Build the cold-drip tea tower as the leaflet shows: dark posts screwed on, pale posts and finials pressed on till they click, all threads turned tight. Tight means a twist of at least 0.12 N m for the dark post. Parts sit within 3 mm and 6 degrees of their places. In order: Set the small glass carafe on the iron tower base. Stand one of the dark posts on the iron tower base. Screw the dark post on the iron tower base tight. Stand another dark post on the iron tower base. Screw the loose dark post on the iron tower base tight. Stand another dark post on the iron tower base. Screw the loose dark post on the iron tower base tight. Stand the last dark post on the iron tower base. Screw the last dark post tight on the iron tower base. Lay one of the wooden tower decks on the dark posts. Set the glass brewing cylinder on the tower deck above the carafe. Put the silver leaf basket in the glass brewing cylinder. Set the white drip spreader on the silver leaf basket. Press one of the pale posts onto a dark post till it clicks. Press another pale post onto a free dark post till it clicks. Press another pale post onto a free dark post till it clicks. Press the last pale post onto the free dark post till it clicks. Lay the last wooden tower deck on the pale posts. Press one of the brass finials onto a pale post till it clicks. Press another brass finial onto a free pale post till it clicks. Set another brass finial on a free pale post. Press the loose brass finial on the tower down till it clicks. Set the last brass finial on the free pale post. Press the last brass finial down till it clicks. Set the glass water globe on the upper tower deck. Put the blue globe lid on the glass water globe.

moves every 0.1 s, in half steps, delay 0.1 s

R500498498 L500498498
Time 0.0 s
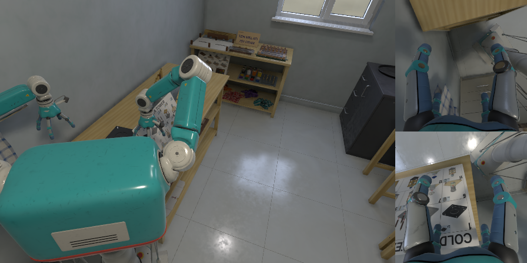C540 R451688467500600500403500476126t500427623i572500623m500572623r428500623e505591447 L347674456500600499597500523126t500573623i573500623m500427623r427500623e302636402

R500494498 L500494498
R500484498e502490500 L500484498e500488500
R500472498e502478500 L500472498e500476500
R500462498e502468500 L500462498e500466500
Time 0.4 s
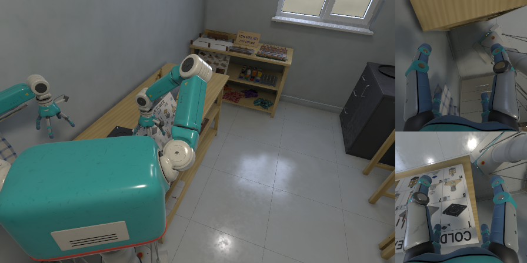C540 R451686467500600500403500476126t500427623i572500623m500572623r428500623e506590447 L346672456500600499597500523126t500573623i573500623m500427623r427500623e302635402

R500454498e504464501 L500454498e502462500
R500444498e507458497 L500444498e502454500
R500450498e506460499 L502450498e502456500
R500456498e502462500 L500456498e500460500
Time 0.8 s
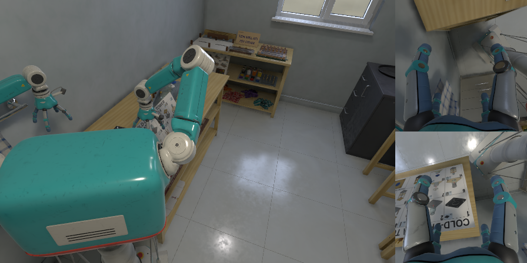C540 R451676467500600500403500476126t500427623i572500623m500572623r428500623e507581446 L347662456500600499597500523126t500573623i573500623m500427623r427500623e303627402

R502460498e502464502 L500458498e500462498
R500458498e502462502 L500456498e500460498
R500456498e502460502 L500456498e500458498
R500452498e502458500 L500454498e500456500
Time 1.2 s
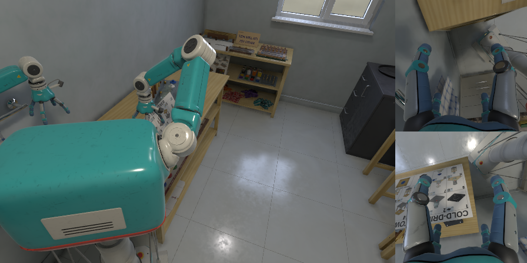C540 R451667467500600500403500476126t500427623i572500623m500572623r428500623e507573447 L347653456500600499597500523126t500573623i573500623m500427623r427500623e303617402

R500454498e502460500 L500454498e500458500
R500456498e502462500 L500456498e500460500
R500460498e502464502 L500458498e500462500
R500458498e504464503 L500458498e500460500
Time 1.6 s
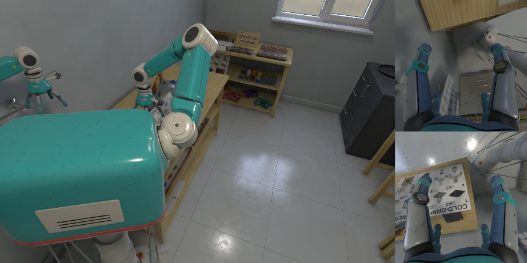C540 R451658467500600500403500476126t500427623i572500623m500572623r428500623e508564447 L347644456500600499597500523126t500573623i573500623m500427623r427500623e303608402

R500458498e504464503 L500458498e500460500
R500458498e502464502 L500458498e500460500
R500458498e504464503 L500458498e500462500
R500462498e503468505 L500462498e500464500
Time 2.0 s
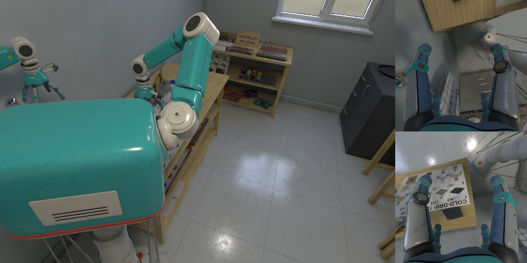C540 R451649467500600500403500476126t500427623i572500623m500572623r428500623e508556447 L347635456500600499597500523126t500573623i573500623m500427623r427500623e303599402

R500472498e501474506 L500472498e498468498
R500484498e503488507 L501484496
hold
L500496498
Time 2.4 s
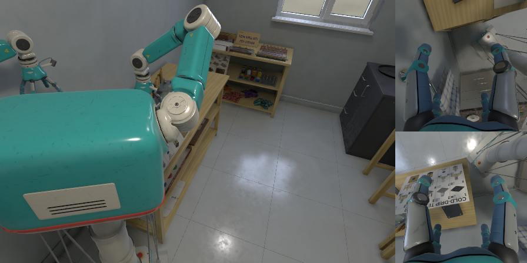C540 R451644467500600500403500476126t500427623i572500623m500572623r428500623e509551448 L347630456500600499597500523126t500573623i573500623m500427623r427500623e303592401

hold
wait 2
Rt500498499i502500499m500502499r498500499
Rt500489495i511500495m500511495r489500495
Rt500478486i523500486m500523486r477500486
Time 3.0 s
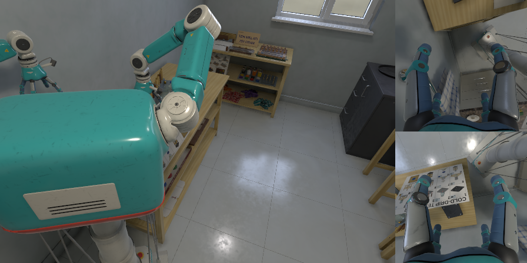C540 R451644467500600500403500476126t500426623i574500623m500574623r426500623e509551448 L347630456500600499597500523126t500573623i573500623m500427623r427500623e303592401

Rt500473479i528500479m500528479r472500479
Rt500479481i522500480m500522480r478500480
hold
Rt500495495
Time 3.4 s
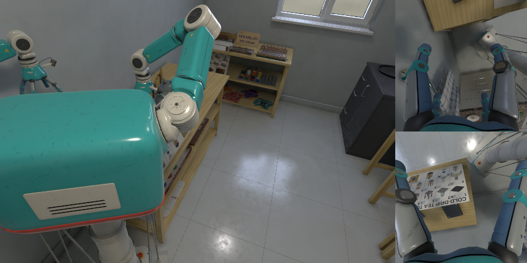C540 R451644467500600500403500476126t500399604i601500604m500601604r399500604e509551448 L347630456500600499597500523126t500573623i573500623m500427623r427500623e303592401

Rt500497497
hold
B500500501
B499500504
B498500508
B497500514
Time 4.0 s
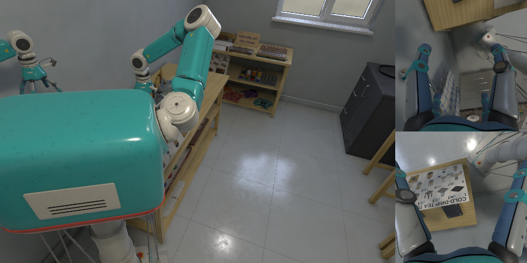C540 R451644467500600500403500476126t500396600i602500602m500602602r398500602e509551448 L346630456500600499597500523126t500573623i573500623m500427623r427500623e303592401

B495500519
B494501523
B493502526
L500498498 B492503530
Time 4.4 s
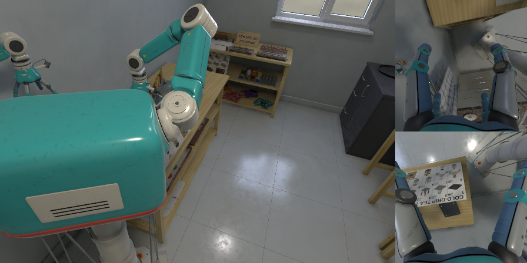C540 R447644465500600500404500471126t500396600i603500602m500603602r397500602e506551450 L343630450500600499596500528126t500573623i573500623m500427623r427500623e302592393

B491504536
L499498496 B490504542
L499496496 B489506548
R499496497 B488507553
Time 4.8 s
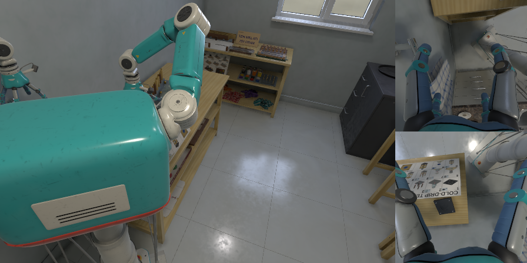C540 R440644463500600500407500463126t500395599i603500602m500603602r397500602e500551453 L337630438500600499593500536126t500573623i573500623m500427623r427500623e302592378

B487508561
B486509569
L499498497 B485510574
B485511581
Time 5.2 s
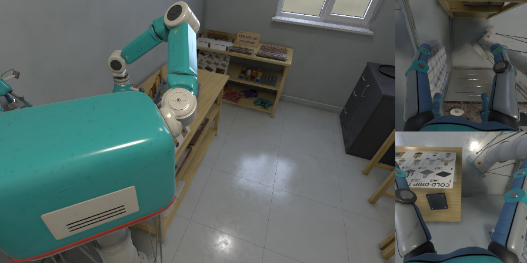C540 R430644458500600500412500452126t500395599i603500602m500603602r397500602e491551455 L332630421501600499588500547126t500573623i573500623m500427623r427500623e303592357

R498498499 B484513587
L498498499 B482514589
B481516594
B481518596
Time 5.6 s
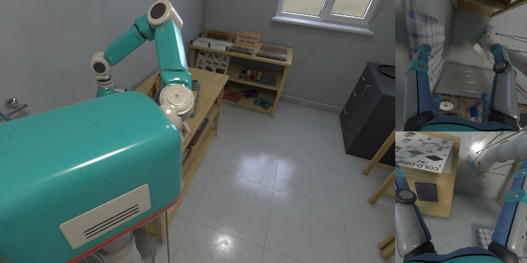C540 R416644451500600500422500438126t500395599i603500602m500603602r397500602e476551458 L325630396501600499579500562126t500573623i573500623m500427623r427500623e309592329

L500498500 B480520600
B479521604
B478523606
R501498499 B477526606
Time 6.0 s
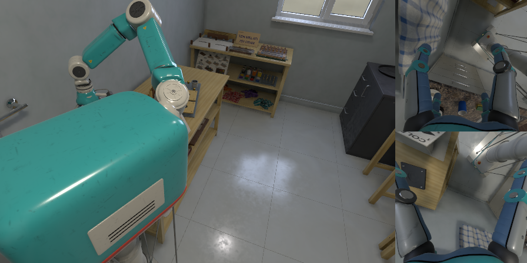C540 R400644438500600500437500422126t500395599i603500602m500603602r397500602e457551459 L323630366501600499564500577126t500573623i573500623m500427623r427500623e322592296

B476528608
R500498500 L500498500500498500500 B476531609
B476533612
R499498498 B475535612
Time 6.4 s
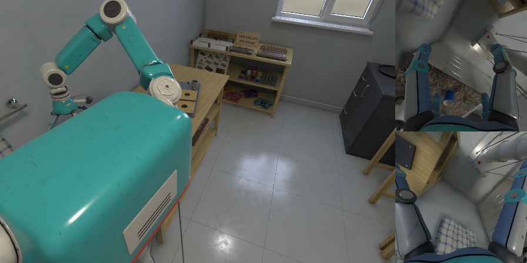C540 R386644422500600500457500410126t500395599i603500601m500603601r397500601e437551455 L329630333501600500543500590126t500573623i573500623m500427623r427500623e343592265

R500498500500498500500 B475537613
B475540613
R500498500 B475543614
B476546613
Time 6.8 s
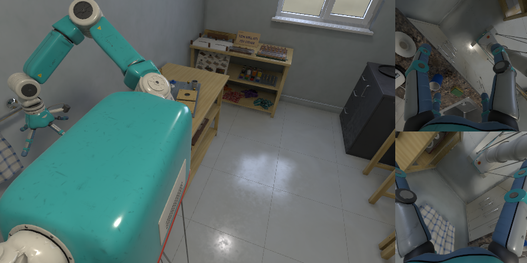C540 R375644401500600500482500402126t500395599i603500601m500603601r397500601e416551446 L342630301501600500518500598126t500573623i573500623m500427623r427500623e374592238

B477548615
B480551611
L500498500 B482553612
B484555613
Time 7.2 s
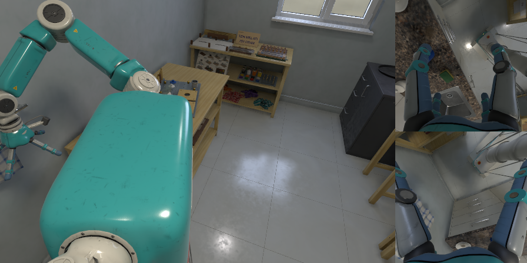C540 R372644378500600500508500400126t500395599i603500601m500603601r397500601e399551432 L365630273501600500493500600126t500573623i573500623m500427623r427500623e412592220

B485556613
B485558613
L502496500 B485560609
B485562608
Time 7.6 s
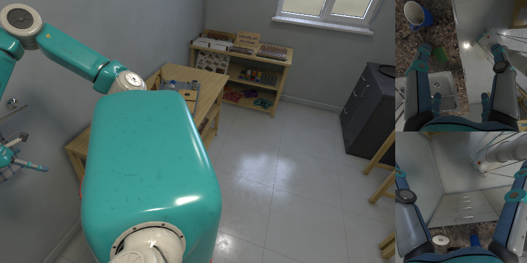C540 R371644354500600500533500405126t500395599i603500601m500603601r397500601e385551413 L391630250501600501468500595126t500573623i573500623m500427623r427500623e449592212

B485564606
B485566604
B485567602
B486570599
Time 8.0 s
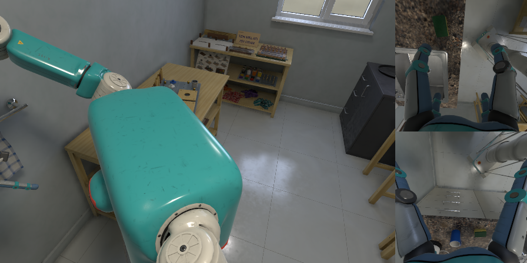C540 R376644332500600501554500416126t500395599i603500601m500603601r397500601e375551393 L419630236501600501447500585126t500573623i573500623m500427623r427500623e485592212

R500498500 B485572597
B486573594
L500498500 B486575591
B486577588
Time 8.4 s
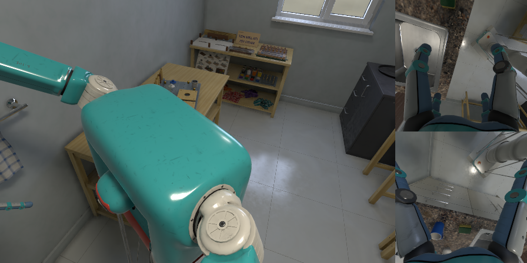C540 R383644315500600500570500428126t500395599i603500601m500603601r397500601e370551374 L445630229501600501431500572126t500573623i573500623m500427623r427500623e514592219

B486579585
B487581581
B488582579
B488584575
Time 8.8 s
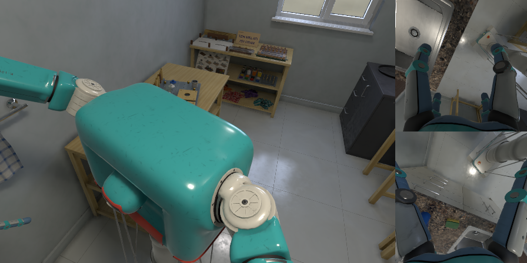C540 R392644301500600500581500441126t500395599i604500601m500604601r396500601e368551357 L468630228501600501419500559126t500573623i573500623m500427623r427500623e537592229

B489586569
L498498501 B489587565
B490589556
R500498500500502500500 L499500498500502500500 B492592537
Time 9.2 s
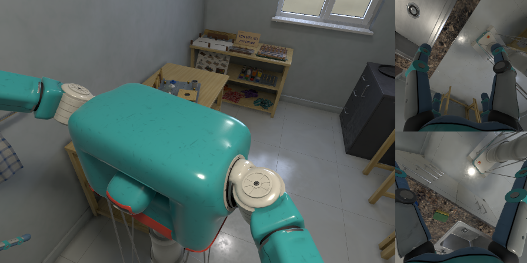C540 R402644288500600500590500456126t500395599i604500601m500604601r396500601e369551339 L489630228501600501411500545126t500573623i573500623m500427623r427500623e557592242

L497498499 B492593528
B494596507
L496498502 B494597496
B491596512
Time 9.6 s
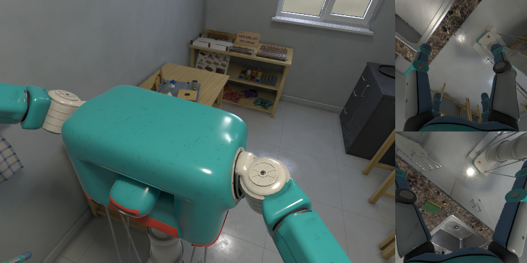C540 R408644279500600501593501464126t500395599i604500601m500604601r396500601e371551328 L501630228500600501407500536126t500573623i573500623m500427623r427500623e567592249

B490594534
B492594533
hold
hold
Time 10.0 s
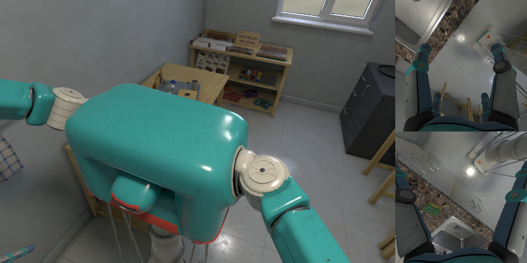C540 R410644280500600500594500466126t500395599i604500600m500604600r396500600e372551327 L504630231501600501406500535126t500573623i573500623m500427623r427500623e570592252

R494500500
L492494507
hold
hold
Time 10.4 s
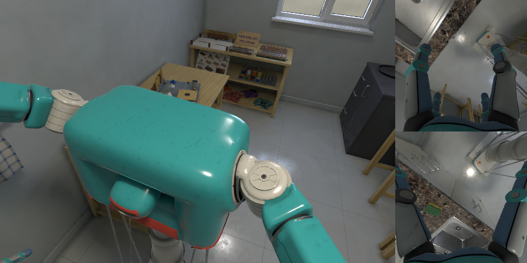C540 R407645282500600501592500462126t500395599i604500600m500604600r396500600e371551332 L498631229501600502408500539126t500573623i573500623m500427623r427500623e566592248

R510496493
L504504489
R498500494
R490498508 L489494506
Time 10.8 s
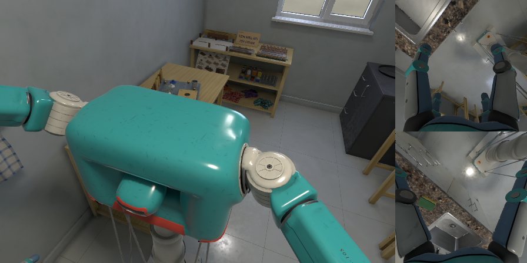C540 R416644275500600500596501471126t500395599i604500600m500604600r396500600e375551321 L512631230500600501405500530126t500573623i573500623m500427623r427500623e576592256

R499494513 L498492511 B498500497
L504494509 B498496519
B497495503
B494496466
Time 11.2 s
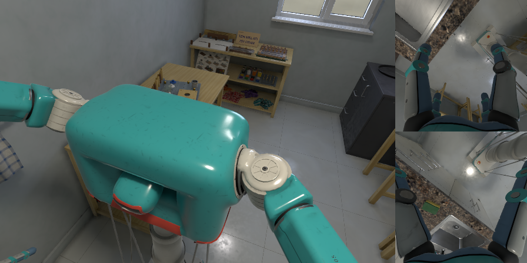C540 R412644279500600499594500467126t500395599i604500600m500604600r396500600e374551324 L506629231501600500406501534126t500573623i573500623m500427623r427500623e573592252

L489494509 B495495455
B497493462
R504496503 B499491478
L510502493 B498491490
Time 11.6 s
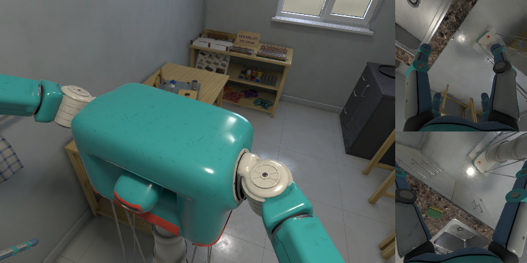C540 R407644288500600500591500458126t500395599i604500600m500604600r396500600e373551337 L495630231501600501410500543126t500573623i573500623m500427623r427500623e564592246

R501500493 B495490497
L499494507 B490490497
R504494511 L504492511 B485491496
B481492490
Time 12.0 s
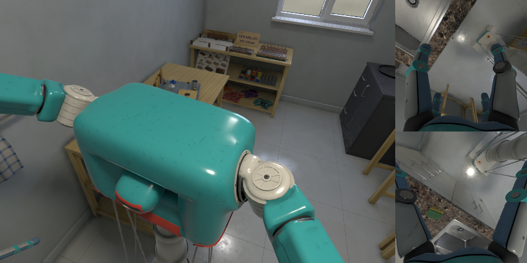C540 R408644288500600501591500458126t500395599i604500600m500604600r396500600e374551339 L497631231501600501409500542126t500573623i573500623m500427623r427500623e566592248

B477492487
B472493486
B468494482
B464495481
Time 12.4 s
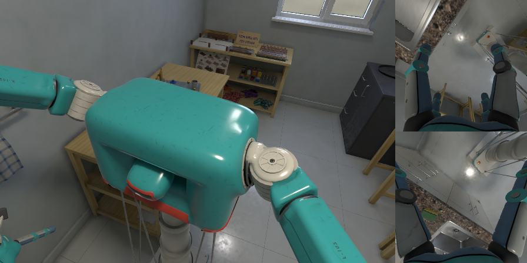C540 R414644296500600501592500461126t500395599i604500600m500604600r396500600e379551346 L504631241501600501408500540126t500573623i573500623m500427623r427500623e572592260

B459496481
B455497483
B452497484
B449498486
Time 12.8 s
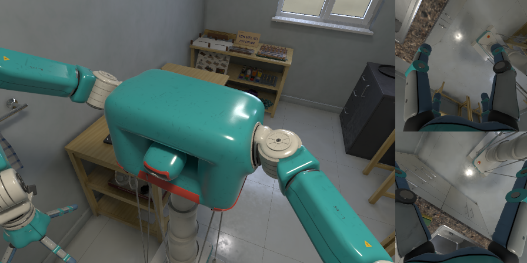C540 R422644313500600500592500461126t500395599i604500600m500604600r396500600e386551362 L512630258501600501408500540126t500573623i573500623m500427623r427500623e580592276

B445499487
B442499489
B439500491
B436500493
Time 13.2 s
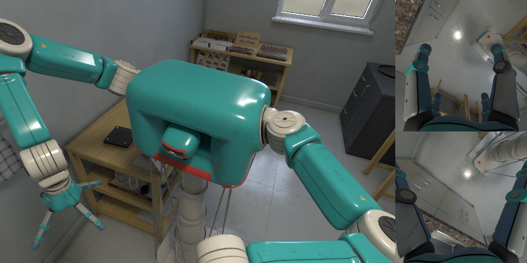C540 R431644335500600500592500461126t500395599i604500600m500604600r396500600e396551384 L522630280501600501408500540126t500573623i573500623m500427623r427500623e589592298

B435500494
B432501496
B431501497
B429501499
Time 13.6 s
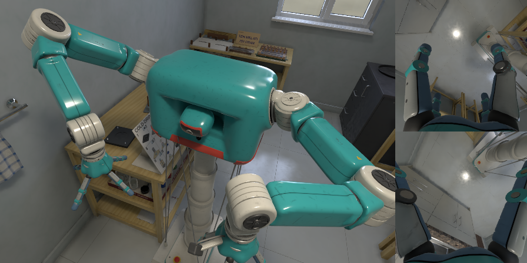C540 R443644361500600500592500461126t500395599i604500600m500604600r396500600e408551410 L534630307501600501408500540126t500573623i573500623m500427623r427500623e601592325

B428502500
B428502501
B427502503
B425501505
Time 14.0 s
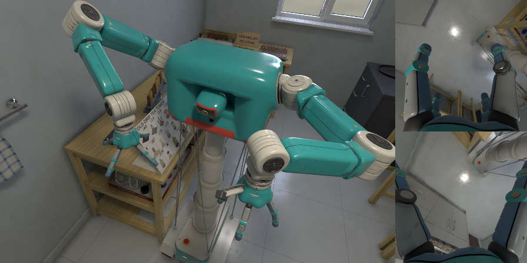C540 R456644390500600500592500461126t500395599i604500600m500604600r396500600e420551439 L547630337500600501408500539126t500573623i573500623m500427623r427500623e614592355

B425501507
B425501507
B427501508
B427501509
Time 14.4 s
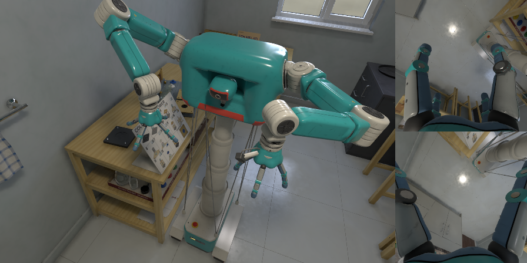C540 R470644420500600500593500462126t500395599i604500600m500604600r396500600e433551469 L561630367500600501408500539126t500573623i573500623m500427623r427500623e628592386

B429501509
B431501509
B432501508
B434501508
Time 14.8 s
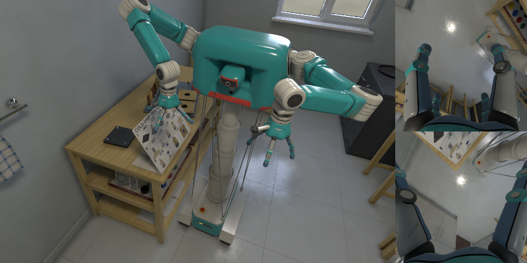C540 R483644448500600500593500463126t500395599i604500600m500604600r396500600e445551497 L574630397500600501407500537126t500573623i573500623m500427623r427500623e641592416

B436501509
B439500510
B441500511
B444500509
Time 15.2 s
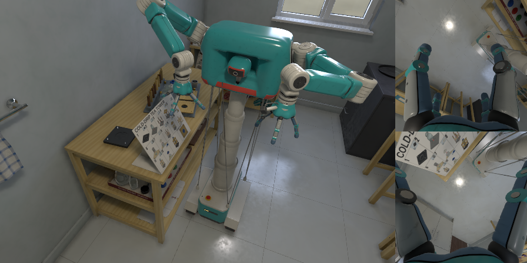C540 R494644474500600500593500464126t500395599i604500600m500604600r396500600e456551522 L586630423500600501407500536126t500573623i573500623m500427623r427500623e653592444

B447500509
B451500510
B455500510
B458500510
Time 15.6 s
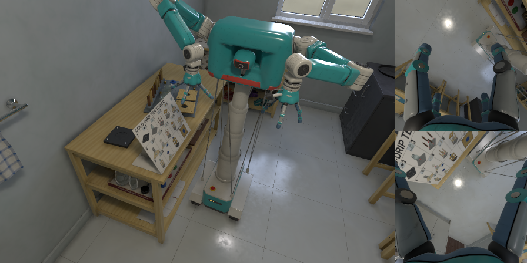C540 R503644496500600500594500465126t500395599i604500600m500604600r396500600e465551543 L596630446500600501407500536126t500573623i573500623m500427623r427500623e662592467

B462500509
B466500509
B471500509
B475500509
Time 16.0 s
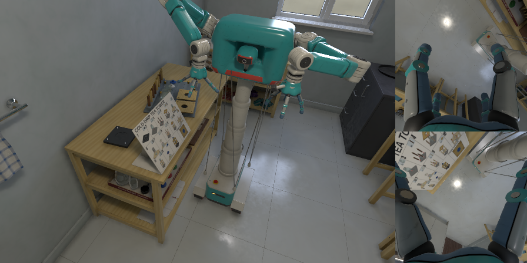C540 R509644511500600500594500466126t500395599i604500600m500604600r396500600e471551558 L602630462500600501406500535126t500573623i573500623m500427623r427500623e669592483

B479500508
B484500508
B488500506
B493500505
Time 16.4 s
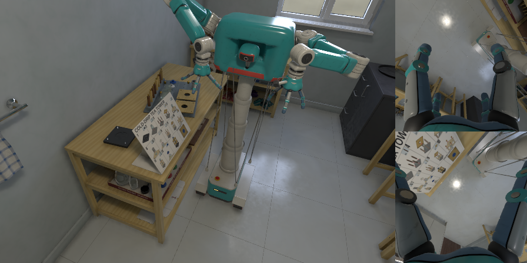C540 R513644519500600500594500467126t500395599i604500600m500604600r396500600e474551566 L607630471500600501406500534126t500573623i573500623m500427623r427500623e673592493

hold
hold
hold
hold
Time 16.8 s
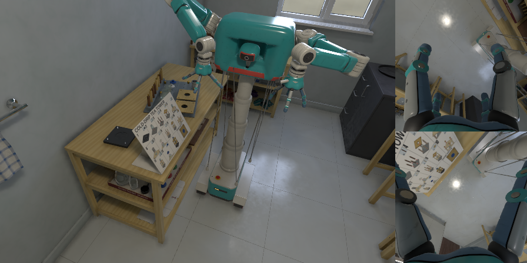C540 R514644520500600500595500468126t500395599i604500600m500604600r396500600e475551566 L608630472500600501406500533126t500573623i573500623m500427623r427500623e674592495

hold
hold
hold
B500500500 E497500
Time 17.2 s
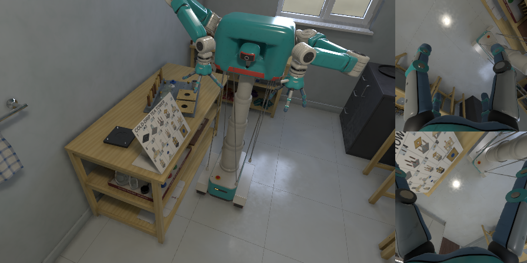C540 R514644520500600500595500468126t500395599i604500600m500604600r396500600e475551566 L608630473500600501406500533126t500573623i573500623m500427623r427500623e674592495

E481503
E451506
E418511
E389515
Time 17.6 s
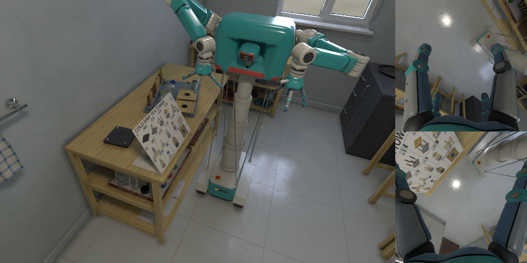C540 R514644520500600500595500468126t500395599i604500600m500604600r396500600e475551566 L608630473500600501406500533126t500573623i573500623m500427623r427500623e674592495

E373517
E371517
E385515
E412511
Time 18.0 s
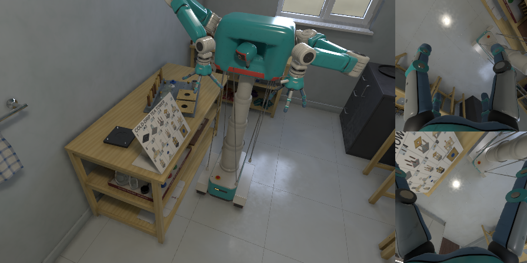C540 R514644520500600500595500468126t500395599i604500600m500604600r396500600e475551566 L608630472500600501406500533126t500573623i573500623m500427623r427500623e674592495

E448507
hold
hold
hold
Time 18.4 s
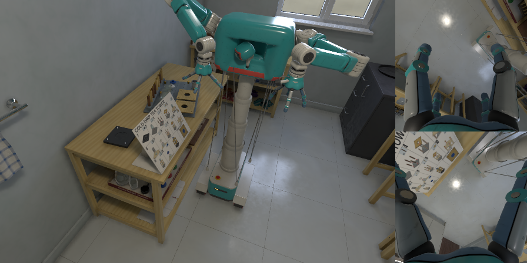C540 R514644520500600500595500468126t500395599i604500600m500604600r396500600e475551566 L608630472500600501406500533126t500573623i573500623m500427623r427500623e674592495

hold
hold
hold
R479504508t500503504i495500505m500495505r505500505
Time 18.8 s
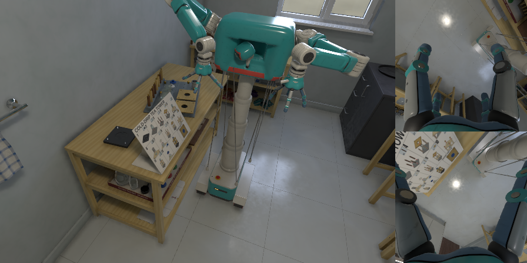C540 R514644520500600500595500468126t500395599i604500600m500604600r396500600e475551566 L608630472500600501406500533126t500573623i573500623m500427623r427500623e674592495

R454514516500498500500t500512510i488500511m500488511r512500511
R426526526500496500500i490500509m500490509r510500509
R406534535500494500500t500511508i495500503m500495503r505500503
R397538545500494500500t500509506i501500498m500501498r499500498
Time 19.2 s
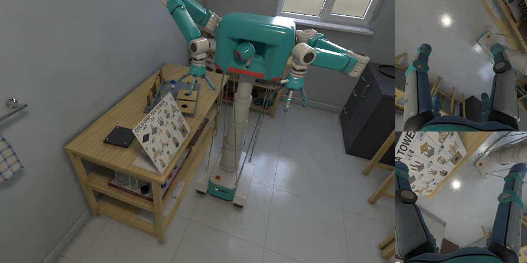C540 R505648523500600500595500469126t500405608i593500612m500593612r407500612e469553571 L608630472500600501406500533126t500573623i573500623m500427623r427500623e674592495

R397540553500494500500t500507506i503500497m500503497r497500497e434536568
R400540563500492500500t500508506i515500486m500515486r485500486e428552583
R405540570499494502500t500512508e434554591
R412538574499494502500t500513508e447548595
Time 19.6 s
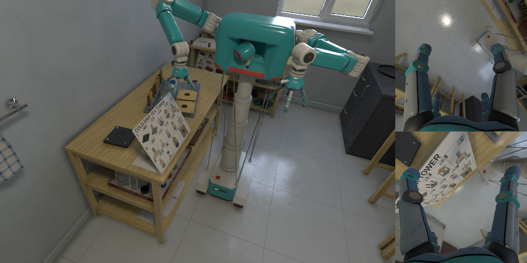C540 R482657534501600500597500474126t500414615i593500611m500593611r407500611e454562586 L608630472500600501406500533126t500573623i573500623m500427623r427500623e674592495

R416538582500494500500t500511505
R422540588500494500500t500509503e471534598
R429540594499494502500t500506501e482528597
R436538598499494502500t500502500e491526595
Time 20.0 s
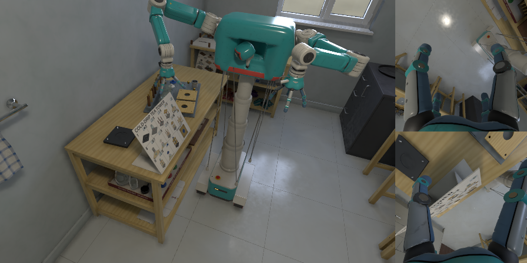C540 R464666551500600500598500479126t500429623i602500602m500602602r398500602e445571607 L608630472500600501406500533126t500573623i573500623m500427623r427500623e674592495

R443538602500494500500e498524593
R450538606500494500500t500499500
R458540609500494500500t500499500
R468544609500494500500
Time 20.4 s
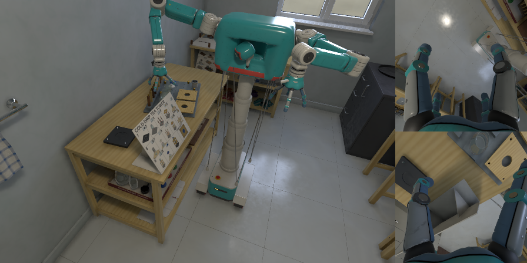C540 R450675573500600500599500483126t500431623i602500602m500602602r398500602e445575628 L608630472500600501406500533126t500573623i573500623m500427623r427500623e674592495

R477552606502494501500t500497499i495500506m500495506r505500506
R487570596501494502500t500491497i500500501m500500501r500500501
R493586581499492502500t500500501i492500507m500492507r508500507e490524491
R499592568500492500500t500503501i491500506m500491506r509500506
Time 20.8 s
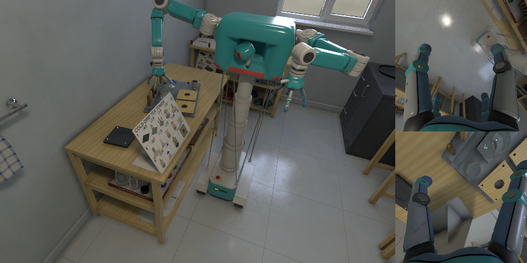C540 R445688595500600500599500488126t500427622i599500606m500599606r401500606e447576639 L608630473500600501406500533126t500573623i573500623m500427623r427500623e674592495

R502594565t500506502i489500508m500489508r511500508
R502572551500496500500t500504500i489500507m500489507r511500507
R503544534t500501500i489500507m500489507r511500507
R503522520i490500507m500490507r511500507
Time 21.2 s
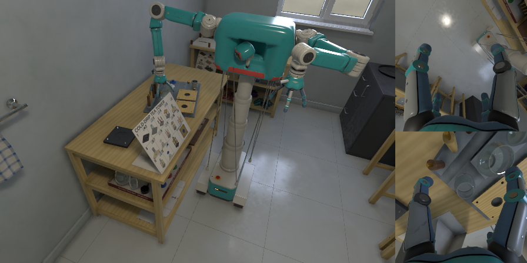C540 R445708609500600500600500493126t500431623i588500614m500588614r412500614e443585632 L608630472500600501406500533126t500573623i573500623m500427623r427500623e674592495

R502508509i488500508m500488508r512500508
Rt500501500i488500506m500488506r511500506
R500498500i485500503m500485503r513500503
Rt500502500i486500501m500486501r514500501
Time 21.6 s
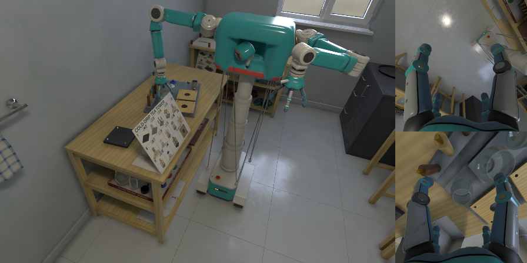C540 R445711611500600500600500493126t500431623i575500622m500575622r425500622e443588632 L608630472500600501406500533126t500573623i573500623m500427623r427500623e674592495

Rt500502500i489500500m500489500r512500500
Rt500504500i489500500m500489500r511500500
Rt500509500i489500500m500489500r511500500
Rt500509500i489500500m500489500r511500500
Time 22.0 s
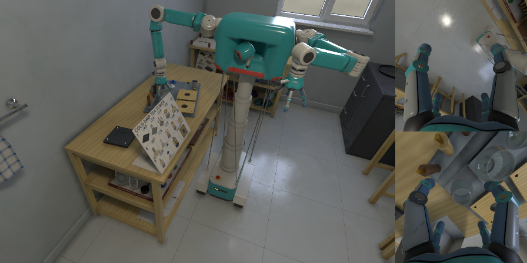C540 R445711611500600500600500493111t500435624i559500623m500559623r441500623e443588632 L608630473500600501406500533126t500573623i573500623m500427623r427500623e674592495

Rt500509500i489500500m500489500r511500500
Rt500508500i496500500m500496500r504500500
R499496502t500508500i496500500m500496500r505500500
Rt500509500i497500500m500497500
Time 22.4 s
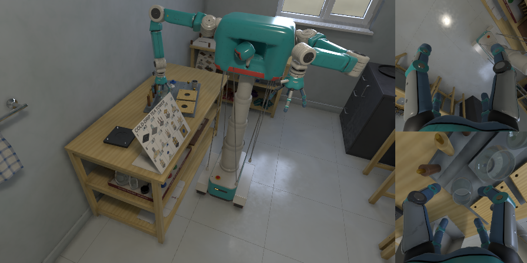C540 R445711611500600500600500493087t500446624i547500623m500547623r453500623e443588632 L608630472500600501406500533126t500573623i573500623m500427623r427500623e674592495

R502496501t500507500i484500498m500484498r516500498
Rt500522496i464500489m500464489r536500489
Rt500502499i502500500m500502500r498500500
R499498502t500496500
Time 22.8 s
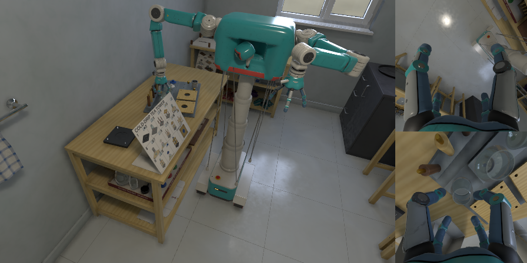C540 R445711611500600500600500493058t500460623i531500621m500531621r469500621e443587632 L608630472500600501406500533126t500573623i573500623m500427623r427500623e674592495

Re501504511
Re503504520
Re503508518
R500498500500498500500e503508518
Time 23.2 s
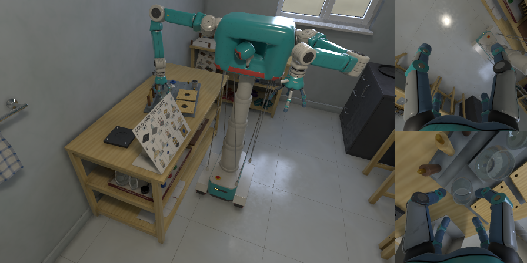C540 R445711611500600500600500493073t500456623i543500623m500543623r457500623e443588634 L608630472500600501406500533126t500573623i573500623m500427623r427500623e674592495

Re503508518
Re503506518
Re503504518
Re503504518
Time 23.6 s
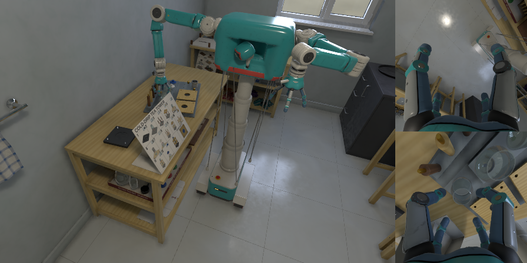C540 R445711611500600500600500493074t500456623i544500623m500544623r456500623e444589638 L608630472500600501406500533126t500573623i573500623m500427623r427500623e674592495

Re504508516
Re504508516
Re504506516
Re504508516
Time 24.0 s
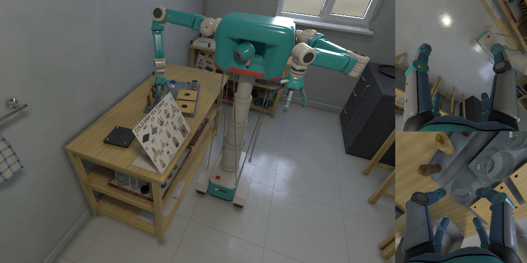C540 R445711611500600500600500493074t500456623i544500623m500544623r456500623e445591641 L608630473500600501406500533126t500573623i573500623m500427623r427500623e674593495

Re505512518
Re505512518
Re506512521
Re508516523
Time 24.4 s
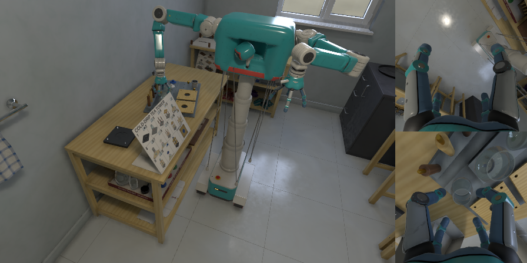C540 R445711611500600500600500493074t500456623i544500623m500544623r456500623e446593645 L608630473500600501406500533126t500573623i573500623m500427623r427500623e674592495

Re509518526
Re511516528
Re512520529
Re513526533
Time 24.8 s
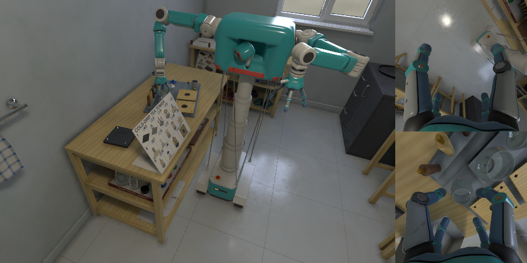C540 R445711611500600500600500493074t500456623i544500623m500544623r456500623e448596651 L608630473500600501406500533126t500573623i573500623m500427623r427500623e674593495

R500498500e518532539
R502500501e521536542
Re525540543
Re531548544
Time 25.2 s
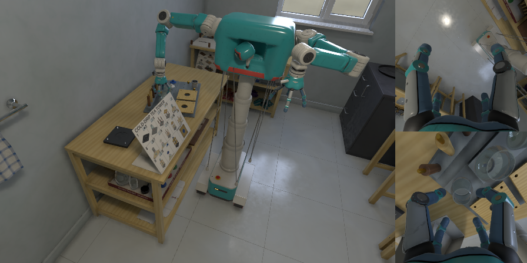C540 R445711611500600500600500493075t500456623i544500623m500544623r456500623e451602659 L608630473500600501406500533126t500573623i573500623m500427623r427500623e674593495

Re537558544
Re540560541
Re533550528
hold
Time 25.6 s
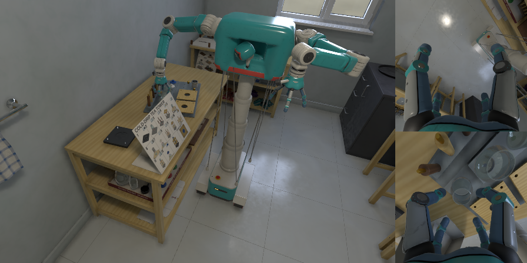C540 R445711611500600500600500493075t500456623i544500623m500544623r456500623e459614668 L608630473500600501406500533126t500573623i573500623m500427623r427500623e674592495

hold
R500500500t500501500i499500500m500499500r501500500
R502512501t500505500i495500500m500495500r505500500
R504528499
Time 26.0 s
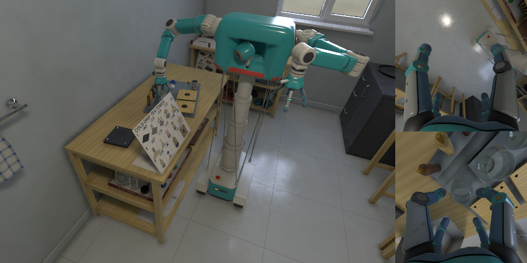C540 R445711611500600500600500493074t500456623i544500623m500544623r456500623e461617670 L608630472500600501406500533126t500573623i573500623m500427623r427500623e674592495

R507544498i494500499m500494499r506500499
R507550498t500515497i478500495m500478495r522500495
R504544499502500501500t500506499i491500499m500491499r509500499
R502534501t500497500i505500501m500505501r495500501
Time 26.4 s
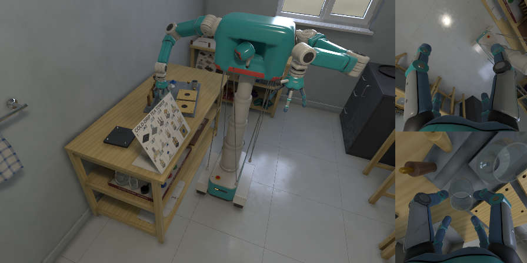C540 R446720611500600500600500493057t500464623i534500622m500534622r466500622e463624668 L608630473500600501406500533126t500573623i573500623m500427623r427500623e674592495

R499528502500500500500
R499524502t500495501r491500501
R500512500
R502502501
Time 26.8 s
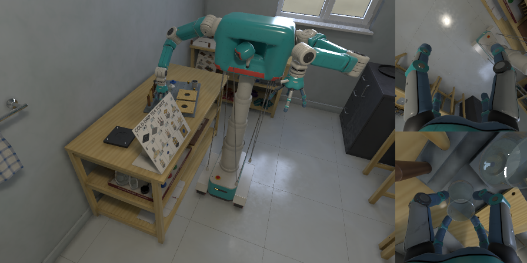C540 R446727611500600500600500493062t500462623i537500623m500537623r463500623e464630666 L608630473500600501406500533126t500573623i573500623m500427623r427500623e674592495

hold
hold
Rt500504500i496500500m500496500r504500500
Rt500505500i495500500m500495500r505500500
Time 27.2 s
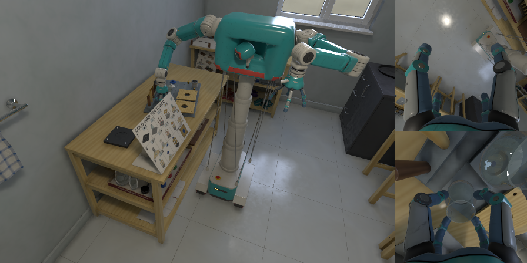C540 R446728611500600500600500493064t500461623i539500623m500538623r461500623e464631666 L608630473500600501406500533126t500573623i573500623m500427623r427500623e674592495

Rt500505500
Rt500505500i495500500m500495500r505500500
Rt500505500i495500500m500495500r504500500
Rt500505500i495500500m500495500r504500500
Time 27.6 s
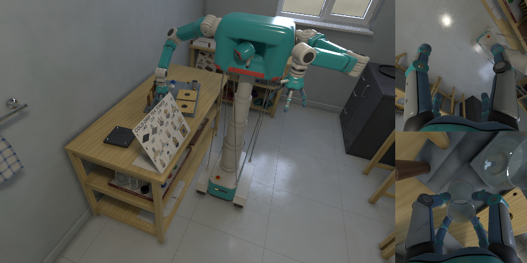C540 R446728611500600500600500493053t500467623i534500623m500534623r466500623e464631666 L608630473500600501406500533126t500573623i573500623m500427623r427500623e674592495

Rt500505500i495500500m500495500r504500500
Rt500499500i495500500m500495500r504500500
Rt500504499i495500499m500495499r505500499
Rt500511496i486500495m500486495r514500495
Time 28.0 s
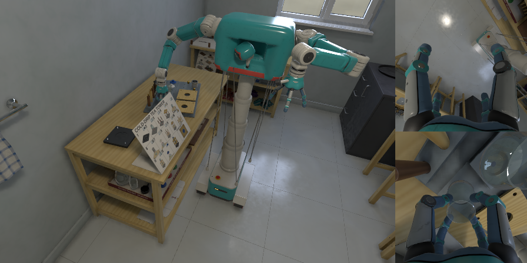C540 R446728611500600500600500493046t500470624i530500623m500530623r469500623e464630666 L608630473500600501406500533126t500573623i573500623m500427623r427500623e674592495

Rt500518493i477500490m500478490r522500491
Rt500518493i475500489m500475489r524500490
R500494500m500476489
R500476500500504500500t500517493
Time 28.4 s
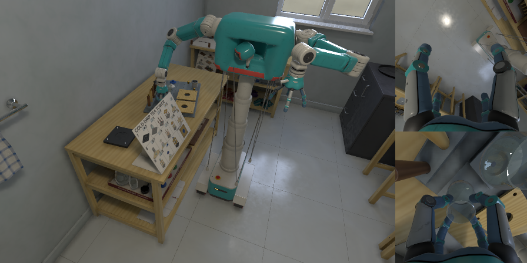C540 R446728611500600500600500493043t500472623i528500623m500528623r471500622e464631666 L608630473500600501406500533126t500573623i573500623m500427623r427500623e674592495

R498454499500510500500i477500490
R490428497500520500500
R481408494500530500500
R467398490500536500500
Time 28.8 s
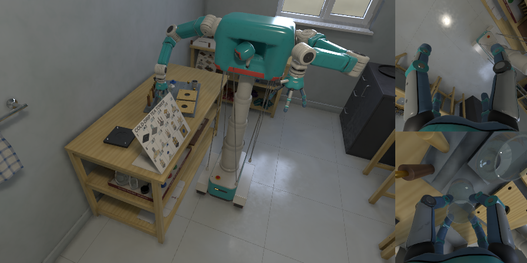C540 R445719610500600500599500485043t500472623i528500623m500528623r471500622e463625668 L608630473500600501406500533126t500573623i573500623m500427623r427500623e674592495

R458396488500538500500
R448402485500540500500
R440416483500540500500
R429450479500538500500
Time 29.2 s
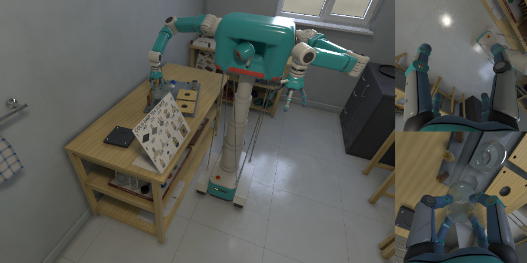C540 R436697608500600500590500457043t500472623i528500623m500528623r471500622e459612669 L608630473500600501406500533126t500573623i573500623m500427623r427500623e674592495

R423484478499536502500
R435504481499528502500
R454510487500518500500
R477506493500508500500
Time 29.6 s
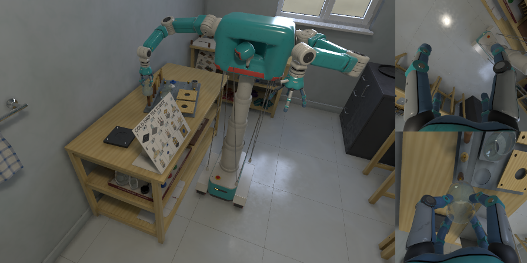C540 R421691603500600500576500435043t500472623i528500623m500528623r471500622e455613662 L608630472500600501406500533126t500573623i573500623m500427623r427500623e674592495

hold
hold
R501498502
hold
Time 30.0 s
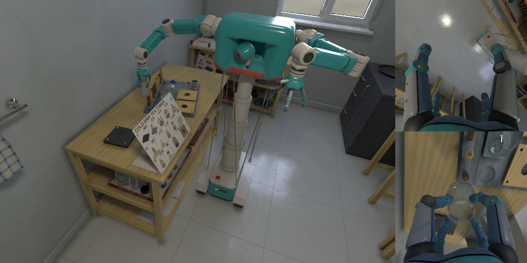C540 R418693602500600500574500433043t500472623i528500623m500528623r471500622e454615660 L608630473500600501406500533126t500573623i573500623m500427623r427500623e674592495

hold
B503500500
B510500500
B521500500
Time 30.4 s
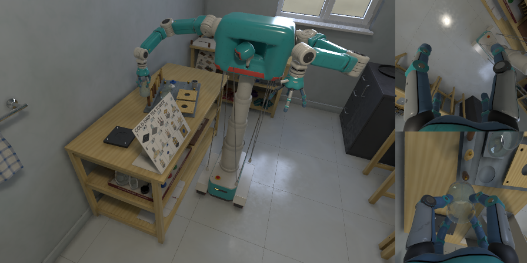C540 R418693602500600500574500433043t500472623i528500623m500528623r471500622e454615660 L608630472500600501406500533126t500573623i573500623m500427623r427500623e674592495

B532500500
B541500500
B549500500
B556500500
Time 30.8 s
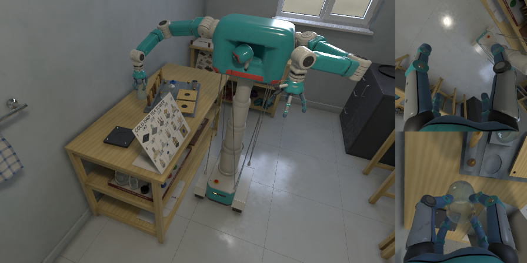C540 R414693589500600500574500433043t500472623i528500623m500528623r471500622e450615647 L604630460500600501406500533126t500573623i573500623m500427623r427500623e670592482

B562500501
B565500501
B566500501
B565500501
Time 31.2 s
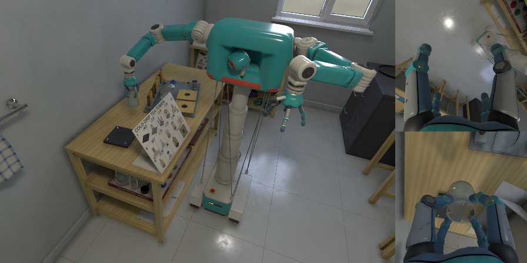C540 R405693564500600500574500433043t500472623i528500623m500528623r471500622e441615622 L595630435500600501406500533126t500573623i573500623m500427623r427500623e661592457

B561500501
B556500501
B549500501
B540500501
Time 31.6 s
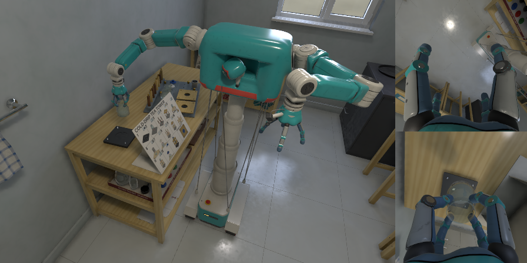C540 R396693539500600500574500433043t500472623i528500623m500528623r471500622e432615597 L586630409500600501406500533126t500573623i573500623m500427623r427500623e652592432

B530500501
B520500501
hold
hold
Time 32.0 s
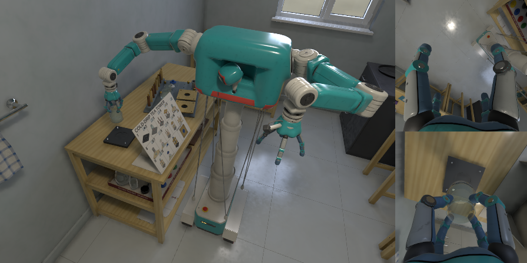C540 R391693525500600501574500433043t500472623i528500623m500528623r471500622e427615584 L582631396501600501406500533126t500573623i573500623m500427623r427500623e648592419

hold
hold
hold
hold
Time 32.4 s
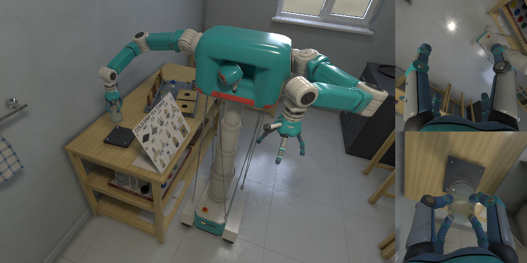C540 R391693525500600500574500433043t500472623i528500623m500528623r471500622e427615583 L582630396500600501406500533126t500573623i573500623m500427623r427500623e648592419

hold
hold
hold
hold
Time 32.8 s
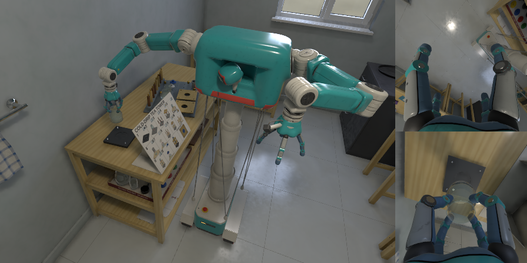C540 R391693525500600500574500433043t500472623i528500623m500528623r471500622e427615584 L582630396500600501406500533126t500573623i573500623m500427623r427500623e648592419

R501520502
R503544505
R502570507
R500586506500502500500
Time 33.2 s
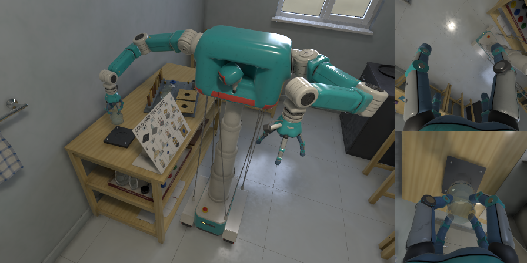C540 R392698526500600500574500433043t500472623i528500623m500528623r471500622e428618583 L582630396500600501406500533126t500573623i573500623m500427623r427500623e648592419

R503576505
R503550503
R501526502
R499508502
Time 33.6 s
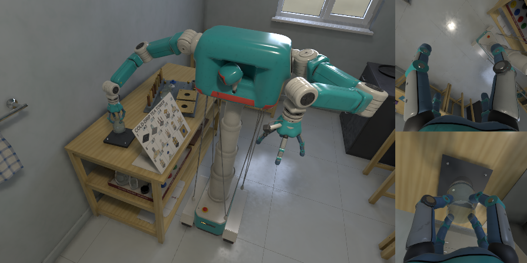C540 R392714526501600501574500432043t500472623i528500623m500528623r471500622e430628579 L582630396500600501406500533126t500573623i573500623m500427623r427500623e648592419

hold
R501498502
Ri476499490r523499491
hold
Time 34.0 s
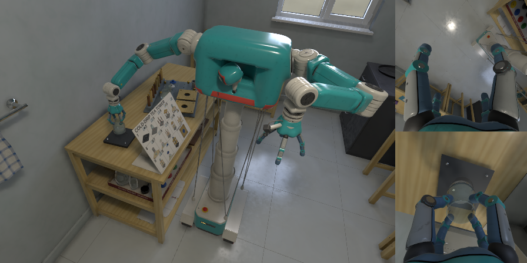C540 R392716527500600500574500432043t500472623i528500623m500528623r471500622e430629579 L582630396500600501406500533126t500573623i573500623m500427623r427500623e648592419

hold
R502510501
R504522501
R506532502502500501500
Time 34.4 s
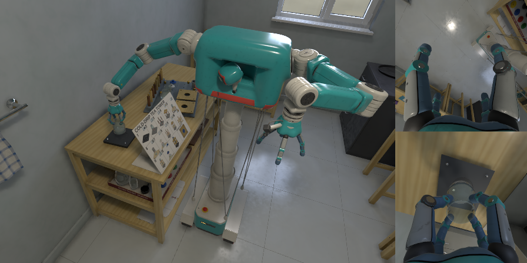C540 R392717527500600500574500432043t500472623i528500623m500528623r471500622e430630579 L582630396500600501406500533126t500573623i573500623m500427623r427500623e648592419

R504536501
R504532501i476499489r523499490
R500520500
R500508500
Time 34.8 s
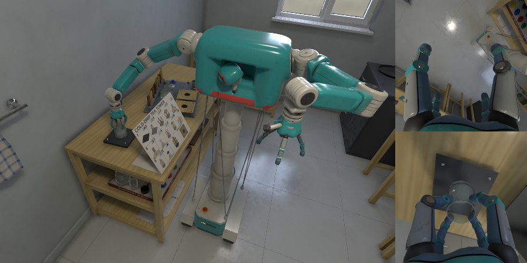C540 R393724527500600501574501432043t500472623i528500623m500528623r471500622e432635576 L582630396500600501406500533126t500573623i573500623m500427623r427500623e648592419

R500500500i476499490r523499491
Ri476499490m500477490r523499491
Ri476499490r523499491
Rt500513495i482499493m500482493r518499494
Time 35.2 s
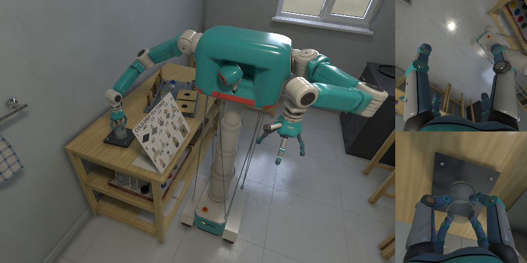C540 R393726526500600501574501432043t500472623i528500623m500528623r471500622e432636575 L582630396500600501406500533126t500573623i573500623m500427623r427500623e648592419

Rt500504498i494500498m500494498r506500498
R501500502500498500500t500499500i501500500m500501500r499500500
Rt500498500i502500500m500502500r498500500
R499496502t500497500i503500500m500503500r497500500
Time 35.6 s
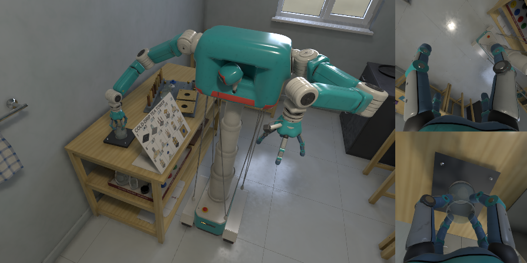C540 R393726526500600501574501433045t500471623i530500623m500529623r469500623e432636575 L582630396500600501406500533126t500573623i573500623m500427623r427500623e648592419

R499482502t500496500i504500500m500504500r496500500
R500464500t500489500i510500500m500510500r489500500
R502444501r492500500
R502432501500498500500i507500500m500507500
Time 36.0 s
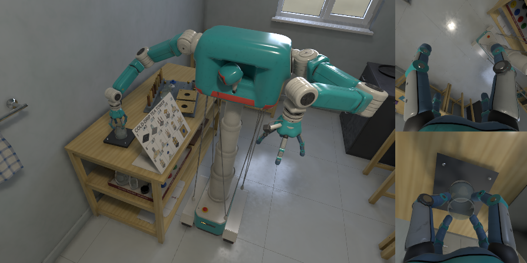C540 R393722527500600501574501433056t500465623i534500623m500534623r464500623e431633577 L582630396500600501406500533126t500573623i573500623m500427623r427500623e648592419

R500438500
R500456500
R500476500
hold
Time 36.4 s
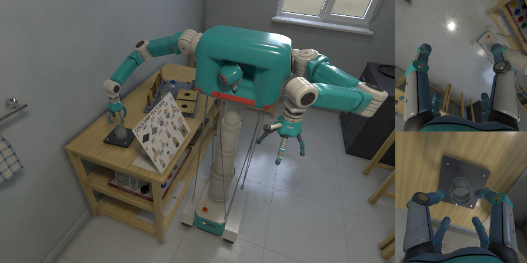C540 R393710527500600502575501434069t500458623i541500623m500541623r459500623e429625581 L582630396500600501406500533126t500573623i573500623m500427623r427500623e648592419

hold
hold
Re510520503
Re523542507
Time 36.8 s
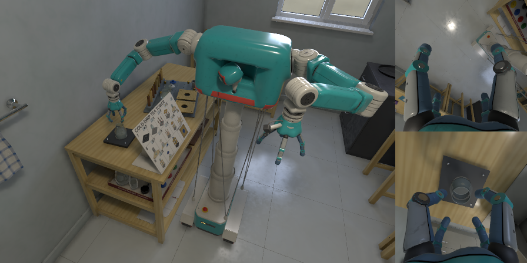C540 R393709526500600502575501434069t500458623i541500623m500541623r459500623e429624581 L582630396500600501406500533126t500573623i573500623m500427623r427500623e648592419

Re530554505
Re531556501
Re533556495
Re534556491
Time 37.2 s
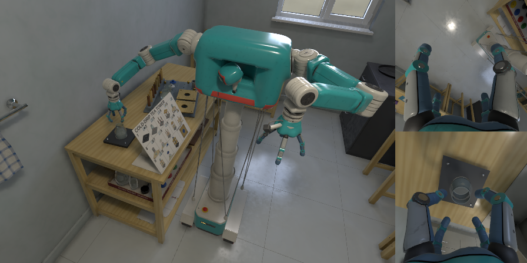C540 R393709527500600501575501434069t500458623i541500623m500541623r459500623e434635582 L582630396500600501406500533126t500573623i573500623m500427623r427500623e648593419

Re528544490
hold
hold
hold
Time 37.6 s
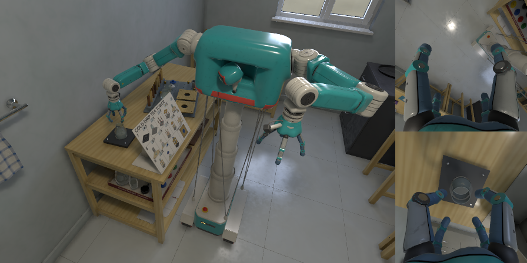C540 R393709526500600501575501434069t500458623i541500623m500541623r459500623e440643580 L582630396500600501406500533126t500573623i573500623m500427623r427500623e648592419

R506496523500512500500t500507500i493500500m500493500r507500500
R511496547500526500500t500502500i498500500m500498500r502500500
R517494576499542502500t500507499i489500498m500489498r511500498
R523494599499556502500t500505500i495500500m500495500r504500500e558502565
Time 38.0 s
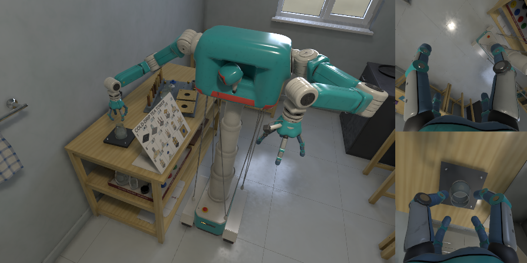C540 R394709531500600502568501427063t500462623i538500623m500538623r462500623e442643584 L582630396500600501406500533126t500573623i573500623m500427623r427500623e648592419

R529494615500564500500i496500501m500496501r504500501
R532492618500566500500t500504501i497500501m500497501r503500501
R536492619499566502500t500503499i496500499m500496499r504500499
R538492618499566502500t500510497i485500496m500485496r514500496
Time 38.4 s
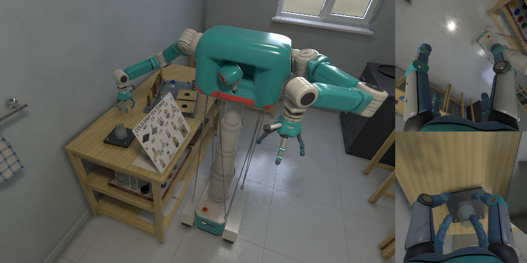C540 R400708555500600501528501404052t500467623i532500623m500532623r467500623e456642598 L582630396500600501406500533126t500573623i573500623m500427623r427500623e648592419

R540492618499568502500t500503499i495500499m500496499r504500499
R541492616500568500500t500508498i489500497m500489497r511500497
R544494613498566499500t500496502i507500502m500507502r494500502
R546496612499566502500m500507502
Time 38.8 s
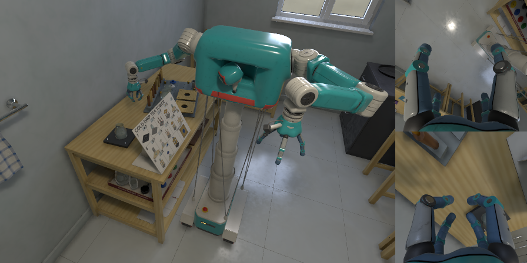C540 R408707581500600501477501403036t500474621i523500621m500523621r476500621e474640609 L582630396500600501406500533126t500573623i573500623m500427623r427500623e648592419

R547504608500564500500
R544512598500558500500e559516497
R533516572500542500500e545530482
R522516544500526500500e527522485
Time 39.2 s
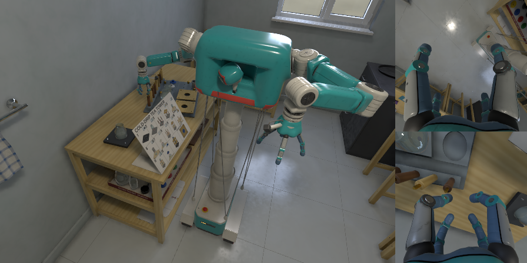C540 R418708605500600500434500425046t500470623i530500623m500529623r471500623e489641612 L582630396500600501406500533126t500573623i573500623m500427623r427500623e648592419

R512510524502514501500
R503502509502506501500
R501500502
hold
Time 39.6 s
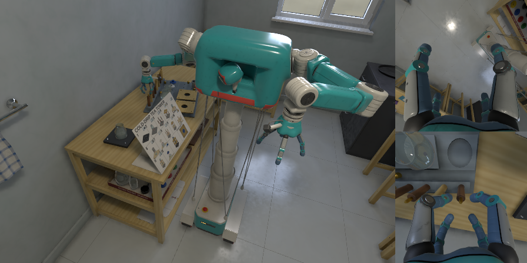C540 R422710611500600500424500435047t500470623i530500623m500530623r470500623e493644610 L582630396500600501406500533126t500573623i573500623m500427623r427500623e648592419

hold
R500498500
hold
hold
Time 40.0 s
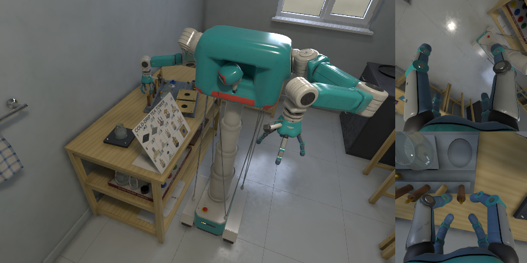C540 R422710611500600501424500435047t500470623i530500623m500530623r470500623e493644610 L582630396500600501406500533126t500573623i573500623m500427623r427500623e648592419

R500520500t500505500i495500500m500496500r504500500
R498542501
R498554499m500496500
R499552502t500502499i497500499m500497499r503500499
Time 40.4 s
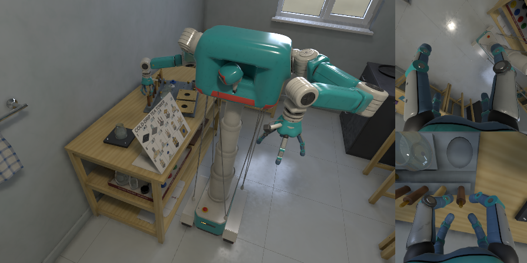C540 R421715611500600500424500435041t500473623i527500623m500528623r472500623e492645609 L582630396500600501406500533126t500573623i573500623m500427623r427500623e648592419

R500544500t500508497i489500496m500489496r510500496
R500532500t500502499i497500499m500497499r502500499
R500516500t500507498i490500497m500491497r509500497
Rt500496502i505500503m500504503r496500503
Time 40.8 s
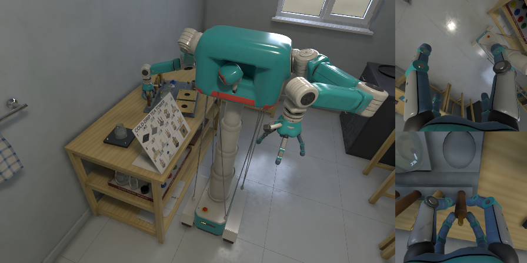C540 R421725611500600500424500435028t500479621i520500621m500520621r479500620e490649606 L582630396500600501406500533126t500573623i573500623m500427623r427500623e648592419

hold
R500498500i506500502
hold
Ri501500500
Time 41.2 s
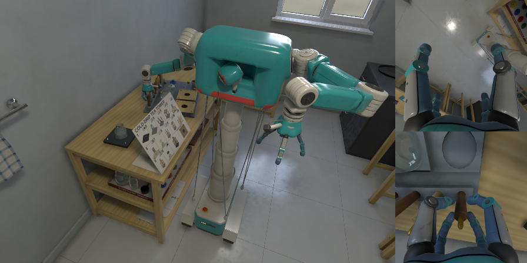C540 R421726611500600501424500435034t500476623i523500623m500523623r476500623e490649605 L582630396500600501406500533126t500573623i573500623m500427623r427500623e648592419

Rm500501500
hold
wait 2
Rt500505500i495500500m500494500r505500500
hold
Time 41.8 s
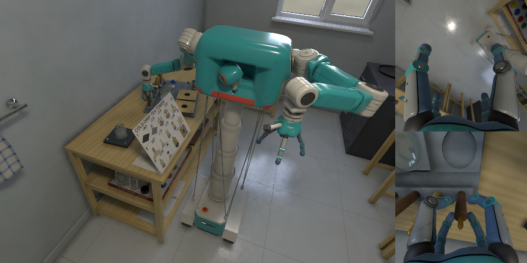C540 R421726611500600500424500435036t500475623i524500623m500524624r475500623e490649605 L582630396500600501406500533126t500573623i573500623m500427623r427500623e648592419

Rt500505500i495500500m500494500r506500500
Rt500505500i495500500m500494500r506500500
Rt500505500i495500500m500494500r506500500
Rt500505500i495500500m500494500r506500500
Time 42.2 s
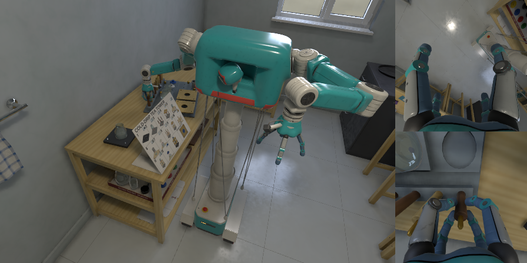C540 R421726611500600500424500435022t500482623i518500623m500517624r482500624e490649605 L582630396500600501406500533126t500573623i573500623m500427623r427500623e648592419

Rt500501500i494500500m500498500
Rt500504498i495500498m500494497r506500497
Rt500509495i488500493m500486492r513500493
Rt500514492i482500488m500479488r520500488
R500486500t500514492i480500488m500479488r521500488
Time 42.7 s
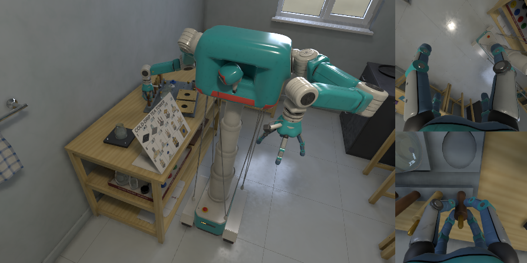C540 R421726611500600501424500435018t500484623i515500624m500515624r484500624e490649605 L582630396500600501406500533126t500573623i573500623m500427623r427500623e648592419

R502464501500496500500i481500489r520500488
R500442500500478500500i482500490
R498422499500452500500
R496424493499432498500
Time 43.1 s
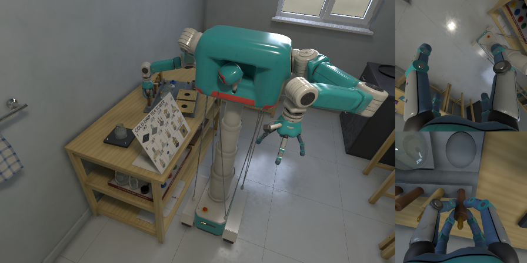C540 R421719611500600501429500429016t500485623i515500623m500514623r485500623e491646608 L582630396500600501406500533126t500573623i573500623m500427623r427500623e648592419

R490442485499420498500e492462527
R482462476500414500500e487488509
R477474466500412500500e479494502
R471486458500412500500
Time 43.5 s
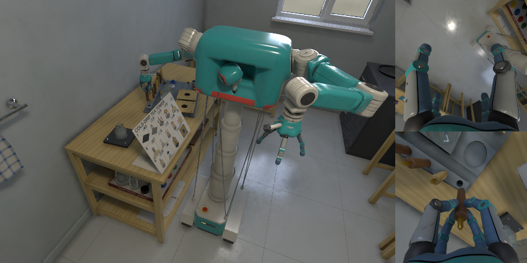C540 R419706608500600500480500402016t500485623i515500623m500514623r485500623e490638614 L582630396500600501406500533126t500573623i573500623m500427623r427500623e648593419

R468494453501412498500
R469496449501412498500
R469496449500412500500
R467496449498414499500
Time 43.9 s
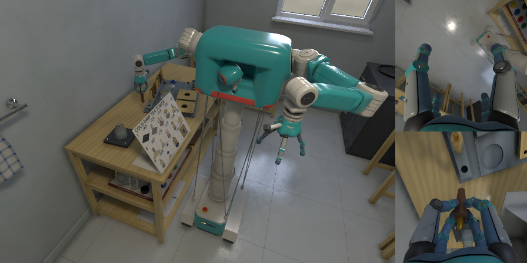C540 R412704597500600501546501411016t500485623i515500623m500514623r485500623e481634615 L582630396500600501406500533126t500573623i573500623m500427623r427500623e648592419

R468496447498412499500
R470498447500414500500e451490488
R470498447500412500500e450492485
R470496447500412500500e448488485
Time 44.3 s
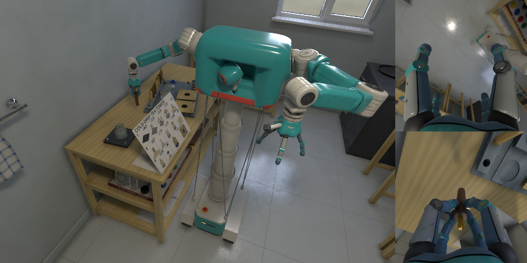C540 R405704586500600500591500458016t500485623i515500623m500514623r485500623e470631613 L582630396500600501406500533126t500573623i573500623m500427623r427500623e648592419

R470496445500412500500e447484482
R470496447500412500500e448486478
R472496448500412500500e451490475
R472496446500412500500e450490473
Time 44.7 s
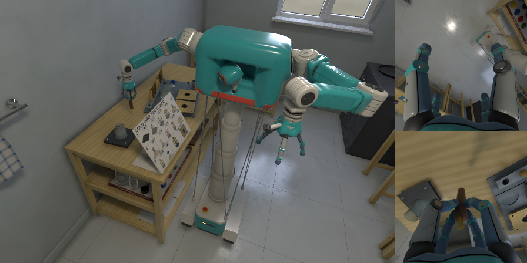C540 R399704574500600500597500524016t500485623i515500623m500514623r485500623e458628609 L582630396500600501406500533126t500573623i573500623m500427623r427500623e648592419

R474496446500412500500e450490471
R475496445501412498500e451490467
R473496444500412500500e452492463
R472496446500412500500e452484463
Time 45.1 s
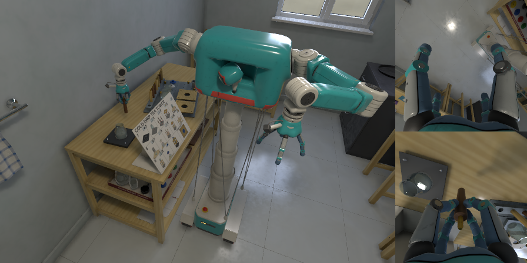C540 R393704562500600500561500579016t500485623i515500623m500514623r485500623e447626603 L582630396500600501406500533126t500573623i573500623m500427623r427500623e648592419

R475496445500412500500e453482461
R477496445500412500500e456490458
R477496445500412500500e462498458
R477496443500412500500e465502454
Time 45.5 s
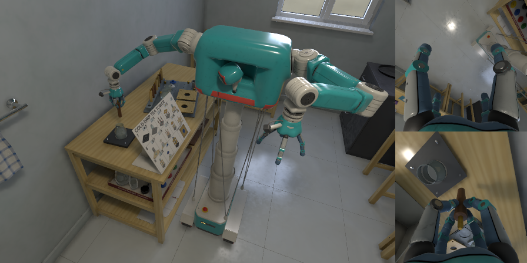C540 R387703549500600500499500600016t500485623i515500623m500514623r485500623e437623594 L582630396500600501406500533126t500573623i573500623m500427623r427500623e648592419

R477498445501412498500e470504454
R478500446501412498500
R479504444500412500500
R481508444500410500500
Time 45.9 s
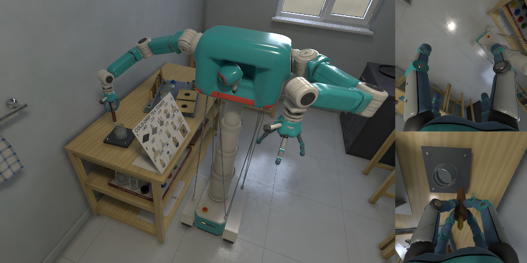C540 R382704537500600500437500578016t500485623i515500623m500514623r485500623e430623584 L582630396500600501406500533126t500573623i573500623m500427623r427500623e648592419

R480514446500410500500
R482518449500412500500
R484522449500412500500e489528445
R484520454500422500500e493528446
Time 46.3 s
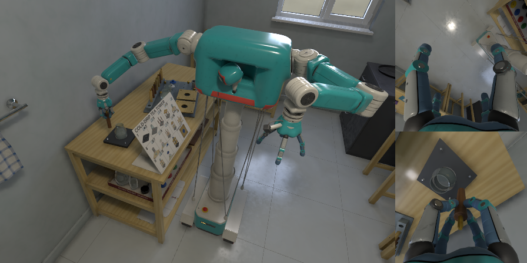C540 R378707525500600500402500521016t500485623i515500623m500514623r485500623e425626572 L582630396500600501406500533126t500573623i573500623m500427623r427500623e648592419

R490514464501440498500e495520455
R494508477500460500500
R497504491500480500500
R499500498500492500500
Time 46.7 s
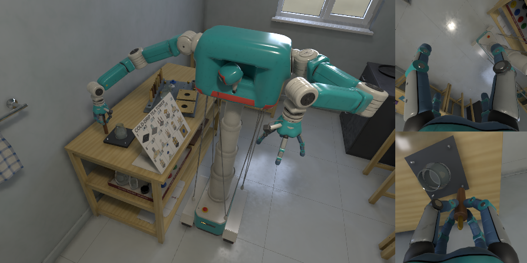C540 R375711516500600500403500475016t500485623i515500623m500514623r485500623e424630563 L582630396500600501406500533126t500573623i573500623m500427623r427500623e648592419

hold
hold
hold
hold
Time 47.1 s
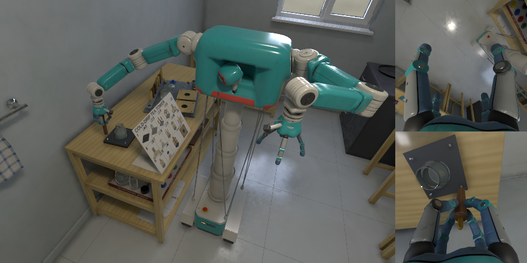C540 R375711516500600500404500471016t500485623i515500623m500514623r485500623e424631562 L582630396500600501406500533126t500573623i573500623m500427623r427500623e648592419

hold
R500514500502500501500t500519488i474499483m500472481r527499481
R500534500504500501500t500521487i472499481m500470479r530499479
R500538500i471499480m500470478r530499479
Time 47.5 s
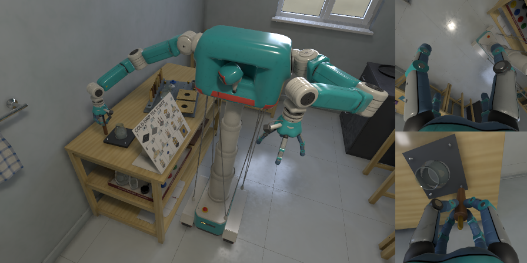C540 R375713516500600501404500471016t500485623i515500623m500514623r485500623e424632561 L582630396500600501406500533126t500573623i573500623m500427623r427500623e648592419

R500534500t500521487i471499480r530499479
R499528502i471499480r530499479
R501522502500508500500i471499480r530499479
R499510502500548500500
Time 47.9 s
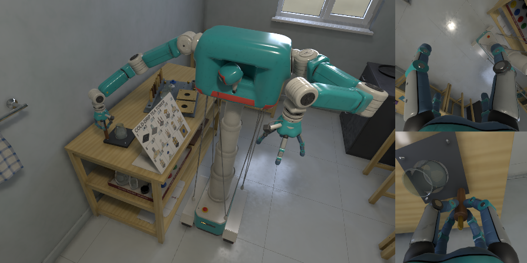C540 R375721515500600502404500471016t500485623i514500622m500514623r486500623e426636556 L582630396500600501406500533126t500573623i573500623m500427623r427500623e648592419

R501502502500592500500
R503500503499610502500e506514500
R503500503499614502500i471499480r530499479
R503500503499616502500i471499480r530499479
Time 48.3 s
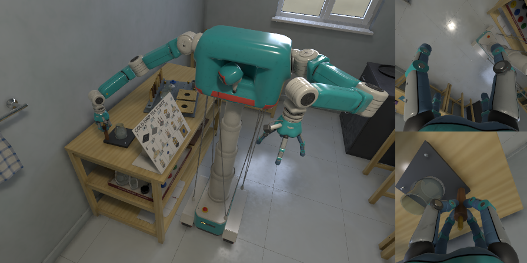C540 R375722515501600502404500528016t500485622i514500622m500514623r485500623e426638555 L582630396500600501406500533126t500573623i573500623m500427623r427500623e648592419

R503500503499616502500i471499480r530499479
R503500503498616501500i471499480r530499479
R503500503498616501500i471499480r530499479e510516503
R504500501499616502500i471499480r530499479
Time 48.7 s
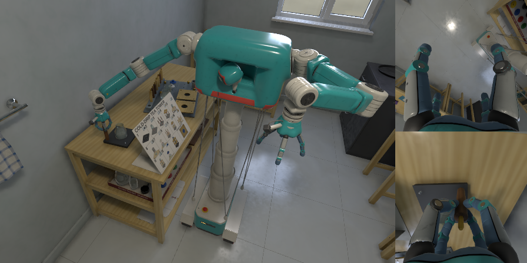C540 R375722515501600500459500591016t500485622i515500622m500514623r486500623e427640555 L582630396500600501406500533126t500573623i573500623m500427623r427500623e648592419

R504500501500614500500i471499480r530499479
R504500501500616500500i471499480r529499479
R504500501499616502500i471499480r529499479e511518499
R502500501499616502500i471499480r529499479
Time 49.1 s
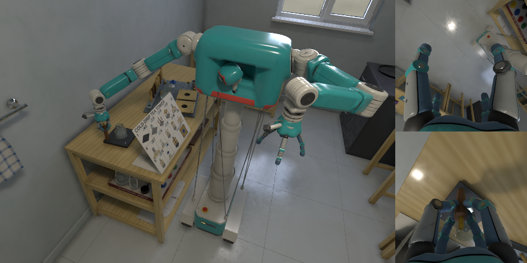C540 R375722515501600500545500589016t500485623i515500622m500514623r486500623e429642555 L582630396500600501406500533126t500573623i573500623m500427623r427500623e648592419

R502500501499616502500i471499480m500470479r529499479
R502500501500616500500i471499480r529499479
R502500501500616500500i471498480r529499479e513518491
R502500501500614500500i471498480r529498479
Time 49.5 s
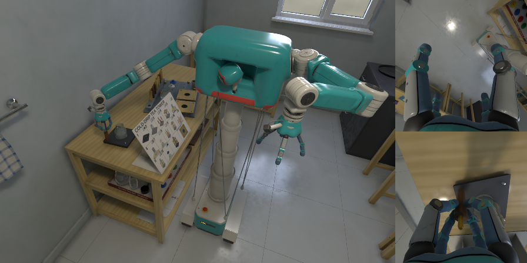C540 R375722515500600499597500523016t500485623i515500622m500514623r486500623e431645555 L582630396500600501406500533126t500573623i573500623m500427623r427500623e648592419

R502500501499616502500i471498480r529498479
R502500501499616502500i471498480r529498479
R502500501500616500500i471498480r529498479e512518487
R502500501500614500500i471498480r530498479
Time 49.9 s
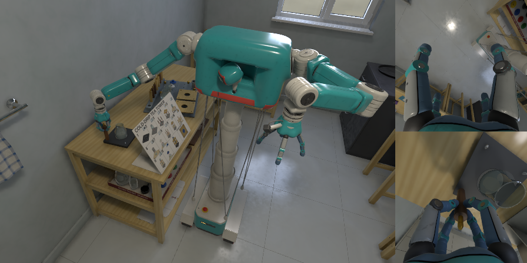C540 R375722515499600500580501440016t500485623i514500622m500514623r486500623e434648554 L582630396500600501406500533126t500573623i573500623m500427623r427500623e648592419

R501500502500614500500i471498480r530498479
R501500502500614500500i471498480r530498479
R501500502500608500500i471498480r530498479
R503500503500568500500i471498480r530498479e503502497
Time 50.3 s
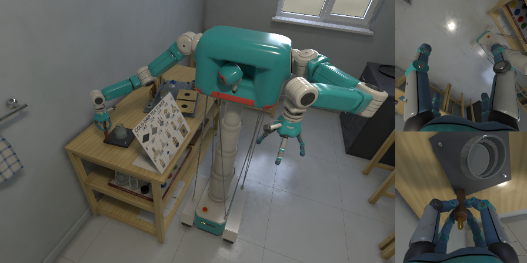C540 R375722515500600500506500400016t500485623i514500622m500514623r486500623e436652551 L582630396500600501406500533126t500573623i573500623m500427623r427500623e648593419

R503500503500524500500i471498480r530498479
Ri472498480r530498479
Ri471498480r530498479
Rt500517490i477498486m500476485r524498485
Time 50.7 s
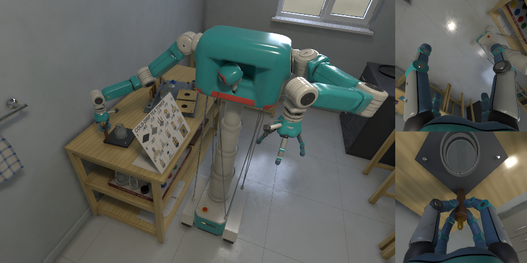C540 R375722515500600500475500403016t500485622i514500622m500514623r485500623e436652550 L582630396500600501406500533126t500573623i573500623m500427623r427500623e648592419

R503500503500496500500t500506497i492499496m500491496r509499496
R503500503500492500500t500499500i501500500m500501500r499500500
R501500502501490498500t500498500i502500500m500502500r498500500
R501500502501484498500t500497500i503500500m500503500r498500500
R502500501500452500500t500496500i504500500m500503500r498500500
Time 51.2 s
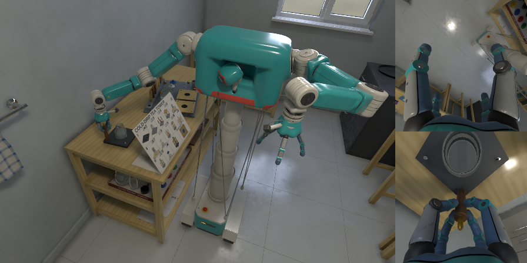C540 R375723515500600500479500402020t500483623i516500623m500517624r483500623e436652550 L582630396500600501406500533126t500573623i573500623m500427623r427500623e648592419

R499498502500418500500t500498500i503500500
R499496502501396498500r498500499
R499496502501388498500i501500500m500502499
R500496500500384500500t500499500i501500500r498500500
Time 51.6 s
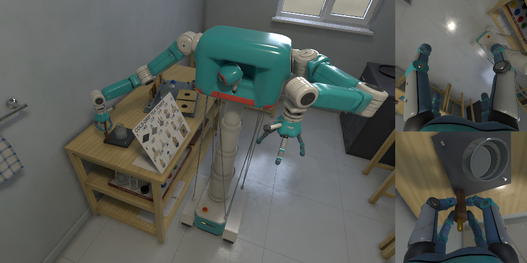C540 R375723515500600501533501405025t500480623i519500623m500519624r481500623e434649552 L582630396500600501406500533126t500573623i573500623m500427623r427500623e648592419

R500496500500384500500i501500500m500502500e493490508
R501496502501386498500
R499496502501384498500i501500500
R499498502501384498500
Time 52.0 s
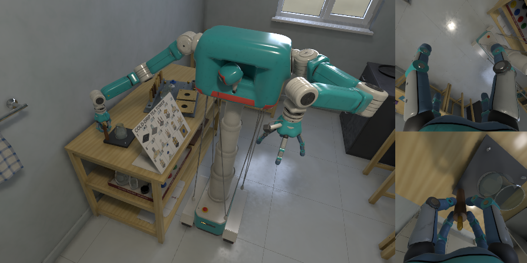C540 R375723515500600500593500464028t500479623i520500623m500521623r479500623e432646554 L582630396500600501406500533126t500573623i573500623m500427623r427500623e648592419

R500498500501384498500e495490503
R500496500500386500500
R500496500500384500500
R501498502501384498500
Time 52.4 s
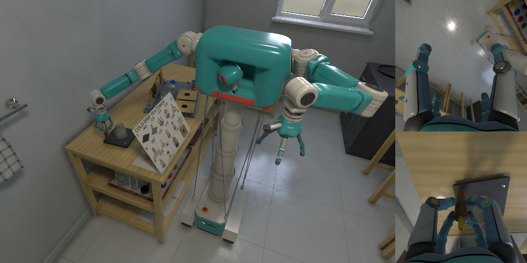C540 R375723515500600500587500549028t500479623i521500623m500521623r479500623e430644555 L582630396500600501406500533126t500573623i573500623m500427623r427500623e648592419

R501498502501384498500
R500496500501384498500e496492501
R499496502501384498500
R500498500501386498500
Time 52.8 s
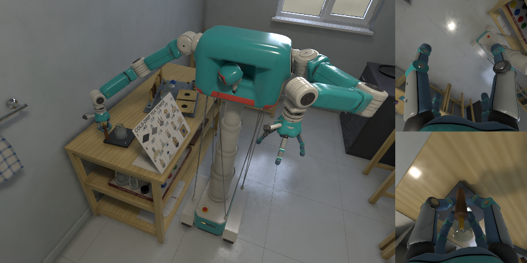C540 R375723515500600501518500598028t500479623i521500623m500521623r479500623e428641556 L582630396500600501406500533126t500573623i573500623m500427623r427500623e648592419

R499498502500384500500
R499496502500384500500
R501496502501384498500e498496501
R502496501501384498500
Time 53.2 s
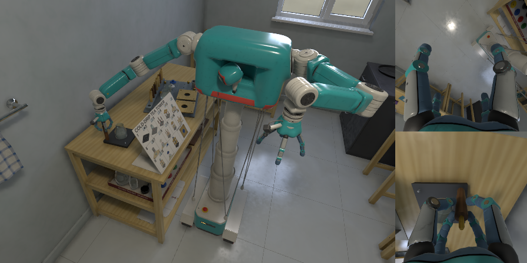C540 R375723515500600500437499577028t500479623i521500623m500521623r479500623e427638556 L582630396500600501406500533126t500573623i573500623m500427623r427500623e648592419

R502498501501384498500
R500498500501384498500
R500498500501392498500
R499496502500434500500
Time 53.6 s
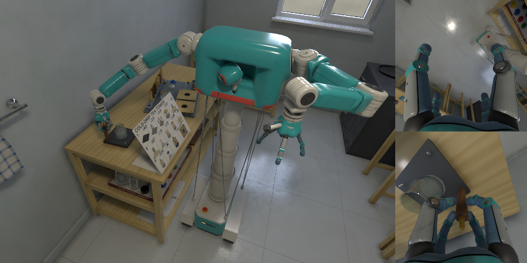C540 R375722515500600500400500501028t500479623i521500623m500521623r479500623e426636556 L582630396500600501406500533126t500573623i573500623m500427623r427500623e648592419

R499496502500476500500
R501498502500496500500
hold
Rt500503500i497500500m500496500r504500500
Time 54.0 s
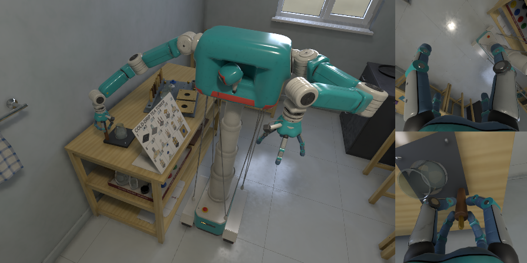C540 R375722515500600500404500471028t500479623i521500623m500521623r479500623e425636556 L582630396500600501406500533126t500573623i573500623m500427623r427500623e648592419

R500498500500504500500t500504500i496500500m500495500r505500500
R500498500500508500500t500504500m500495500r505500500
R501498502500508500500t500504500i496500500m500495500r505500500
R501498502500514500500t500504501i496500501m500494500r505500500
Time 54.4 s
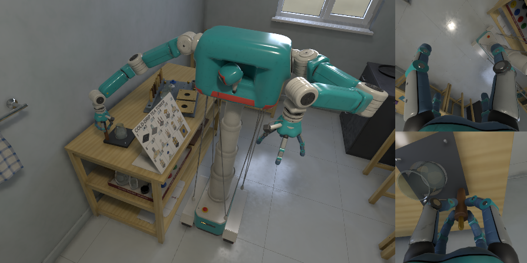C540 R375722515500600500404500474021t500483623i518500623m500517623r483500623e425636556 L582630396500600501406500533126t500573623i573500623m500427623r427500623e648592419

R501498502500546500500t500501500i496500500m500499499r500500499e506508500
R502498501499582502500t500504498i494500497m500492496r508500496
R501500502499602502500t500509494i487500492m500484491r515500491
R501498502498612501500t500511493i484500490m500481489r518500490
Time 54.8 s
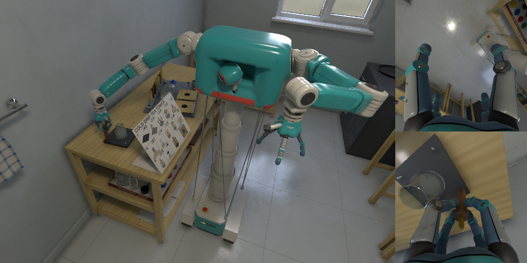C540 R375722515500600500400500508019t500485623i516500624m500517624r484500623e426637556 L582630396500600501406500533126t500573623i573500623m500427623r427500623e648592419

R501498502498616501500t500508495i487500493m500485492r514500493
R501496502500614500500t500508496m500484492e507514498
R501496502500614500500t500510495i485500492m500483491r516500492
R501496502499616502500t500511494i482500490m500481490r517500491
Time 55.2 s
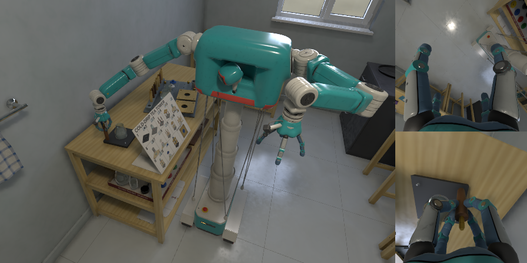C540 R375723515500600500440500580017t500485622i516500623m500515623r486500622e427639556 L582630396500600501406500533126t500573623i573500623m500427623r427500623e648592419

R501496502499616502500t500512494m500480489r518500490
R501496502499616502500e509514497
R501496502499614502500
R501496502499616502500
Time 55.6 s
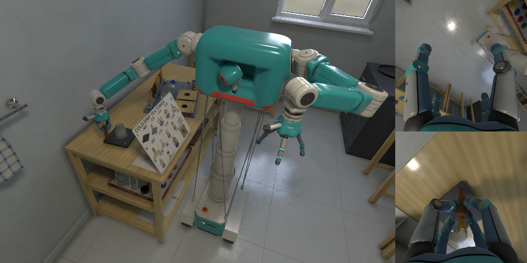C540 R375723515500600500524500597016t500485622i515500622m500515623r486500622e428641556 L582630396500600501406500533126t500573623i573500623m500427623r427500623e648592419

R501496502499618502500
R501496502499616502500
R501496502498614499500e509516497
R501496502498614499500
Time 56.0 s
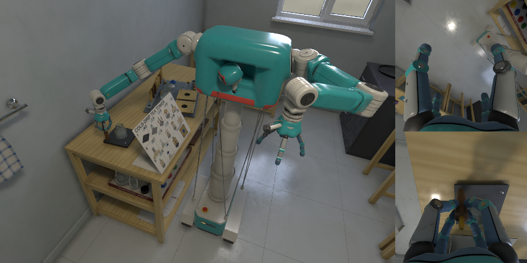C540 R375723515500600500590500543016t500485622i515500622m500515623r486500622e430643555 L582630396500600501406500533126t500573623i573500623m500427623r427500623e648592419

R503496503499616502500
R503496503501618502500
R504496501500616500500e512516489
R504496501500616500500
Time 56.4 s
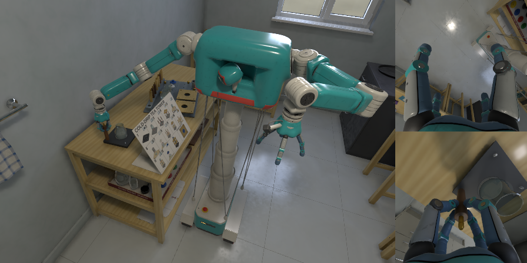C540 R375723515500600500591500459016t500485622i515500622m500515623r485500622e432646555 L582630396500600501406500533126t500573623i573500623m500427623r427500623e648592419

R504496501499614502500
R504496501499614502500
R504496501498616499500e512518487
R504496501498610499500
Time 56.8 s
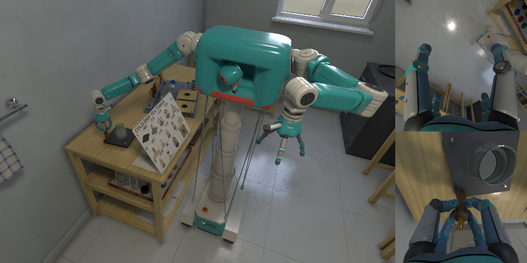C540 R375723515499600500528500404016t500485622i515500622m500515623r485500623e434649553 L582630396500600501406500533126t500573623i573500623m500427623r427500623e648592419

R504496501500568500500
R504496501500524500500
R502496501500504500500
hold
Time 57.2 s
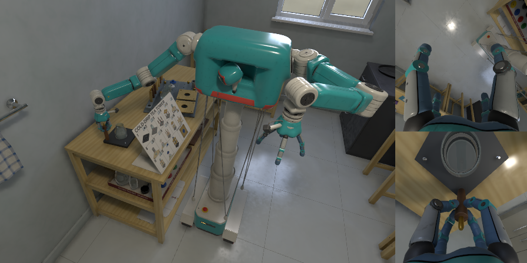C540 R375723515500600500476500403016t500486622i515500622m500515623r485500623e436651551 L582630396500600501406500533126t500573623i573500623m500427623r427500623e648592419

hold
R502496501500496500500t500509495i486500492m500485492r514500493
R504496501500492500500t500503499i495500498m500495498r505500498
R504496501500490500500t500499500i501500500m500501500r499500500
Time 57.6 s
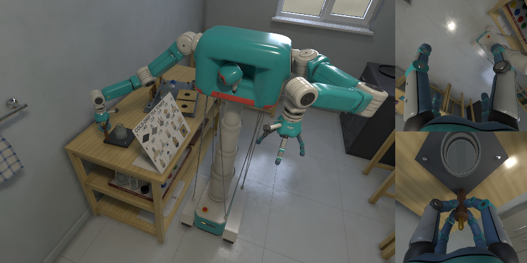C540 R375723515500600500476500403017t500485622i515500622m500515623r485500623e436651551 L582630396500600501406500533126t500573623i573500623m500427623r427500623e648592419

R502496501500484500500t500498500i502500500m500502500r498500500
R502498501501452498500t500497500i503500500m500503500r497500500
R502498501501416498500t500497500i503500500
R500498500500396500500
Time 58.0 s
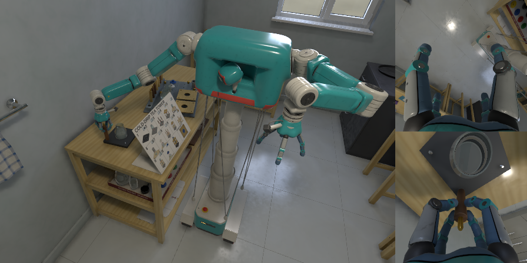C540 R375723515500600500503500400023t500483623i518500623m500518623r481500623e435651551 L582630396500600501406500533126t500573623i573500623m500427623r427500623e648592419

R500496500500388500500r499500499e491490508
R499496502501384498500t500499500i501500500m500502500
R500496500501384498500t500499500i501500500r499500500
R500498500500386500500t500499500i501500500r499500500
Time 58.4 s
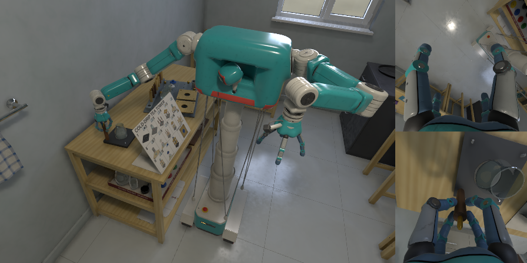C540 R375723515500600500577500436026t500481623i519500623m500520623r480500622e433648553 L582630396500600501406500533126t500573623i573500623m500427623r427500623e648592419

R499498502500386500500r499500501
R501496502501384498500t500499501i501500501e493490504
R502496501501384498500
R500498500501386498500t500499500i501500500
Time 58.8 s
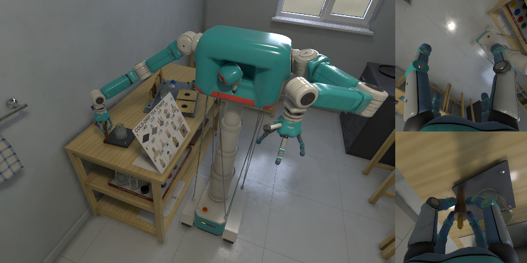C540 R375723515500600500598500518028t500479623i521500623m500521623r479500623e431645555 L582630396500600501406500533126t500573623i573500623m500427623r427500623e648592419

R499498502500384500500
R499498502500384500500
R499496502501386498500e496494499
R500496500501384498500
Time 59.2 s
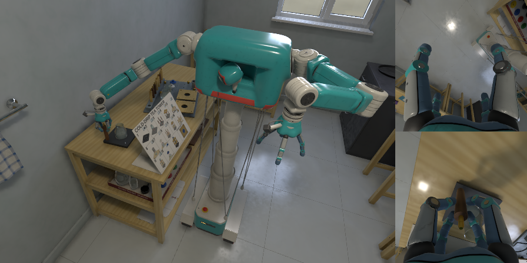C540 R375723515500600500549500587029t500479623i521500623m500521623r479500623e429641556 L582630396500600501406500533126t500573623i573500623m500427623r427500623e648592419

R502498501501384498500
R499498502500386500500
R500498500500386500500
R501496502501384498500
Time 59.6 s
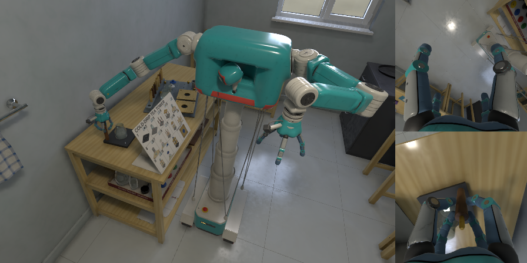C540 R375723515500600500465500594029t500479623i521500623m500521623r479500623e427639556 L582630396500600501406500533126t500573623i573500623m500427623r427500623e648592419

R500496500501384498500e496496499
R500498500501384498500
R502498501501384498500
R499496502500384500500
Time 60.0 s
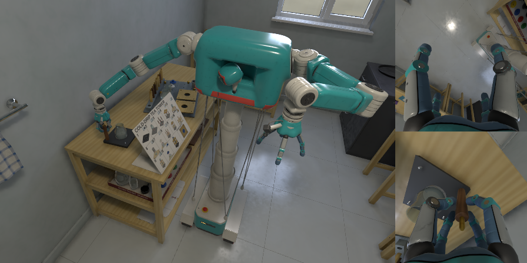C540 R375723515500600500406500533029t500479623i521500623m500521623r479500623e426638556 L582630396500600501406500533126t500573623i573500623m500427623r427500623e648593419

R499498502500392500500
R499498502501434498500
hold
R502498501500496500500
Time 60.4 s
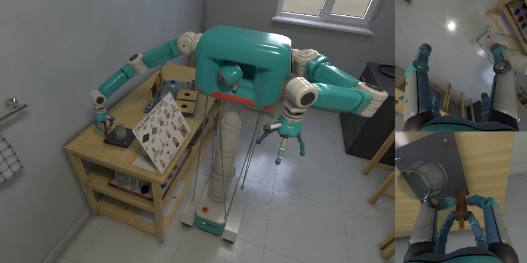C540 R375723515500600500404500471029t500479623i521500623m500521623r479500623e425636556 L582630396500600501406500533126t500573623i573500623m500427623r427500623e648593419

hold
hold
R499498502500504500500t500504500i496500500m500495500r505500500
R499498502500508500500m500494500r506500500
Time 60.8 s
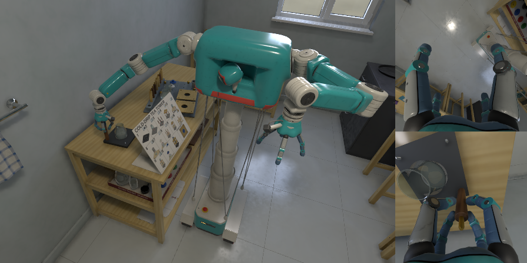C540 R375723515500600500404500471029t500479623i521500623m500521623r479500623e425636556 L582630396500600501406500533126t500573623i573500623m500427623r427500623e648593419

R502498501500508500500t500505500i496500500r506500499
R502496501500514500500t500505500i495500500m500494499r506500499
R502496501500548500500t500505500i495500500m500499499r501500499e506510500
R502498501499582502500t500501500i499500500m500498499r502500499
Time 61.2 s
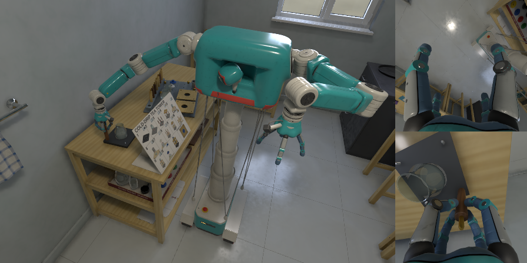C540 R375722515500600500402500483019t500484623i517500623m500517624r484500624e425636556 L582630396500600501406500533126t500573623i573500623m500427623r427500623e648593419

R501498502499602502500t500505497i493500496m500490495r510500495
R499498502499612502500t500509494i486500492m500482491r517500491
R499498502498616501500t500509495m500483492r515500493
R499496502498616501500e508512500
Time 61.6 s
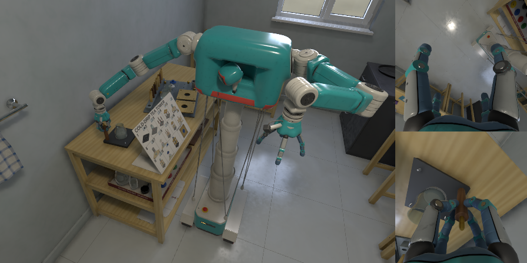C540 R375723515500600500418500558017t500485622i516500623m500516623r485500623e426638556 L582630396500600501406500533126t500573623i573500623m500427623r427500623e648592419

R501496502499614502500m500485493
R501498502500616500500
R501496502500616500500
R501496502499616502500t500510495i485500492m500483491r515500492
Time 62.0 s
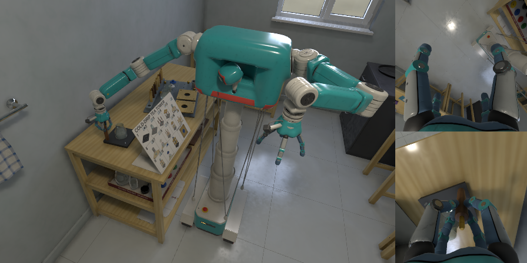C540 R375723515500600500492500600017t500485623i516500623m500515623r486500623e428640556 L582630396500600501406500533126t500573623i573500623m500427623r427500623e648592419

R501498502499614502500t500511494i483500491m500481490r517500491e508516500
R501498502499616502500t500513493i481500489m500480488r519500489
R501496502499618502500t500511495i484500492m500483491r516500492
R501496502499616502500t500512494i482500490m500481490r518500490
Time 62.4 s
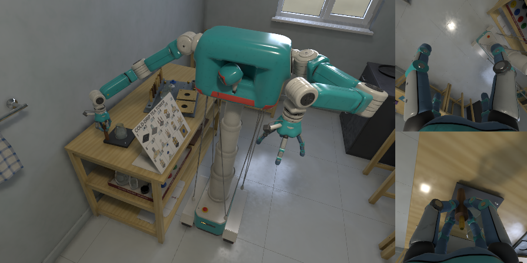C540 R375723515500600500571500570016t500485623i516500623m500515623r486500623e429642555 L582630396500600501406500533126t500573623i573500623m500427623r427500623e648593419

R501498502499614502500t500513493m500480489r519500489e512514495
R503498503500614500500i481500489
R503496503500616500500
R503498503499616502500
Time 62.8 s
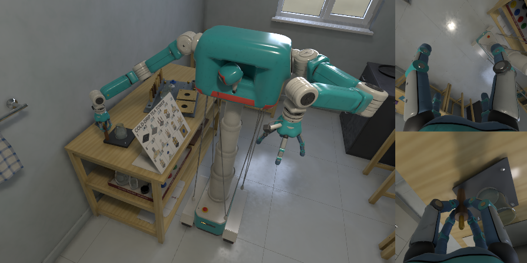C540 R375723515500600500600500491016t500485623i515500623m500515623r486500623e431645554 L582630396500600501406500533126t500573623i573500623m500427623r427500623e648592419

R503498503499614502500e512518495
R504496501500616500500
R504498501500618500500
R504498501499616502500
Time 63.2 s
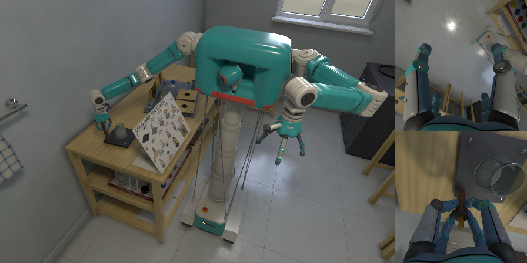C540 R374723515500600500557500418016t500485623i515500622m500515623r486500623e433648553 L582630396500600501406500533126t500573623i573500623m500427623r427500623e648593419

R504496501499616502500e514518489
R504496501500608500500
R504498501500568500500
hold
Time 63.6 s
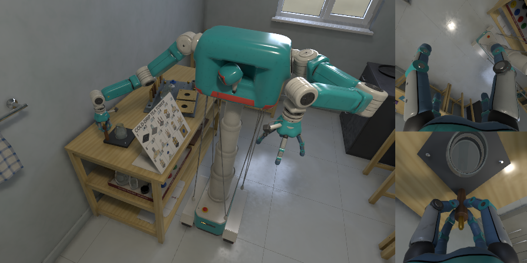C540 R374723515500600501480500402016t500486623i515500622m500515623r486500623e435651551 L582630396500600501406500533126t500573623i573500623m500427623r427500623e648592419

hold
hold
R504496501500496500500t500506497i490500495m500489495r510500495
R504496501500492500500t500499500i499500500m500499500r501500500
R502498501500492500500t500498500i501500500m500501500r499500500
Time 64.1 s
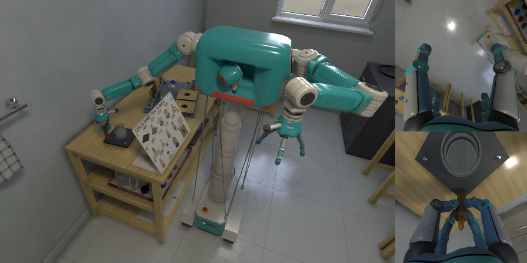C540 R374723515499600501476500403016t500486623i515500622m500515623r485500623e436651551 L582630396500600501406500533126t500573623i573500623m500427623r427500623e648592419

R502498501500484500500t500497500i503500500m500502500r498500500
R502498501501452498500t500497499i504500499m500503499r497500499
R502498501501418498500t500497500m500503500r497500500
R500496500501400498500i502500500r498500499
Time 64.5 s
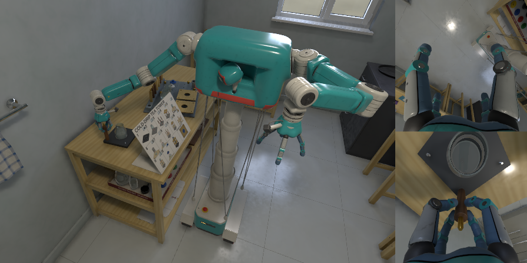C540 R375723515500600501495501400023t500482623i518500623m500518624r482500623e435650551 L582630396500600501406500533126t500573623i573500623m500427623r427500623e648592419

R500496500501392498500m500502500r498500500e494490505
R500496500498388499500i501500501
R502498501498386499500t500499500
R499498502501386498500
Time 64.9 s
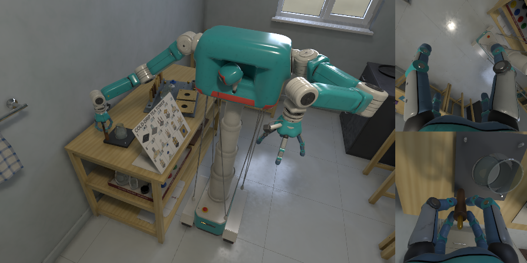C540 R375723515500600500568500426027t500480623i520500623m500521623r480500623e433648553 L582630396500600501406500533126t500573623i573500623m500427623r427500623e648592419

R499498502502388499500t500499500
R500496500500388500500
R500496500500386500500e494492505
R499496502501386498500
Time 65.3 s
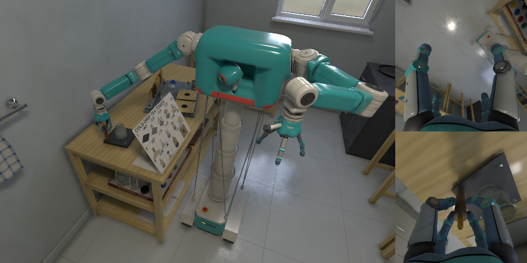C540 R375723515500600500600500503028t500479623i521500623m500521623r480500623e430644555 L582630396500600501406500533126t500573623i573500623m500427623r427500623e648592419

R502498501501388498500
R500498500500388500500
R499498502501386498500
R501498502501388498500e496494501
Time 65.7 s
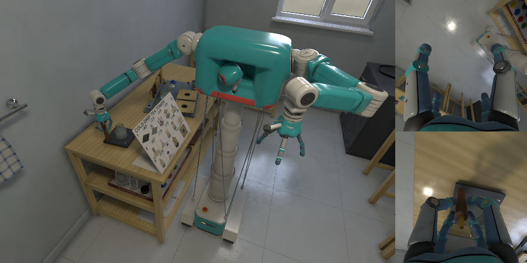C540 R375723515500600500562500578028t500479623i521500623m500521623r480500623e429642556 L582630396500600501406500533126t500573623i573500623m500427623r427500623e648592419

R499496502500388500500
R502498501501386498500
R500496500501386498500
R500496500501386498500
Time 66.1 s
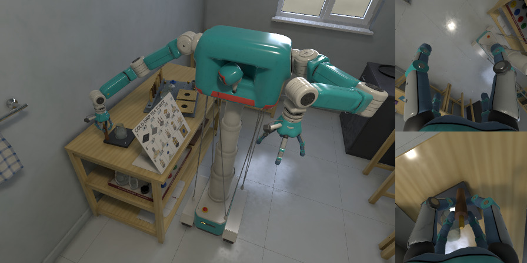C540 R375723515500600501482499598028t500479623i521500623m500521623r480500623e427640556 L582630396500600501406500533126t500573623i573500623m500427623r427500623e648592419

R499498502500386500500e498496501
R501498502500388500500
R501498502501388498500
R499496502501388498500
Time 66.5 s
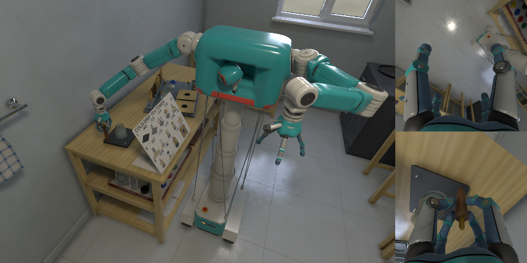C540 R375723515499600500414499550028t500479623i521500623m500521623r480500623e426638556 L582630396500600501406500533126t500573623i573500623m500427623r427500623e648592419

R500498500501394498500
R502498501500434500500
R499498502500476500500
R499498502
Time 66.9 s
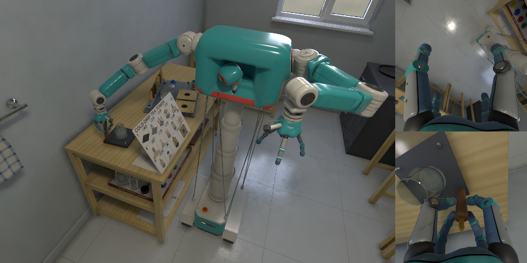C540 R375723515500600500402500482028t500479623i521500623m500521623r480500623e425636556 L582630396500600501406500533126t500573623i573500623m500427623r427500623e648592419

hold
R502496501500502500500t500503500i496500500m500495500r504500500
R502496501500504500500t500504500i495500500r505500500
R499498502500508500500i495500500m500494500r505500500
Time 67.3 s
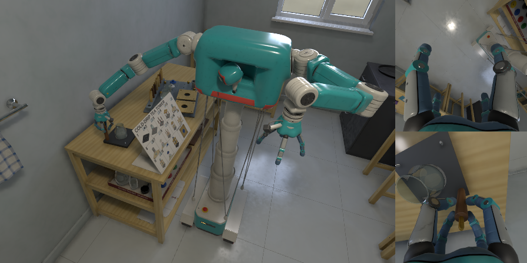C540 R375723515500600500402500481027t500480623i520500623m500520623r480500623e425636556 L582630396500600501406500533126t500573623i573500623m500427623r427500623e648592419

R499498502500508500500t500504501i495500500m500494500r505500500
R501498502500514500500t500504500i495500500m500499499r505500500
R501498502500546500500t500503500i500500499r500500499e506510502
R501500502499580502500t500504497i491500495m500489495r509500495
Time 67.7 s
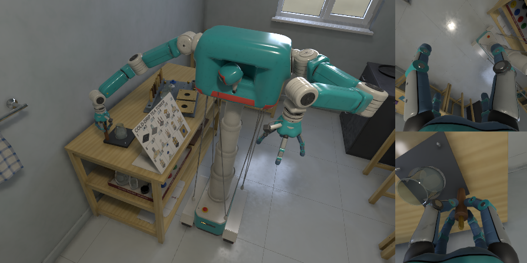C540 R375723515500600500401500488019t500484624i516500624m500517624r484500624e425636556 L582630396500600501406500533126t500573623i573500623m500427623r427500623e648592419

R501500502499602502500t500509494i484500491m500481491r516500491
R500498500499610502500t500513493i479500488m500477488r520500489
R502496501498612499500
R501496502498612501500t500512494e508514500
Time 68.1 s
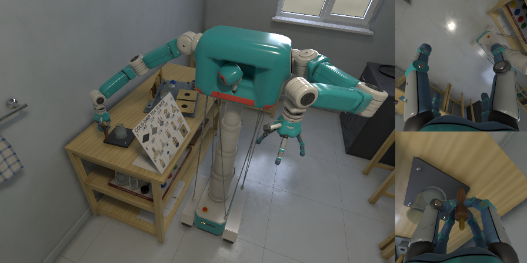C540 R375723515500600501417499556016t500485622i515500623m500515623r486500623e426638556 L582630396500600501406500533126t500573623i573500623m500427623r427500623e648592419

R501496502499614502500
R501496502499614502500
R501498502500614500500
R501496502500614500500
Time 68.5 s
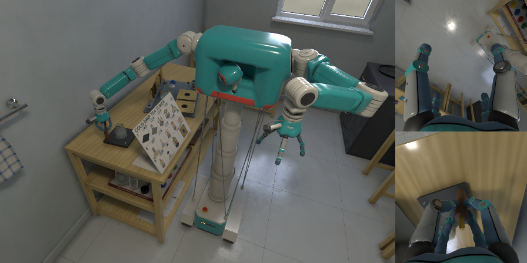C540 R375723515500600500487500599016t500485623i515500623m500515623r486500622e428640556 L582630396500600501406500533126t500573623i573500623m500427623r427500623e648592419

R501496502499612502500
R501498502499614502500e510516501
R501496502499614502500
R501496502499614502500
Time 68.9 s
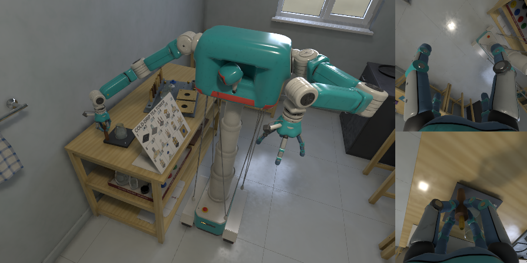C540 R375723515500600500567500575016t500485623i515500623m500515623r486500622e429642555 L582630396500600501406500533126t500573623i573500623m500427623r427500623e648592419

R501498502499612502500
R503496503499614502500e511514497
R503496503500614500500
R501498502498614499500
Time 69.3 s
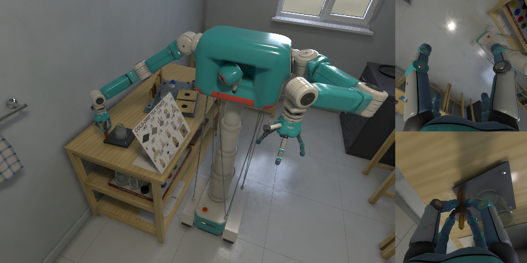C540 R375723515499600500600501498016t500485623i515500623m500515623r486500623e431645555 L582630396500600501406500533126t500573623i573500623m500427623r427500623e648592419

R501498502499614502500t500513493m501480489
R501498502499614502500e512518493
R499498502499616502500t500515492i481500490m501483491
R501498502500616500500
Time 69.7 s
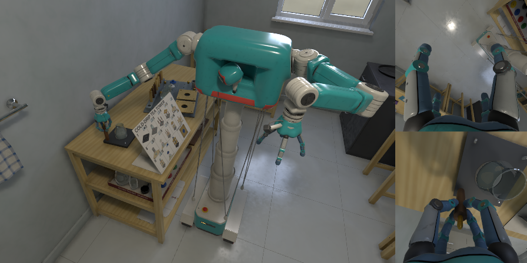C540 R375723515500600500565500424016t500484623i514500622m500513623r485500623e433648553 L582630396500600501406500533126t500573623i573500623m500427623r427500623e648592419

R501498504500616500500
R501498502500608500500
R501498502500566500500e509512490
R501498504500524500500
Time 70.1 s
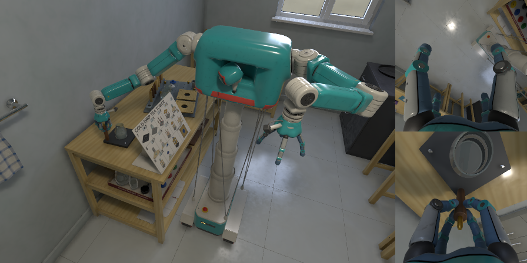C540 R375723515500600500486500401016t500484623i514500622m500514623r484500623e435650551 L582630396500600501406500533126t500573623i573500623m500427623r427500623e648592419

R501498504i484499491
hold
Rt500511494i487499493m500487493r516499492
Rt500504498i496500498m500495498r506500498
R501498504500500500500t500499500i501500500m500501500r499500500
R501498504500498500500t500498500i502500500m500502500r498500500
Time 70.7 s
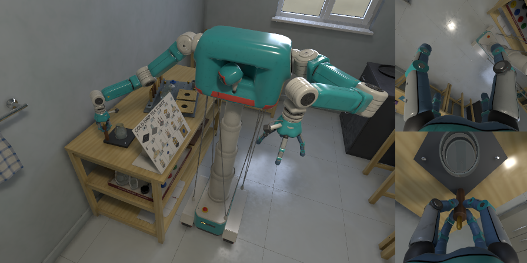C540 R375723515500600500476500403017t500484623i514500622m500514623r483500624e435651551 L582630396500600501406500533126t500573623i573500623m500427623r427500623e648592419

R499494502t500496500i503500500m500502500r498500500
R499476502t500495500i504500500m500503499r497500499
R500452500500502500500t500489500i512500500m500514499r490500499
R501422502500498500500t500490500i513500500m500515499r489500499
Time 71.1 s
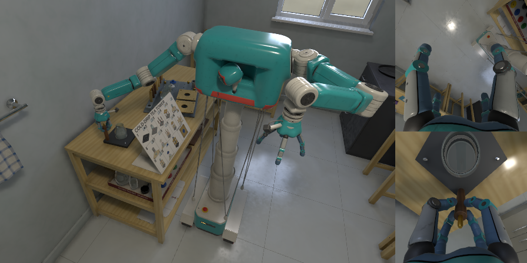C540 R375721515500600500477500403025t500480623i517500623m500518624r480500624e435651552 L582630396500600501406500533126t500573623i573500623m500427623r427500623e648593419

R502404509500492500500m500510500
R508420529500484500500
R514446552500478500500
R524476582500474500500e525494578
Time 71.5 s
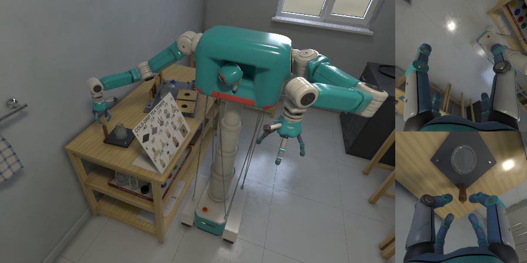C540 R375704518500600500482500402047t500470623i529500623m500530623r470500623e434647561 L582630396500600501406500533126t500573623i573500623m500427623r427500623e648592419

R530496605498472499500e538496590
R535506616499470498500e545490595
R536508617500470500500e548484591
R539508614500470500500e554482585
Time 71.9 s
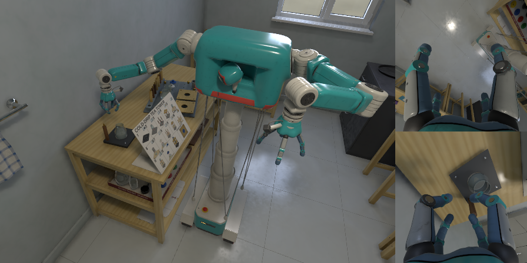C540 R381702539500600500503500400047t500470623i530500623m500530623r470500623e441645580 L582630396500600501406500533126t500573623i573500623m500427623r427500623e648592419

R542508612501470498500
R544506613500470500500
R544506611500472500500
R546508612501472498500
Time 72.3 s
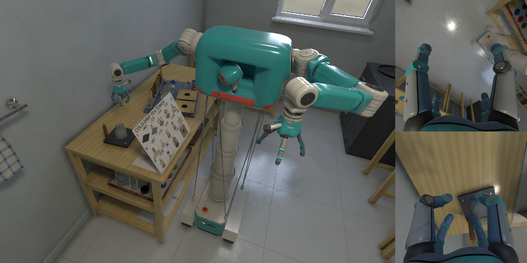C540 R390704564500600500526500403047t500470623i530500623m500530623r470500623e454640599 L582630396500600501406500533126t500573623i573500623m500427623r427500623e648592419

R549508610500470500500
R551508609500470500500e565476548
R554508608500472500500
R553506603500472500500
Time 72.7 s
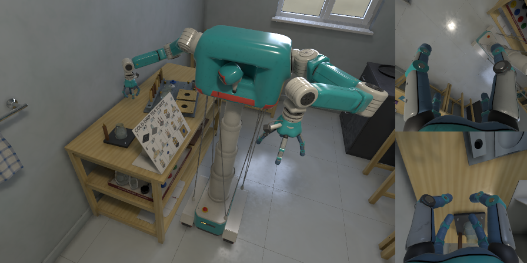C540 R401706589500600500547500412047t500470623i530500623m500530623r470500623e468634611 L582630396500600501406500533126t500573623i573500623m500427623r427500623e648592419

R551506596502474501500e557486525
R542504577502480501500e549506510
R530502553501484498500e540516499
R515500527
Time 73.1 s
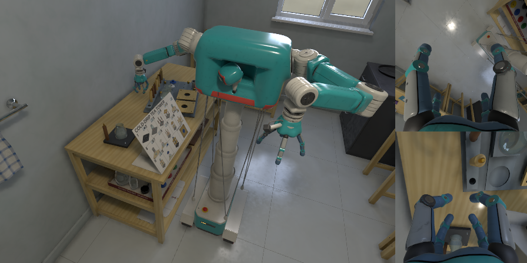C540 R412708609499600500562500422047t500470623i530500623m500530623r470500623e480631617 L582630396500600501406500533126t500573623i573500623m500427623r427500623e648592419

R504500507500498500500
hold
hold
hold
hold
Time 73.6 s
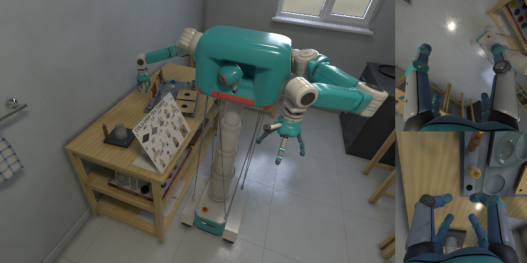C540 R414708613500600500565500424047t500470623i530500623m500530623r470500623e483632616 L582630396500600501406500533126t500573623i573500623m500427623r427500623e648592419

R499500498
hold
hold
hold
B496500500
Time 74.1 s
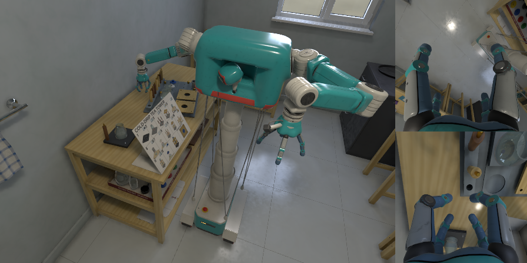C540 R414708612500600500565500424047t500470623i530500623m500530623r470500623e483632616 L582630396500600501406500533126t500573623i573500623m500427623r427500623e648592419

B484500500
B469500501
B458500502
B452500503
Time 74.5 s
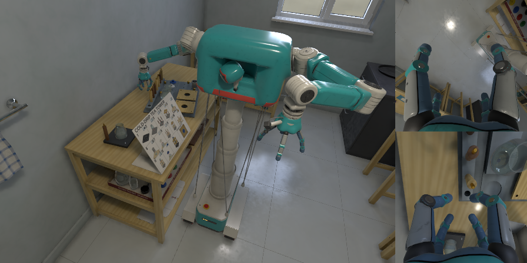C540 R417708621500600501565500424047t500470623i530500623m500530623r470500623e485632623 L585631404501600502406500533126t500573623i573500623m500427623r427500623e650592426

B452500504
B459499505
B473499505
B487499501
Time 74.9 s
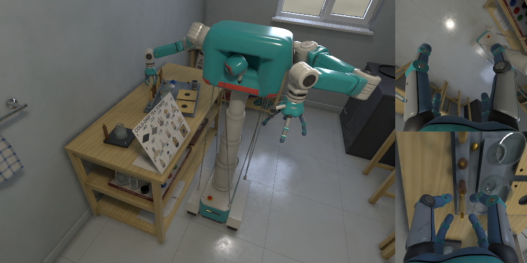C540 R423708639500600500566500425047t500470623i530500623m500530623r470500623e491632641 L593630424500600501405500532126t500573623i573500623m500427623r427500623e657592445

hold
hold
hold
hold
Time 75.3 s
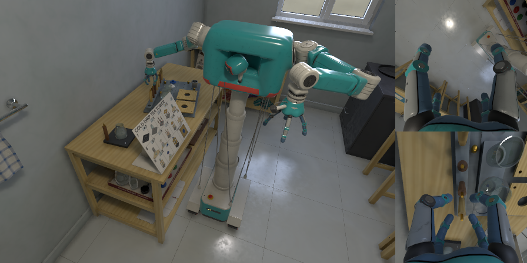C540 R423708639500600500566500425047t500470623i530500623m500530623r470500623e492632644 L593631424500600501405500532126t500573623i573500623m500427623r427500623e659592448

hold
hold
hold
hold
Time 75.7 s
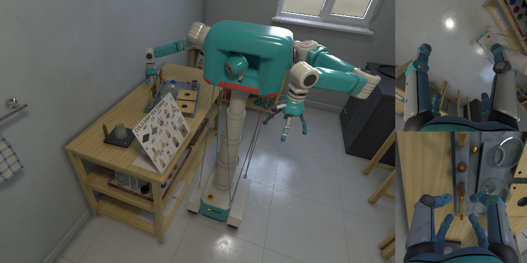C540 R423708639500600500566500425047t500470623i530500623m500530623r470500623e492632644 L593630425500600501405500532126t500573623i573500623m500427623r427500623e659592448

hold
R502508507 B500500500
R503516511500502500500
R501512509
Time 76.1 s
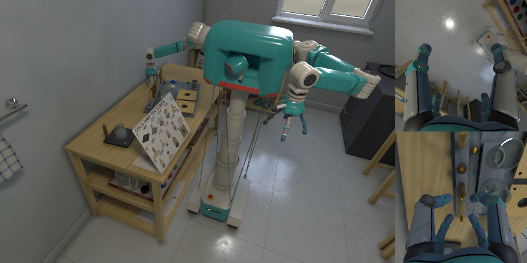C540 R423710640500600500566500425047t500470623i530500623m500530623r470500623e492633644 L593630425500600501405500532126t500573623i573500623m500427623r427500623e659592448

R501504504
hold
hold
hold
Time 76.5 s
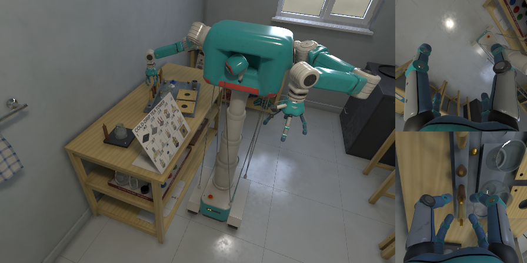C540 R423711641500600500565500424047t500470623i530500623m500530623r470500623e492633643 L593630425500600501405500532126t500573623i573500623m500427623r427500623e659592448

R502520501t500505500i496500500m500495500r504500500
R501542502
R499552502i496500500r504500500
R499552502i499500500r501500500
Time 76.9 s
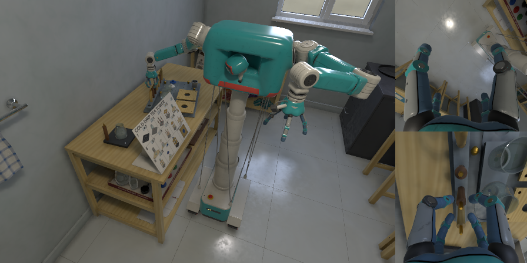C540 R423717641500600500565500424039t500474623i527500623m500527623r472500623e491636642 L593630425500600501405500532126t500573623i573500623m500427623r427500623e659592448

R502544501t500506498i492500498m500491497r508500498
R502532501t500502499i498500499m500497499r502500499
R500518500t500506498i491500497m500491497r509500497
Rt500497501i502500501m500504501r498500501
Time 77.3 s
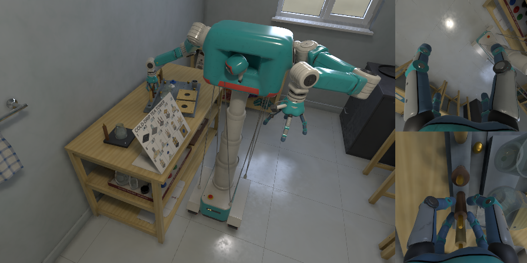C540 R423726641500600500565500424030t500478622i522500622m500521622r477500622e489640638 L593630425500600501405500532126t500573623i573500623m500427623r427500623e659592448

hold
Ri505500502r496500502
hold
Rm500501501
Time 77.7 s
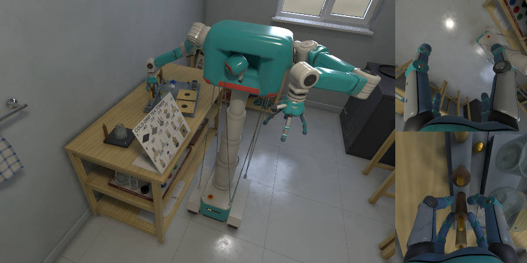C540 R423727641500600500565500424035t500475623i524500623m500524622r476500623e488641638 L593630425500600501405500532126t500573623i573500623m500427623r427500623e659592448

Rt500504500i496500500m500497500r504500500
Rm500496500
Rt500504500i496500500m500495500r505500500
Rt500504500i496500500m500496500r504500500
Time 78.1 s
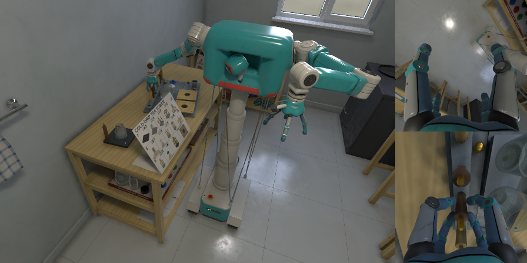C540 R423727641500600500565500424030t500479623i521500623m500522623r478500623e488641638 L593630425500600501405500532126t500573623i573500623m500427623r427500623e659592448

Rt500504500i496500500m500496500r504500500
Rt500504500i496500500m500496500r505500500
Rt500504500i495500500m500496500r505500500
Rt500504500i495500500m500496500r505500500
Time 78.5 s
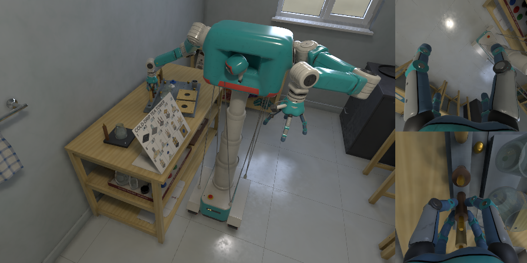C540 R423727641500600500565500424021t500483623i517500623m500518623r483500623e488641638 L593630425500600501405500532126t500573623i573500623m500427623r427500623e659592448

Rt500501499i499500499m500499499r502500499
Rt500505497i492500495m500491495r509500495
Rt500510494i484500491m500484491r516500491
Rt500513493i481500489m500481490r519500489
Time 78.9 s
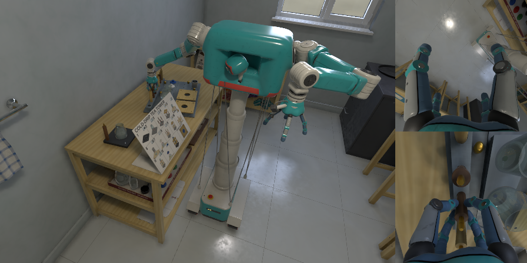C540 R423727641500600500565500424018t500485622i516500622m500516622r485500623e488641638 L593630425500600501405500532126t500573623i573500623m500427623r427500623e659592448

R500486500500498500500
R500464500500496500500i482500490
R499440502500484500500t500511494
R496416499498462499500e510454530
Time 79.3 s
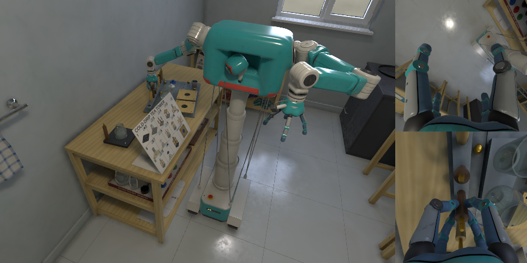C540 R423722641500600500567500426017t500486622i515500622m500516622r486500622e489639639 L593630425500600501405500532126t500573623i573500623m500427623r427500623e659592448

R486416490498440499500e498452527
R472440475501424498500e483478507
R457466462501416498500e462496493
R445486448500414500500e444496485
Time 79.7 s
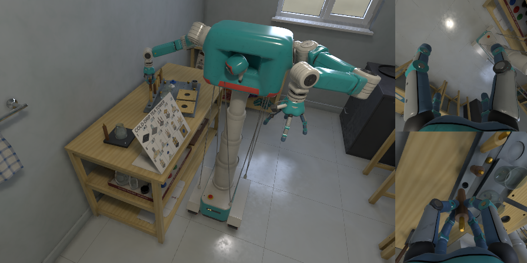C540 R419707637500600500594500466017t500486622i515500622m500516622r486500622e489631644 L593630425500600501405500532126t500573623i573500623m500427623r427500623e659592448

R441498440500412500500e435496480
R440502436500412500500e430498475
R443502432500414500500e432500469
R445502427500414500500e435498466
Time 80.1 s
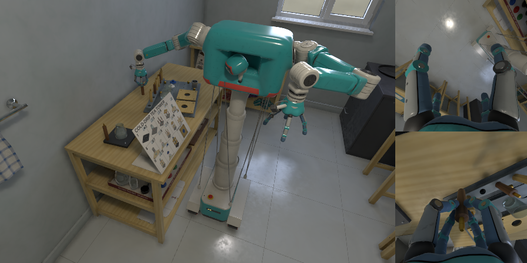C540 R406706624500600500595500532017t500486622i515500622m500516622r486500622e475630640 L593630425500600501405500532126t500573623i573500623m500427623r427500623e659593448

R451504427500414500500e438500462
R454502425500414500500e441502459
R456500424500412500500e439494459
R459502421500412500500
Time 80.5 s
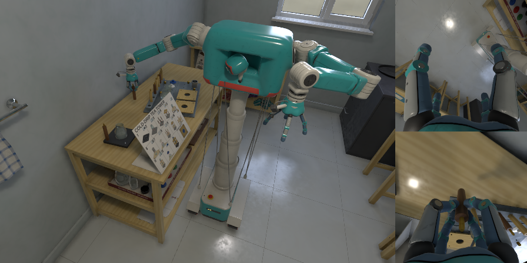C540 R395707607500600500555500584017t500486622i515500622m500516622r486500622e461630632 L593630425500600501405500532126t500573623i573500623m500427623r427500623e659592448

R466502421500414500500
R469502417500414500500
R471502418500414500500
R474502415500412500500
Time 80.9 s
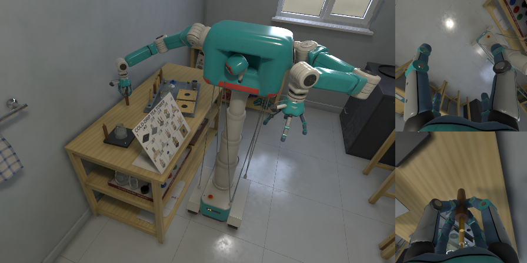C540 R388708589500600500492500600017t500486622i515500622m500516622r486500622e450629621 L593630425500600501405500532126t500573623i573500623m500427623r427500623e659592448

R478502414501412498500e464512439
R482502415501414498500e469514438
R485502414500414500500e473512439
R490502411500412500500
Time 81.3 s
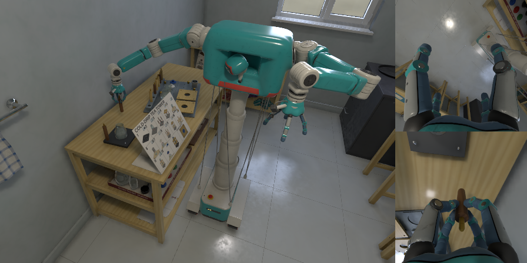C540 R383710570500600500432500574017t500486622i515500622m500516622r486500622e441631608 L593630425500600501405500532126t500573623i573500623m500427623r427500623e659592448

R493502412498414499500
R497502415498416499500
R499502427500428500500
R501500448500446500500
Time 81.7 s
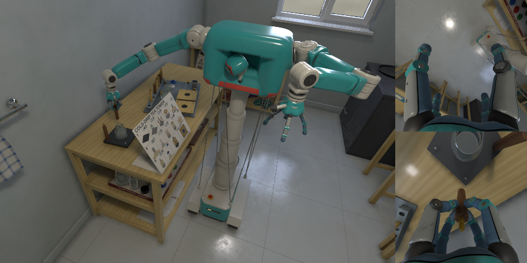C540 R381711551500600500402500519017t500486622i515500622m500516622r486500622e436633595 L593630425500600501405500532126t500573623i573500623m500427623r427500623e659592448

R501498469500466500500
R502498488500484500500
R501498496
hold
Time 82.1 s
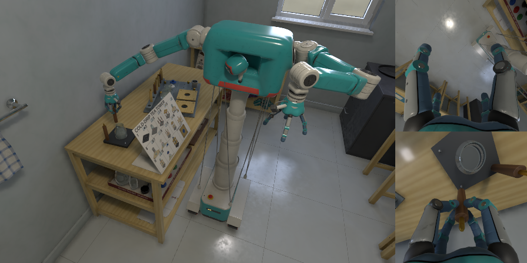C540 R382711545500600500400500497017t500486622i515500622m500516622r486500622e435633588 L593630425500600501405500532126t500573623i573500623m500427623r427500623e659592448

hold
hold
hold
hold
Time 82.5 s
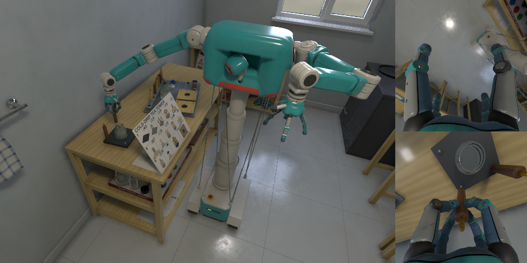C540 R382711544500600500400500497017t500486622i515500622m500516622r486500622e435633588 L593630425500600501405500532126t500573623i573500623m500427623r427500623e659592448

hold
hold
R501496502
hold
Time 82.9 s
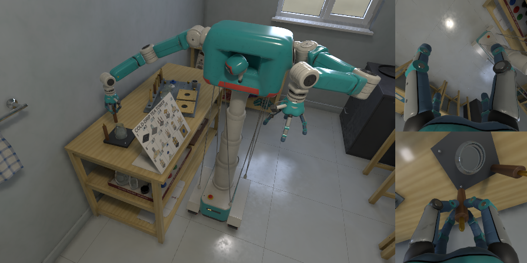C540 R382711544500600500400500497017t500486622i515500622m500516622r486500622e435633588 L593630425500600501405500532126t500573623i573500623m500427623r427500623e659592448

hold
hold
R501518502t500516491i474501484m501474484r525501484
R501538502t500518489i472501481m501472481r528501481
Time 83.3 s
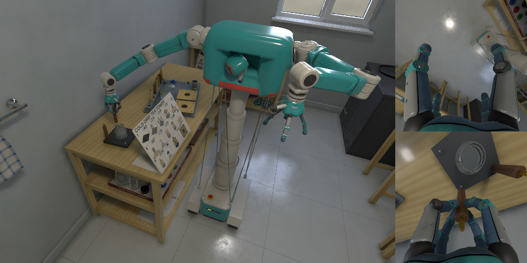C540 R382711545500600500400500497016t500486622i515500622m500516622r486500622e435633589 L593630425500600501405500532126t500573623i573500623m500427623r427500623e659592448

R501544502i471501480m501472480r528501480
R501538502i471501480m501472480r528501480
R500530500t500518489i471501480m501472481r527501481
R501524502498506499500i471501480m501472481r527501481
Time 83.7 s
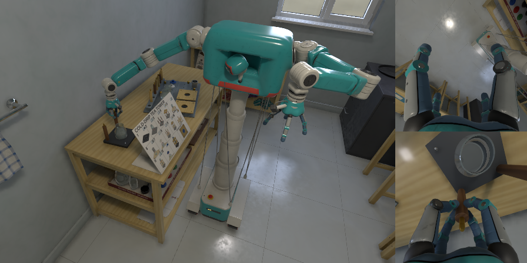C540 R382721545500600500400500497016t500486622i515500622m500515622r486500622e436637584 L593630425500600501405500532126t500573623i573500623m500427623r427500623e659593448

R501512502498546501500i471501480m501472481r527501481e509518492
R502502501499590502500i471501480m501472481r527501481e509518497
R501500502500610500500i471501480m501472481r527501481
R501500502500612500500i471501480m501471481r527501481
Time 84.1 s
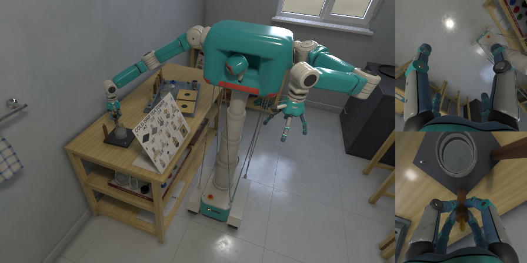C540 R382723545500600499409500540016t500486622i515500622m500515622r486500622e438641582 L593630425500600501405500532126t500573623i573500623m500427623r427500623e659592448

R501500502500612500500i471501480m502472481r527501481
R501500502500612500500i471501480m502472481r527501481
R501500502500612500500i471501480m502472481r527501481e508514494
R501500502500612500500i471501480m502472481r527501481
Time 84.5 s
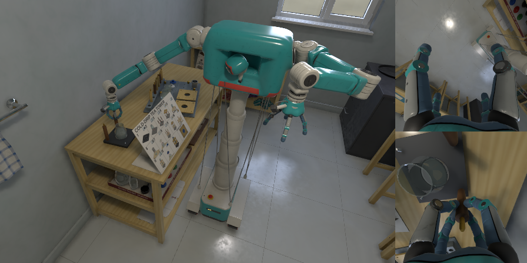C540 R382723544500600499470501595016t500486622i515500622m500515622r486500622e438642581 L593630425500600501405500532126t500573623i573500623m500427623r427500623e659592448

R501500502500612500500i471501480m502472481r527501481
R501500502500610500500i471501480m502472481r527501481
R501500502500612500500i471501480m502472481r527501481e509514492
R501500502500614500500i471501480m502472481r527501481
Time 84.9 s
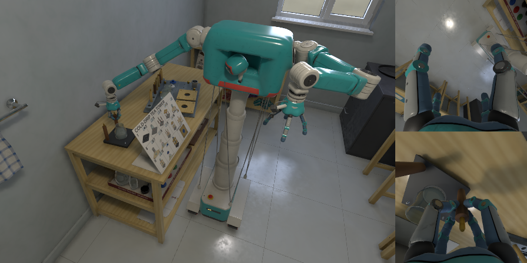C540 R382723544500600500551500586016t500486622i515500622m500515622r486500622e440644580 L593630425500600501405500532126t500573623i573500623m500427623r427500623e659592448

R503500503500614500500i471501480m502472481r527501481
R503500503500612500500i471501480m502472481r527501481
R503500503500612500500i471501480m502472481r527501481e511514491
R503500503500612500500i471501480m502472481r527501481
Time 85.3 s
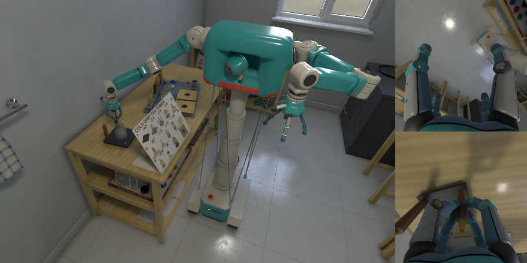C540 R381723544500600500598500519016t500486622i515500622m500515622r486500622e441646579 L593630425500600501405500532126t500573623i573500623m500427623r427500623e659592448

R503500503500614500500i471501480m502472481r527501481
R503500503500612500500i471501480m502472481r527501481
R503500503500612500500i471501480m502472481r527501481
R504500501500610500500i471501480m502472481r527501481
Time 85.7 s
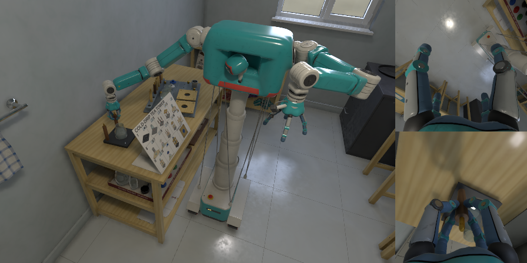C540 R381723544500600500578500438016t500486622i515500622m500515622r486500622e443649577 L593630425500600501405500532126t500573623i573500623m500427623r427500623e659592448

R504500501499610502500t501518489i471501480m502472481r527501481
R504500501499614502500t501518489i471501480m502472481r527501481e504502501
R504500501498614499500t501518489i471501480m502472481r527502481
R504500501498604499500t501518489i471502480m503472481r527502481e499500502
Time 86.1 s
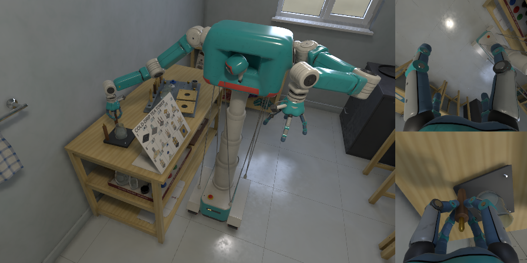C540 R381723545500600500505500400016t500486622i515500622m500515622r486500622e444650576 L593630425500600501405500532126t500573623i573500623m500427623r427500623e659592448

R504500499500564500500t501518489i471502480m503471481r527502481
R504500501500524500500t501518489i471502480m503471481r527502481
Rt501518489i471502480m503471481r527502481
Rt501518489i471502480m503471480r527502481
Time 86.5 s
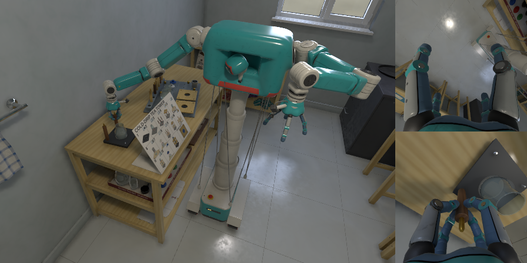C540 R381723545500600500466500406016t500486622i515500622m500515622r486500622e444650576 L593630425500600501405500532126t500573623i573500623m500427623r427500623e659592448

Rt500514492i477501486m502477486r522501486
R502500499500496500500t500505497i492501496m501492496r508501496
R502500499500492500500t500499500i501500500m500501500r499500500
R502500501500490500500t500498500i502500500m500502500r498500500
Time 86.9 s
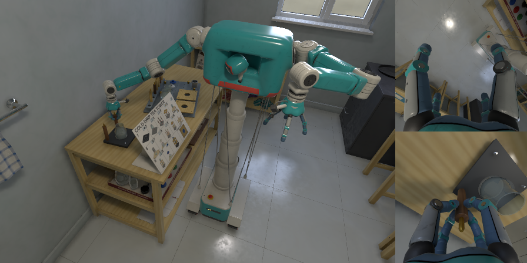C540 R381723545500600500467500405017t500485622i516500622m500516622r485500622e444650576 L593630425500600501405500532126t500573623i573500623m500427623r427500623e659592448

R502500501501484498500t500497500i503500500m500503500r498500500
R502500501501454498500
R500496500500420500500
R500496500500400500500r500500499
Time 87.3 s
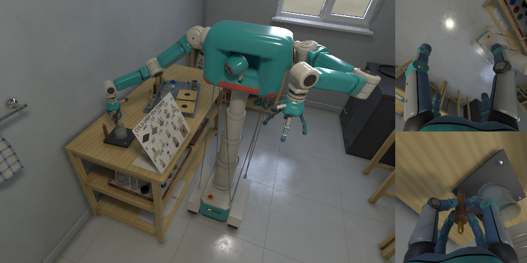C540 R382724545500600500493500400023t500482622i518500622m500519622r482500623e443649577 L593630425500600501405500532126t500573623i573500623m500427623r427500623e659592448

R500496500500390500500
R499496502500388500500m500499500
R499498502501388498500
R500498500501388498500e495492503
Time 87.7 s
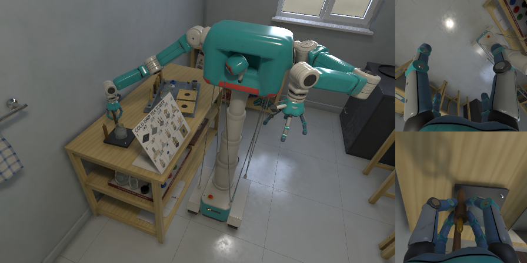C540 R382723545500600500568500427024t500482622i519500622m500519622r482500622e441646579 L593630425500600501405500532126t500573623i573500623m500427623r427500623e659592448

R500496500500390500500
R501496502500388500500m500501500r499500500
R501496502501388498500
R499498502501386498500t500499500i501500500e496492499
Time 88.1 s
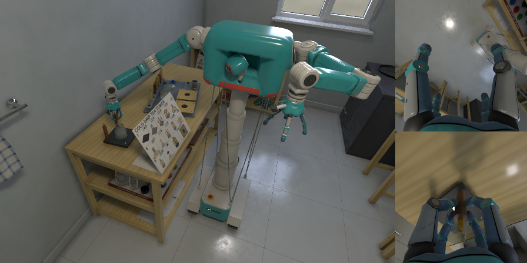C540 R382723545500600500600500502024t500482622i519500622m500519622r481500622e440644580 L593630425500600501405500532126t500573623i573500623m500427623r427500623e659593448

R500498500500388500500
R502498501500388500500t500498501r499500501
R501496502501388498500i501500501m500501501
R499496502501388498500t500498501i501500501r499500501
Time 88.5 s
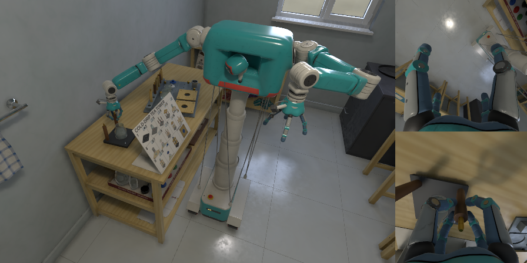C540 R382723545500600500564500577026t500480623i520500622m500520622r480500623e439642581 L593630425500600501405500532126t500573623i573500623m500427623r427500623e659592448

R500498500500388500500r499500500e498496499
R500498500500388500500i501500500m500501500
R502498501501388498500
R499496502501388498500
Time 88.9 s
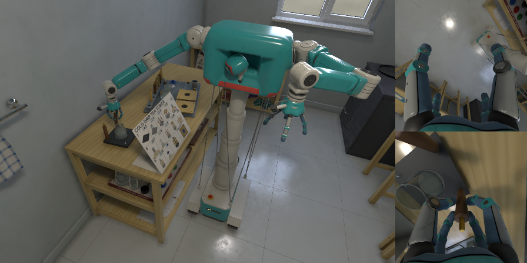C540 R382723544500600500485500599028t500479623i521500623m500521623r479500623e438640581 L593630425500600501405500532126t500573623i573500623m500427623r427500623e659592448

R499496502500390500500
R500496500500390500500
R502498501501388498500e498500499
R500498500501388498500
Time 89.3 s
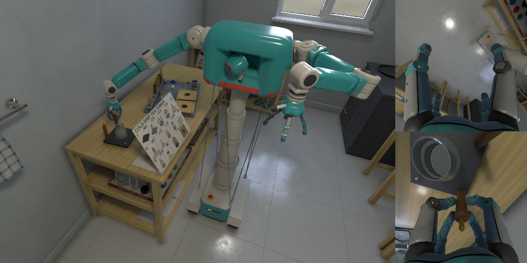C540 R382723544500600500416500555029t500479623i521500623m500521623r479500623e436638581 L593630425500600501405500532126t500573623i573500623m500427623r427500623e659592448

R501498502500396500500
R499496502500434500500
hold
hold
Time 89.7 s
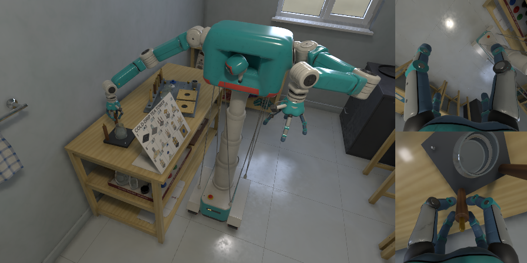C540 R382723545500600500400500497029t500479623i521500623m500521623r479500623e435637582 L593630425500600501405500532126t500573623i573500623m500427623r427500623e659593448

hold
R502498501500504500500t500505500i495500500m500495500r504500500
R502498501500506500500
R499498502500508500500t500505500i495500500m500495500r504500500
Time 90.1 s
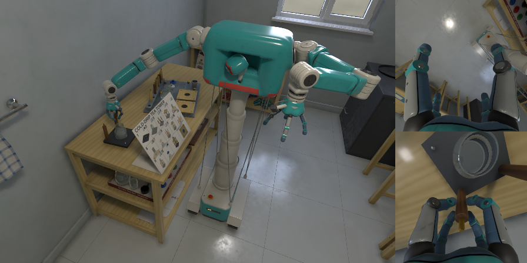C540 R382723544500600500400500499025t500482623i519500623m500519623r481500623e435637582 L593630425500600501405500532126t500573623i573500623m500427623r427500623e659593448

R499498502500514500500t500505500i495500500m500495500r505500500
R501498502500544500500t500502500i499500500m500495500
R501498502500578500500t500500499i500500499m500500499r505500500
R499498502499600502500t500506497i492500496m500492496r506500497e506510500
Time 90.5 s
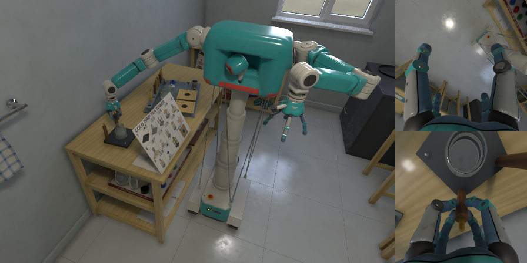C540 R382723545500600500403500523019t500484624i517500624m500517624r484500624e436637581 L593630425500600501405500532126t500573623i573500623m500427623r427500623e659593448

R500498500499608502500t500511495i483500492m500484492r512500493
R500498500498612501500t500512495r512500493
R499496502498614501500
R501496502500612500500t500510495i485500493
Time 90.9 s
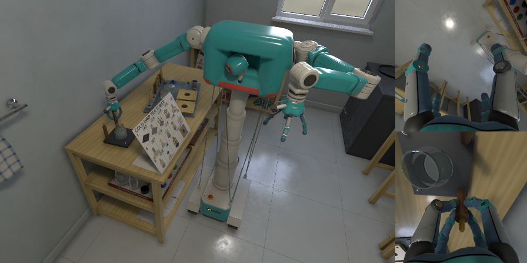C540 R382723544500600500450500587017t500485623i516500623m500515623r486500623e437639581 L593630425500600501405500532126t500573623i573500623m500427623r427500623e659592448

R499498502500612500500e508512494
R499498502500614500500
R501496502499612502500
R501496502499612502500
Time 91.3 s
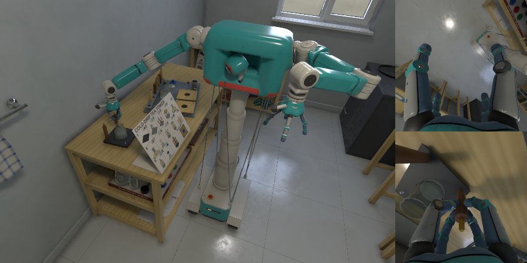C540 R382723544500600500533500594017t500485623i516500623m500515623r486500623e438641581 L593630425500600501405500532126t500573623i573500623m500427623r427500623e659592448

R501498502500612500500t500512494i483500492m501484492r514500493
R501498502500612500500m501484492e508512494
R501498502500612500500t500513493i482500490m501483490r516500491
R501498502500612500500t500515492i480500488m501481489r517500490
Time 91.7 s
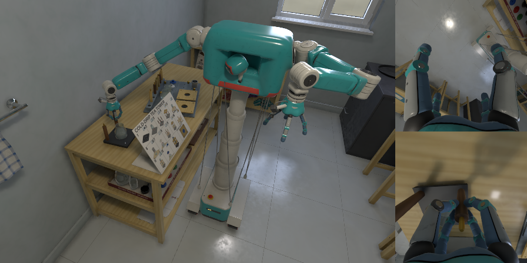C540 R381723544500600500592500538016t500485623i516500623m500515623r486500623e439643580 L593630425500600501405500532126t500573623i573500623m500427623r427500623e659592448

R503496503500612500500m501481489
R503496503499610502500m501481490e507514498
R503498503499612502500t500514492m501481490
R503496503500612500500
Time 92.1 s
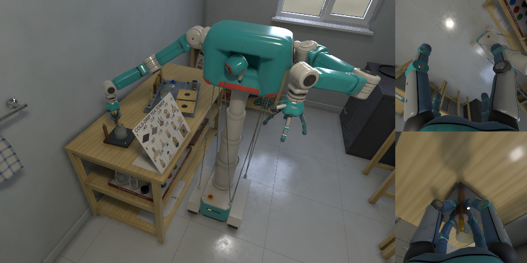C540 R381723544500600500590500456016t500486623i515500623m500515623r486500623e440645580 L593630425500600501405500532126t500573623i573500623m500427623r427500623e659592448

R503496503498612499500
R503498503498614499500e511514493
R504496501500612500500
R504496501500612500500
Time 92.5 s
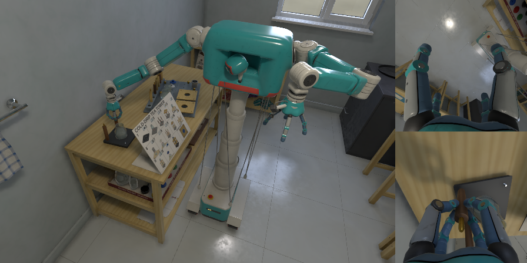C540 R381723544500600499526499403016t500486623i515500623m500515623r486500623e442647578 L593630425500600501405500532126t500573623i573500623m500427623r427500623e659592448

R504498501500604500500i481499489m501481489r518499490
R504496501500564500500
R504496501500522500500
hold
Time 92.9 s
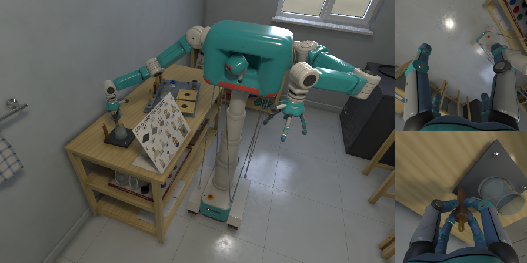C540 R381723545500600500467500406016t500486623i515500623m500515623r486500623e443649577 L593630425500600501405500532126t500573623i573500623m500427623r427500623e659592448

hold
R504496501500496500500t500511494i485499492m501485492r514499492
R504496501500492500500t500504498i495500498m500495498r505500498
R504496501500490500500t500499500i501500500m500501500r499500500
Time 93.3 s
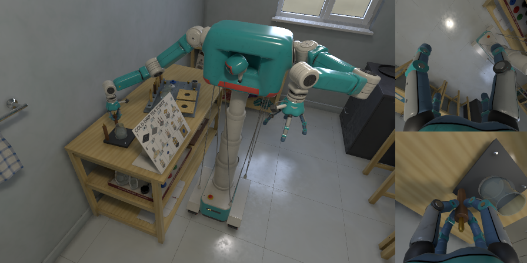C540 R381723545500600500467500405016t500486623i515500623m500515623r485500623e443649577 L593630425500600501405500532126t500573623i573500623m500427623r427500623e659592448

R504498501500484500500t500498500i502500500m500502500r498500500
R502498501500454500500t500497500i503500500m500503500r497500500
R502498501501420498500t500496500i504500500m500503500r497500500e498496501
R500498500501400498500t500496500m500503500r496500500
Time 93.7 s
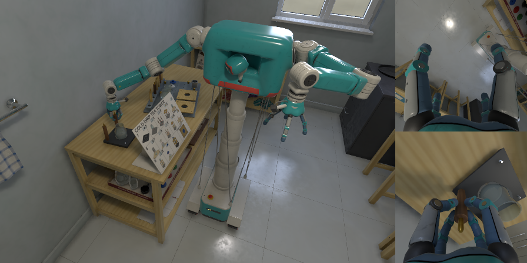C540 R382723545500600500493500400023t500483623i518500623m500519624r482500623e443648578 L593630425500600501405500532126t500573623i573500623m500427623r427500623e659592448

R500496500500392500500
R499496502500388500500
R502498501501388498500t500499500i501500500
R500496500501388498500
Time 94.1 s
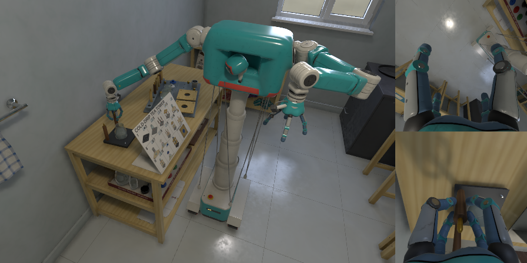C540 R382723545500600500568500426028t500479623i521500623m500521624r479500623e441646579 L593630425500600501405500532126t500573623i573500623m500427623r427500623e659592448

R500496500500386500500e495494503
R499498502500386500500
R502498501501388498500
R500496500501390498500
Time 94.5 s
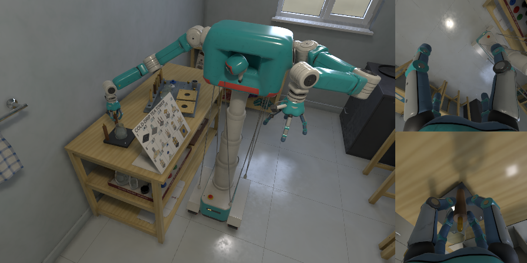C540 R382723545500600500600500503029t500479623i521500623m500521624r478500623e440644580 L593630425500600501405500532126t500573623i573500623m500427623r427500623e659592448

R500496500498388499500
R499498502498388499500e496496505
R499498502500388500500
R501498502502390501500
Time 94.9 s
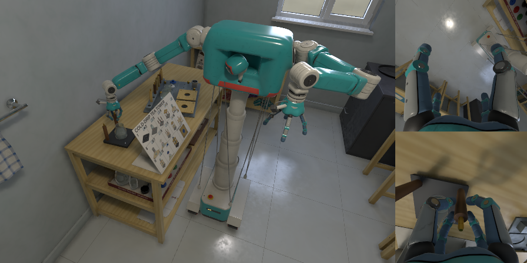C540 R382723545500600500565500576029t500479623i521500623m500521624r478500623e438642581 L593630425500600501405500532126t500573623i573500623m500427623r427500623e659592448

R500496500500388500500
R499498502501388498500
R499498502501388498500e499496498
R502498501500386500500
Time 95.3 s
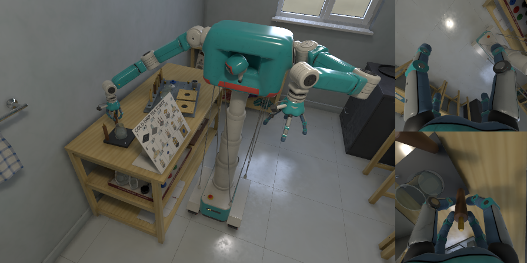C540 R382723545500600500486500599029t500479623i521500623m500521624r478500623e437640581 L593630425500600501405500532126t500573623i573500623m500427623r427500623e659592448

R502498501500388500500
R499496502500388500500
R499496502501388498500
R502498501501388498500
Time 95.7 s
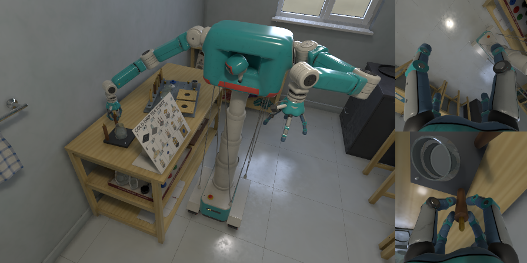C540 R382723545500600500416500554029t500479623i521500623m500521624r478500623e436638582 L593630425500600501405500532126t500573623i573500623m500427623r427500623e659592448

R500498500500396500500e501500498
R500496500500436500500
R501498502500476500500
hold
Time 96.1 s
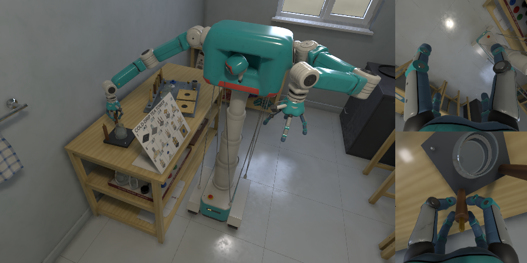C540 R382723544500600500400500497029t500479623i521500623m500521624r478500623e436638581 L593630425500600501405500532126t500573623i573500623m500427623r427500623e659592448

hold
R500496500500504500500t500505500i496500500m500495500r504500500
R500496500500508500500i495500500m500494500r505500500
R499498502500508500500t500505500i495500500m500494500r505500500
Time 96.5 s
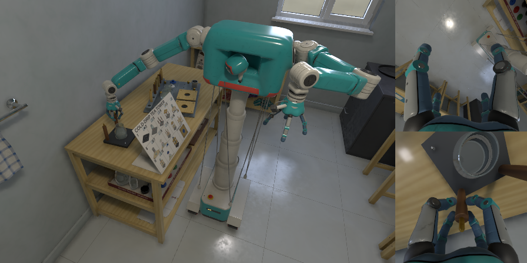C540 R382723544500600500400500498025t500481623i520500623m500519624r480500623e436638581 L593630425500600501405500532126t500573623i573500623m500427623r427500623e659592448

R501498502500514500500t500505500i494500500m500493500r506500500
R502498501500544500500t500502500i499500500m500498499r506500500
R501498502500578500500t500502499i498500499m500496498r502500499
R501500502500600500500t500507496i490500495m500488494r508500495
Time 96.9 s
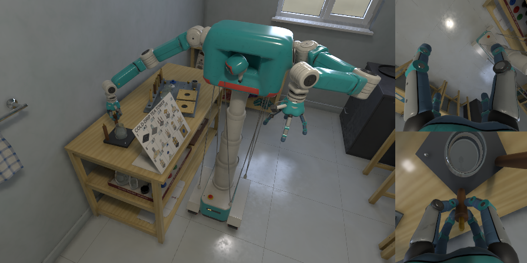C540 R382723544500600500403500524019t500484624i517500624m500517625r484500624e436638581 L593630425500600501405500532126t500573623i573500623m500427623r427500623e659592448

R502500501499608502500t500512494i483500491m500481490r515500491
R500498500499612502500t500511495m500483492r513500493e506512500
R499498502500612500500t500510495
R501498502500614500500
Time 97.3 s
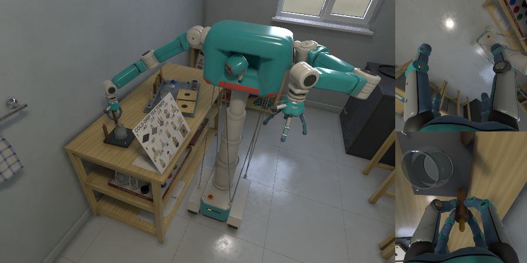C540 R382723544500600500451500587017t500485623i516500623m500515624r485500623e437639581 L593630425500600501405500532126t500573623i573500623m500427623r427500623e659592448

R501498502499612502500
R501498502499612502500
R501498502499612502500e507512498
R501498502500612500500t500511494i484500492m501483491r513500493
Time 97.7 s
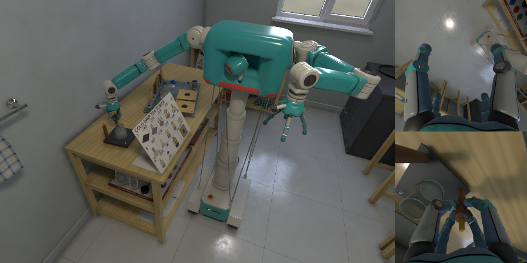C540 R382723544500600500533500595017t500485623i516500623m500515624r485500623e437640581 L593630425500600501405500532126t500573623i573500623m500427623r427500623e659592448

R501498502498612499500t500512494i482500491m501481490r515500492
R501498502499612502500t500514493i480500489m501480488r517500491
R501498502499612502500t500514492i479500488m501479487r518500490e509512499
R501498502500612500500m501479488
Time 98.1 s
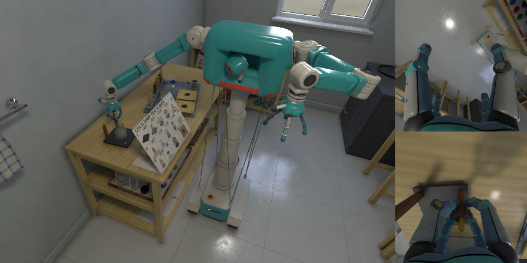C540 R382723544500600500592500539016t500485623i516500623m500515623r486500623e439642580 L593630425500600501405500532126t500573623i573500623m500427623r427500623e659592448

R501496502500612500500m501479488
R501496502500612500500
R501498502499614502500e509514497
R503496503499612502500
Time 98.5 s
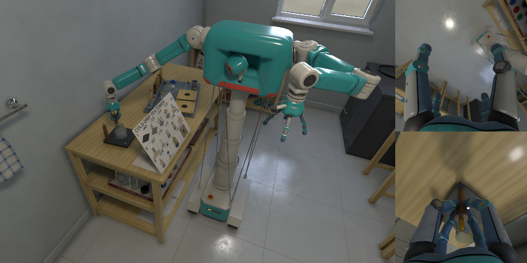C540 R381724544500600500590500457016t500485623i515500623m500515623r486500623e440644579 L593630425500600501405500532126t500573623i573500623m500427623r427500623e659592448

R503496503500612500500
R501498502500612500500
R503496503500614500500e511514491
R503496503500612500500
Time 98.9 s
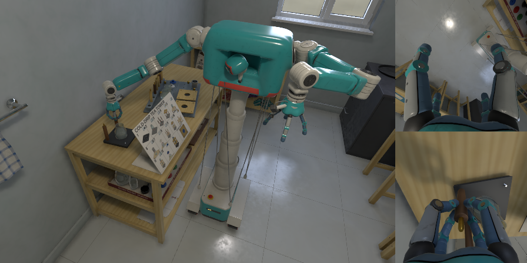C540 R381724544500600500526500404016t500485623i515500623m500515623r485500623e442647578 L593630425500600501405500532126t500573623i573500623m500427623r427500623e659592448

R504498501500604500500
R504498501499566502500
hold
hold
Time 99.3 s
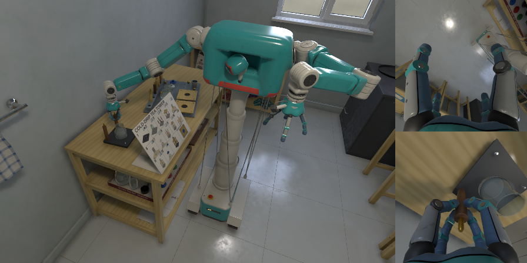C540 R381724544499600500467500406016t500485623i515500623m500515623r485500623e443649577 L593630425500600501405500532126t500573623i573500623m500427623r427500623e659592448

R504496501501500498500
hold
hold
R504496501500496500500t500511495i485500493m501484492r514500493
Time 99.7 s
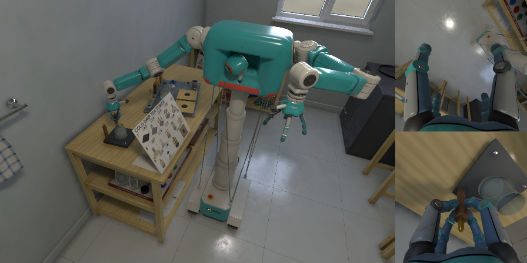C540 R381724544500600500466500406016t500485623i515500623m500515624r485500623e443649577 L593630425500600501405500532126t500573623i573500623m500427623r427500623e659592448

R504498501500492500500t500504499i495500498m500494498r505500498
R504498501500490500500t500499500i501500500m500501500r499500500
R504498501500484500500t500498500i502500500m500502500r498500500
R502498501500452500500t500497499i503500499m500503499r497500499
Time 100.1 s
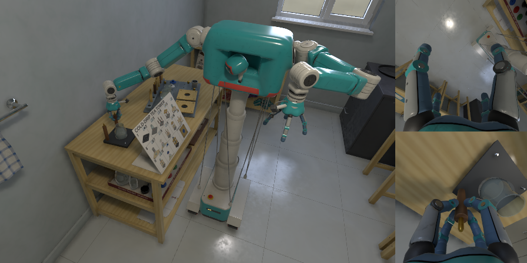C540 R382723545500600500471500404020t500484623i516500623m500517624r483500623e443649577 L593630425500600501405500532126t500573623i573500623m500427623r427500623e659592448

R500498500501420498500t500496499i504500499m500503499r497500499
R499496502501400498500t500497500i504500500r497500500
R500496500498392499500m500502500r498500500e494492506
R500498500500388500500t500499500m500502500
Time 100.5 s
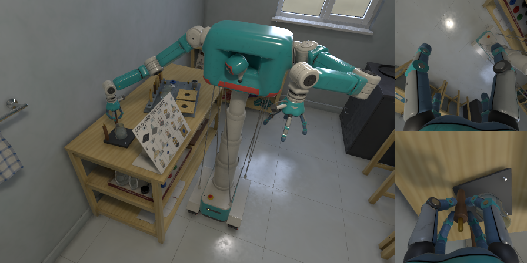C540 R382724545500600500532500405026t500480623i520500623m500520623r480500623e442647578 L593630425500600501405500532126t500573623i573500623m500427623r427500623e659592448

R500496500500388500500t500499500
R499496502500388500500
R499498502500388500500
R499498502501388498500e496494501
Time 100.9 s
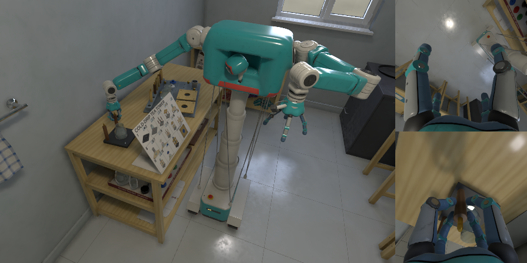C540 R382723545500600500592500461029t500479623i521500623m500521623r479500623e440645580 L593630425500600501405500532126t500573623i573500623m500427623r427500623e659592448

R502498501501388498500
R500496500500390500500
R499496502500388500500
R501498502500388500500
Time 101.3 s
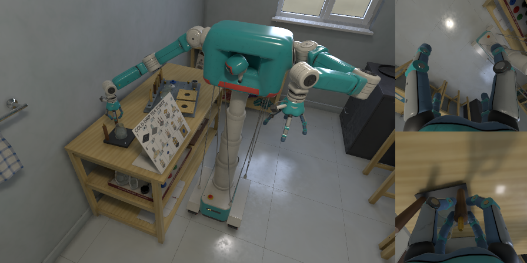C540 R382723545500600500590500543029t500479623i521500623m500521623r479500623e439643580 L593630425500600501405500532126t500573623i573500623m500427623r427500623e659593448

R500498500500388500500e498494499
R502498501501388498500
R502498501501388498500
R499496502500386500500
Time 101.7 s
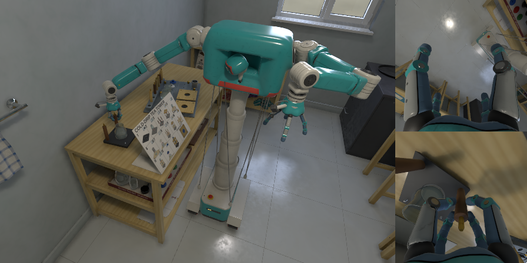C540 R382724545500600500528500596029t500479623i521500623m500521623r479500623e438641581 L593630425500600501405500532126t500573623i573500623m500427623r427500623e659592448

R499496502500388500500
R499498502500390500500e498498499
R500498500500388500500
R502498501501386498500
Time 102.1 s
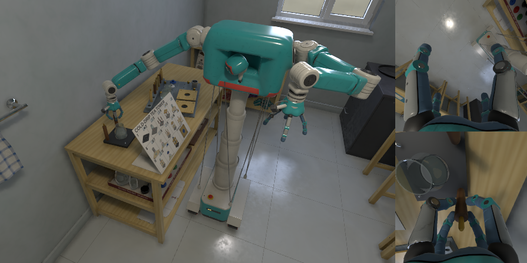C540 R382724545500600500446500584029t500479623i521500623m500521623r479500623e437639581 L593630425500600501405500532126t500573623i573500623m500427623r427500623e659592448

R499496502501388498500
R500496500500390500500
R502498501500396500500
R501498502500434500500
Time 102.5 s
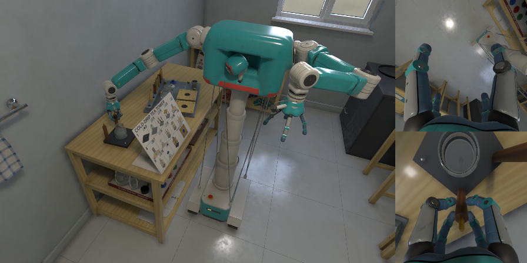C540 R382723544500600500401500516029t500479623i521500623m500521623r479500623e436637581 L593630425500600501405500532126t500573623i573500623m500427623r427500623e659592448

R499496502500476500500
hold
hold
R502498501500504500500t500504500i497500500m500495500r503500500
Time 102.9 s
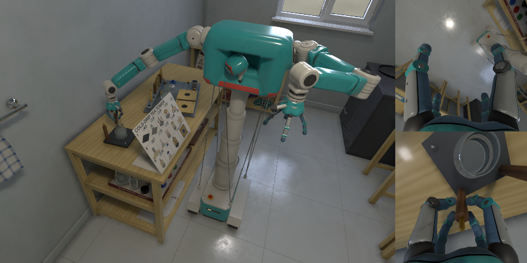C540 R382723545500600500400500497029t500479623i521500623m500521623r479500623e435637581 L593630425500600501405500532126t500573623i573500623m500427623r427500623e659592448

R502498501500508500500i496500500r504500500e504510499
R499498502500508500500t500505500i496500500m500494499
R499498502500514500500t500505500i495500500m500494499r504500500
R500498500500544500500t500505500i500500501m500499500r504500500
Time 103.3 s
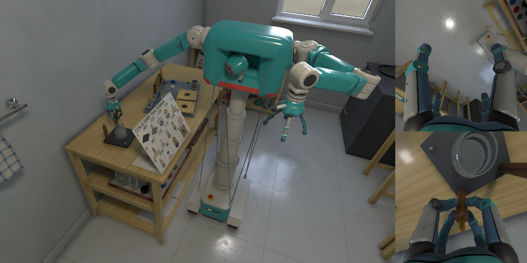C540 R382723545500600500400500502020t500484623i518500623m500517623r483500623e436638581 L593630425500600501405500532126t500573623i573500623m500427623r427500623e659592448

R502498501500578500500t500499500i501500500r504500501
R501498502499600502500t500501499i498500499m500498499r501500500
R500498500499610502500t500507497i489500496m500490496r507500497
R500498500498610499500t500512494i483500492m500484492r513500492
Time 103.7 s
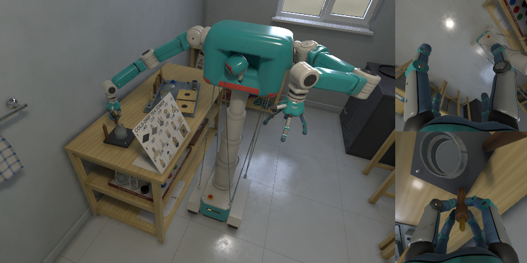C540 R382723545500600500419500559019t500484624i518500624m500517623r485500624e436638581 L593630425500600501405500532126t500573623i573500623m500427623r427500623e659592448

R500498500498612499500t500514494i481500491m500482491r516500491e507512498
R499498502499612502500t500513493r515500491
R501496502499612502500
R501498502500612500500i482500490m500483491r515500491
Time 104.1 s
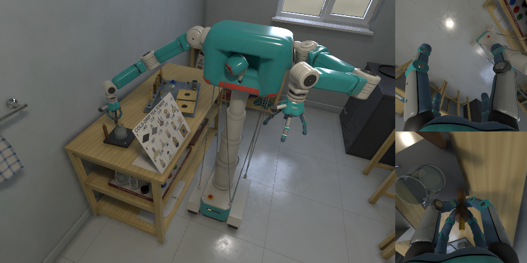C540 R382724544500600500490500600016t500486623i516500623m500515623r486500623e437640581 L593630425500600501405500532126t500573623i573500623m500427623r427500623e659593448

R499498502500612500500t500513493
R501496502500612500500e507512496
R501496502499612502500t500514493i481500490m500482490r516500491
R501498504499614502500t500514492i480500489m500481489r517500490
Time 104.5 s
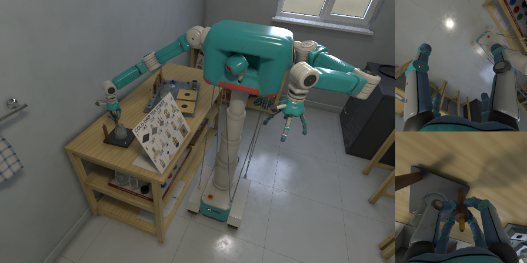C540 R382724544500600500568500573016t500486623i516500623m500515623r486500622e438642580 L593630425500600501405500532126t500573623i573500623m500427623r427500623e659592448

R501498504500612500500
R501496502500612500500
R503496503500612500500e509512497
R503496503500612500500
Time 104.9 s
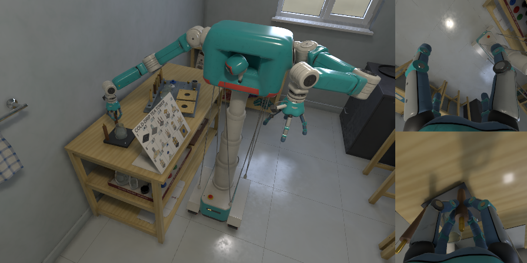C540 R381724544500600500600500496016t500486623i515500623m500515623r486500622e439643580 L593630425500600501405500532126t500573623i573500623m500427623r427500623e659592448

R503496503500612500500
R503498503499612502500
R503498503499612502500
R503496503500612500500e511514493
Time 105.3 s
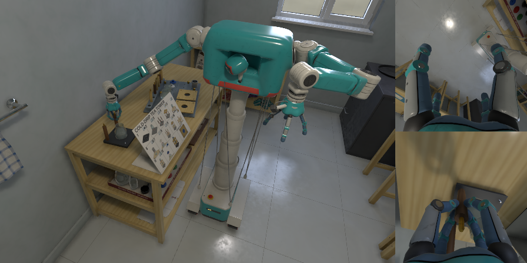C540 R381724544499600500564500423016t500486623i515500623m500515623r486500622e441646579 L593630425500600501405500532126t500573623i573500623m500427623r427500623e659592448

R504496501498612499500
R504496501498612499500
R504498501500604500500
R502498501500568500500
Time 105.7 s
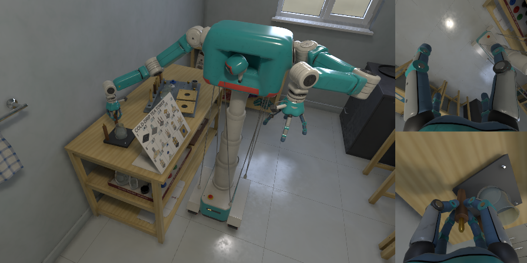C540 R382724545500600500486500401016t500486623i515500623m500516623r485500623e443648577 L593630425500600501405500532126t500573623i573500623m500427623r427500623e659592448

R502498501i482499490r519499489
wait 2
Rt500507497i491500496m500490496r511500495
R500498500500500500500t500499500i499500500m500499500r501500500
Rt500498500i502500500m500501500r499500500
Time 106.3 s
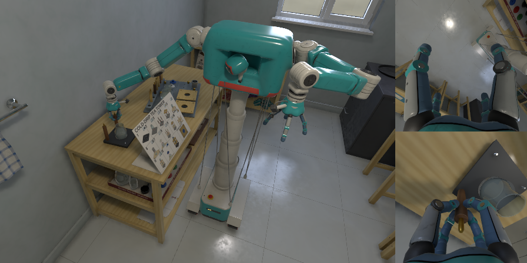C540 R382724545500600500468500405018t500485623i515500623m500516623r483500623e443649577 L593630425500600501405500532126t500573623i573500623m500427623r427500623e659592448

R500494500500500500500t500498500i503500500m500502500r498500500
R502474501t500497499i504500499m500504499r497500499
R501448502500504500500t500492500i508500500m500508500r493500500
R501420504t500487500i513500500m500512500r487500500e500492535
R501402509500504500500r490500500e498488539
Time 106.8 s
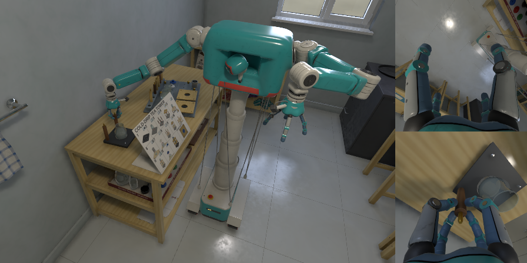C540 R382718545500600500467500406027t500480623i519500623m500520623r480500623e443648580 L593630425500600501405500532126t500573623i573500623m500427623r427500623e659592448

R506418529500508500500
R512444556500512500500
R522474586498512499500
R527494609498514499500
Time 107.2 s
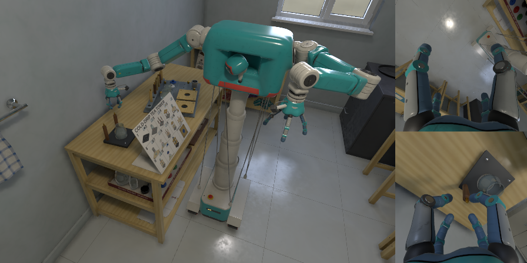C540 R383701551500600500461500408046t500470623i530500623m500530623r470500623e444646591 L593630425500600501405500532126t500573623i573500623m500427623r427500623e659592448

R531502618500514500500
R533502619500514500500
R538504616500514500500e557500574
R540504617500514500500e559500566
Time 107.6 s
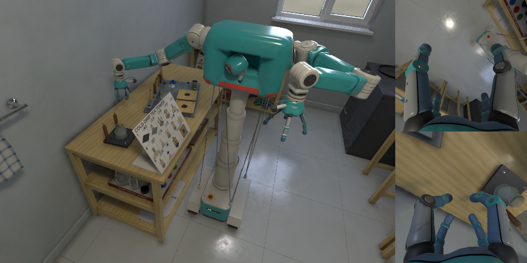C540 R390701576500600500452500412047t500470623i530500623m500530623r470500623e453645611 L593630425500600501405500532126t500573623i573500623m500427623r427500623e659592448

R541504619501514498500
R542502615500514500500
R543502613500514500500
R547504615500514500500
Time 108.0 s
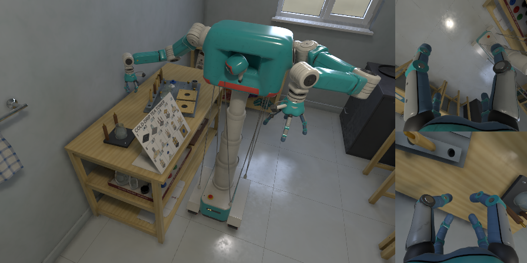C540 R398702602500600500442499418047t500470623i530500623m500530623r470500623e467644625 L593630425500600501405500532126t500573623i573500623m500427623r427500623e659592448

R547504613500514500500
R552504612500514500500
R552506610502514501500e556490530
R555512609501514498500e551492524
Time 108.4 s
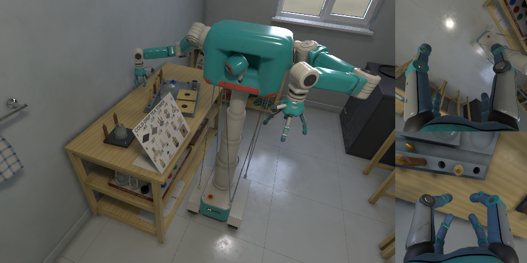C540 R409704627500600499434499425047t500470623i530500623m500530623r470500623e480640636 L593630425500600501405500532126t500573623i573500623m500427623r427500623e659592448

R555520607501514498500e545494518
R550524597500512500500
R539524572500510500500
R528518546502506501500
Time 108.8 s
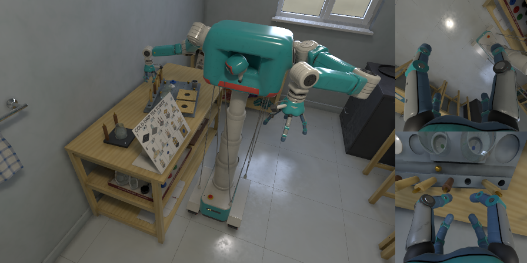C540 R421708650500600499427500432047t500470623i530500623m500530623r470500623e490639640 L593630425500600501405500532126t500573623i573500623m500427623r427500623e659592448

R514510523502504501500
R505504510
R501500504
hold
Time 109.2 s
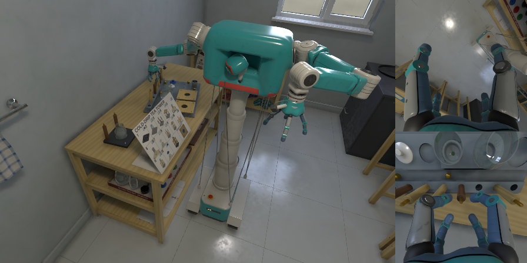C540 R424711656500600500424500435047t500470623i530500623m500530623r470500623e492639640 L593630425500600501405500532126t500573623i573500623m500427623r427500623e659592448

hold
hold
R501520498t500505500i496500500m500495500r505500500
R501542498
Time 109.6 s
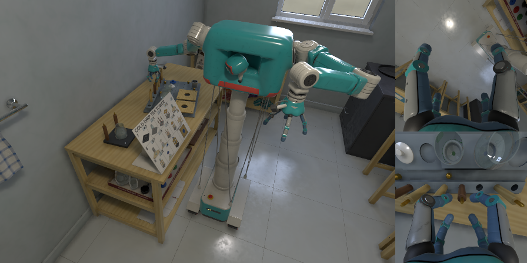C540 R424712657500600500424500435047t500470623i530500623m500530623r470500623e492639640 L593630425500600501405500532126t500573623i573500623m500427623r427500623e659592448

R501552498i496500500m500495500
R498550499t500503499i495500499m500494498r505500499
R498542499t500501500i498500500m500499500r501500500
R500532500t500505499i494500498m500493498r507500498
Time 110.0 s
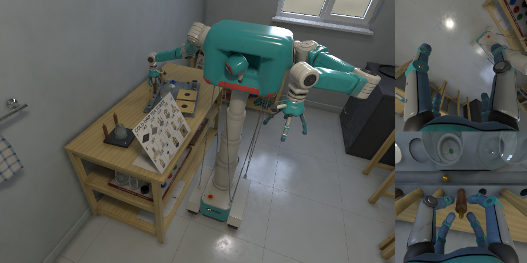C540 R424723656500600500424500435035t500475623i525500623m500524622r476500623e489643637 L593630425500600501405500532126t500573623i573500623m500427623r427500623e659592448

R502518501t500499500i501500500m500501500r499500500
Rt500499501i501500501m500502501r499500501
Rt500498501r497500501
hold
Rt500504500i496500500m500496500r504500500
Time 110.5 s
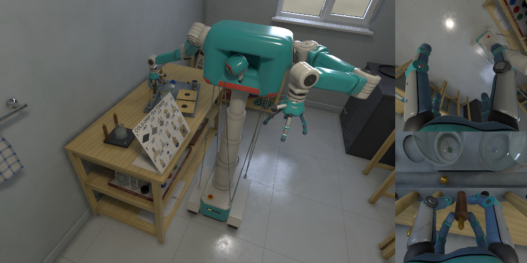C540 R424726656500600500424500435035t500475623i525500623m500524623r476500623e488645635 L593630425500600501405500532126t500573623i573500623m500427623r427500623e659592448

Rt500505500i495500500m500495500
Rt500505500i495500500m500494500r505500500
Rt500505500i495500500m500495500r505500500
Rt500505500i495500500m500494500r505500500
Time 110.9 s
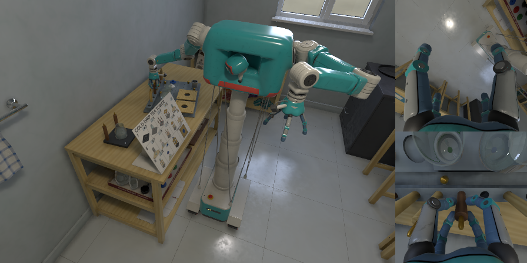C540 R424726656500600500424500435026t500481623i520500623m500520623r480500623e488644635 L593630425500600501405500532126t500573623i573500623m500427623r427500623e659592448

Rt500505500i495500500m500494500r505500500
Rt500505500i494500500m500494500r505500500
Rt500501499i498500499m500498499r501500500
Rt500506497i491500496m500490495r508500496
Rt500512493i484500491m500483490r515500491
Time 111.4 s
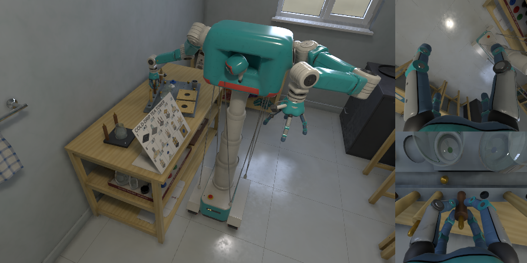C540 R424726656500600500424500435019t500484624i516500624m500516625r484500624e488644635 L593630425500600501405500532126t500573623i573500623m500427623r427500623e659592448

R500494500t500515492i480500488m500479487r520500488
R500476500500494500500r518500489
R500454500500486500500m500480489r518500490
R497430497500464500500
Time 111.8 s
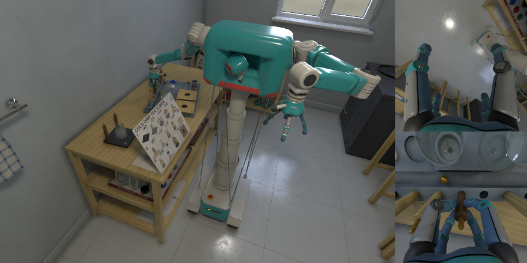C540 R424724656500600500425500433016t500485623i515500623m500515623r485500622e488644636 L593630425500600501405500532126t500573623i573500623m500427623r427500623e659592448

R490418491500442500500e514462529
R477432478498426499500e494468519
R463454464498416499500
R451472447501412498500
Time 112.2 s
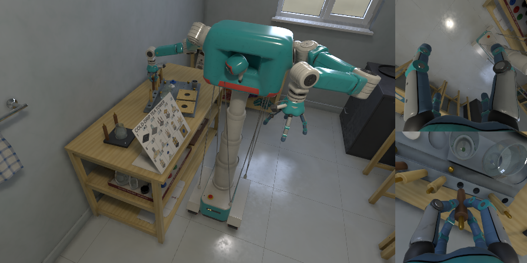C540 R422709654500600500457500409016t500485623i515500623m500515623r485500622e490636641 L594630425500600501405500532126t500573623i573500623m500427623r427500623e659592448

R445482439501412498500
R445486435500414500500
R448488432500414500500
R451488427500412500500e449496482
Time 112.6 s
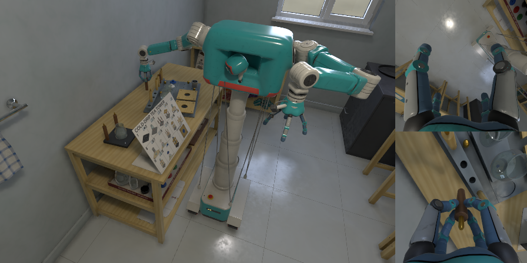C540 R411705641500600500522500403016t500485623i515500623m500515623r485500622e480632641 L593630425500600501405500532126t500573623i573500623m500427623r427500623e659592448

R454486425500412500500e452498479
R456486426498414499500
R460488425498414499500
R464488420500412500500
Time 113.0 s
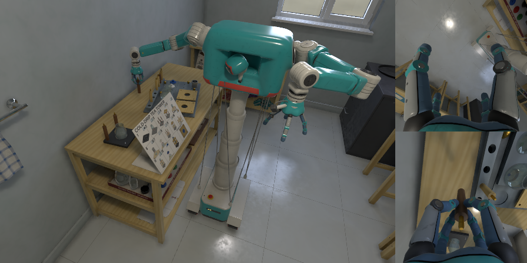C540 R400703625500600500578500437016t500485623i515500623m500515623r485500622e469630637 L593630425500600501405500532126t500573623i573500623m500427623r427500623e659592448

R466486419500412500500
R469486417500412500500
R473488418500412500500e458498466
R479488418500414500500
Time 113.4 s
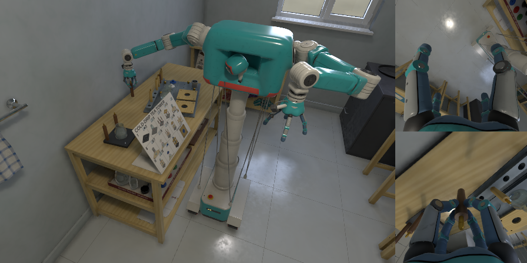C540 R393700606500600500600500500016t500485623i515500623m500515623r485500622e458627631 L593630425500600501405500532126t500573623i573500623m500427623r427500623e659592448

R481486417500414500500
R484486416500412500500
R488486415498412499500
R491486414498414499500
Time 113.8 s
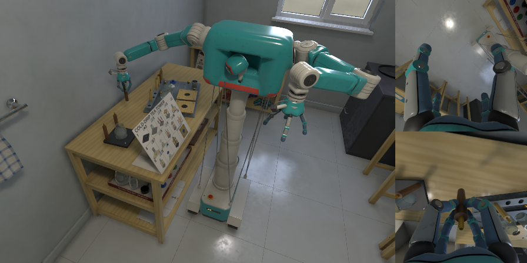C540 R388698588500600500579500562016t500485623i515500623m500515623r485500622e449626623 L593630425500600501405500532126t500573623i573500623m500427623r427500623e659592448

R495488415500414500500e465498456
R499488414500412500500e468500455
R503486415500412500500e470498455
R505486414500412500500e470496453
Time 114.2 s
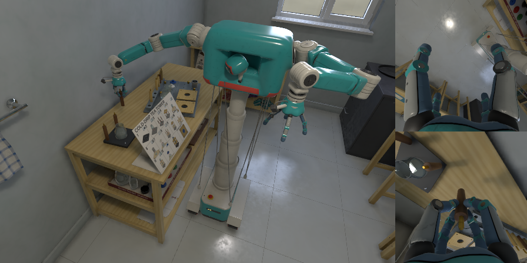C540 R387696569500600500524500597016t500485623i515500623m500515623r485500622e442624613 L593630425500600501405500532126t500573623i573500623m500427623r427500623e659592448

R509488415500414500500e473498452
R511492416500414500500e476502449
R515498417500412500500r517499491e480506448
R519506418501412498500e485512447
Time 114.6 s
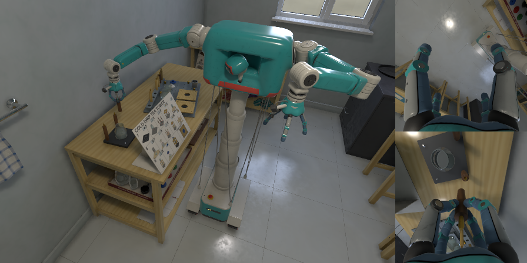C540 R389694549500600500459500591016t500485623i515500623m500515623r485500622e436624603 L593630425500600501405500532126t500573623i573500623m500427623r427500623e659592448

R523512419501412498500e486518443
R526516420498412499500
R528520421498414499500
R531524426500414500500
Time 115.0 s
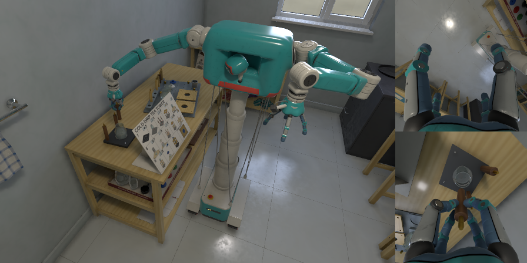C540 R394696531500600500411500546016t500485623i515500623m500515623r485500622e433627591 L593630425500600501405500532126t500573623i573500623m500427623r427500623e659593448

R532530430500412500500
R531540438500414500500
R529546446500420500500e511532449
R522538461500436500500e512528460
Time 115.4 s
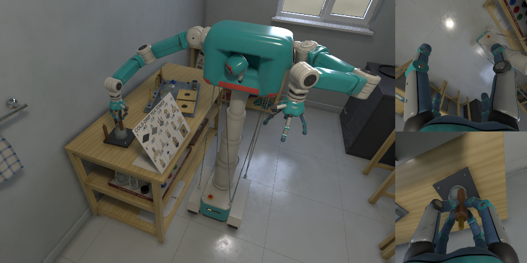C540 R400704515500600500402500482016t500485623i515500623m500515623r485500622e432632578 L593630425500600501405500532126t500573623i573500623m500427623r427500623e659592448

R516526476500456500500
R508514488498476499500
R504504495498490499500
hold
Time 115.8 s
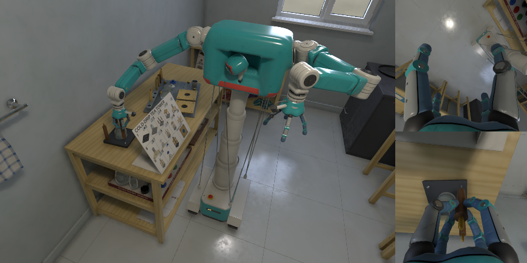C540 R404711509500600500414500448016t500485623i515500623m500515623r485500622e434636572 L593630425500600501405500532126t500573623i573500623m500427623r427500623e659592448

hold
hold
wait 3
Re490484497
Re485472495
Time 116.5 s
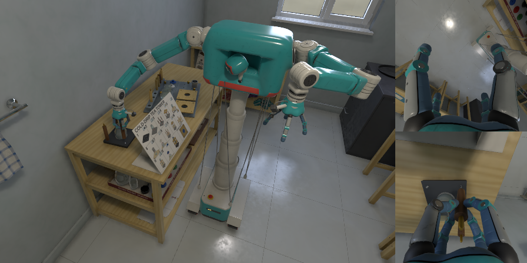C540 R404711509500600499415500447016t500485623i515500623m500515623r485500622e434636572 L593630425500600501405500532126t500573623i573500623m500427623r427500623e659592448

Re485472495
R502498501500500500500
hold
hold
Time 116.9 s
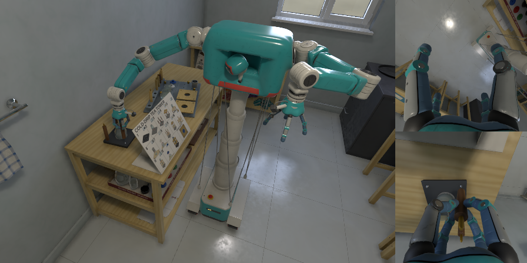C540 R404711509500600500415500447016t500485623i515500623m500515623r485500622e431631571 L593630425500600501405500532126t500573623i573500623m500427623r427500623e659593448

hold
R499516502501500498500t500517490i477499486m501477486r520499488
R499536502t500521486i471499480m501471480r527499482
R501540502t500522486i470499479m501470479r528499481
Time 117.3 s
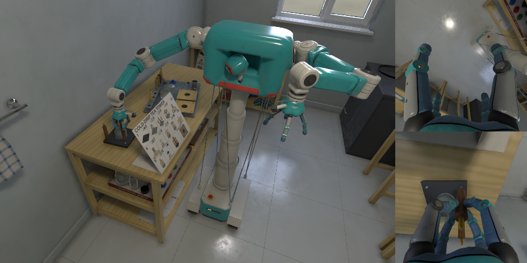C540 R404714509501600500415501447016t500485623i515500623m500515623r485500622e432632570 L593630425500600501405500532126t500573623i573500623m500427623r427500623e659592448

R501534502i470499478r528499481
R499528502i470499478m501469478r527499481
R499522502498508499500i470499478m501469478r527499481
R501512502498546499500i470499479m501469479r527499482
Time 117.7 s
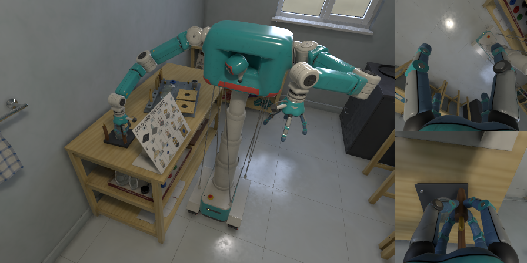C540 R404721509501600500415501448016t500486622i515500623m500515623r486500622e434636567 L593630425500600501405500532126t500573623i573500623m500427623r427500623e659592448

R501504502500590500500
R503500503500608500500
R503500503500614500500
R503500503500614500500
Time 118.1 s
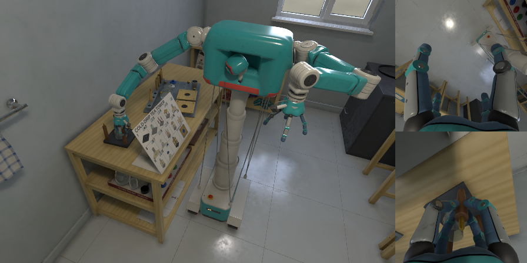C540 R404722509501600499401501510016t500486622i515500623m500515623r486500622e435638567 L593630425500600501405500532126t500573623i573500623m500427623r427500623e659592448

R503500503500614500500
R503500503500616500500e512518502
R503500503500614500500
R503500503500614500500
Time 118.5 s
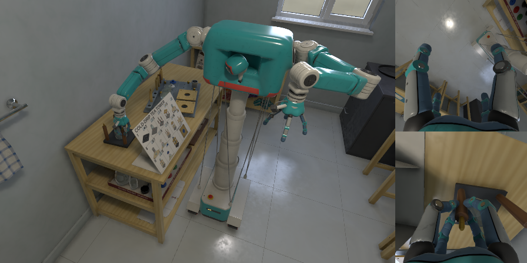C540 R404722508500600499444501583016t500486622i515500623m500515623r486500622e437640568 L593630425500600501405500532126t500573623i573500623m500427623r427500623e659592448

R503500503500612500500i470499478m501469478r527499482
R503500503500614500500
R503500503500614500500e513520498
R503500503500614500500
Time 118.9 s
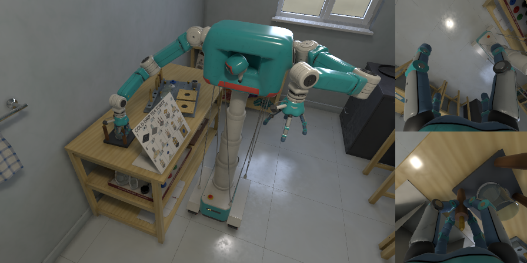C540 R404722508499600499525501597016t500486622i515500623m500515623r486500622e438643568 L593630425500600501405500532126t500573623i573500623m500427623r427500623e659592448

R503500503500612500500
R503500503500614500500m501470478r527499482
R503500503500612500500m501470479r527499482e516522495
R503500503500612500500m501470479r527499482
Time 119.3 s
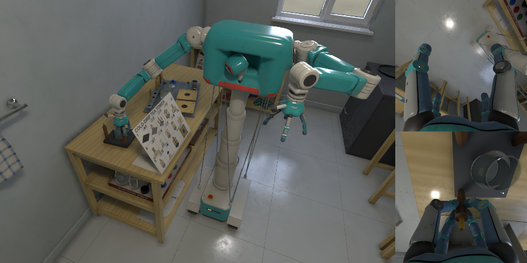C540 R404722508499600500589501545015t500486622i515500623m500515623r486500622e441646567 L593630425500600501405500532126t500573623i573500623m500427623r427500623e659592448

R503500503500614500500m501470479r527499482
R503500503500614500500m501470479r527499482
R503500503500614500500m501470479r527499482
R504500501500614500500m501470479r527499482e524522491
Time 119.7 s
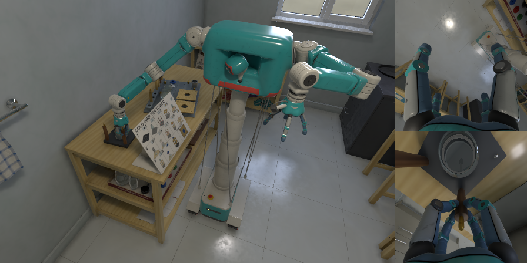C540 R404722508500600500592500461015t500486623i515500623m500515623r486500622e444650566 L593630425500600501405500532126t500573623i573500623m500427623r427500623e659592448

R504500501499612502500i470499479m501470479r527499482
R506500502499614502500i470499479m501470479r527499482
R506500502498604499500i470499479m501470479r527499482e509508499
R504500501498564499500m501470479
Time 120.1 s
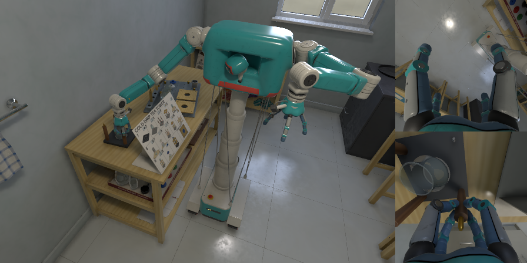C540 R404723508500600500532500405015t500486623i514500622m500515623r485500622e448654564 L593630425500600501405500532126t500573623i573500623m500427623r427500623e659592448

R504500501500524500500i471499479m501470478r528499481
Rm501470478r528499481
Rm501470478r528499481
Rt500516490i477500485m501476485r522500487
R504500501501494498500t500506497i491500496m500491496r508500496
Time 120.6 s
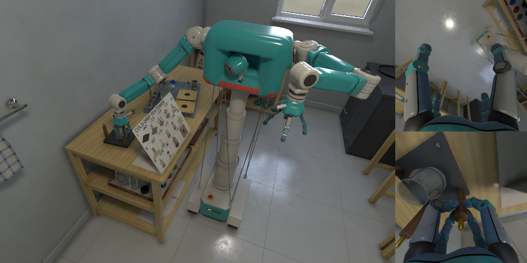C540 R404723509500600500512500401015t500486622i514500622m500515623r486500622e449655564 L593630425500600501405500532126t500573623i573500623m500427623r427500623e659592448

R504500501501492498500t500499500i501500500m500501500r499500500
R504500501500490500500t500498500i502500500m500502500r498500500
R504500501500484500500t500497500i503500500m500503500r498500500
R501500502500454500500t500497500i504500500m500503500r498500500
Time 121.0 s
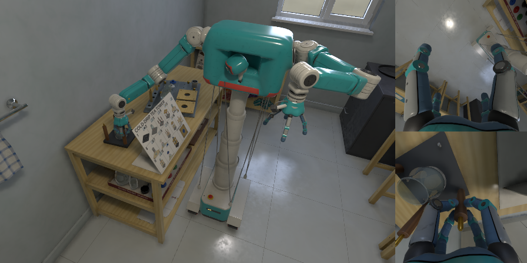C540 R404723508500600500517500401020t500483623i516500623m500517623r483500623e449654564 L593630425500600501405500532126t500573623i573500623m500427623r427500623e659592448

R501498502500420500500
R499496502500398500500r499500499
R500496500501390498500
R500496500501388498500
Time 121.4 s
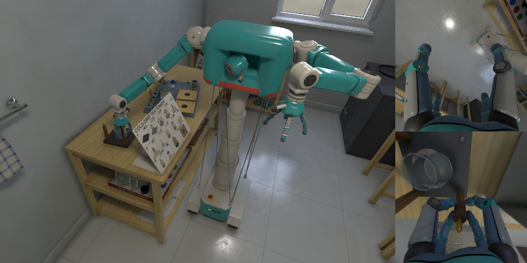C540 R404723509500600500564500423025t500481623i519500623m500519623r481500623e446652566 L593630425500600501405500532126t500573623i573500623m500427623r427500623e659592448

R499496502500388500500m500501500e486486504
R499496502500386500500t500499500i501500500m500502500r499500501
R501496502501386498500
R500496500501388498500t500499500
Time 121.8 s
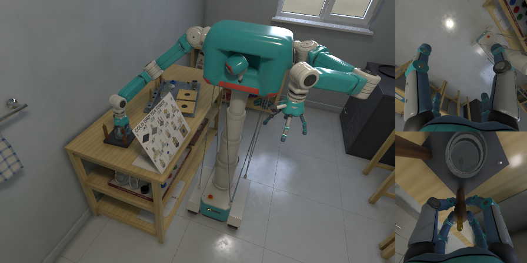C540 R404723509500600500600500498026t500480623i520500623m500520623r480500622e442648567 L593630425500600501405500532126t500573623i573500623m500427623r427500623e659592448

R500496500500388500500t500499500
R499496502500388500500e491490503
R501498502501386498500
R501498502501386498500
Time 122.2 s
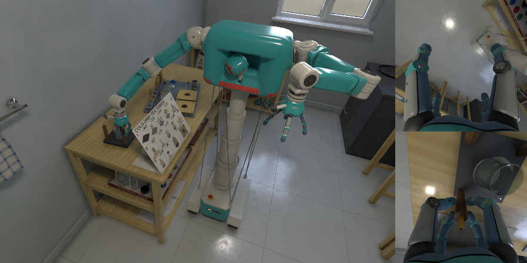C540 R404723509500600500567500574029t500479623i521500623m500521623r479500623e439644567 L593630425500600501405500532126t500573623i573500623m500427623r427500623e659592448

R500496500500386500500
R500496500500388500500
R500496500501388498500
R499496502501388498500e494492498
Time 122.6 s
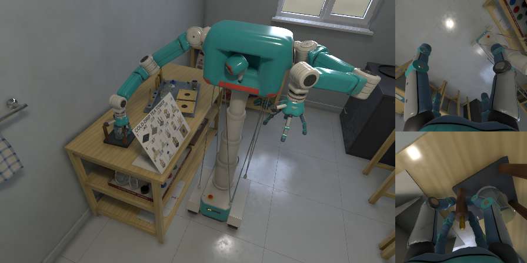C540 R404723508500600500488500599029t500479623i521500623m500521623r479500623e437641567 L593630425500600501405500532126t500573623i573500623m500427623r427500623e659592448

R499498502501386498500
R501498502500386500500
R499496502500388500500
R502496501501388498500
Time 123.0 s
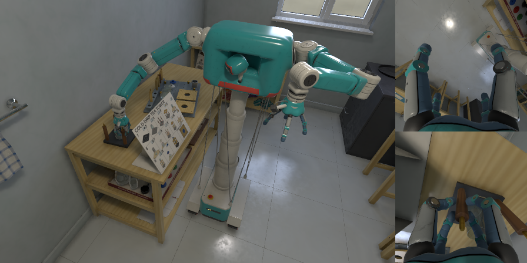C540 R404723509500600500417500555029t500479623i521500623m500521623r479500623e435638567 L593630425500600501405500532126t500573623i573500623m500427623r427500623e659593448

R499496502501386498500
R499498502501386498500e499496498
R500498500500396500500
R502498501500434500500
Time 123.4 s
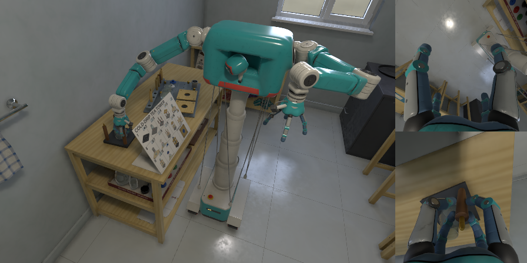C540 R404722509500600500403500474029t500479623i521500623m500521623r479500623e434636566 L593630425500600501405500532126t500573623i573500623m500427623r427500623e659592448

R502496501500476500500
hold
hold
R499498502500504500500t500504500i497500500m500495500r504500500
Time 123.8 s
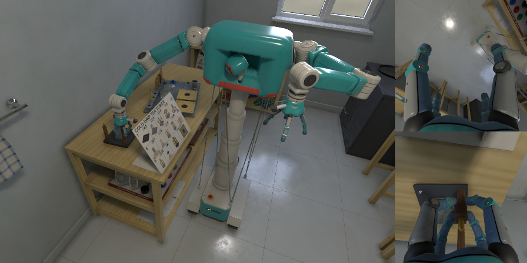C540 R404722508500600500415500447029t500479623i521500623m500521623r479500623e434635566 L593630425500600501405500532126t500573623i573500623m500427623r427500623e659592448

R499498502500508500500i496500500r505500500
R501498502500508500500t500505500i496500500m500494500r505500500
R501496502500514500500t500505500i496500500m500494500r505500500
R501496502500546500500t500505500i496500500m500499499r501500499
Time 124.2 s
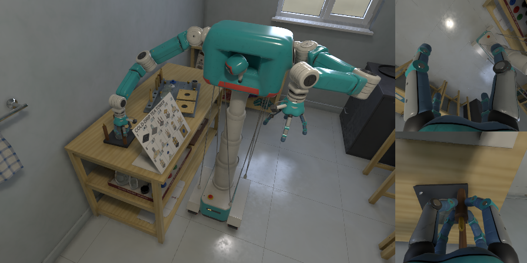C540 R404722509500600500413500451021t500483623i518500623m500518624r483500623e434636566 L593630425500600501405500532126t500573623i573500623m500427623r427500623e659592448

R501498502500580500500t500499500i495500500r500500499
R500498500499600502500t500504497i493500496m500489495r508500496
R499498502499608502500t500508495i487500493m500482492r515500493
R499498502498612501500t500509495i486500492m500482492r516500493e509516505
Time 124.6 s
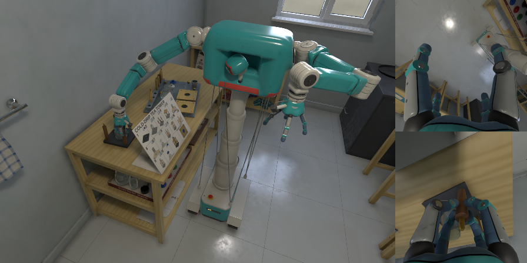C540 R404722508500600500400500501019t500485623i516500624m500518624r484500623e434636566 L593630425500600501405500532126t500573623i573500623m500427623r427500623e659592448

R501498502498614499500
R501498502500614500500t500508496i487500493r514500493
R501498502500612500500t500509496i486500493r515500493
R501498502499612502500t500510495i484500491m500481490r517500491
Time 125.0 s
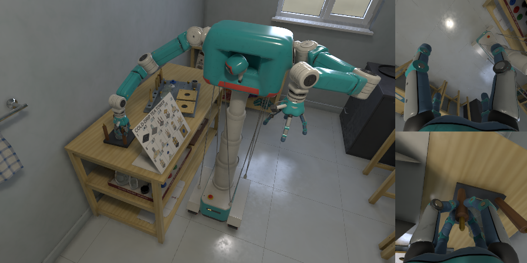C540 R404723508500600500435500576017t500486622i516500623m500516623r485500623e436639567 L593630425500600501405500532126t500573623i573500623m500427623r427500623e659592448

R501498502499614502500t500512494i482500490m500479489r518500490e511516504
R501498504500614500500i481500489m500478488r519500489
R503498505500612500500
R503498503499612502500
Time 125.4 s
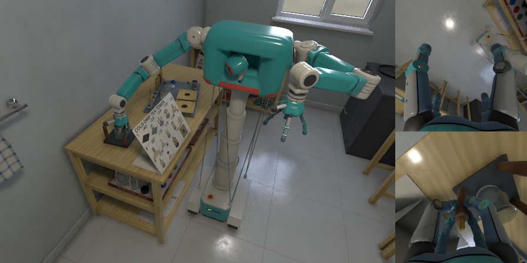C540 R404723508500600500515500599016t500486622i515500623m500516623r486500623e438642567 L593630425500600501405500532126t500573623i573500623m500427623r427500623e659592448

R503498503499614502500
R503498503500614500500e515520500
R503498503500614500500
R505498504500614500500
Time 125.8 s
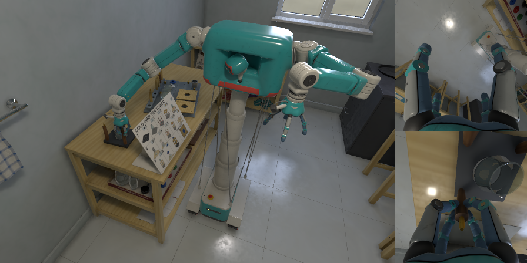C540 R404723508500600500584500554016t500486622i515500623m500515623r486500623e440645567 L593630425500600501405500532126t500573623i573500623m500427623r427500623e659592448

R505498504500614500500
R505498504500614500500e518520497
R506498502500612500500i482499490m501479488r519499489
R506498502500612500500
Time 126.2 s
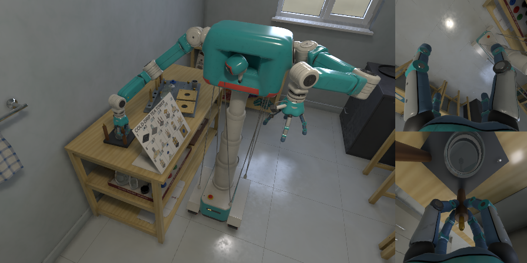C540 R404723508500600500596500471016t500486623i515500623m500515623r485500623e443649567 L593630425500600501405500532126t500573623i573500623m500427623r427500623e659592448

R506498502500612500500
R506498502500612500500e521522492
R506498502500604500500i483499490m501479488r520499488
R506498502500566500500i483499490m501479488r520499488
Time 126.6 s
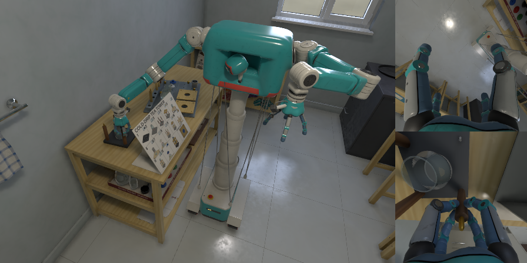C540 R404723509500600500541500409016t500486622i515500623m500516623r485500623e447653565 L593630425500600501405500532126t500573623i573500623m500427623r427500623e659592448

Ri483499491m501479488r520499489
Ri483499491m501479488r520499489
Ri483499491m501478488r520499489
Rt500509495i487499493m501483491r516499492
R504498499500496500500t500503499i495500498m500494498r506500498
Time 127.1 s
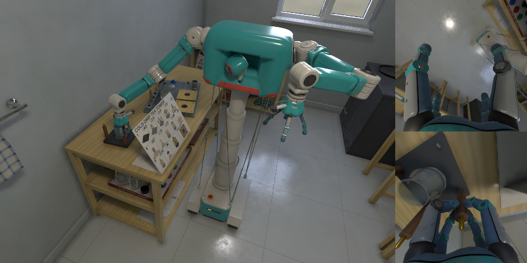C540 R404723509500600500513500401016t500486622i515500623m500516623r485500623e448654565 L593630425500600501405500532126t500573623i573500623m500427623r427500623e659592448

R504498499500492500500t500499500i501500500m500501500r499500500
R504498499500490500500t500498500i502500500m500502500r498500500
R504498499501484498500t500497500i503500500m500503500r497500500
R502498501501452498500t500496500i504500500m500504500r497500500
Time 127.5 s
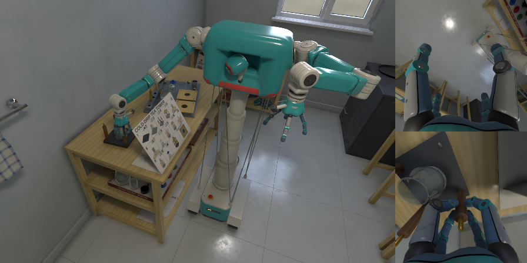C540 R404723509500600500518500402021t500484623i517500623m500518624r482500624e448654565 L593630425500600501405500532126t500573623i573500623m500427623r427500623e659592448

R500496500500420500500r498500499
R500496500500400500500
R499496502500390500500
R499498502500388500500t500499500i501500500m500500499r499500500e488486505
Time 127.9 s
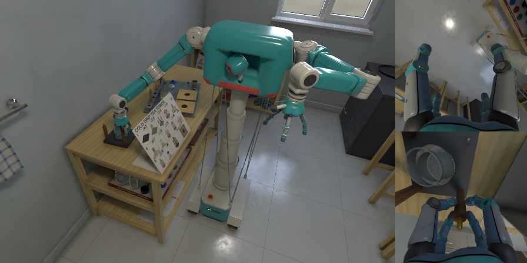C540 R404723509500600500572500431028t500480623i520500623m500521624r480500623e445651566 L593630425500600501405500532126t500573623i573500623m500427623r427500623e659592448

R502498501501388498500
R502496501501388498500t500499500
R500496500500388500500
R499496502500386500500
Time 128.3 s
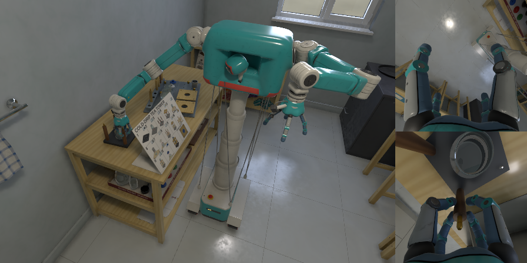C540 R404723509500600500600500509028t500479623i521500623m500521623r479500623e442648567 L593630425500600501405500532126t500573623i573500623m500427623r427500623e659592448

R499496502501388498500
R500498500501388498500e492490500
R499498502500388500500
R502498501500388500500
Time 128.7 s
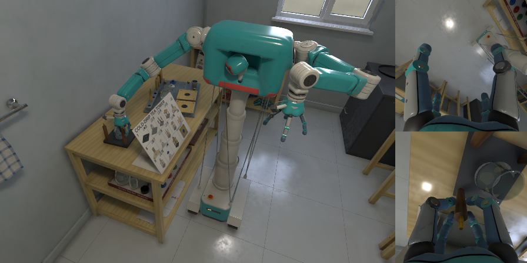C540 R404723509500600500558500581028t500479623i521500623m500521623r479500623e439644567 L593630425500600501405500532126t500573623i573500623m500427623r427500623e659593448

R499496502501388498500
R501496502501386498500
R500496500500386500500
R502498501501386498500e497494497
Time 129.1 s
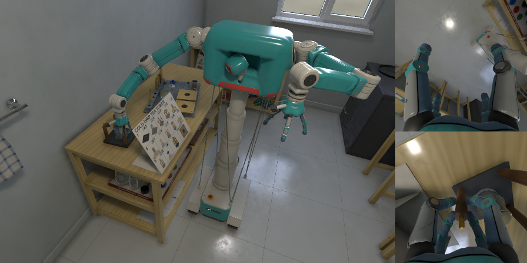C540 R404723509500600500477500597028t500479623i521500623m500521623r479500623e437641567 L593630425500600501405500532126t500573623i573500623m500427623r427500623e659593448

R499498502501388498500
R499498502501388498500
R499496502500388500500
R502498501500388500500
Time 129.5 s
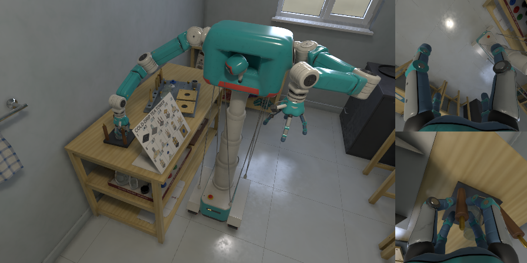C540 R404723509500600500412500547028t500479623i521500623m500521623r479500623e435638567 L593630425500600501405500532126t500573623i573500623m500427623r427500623e659592448

R501498502501386498500
R500496500501388498500
R500496500500394500500e499496498
R499498502500434500500
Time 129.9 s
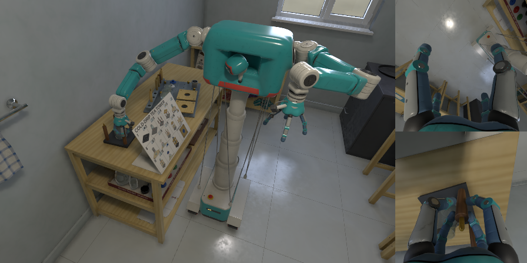C540 R404722508500600500406500465028t500479623i521500623m500521623r479500623e434636566 L593630425500600501405500532126t500573623i573500623m500427623r427500623e659593448

R501498502500476500500
hold
hold
R501498502500504500500t500504500i496500500m500496500r503500500
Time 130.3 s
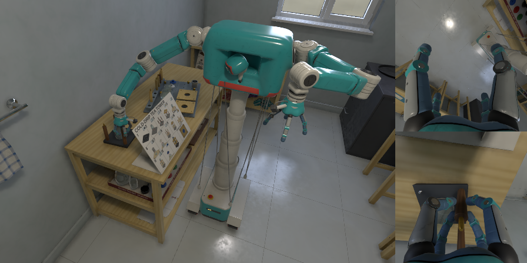C540 R404723508500600500415500447028t500479623i521500623m500521623r479500623e434635566 L593630425500600501405500532126t500573623i573500623m500427623r427500623e659592448

R501498502500508500500i495500500r504500500
R499498502500508500500t500504500m500496500r504500500
R499498502500514500500t500504500i495500500m500495500r504500500
R502498501500546500500t500504500i495500500m500501500r504500500
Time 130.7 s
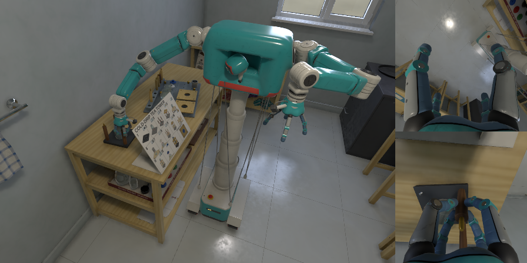C540 R404723509500600500412500452021t500483623i517500623m500518623r483500623e434636566 L593630425500600501405500532126t500573623i573500623m500427623r427500623e659592448

R501498502500580500500i500500499m500501500r499500500
R501498502500600500500t500504498i492500496m500491496r507500497
R499498502499608502500t500508495i485500491m500482491r515500492
R499498502499614502500r514500493
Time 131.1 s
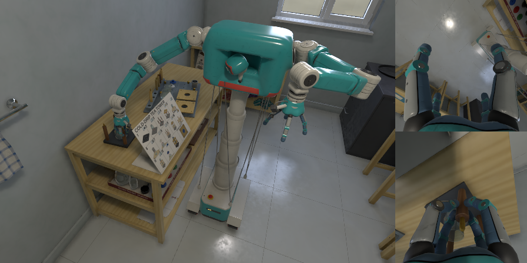C540 R405723508500600500401500511018t500486623i516500623m500518623r485500623e434636566 L593630425500600501405500532126t500573623i573500623m500427623r427500623e659592448

R499496502498614501500i485500493m500484493r512500494e509516505
R499496502499612502500m500485493
R501496504500612500500i486501493
R501496504500614500500t500508495i484501491m500483491r513500493
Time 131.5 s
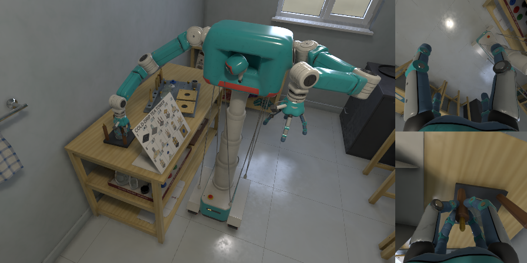C540 R404723508500600500443500582017t500486622i515500623m500517623r485500622e436639567 L593630425500600501405500532126t500573623i573500623m500427623r427500623e659592448

R501496504499614502500t500510495i482501490m500482490r515500492
R503496505499614502500t500511494i480501489m500480489r517501491e511518505
R503496505500614500500i480501489
R503496505500612500500i480501489
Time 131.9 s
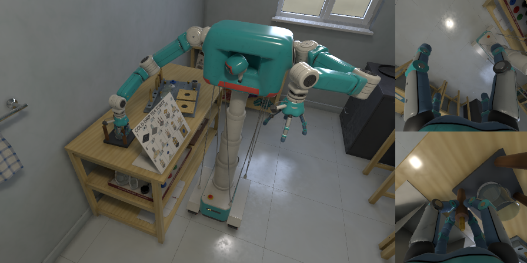C540 R404723508500600500526500597016t500486622i515500623m500516623r486500622e438642567 L593630425500600501405500532126t500573623i573500623m500427623r427500623e659592448

R503496505499612502500i480501489m501481489r516501491
R505496504499612502500
R505496504500612500500
R505496504500612500500e515520498
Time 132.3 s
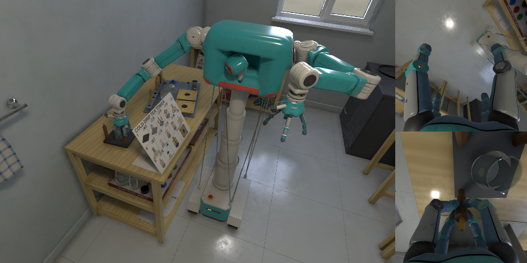C540 R404723508500600500590500544016t500486622i515500623m500516623r485500622e440645567 L593630425500600501405500532126t500573623i573500623m500427623r427500623e659592448

R505496504500614500500
R505496504500614500500
R506496502500612500500
R506496502500614500500
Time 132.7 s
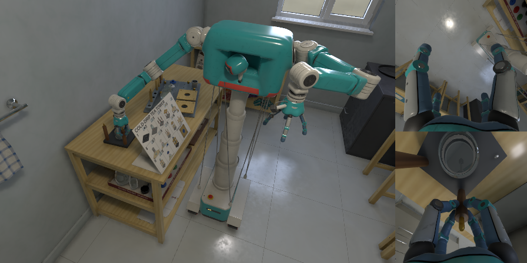C540 R404723509500600500592500461016t500486622i515500623m500516623r485500622e443649567 L593630425500600501405500532126t500573623i573500623m500427623r427500623e659592448

R506496502499614502500e521522494
R506496500499614502500
R506496500498604499500
R504496499498564499500
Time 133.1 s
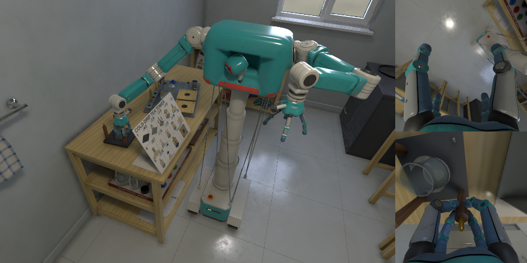C540 R404723509500600500532500405016t500486622i515500623m500516623r485500622e447653565 L593630425500600501405500532126t500573623i573500623m500427623r427500623e659592448

R504496499500522500500
hold
Ri481501489m501481489r517501490
Rt500508496i485501493m501485493r513501494
R504496499500496500500t500503499i495500498m500495498r505500498
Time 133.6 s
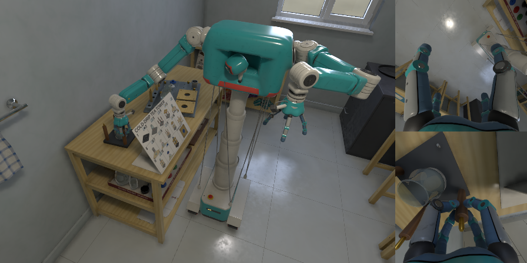C540 R404723509500600500513500401016t500486622i515500623m500516623r485500622e448654565 L593630425500600501405500532126t500573623i573500623m500427623r427500623e659592448

R504496499500492500500t500499500i501500500m500501500r499500500
R504496499500490500500t500498500i502500500m500502500r498500500
R504498499500484500500t500497500i503500500m500503500r497500500
R502498499500452500500t500497500i503500500
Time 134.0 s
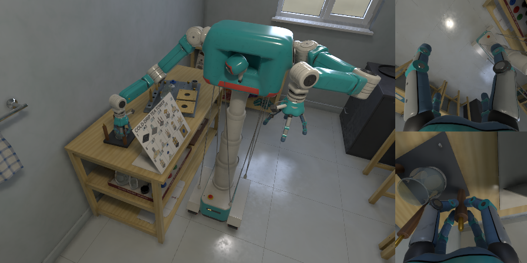C540 R404723509500600501518501402021t500484623i516500623m500518623r482500623e448654565 L593630425500600501405500532126t500573623i573500623m500427623r427500623e659592448

R500496500499418498500
R500496500501400498500r499500499
R499496502500390500500i502500500e488488507
R500496500500388500500t500499500r499500500
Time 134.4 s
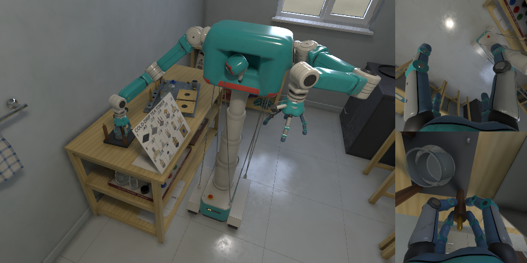C540 R404723509500600501572500431025t500482623i519500623m500520623r480500622e445651566 L593630425500600501405500532126t500573623i573500623m500427623r427500623e659592448

R502498501501388498500t500498500
R499498502501386498500i501500500m500501500
R499498502500386500500
R500496500500386500500
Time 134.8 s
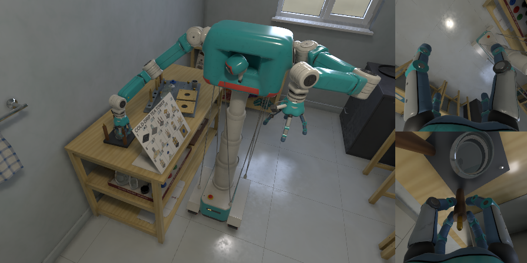C540 R404723509500600501600500509027t500480623i520500623m500521623r480500623e442647567 L593630425500600501405500532126t500573623i573500623m500427623r427500623e659592448

R502496501501388498500r499500500e491488501
R501496502501388498500t500499500
R499498502500388500500
R499498502500388500500
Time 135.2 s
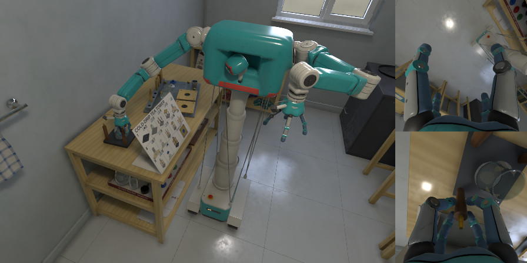C540 R404723509500600501559500581029t500479623i521500623m500521623r479500623e439644567 L593630425500600501405500532126t500573623i573500623m500427623r427500623e659592448

R499496502501386498500
R500496500501386498500e494490498
R499498502500388500500
R501498502501388498500
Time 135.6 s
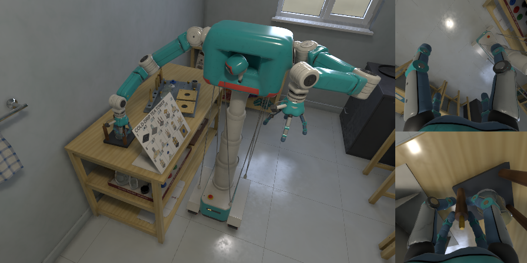C540 R404723508500600500477500597029t500479623i521500623m500521623r479500623e437641567 L593630425500600501405500532126t500573623i573500623m500427623r427500623e659592448

R500496500501388498500
R500496500500386500500
R501498502500388500500
R501498502501388498500e498496499
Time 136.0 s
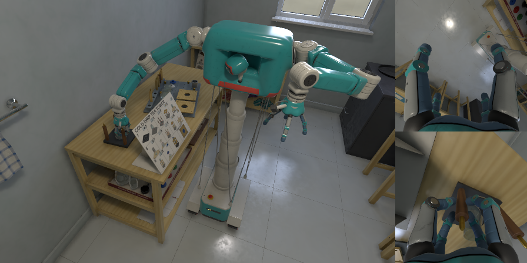C540 R404723508500600500411500546029t500479623i521500623m500521623r479500623e435638567 L593630425500600501405500532126t500573623i573500623m500427623r427500623e659592448

R499496502501388498500
R500498500501386498500
R500498500500394500500
R501498502500434500500
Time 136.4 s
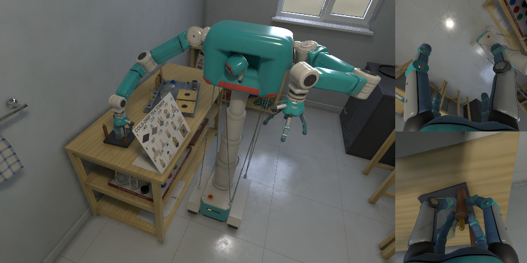C540 R404723508500600500406500465029t500479623i521500623m500521623r479500623e434636566 L593630425500600501405500532126t500573623i573500623m500427623r427500623e659592448

R501496502500476500500
hold
hold
R499498502500504500500t500503500i496500500m500496500r503500500
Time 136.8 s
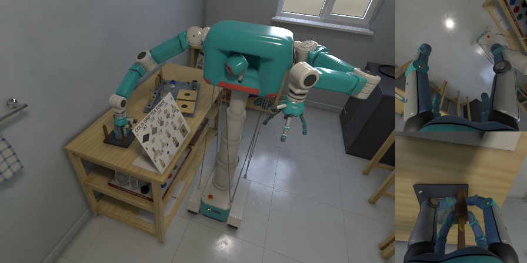C540 R404723509500600500415500447029t500479623i521500623m500521623r479500623e434635566 L593630425500600501405500532126t500573623i573500623m500427623r427500623e659592448

R499498502500508500500t500504500i495500500m500495500r504500500
R500498500500508500500i495500500m500495500
R500498500500514500500t500504501i495500500m500494500r504500501
R501498502500546500500t500504501i495500500m500499500r504500501
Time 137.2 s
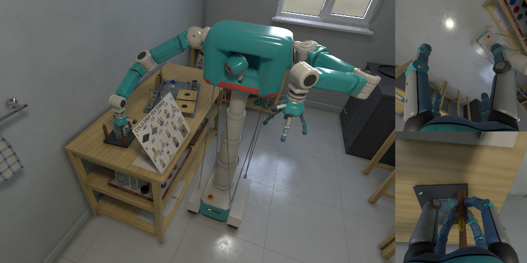C540 R404723508500600500413500452022t500482623i516500623m500517624r482500623e434635566 L593630425500600501405500532126t500573623i573500623m500427623r427500623e659592448

R501498502500580500500t500504500i499500500r505500500
R501498502500600500500t500503498i495500497m500493497r505500497
R501498504499608502500t500507496i487500493m500483492r512500493e508514507
R501498502499612502500t500511493i479500488m500477487r518500489
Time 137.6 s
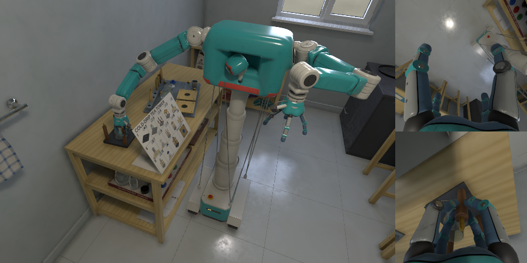C540 R404723508500600500401500511018t500485623i516500624m500517624r484500623e434636566 L593630425500600501405500532126t500573623i573500623m500427623r427500623e659592448

R501498502499614502500t500512493i478500487m500477487r518500489
R501496502500612500500r518500490
R501496502500614500500
R501496502499614502500i479501488m500479488e509516505
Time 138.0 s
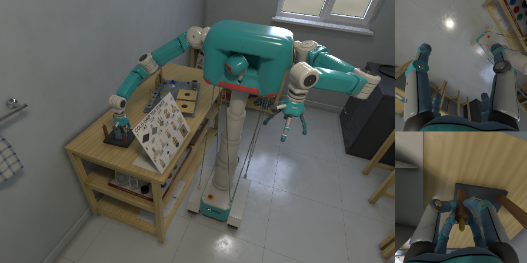C540 R404723508500600500443500582016t500486622i515500623m500516623r485500622e436639567 L593630425500600501405500532126t500573623i573500623m500427623r427500623e659592448

R503496503499614502500i479501488
R503496503498614499500
R503496503500612500500
R503496503500614500500
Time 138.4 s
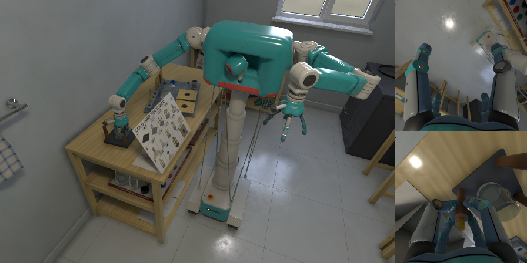C540 R404723508500600500525500597016t500486622i515500623m500515623r485500622e438642567 L593630425500600501405500532126t500573623i573500623m500427623r427500623e659593448

R503496503499612502500e514518502
R505496504499612502500
R505496504500614500500i479501488m501479488r517501491
R503496503500612500500
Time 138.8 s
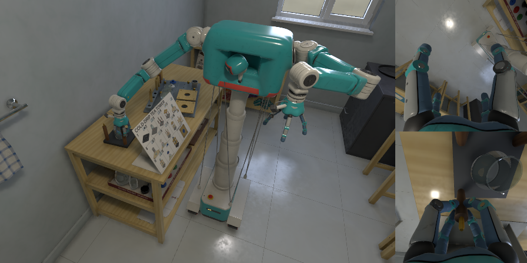C540 R404723508500600500589500545016t500486622i515500623m500515623r485500622e440645567 L593630425500600501405500532126t500573623i573500623m500427623r427500623e659592448

R506496502500614500500i479501488m501479488r517501491
R506496502499612502500i479501488m501479488r517501490e517520499
R506496502499614502500i479501488m502479488r518501490
R504496501498614499500i479501488m502479488r518501490
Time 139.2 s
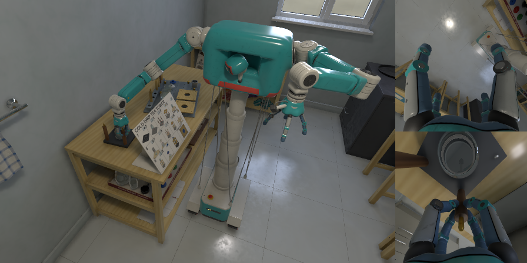C540 R404723509500600500592501462016t500486622i514500623m500515623r485500623e443648567 L593630425500600501405500532126t500573623i573500623m500427623r427500623e659592448

R504496501498612499500i480501488m502479488r518501490
R504496501500612500500i480501488m502479488r518501490e521520492
R504496501500606500500i480501488m502479488r518501490
R502496501499568502500i482501490m502480489r520501490
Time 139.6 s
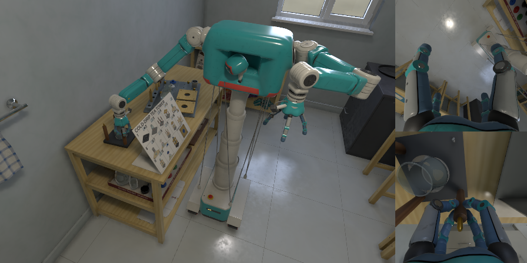C540 R404723509501600500533500406016t500485623i512500622m500514623r483500623e446652565 L593630425500600501405500532126t500573623i573500623m500427623r427500623e659592448

R499496502499524502500i484501491m502480489r521501489
R499496502500506500500i484501491m501481489r521501488
Rt500513493i484501491m501482489r521501488
Rt500510495i488501494m501486493r516501492
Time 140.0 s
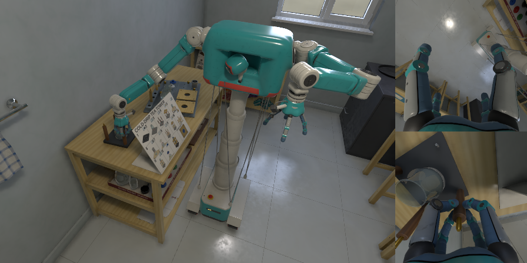C540 R405723508500600500514500401016t500485623i512500622m500513623r483500623e448654565 L593630425500600501405500532126t500573623i573500623m500427623r427500623e659592448

R499498504500500500500t500504498i496500498m500495498r506500498
Rt500499500i501500500m500501500r499500500
R499498504500498500500t500498500i502500500m500502500r498500500
R499494502t500497500i503500500m500503500r497500500
R499480502500500500500t500496500i504500500m500503500r496500500
R500462500500504500500t500488500i513500500m500514499r489500499
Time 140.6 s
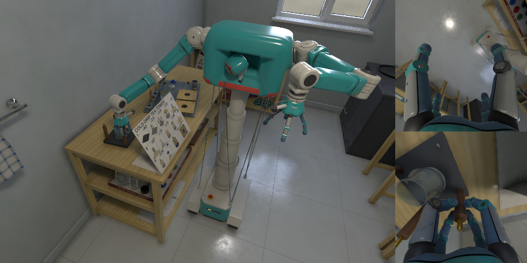C540 R404723509500600500515500401022t500482623i515500622m500517624r480500624e448654565 L593630425500600501405500532126t500573623i573500623m500427623r427500623e659592448

R502440501i514500500
R502424501i511500501m500510500r493500500
R500432500r497500500
R500452500
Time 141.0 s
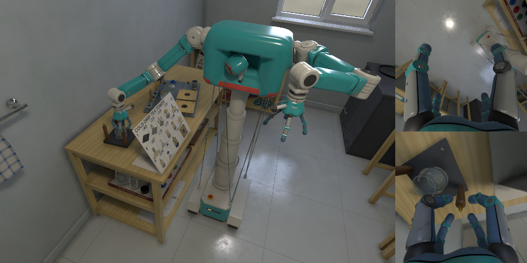C540 R404711509500600500513500401045t500471623i527500623m500529623r471500623e445651569 L593630425500600501405500532126t500573623i573500623m500427623r427500623e659592448

R500474500
hold
hold
R501498502
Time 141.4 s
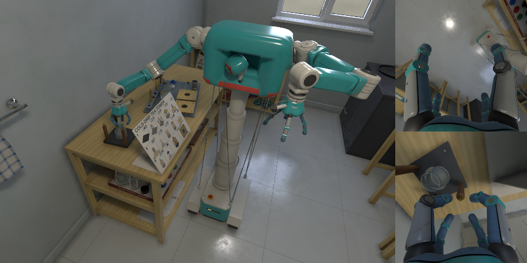C540 R404705508500600500513500401047t500470623i530500623m500530623r470500623e444650570 L593630425500600501405500532126t500573623i573500623m500427623r427500623e659592448

B499500500
B493500500
B481500500
B468500500
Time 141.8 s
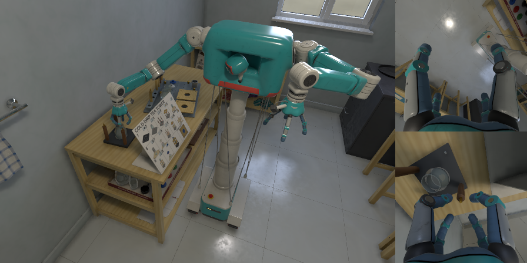C540 R405705510500600501513501401047t500470623i530500623m500530623r470500623e444650571 L594631426501600502405500532126t500573623i573500623m500427623r427500623e659592450

B457500500
B449500500
B443500500
B441500501
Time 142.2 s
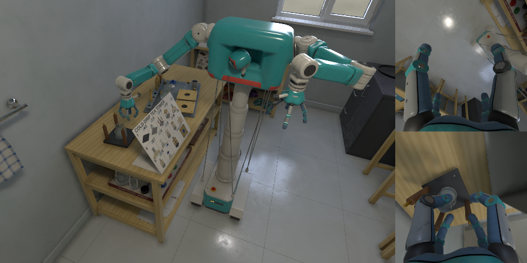C540 R412705530500600500513500401047t500470623i530500623m500530623r470500623e450650588 L601630446500600501405500532126t500573623i573500623m500427623r427500623e665592467

B440500501
B444500501
B451500501
B462500501
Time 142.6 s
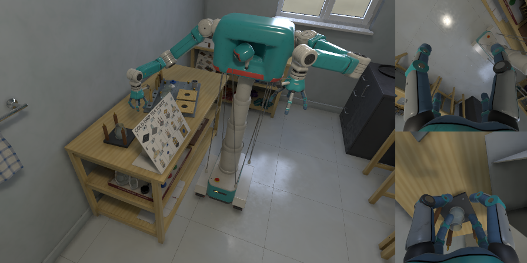C540 R420705554500600500513500401047t500470623i530500623m500530623r470500623e458650612 L609630471500600501405500532126t500573623i573500623m500427623r427500623e673592491

B474500501
B487500501
hold
hold
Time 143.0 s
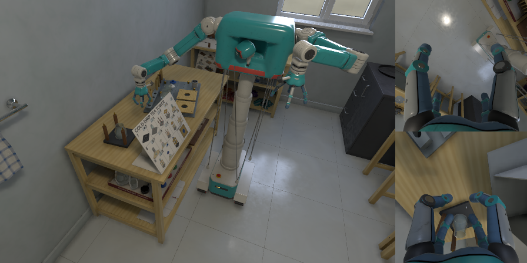C540 R423705563500600500513500401047t500470623i530500623m500530623r470500623e462650623 L612630479500600501405500532126t500573623i573500623m500427623r427500623e677592502

hold
hold
hold
hold
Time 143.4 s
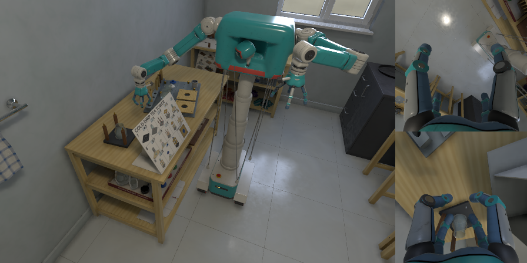C540 R423705562500600500513500401047t500470623i530500623m500530623r470500623e462650623 L612630479500600501405500532126t500573623i573500623m500427623r427500623e677592502

hold
R497498522500504500500
R493496550500510500500
R490494579500516500500
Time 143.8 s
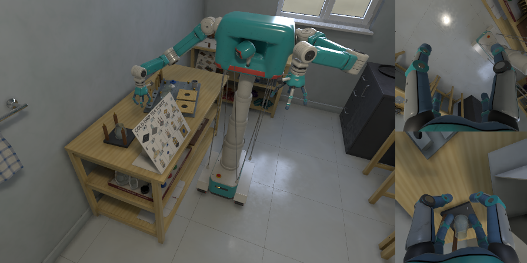C540 R422705565500600500511500401047t500470623i530500623m500530623r470500623e462650625 L611630478500600501405500532126t500573623i573500623m500427623r427500623e677592502

R488494601500520500500
R490496614500522500500
R491496619500524500500
R492496621500524500500e530496587
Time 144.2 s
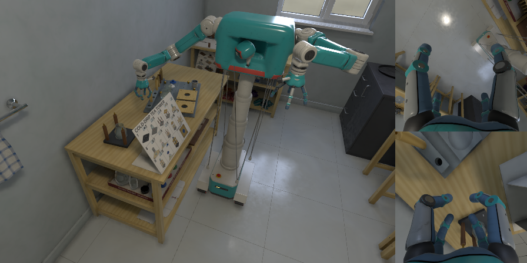C540 R420704587500600500495500400047t500470623i530500623m500530623r470500623e464649642 L611630478500600501405500532126t500573623i573500623m500427623r427500623e677592502

R493496619500524500500
R495498618500524500500
R497498618500524500500
R501496620500524500500
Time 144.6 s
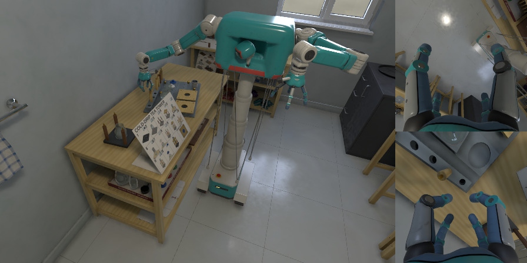C540 R418704614500600500477500403047t500470623i530500623m500530623r470500623e471648660 L611630478500600501405500532126t500573623i573500623m500427623r427500623e677592502

R503496620500524500500
R505498621500524500500
R507500619500524500500
R509498620502524501500
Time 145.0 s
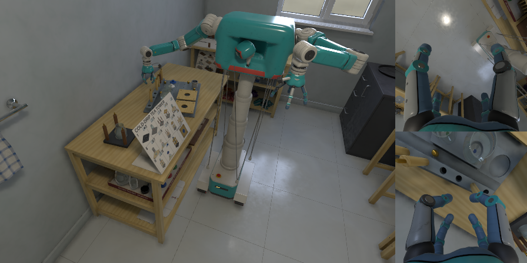C540 R419704640500600500459500409047t500470623i530500623m500530623r470500623e480644675 L612630479500600501405500532126t500573623i573500623m500427623r427500623e677592502

R512498619502524501500
R514498619500522500500e543488536
R516498618500522500500
R516500618500524500500
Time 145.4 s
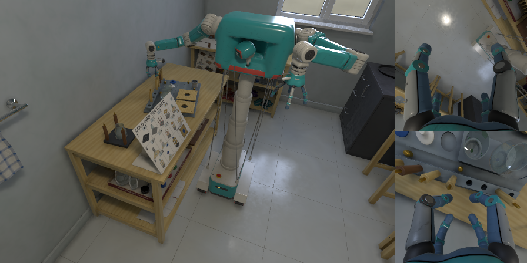C540 R421704666500600500444500417047t500470623i530500623m500530623r470500623e489640685 L612630479500600501405500532126t500573623i573500623m500427623r427500623e677592502

R519506617500524500500
R522518611500524500500
R519526600502522501500
R516526576502518501500
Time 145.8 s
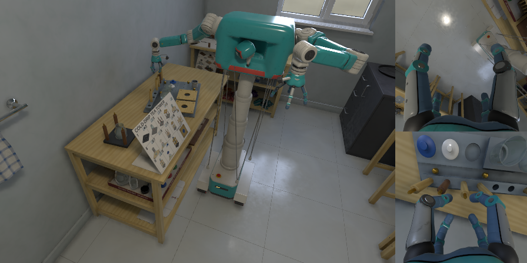C540 R425707691500600499430500429047t500470623i530500623m500530623r470500623e495637690 L612630479500600501405500532126t500573623i573500623m500427623r427500623e677592502

R512520550500512500500
R507510525
R501502509502502501500
hold
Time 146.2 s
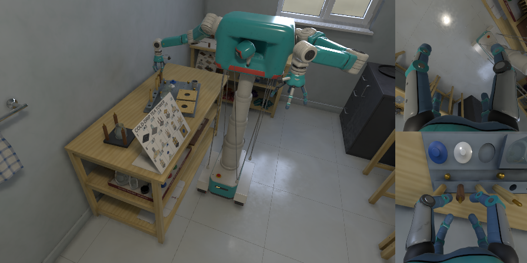C540 R427711701500600500425500434047t500470623i530500623m500530623r470500623e496637690 L612630479500600501405500532126t500573623i573500623m500427623r427500623e677592502

R499498502500500500500
hold
R500498500
hold
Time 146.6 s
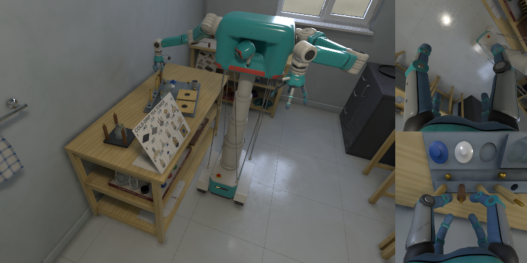C540 R427711701500600500424500435047t500470623i530500623m500530623r470500623e496637690 L612630479500600501405500532126t500573623i573500623m500427623r427500623e677592502

hold
hold
hold
hold
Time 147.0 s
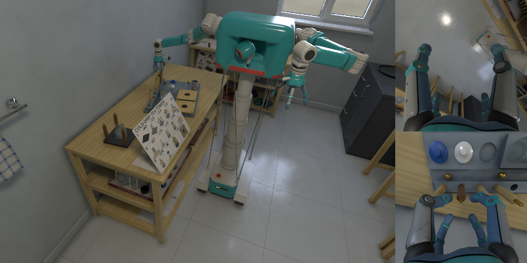C540 R427711701500600500424500435047t500470623i530500623m500530623r470500623e496637690 L612630479500600501405500532126t500573623i573500623m500427623r427500623e677592502

hold
hold
R501520502t500504500i495500500m500495500r505500500
R503542503
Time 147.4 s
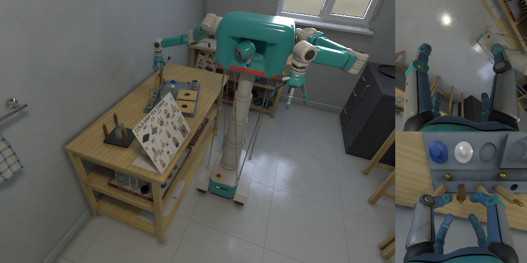C540 R427712701500600500424500435046t500470623i529500623m500530623r470500623e496637690 L612630479500600501405500532126t500573623i573500623m500427623r427500623e677592502

R502552501t500504500r505500500
R500550500t500504499i494500498m500494498r506500498
R502542501t500501500i499500500m500499500r501500500
R502532501t500504499i493500498m500493498r506500498
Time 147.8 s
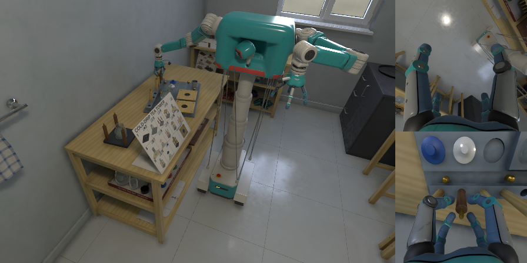C540 R428723701500600500424500435035t500476622i523500623m500524622r476500622e493641686 L612630479500600501405500532126t500573623i573500623m500427623r427500623e677592502

R500518500t500500501i502500501m500501501r499500501
Rt500499501
hold
Rt500499500
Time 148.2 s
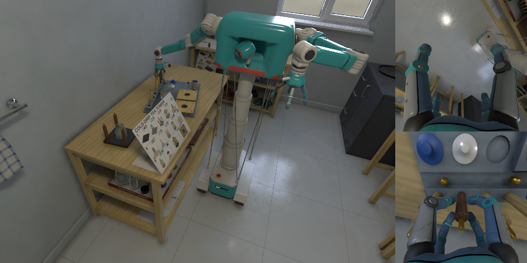C540 R428727701500600500424500435034t500476623i524500623m500523623r476500623e492643684 L612630479500600501405500532126t500573623i573500623m500427623r427500623e677592502

Rt500505500i495500500m500496500r504500500
Rm500495500r505500500
Rt500505500i494500500m500495500r505500500
Rt500505500i494500500m500495500r505500500
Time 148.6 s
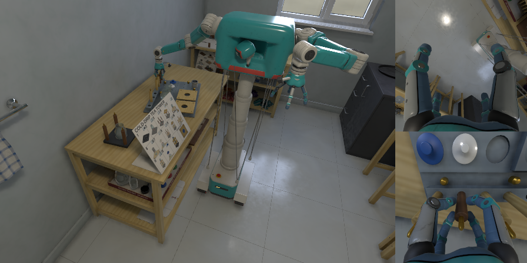C540 R428727701500600500424500435028t500480623i521500623m500521623r479500623e492643684 L612630479500600501405500532126t500573623i573500623m500427623r427500623e677592502

Rt500505500i494500500m500495500r505500500
Rt500505500i494500500m500494500r505500500
Rt500505500m500497500r505500500
Rt500505497i492500496m500492496r507500496
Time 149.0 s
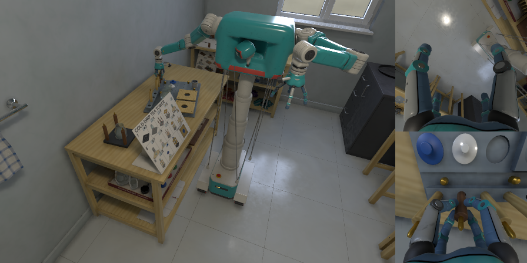C540 R428726701500600500424500435019t500484624i516500624m500517624r483500624e492643684 L612630479500600501405500532126t500573623i573500623m500427623r427500623e677592502

Rt500510494i485500491m500485491r515500491
Rt500513492i479500487m500479487r520500488
R500494500i481500489m500480489
R500474500500498500500e512498508
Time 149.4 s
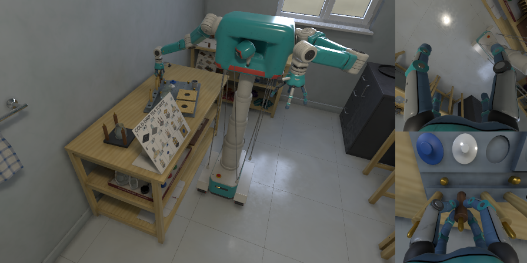C540 R428727701500600500424500435016t500486623i514500623m500516623r484500623e492643684 L612630479500600501405500532126t500573623i573500623m500427623r427500623e677592502

R500452500500492500500
R500426500500472500500
R493408496500450500500
R481420481500430500500
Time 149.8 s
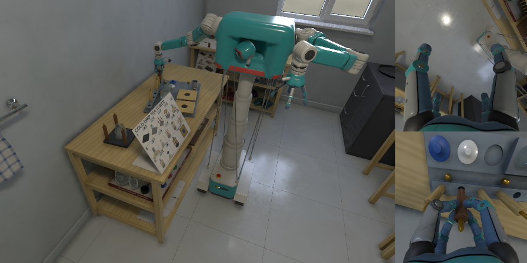C540 R428714701500600500435500424016t500486623i514500623m500516623r484500623e495640688 L612630479500600501405500532126t500573623i573500623m500427623r427500623e677592502

R467442465501418498500
R455460450501414498500
R447472440498412499500e451486483
R445478433498412499500e447492475
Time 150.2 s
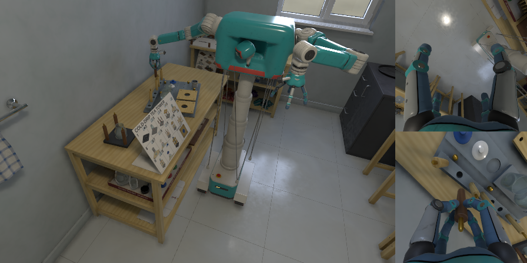C540 R420703692500600500491500400016t500486623i514500623m500516623r484500623e491631692 L611630479500600501405500532126t500573623i573500623m500427623r427500623e677592502

R446478429500412500500e446490473
R450478426500414500500
R454480425500414500500
R457480422500412500500
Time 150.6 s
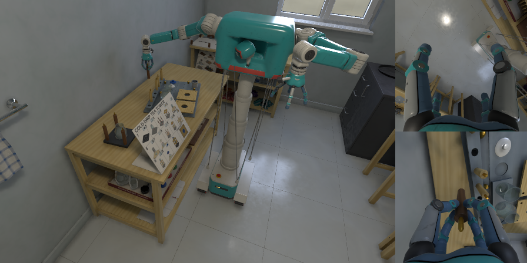C540 R408698676500600500555500416016t500486623i514500623m500516623r484500623e480629686 L612630479500600501405500532126t500573623i573500623m500427623r427500623e677592502

R459478423500412500500
R461478421500412500500
R465478418500412500500e457494457
R469478417500414500500e459496456
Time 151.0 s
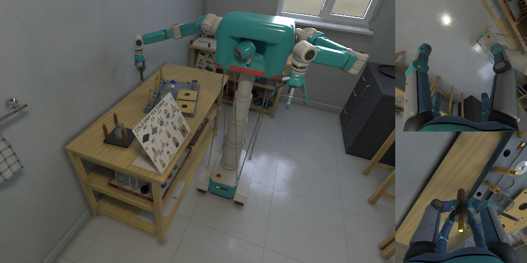C540 R399694659500600500595500469016t500486623i514500623m500516623r484500623e469625678 L612630479500600501405500532126t500573623i573500623m500427623r427500623e677592502

R473478416500412500500e459492456
R477480418500414500500e465490458
R480480416500414500500e464492453
R482478415501412498500e467492450
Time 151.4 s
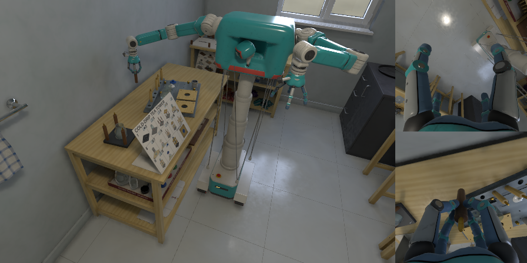C540 R393690640500600500594500534016t500486623i514500623m500516623r484500623e460623669 L612630479500600501405500532126t500573623i573500623m500427623r427500623e677592502

R485478414500412500500
R489478413500414500500
R494478412500412500500
R495480413500414500500
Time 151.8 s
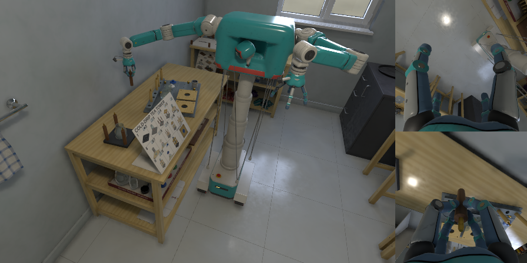C540 R390686620500600500553500585016t500486623i514500623m500516623r484500623e453621658 L612630478500600501405500532126t500573623i573500623m500427623r427500623e677592502

R498480411498414499500i482501490m499480489r519501489
R502478413499412498500e482502442
R505478416500412500500e485504445
R510478413500412500500i482501489m499480488r519501489
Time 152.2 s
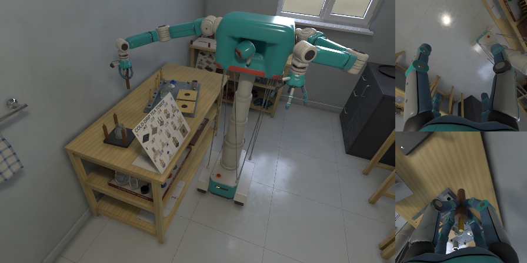C540 R390682601500600500489500599016t500486623i514500623m500516623r484500623e448620646 L612630478500600501405500532126t500573623i573500623m500427623r427500623e677592502

R512478414500412500500i482501489m499480488r519501489
R514478414500414500500i482501490m499480489r519501490
R518480414500414500500i482501490m499481489r519501489
R522480415500412500500i482501490m499481489r519501489
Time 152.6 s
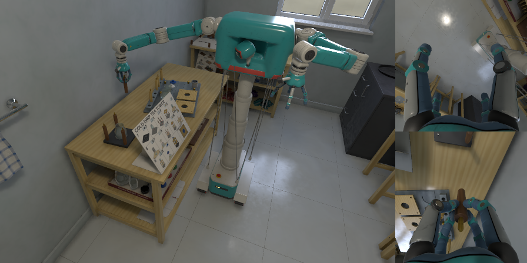C540 R393677581500600500430500571016t500486623i514500623m500516623r484500623e446619633 L612630478500600501405500532126t500573623i573500623m500427623r427500623e677592502

R526478416501412498500i482501490m499480489r519501489
R529478419501414498500i482501490m498480489r519501489e502504440
R532478418498412499500i482501490m498480489r519501489
R534480418498412499500i482501490m498481489r519501489
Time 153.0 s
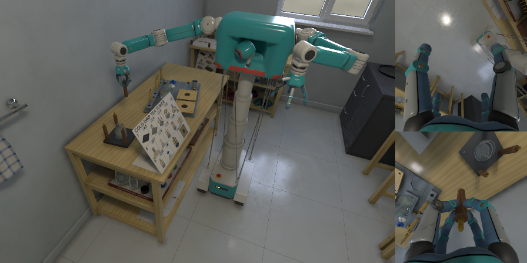C540 R399673562500600500401500513016t500486623i514500623m500516623r484500623e445619620 L612630478500600501405500532126t500573623i573500623m500427623r427500623e677592502

R535478421500412500500i482501490m498480489r519501489
R538480424500414500500i482501490m498480489r519501489
R539480428500420500500i482501490m498480489r519501489
R534484445500436500500i482502490m498480489r519502489
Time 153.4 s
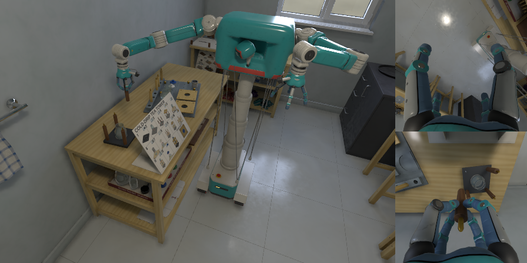C540 R407669545500600500414500449016t500486623i514500623m500516623r484500623e446618608 L612630478500600501405500532126t500573623i573500623m500427623r427500623e677592502

R524486463500454500500i482502490m498480489r519502489
R512492483500476500500i482502490m498480489r519502489
R504496495i482502490m498480489r519502489
Ri482502490m498480489r519502489
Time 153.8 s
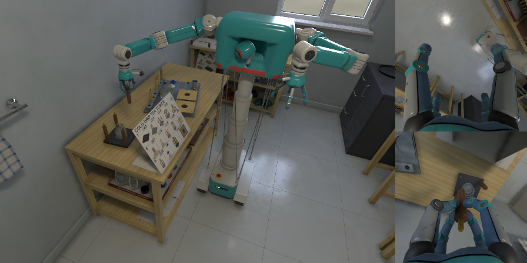C540 R411667537500600500432500427016t500486623i514500623m500516623r484500623e447616601 L612630478500600501405500532126t500573623i573500623m500427623r427500623e677592502

Ri482502490m498480489r519502489
Ri482502490m498480489r519502489
Ri482502490m498480489r519502489
R501496504i482502490m498480489r519502489
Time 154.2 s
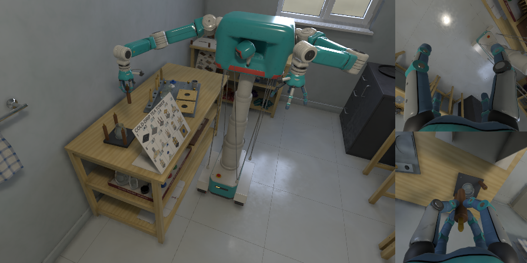C540 R411667537500600500432500427016t500486623i514500623m500516623r484500623e447616601 L612630478500600501405500532126t500573623i573500623m500427623r427500623e677592502

Ri482502490m498480489r519502489
Ri482502490m498480489r519502489
Ri482502490m498480489r519502489
Ri482502490m498480489r519502489
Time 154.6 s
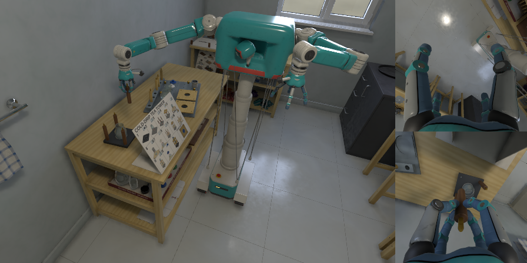C540 R411667538500600500432500427016t500486623i514500623m500516623r484500623e447616601 L612630478500600501405500532126t500573623i573500623m500427623r427500623e677592502

Ri482502490m498480489r520502489
R499500502i482502490m498480489r520502489 L501500502
R499508502i482502490m498480489r520502489e498506499 L501508502e500512500
R501520502i482502490m498480489r520502489e495512503 L501520502e500526500
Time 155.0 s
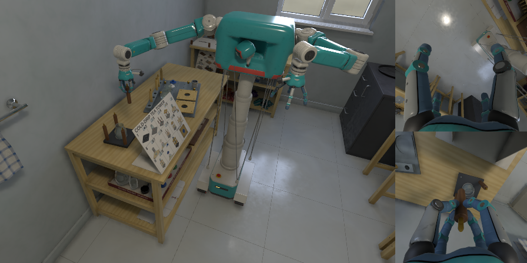C540 R411668538500600500432500427016t500486623i514500623m500516623r484500623e447616601 L612631478500600501405500532126t500573623i573500623m500427623r427500623e677592502

R501530502i482502490m498480489r520502489e495520503 L499532502e500536500
R499538502i482502490m498480489r520502489e496524501 L499540502e500540500
R501548502i483502490m498480489r520502489e498530501 L501546502e500546500
R501538502i483502490m497480489r520502489e498528501 L501538502e500540500
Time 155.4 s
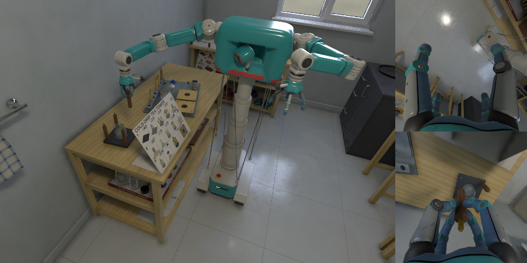C540 R411676538500600500432500427016t500486623i514500623m500516623r484500623e447620601 L611639478501600501405500532126t500573623i573500623m500427623r427500623e677600502

R499530502i483502491m497480489r520502489e498526499 L501530502e500534500
R499528502i483502491m497480489r520502489e498528499 L501530502e500534500
R501530502i483502491m497480489r520502489e498530501 L502532501e500536500
R502534501i482502490m497480489r520502489e498532499 L500534500e500536500
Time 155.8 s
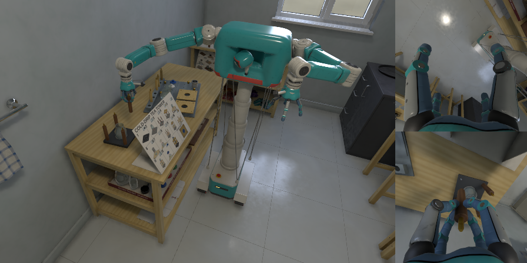C540 R411684538500600500432500427016t500486623i514500623m500516623r484500623e446627601 L612647479500600501405500532126t500573623i573500623m500427623r427500623e677608502

R502534501i482502490m497480489r520502489e498532499 L501534502e500536500
R501532502i483502490m497480489r520502489e498532499 L501532502e501538498
R499528502i483502491m497480489r520502489e498528499 L501528502e500534500
R499530502i483502491m497480489r520502489e498528499 L499532502e498534499
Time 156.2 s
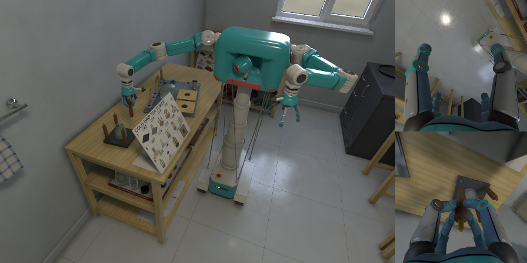C540 R411692538500600500432500427016t500486623i514500623m500516623r484500623e446634602 L612655478500600501405500532126t500573623i573500623m500427623r427500623e678616502

R501532502i483502491m497480489r520502489e498532499 L499534502e500536500
R501532502i483502490m497480488r520502488e498530499 L499532502e500536500
R499528502i483502490m497480488r520502488e498528499 L501526502e500532500
R499528502t499511494i483502491m497480489r520502489e498528499 L501528502e500534500
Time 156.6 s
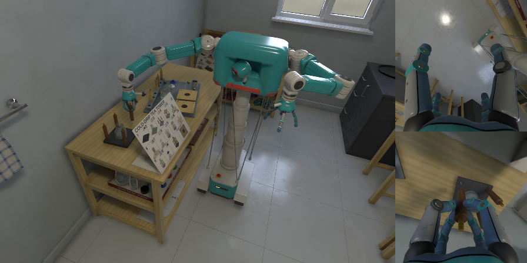C540 R411700538500600500432500427016t500486623i514500623m500516623r484500623e446640602 L611663478500600501405500532126t500573623i573500623m500427623r427500623e677624502

R502528501i483502490m497480489r519502489e498528499 L502530501e500534500
R502528501t499511494i483502490m497480489r519502489e498528499 L502530501e501534498
R501530502t499511494i483502491m497480489r520502489e496528499 L501530502e502534499
R501528502t499511494i483502491m497480489r520502489e496528501 L501528502e501536498
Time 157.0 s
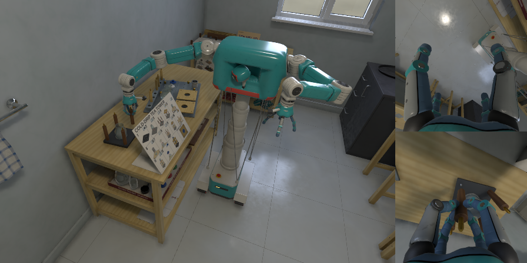C540 R411707538500600500432500427016t500486623i514500623m500516623r484500623e445646602 L612670478500600501405500532126t500573623i573500623m500427623r427500623e677631502

R499518502t499511494i483502491m497480489r520502489e498524501 L499518502e499530498
R500508500t499511494i483502491m497480489r520502489e498512499 L499508502e498516499
Rt499511494i483502491m497480489r520502489
R501496502t499511494i483502491m497480489r520502489 L501498502
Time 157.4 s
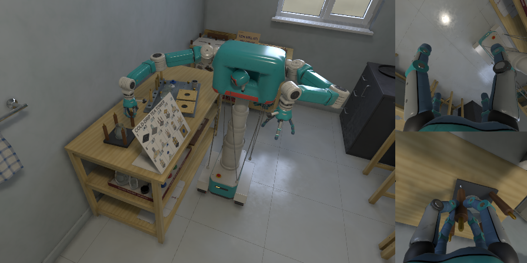C540 R411711538500600500432500427016t500486623i514500623m500516623r484500623e445651602 L611674478500600501405500532126t500573623i573500623m500427623r427500623e677637501

Rt499511494i483502491m497480489r520502489
Rt499511494i483502491m497480489r520502489
Rt499511494i483502491m497480489r520502489
R499500502500510500500t499511494i483502491m497480489r520502489
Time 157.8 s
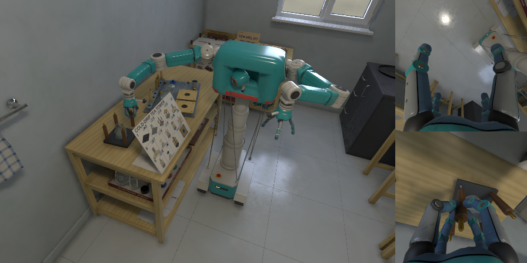C540 R411711538500600500432500427016t500486623i514500623m500516623r485500623e444651602 L611674478500600501405500532126t500573623i573500623m500427623r427500623e677637501

R501500502500524500500t499511494i483502491m497480489r520502489
R501498502500530500500t499511494i483502491m497480489r520502489
R499498502500530500500t499511494i483502491m497480489r520502489
R499498502500522500500t499511494i483502491m497480489r520502489
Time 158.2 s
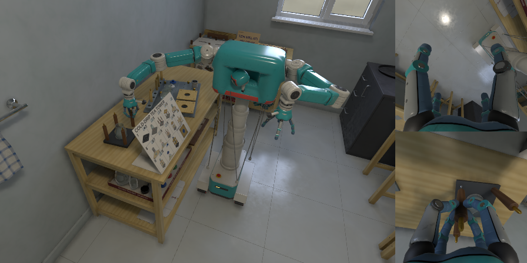C540 R411711538500600500420500440016t500486623i514500623m500516623r485500623e445651602 L612674478500600501405500532126t500573623i573500623m500427623r427500623e677637501

R501496502500512500500t499511494i483502491m497480489r520502489
R501496502t499511494i483503491m497480489r520502489
Rt499511494i483503491m497480489r520502489
Rt499511494i483503491m497480489r520502489
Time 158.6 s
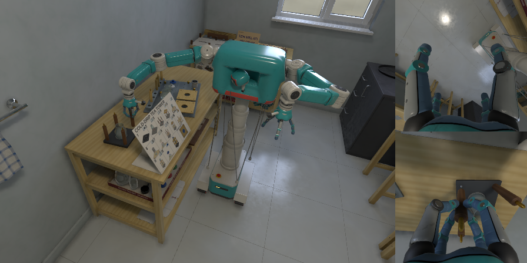C540 R411711538500600500415500447016t500486623i514500623m500516623r485500623e445651602 L612674478500600501405500532126t500573623i573500623m500427623r427500623e677637501

Rt499511494i483503491m497480489r520502489
Rt499511494i483503491m497480489r520502489
Rt499511494i483503491m497480489r520502489
Rt499511494i483503491m497480489r520502489
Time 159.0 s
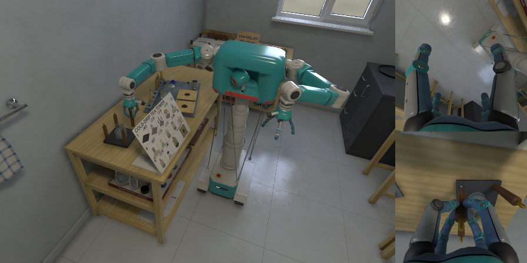C540 R411711538500600500416500447016t500486623i514500623m500516623r485500623e445651602 L611674478500600501405500532126t500573623i573500623m500427623r427500623e677637501

Rt499511494i483503491m497480489r520503489
Rt499512494i482503490m497479488r521503488
R502512501t499518489i473503482m497471480r529502480
R502530501498500499500t499519488i472502481m497469478r530502479
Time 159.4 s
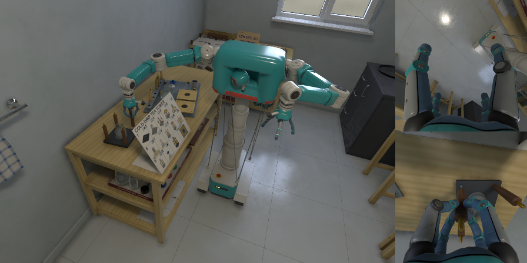C540 R411711538500600500416500446016t500486623i514500623m500516623r485500622e445651602 L611674478500600501405500532126t500573623i573500623m500427623r427500623e677637501

R502540501t499519488i472502481m497469478r530502479
R502538501t499519488i472503481m497469478r530502479
R501530502t499519488i472503480m497469477r530502478
R501524502500502500500t499519488i473503480m497469477r530502478
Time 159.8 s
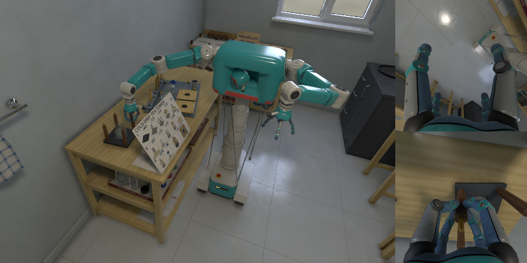C540 R411720538501600500415500447016t500486622i514500623m500515623r485500622e445655601 L611674478500600501405500532126t500573623i573500623m500427623r427500623e677637501

R501516502500534500500t499519488i473503480m497469477r530502478
R499504502500582500500t499519488i473503481m497469478r530502478
R499502502499608502500t499519488i473503481m497470478r529503479
R499502502499616502500t499518488i473503481m497470478r529503479
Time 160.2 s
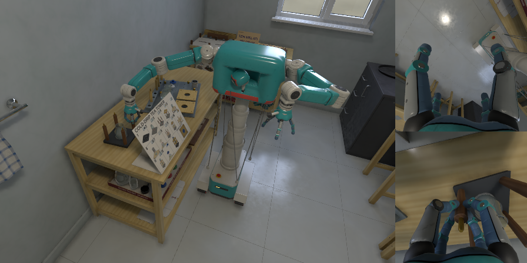C540 R411723538500600500401500483015t500487622i513500622m500515622r485500622e446656600 L612674479500600501405500532126t500573623i573500623m500427623r427500623e677637501

R501502502500618500500t499518488i473503481m497470478r529503479
R501502502500616500500t499518489i473503482m497470479r529503480
R501502502500616500500t499518489i473503482m497470479r529503480
R501502502500616500500t499518489i473503482m497470479r529503480
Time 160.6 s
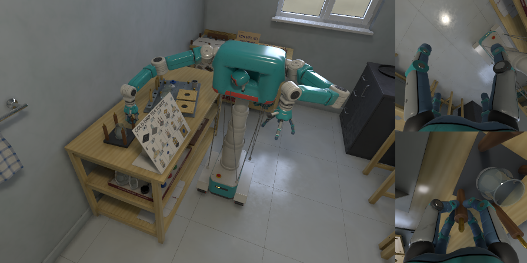C540 R411723537500600500424500565015t500487622i513500622m500515622r485500622e446657600 L612674478500600501405500532126t500573623i573500623m500427623r427500623e677637501

R501502502500614500500t499518489i473503481m497470479r530503479
R501502502500616500500t499518489i473503481m497470479r530503479
R503502503500618500500t499518489i473503481m497470479r529503480
R503502503499618502500t499518489i473503482m497470479r529503480e501512502
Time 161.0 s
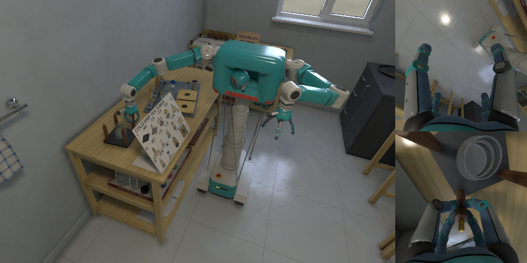C540 R411723537500600500500500600015t500487622i514500622m500515622r485500622e446657600 L612674479500600501405500532126t500573623i573500623m500427623r427500623e677637501

R503502503499614502500t499518489i473503481m497470478r530503479
R503502503498616499500t499518489i473503481m497470478r529503479
R504502501498618499500t499518489i473503482m497470479r529503480
R504500501500618500500t499518489i473503482m497470479r529503480
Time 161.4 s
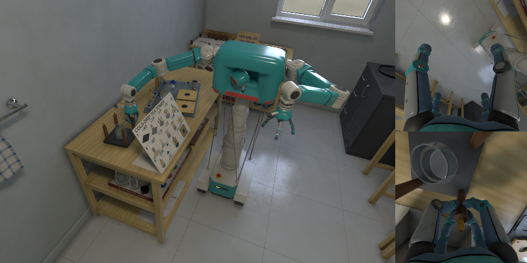C540 R411723538500600500576500564015t500486622i514500622m500515622r485500622e446659601 L612674479500600501405500532126t500573623i573500623m500427623r427500623e677637501

R504500501500616500500t499518489i473503481m497470479r529503479
R504502501500616500500t499518489i473503481m497470479r529503480
R504502501498616499500t499518489i473503482m497470479r529503480
R502500499498616499500t499518489i473503482m497470479r529503480
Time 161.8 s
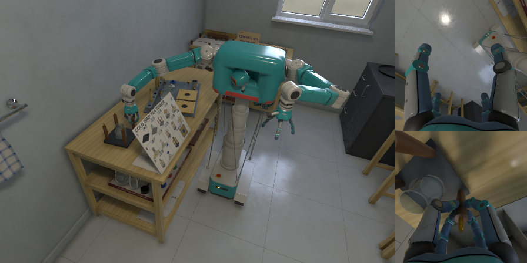C540 R411723538500600500599500483015t500486622i514500622m500515622r485500622e447659600 L612674479500600501405500532126t500573623i573500623m500427623r427500623e677637501

R502500499500618500500t499518489i473503482m497470479r529503480
R502502499500616500500t499518489i473503481m497470478r530503479
R502502499499616502500t499518489i473503481m497470478r530503479e504514499
R502500499499614502500t499518489i473503482m497470479r529503480
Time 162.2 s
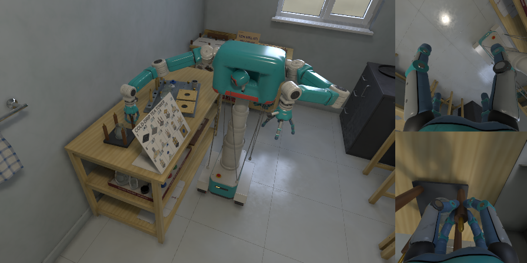C540 R411723538500600500551500414015t500486622i514500623m500515622r485500622e447660600 L612674479500600501405500532126t500573623i573500623m500427623r427500623e677637501

R501500498500580500500t499518489i473503482m497470479r529503480
R500500500500534500500t499518489i473503482m497470479r529503480
Rt499518489i473503482m497470479r529503480
R500500500498502499500t499518489i473503481m497470478r529503479
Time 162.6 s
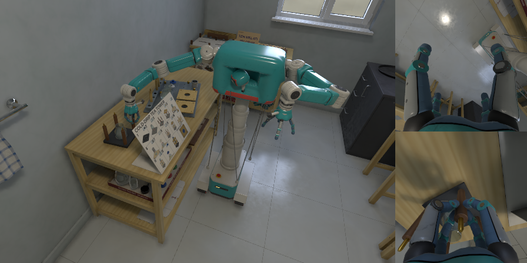C540 R411723538500600500506500400015t500486622i514500623m500515622r485500622e447662600 L612674479500600501405500532126t500573623i573500623m500427623r427500623e677637501

Rt499518489i473503481m497470478r529503479
R500500500500500500500t499516490i475502484m498472481r527502482
R500500500500498500500t500508496i488502494m498486493r513502493
R500500500500494500500t500499500i500500501m500500501r500500501
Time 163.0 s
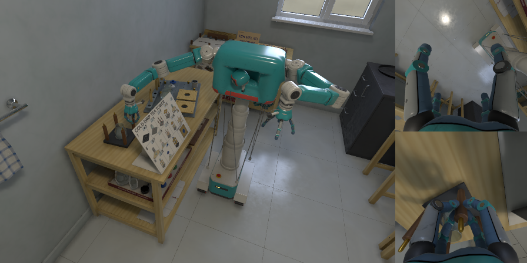C540 R411723538500600500506500400016t500486622i514500623m500515622r485500622e447662601 L612674479500600501405500532126t500573623i573500623m500427623r427500623e677637501

R500502500500492500500t500498500i502500500m500502500r499500500
R500502500500490500500t500498500i502500500m500503500r498500500
R500500500500464500500t500497499i503500499m500503499r497500499
R502498501500428500500t500498500
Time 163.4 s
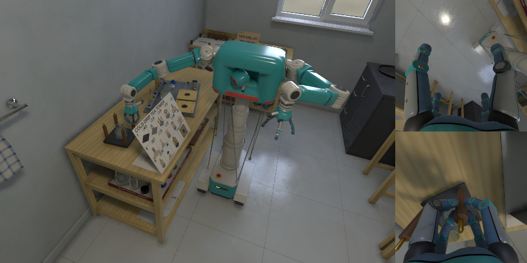C540 R411723538500600500515500401021t500483623i516500623m500518623r482500623e447662600 L611674478500600501405500532126t500573623i573500623m500427623r427500623e677637501

R502496501500404500500r499500500
R499496502500392500500t500498500i503500500r499500500
R499496502500386500500t500499500
R499496502500384500500t500499501m500501501r499500501
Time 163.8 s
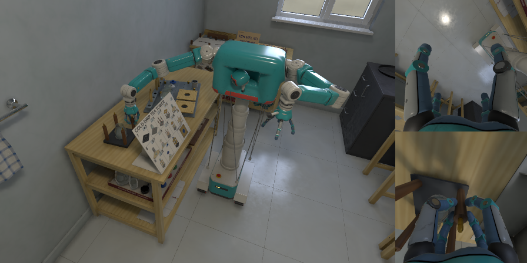C540 R411723538500600500578500437026t500481622i519500623m500520622r480500622e447661600 L611674478500600501405500532126t500573623i573500623m500427623r427500623e677637501

R502496501500386500500t500499501
R501496502502386501500
R499496502500386500500t500499500
R499496502501384498500
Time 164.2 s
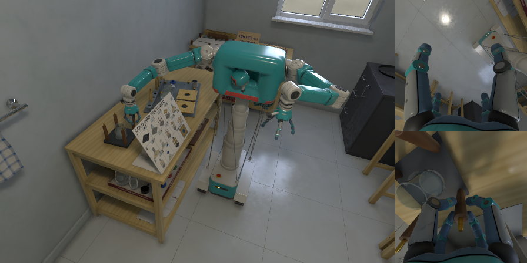C540 R411723538500600500598500518028t500480623i520500623m500521623r479500623e447659601 L611674478500600501405500532126t500573623i573500623m500427623r427500623e677637501

R499498502501384498500
R502498501500384500500
R502496501500384500500i501500500
R499496502500384500500
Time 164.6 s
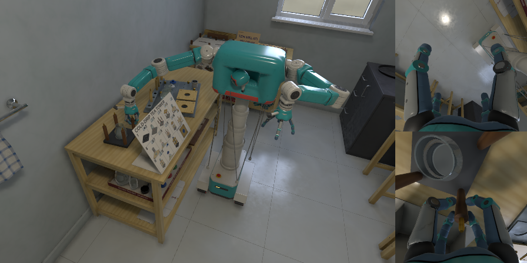C540 R411723538500600500549500587028t500479623i520500623m500521623r479500623e446658600 L611674478500600501405500532126t500573623i573500623m500427623r427500623e677637501

R499496502500384500500
R502496501500384500500
R502498501501386498500
R499498502501386498500e502504499
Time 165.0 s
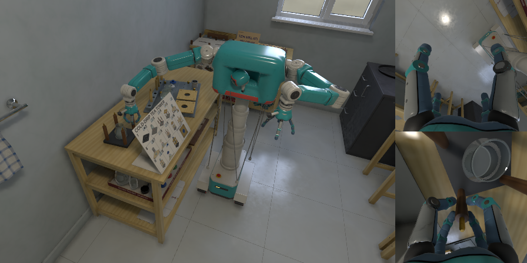C540 R411723538500600500465500594028t500479623i521500623m500521623r479500623e446657600 L611674478500600501405500532126t500573623i573500623m500427623r427500623e677637501

R499498502500386500500
R501498502500384500500
R501496502500384500500
R501496502500386500500
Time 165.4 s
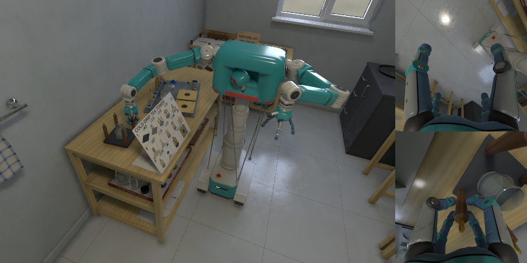C540 R411723538500600500406500533028t500479623i521500623m500521623r479500623e446657600 L611674478500600501405500532126t500573623i573500623m500427623r427500623e677637501

R499496502501386498500
R499496502501386498500
R502498501500420500500
R500496500500466500500
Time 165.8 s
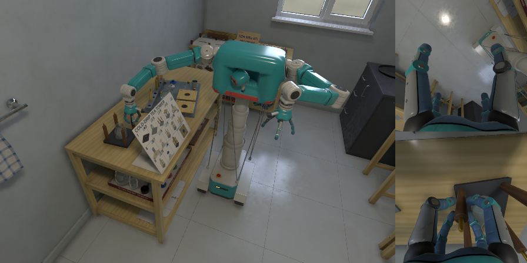C540 R411723538501600500412501453028t500479623i521500623m500521623r479500623e446656600 L611674478500600501405500532126t500573623i573500623m500427623r427500623e677637501

R499496502
hold
Rt500502500i499500500m500498500r502500500
R499496502499502502500t500505500i496500500m500495500r505500500
R499498502499506502500t500505500m500495500r505500500
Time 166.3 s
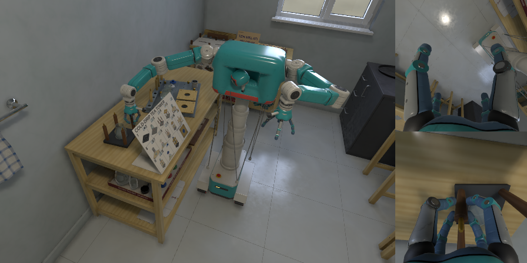C540 R411723538501600500415501447028t500479623i521500623m500520623r480500623e446656600 L611674478500600501405500532126t500573623i573500623m500427623r427500623e677637501

R502498501500508500500t500505500i496500500m500494500r506500500
R502498501500510500500t500505500i496500500m500494500r506500500
R502498501500534500500t500500499i496500500m500499499r501500499
R502498501500572500500t500499499i498500500
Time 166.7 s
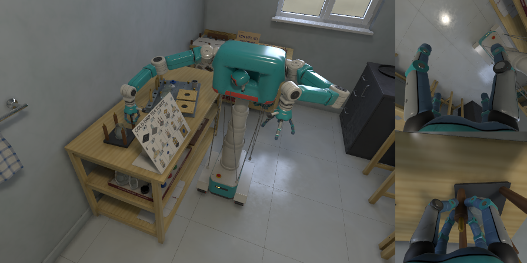C540 R411723538500600500413500452019t500484624i517500623m500516624r484500624e446656600 L611674479500600501405500532126t500573623i573500623m500427623r427500623e677637501

R502498501500598500500t500506497i494500497m500490495r510500495
R499498502500610500500t500512495i487500493m500482492r517500492
R501496502498614501500t500513494i484500491m500480490r520500490
R501496502499614502500
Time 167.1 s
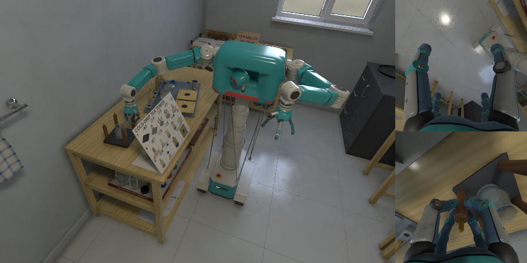C540 R411723538500600501401500516017t500485623i515500623m500515623r485500623e446656600 L611674478500600501405500532126t500573623i573500623m500427623r427500623e677637501

R499496502500616500500t500510495i487500493m500483491r516500492e504510501
R502496501499614502500m500484492
R501496502499616502500
R501496502498614501500m500483491
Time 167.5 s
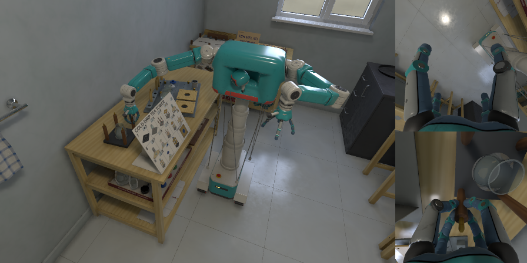C540 R411723538500600500449500586016t500486623i515500623m500515623r485500623e446658600 L611674478500600501405500532126t500573623i573500623m500427623r427500623e677637501

R501496502499616502500t500511495r517500492
R501496502500616500500i486500493m500482491
R501496502500616500500t500513494i484500492m500480490r519500490
R501498502499616502500t500513493i484500491m500480489
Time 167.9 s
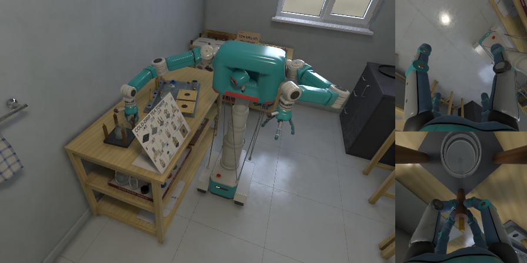C540 R411723538500600500532500595016t500485623i515500623m500515623r485500624e446658600 L611674478500600501405500532126t500573623i573500623m500427623r427500623e677637501

R501498502499616502500t500511494i487500493m501483491r516500491
R501498502499616502500
R501498502500614500500t500512494i485500492m501481490r518500490
R502496501500616500500t500511495i488500494m501484492r516500492
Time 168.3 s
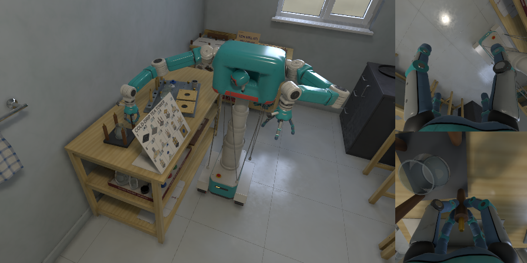C540 R411723538500600500593500536016t500485623i515500623m500515624r485500623e447659600 L611674478500600501405500532126t500573623i573500623m500427623r427500623e677637501

R502496501500614500500t500512494i486500493m501482491r517500491
R502498501499614502500t500513493i485500492m501481490r519500490
R502498501499614502500t500511495i488500494m501484492r516500492e505512504
R502498501499614502500m501483492
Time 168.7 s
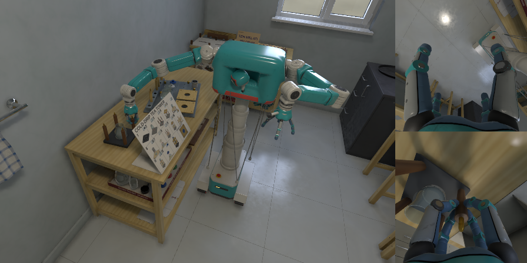C540 R411723538500600500588500452016t500485623i515500623m500515624r485500623e447660600 L611674478500600501405500532126t500573623i573500623m500427623r427500623e677637501

R502498501498616499500t500513493i486500492m501481490r518500490
R502498501498614499500t500514492i484500491m501479488r520500489
R502498501500582500500t500515492i483500491m501478488r521500488
R502496501500534500500m501478487
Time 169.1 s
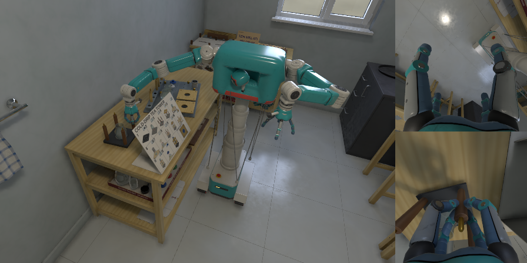C540 R411723538500600500520500402016t500486623i515500622m500515624r485500623e447662600 L611674479500600501405500532126t500573623i573500623m500427623r427500623e677637501

Rm501478487
Rm501478487
Rt500513493i485500492m501480489r520500489
R502496501500496500500t500506497i493500497m501491496r509500496
R502496501500492500500t500499500i501500500m500501500r499500500
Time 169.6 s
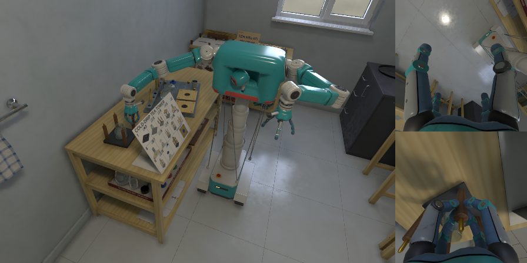C540 R411723538500600500505500400016t500486623i515500623m500515624r485500623e447662600 L611674479500600501405500532126t500573623i573500623m500427623r427500623e677637501

R502496501500492500500t500498500i502500500m500502500r498500500
R502498501500490500500t500497500i503500500m500503500r498500500
R500498500500464500500t500497500i504500500m500503500r497500500
R499498502500428500500t500496500m500505500r495500499
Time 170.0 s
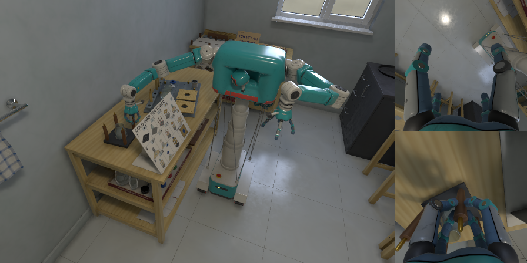C540 R411723538500600500510500401021t500483623i517500623m500517624r482500624e447662600 L611674478500600501405500532126t500573623i573500623m500427623r427500623e677637501

R499496502500402500500m500503499r496500499
R501496502500390500500r498500499
R499496502500386500500i501500500
R499498502501384498500
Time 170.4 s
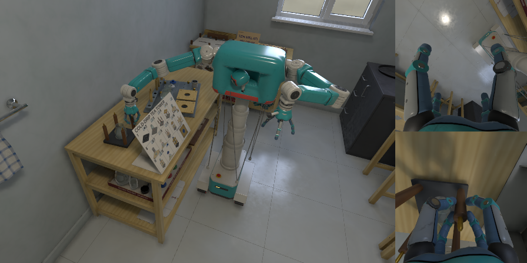C540 R411723538500600500570500428028t500479623i520500623m500521623r478500623e447660601 L611674478500600501405500532126t500573623i573500623m500427623r427500623e677637501

R499498502501386498500
R501496502500384500500
R502496501500384500500
R502496501500384500500
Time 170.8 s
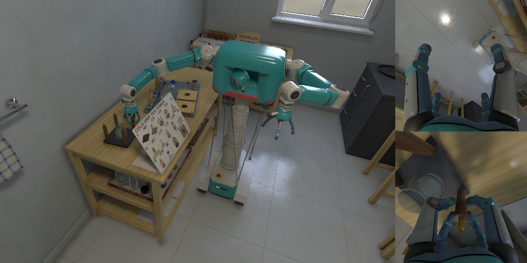C540 R411723538500600500600500507029t500479623i521500623m500521623r479500623e447659600 L611674478500600501405500532126t500573623i573500623m500427623r427500623e677637501

R499498502500384500500
R499498502500386500500
R499496502500386500500
R499496502500384500500
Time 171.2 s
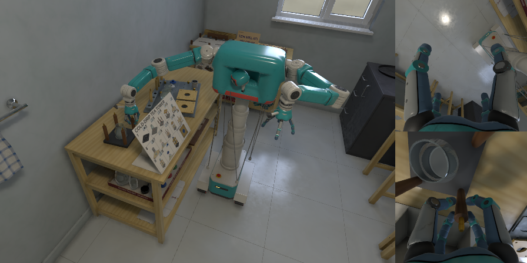C540 R411723538500600500559500581029t500479623i521500623m500521623r479500623e446658600 L611674478500600501405500532126t500573623i573500623m500427623r427500623e677637501

R501496502500384500500
R502498501500386500500
R502498501501386498500e502504499
R499498502502384499500
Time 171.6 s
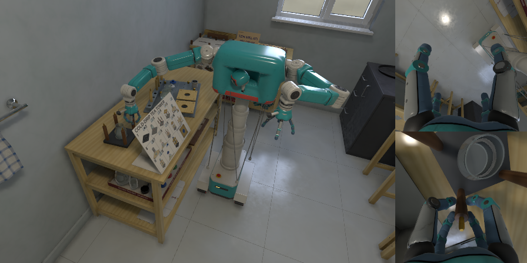C540 R411723538500600500476500597029t500479623i521500623m500521623r479500623e446657601 L611674478500600501405500532126t500573623i573500623m500427623r427500623e677637501

R499498502500386500500
R502496501500386500500
R501496502500384500500
R499496502501386498500
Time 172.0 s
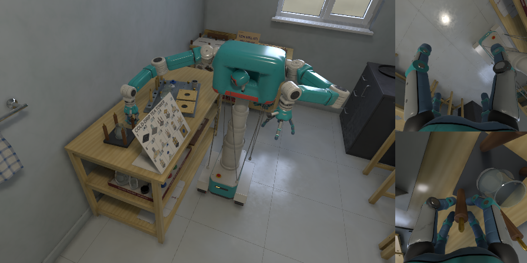C540 R411723538500600500410500544029t500479623i521500623m500521623r479500623e446657600 L611674478500600501405500532126t500573623i573500623m500427623r427500623e677637501

R499498502501386498500
R501498502500386500500
R501496502500420500500
R499496502500466500500
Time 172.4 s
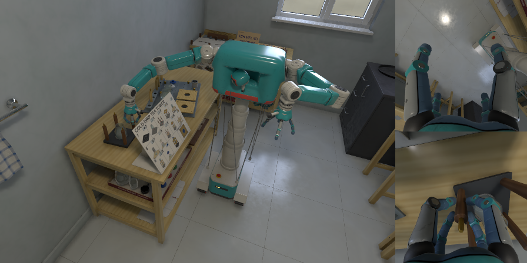C540 R411723538500600500408500460029t500479623i521500623m500521623r479500623e446656600 L611674478500600501405500532126t500573623i573500623m500427623r427500623e677637501

hold
hold
hold
hold
R502498501500504500500t500506499i495500500m500496500r504500500
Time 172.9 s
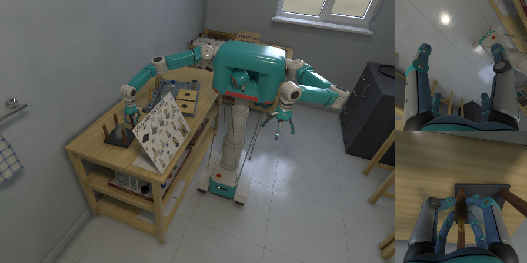C540 R411723538500600500415500447029t500479623i521500623m500521623r479500623e446656600 L611674478500600501405500532126t500573623i573500623m500427623r427500623e677637501

R502498501500506500500t500506499
R499496502500508500500t500505500m500495500r504500500
R499496502500514500500t500504500i495500500m500495500r504500500
R499498502500546500500t500499500i495500500m500495500r504500500
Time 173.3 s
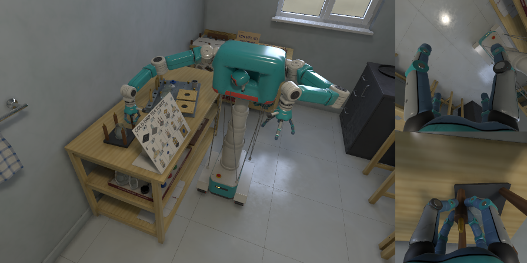C540 R411723538500600500413500450021t500484623i517500623m500518623r482500623e446656600 L611674478500600501405500532126t500573623i573500623m500427623r427500623e677637501

R501498502499582502500i499500500m500500499r505500500
R501498502499602502500t500505498i494500497m500494497r504500498
R501498502500610500500t500511496i487500493m500487494r512500494
R502498501498614499500t500511496i485500492m500485493r513500493
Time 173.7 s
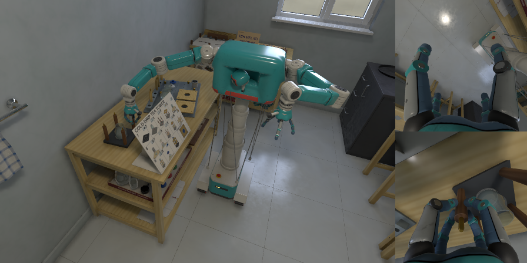C540 R411723538500600500400500501019t500484623i516500624m500517623r484500624e446656600 L611674478500600501405500532126t500573623i573500623m500427623r427500623e677637501

R499498502499616502500r513500493e502510501
R501496502499616502500t500509495
R501496502500616500500
R501498502498616499500t500510495i485500492m500485492r513500493
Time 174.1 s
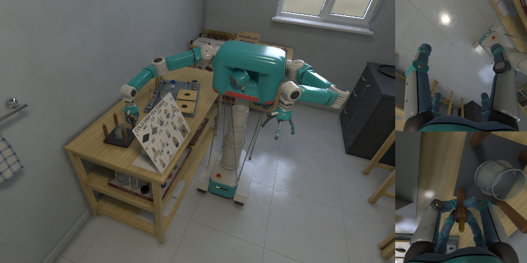C540 R411723538500600500436500577017t500486623i515500623m500516623r485500623e446658600 L611674478500600501405500532126t500573623i573500623m500427623r427500623e677637501

R501496502499616502500t500511494i483500491m500483491r515500492
R501496502499614502500t500510495i485500492m500485492r513500493 L501496502
R501496502500614500500t500512494i483500491m500483491r515500492
R501496502500614500500t500510495i485500492m500485492r513500493
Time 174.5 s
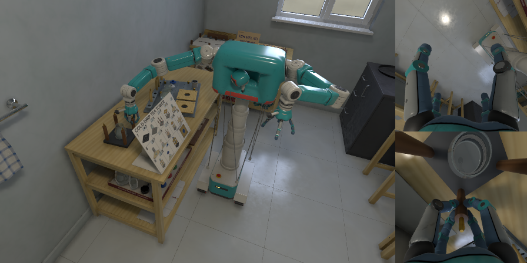C540 R411723538500600500518500598016t500486623i515500623m500515623r485500623e446658600 L611674478500600501405500532126t500573623i573500623m500427623r427500623e677637501

R502496501499616502500t500512494i483500491m500483491r515500492
R502496501499616502500t500513493i481500490m500481490r516500491
R501496502498616499500t500510495i486500493m500486493r512500494
R502496501498616499500t500511495i484500492m500484492r513500493
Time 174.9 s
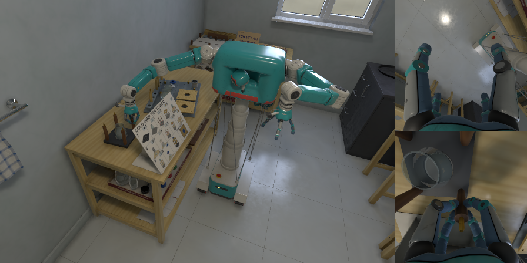C540 R411723538500600500586500550016t500486623i515500623m500515623r485500622e446659600 L611674478500600501405500532126t500573623i573500623m500427623r427500623e677637501

R502496501500614500500t500510495i486501493m500486493r512501494e504512499
R502496501500614500500
R502496501499614502500t500511494i484501492m500484492r513501493
R502496501499616502500t500510495i486501493m500486493r511501495
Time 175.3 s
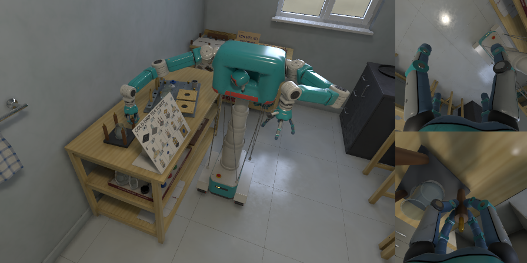C540 R411723538500600500594500466017t500485623i515500623m500515623r485500623e447660600 L611674478500600501405500532126t500573623i573500623m500427623r427500623e677637501

R502496501500616500500
R502496501500614500500t500511494i485501492m500485492r512501494
R502496501499606502500t500510495i486501493m500486493r512501494
R502496501498566501500t500511494i485501492m500485492r513501493
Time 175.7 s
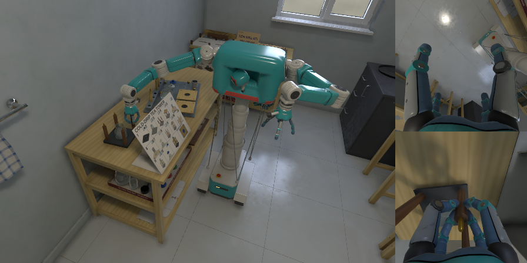C540 R411723538500600501534501406016t500485623i515500623m500515623r485500623e447661600 L611674478500600501405500532126t500573623i573500623m500427623r427500623e677637501

R502496501498524499500i485501492
Rt500512493i484501491m500483491r515501492
Rt500511494i486501492m500485492r513501493
Rt500509496i488501494m500488494r510501495
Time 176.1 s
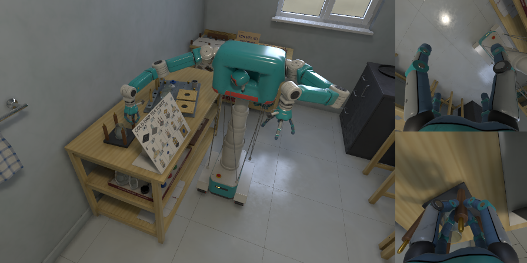C540 R411723538500600500505500400016t500486623i515500623m500515623r485500623e447662601 L611674478500600501405500532126t500573623i573500623m500427623r427500623e677637501

R502496501500496500500t500503499i496500499m500496499r504500499
R502496501500492500500t500499500i501500500m500501500r499500500
R502498501500492500500t500498500i502500500m500502500r498500500
R502498501500486500500t500497499i503500499m500503499r497500499
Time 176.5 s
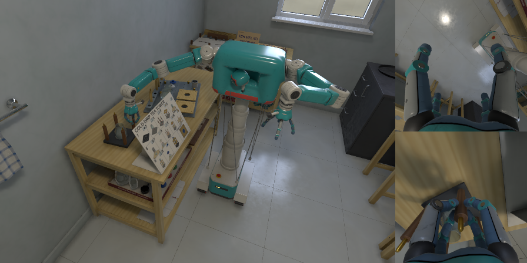C540 R411723538500600500509500400019t500484623i516500624m500517623r483500623e447662600 L611674478500600501405500532126t500573623i573500623m500427623r427500623e677637501

R499498502500454500500t500497500i504500500m500504500r497500500
R499496502500418500500t500497500m500503500r497500500
R499496502500398500500i503500500r499500500
R499498502500388500500m500501500r499500500
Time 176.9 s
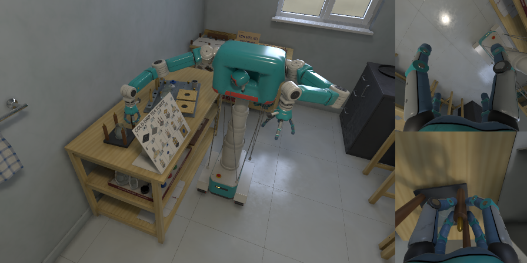C540 R411723538500600500550500413026t500480623i519500623m500520623r480500623e447661600 L611674478500600501405500532126t500573623i573500623m500427623r427500623e677637501

R501498502502386501500t500499500
R501496502500386500500m500501500
R499496502501384498500
R499496502501384498500
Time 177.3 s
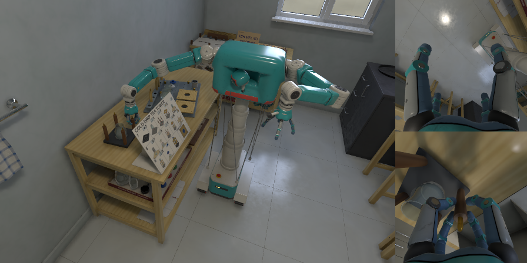C540 R411723538500600500598500482028t500479623i521500623m500521623r479500623e447660601 L612674478500600501405500532126t500573623i573500623m500427623r427500623e677637501

R502498501500386500500
R499498502500386500500
R499496502500386500500
R501496502500384500500
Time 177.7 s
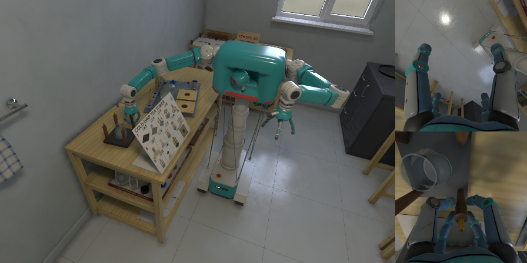C540 R411723538500600500577500563029t500479623i521500623m500521623r479500623e446658600 L612674478500600501405500532126t500573623i573500623m500427623r427500623e677637501

R502496501500384500500
R500498500500386500500
R499498502500386500500
R501498502501386498500
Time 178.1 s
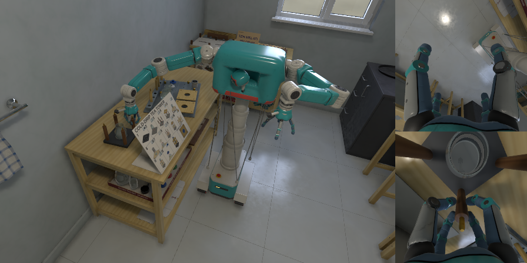C540 R411723538500600500502500600029t500479623i521500623m500521623r479500623e446657600 L612674478500600501405500532126t500573623i573500623m500427623r427500623e677637501

R501496502501384498500e502504501
R499496502500386500500
R501498502500386500500
R502498501500386500500
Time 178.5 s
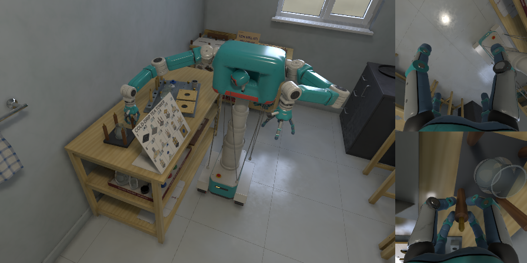C540 R411723538500600500424500565029t500479623i521500623m500521623r479500623e446658600 L612674478500600501405500532126t500573623i573500623m500427623r427500623e677637501

R500498500500386500500
R499496502500384500500
R499496502502386501500
R501498502502392499500
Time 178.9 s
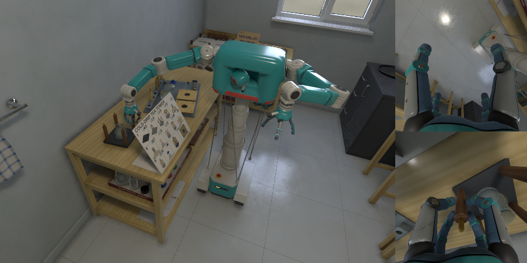C540 R411723538500600500401500485029t500479623i521500623m500521623r479500623e446657601 L611674478500600501405500532126t500573623i573500623m500427623r427500623e677637501

R501498502501432498500
R500496500
hold
R502496501500500500500
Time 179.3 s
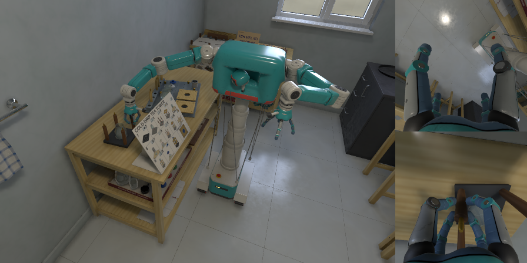C540 R411723538500600500415500447029t500479623i521500623m500521623r479500623e446656600 L611674478500600501405500532126t500573623i573500623m500427623r427500623e677637501

Rt500504500i496500500m500496500r504500500
R499498502500504500500t500505500i495500500r505500500
R499498502500506500500t500505500m500495500
R502496501500508500500t500505500i495500500m500495500r505500500
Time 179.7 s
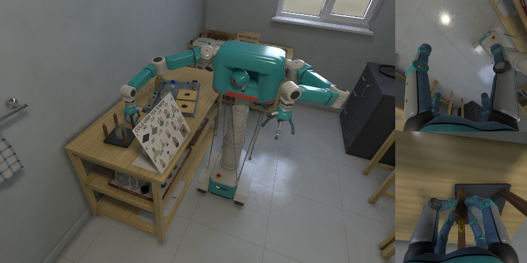C540 R411723538500600500414501448022t500483623i518500623m500518623r482500623e446656600 L612674478500600501405500532126t500573623i573500623m500427623r427500623e677637501

R502496501499514502500t500505500i495500500m500495500r505500500
R499498502499546502500t500501500i499500500m500499500r501500500
R499498502498582499500t500506497i492500496m500491496r509500496
R499498502498602499500t500511493i485500491m500484491r516500491
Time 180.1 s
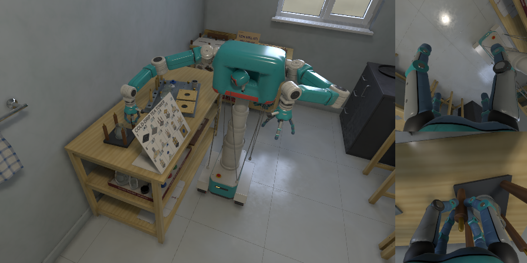C540 R411723538500600500404500472019t500484624i516500624m500517624r484500624e446656600 L612674479500600501405500532126t500573623i573500623m500427623r427500623e677637501

R501498502500610500500t500514492i480500488m500479488r521500488
R501498502499614502500t500510495i487500493m500486493r514500493
R501496502499614502500t500509495
R501496502500616500500
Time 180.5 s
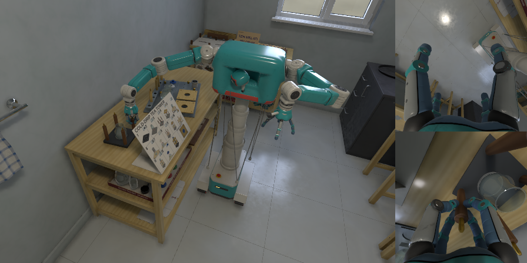C540 R411723538500600500415500552016t500486623i515500623m500516623r485500623e446657600 L611674478500600501405500532126t500573623i573500623m500427623r427500623e677637501

R501496502500616500500t500510495i486500492m500485492r514500492e502510499
R501496502499614502500t500511494i484500491m500484491r516500491
R501496502499616502500t500509495i487500493m500486493r513500493
R501496502500616500500t500511495i485500492m500485492r515500492
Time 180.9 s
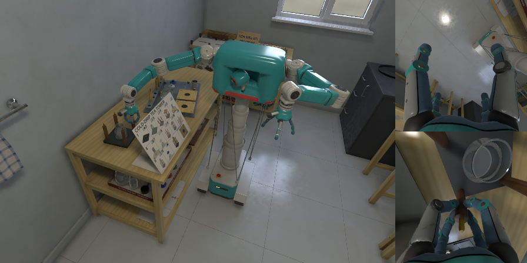C540 R411723538500600500485500599016t500485623i515500623m500515623r485500623e446658600 L611674478500600501405500532126t500573623i573500623m500427623r427500623e677637501

R501496502498614499500t500512494i483500491m500483491r517500491
R501496502499616502500t500513492i481500489m500481489r519500489
R501496502499616502500
R502496501500616500500t500513493
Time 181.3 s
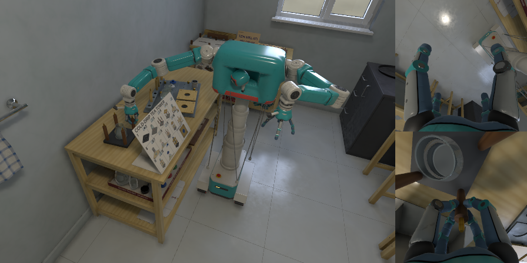C540 R411723538500600500566500575016t500486623i515500623m500515623r485500623e447659600 L611674478500600501405500532126t500573623i573500623m500427623r427500623e677637501

R502496501500614500500
R502496501499616502500
R502496501499616502500
R502496501498616499500
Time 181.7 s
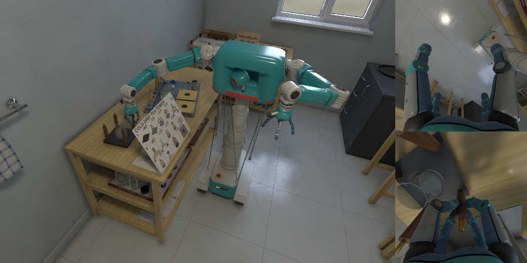C540 R411724538500600500600500498016t500485623i515500623m500515623r485500623e447659600 L611674478500600501405500532126t500573623i573500623m500427623r427500623e677637501

R502496501498616499500e502512501
R502496501499616502500
R502496501499616502500
R501496502500616500500
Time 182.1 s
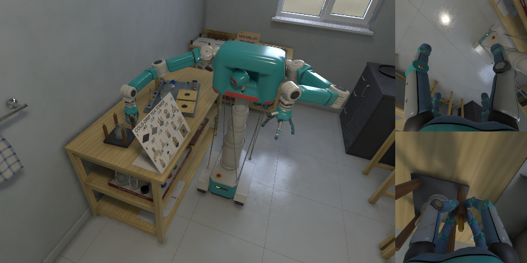C540 R411723538500600500564500423016t500485623i515500623m500515622r486500623e447661600 L611674478500600501405500532126t500573623i573500623m500427623r427500623e677637501

R501496502500610500500m500483491r518499490
R501496502500570500500
hold
hold
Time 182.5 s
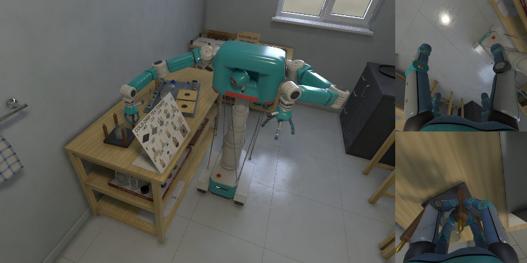C540 R411723538500600500506500400016t500485623i515500622m500515622r485500623e447662600 L611674478500600501405500532126t500573623i573500623m500427623r427500623e677637501

R502498501500502500500
Rt500514492i482499490r518499489
Rt500511495i486499493m500487494r514499493
R501498502500498500500t500504498i495500498m500495498r505500498
R501498502500494500500t500499500i501500500m500501500r499500500
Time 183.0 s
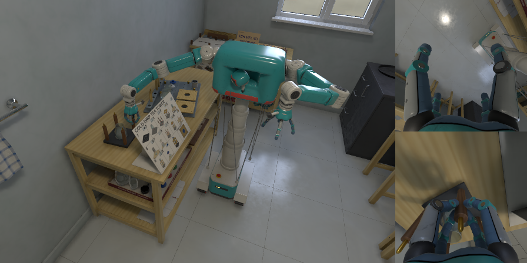C540 R411723538500600500506500400016t500485623i515500622m500515623r485500623e447662600 L611674478500600501405500532126t500573623i573500623m500427623r427500623e677637501

R501498502500492500500t500498500i502500500m500502500r498500500
R501498502500486500500t500497500i503500500m500503500r498500500
R499498502500454500500t500496500i504500500m500503500r497500500
R500496500500420500500i503500500m500503500
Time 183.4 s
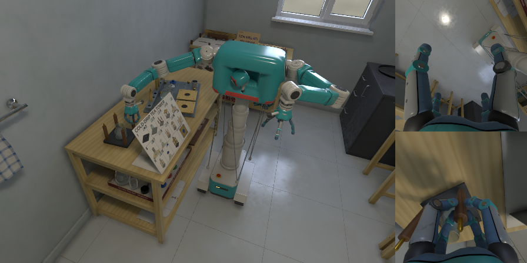C540 R411723538500600500513500401022t500482623i517500623m500517623r482500623e447662600 L612674478500600501405500532126t500573623i573500623m500427623r427500623e677637501

R500496500500400500500
R499496502500390500500i501500500
R499496502501386498500i501500500m500501500r499500500
R502496501501386498500
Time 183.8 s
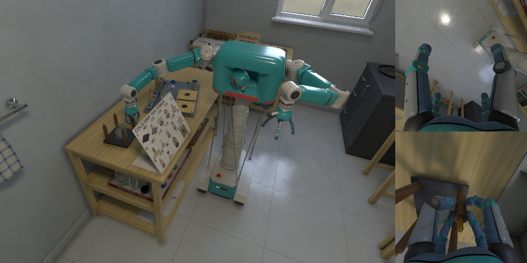C540 R411723538500600500575500433027t500479623i520500623m500520623r480500623e447660600 L612674478500600501405500532126t500573623i573500623m500427623r427500623e677637501

R502498501500386500500i501500500m500501500
R499498502500384500500
R499496502500386500500
R499496502500386500500
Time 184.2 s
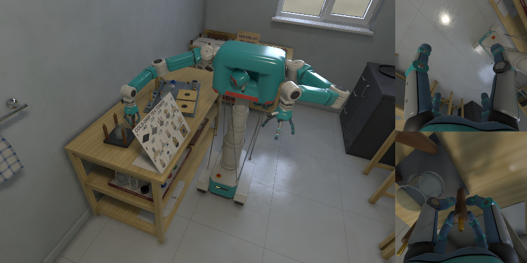C540 R411724538500600500599500514028t500479623i521500623m500521623r479500623e447659600 L612674478500600501405500532126t500573623i573500623m500427623r427500623e677637501

R501498502500384500500
R501496502501392498500
R500496500500434500500
R500498500500478500500
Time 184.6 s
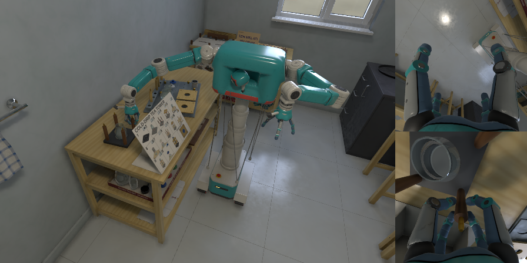C540 R411723538500600500555500583029t500479623i521500623m500521623r479500623e446658600 L611674478500600501405500532126t500573623i573500623m500427623r427500623e677637501

R501498502500496500500
hold
hold
R500496500500504500500t500505500i497500500m500496500r505500500
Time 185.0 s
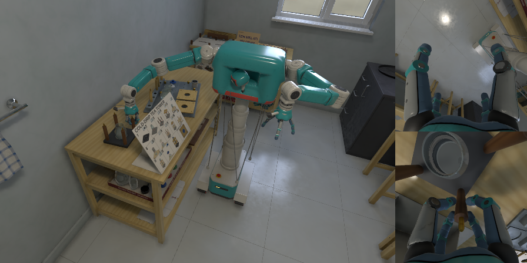C540 R411723538500600500547500588029t500479623i521500623m500521623r479500623e446658600 L611674478500600501405500532126t500573623i573500623m500427623r427500623e677637501

R500496500500506500500t500506500i496500500m500495500
R502498501500508500500t500506499i496500500r506500499
R501498502500514500500t500506499i496500500m500495500r506500499
R501498502500546500500t500501500i496500500m500495500r505500500
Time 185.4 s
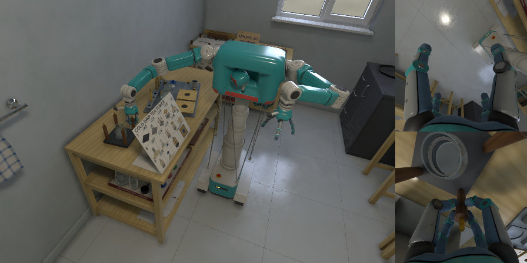C540 R411723538500600500550500586020t500484624i518500623m500517623r483500623e446658600 L612674478500600501405500532126t500573623i573500623m500427623r427500623e677637501

R501498502500582500500t500503498i497500498m500496498r503500498e504510501
R499498504499602502500t500508495i489500494m500489494r510500494
R499498502499610502500t500514492i482500490m500483490r517500490
R501496502500614500500t500515493i481500490m500482490r518500490
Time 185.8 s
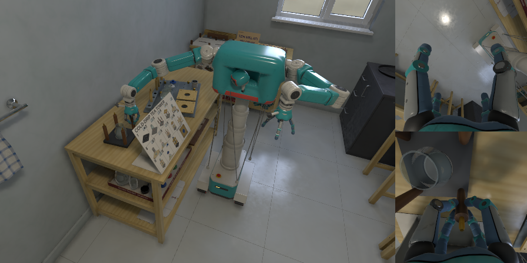C540 R411723538500600500587500549018t500484623i517500623m500515623r485500623e447659600 L611674478500600501405500532126t500573623i573500623m500427623r427500623e677637501

R501496502498616499500t500514493
R501496504500616500500
R501496502499616502500
R501498502499616502500
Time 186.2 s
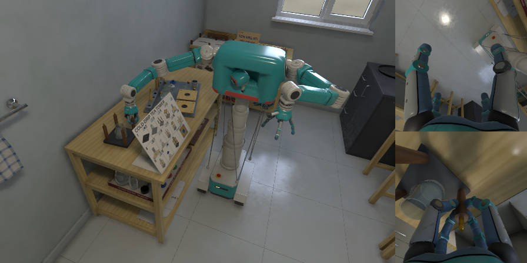C540 R411723537500600500594500466016t500485623i516500622m500514622r486500622e447660600 L611674478500600501405500532126t500573623i573500623m500427623r427500623e677637501

R501498502500616500500
R503498503500618500500
R503498503500608500500
R503496503498568499500
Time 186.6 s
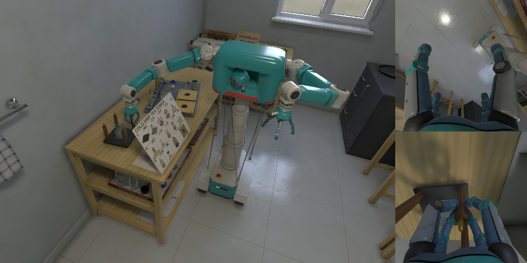C540 R411724538500600500535500406016t500485623i515500622m500514622r486500622e447661600 L611674478500600501405500532126t500573623i573500623m500427623r427500623e677637501

R503498503500526500500
R501498502500506500500i484499491m500484491r519499490
Ri484499491r519499489
Ri484499491r519499489
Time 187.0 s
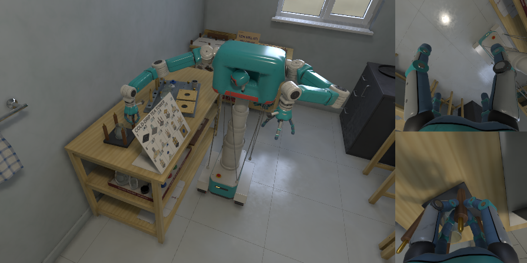C540 R411724538500600500506500400016t500485623i515500622m500515622r485500623e447661600 L611674478500600501405500532126t500573623i573500623m500427623r427500623e677637501

Rt500511494i488499493m500487493r514499492
R502496501500498500500t500504498i496500498m500495498r505500498
R502496501500494500500t500499500i501500500m500501500r499500500
R502498501500492500500t500498500i502500500m500502500r498500500
R501498502500486500500t500497500i503500500m500503500r497500500
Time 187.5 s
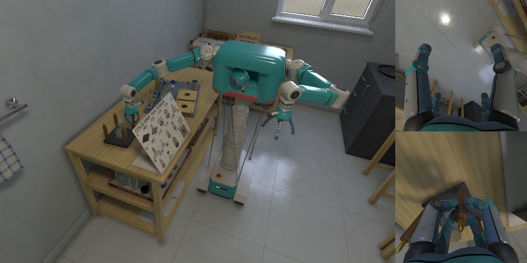C540 R411723538500600500508500400019t500484623i516500622m500516623r484500623e447661600 L611674478500600501405500532126t500573623i573500623m500427623r427500623e677637501

R501498502500454500500t500496500i504500500m500503500r497500500
R499496502500420500500t500497500i502500500m500503500
R500496500500400500500r498500500
R500496500501388498500i501500501e502500499
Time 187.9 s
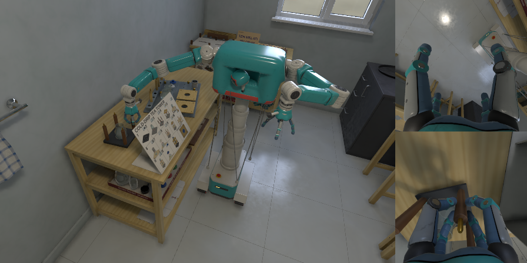C540 R411724538500600500541500409026t500480623i519500622m500519623r481500623e447661601 L611674478500600501405500532126t500573623i573500623m500427623r427500623e677637501

R502496501501384498500m500501500
R502498501500386500500r499500500
R499496502500386500500i501500500m500501500
R499496502500386500500
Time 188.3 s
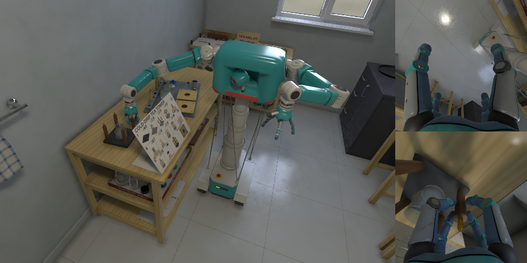C540 R411724538500600500596500471028t500479623i520500623m500520623r479500623e447660600 L611674478500600501405500532126t500573623i573500623m500427623r427500623e677637501

R500498500500386500500
R501498502500384500500
R501496502500386500500
R499496502501394498500
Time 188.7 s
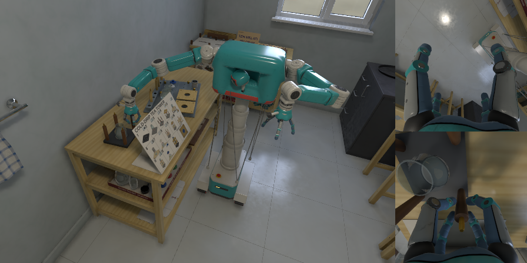C540 R411724538500600500584500554028t500479623i521500623m500521623r479500623e447659600 L612674478500600501405500532126t500573623i573500623m500427623r427500623e677637501

R499498502501434498500
R502498501500476500500
hold
R499496502
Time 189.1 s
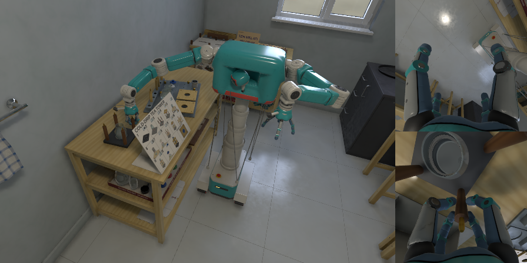C540 R411724538501600500547500588028t500479623i521500623m500521623r479500623e446658600 L611674478500600501405500532126t500573623i573500623m500427623r427500623e677637501

Rt500505500i496500500m500497500r504500500
R499498502500502500500t500506500i495500500m500496500r505500500
R502498501500506500500t500506500i495500500m500496500r505500500
R502496501500508500500i495500500m500496500r505500500
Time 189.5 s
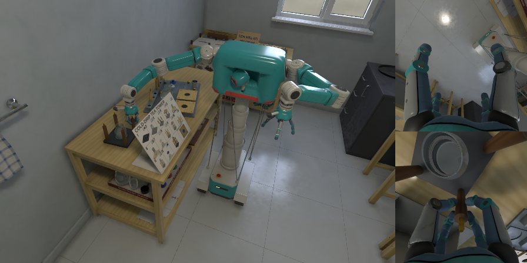C540 R411724538500600500548500588023t500483624i519500623m500519623r481500623e446658600 L611674478500600501405500532126t500573623i573500623m500427623r427500623e677637501

R501496502500514500500t500500499i497500500m500496500r505500500
R501498502500546500500i500500499m500498500r503500500
R501498502499582502500t500508497i491500496m500493497r508500496
R499498502499602502500t500513494i484500492m500487493r514500492
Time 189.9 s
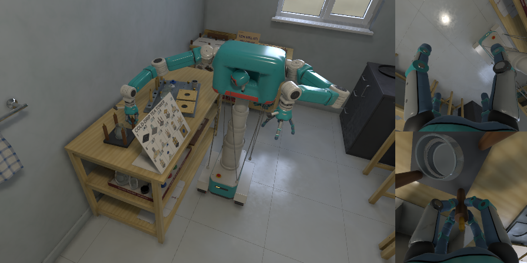C540 R411723538500600500563499578020t500483624i517500624m500516623r485500624e447658600 L612674478500600501405500532126t500573623i573500623m500427623r427500623e677637501

R499496502500612500500e504508501
R501496504500616500500i483500492m500487493r514500493
R501496502499616502500t500513494i482500491m500485492r515500492
R503498503499614502500t500514493i480500489m500483490r517500490
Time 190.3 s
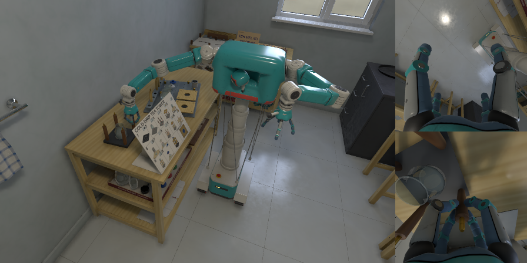C540 R411724537500600500600500508017t500485623i516500623m500515623r486500623e447660600 L611674478500600501405500532126t500573623i573500623m500427623r427500623e677637501

R503498503498614499500m500482490r519500489
R504498501498616499500t500514492
R502498501500616500500
R502498501500616500500
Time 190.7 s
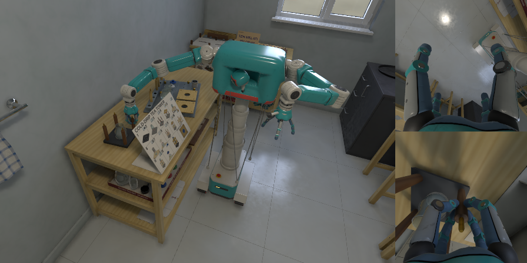C540 R411724538500600500571500430016t500485623i515500623m500515622r486500623e447660601 L611674478500600501405500532126t500573623i573500623m500427623r427500623e677637501

R504498501500610500500
R502496501500570500500
R502496499498524499500
hold
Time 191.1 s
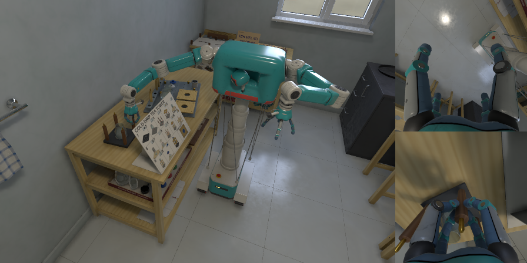C540 R411724538500600501508501400016t500486623i515500623m500516623r485500623e447661600 L611674479500600501405500532126t500573623i573500623m500427623r427500623e677637501

hold
R502496501500500500500t500507497i490500496m500490496r510500495
Rt500501500i499500500m500499500r501500500
R502498501500498500500t500499500i501500500m500501500r499500500
R502496501t500498500i503500500m500503500r498500500e502508499
R502484501500500500500t500497499i504500499m500504499r497500499
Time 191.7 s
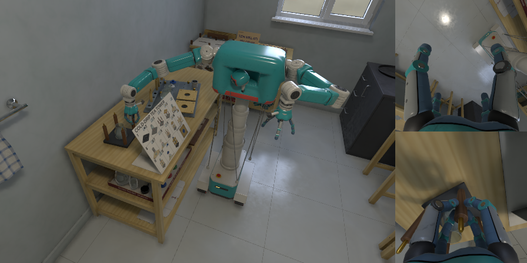C540 R411723538500600500506500400019t500484624i516500623m500517623r483500624e447661600 L612674478500600501405500532126t500573623i573500623m500427623r427500623e677637501

R500468500500502500500t500492499i508500500m500508500r492500499
R500450500t500484499i515500500m500516500r483500499
R499440502t500478500i522500500m500522500r478500500
R501448502t500475500i526500500m500526500r475500500
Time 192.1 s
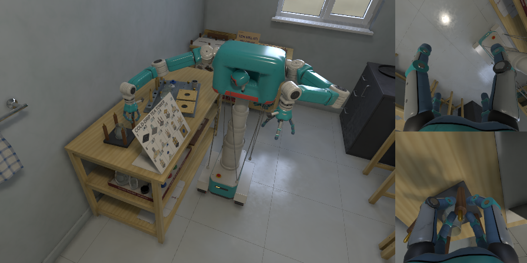C540 R411718538500600500506500400036t500475623i524500623m500525623r476500623e447659601 L612674478500600501405500532126t500573623i573500623m500427623r427500623e677637501

R499460502t500474500i528500500m500528500r474500500
R502480501t500474500i528500500m500529500r472500500
R499492502t500474499i528500498m500528497r472500498
Rt500476495i528500493m500527492r472500493
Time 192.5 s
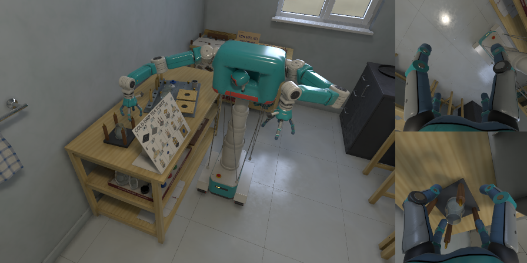C540 R411709538500600500506500400101t500443624i556500624m500557624r444500624e445656602 L612674478500600501405500532126t500573623i573500623m500427623r427500623e677637501

Rt500475487i527500487m500527486r473500487
Rt500479485i522500486m500522487r478500486
Rt500486489
hold
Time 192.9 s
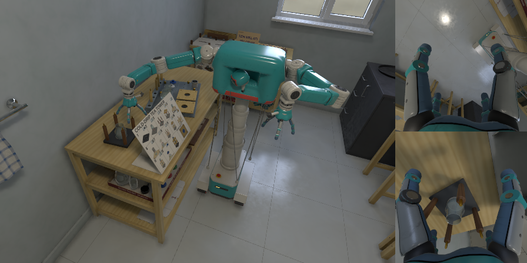C540 R411709538500600500506500400126t500411613i588500614m500590613r412500614e445656602 L612674478500600501405500532126t500573623i573500623m500427623r427500623e677637501

R502494501 L501494502
R502484501e499486502 L501486502e500490500
R499472502e499470502 L500474500e500476500
R499462502e501460502 L502462501e498468501
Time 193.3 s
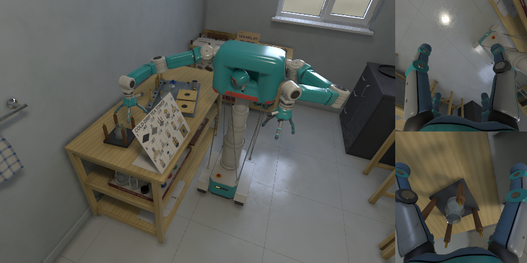C540 R411708538500600500506500400126t500405607i595500609m500596608r407500610e445654602 L612673479500600501405500532126t500573623i573500623m500427623r427500623e677636502

R501454502e500456500 L501454502e499460502
R502450501e499454502 L501450502e499456502
R502460501e499462502 L499458502e500462500
R499470502e502470501 L499470502e500472500
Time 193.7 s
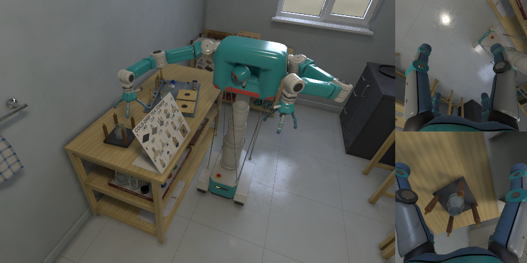C540 R411699538500600500506500400126t500405607i595500609m500596608r407500610e445645602 L612663478500600501405500532126t500573623i573500623m500427623r427500623e677627502

R499466502e502466501 L499466502e500470500
R501458502e500460500 L501460502e500464500
R501456502e500458500 L501458502e500462500
R500458500e502458501 L501460502e502460501
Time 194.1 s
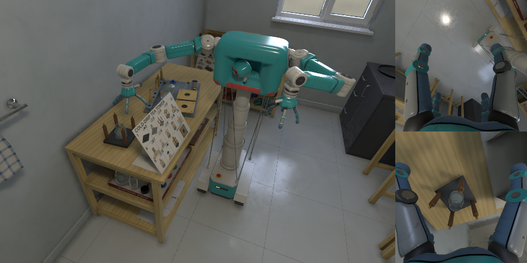C540 R411691538500600500506500400126t500405607i595500609m500596608r407500610e445637602 L611656478500600501405500532126t500573623i573500623m500427623r427500623e677620502

R500460500e500458500 L502458501e500460500
R501464502e500464500 L502464501e500466500
R501458502e500460500 L501460502e500464500
R501456502e500458500 L499456502e500460500
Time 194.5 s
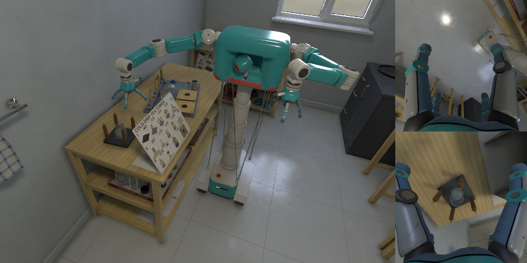C540 R411683538500600500506500400126t500405607i595500609m500596608r407500610e445628602 L612648478500600501405500532126t500573623i573500623m500427623r427500623e677612502

R499460502e500460500 L499458502e500462500
R499464502e500464500 L501462502e500466500
R499466502e501466502 L501466502e502468501
R501462502e499462502 L501462502e500466500
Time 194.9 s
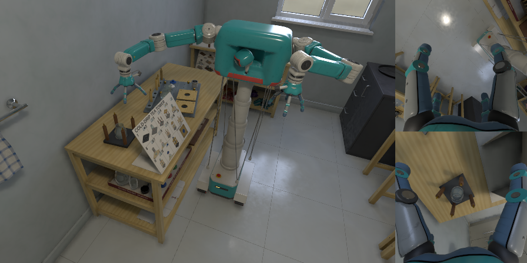C540 R411675538500600500506500400126t500405607i595500609m500596608r407500610e445619602 L612639478500600501405500532126t500573623i573500623m500427623r427500623e677603502

R501462502e500462500 L499464502e500466500
R501466502e500464500 L499466502e500466500
R502474501e501466498 L501474502e502470501
R500484500e501480496 L501484502e502482499
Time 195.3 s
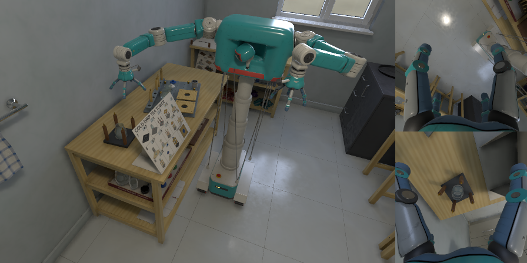C540 R411667538500600500506500400126t500405607i595500609m500596608r407500610e445611602 L611632478500600501405500532126t500573623i573500623m500427623r427500623e677595502

Re502494501
hold
hold
hold
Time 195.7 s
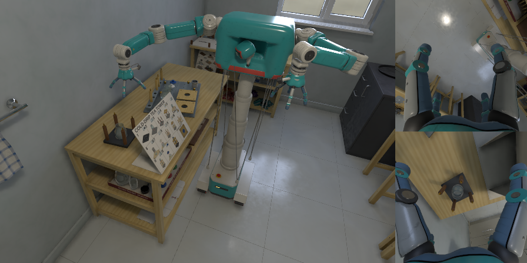C540 R411666538500600500506500400126t500405607i595500609m500596608r407500610e445608602 L612631478500600501405500532126t500573623i573500623m500427623r427500623e677593502

hold
R506506521500494500500
R514520542500486500500
R525536568500476500500
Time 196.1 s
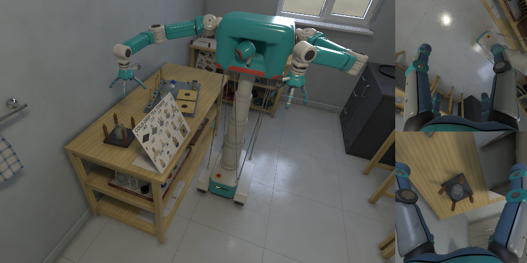C540 R412667539500600500508500400126t500405607i595500609m500596608r407500610e445608604 L612630478500600501405500532126t500573623i573500623m500427623r427500623e677593502

R534546588500468500500
R541552598500462500500 L501496502
R547554598498460499500
R552554596499462498500
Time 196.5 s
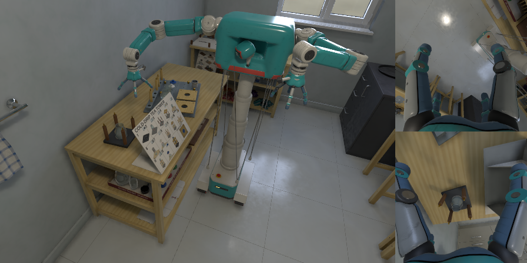C540 R418677556499600500530501405126t500405607i595500609m500596608r407500610e442607623 L611630479500600501405500532126t500573623i573500623m500427623r427500623e677593502

R555554592501462498500
R560556590500460500500
R563556586500462500500
R568556586501462498500
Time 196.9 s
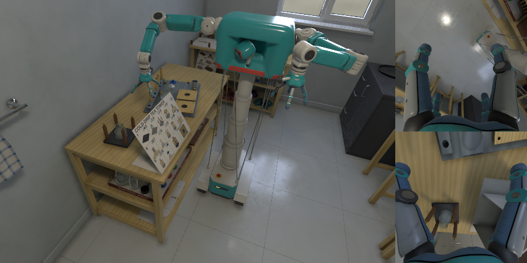C540 R430690577499600499557500418126t500405607i595500609m500596608r407500610e444600639 L611630478500600501405500532126t500573623i573500623m500427623r427500623e677593502

R571556581501462498500
R577556576500462500500
R580556573500460500500
R584556568500462500500
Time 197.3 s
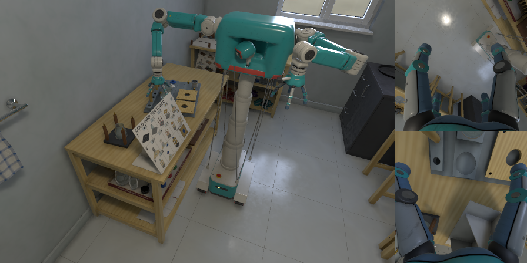C540 R446703595500600500578500438126t500405607i595500609m500596608r407500610e445597646 L611630478500600501405500532126t500573623i573500623m500427623r427500623e677593502

R587558564502462501500
R589556557500462500500
R591556551500462500500
R590558547500464500500
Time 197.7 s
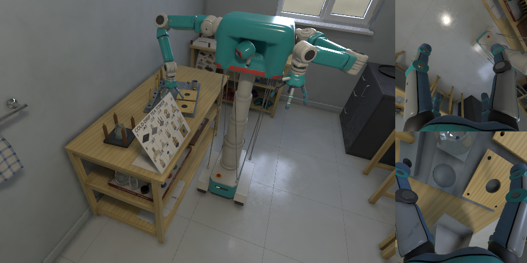C540 R465716608500600500593500463126t500405607i595500609m500596608r407500610e447606651 L611630479500600501405500532126t500573623i573500623m500427623r427500623e677593502

R586556539500466500500e526576518
R567544527500472500500
R544530514500480500500
R523514507
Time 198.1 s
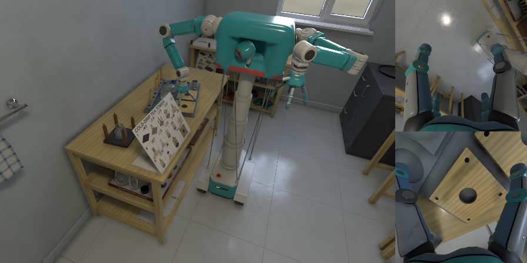C540 R483728617500600500599500488126t500405607i595500609m500596608r407500610e452621656 L612630479500600501405500532126t500573623i573500623m500427623r427500623e677593502

R509504505500496500500
hold
hold
R500498500
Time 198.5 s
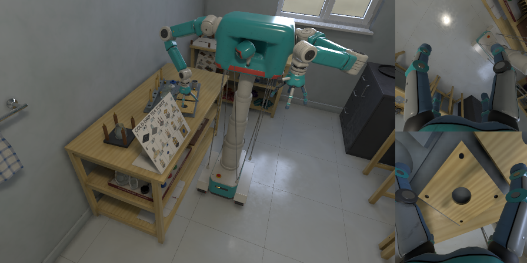C540 R486730618500600500600500492126t500405607i595500609m500596608r407500610e454624657 L612630479500600501405500532126t500573623i573500623m500427623r427500623e677593502

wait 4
R501498498
hold
hold
hold
R499518504t500504503i495500504m500493504r505500504
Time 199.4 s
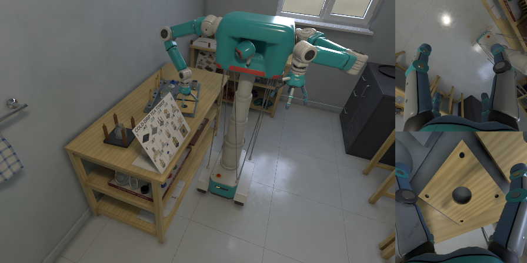C540 R486730617500600500600500492126t500405607i595500609m500596608r407500610e454624657 L612630479500600501405500532126t500573623i573500623m500427623r427500623e677593502

R498538506m500491506
R499548504t500504503i495500503m500497501r505500503
R498546501t500505504m500497502
R499540502i497500501r502500501e511530491
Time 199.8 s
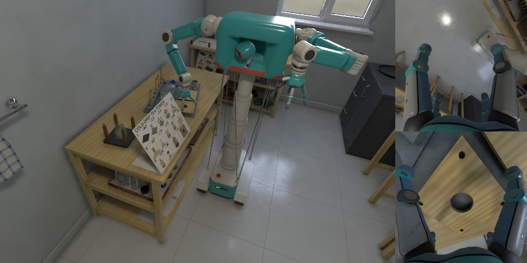C540 R486739618500600500600500492126t500409611i589500613m500589612r411500613e456630657 L612630479500600501405500532126t500573623i573500623m500427623r427500623e677593502

R501530502t500502501i499500501m500496503r504500503
R500516500t500505503i492500505m500489506r511500506
Rt500501501i499500501m500499500r500500499
Rr497500498
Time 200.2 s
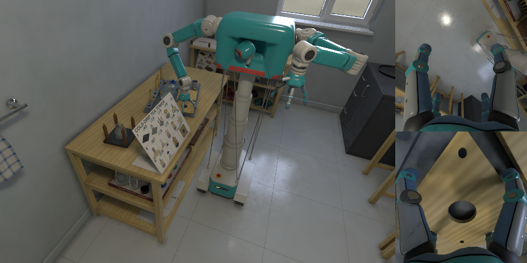C540 R486745618500600500600500492126t500414614i585500615m500584616r418500617e458635655 L612630479500600501405500532126t500573623i573500623m500427623r427500623e677593502

Rm500504498r494500497
Rr497500499
hold
Rr501500500
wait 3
Rt500505503i495500503m500493504r504500503
Rt500505504i495500504
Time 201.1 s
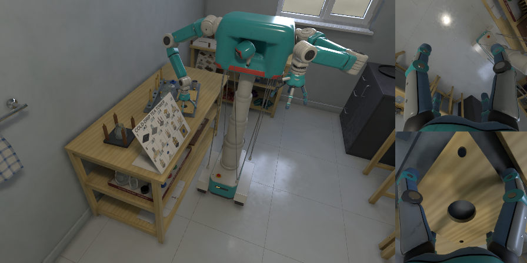C540 R486745618500600500600500492126t500413614i587500614m500588614r413500614e458635655 L612630479500600501405500532126t500573623i573500623m500427623r427500623e677593502

Rt500505503i495500503m500494504
Rt500501501i501500500m500501500r504500503
Rt500499499i501500499r504500503
Rt500503501i493500503m500494503r504500502
Rt500510505i483500508m500483507r514500506
Rt500517507i473500510m500474509r524500508
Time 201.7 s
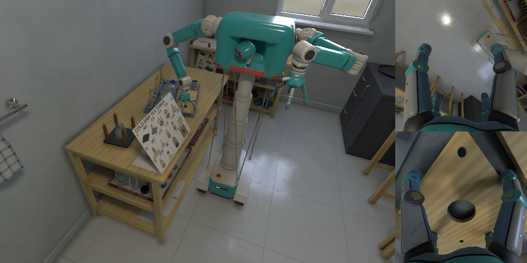C540 R486745618500600500600500492126t500418617i583500617m500582617r418500618e458635655 L612630479500600501405500532126t500573623i573500623m500427623r427500623e677593502

Rt500517507i471500510m500472509r527500509
Rr527500508
R499490502
R499470502500502500500m500474508
R496442501500504500500
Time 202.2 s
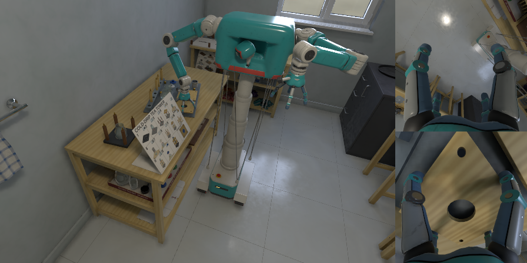C540 R486743618500600500600500492126t500419618i582500617m500581618r420500618e458634655 L611630479500600501405500532126t500573623i573500623m500427623r427500623e677593502

R490414497500504500500
R478402495500506500500e466414496
R459402490500508500500e463400484
R436414483500510500500e469400478
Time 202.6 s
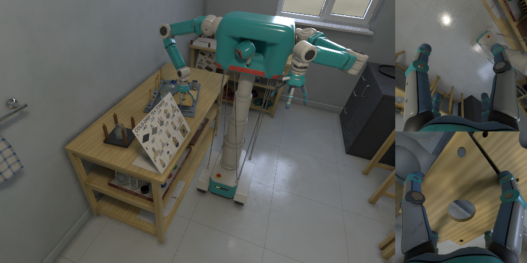C540 R482725617500600500599500488126t500419618i582500617m500581618r420500618e452620656 L612630479500600501405500532126t500573623i573500623m500427623r427500623e677593502

R417434477500510500500e475408471
R405452475500508500500
R397462475500508500500
R394468472500508500500
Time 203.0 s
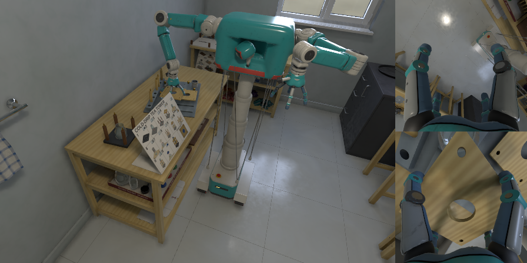C540 R463712612500600500598500481126t500419618i582500617m500580618r420500618e447600651 L612630479500600501405500532126t500573623i573500623m500427623r427500623e677594502

R396472472500510500500
R394474472499510502500
R394478472499508502500i473499509r527499508
R396486472500508500500
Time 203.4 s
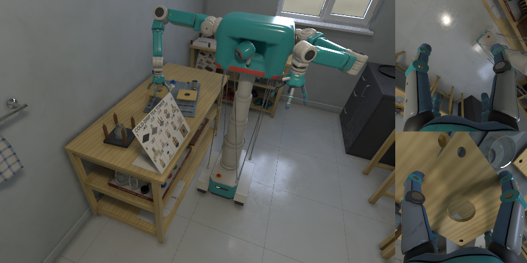C540 R439706605499600500597501475126t500419618i582500617m500580618r420500618e446593647 L612630478500600501405500532126t500573623i573500623m500427623r427500623e677593502

R401498474500508500500
R417504479500508500500
R440508486500506500500i473499509r527499508
R463506491i473499509r527499508
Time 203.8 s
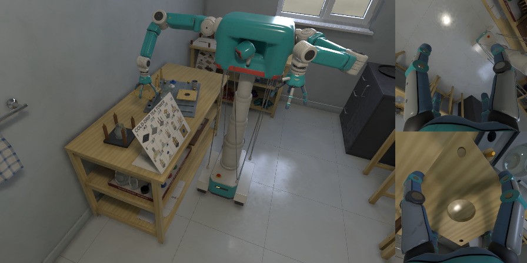C540 R419706600500600500595500469126t500419618i582500617m500580618r420500618e445599644 L611630478500600501405500532126t500573623i573500623m500427623r427500623e677593502

R487502496i473499509r527499508
Ri473499509m499475508r528499508
Ri473498509r528498508
Ri473498509r528498508
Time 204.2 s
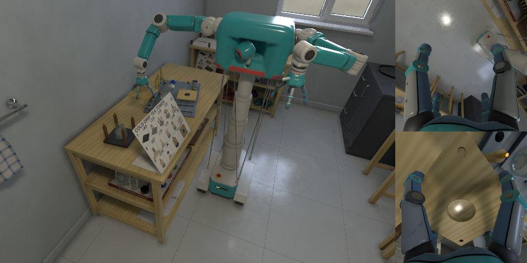C540 R416708599500600500595500468126t500419618i582500617m500580618r420500618e445603643 L612630478500600501405500532126t500573623i573500623m500427623r427500623e677593502

Ri473498509r528498508
Ri473498509r528498508
Ri473498509m499475508r528498508 B505500500
Ri473498509m499475508r528498508 B516500500
Ri473498509m499475508r528498508 B528500500
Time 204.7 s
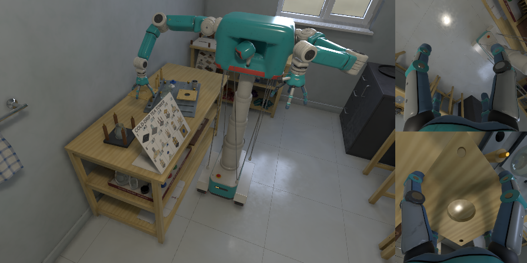C540 R416707598500600500595500468126t500419618i582500617m500581618r420500618e444603642 L611630478500600501405500532126t500573623i573500623m500427623r427500623e677593501

Ri473498509m499475508r528498508 B538500500
Ri473498509m499475508r528498508 B546500500
Ri473498509m499475508r528498508 B554500500
Ri473498509m499475508r528498508 B560500500
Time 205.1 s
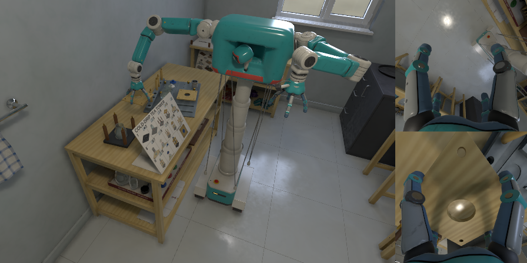C540 R410707580500600500595500468126t500419618i582500617m500581618r420500618e439603627 L605630460500600501405500532126t500573623i573500623m500427623r427500623e672593486

Ri474498509m499475508r528498508 B563500500
Ri474498509m499475508r528498508 B565500500
Ri474498509m499475508r529498508 B564500500
Ri474498509m499475508r529497508 B559500500
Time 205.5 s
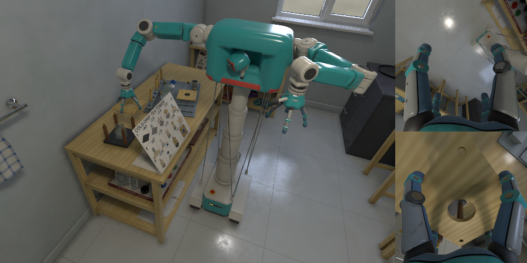C540 R401708553500600500595500468126t500419618i582500617m500581618r420500618e431603601 L596630433500600501405500532126t500573623i573500623m500427623r427500623e663593460

Ri474497509m499475508r529497508 B554500500
Ri474497509m499475508r529497508 B547500500
Ri474497509m499475508r529497508 B537500500
Ri474497509m499475508r529497508 B527500500
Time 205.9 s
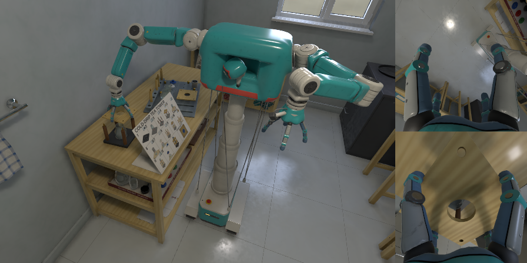C540 R394708532500600500595500468126t500419618i582500617m500581618r420500618e423603578 L589631412501600501405500532126t500573623i573500623m500427623r427500623e656593438

Ri474497509m499476508r529497508 B515500500
Ri474497509m499476508r529497508
Ri474497509m499476508r529497508
Ri474497509m499476508r529497508
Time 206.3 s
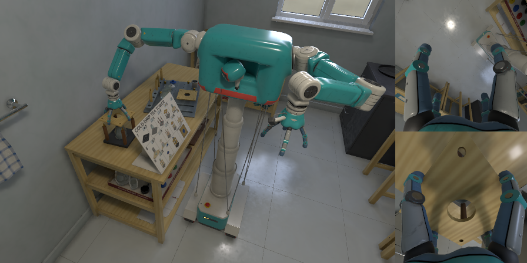C540 R393708527500600500595500468126t500419618i582500617m500581618r420500618e421603571 L588630407500600501405500532126t500573623i573500623m500427623r427500623e653593431

Ri474497509m499476508r529497508
Ri474497509m499476508r529497508
Ri474497509m499476508r529497508
Ri474497509m499476508r530497508
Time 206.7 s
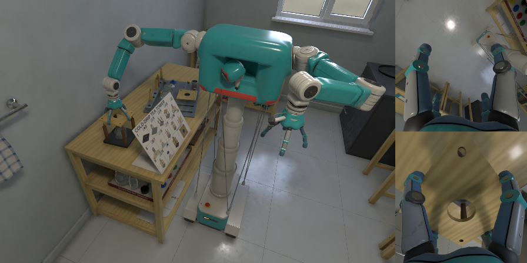C540 R392708527500600500595500468126t500419618i582500617m500581618r420500618e421603571 L588630407500600501405500532126t500573623i573500623m500427623r427500623e653593431

Ri474497509m499476508r530497508
Ri474497509m499476508r530497508
Ri474497509m499476508r530496508
R501500503i474497509m499476508r530496508
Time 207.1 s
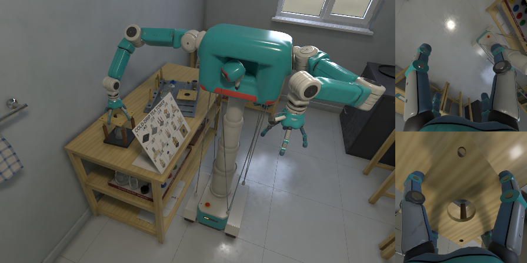C540 R393708527500600500595500468126t500419618i582500617m500581618r420500618e421603571 L588630407500600501405500532126t500573623i573500623m500427623r427500623e653593431

R500508506i474496509m499476508r530496508
R500510506i474496509m499476508r530496508
R499506504i474496509m499476508r530496508
Ri474496509m499476508r530496508
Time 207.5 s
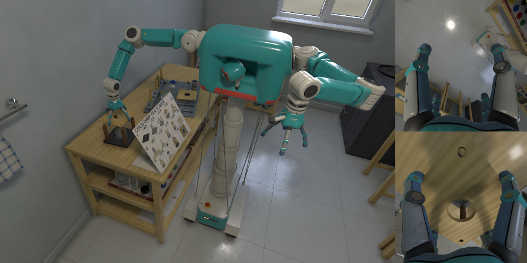C540 R393709528500600500595500468126t500419618i582500617m500581618r420500618e421604571 L588630407500600501405500532126t500573623i573500623m500427623r427500623e653593431

Ri474496509m499476508r530496508
Ri474496509m499476508r530496508
Ri474496509m499476508r530496509
Ri474496509m499476508r530496509
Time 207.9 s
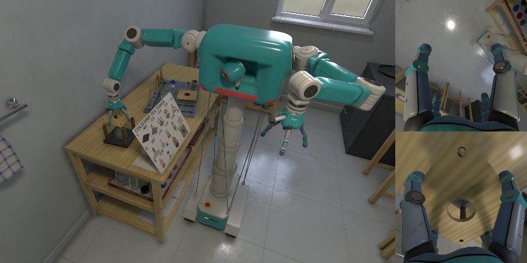C540 R392710528500600500595500468126t500419618i582500617m500581618r420500618e421605571 L588630407500600501405500532126t500573623i573500623m500427623r427500623e653593431

Ri474496509m499476508r530496509
Ri474496509m499476508r531496508
Ri474496509m499476508r531496508
Ri474496509m499476508r531496508
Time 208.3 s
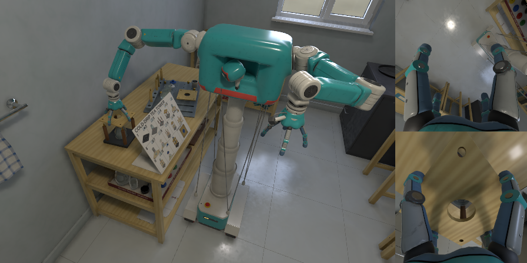C540 R392710528500600500595500468126t500419618i582500617m500581618r420500618e421605571 L588630407500600501405500532126t500573623i573500623m500427623r427500623e653593431

R504496499i474496509r531496508
R511494497500498500500i474496509r531496508
R513494498i474496509r531496508
R509494499i474496509r531496508
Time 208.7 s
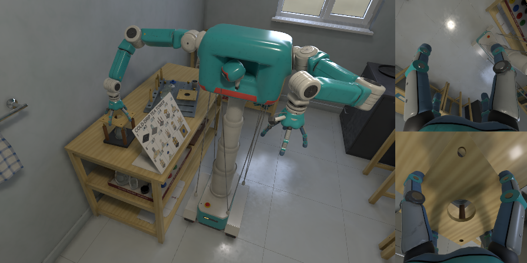C540 R394709527500600500595500469126t500419618i582500617m500581618r420500618e421604571 L588630407500600501405500532126t500573623i573500623m500427623r427500623e653593431

Ri474496509r531496508
Ri474496509r531496508
Ri474496509m500477508r531495508
Ri474496509r531495508
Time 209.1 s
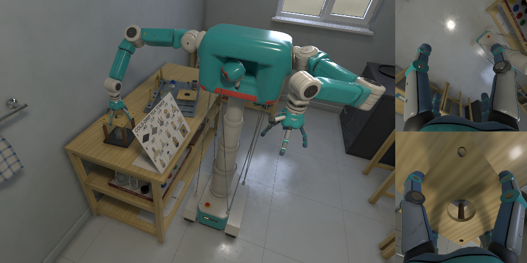C540 R394709527500600500595500469126t500419618i582500617m500581618r420500618e421604571 L588630407500600501405500532126t500573623i573500623m500427623r427500623e653593431

Ri474496509r531495508
Ri474496509r531495508
Ri474496509r531495508
R502496501i474495509r531495508
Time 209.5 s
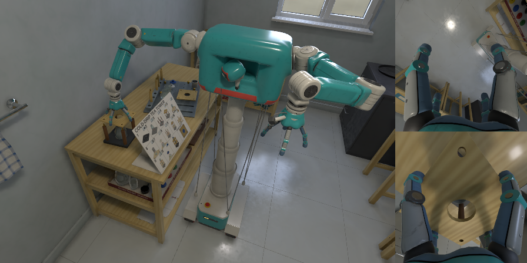C540 R394709527500600500595500469126t500419618i582500617m500581618r420500618e421604571 L588630407500600501405500532126t500573623i573500623m500427623r427500623e653593431

R502490501499500497500i474495509r531495508
R502488501i474495509r531495508
R499490502i474495509r532495508
Ri474495509r532495508
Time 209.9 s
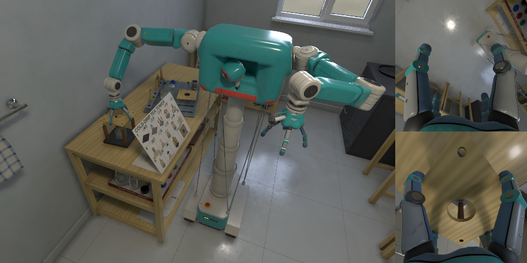C540 R395708527501600499595499469126t500419618i582500617m500581618r420500618e421603571 L588630407500600501405500532126t500573623i573500623m500427623r427500623e653593431

Ri474495509r532495508
Ri474495509r532495508
Ri474495509r532495508
Ri474495509r532495508
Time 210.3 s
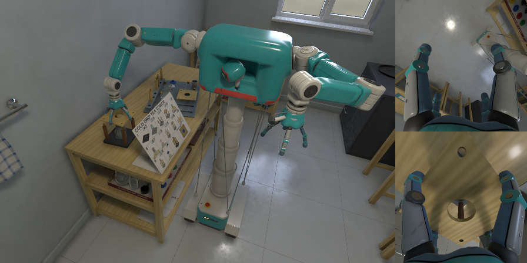C540 R395708527501600499595499469126t500419618i582500617m500581618r421500618e421602571 L588630407500600501405500532126t500573623i573500623m500427623r427500623e653593431

Ri474495509r532495508
Ri474495509r532495508
R498500499500496500500i475495509r532495508
R492504498501488503500i475495509r532495508
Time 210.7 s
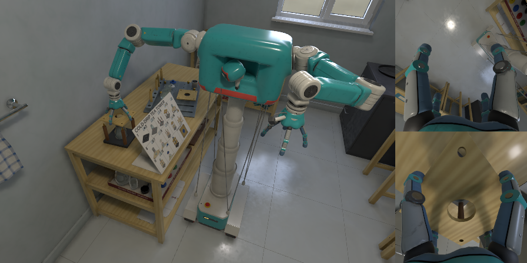C540 R395708527501600500595499470126t500419618i582500617m500581618r421500618e421602571 L588630407500600501405500532126t500573623i573500623m500427623r427500623e653593431

R490506497501486503500i474495509r532495508
R494504500500490500500i474495509r532495508
Ri474495509r532495508
Ri474495509m500478508r532495508
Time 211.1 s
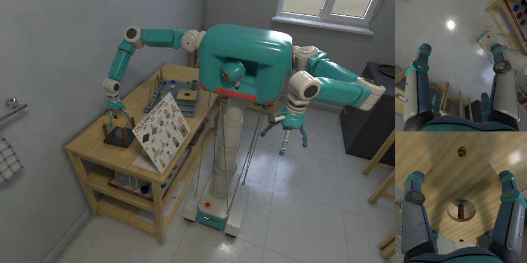C540 R393709527500600500597500478126t500419618i582500617m500581618r421500618e421605571 L588630407500600501405500532126t500573623i573500623m500427623r427500623e653593431

Ri474495509r532495508
Ri474495509r532495508
Ri474495509r532495508
Ri474495509r532495508
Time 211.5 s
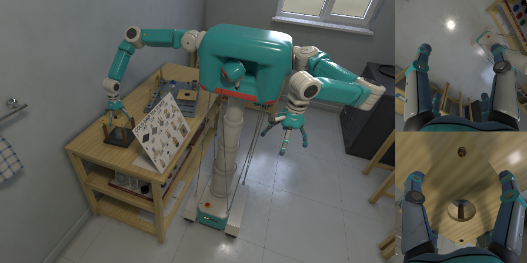C540 R393709527500600500597500477126t500419618i582500617m500581618r421500619e421605571 L588630407500600501405500532126t500573623i573500623m500427623r427500623e653593431

Ri474495509r532495508
R500502500i474495509r532495508
R501514498i474495509r532495508
R501522498i474495509r532495508
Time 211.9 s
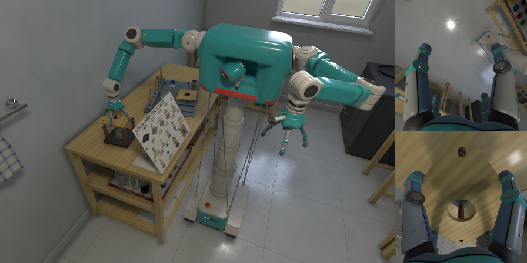C540 R393710526500600500597500477126t500419618i582500617m500581618r421500619e421605571 L588630407500600501405500532126t500573623i573500623m500427623r427500623e653593431

R500524500i474495509r532495508
R500524500i474495509r532495508
R502522501i474495509r532495508
R501516503499500502500i474495509r532495508
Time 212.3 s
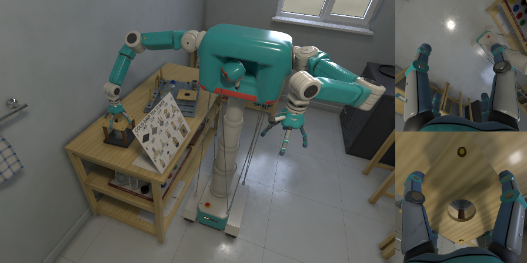C540 R393716526500600500597500477126t500419618i582500617m500581618r421500618e421611569 L588630407500600501405500532126t500573623i573500623m500427623r427500623e653593431

R501508503i474495509r532495508
Ri474495509r532495508
Ri474495509r532495508
Ri474495509r532495508
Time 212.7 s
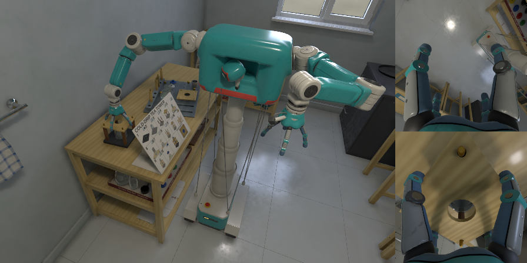C540 R393718526500600500597500477126t500419618i582500617m500581618r421500618e421613569 L588630407500600501405500532126t500573623i573500623m500427623r427500623e653593431

Ri474495509r533495508
Rt500513505i479497508m500482507r526497508
Rt500505502i492499504m500493503r509498504
R499498502500498500500t500499500i501500500m500501500r499500500
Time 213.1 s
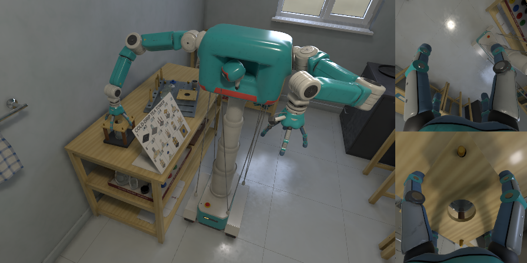C540 R393718526500600500597500477126t500419618i583500617m500581618r420500618e421613569 L588630407500600501405500532126t500573623i573500623m500427623r427500623e653593431

Rt500498499i502500499m500502499r498500499
R500496500500498500500t500497498i503500498m500503498r498500498
R500482500t500496497i503500497m500503497r497500497
R500464500t500491493i508500494m500509494r490500494
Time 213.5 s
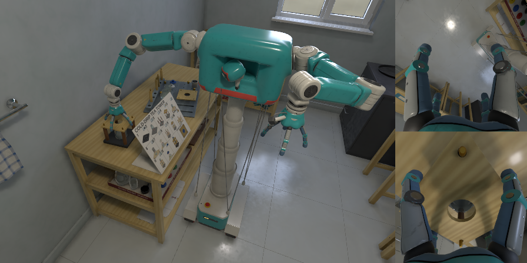C540 R393718526500600500598500479126t500416616i586500615m500584616r417500617e421613569 L588630407500600501405500532126t500573623i573500623m500427623r427500623e653593431

R501456503i507500495
R502458501r493500496
R502474501
hold
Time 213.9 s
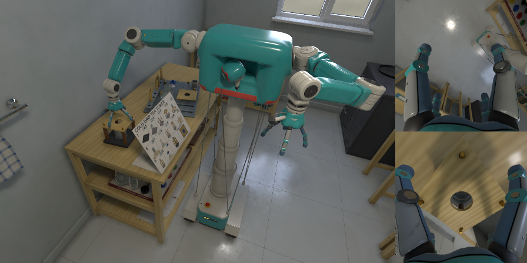C540 R393709526500600500598500479126t500408610i593500610m500592611r408500611e421606570 L588630407500600501405500532126t500573623i573500623m500427623r427500623e653593431

R499496502r499500499
hold
hold
hold
hold
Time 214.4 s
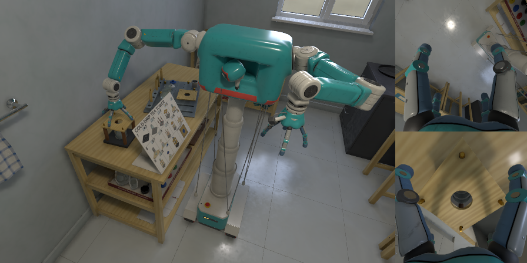C540 R393709526500600500598500479126t500407610i593500610m500593611r407500610e421605571 L588630407500600501405500532126t500573623i573500623m500427623r427500623e653593431

Re505516512
R500498500e509530524
R501500503e512536529
Re513538525
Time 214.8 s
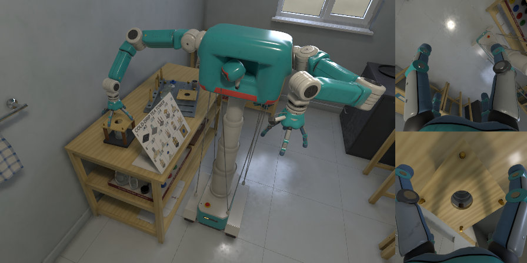C540 R393709526500600500598500479126t500407609i593500610m500593611r407500610e422608573 L588630407500600501405500532126t500573623i573500623m500427623r427500623e653593431

Re514536523
R500498500e518542524
Re520550523
Re523552520
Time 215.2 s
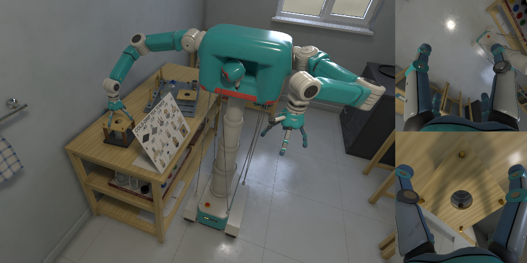C540 R393709526500600500598500479126t500407609i593500610m500593611r407500610e425616579 L588630407500600501405500532126t500573623i573500623m500427623r427500623e653593431

Re524554516
Re526556512
Re529558509
Re530558503
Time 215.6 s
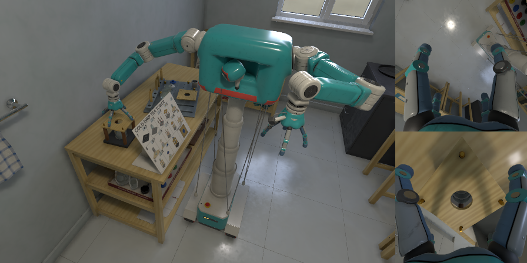C540 R393709526500600500598500479126t500407609i593500610m500593611r407500610e430628582 L588630407500600501405500532126t500573623i573500623m500427623r427500623e653594431

R502498501e532558497
Re534558492
Re526544489
hold
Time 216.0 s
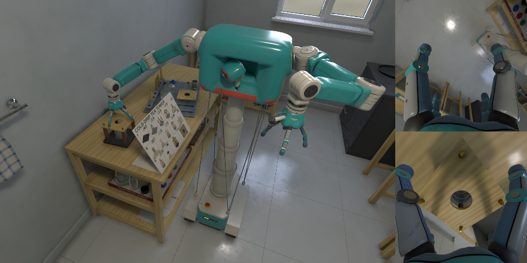C540 R393709526500600500598500479126t500407609i593500610m500593611r407500610e437641582 L588630407500600501405500532126t500573623i573500623m500427623r427500623e653593431

hold
hold
R505492518500508500500t500506505i494500504m500495503r505500503
R509484540500520500500t500512509i488500508m500489507r511500507
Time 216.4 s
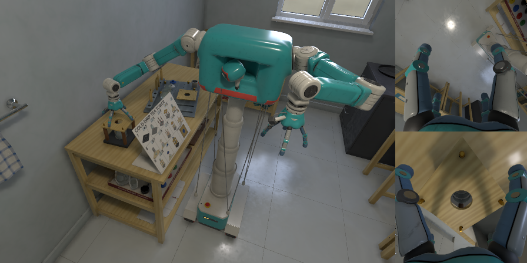C540 R393709526500600500598500478126t500408610i593500610m500593611r407500610e439643582 L588630407500600501405500532126t500573623i573500623m500427623r427500623e653593431

R514482569500534500500t500512509i488500508m500489507r511500507
R520484592500546500500t500512508i488500508m500489507r511500507e543496572
R526488606498552499500t500512506i488500507m500488507r512500507e556498578
R528494611500556500500t500510504i488500505m500489506r511500506e562496576
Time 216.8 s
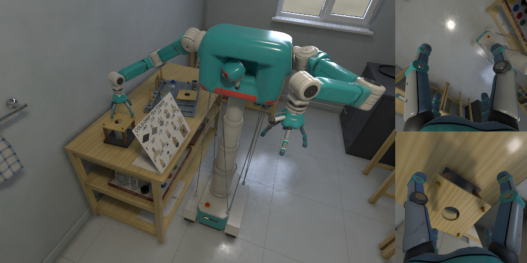C540 R396706543500600500587500451126t500422621i579500619m500580619r419500618e444642593 L588630407500600501405500532126t500573623i573500623m500427623r427500623e653593431

R530498614500556500500t500508502i488500503m500489504r510500504e566496571
R532498613500556500500i489500501m500490502r510500502
R535498611500556500500t500503500i488500500m500487500r513500501
R537500612500556500500t500503500i489500500m500489500r512500500
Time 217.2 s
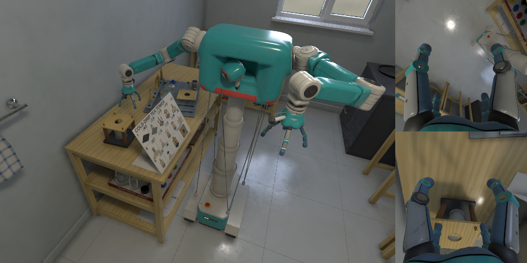C540 R403706568500600499559500419120t500432624i564500624m500566624r433500623e459641609 L588630407500600501405500532126t500573623i573500623m500427623r427500623e653593431

R538500608500554500500t500507499i489500499m500490499r511500499
R540500609500556500500t500509500i490500500m500489500r511500500
R542500609500556500500t500509500i495500500m500496500r504500500
R544500608500556500500t500509500i496500500m500495500r505500500
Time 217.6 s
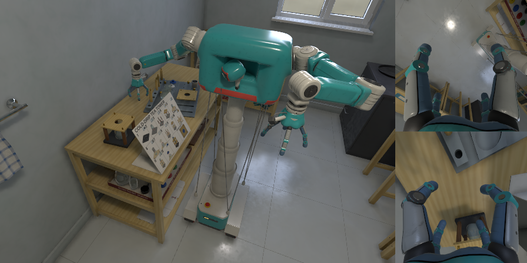C540 R411706592500600499519499402098t500441623i551500623m500553623r447500623e475639619 L588630407500600501405500532126t500573623i573500623m500427623r427500623e653593431

R546500608501556498500t500509500m500496500r504500500
R547500605501554498500t500499500i496500500m500496500r504500500e566502510
R551500606502556501500t500504500i486500499m500486499r514500499e568520496
R554500604502556501500t500503500i499500500m500499500r501500500e563520492
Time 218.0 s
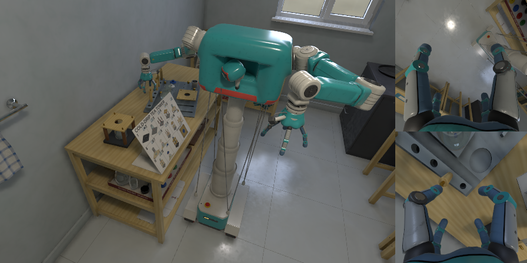C540 R422706616500600499477499403088t500447624i547500623m500548623r452500623e490637624 L588630407500600501405500532126t500573623i573500623m500427623r427500623e653593431

R554500603500556500500i499500500m500498500r502500500e552522487
R557502601500556500500i506500500m500505500r495500500e543514490
R558506597500554500500e535502496
R558510597502554501500m500503500r497500500
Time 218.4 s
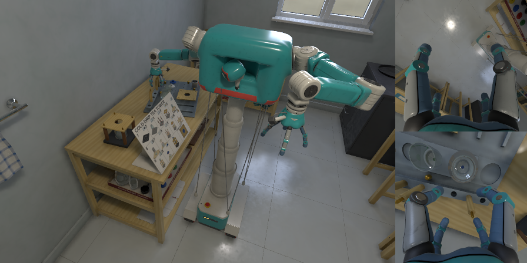C540 R434707638500600499438499421081t500451624i545500623m500546623r454500623e502642622 L588630407500600501405500532126t500573623i573500623m500427623r427500623e653593431

R558520591502554501500i502500500
R554528582500548500500
R538528560500534500500
R524522539502520501500
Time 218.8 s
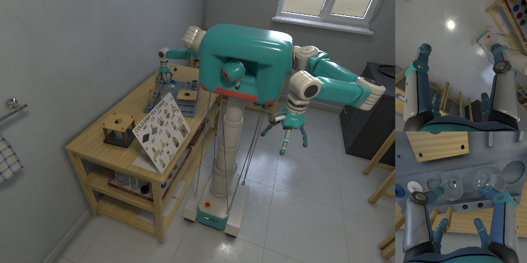C540 R446712657500600499413499450083t500451624i548500623m500548623r452500623e507641622 L588630407500600501405500532126t500573623i573500623m500427623r427500623e653593431

R513510519503510499500
R506502508501504498500
R501500503
hold
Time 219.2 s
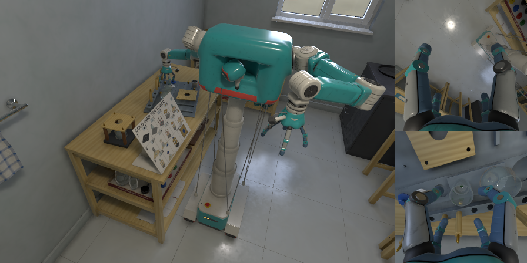C540 R449715661500600500410500456083t500451624i548500623m500548623r452500623e506641622 L588630407500600501405500532126t500573623i573500623m500427623r427500623e653593431

hold
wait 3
R499498497
hold
hold
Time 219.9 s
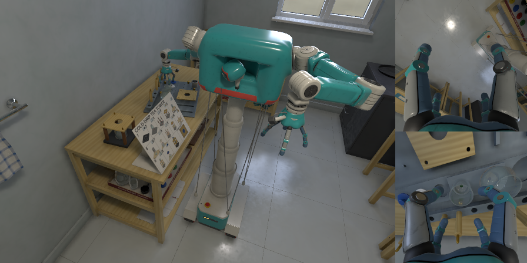C540 R448715661500600500410500456083t500451624i548500623m500548623r452500623e506641622 L588630407500600501405500532126t500573623i573500623m500427623r427500623e653593431

hold
R504518499t500505499i495500500m500495500r505500500
R507536498
R507544498t500505500
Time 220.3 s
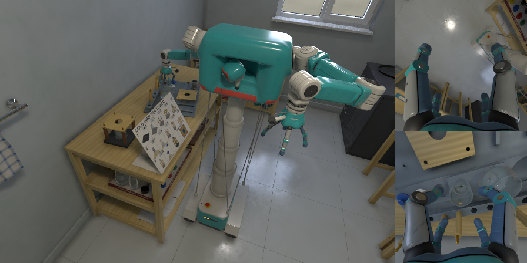C540 R449717660500600500410500456081t500452623i547500623m500547623r453500623e505642621 L588630407500600501405500532126t500573623i573500623m500427623r427500623e653593431

R504542499t500504500i493500500m500493500r507500500
R503536499t500501500i499500500m500499500r501500500
R500528500
R500514500
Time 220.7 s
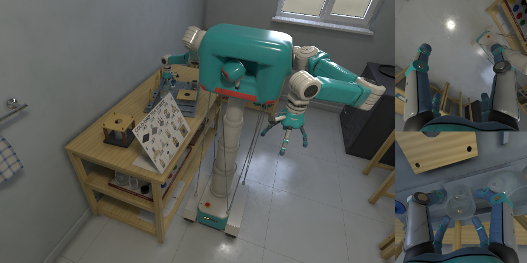C540 R450726660500600500410500456070t500458623i541500623m500541623r459500623e503645619 L588630407500600501405500532126t500573623i573500623m500427623r427500623e653593431

R498504499
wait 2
Rt500504500i496500500m500496500r504500500
Rt500505500i495500500m500495500r505500500
Rt500505500m500495500r505500500
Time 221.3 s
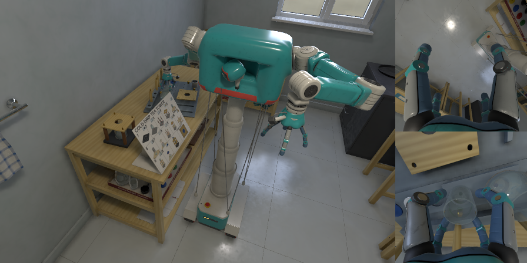C540 R450728660500600500410500456070t500458623i542500623m500542623r458500623e501646619 L588630407500600501405500532126t500573623i573500623m500427623r427500623e653593431

Rt500505500i495500500m500495500r505500500
Rt500505500i495500500m500495500r505500500
Rt500505500i495500500m500495500r505500500
Rt500505500i495500500m500495500r505500500
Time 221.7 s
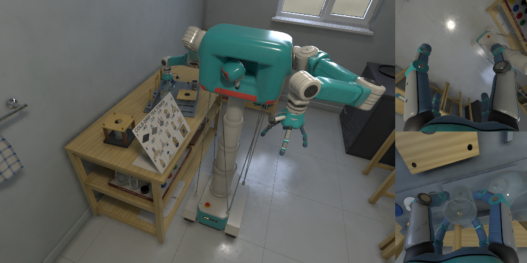C540 R450728660500600500410500456058t500464623i536500623m500536623r464500623e501646619 L588630407500600501405500532126t500573623i573500623m500427623r427500623e653593431

Rt500499500i495500500m500495500r500500499
Rt500502499i497500499m500496499r504500499
Rt500508498i490500497m500489497r512500497
Rt500514496i483500494m500482494r520500494
Rt500515496i480500494m500479493r522500493
R500494500i481500494
R500476500500496500500m500480493
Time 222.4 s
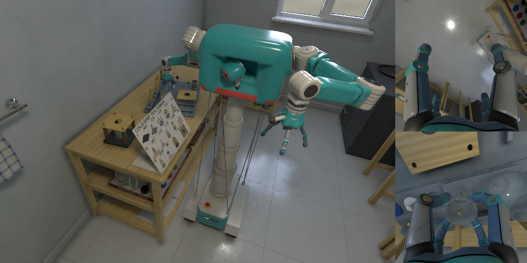C540 R450728660500600500410500456052t500467623i532500623m500532623r467500623e501646619 L588630407500600501405500532126t500573623i573500623m500427623r427500623e653593431

R500452500500488500500e525488508
R493428496500468500500e529478515
R482412490500450500500e525464522
R454416473500434500500e500470521
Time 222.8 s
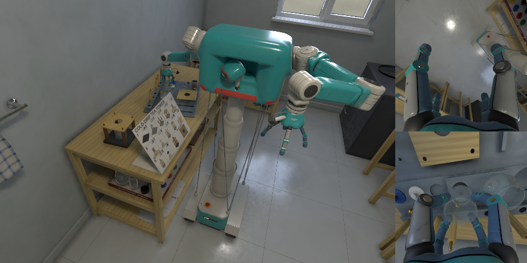C540 R449716659500600500419500441052t500467623i532500623m500532623r467500623e506643621 L588630407500600501405500532126t500573623i573500623m500427623r427500623e653594431

R429432457498424499500e472486510
R415444444498420499500e455490509
R410450439500420500500e446494504
R414452432500418500500e443498501
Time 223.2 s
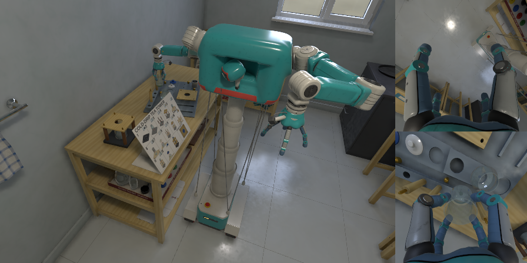C540 R433702649500600500464500407052t500467623i532500623m500532623r467500623e501638624 L588630407500600501405500532126t500573623i573500623m500427623r427500623e653593431

R420454427500420500500e443490503
R420460421500420500500e439486502
R422468415500420500500
R426480408498420499500
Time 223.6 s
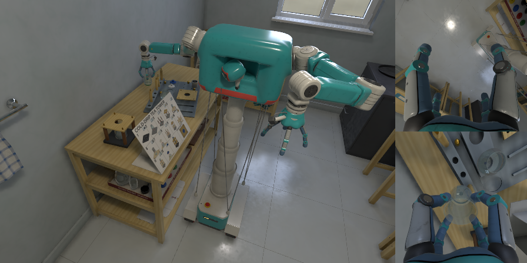C540 R415693633500600500525500403052t500467623i532500623m500532623r467500623e489636625 L588630407500600501405500532126t500573623i573500623m500427623r427500623e653593431

R433486404498420499500
R438490401500420500500
R442490396500420500500e434496476
R448490392500420500500e435498472
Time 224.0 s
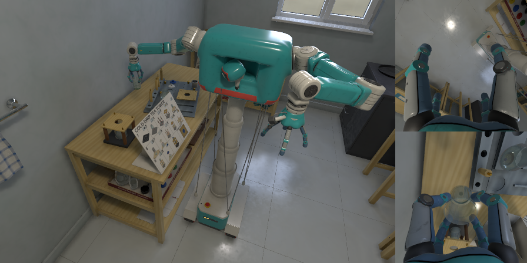C540 R400691611500600500577500436052t500467623i532500623m500532623r467500623e474633622 L588630407500600501405500532126t500573623i573500623m500427623r427500623e653593431

R456490390500420500500e438496470
R463490390500422500500e439494467
R468490386500420500500e438488464
R477490384498420499500e440480465
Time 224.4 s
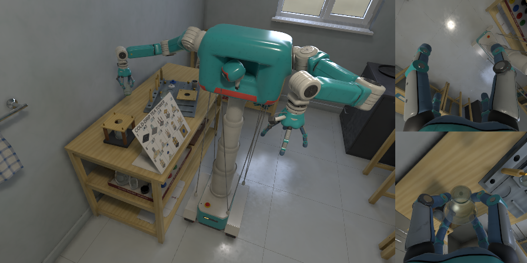C540 R391689587500600500600500491052t500467623i532500623m500532623r467500623e459632615 L588630407500600501405500532126t500573623i573500623m500427623r427500623e653593431

R484490382498420499500e442486459
R490490384500422500500
R496490384500422500500
R503492382498420499500
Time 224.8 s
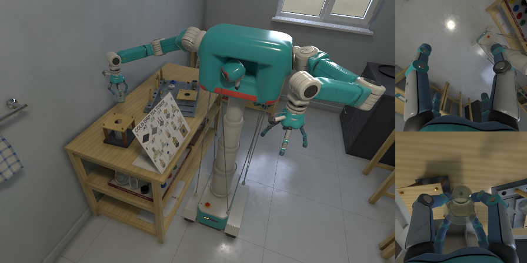C540 R388687561500600501586500550052t500467623i532500623m500532623r467500623e446629606 L588630407500600501405500532126t500573623i573500623m500427623r427500623e653593431

R510496386498422499500t500514495i481499493r520499493
R517502390500424500500i481499493r520499493
R519508403500432500500i481499493r520499493e471510445
R516508428498448499500i481499494m499480493r520499494
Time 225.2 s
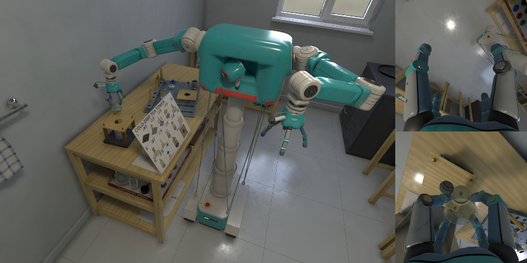C540 R390688536500600501544499590051t500467623i532500623m500532623r467500623e436627594 L588630407500600501405500532126t500573623i573500623m500427623r427500623e653593431

R512506454498466499500i481499494m499480493r520499494
R509502478500482500500i481499494m499480493r520499494
R504498493i481499494m499480493r521499493
R501496498i481499494m499480493r521499493
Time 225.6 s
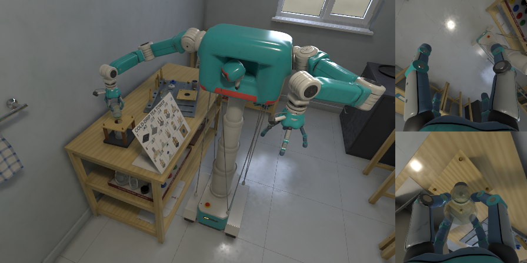C540 R393689526500600501523499597051t500467623i532500623m500532623r467500623e433629587 L588630407500600501405500532126t500573623i573500623m500427623r427500623e653593431

R500498500498500499500i481499493m499480492r520499493
Ri481499493m499480492r520499493
Ri481499494m499480493r520499493
R501496503i481498494m499480493r520498493
Ri481498493m499480493r520498493
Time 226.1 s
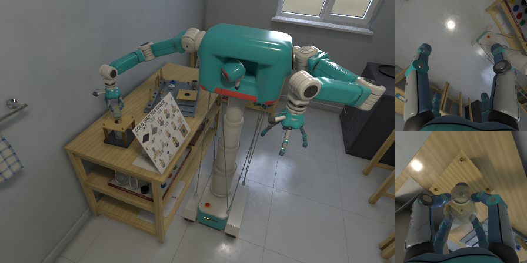C540 R393689526500600500522500597051t500467623i532500623m500532623r467500623e433629587 L588630407500600501405500532126t500573623i573500623m500427623r427500623e653593431

Ri481498493m499480493r520498493
Ri481498493m499480493r520498493
R499500502i481498493m499480493r520498493
R499518504i481498493m499480493r520498493
R500536506498500499500i481498493m499480493r520498493
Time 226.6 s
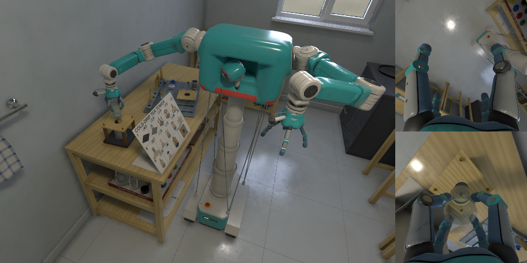C540 R392690526500600500522500597051t500467623i532500623m500532623r467500623e433629587 L588630407500600501405500532126t500573623i573500623m500427623r427500623e653593431

R500540506i481498493m499480493r520498493
R499534504i481498493m499480493r520498493
R501532503i481498493m499480493r520498493
R502528501i481498493m499480493r520498493
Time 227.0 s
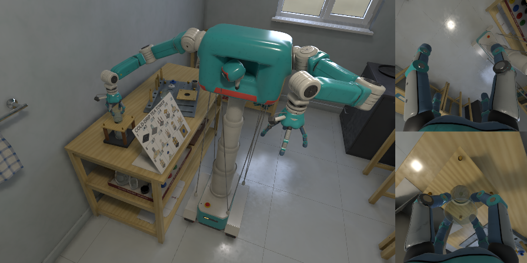C540 R392699527501600499523501597051t500467623i532500623m500532623r467500623e434633586 L588630407500600501405500532126t500573623i573500623m500427623r427500623e653593431

R500514500i481498493m499480493r520498493
Ri481498493m499480493r520498493
R501498503i481498494m499480493r520498493
Ri481498493m499480493r520498493
Ri481498493m498480493r520498493
Ri481498493m498480493r520498493
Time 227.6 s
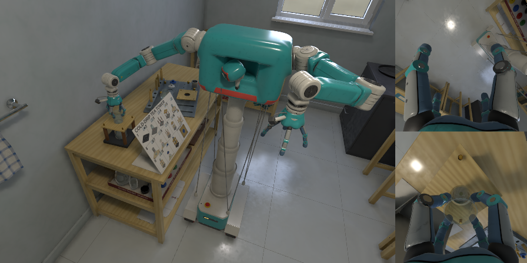C540 R392702527501600499522501597051t500467623i532500623m500532623r467500623e435634585 L588630407500600501405500532126t500573623i573500623m500427623r427500623e653593431

Rt500507498i490499497m499490497r511499497
R499498502500498500500t500499500i499500500m500499500r501500500
Rt500499500i501500500m500501500r499500500
R500498500500498500500t500498500i502500500m500502500r498500500
R502488501t500497500i503500500m500503500r497500500
R502468501500502500500t500492500i509500500m500509500r492500500
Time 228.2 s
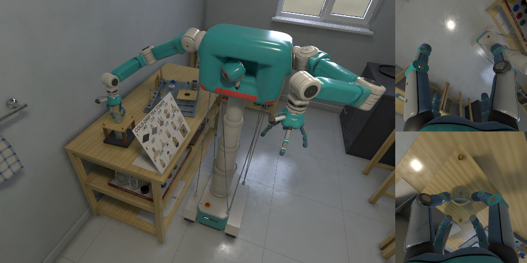C540 R392702527501600499521501598056t500465623i534500623m500534623r465500623e435634585 L588630407500600501405500532126t500573623i573500623m500427623r427500623e653593431

R500454500t500488500i513500500m500514500r488500500e496486507
R500450500m500511500
R502462501i507500500
R499482502r497500500
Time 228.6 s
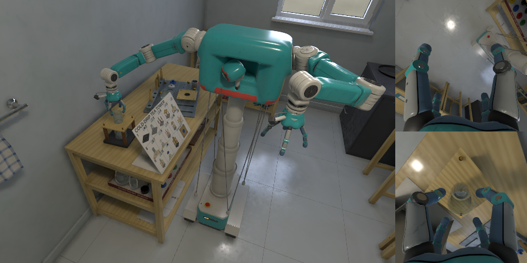C540 R393694527501600499522501598078t500454623i545500623m500545623r455500623e434631587 L588630407500600501405500532126t500573623i573500623m500427623r427500623e653593431

hold
Rm500501500
hold
B499500500
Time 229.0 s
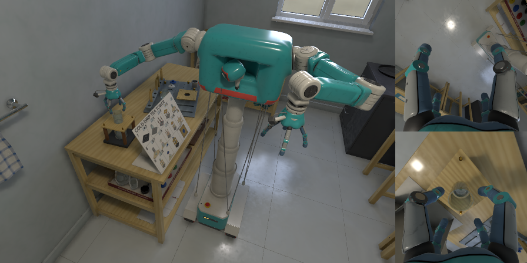C540 R392692527501600499522501598082t500452623i548500623m500548623r452500623e433630587 L588630407500600501405500532126t500573623i573500623m500427623r427500623e653593431

B494500500
R501496503 B488500500
B481500500
B475500500
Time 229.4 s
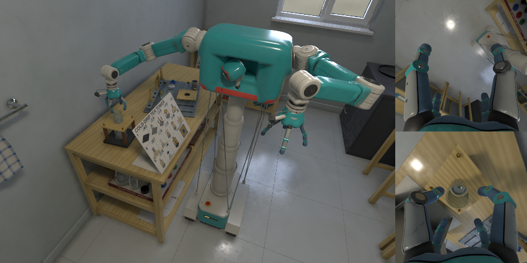C540 R394692530501600499522501598082t500452623i548500623m500548623r452500623e434630590 L589630410500600501405500532126t500573623i573500623m500427623r427500623e654593433

B469500500
B463500500
B457500500
B452500500
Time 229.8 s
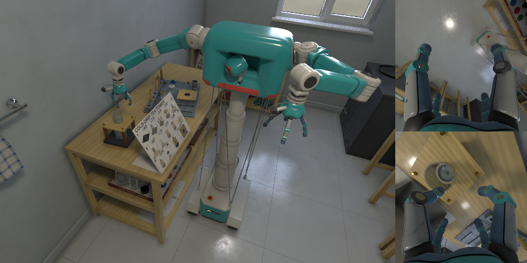C540 R398692544501600499522501598082t500452623i548500623m500548623r452500623e438630603 L593631424500600501405500532126t500573623i573500623m500427623r427500623e658593446

B447500500
B443500500
B439500500
B436500500
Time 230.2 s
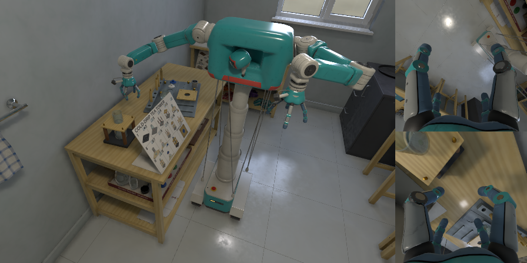C540 R406692568501600499522501598082t500452623i548500623m500548623r452500623e446630625 L601630447500600501405500532126t500573623i573500623m500427623r427500623e666593468

B433500500
B430500500
B430500500
B429500500
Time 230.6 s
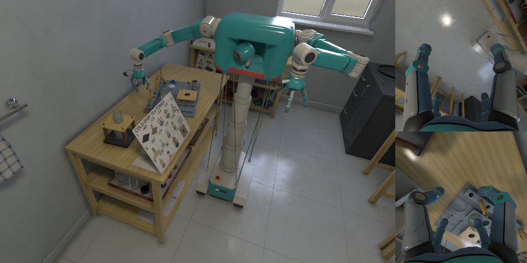C540 R415692596501600499522501598082t500452623i548500623m500548623r452500623e455630652 L611630476500600501405500532126t500573623i573500623m500427623r427500623e675593496

B428500500
B428500500
B430500500
R500498500 B430500500
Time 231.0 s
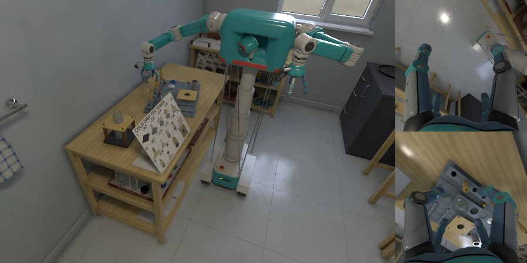C540 R425692626501600499522501598082t500452623i548500623m500548623r452500623e465630682 L621630506500600501405500532126t500573623i573500623m500427623r427500623e685593526

B433500500
B436500500
B438500500
B442500500
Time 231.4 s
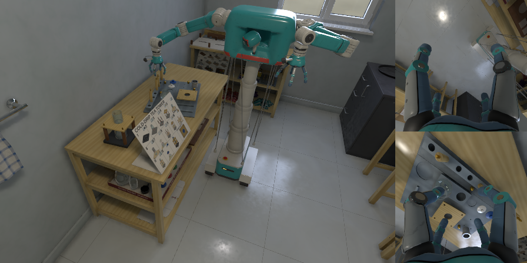C540 R435692654501600499522501598082t500452623i548500623m500548623r452500623e474630710 L630630534500600501405500532126t500573623i573500623m500427623r427500623e694593554

B448500500
B452500500
B457500500
B463500500
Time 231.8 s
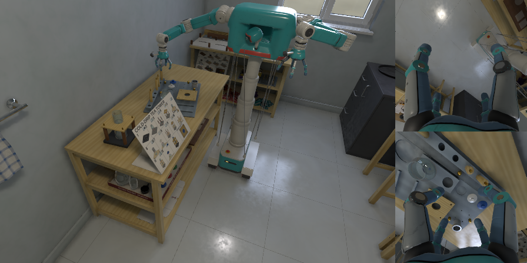C540 R442692675501600499522501598082t500452623i548500623m500548623r452500623e482630733 L637630555500600501405500532126t500573623i573500623m500427623r427500623e702593577

B469500500
B475500500
B481500500
B488500500
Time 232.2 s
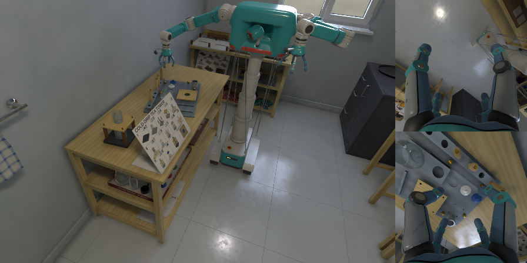C540 R446692688501600499522501598082t500452623i548500623m500548623r452500623e486630746 L641630568500600501405500532126t500573623i573500623m500427623r427500623e706593590

B495500500
hold
hold
hold
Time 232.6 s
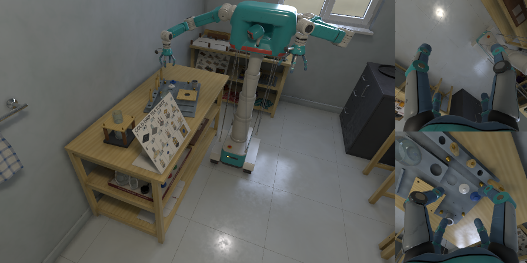C540 R446692689501600499522501598082t500452623i548500623m500548623r452500623e487630749 L642630569500600501405500532126t500573623i573500623m500427623r427500623e707593593

hold
hold
hold
R520508504500496500500
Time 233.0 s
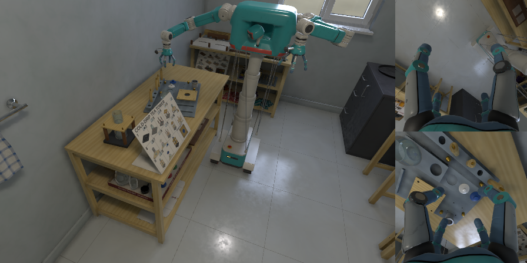C540 R447692690501600499522501598082t500452623i548500623m500548623r452500623e487630749 L642630569500600501405500532126t500573623i573500623m500427623r427500623e707593593

R545520512500490500500
R573534522500486500500
R592544526500482500500
R602552527500478500500
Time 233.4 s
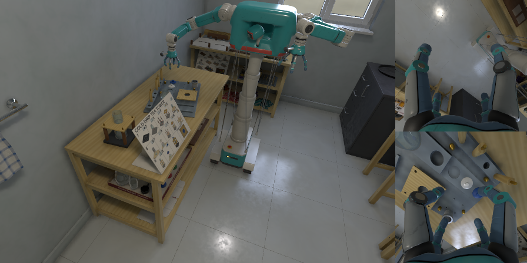C540 R458698692501600499514501599082t500452623i548500623m500548623r452500623e491631755 L642630569500600501405500532126t500573623i573500623m500427623r427500623e707593593

R607552527500476500500e545520543
R609552527500476500500e546522539
R606552529502478501500e546520535
R604550530502478501500
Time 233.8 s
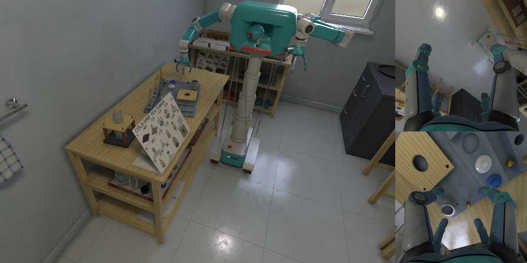C540 R481710698500600499496501600082t500452623i548500623m500548623r452500623e500635764 L642630569500600501405500532126t500573623i573500623m500427623r427500623e707593593

R597548526500480500500
R576536519501484498500
R550524513501490498500
R527512508500494500500
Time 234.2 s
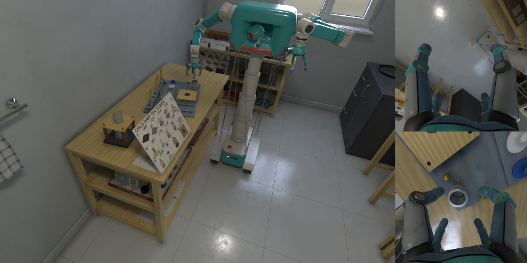C540 R500719703500600500483500599082t500452623i548500623m500548623r452500623e509639770 L642630569500600501405500532126t500573623i573500623m500427623r427500623e707593593

R511504504
hold
hold
hold
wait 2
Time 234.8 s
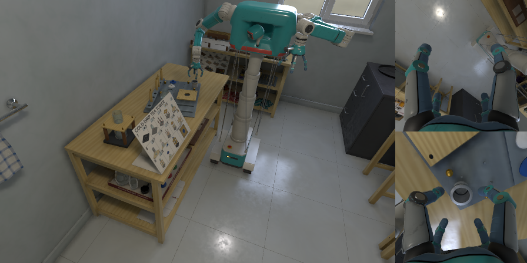C540 R503721704500600500481500598082t500452623i548500623m500548623r452500623e511639771 L642630569500600501405500532126t500573623i573500623m500427623r427500623e707593593

R499496502
hold
R499498502
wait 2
R500518500t500505500i496500500m500496500r504500500
R499536497i495500500m500495500r505500500
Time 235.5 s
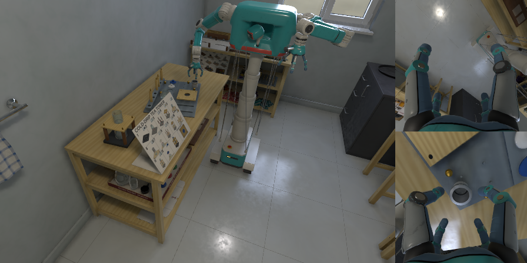C540 R502720704500600500481500598082t500452623i548500623m500548623r452500623e511639771 L642630569500600501405500532126t500573623i573500623m500427623r427500623e707593593

R499544497t500502500i496500500m500496500r503500500
R500544500t500507500i489500499m500489499r511500499
R500538500t500503500i496500500m500496500r504500500
R501528503t500500501i501500500m500501500r499500500
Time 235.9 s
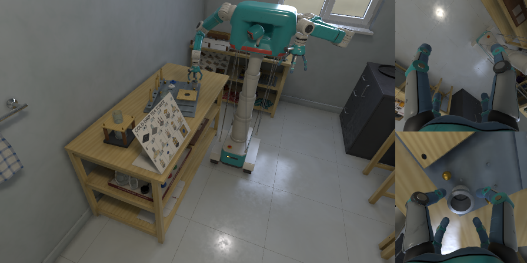C540 R502730703500600500481500598071t500457623i542500623m500542623r458500623e512644768 L642630569500600501405500532126t500573623i573500623m500427623r427500623e707593593

R499514502t500497500r496500500
R500502500t500498500
Rr499500500
hold
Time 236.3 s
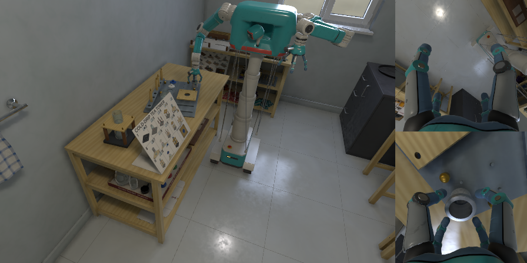C540 R502734703500600500481500598072t500457623i542500623m500542623r457500623e513646767 L642630569500600501405500532126t500573623i573500623m500427623r427500623e707593593

Rt500504500i496500500m500496500r504500500
Rt500505500i495500500m500495500r505500500
Rt500505500m500495500r505500500
Rt500505500i495500500m500495500r505500500
Rt500505500i495500500m500495500r505500500
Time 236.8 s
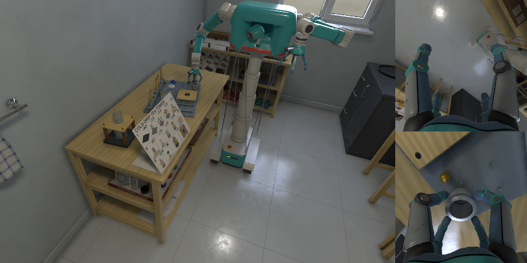C540 R502734703500600500481500598062t500462623i538500623m500538623r462500623e513646767 L642630569500600501405500532126t500573623i573500623m500427623r427500623e707593593

Rt500505500m500495500r505500500
Rt500505500i495500500m500495500r505500500
Rt500501500i495500500m500499500r502500500
Rt500503499i496500499m500495499r505500499
Rt500508497i490500497m500488497r511500497
Rt500513496i484500495m500482494r518500494
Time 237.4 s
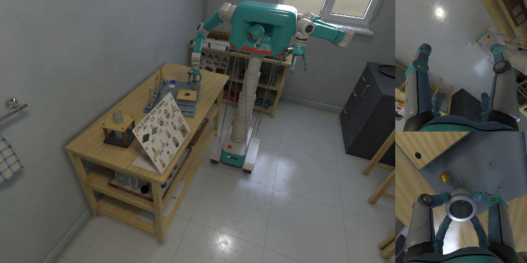C540 R502734703500600500481500598055t500466623i534500623m500535623r466500623e513646767 L642630569500600501405500532126t500573623i573500623m500427623r427500623e707593593

Ri484500495
R500494500i484500495
R500478500500496500500r516500495
R494456498500490500500
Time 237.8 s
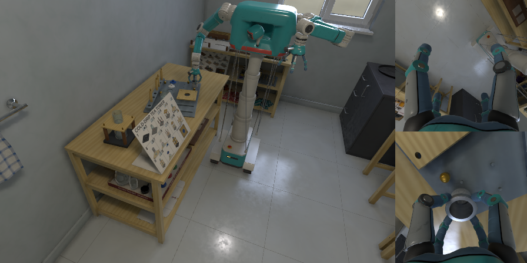C540 R502734703500600500481500598052t500468623i533500623m500533623r467500623e513646767 L642630569500600501405500532126t500573623i573500623m500427623r427500623e707593593

R481436488500482500500e468468503
R463428476500474500500e452462492
R441432459500468500500e438462470
R422442447501464498500e433466454
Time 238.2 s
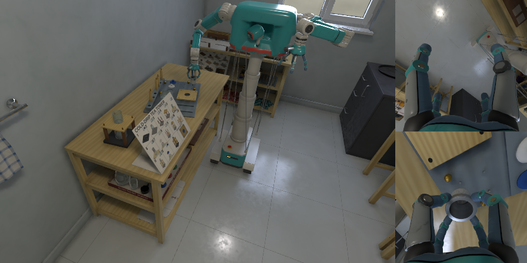C540 R498721701500600500468500595052t500468623i533500623m500533623r467500623e506639767 L642630569500600501405500532126t500573623i573500623m500427623r427500623e707593593

R414448440501464498500
R414452438500466500500
R415450436500464500500
R417450437500464500500
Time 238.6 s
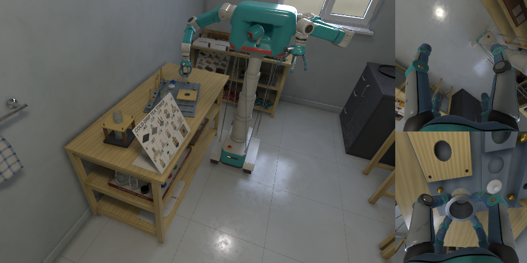C540 R480710688500600500444500583052t500468623i533500623m500533623r467500623e492632755 L642630569500600501405500532126t500573623i573500623m500427623r427500623e707593593

R418450435500464500500
R418450435500464500500e469492432
R420450433499466502500
R423452432499466502500
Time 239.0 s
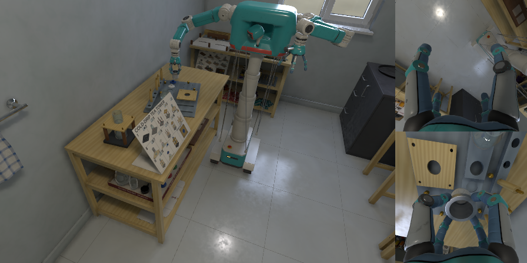C540 R461699673500600501423500564052t500468623i533500623m500533623r467500623e483628740 L642630569500600501405500532126t500573623i573500623m500427623r427500623e707593593

R423450432500464500500
R425450431500464500500
R427452431500466500500
R434456436500468500500
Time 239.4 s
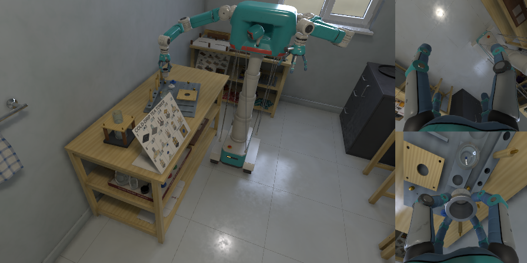C540 R444689658500600500409500542052t500468623i533500623m500533623r467500623e477625722 L642630569500600501405500532126t500573623i573500623m500427623r427500623e707593593

R449464449499474502500
R464474466499482502500
R482484484
hold
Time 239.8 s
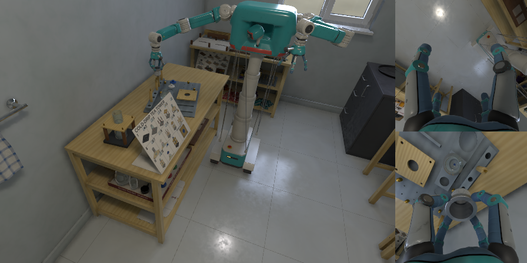C540 R433682646500600500403500523052t500468623i533500623m500533623r467500623e477622704 L642630569500600501405500532126t500573623i573500623m500427623r427500623e707593593

hold
hold
hold
hold
hold
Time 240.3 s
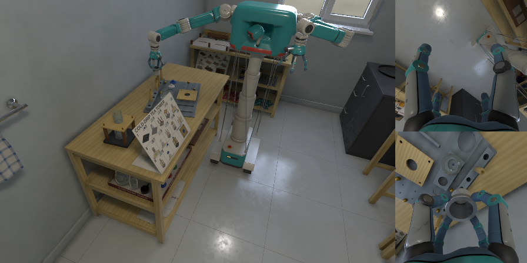C540 R432681645500600500403500523052t500468623i533500623m500533623r467500623e477622703 L642630569500600501405500532126t500573623i573500623m500427623r427500623e707593593

R501498503
hold
R501496503
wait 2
B502500500
B507500500
B515500500
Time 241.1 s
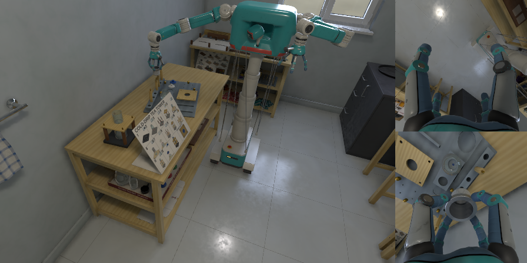C540 R432681646500600500403500523052t500468623i533500623m500533623r467500623e476622703 L642630569500600501405500532126t500573623i573500623m500427623r427500623e707593593

B523500499
R499500496 B532500499
B539500499
B545500498
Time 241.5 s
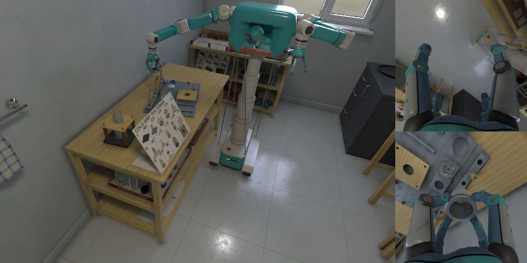C540 R429681636500600500403500523052t500468623i533500623m500533623r467500623e473622693 L639630560500600501405500532126t500573623i573500623m500427623r427500623e704593583

B552500497
B557500497
B562499497
B565499497
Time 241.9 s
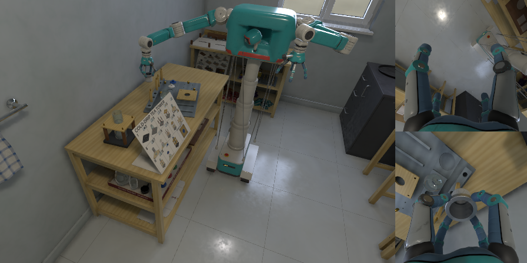C540 R422681615500600500403500523052t500468623i533500623m500533623r467500623e466622672 L631630538500600501405500532126t500573623i573500623m500427623r427500623e697593562

B568499499
B569499501
B570499501
B569499501
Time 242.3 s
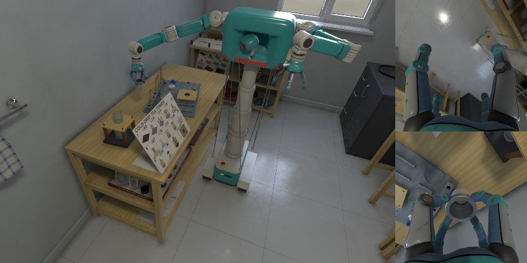C540 R412681589500600500403500524052t500468623i533500623m500533623r467500623e457622646 L620630510500600501406500533126t500573623i573500623m500427623r427500623e686593533

B568499500
B565499501
B562499501
B557500502
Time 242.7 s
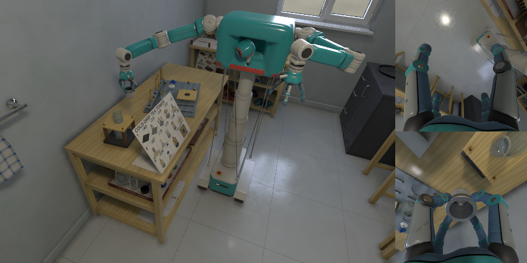C540 R402681562500600500403500525052t500468623i533500623m500533623r467500623e447622619 L609630481500600501406500533126t500573623i573500623m500427623r427500623e676593504

B552500502
B545500501
B539500501
B531500501
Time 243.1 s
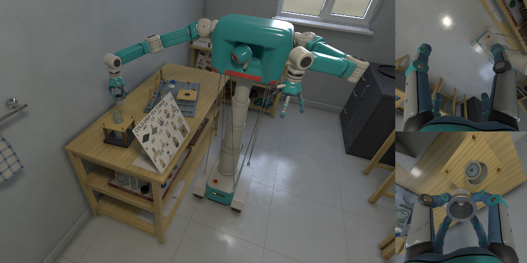C540 R394681540500600500403500525052t500468623i533500623m500533623r467500623e439622597 L602630459500600501406500534126t500573623i573500623m500427623r427500623e668593482

B524500501
B516500501
hold
hold
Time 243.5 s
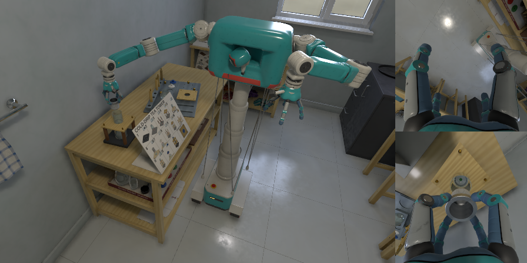C540 R390681530500600500403500525052t500468623i533500623m500533623r467500623e436622587 L598630449501600501406500534126t500573623i573500623m500427623r427500623e664593472

hold
hold
hold
hold
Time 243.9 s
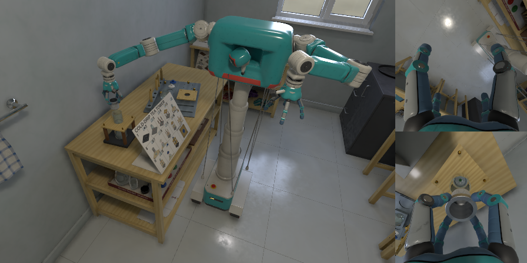C540 R390681530500600500403500525052t500468623i533500623m500533623r467500623e435622586 L599630450500600501406500533126t500573623i573500623m500427623r427500623e664593472

hold
hold
R509496496500498500500 B500500500
R516496488500496500500
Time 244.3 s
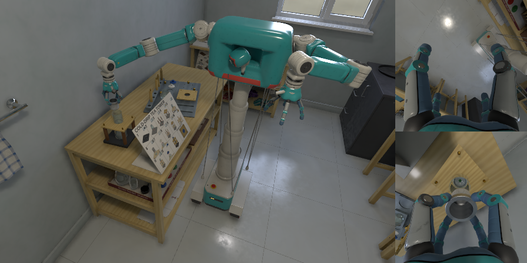C540 R390681530500600500403500525052t500468623i533500623m500533623r467500623e436622586 L598630449500600501406500533126t500573623i573500623m500427623r427500623e664593472

R513496489
hold
hold
R501498502
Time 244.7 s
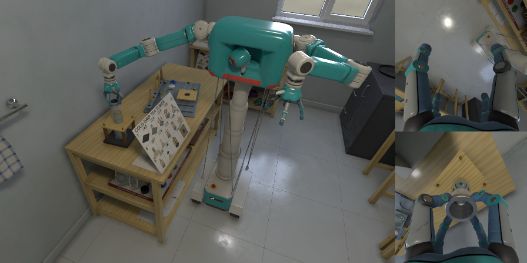C540 R393681527500600500403500523052t500468623i533500623m500533623r467500623e436622586 L598630449500600501406500533126t500573623i573500623m500427623r427500623e664593472

hold
hold
hold
hold
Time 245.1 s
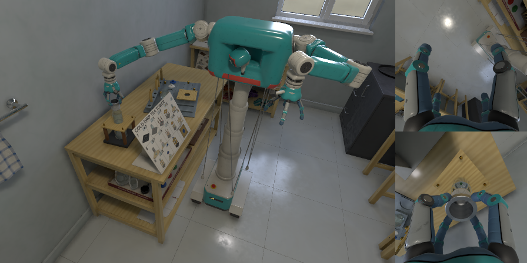C540 R393681527500600500403500523052t500468623i533500623m500533623r467500623e436622586 L598630449500600501406500533126t500573623i573500623m500427623r427500623e664593472

R502512499496500499500
R504528495494500498500
R501536496
R500538500
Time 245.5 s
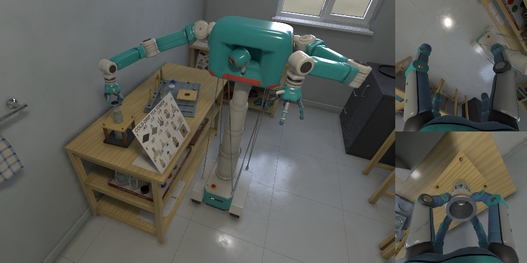C540 R393684527501600498403501523052t500468623i533500623m500533623r467500623e436624586 L598630449500600501406500533126t500573623i573500623m500427623r427500623e664593472

R500536500
R501538502
R501534502
R501530502
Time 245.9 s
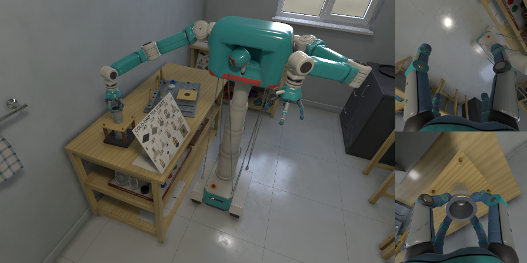C540 R393693526501600498403501523052t500468623i533500623m500533623r467500623e438627583 L598630449500600501406500533126t500573623i573500623m500427623r427500623e664593472

R499516502
hold
hold
hold
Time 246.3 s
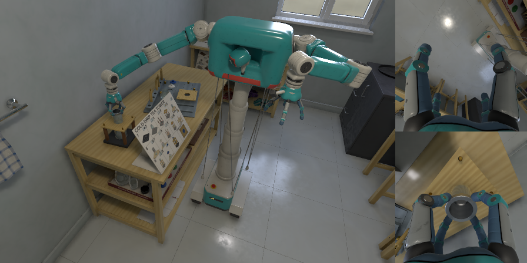C540 R393698526501600498403501523052t500468623i533500623m500533623r467500623e439629582 L598630449500600501406500533126t500573623i573500623m500427623r427500623e664593472

hold
R502498501500498500500t500509498i488500497m500488497r512500497
Rt500503499i496500499m500496499r504500499
R499498502498498499500t500499500i501500500m500501500r499500500
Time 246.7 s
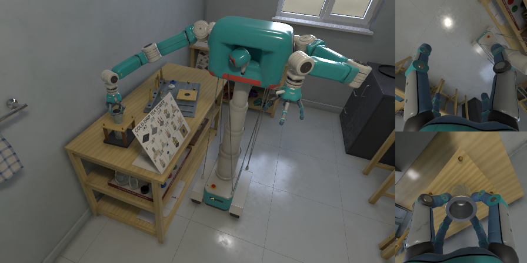C540 R393698526501600498403501522052t500468623i533500623m500533623r467500623e439629582 L598630449500600501406500533126t500573623i573500623m500427623r427500623e664593472

R499496502498498499500t500498500i502500500m500502500r498500500
R499484502t500497500i503500500m500503500r497500500
R502468501t500496500i504500500m500504500r496500500
R501450502t500489500i510500500m500510500r490500500
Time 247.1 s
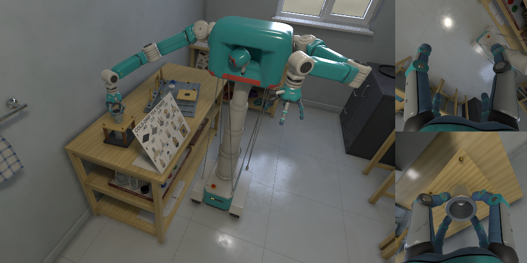C540 R393697526501600498402501521057t500465623i535500623m500536623r465500623e439628582 L598630449500600501406500533126t500573623i573500623m500427623r427500623e664593472

R501440502
R500446500
R500458500t500498500
R500476500
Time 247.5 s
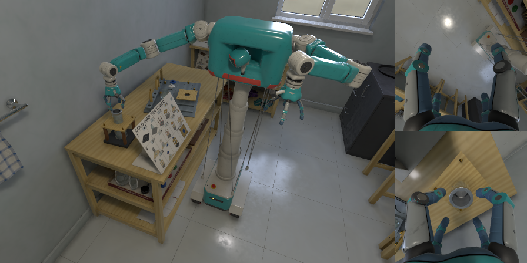C540 R393686526501600497402501521076t500455623i544500623m500544623r456500623e436624586 L598630449500600501406500533126t500573623i573500623m500427623r427500623e664593472

R501492502
hold
hold
R501500519500516500500t500504500i496500500m500496500r504500500e501508517
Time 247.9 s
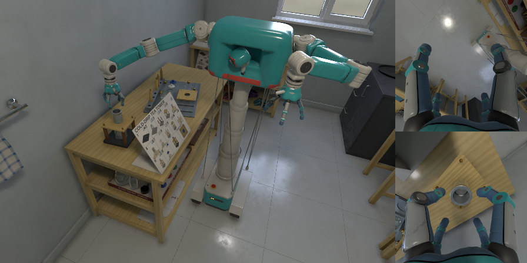C540 R393683526501600497402501521078t500454623i545500623m500545623r455500623e436622586 L598630449500600501406500533126t500573623i573500623m500427623r427500623e664593472

R505504541500534500500t500512500i488500500m500488500r512500500e500510544
R507508569500554500500t500512500m500488500e498506570
R510510588501572498500t500512500i488500500m500488500r512500500e502500588
R513512599501582498500t500502500i498500500m500498500r502500500e506496595
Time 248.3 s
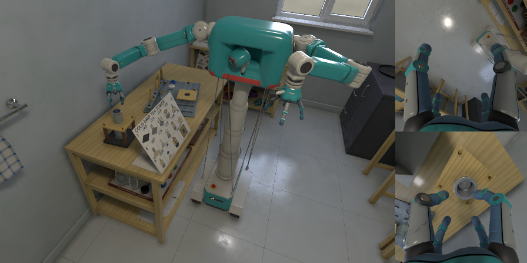C540 R394684535500600498410501544060t500464623i537500623m500537623r463500623e436624595 L598630449500600501406500533126t500573623i573500623m500427623r427500623e664593472

R514514602501588498500t500506498i492500498m500492498r508500498e511492599
R516514603501590498500t500504500i496500500m500496500r504500500e518492597
R518514603501590498500
R520512604501588498500t500500501
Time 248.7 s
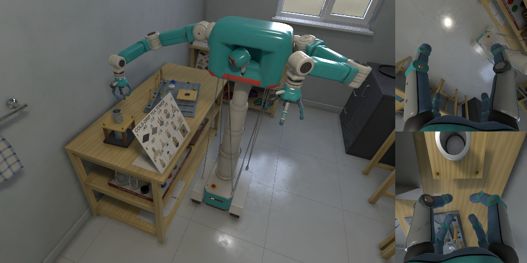C540 R397688557501600498456502590045t500471622i529500622m500529622r471500622e438622616 L598630449501600501406500533126t500573623i573500623m500427623r427500623e664593472

R522514602501588498500t500505498i492500498m500492498r508500498
R524516603501588498500t500502500i498500500m500498500r502500500
R526516603501588498500t500506498i493500498m500493498r507500498e544500579
R527514601502588499500t500498501i503500501m500502501r497500501e549504575
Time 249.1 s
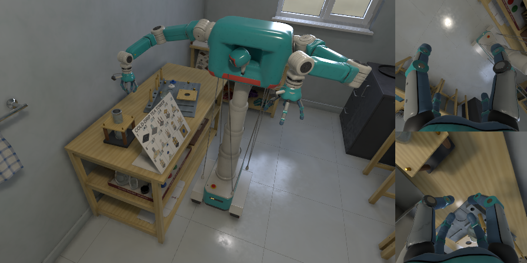C540 R401691579501600498521502598037t500475622i525500622m500525622r475500622e444619635 L598630449500600501406500533126t500573623i573500623m500427623r427500623e664593472

R529516602502590499500e553506569
R529516600500588500500
R531516601500588500500m500502501
R533514601501588498500
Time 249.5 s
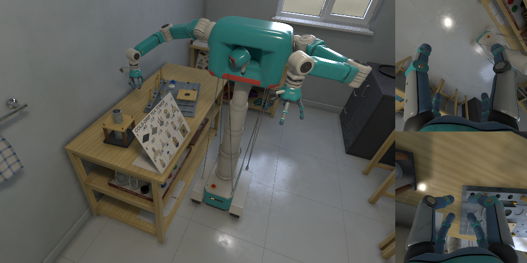C540 R407695601500600498577501563039t500473623i527500623m500526623r473500623e456620651 L598630449500600501406500533126t500573623i573500623m500427623r427500623e664593472

R534514599501588498500
R535514595502588499500
R537514596502588499500
R539516597500588500500e577524535
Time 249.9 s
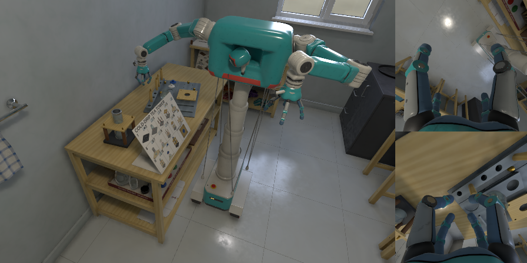C540 R414699623500600499600500501041t500473623i527500623m500527623r473500623e470621663 L598630449500600501406500533126t500573623i573500623m500427623r427500623e664593472

R539516595500588500500e586542525
R541514595500588500500e588554513
R543514596501588498500e583548507
R544514592502586499500e576546497
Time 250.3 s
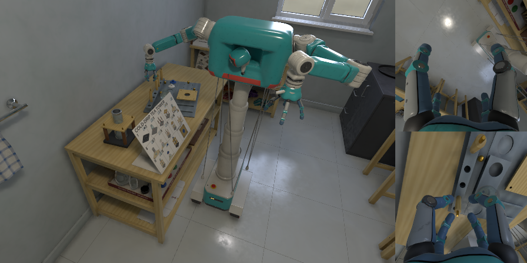C540 R423702644500600498578499438041t500473623i527500623m500527623r473500623e489629669 L598630449500600501406500533126t500573623i573500623m500427623r427500623e664593472

R546514592502588501500e569540493
R548516593500588500500e560526494
R550516594500588500500
R549518589502588501500
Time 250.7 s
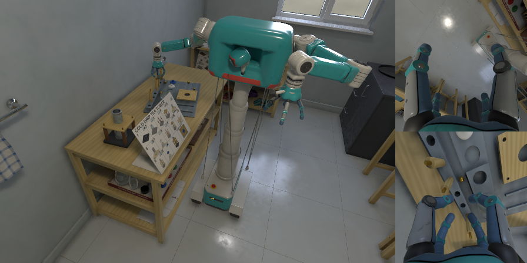C540 R433706665500600499523499403041t500473623i527500623m500527623r473500623e504637668 L598630449500600501406500533126t500573623i573500623m500427623r427500623e664593472

R548524585502588501500
R546538580500588500500
R542552572500586500500
R537560565500582500500
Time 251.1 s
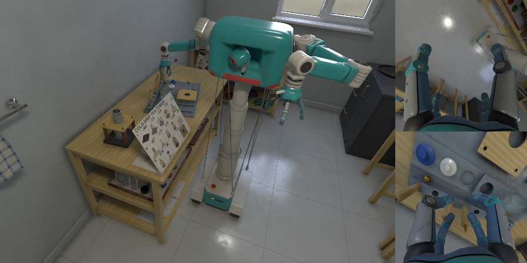C540 R444712684500600499456499410041t500473623i527500623m500527623r473500623e512640667 L598630449500600501406500533126t500573623i573500623m500427623r427500623e664593472

R536562556502576501500
R528550541502560501500e489526480
R518532526500540500500e485520485
R508516515500522500500
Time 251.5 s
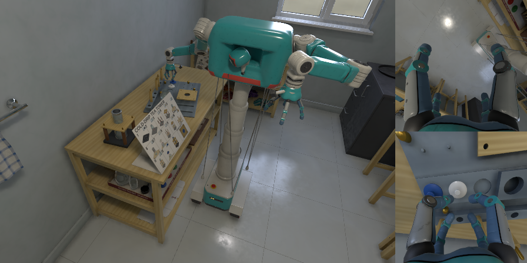C540 R452725696499600499415499448041t500473623i527500623m500527623r473500623e510646663 L598630450500600501406500533126t500573623i573500623m500427623r427500623e664593472

R502504507502508499500
hold
R500498500500500500500
hold
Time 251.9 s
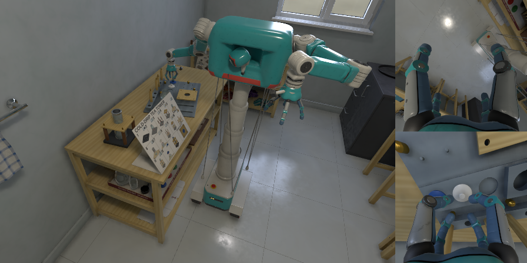C540 R453728698500600500410500457041t500473623i527500623m500527623r473500623e509647662 L598630449500600501406500533126t500573623i573500623m500427623r427500623e664593472

hold
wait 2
R499498498
hold
hold
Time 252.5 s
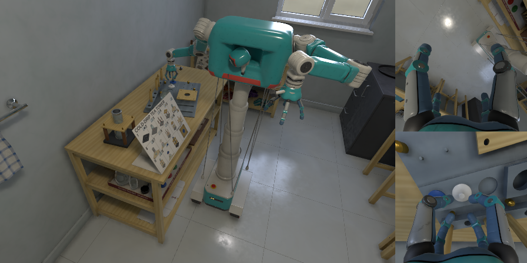C540 R453728698500600500410500457041t500473623i527500623m500527623r473500623e509647662 L598630449500600501406500533126t500573623i573500623m500427623r427500623e664593472

hold
R501516498t500505500i496500500m500495500r504500500
R499536496
R497544497i496500500r504500500
R498540499m500497499
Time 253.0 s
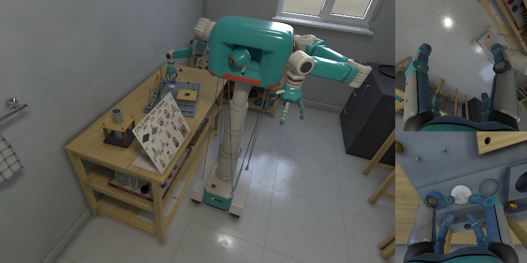C540 R453732697500600500410500457034t500477623i525500623m500524623r475500623e507648660 L599630449500600501406500533126t500573623i573500623m500427623r427500623e664593472

R500534500t500505498i492500498m500491497r507500498
R502526501t500502499i498500499m500497499r502500499
R500514500t500505498i493500497m500493497r507500497
R500504500t500498501i502500501m500504501r498500501
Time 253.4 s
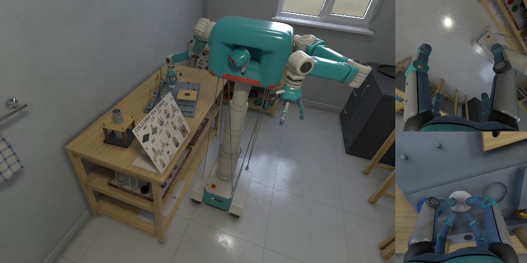C540 R452740697500600500410500457024t500481622i520500622m500518622r480500622e501650658 L598630449500600501406500533126t500573623i573500623m500427623r427500623e664593472

Rm500504502
hold
Ri502500501
hold
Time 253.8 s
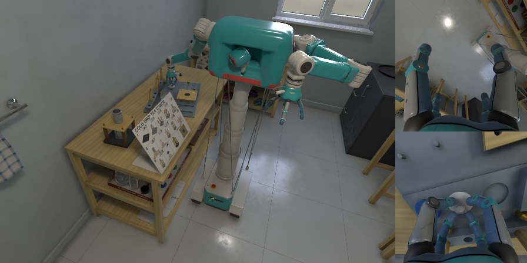C540 R452741697500600500410500457029t500479623i521500623m500521623r478500623e501650657 L598630449500600501406500533126t500573623i573500623m500427623r427500623e664593472

hold
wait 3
Rt500504500i495500500m500495500r504500500
hold
Rt500504500i495500500m500494500
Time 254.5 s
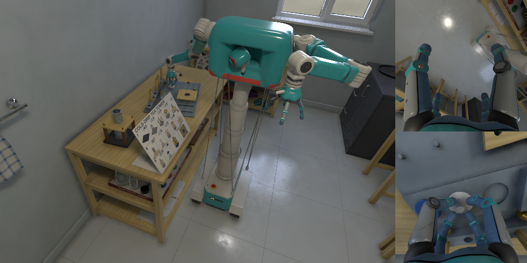C540 R452741697500600500410500457025t500481623i520500623m500519623r480500623e501650657 L598630449500600501406500533126t500573623i573500623m500427623r427500623e664593472

Rt500504500i495500500m500494500r504500500
Rt500504500i495500500m500494500r504500500
Rt500504500i495500500m500494499r504500500
Rt500504500i495500500m500494499r504500500
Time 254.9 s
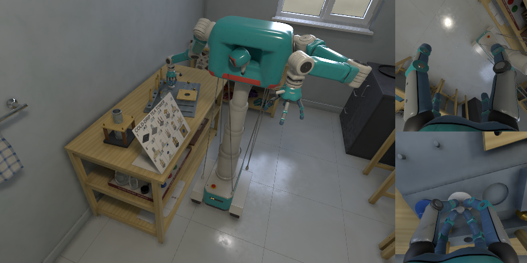C540 R452741697500600500410500457014t500485623i514500623m500513624r484500623e501650657 L598630449500600501406500533126t500573623i573500623m500427623r427500623e664593472

Rt500499500i495500500m500499499r504500500
Rt500501499i498500499m500497498r501500499
Rt500505497i494500496m500492496r506500497
Rt500509496i489500494m500487494r511500495
Rt500510495i487500492m500485492r513500493
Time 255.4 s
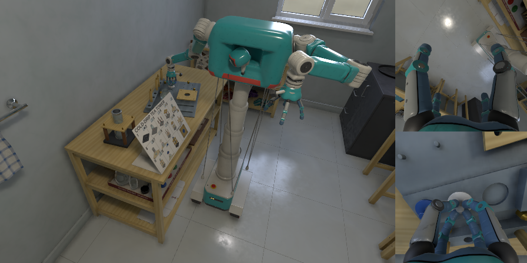C540 R452741697500600500410500457012t500486623i511500623m500511623r485500623e501650657 L598630449500600501406500533126t500573623i573500623m500427623r427500623e664593472

R500486500500498500500i488500493r513500493
R500464500500496500500m500487493
R497436497500486500500i489500494
R495412490500466500500e550474527
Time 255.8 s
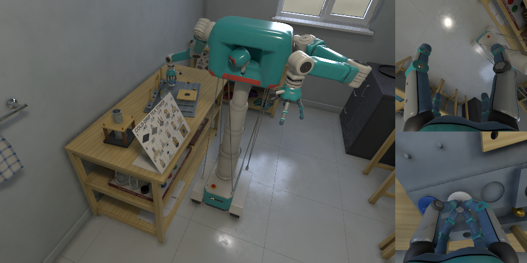C540 R452736697500600500411500454010t500487623i510500622m500510623r486500623e503649659 L598630449500600501406500533126t500573623i573500623m500427623r427500623e664593472

R483406472500446500500e545470525
R466412446500430500500e524470524
R453424424498422499500e505472520
R448432414498420499500e490474520
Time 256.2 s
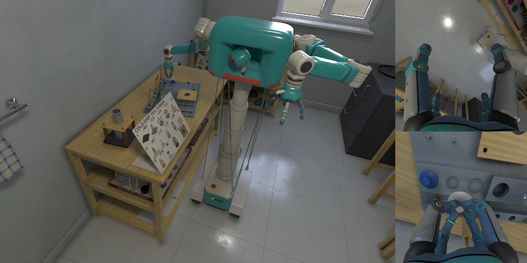C540 R447716688500600500439500420010t500487623i510500622m500510623r486500623e512643664 L599630449500600501406500533126t500573623i573500623m500427623r427500623e664593472

R446436412500422500500e476474518
R449438410500420500500e467478513
R448448406498420499500e459500497
R448464400499420498500e449506489
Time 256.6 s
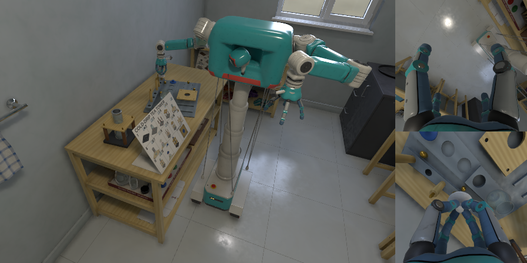C540 R436703669500600500496500400010t500487623i510500622m500510623r486500623e508637668 L598630449500600501406500533126t500573623i573500623m500427623r427500623e664593472

R446474397500422500500e438498492
R447478395500420500500e432492491
R452482392498422499500
R453482391498422499500
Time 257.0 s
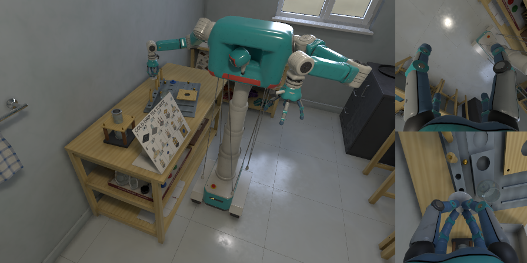C540 R424697645500600500554500416010t500487623i510500622m500510623r486500623e495637666 L598630449500600501406500533126t500573623i573500623m500427623r427500623e664593472

R453482391500420500500
R454482391500422500500
R459482390500422500500i489499494m499487493r513499493
R461482391500422500500i489499494m499487493r513499493
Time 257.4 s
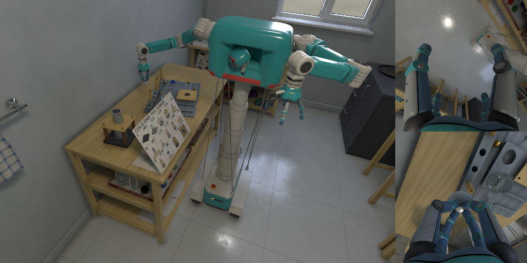C540 R414694621500600500593500462010t500487623i510500622m500510623r486500623e477635660 L598630449500600501406500533126t500573623i573500623m500427623r427500623e664593472

R461480389498422499500i489499494m499487493r513499493
R463480389498422499500i489499494m499487493r513499493
R466482386500420500500i490499494m499487493r513499493
R468482387500420500500i490498494m499487493r513499493
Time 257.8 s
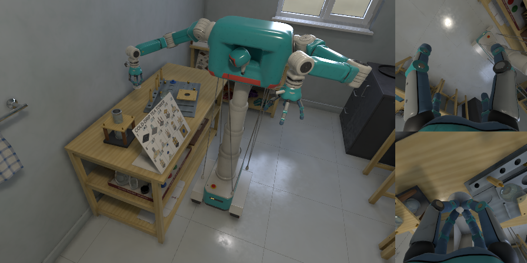C540 R406690596500600500598500522010t500487623i510500622m500510623r486500623e460631649 L598630449500600501406500533126t500573623i573500623m500427623r427500623e664593472

R470480387500422500500i489498494m498487493r513498493
R473480386499422502500t500510495i489498495m498487493r513498493
R475480386498422501500i490498495m498487493r513498493e454496408
R476482387498420499500i489498494m498487493r513498492e462504400
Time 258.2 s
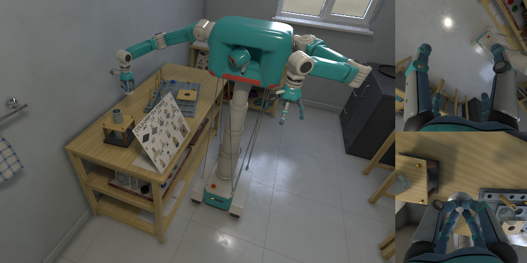C540 R399687570500600500568500574010t500487623i510500623m500510623r486500623e445627630 L598630449500600501406500533126t500573623i573500623m500427623r427500623e664593472

R479482386500420500500i489498494m498487493r513498492
R482480382500420500500i489498494m498487493r513498493
R485480385500424500500i489498494m498487493r513498493
R488484390498426501500i489498494m498487493r513498493
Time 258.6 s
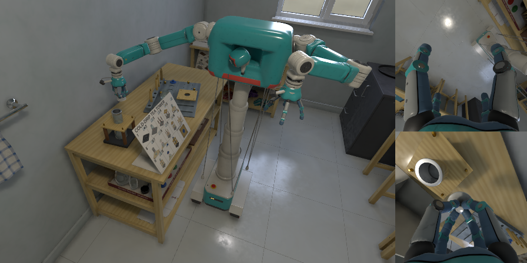C540 R395683545500600501514499599010t500487623i510500623m500510623r486500622e438627607 L598630449500600501406500533126t500573623i573500623m500427623r427500623e664593472

R491488410498438501500i489498494m498488493r513498493
R495492438500456500500i490498494m498488493r513498493
R498494464500474500500i490498494m498488493r513498493
R499496483498488501500i490498494m498488493r513498493
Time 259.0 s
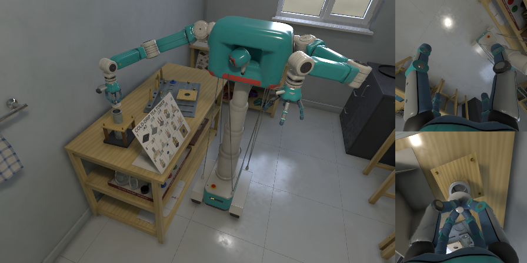C540 R393682527500600500474500596010t500487623i510500623m500510623r486500622e437625587 L598630449500600501406500533126t500573623i573500623m500427623r427500623e664593472

Ri490498495m498488494r513498494
R501498502500500500500i490498495m498488494r513498493
Ri490498495m498488494r514498493
Ri490498495m498488494r514498493
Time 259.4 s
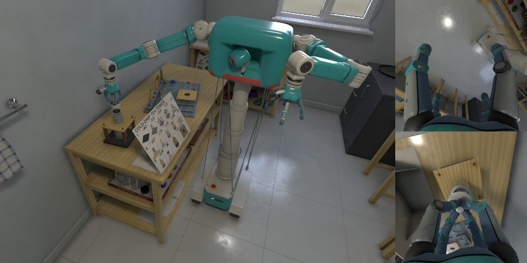C540 R393682526500600500471500596010t500487623i511500623m500511623r486500622e437625584 L598630449500600501406500533126t500573623i573500623m500427623r427500623e664593472

Ri490498495m498488494r514498493
Ri490498495m498488494r514498493
Ri490498495m498488494r514498493
Ri490498495m498488494r514498493
Ri490498495m498488494r514498493
Ri490498495m498488494r514498493
Ri490498494m498488493r514498492
R501496502i490498494m498488493r514498492
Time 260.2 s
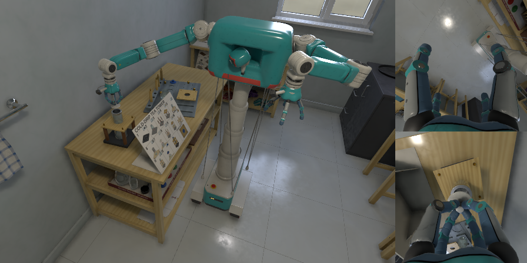C540 R393682526500600500471500596011t500487623i511500623m500511623r486500623e437625584 L598630449500600501406500533126t500573623i573500623m500427623r427500623e664593472

Ri490498495m498488494r514498493
Ri490498495m498488494r513498493
Ri490498495m498488494r513498493
Ri490498495m498488494r514498493
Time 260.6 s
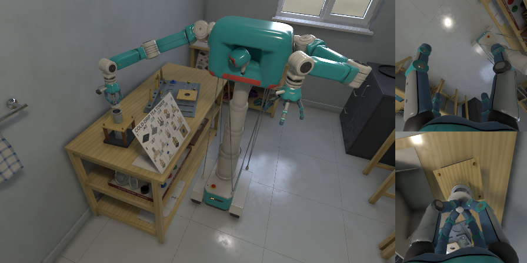C540 R393682526500600500471500596011t500487623i511500623m500511623r486500622e437625584 L598630449500600501406500533126t500573623i573500623m500427623r427500623e664593472

R499498502i490498495m498488494r514498493
R499510504i490498495m498488494r514498493
R499522504i490498495m498488494r514498493
R498532506i490498495m498488494r514498493
R499534504i490498495m498488493r514498492
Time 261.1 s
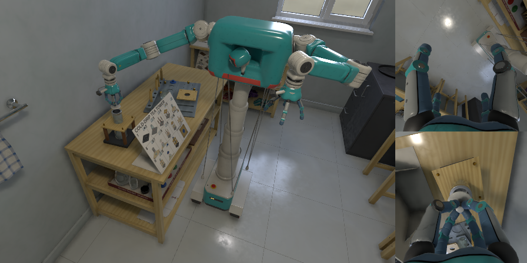C540 R393684527500600500471500596011t500487623i511500623m500511623r486500623e437626584 L598630449500600501406500533126t500573623i573500623m500427623r427500623e664593472

R501530502i490498495m498488493r514498492
R501520502i490498495m498488493r514498492
R499510502i490498495m498488494r513498493
Ri490497495m498488494r513498493
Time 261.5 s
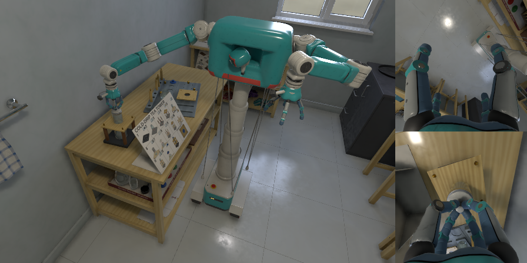C540 R392691527500600500471500596010t500487623i511500623m500511623r486500622e438628583 L598630449500600501406500533126t500573623i573500623m500427623r427500623e664593472

Ri490497495m498488494r513498493
Rt500507497i494498497m498492496r509498495
Rt500505498i496498498m499494498r507498497
R501498502500498500500t500502499i498499499m499498499r503499499
Rt500499500i501500500m500501500r499500500
R501498502500498500500t500498500i502500500m500502500r498500500
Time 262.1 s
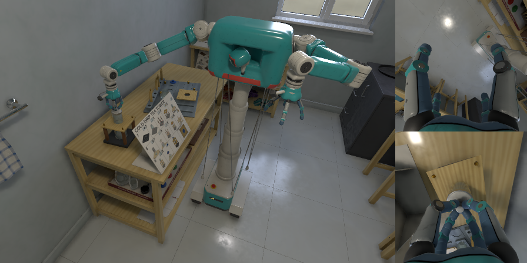C540 R392692527500600500470500595012t500486623i511500623m500511624r486500623e439628583 L598630449500600501406500533126t500573623i573500623m500427623r427500623e664593472

R499494502500500500500t500497500i503500500m500503500r497500500
R499476502500510500500t500496500i504500500m500504500r496500500e499500504
R501456504500524500500t500488500i513500500m500514500r488500500
R505448520500546500500t500487500i516500500m500516500r487500500
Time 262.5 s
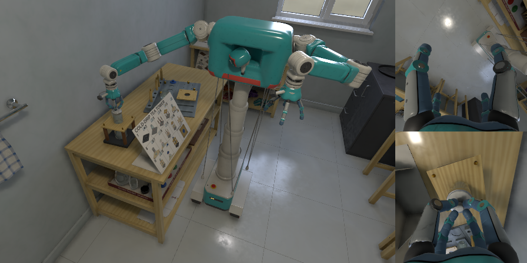C540 R392690527500600500473500596018t500483623i514500623m500514623r483500623e438628583 L598630449500600501406500533126t500573623i573500623m500427623r427500623e664593472

R506448537500566500500r490500500
R511472562500580500500
R514498581498586499500e506514587
R516516594498588499500e515522594
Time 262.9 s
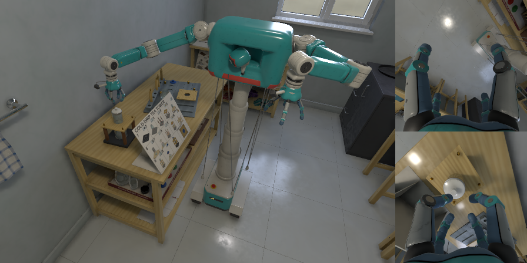C540 R394681535500600500518500598045t500470623i529500623m500529623r471500623e437626594 L598630449500600501406500533126t500573623i573500623m500427623r427500623e664593472

R520522595500588500500e519518593
R523524594500588500500e524516590
R522524596500590500500e529518587
R524526596500590500500e536520583
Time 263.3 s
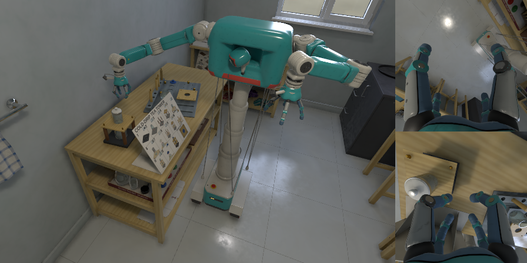C540 R398686555500600499575501566047t500470623i530500623m500530624r470500623e441630614 L598630449500600501406500533126t500573623i573500623m500427623r427500623e664593472

R527526595500588500500e542522577
R527524593500588500500e548524572
R529526594500588500500e553526567
R530526592500588500500
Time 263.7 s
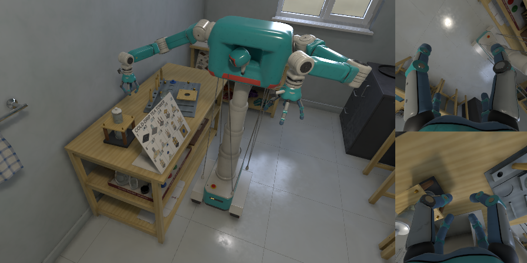C540 R403692576500600499600500504047t500470623i530500623m500530624r470500623e450635632 L598630449500600501406500533126t500573623i573500623m500427623r427500623e664593472

R532526592500588500500
R534524591500588500500
R534524591500588500500
R535526589500586500500e572530538
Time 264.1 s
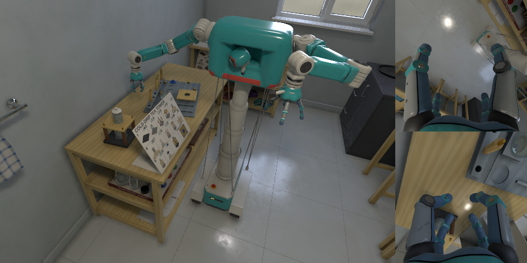C540 R410698597499600499581500441047t500470623i530500623m500530624r470500623e464640646 L598630449500600501406500533126t500573623i573500623m500427623r427500623e664593472

R537528590501588498500
R538528586500586500500
R534526578500578500500
R526522560500560500500
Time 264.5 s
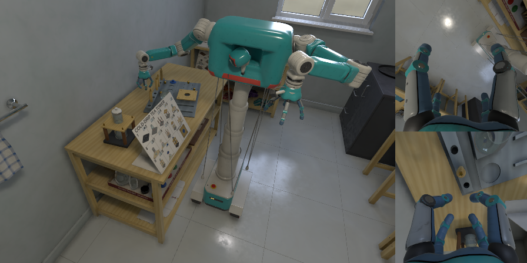C540 R418704616500600500527500404047t500470623i530500623m500530624r470500623e480646653 L598630449500600501406500533126t500573623i573500623m500427623r427500623e664593472

R518516539500540500500
R509508519500522500500
R504502509
R501500502500502500500
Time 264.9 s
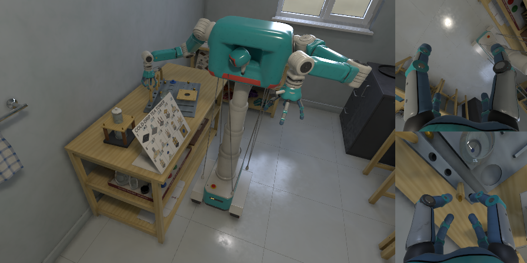C540 R422708625500600499493499400047t500470623i530500623m500530624r470500623e488649655 L598630449500600501406500533126t500573623i573500623m500427623r427500623e664593472

hold
hold
R500498500
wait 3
R501520502t500504500i496500500m500495500r504500500
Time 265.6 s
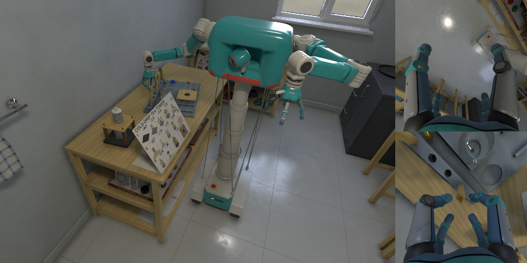C540 R422708626500600499493499400047t500470623i530500623m500530624r470500623e488649655 L598630449500600501406500533126t500573623i573500623m500427623r427500623e664593472

R501542504t500505500i495500500
R501552504r504500500
R501550502t500503499i495500499m500494498r505500499
R502542501t500501500i499500500m500499500r502500500
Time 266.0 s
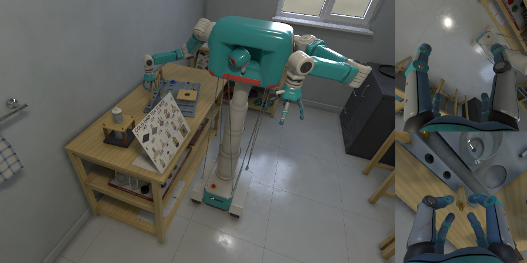C540 R422716626500600499493499400038t500474623i526500623m500526624r473500623e489651653 L598630449500600501406500533126t500573623i573500623m500427623r427500623e664593472

R499530502
R500516500
hold
hold
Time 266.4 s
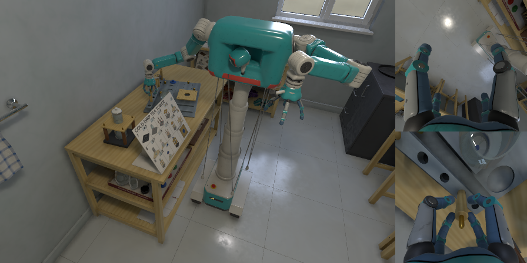C540 R422723626500600499493499400036t500475623i525500623m500524623r475500623e489653651 L598630449500600501406500533126t500573623i573500623m500427623r427500623e664593472

hold
R501498502t500505500i496500500m500494500r504500500
hold
Rt500505500i495500500m500494500r504500500
Rt500505500i495500500m500494499r505500500
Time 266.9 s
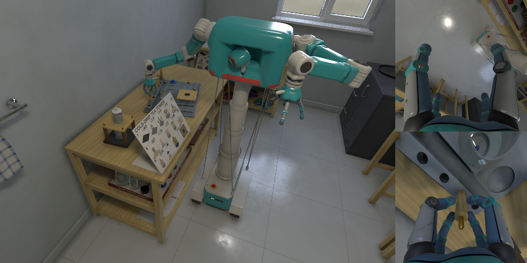C540 R422723626500600499493499400029t500479623i522500623m500521624r478500623e489653651 L598630449500600501406500533126t500573623i573500623m500427623r427500623e664593472

Rt500505500i495500500m500494499
Rt500505500i495500500m500494500r505500500
Rt500501500i495500500m500499500r505500500
Ri495500500m500500499r505500500
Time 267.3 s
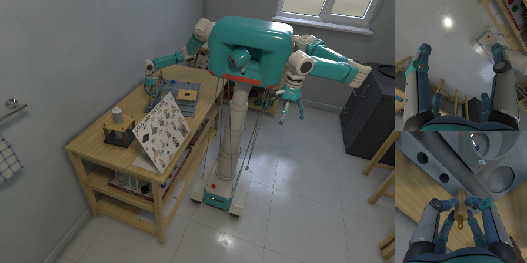C540 R422723626500600499493499400019t500483624i517500623m500516624r482500623e489653651 L598630449500600501406500533126t500573623i573500623m500427623r427500623e664593472

Rt500505498i496500498m500493497r504500498
Rt500512495i487500493m500483493r513500493
Rt500517491i479500487m500476487r521500487
R500498500t500518490i477500485m500474484r524500485
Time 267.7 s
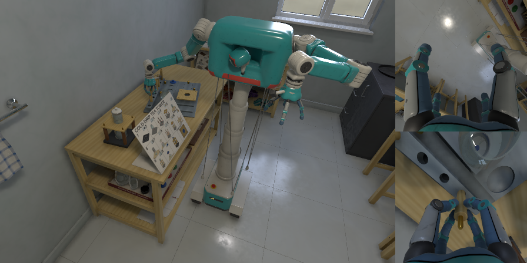C540 R422723626500600499493499400017t500485623i515500623m500515624r484500623e489653651 L598630449500600501406500533126t500573623i573500623m500427623r427500623e664593472

R500486500500498500500i478500486
R500464500500496500500
R499438498500484500500i479500487
R494416492500466500500e486468525
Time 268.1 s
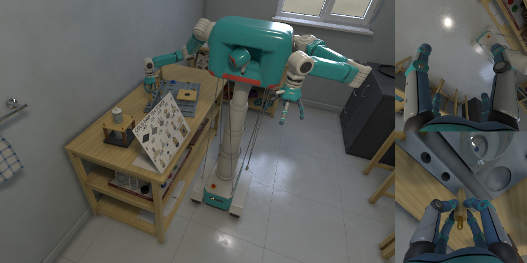C540 R422718626500600499496499400016t500485623i514500622m500514623r484500623e489652652 L598630449500600501406500533126t500573623i573500623m500427623r427500623e664593472

R483416472500450500500
R468434445501438498500
R454454420501432498500
R446466405500430500500
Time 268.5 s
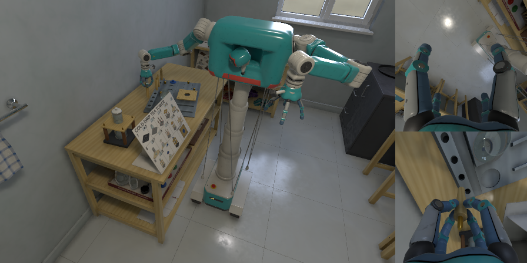C540 R417703617500600500536500407016t500485623i514500622m500514623r484500623e482645655 L599630450500600501406500533126t500573623i573500623m500427623r427500623e664593472

R447472403500432500500
R452474407500436500500
R460478422500444500500
R471482442500458500500
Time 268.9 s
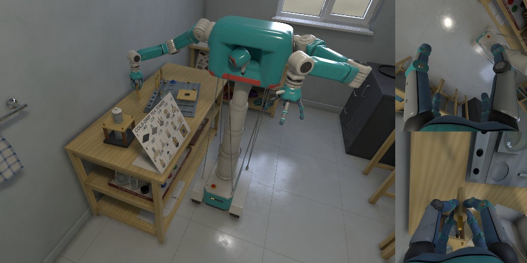C540 R406697597500600500577500436016t500485623i514500622m500514623r484500623e463640645 L598630449500600501406500533126t500573623i573500623m500427623r427500623e664593472

R483488466500476500500
R493492488
hold
R499498502498500501500
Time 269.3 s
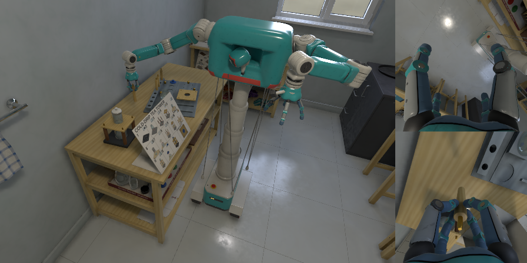C540 R403695590500600501586500448016t500485623i514500622m500514623r484500623e456638639 L598630449500600501406500533126t500573623i573500623m500427623r427500623e664593472

hold
Rm499476485
B504500500
B515500501
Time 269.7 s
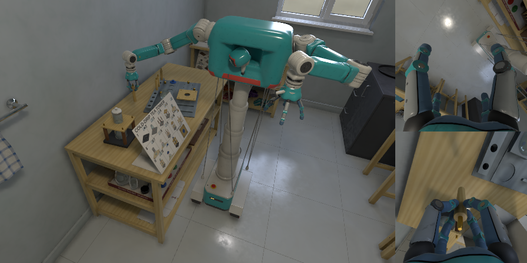C540 R403695590500600499586500449016t500485623i514500622m500514623r484500623e457638639 L598630449500600501406500533126t500573623i573500623m500427623r427500623e664593472

R501498498 B530500501
B543500502
B550500503
B552500503
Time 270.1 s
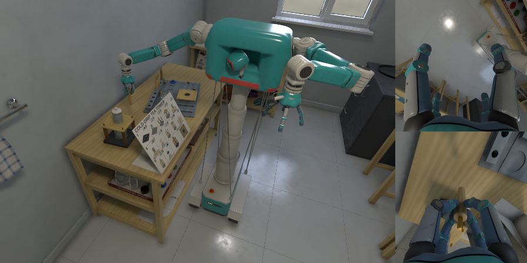C540 R398695576500600499586500449016t500485623i514500622m500514623r484500623e453638628 L593630435500600501406500533126t500573623i573500623m500427623r427500623e660593460

B549500503
B541501503
B529501502
R501496504500500500500 B514501499
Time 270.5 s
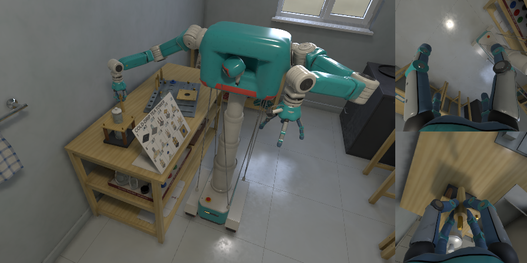C540 R391695555500600500586500450016t500485623i514500622m500514623r484500623e445638607 L588631416501600501405500532126t500573623i573500623m500427623r427500623e654593442

Rm499476485
Rm499476485
Rm499476485
Rm499476485
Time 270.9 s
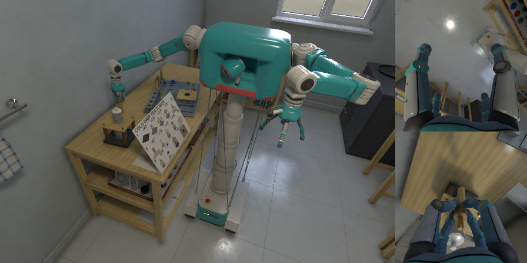C540 R391695554500600500586500450016t500485623i514500622m500514623r484500623e443638603 L588630416500600501405500532126t500573623i573500623m500427623r427500623e653593439

Rm498476485r524500485
R501498502m498476485
Rm498476485
Ri479500488m498476485
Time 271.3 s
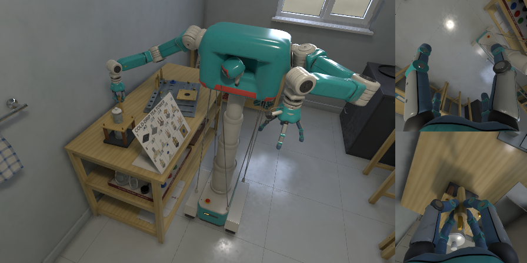C540 R390695554500600500586500449016t500485623i514500622m500514623r484500623e444638604 L587630415500600501405500533126t500573623i573500623m500427623r427500623e653593438

Rm498476485
R499496496500498500500m498476485 B500500500
R495484488500486500500m498476486
R487468475500472500500m498476485
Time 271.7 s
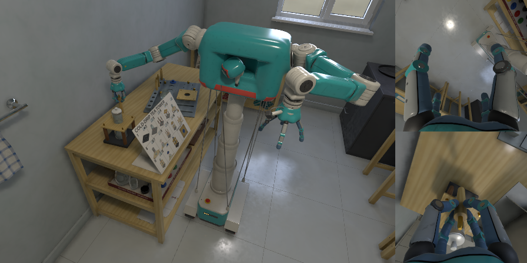C540 R390695554500600500587500451016t500485623i514500623m500514623r484500623e444638604 L587630415500600501405500533126t500573623i573500623m500427623r427500623e653593438

R474456448500452500500m498476485
R464452425500436500500m498476485
R459454406500426500500m498476485
R459460400500422500500m498476485e449476405
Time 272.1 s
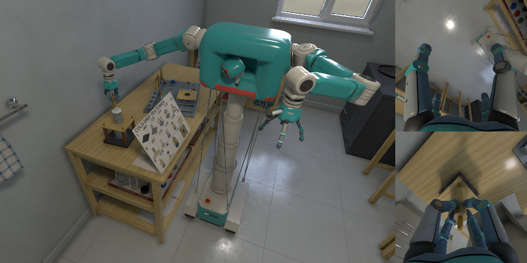C540 R384686540500600500599500489016t500485623i514500623m500514623r484500623e435632596 L587630415500600501405500532126t500573623i573500623m500427623r427500623e653593438

R463464401500424500500m498476485
R469468409500432500500m498476485
R477474431500448500500m498476485
R485482454500466500500m498476485
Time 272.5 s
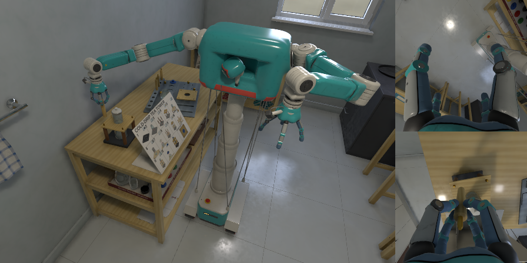C540 R376679519500600500591500542016t500485623i514500623m500514623r484500623e426627575 L587630415500600501405500532126t500573623i573500623m500427623r427500623e653593438

R492490477499482502500m498476485
R498494493499492502500m498476485
Rm498476485
Rm498476485
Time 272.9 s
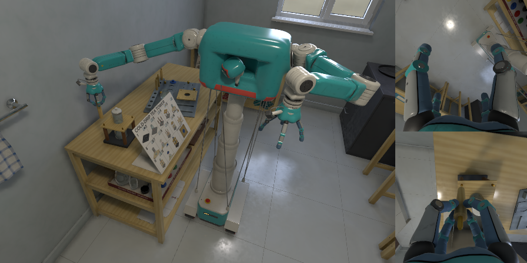C540 R375677515500600500585500553016t500485623i514500623m500514623r484500623e424625568 L587630415500600501405500532126t500573623i573500623m500427623r427500623e653593438

Rm498476485
Rm498476485
Rm498476485
Rm497476485
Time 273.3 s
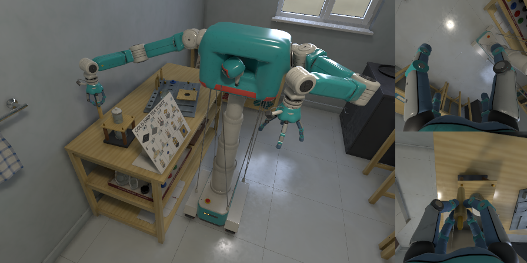C540 R375677515500600500585500553016t500485623i514500623m500514623r484500623e424625568 L587630415500600501405500533126t500573623i573500623m500427623r427500623e653593438

Rm497476485r524499484
Rm497476485r524499484
R502500501t499521487i475499483m498472481r528499480
R501512502498500499500t499530477i464499469m498461466r538500466
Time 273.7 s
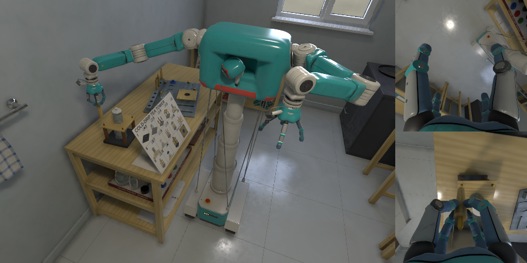C540 R375678515500600500585500553016t500485623i514500623m500514623r485500623e424625568 L587630415500600501405500533126t500573623i573500623m500427623r427500623e653593438

R500526506t499532474i461500464m498459461r540500461
R502538509497500497500t499531474m498459460
R502544507t499531475m498458460r541500460
R501536504498500499500t499530476m498458460
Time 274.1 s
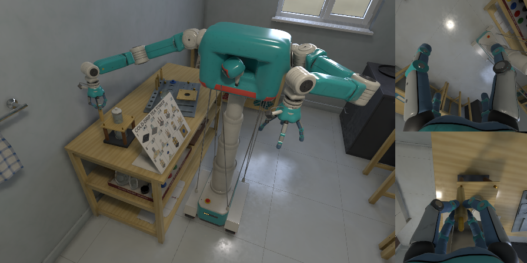C540 R375685516501600499585500553014t500487622i513500622m500515623r485500622e425627568 L587630415500600501405500533126t500573623i573500623m500427623r427500623e653593438

R499522502t499530476m498458460
R502520501t499530476m498458460
R502518501t499530476m498458460
Rt499530476m498458460
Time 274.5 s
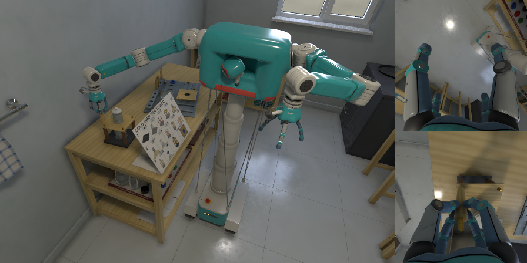C540 R375691516501600498585500553014t500487622i513500622m500515623r485500622e426630567 L587630415500600501405500533126t500573623i573500623m500427623r427500623e653593438

Rt499530476m498458460
Rt499530476m498458460
Rt499530476m498458460
R500500500t499530476m498458460
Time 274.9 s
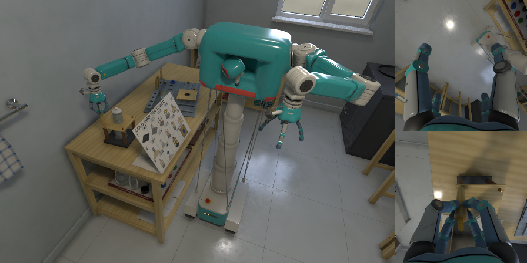C540 R375692516501600498585500553014t500487622i513500622m500515623r485500622e426631567 L587630415500600501405500533126t500573623i573500623m500427623r427500623e653593438

R500510500t499530476m498458460
R501522502t499530476m498458460
R503532503t499530476m498458460
R501542504i462500463m500458459r540500462
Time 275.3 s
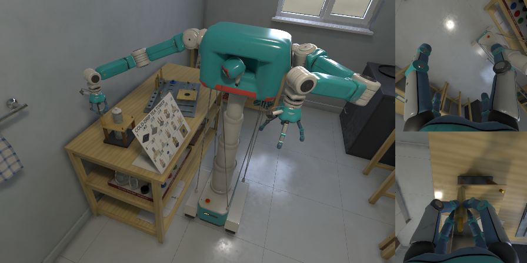C540 R375692515500600498585501553014t500487622i513500622m500515623r485500622e426631566 L588630415500600501405500533126t500573623i573500623m500427623r427500623e653593438

R501542502
hold
hold
R505528504e508518500
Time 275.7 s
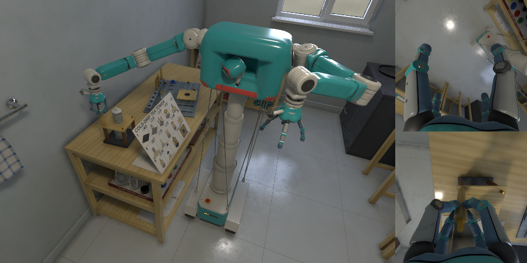C540 R374693515500600497585502553014t500487622i513500621m500515622r485500622e426631565 L588630415500600501405500533126t500573623i573500623m500427623r427500623e653593438

R505514504
R503502503
R504490501
R504488501
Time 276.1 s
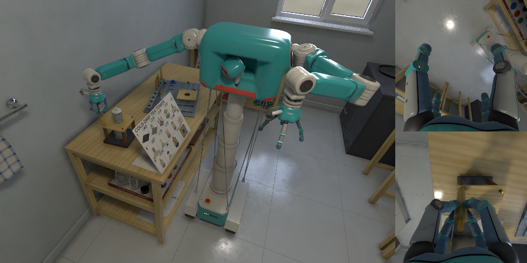C540 R374692516501600498585500553014t500487622i513500621m500515622r485500622e427632566 L587630415500600501405500533126t500573623i573500623m500427623r427500623e653593438

hold
hold
R504494501t500524483i468500474m500465472r533500474
R504496501500498500500t500509495i487500493m500486493r513500493
R504498501t500499500i501500500m500501500r499500500
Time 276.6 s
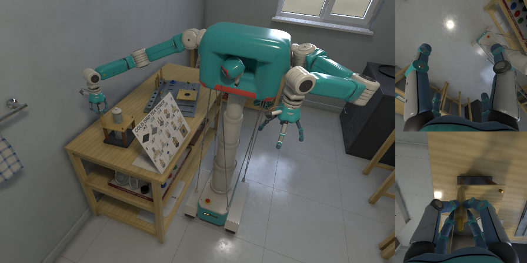C540 R374692516501600498585500553015t500486622i513500622m500515623r484500622e427631567 L587630415500600501405500533126t500573623i573500623m500427623r427500623e653593438

R502494501500498500500t500499500i501500500m500502500r499500500
R502474501500500500500t500498500i502500500m500503500r498500500
R502446501500504500500t500497499i503500499m500503499r497500499
R503418505500514500500t500488500i513500500m500512500r488500500
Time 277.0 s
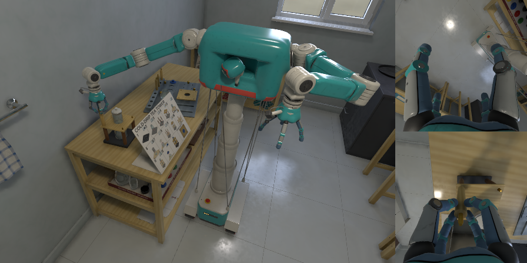C540 R375689515501600498585500553022t500483623i517500623m500518623r482500622e426630567 L587630415500600501405500533126t500573623i573500623m500427623r427500623e653593438

R503406509500526500500t500488500i514500500m500512500
R504428528500542500500i511500501r491500501e497480532
R507460552500556500500t500496500e506496550
R513492581501564498500e516506572
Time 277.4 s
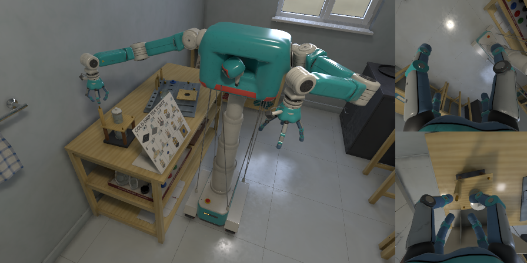C540 R376673520501600498595500531044t500471623i529500623m500529623r471500623e424624572 L587630415500600501405500533126t500573623i573500623m500427623r427500623e653593438

R518512601501570498500e529514586
R522526609501574498500e538520589
R523530611500574500500e544524584
R524532609502574501500e549526579
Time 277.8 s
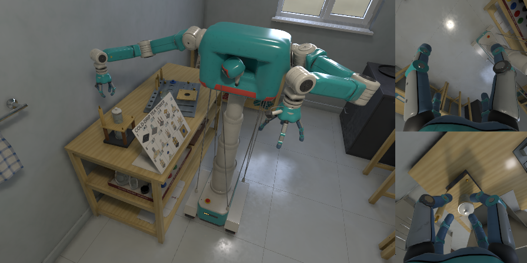C540 R379676542501600498597499478047t500470623i530500623m500530623r470500623e430627590 L587630415500600501405500533126t500573623i573500623m500427623r427500623e653593438

R526532610502574499500e554526572
R528532610501574498500
R530532611500574500500
R533530608502574501500
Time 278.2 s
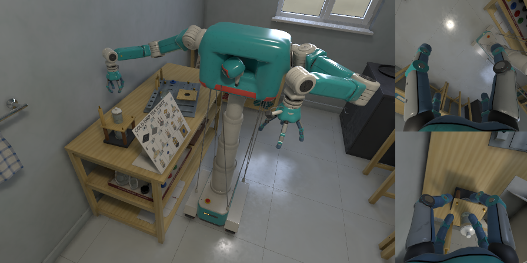C540 R385684566500600498570499429047t500470623i530500623m500530623r470500623e442632607 L587630415500600501405500533126t500573623i573500623m500427623r427500623e653593438

R533530606502574499500
R535532606501574498500e567524541
R538532605500574500500e569528533
R540532606502574501500
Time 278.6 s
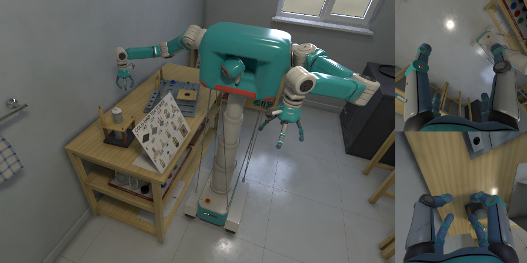C540 R392691590501600499520499402047t500470623i530500623m500530623r470500623e457637618 L587630415500600501405500533126t500573623i573500623m500427623r427500623e653593438

R539532606502574501500
R541532606500574500500
R543530602500574500500
R544530603502574501500
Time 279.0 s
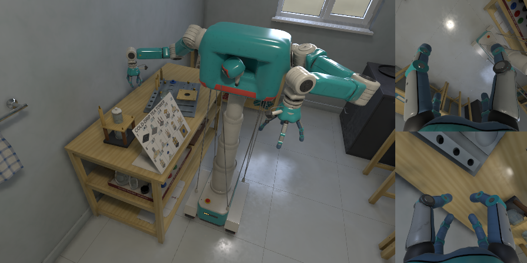C540 R401698613500600499464499407047t500470623i530500623m500530623r470500623e471641624 L587630415500600501405500533126t500573623i573500623m500427623r427500623e653593438

R547530602502572501500
R547530595500568500500
R543528586500562500500e534514500
R533520564502548501500e522512496
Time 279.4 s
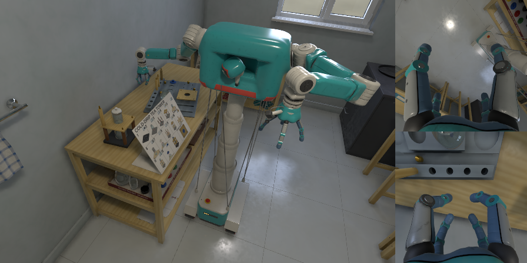C540 R412705634500600499421500438047t500470623i530500623m500530623r470500623e482644627 L587630415500600501405500533126t500573623i573500623m500427623r427500623e653593438

R523512542502534501500
R510504522500516500500
R504502507500504500500
hold
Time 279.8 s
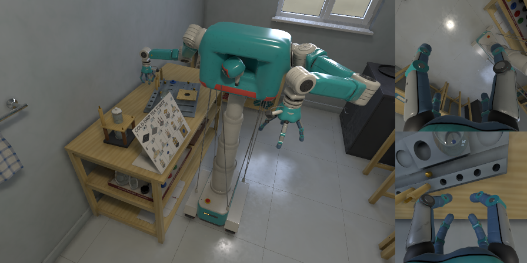C540 R416708643500600500410500457047t500470623i530500623m500530623r470500623e486645626 L587630415500600501405500532126t500573623i573500623m500427623r427500623e653593438

hold
hold
hold
R498498499
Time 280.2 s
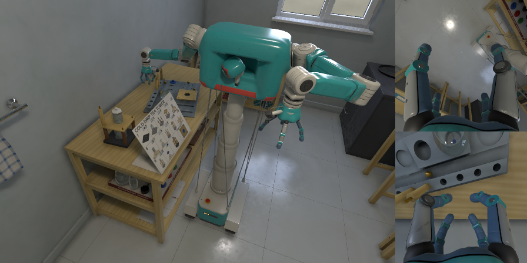C540 R416708642500600500410500456047t500470623i530500623m500530623r470500623e486645626 L587630415500600501405500532126t500573623i573500623m500427623r427500623e653593438

R499498498
hold
hold
hold
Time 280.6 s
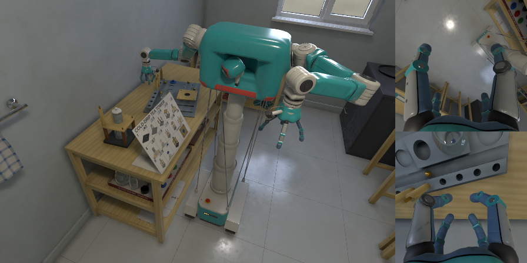C540 R415708642500600500410500456047t500470623i530500623m500530623r470500623e486645626 L587630415500600501405500532126t500573623i573500623m500427623r427500623e653593438

B496500500
B484500500
R501498504 B469500500
B457500499
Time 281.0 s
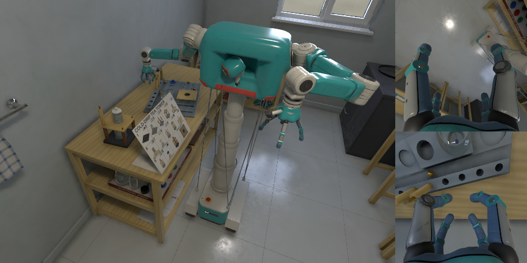C540 R417708646500600501410500456047t500470623i530500623m500530623r470500623e487645629 L588631418501600502405500532126t500573623i573500623m500427623r427500623e654593441

B452500499
B453500499
B460500499
B474500498
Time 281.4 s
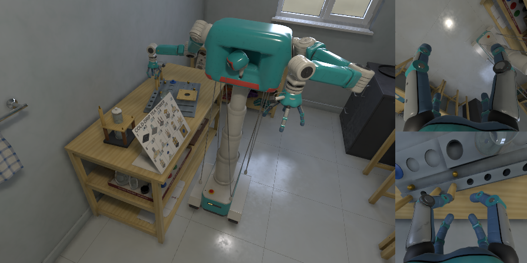C540 R424708667500600500410500456047t500470623i530500623m500530623r470500623e493645648 L596630440500600501405500533126t500573623i573500623m500427623r427500623e660593460

hold
hold
hold
hold
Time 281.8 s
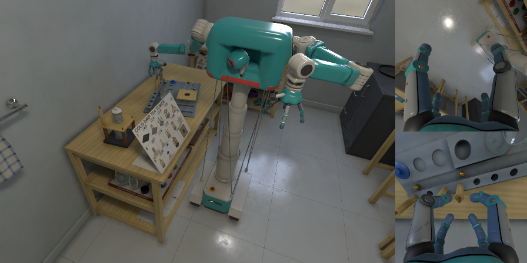C540 R425708670500600500410500456047t500470623i530500623m500530623r470500623e495645654 L597630443500600501405500533126t500573623i573500623m500427623r427500623e663593466

hold
hold
hold
hold
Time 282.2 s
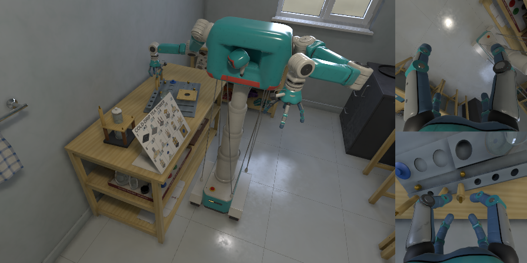C540 R425708671500600500410500456047t500470623i530500623m500530623r470500623e495645654 L597630443500600501405500533126t500573623i573500623m500427623r427500623e662593466

hold
hold
hold
hold
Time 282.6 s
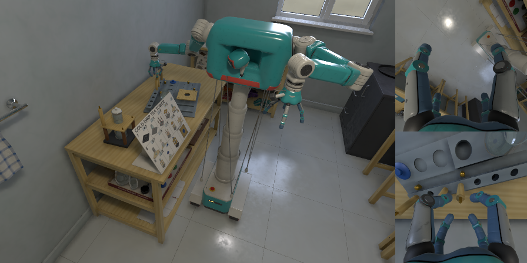C540 R425708671500600500410500457047t500470623i530500623m500530623r470500623e495645654 L597630443500600501406500533126t500573623i573500623m500427623r427500623e662593466

hold
R500512500t500504500i495500500m500496500r505500500
R501528502
R501542504t500504500i495500500m500496500
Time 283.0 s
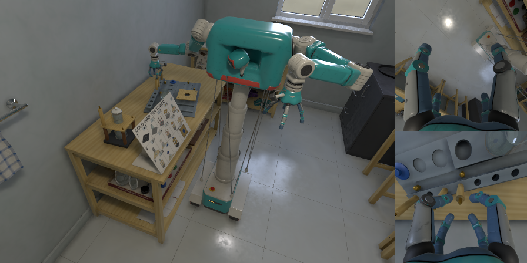C540 R425710670500600500410500457043t500472623i528500623m500528623r472500623e495645654 L597630443500600501406500533126t500573623i573500623m500427623r427500623e662593466

R501548504t500503499i495500498m500495498r505500498
R501542502t500513495i481500492m500481492r519500492
R501532502500500500500t500504499i494500498m500494498r506500498
R500526500t500509496i486500494m500486494r514500494
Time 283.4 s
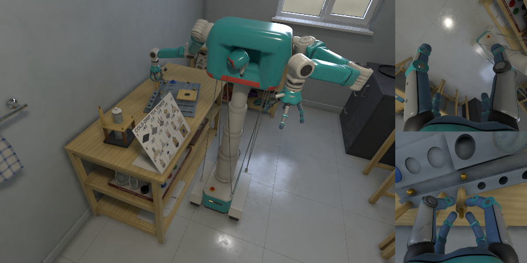C540 R426720671500600500410500457023t500481620i517500619m500517619r484500619e493648651 L596630443500600501406500533126t500573623i573500623m500427623r427500623e662593466

R500522500t500494503i510500504m500510505r490500504
R500512500i512500505m500511505r488500505
R502506501t500492504i513500505m500513505r486500505
Rt500497501i504500501m500505501r495500501
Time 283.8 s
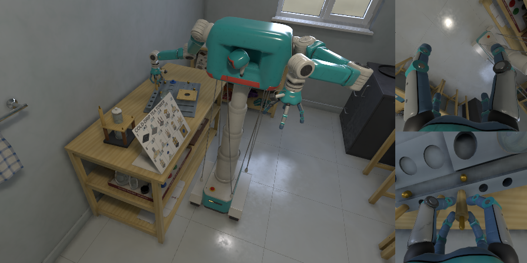C540 R425724671500600500410500457033t500477622i524500623m500523623r476500623e491649650 L596630443500600501406500533126t500573623i573500623m500427623r427500623e662593466

Rm500501500r501500499
Ri498500499m500499500r503500499
Rm500499500
Rt500504500i495500500m500495500r504500500
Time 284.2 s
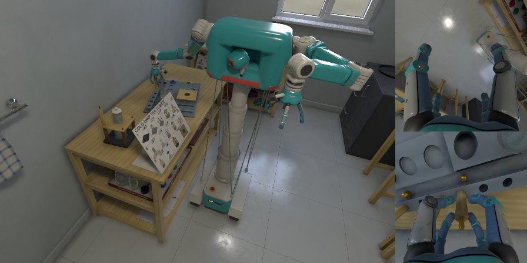C540 R426724671500600500410500457037t500475623i526500623m500526623r475500623e491649650 L596630443500600501406500533126t500573623i573500623m500427623r427500623e662593466

Rt500505500i495500500m500494500r505500500
Rt500505500i495500500m500494500r505500500
Rt500505500i495500500m500494500r505500500
Rt500505500i495500500m500494500r505500500
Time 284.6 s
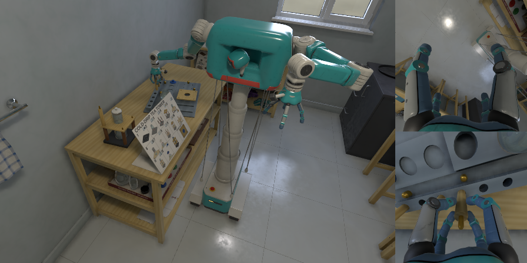C540 R426724671500600500410500457026t500480623i521500623m500520624r479500623e492649650 L596630443500600501406500533126t500573623i573500623m500427623r427500623e662593466

Rt500505500i495500500m500494500r505500500
Rt500505500i494500500m500494499r505500500
Rt500499500i494500500m500499499r505500500
Rt500503498i495500498m500493497r504500498
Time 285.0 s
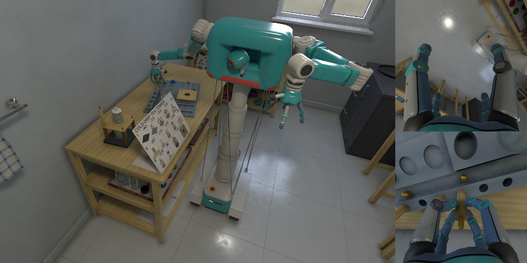C540 R426724671500600500410500457019t500484624i516500624m500516624r484500624e492649650 L596630443500600501406500533126t500573623i573500623m500427623r427500623e662593466

Rt500510495i486500493m500484492r513500493
Rt500517491i478500486m500476486r521500486
Rt500518490i476500484m500474484r524500485
R500494500
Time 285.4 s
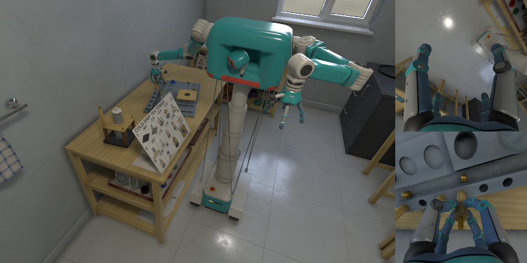C540 R426724671500600500410500457016t500485623i515500623m500515623r485500623e492649650 L596630443500600501406500533126t500573623i573500623m500427623r427500623e662593466

R500474500500496500500i477500485r523500486
R500450500500488500500
R497426495500468500500
R491412483500448500500e511468528
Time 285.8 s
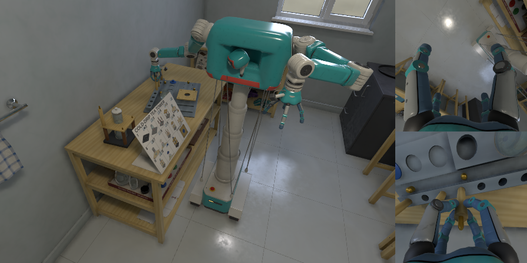C540 R425717671500600500413500450016t500485623i515500623m500515623r485500623e493647652 L596630443500600501406500533126t500573623i573500623m500427623r427500623e662593466

R476424455500430500500e494472519
R461448428501418498500e474478509
R452466409501414498500
R447472397498412499500
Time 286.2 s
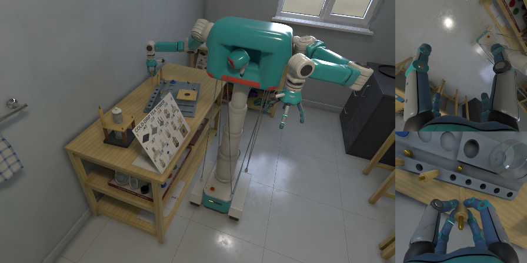C540 R419702659500600501453501412016t500485623i515500623m500515623r486500623e492641656 L596630443500600501406500533126t500573623i573500623m500427623r427500623e662593466

R448474393498410499500
R451474392500410500500
R452474392500412500500
R453472390498412499500e432488470
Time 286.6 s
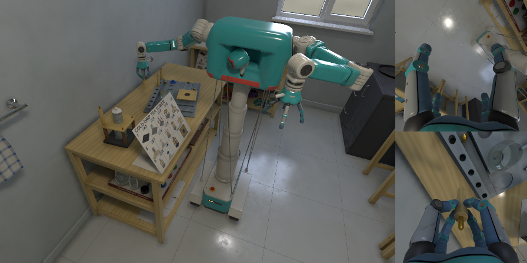C540 R408697635500600500520500402016t500485623i515500623m500515623r486500623e480637654 L596630443500600501406500533126t500573623i573500623m500427623r427500623e662593466

R457472391500412500500e430488463
R457474390500410500500e427484458
R459474390500410500500e427480451
R461474391500412500500e431482444
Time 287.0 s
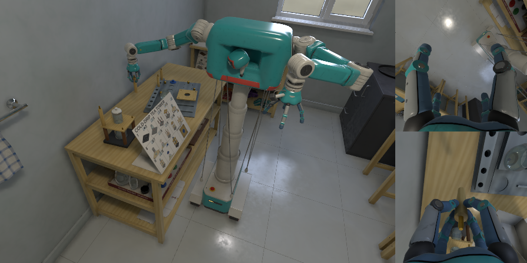C540 R398691611500600500577500436016t500485623i515500623m500514623r486500623e464634647 L596630443500600501406500533126t500573623i573500623m500427623r427500623e662593466

R462472387500410500500
R466472388498410499500
R468472388498412499500
R469472385500410500500
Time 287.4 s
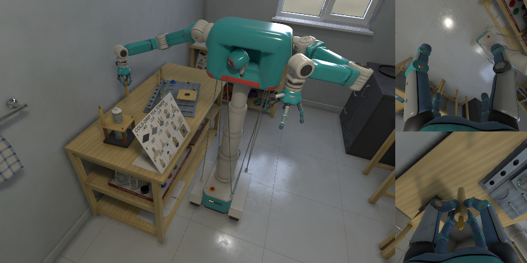C540 R390686586500600500600500499016t500485623i515500623m500514623r486500623e449629633 L596630443500600501406500533126t500573623i573500623m500427623r427500623e662593466

R471474385500410500500e451486411
R473474388500412500500e459490405
R477474393500416500500e466490404
R481474401500422500500e475490409
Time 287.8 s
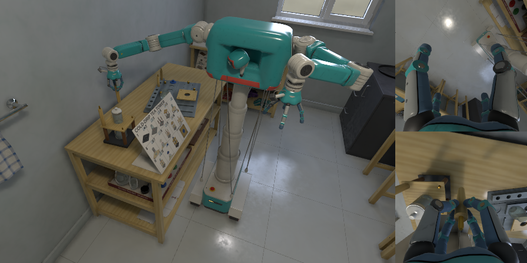C540 R384681561500600500578499562016t500485623i515500623m500514623r486500623e438625613 L596630443500600501406500533126t500573623i573500623m500427623r427500623e662593466

R487480425498442501500
R491486452498462501500
R497492476500480500500
R498494491500492500500
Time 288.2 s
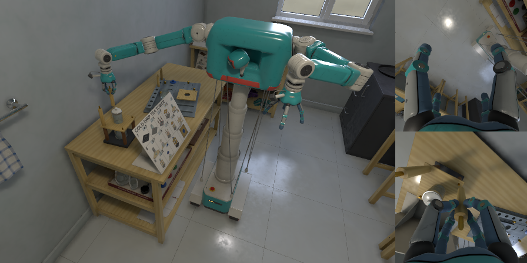C540 R381677546500600500549500587016t500485623i515500623m500514623r486500623e433623598 L596630443500600501406500533126t500573623i573500623m500427623r427500623e662593466

hold
hold
hold
hold
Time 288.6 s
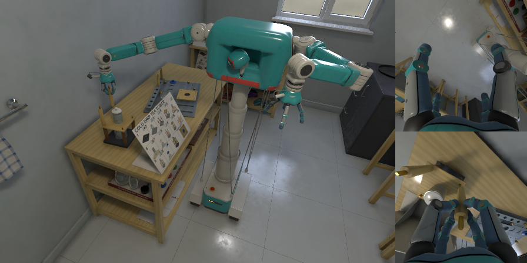C540 R381677545500600500547500588016t500485623i515500623m500514623r486500623e433623596 L596630443500600501406500533126t500573623i573500623m500427623r427500623e662593466

hold
hold
hold
R503498503
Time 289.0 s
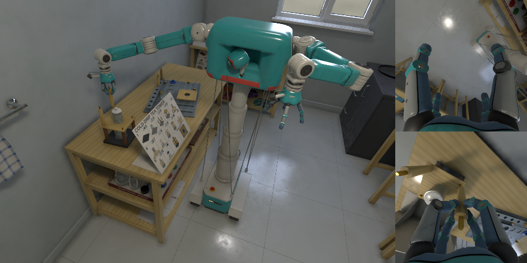C540 R381677545500600500547500588016t500485623i515500623m500514623r486500623e433623596 L596630443500600501406500533126t500573623i573500623m500427623r427500623e662593466

hold
R501496502
hold
hold
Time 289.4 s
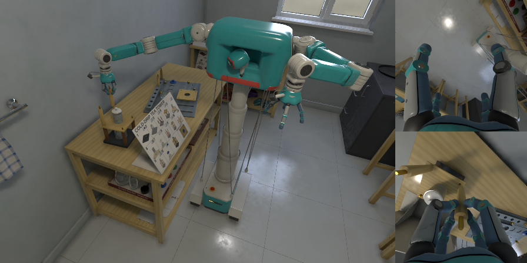C540 R382677545500600500547500588016t500485623i515500623m500514623r486500623e433623597 L596630443500600501406500533126t500573623i573500623m500427623r427500623e662593466

R500512500t500520488i472499480m499471481r527499482
R501528498498498499500t500529478i462500465m500461465r537500467
R501540498t500531475i460500460m500458460r540500462
R501544498498500499500
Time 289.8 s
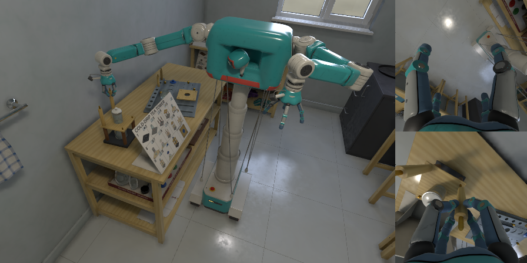C540 R381682545500600499547501588015t500486622i514500623m500514623r486500622e434624596 L596630443500600501406500533126t500573623i573500623m500427623r427500623e662593466

R500536500
R502526501
R502518501
R501516502
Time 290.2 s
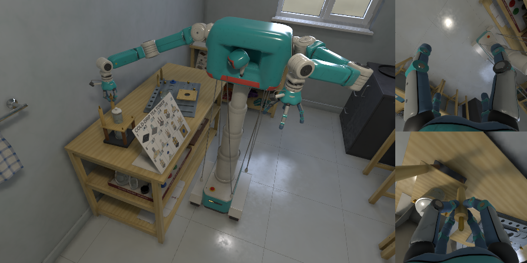C540 R382690545501600499547501588014t500486622i514500622m500514623r486500622e435628594 L596630443500600501406500533126t500573623i573500623m500427623r427500623e662593466

R499508502
hold
hold
hold
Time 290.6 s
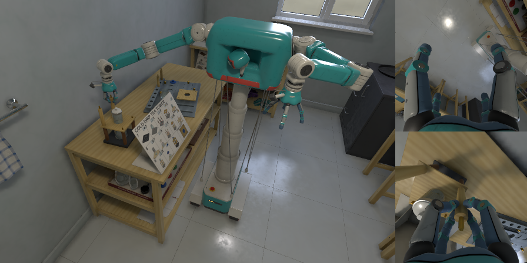C540 R381691545501600499547501588014t500486622i514500622m500514623r486500622e435629593 L596630443500600501406500533126t500573623i573500623m500427623r427500623e662593466

R501510502
R501524502
R501530502
R501540502
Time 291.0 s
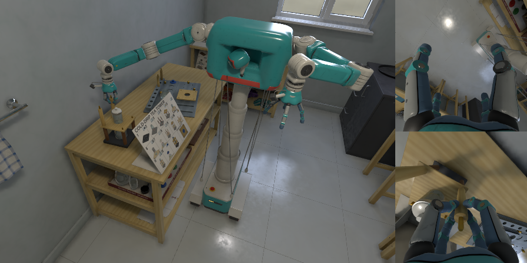C540 R381693544500600498547502588014t500486622i514500622m500514623r486500622e435629593 L597630443500600501406500533126t500573623i573500623m500427623r427500623e662593466

R501540502
Ri461500462m500458460
hold
hold
R501526504
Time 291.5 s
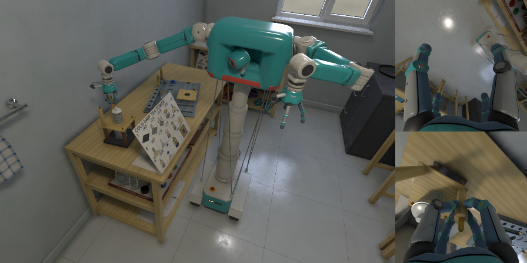C540 R381693544499600498547502588014t500487622i514500622m500514622r486500622e435630592 L598630443500600501406500533126t500573623i573500623m500427623r427500623e662593466

R501514504
R501502502
R501492502
R501490502
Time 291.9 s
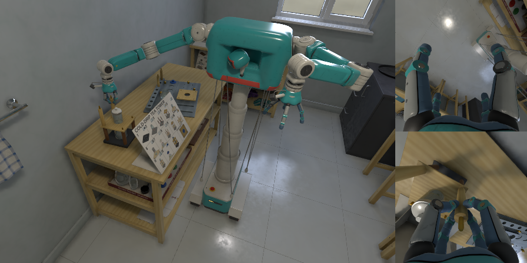C540 R381693544500600499547501588014t500486622i514500622m500514623r486500622e435629593 L596630443500600501406500533126t500573623i573500623m500427623r427500623e662593466

hold
hold
R501494502t500517490i476500485m500474484r524500485
R501498502500498500500t500501500i499500500m500499500r501500500
Rt500499500i501500500m500501500r499500500
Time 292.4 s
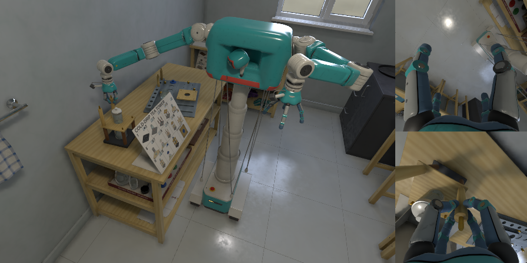C540 R382692545501600499547501588015t500486622i515500623m500514623r486500622e435629593 L596630443500600501406500533126t500573623i573500623m500427623r427500623e662593466

R499494502500498500500t500498499i502500499m500502499r498500499
R499474502500500500500t500497499i502500499m500503499r497500499e499498504
R502446501500506500500t500492500i508500500m500509500r493500500
R503420503500516500500t500487501i513500501m500515500r486500501
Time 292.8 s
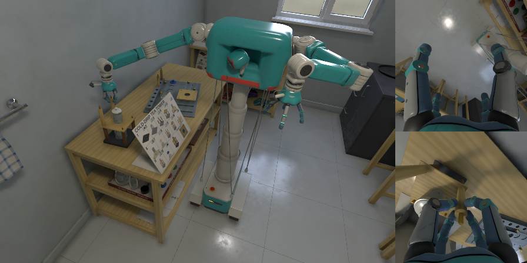C540 R381689545501600499547501589023t500482622i517500622m500518623r482500622e435628594 L596630443500600501406500533126t500573623i573500623m500427623r427500623e662593466

R501406511500528500500t500490501m500511500r489500501
R504426530500546500500
R508458552501562498500t500498500
R514490581501574498500e517506572
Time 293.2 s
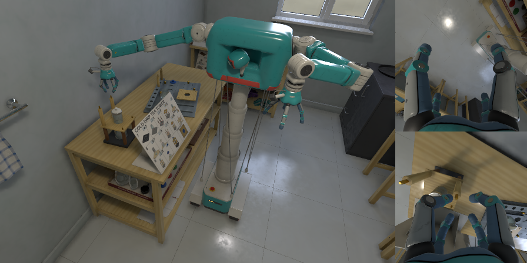C540 R382672549500600499569501572046t500471623i529500623m500530623r471500623e433622600 L596630443500600501406500533126t500573623i573500623m500427623r427500623e662593466

R518512603500582500500
R521524613500584500500
R521526613500584500500
R524528616501586498500e549524583
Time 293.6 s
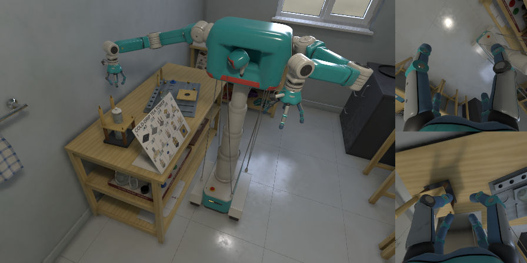C540 R386675571500600499598500519047t500470623i530500623m500530623r470500623e438623618 L596630443500600501406500533126t500573623i573500623m500427623r427500623e662593466

R525528614501586498500e553528574
R527528612500586500500e557526569
R529528615500586500500e562524566
R531528613501586498500e562524558
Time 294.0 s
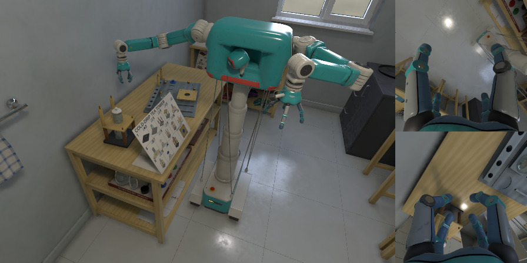C540 R391682596500600498589499455047t500470623i530500623m500530623r470500623e450628635 L596630443500600501406500533126t500573623i573500623m500427623r427500623e662593466

R532528610502584499500e561522549
R534528610502584501500e564524544
R536528611500584500500
R538528611500586500500
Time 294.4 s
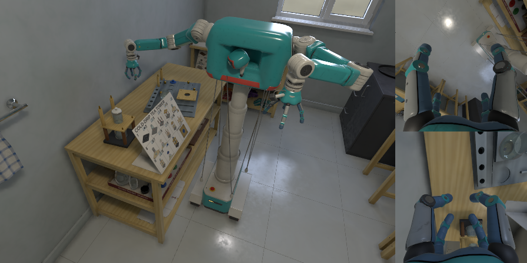C540 R398688621500600499544499410047t500470623i530500623m500530623r470500623e464634647 L596630443500600501406500533126t500573623i573500623m500427623r427500623e662593466

R541526610500586500500
R542526606501584498500
R543528609502584499500
R544528607502584501500e549520510
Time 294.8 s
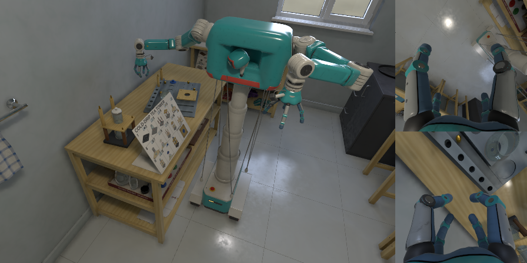C540 R407695645500600499480499402047t500470623i530500623m500530623r470500623e478637654 L596630443500600501406500533126t500573623i573500623m500427623r427500623e662593466

R546526605500584500500
R549528604500584500500
R549528604502584501500
R545530595502578501500
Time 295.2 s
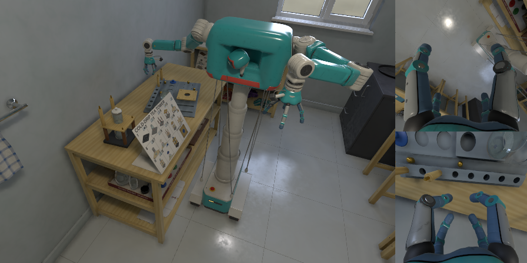C540 R418701668500600499425499434047t500470623i530500623m500530623r470500623e488640656 L596630443500600501406500533126t500573623i573500623m500427623r427500623e662593466

R542530583500572500500
R534524562500554500500
R520514539502534501500
R510508522502518501500
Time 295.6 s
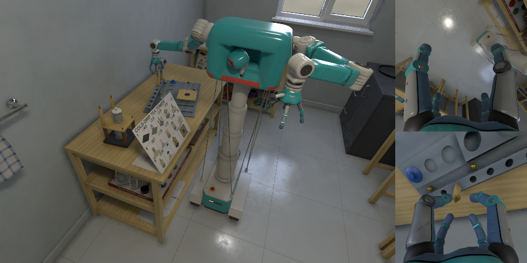C540 R426708684500600499403500476047t500470623i530500623m500530623r470500623e491641656 L596630443500600501406500533126t500573623i573500623m500427623r427500623e662593466

R504502507500506500500
R501500502500502500500
hold
hold
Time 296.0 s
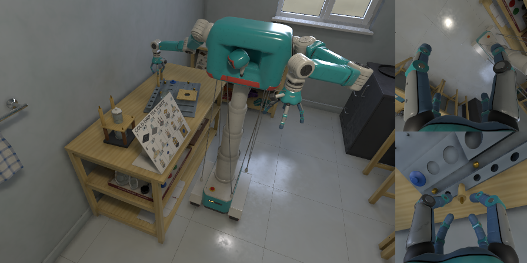C540 R427708686500600500402500482047t500470623i530500623m500530623r470500623e491641656 L596630443500600501406500533126t500573623i573500623m500427623r427500623e662593466

hold
hold
hold
R499498498
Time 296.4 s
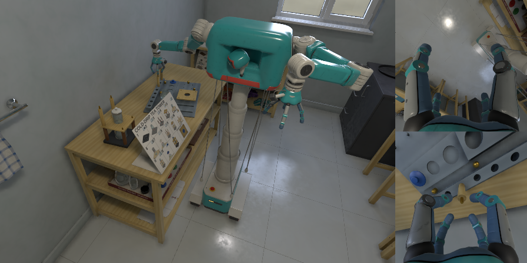C540 R427708686500600500402500482047t500470623i530500623m500530623r470500623e491641656 L596630443500600501406500533126t500573623i573500623m500427623r427500623e662593466

hold
hold
hold
R500520500t500505500i495500500m500495500r505500500
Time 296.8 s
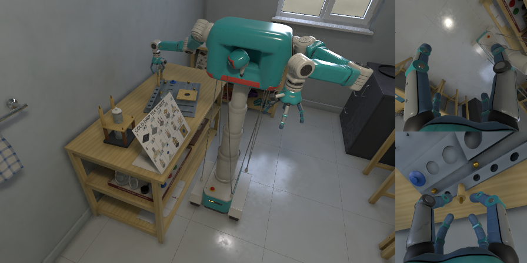C540 R427709686500600500402500482047t500470623i530500623m500530623r470500623e491641656 L596630443500600501406500533126t500573623i573500623m500427623r427500623e662593466

R500542500e485518481
R499552498t500502500i498500500m500498500r502500500
R498550499t500508497i487500495m500488495r513500495
R499542502t500501500i498500500m500499500r502500500
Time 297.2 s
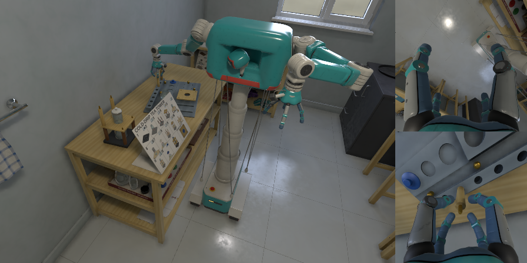C540 R426718686500600499402500482039t500474623i526500623m500526623r474500623e488644653 L596630443500600501406500533126t500573623i573500623m500427623r427500623e662593466

R502532501t500507497i489500496m500490496r510500496
R502516501t500497501i504500502m500504502r496500502
R500504500
Rt500496502r494500502
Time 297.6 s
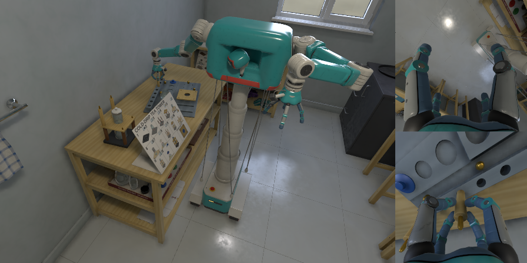C540 R427724686500600500402500482030t500478622i520500622m500521621r480500622e485646651 L596630443500600501406500533126t500573623i573500623m500427623r427500623e662593466

Rm500502501
Ri502500500
hold
hold
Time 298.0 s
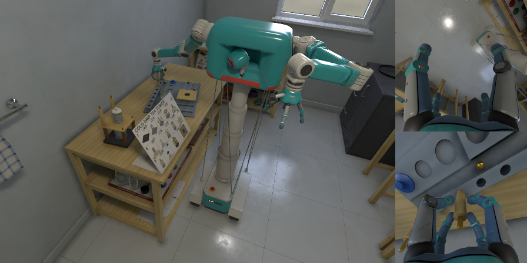C540 R426724686500600500402500482036t500475623i524500623m500525623r476500623e485646650 L596630443500600501406500533126t500573623i573500623m500427623r427500623e662593466

hold
hold
hold
Rt500505500i495500500m500495500r504500500
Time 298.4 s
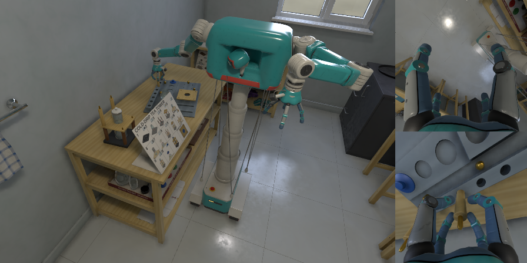C540 R426724686500600500402500482036t500475623i525500623m500525623r475500623e485646650 L596630443500600501406500533126t500573623i573500623m500427623r427500623e662593466

hold
Rt500505500i495500500m500495500r504500500
Rt500505500i495500500m500495500r505500500
Rt500505500i495500500m500495500
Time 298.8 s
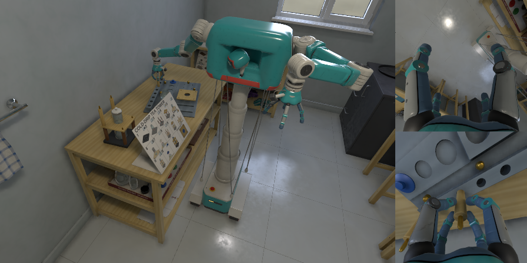C540 R427724686500600500402500482026t500481623i520500623m500520623r479500623e485646650 L596630443500600501406500533126t500573623i573500623m500427623r427500623e662593466

Rt500505500i495500500m500495500r505500500
Rt500505500i495500500m500495500r505500500
Rt500500499i495500500m500499500r505500500
Rt500504498i495500498m500494497r505500498
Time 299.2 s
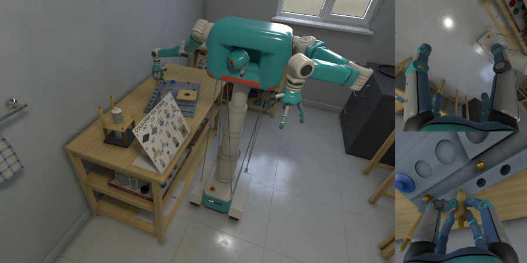C540 R427724686500600500402500482019t500485624i516500624m500517624r483500624e485646650 L596630443500600501406500533126t500573623i573500623m500427623r427500623e662593466

Rt500511494i486500492m500484491r514500492
Rt500517491i478500486m500477486r522500486
Rt500517490i477500485m500476485r523500485
R500486500500498500500
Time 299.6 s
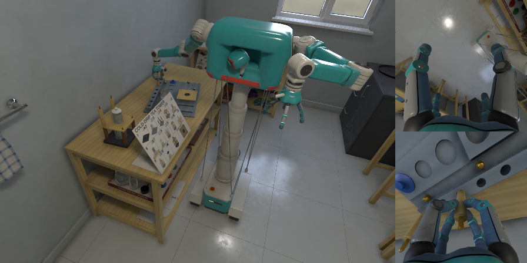C540 R427724686500600500402500482016t500486623i514500623m500515623r485500623e485646650 L596630443500600501406500533126t500573623i573500623m500427623r427500623e662593466

R500464500500494500500
R499438498500480500500t500516491
R496416491500458500500
R488414469500438500500e528478525
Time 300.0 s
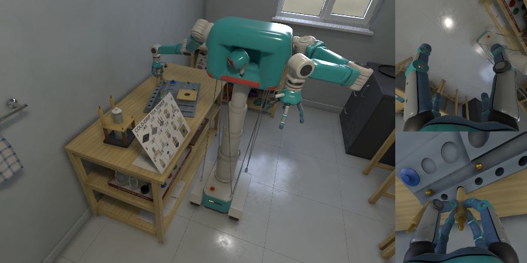C540 R426714685500600500405500470016t500486623i514500623m500515623r485500622e488644653 L596630443500600501406500533126t500573623i573500623m500427623r427500623e662593466

R478434439501424498500e514486515
R469452414501416498500e502490509
R465464398498414499500e491492504
R465468392498412499500e482492499
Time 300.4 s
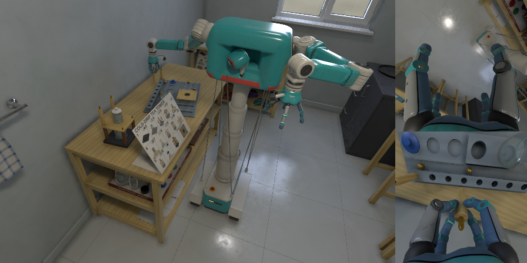C540 R421701670500600500437500422016t500486623i514500623m500515623r485500622e492640658 L596630443500600501406500533126t500573623i573500623m500427623r427500623e662593466

R466468388498412499500
R468470388498412499500
R470470389500412500500
R472468390500414500500
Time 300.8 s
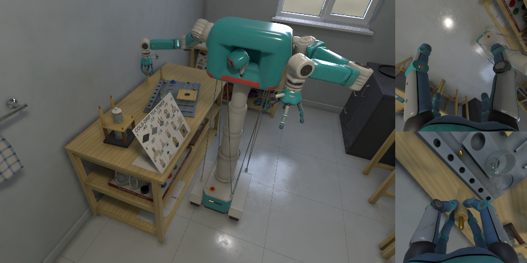C540 R414694646500600500501500400016t500486623i514500623m500515623r485500622e486637657 L596630443500600501406500533126t500573623i573500623m500427623r427500623e662593466

R473468388500414500500
R475468386498412499500e440486478
R478468385498410499500e438486471
R479468387500412500500e435482466
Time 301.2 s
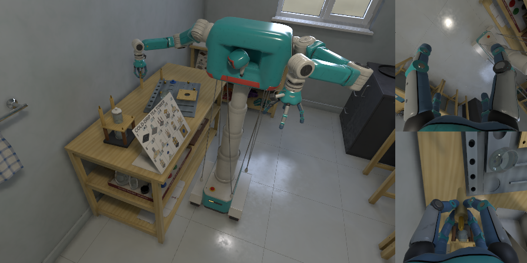C540 R408688621500600500563500422016t500486623i514500623m500515623r485500622e474633654 L596630443500600501406500533126t500573623i573500623m500427623r427500623e662593466

R481468386500412500500
R484470385500412500500
R485468387500414500500
R487468388500412500500
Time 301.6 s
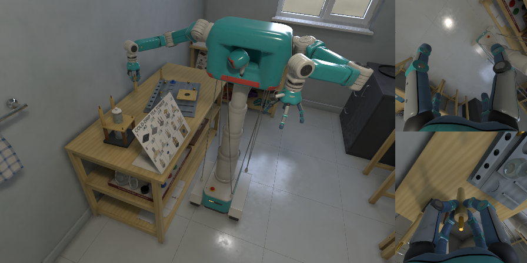C540 R404681595500600500598500479016t500486623i514500623m500515623r485500622e459629646 L596630443500600501406500533126t500573623i573500623m500427623r427500623e662593466

R490468386499412498500
R490468385499412498500e438480426
R492468385500412500500e446482422
R495466384499412502500e450480416
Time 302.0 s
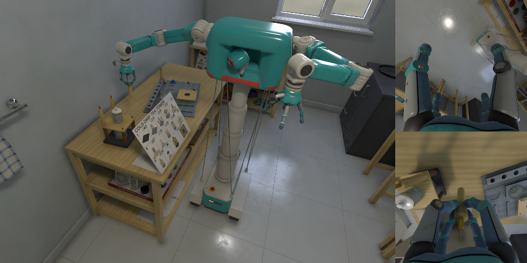C540 R402675569500600500589499545016t500486623i514500623m500515623r485500622e445623631 L596630443500600501406500533126t500573623i573500623m500427623r427500623e662593466

R498466387498414499500e458484415
R500470387498412499500
R500474385498412499500
R504486387500412500500
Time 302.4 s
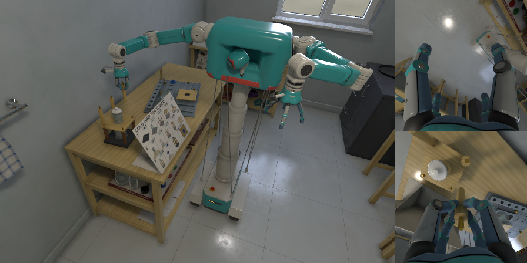C540 R401668544500600500542500591016t500486623i514500623m500515623r485500622e435619611 L596630443500600501406500533126t500573623i573500623m500427623r427500623e662593466

R507504385500410500500
R507522392498414499500
R508534400498418499500e510528403
R507536421498432501500
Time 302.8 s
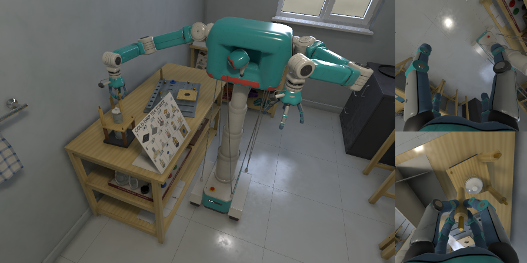C540 R402671520501600500478500597016t500486623i514500623m500515623r485500622e432621588 L596630443500600501406500533126t500573623i573500623m500427623r427500623e662593466

R506528445498452501500
R505514470500472500500
R503506488500486500500
R501500498
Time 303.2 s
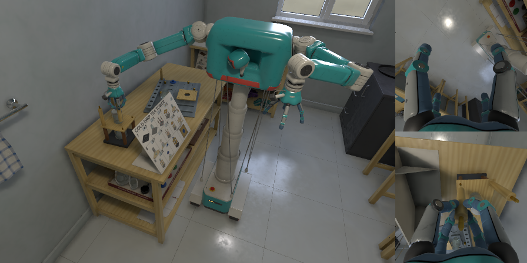C540 R404677508500600500448500585016t500486623i514500623m500515623r485500622e434624575 L596630443500600501406500533126t500573623i573500623m500427623r427500623e662593466

hold
hold
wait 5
R503496503
Ri477500484m500477486
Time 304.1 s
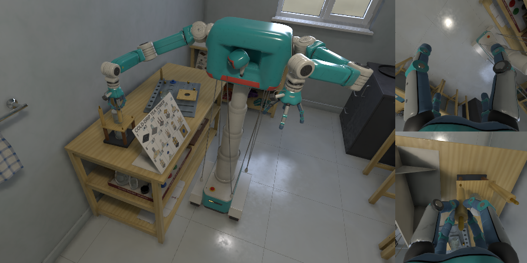C540 R404677508500600500447500585016t500486623i514500623m500515623r485500622e435624574 L596630443500600501406500533126t500573623i573500623m500427623r427500623e662593466

hold
hold
R501512504t500523484i467500474m500467475r532500475
R501528504t500530477i461500462m500460463r539500463
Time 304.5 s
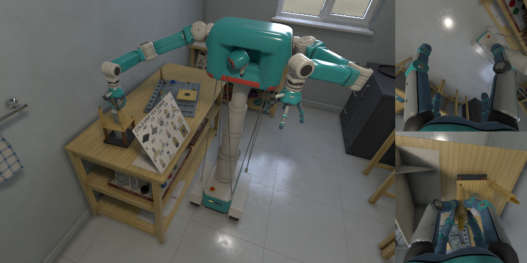C540 R404677508500600500447500585016t500486623i514500622m500515623r485500622e434624575 L596630443500600501406500533126t500573623i573500623m500427623r427500623e662593466

R503542503498498499500t500530476i460500461m500460462r540500462
R504544501m500460462
R503536503
R501524502
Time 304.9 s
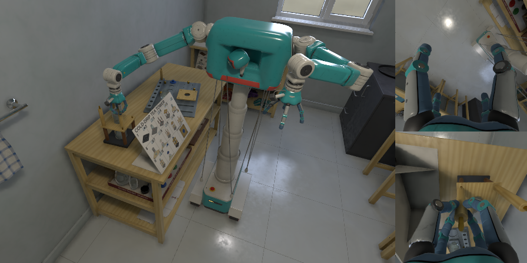C540 R404687509501600499447501585015t500487622i513500622m500515622r485500622e436628575 L596630443500600501406500533126t500573623i573500623m500427623r427500623e662593466

R499520502
R499518502
hold
R501500502
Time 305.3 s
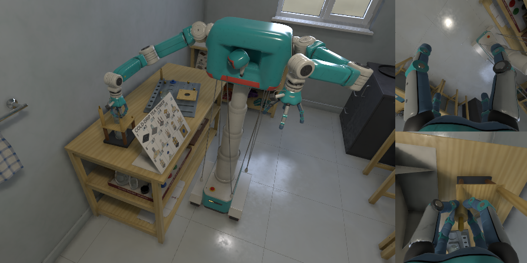C540 R404691509501600499447501585015t500487622i513500622m500515622r485500622e437630574 L596630443500600501406500533126t500573623i573500623m500427623r427500623e662593466

hold
hold
R501510502
R499522502
R501532502
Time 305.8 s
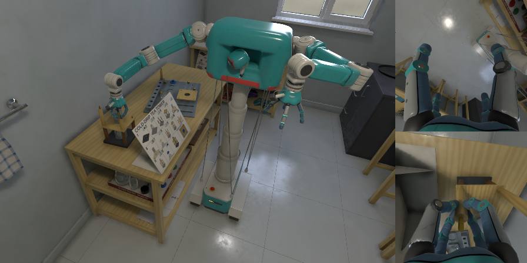C540 R404692509500600499447501585014t500487622i513500622m500515622r485500622e437630574 L597630443500600501406500533126t500573623i573500623m500427623r427500623e662593466

R503542505
R503540505502500499500
R502540507i461500463r539500465
hold
hold
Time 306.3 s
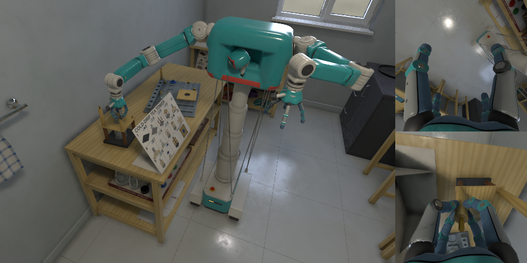C540 R404693508499600498447501585014t500487622i513500622m500514622r486500621e437630573 L597630443500600501406500533126t500573623i573500623m500427623r427500623e662593466

R503526505
R503514505
R503502505
R503490505
R503490505
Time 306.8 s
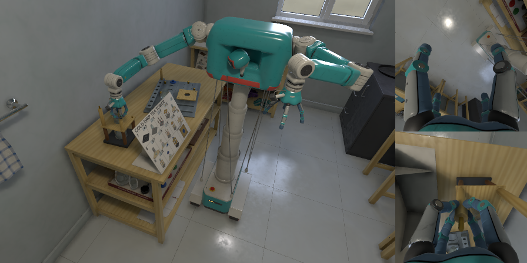C540 R404692508500600499447501585014t500487622i513500622m500514622r486500621e437630574 L596630443500600501406500533126t500573623i573500623m500427623r427500623e662593466

hold
R503490505t500530476i461500462m500460462r539500463
hold
Rt500524484i467500474m500466474r533500475
R503494505t500509496i487500494m500486494r513500494
R503498505500498500500t500499500i501500500m500501500r499500500
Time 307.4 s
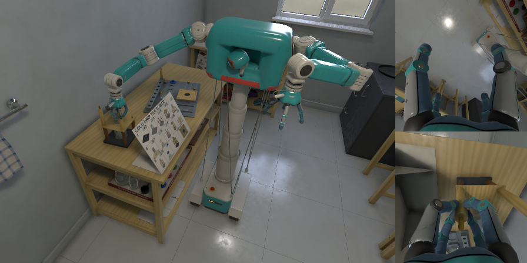C540 R404692509500600499447501585015t500486622i514500622m500514622r486500622e437630574 L596630443501600501406500533126t500573623i573500623m500427623r427500623e662593466

Rt500498500i502500500m500502500r498500500
R501496502t500497499i502500499m500503499r497500499
R501474502t500497499i502500499m500503499r496500499e499498504
R501444502500506500500t500487500i513500500m500512500r488500501
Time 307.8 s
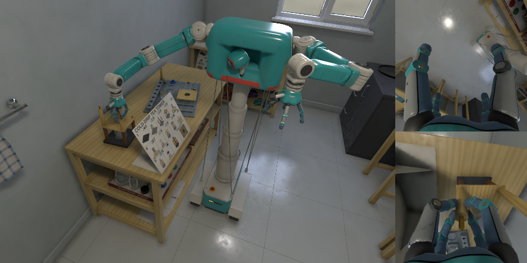C540 R404692509500600499446501584021t500483623i517500623m500517623r483500622e437630574 L596630443500600501406500533126t500573623i573500623m500427623r427500623e662593466

R501416504500518500500i514500500r488500501
R499404510500530500500i510500501m500509501r491500501
R497426530500548500500
R494460555500566500500
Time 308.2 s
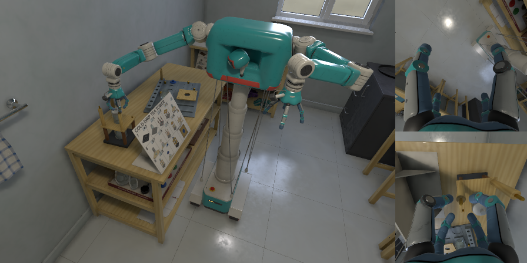C540 R404676510500600499457501590043t500471623i529500623m500528623r472500623e434624577 L596630443500600501406500533126t500573623i573500623m500427623r427500623e662593466

R490490585499578498500e496504576
R488510605499584498500t500500501m500501500r499500500e503510595
R489520616500586500500e507504602
R491522614502586501500e514500600
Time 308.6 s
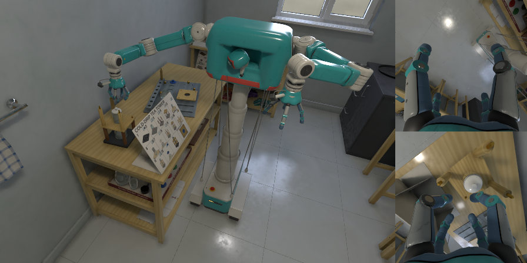C540 R402673527500600499512501599046t500470623i530500623m500529623r470500623e433624593 L596630443500600501406500533126t500573623i573500623m500427623r427500623e662593466

R494524613500588500500e520502595
R495524615500588500500e527504593
R497524618501588498500e532506589
R499524618501588498500e540510585
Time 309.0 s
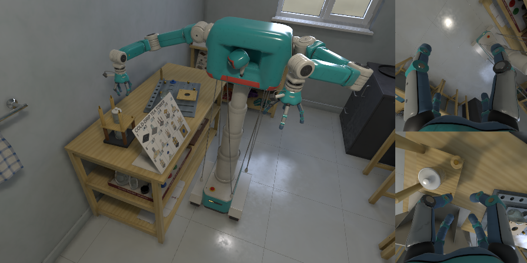C540 R400678552500600499571501571046t500470624i530500623m500530623r470500623e437624615 L596630443500600501406500533126t500573623i573500623m500427623r427500623e662593466

R500526619500588500500
R502524615502586501500
R504524616502586501500
R505524616500588500500
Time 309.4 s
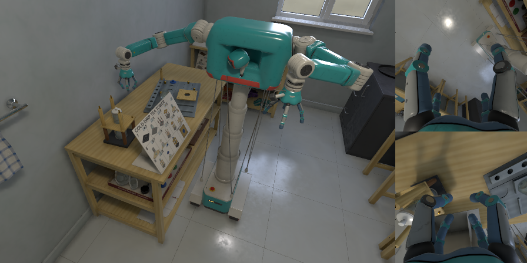C540 R400684577500600499599500512046t500470624i530500623m500530623r470500623e447626633 L596630443500600501406500533126t500573623i573500623m500427623r427500623e662593466

R508524615500586500500e559522555
R510524615501588498500e559524547
R512526616501588498500
R512524614502586501500
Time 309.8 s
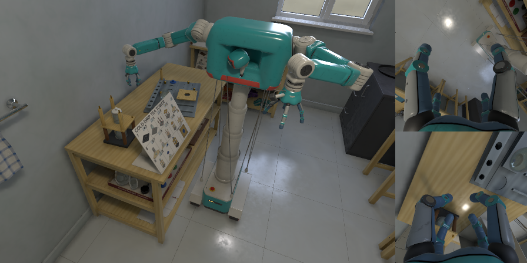C540 R401690603500600499585499447046t500470624i530500623m500530623r470500623e460630645 L596630443500600501406500533126t500573623i573500623m500427623r427500623e662593466

R516524615502588501500
R517524613500586500500
R519524612500586500500
R521524614502588501500e545518515
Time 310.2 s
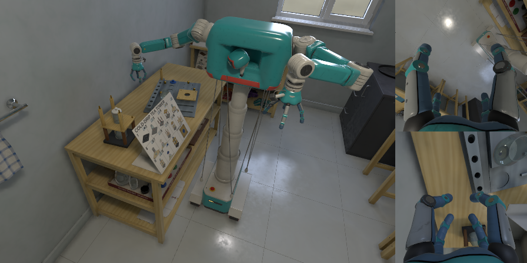C540 R404696628500600499535499406046t500470624i530500623m500530623r470500623e472633653 L596630443500600501406500533126t500573623i573500623m500427623r427500623e662593466

R521522613502586501500e539518509
R525524614500586500500
R526524612500586500500
R527524612502586501500
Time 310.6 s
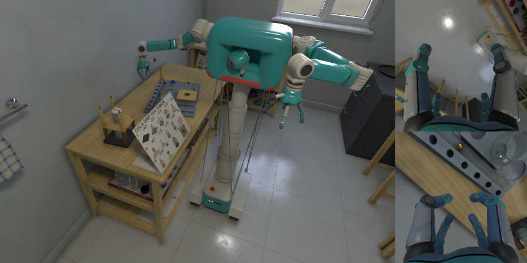C540 R409701653500600499469499405046t500470624i530500623m500530623r470500623e480636656 L596630443500600501406500533126t500573623i573500623m500427623r427500623e662593466

R528522604502582501500
R527518593502574501500
R523514571500556500500
R515510548500538500500
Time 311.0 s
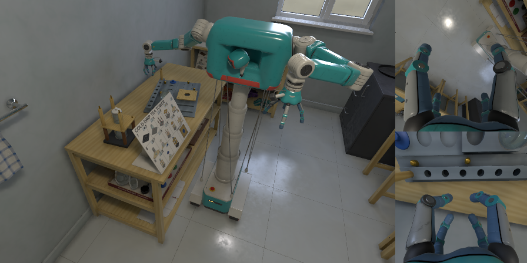C540 R415707676500600500419500441046t500470624i530500623m500530623r470500623e483637656 L596630443500600501406500533126t500573623i573500623m500427623r427500623e662593466

R505504524502520501500
hold
R500496500
hold
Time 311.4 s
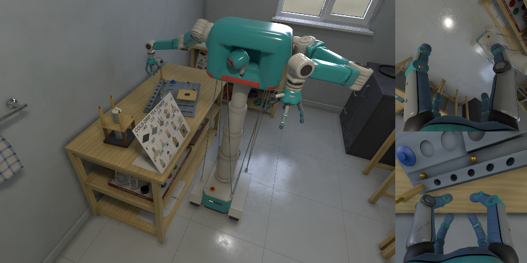C540 R417708682500600500410500457046t500470624i530500623m500530623r470500623e482636656 L596630443500600501406500533126t500573623i573500623m500427623r427500623e662593466

B499500500
B491500500
B477500501
B463500500
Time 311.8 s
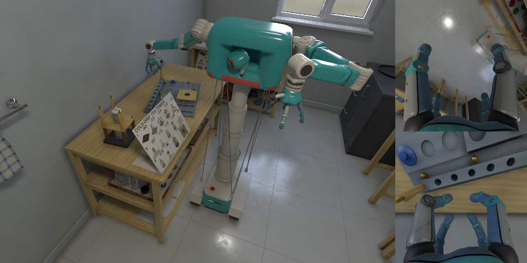C540 R417708683500600500410501457046t500470624i530500623m500530623r470500623e483636658 L597631444501600501406500533126t500573623i573500623m500427623r427500623e663593467

R505502512 B453500499
B448501498
B450501499
B457501499
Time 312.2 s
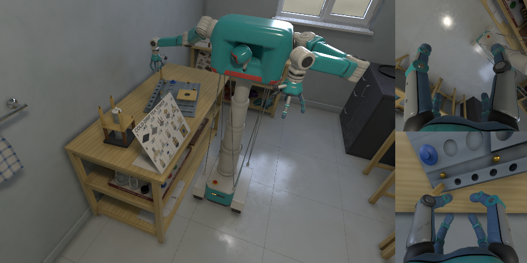C540 R424709702500600500410500456046t500470624i530500623m500530623r470500623e488636676 L604630464500600501405500532126t500573623i573500623m500427623r427500623e670593486

B468501499
B484501499
hold
hold
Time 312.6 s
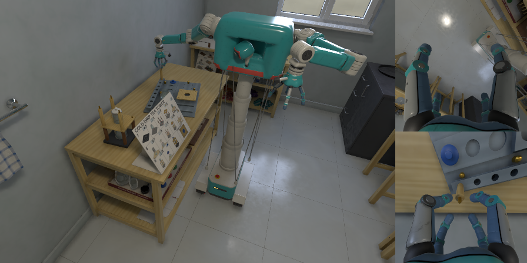C540 R429709716500600500410500456046t500470624i530500623m500530623r470500623e493636688 L608630477500600501405500533126t500573623i573500623m500427623r427500623e674593498

hold
hold
hold
hold
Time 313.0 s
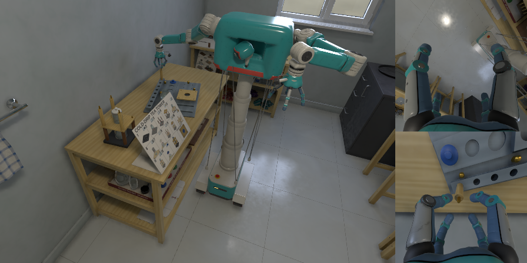C540 R428708715500600500410500456046t500470624i530500623m500530623r470500623e493636689 L608630476500600501405500533126t500573623i573500623m500427623r427500623e674593499

hold
hold
hold
B500500500
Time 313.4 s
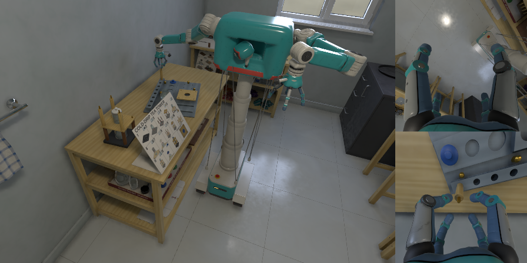C540 R428708715500600500410500456046t500470624i530500623m500530623r470500623e493636689 L608630476500600501405500533126t500573623i573500623m500427623r427500623e674593499

hold
hold
hold
hold
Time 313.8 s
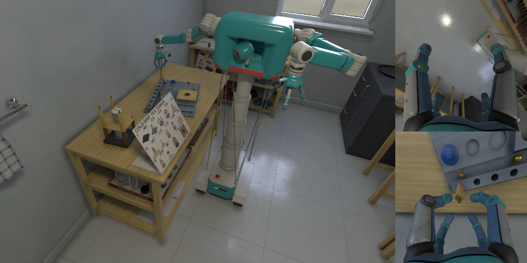C540 R428708715500600500410500456046t500470624i530500623m500530623r470500623e493636689 L608630476500600501405500533126t500573623i573500623m500427623r427500623e674593499

R500500500
hold
hold
hold
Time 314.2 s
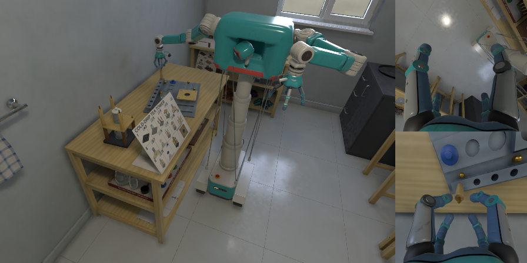C540 R428709715500600500410500456046t500470624i530500623m500530623r470500623e493637689 L608630476500600501405500533126t500573623i573500623m500427623r427500623e674593499

R501520502t500505500i495500500m500495500r504500500
R503542505
R503552505r504500500
R501550504t500504499i494500499m500495499r505500499
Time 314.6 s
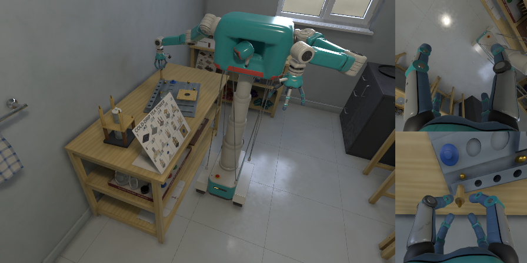C540 R429713715500600500410500456040t500474624i527500623m500527623r472500623e491638687 L608630476500600501405500533126t500573623i573500623m500427623r427500623e674593499

R501544502t500501500i499500500m500499500r502500500
R502532501
R500516500t500499500i501500500
hold
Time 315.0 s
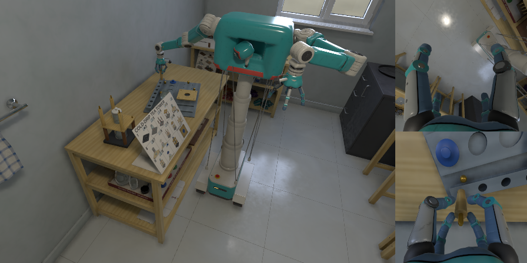C540 R429723716500600500410500456035t500476623i524500623m500524623r475500623e486640682 L608630476500600501405500533126t500573623i573500623m500427623r427500623e674593499

hold
hold
Rt500505500i495500500m500495500r504500500
hold
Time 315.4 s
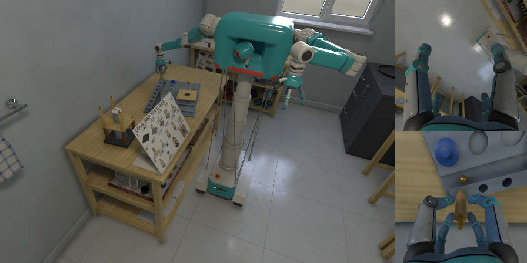C540 R429724716500600500410500456036t500475623i525500623m500524623r475500623e485641682 L608630476500600501405500533126t500573623i573500623m500427623r427500623e674593499

Rt500505500i495500500m500495500r504500500
Rt500505500i495500500m500495500r504500500
Rt500505500i495500500m500495500r504500500
Rt500505500i495500500m500495500r505500500
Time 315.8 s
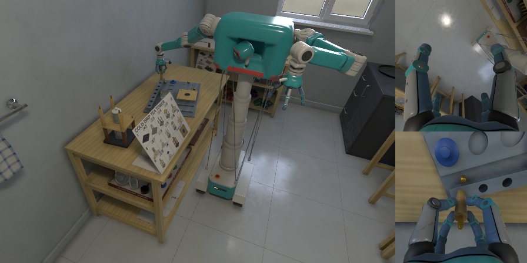C540 R429724716500600500410500456024t500482623i519500623m500519623r479500623e485641682 L608630476500600501405500533126t500573623i573500623m500427623r427500623e674593499

Rt500505500i495500500m500495500r505500500
Rt500500499i494500500m500500499r505500500
Rt500504498i495500497m500494497r504500498
Rt500511494i486500492m500485492r513500493
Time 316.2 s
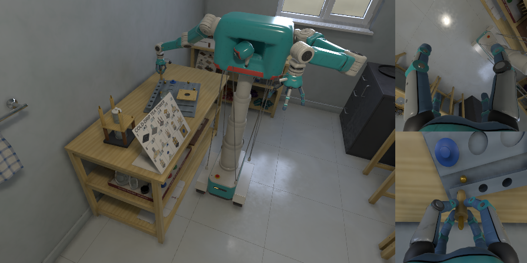C540 R429724716500600500410500456019t500484624i516500624m500517624r483500624e485641682 L608630476500600501405500533126t500573623i573500623m500427623r427500623e674593499

Rt500517491i478500486m500477487r521500487
Rt500518490i476500485m500475485r523500486
R500486500
R500466500500496500500
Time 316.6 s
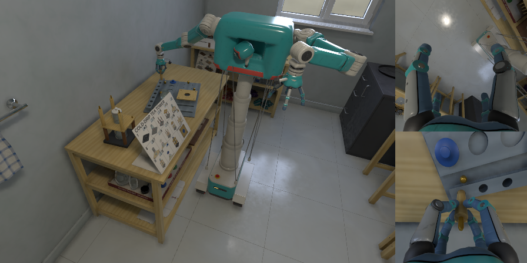C540 R429724716500600500410500456016t500486623i514500623m500515623r485500622e485641682 L608630476500600501405500533126t500573623i573500623m500427623r427500623e674593499

R501442498500482500500
R498420493500464500500e540478535
R491418472500448500500
R483438445498434499500
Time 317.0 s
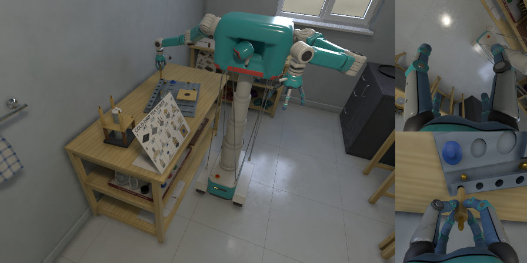C540 R428712715500600500417500444016t500486623i514500623m500515623r485500622e492637688 L608630476500600501405500533126t500573623i573500623m500427623r427500623e674593499

R474460417498426499500
R467474399500422500500
R468480388500420500500
R471480387499420498500e474500488
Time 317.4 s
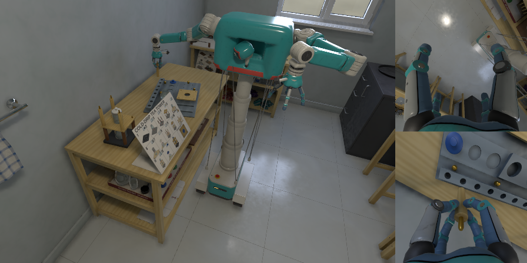C540 R423702698500600500458500409016t500486623i514500623m500515623r485500622e494634691 L608630476500600501405500533126t500573623i573500623m500427623r427500623e674593499

R470480389499420498500
R471480387500420500500
R475482388500420500500
R477482387498420499500
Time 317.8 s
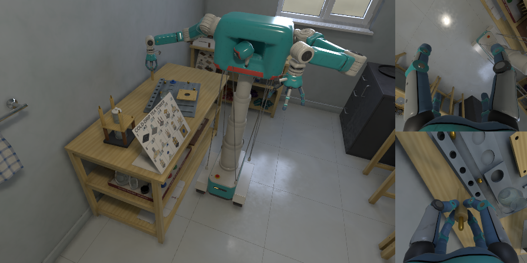C540 R417698673500600501519501402016t500486623i514500623m500515623r485500622e487633688 L608630476500600501405500533126t500573623i573500623m500427623r427500623e674593499

R478480385498420499500
R480480384500420500500e448496464
R483480387500422500500
R485480387498422499500
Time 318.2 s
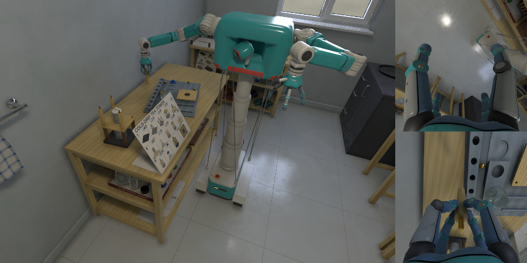C540 R412695648500600500572500431016t500486623i514500623m500515623r485500622e476631682 L608630476500600501405500533126t500573623i573500623m500427623r427500623e674593499

R486480385498420499500
R487480388500422500500
R488478386500422500500
R492480387500422500500e450494431
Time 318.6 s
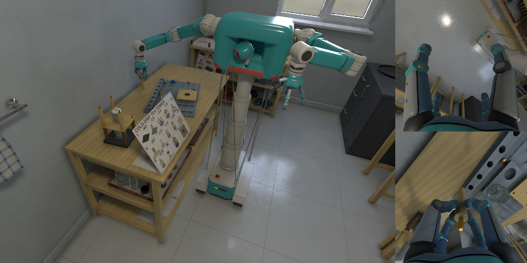C540 R409691623500600500599500484016t500486623i514500623m500515623r485500622e463628670 L608630476500600501405500533126t500573623i573500623m500427623r427500623e674593499

R494480388500420500500e455498426
R496480388500420500500e457496420
R498480387498422499500e460496415
R501480385498422499500e468500411
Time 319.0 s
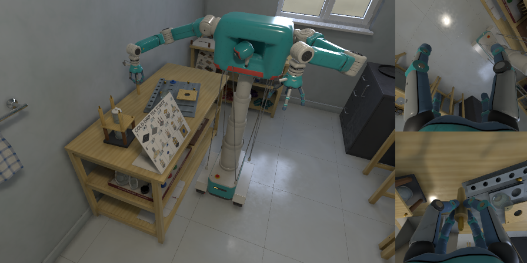C540 R408687597500600500590500544016t500486623i514500623m500515623r485500622e452627654 L608630476500600501405500533126t500573623i573500623m500427623r427500623e674593499

R501478384500420500500e472500404
R502480386500420500500e479500402
R505480385500420500500e486500398
R507478385500420500500e494500394
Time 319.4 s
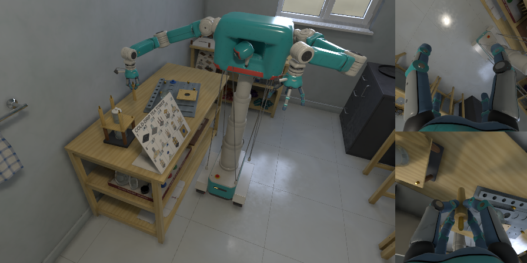C540 R408683572500600500549500587016t500486623i514500623m500515623r485500622e446627633 L608630476500600501405500533126t500573623i573500623m500427623r427500623e674593499

R510478390498424499500
R512480397498428499500
R508482415500440500500
R507486442500456500500
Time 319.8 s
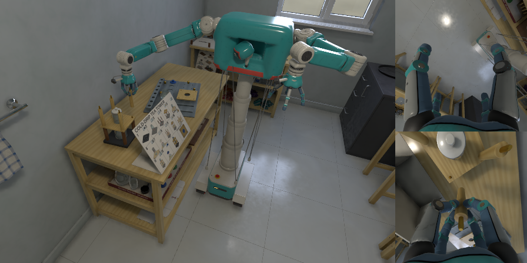C540 R410679547500600500493500600016t500486623i514500623m500515623r485500622e446625610 L608630476500600501405500533126t500573623i573500623m500427623r427500623e674593499

R506492466498474499500
R502496486498488501500
R501496496
hold
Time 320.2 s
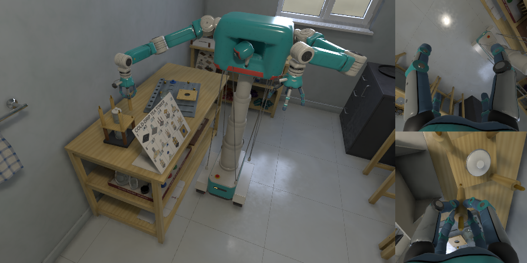C540 R411678538500600500471500596016t500486623i514500623m500515623r485500622e447624601 L608630476500600501405500533126t500573623i573500623m500427623r427500623e674593499

hold
hold
hold
hold
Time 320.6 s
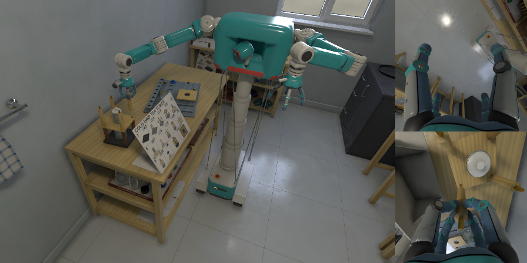C540 R411678538500600500470500596016t500486623i514500623m500515623r485500622e447624601 L608630476500600501405500533126t500573623i573500623m500427623r427500623e674593499

hold
hold
R501496502
hold
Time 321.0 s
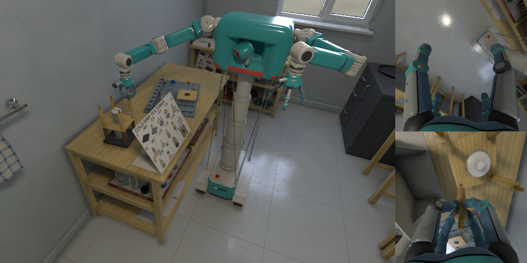C540 R411678538500600500470500596016t500486623i514500623m500515623r485500622e447624601 L608630476500600501405500533126t500573623i573500623m500427623r427500623e674593499

hold
hold
R501512502501500498500t500524483i467500473m500466475r532500475
R501528502t500531475i460500461m500459463r539500463
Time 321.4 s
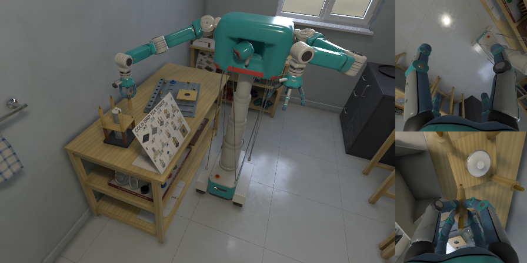C540 R411677538500600500471500596016t500486623i514500623m500515623r485500622e447624601 L608630476500600501405500533126t500573623i573500623m500427623r427500623e674593499

R501538502m500459462r540500462
R499540502498500499500i460500461r539500463
R501534502
R501524502
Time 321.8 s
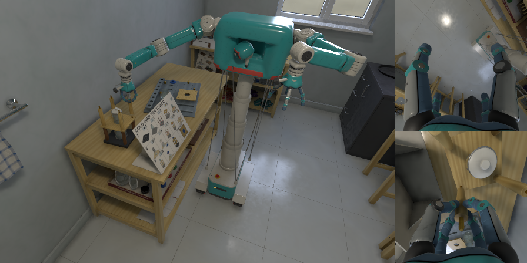C540 R411686538501600500471501596015t500487622i513500622m500515622r485500622e448627600 L608630476500600501405500533126t500573623i573500623m500427623r427500623e674593499

R499520502
R499518502
R501508502
R501500502
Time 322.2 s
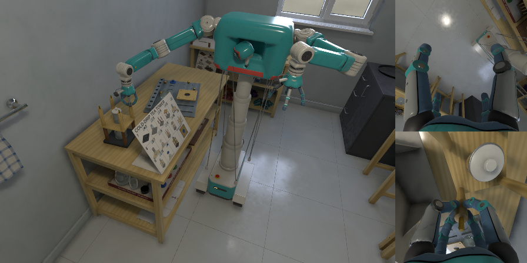C540 R411691538501600499471501596015t500487622i513500622m500515622r485500622e450628599 L608630476500600501405500533126t500573623i573500623m500427623r427500623e674593499

hold
hold
R501510502
R501522502
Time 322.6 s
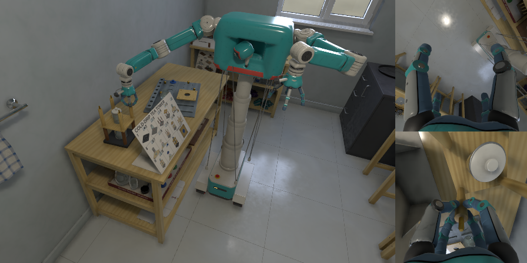C540 R411691538501600499471501596015t500487622i513500622m500515622r485500622e450629599 L608630476500600501405500533126t500573623i573500623m500427623r427500623e674593499

R501530502
R501538504
R501540504
hold
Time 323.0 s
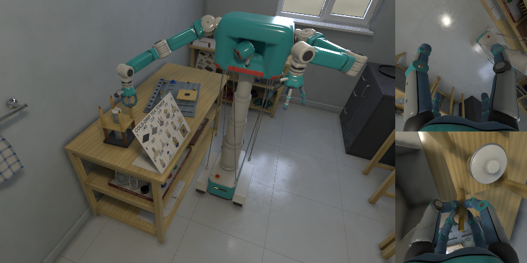C540 R411693537500600498471502596014t500487622i513500622m500515622r486500621e450629598 L609630476500600501405500533126t500573623i573500623m500427623r427500623e674593499

hold
R503526505
R503514505
R501500504
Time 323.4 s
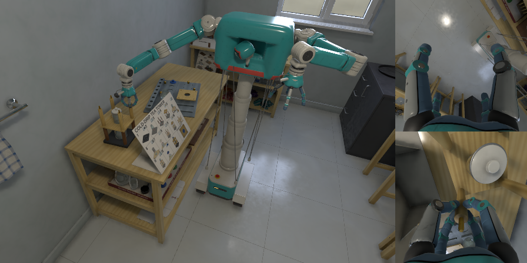C540 R411693537500600498471502596014t500487622i513500622m500515622r486500621e450629598 L609630476500600501405500533126t500573623i573500623m500427623r427500623e674593499

R501490504
R501488504
hold
hold
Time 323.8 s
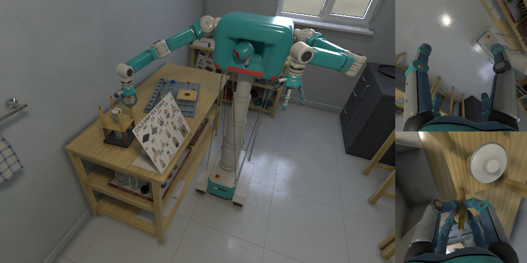C540 R411692538501600499471501596014t500487622i513500622m500515622r485500621e450629599 L608630475501600501405500533126t500573623i573500623m500427623r427500623e674593499

R501494502500498500500t500524483i467500473m500466473r532500475
R501496502t500509495i487500493m500486493r513500493
R501498502500498500500t500499500i501500500m500501500r499500500
R501496502t500498500i502500500m500502500r498500500
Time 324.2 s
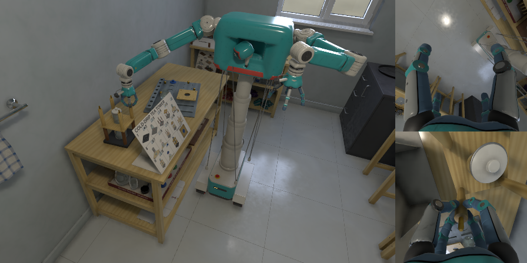C540 R411692538501600499470501595015t500486622i514500622m500515622r485500622e450629599 L608630476500600501405500533126t500573623i573500623m500427623r427500623e674593499

R501482502t500497500i502500500m500503500r498500500
R501464502500502500500t500497500i503500500m500503500r497500500e496496507
R501448502t500487500i513500500m500511500r488500501
R501442502t500480500i520500500m500519500r480500501
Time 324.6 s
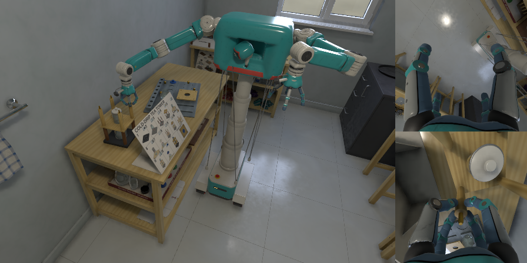C540 R411689538501600499470501595023t500482623i517500623m500518623r482500622e449628600 L608630476500600501405500533126t500573623i573500623m500427623r427500623e674593499

R499450502t500475500i526500500m500525500r474500500
R500464500t500474500i528500500m500528500r471500500
R502480501t500474500i529500500m500529500r471500500
Rt500473500i529500500m500529500r471500500
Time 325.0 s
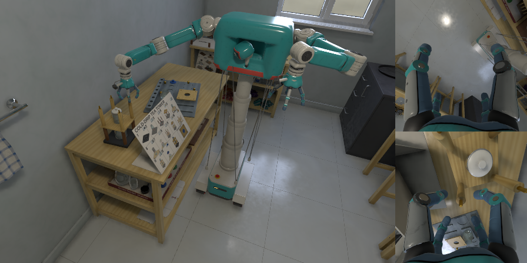C540 R411679538501600499470501595074t500455623i543500623m500543623r456500623e447624601 L608630476500600501405500533126t500573623i573500623m500427623r427500623e674593499

Rt500475496i528500495m500528495r472500494
R499498502t500476491i527500489m500527489r473500488
Rt500475484i527500484m500527484r472500483
Rt500480486i521500486m500521486r480500487
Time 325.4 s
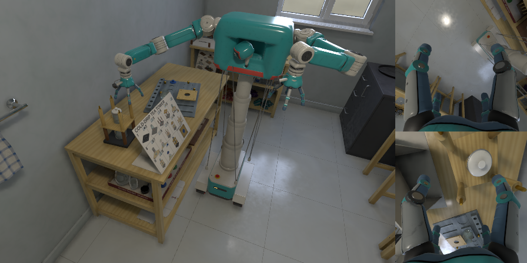C540 R411678538501600499470501595126t500422620i578500620m500578620r421500619e447624601 L608630476500600501405500533126t500573623i573500623m500427623r427500623e674593499

hold
Rr497500497 B496500500
B485500500
B471500500
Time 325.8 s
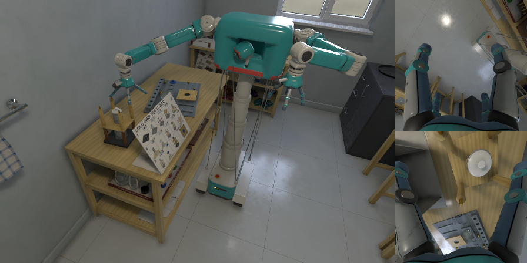C540 R411678538501600500470501595126t500403606i598500607m500598607r402500607e447624602 L608631476500600501405500533126t500573623i573500623m500427623r427500623e674593499

B459500499
B450500499
B444500498
B442500498
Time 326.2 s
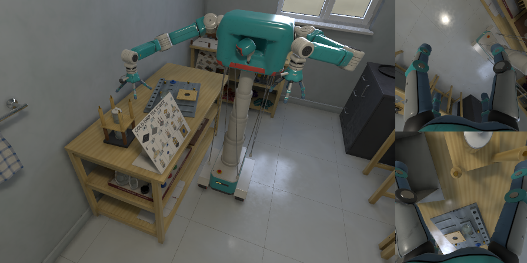C540 R417678555501600499470501595126t500402606i598500606m500598606r404500608e453624618 L614630493500600501405500533126t500573623i573500623m500427623r427500623e680593516

B445500498
B450500498
B459500498
B471500498
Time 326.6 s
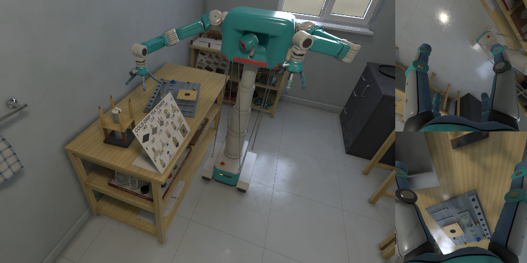C540 R425678578501600499470501595126t500402606i598500606m500598606r404500608e461624641 L621630515500600501406500533126t500573623i573500623m500427623r427500623e687593538

B486500498
hold
hold
hold
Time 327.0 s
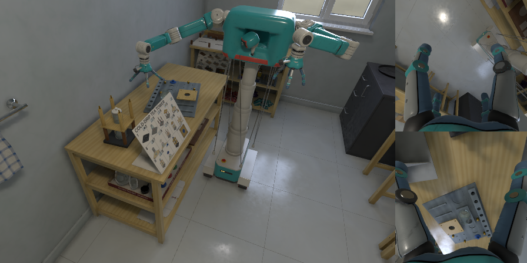C540 R427678585501600499470501595126t500402606i598500606m500598606r404500608e463624648 L624630522500600501406500533126t500573623i573500623m500427623r427500623e689593545

hold
hold
hold
hold
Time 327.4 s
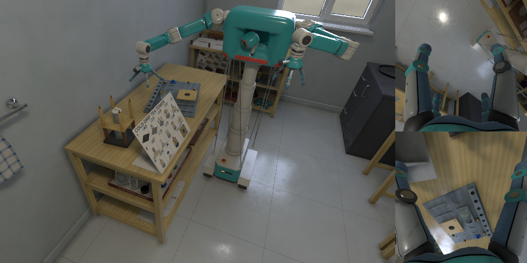C540 R427678586501600499471501596126t500402606i598500606m500598606r404500608e463624649 L623630523500600501406500533126t500573623i573500623m500427623r427500623e689593545

hold
hold
R511506520500502500500 B500500500
R523518536500504500500
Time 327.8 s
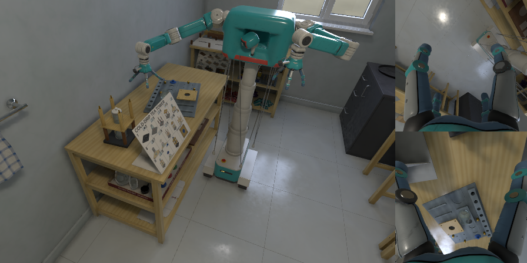C540 R427678585501600499471501596126t500402606i598500606m500598606r404500608e463624649 L623630522500600501406500533126t500573623i573500623m500427623r427500623e689593545

R535532558500508500500
R547540576500510500500
R557546583500510500500
R560550586500510500500e513522599
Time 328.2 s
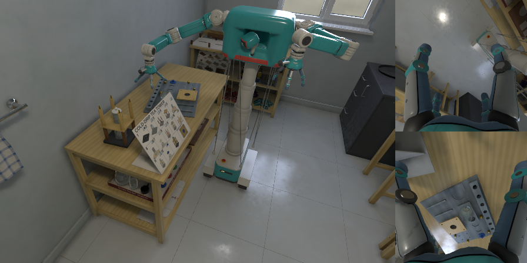C540 R434685597501600499476501597126t500402606i598500606m500598606r404500608e462628664 L623630522500600501406500533126t500573623i573500623m500427623r427500623e689593545

R561550584500510500500e518520595
R561552584500512500500
R562550582501512498500
R565550583501510498500
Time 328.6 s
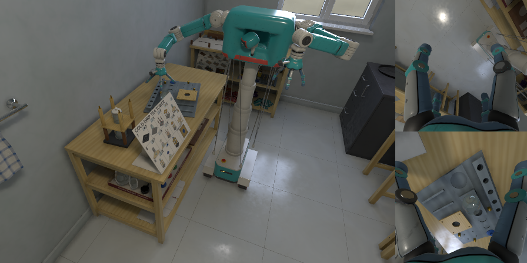C540 R447697615500600499484501599126t500402606i598500606m500598606r404500608e466632685 L623630522500600501406500533126t500573623i573500623m500427623r427500623e689593545

R566550582500510500500
R567552580500510500500e538512571
R569552578500512500500
R571550577500512500500
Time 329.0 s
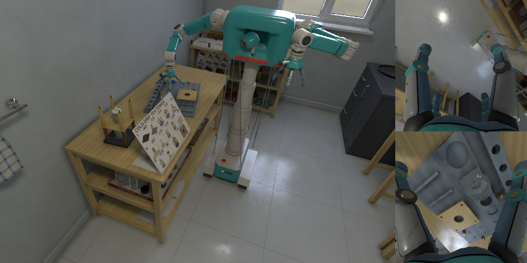C540 R461708633500600499492501600126t500402606i598500606m500598606r404500608e472633702 L623630522500600501406500533126t500573623i573500623m500427623r427500623e689593545

R571552577500510500500
R572552575502510501500
R569552570502510501500
R565552563500510500500
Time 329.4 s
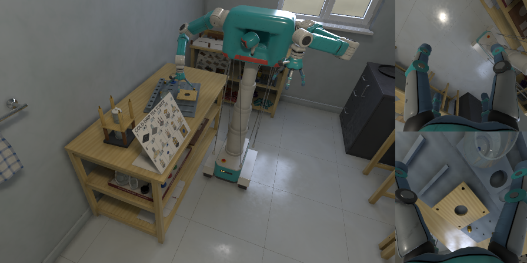C540 R477720650500600500501500600126t500402606i598500606m500598606r404500608e482635715 L623630522500600501406500533126t500573623i573500623m500427623r427500623e689593545

R549540547500508500500
R532526532500504500500
R518512518500502500500
R507504506
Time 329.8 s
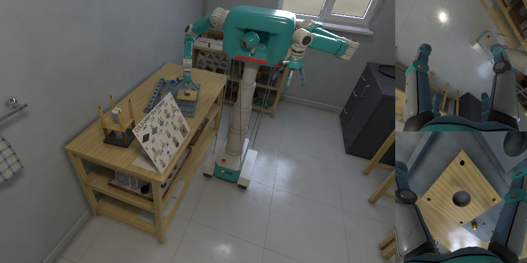C540 R488729660500600500507500600126t500402606i598500606m500598606r404500608e491638723 L623630522500600501406500533126t500573623i573500623m500427623r427500623e689593545

R501500502
hold
hold
R501520502t500505503i496500503m500494504r500500499
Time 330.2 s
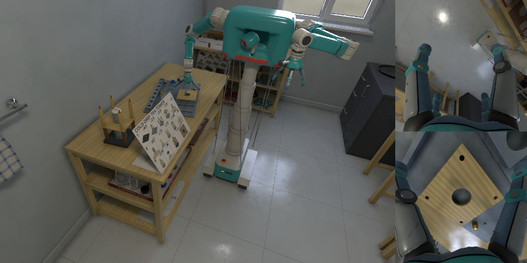C540 R489730661500600500507500600126t500402606i598500606m500598606r404500608e492638723 L623630522500600501406500533126t500573623i573500623m500427623r427500623e689593545

R501540502r504500502
R501548502t500504503i496500503m500494504r503500501
R499548502t500503503i495500503m500496502r500500499
R499540502t500503503r498500497
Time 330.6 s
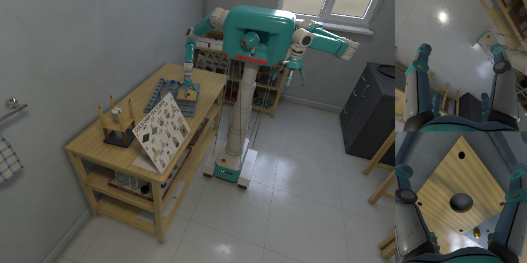C540 R489739662500600500507500600126t500407609i594500610m500591611r409500613e494642721 L623630522500600501406500533126t500573623i573500623m500427623r427500623e689593545

R500530500t500501500i499500500r489500490
R500516500t500509505i488500507m500487508r497500498
Rt500501501i499500501m500501500r490500490
Rr502500500
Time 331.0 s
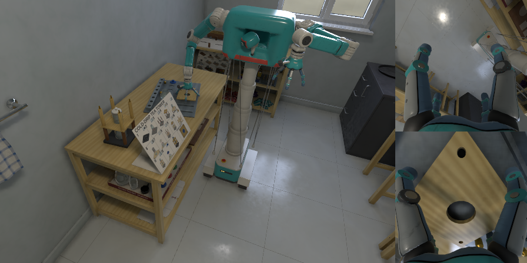C540 R489745662500600500507500600126t500413613i586500614m500584615r405500609e496646719 L623630522500600501406500533126t500573623i573500623m500427623r427500623e689593545

Rt500500501i499500501m500501500r503500502
Rt500499499i502500498m500503498r507500504
Rr505500503
Rm500502498
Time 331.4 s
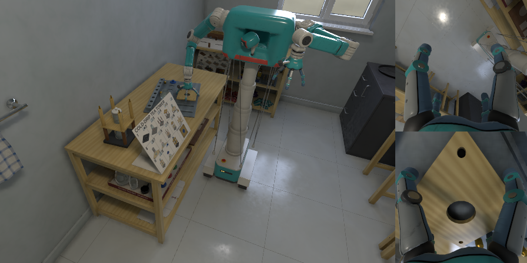C540 R489745662500600500507500600126t500412613i588500613m500588614r408500611e496646719 L623630522500600501406500533126t500573623i573500623m500427623r427500623e689593545

Ri501500499
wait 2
Rt500504503i495500504m500495504r505500504
hold
Rt500504503i495500504m500495504r505500504
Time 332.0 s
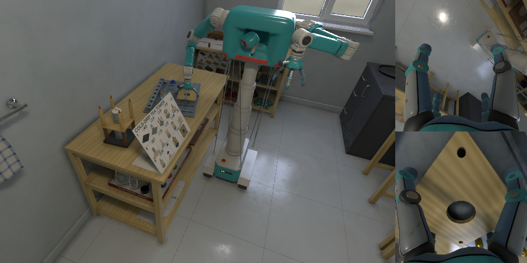C540 R489745662500600500507500600126t500412613i587500614m500587614r412500614e496646719 L623630522500600501406500533126t500573623i573500623m500427623r427500623e689593545

Rt500503503i495500504m500494504r506500504
Rt500503503i495500504m500494504r506500504
Rt500504503i499500500m500499500r502500501
Rt500501500i496500502m500498501r503500501
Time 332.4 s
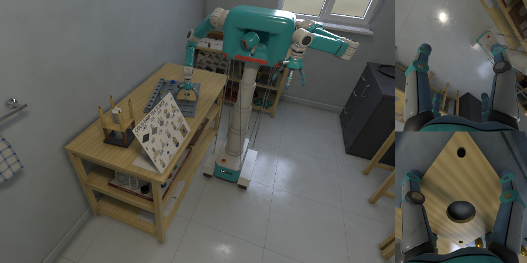C540 R489745662500600500507500600126t500416617i584500617m500583617r416500617e496646719 L623630522500600501406500533126t500573623i573500623m500427623r427500623e689593545

Rt500507503i486500506m500488506r513500506
Rt500513506i476500509m500476509r523500509
Rt500518507i469500510m500469510r531500510
hold
Rr529500509
R500490500
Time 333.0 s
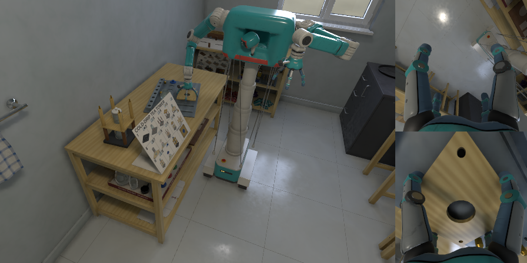C540 R489745662500600500507500600126t500419618i582500618m500581618r419500618e496646719 L623630522500600501406500533126t500573623i573500623m500427623r427500623e689593545

R500470500500502500500
R492440498
R483414493500502500500
R470402483500504500500e467452513
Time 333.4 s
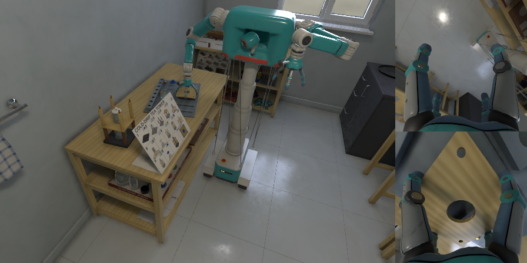C540 R487736661500600500508500600126t500419618i581500618m500581618r419500618e494643721 L623630522500600501406500533126t500573623i573500623m500427623r427500623e689593545

R453400474500506500500e460452501
R440408468e453454489
R431416464501504498500
R427422458500506500500
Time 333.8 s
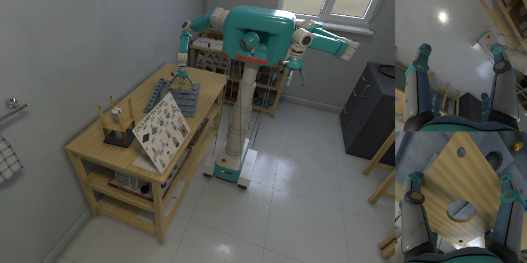C540 R477715655500600500511500599126t500419618i581500618m500581618r419500618e485632721 L623630522500600501406500533126t500573623i573500623m500427623r427500623e689593545

R422426453
R422430453500504500500
R421430450500506500500
R423430451
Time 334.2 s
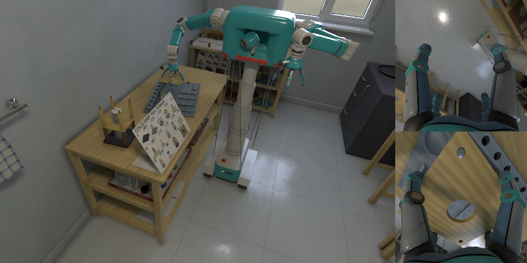C540 R460699645500600500515500599126t500419618i581500618m500581618r419500618e475625714 L623630522500600501406500533126t500573623i573500623m500427623r427500623e689593545

R425428451500504500500
R425428449500506500500
R426428447
R428432448499504502500
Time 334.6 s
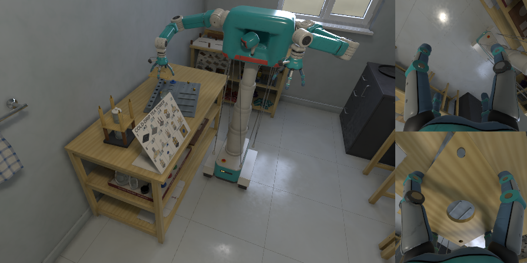C540 R443684633500600500519500598126t500419618i581500618m500581618r419500618e467619703 L623630522500600501406500533126t500573623i573500623m500427623r427500623e689593545

R429432450499506502500
R441442458
R457454469500502500500
R475472480
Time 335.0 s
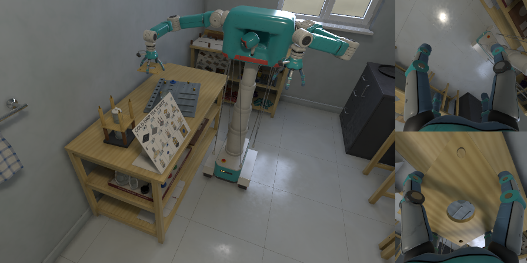C540 R429671623500600500521500598126t500419618i581500618m500581618r419500618e461615690 L623630522500600501406500533126t500573623i573500623m500427623r427500623e689593545

hold
R499496502
R501496502t500516506i470501509r529501509
hold
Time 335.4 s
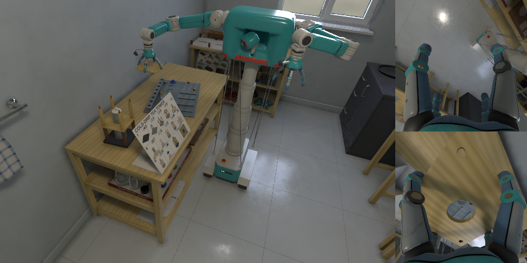C540 R426669621500600500522500598126t500419618i581500618m500581618r419500618e460615686 L623630522500600501406500533126t500573623i573500623m500427623r427500623e689593545

B502500500
B509500500
R500498500 B518500500
Ri470501509r529501509 B528500501
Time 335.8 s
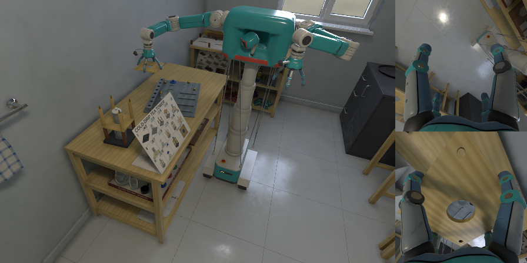C540 R426669619500600500522500598126t500419617i581500618m500581618r419500618e459615684 L622630520500600501406500533126t500573623i573500623m500427623r427500623e688593543

Ri470501509r529501509 B537500501
Ri470501509r529501509 B544500501
Ri470501509r529501509 B552500502
Ri470501509r529501509 B558500502
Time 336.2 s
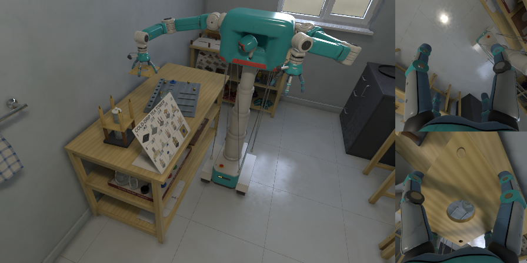C540 R420669602500600500522500598126t500419617i581500618m500581618r419500618e454615669 L616630503500600501406500533126t500573623i573500623m500427623r427500623e683593528

Ri470501509r529501509 B562500503
Ri470502509r529502509 B566501504
Ri470502509r529502509 B567501503
Ri470502509r529502509 B567501500
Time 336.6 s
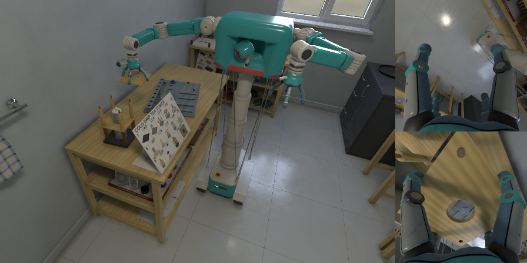C540 R410669573500600500521500598126t500419617i581500618m500581618r419500618e445615643 L608630476501600501405500532126t500573623i573500623m500427623r427500623e675593503

Ri470502509r529502509 B566501499
Ri470502509r529502509 B563501499
Ri470502509r529502509 B559501499
Ri470502509r529502509 B553501499
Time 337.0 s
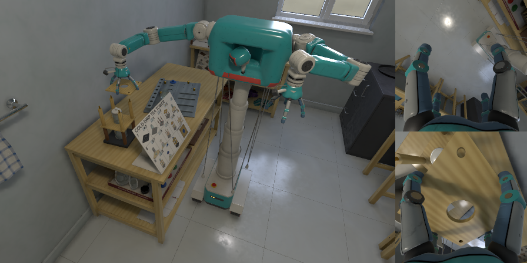C540 R401669546500600500520500598126t500419617i581500618m500581618r419500618e435615615 L599630449501600501405500532126t500573623i573500623m500427623r427500623e666593477

Ri470502509r529502509 B546501498
Ri470502509r529502509 B539501498
Ri470502509r529502509 B529501498
Ri470502509r529502509 B520501498
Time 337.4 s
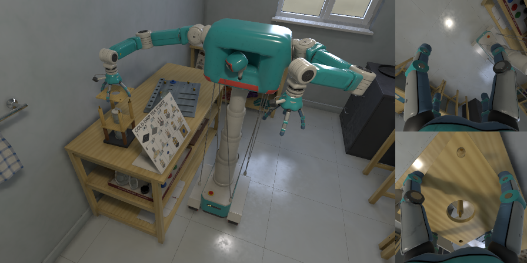C540 R395669527500600500520500598126t500419617i581500618m500581618r419500618e428614595 L594630432500600501405500532126t500573623i573500623m500427623r427500623e660593457

Ri470502509r529502509 B511501497
Ri470502509r529502509
Ri470502509r529502509
Ri470502509m499472508r529502509
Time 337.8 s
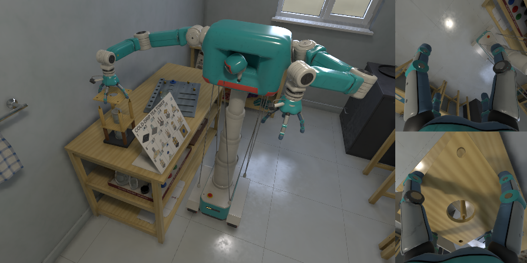C540 R394669525500600500521500598126t500419617i581500618m500581618r419500618e427615590 L592630428500600501405500532126t500573623i573500623m500427623r427500623e658593451

Ri470502509m499472508r529502509
Ri470502509m499472508r530502509
Ri470502509m499472508r530502509
Ri470502509m499472509r530502509
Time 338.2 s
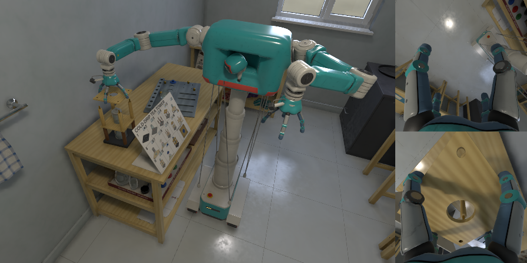C540 R394669525500600500521500598126t500419617i581500618m500581618r419500618e427615590 L592630428500600501405500532126t500573623i573500623m500427623r427500623e658593451

Ri470502509m499472509r529502509
Ri470502509m499472509r529502509
Ri470502509m499472509r530502509
R500502500t500515506i470502509m499472509r530502509e498490501 L500504500
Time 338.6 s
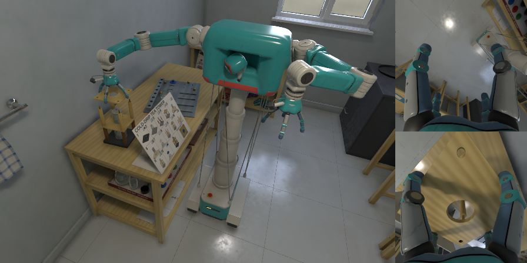C540 R394669525500600500521500598126t500419617i581500618m500581618r419500618e427615590 L592630428500600501405500532126t500573623i573500623m500427623r427500623e658593451

R501516502i470502509m499472509r530502509e493478502 L501516502e500520500
R501530502i470502509m499472509r530502509e492480500 L501532502e500534500
R499534502i470502509m499472509r530502509e494490498 L501536502e500540500
R499528502i470502509m499472509r530502509e495494496 L502530501e500534500
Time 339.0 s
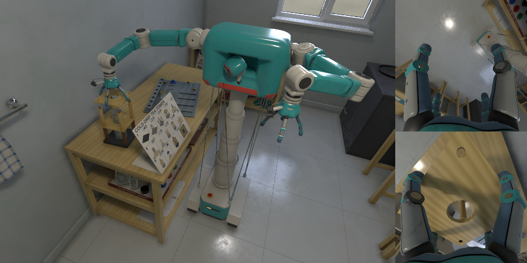C540 R394675525500600500520500598126t500419617i581500618m500581618r419500618e426612590 L592636428500600501405500532126t500573623i573500623m500427623r427500623e658597451

R499514502i470502509m499472508r530502509e497488497 L502514501e501522498
Ri470502509m499472508r530502509e497488495 L501502502e500506500
Ri470502509m499472509r530502509
Ri470502509m499472508r530502509
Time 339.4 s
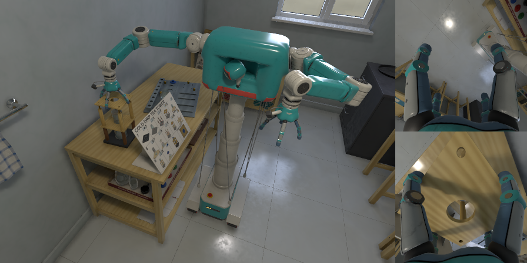C540 R394678525500600500521500598126t500419617i581500618m500580618r419500618e425609589 L592639428500600501405500532126t500573623i573500623m500427623r427500623e658602451

Ri470502509m499472508r530502509
Ri470502509m499472508r530502509
R499500504i470502509m499472509r530502509
R495504509500502500500i470502509m499472509r530502509
R495504509500504500500i470502509m499472509r530502509
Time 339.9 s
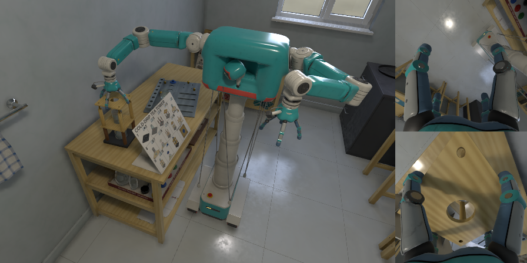C540 R394678525500600500521500598126t500419617i581500618m500581618r419500618e425609589 L592639428500600501405500532126t500573623i573500623m500427623r427500623e658602451

R498502506i470502509m499472509r530502509
Ri470502509m499472509r530502509
Ri470502509m499472509r530502509
R501496502i470502509m499472508r530502509
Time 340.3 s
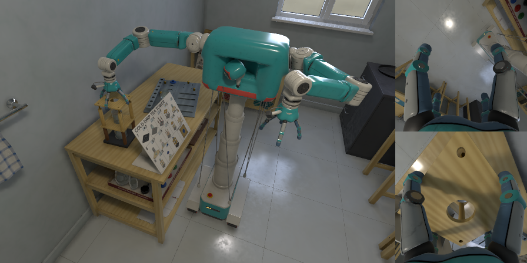C540 R393679526500600500522500597126t500419617i581500618m500581618r419500618e425610590 L592639428500600501405500532126t500573623i573500623m500427623r427500623e658602451

Ri470502509m499472508r530502509
Ri470502509m499472509r530502509
Ri470502509m499472508r530502509
Ri470502509m499472508r530502509
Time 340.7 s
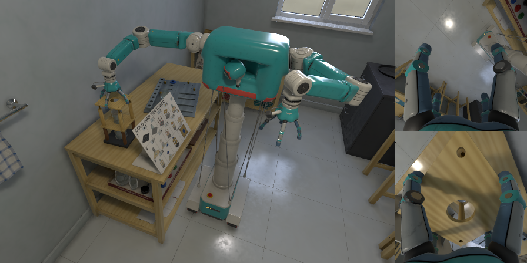C540 R393679526500600500522500597126t500419617i581500618m500580618r419500618e425609590 L592639428500600501405500532126t500573623i573500623m500427623r427500623e658602451

Ri470502509m499472508r530502509
Ri470502509m499472508r530502509
R499504502i469502509m499472509r530502509
R498514506499500502500i469502509m499472509r530502509
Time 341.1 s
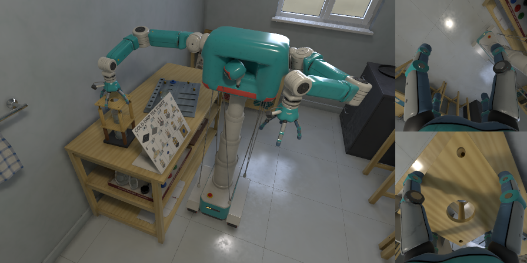C540 R393679526500600500522500597126t500419617i581500618m500580618r419500618e425609590 L592639428500600501405500532126t500573623i573500623m500427623r427500623e658602451

R498522506i470502509m499472509r530502509
R499524504i470502509m499472509r530502509
R499522502i470503509m499472509r530503509
R502520501i470503509m499472509r530503509
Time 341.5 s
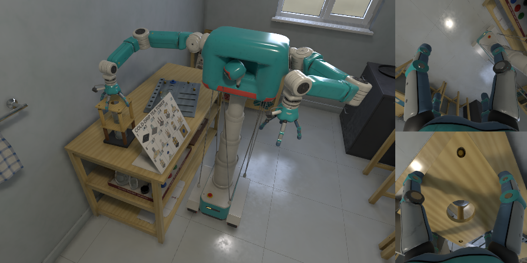C540 R393685527499600500522500597126t500419617i581500618m500581618r419500618e425612590 L592639428500600501405500532126t500573623i573500623m500427623r427500623e658602451

R502512501i470503509m499472508r530503509
Ri470503509m499472508r530503509
Ri470503509m499472509r530503509
Ri470503509m499472509r530503509
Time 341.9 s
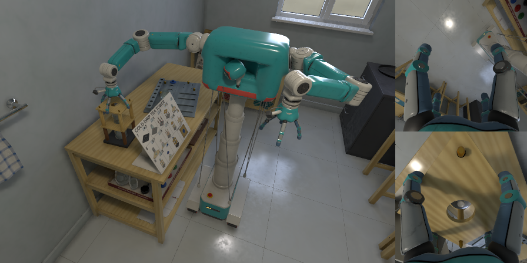C540 R393687527499600500522500597126t500419617i581500618m500580618r419500618e425614589 L592639428500600501405500532126t500573623i573500623m500427623r427500623e658602451

R499498502t499514506i473502509m499475508r527502509
Rt500506503i488501505m499489505r512501505
R502498501500498500500t500499500i501500500m500501500r499500500
Rt500498499i502500499m500502499r498500499
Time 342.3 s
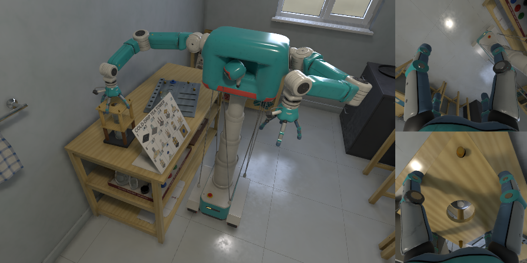C540 R393687527500600500522500597126t500418617i582500617m500581618r418500617e425614589 L592639428500600501405500532126t500573623i573500623m500427623r427500623e658602451

Rt500498498i502500498m500502498r498500498
R499484502500498500500t500497497i503500497m500503497r497500497
R499466502t500492494i509500494m500509494r491500494
R501456502
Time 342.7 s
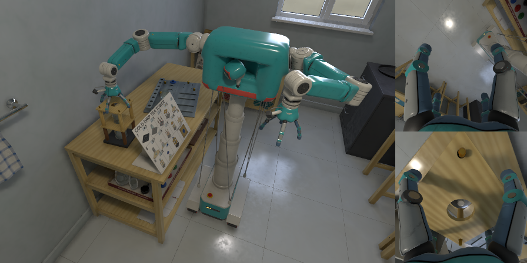C540 R393685527500600500521500598126t500414614i585500615m500585615r415500615e425614589 L592639428500600501405500532126t500573623i573500623m500427623r427500623e658602451

R501456502t500495496
R502470501t500498498m500503498
R500486500
hold
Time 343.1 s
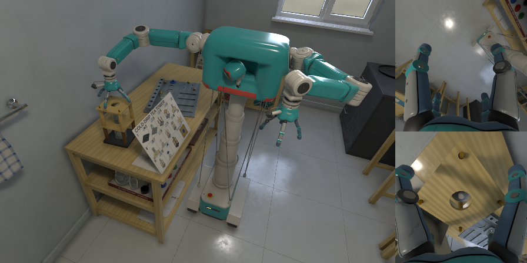C540 R393678527500600500521500598126t500408610i593500610m500592611r407500610e425608590 L592639428500600501405500532126t500573623i573500623m500427623r427500623e658602452

hold
R501494502t500500501i499500500m500499500r501500500
R501490502t500509507i491500506m500491506r509500506
Rt500511509i488500508m500488508r512500508
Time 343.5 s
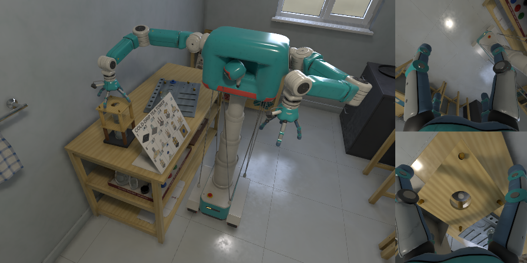C540 R393678527500600500521500598126t500408610i592500611m500592611r408500611e425608590 L592639428500600501405500532126t500573623i573500623m500427623r427500623e658602452

Rt500512509i489500508m500489508r511500508
R500496500t500512508i487500508m500487508r513500508
Rt500512505i487500506m500487506r513500506
Rt500511503i487500504m500487504r513500504
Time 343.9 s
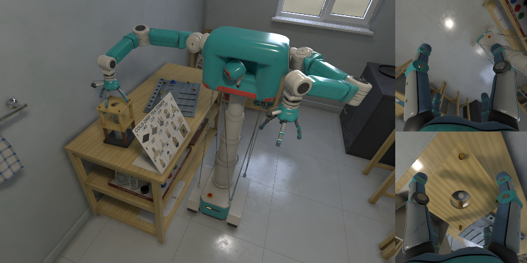C540 R393677527500600500521500598126t500424622i578500620m500578620r422500620e425608590 L592639428500600501405500532126t500573623i573500623m500427623r427500623e658602452

Rt500508501i489500502m500489502r511500502
Ri487500500m500487500r513500500
Ri488500500m500488500r512500500 B498500500
Rt500503500i489500500m500489500r511500500 B492500500
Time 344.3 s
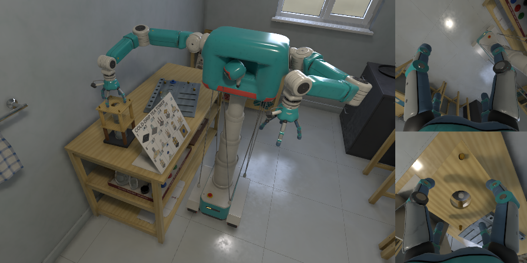C540 R393677527500600500521500598114t500434623i561500623m500561623r439500623e425608590 L592639428500600501405500532126t500573623i573500623m500427623r427500623e658602452

Rt500509500i488500500m500488500r512500500 B484500500
Rt500510500i488500500m500488500r512500500 B477500501
Rt500510500i488500500m500488500r512500500 B470499504
Rt500509500i488500500m500488500r512500500 B464499505
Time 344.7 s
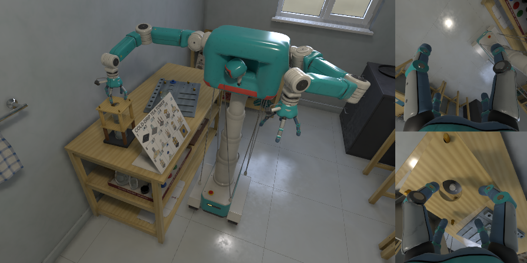C540 R395677536500600501522500598091t500443624i547500623m500547623r453500623e428607598 L594639436501600501406500533126t500573623i573500623m500427623r427500623e659602457

R501498502t500509500i488500500m500488500r512500500 B457499505
Rt500509500i488500500m500488500r512500500 B451499506
Rt500510500i495500500m500495500r505500500 B446498506
Rt500510500i495500500m500495500r506500500 B441498506
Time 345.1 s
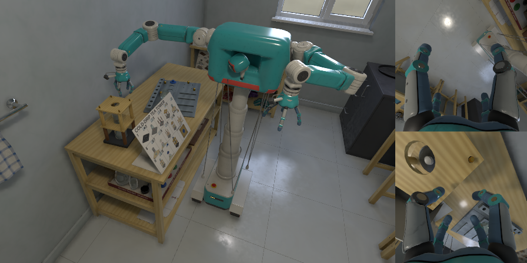C540 R402677555500600501521500598066t500454624i534500623m500534623r466500623e434608615 L600639454500600501406500533126t500573623i573500623m500427623r427500623e665602474

Rt500512500i496500500m500496500 B437498504
Rt500507500i498500500m500498500r502500500 B435498503
Rt500506498i489500497m500489497r510500497 B432498502
Rt500505500i499500500m500499500r501500500 B430499501
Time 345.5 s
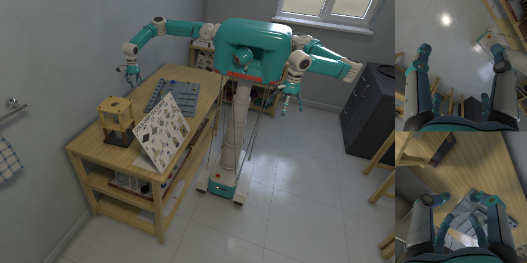C540 R411677580500600500521500598051t500466624i530500623m500530623r470500623e442607640 L611639481500600501405500532126t500573623i573500623m500427623r427500623e675602501

Rt500507498i493500498m500493498r508500498 B429499500
Rt500500501i503500501m500503501r497500501 B430499500
Rt500500501i503500501m500503501 B431499499
Rt500499501 B433499499
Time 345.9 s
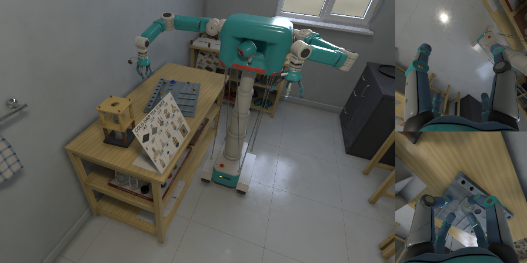C540 R421677609500600500520500598042t500471623i526500622m500526622r474500622e452608669 L621639511500600501405500532126t500573623i573500623m500427623r427500623e685602531

B434499499
B437499499
B441499499
B446500499
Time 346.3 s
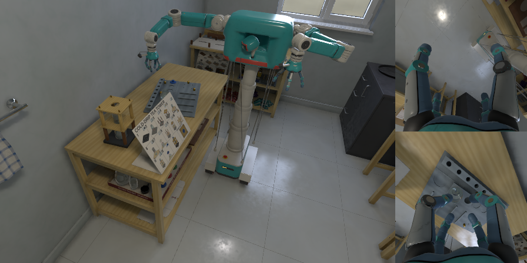C540 R430677636500600500520500598045t500470624i529500623m500529623r471500623e461608696 L630639538500600501405500532126t500573623i573500623m500427623r427500623e695602558

B451500499
B458500499
B464500499
B471500499
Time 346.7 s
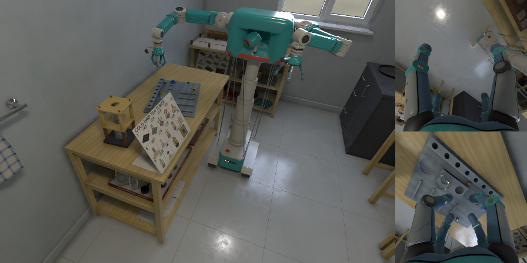C540 R437677655500600500520500598045t500470624i529500623m500529623r471500623e468608716 L637639558500600501405500532126t500573623i573500623m500427623r427500623e701602579

B478500499
B486500499
B493500499
hold
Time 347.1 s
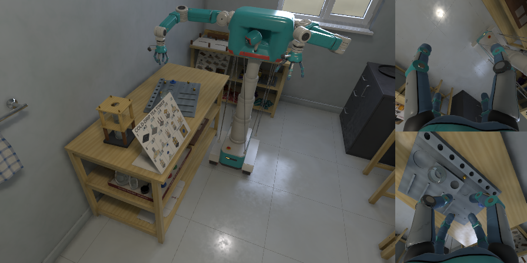C540 R439677663500600500520500598045t500470624i529500623m500529623r471500623e471608726 L639639566500600501405500532126t500573623i573500623m500427623r427500623e705602589

hold
hold
hold
hold
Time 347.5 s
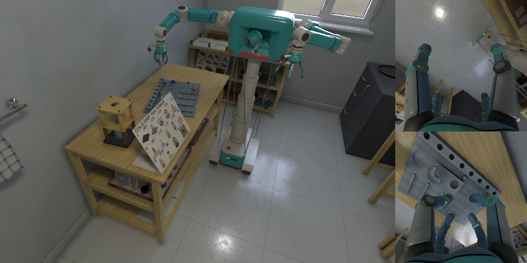C540 R439677663500600500520500598045t500470624i529500623m500529623r471500623e471608727 L639639565500600501405500532126t500573623i573500623m500427623r427500623e705602589

hold
R515510507500510500500
R533526514500522500500
R556544523500534500500
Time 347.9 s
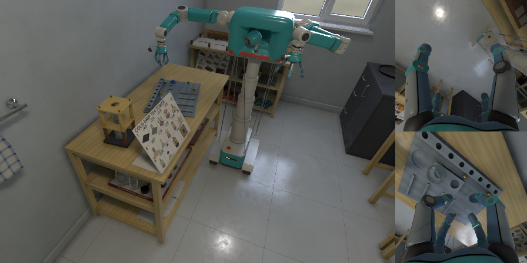C540 R441679664500600501525499597045t500470624i529500623m500529623r471500623e471607727 L639639565500600501405500532126t500573623i573500623m500427623r427500623e705602589

R572558531498546499500
R582568533498554499500
R586570535500556500500
R588572535500556500500
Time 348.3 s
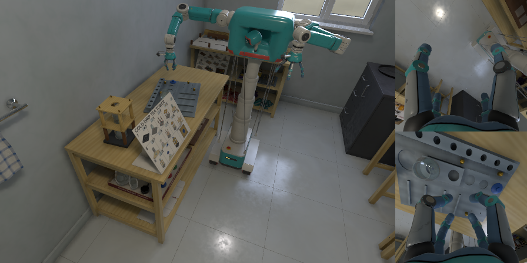C540 R457693670500600500558500582045t500470624i529500623m500529623r471500623e473606733 L639639565500600501405500532126t500573623i573500623m500427623r427500623e705602589

R587572537500558500500
R587572537498558499500
R587572537498558499500
R587572537500558500500
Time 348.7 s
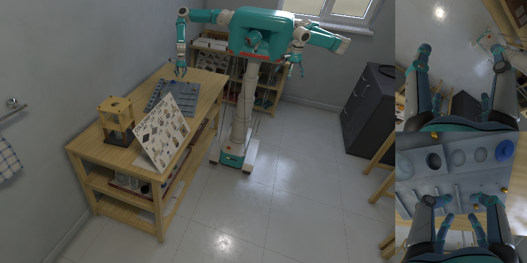C540 R476709678500600500586500550045t500470624i529500623m500529623r471500623e474612737 L639639565500600501405500532126t500573623i573500623m500427623r427500623e705602589

R585572537500558500500
R583568536500556500500
R575562534500550500500
R557546526500538500500
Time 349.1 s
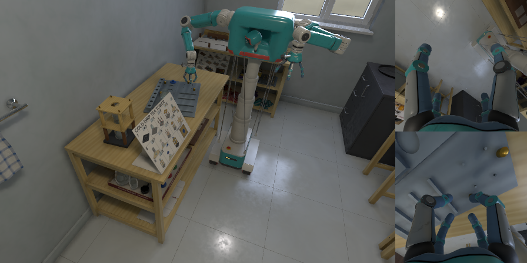C540 R495725686500600500600500510045t500470624i529500623m500529623r471500623e480629744 L639639565500600501405500532126t500573623i573500623m500427623r427500623e705602589

R536530517500526500500
R520516510500514500500
R507506504500506500500
R502500501
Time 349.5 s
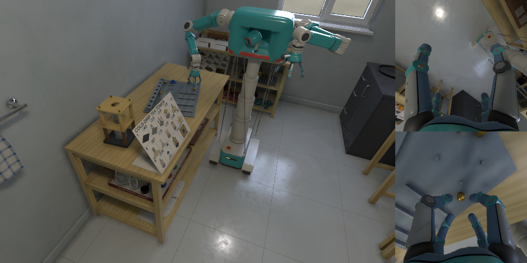C540 R502731689500600500600500493045t500470624i529500623m500529623r471500623e487639749 L639639565500600501405500532126t500573623i573500623m500427623r427500623e705602589

hold
hold
hold
R500514500t500502500i498500500m500498500r501500500
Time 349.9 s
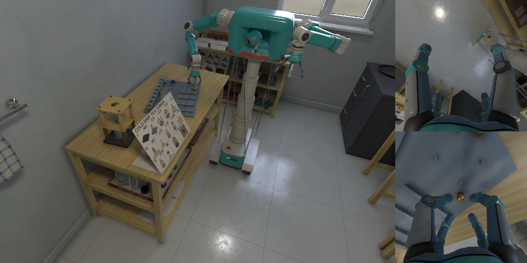C540 R502732689500600500600500492045t500470624i529500623m500529623r471500623e487639749 L639639565500600501405500532126t500573623i573500623m500427623r427500623e705602589

R500530500t500507498i492500498m500492498r508500498
R500536500t500504500i497500500m500497500r503500500
R498536499t500505498i494500498m500494498r506500498
R500532500t500510497i486500495m500486495r513500495
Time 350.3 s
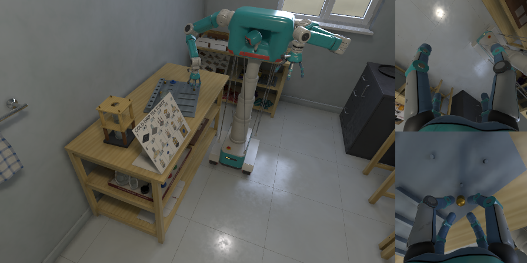C540 R502738689501600500600499492036t500475623i524500623m500524623r476500622e489643748 L639639565500600501405500532126t500573623i573500623m500427623r427500623e705602589

R502524501t500502499i497500499m500497499r503500499
R501512502t500506498i491500497m500491497r509500497
Rt500495502i507500503m500507503r493500503
hold
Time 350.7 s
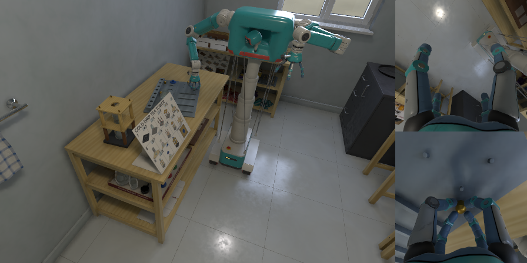C540 R502743689500600500600500492021t500482621i516500620m500516620r484500620e491647747 L639639565500600501405500532126t500573623i573500623m500427623r427500623e705602589

Rr492500503
Rt500498501r497500501
Rr499500501
R500498500
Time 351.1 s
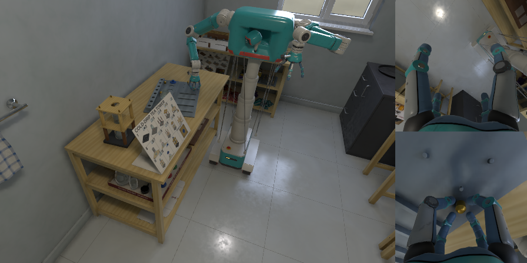C540 R502743689500600500600500492033t500476623i523500623m500523623r476500623e491647748 L639639565500600501405500532126t500573623i573500623m500427623r427500623e705602589

hold
hold
hold
hold
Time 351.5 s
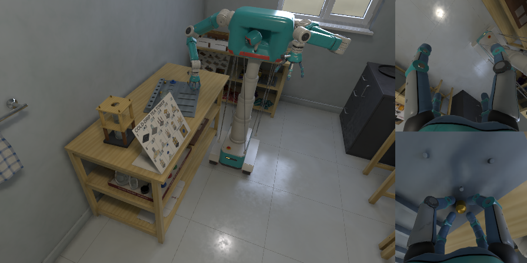C540 R502743689500600500600500492034t500476623i523500623m500523623r476500623e491647747 L639639565500600501405500532126t500573623i573500623m500427623r427500623e705602589

hold
R498498499
hold
hold
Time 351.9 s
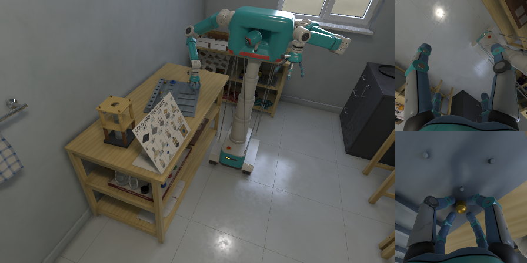C540 R502743689500600500600500492034t500476623i523500623m500523623r476500623e491647747 L639639565500600501405500532126t500573623i573500623m500427623r427500623e705602589

hold
Rt500505500i496500500m500496500r505500500
hold
Rt500505500i496500500m500496500r506500500
Rt500505500i496500500m500496500r506500500
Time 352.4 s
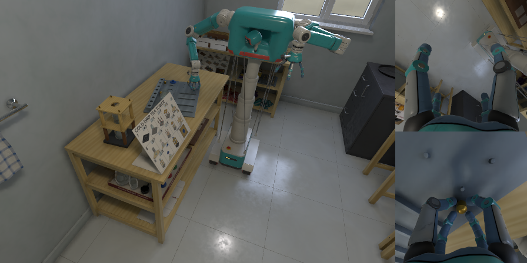C540 R502743689500600500600500492027t500480623i520500623m500520623r480500623e491647747 L639639565500600501405500532126t500573623i573500623m500427623r427500623e705602589

Rt500505500i496500500m500496500r506500500
Rt500505500i496500500m500496500r506500500
Rt500505500i496500500m500496500r506500499
Rt500500499i495500500m500495500
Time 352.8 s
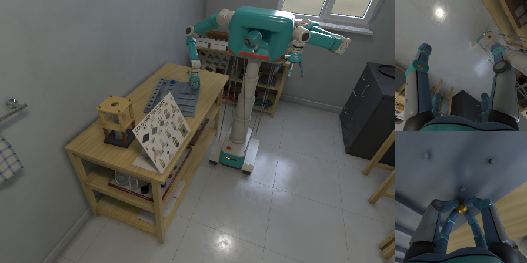C540 R502743689500600500600500492018t500486623i517500623m500517623r486500624e491647747 L639639565500600501405500532126t500573623i573500623m500427623r427500623e705602589

Rt500505497i493500497m500493497r508500496
Rt500510494i486500492m500486492r515500491
Rt500514492i481500488m500481488r521500487
Rt500513493m500482489r520500488
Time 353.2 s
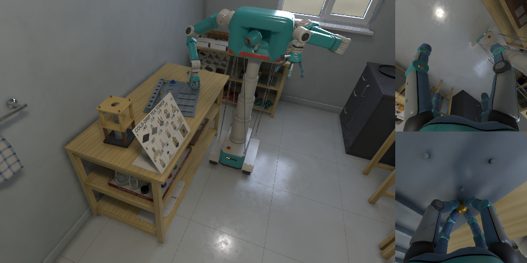C540 R502743689500600500600500492014t500487622i515500623m500515623r487500623e491647747 L639639565500600501405500532126t500573623i573500623m500427623r427500623e705602589

R500486500i483500490m500483490r519500489
R498464499
R481442492500498500500
R459424483
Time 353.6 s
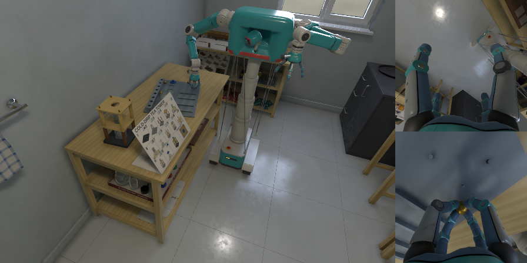C540 R501738688500600500600500493014t500487622i514500622m500514622r488500623e490645748 L639639565500600501405500532126t500573623i573500623m500427623r427500623e705602589

R439418475500496500500
R420420467
R413426463500498500500
R409426462500496500500
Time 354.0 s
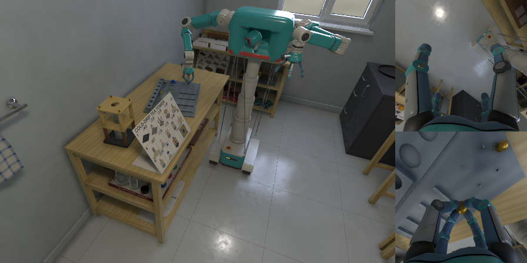C540 R486721682500600500600500495014t500487622i514500622m500514622r488500623e482632745 L639639565500600501405500532126t500573623i573500623m500427623r427500623e705602589

R412426465
R412426465500498500500
R410428466499496502500
R410428466
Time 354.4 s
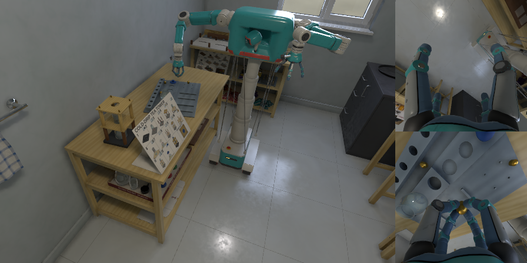C540 R467706674500600500600500498014t500487622i514500622m500514622r488500623e476620739 L639639565500600501405500532126t500573623i573500623m500427623r427500623e705602589

R410426466500498500500
R409426468500496500500
R411426469
R411428469500498500500
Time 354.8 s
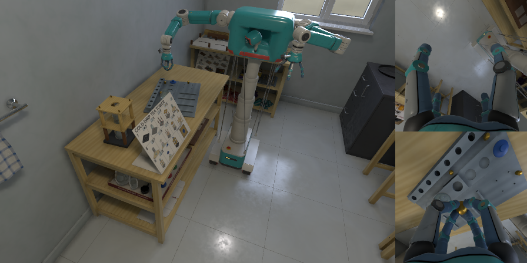C540 R447690667500600500600500500014t500487622i514500622m500514622r488500623e473615732 L639639565500600501405500532126t500573623i573500623m500427623r427500623e705602589

R411428469500496500500
R415432472
R426440475501498502500
R445454483501498502500
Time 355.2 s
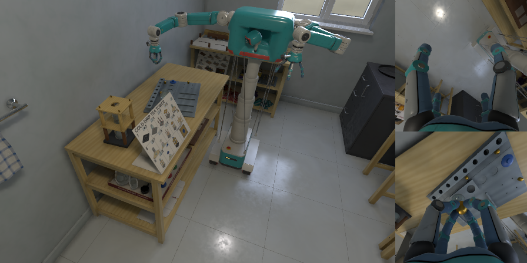C540 R428675660501600500600499503014t500487622i514500622m500514622r488500623e471616720 L639639565500600501405500532126t500573623i573500623m500427623r427500623e705602589

R467470490
R486486498
hold
hold
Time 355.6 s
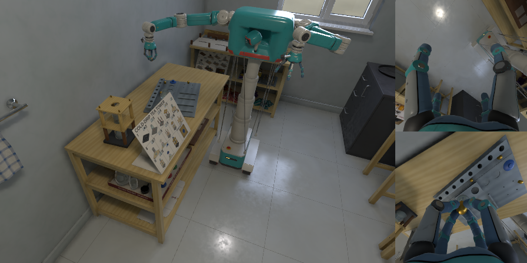C540 R422670657500600500600500504014t500487622i514500622m500514622r488500623e470615712 L639639565500600501405500532126t500573623i573500623m500427623r427500623e705602589

hold
B501500501
B506500501
B514500501
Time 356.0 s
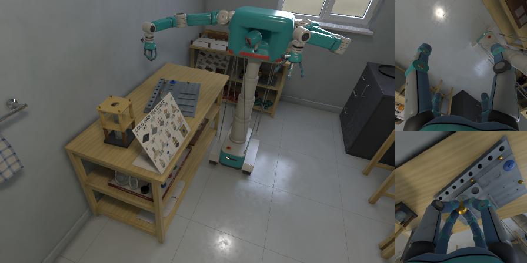C540 R421670657500600500600500503014t500487622i514500622m500514622r488500623e470615712 L639639565500600501405500532126t500573623i573500623m500427623r427500623e705602589

B521500501
B528500501
B535500501
B541500501
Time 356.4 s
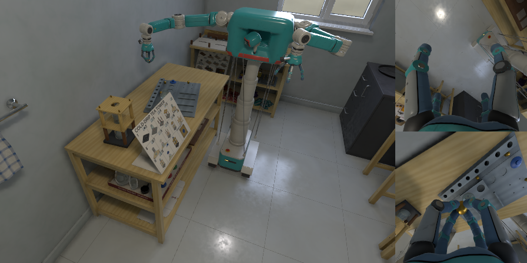C540 R418670647500600500600500503014t500487622i514500622m500514622r488500623e467615703 L636639555500600501405500532126t500573623i573500623m500427623r427500623e702602580

B547500501
Rt500512494i483499490r519499489 B553500501
B558500502
B562500502
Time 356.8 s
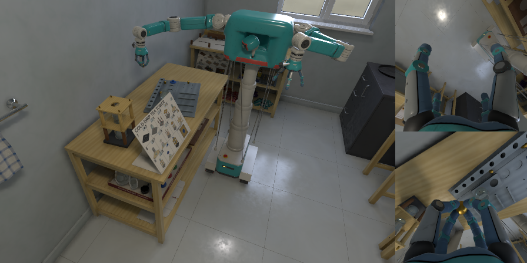C540 R411670627500600500600500503014t500487622i514500622m500514622r488500623e461615684 L629639534500600501405500532126t500573623i573500623m500427623r427500623e695602561

Ri483499490r519499489 B564500502
Ri483499490r519499489 B568501502
Ri483499490r519499489 B570501502
Ri483499490r519499489 B571501501
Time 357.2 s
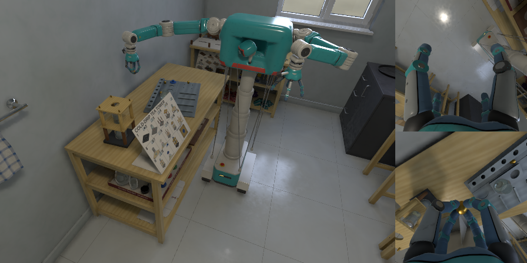C540 R402670598500600500600500504014t500487623i514500622m500514622r488500623e452615656 L620639507500600501405500531126t500573623i573500623m500427623r427500623e687602534

Ri483499490r519499489 B570501500
Ri483499490r519499489 B572501500
Ri483499490r519499489 B569501499
Ri483499490r519499489 B566501499
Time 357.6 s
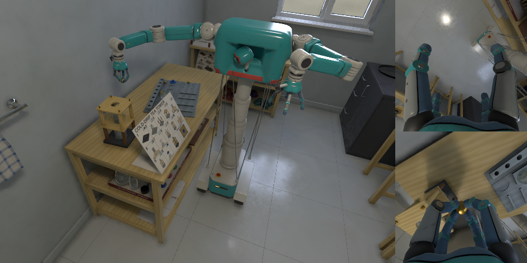C540 R392670567500600500600500504014t500487623i514500622m500514622r488500623e442615626 L611639477500600501405500531126t500573623i573500623m500427623r427500623e677602505

Ri483498490r519498489 B564501498
Ri483498490r519498489 B561500498
Ri483498490m499483490r519498489 B557500498
Ri483498490m499483490r519498489 B552500498
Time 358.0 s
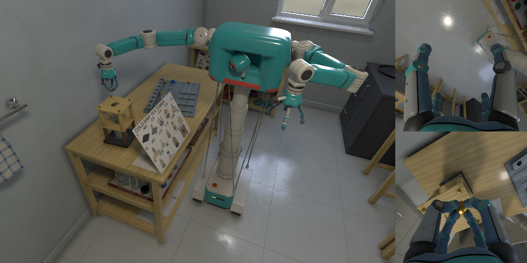C540 R384670540500600500600500505014t500487623i514500622m500514622r488500623e433615598 L602639451500600501405500531126t500573623i573500623m500427623r427500623e669602478

Ri483498490m499483490r519498489 B546500498
Ri483498490m499483490r519498489 B540500498
Ri483498490m499483490r519498489 B534500498
Ri483498490m499483490r519498489 B528500498
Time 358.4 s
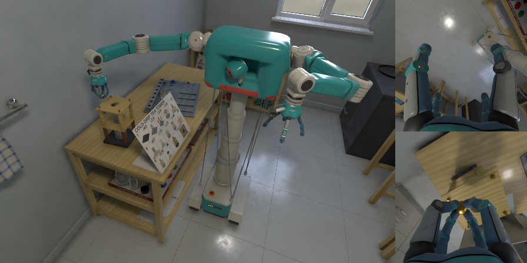C540 R378670522500600500600500505014t500487623i514500622m500514622r488500623e426615579 L596639432500600501405500531126t500573623i573500623m500427623r427500623e662602458

Ri483498490m499483490r519498489 B521500499
Ri483498490m499483490r519498489 B513500499
Ri483498490m499483490r519498489
Ri483498490m499483490r519498489
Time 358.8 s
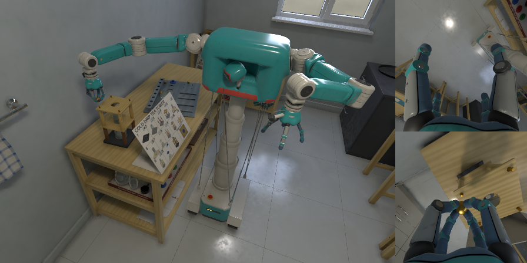C540 R375670514500600500600500504014t500487623i514500622m500514622r488500623e424615570 L593639424500600501405500531126t500573623i573500623m500427623r427500623e659602449

Ri483498490m499483490r519498489
Ri483498490m499483490r519498489
Ri483498490m499483490r519498489
Ri483498490m499483490r519498489
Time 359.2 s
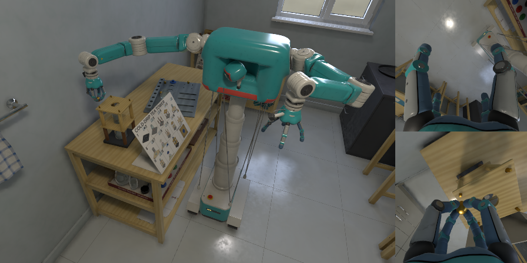C540 R375670515500600500600500504014t500487623i514500622m500514622r488500623e424615570 L594639424500600501405500531126t500573623i573500623m500427623r427500623e659602449

Ri483498490m499483490r519498489
Ri483498490m499483490r519498489
Ri483498490m499483490r519498489
Ri483498490m499483490r519498489
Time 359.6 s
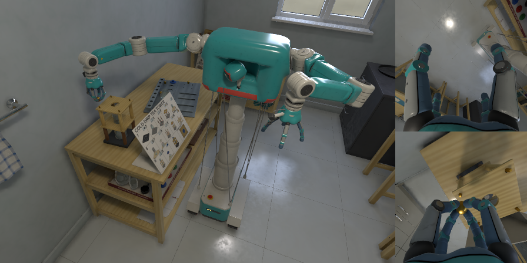C540 R376670515500600500600500504014t500487623i514500622m500514622r488500623e424615570 L594639425500600501405500531126t500573623i573500623m500427623r427500623e659602449

Ri483498490m499483490r519498489 B500500500
R497496503i483498490m499483490r519498489
R495496503i483498490m499483490r519498489
R496498501i483498490m499483490r519498489
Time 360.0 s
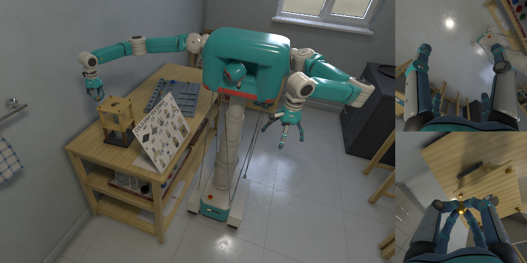C540 R375670515500600500600500504014t500487623i514500622m500514622r488500623e424615570 L594639425500600501405500531126t500573623i573500623m500427623r427500623e659602449

Ri483498490m499483490r519498489
Ri483498490m499483490r519498489
Ri483498490m499483490r519498489
Ri483498490m499483490r519497489
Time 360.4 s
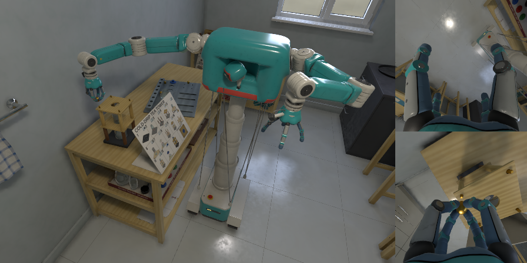C540 R374670515500600500600500504014t500487623i514500622m500514622r488500623e424615569 L594639425500600501405500531126t500573623i573500623m500427623r427500623e659602449

Ri483497490m499483490r519497489
Ri483497490m499483490r519497489
Ri483497490m499483490r519497489
Ri483497490m499483490r519497489
Ri483497490m499483490r519497489
Rt500515491i479497487m499479487r522497486
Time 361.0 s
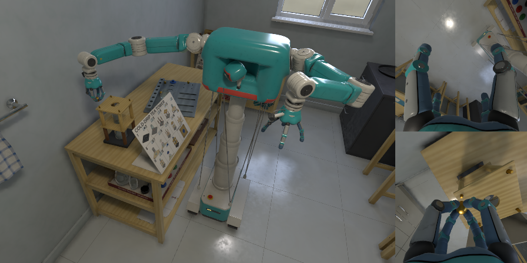C540 R374670515500600500600500504014t500487623i514500622m500514622r488500623e424615569 L594639425500600501405500531126t500573623i573500623m500427623r427500623e659602449

R501510503t500524483i468498474m499468474r534498472
R501526503t500529476i461498463m499462463r540498461
R499534502t500529476i462498463m499462463r540498460
R499532502i462498464m499462464r539498461
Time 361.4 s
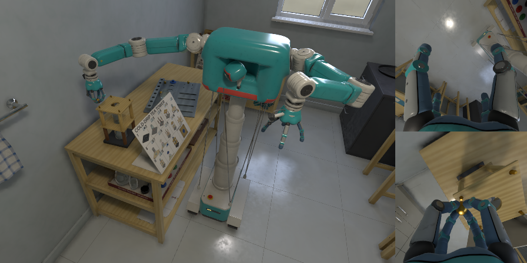C540 R374674515500600500600500504012t500488622i514500621m500513621r488500622e424617569 L594639425500600501405500531126t500573623i573500623m500427623r427500623e659602449

R502530501i462498465m499462465r539498461
R501524503i462498465r539498461
R501512503i462498465m499462464r539498461
R501502503i462498465m499462464r539498461
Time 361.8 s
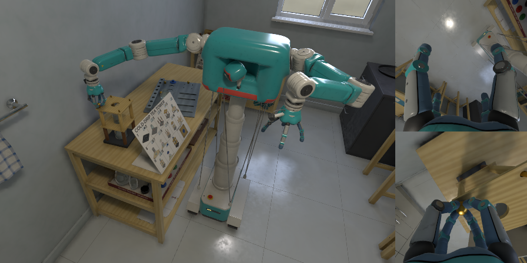C540 R374680515500600500600500504012t500488622i513500621m500514621r488500622e424620568 L594639425500600501405500531126t500573623i573500623m500427623r427500623e659602449

Ri462498465m499462464r539498461
Ri462498465m499462464r539498461
Ri462498465m499462465r539498461
Ri462498465m499462465r539498461
Ri462498465m499462464r539498461
Ri462498465m499462464r539498461
Ri462498465m499462465r539498461
Ri462498466m499462465r539498461
Ri462498466m499462465r539498461
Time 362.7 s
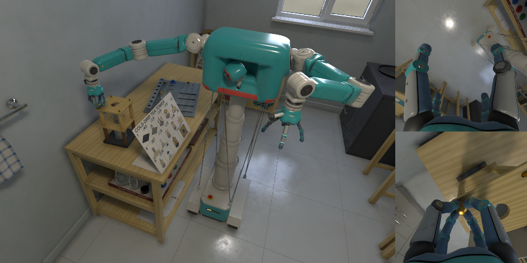C540 R375681515500600500600500504012t500488622i513500621m500514621r488500622e424620568 L594639425500600501405500531126t500573623i573500623m500427623r427500623e659602449

Ri462498466m499462465r539498461
R501502503i462498466m499462465r539498461
R501514503i462498466m499462465r539498461
R501524504i462498466m499462465r539498461
R501530504i462498465m499462465r539498461
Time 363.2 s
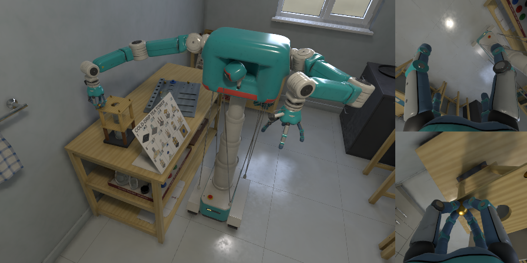C540 R374682515499600500600501504012t500489621i514500621m500514621r489500622e424621568 L594639425500600501405500531126t500573623i573500623m500427623r427500623e659602449

R501538504i462498465r539498461
hold
hold
R501522504
R503510505
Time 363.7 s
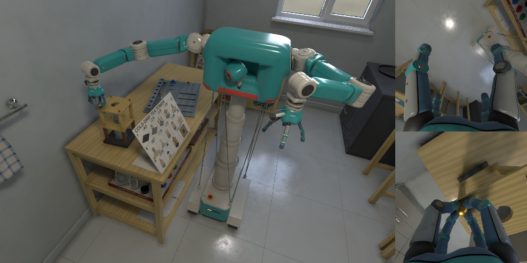C540 R374682515499600499600502504011t500489621i514500621m500514621r489500622e424621568 L594639425500600501405500531126t500573623i573500623m500427623r427500623e659602449

R501498503
R501488503
R501486503
hold
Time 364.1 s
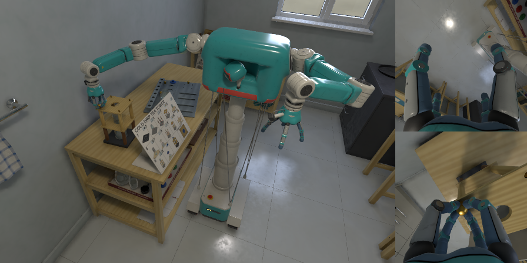C540 R374682515500600500600500504012t500489621i514500621m500514621r489500622e424621568 L593639425501600501405500531126t500573623i573500623m500427623r427500623e659602449

hold
R501492503t500516490i477500485m500477485r524500484
R501494503t500500499i499500500m500499500r501500500
R503496503500498500500t500499500i501500500m500501500r499500500
R501494503t500498500i502500500m500502500r498500500
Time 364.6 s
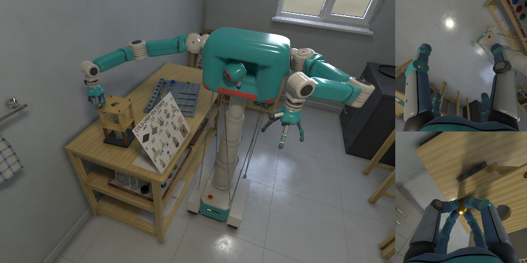C540 R374682515500600500600500504015t500487622i515500622m500515622r487500623e424621568 L594639425500600501405500531126t500573623i573500623m500427623r427500623e659602449

R501476503t500498499i503500499m500503499r498500499
R501456503500502500500t500492500i508500500m500508500r491500499
R501450503t500486501i512500501m500513501r485500500
R501456503500502500500m500510501r487500500
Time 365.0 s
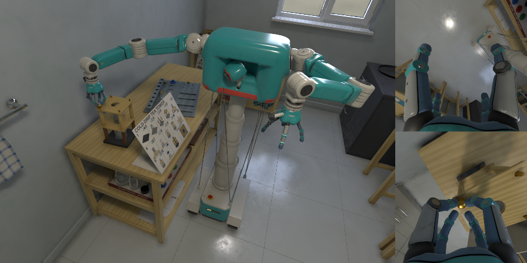C540 R374676516500600500600500504026t500481622i520500622m500521622r481500622e424618569 L594639425500600501405500531126t500573623i573500623m500427623r427500623e659602449

R502476501r492500501
hold
hold
R501498503i501500500m500501500
hold
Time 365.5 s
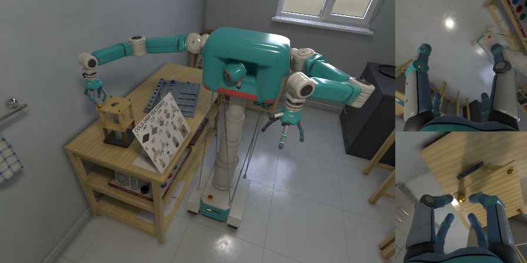C540 R375671515500600500600500504044t500471623i528500623m500529623r471500623e424616569 L594639425500600501405500531126t500573623i573500623m500427623r427500623e659602449

R499496502 B496500500
B490500500
B483500500
B476500500
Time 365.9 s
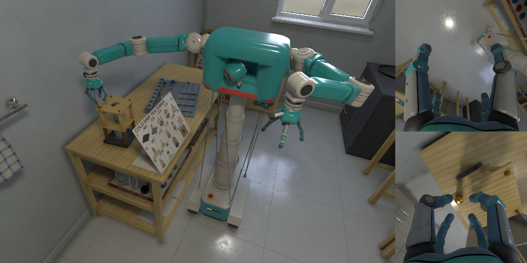C540 R375671518500600500600500504045t500471623i529500623m500529623r471500623e424615571 L594639427500600501405500531126t500573623i573500623m500427623r427500623e660602451

B469500500
B463500500
B456500500
B451500500
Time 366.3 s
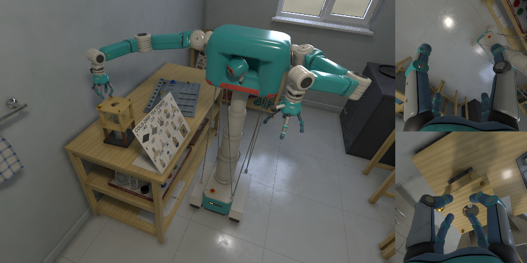C540 R380671532500600500600500504045t500471623i529500623m500529623r471500623e428615584 L599639441500600501405500531126t500573623i573500623m500427623r427500623e664602463

B446500500
B442500501
B438500501
B434500501
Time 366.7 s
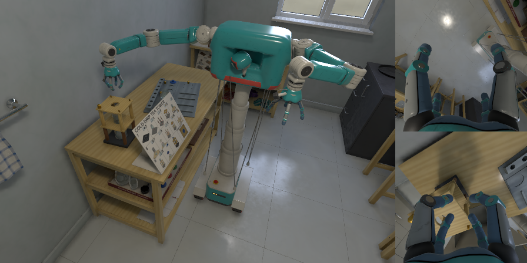C540 R388671556500600500600500503045t500471623i529500623m500529623r471500623e436615606 L607639465500600501405500531126t500573623i573500623m500427623r427500623e671602486

B432500501
B430500501
B429500501
B428500501
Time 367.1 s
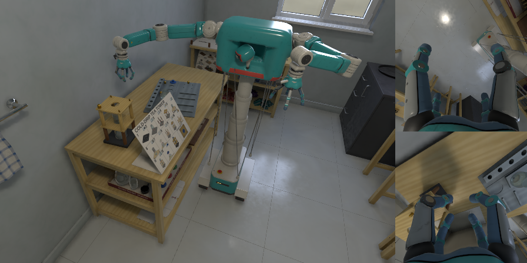C540 R397671585500600500600500504045t500471623i529500623m500529623r471500623e445615635 L616639494500600501405500531126t500573623i573500623m500427623r427500623e680602514

B430500501
B431500501
B433499501
B435499501
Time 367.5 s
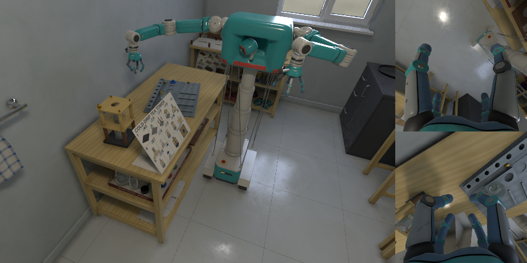C540 R407671614500600500600500504045t500471623i529500623m500529623r471500623e455615664 L626639523500600501405500531126t500573623i573500623m500427623r427500623e690602544

B439500500
B444500499
B449500499
B454500499
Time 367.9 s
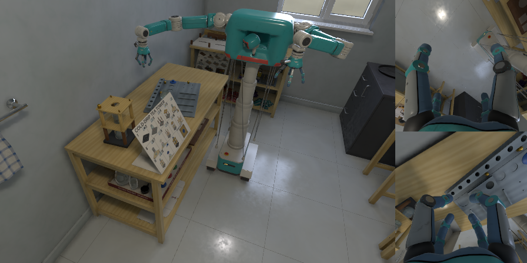C540 R415671639500600500600500504045t500471623i529500623m500529623r471500623e463615690 L635639549500600501405500531126t500573623i573500623m500427623r427500623e699602570

B459500499
B465500499
B472500499
B478500499
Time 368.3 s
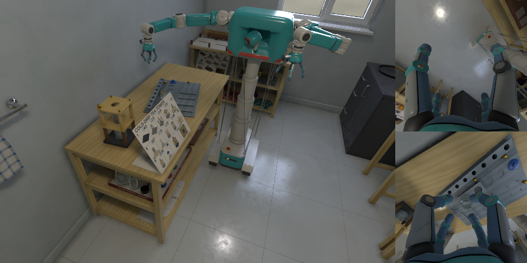C540 R420671655500600500600500504045t500471623i529500623m500529623r471500623e468615707 L640639565500600501405500531126t500573623i573500623m500427623r427500623e704602587

B486500499
B493500499
hold
hold
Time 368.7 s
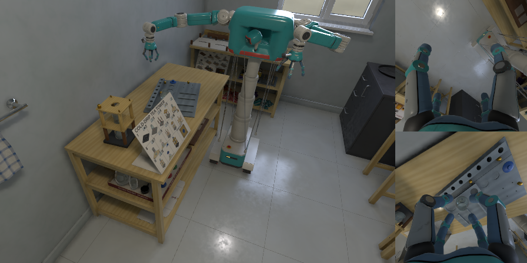C540 R422671660500600500600500504045t500471623i529500623m500529623r471500623e470615713 L641639570500600501405500531126t500573623i573500623m500427623r427500623e706602594

hold
hold
R512508516 B500500500
R524522529
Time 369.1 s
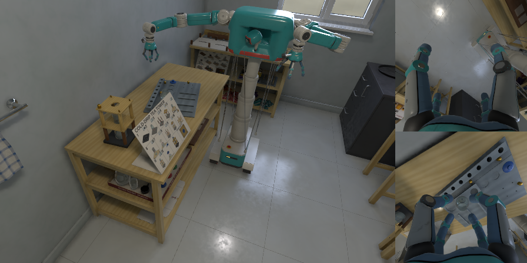C540 R422672660500600500600500504045t500471623i529500623m500529623r471500623e471615713 L641639569500600501405500531126t500573623i573500623m500427623r427500623e706602594

R540538546500502500500
R552548561500504500500
R562556568
R566558569498504499500
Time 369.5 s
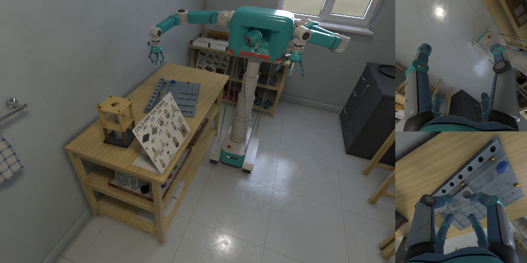C540 R431681671499600500600501502045t500471623i529500623m500529623r471500623e472613727 L641639569500600501405500531126t500573623i573500623m500427623r427500623e706602594

R566560569
R568560570501504498500e516470547
R569562568e514476540
R569562568500502500500e514482536
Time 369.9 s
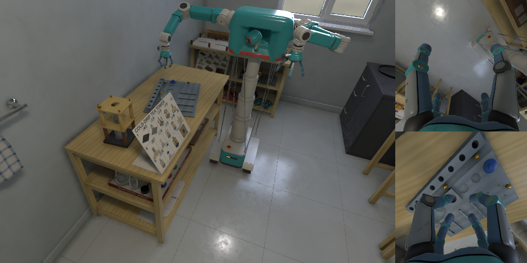C540 R446695685500600500600500499045t500471623i529500623m500529623r471500623e475605740 L641639570500600501405500531126t500573623i573500623m500427623r427500623e706602594

R569560566500504500500e510490526
R574562565e510500526
R572560563501502498500e512514529
R572560563501504498500e514524536
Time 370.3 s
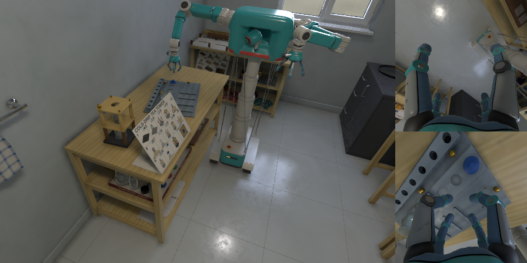C540 R462709699500600500600500497045t500471623i529500623m500529623r471500623e477603747 L641639569500600501405500531126t500573623i573500623m500427623r427500623e706602594

R575560562500504500500e519538540
R574560559500504500500
R574560557
R568552551500502500500
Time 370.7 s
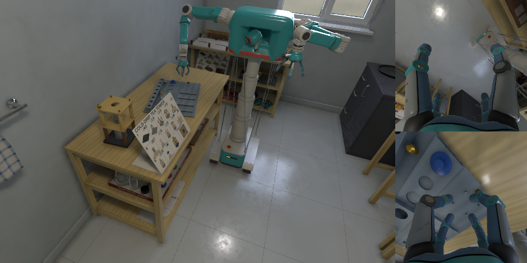C540 R478723713500600500600500494045t500471623i529500623m500529623r471500623e481610756 L641639570500600501405500531126t500573623i573500623m500427623r427500623e706602594

R553540538
R534526525500502500500
R519512514
R508504507
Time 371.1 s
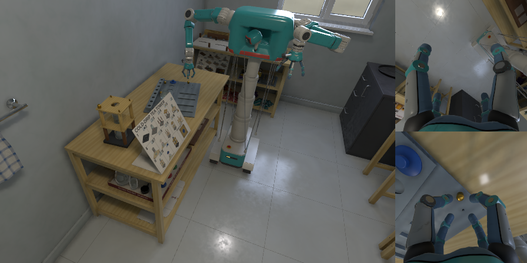C540 R488731720500600500600500492045t500471623i529500623m500529623r471500623e488619764 L641639570500600501405500531126t500573623i573500623m500427623r427500623e706602594

hold
hold
hold
hold
hold
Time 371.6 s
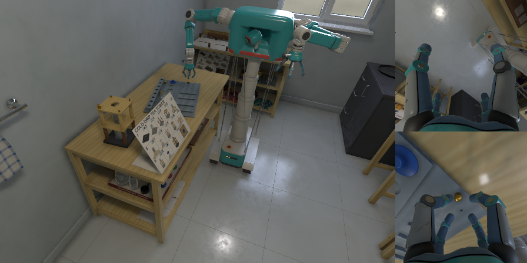C540 R489731720500600500600500492045t500471623i529500623m500529623r471500623e488620764 L641639570500600501405500531126t500573623i573500623m500427623r427500623e706602594

R498498499
hold
hold
R500498500
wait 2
Re517516518
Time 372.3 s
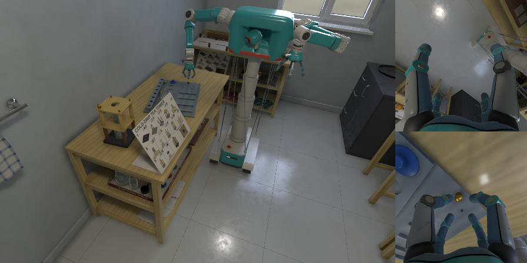C540 R488731720500600500600500492045t500471623i529500623m500529623r471500623e488620764 L641639570500600501405500531126t500573623i573500623m500427623r427500623e706602594

Re537532535
Re548542540
Re554546540
R500500500e558550535
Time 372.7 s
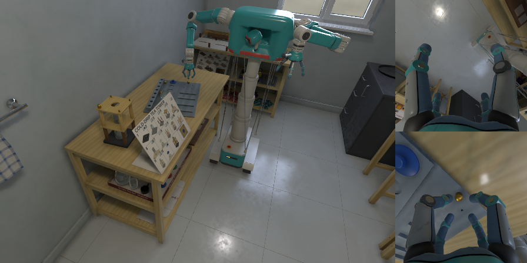C540 R488731720500600500600500492045t500471623i529500623m500529623r471500623e495626770 L641639570500600501405500531126t500573623i573500623m500427623r427500623e706602594

Re560552528
Re564556523
R502498501e566556517
Re566556511
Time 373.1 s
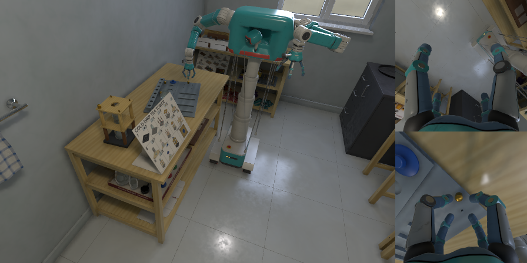C540 R488732720500600500600500492045t500471623i529500623m500529623r471500623e508637777 L641639570500600501405500531126t500573623i573500623m500427623r427500623e706602594

Re566558502
Re566558496
Re567558488
Re558550483
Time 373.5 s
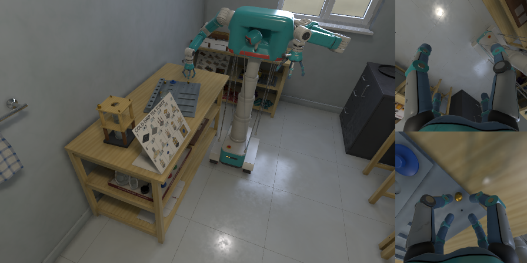C540 R488732720500600500600500492045t500471623i529500623m500529623r471500623e523650778 L641639570500600501405500531126t500573623i573500623m500427623r427500623e706602594

hold
hold
hold
hold
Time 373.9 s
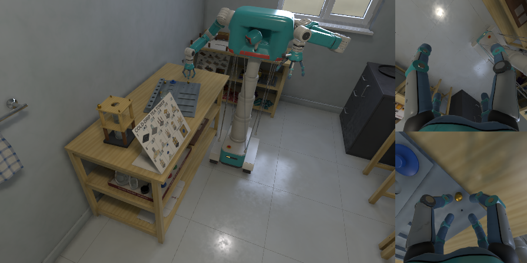C540 R488732720500600500600500492045t500471623i529500623m500529623r471500623e530656775 L641639570500600501405500531126t500573623i573500623m500427623r427500623e706602594

hold
R497514497t500504500i496500500m500496500r505500500
R494532494
R495538494t500504500i496500500m500496500r505500500
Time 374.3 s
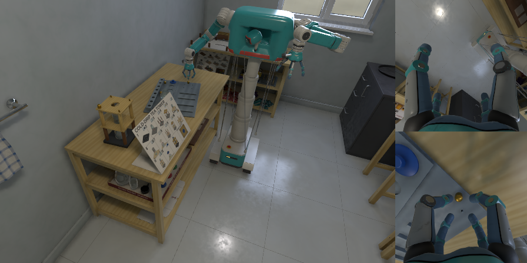C540 R488733720500600500600500492043t500472623i528500623m500529623r471500623e530656775 L641639570500600501405500531126t500573623i573500623m500427623r427500623e706602594

R499536497t500504499i494500498m500494498r507500498
R499532497t500513495i481500492m500480492r520500491
R500526500t500503499i495500498m500494498r506500498
R500514500t500509497i487500495m500487495r512500495
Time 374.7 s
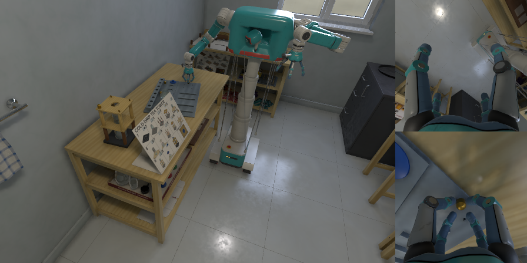C540 R487741719500600500600500492026t500480621i519500621m500519621r482500621e529660771 L641639570500600501405500531126t500573623i573500623m500427623r427500623e706602594

Rt500493503i510500505m500510505r488500505
Ri512500506m500512506r486500506
Ri514500506m500514506r484500506
Ri505500501m500506501r495500501
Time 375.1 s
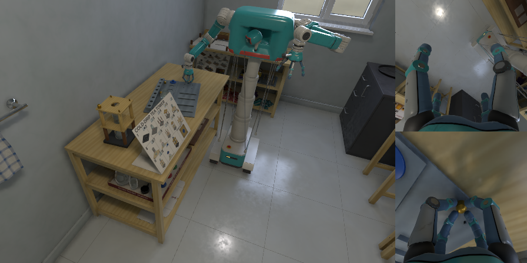C540 R488743719500600500600500492028t500479622i520500622m500520622r480500622e529661770 L641639570500600501405500531126t500573623i573500623m500427623r427500623e706602594

Ri500500499m500500499r501500499
Rt500504501i492500499m500492499r508500499
Rt500505500i494500499m500494499
Rt500505500i494500500m500494500r506500500
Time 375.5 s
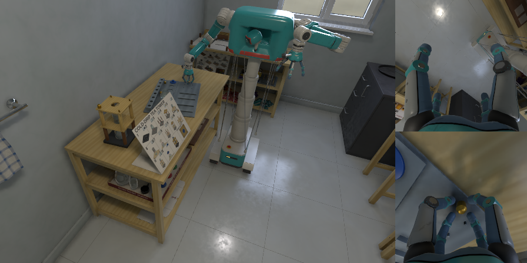C540 R488743719500600500600500492033t500477623i524500623m500524624r476500624e529661770 L641639570500600501405500531126t500573623i573500623m500427623r427500623e706602594

Rt500506500i494500500m500494500r506500500
Rt500505500i495500500m500495500r506500500
Rt500505500i494500500m500494500r506500500
R499498502t500505500i494500500m500494500r506500500
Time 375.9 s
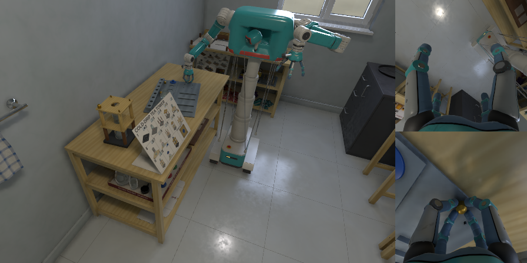C540 R487743719500600500600500492019t500484623i517500623m500517624r484500624e529661770 L641639570500600501405500531126t500573623i573500623m500427623r427500623e706602594

Rt500501499i498500499m500498499r503500499
Rt500506497i492500495m500491495r510500495
Rt500511494i484500491m500484490r517500490
Rt500514492i480500488m500480488r521500487
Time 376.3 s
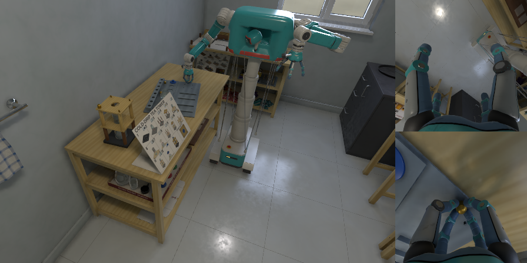C540 R487743719500600500600500492015t500486623i515500623m500515624r486500624e529661771 L641639570500600501405500531126t500573623i573500623m500427623r427500623e706602594

Rr520500488
R500486500499494502500
R497466497499482502500
R484444491500466500500
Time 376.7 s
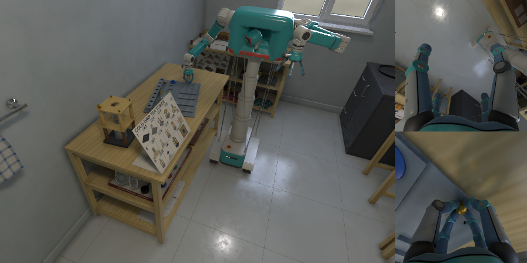C540 R487742719500600500600500494013t500487623i514500623m500514623r487500623e529660771 L641639570500600501405500531126t500573623i573500623m500427623r427500623e706602594

R465424478501446498500
R446416464501432498500e417454497
R429418452500426500500
R419424445500426500500
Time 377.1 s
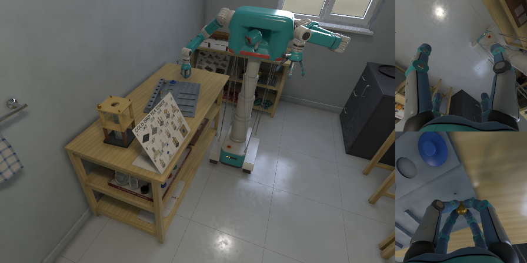C540 R480728714500600500595500532013t500487623i514500623m500514623r487500623e517652773 L641639570500600501405500531126t500573623i573500623m500427623r427500623e706602594

R418426442500426500500
R420426441501426498500
R420424441500424500500
R421424439500424500500e433456441
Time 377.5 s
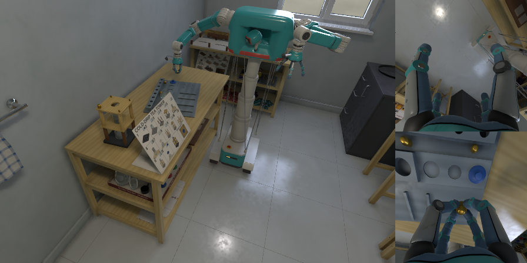C540 R463712702500600500563500578013t500487623i514500623m500514623r487500623e496640764 L641639570500600501405500531126t500573623i573500623m500427623r427500623e706602594

R423426440500426500500e441462435
R423426438500424500500e447462430
R423424438500424500500
R424424436500424500500
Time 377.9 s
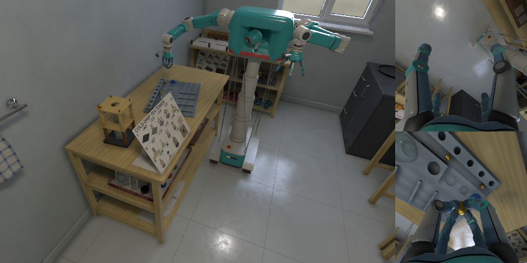C540 R445695688500600500510500599013t500487623i514500623m500514623r487500623e482631749 L641639570500600501405500531126t500573623i573500623m500427623r427500623e707602594

R426426436500424500500
R428426437500426500500
R433430439499430502500
R446440447499440502500
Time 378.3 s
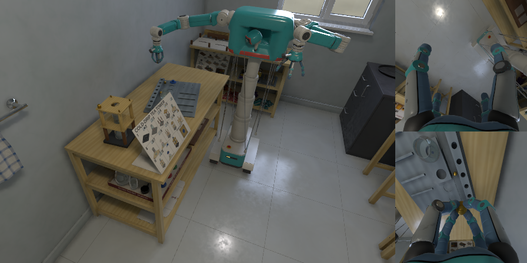C540 R429680674500600500455500589013t500487623i514500623m500514623r487500623e474623731 L641639569500600501405500531126t500573623i573500623m500427623r427500623e707602594

R460456462500456500500
R476472478500474500500
R490486491499488502500
hold
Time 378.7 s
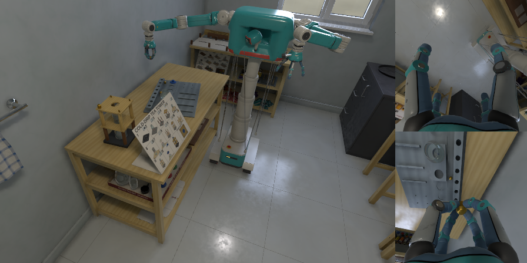C540 R419670664500600500428500569013t500487623i514500623m500514623r487500623e471620715 L641639569500600501405500531126t500573623i573500623m500427623r427500623e707602594

hold
hold
hold
hold
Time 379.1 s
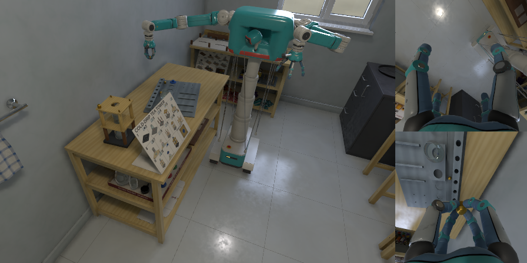C540 R419670664499600500426500568013t500487623i514500623m500514623r487500623e471620715 L641639570500600501405500531126t500573623i573500623m500427623r427500623e706602594

hold
R503496503
hold
hold
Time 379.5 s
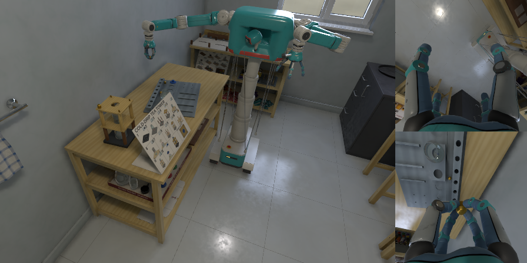C540 R419670664499600500427500568013t500487623i514500623m500514623r487500623e471619716 L641639569500600501405500531126t500573623i573500623m500427623r427500623e706602594

hold
B502500500
B508500500
B515500500
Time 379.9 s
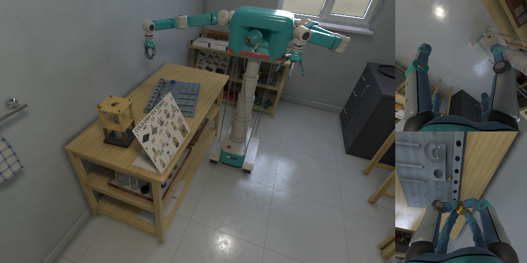C540 R419670664499600500427500568013t500487623i514500623m500514623r487500623e471619715 L641639569500600501405500531126t500573623i573500623m500427623r427500623e706602593

R499500496 B523500499
B532500499
B539500499
R499498497501500498500 B546500498
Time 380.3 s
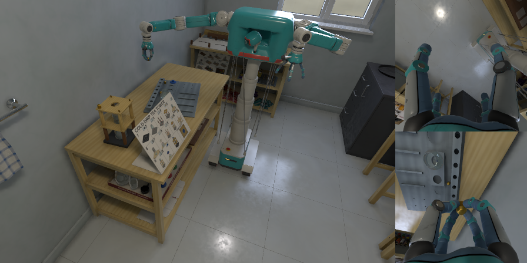C540 R416670655499600500427500568013t500487623i514500623m500514623r487500623e468620706 L638639560500600501405500531126t500573623i573500623m500427623r427500623e703602584

B552500498
B558500497
B562500497
B565499497
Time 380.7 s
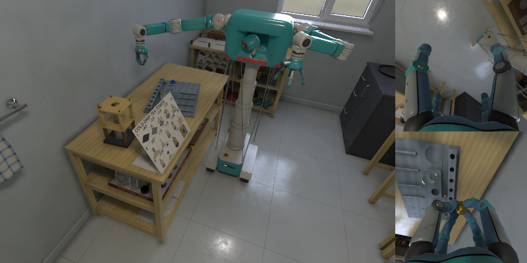C540 R409670633500600500427500568013t500487623i514500623m500514623r487500623e461619684 L631639538500600501405500531126t500573623i573500623m500427623r427500623e696602562

R501498503 B567499497
B570499499
B570499501
B569499501
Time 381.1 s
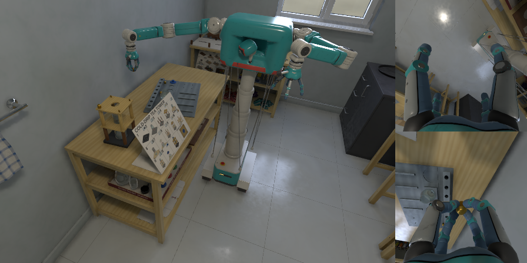C540 R400670607500600500427500569013t500487623i514500623m500514623r487500623e452620658 L620639510500600501405500532126t500573623i573500623m500427623r427500623e686602533

B567499501
B565499501
B560499502
B556499502
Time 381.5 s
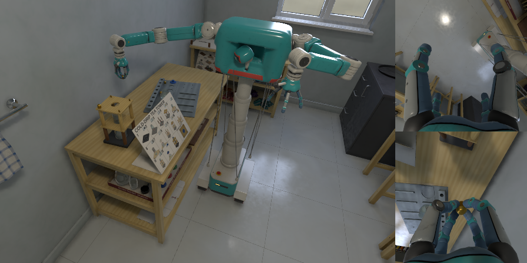C540 R390670580500600500428500569013t500487623i514500623m500514623r487500623e443620630 L610639481500600501405500532126t500573623i573500623m500427623r427500623e676602505

B550500502
B544500502
B537500501
B529500501
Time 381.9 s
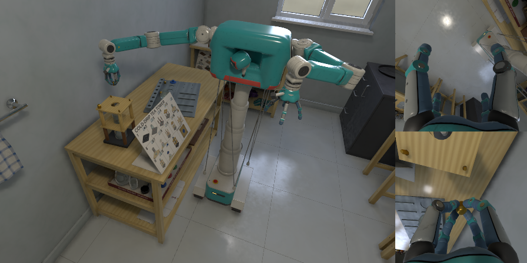C540 R383670559500600500428500569013t500487623i514500623m500514623r487500623e436620609 L603639460500600501405500532126t500573623i573500623m500427623r427500623e669602483

B521500501
B513500501
hold
Ri482500490m501482490
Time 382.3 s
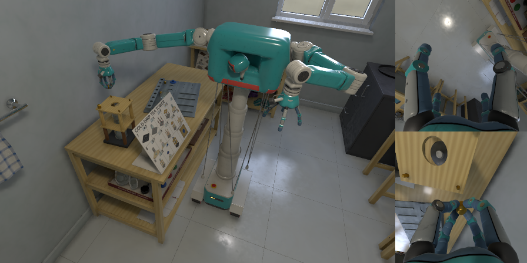C540 R380670549500600500428500569013t500487623i514500623m500514623r487500623e432620600 L599639451500600501405500532126t500573623i573500623m500427623r427500623e665602474

hold
hold
hold
hold
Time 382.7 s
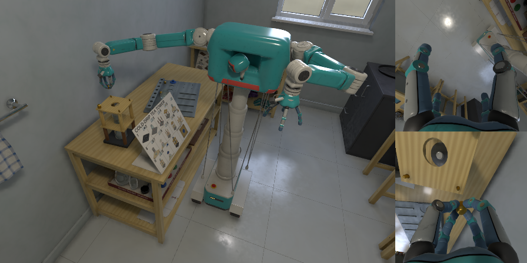C540 R380670549500600500428500569013t500487623i514500623m500514623r487500623e432620599 L600639451500600501405500532126t500573623i573500623m500427623r427500623e666602474

hold
hold
hold
hold
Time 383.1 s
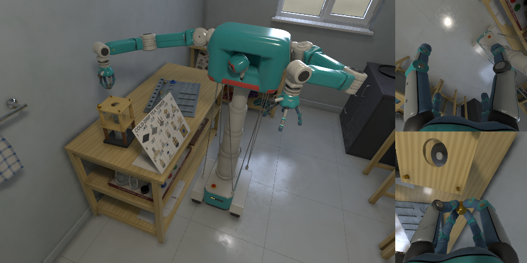C540 R380670549500600500428500569013t500487623i514500623m500514623r487500623e432620599 L600639451500600501405500532126t500573623i573500623m500427623r427500623e666602474

R504498493
R507498485500498500500
R507498483
R507498485
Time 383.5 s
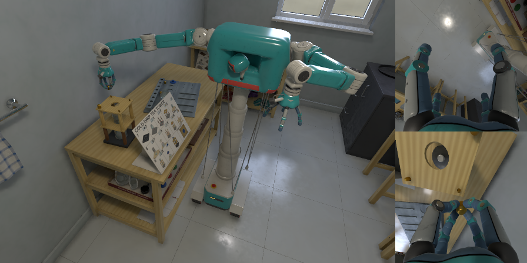C540 R380670547500600500427500569013t500487623i514500623m500514623r487500623e432620598 L600639451500600501405500532126t500573623i573500623m500427623r427500623e666602474

R505498491
R503498497
hold
hold
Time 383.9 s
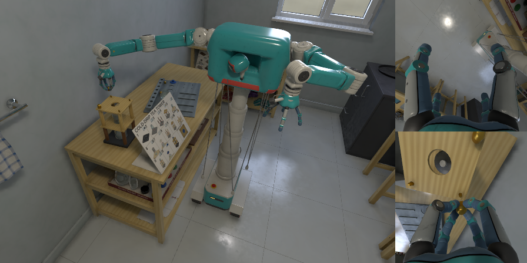C540 R381670545500600500427500568013t500487623i514500623m500514623r487500623e432620596 L600639451500600501405500532126t500573623i573500623m500427623r427500623e666602474

hold
hold
hold
R502512501t500521486i471500480m501471480r530500477
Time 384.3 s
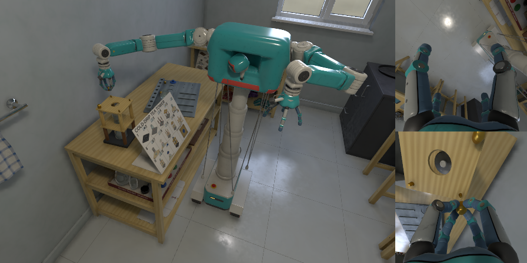C540 R381670545500600500427500568013t500487623i514500623m500514623r487500623e432620596 L600639451500600501405500532126t500573623i573500623m500427623r427500623e666602474

R504528499t500530476i461500464m501461464r540500461
R504534501t500530475i460500462m501460462r540500459
R501532502m501460462
R499528502m501460462
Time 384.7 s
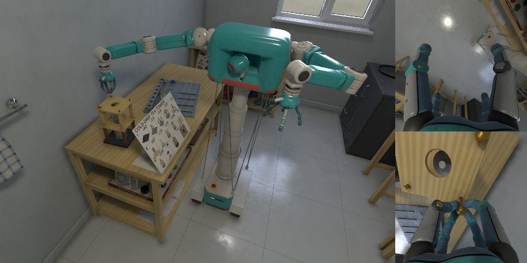C540 R382675544500600500427500568012t500488622i513500622m500513622r488500622e433623596 L600639451500600501405500532126t500573623i573500623m500427623r427500623e666602474

R502524501m501460462
R502512501
hold
hold
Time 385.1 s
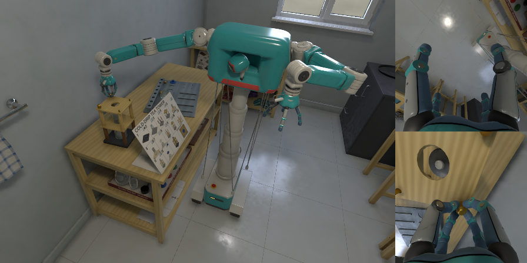C540 R382681544500600500427500568011t500488622i513500622m500513622r488500622e433625596 L600639451500600501405500532126t500573623i573500623m500427623r427500623e666602474

hold
R499510502
R499522502
R502528501
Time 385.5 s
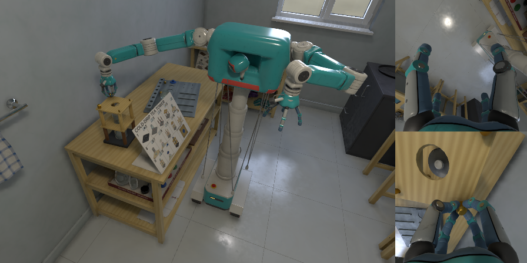C540 R382682545500600500427500568011t500488622i513500622m500513622r488500622e433625596 L600639451500600501405500532126t500573623i573500623m500427623r427500623e666602474

R501538502
R501540502
Ri461500462m500460461r539500461
hold
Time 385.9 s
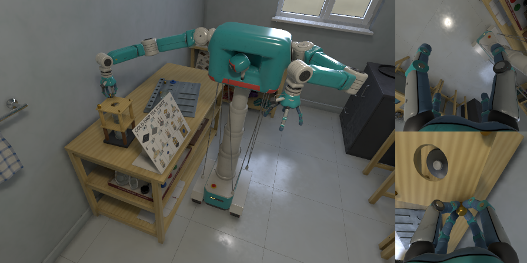C540 R382682544499600499427500569011t500489621i513500622m500513622r488500622e434626595 L601639451500600501405500532126t500573623i573500623m500427623r427500623e666602474

hold
R501524502
R501512502
R500500500
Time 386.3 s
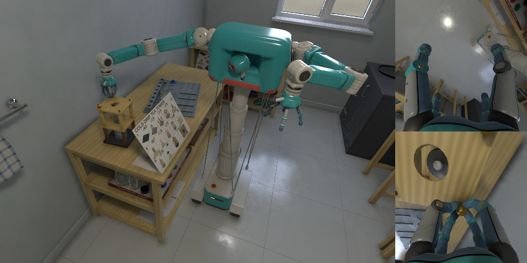C540 R382682544499600499427500569011t500489621i513500622m500513622r488500622e433626595 L601639451500600501405500532126t500573623i573500623m500427623r427500623e666602474

R502490501
R502488501500498500500
hold
hold
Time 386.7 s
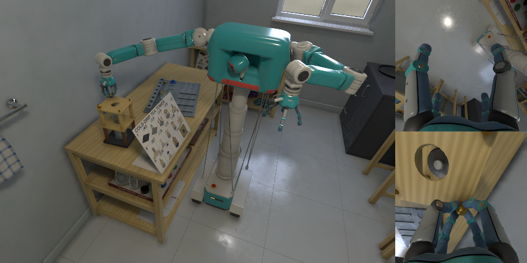C540 R382682544500600500427500568011t500488622i513500622m500513622r488500622e433625596 L599639451501600501405500532126t500573623i573500623m500427623r427500623e665602474

R501492502t500523484i467500474m500467473r533500473
R502496501t500509495i487500493m500487493r513500493
R502496501500498500500t500499500i501500500m500501500r499500500
R501494502t500498500i502500500m500502500r499500500
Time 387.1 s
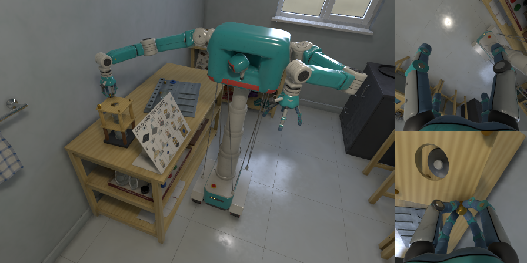C540 R382682544500600500427500568012t500488622i513500622m500514622r488500622e433625596 L600639451500600501405500532126t500573623i573500623m500427623r427500623e665602474

R502482501500498500500t500497499i502500499m500502499r498500499
R502464501t500497499i503500499m500503499r497500499
R501442502t500489501i511500500m500510500r488500500
R501432502i510500501e495476503
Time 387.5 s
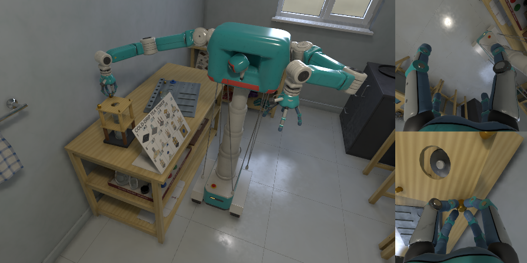C540 R382678544500600500426500567019t500484621i516500622m500517622r485500622e433623596 L600639451500600501405500532126t500573623i573500623m500427623r427500623e665602474

R500440500e497484497 L501498502
R499458502e497486497
R499476502t500499500r499500500
R501490502t500499500
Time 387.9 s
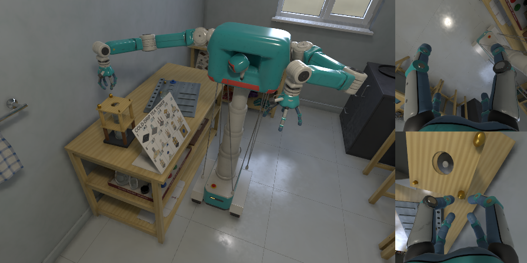C540 R382666544500600500426500567038t500474623i526500623m500526623r474500623e432619597 L600639451500600501405500532126t500573623i573500623m500427623r427500623e666602474

hold
hold
Ri501500500r499500500
Rt500493502i511500503m500507502r491500502
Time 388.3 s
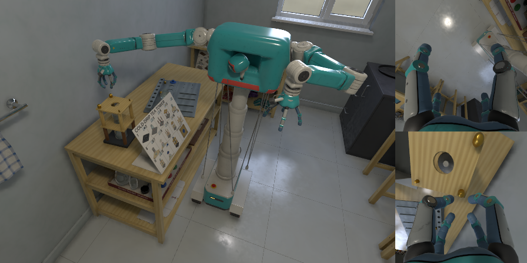C540 R382665545500600500426500567040t500473623i526500623m500526623r473500623e432618597 L600639451500600501405500532126t500573623i573500623m500427623r427500623e666602474

Rt500478504i528500505m500522504r468500503
Rt500467503i550500497m500536503r448500495
Rt500465498i551500488m500538498r444500485
Ri541500482m500527496r460500483
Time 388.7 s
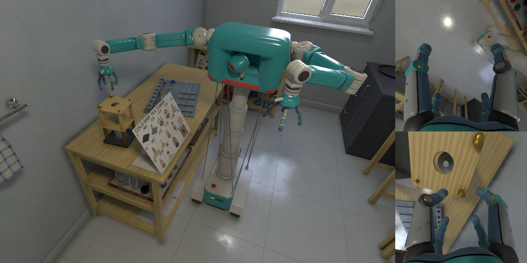C540 R382665545500600500426500567080t500453627i553500628m500546627r445500627e432618597 L600639451500600501405500532126t500573623i573500623m500427623r427500623e666602474

Rt500486496i524500486
Ri513500491m500505498r491500493
Ri506500495
Rt500499500
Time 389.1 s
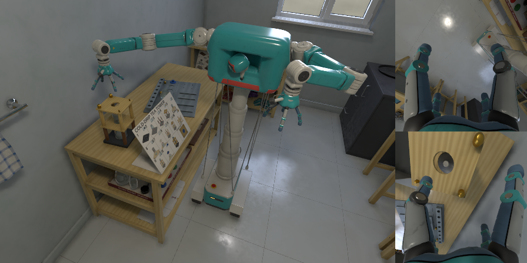C540 R382665545500600500426500567126t500428623i594500610m500572624r406500610e432618597 L600639451500600501405500532126t500573623i573500623m500427623r427500623e666602474

R501498504500502500500t500505501m500496500
R505504518500514500500t500513500m500488500
R508510536500530500500t500512500
R514518558499548498500t500509499m500490499 L501496502
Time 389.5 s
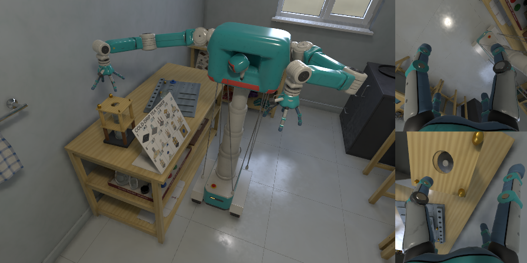C540 R382666546500600500429500570120t500433624i594500611m500567624r404500609e432618599 L600639451500600501405500532126t500573623i573500623m500427623r427500623e666602474

R519524577499564498500t500506500m500490500
R524528588501572498500t500505500m500489500
R526530589501576496500t500505500m500488500e519500583
R527532592501580496500t500506500m500489500e525506583
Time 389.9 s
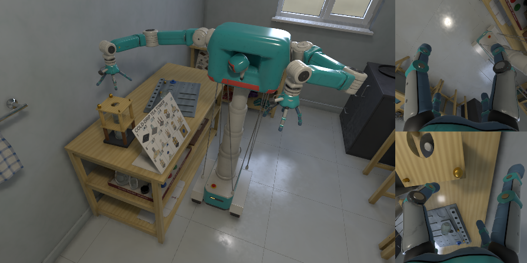C540 R386671561501600500466501594096t500444623i594500611m500553623r404500609e434617615 L600639451500600501405500532126t500573623i573500623m500427623r427500623e666602474

R530536595503582497500t500507500m500489500e530506582
R531534597503582497500t500508500m500488500e536508582
R534534596503582497500t500508500m500488500e540514577
R534534596505584497500t500508500m500495500e543518571
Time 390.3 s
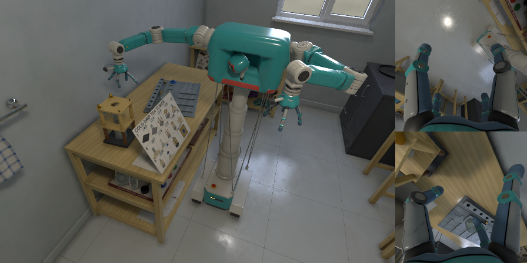C540 R392679581504600499526500596075t500452623i594500611m500540624r404500609e441619633 L600639451500600501405500532126t500573623i573500623m500427623r427500623e666602474

R534534596506584495500t500510500m500494500
R536536594506582495500t500512500
R538536595505582497500t500504499m500492498
R541534592505582497500t500514495i501500499m500476491r502500502
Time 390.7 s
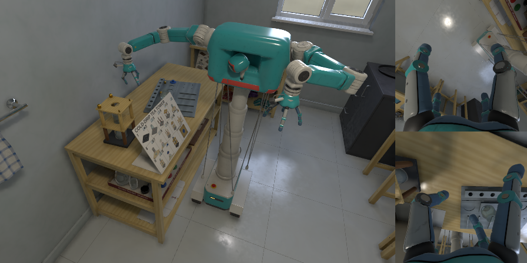C540 R400687602507600500579495561055t500464623i594500611m500532624r404500609e451623649 L600639451500600501405500532126t500573623i573500623m500427623r427500623e666602474

R541534592507584496500t500504499i503500498m500494499r501500500
R541534592507584496500t500514496i501500499m500485494r502500502
R544534590507582496500t500497503i503500497m500512504r499500499e563524542
R546534591507582496500i502500498r497500497
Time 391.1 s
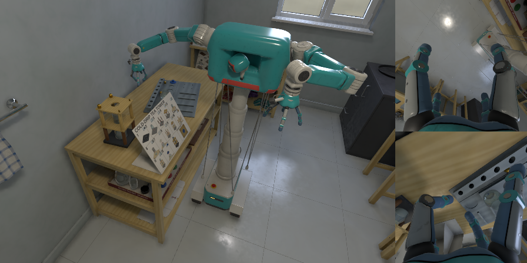C540 R409695622509600499600491503031t500474621i594500610m500518620r406500611e464626660 L600639451500600501405500532126t500573623i573500623m500427623r427500623e666602474

R546534589509582498500r497500497e571540529
R547534587509584497500e570542523
R549536586509584497500t500499500r497500497e565530520
R549534588509582497500e559518518
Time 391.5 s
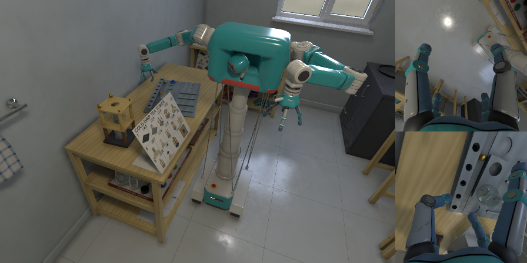C540 R419703642511599499581490442045t500470624i596500609m500529623r406500610e479634667 L600639451500600501405500532126t500573623i573500623m500427623r427500623e666602474

R549536586509582497500m500501500e555518512
R547542579511582497500e546522506
R543550567511576497500e536528498
R530566547509564497500e519538487
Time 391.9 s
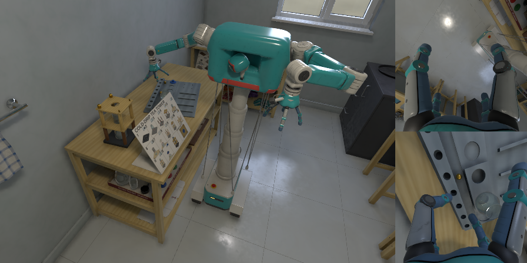C540 R430712660513599499531494405047t500470623i596500608m500530623r406500610e491638670 L600639451500600501405500532126t500573623i573500623m500427623r427500623e666602474

R515576525507550498500e501544475
R505566510504528499500e493538475
R501548502502510499500
R502526501
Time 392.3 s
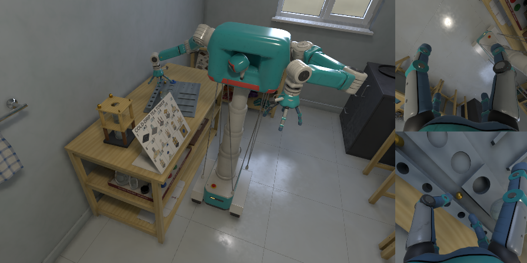C540 R434727667515599498494499400047t500470623i596500608m500530623r406500610e493646666 L600639451500600501405500532126t500573623i573500623m500427623r427500623e666602474

R500508500502500501500
R500502500
hold
hold
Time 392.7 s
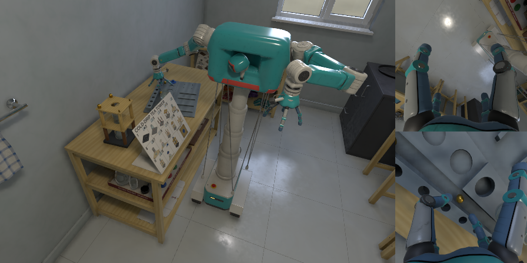C540 R434731667515599499492500400047t500470623i596500608m500530623r406500610e492648665 L600639451500600501405500532126t500573623i573500623m500427623r427500623e666602474

hold
R499516498t500506500m500495500r498500498
R499534496
R499540496t500502499m500498499
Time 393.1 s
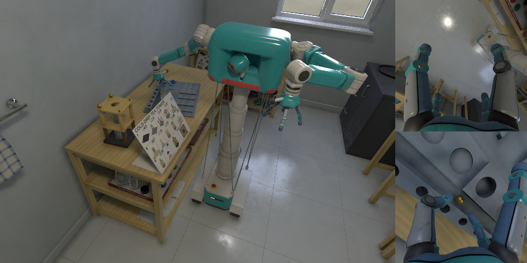C540 R434734667515599499493500400042t500473623i596500608m500528623r406500611e492649664 L600639451500600501405500532126t500573623i573500623m500427623r427500623e666602474

R501538498t500509497i498500502m500487496r499500499
R500534500t500501500i501500500m500498500r498500498
R500528500
R500514500m500504502r498500498
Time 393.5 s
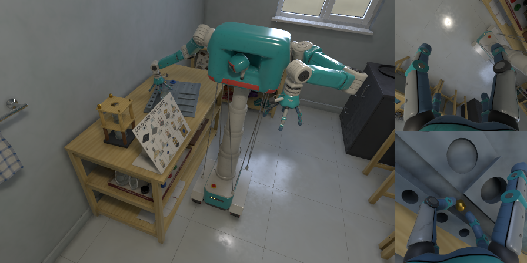C540 R434742666515599499493500400030t500478622i596500608m500521622r407500612e489653660 L600639451500600501405500532126t500573623i573500623m500427623r427500623e666602474

R500502500
hold
Rr498500498
Rt500504500i501500499m500496500r496500496
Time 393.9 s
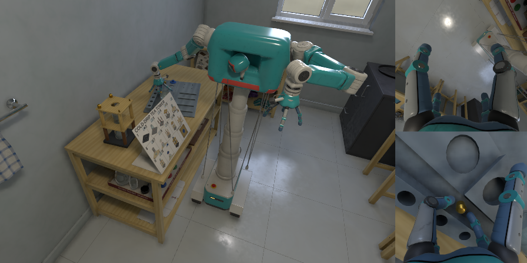C540 R434744666515599499493500400035t500476623i595500609m500524623r408500612e488654659 L600639451500600501405500532126t500573623i573500623m500427623r427500623e666602474

Rt500505500m500495500
Rt500505500m500495500
Rt500505500m500495500
Rt500505500m500495500
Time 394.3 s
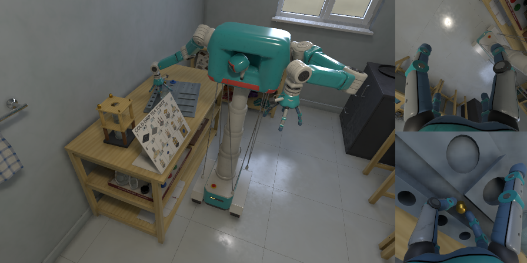C540 R434744666515599499493500400026t500481623i595500610m500520623r408500612e488654659 L600639451500600501405500532126t500573623i573500623m500427623r427500623e666602474

Rt500505500m500494500
Rt500505500m500494500
Rt500501499m500498499
Rt500505497i501500499m500491495r497500497
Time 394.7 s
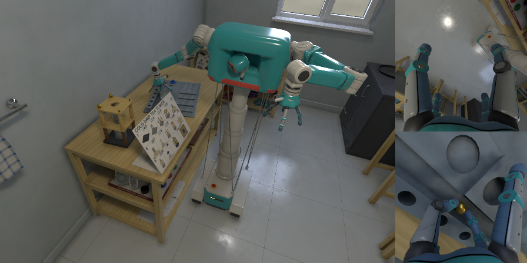C540 R434743666515599499493500400017t500485624i595500610m500516624r408500612e488654659 L600639451500600501405500532126t500573623i573500623m500427623r427500623e666602474

Rt500510494i498500502m500484491r499500499
R500496500t500514492i495500504m500480488r502500502
R500476500i494500505r504500503
R500448500t500513493i494500505m500482490r504500503
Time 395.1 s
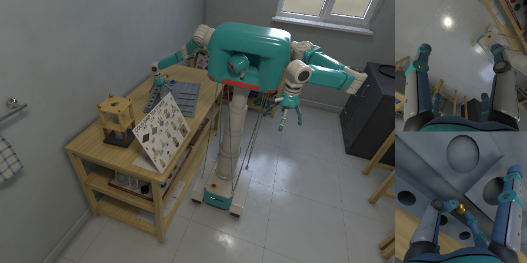C540 R434743666515599499493500400014t500486622i592500613m500514622r410500614e488654659 L600639451500600501405500532126t500573623i573500623m500427623r427500623e666602474

R500416500t500509496i495500504m500488494r504500503e525466535
R501394498498496499500t500505498m500493497r503500502
R497386491498484501500t500506497m500492496
R490392476497472503500t500508496m500489495e514452531
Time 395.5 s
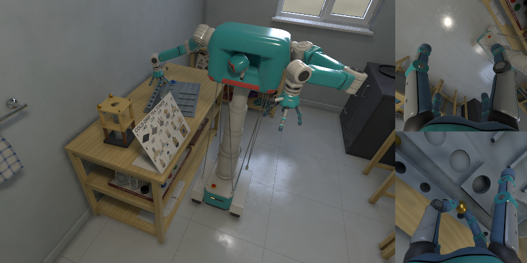C540 R434724666515599499496500400015t500486623i586500617m500514623r415500617e493646666 L600639451500600501405500532126t500573623i573500623m500427623r427500623e666602474

R479414446495462503500t500509495i499500501m500487493r502500501e500484508
R466436417494454505500t500511495m500485492e476500495
R459448400496450505500t500512494m500483491r503500501e459496490
R459454394497450503500t500513493m500482489r503500502
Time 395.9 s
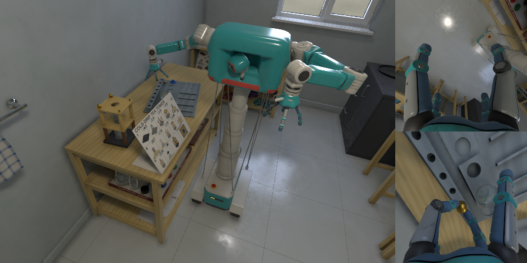C540 R428706652511599500526497404014t500486623i585500618m500514623r417500618e493641669 L600639451500600501405500532126t500573623i573500623m500427623r427500623e666602474

R462456390497452503500r504500502
R464456389497452503500t500508496m500487494r504500502
R466456392497452503500t500505498m500493497r502500501
R466456390499450504500r501500500
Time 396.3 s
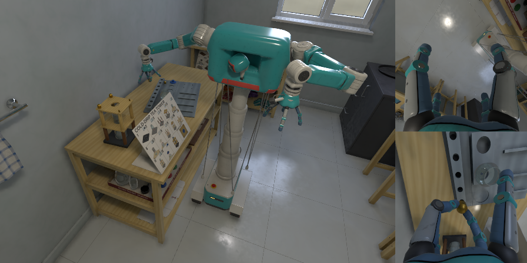C540 R420697628508600502560497420014t500486623i585500618m500514623r422500621e480638665 L600639451500600501405500532126t500573623i573500623m500427623r427500623e666602474

R470456391499452504500m500492496r501500500
R471454387499452504500t500506497i501500499
R473454388499450504500
R475456388499450502500
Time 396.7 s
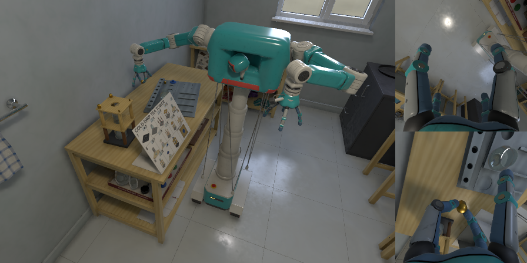C540 R413687603503600504585499448015t500486623i585500618m500514623r423500621e463635656 L600639451500600501405500532126t500573623i573500623m500427623r427500623e666602474

R477456389501452502500i498500501
R479454387501452502500
R481456388501452502500i496500502
R483458389501452502500
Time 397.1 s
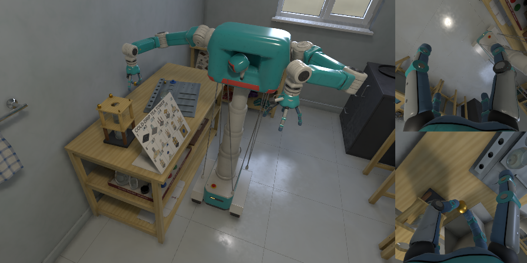C540 R408678579500600506599501483015t500486623i583500618m500514623r423500621e447629640 L600639451500600501405500532126t500573623i573500623m500427623r427500623e666602474

R484462385501450502500i496500502m500491496
R488472381502450501500t500508496i496500502m500489495r501500500
R489482382504452501500t500509495i496500502m500487493r501500501e471504389
R491490378503452503500t500510494i496500502m500485492r501500501e481518382
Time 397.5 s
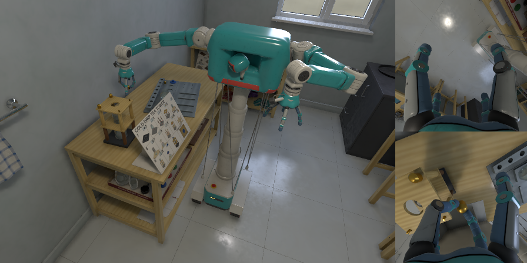C540 R405671553496600508598502521015t500486623i579500620m500514623r423500621e436623619 L600639451500600501405500532126t500573623i573500623m500427623r427500623e666602474

R496494375504450501500t500509495m500487493r501500501e491520376
R497492378504452501500t500507497m500489495e501514377
R500492381504452501500t500508496m500487494
R504492389504456501500t500510495m500485492
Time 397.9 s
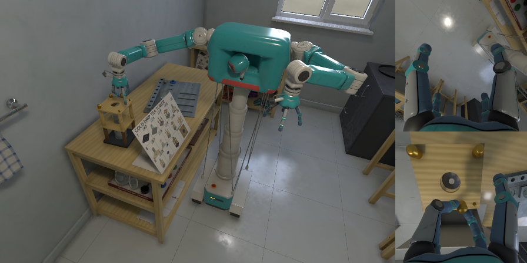C540 R404671526492599510583501555015t500486623i576500622m500514623r424500622e434626592 L600639451500600501405500532126t500573623i573500623m500427623r427500623e666602474

R504492416502466501500t500512494m500484491
R502494444502476501500t500513493m500482490
R502496473499488502500t500511494i499500500m500485492
R501496490499496502500t500506497m500490496
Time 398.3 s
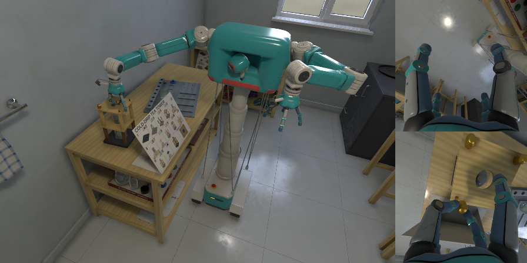C540 R404670509490599510569499573014t500487622i576500622m500514623r424500622e437625572 L600639451500600501405500532126t500573623i573500623m500427623r427500623e666602474

Rt500505498m500492497
Ri502500499r499500499
Rt500505497
Rt500506497m500492496
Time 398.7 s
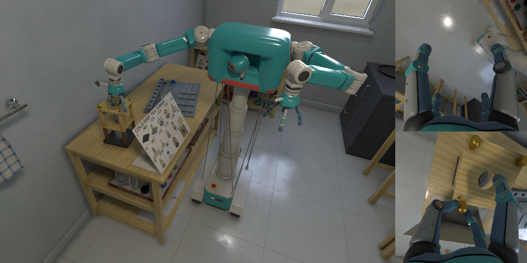C540 R404670508489599510568500573015t500486623i576500622m500514623r424500622e438625570 L600639451500600501405500532126t500573623i573500623m500427623r427500623e666602474

hold
hold
hold
R502512501
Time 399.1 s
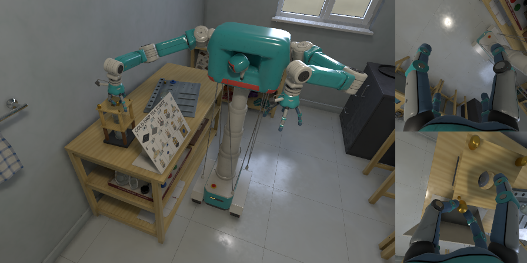C540 R404670508489599510568500573015t500486623i576500621m500514623r423500621e437625570 L600639451500600501405500532126t500573623i573500623m500427623r427500623e666602474

R502526501
R502532501
R501530502
R501526502
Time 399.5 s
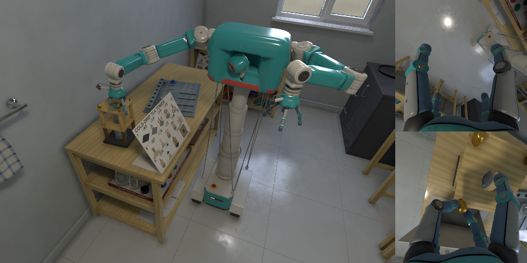C540 R404676508489599510568500573015t500486623i577500621m500514623r423500621e438627570 L600639451500600501405500532126t500573623i573500623m500427623r427500623e666602474

R501520502
R501510502
hold
hold
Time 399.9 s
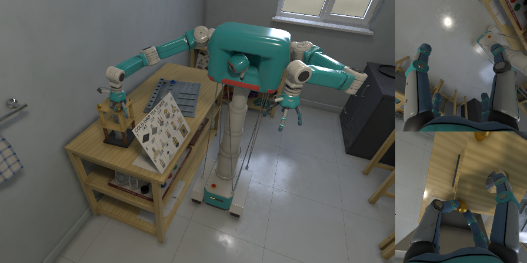C540 R404680508489599510568500573015t500486623i577500621m500514623r423500621e439629570 L600639451500600501405500532126t500573623i573500623m500427623r427500623e666602474

hold
hold
R500498500500498500500t500504498m500494497
Rt500501499m500498499
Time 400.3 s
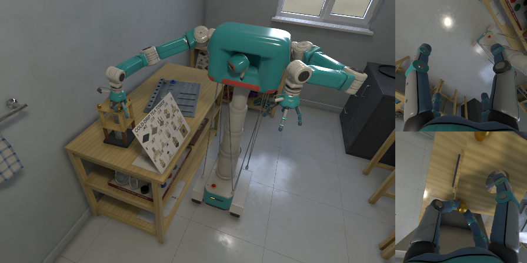C540 R404680508489599510568500573015t500486623i577500621m500514623r423500621e439629570 L600639451500600501405500532126t500573623i573500623m500427623r427500623e666602474

R501496502500498500500t500499500m500501500
R501494502499498498500t500498500m500502500
R499490504493498494500t500497500m500503500
R496484505489500488500t500496500m500504500
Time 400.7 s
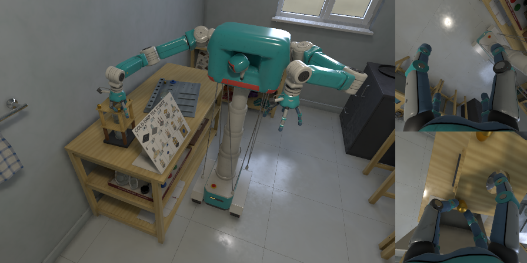C540 R405680508490599509567500574019t500484623i577500621m500516623r423500621e439629570 L600639451500600501405500532126t500573623i573500623m500427623r427500623e666602474

R496482505488500486500t500490500i509500495m500510500r491500495
R496482505487500488500i514500492r486500492
R499488504492500491500i514500492r486500492
Ri511500492r489500492
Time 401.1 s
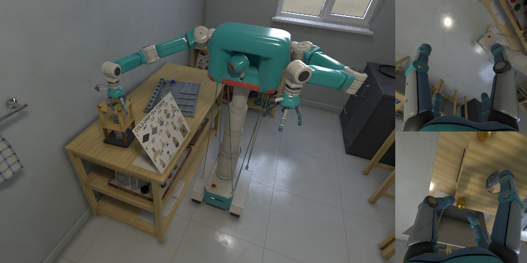C540 R404677509499600500567500574037t500475623i586500616m500525623r413500616e437628573 L600639451500600501405500532126t500573623i573500623m500427623r427500623e666602474

Ri507500495r493500495
Ri504500496
Rt500499500
Rt500493503i498500502m500507502r502500502
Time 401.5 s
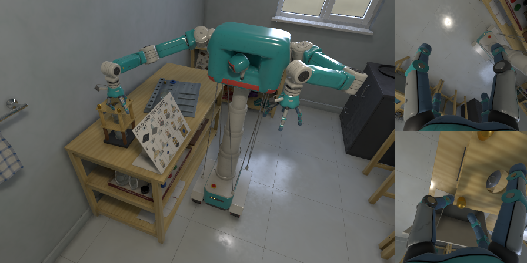C540 R404677509500600500567500575040t500474623i595500610m500527623r405500610e437628573 L600639451500600501405500532126t500573623i573500623m500427623r427500623e666602474

Rt500478505i491500507m500521504r509500507
Rt500466503i482500512m500536502r517500512
Rt500467498i480500511m500538497r519500511
Rt500475495i486500507r515500507
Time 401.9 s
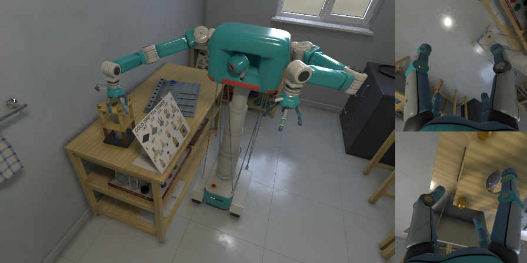C540 R404677509500600500567500575093t500446628i583500618m500553628r416500618e437628573 L600639451500600501405500532126t500573623i573500623m500427623r427500623e666602474

Rm500514496
Rr503500501
hold
Rm500501500
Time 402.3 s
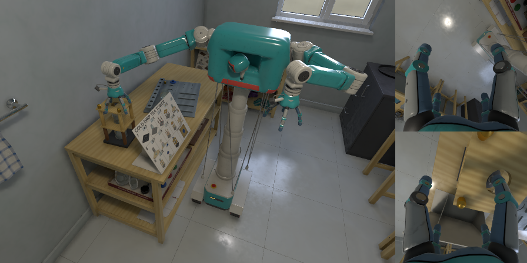C540 R404677509500600500567500575126t500428623i573500623m500572623r427500623e437628573 L600639451500600501405500532126t500573623i573500623m500427623r427500623e666602474

Rt500504500i494500500m500495500r505500500
R499500502t500513500i487500500m500487500r512500500
R499506502i488500500r512500500
R501508502t500510500i488500500m500489500r511500500
R501508502t500506500i488500500m500489500r511500500
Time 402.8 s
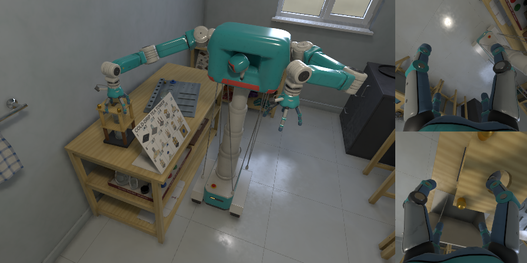C540 R404677509500600500567500575110t500438623i562500623m500561623r438500623e438628573 L600639451500600501405500532126t500573623i573500623m500427623r427500623e666602474

R499508502499500502500t500505500i488500500m500488500r511500500
R499508504t500505500i488500500m500489500r511500500
Rt500506500i488500500m500488500r511500500
R501498502t500507500i488500500m500488500r512500500
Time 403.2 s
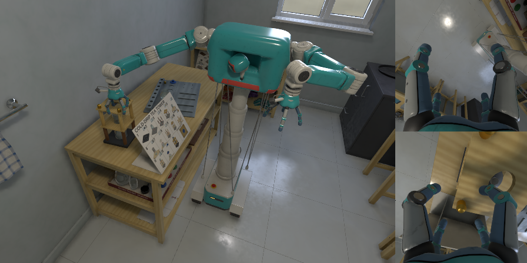C540 R404680509500600500567500575090t500446623i548500623m500549623r451500623e438629573 L600639451500600501405500532126t500573623i573500623m500427623r427500623e666602474

Rt500508500i488500500m500488500r512500500
Rt500509500i488500500m500488500r512500500
Rt500509500i488500500m500488500r512500500
Rt500512500i488500500m500487500r513500500
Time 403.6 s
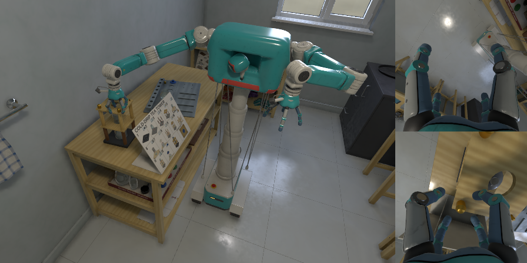C540 R404680509500600500567500575066t500455623i534500623m500535623r464500624e438629574 L600639451500600501405500532126t500573623i573500623m500427623r427500623e666602474

Rt500512500i495500500m500494500r508500500
Rt500513500i495500500m500494500r506500500
Rt500508500i495500500m500495500r506500500
Rt500506500i495500500m500494500r506500500
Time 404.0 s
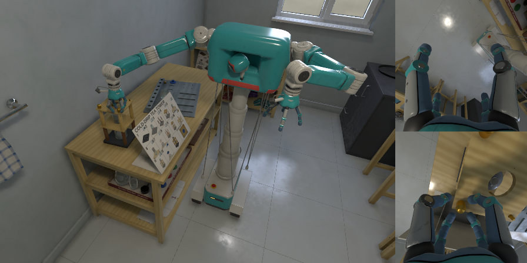C540 R404680509500600500567500575041t500470624i525500623m500525624r475500624e438629574 L600639451500600501405500532126t500573623i573500623m500427623r427500623e666602474

Rt500506500i494500500m500494500r506500500
Rt500506500i494500500m500494500r506500500
Rt500506500i494500500m500494500r506500500
Rt500506499i494500499m500494499r507500499
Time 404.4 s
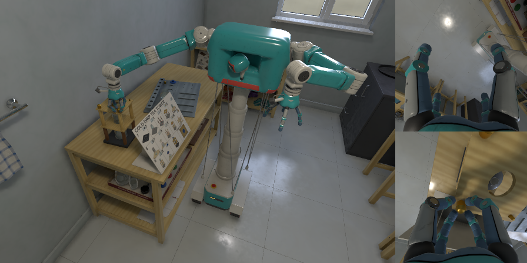C540 R404680509500600500567500575027t500478624i518500624m500518624r482500624e438629574 L600639451500600501405500532126t500573623i573500623m500427623r427500623e666602474

Rt500506499i494500499m500493499r505500499
Rt500506500i499500500m500499499r501500499
Rt500502500i497500499m500496498r505500498
Rt500514492i477500486m500477485r525500485
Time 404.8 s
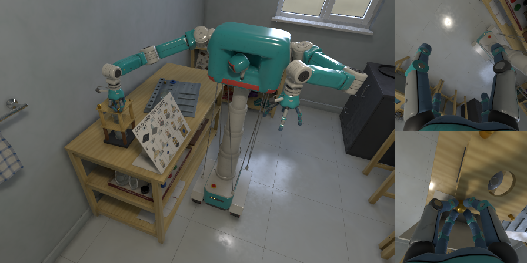C540 R404680509500600500567500575017t500484623i515500624m500515624r484500624e438629574 L600639451500600501405500532126t500573623i573500623m500427623r427500623e666602474

Rt500524482i463500470m500462469r538500469
Rt500530475i459500458m500458458r543500457
Ri460500460m500459460
Rt500528477r542500458
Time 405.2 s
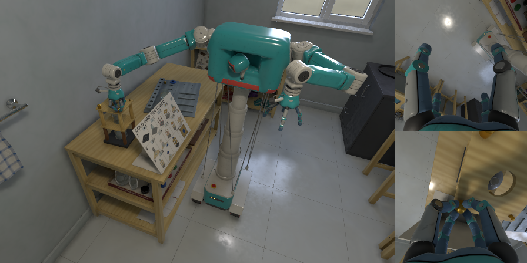C540 R404680509500600500567500575013t500486622i513500622m500513622r487500623e438629574 L600639451500600501405500532126t500573623i573500623m500427623r427500623e666602474

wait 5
R499496502
hold
hold
R499508502
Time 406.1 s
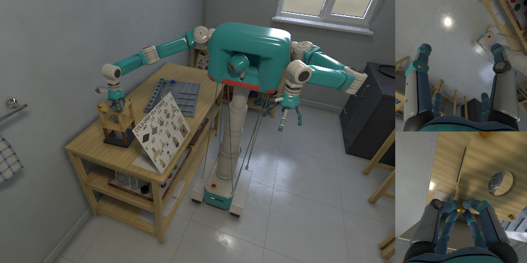C540 R404680509500600500567500575012t500487621i513500622m500513622r487500623e438629573 L600639451500600501405500532126t500573623i573500623m500427623r427500623e666602474

R499522502
R501530504
R501538504
R499538504
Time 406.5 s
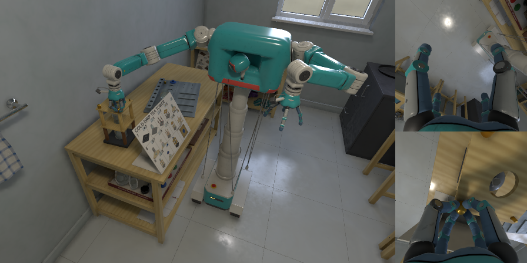C540 R404681509499600499567502574012t500487621i513500622m500513622r487500622e438630573 L601639451500600501405500532126t500573623i573500623m500427623r427500623e666602474

hold
Ri460500462r541500461
hold
hold
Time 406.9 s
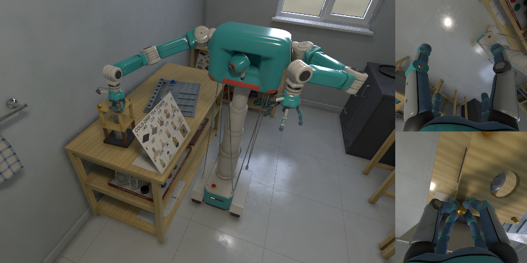C540 R404682509499600499567502574012t500487621i513500622m500512622r488500622e438630573 L601639451500600501405500532126t500573623i573500623m500427623r427500623e666602474

R499522504
R499510504e504510501
R499498504
R499488504
R499488504
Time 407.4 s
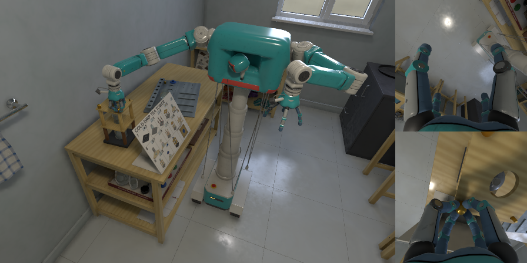C540 R404681509500600500567500575012t500487621i513500622m500513622r487500622e438630573 L600639451500600501405500532126t500573623i573500623m500427623r427500623e666602474

Rt500527479i460500461m500459459r541500459
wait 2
R499492504t500515491i475500484m500475483r525500483
R499496504500498500500t500500499i499500500m500499500r501500500
Rt500499500i501500500m500501500r499500500
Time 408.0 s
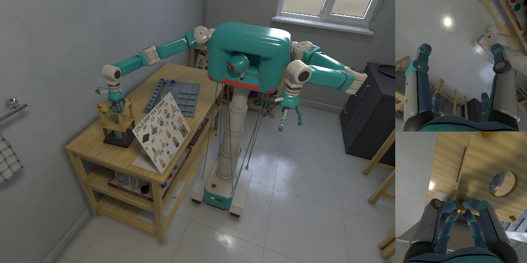C540 R404681509500600500567500575013t500487621i513500622m500513623r487500623e438630573 L600639451500600501405500532126t500573623i573500623m500427623r427500623e666602474

R499494502500498500500t500498500i502500500m500502500r498500500
R499482502t500497499i503500499m500503499r498500499
R501466502t500492500i510500499m500510499r491500499
R501444502t500490501i511500500m500512499r488500499
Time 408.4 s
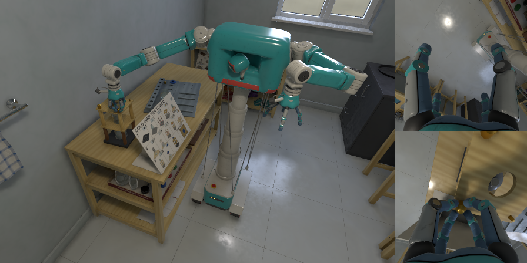C540 R404680509500600500565500576019t500484621i516500623m500516623r483500623e438629573 L600639451500600501405500532126t500573623i573500623m500427623r427500623e666602474

R501434502t500493502m500509501r491500501
R502442501r495500501
R502458501t500499501
R499476502t500499500
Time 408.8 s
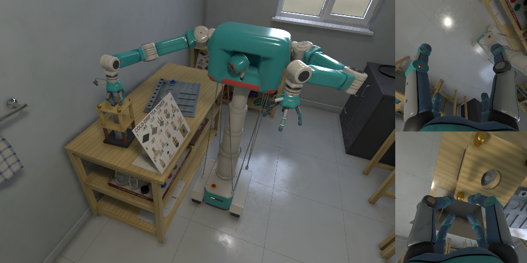C540 R404668509500600500565500576039t500474623i526500623m500527623r473500623e436624573 L600639451500600501405500532126t500573623i573500623m500427623r427500623e666602474

R499490502t500499500
hold
hold
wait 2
R501500502
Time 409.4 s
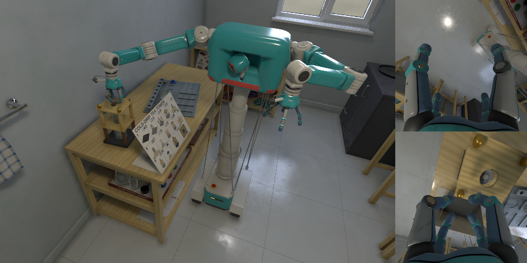C540 R404665509500600500565500576040t500473623i527500623m500527623r473500623e436623573 L600639451500600501405500532126t500573623i573500623m500427623r427500623e666602474

hold
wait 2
Rt500498501i504500501m500502500r497500501
Rt500487504i518500504m500513503r479500503
Rt500472504i542500501m500529503r455500499
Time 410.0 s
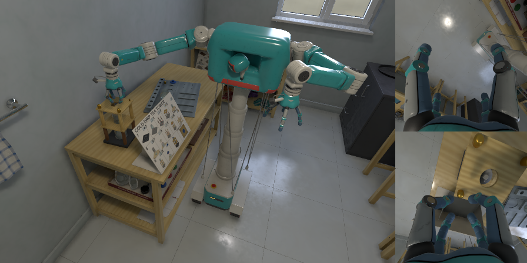C540 R404665509500600500565500576041t500473623i527500623m500527623r473500624e436623573 L600639451500600501405500532126t500573623i573500623m500427623r427500623e666602474

Rt500465501i560500487m500539500r447500491
Rt500470497i545500487m500533497r456500486
Rt500480496m500520496
Rt500490497i511500492r487500492
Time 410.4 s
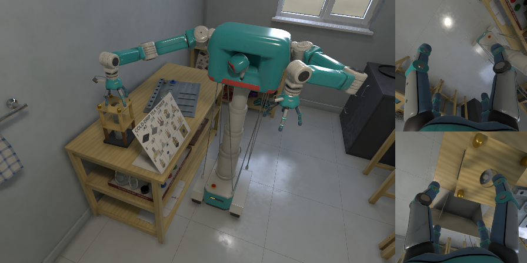C540 R404665509500600500565500576114t500437626i582500619m500564626r421500620e436623573 L600639451500600501405500532126t500573623i573500623m500427623r427500623e666602474

Ri507500495r491500493
Ri506500495
R500498513500504500500t500509500i505500496m500492500
R498500533500512500500t500512500m500489500r498500498
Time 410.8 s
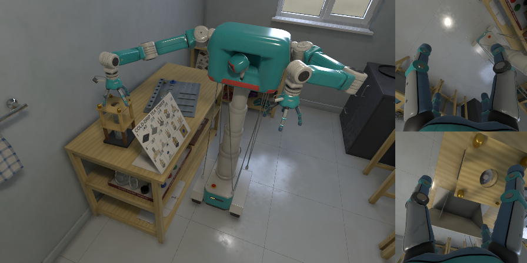C540 R404665509500600500565500576126t500427623i594500611m500572623r406500610e436623573 L600639451500600501405500532126t500573623i573500623m500427623r427500623e666602474

R494502561500522500500t500511499m500489499
R493504588498532499500t500508499m500490499e488512588
R493506607498540499500t500506500m500490500
R497508616500544500500t500505500m500488500
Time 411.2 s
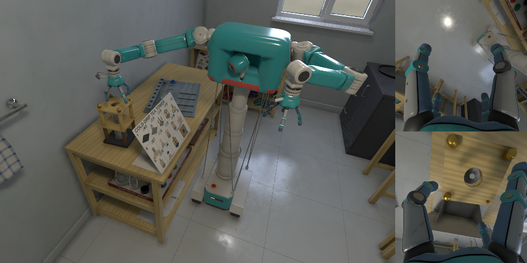C540 R403666521500600500577500564104t500441623i597500608m500559623r404500609e434625586 L600639451500600501405500532126t500573623i573500623m500427623r427500623e666602474

R498512616500544500500t500505500m500488500
R498518618500544500500t500506500m500489500e512492612
R500526617500544500500t500508500m500488500
R503536616501544498500t500508500m500488500
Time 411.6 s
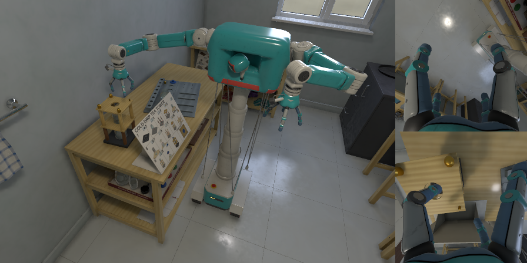C540 R402670546499600499594501535084t500448623i597500608m500545623r404500608e434623611 L600639451500600501405500532126t500573623i573500623m500427623r427500623e666602474

R505544610501544498500t500508500m500488500
R505548610502544501500t500507500m500495500e539520585
R508548611502544501500t500511500m500495500e545526580
R510548612501544498500t500512500e550526576
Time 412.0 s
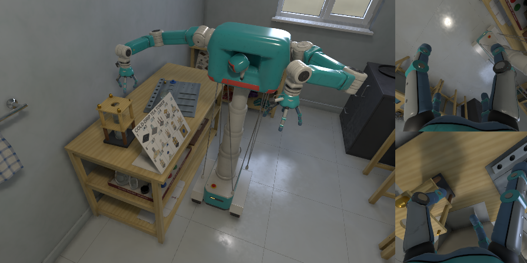C540 R402679570499600499600501502062t500458623i597500608m500533623r404500608e441624632 L600639451500600501405500532126t500573623i573500623m500427623r427500623e666602474

R511548610501544498500t500504499i499500501m500491498r500500501
R513548608502544501500t500514496i497500502m500477491r502500502
R514546607502544501500t500504499i499500500m500496499r500500501
R516546607500544500500t500501501i501500499m500508502
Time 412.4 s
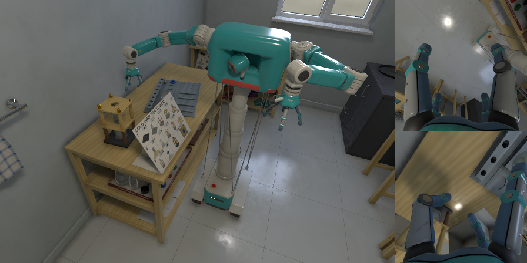C540 R405690595500600499595500468040t500469622i595500609m500522621r404500609e453629648 L600639451500600501405500532126t500573623i573500623m500427623r427500623e666602474

R518546606500544500500t500496502r499500499
R520548608500544500500
R520548608500544500500
R522546607500544500500r498500498
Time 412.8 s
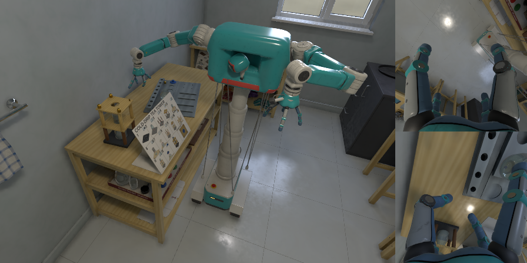C540 R408701618500600499579500438046t500470623i596500608m500529623r405500610e466633659 L600639451500600501405500532126t500573623i573500623m500427623r427500623e666602474

R525546606500544500500
R525546604502544501500e552524520
R528546602502544501500
R529548605500544500500
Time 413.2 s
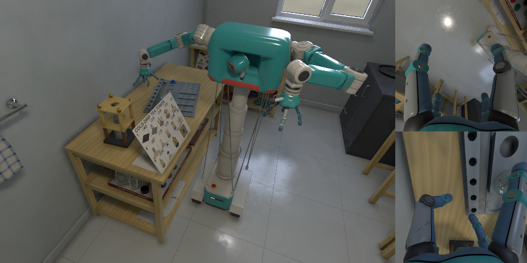C540 R413711641500600499554500416047t500470623i596500608m500530623r405500610e479637665 L600639451500600501405500532126t500573623i573500623m500427623r427500623e666602474

R529546605500544500500
R532546602500544500500
R533544600500544500500
R532544595502542501500
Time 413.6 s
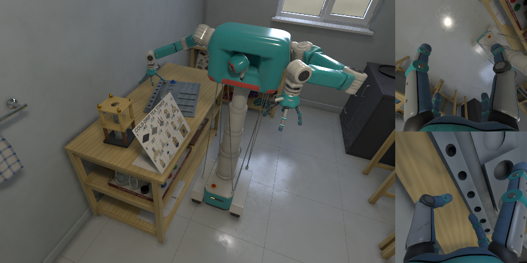C540 R420722664500600499522499402047t500470623i596500608m500530623r405500610e487641667 L600639451500600501405500532126t500573623i573500623m500427623r427500623e666602474

R528536579502534501500
R522526559500526500500
R514514536500516500500
R504504514
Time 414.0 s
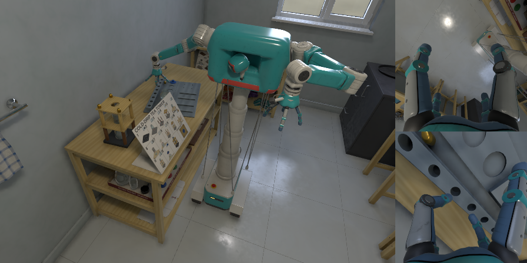C540 R426731682500600499495499400047t500470623i596500608m500530623r405500610e489644666 L600639451500600501405500532126t500573623i573500623m500427623r427500623e666602474

R499500502
R500498500
hold
R501498502 B496500501
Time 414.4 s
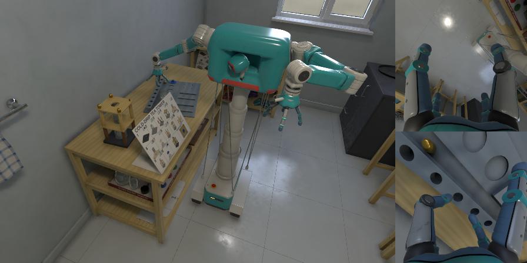C540 R427732684500600499492499400047t500470623i596500608m500530623r405500610e488645666 L600639451500600501405500532126t500573623i573500623m500427623r427500623e666602474

B484500501
L501496504 B469500501
B457500501
B451500502
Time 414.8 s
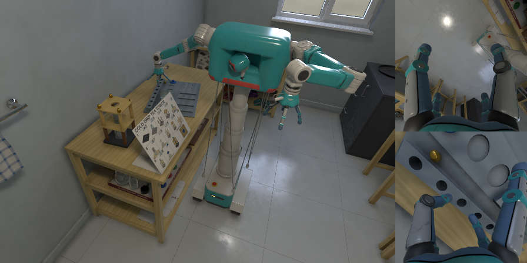C540 R429732690500600500492500400047t500470623i596500608m500530623r405500610e491645673 L602640456501600502405500532126t500573623i573500623m500427623r427500623e668602481

B453500502
B461500502
B473499502
hold
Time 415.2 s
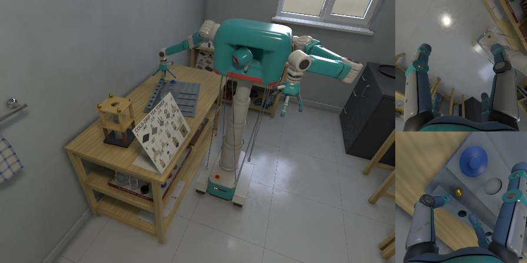C540 R436732710500600499492499400047t500470623i596500608m500530623r405500610e497645691 L609639477500600501405500532126t500573623i573500623m500427623r427500623e674602499

hold
hold
hold
hold
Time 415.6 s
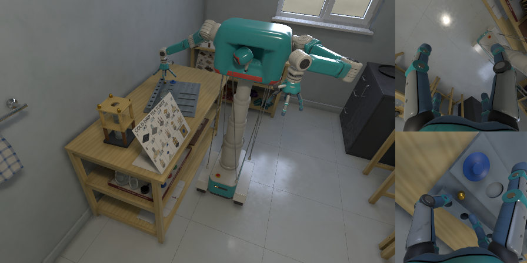C540 R436732711500600500493500400047t500470623i596500608m500530623r405500610e498645694 L610639478500600501405500532126t500573623i573500623m500427623r427500623e676602502

hold
hold
B500500500
hold
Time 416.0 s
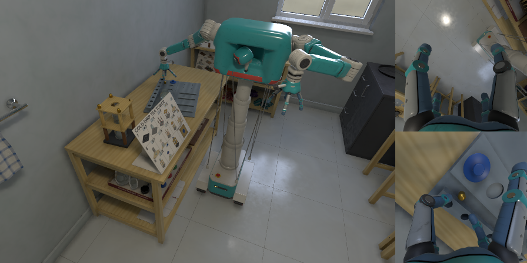C540 R436732711500600499493499400047t500470623i596500608m500530623r405500610e498645694 L610639479500600501405500532126t500573623i573500623m500427623r427500623e676602502

hold
hold
hold
hold
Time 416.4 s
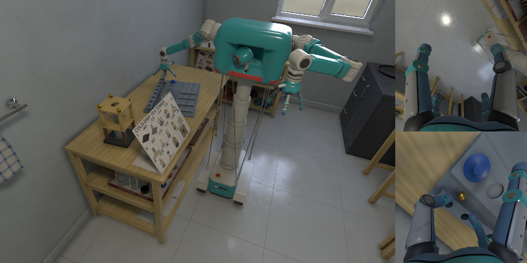C540 R436732712500600499493499400047t500470623i596500608m500530623r405500610e498645694 L610639479500600501405500532126t500573623i573500623m500427623r427500623e676602502

hold
R502516501t500505500m500496500r498500498
R502532499502500501500
R501538498m500495500
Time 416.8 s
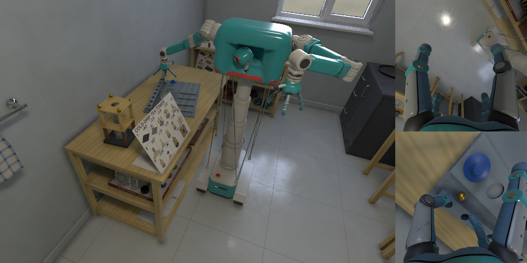C540 R437733712500600499493499400045t500471623i596500608m500530623r406500610e497645693 L610639479500600501405500532126t500573623i573500623m500427623r427500623e676602502

R500536500t500504499i499500501m500493498r498500498
R499532502t500513495i496500504m500481492r501500500
R500524500t500504499i499500500m500495499r498500498
R500514500t500496502i501500499m500505503r498500498
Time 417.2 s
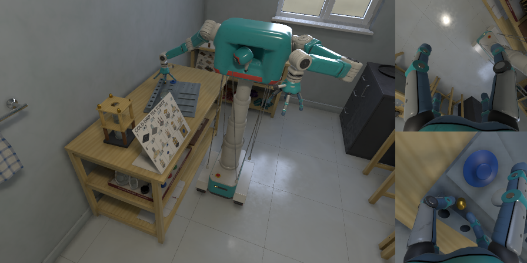C540 R437742711500600500493500400027t500479621i595500609m500520621r407500611e494650688 L610639479500600501405500532126t500573623i573500623m500427623r427500623e676602502

Rr496500496
Rr498500498
hold
Rt500505500m500495500r496500496
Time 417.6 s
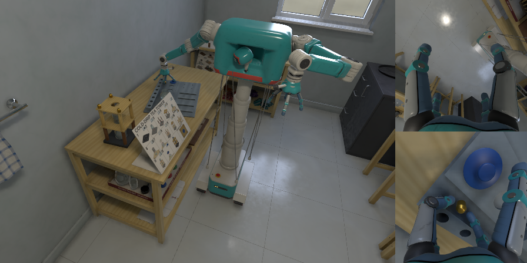C540 R437744711500600500493500400035t500476623i596500608m500524623r408500612e493651687 L610639479500600501405500532126t500573623i573500623m500427623r427500623e676602502

Rt500506500
Rt500506500m500494500
Rt500506500m500494500
Rt500506500m500494500
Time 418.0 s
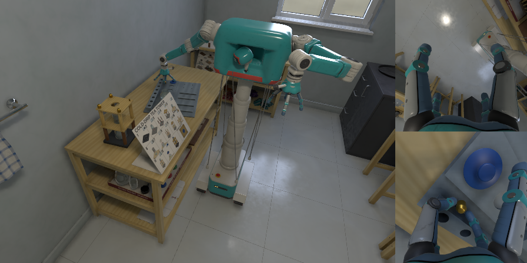C540 R437744711500600500493500400025t500481623i596500608m500519623r408500612e493651687 L610639479500600501405500532126t500573623i573500623m500427623r427500623e676602502

Rt500506500m500494500
Rt500506500m500494500
Rt500505497i499500501m500492496r497500497
Rt500509494i495500504m500484491r499500499
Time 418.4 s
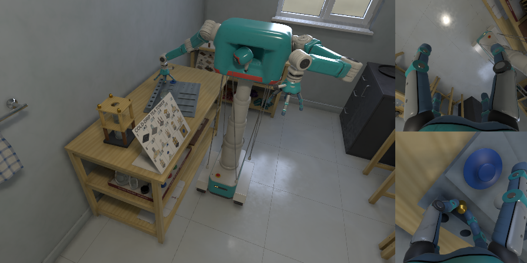C540 R437744711500600500493500400016t500486624i596500608m500516625r408500612e493651687 L610639479500600501405500532126t500573623i573500623m500427623r427500623e676602502

Rt500513491m500478486r502500502
R500494500i495500504m500480488r504500503
R500476500500498500500t500515492i495500504r504500503
R501454498500494500500i495500504r504500503
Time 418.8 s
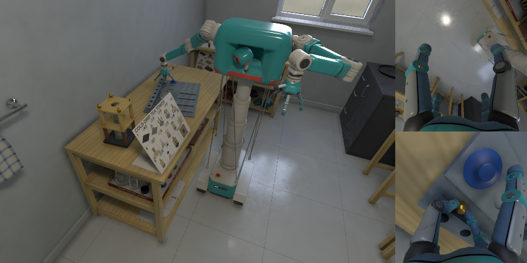C540 R437743711500600500493500400013t500486623i592500612m500513623r410500614e493651687 L610639479500600501405500532126t500573623i573500623m500427623r427500623e676602502

R497430491500484500500i494500504r504500503
R492416477500474500500i494500504r502500502e530456538
R481424446500464500500i494500504
R471442418498456499500i494500503
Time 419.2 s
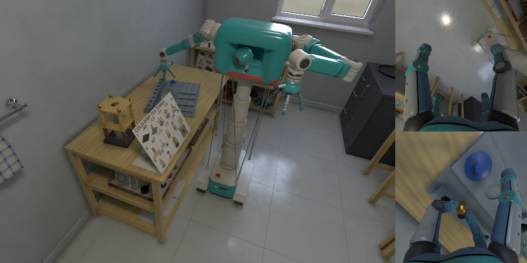C540 R436730709500600501504501400013t500487623i585500617m500513623r415500617e499643695 L610639479500600501405500532126t500573623i573500623m500427623r427500623e676602502

R464454404499452498500
R464458397501452498500i496500502
R466460398500454500500i495500502r499500499
R467460394498452499500e460492486
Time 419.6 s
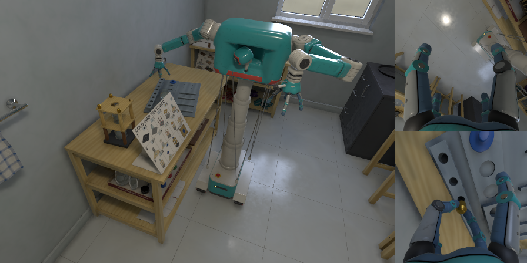C540 R429719689500600501538501408013t500487623i579500620m500513623r417500619e495637697 L610639479500600501405500532126t500573623i573500623m500427623r427500623e676602502

R470460393498452499500
R470460393498454499500
R472460393500454500500
R474460392500452500500
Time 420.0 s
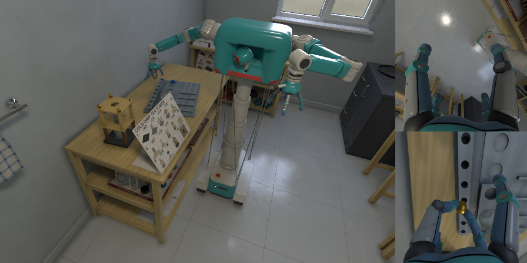C540 R422710665500600500569500427013t500487623i575500622m500513623r419500620e485634693 L610639479500600501405500532126t500573623i573500623m500427623r427500623e676602502

R476460392500454500500
R476460392498454499500
R480460394499454498500
R481458392501454498500
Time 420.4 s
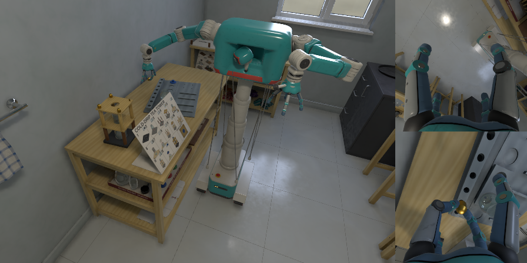C540 R416702642500600500590500456013t500487623i575500622m500513623r420500620e472631685 L610639479500600501405500532126t500573623i573500623m500427623r427500623e676602502

R482458392500454500500e443490441
R485458391498452499500e446494436
R487458392498452499500e448492430
R487458392500454500500
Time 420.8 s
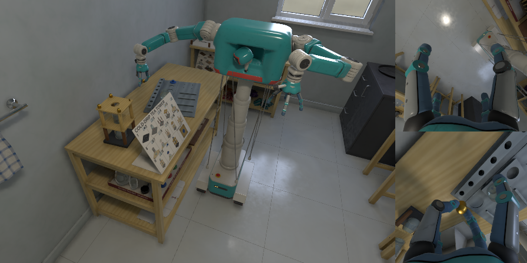C540 R413693617500600500600500491013t500487623i575500622m500513623r420500620e459629672 L610639479500600501405500532126t500573623i573500623m500427623r427500623e676602502

R489460392500454500500
R491460391498454499500
R493460391498454499500
R495458392500454500500e472502406
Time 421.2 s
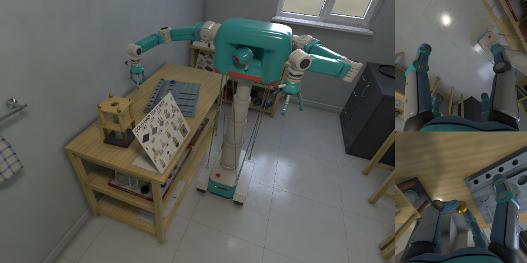C540 R410685593501600500596499527013t500487623i575500622m500513623r420500620e449626654 L610639479500600501405500532126t500573623i573500623m500427623r427500623e676602502

R498458391499454502500e479508404
R501460387498452501500e483506397
R501464387498452499500e491504393
R503466388498454499500e497502386
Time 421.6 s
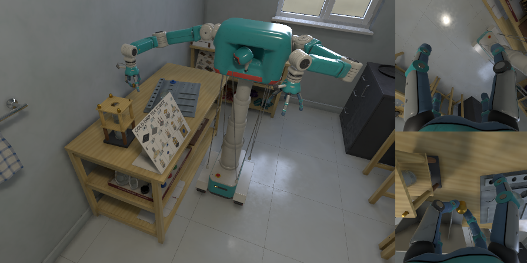C540 R410676569500600501580500559013t500487623i575500622m500513623r420500620e444627633 L610639479500600501405500532126t500573623i573500623m500427623r427500623e676602502

R505472389498456499500
R506480397499458502500
R507486423499468502500
R504490451498480499500
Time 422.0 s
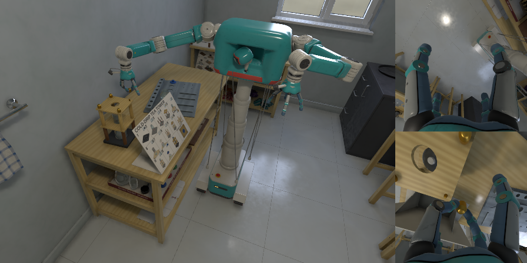C540 R410671545500600501556499583013t500487623i575500622m500513623r420500620e445626608 L610639479500600501405500532126t500573623i573500623m500427623r427500623e676602502

R503494476498488499500
R500496492
R501496498
hold
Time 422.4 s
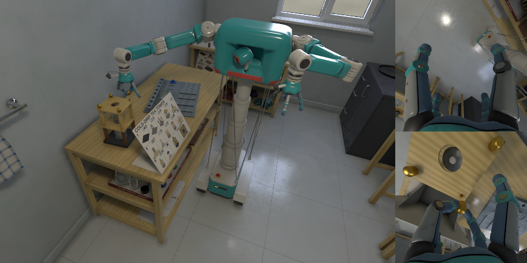C540 R411670537500600500547500588013t500487623i575500622m500513623r420500620e446625600 L610639479500600501405500532126t500573623i573500623m500427623r427500623e676602502

hold
hold
hold
hold
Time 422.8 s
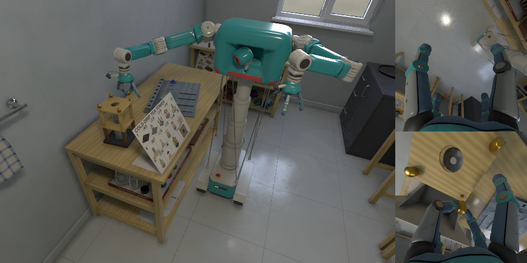C540 R411670537500600500547500588013t500487623i575500622m500513623r420500620e446625600 L610639479500600501405500532126t500573623i573500623m500427623r427500623e676602502

R501512504
R503526505
R503532505
R501532504
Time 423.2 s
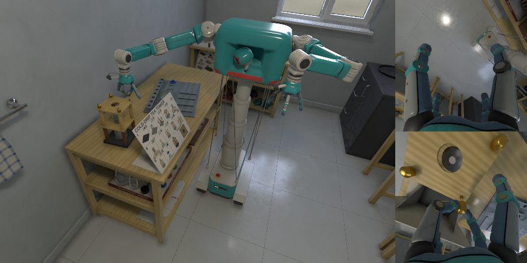C540 R411673538500600500547500588013t500487623i575500622m500513623r420500620e447626601 L610639479500600501405500532126t500573623i573500623m500427623r427500623e676602502

R501528504
R501522502
R501512502
hold
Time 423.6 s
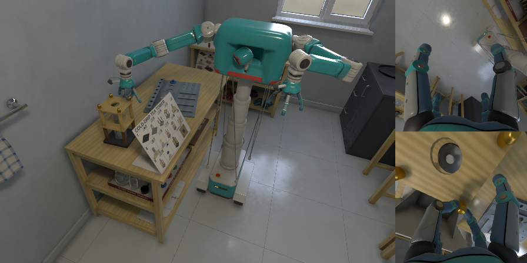C540 R411680538500600500547500588013t500487623i575500622m500513623r420500620e447629601 L610639479500600501405500532126t500573623i573500623m500427623r427500623e676602502

hold
hold
hold
hold
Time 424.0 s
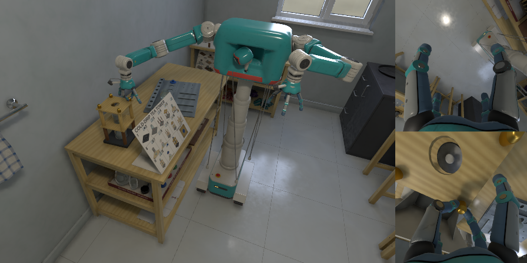C540 R411681538500600500547500588013t500487623i575500622m500513623r420500620e447629601 L610639479500600501405500532126t500573623i573500623m500427623r427500623e676602502

hold
R499494502
hold
R501496502
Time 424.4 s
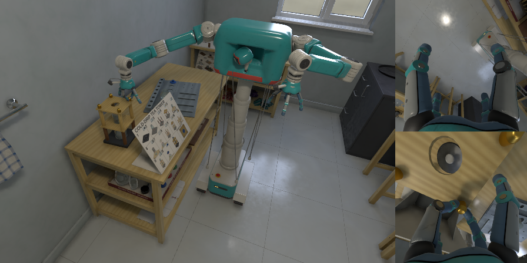C540 R411681538500600500547500588013t500487623i575500622m500513623r419500620e447629601 L610639479500600501405500532126t500573623i573500623m500427623r427500623e676602502

hold
Rt500511495m500485492r497500498
R499498502500498500500t500504499m500495498r499500499
Rt500499500m500501500r499500500
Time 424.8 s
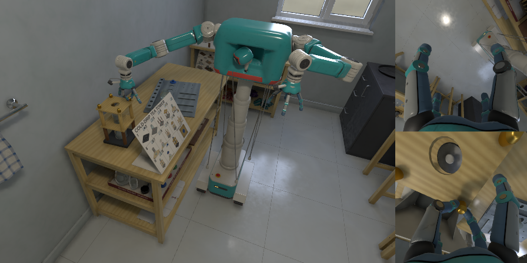C540 R411681538500600500547500588013t500487623i575500622m500513623r419500620e447629601 L610639479500600501405500532126t500573623i573500623m500427623r427500623e676602502

R501496502500498500500t500498499m500502500
Rt500497499m500503499
R499490502500498500500t500496499m500504499
R499482502t500490500i509500495m500511500r492500495
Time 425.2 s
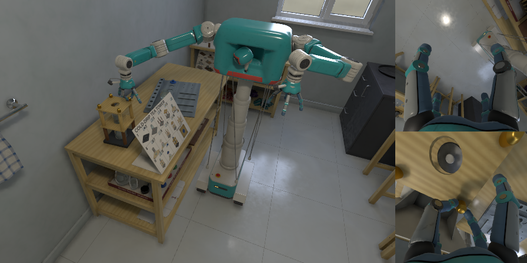C540 R411680538500600500546500589019t500484623i575500622m500516623r419500620e447629601 L610639479500600501405500532126t500573623i573500623m500427623r427500623e676602502

R499478502i514500492r489500492
R501480502r490500493
R502486501i512500492r493500495
R500494500i509500494r494500495
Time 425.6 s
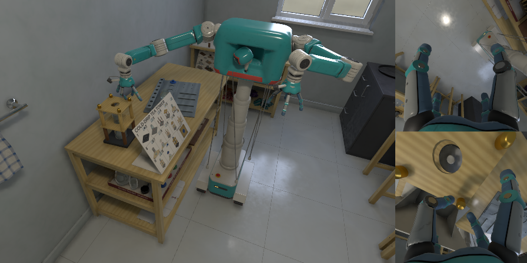C540 R411677538500600500545500589038t500474623i586500616m500525623r411500615e447627601 L610639479500600501405500532126t500573623i573500623m500427623r427500623e676602502

Ri507500495r494500495
Rr497500497
Rt500499500r498500498
R501496502t500493502i497500502m500507502r502500501
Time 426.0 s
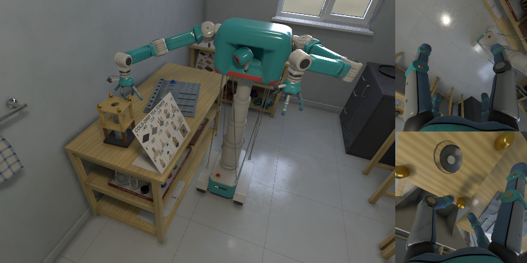C540 R411677538500600500545500589040t500474623i596500609m500527623r406500611e447627601 L610639479500600501405500532126t500573623i573500623m500427623r427500623e676602502

Rt500478504i489500508m500521504r509500506
Rt500467503i482500512m500536502r516500511
Rt500465498i481500511m500538498r518500511
hold
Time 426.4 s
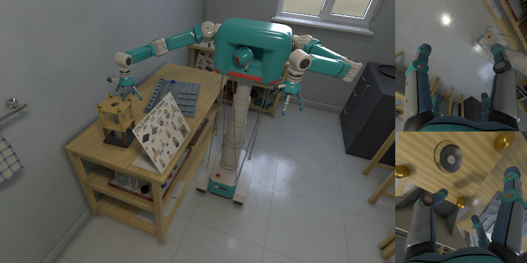C540 R411677538500600500545500589080t500453627i587500616m500546627r414500616e447627601 L610639479500600501405500532126t500573623i573500623m500427623r427500623e676602502

Rt500486496
Rm500505498
hold
Rt500504500i495500500m500497499r505500500
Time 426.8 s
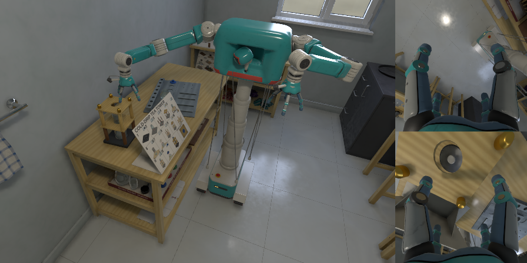C540 R411677538500600500545500589126t500428623i574500623m500572624r426500623e447627601 L610639479500600501405500532126t500573623i573500623m500427623r427500623e676602502

R499502502t500513500i487500500m500489499r513500500
R501506502i488500500m500489500
R501508504t500510500i488500500m500489500r510500500
R501508504t500506500i488500500m500489500r510500500
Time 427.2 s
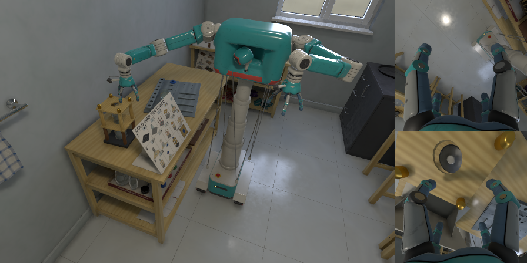C540 R411677538500600500545500589111t500438623i562500623m500562623r438500624e447627601 L610639479500600501405500532126t500573623i573500623m500427623r427500623e676602502

R501508504t500505500i488500500m500489500r511500500
R501508502499500502500t500505500i488500500m500489500r510500500
Rt500505500i488500500m500489500r511500500
Rt500507500i488500500m500489500r511500500
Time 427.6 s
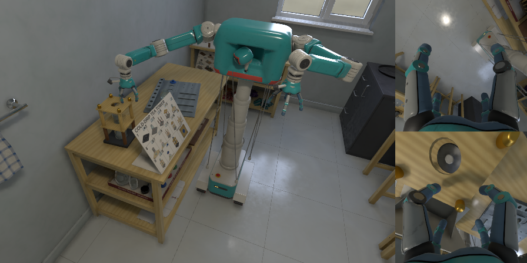C540 R411680539500600500545500589091t500446623i549500623m500550623r449500624e447628602 L610639479500600501405500532126t500573623i573500623m500427623r427500623e676602502

Rt500508500i488500500m500488500r511500500
Rt500509500i488500500m500488500r512500500
Rt500509500i488500500m500488500r512500500
Rt500511500i488500500m500487500r513500500
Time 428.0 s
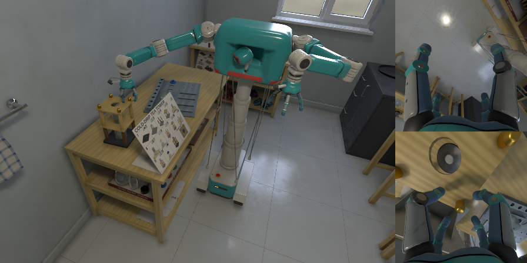C540 R411680538500600500545500589068t500455623i535500623m500537624r462500624e447629602 L610639479500600501405500532126t500573623i573500623m500427623r427500623e676602502

Rt500512500i494500500m500489500r513500500
Rt500513500i494500500m500494500r507500500
Rt500510500i495500500m500495500r506500500
Ri494500500m500494500r507500500
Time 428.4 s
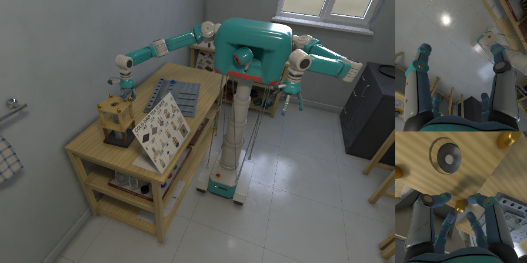C540 R411680538500600500545500589042t500469623i525500623m500524624r476500624e447629602 L610639479500600501405500532126t500573623i573500623m500427623r427500623e676602502

Rt500506500i494500500m500494500r507500500
Rt500506499i494500499m500493499r507500499
Rt500506499i494500499m500493499r507500499
Rt500505500i494500500m500494500r507500500
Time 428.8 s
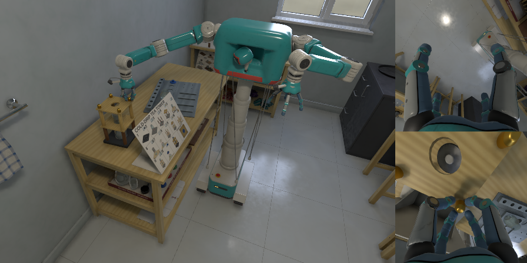C540 R411680538500600500545500589027t500478623i518500623m500518624r483500624e447629602 L610639479500600501405500532126t500573623i573500623m500427623r427500623e676602502

Rt500504500m500495500r501500499
Rt500504500i501500500m500495500r500500499
Rt500505500i501500499m500499499
Rt500507496i486500493m500487493r516500493
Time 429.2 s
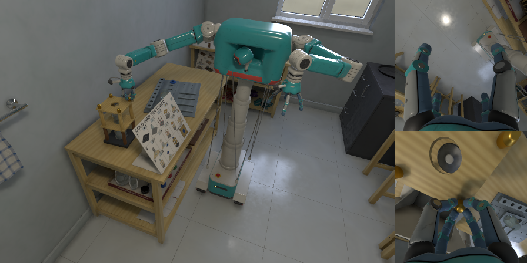C540 R411680538499600500545500589017t500483623i515500624m500513624r484500624e447629602 L610639479500600501405500532126t500573623i573500623m500427623r427500623e676602502

Rt500519488i469500480m500470478r533500479
Rt500529477i459500463m500459460r542500461
Rt500530476i459500459m500459457r543500457
Rt500529477i459500460m500460458r542500458
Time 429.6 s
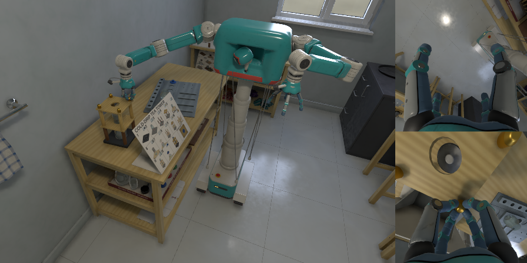C540 R411680538500600500545500589013t500485622i513500622m500511623r487500623e447629602 L610639479500600501405500532126t500573623i573500623m500427623r427500623e676602502

hold
hold
R499508502
R499522502
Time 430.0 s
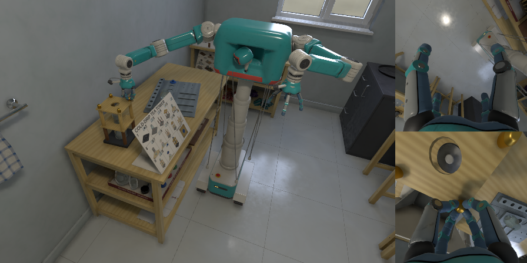C540 R411680538500600500545500589012t500486622i512500622m500511623r487500623e447629602 L610639479500600501405500532126t500573623i573500623m500427623r427500623e676602502

R501532504
R501540504
R499542504
hold
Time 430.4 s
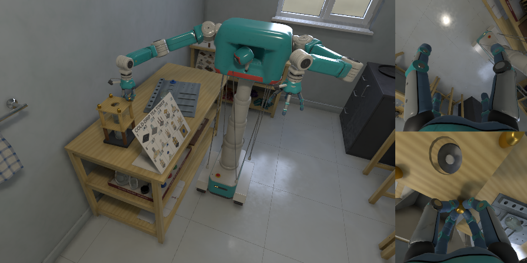C540 R411681538499600498545502589012t500486621i512500622m500511622r487500623e447629602 L611639479500600501405500532126t500573623i573500623m500427623r427500623e676602502

hold
Rm500461461r541500461
R498532506
R499522504
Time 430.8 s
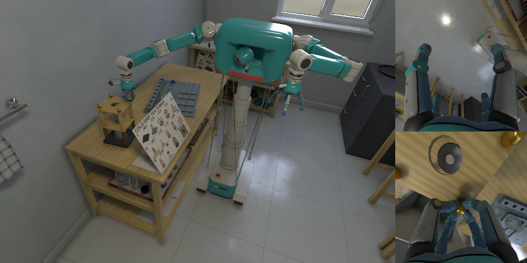C540 R411682538499600499545502589011t500486621i512500622m500511622r488500622e447629601 L611639479500600501405500532126t500573623i573500623m500427623r427500623e676602502

R499510504
R499498504
R499488504
R499486504
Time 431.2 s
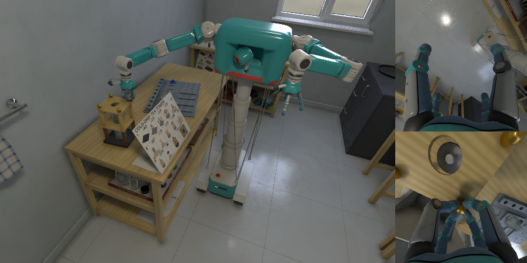C540 R411682538500600500545500589012t500486621i513500622m500511622r488500622e447629602 L610639479500600501405500532126t500573623i573500623m500427623r427500623e676602502

R499486504
hold
hold
R499490504t500516491i475500484m500475484r525500484
R499494504t500500499i499500500m500499500r501500500
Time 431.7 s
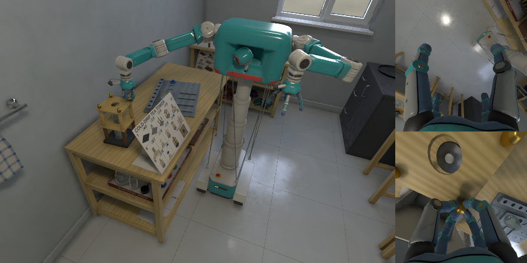C540 R411681538500600500545500589012t500486621i513500622m500511622r488500622e447629602 L610639479500600501405500532126t500573623i573500623m500427623r427500623e676602502

R499496504500498500500t500499500i501500500m500501500r499500500
R499494504t500498499i502500499m500502499r498500499
R499472504500506500500t500497499i503500499m500502499r498500499e499498502
R500446506499518502500t500492500i510500499m500511499r491500499
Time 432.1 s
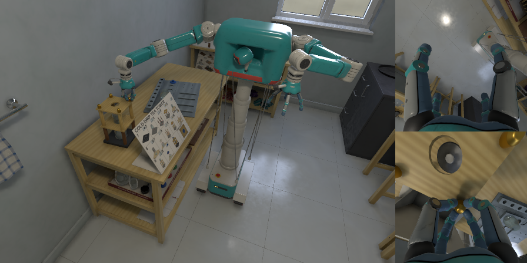C540 R411680539500600500545500589018t500482622i515500623m500514623r484500623e447629602 L610639479500600501405500532126t500573623i573500623m500427623r427500623e676602502

R505436518499536502500t500483501i518500500m500520500r482500499
R510444536500550500500t500476502i524500501m500526501r476500501
R515472567498564499500t500479501i523500501m500524501r477500501
R522502594498572499500t500488500
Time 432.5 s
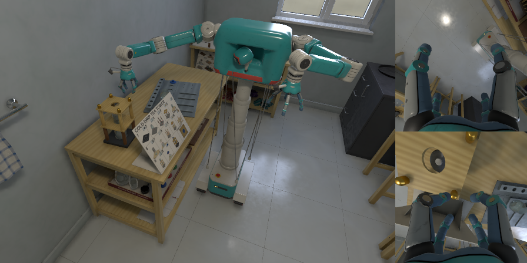C540 R412668544499600500570501572059t500462623i534500623m500534623r465500623e445626607 L610639479500600501405500532126t500573623i573500623m500427623r427500623e676602502

R528524609500576500500e498518616
R531536612501580498500e509522616
R532544608501580498500e518522612
R533550606500578500500
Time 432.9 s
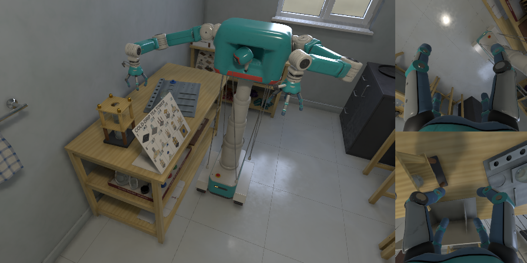C540 R418675567500600500598501521078t500454623i546500623m500546623r455500623e444629631 L610639479500600501405500532126t500573623i573500623m500427623r427500623e675602502

R537550607500578500500
R540550608500580500500
R540550608500580500500e554532598
R543550607501580498500e566538593
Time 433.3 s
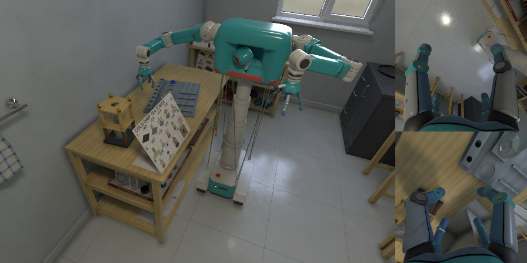C540 R426686590499600500593501462078t500454623i546500623m500546623r454500623e452633655 L610639479500600501405500532126t500573623i573500623m500427623r427500623e675602502

R543548605501580498500e574536587
R546548604500578500500
R549548601500578500500
R550548599500578500500
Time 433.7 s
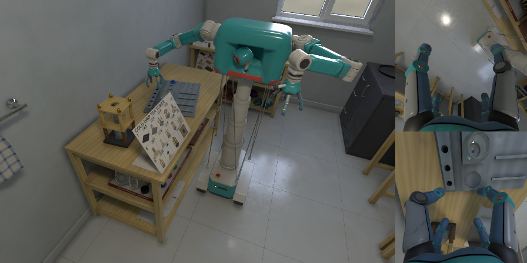C540 R435697613500600499555500416078t500454623i546500623m500546623r454500623e468641675 L610639479500600501405500532126t500573623i573500623m500427623r427500623e675602502

R549546592500574500500
R545542585502566501500
R535530563502550501500
R523520542500534500500
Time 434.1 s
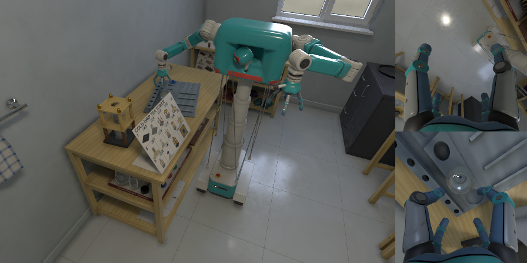C540 R446707633499600500505500400078t500454623i546500623m500546623r454500623e489646688 L610639479500600501405500532126t500573623i573500623m500427623r427500623e676602502

R512510522501518498500
R506502508
R501500502500502500500
hold
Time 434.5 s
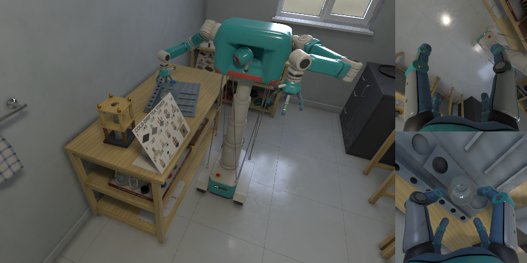C540 R448709637500600500493500400078t500454623i546500623m500546623r454500623e496648691 L610639479500600501405500532126t500573623i573500623m500427623r427500623e676602502

hold
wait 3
R501498498
hold
hold
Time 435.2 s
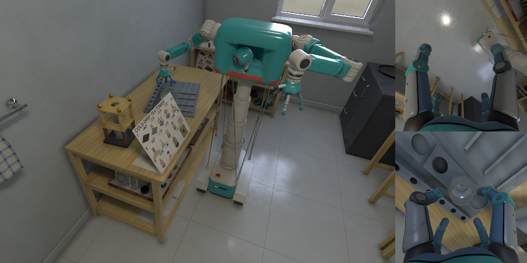C540 R448709637500600500492500400078t500454623i546500623m500546623r454500623e496648691 L610639479500600501405500532126t500573623i573500623m500427623r427500623e676602502

hold
R502516501t500505500i495500500m500495500r505500500
R502536501
R502544501t500501500i498500500m500498500r502500500
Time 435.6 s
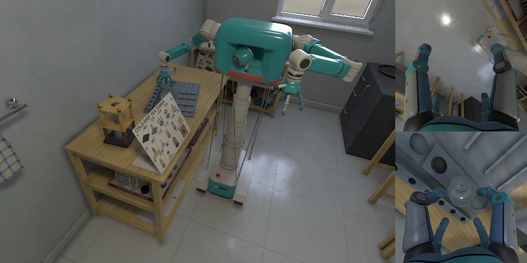C540 R448712637500600500492500400074t500456623i544500623m500544623r456500623e496649690 L610639479500600501405500532126t500573623i573500623m500427623r427500623e676602502

R502540501t500510499i486500498m500486498r514500498
R501534502t500501500i499500500m500499500r501500500
R499528502t500510499i487500498m500487498r513500498
R500516500t500497501i505500501m500505501r495500501
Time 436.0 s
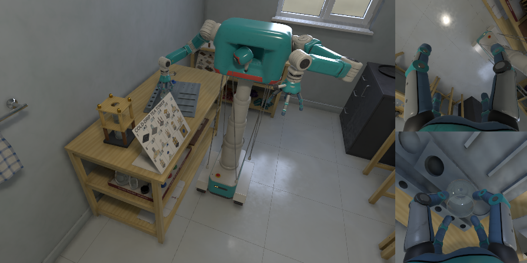C540 R448721637500600500492500400061t500462623i537500623m500537623r463500623e498652688 L610639479500600501405500532126t500573623i573500623m500427623r427500623e676602502

hold
hold
Ri503500500m500503500
Rt500505500i495500500m500495500r505500500
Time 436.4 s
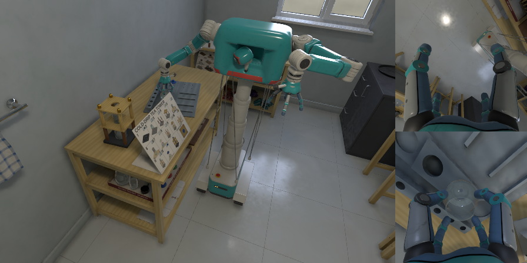C540 R448722637500600500492500400067t500460623i540500624m500540624r460500623e498653687 L610639479500600501405500532126t500573623i573500623m500427623r427500623e676602502

hold
Rt500506500
Rt500506500i494500500m500494500r506500500
Rt500506500i494500500m500494500r506500500
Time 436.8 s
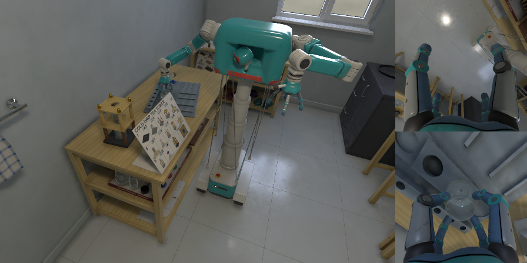C540 R448722637500600500492500400056t500466624i535500624m500535624r465500624e498653687 L610639479500600501405500532126t500573623i573500623m500427623r427500623e676602502

Rt500501500i494500500m500494500r506500500
Rt500502499i498500499m500498499r502500499
Rt500508498i491500497m500491497r509500497
Rt500514496i484500494m500484494r517500494
Rt500517494i479500492m500478492r522500492
R500494500
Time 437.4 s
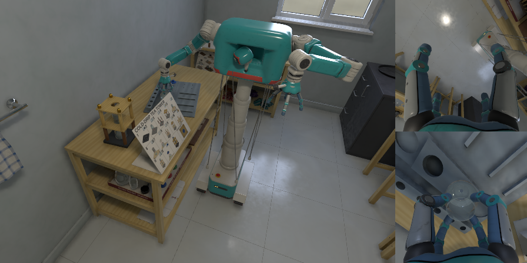C540 R448722637500600500492500400049t500469623i531500623m500532623r468500623e498653687 L610639479500600501405500532126t500573623i573500623m500427623r427500623e676602502

R500474500500498500500t500515494
R498452499500494500500
R494428492500486500500
R487410481500478500500
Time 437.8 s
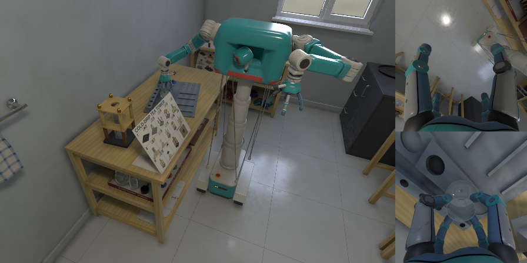C540 R448717637500600500494500400048t500470623i530500623m500531623r468500623e497651689 L610639479500600501405500532126t500573623i573500623m500427623r427500623e676602502

R470412460500474500500
R456422439500472500500
R447428426500470500500
R446434423501470498500
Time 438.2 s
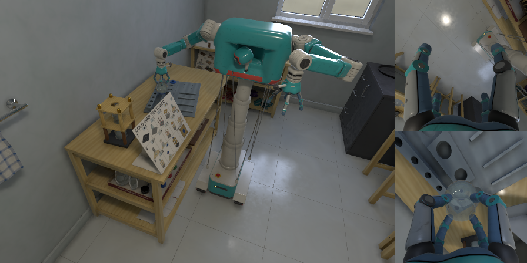C540 R442699628499600500513500401048t500470623i530500623m500531623r468500623e485645687 L610639479500600501405500532126t500573623i573500623m500427623r427500623e676602502

R447434421500470500500
R447436419500470500500
R448436415500470500500e415444435
R450436416498470499500e420430432
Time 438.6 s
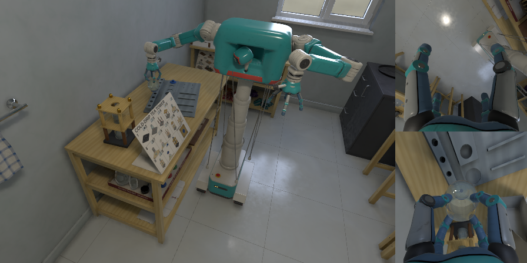C540 R430685611500600500536501407048t500470623i530500623m500531623r468500623e465640673 L610639479500600501405500532126t500573623i573500623m500427623r427500623e676602502

R452434417498470499500e435444426
R452434417500470500500e446458417
R455436415500470500500e450442416
R457436416499470502500e457440414
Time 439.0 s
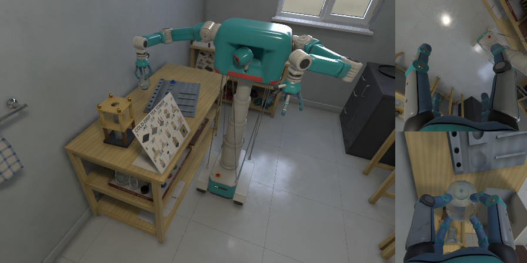C540 R419672592500600500556500417048t500470623i530500623m500531623r468500623e450627657 L610639479500600501405500532126t500573623i573500623m500427623r427500623e676602502

R460438419499472502500e468462411
R462438419498472499500e476474407
R466442421498474499500e482470409
R466442421498474501500e489474407
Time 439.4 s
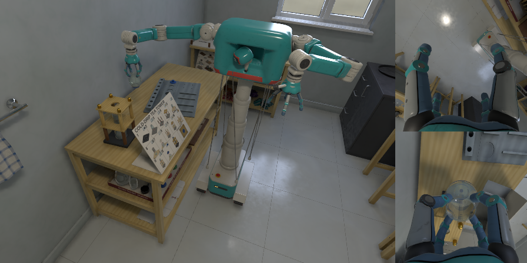C540 R410659573500600501573500432048t500470623i530500623m500531623r468500623e443617637 L610639479500600501405500532126t500573623i573500623m500427623r427500623e676602502

R468444426498474501500e493470406
R471446429499476502500
R478452441499480502500
R486466456498486501500
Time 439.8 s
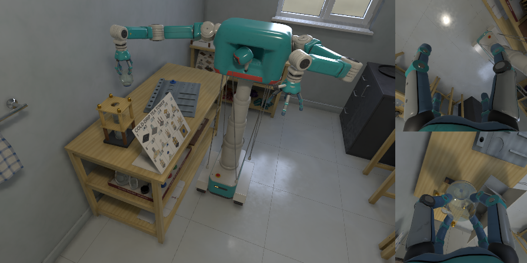C540 R403648557500600501585500447048t500470623i530500623m500531623r468500623e441611616 L610639479500600501405500532126t500573623i573500623m500427623r427500623e676602502

R492480477499492502500
R499490496500498500500t500514495i480501493m499478492r522501492
Ri480501493m499478492r522501492
R501496502i480501493m499478492r522501492
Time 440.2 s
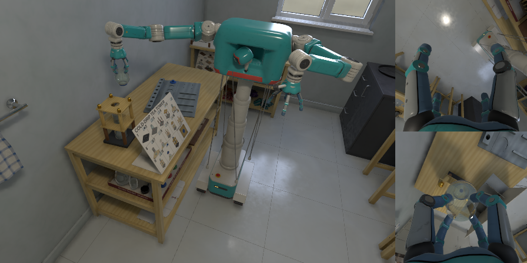C540 R401643550500600501589500453048t500470623i530500623m500531623r468500623e442609607 L610639479500600501405500532126t500573623i573500623m500427623r427500623e676602502

Ri481501493m499478492r522501492
Ri481501493m499478492r522501492
Ri481501493m498478492r522501492
Ri481501493m498478492r522501492
Ri481501493m498478492r522501492
R501496502i481501493m498478492r522501492
Ri481501493m498478492r522501492
Ri481501493m498478492r522501492
Ri481501493m498478492r522501492 B504500500
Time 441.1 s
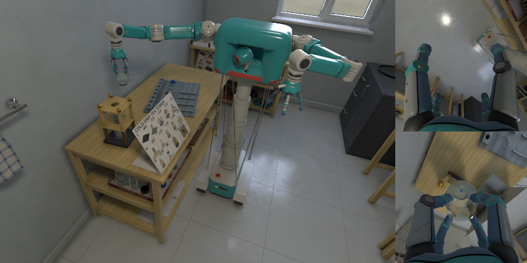C540 R401643550500600500588500453048t500470623i530500623m500531623r469500623e442609607 L610639479500600501405500532126t500573623i573500623m500427623r427500623e676602502

Ri481501493m498478492r522501492 B517500500
Ri481501493m498478492r522501492 B532500500
Ri481501493m498478492r522501492 B542500500
Ri481501493m498478492r522501492 B545500500
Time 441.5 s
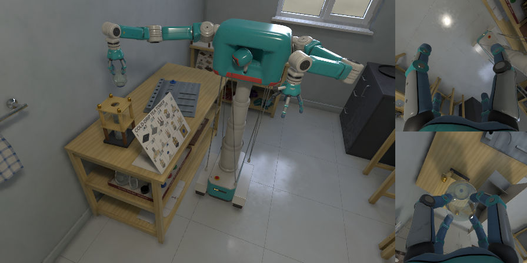C540 R398643542500600500588500453048t500470623i530500623m500531623r469500623e440609600 L607639470500600501405500532126t500573623i573500623m500427623r427500623e673602495

Ri481501493m498478492r522501492 B540500501
Ri481501493m498478492r522501492 B529500501
Ri481501493m498478492r522501492 B514500501
Ri481501493m498478492r522501492
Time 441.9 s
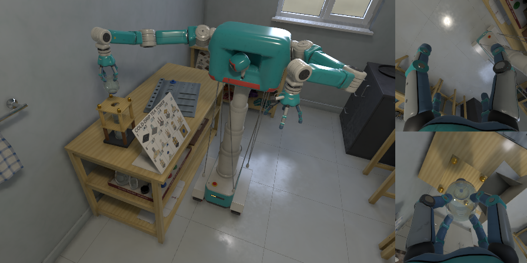C540 R393644526500600500588500453048t500470623i530500623m500531623r469500623e434609585 L602639455501600501405500532126t500573623i573500623m500427623r427500623e668602480

Ri481502493m498478492r522502492
Ri481502493m498478492r522502492
Ri481502493m498478492r522502492
Ri481502493m498478492r522502492
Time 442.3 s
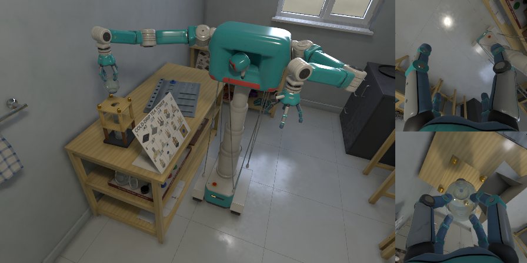C540 R393643527500600500588500453048t500470623i530500623m500531623r469500623e434609584 L602639455500600501405500532126t500573623i573500623m500427623r427500623e668602479

Ri481502493m498478492r522502492
Ri481502493m498478492r522502492
Ri481502493m498478492r522502492
Ri481502493m498478492r522502492
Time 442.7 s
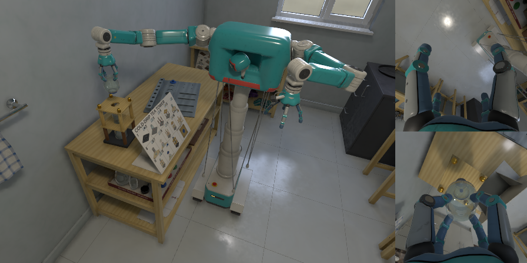C540 R393643527500600500588500453048t500470623i530500623m500531623r469500623e434609584 L602639455500600501405500532126t500573623i573500623m500427623r427500623e668602479

Ri481502493m497478492r522502492
R501506502i481502493m497478492r522502492e499500504 L501508502e500512500
R501522502i481502493m497478492r522502492e498504508 L501524502e500526500
R501534502i481502493m497478492r522502492e497514510 L501536502e500536500
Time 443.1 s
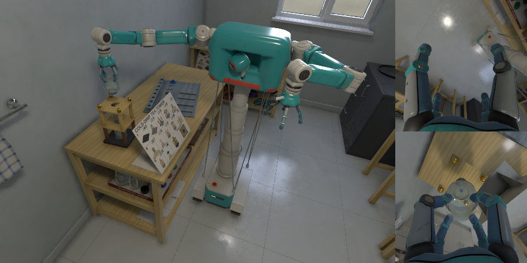C540 R393645527500600500588500453048t500470623i530500623m500531623r469500623e434609584 L602641455500600501405500532126t500573623i573500623m500427623r427500623e668603479

R501534502i481502494m497478492r522502492e498522506 L501534502e501542498
R499522502i481502494m497478492r522502492e499516504 L501522502e499532498
R501508502i481502494m497478492r522502492e499500502 L501508502e499514498
R501498502i481502493m497478492r522502492
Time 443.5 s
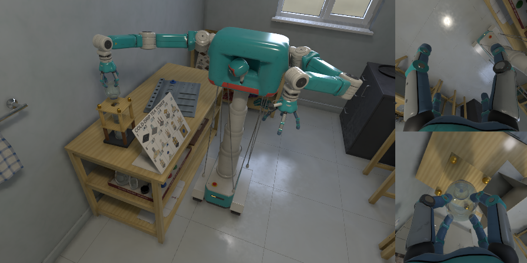C540 R393652526500600500588500453048t500470623i530500623m500531623r469500623e434612585 L602648455501600501405500532126t500573623i573500623m500427623r427500623e668611479

Ri481502493m497478492r522502492
Ri481502493m497478492r522502492
R501498504i481502493m497478492r522502492 L499500502
Ri481502493m497478492r522502492
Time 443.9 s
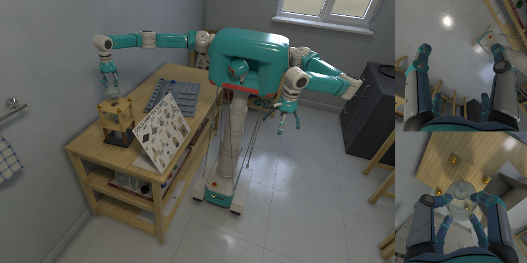C540 R393652526500600500588500453048t500470623i530500623m500531623r469500623e434611585 L602648455500600501405500532126t500573623i573500623m500427623r427500623e668611479

R500496506i481502493m497478491r522502491
R500496506i481502493m497478491r522502491
Ri481502493m497478492r522502492
Ri481502493m497479492r521502492
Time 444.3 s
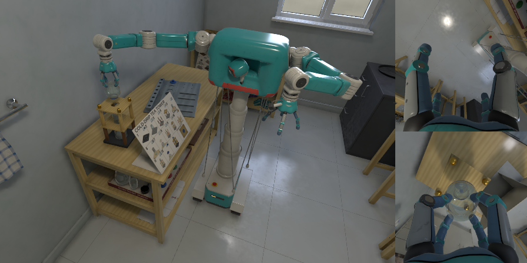C540 R393652527500600500588500453048t500470623i530500623m500531623r469500623e434611586 L602648455500600501405500532126t500573623i573500623m500427623r427500623e668611479

Ri481502493m497479492r521502492
Ri481502493m497479492r522502492
Ri481502493m497478492r522502492
Ri481502493m497478492r521502492
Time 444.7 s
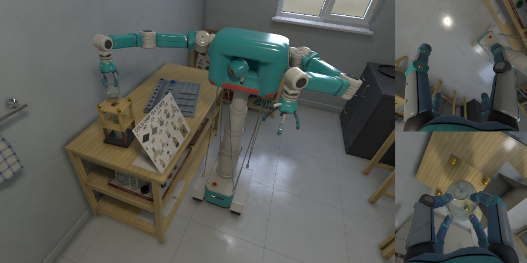C540 R393652527500600500588500453048t500470623i530500623m500531623r469500623e434611586 L602648455500600501405500532126t500573623i573500623m500427623r427500623e668611479

Ri481502493m497479492r521502492
Ri481502493m497479492r522502492
Ri481502493m497479492r522502492
Ri481502493m497478492r521502492
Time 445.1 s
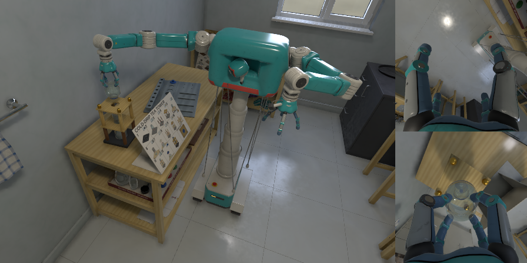C540 R393652527500600500588500453048t500470623i530500623m500531623r469500623e434611586 L602648455500600501405500532126t500573623i573500623m500427623r427500623e668611479

R501502502i481502493m497478492r521502492
R501520502i481502493m497479492r522502492
R500538500498500499500i481502493m497479492r522502492
R500544500i481502493m497479492r521502492
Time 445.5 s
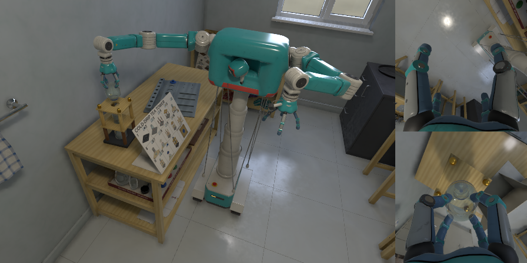C540 R393655527500600500588500453048t500470623i530500623m500531623r469500623e433612587 L602648455500600501405500532126t500573623i573500623m500427623r427500623e668611479

R502540501i481502493m497478492r521502492
R502534501499500502500i481502493m497478492r521502492
R501526502i481502493m497479492r522502492
R501512504i481502493m497479492r522502492
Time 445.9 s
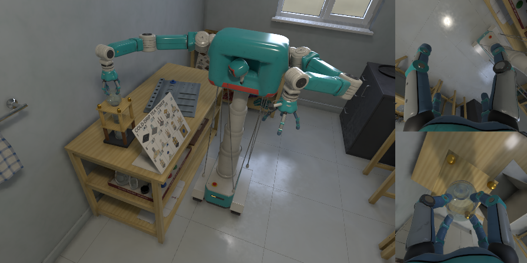C540 R393665527500600499588500453048t500470623i530500623m500531623r469500623e433616588 L602648455500600501405500532126t500573623i573500623m500427623r427500623e668611479

R501502502i481502493m497479492r521502492
Ri481502493m497479492r521502492
Ri481502493m497479492r521502492
Rt500510497i486502496m498485495r515502495
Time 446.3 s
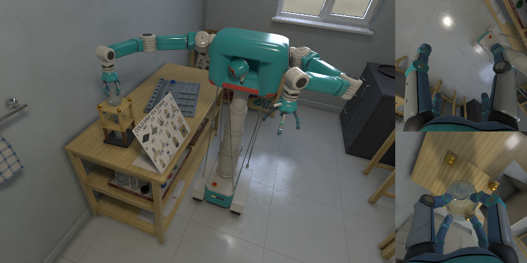C540 R393666527499600499588500453048t500470623i530500623m500531623r469500623e433617588 L602648455500600501405500532126t500573623i573500623m500427623r427500623e668611479

Rt500503499i496500499m499495499r505500499
R499498502500498500500t500499500i501500500m500501500r499500500
Rt500498500i502500500m500502500r498500500
R499496502500498500500t500497500i503500500m500503500r497500500
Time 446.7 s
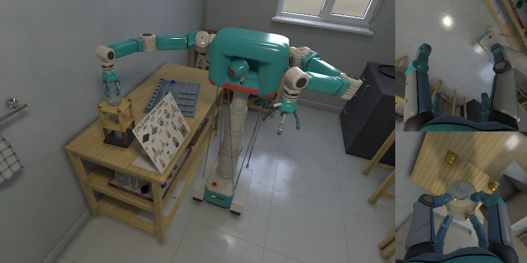C540 R393666527500600499589500454052t500468623i532500623m500533623r467500623e433617588 L602648455500600501405500532126t500573623i573500623m500427623r427500623e668611479

R499484502t500496500i505500500m500504500r496500500
R501466502t500489500i511500500m500510500r490500500
R501446502t500491500
R502438501m500506500r494500500
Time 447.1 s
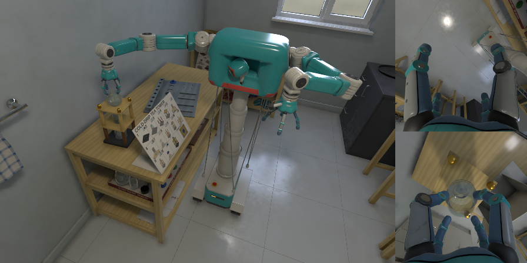C540 R393661527500600500589500455066t500460623i539500623m500539623r460500623e433616588 L602648455500600501405500532126t500573623i573500623m500427623r427500623e668611479

R500446500
R499460502i501500500
R499478502
hold
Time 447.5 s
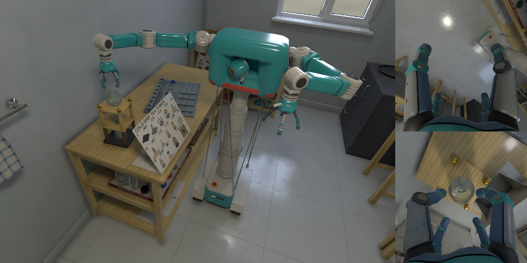C540 R393651527500600499589500455073t500457623i543500623m500543623r457500623e434611586 L602648455500600501405500532126t500573623i573500623m500427623r427500623e668611479

R501498502
hold
R498498506t500505500i495500500m500495500r505500500
R489500524500498500500t500512500i488500500m500488500r512500500
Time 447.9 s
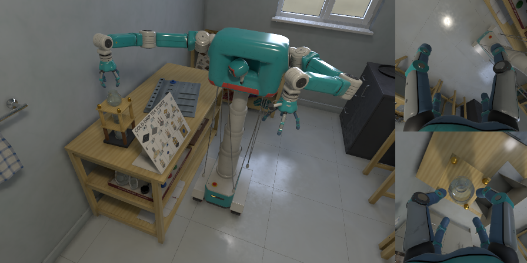C540 R393651527500600499589500455073t500457623i543500623m500543623r457500623e434611586 L602648455500600501405500532126t500573623i573500623m500427623r427500623e668611479

R478506545500494500500t500512500i488500500m500488500r512500500
R467512574500490500500t500503499i496500499m500496499r504500499 L499496502
R460518597500488500500t500507498i488500497m500489497r511500497
R459524609500488500500t500502499i497500499m500497499r503500499
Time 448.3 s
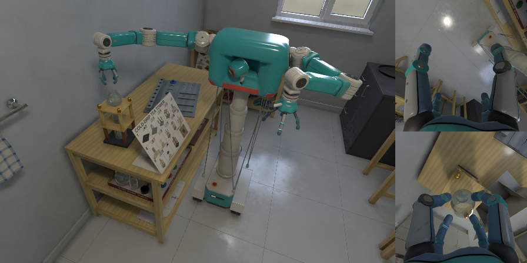C540 R387654539500600500591500460052t500467623i533500623m500533623r467500623e433610593 L602648455500600501405500532126t500573623i573500623m500427623r427500623e668611479

R462530610500486500500t500507499i491500498m500491498r509500498
R469534610500486500500t500498501i502500501m500503501r498500501
R474536611500486500500t500503499i494500499m500495499r505500499
R478536613500486500500t500498501i504500502m500504502r496500502
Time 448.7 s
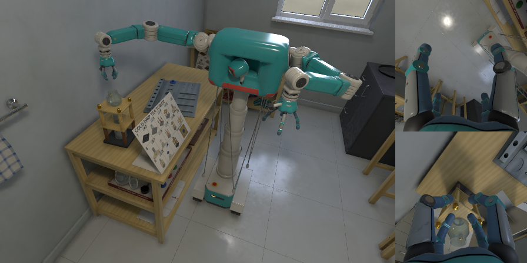C540 R379661563500600499595500469043t500471622i527500622m500528622r473500622e434606609 L602648455500600501405500532126t500573623i573500623m500427623r427500623e667611479

R484536614500486500500
R490538616502486501500
R495538613502486501500
R499538615500486500500
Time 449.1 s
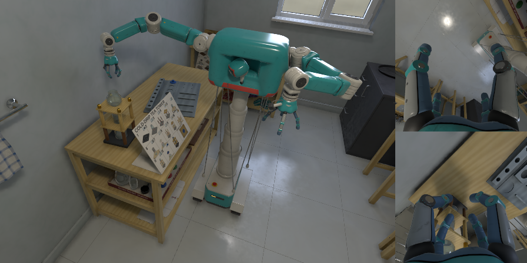C540 R376670588500600500598500479046t500470623i530500623m500530623r470500623e437598620 L602648455500600501405500532126t500573623i573500623m500427623r427500623e667611479

R504538616500488500500
R509538614500488500500
R514538613500486500500
R520538613500486500500
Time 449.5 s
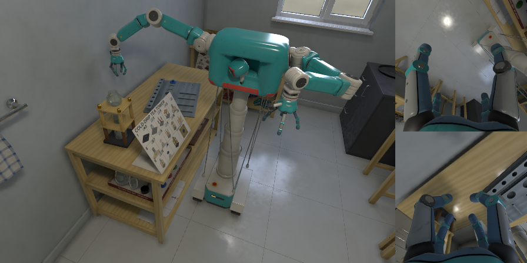C540 R377679613500600499599500489047t500470623i530500623m500530623r470500623e440591622 L602648455500600501405500532126t500573623i573500623m500427623r427500623e667611479

R527538611501486498500
R531538610501486498500
R534540607500486500500
R541540607500486500500
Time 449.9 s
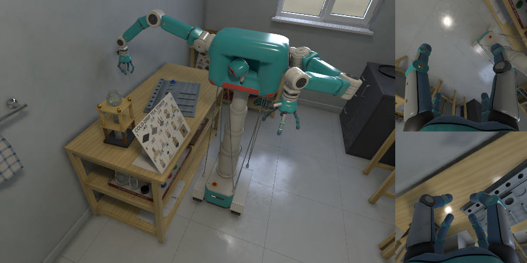C540 R383688638500600499600500499047t500470623i530500623m500530623r470500623e440592624 L602648455500600501405500532126t500573623i573500623m500427623r427500623e667611479

R546538604500486500500
R551540601500486500500
R554538598500484500500
R560540598500484500500
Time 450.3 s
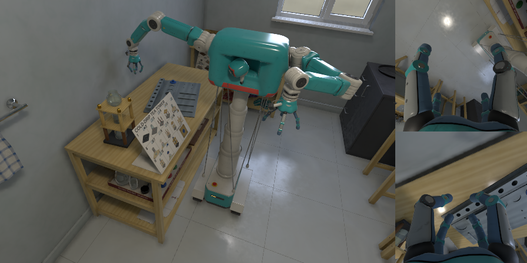C540 R393698660500600499600500509047t500470623i530500623m500530623r470500623e440598629 L602648455500600501405500532126t500573623i573500623m500427623r427500623e667611479

R563538595500486500500
R568538592502486501500
R571540589502486501500
R575540583500486500500
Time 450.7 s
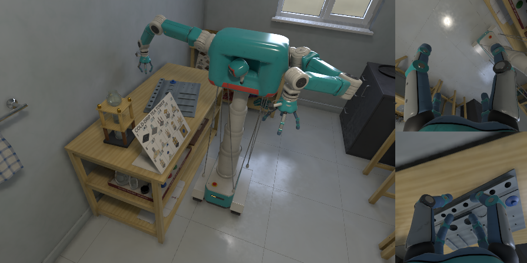C540 R407707681500600500598500520047t500470623i530500623m500530623r470500623e442605637 L602648455500600501405500532126t500573623i573500623m500427623r427500623e667611479

R580538579501486498500
R585538576501486498500
R587540572500486500500
R590540569500486500500
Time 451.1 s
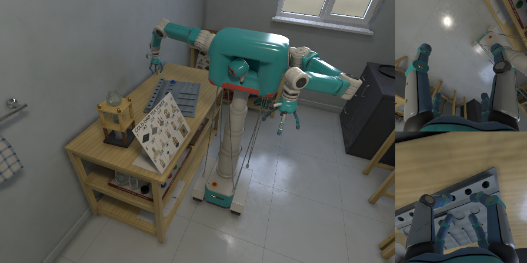C540 R425716698500600500595500530047t500470623i530500623m500530623r470500623e447613648 L602648455500600501405500532126t500573623i573500623m500427623r427500623e667611479

R593540566500486500500
R593536558500486500500
R589534550500488500500
R567526535500492500500e531530528
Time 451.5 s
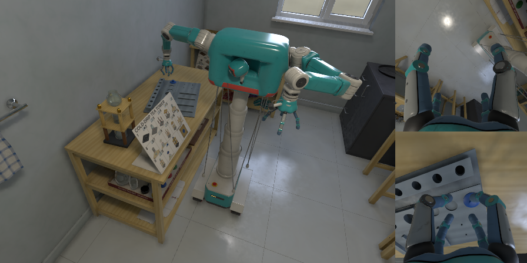C540 R445725712500600500592500540047t500470623i530500623m500530623r470500623e456621659 L602648455500600501405500532126t500573623i573500623m500427623r427500623e667611479

R545516522500494500500
R522508511
R509502505
R504500501
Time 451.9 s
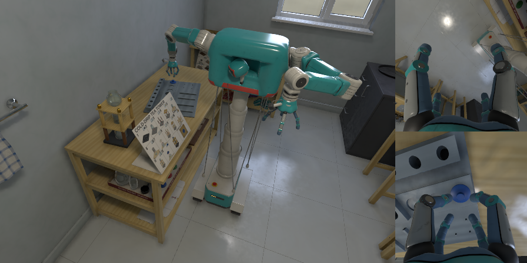C540 R454728716500600500590500543047t500470623i530500623m500530623r470500623e462625664 L602648455500600501405500532126t500573623i573500623m500427623r427500623e667611479

hold
hold
hold
R500498500500498500500
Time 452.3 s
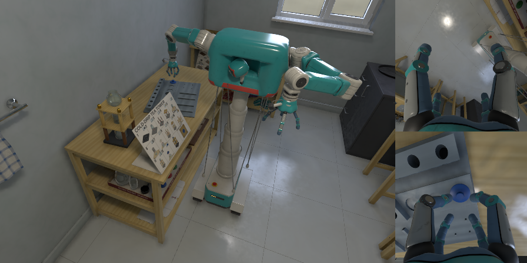C540 R454728716500600500590500543047t500470623i530500623m500530623r470500623e462625664 L602648455500600501405500532126t500573623i573500623m500427623r427500623e667611479

R500502500t500504500i495500500m500495500r505500500
R499518498
R499534496t500504500m500495500r505500500
R499540498t500504499i494500498m500494498r506500498
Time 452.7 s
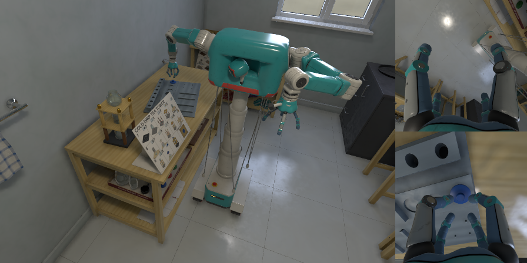C540 R454731716500600500590500544040t500474623i526500623m500527623r473500623e463627664 L602648455500600501405500532126t500573623i573500623m500427623r427500623e667611479

R499540498t500499500i499500500m500499500r501500500
R499536498t500505498i492500497m500492497r508500497
R500528500t500500501i501500501m500501501r499500501
hold
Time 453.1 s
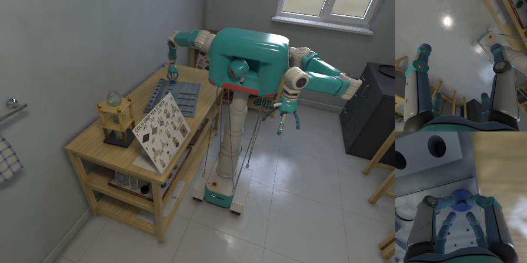C540 R454740715500600500590500544031t500477622i521500622m500521622r479500622e466635665 L602648455500600501405500532126t500573623i573500623m500427623r427500623e667611479

R500502500
hold
Ri501500500
Rt500506500i494500500m500495500r505500500
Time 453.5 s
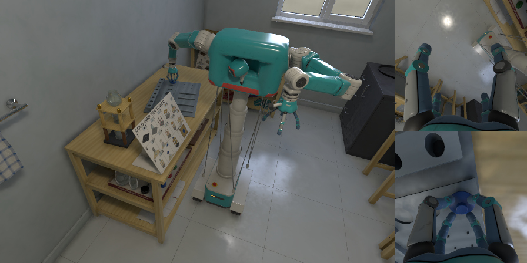C540 R454741715500600500590500544035t500475623i524500623m500524623r476500623e467638665 L602648455500600501405500532126t500573623i573500623m500427623r427500623e667611479

Ri494500500
Rt500506500i494500500m500495500r506500500
Rt500506500i494500500m500494500r506500500
Rt500506500i494500500m500495500r506500500
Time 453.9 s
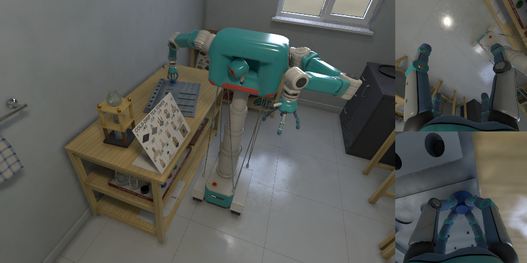C540 R454741715500600500590500544024t500482623i519500624m500519623r481500623e467638665 L602648455500600501405500532126t500573623i573500623m500427623r427500623e667611479

Rt500506500i494500500m500494500r506500500
Rt500502499i497500499m500497499r503500499
Rt500506496i491500495m500490495r509500495
Rt500510494i485500491m500484491r515500491
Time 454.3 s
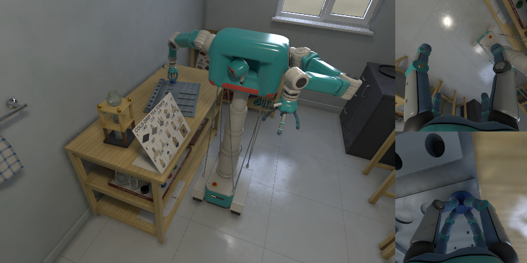C540 R454741715500600500590500544019t500485624i516500624m500517624r484500624e467637665 L602648455500600501405500532126t500573623i573500623m500427623r427500623e667611479

Rt500512493i482500490m500482490r517500490
R500492500t500511494
R498472499500502500500i483500491
R492452498r516500492
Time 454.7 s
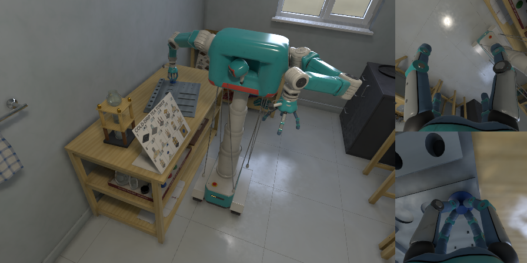C540 R454740715500600500590500543017t500486623i515500623m500516623r485500623e467637665 L602648455500600501405500532126t500573623i573500623m500427623r427500623e667611479

R472436487
R451430477500502500500
R426436461
R411448450500502500500
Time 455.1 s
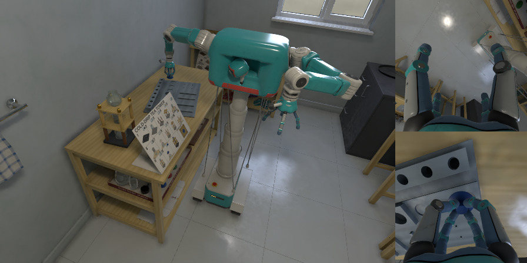C540 R446727712500600500591500542017t500486623i515500623m500516623r485500623e459624662 L602648455500600501405500532126t500573623i573500623m500427623r427500623e667611479

R405454442
R409456437500502500500
R412456431
R413456428498502499500
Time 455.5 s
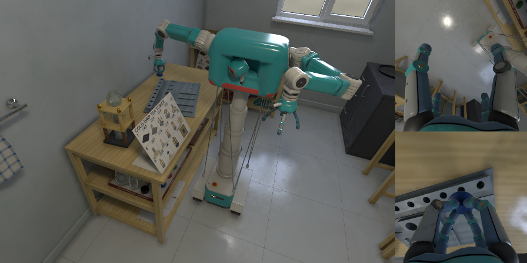C540 R425717698500600500591500541017t500486623i515500623m500516623r485500623e449615651 L602648455500600501405500532126t500573623i573500623m500427623r427500623e667611479

R418456425498504499500
R421456422
R429456418500502500500
R430456414
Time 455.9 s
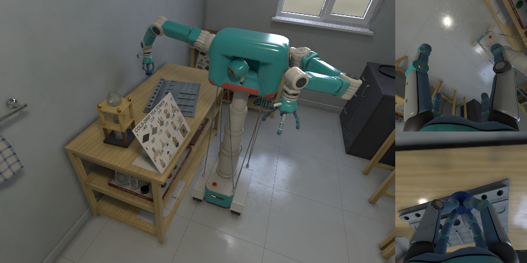C540 R408707681500600500592500539017t500486623i515500623m500516623r485500623e443607640 L602648455500600501405500532126t500573623i573500623m500427623r427500623e667611479

R433456411500502500500
R438456408
R444456403499502502500
R448456403499504502500
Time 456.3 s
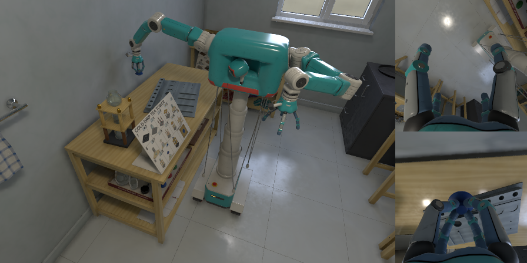C540 R393698661500600500592500538017t500486623i515500623m500516623r485500623e441600631 L602648455500600501405500532126t500573623i573500623m500427623r427500623e667611479

R453456402
R456456399498502499500
R461456394498502499500
R467456396500504500500
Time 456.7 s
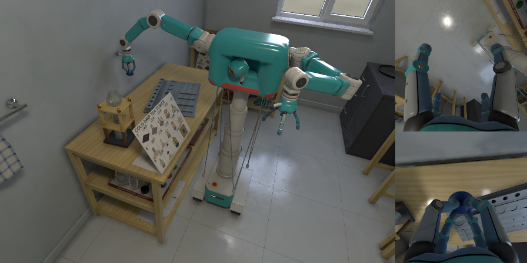C540 R383689638500600500593500537017t500486623i515500623m500516623r485500623e440593625 L602648455500600501405500532126t500573623i573500623m500427623r427500623e667611479

R474456394
R478456393500502500500
R483456392
R486456389498502499500
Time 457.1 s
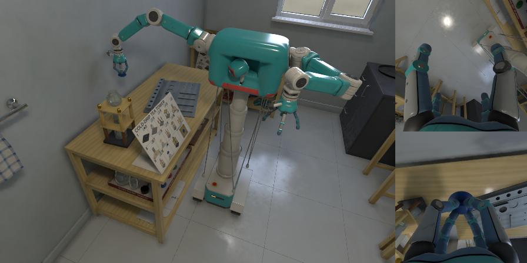C540 R377679614500600500594500535017t500486623i515500623m500516623r485500623e440590622 L602648455500600501405500532126t500573623i573500623m500427623r427500623e667611479

R491456391498504499500
R497458393
R502458390500502500500
R506458391t500510495i483501491m500482490r516501492e482546478
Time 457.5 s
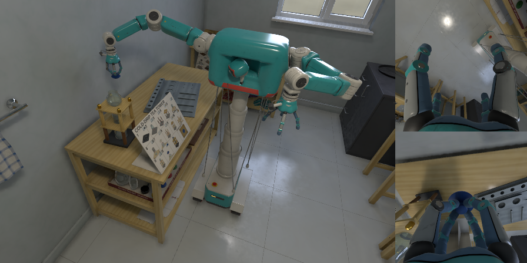C540 R376670590501600499594500534017t500486623i515500623m500516623r485500623e439595621 L602648455500600501405500532126t500573623i573500623m500427623r427500623e667611479

R510456392499504502500i483501491r516501492
R515454390i483501491r516501492
R523456390500502500500i483501491r516501492
R527456391500502500500i483501491r516501492
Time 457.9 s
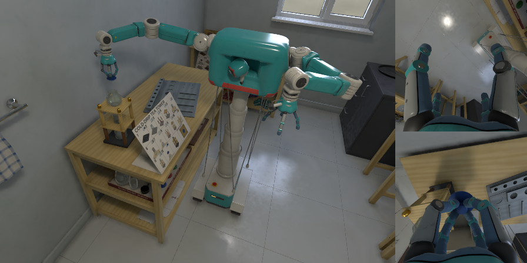C540 R379660565500600500595500532017t500486623i515500623m500516623r485500623e435604614 L602648455500600501405500532126t500573623i573500623m500427623r427500623e667611479

R531458392i483501491r516501492
R535460393498502499500i483501491r516501492
R540468397i483501491r516501492
R541478406500502500500i483502491r516502491
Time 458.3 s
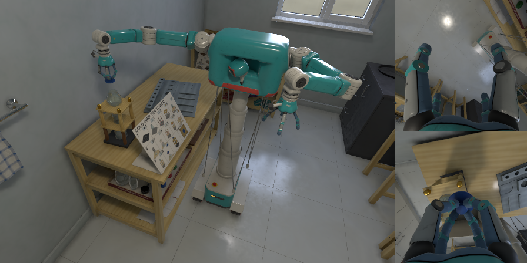C540 R386652541500600500595500530017t500486623i515500623m500516623r485500623e433610598 L602648455500600501405500532126t500573623i573500623m500427623r427500623e667611479

R534486431i483502491r516502491
R524492455i483502491r516502492
R513496479i483502491r516502492
R504496493i483502491r516502492
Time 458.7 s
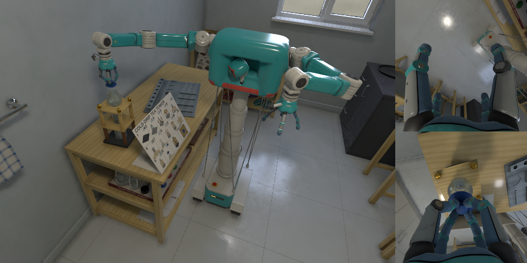C540 R393649527500600500595500530017t500486623i515500623m500516623r485500623e434611586 L602648455500600501405500532126t500573623i573500623m500427623r427500623e667611479

R502498499i483502491r516502492
Ri483502491r516502492
Ri483502491r516502492
Ri483502491r516502492
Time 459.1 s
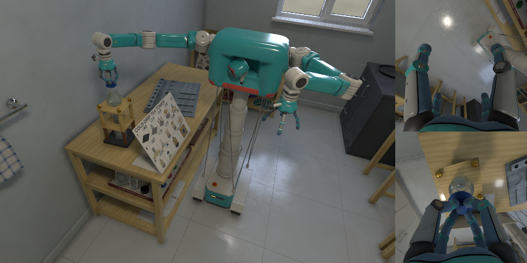C540 R393650527500600500595500530017t500486623i515500623m500516623r485500623e434611585 L602648455500600501405500532126t500573623i573500623m500427623r427500623e667611479

Ri483502491r516502492
Ri483502491r516502492
Ri483502491r516502492
Ri483502491r516502492
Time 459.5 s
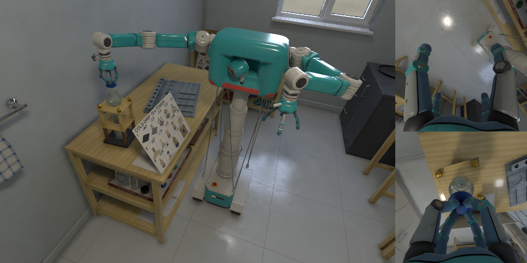C540 R393650527500600500595500530017t500486623i515500623m500516623r485500623e434611585 L602648455500600501405500532126t500573623i573500623m500427623r427500623e667611479

R501500502i483502491r516502492
R501510502i483502491r516502492
R499522502i483502491r516502492
R499530502i483502491r516502492
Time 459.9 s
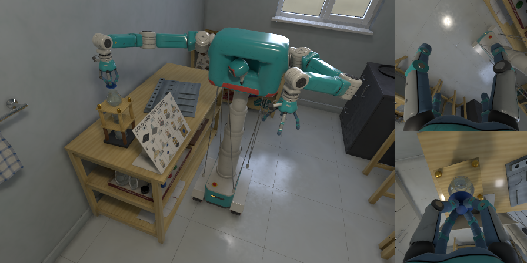C540 R393651527500600500595500530017t500486623i515500623m500516623r485500623e434612585 L602648455500600501405500532126t500573623i573500623m500427623r427500623e667611479

R499532502i483502491r516502492
R501528502i483502491r516502492
R501518502i483502491r516502492
R500510500i483502491r516502492
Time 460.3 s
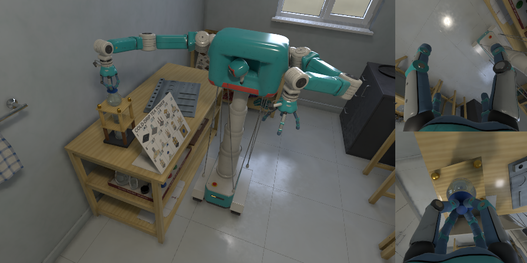C540 R393659527500600500595500530017t500486623i515500623m500516623r485500623e434615586 L602648455500600501405500532126t500573623i573500623m500427623r427500623e667611479

R500504500i483502491r516502492
R500500500i483502491r516502492
Ri483502491r516502492
Ri483502491m500482490r516502492
Ri483502491r516502492
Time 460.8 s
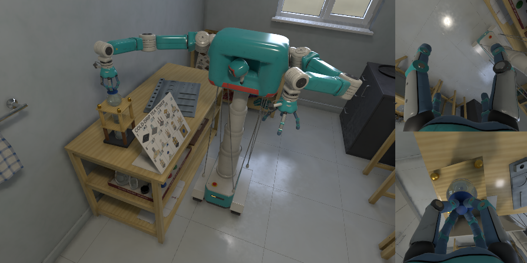C540 R393660527500600500595500530017t500486623i515500623m500516623r485500623e434616586 L602648455500600501405500532126t500573623i573500623m500427623r427500623e667611479

Rt500507497i488502494m500487493r511502494
Rt500502499i496500498m500496498r503500498
Rt500499500i501500500m500501500r499500500
R501498502500498500500t500498500i502500500m500502500r498500500
R501492502t500497500i503500500m500503500r497500500
R499470502500498500500t500496500i505500500m500504500r496500500
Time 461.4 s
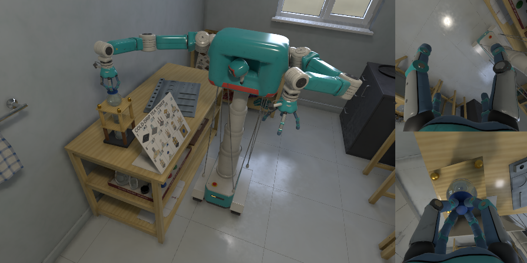C540 R393660527500600500595500531021t500484623i517500623m500518623r483500623e434615586 L602648455500600501405500532126t500573623i573500623m500427623r427500623e667611479

R504444499t500487500i512500500m500512500r488500500
R521420494t500481500i518500500m500517500r482500500
R535408490
R539422489
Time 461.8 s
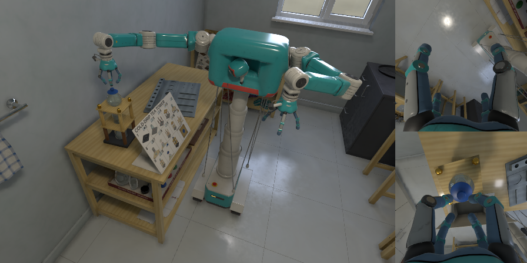C540 R395646525500600500595500531049t500468623i530500623m500531623r470500623e434611585 L602648455500600501405500532126t500573623i573500623m500427623r427500623e667611479

R534448492e502474501
R520474496e501482502
hold
hold
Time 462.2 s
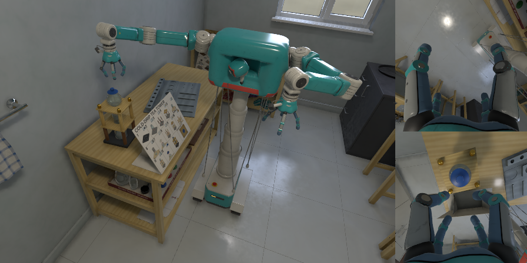C540 R401637524500600500595500531060t500463623i536500623m500537623r464500623e434605585 L602648455500600501405500532126t500573623i573500623m500427623r427500623e667611479

hold
hold
hold
hold
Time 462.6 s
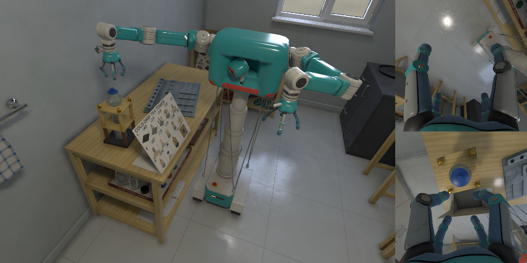C540 R401637524500600500595500531060t500463623i536500623m500537623r463500623e434606585 L602648455500600501405500532126t500573623i573500623m500427623r427500623e667611479

hold
hold
hold
hold
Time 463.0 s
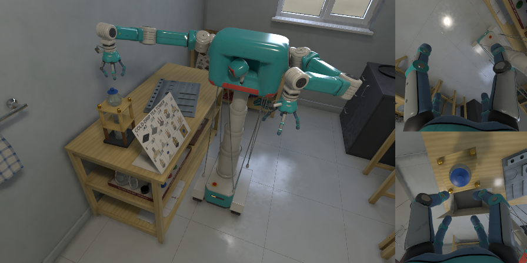C540 R401637524500600500595500531060t500463623i536500623m500537623r463500623e434606585 L602648455500600501405500532126t500573623i573500623m500427623r427500623e667611479

done
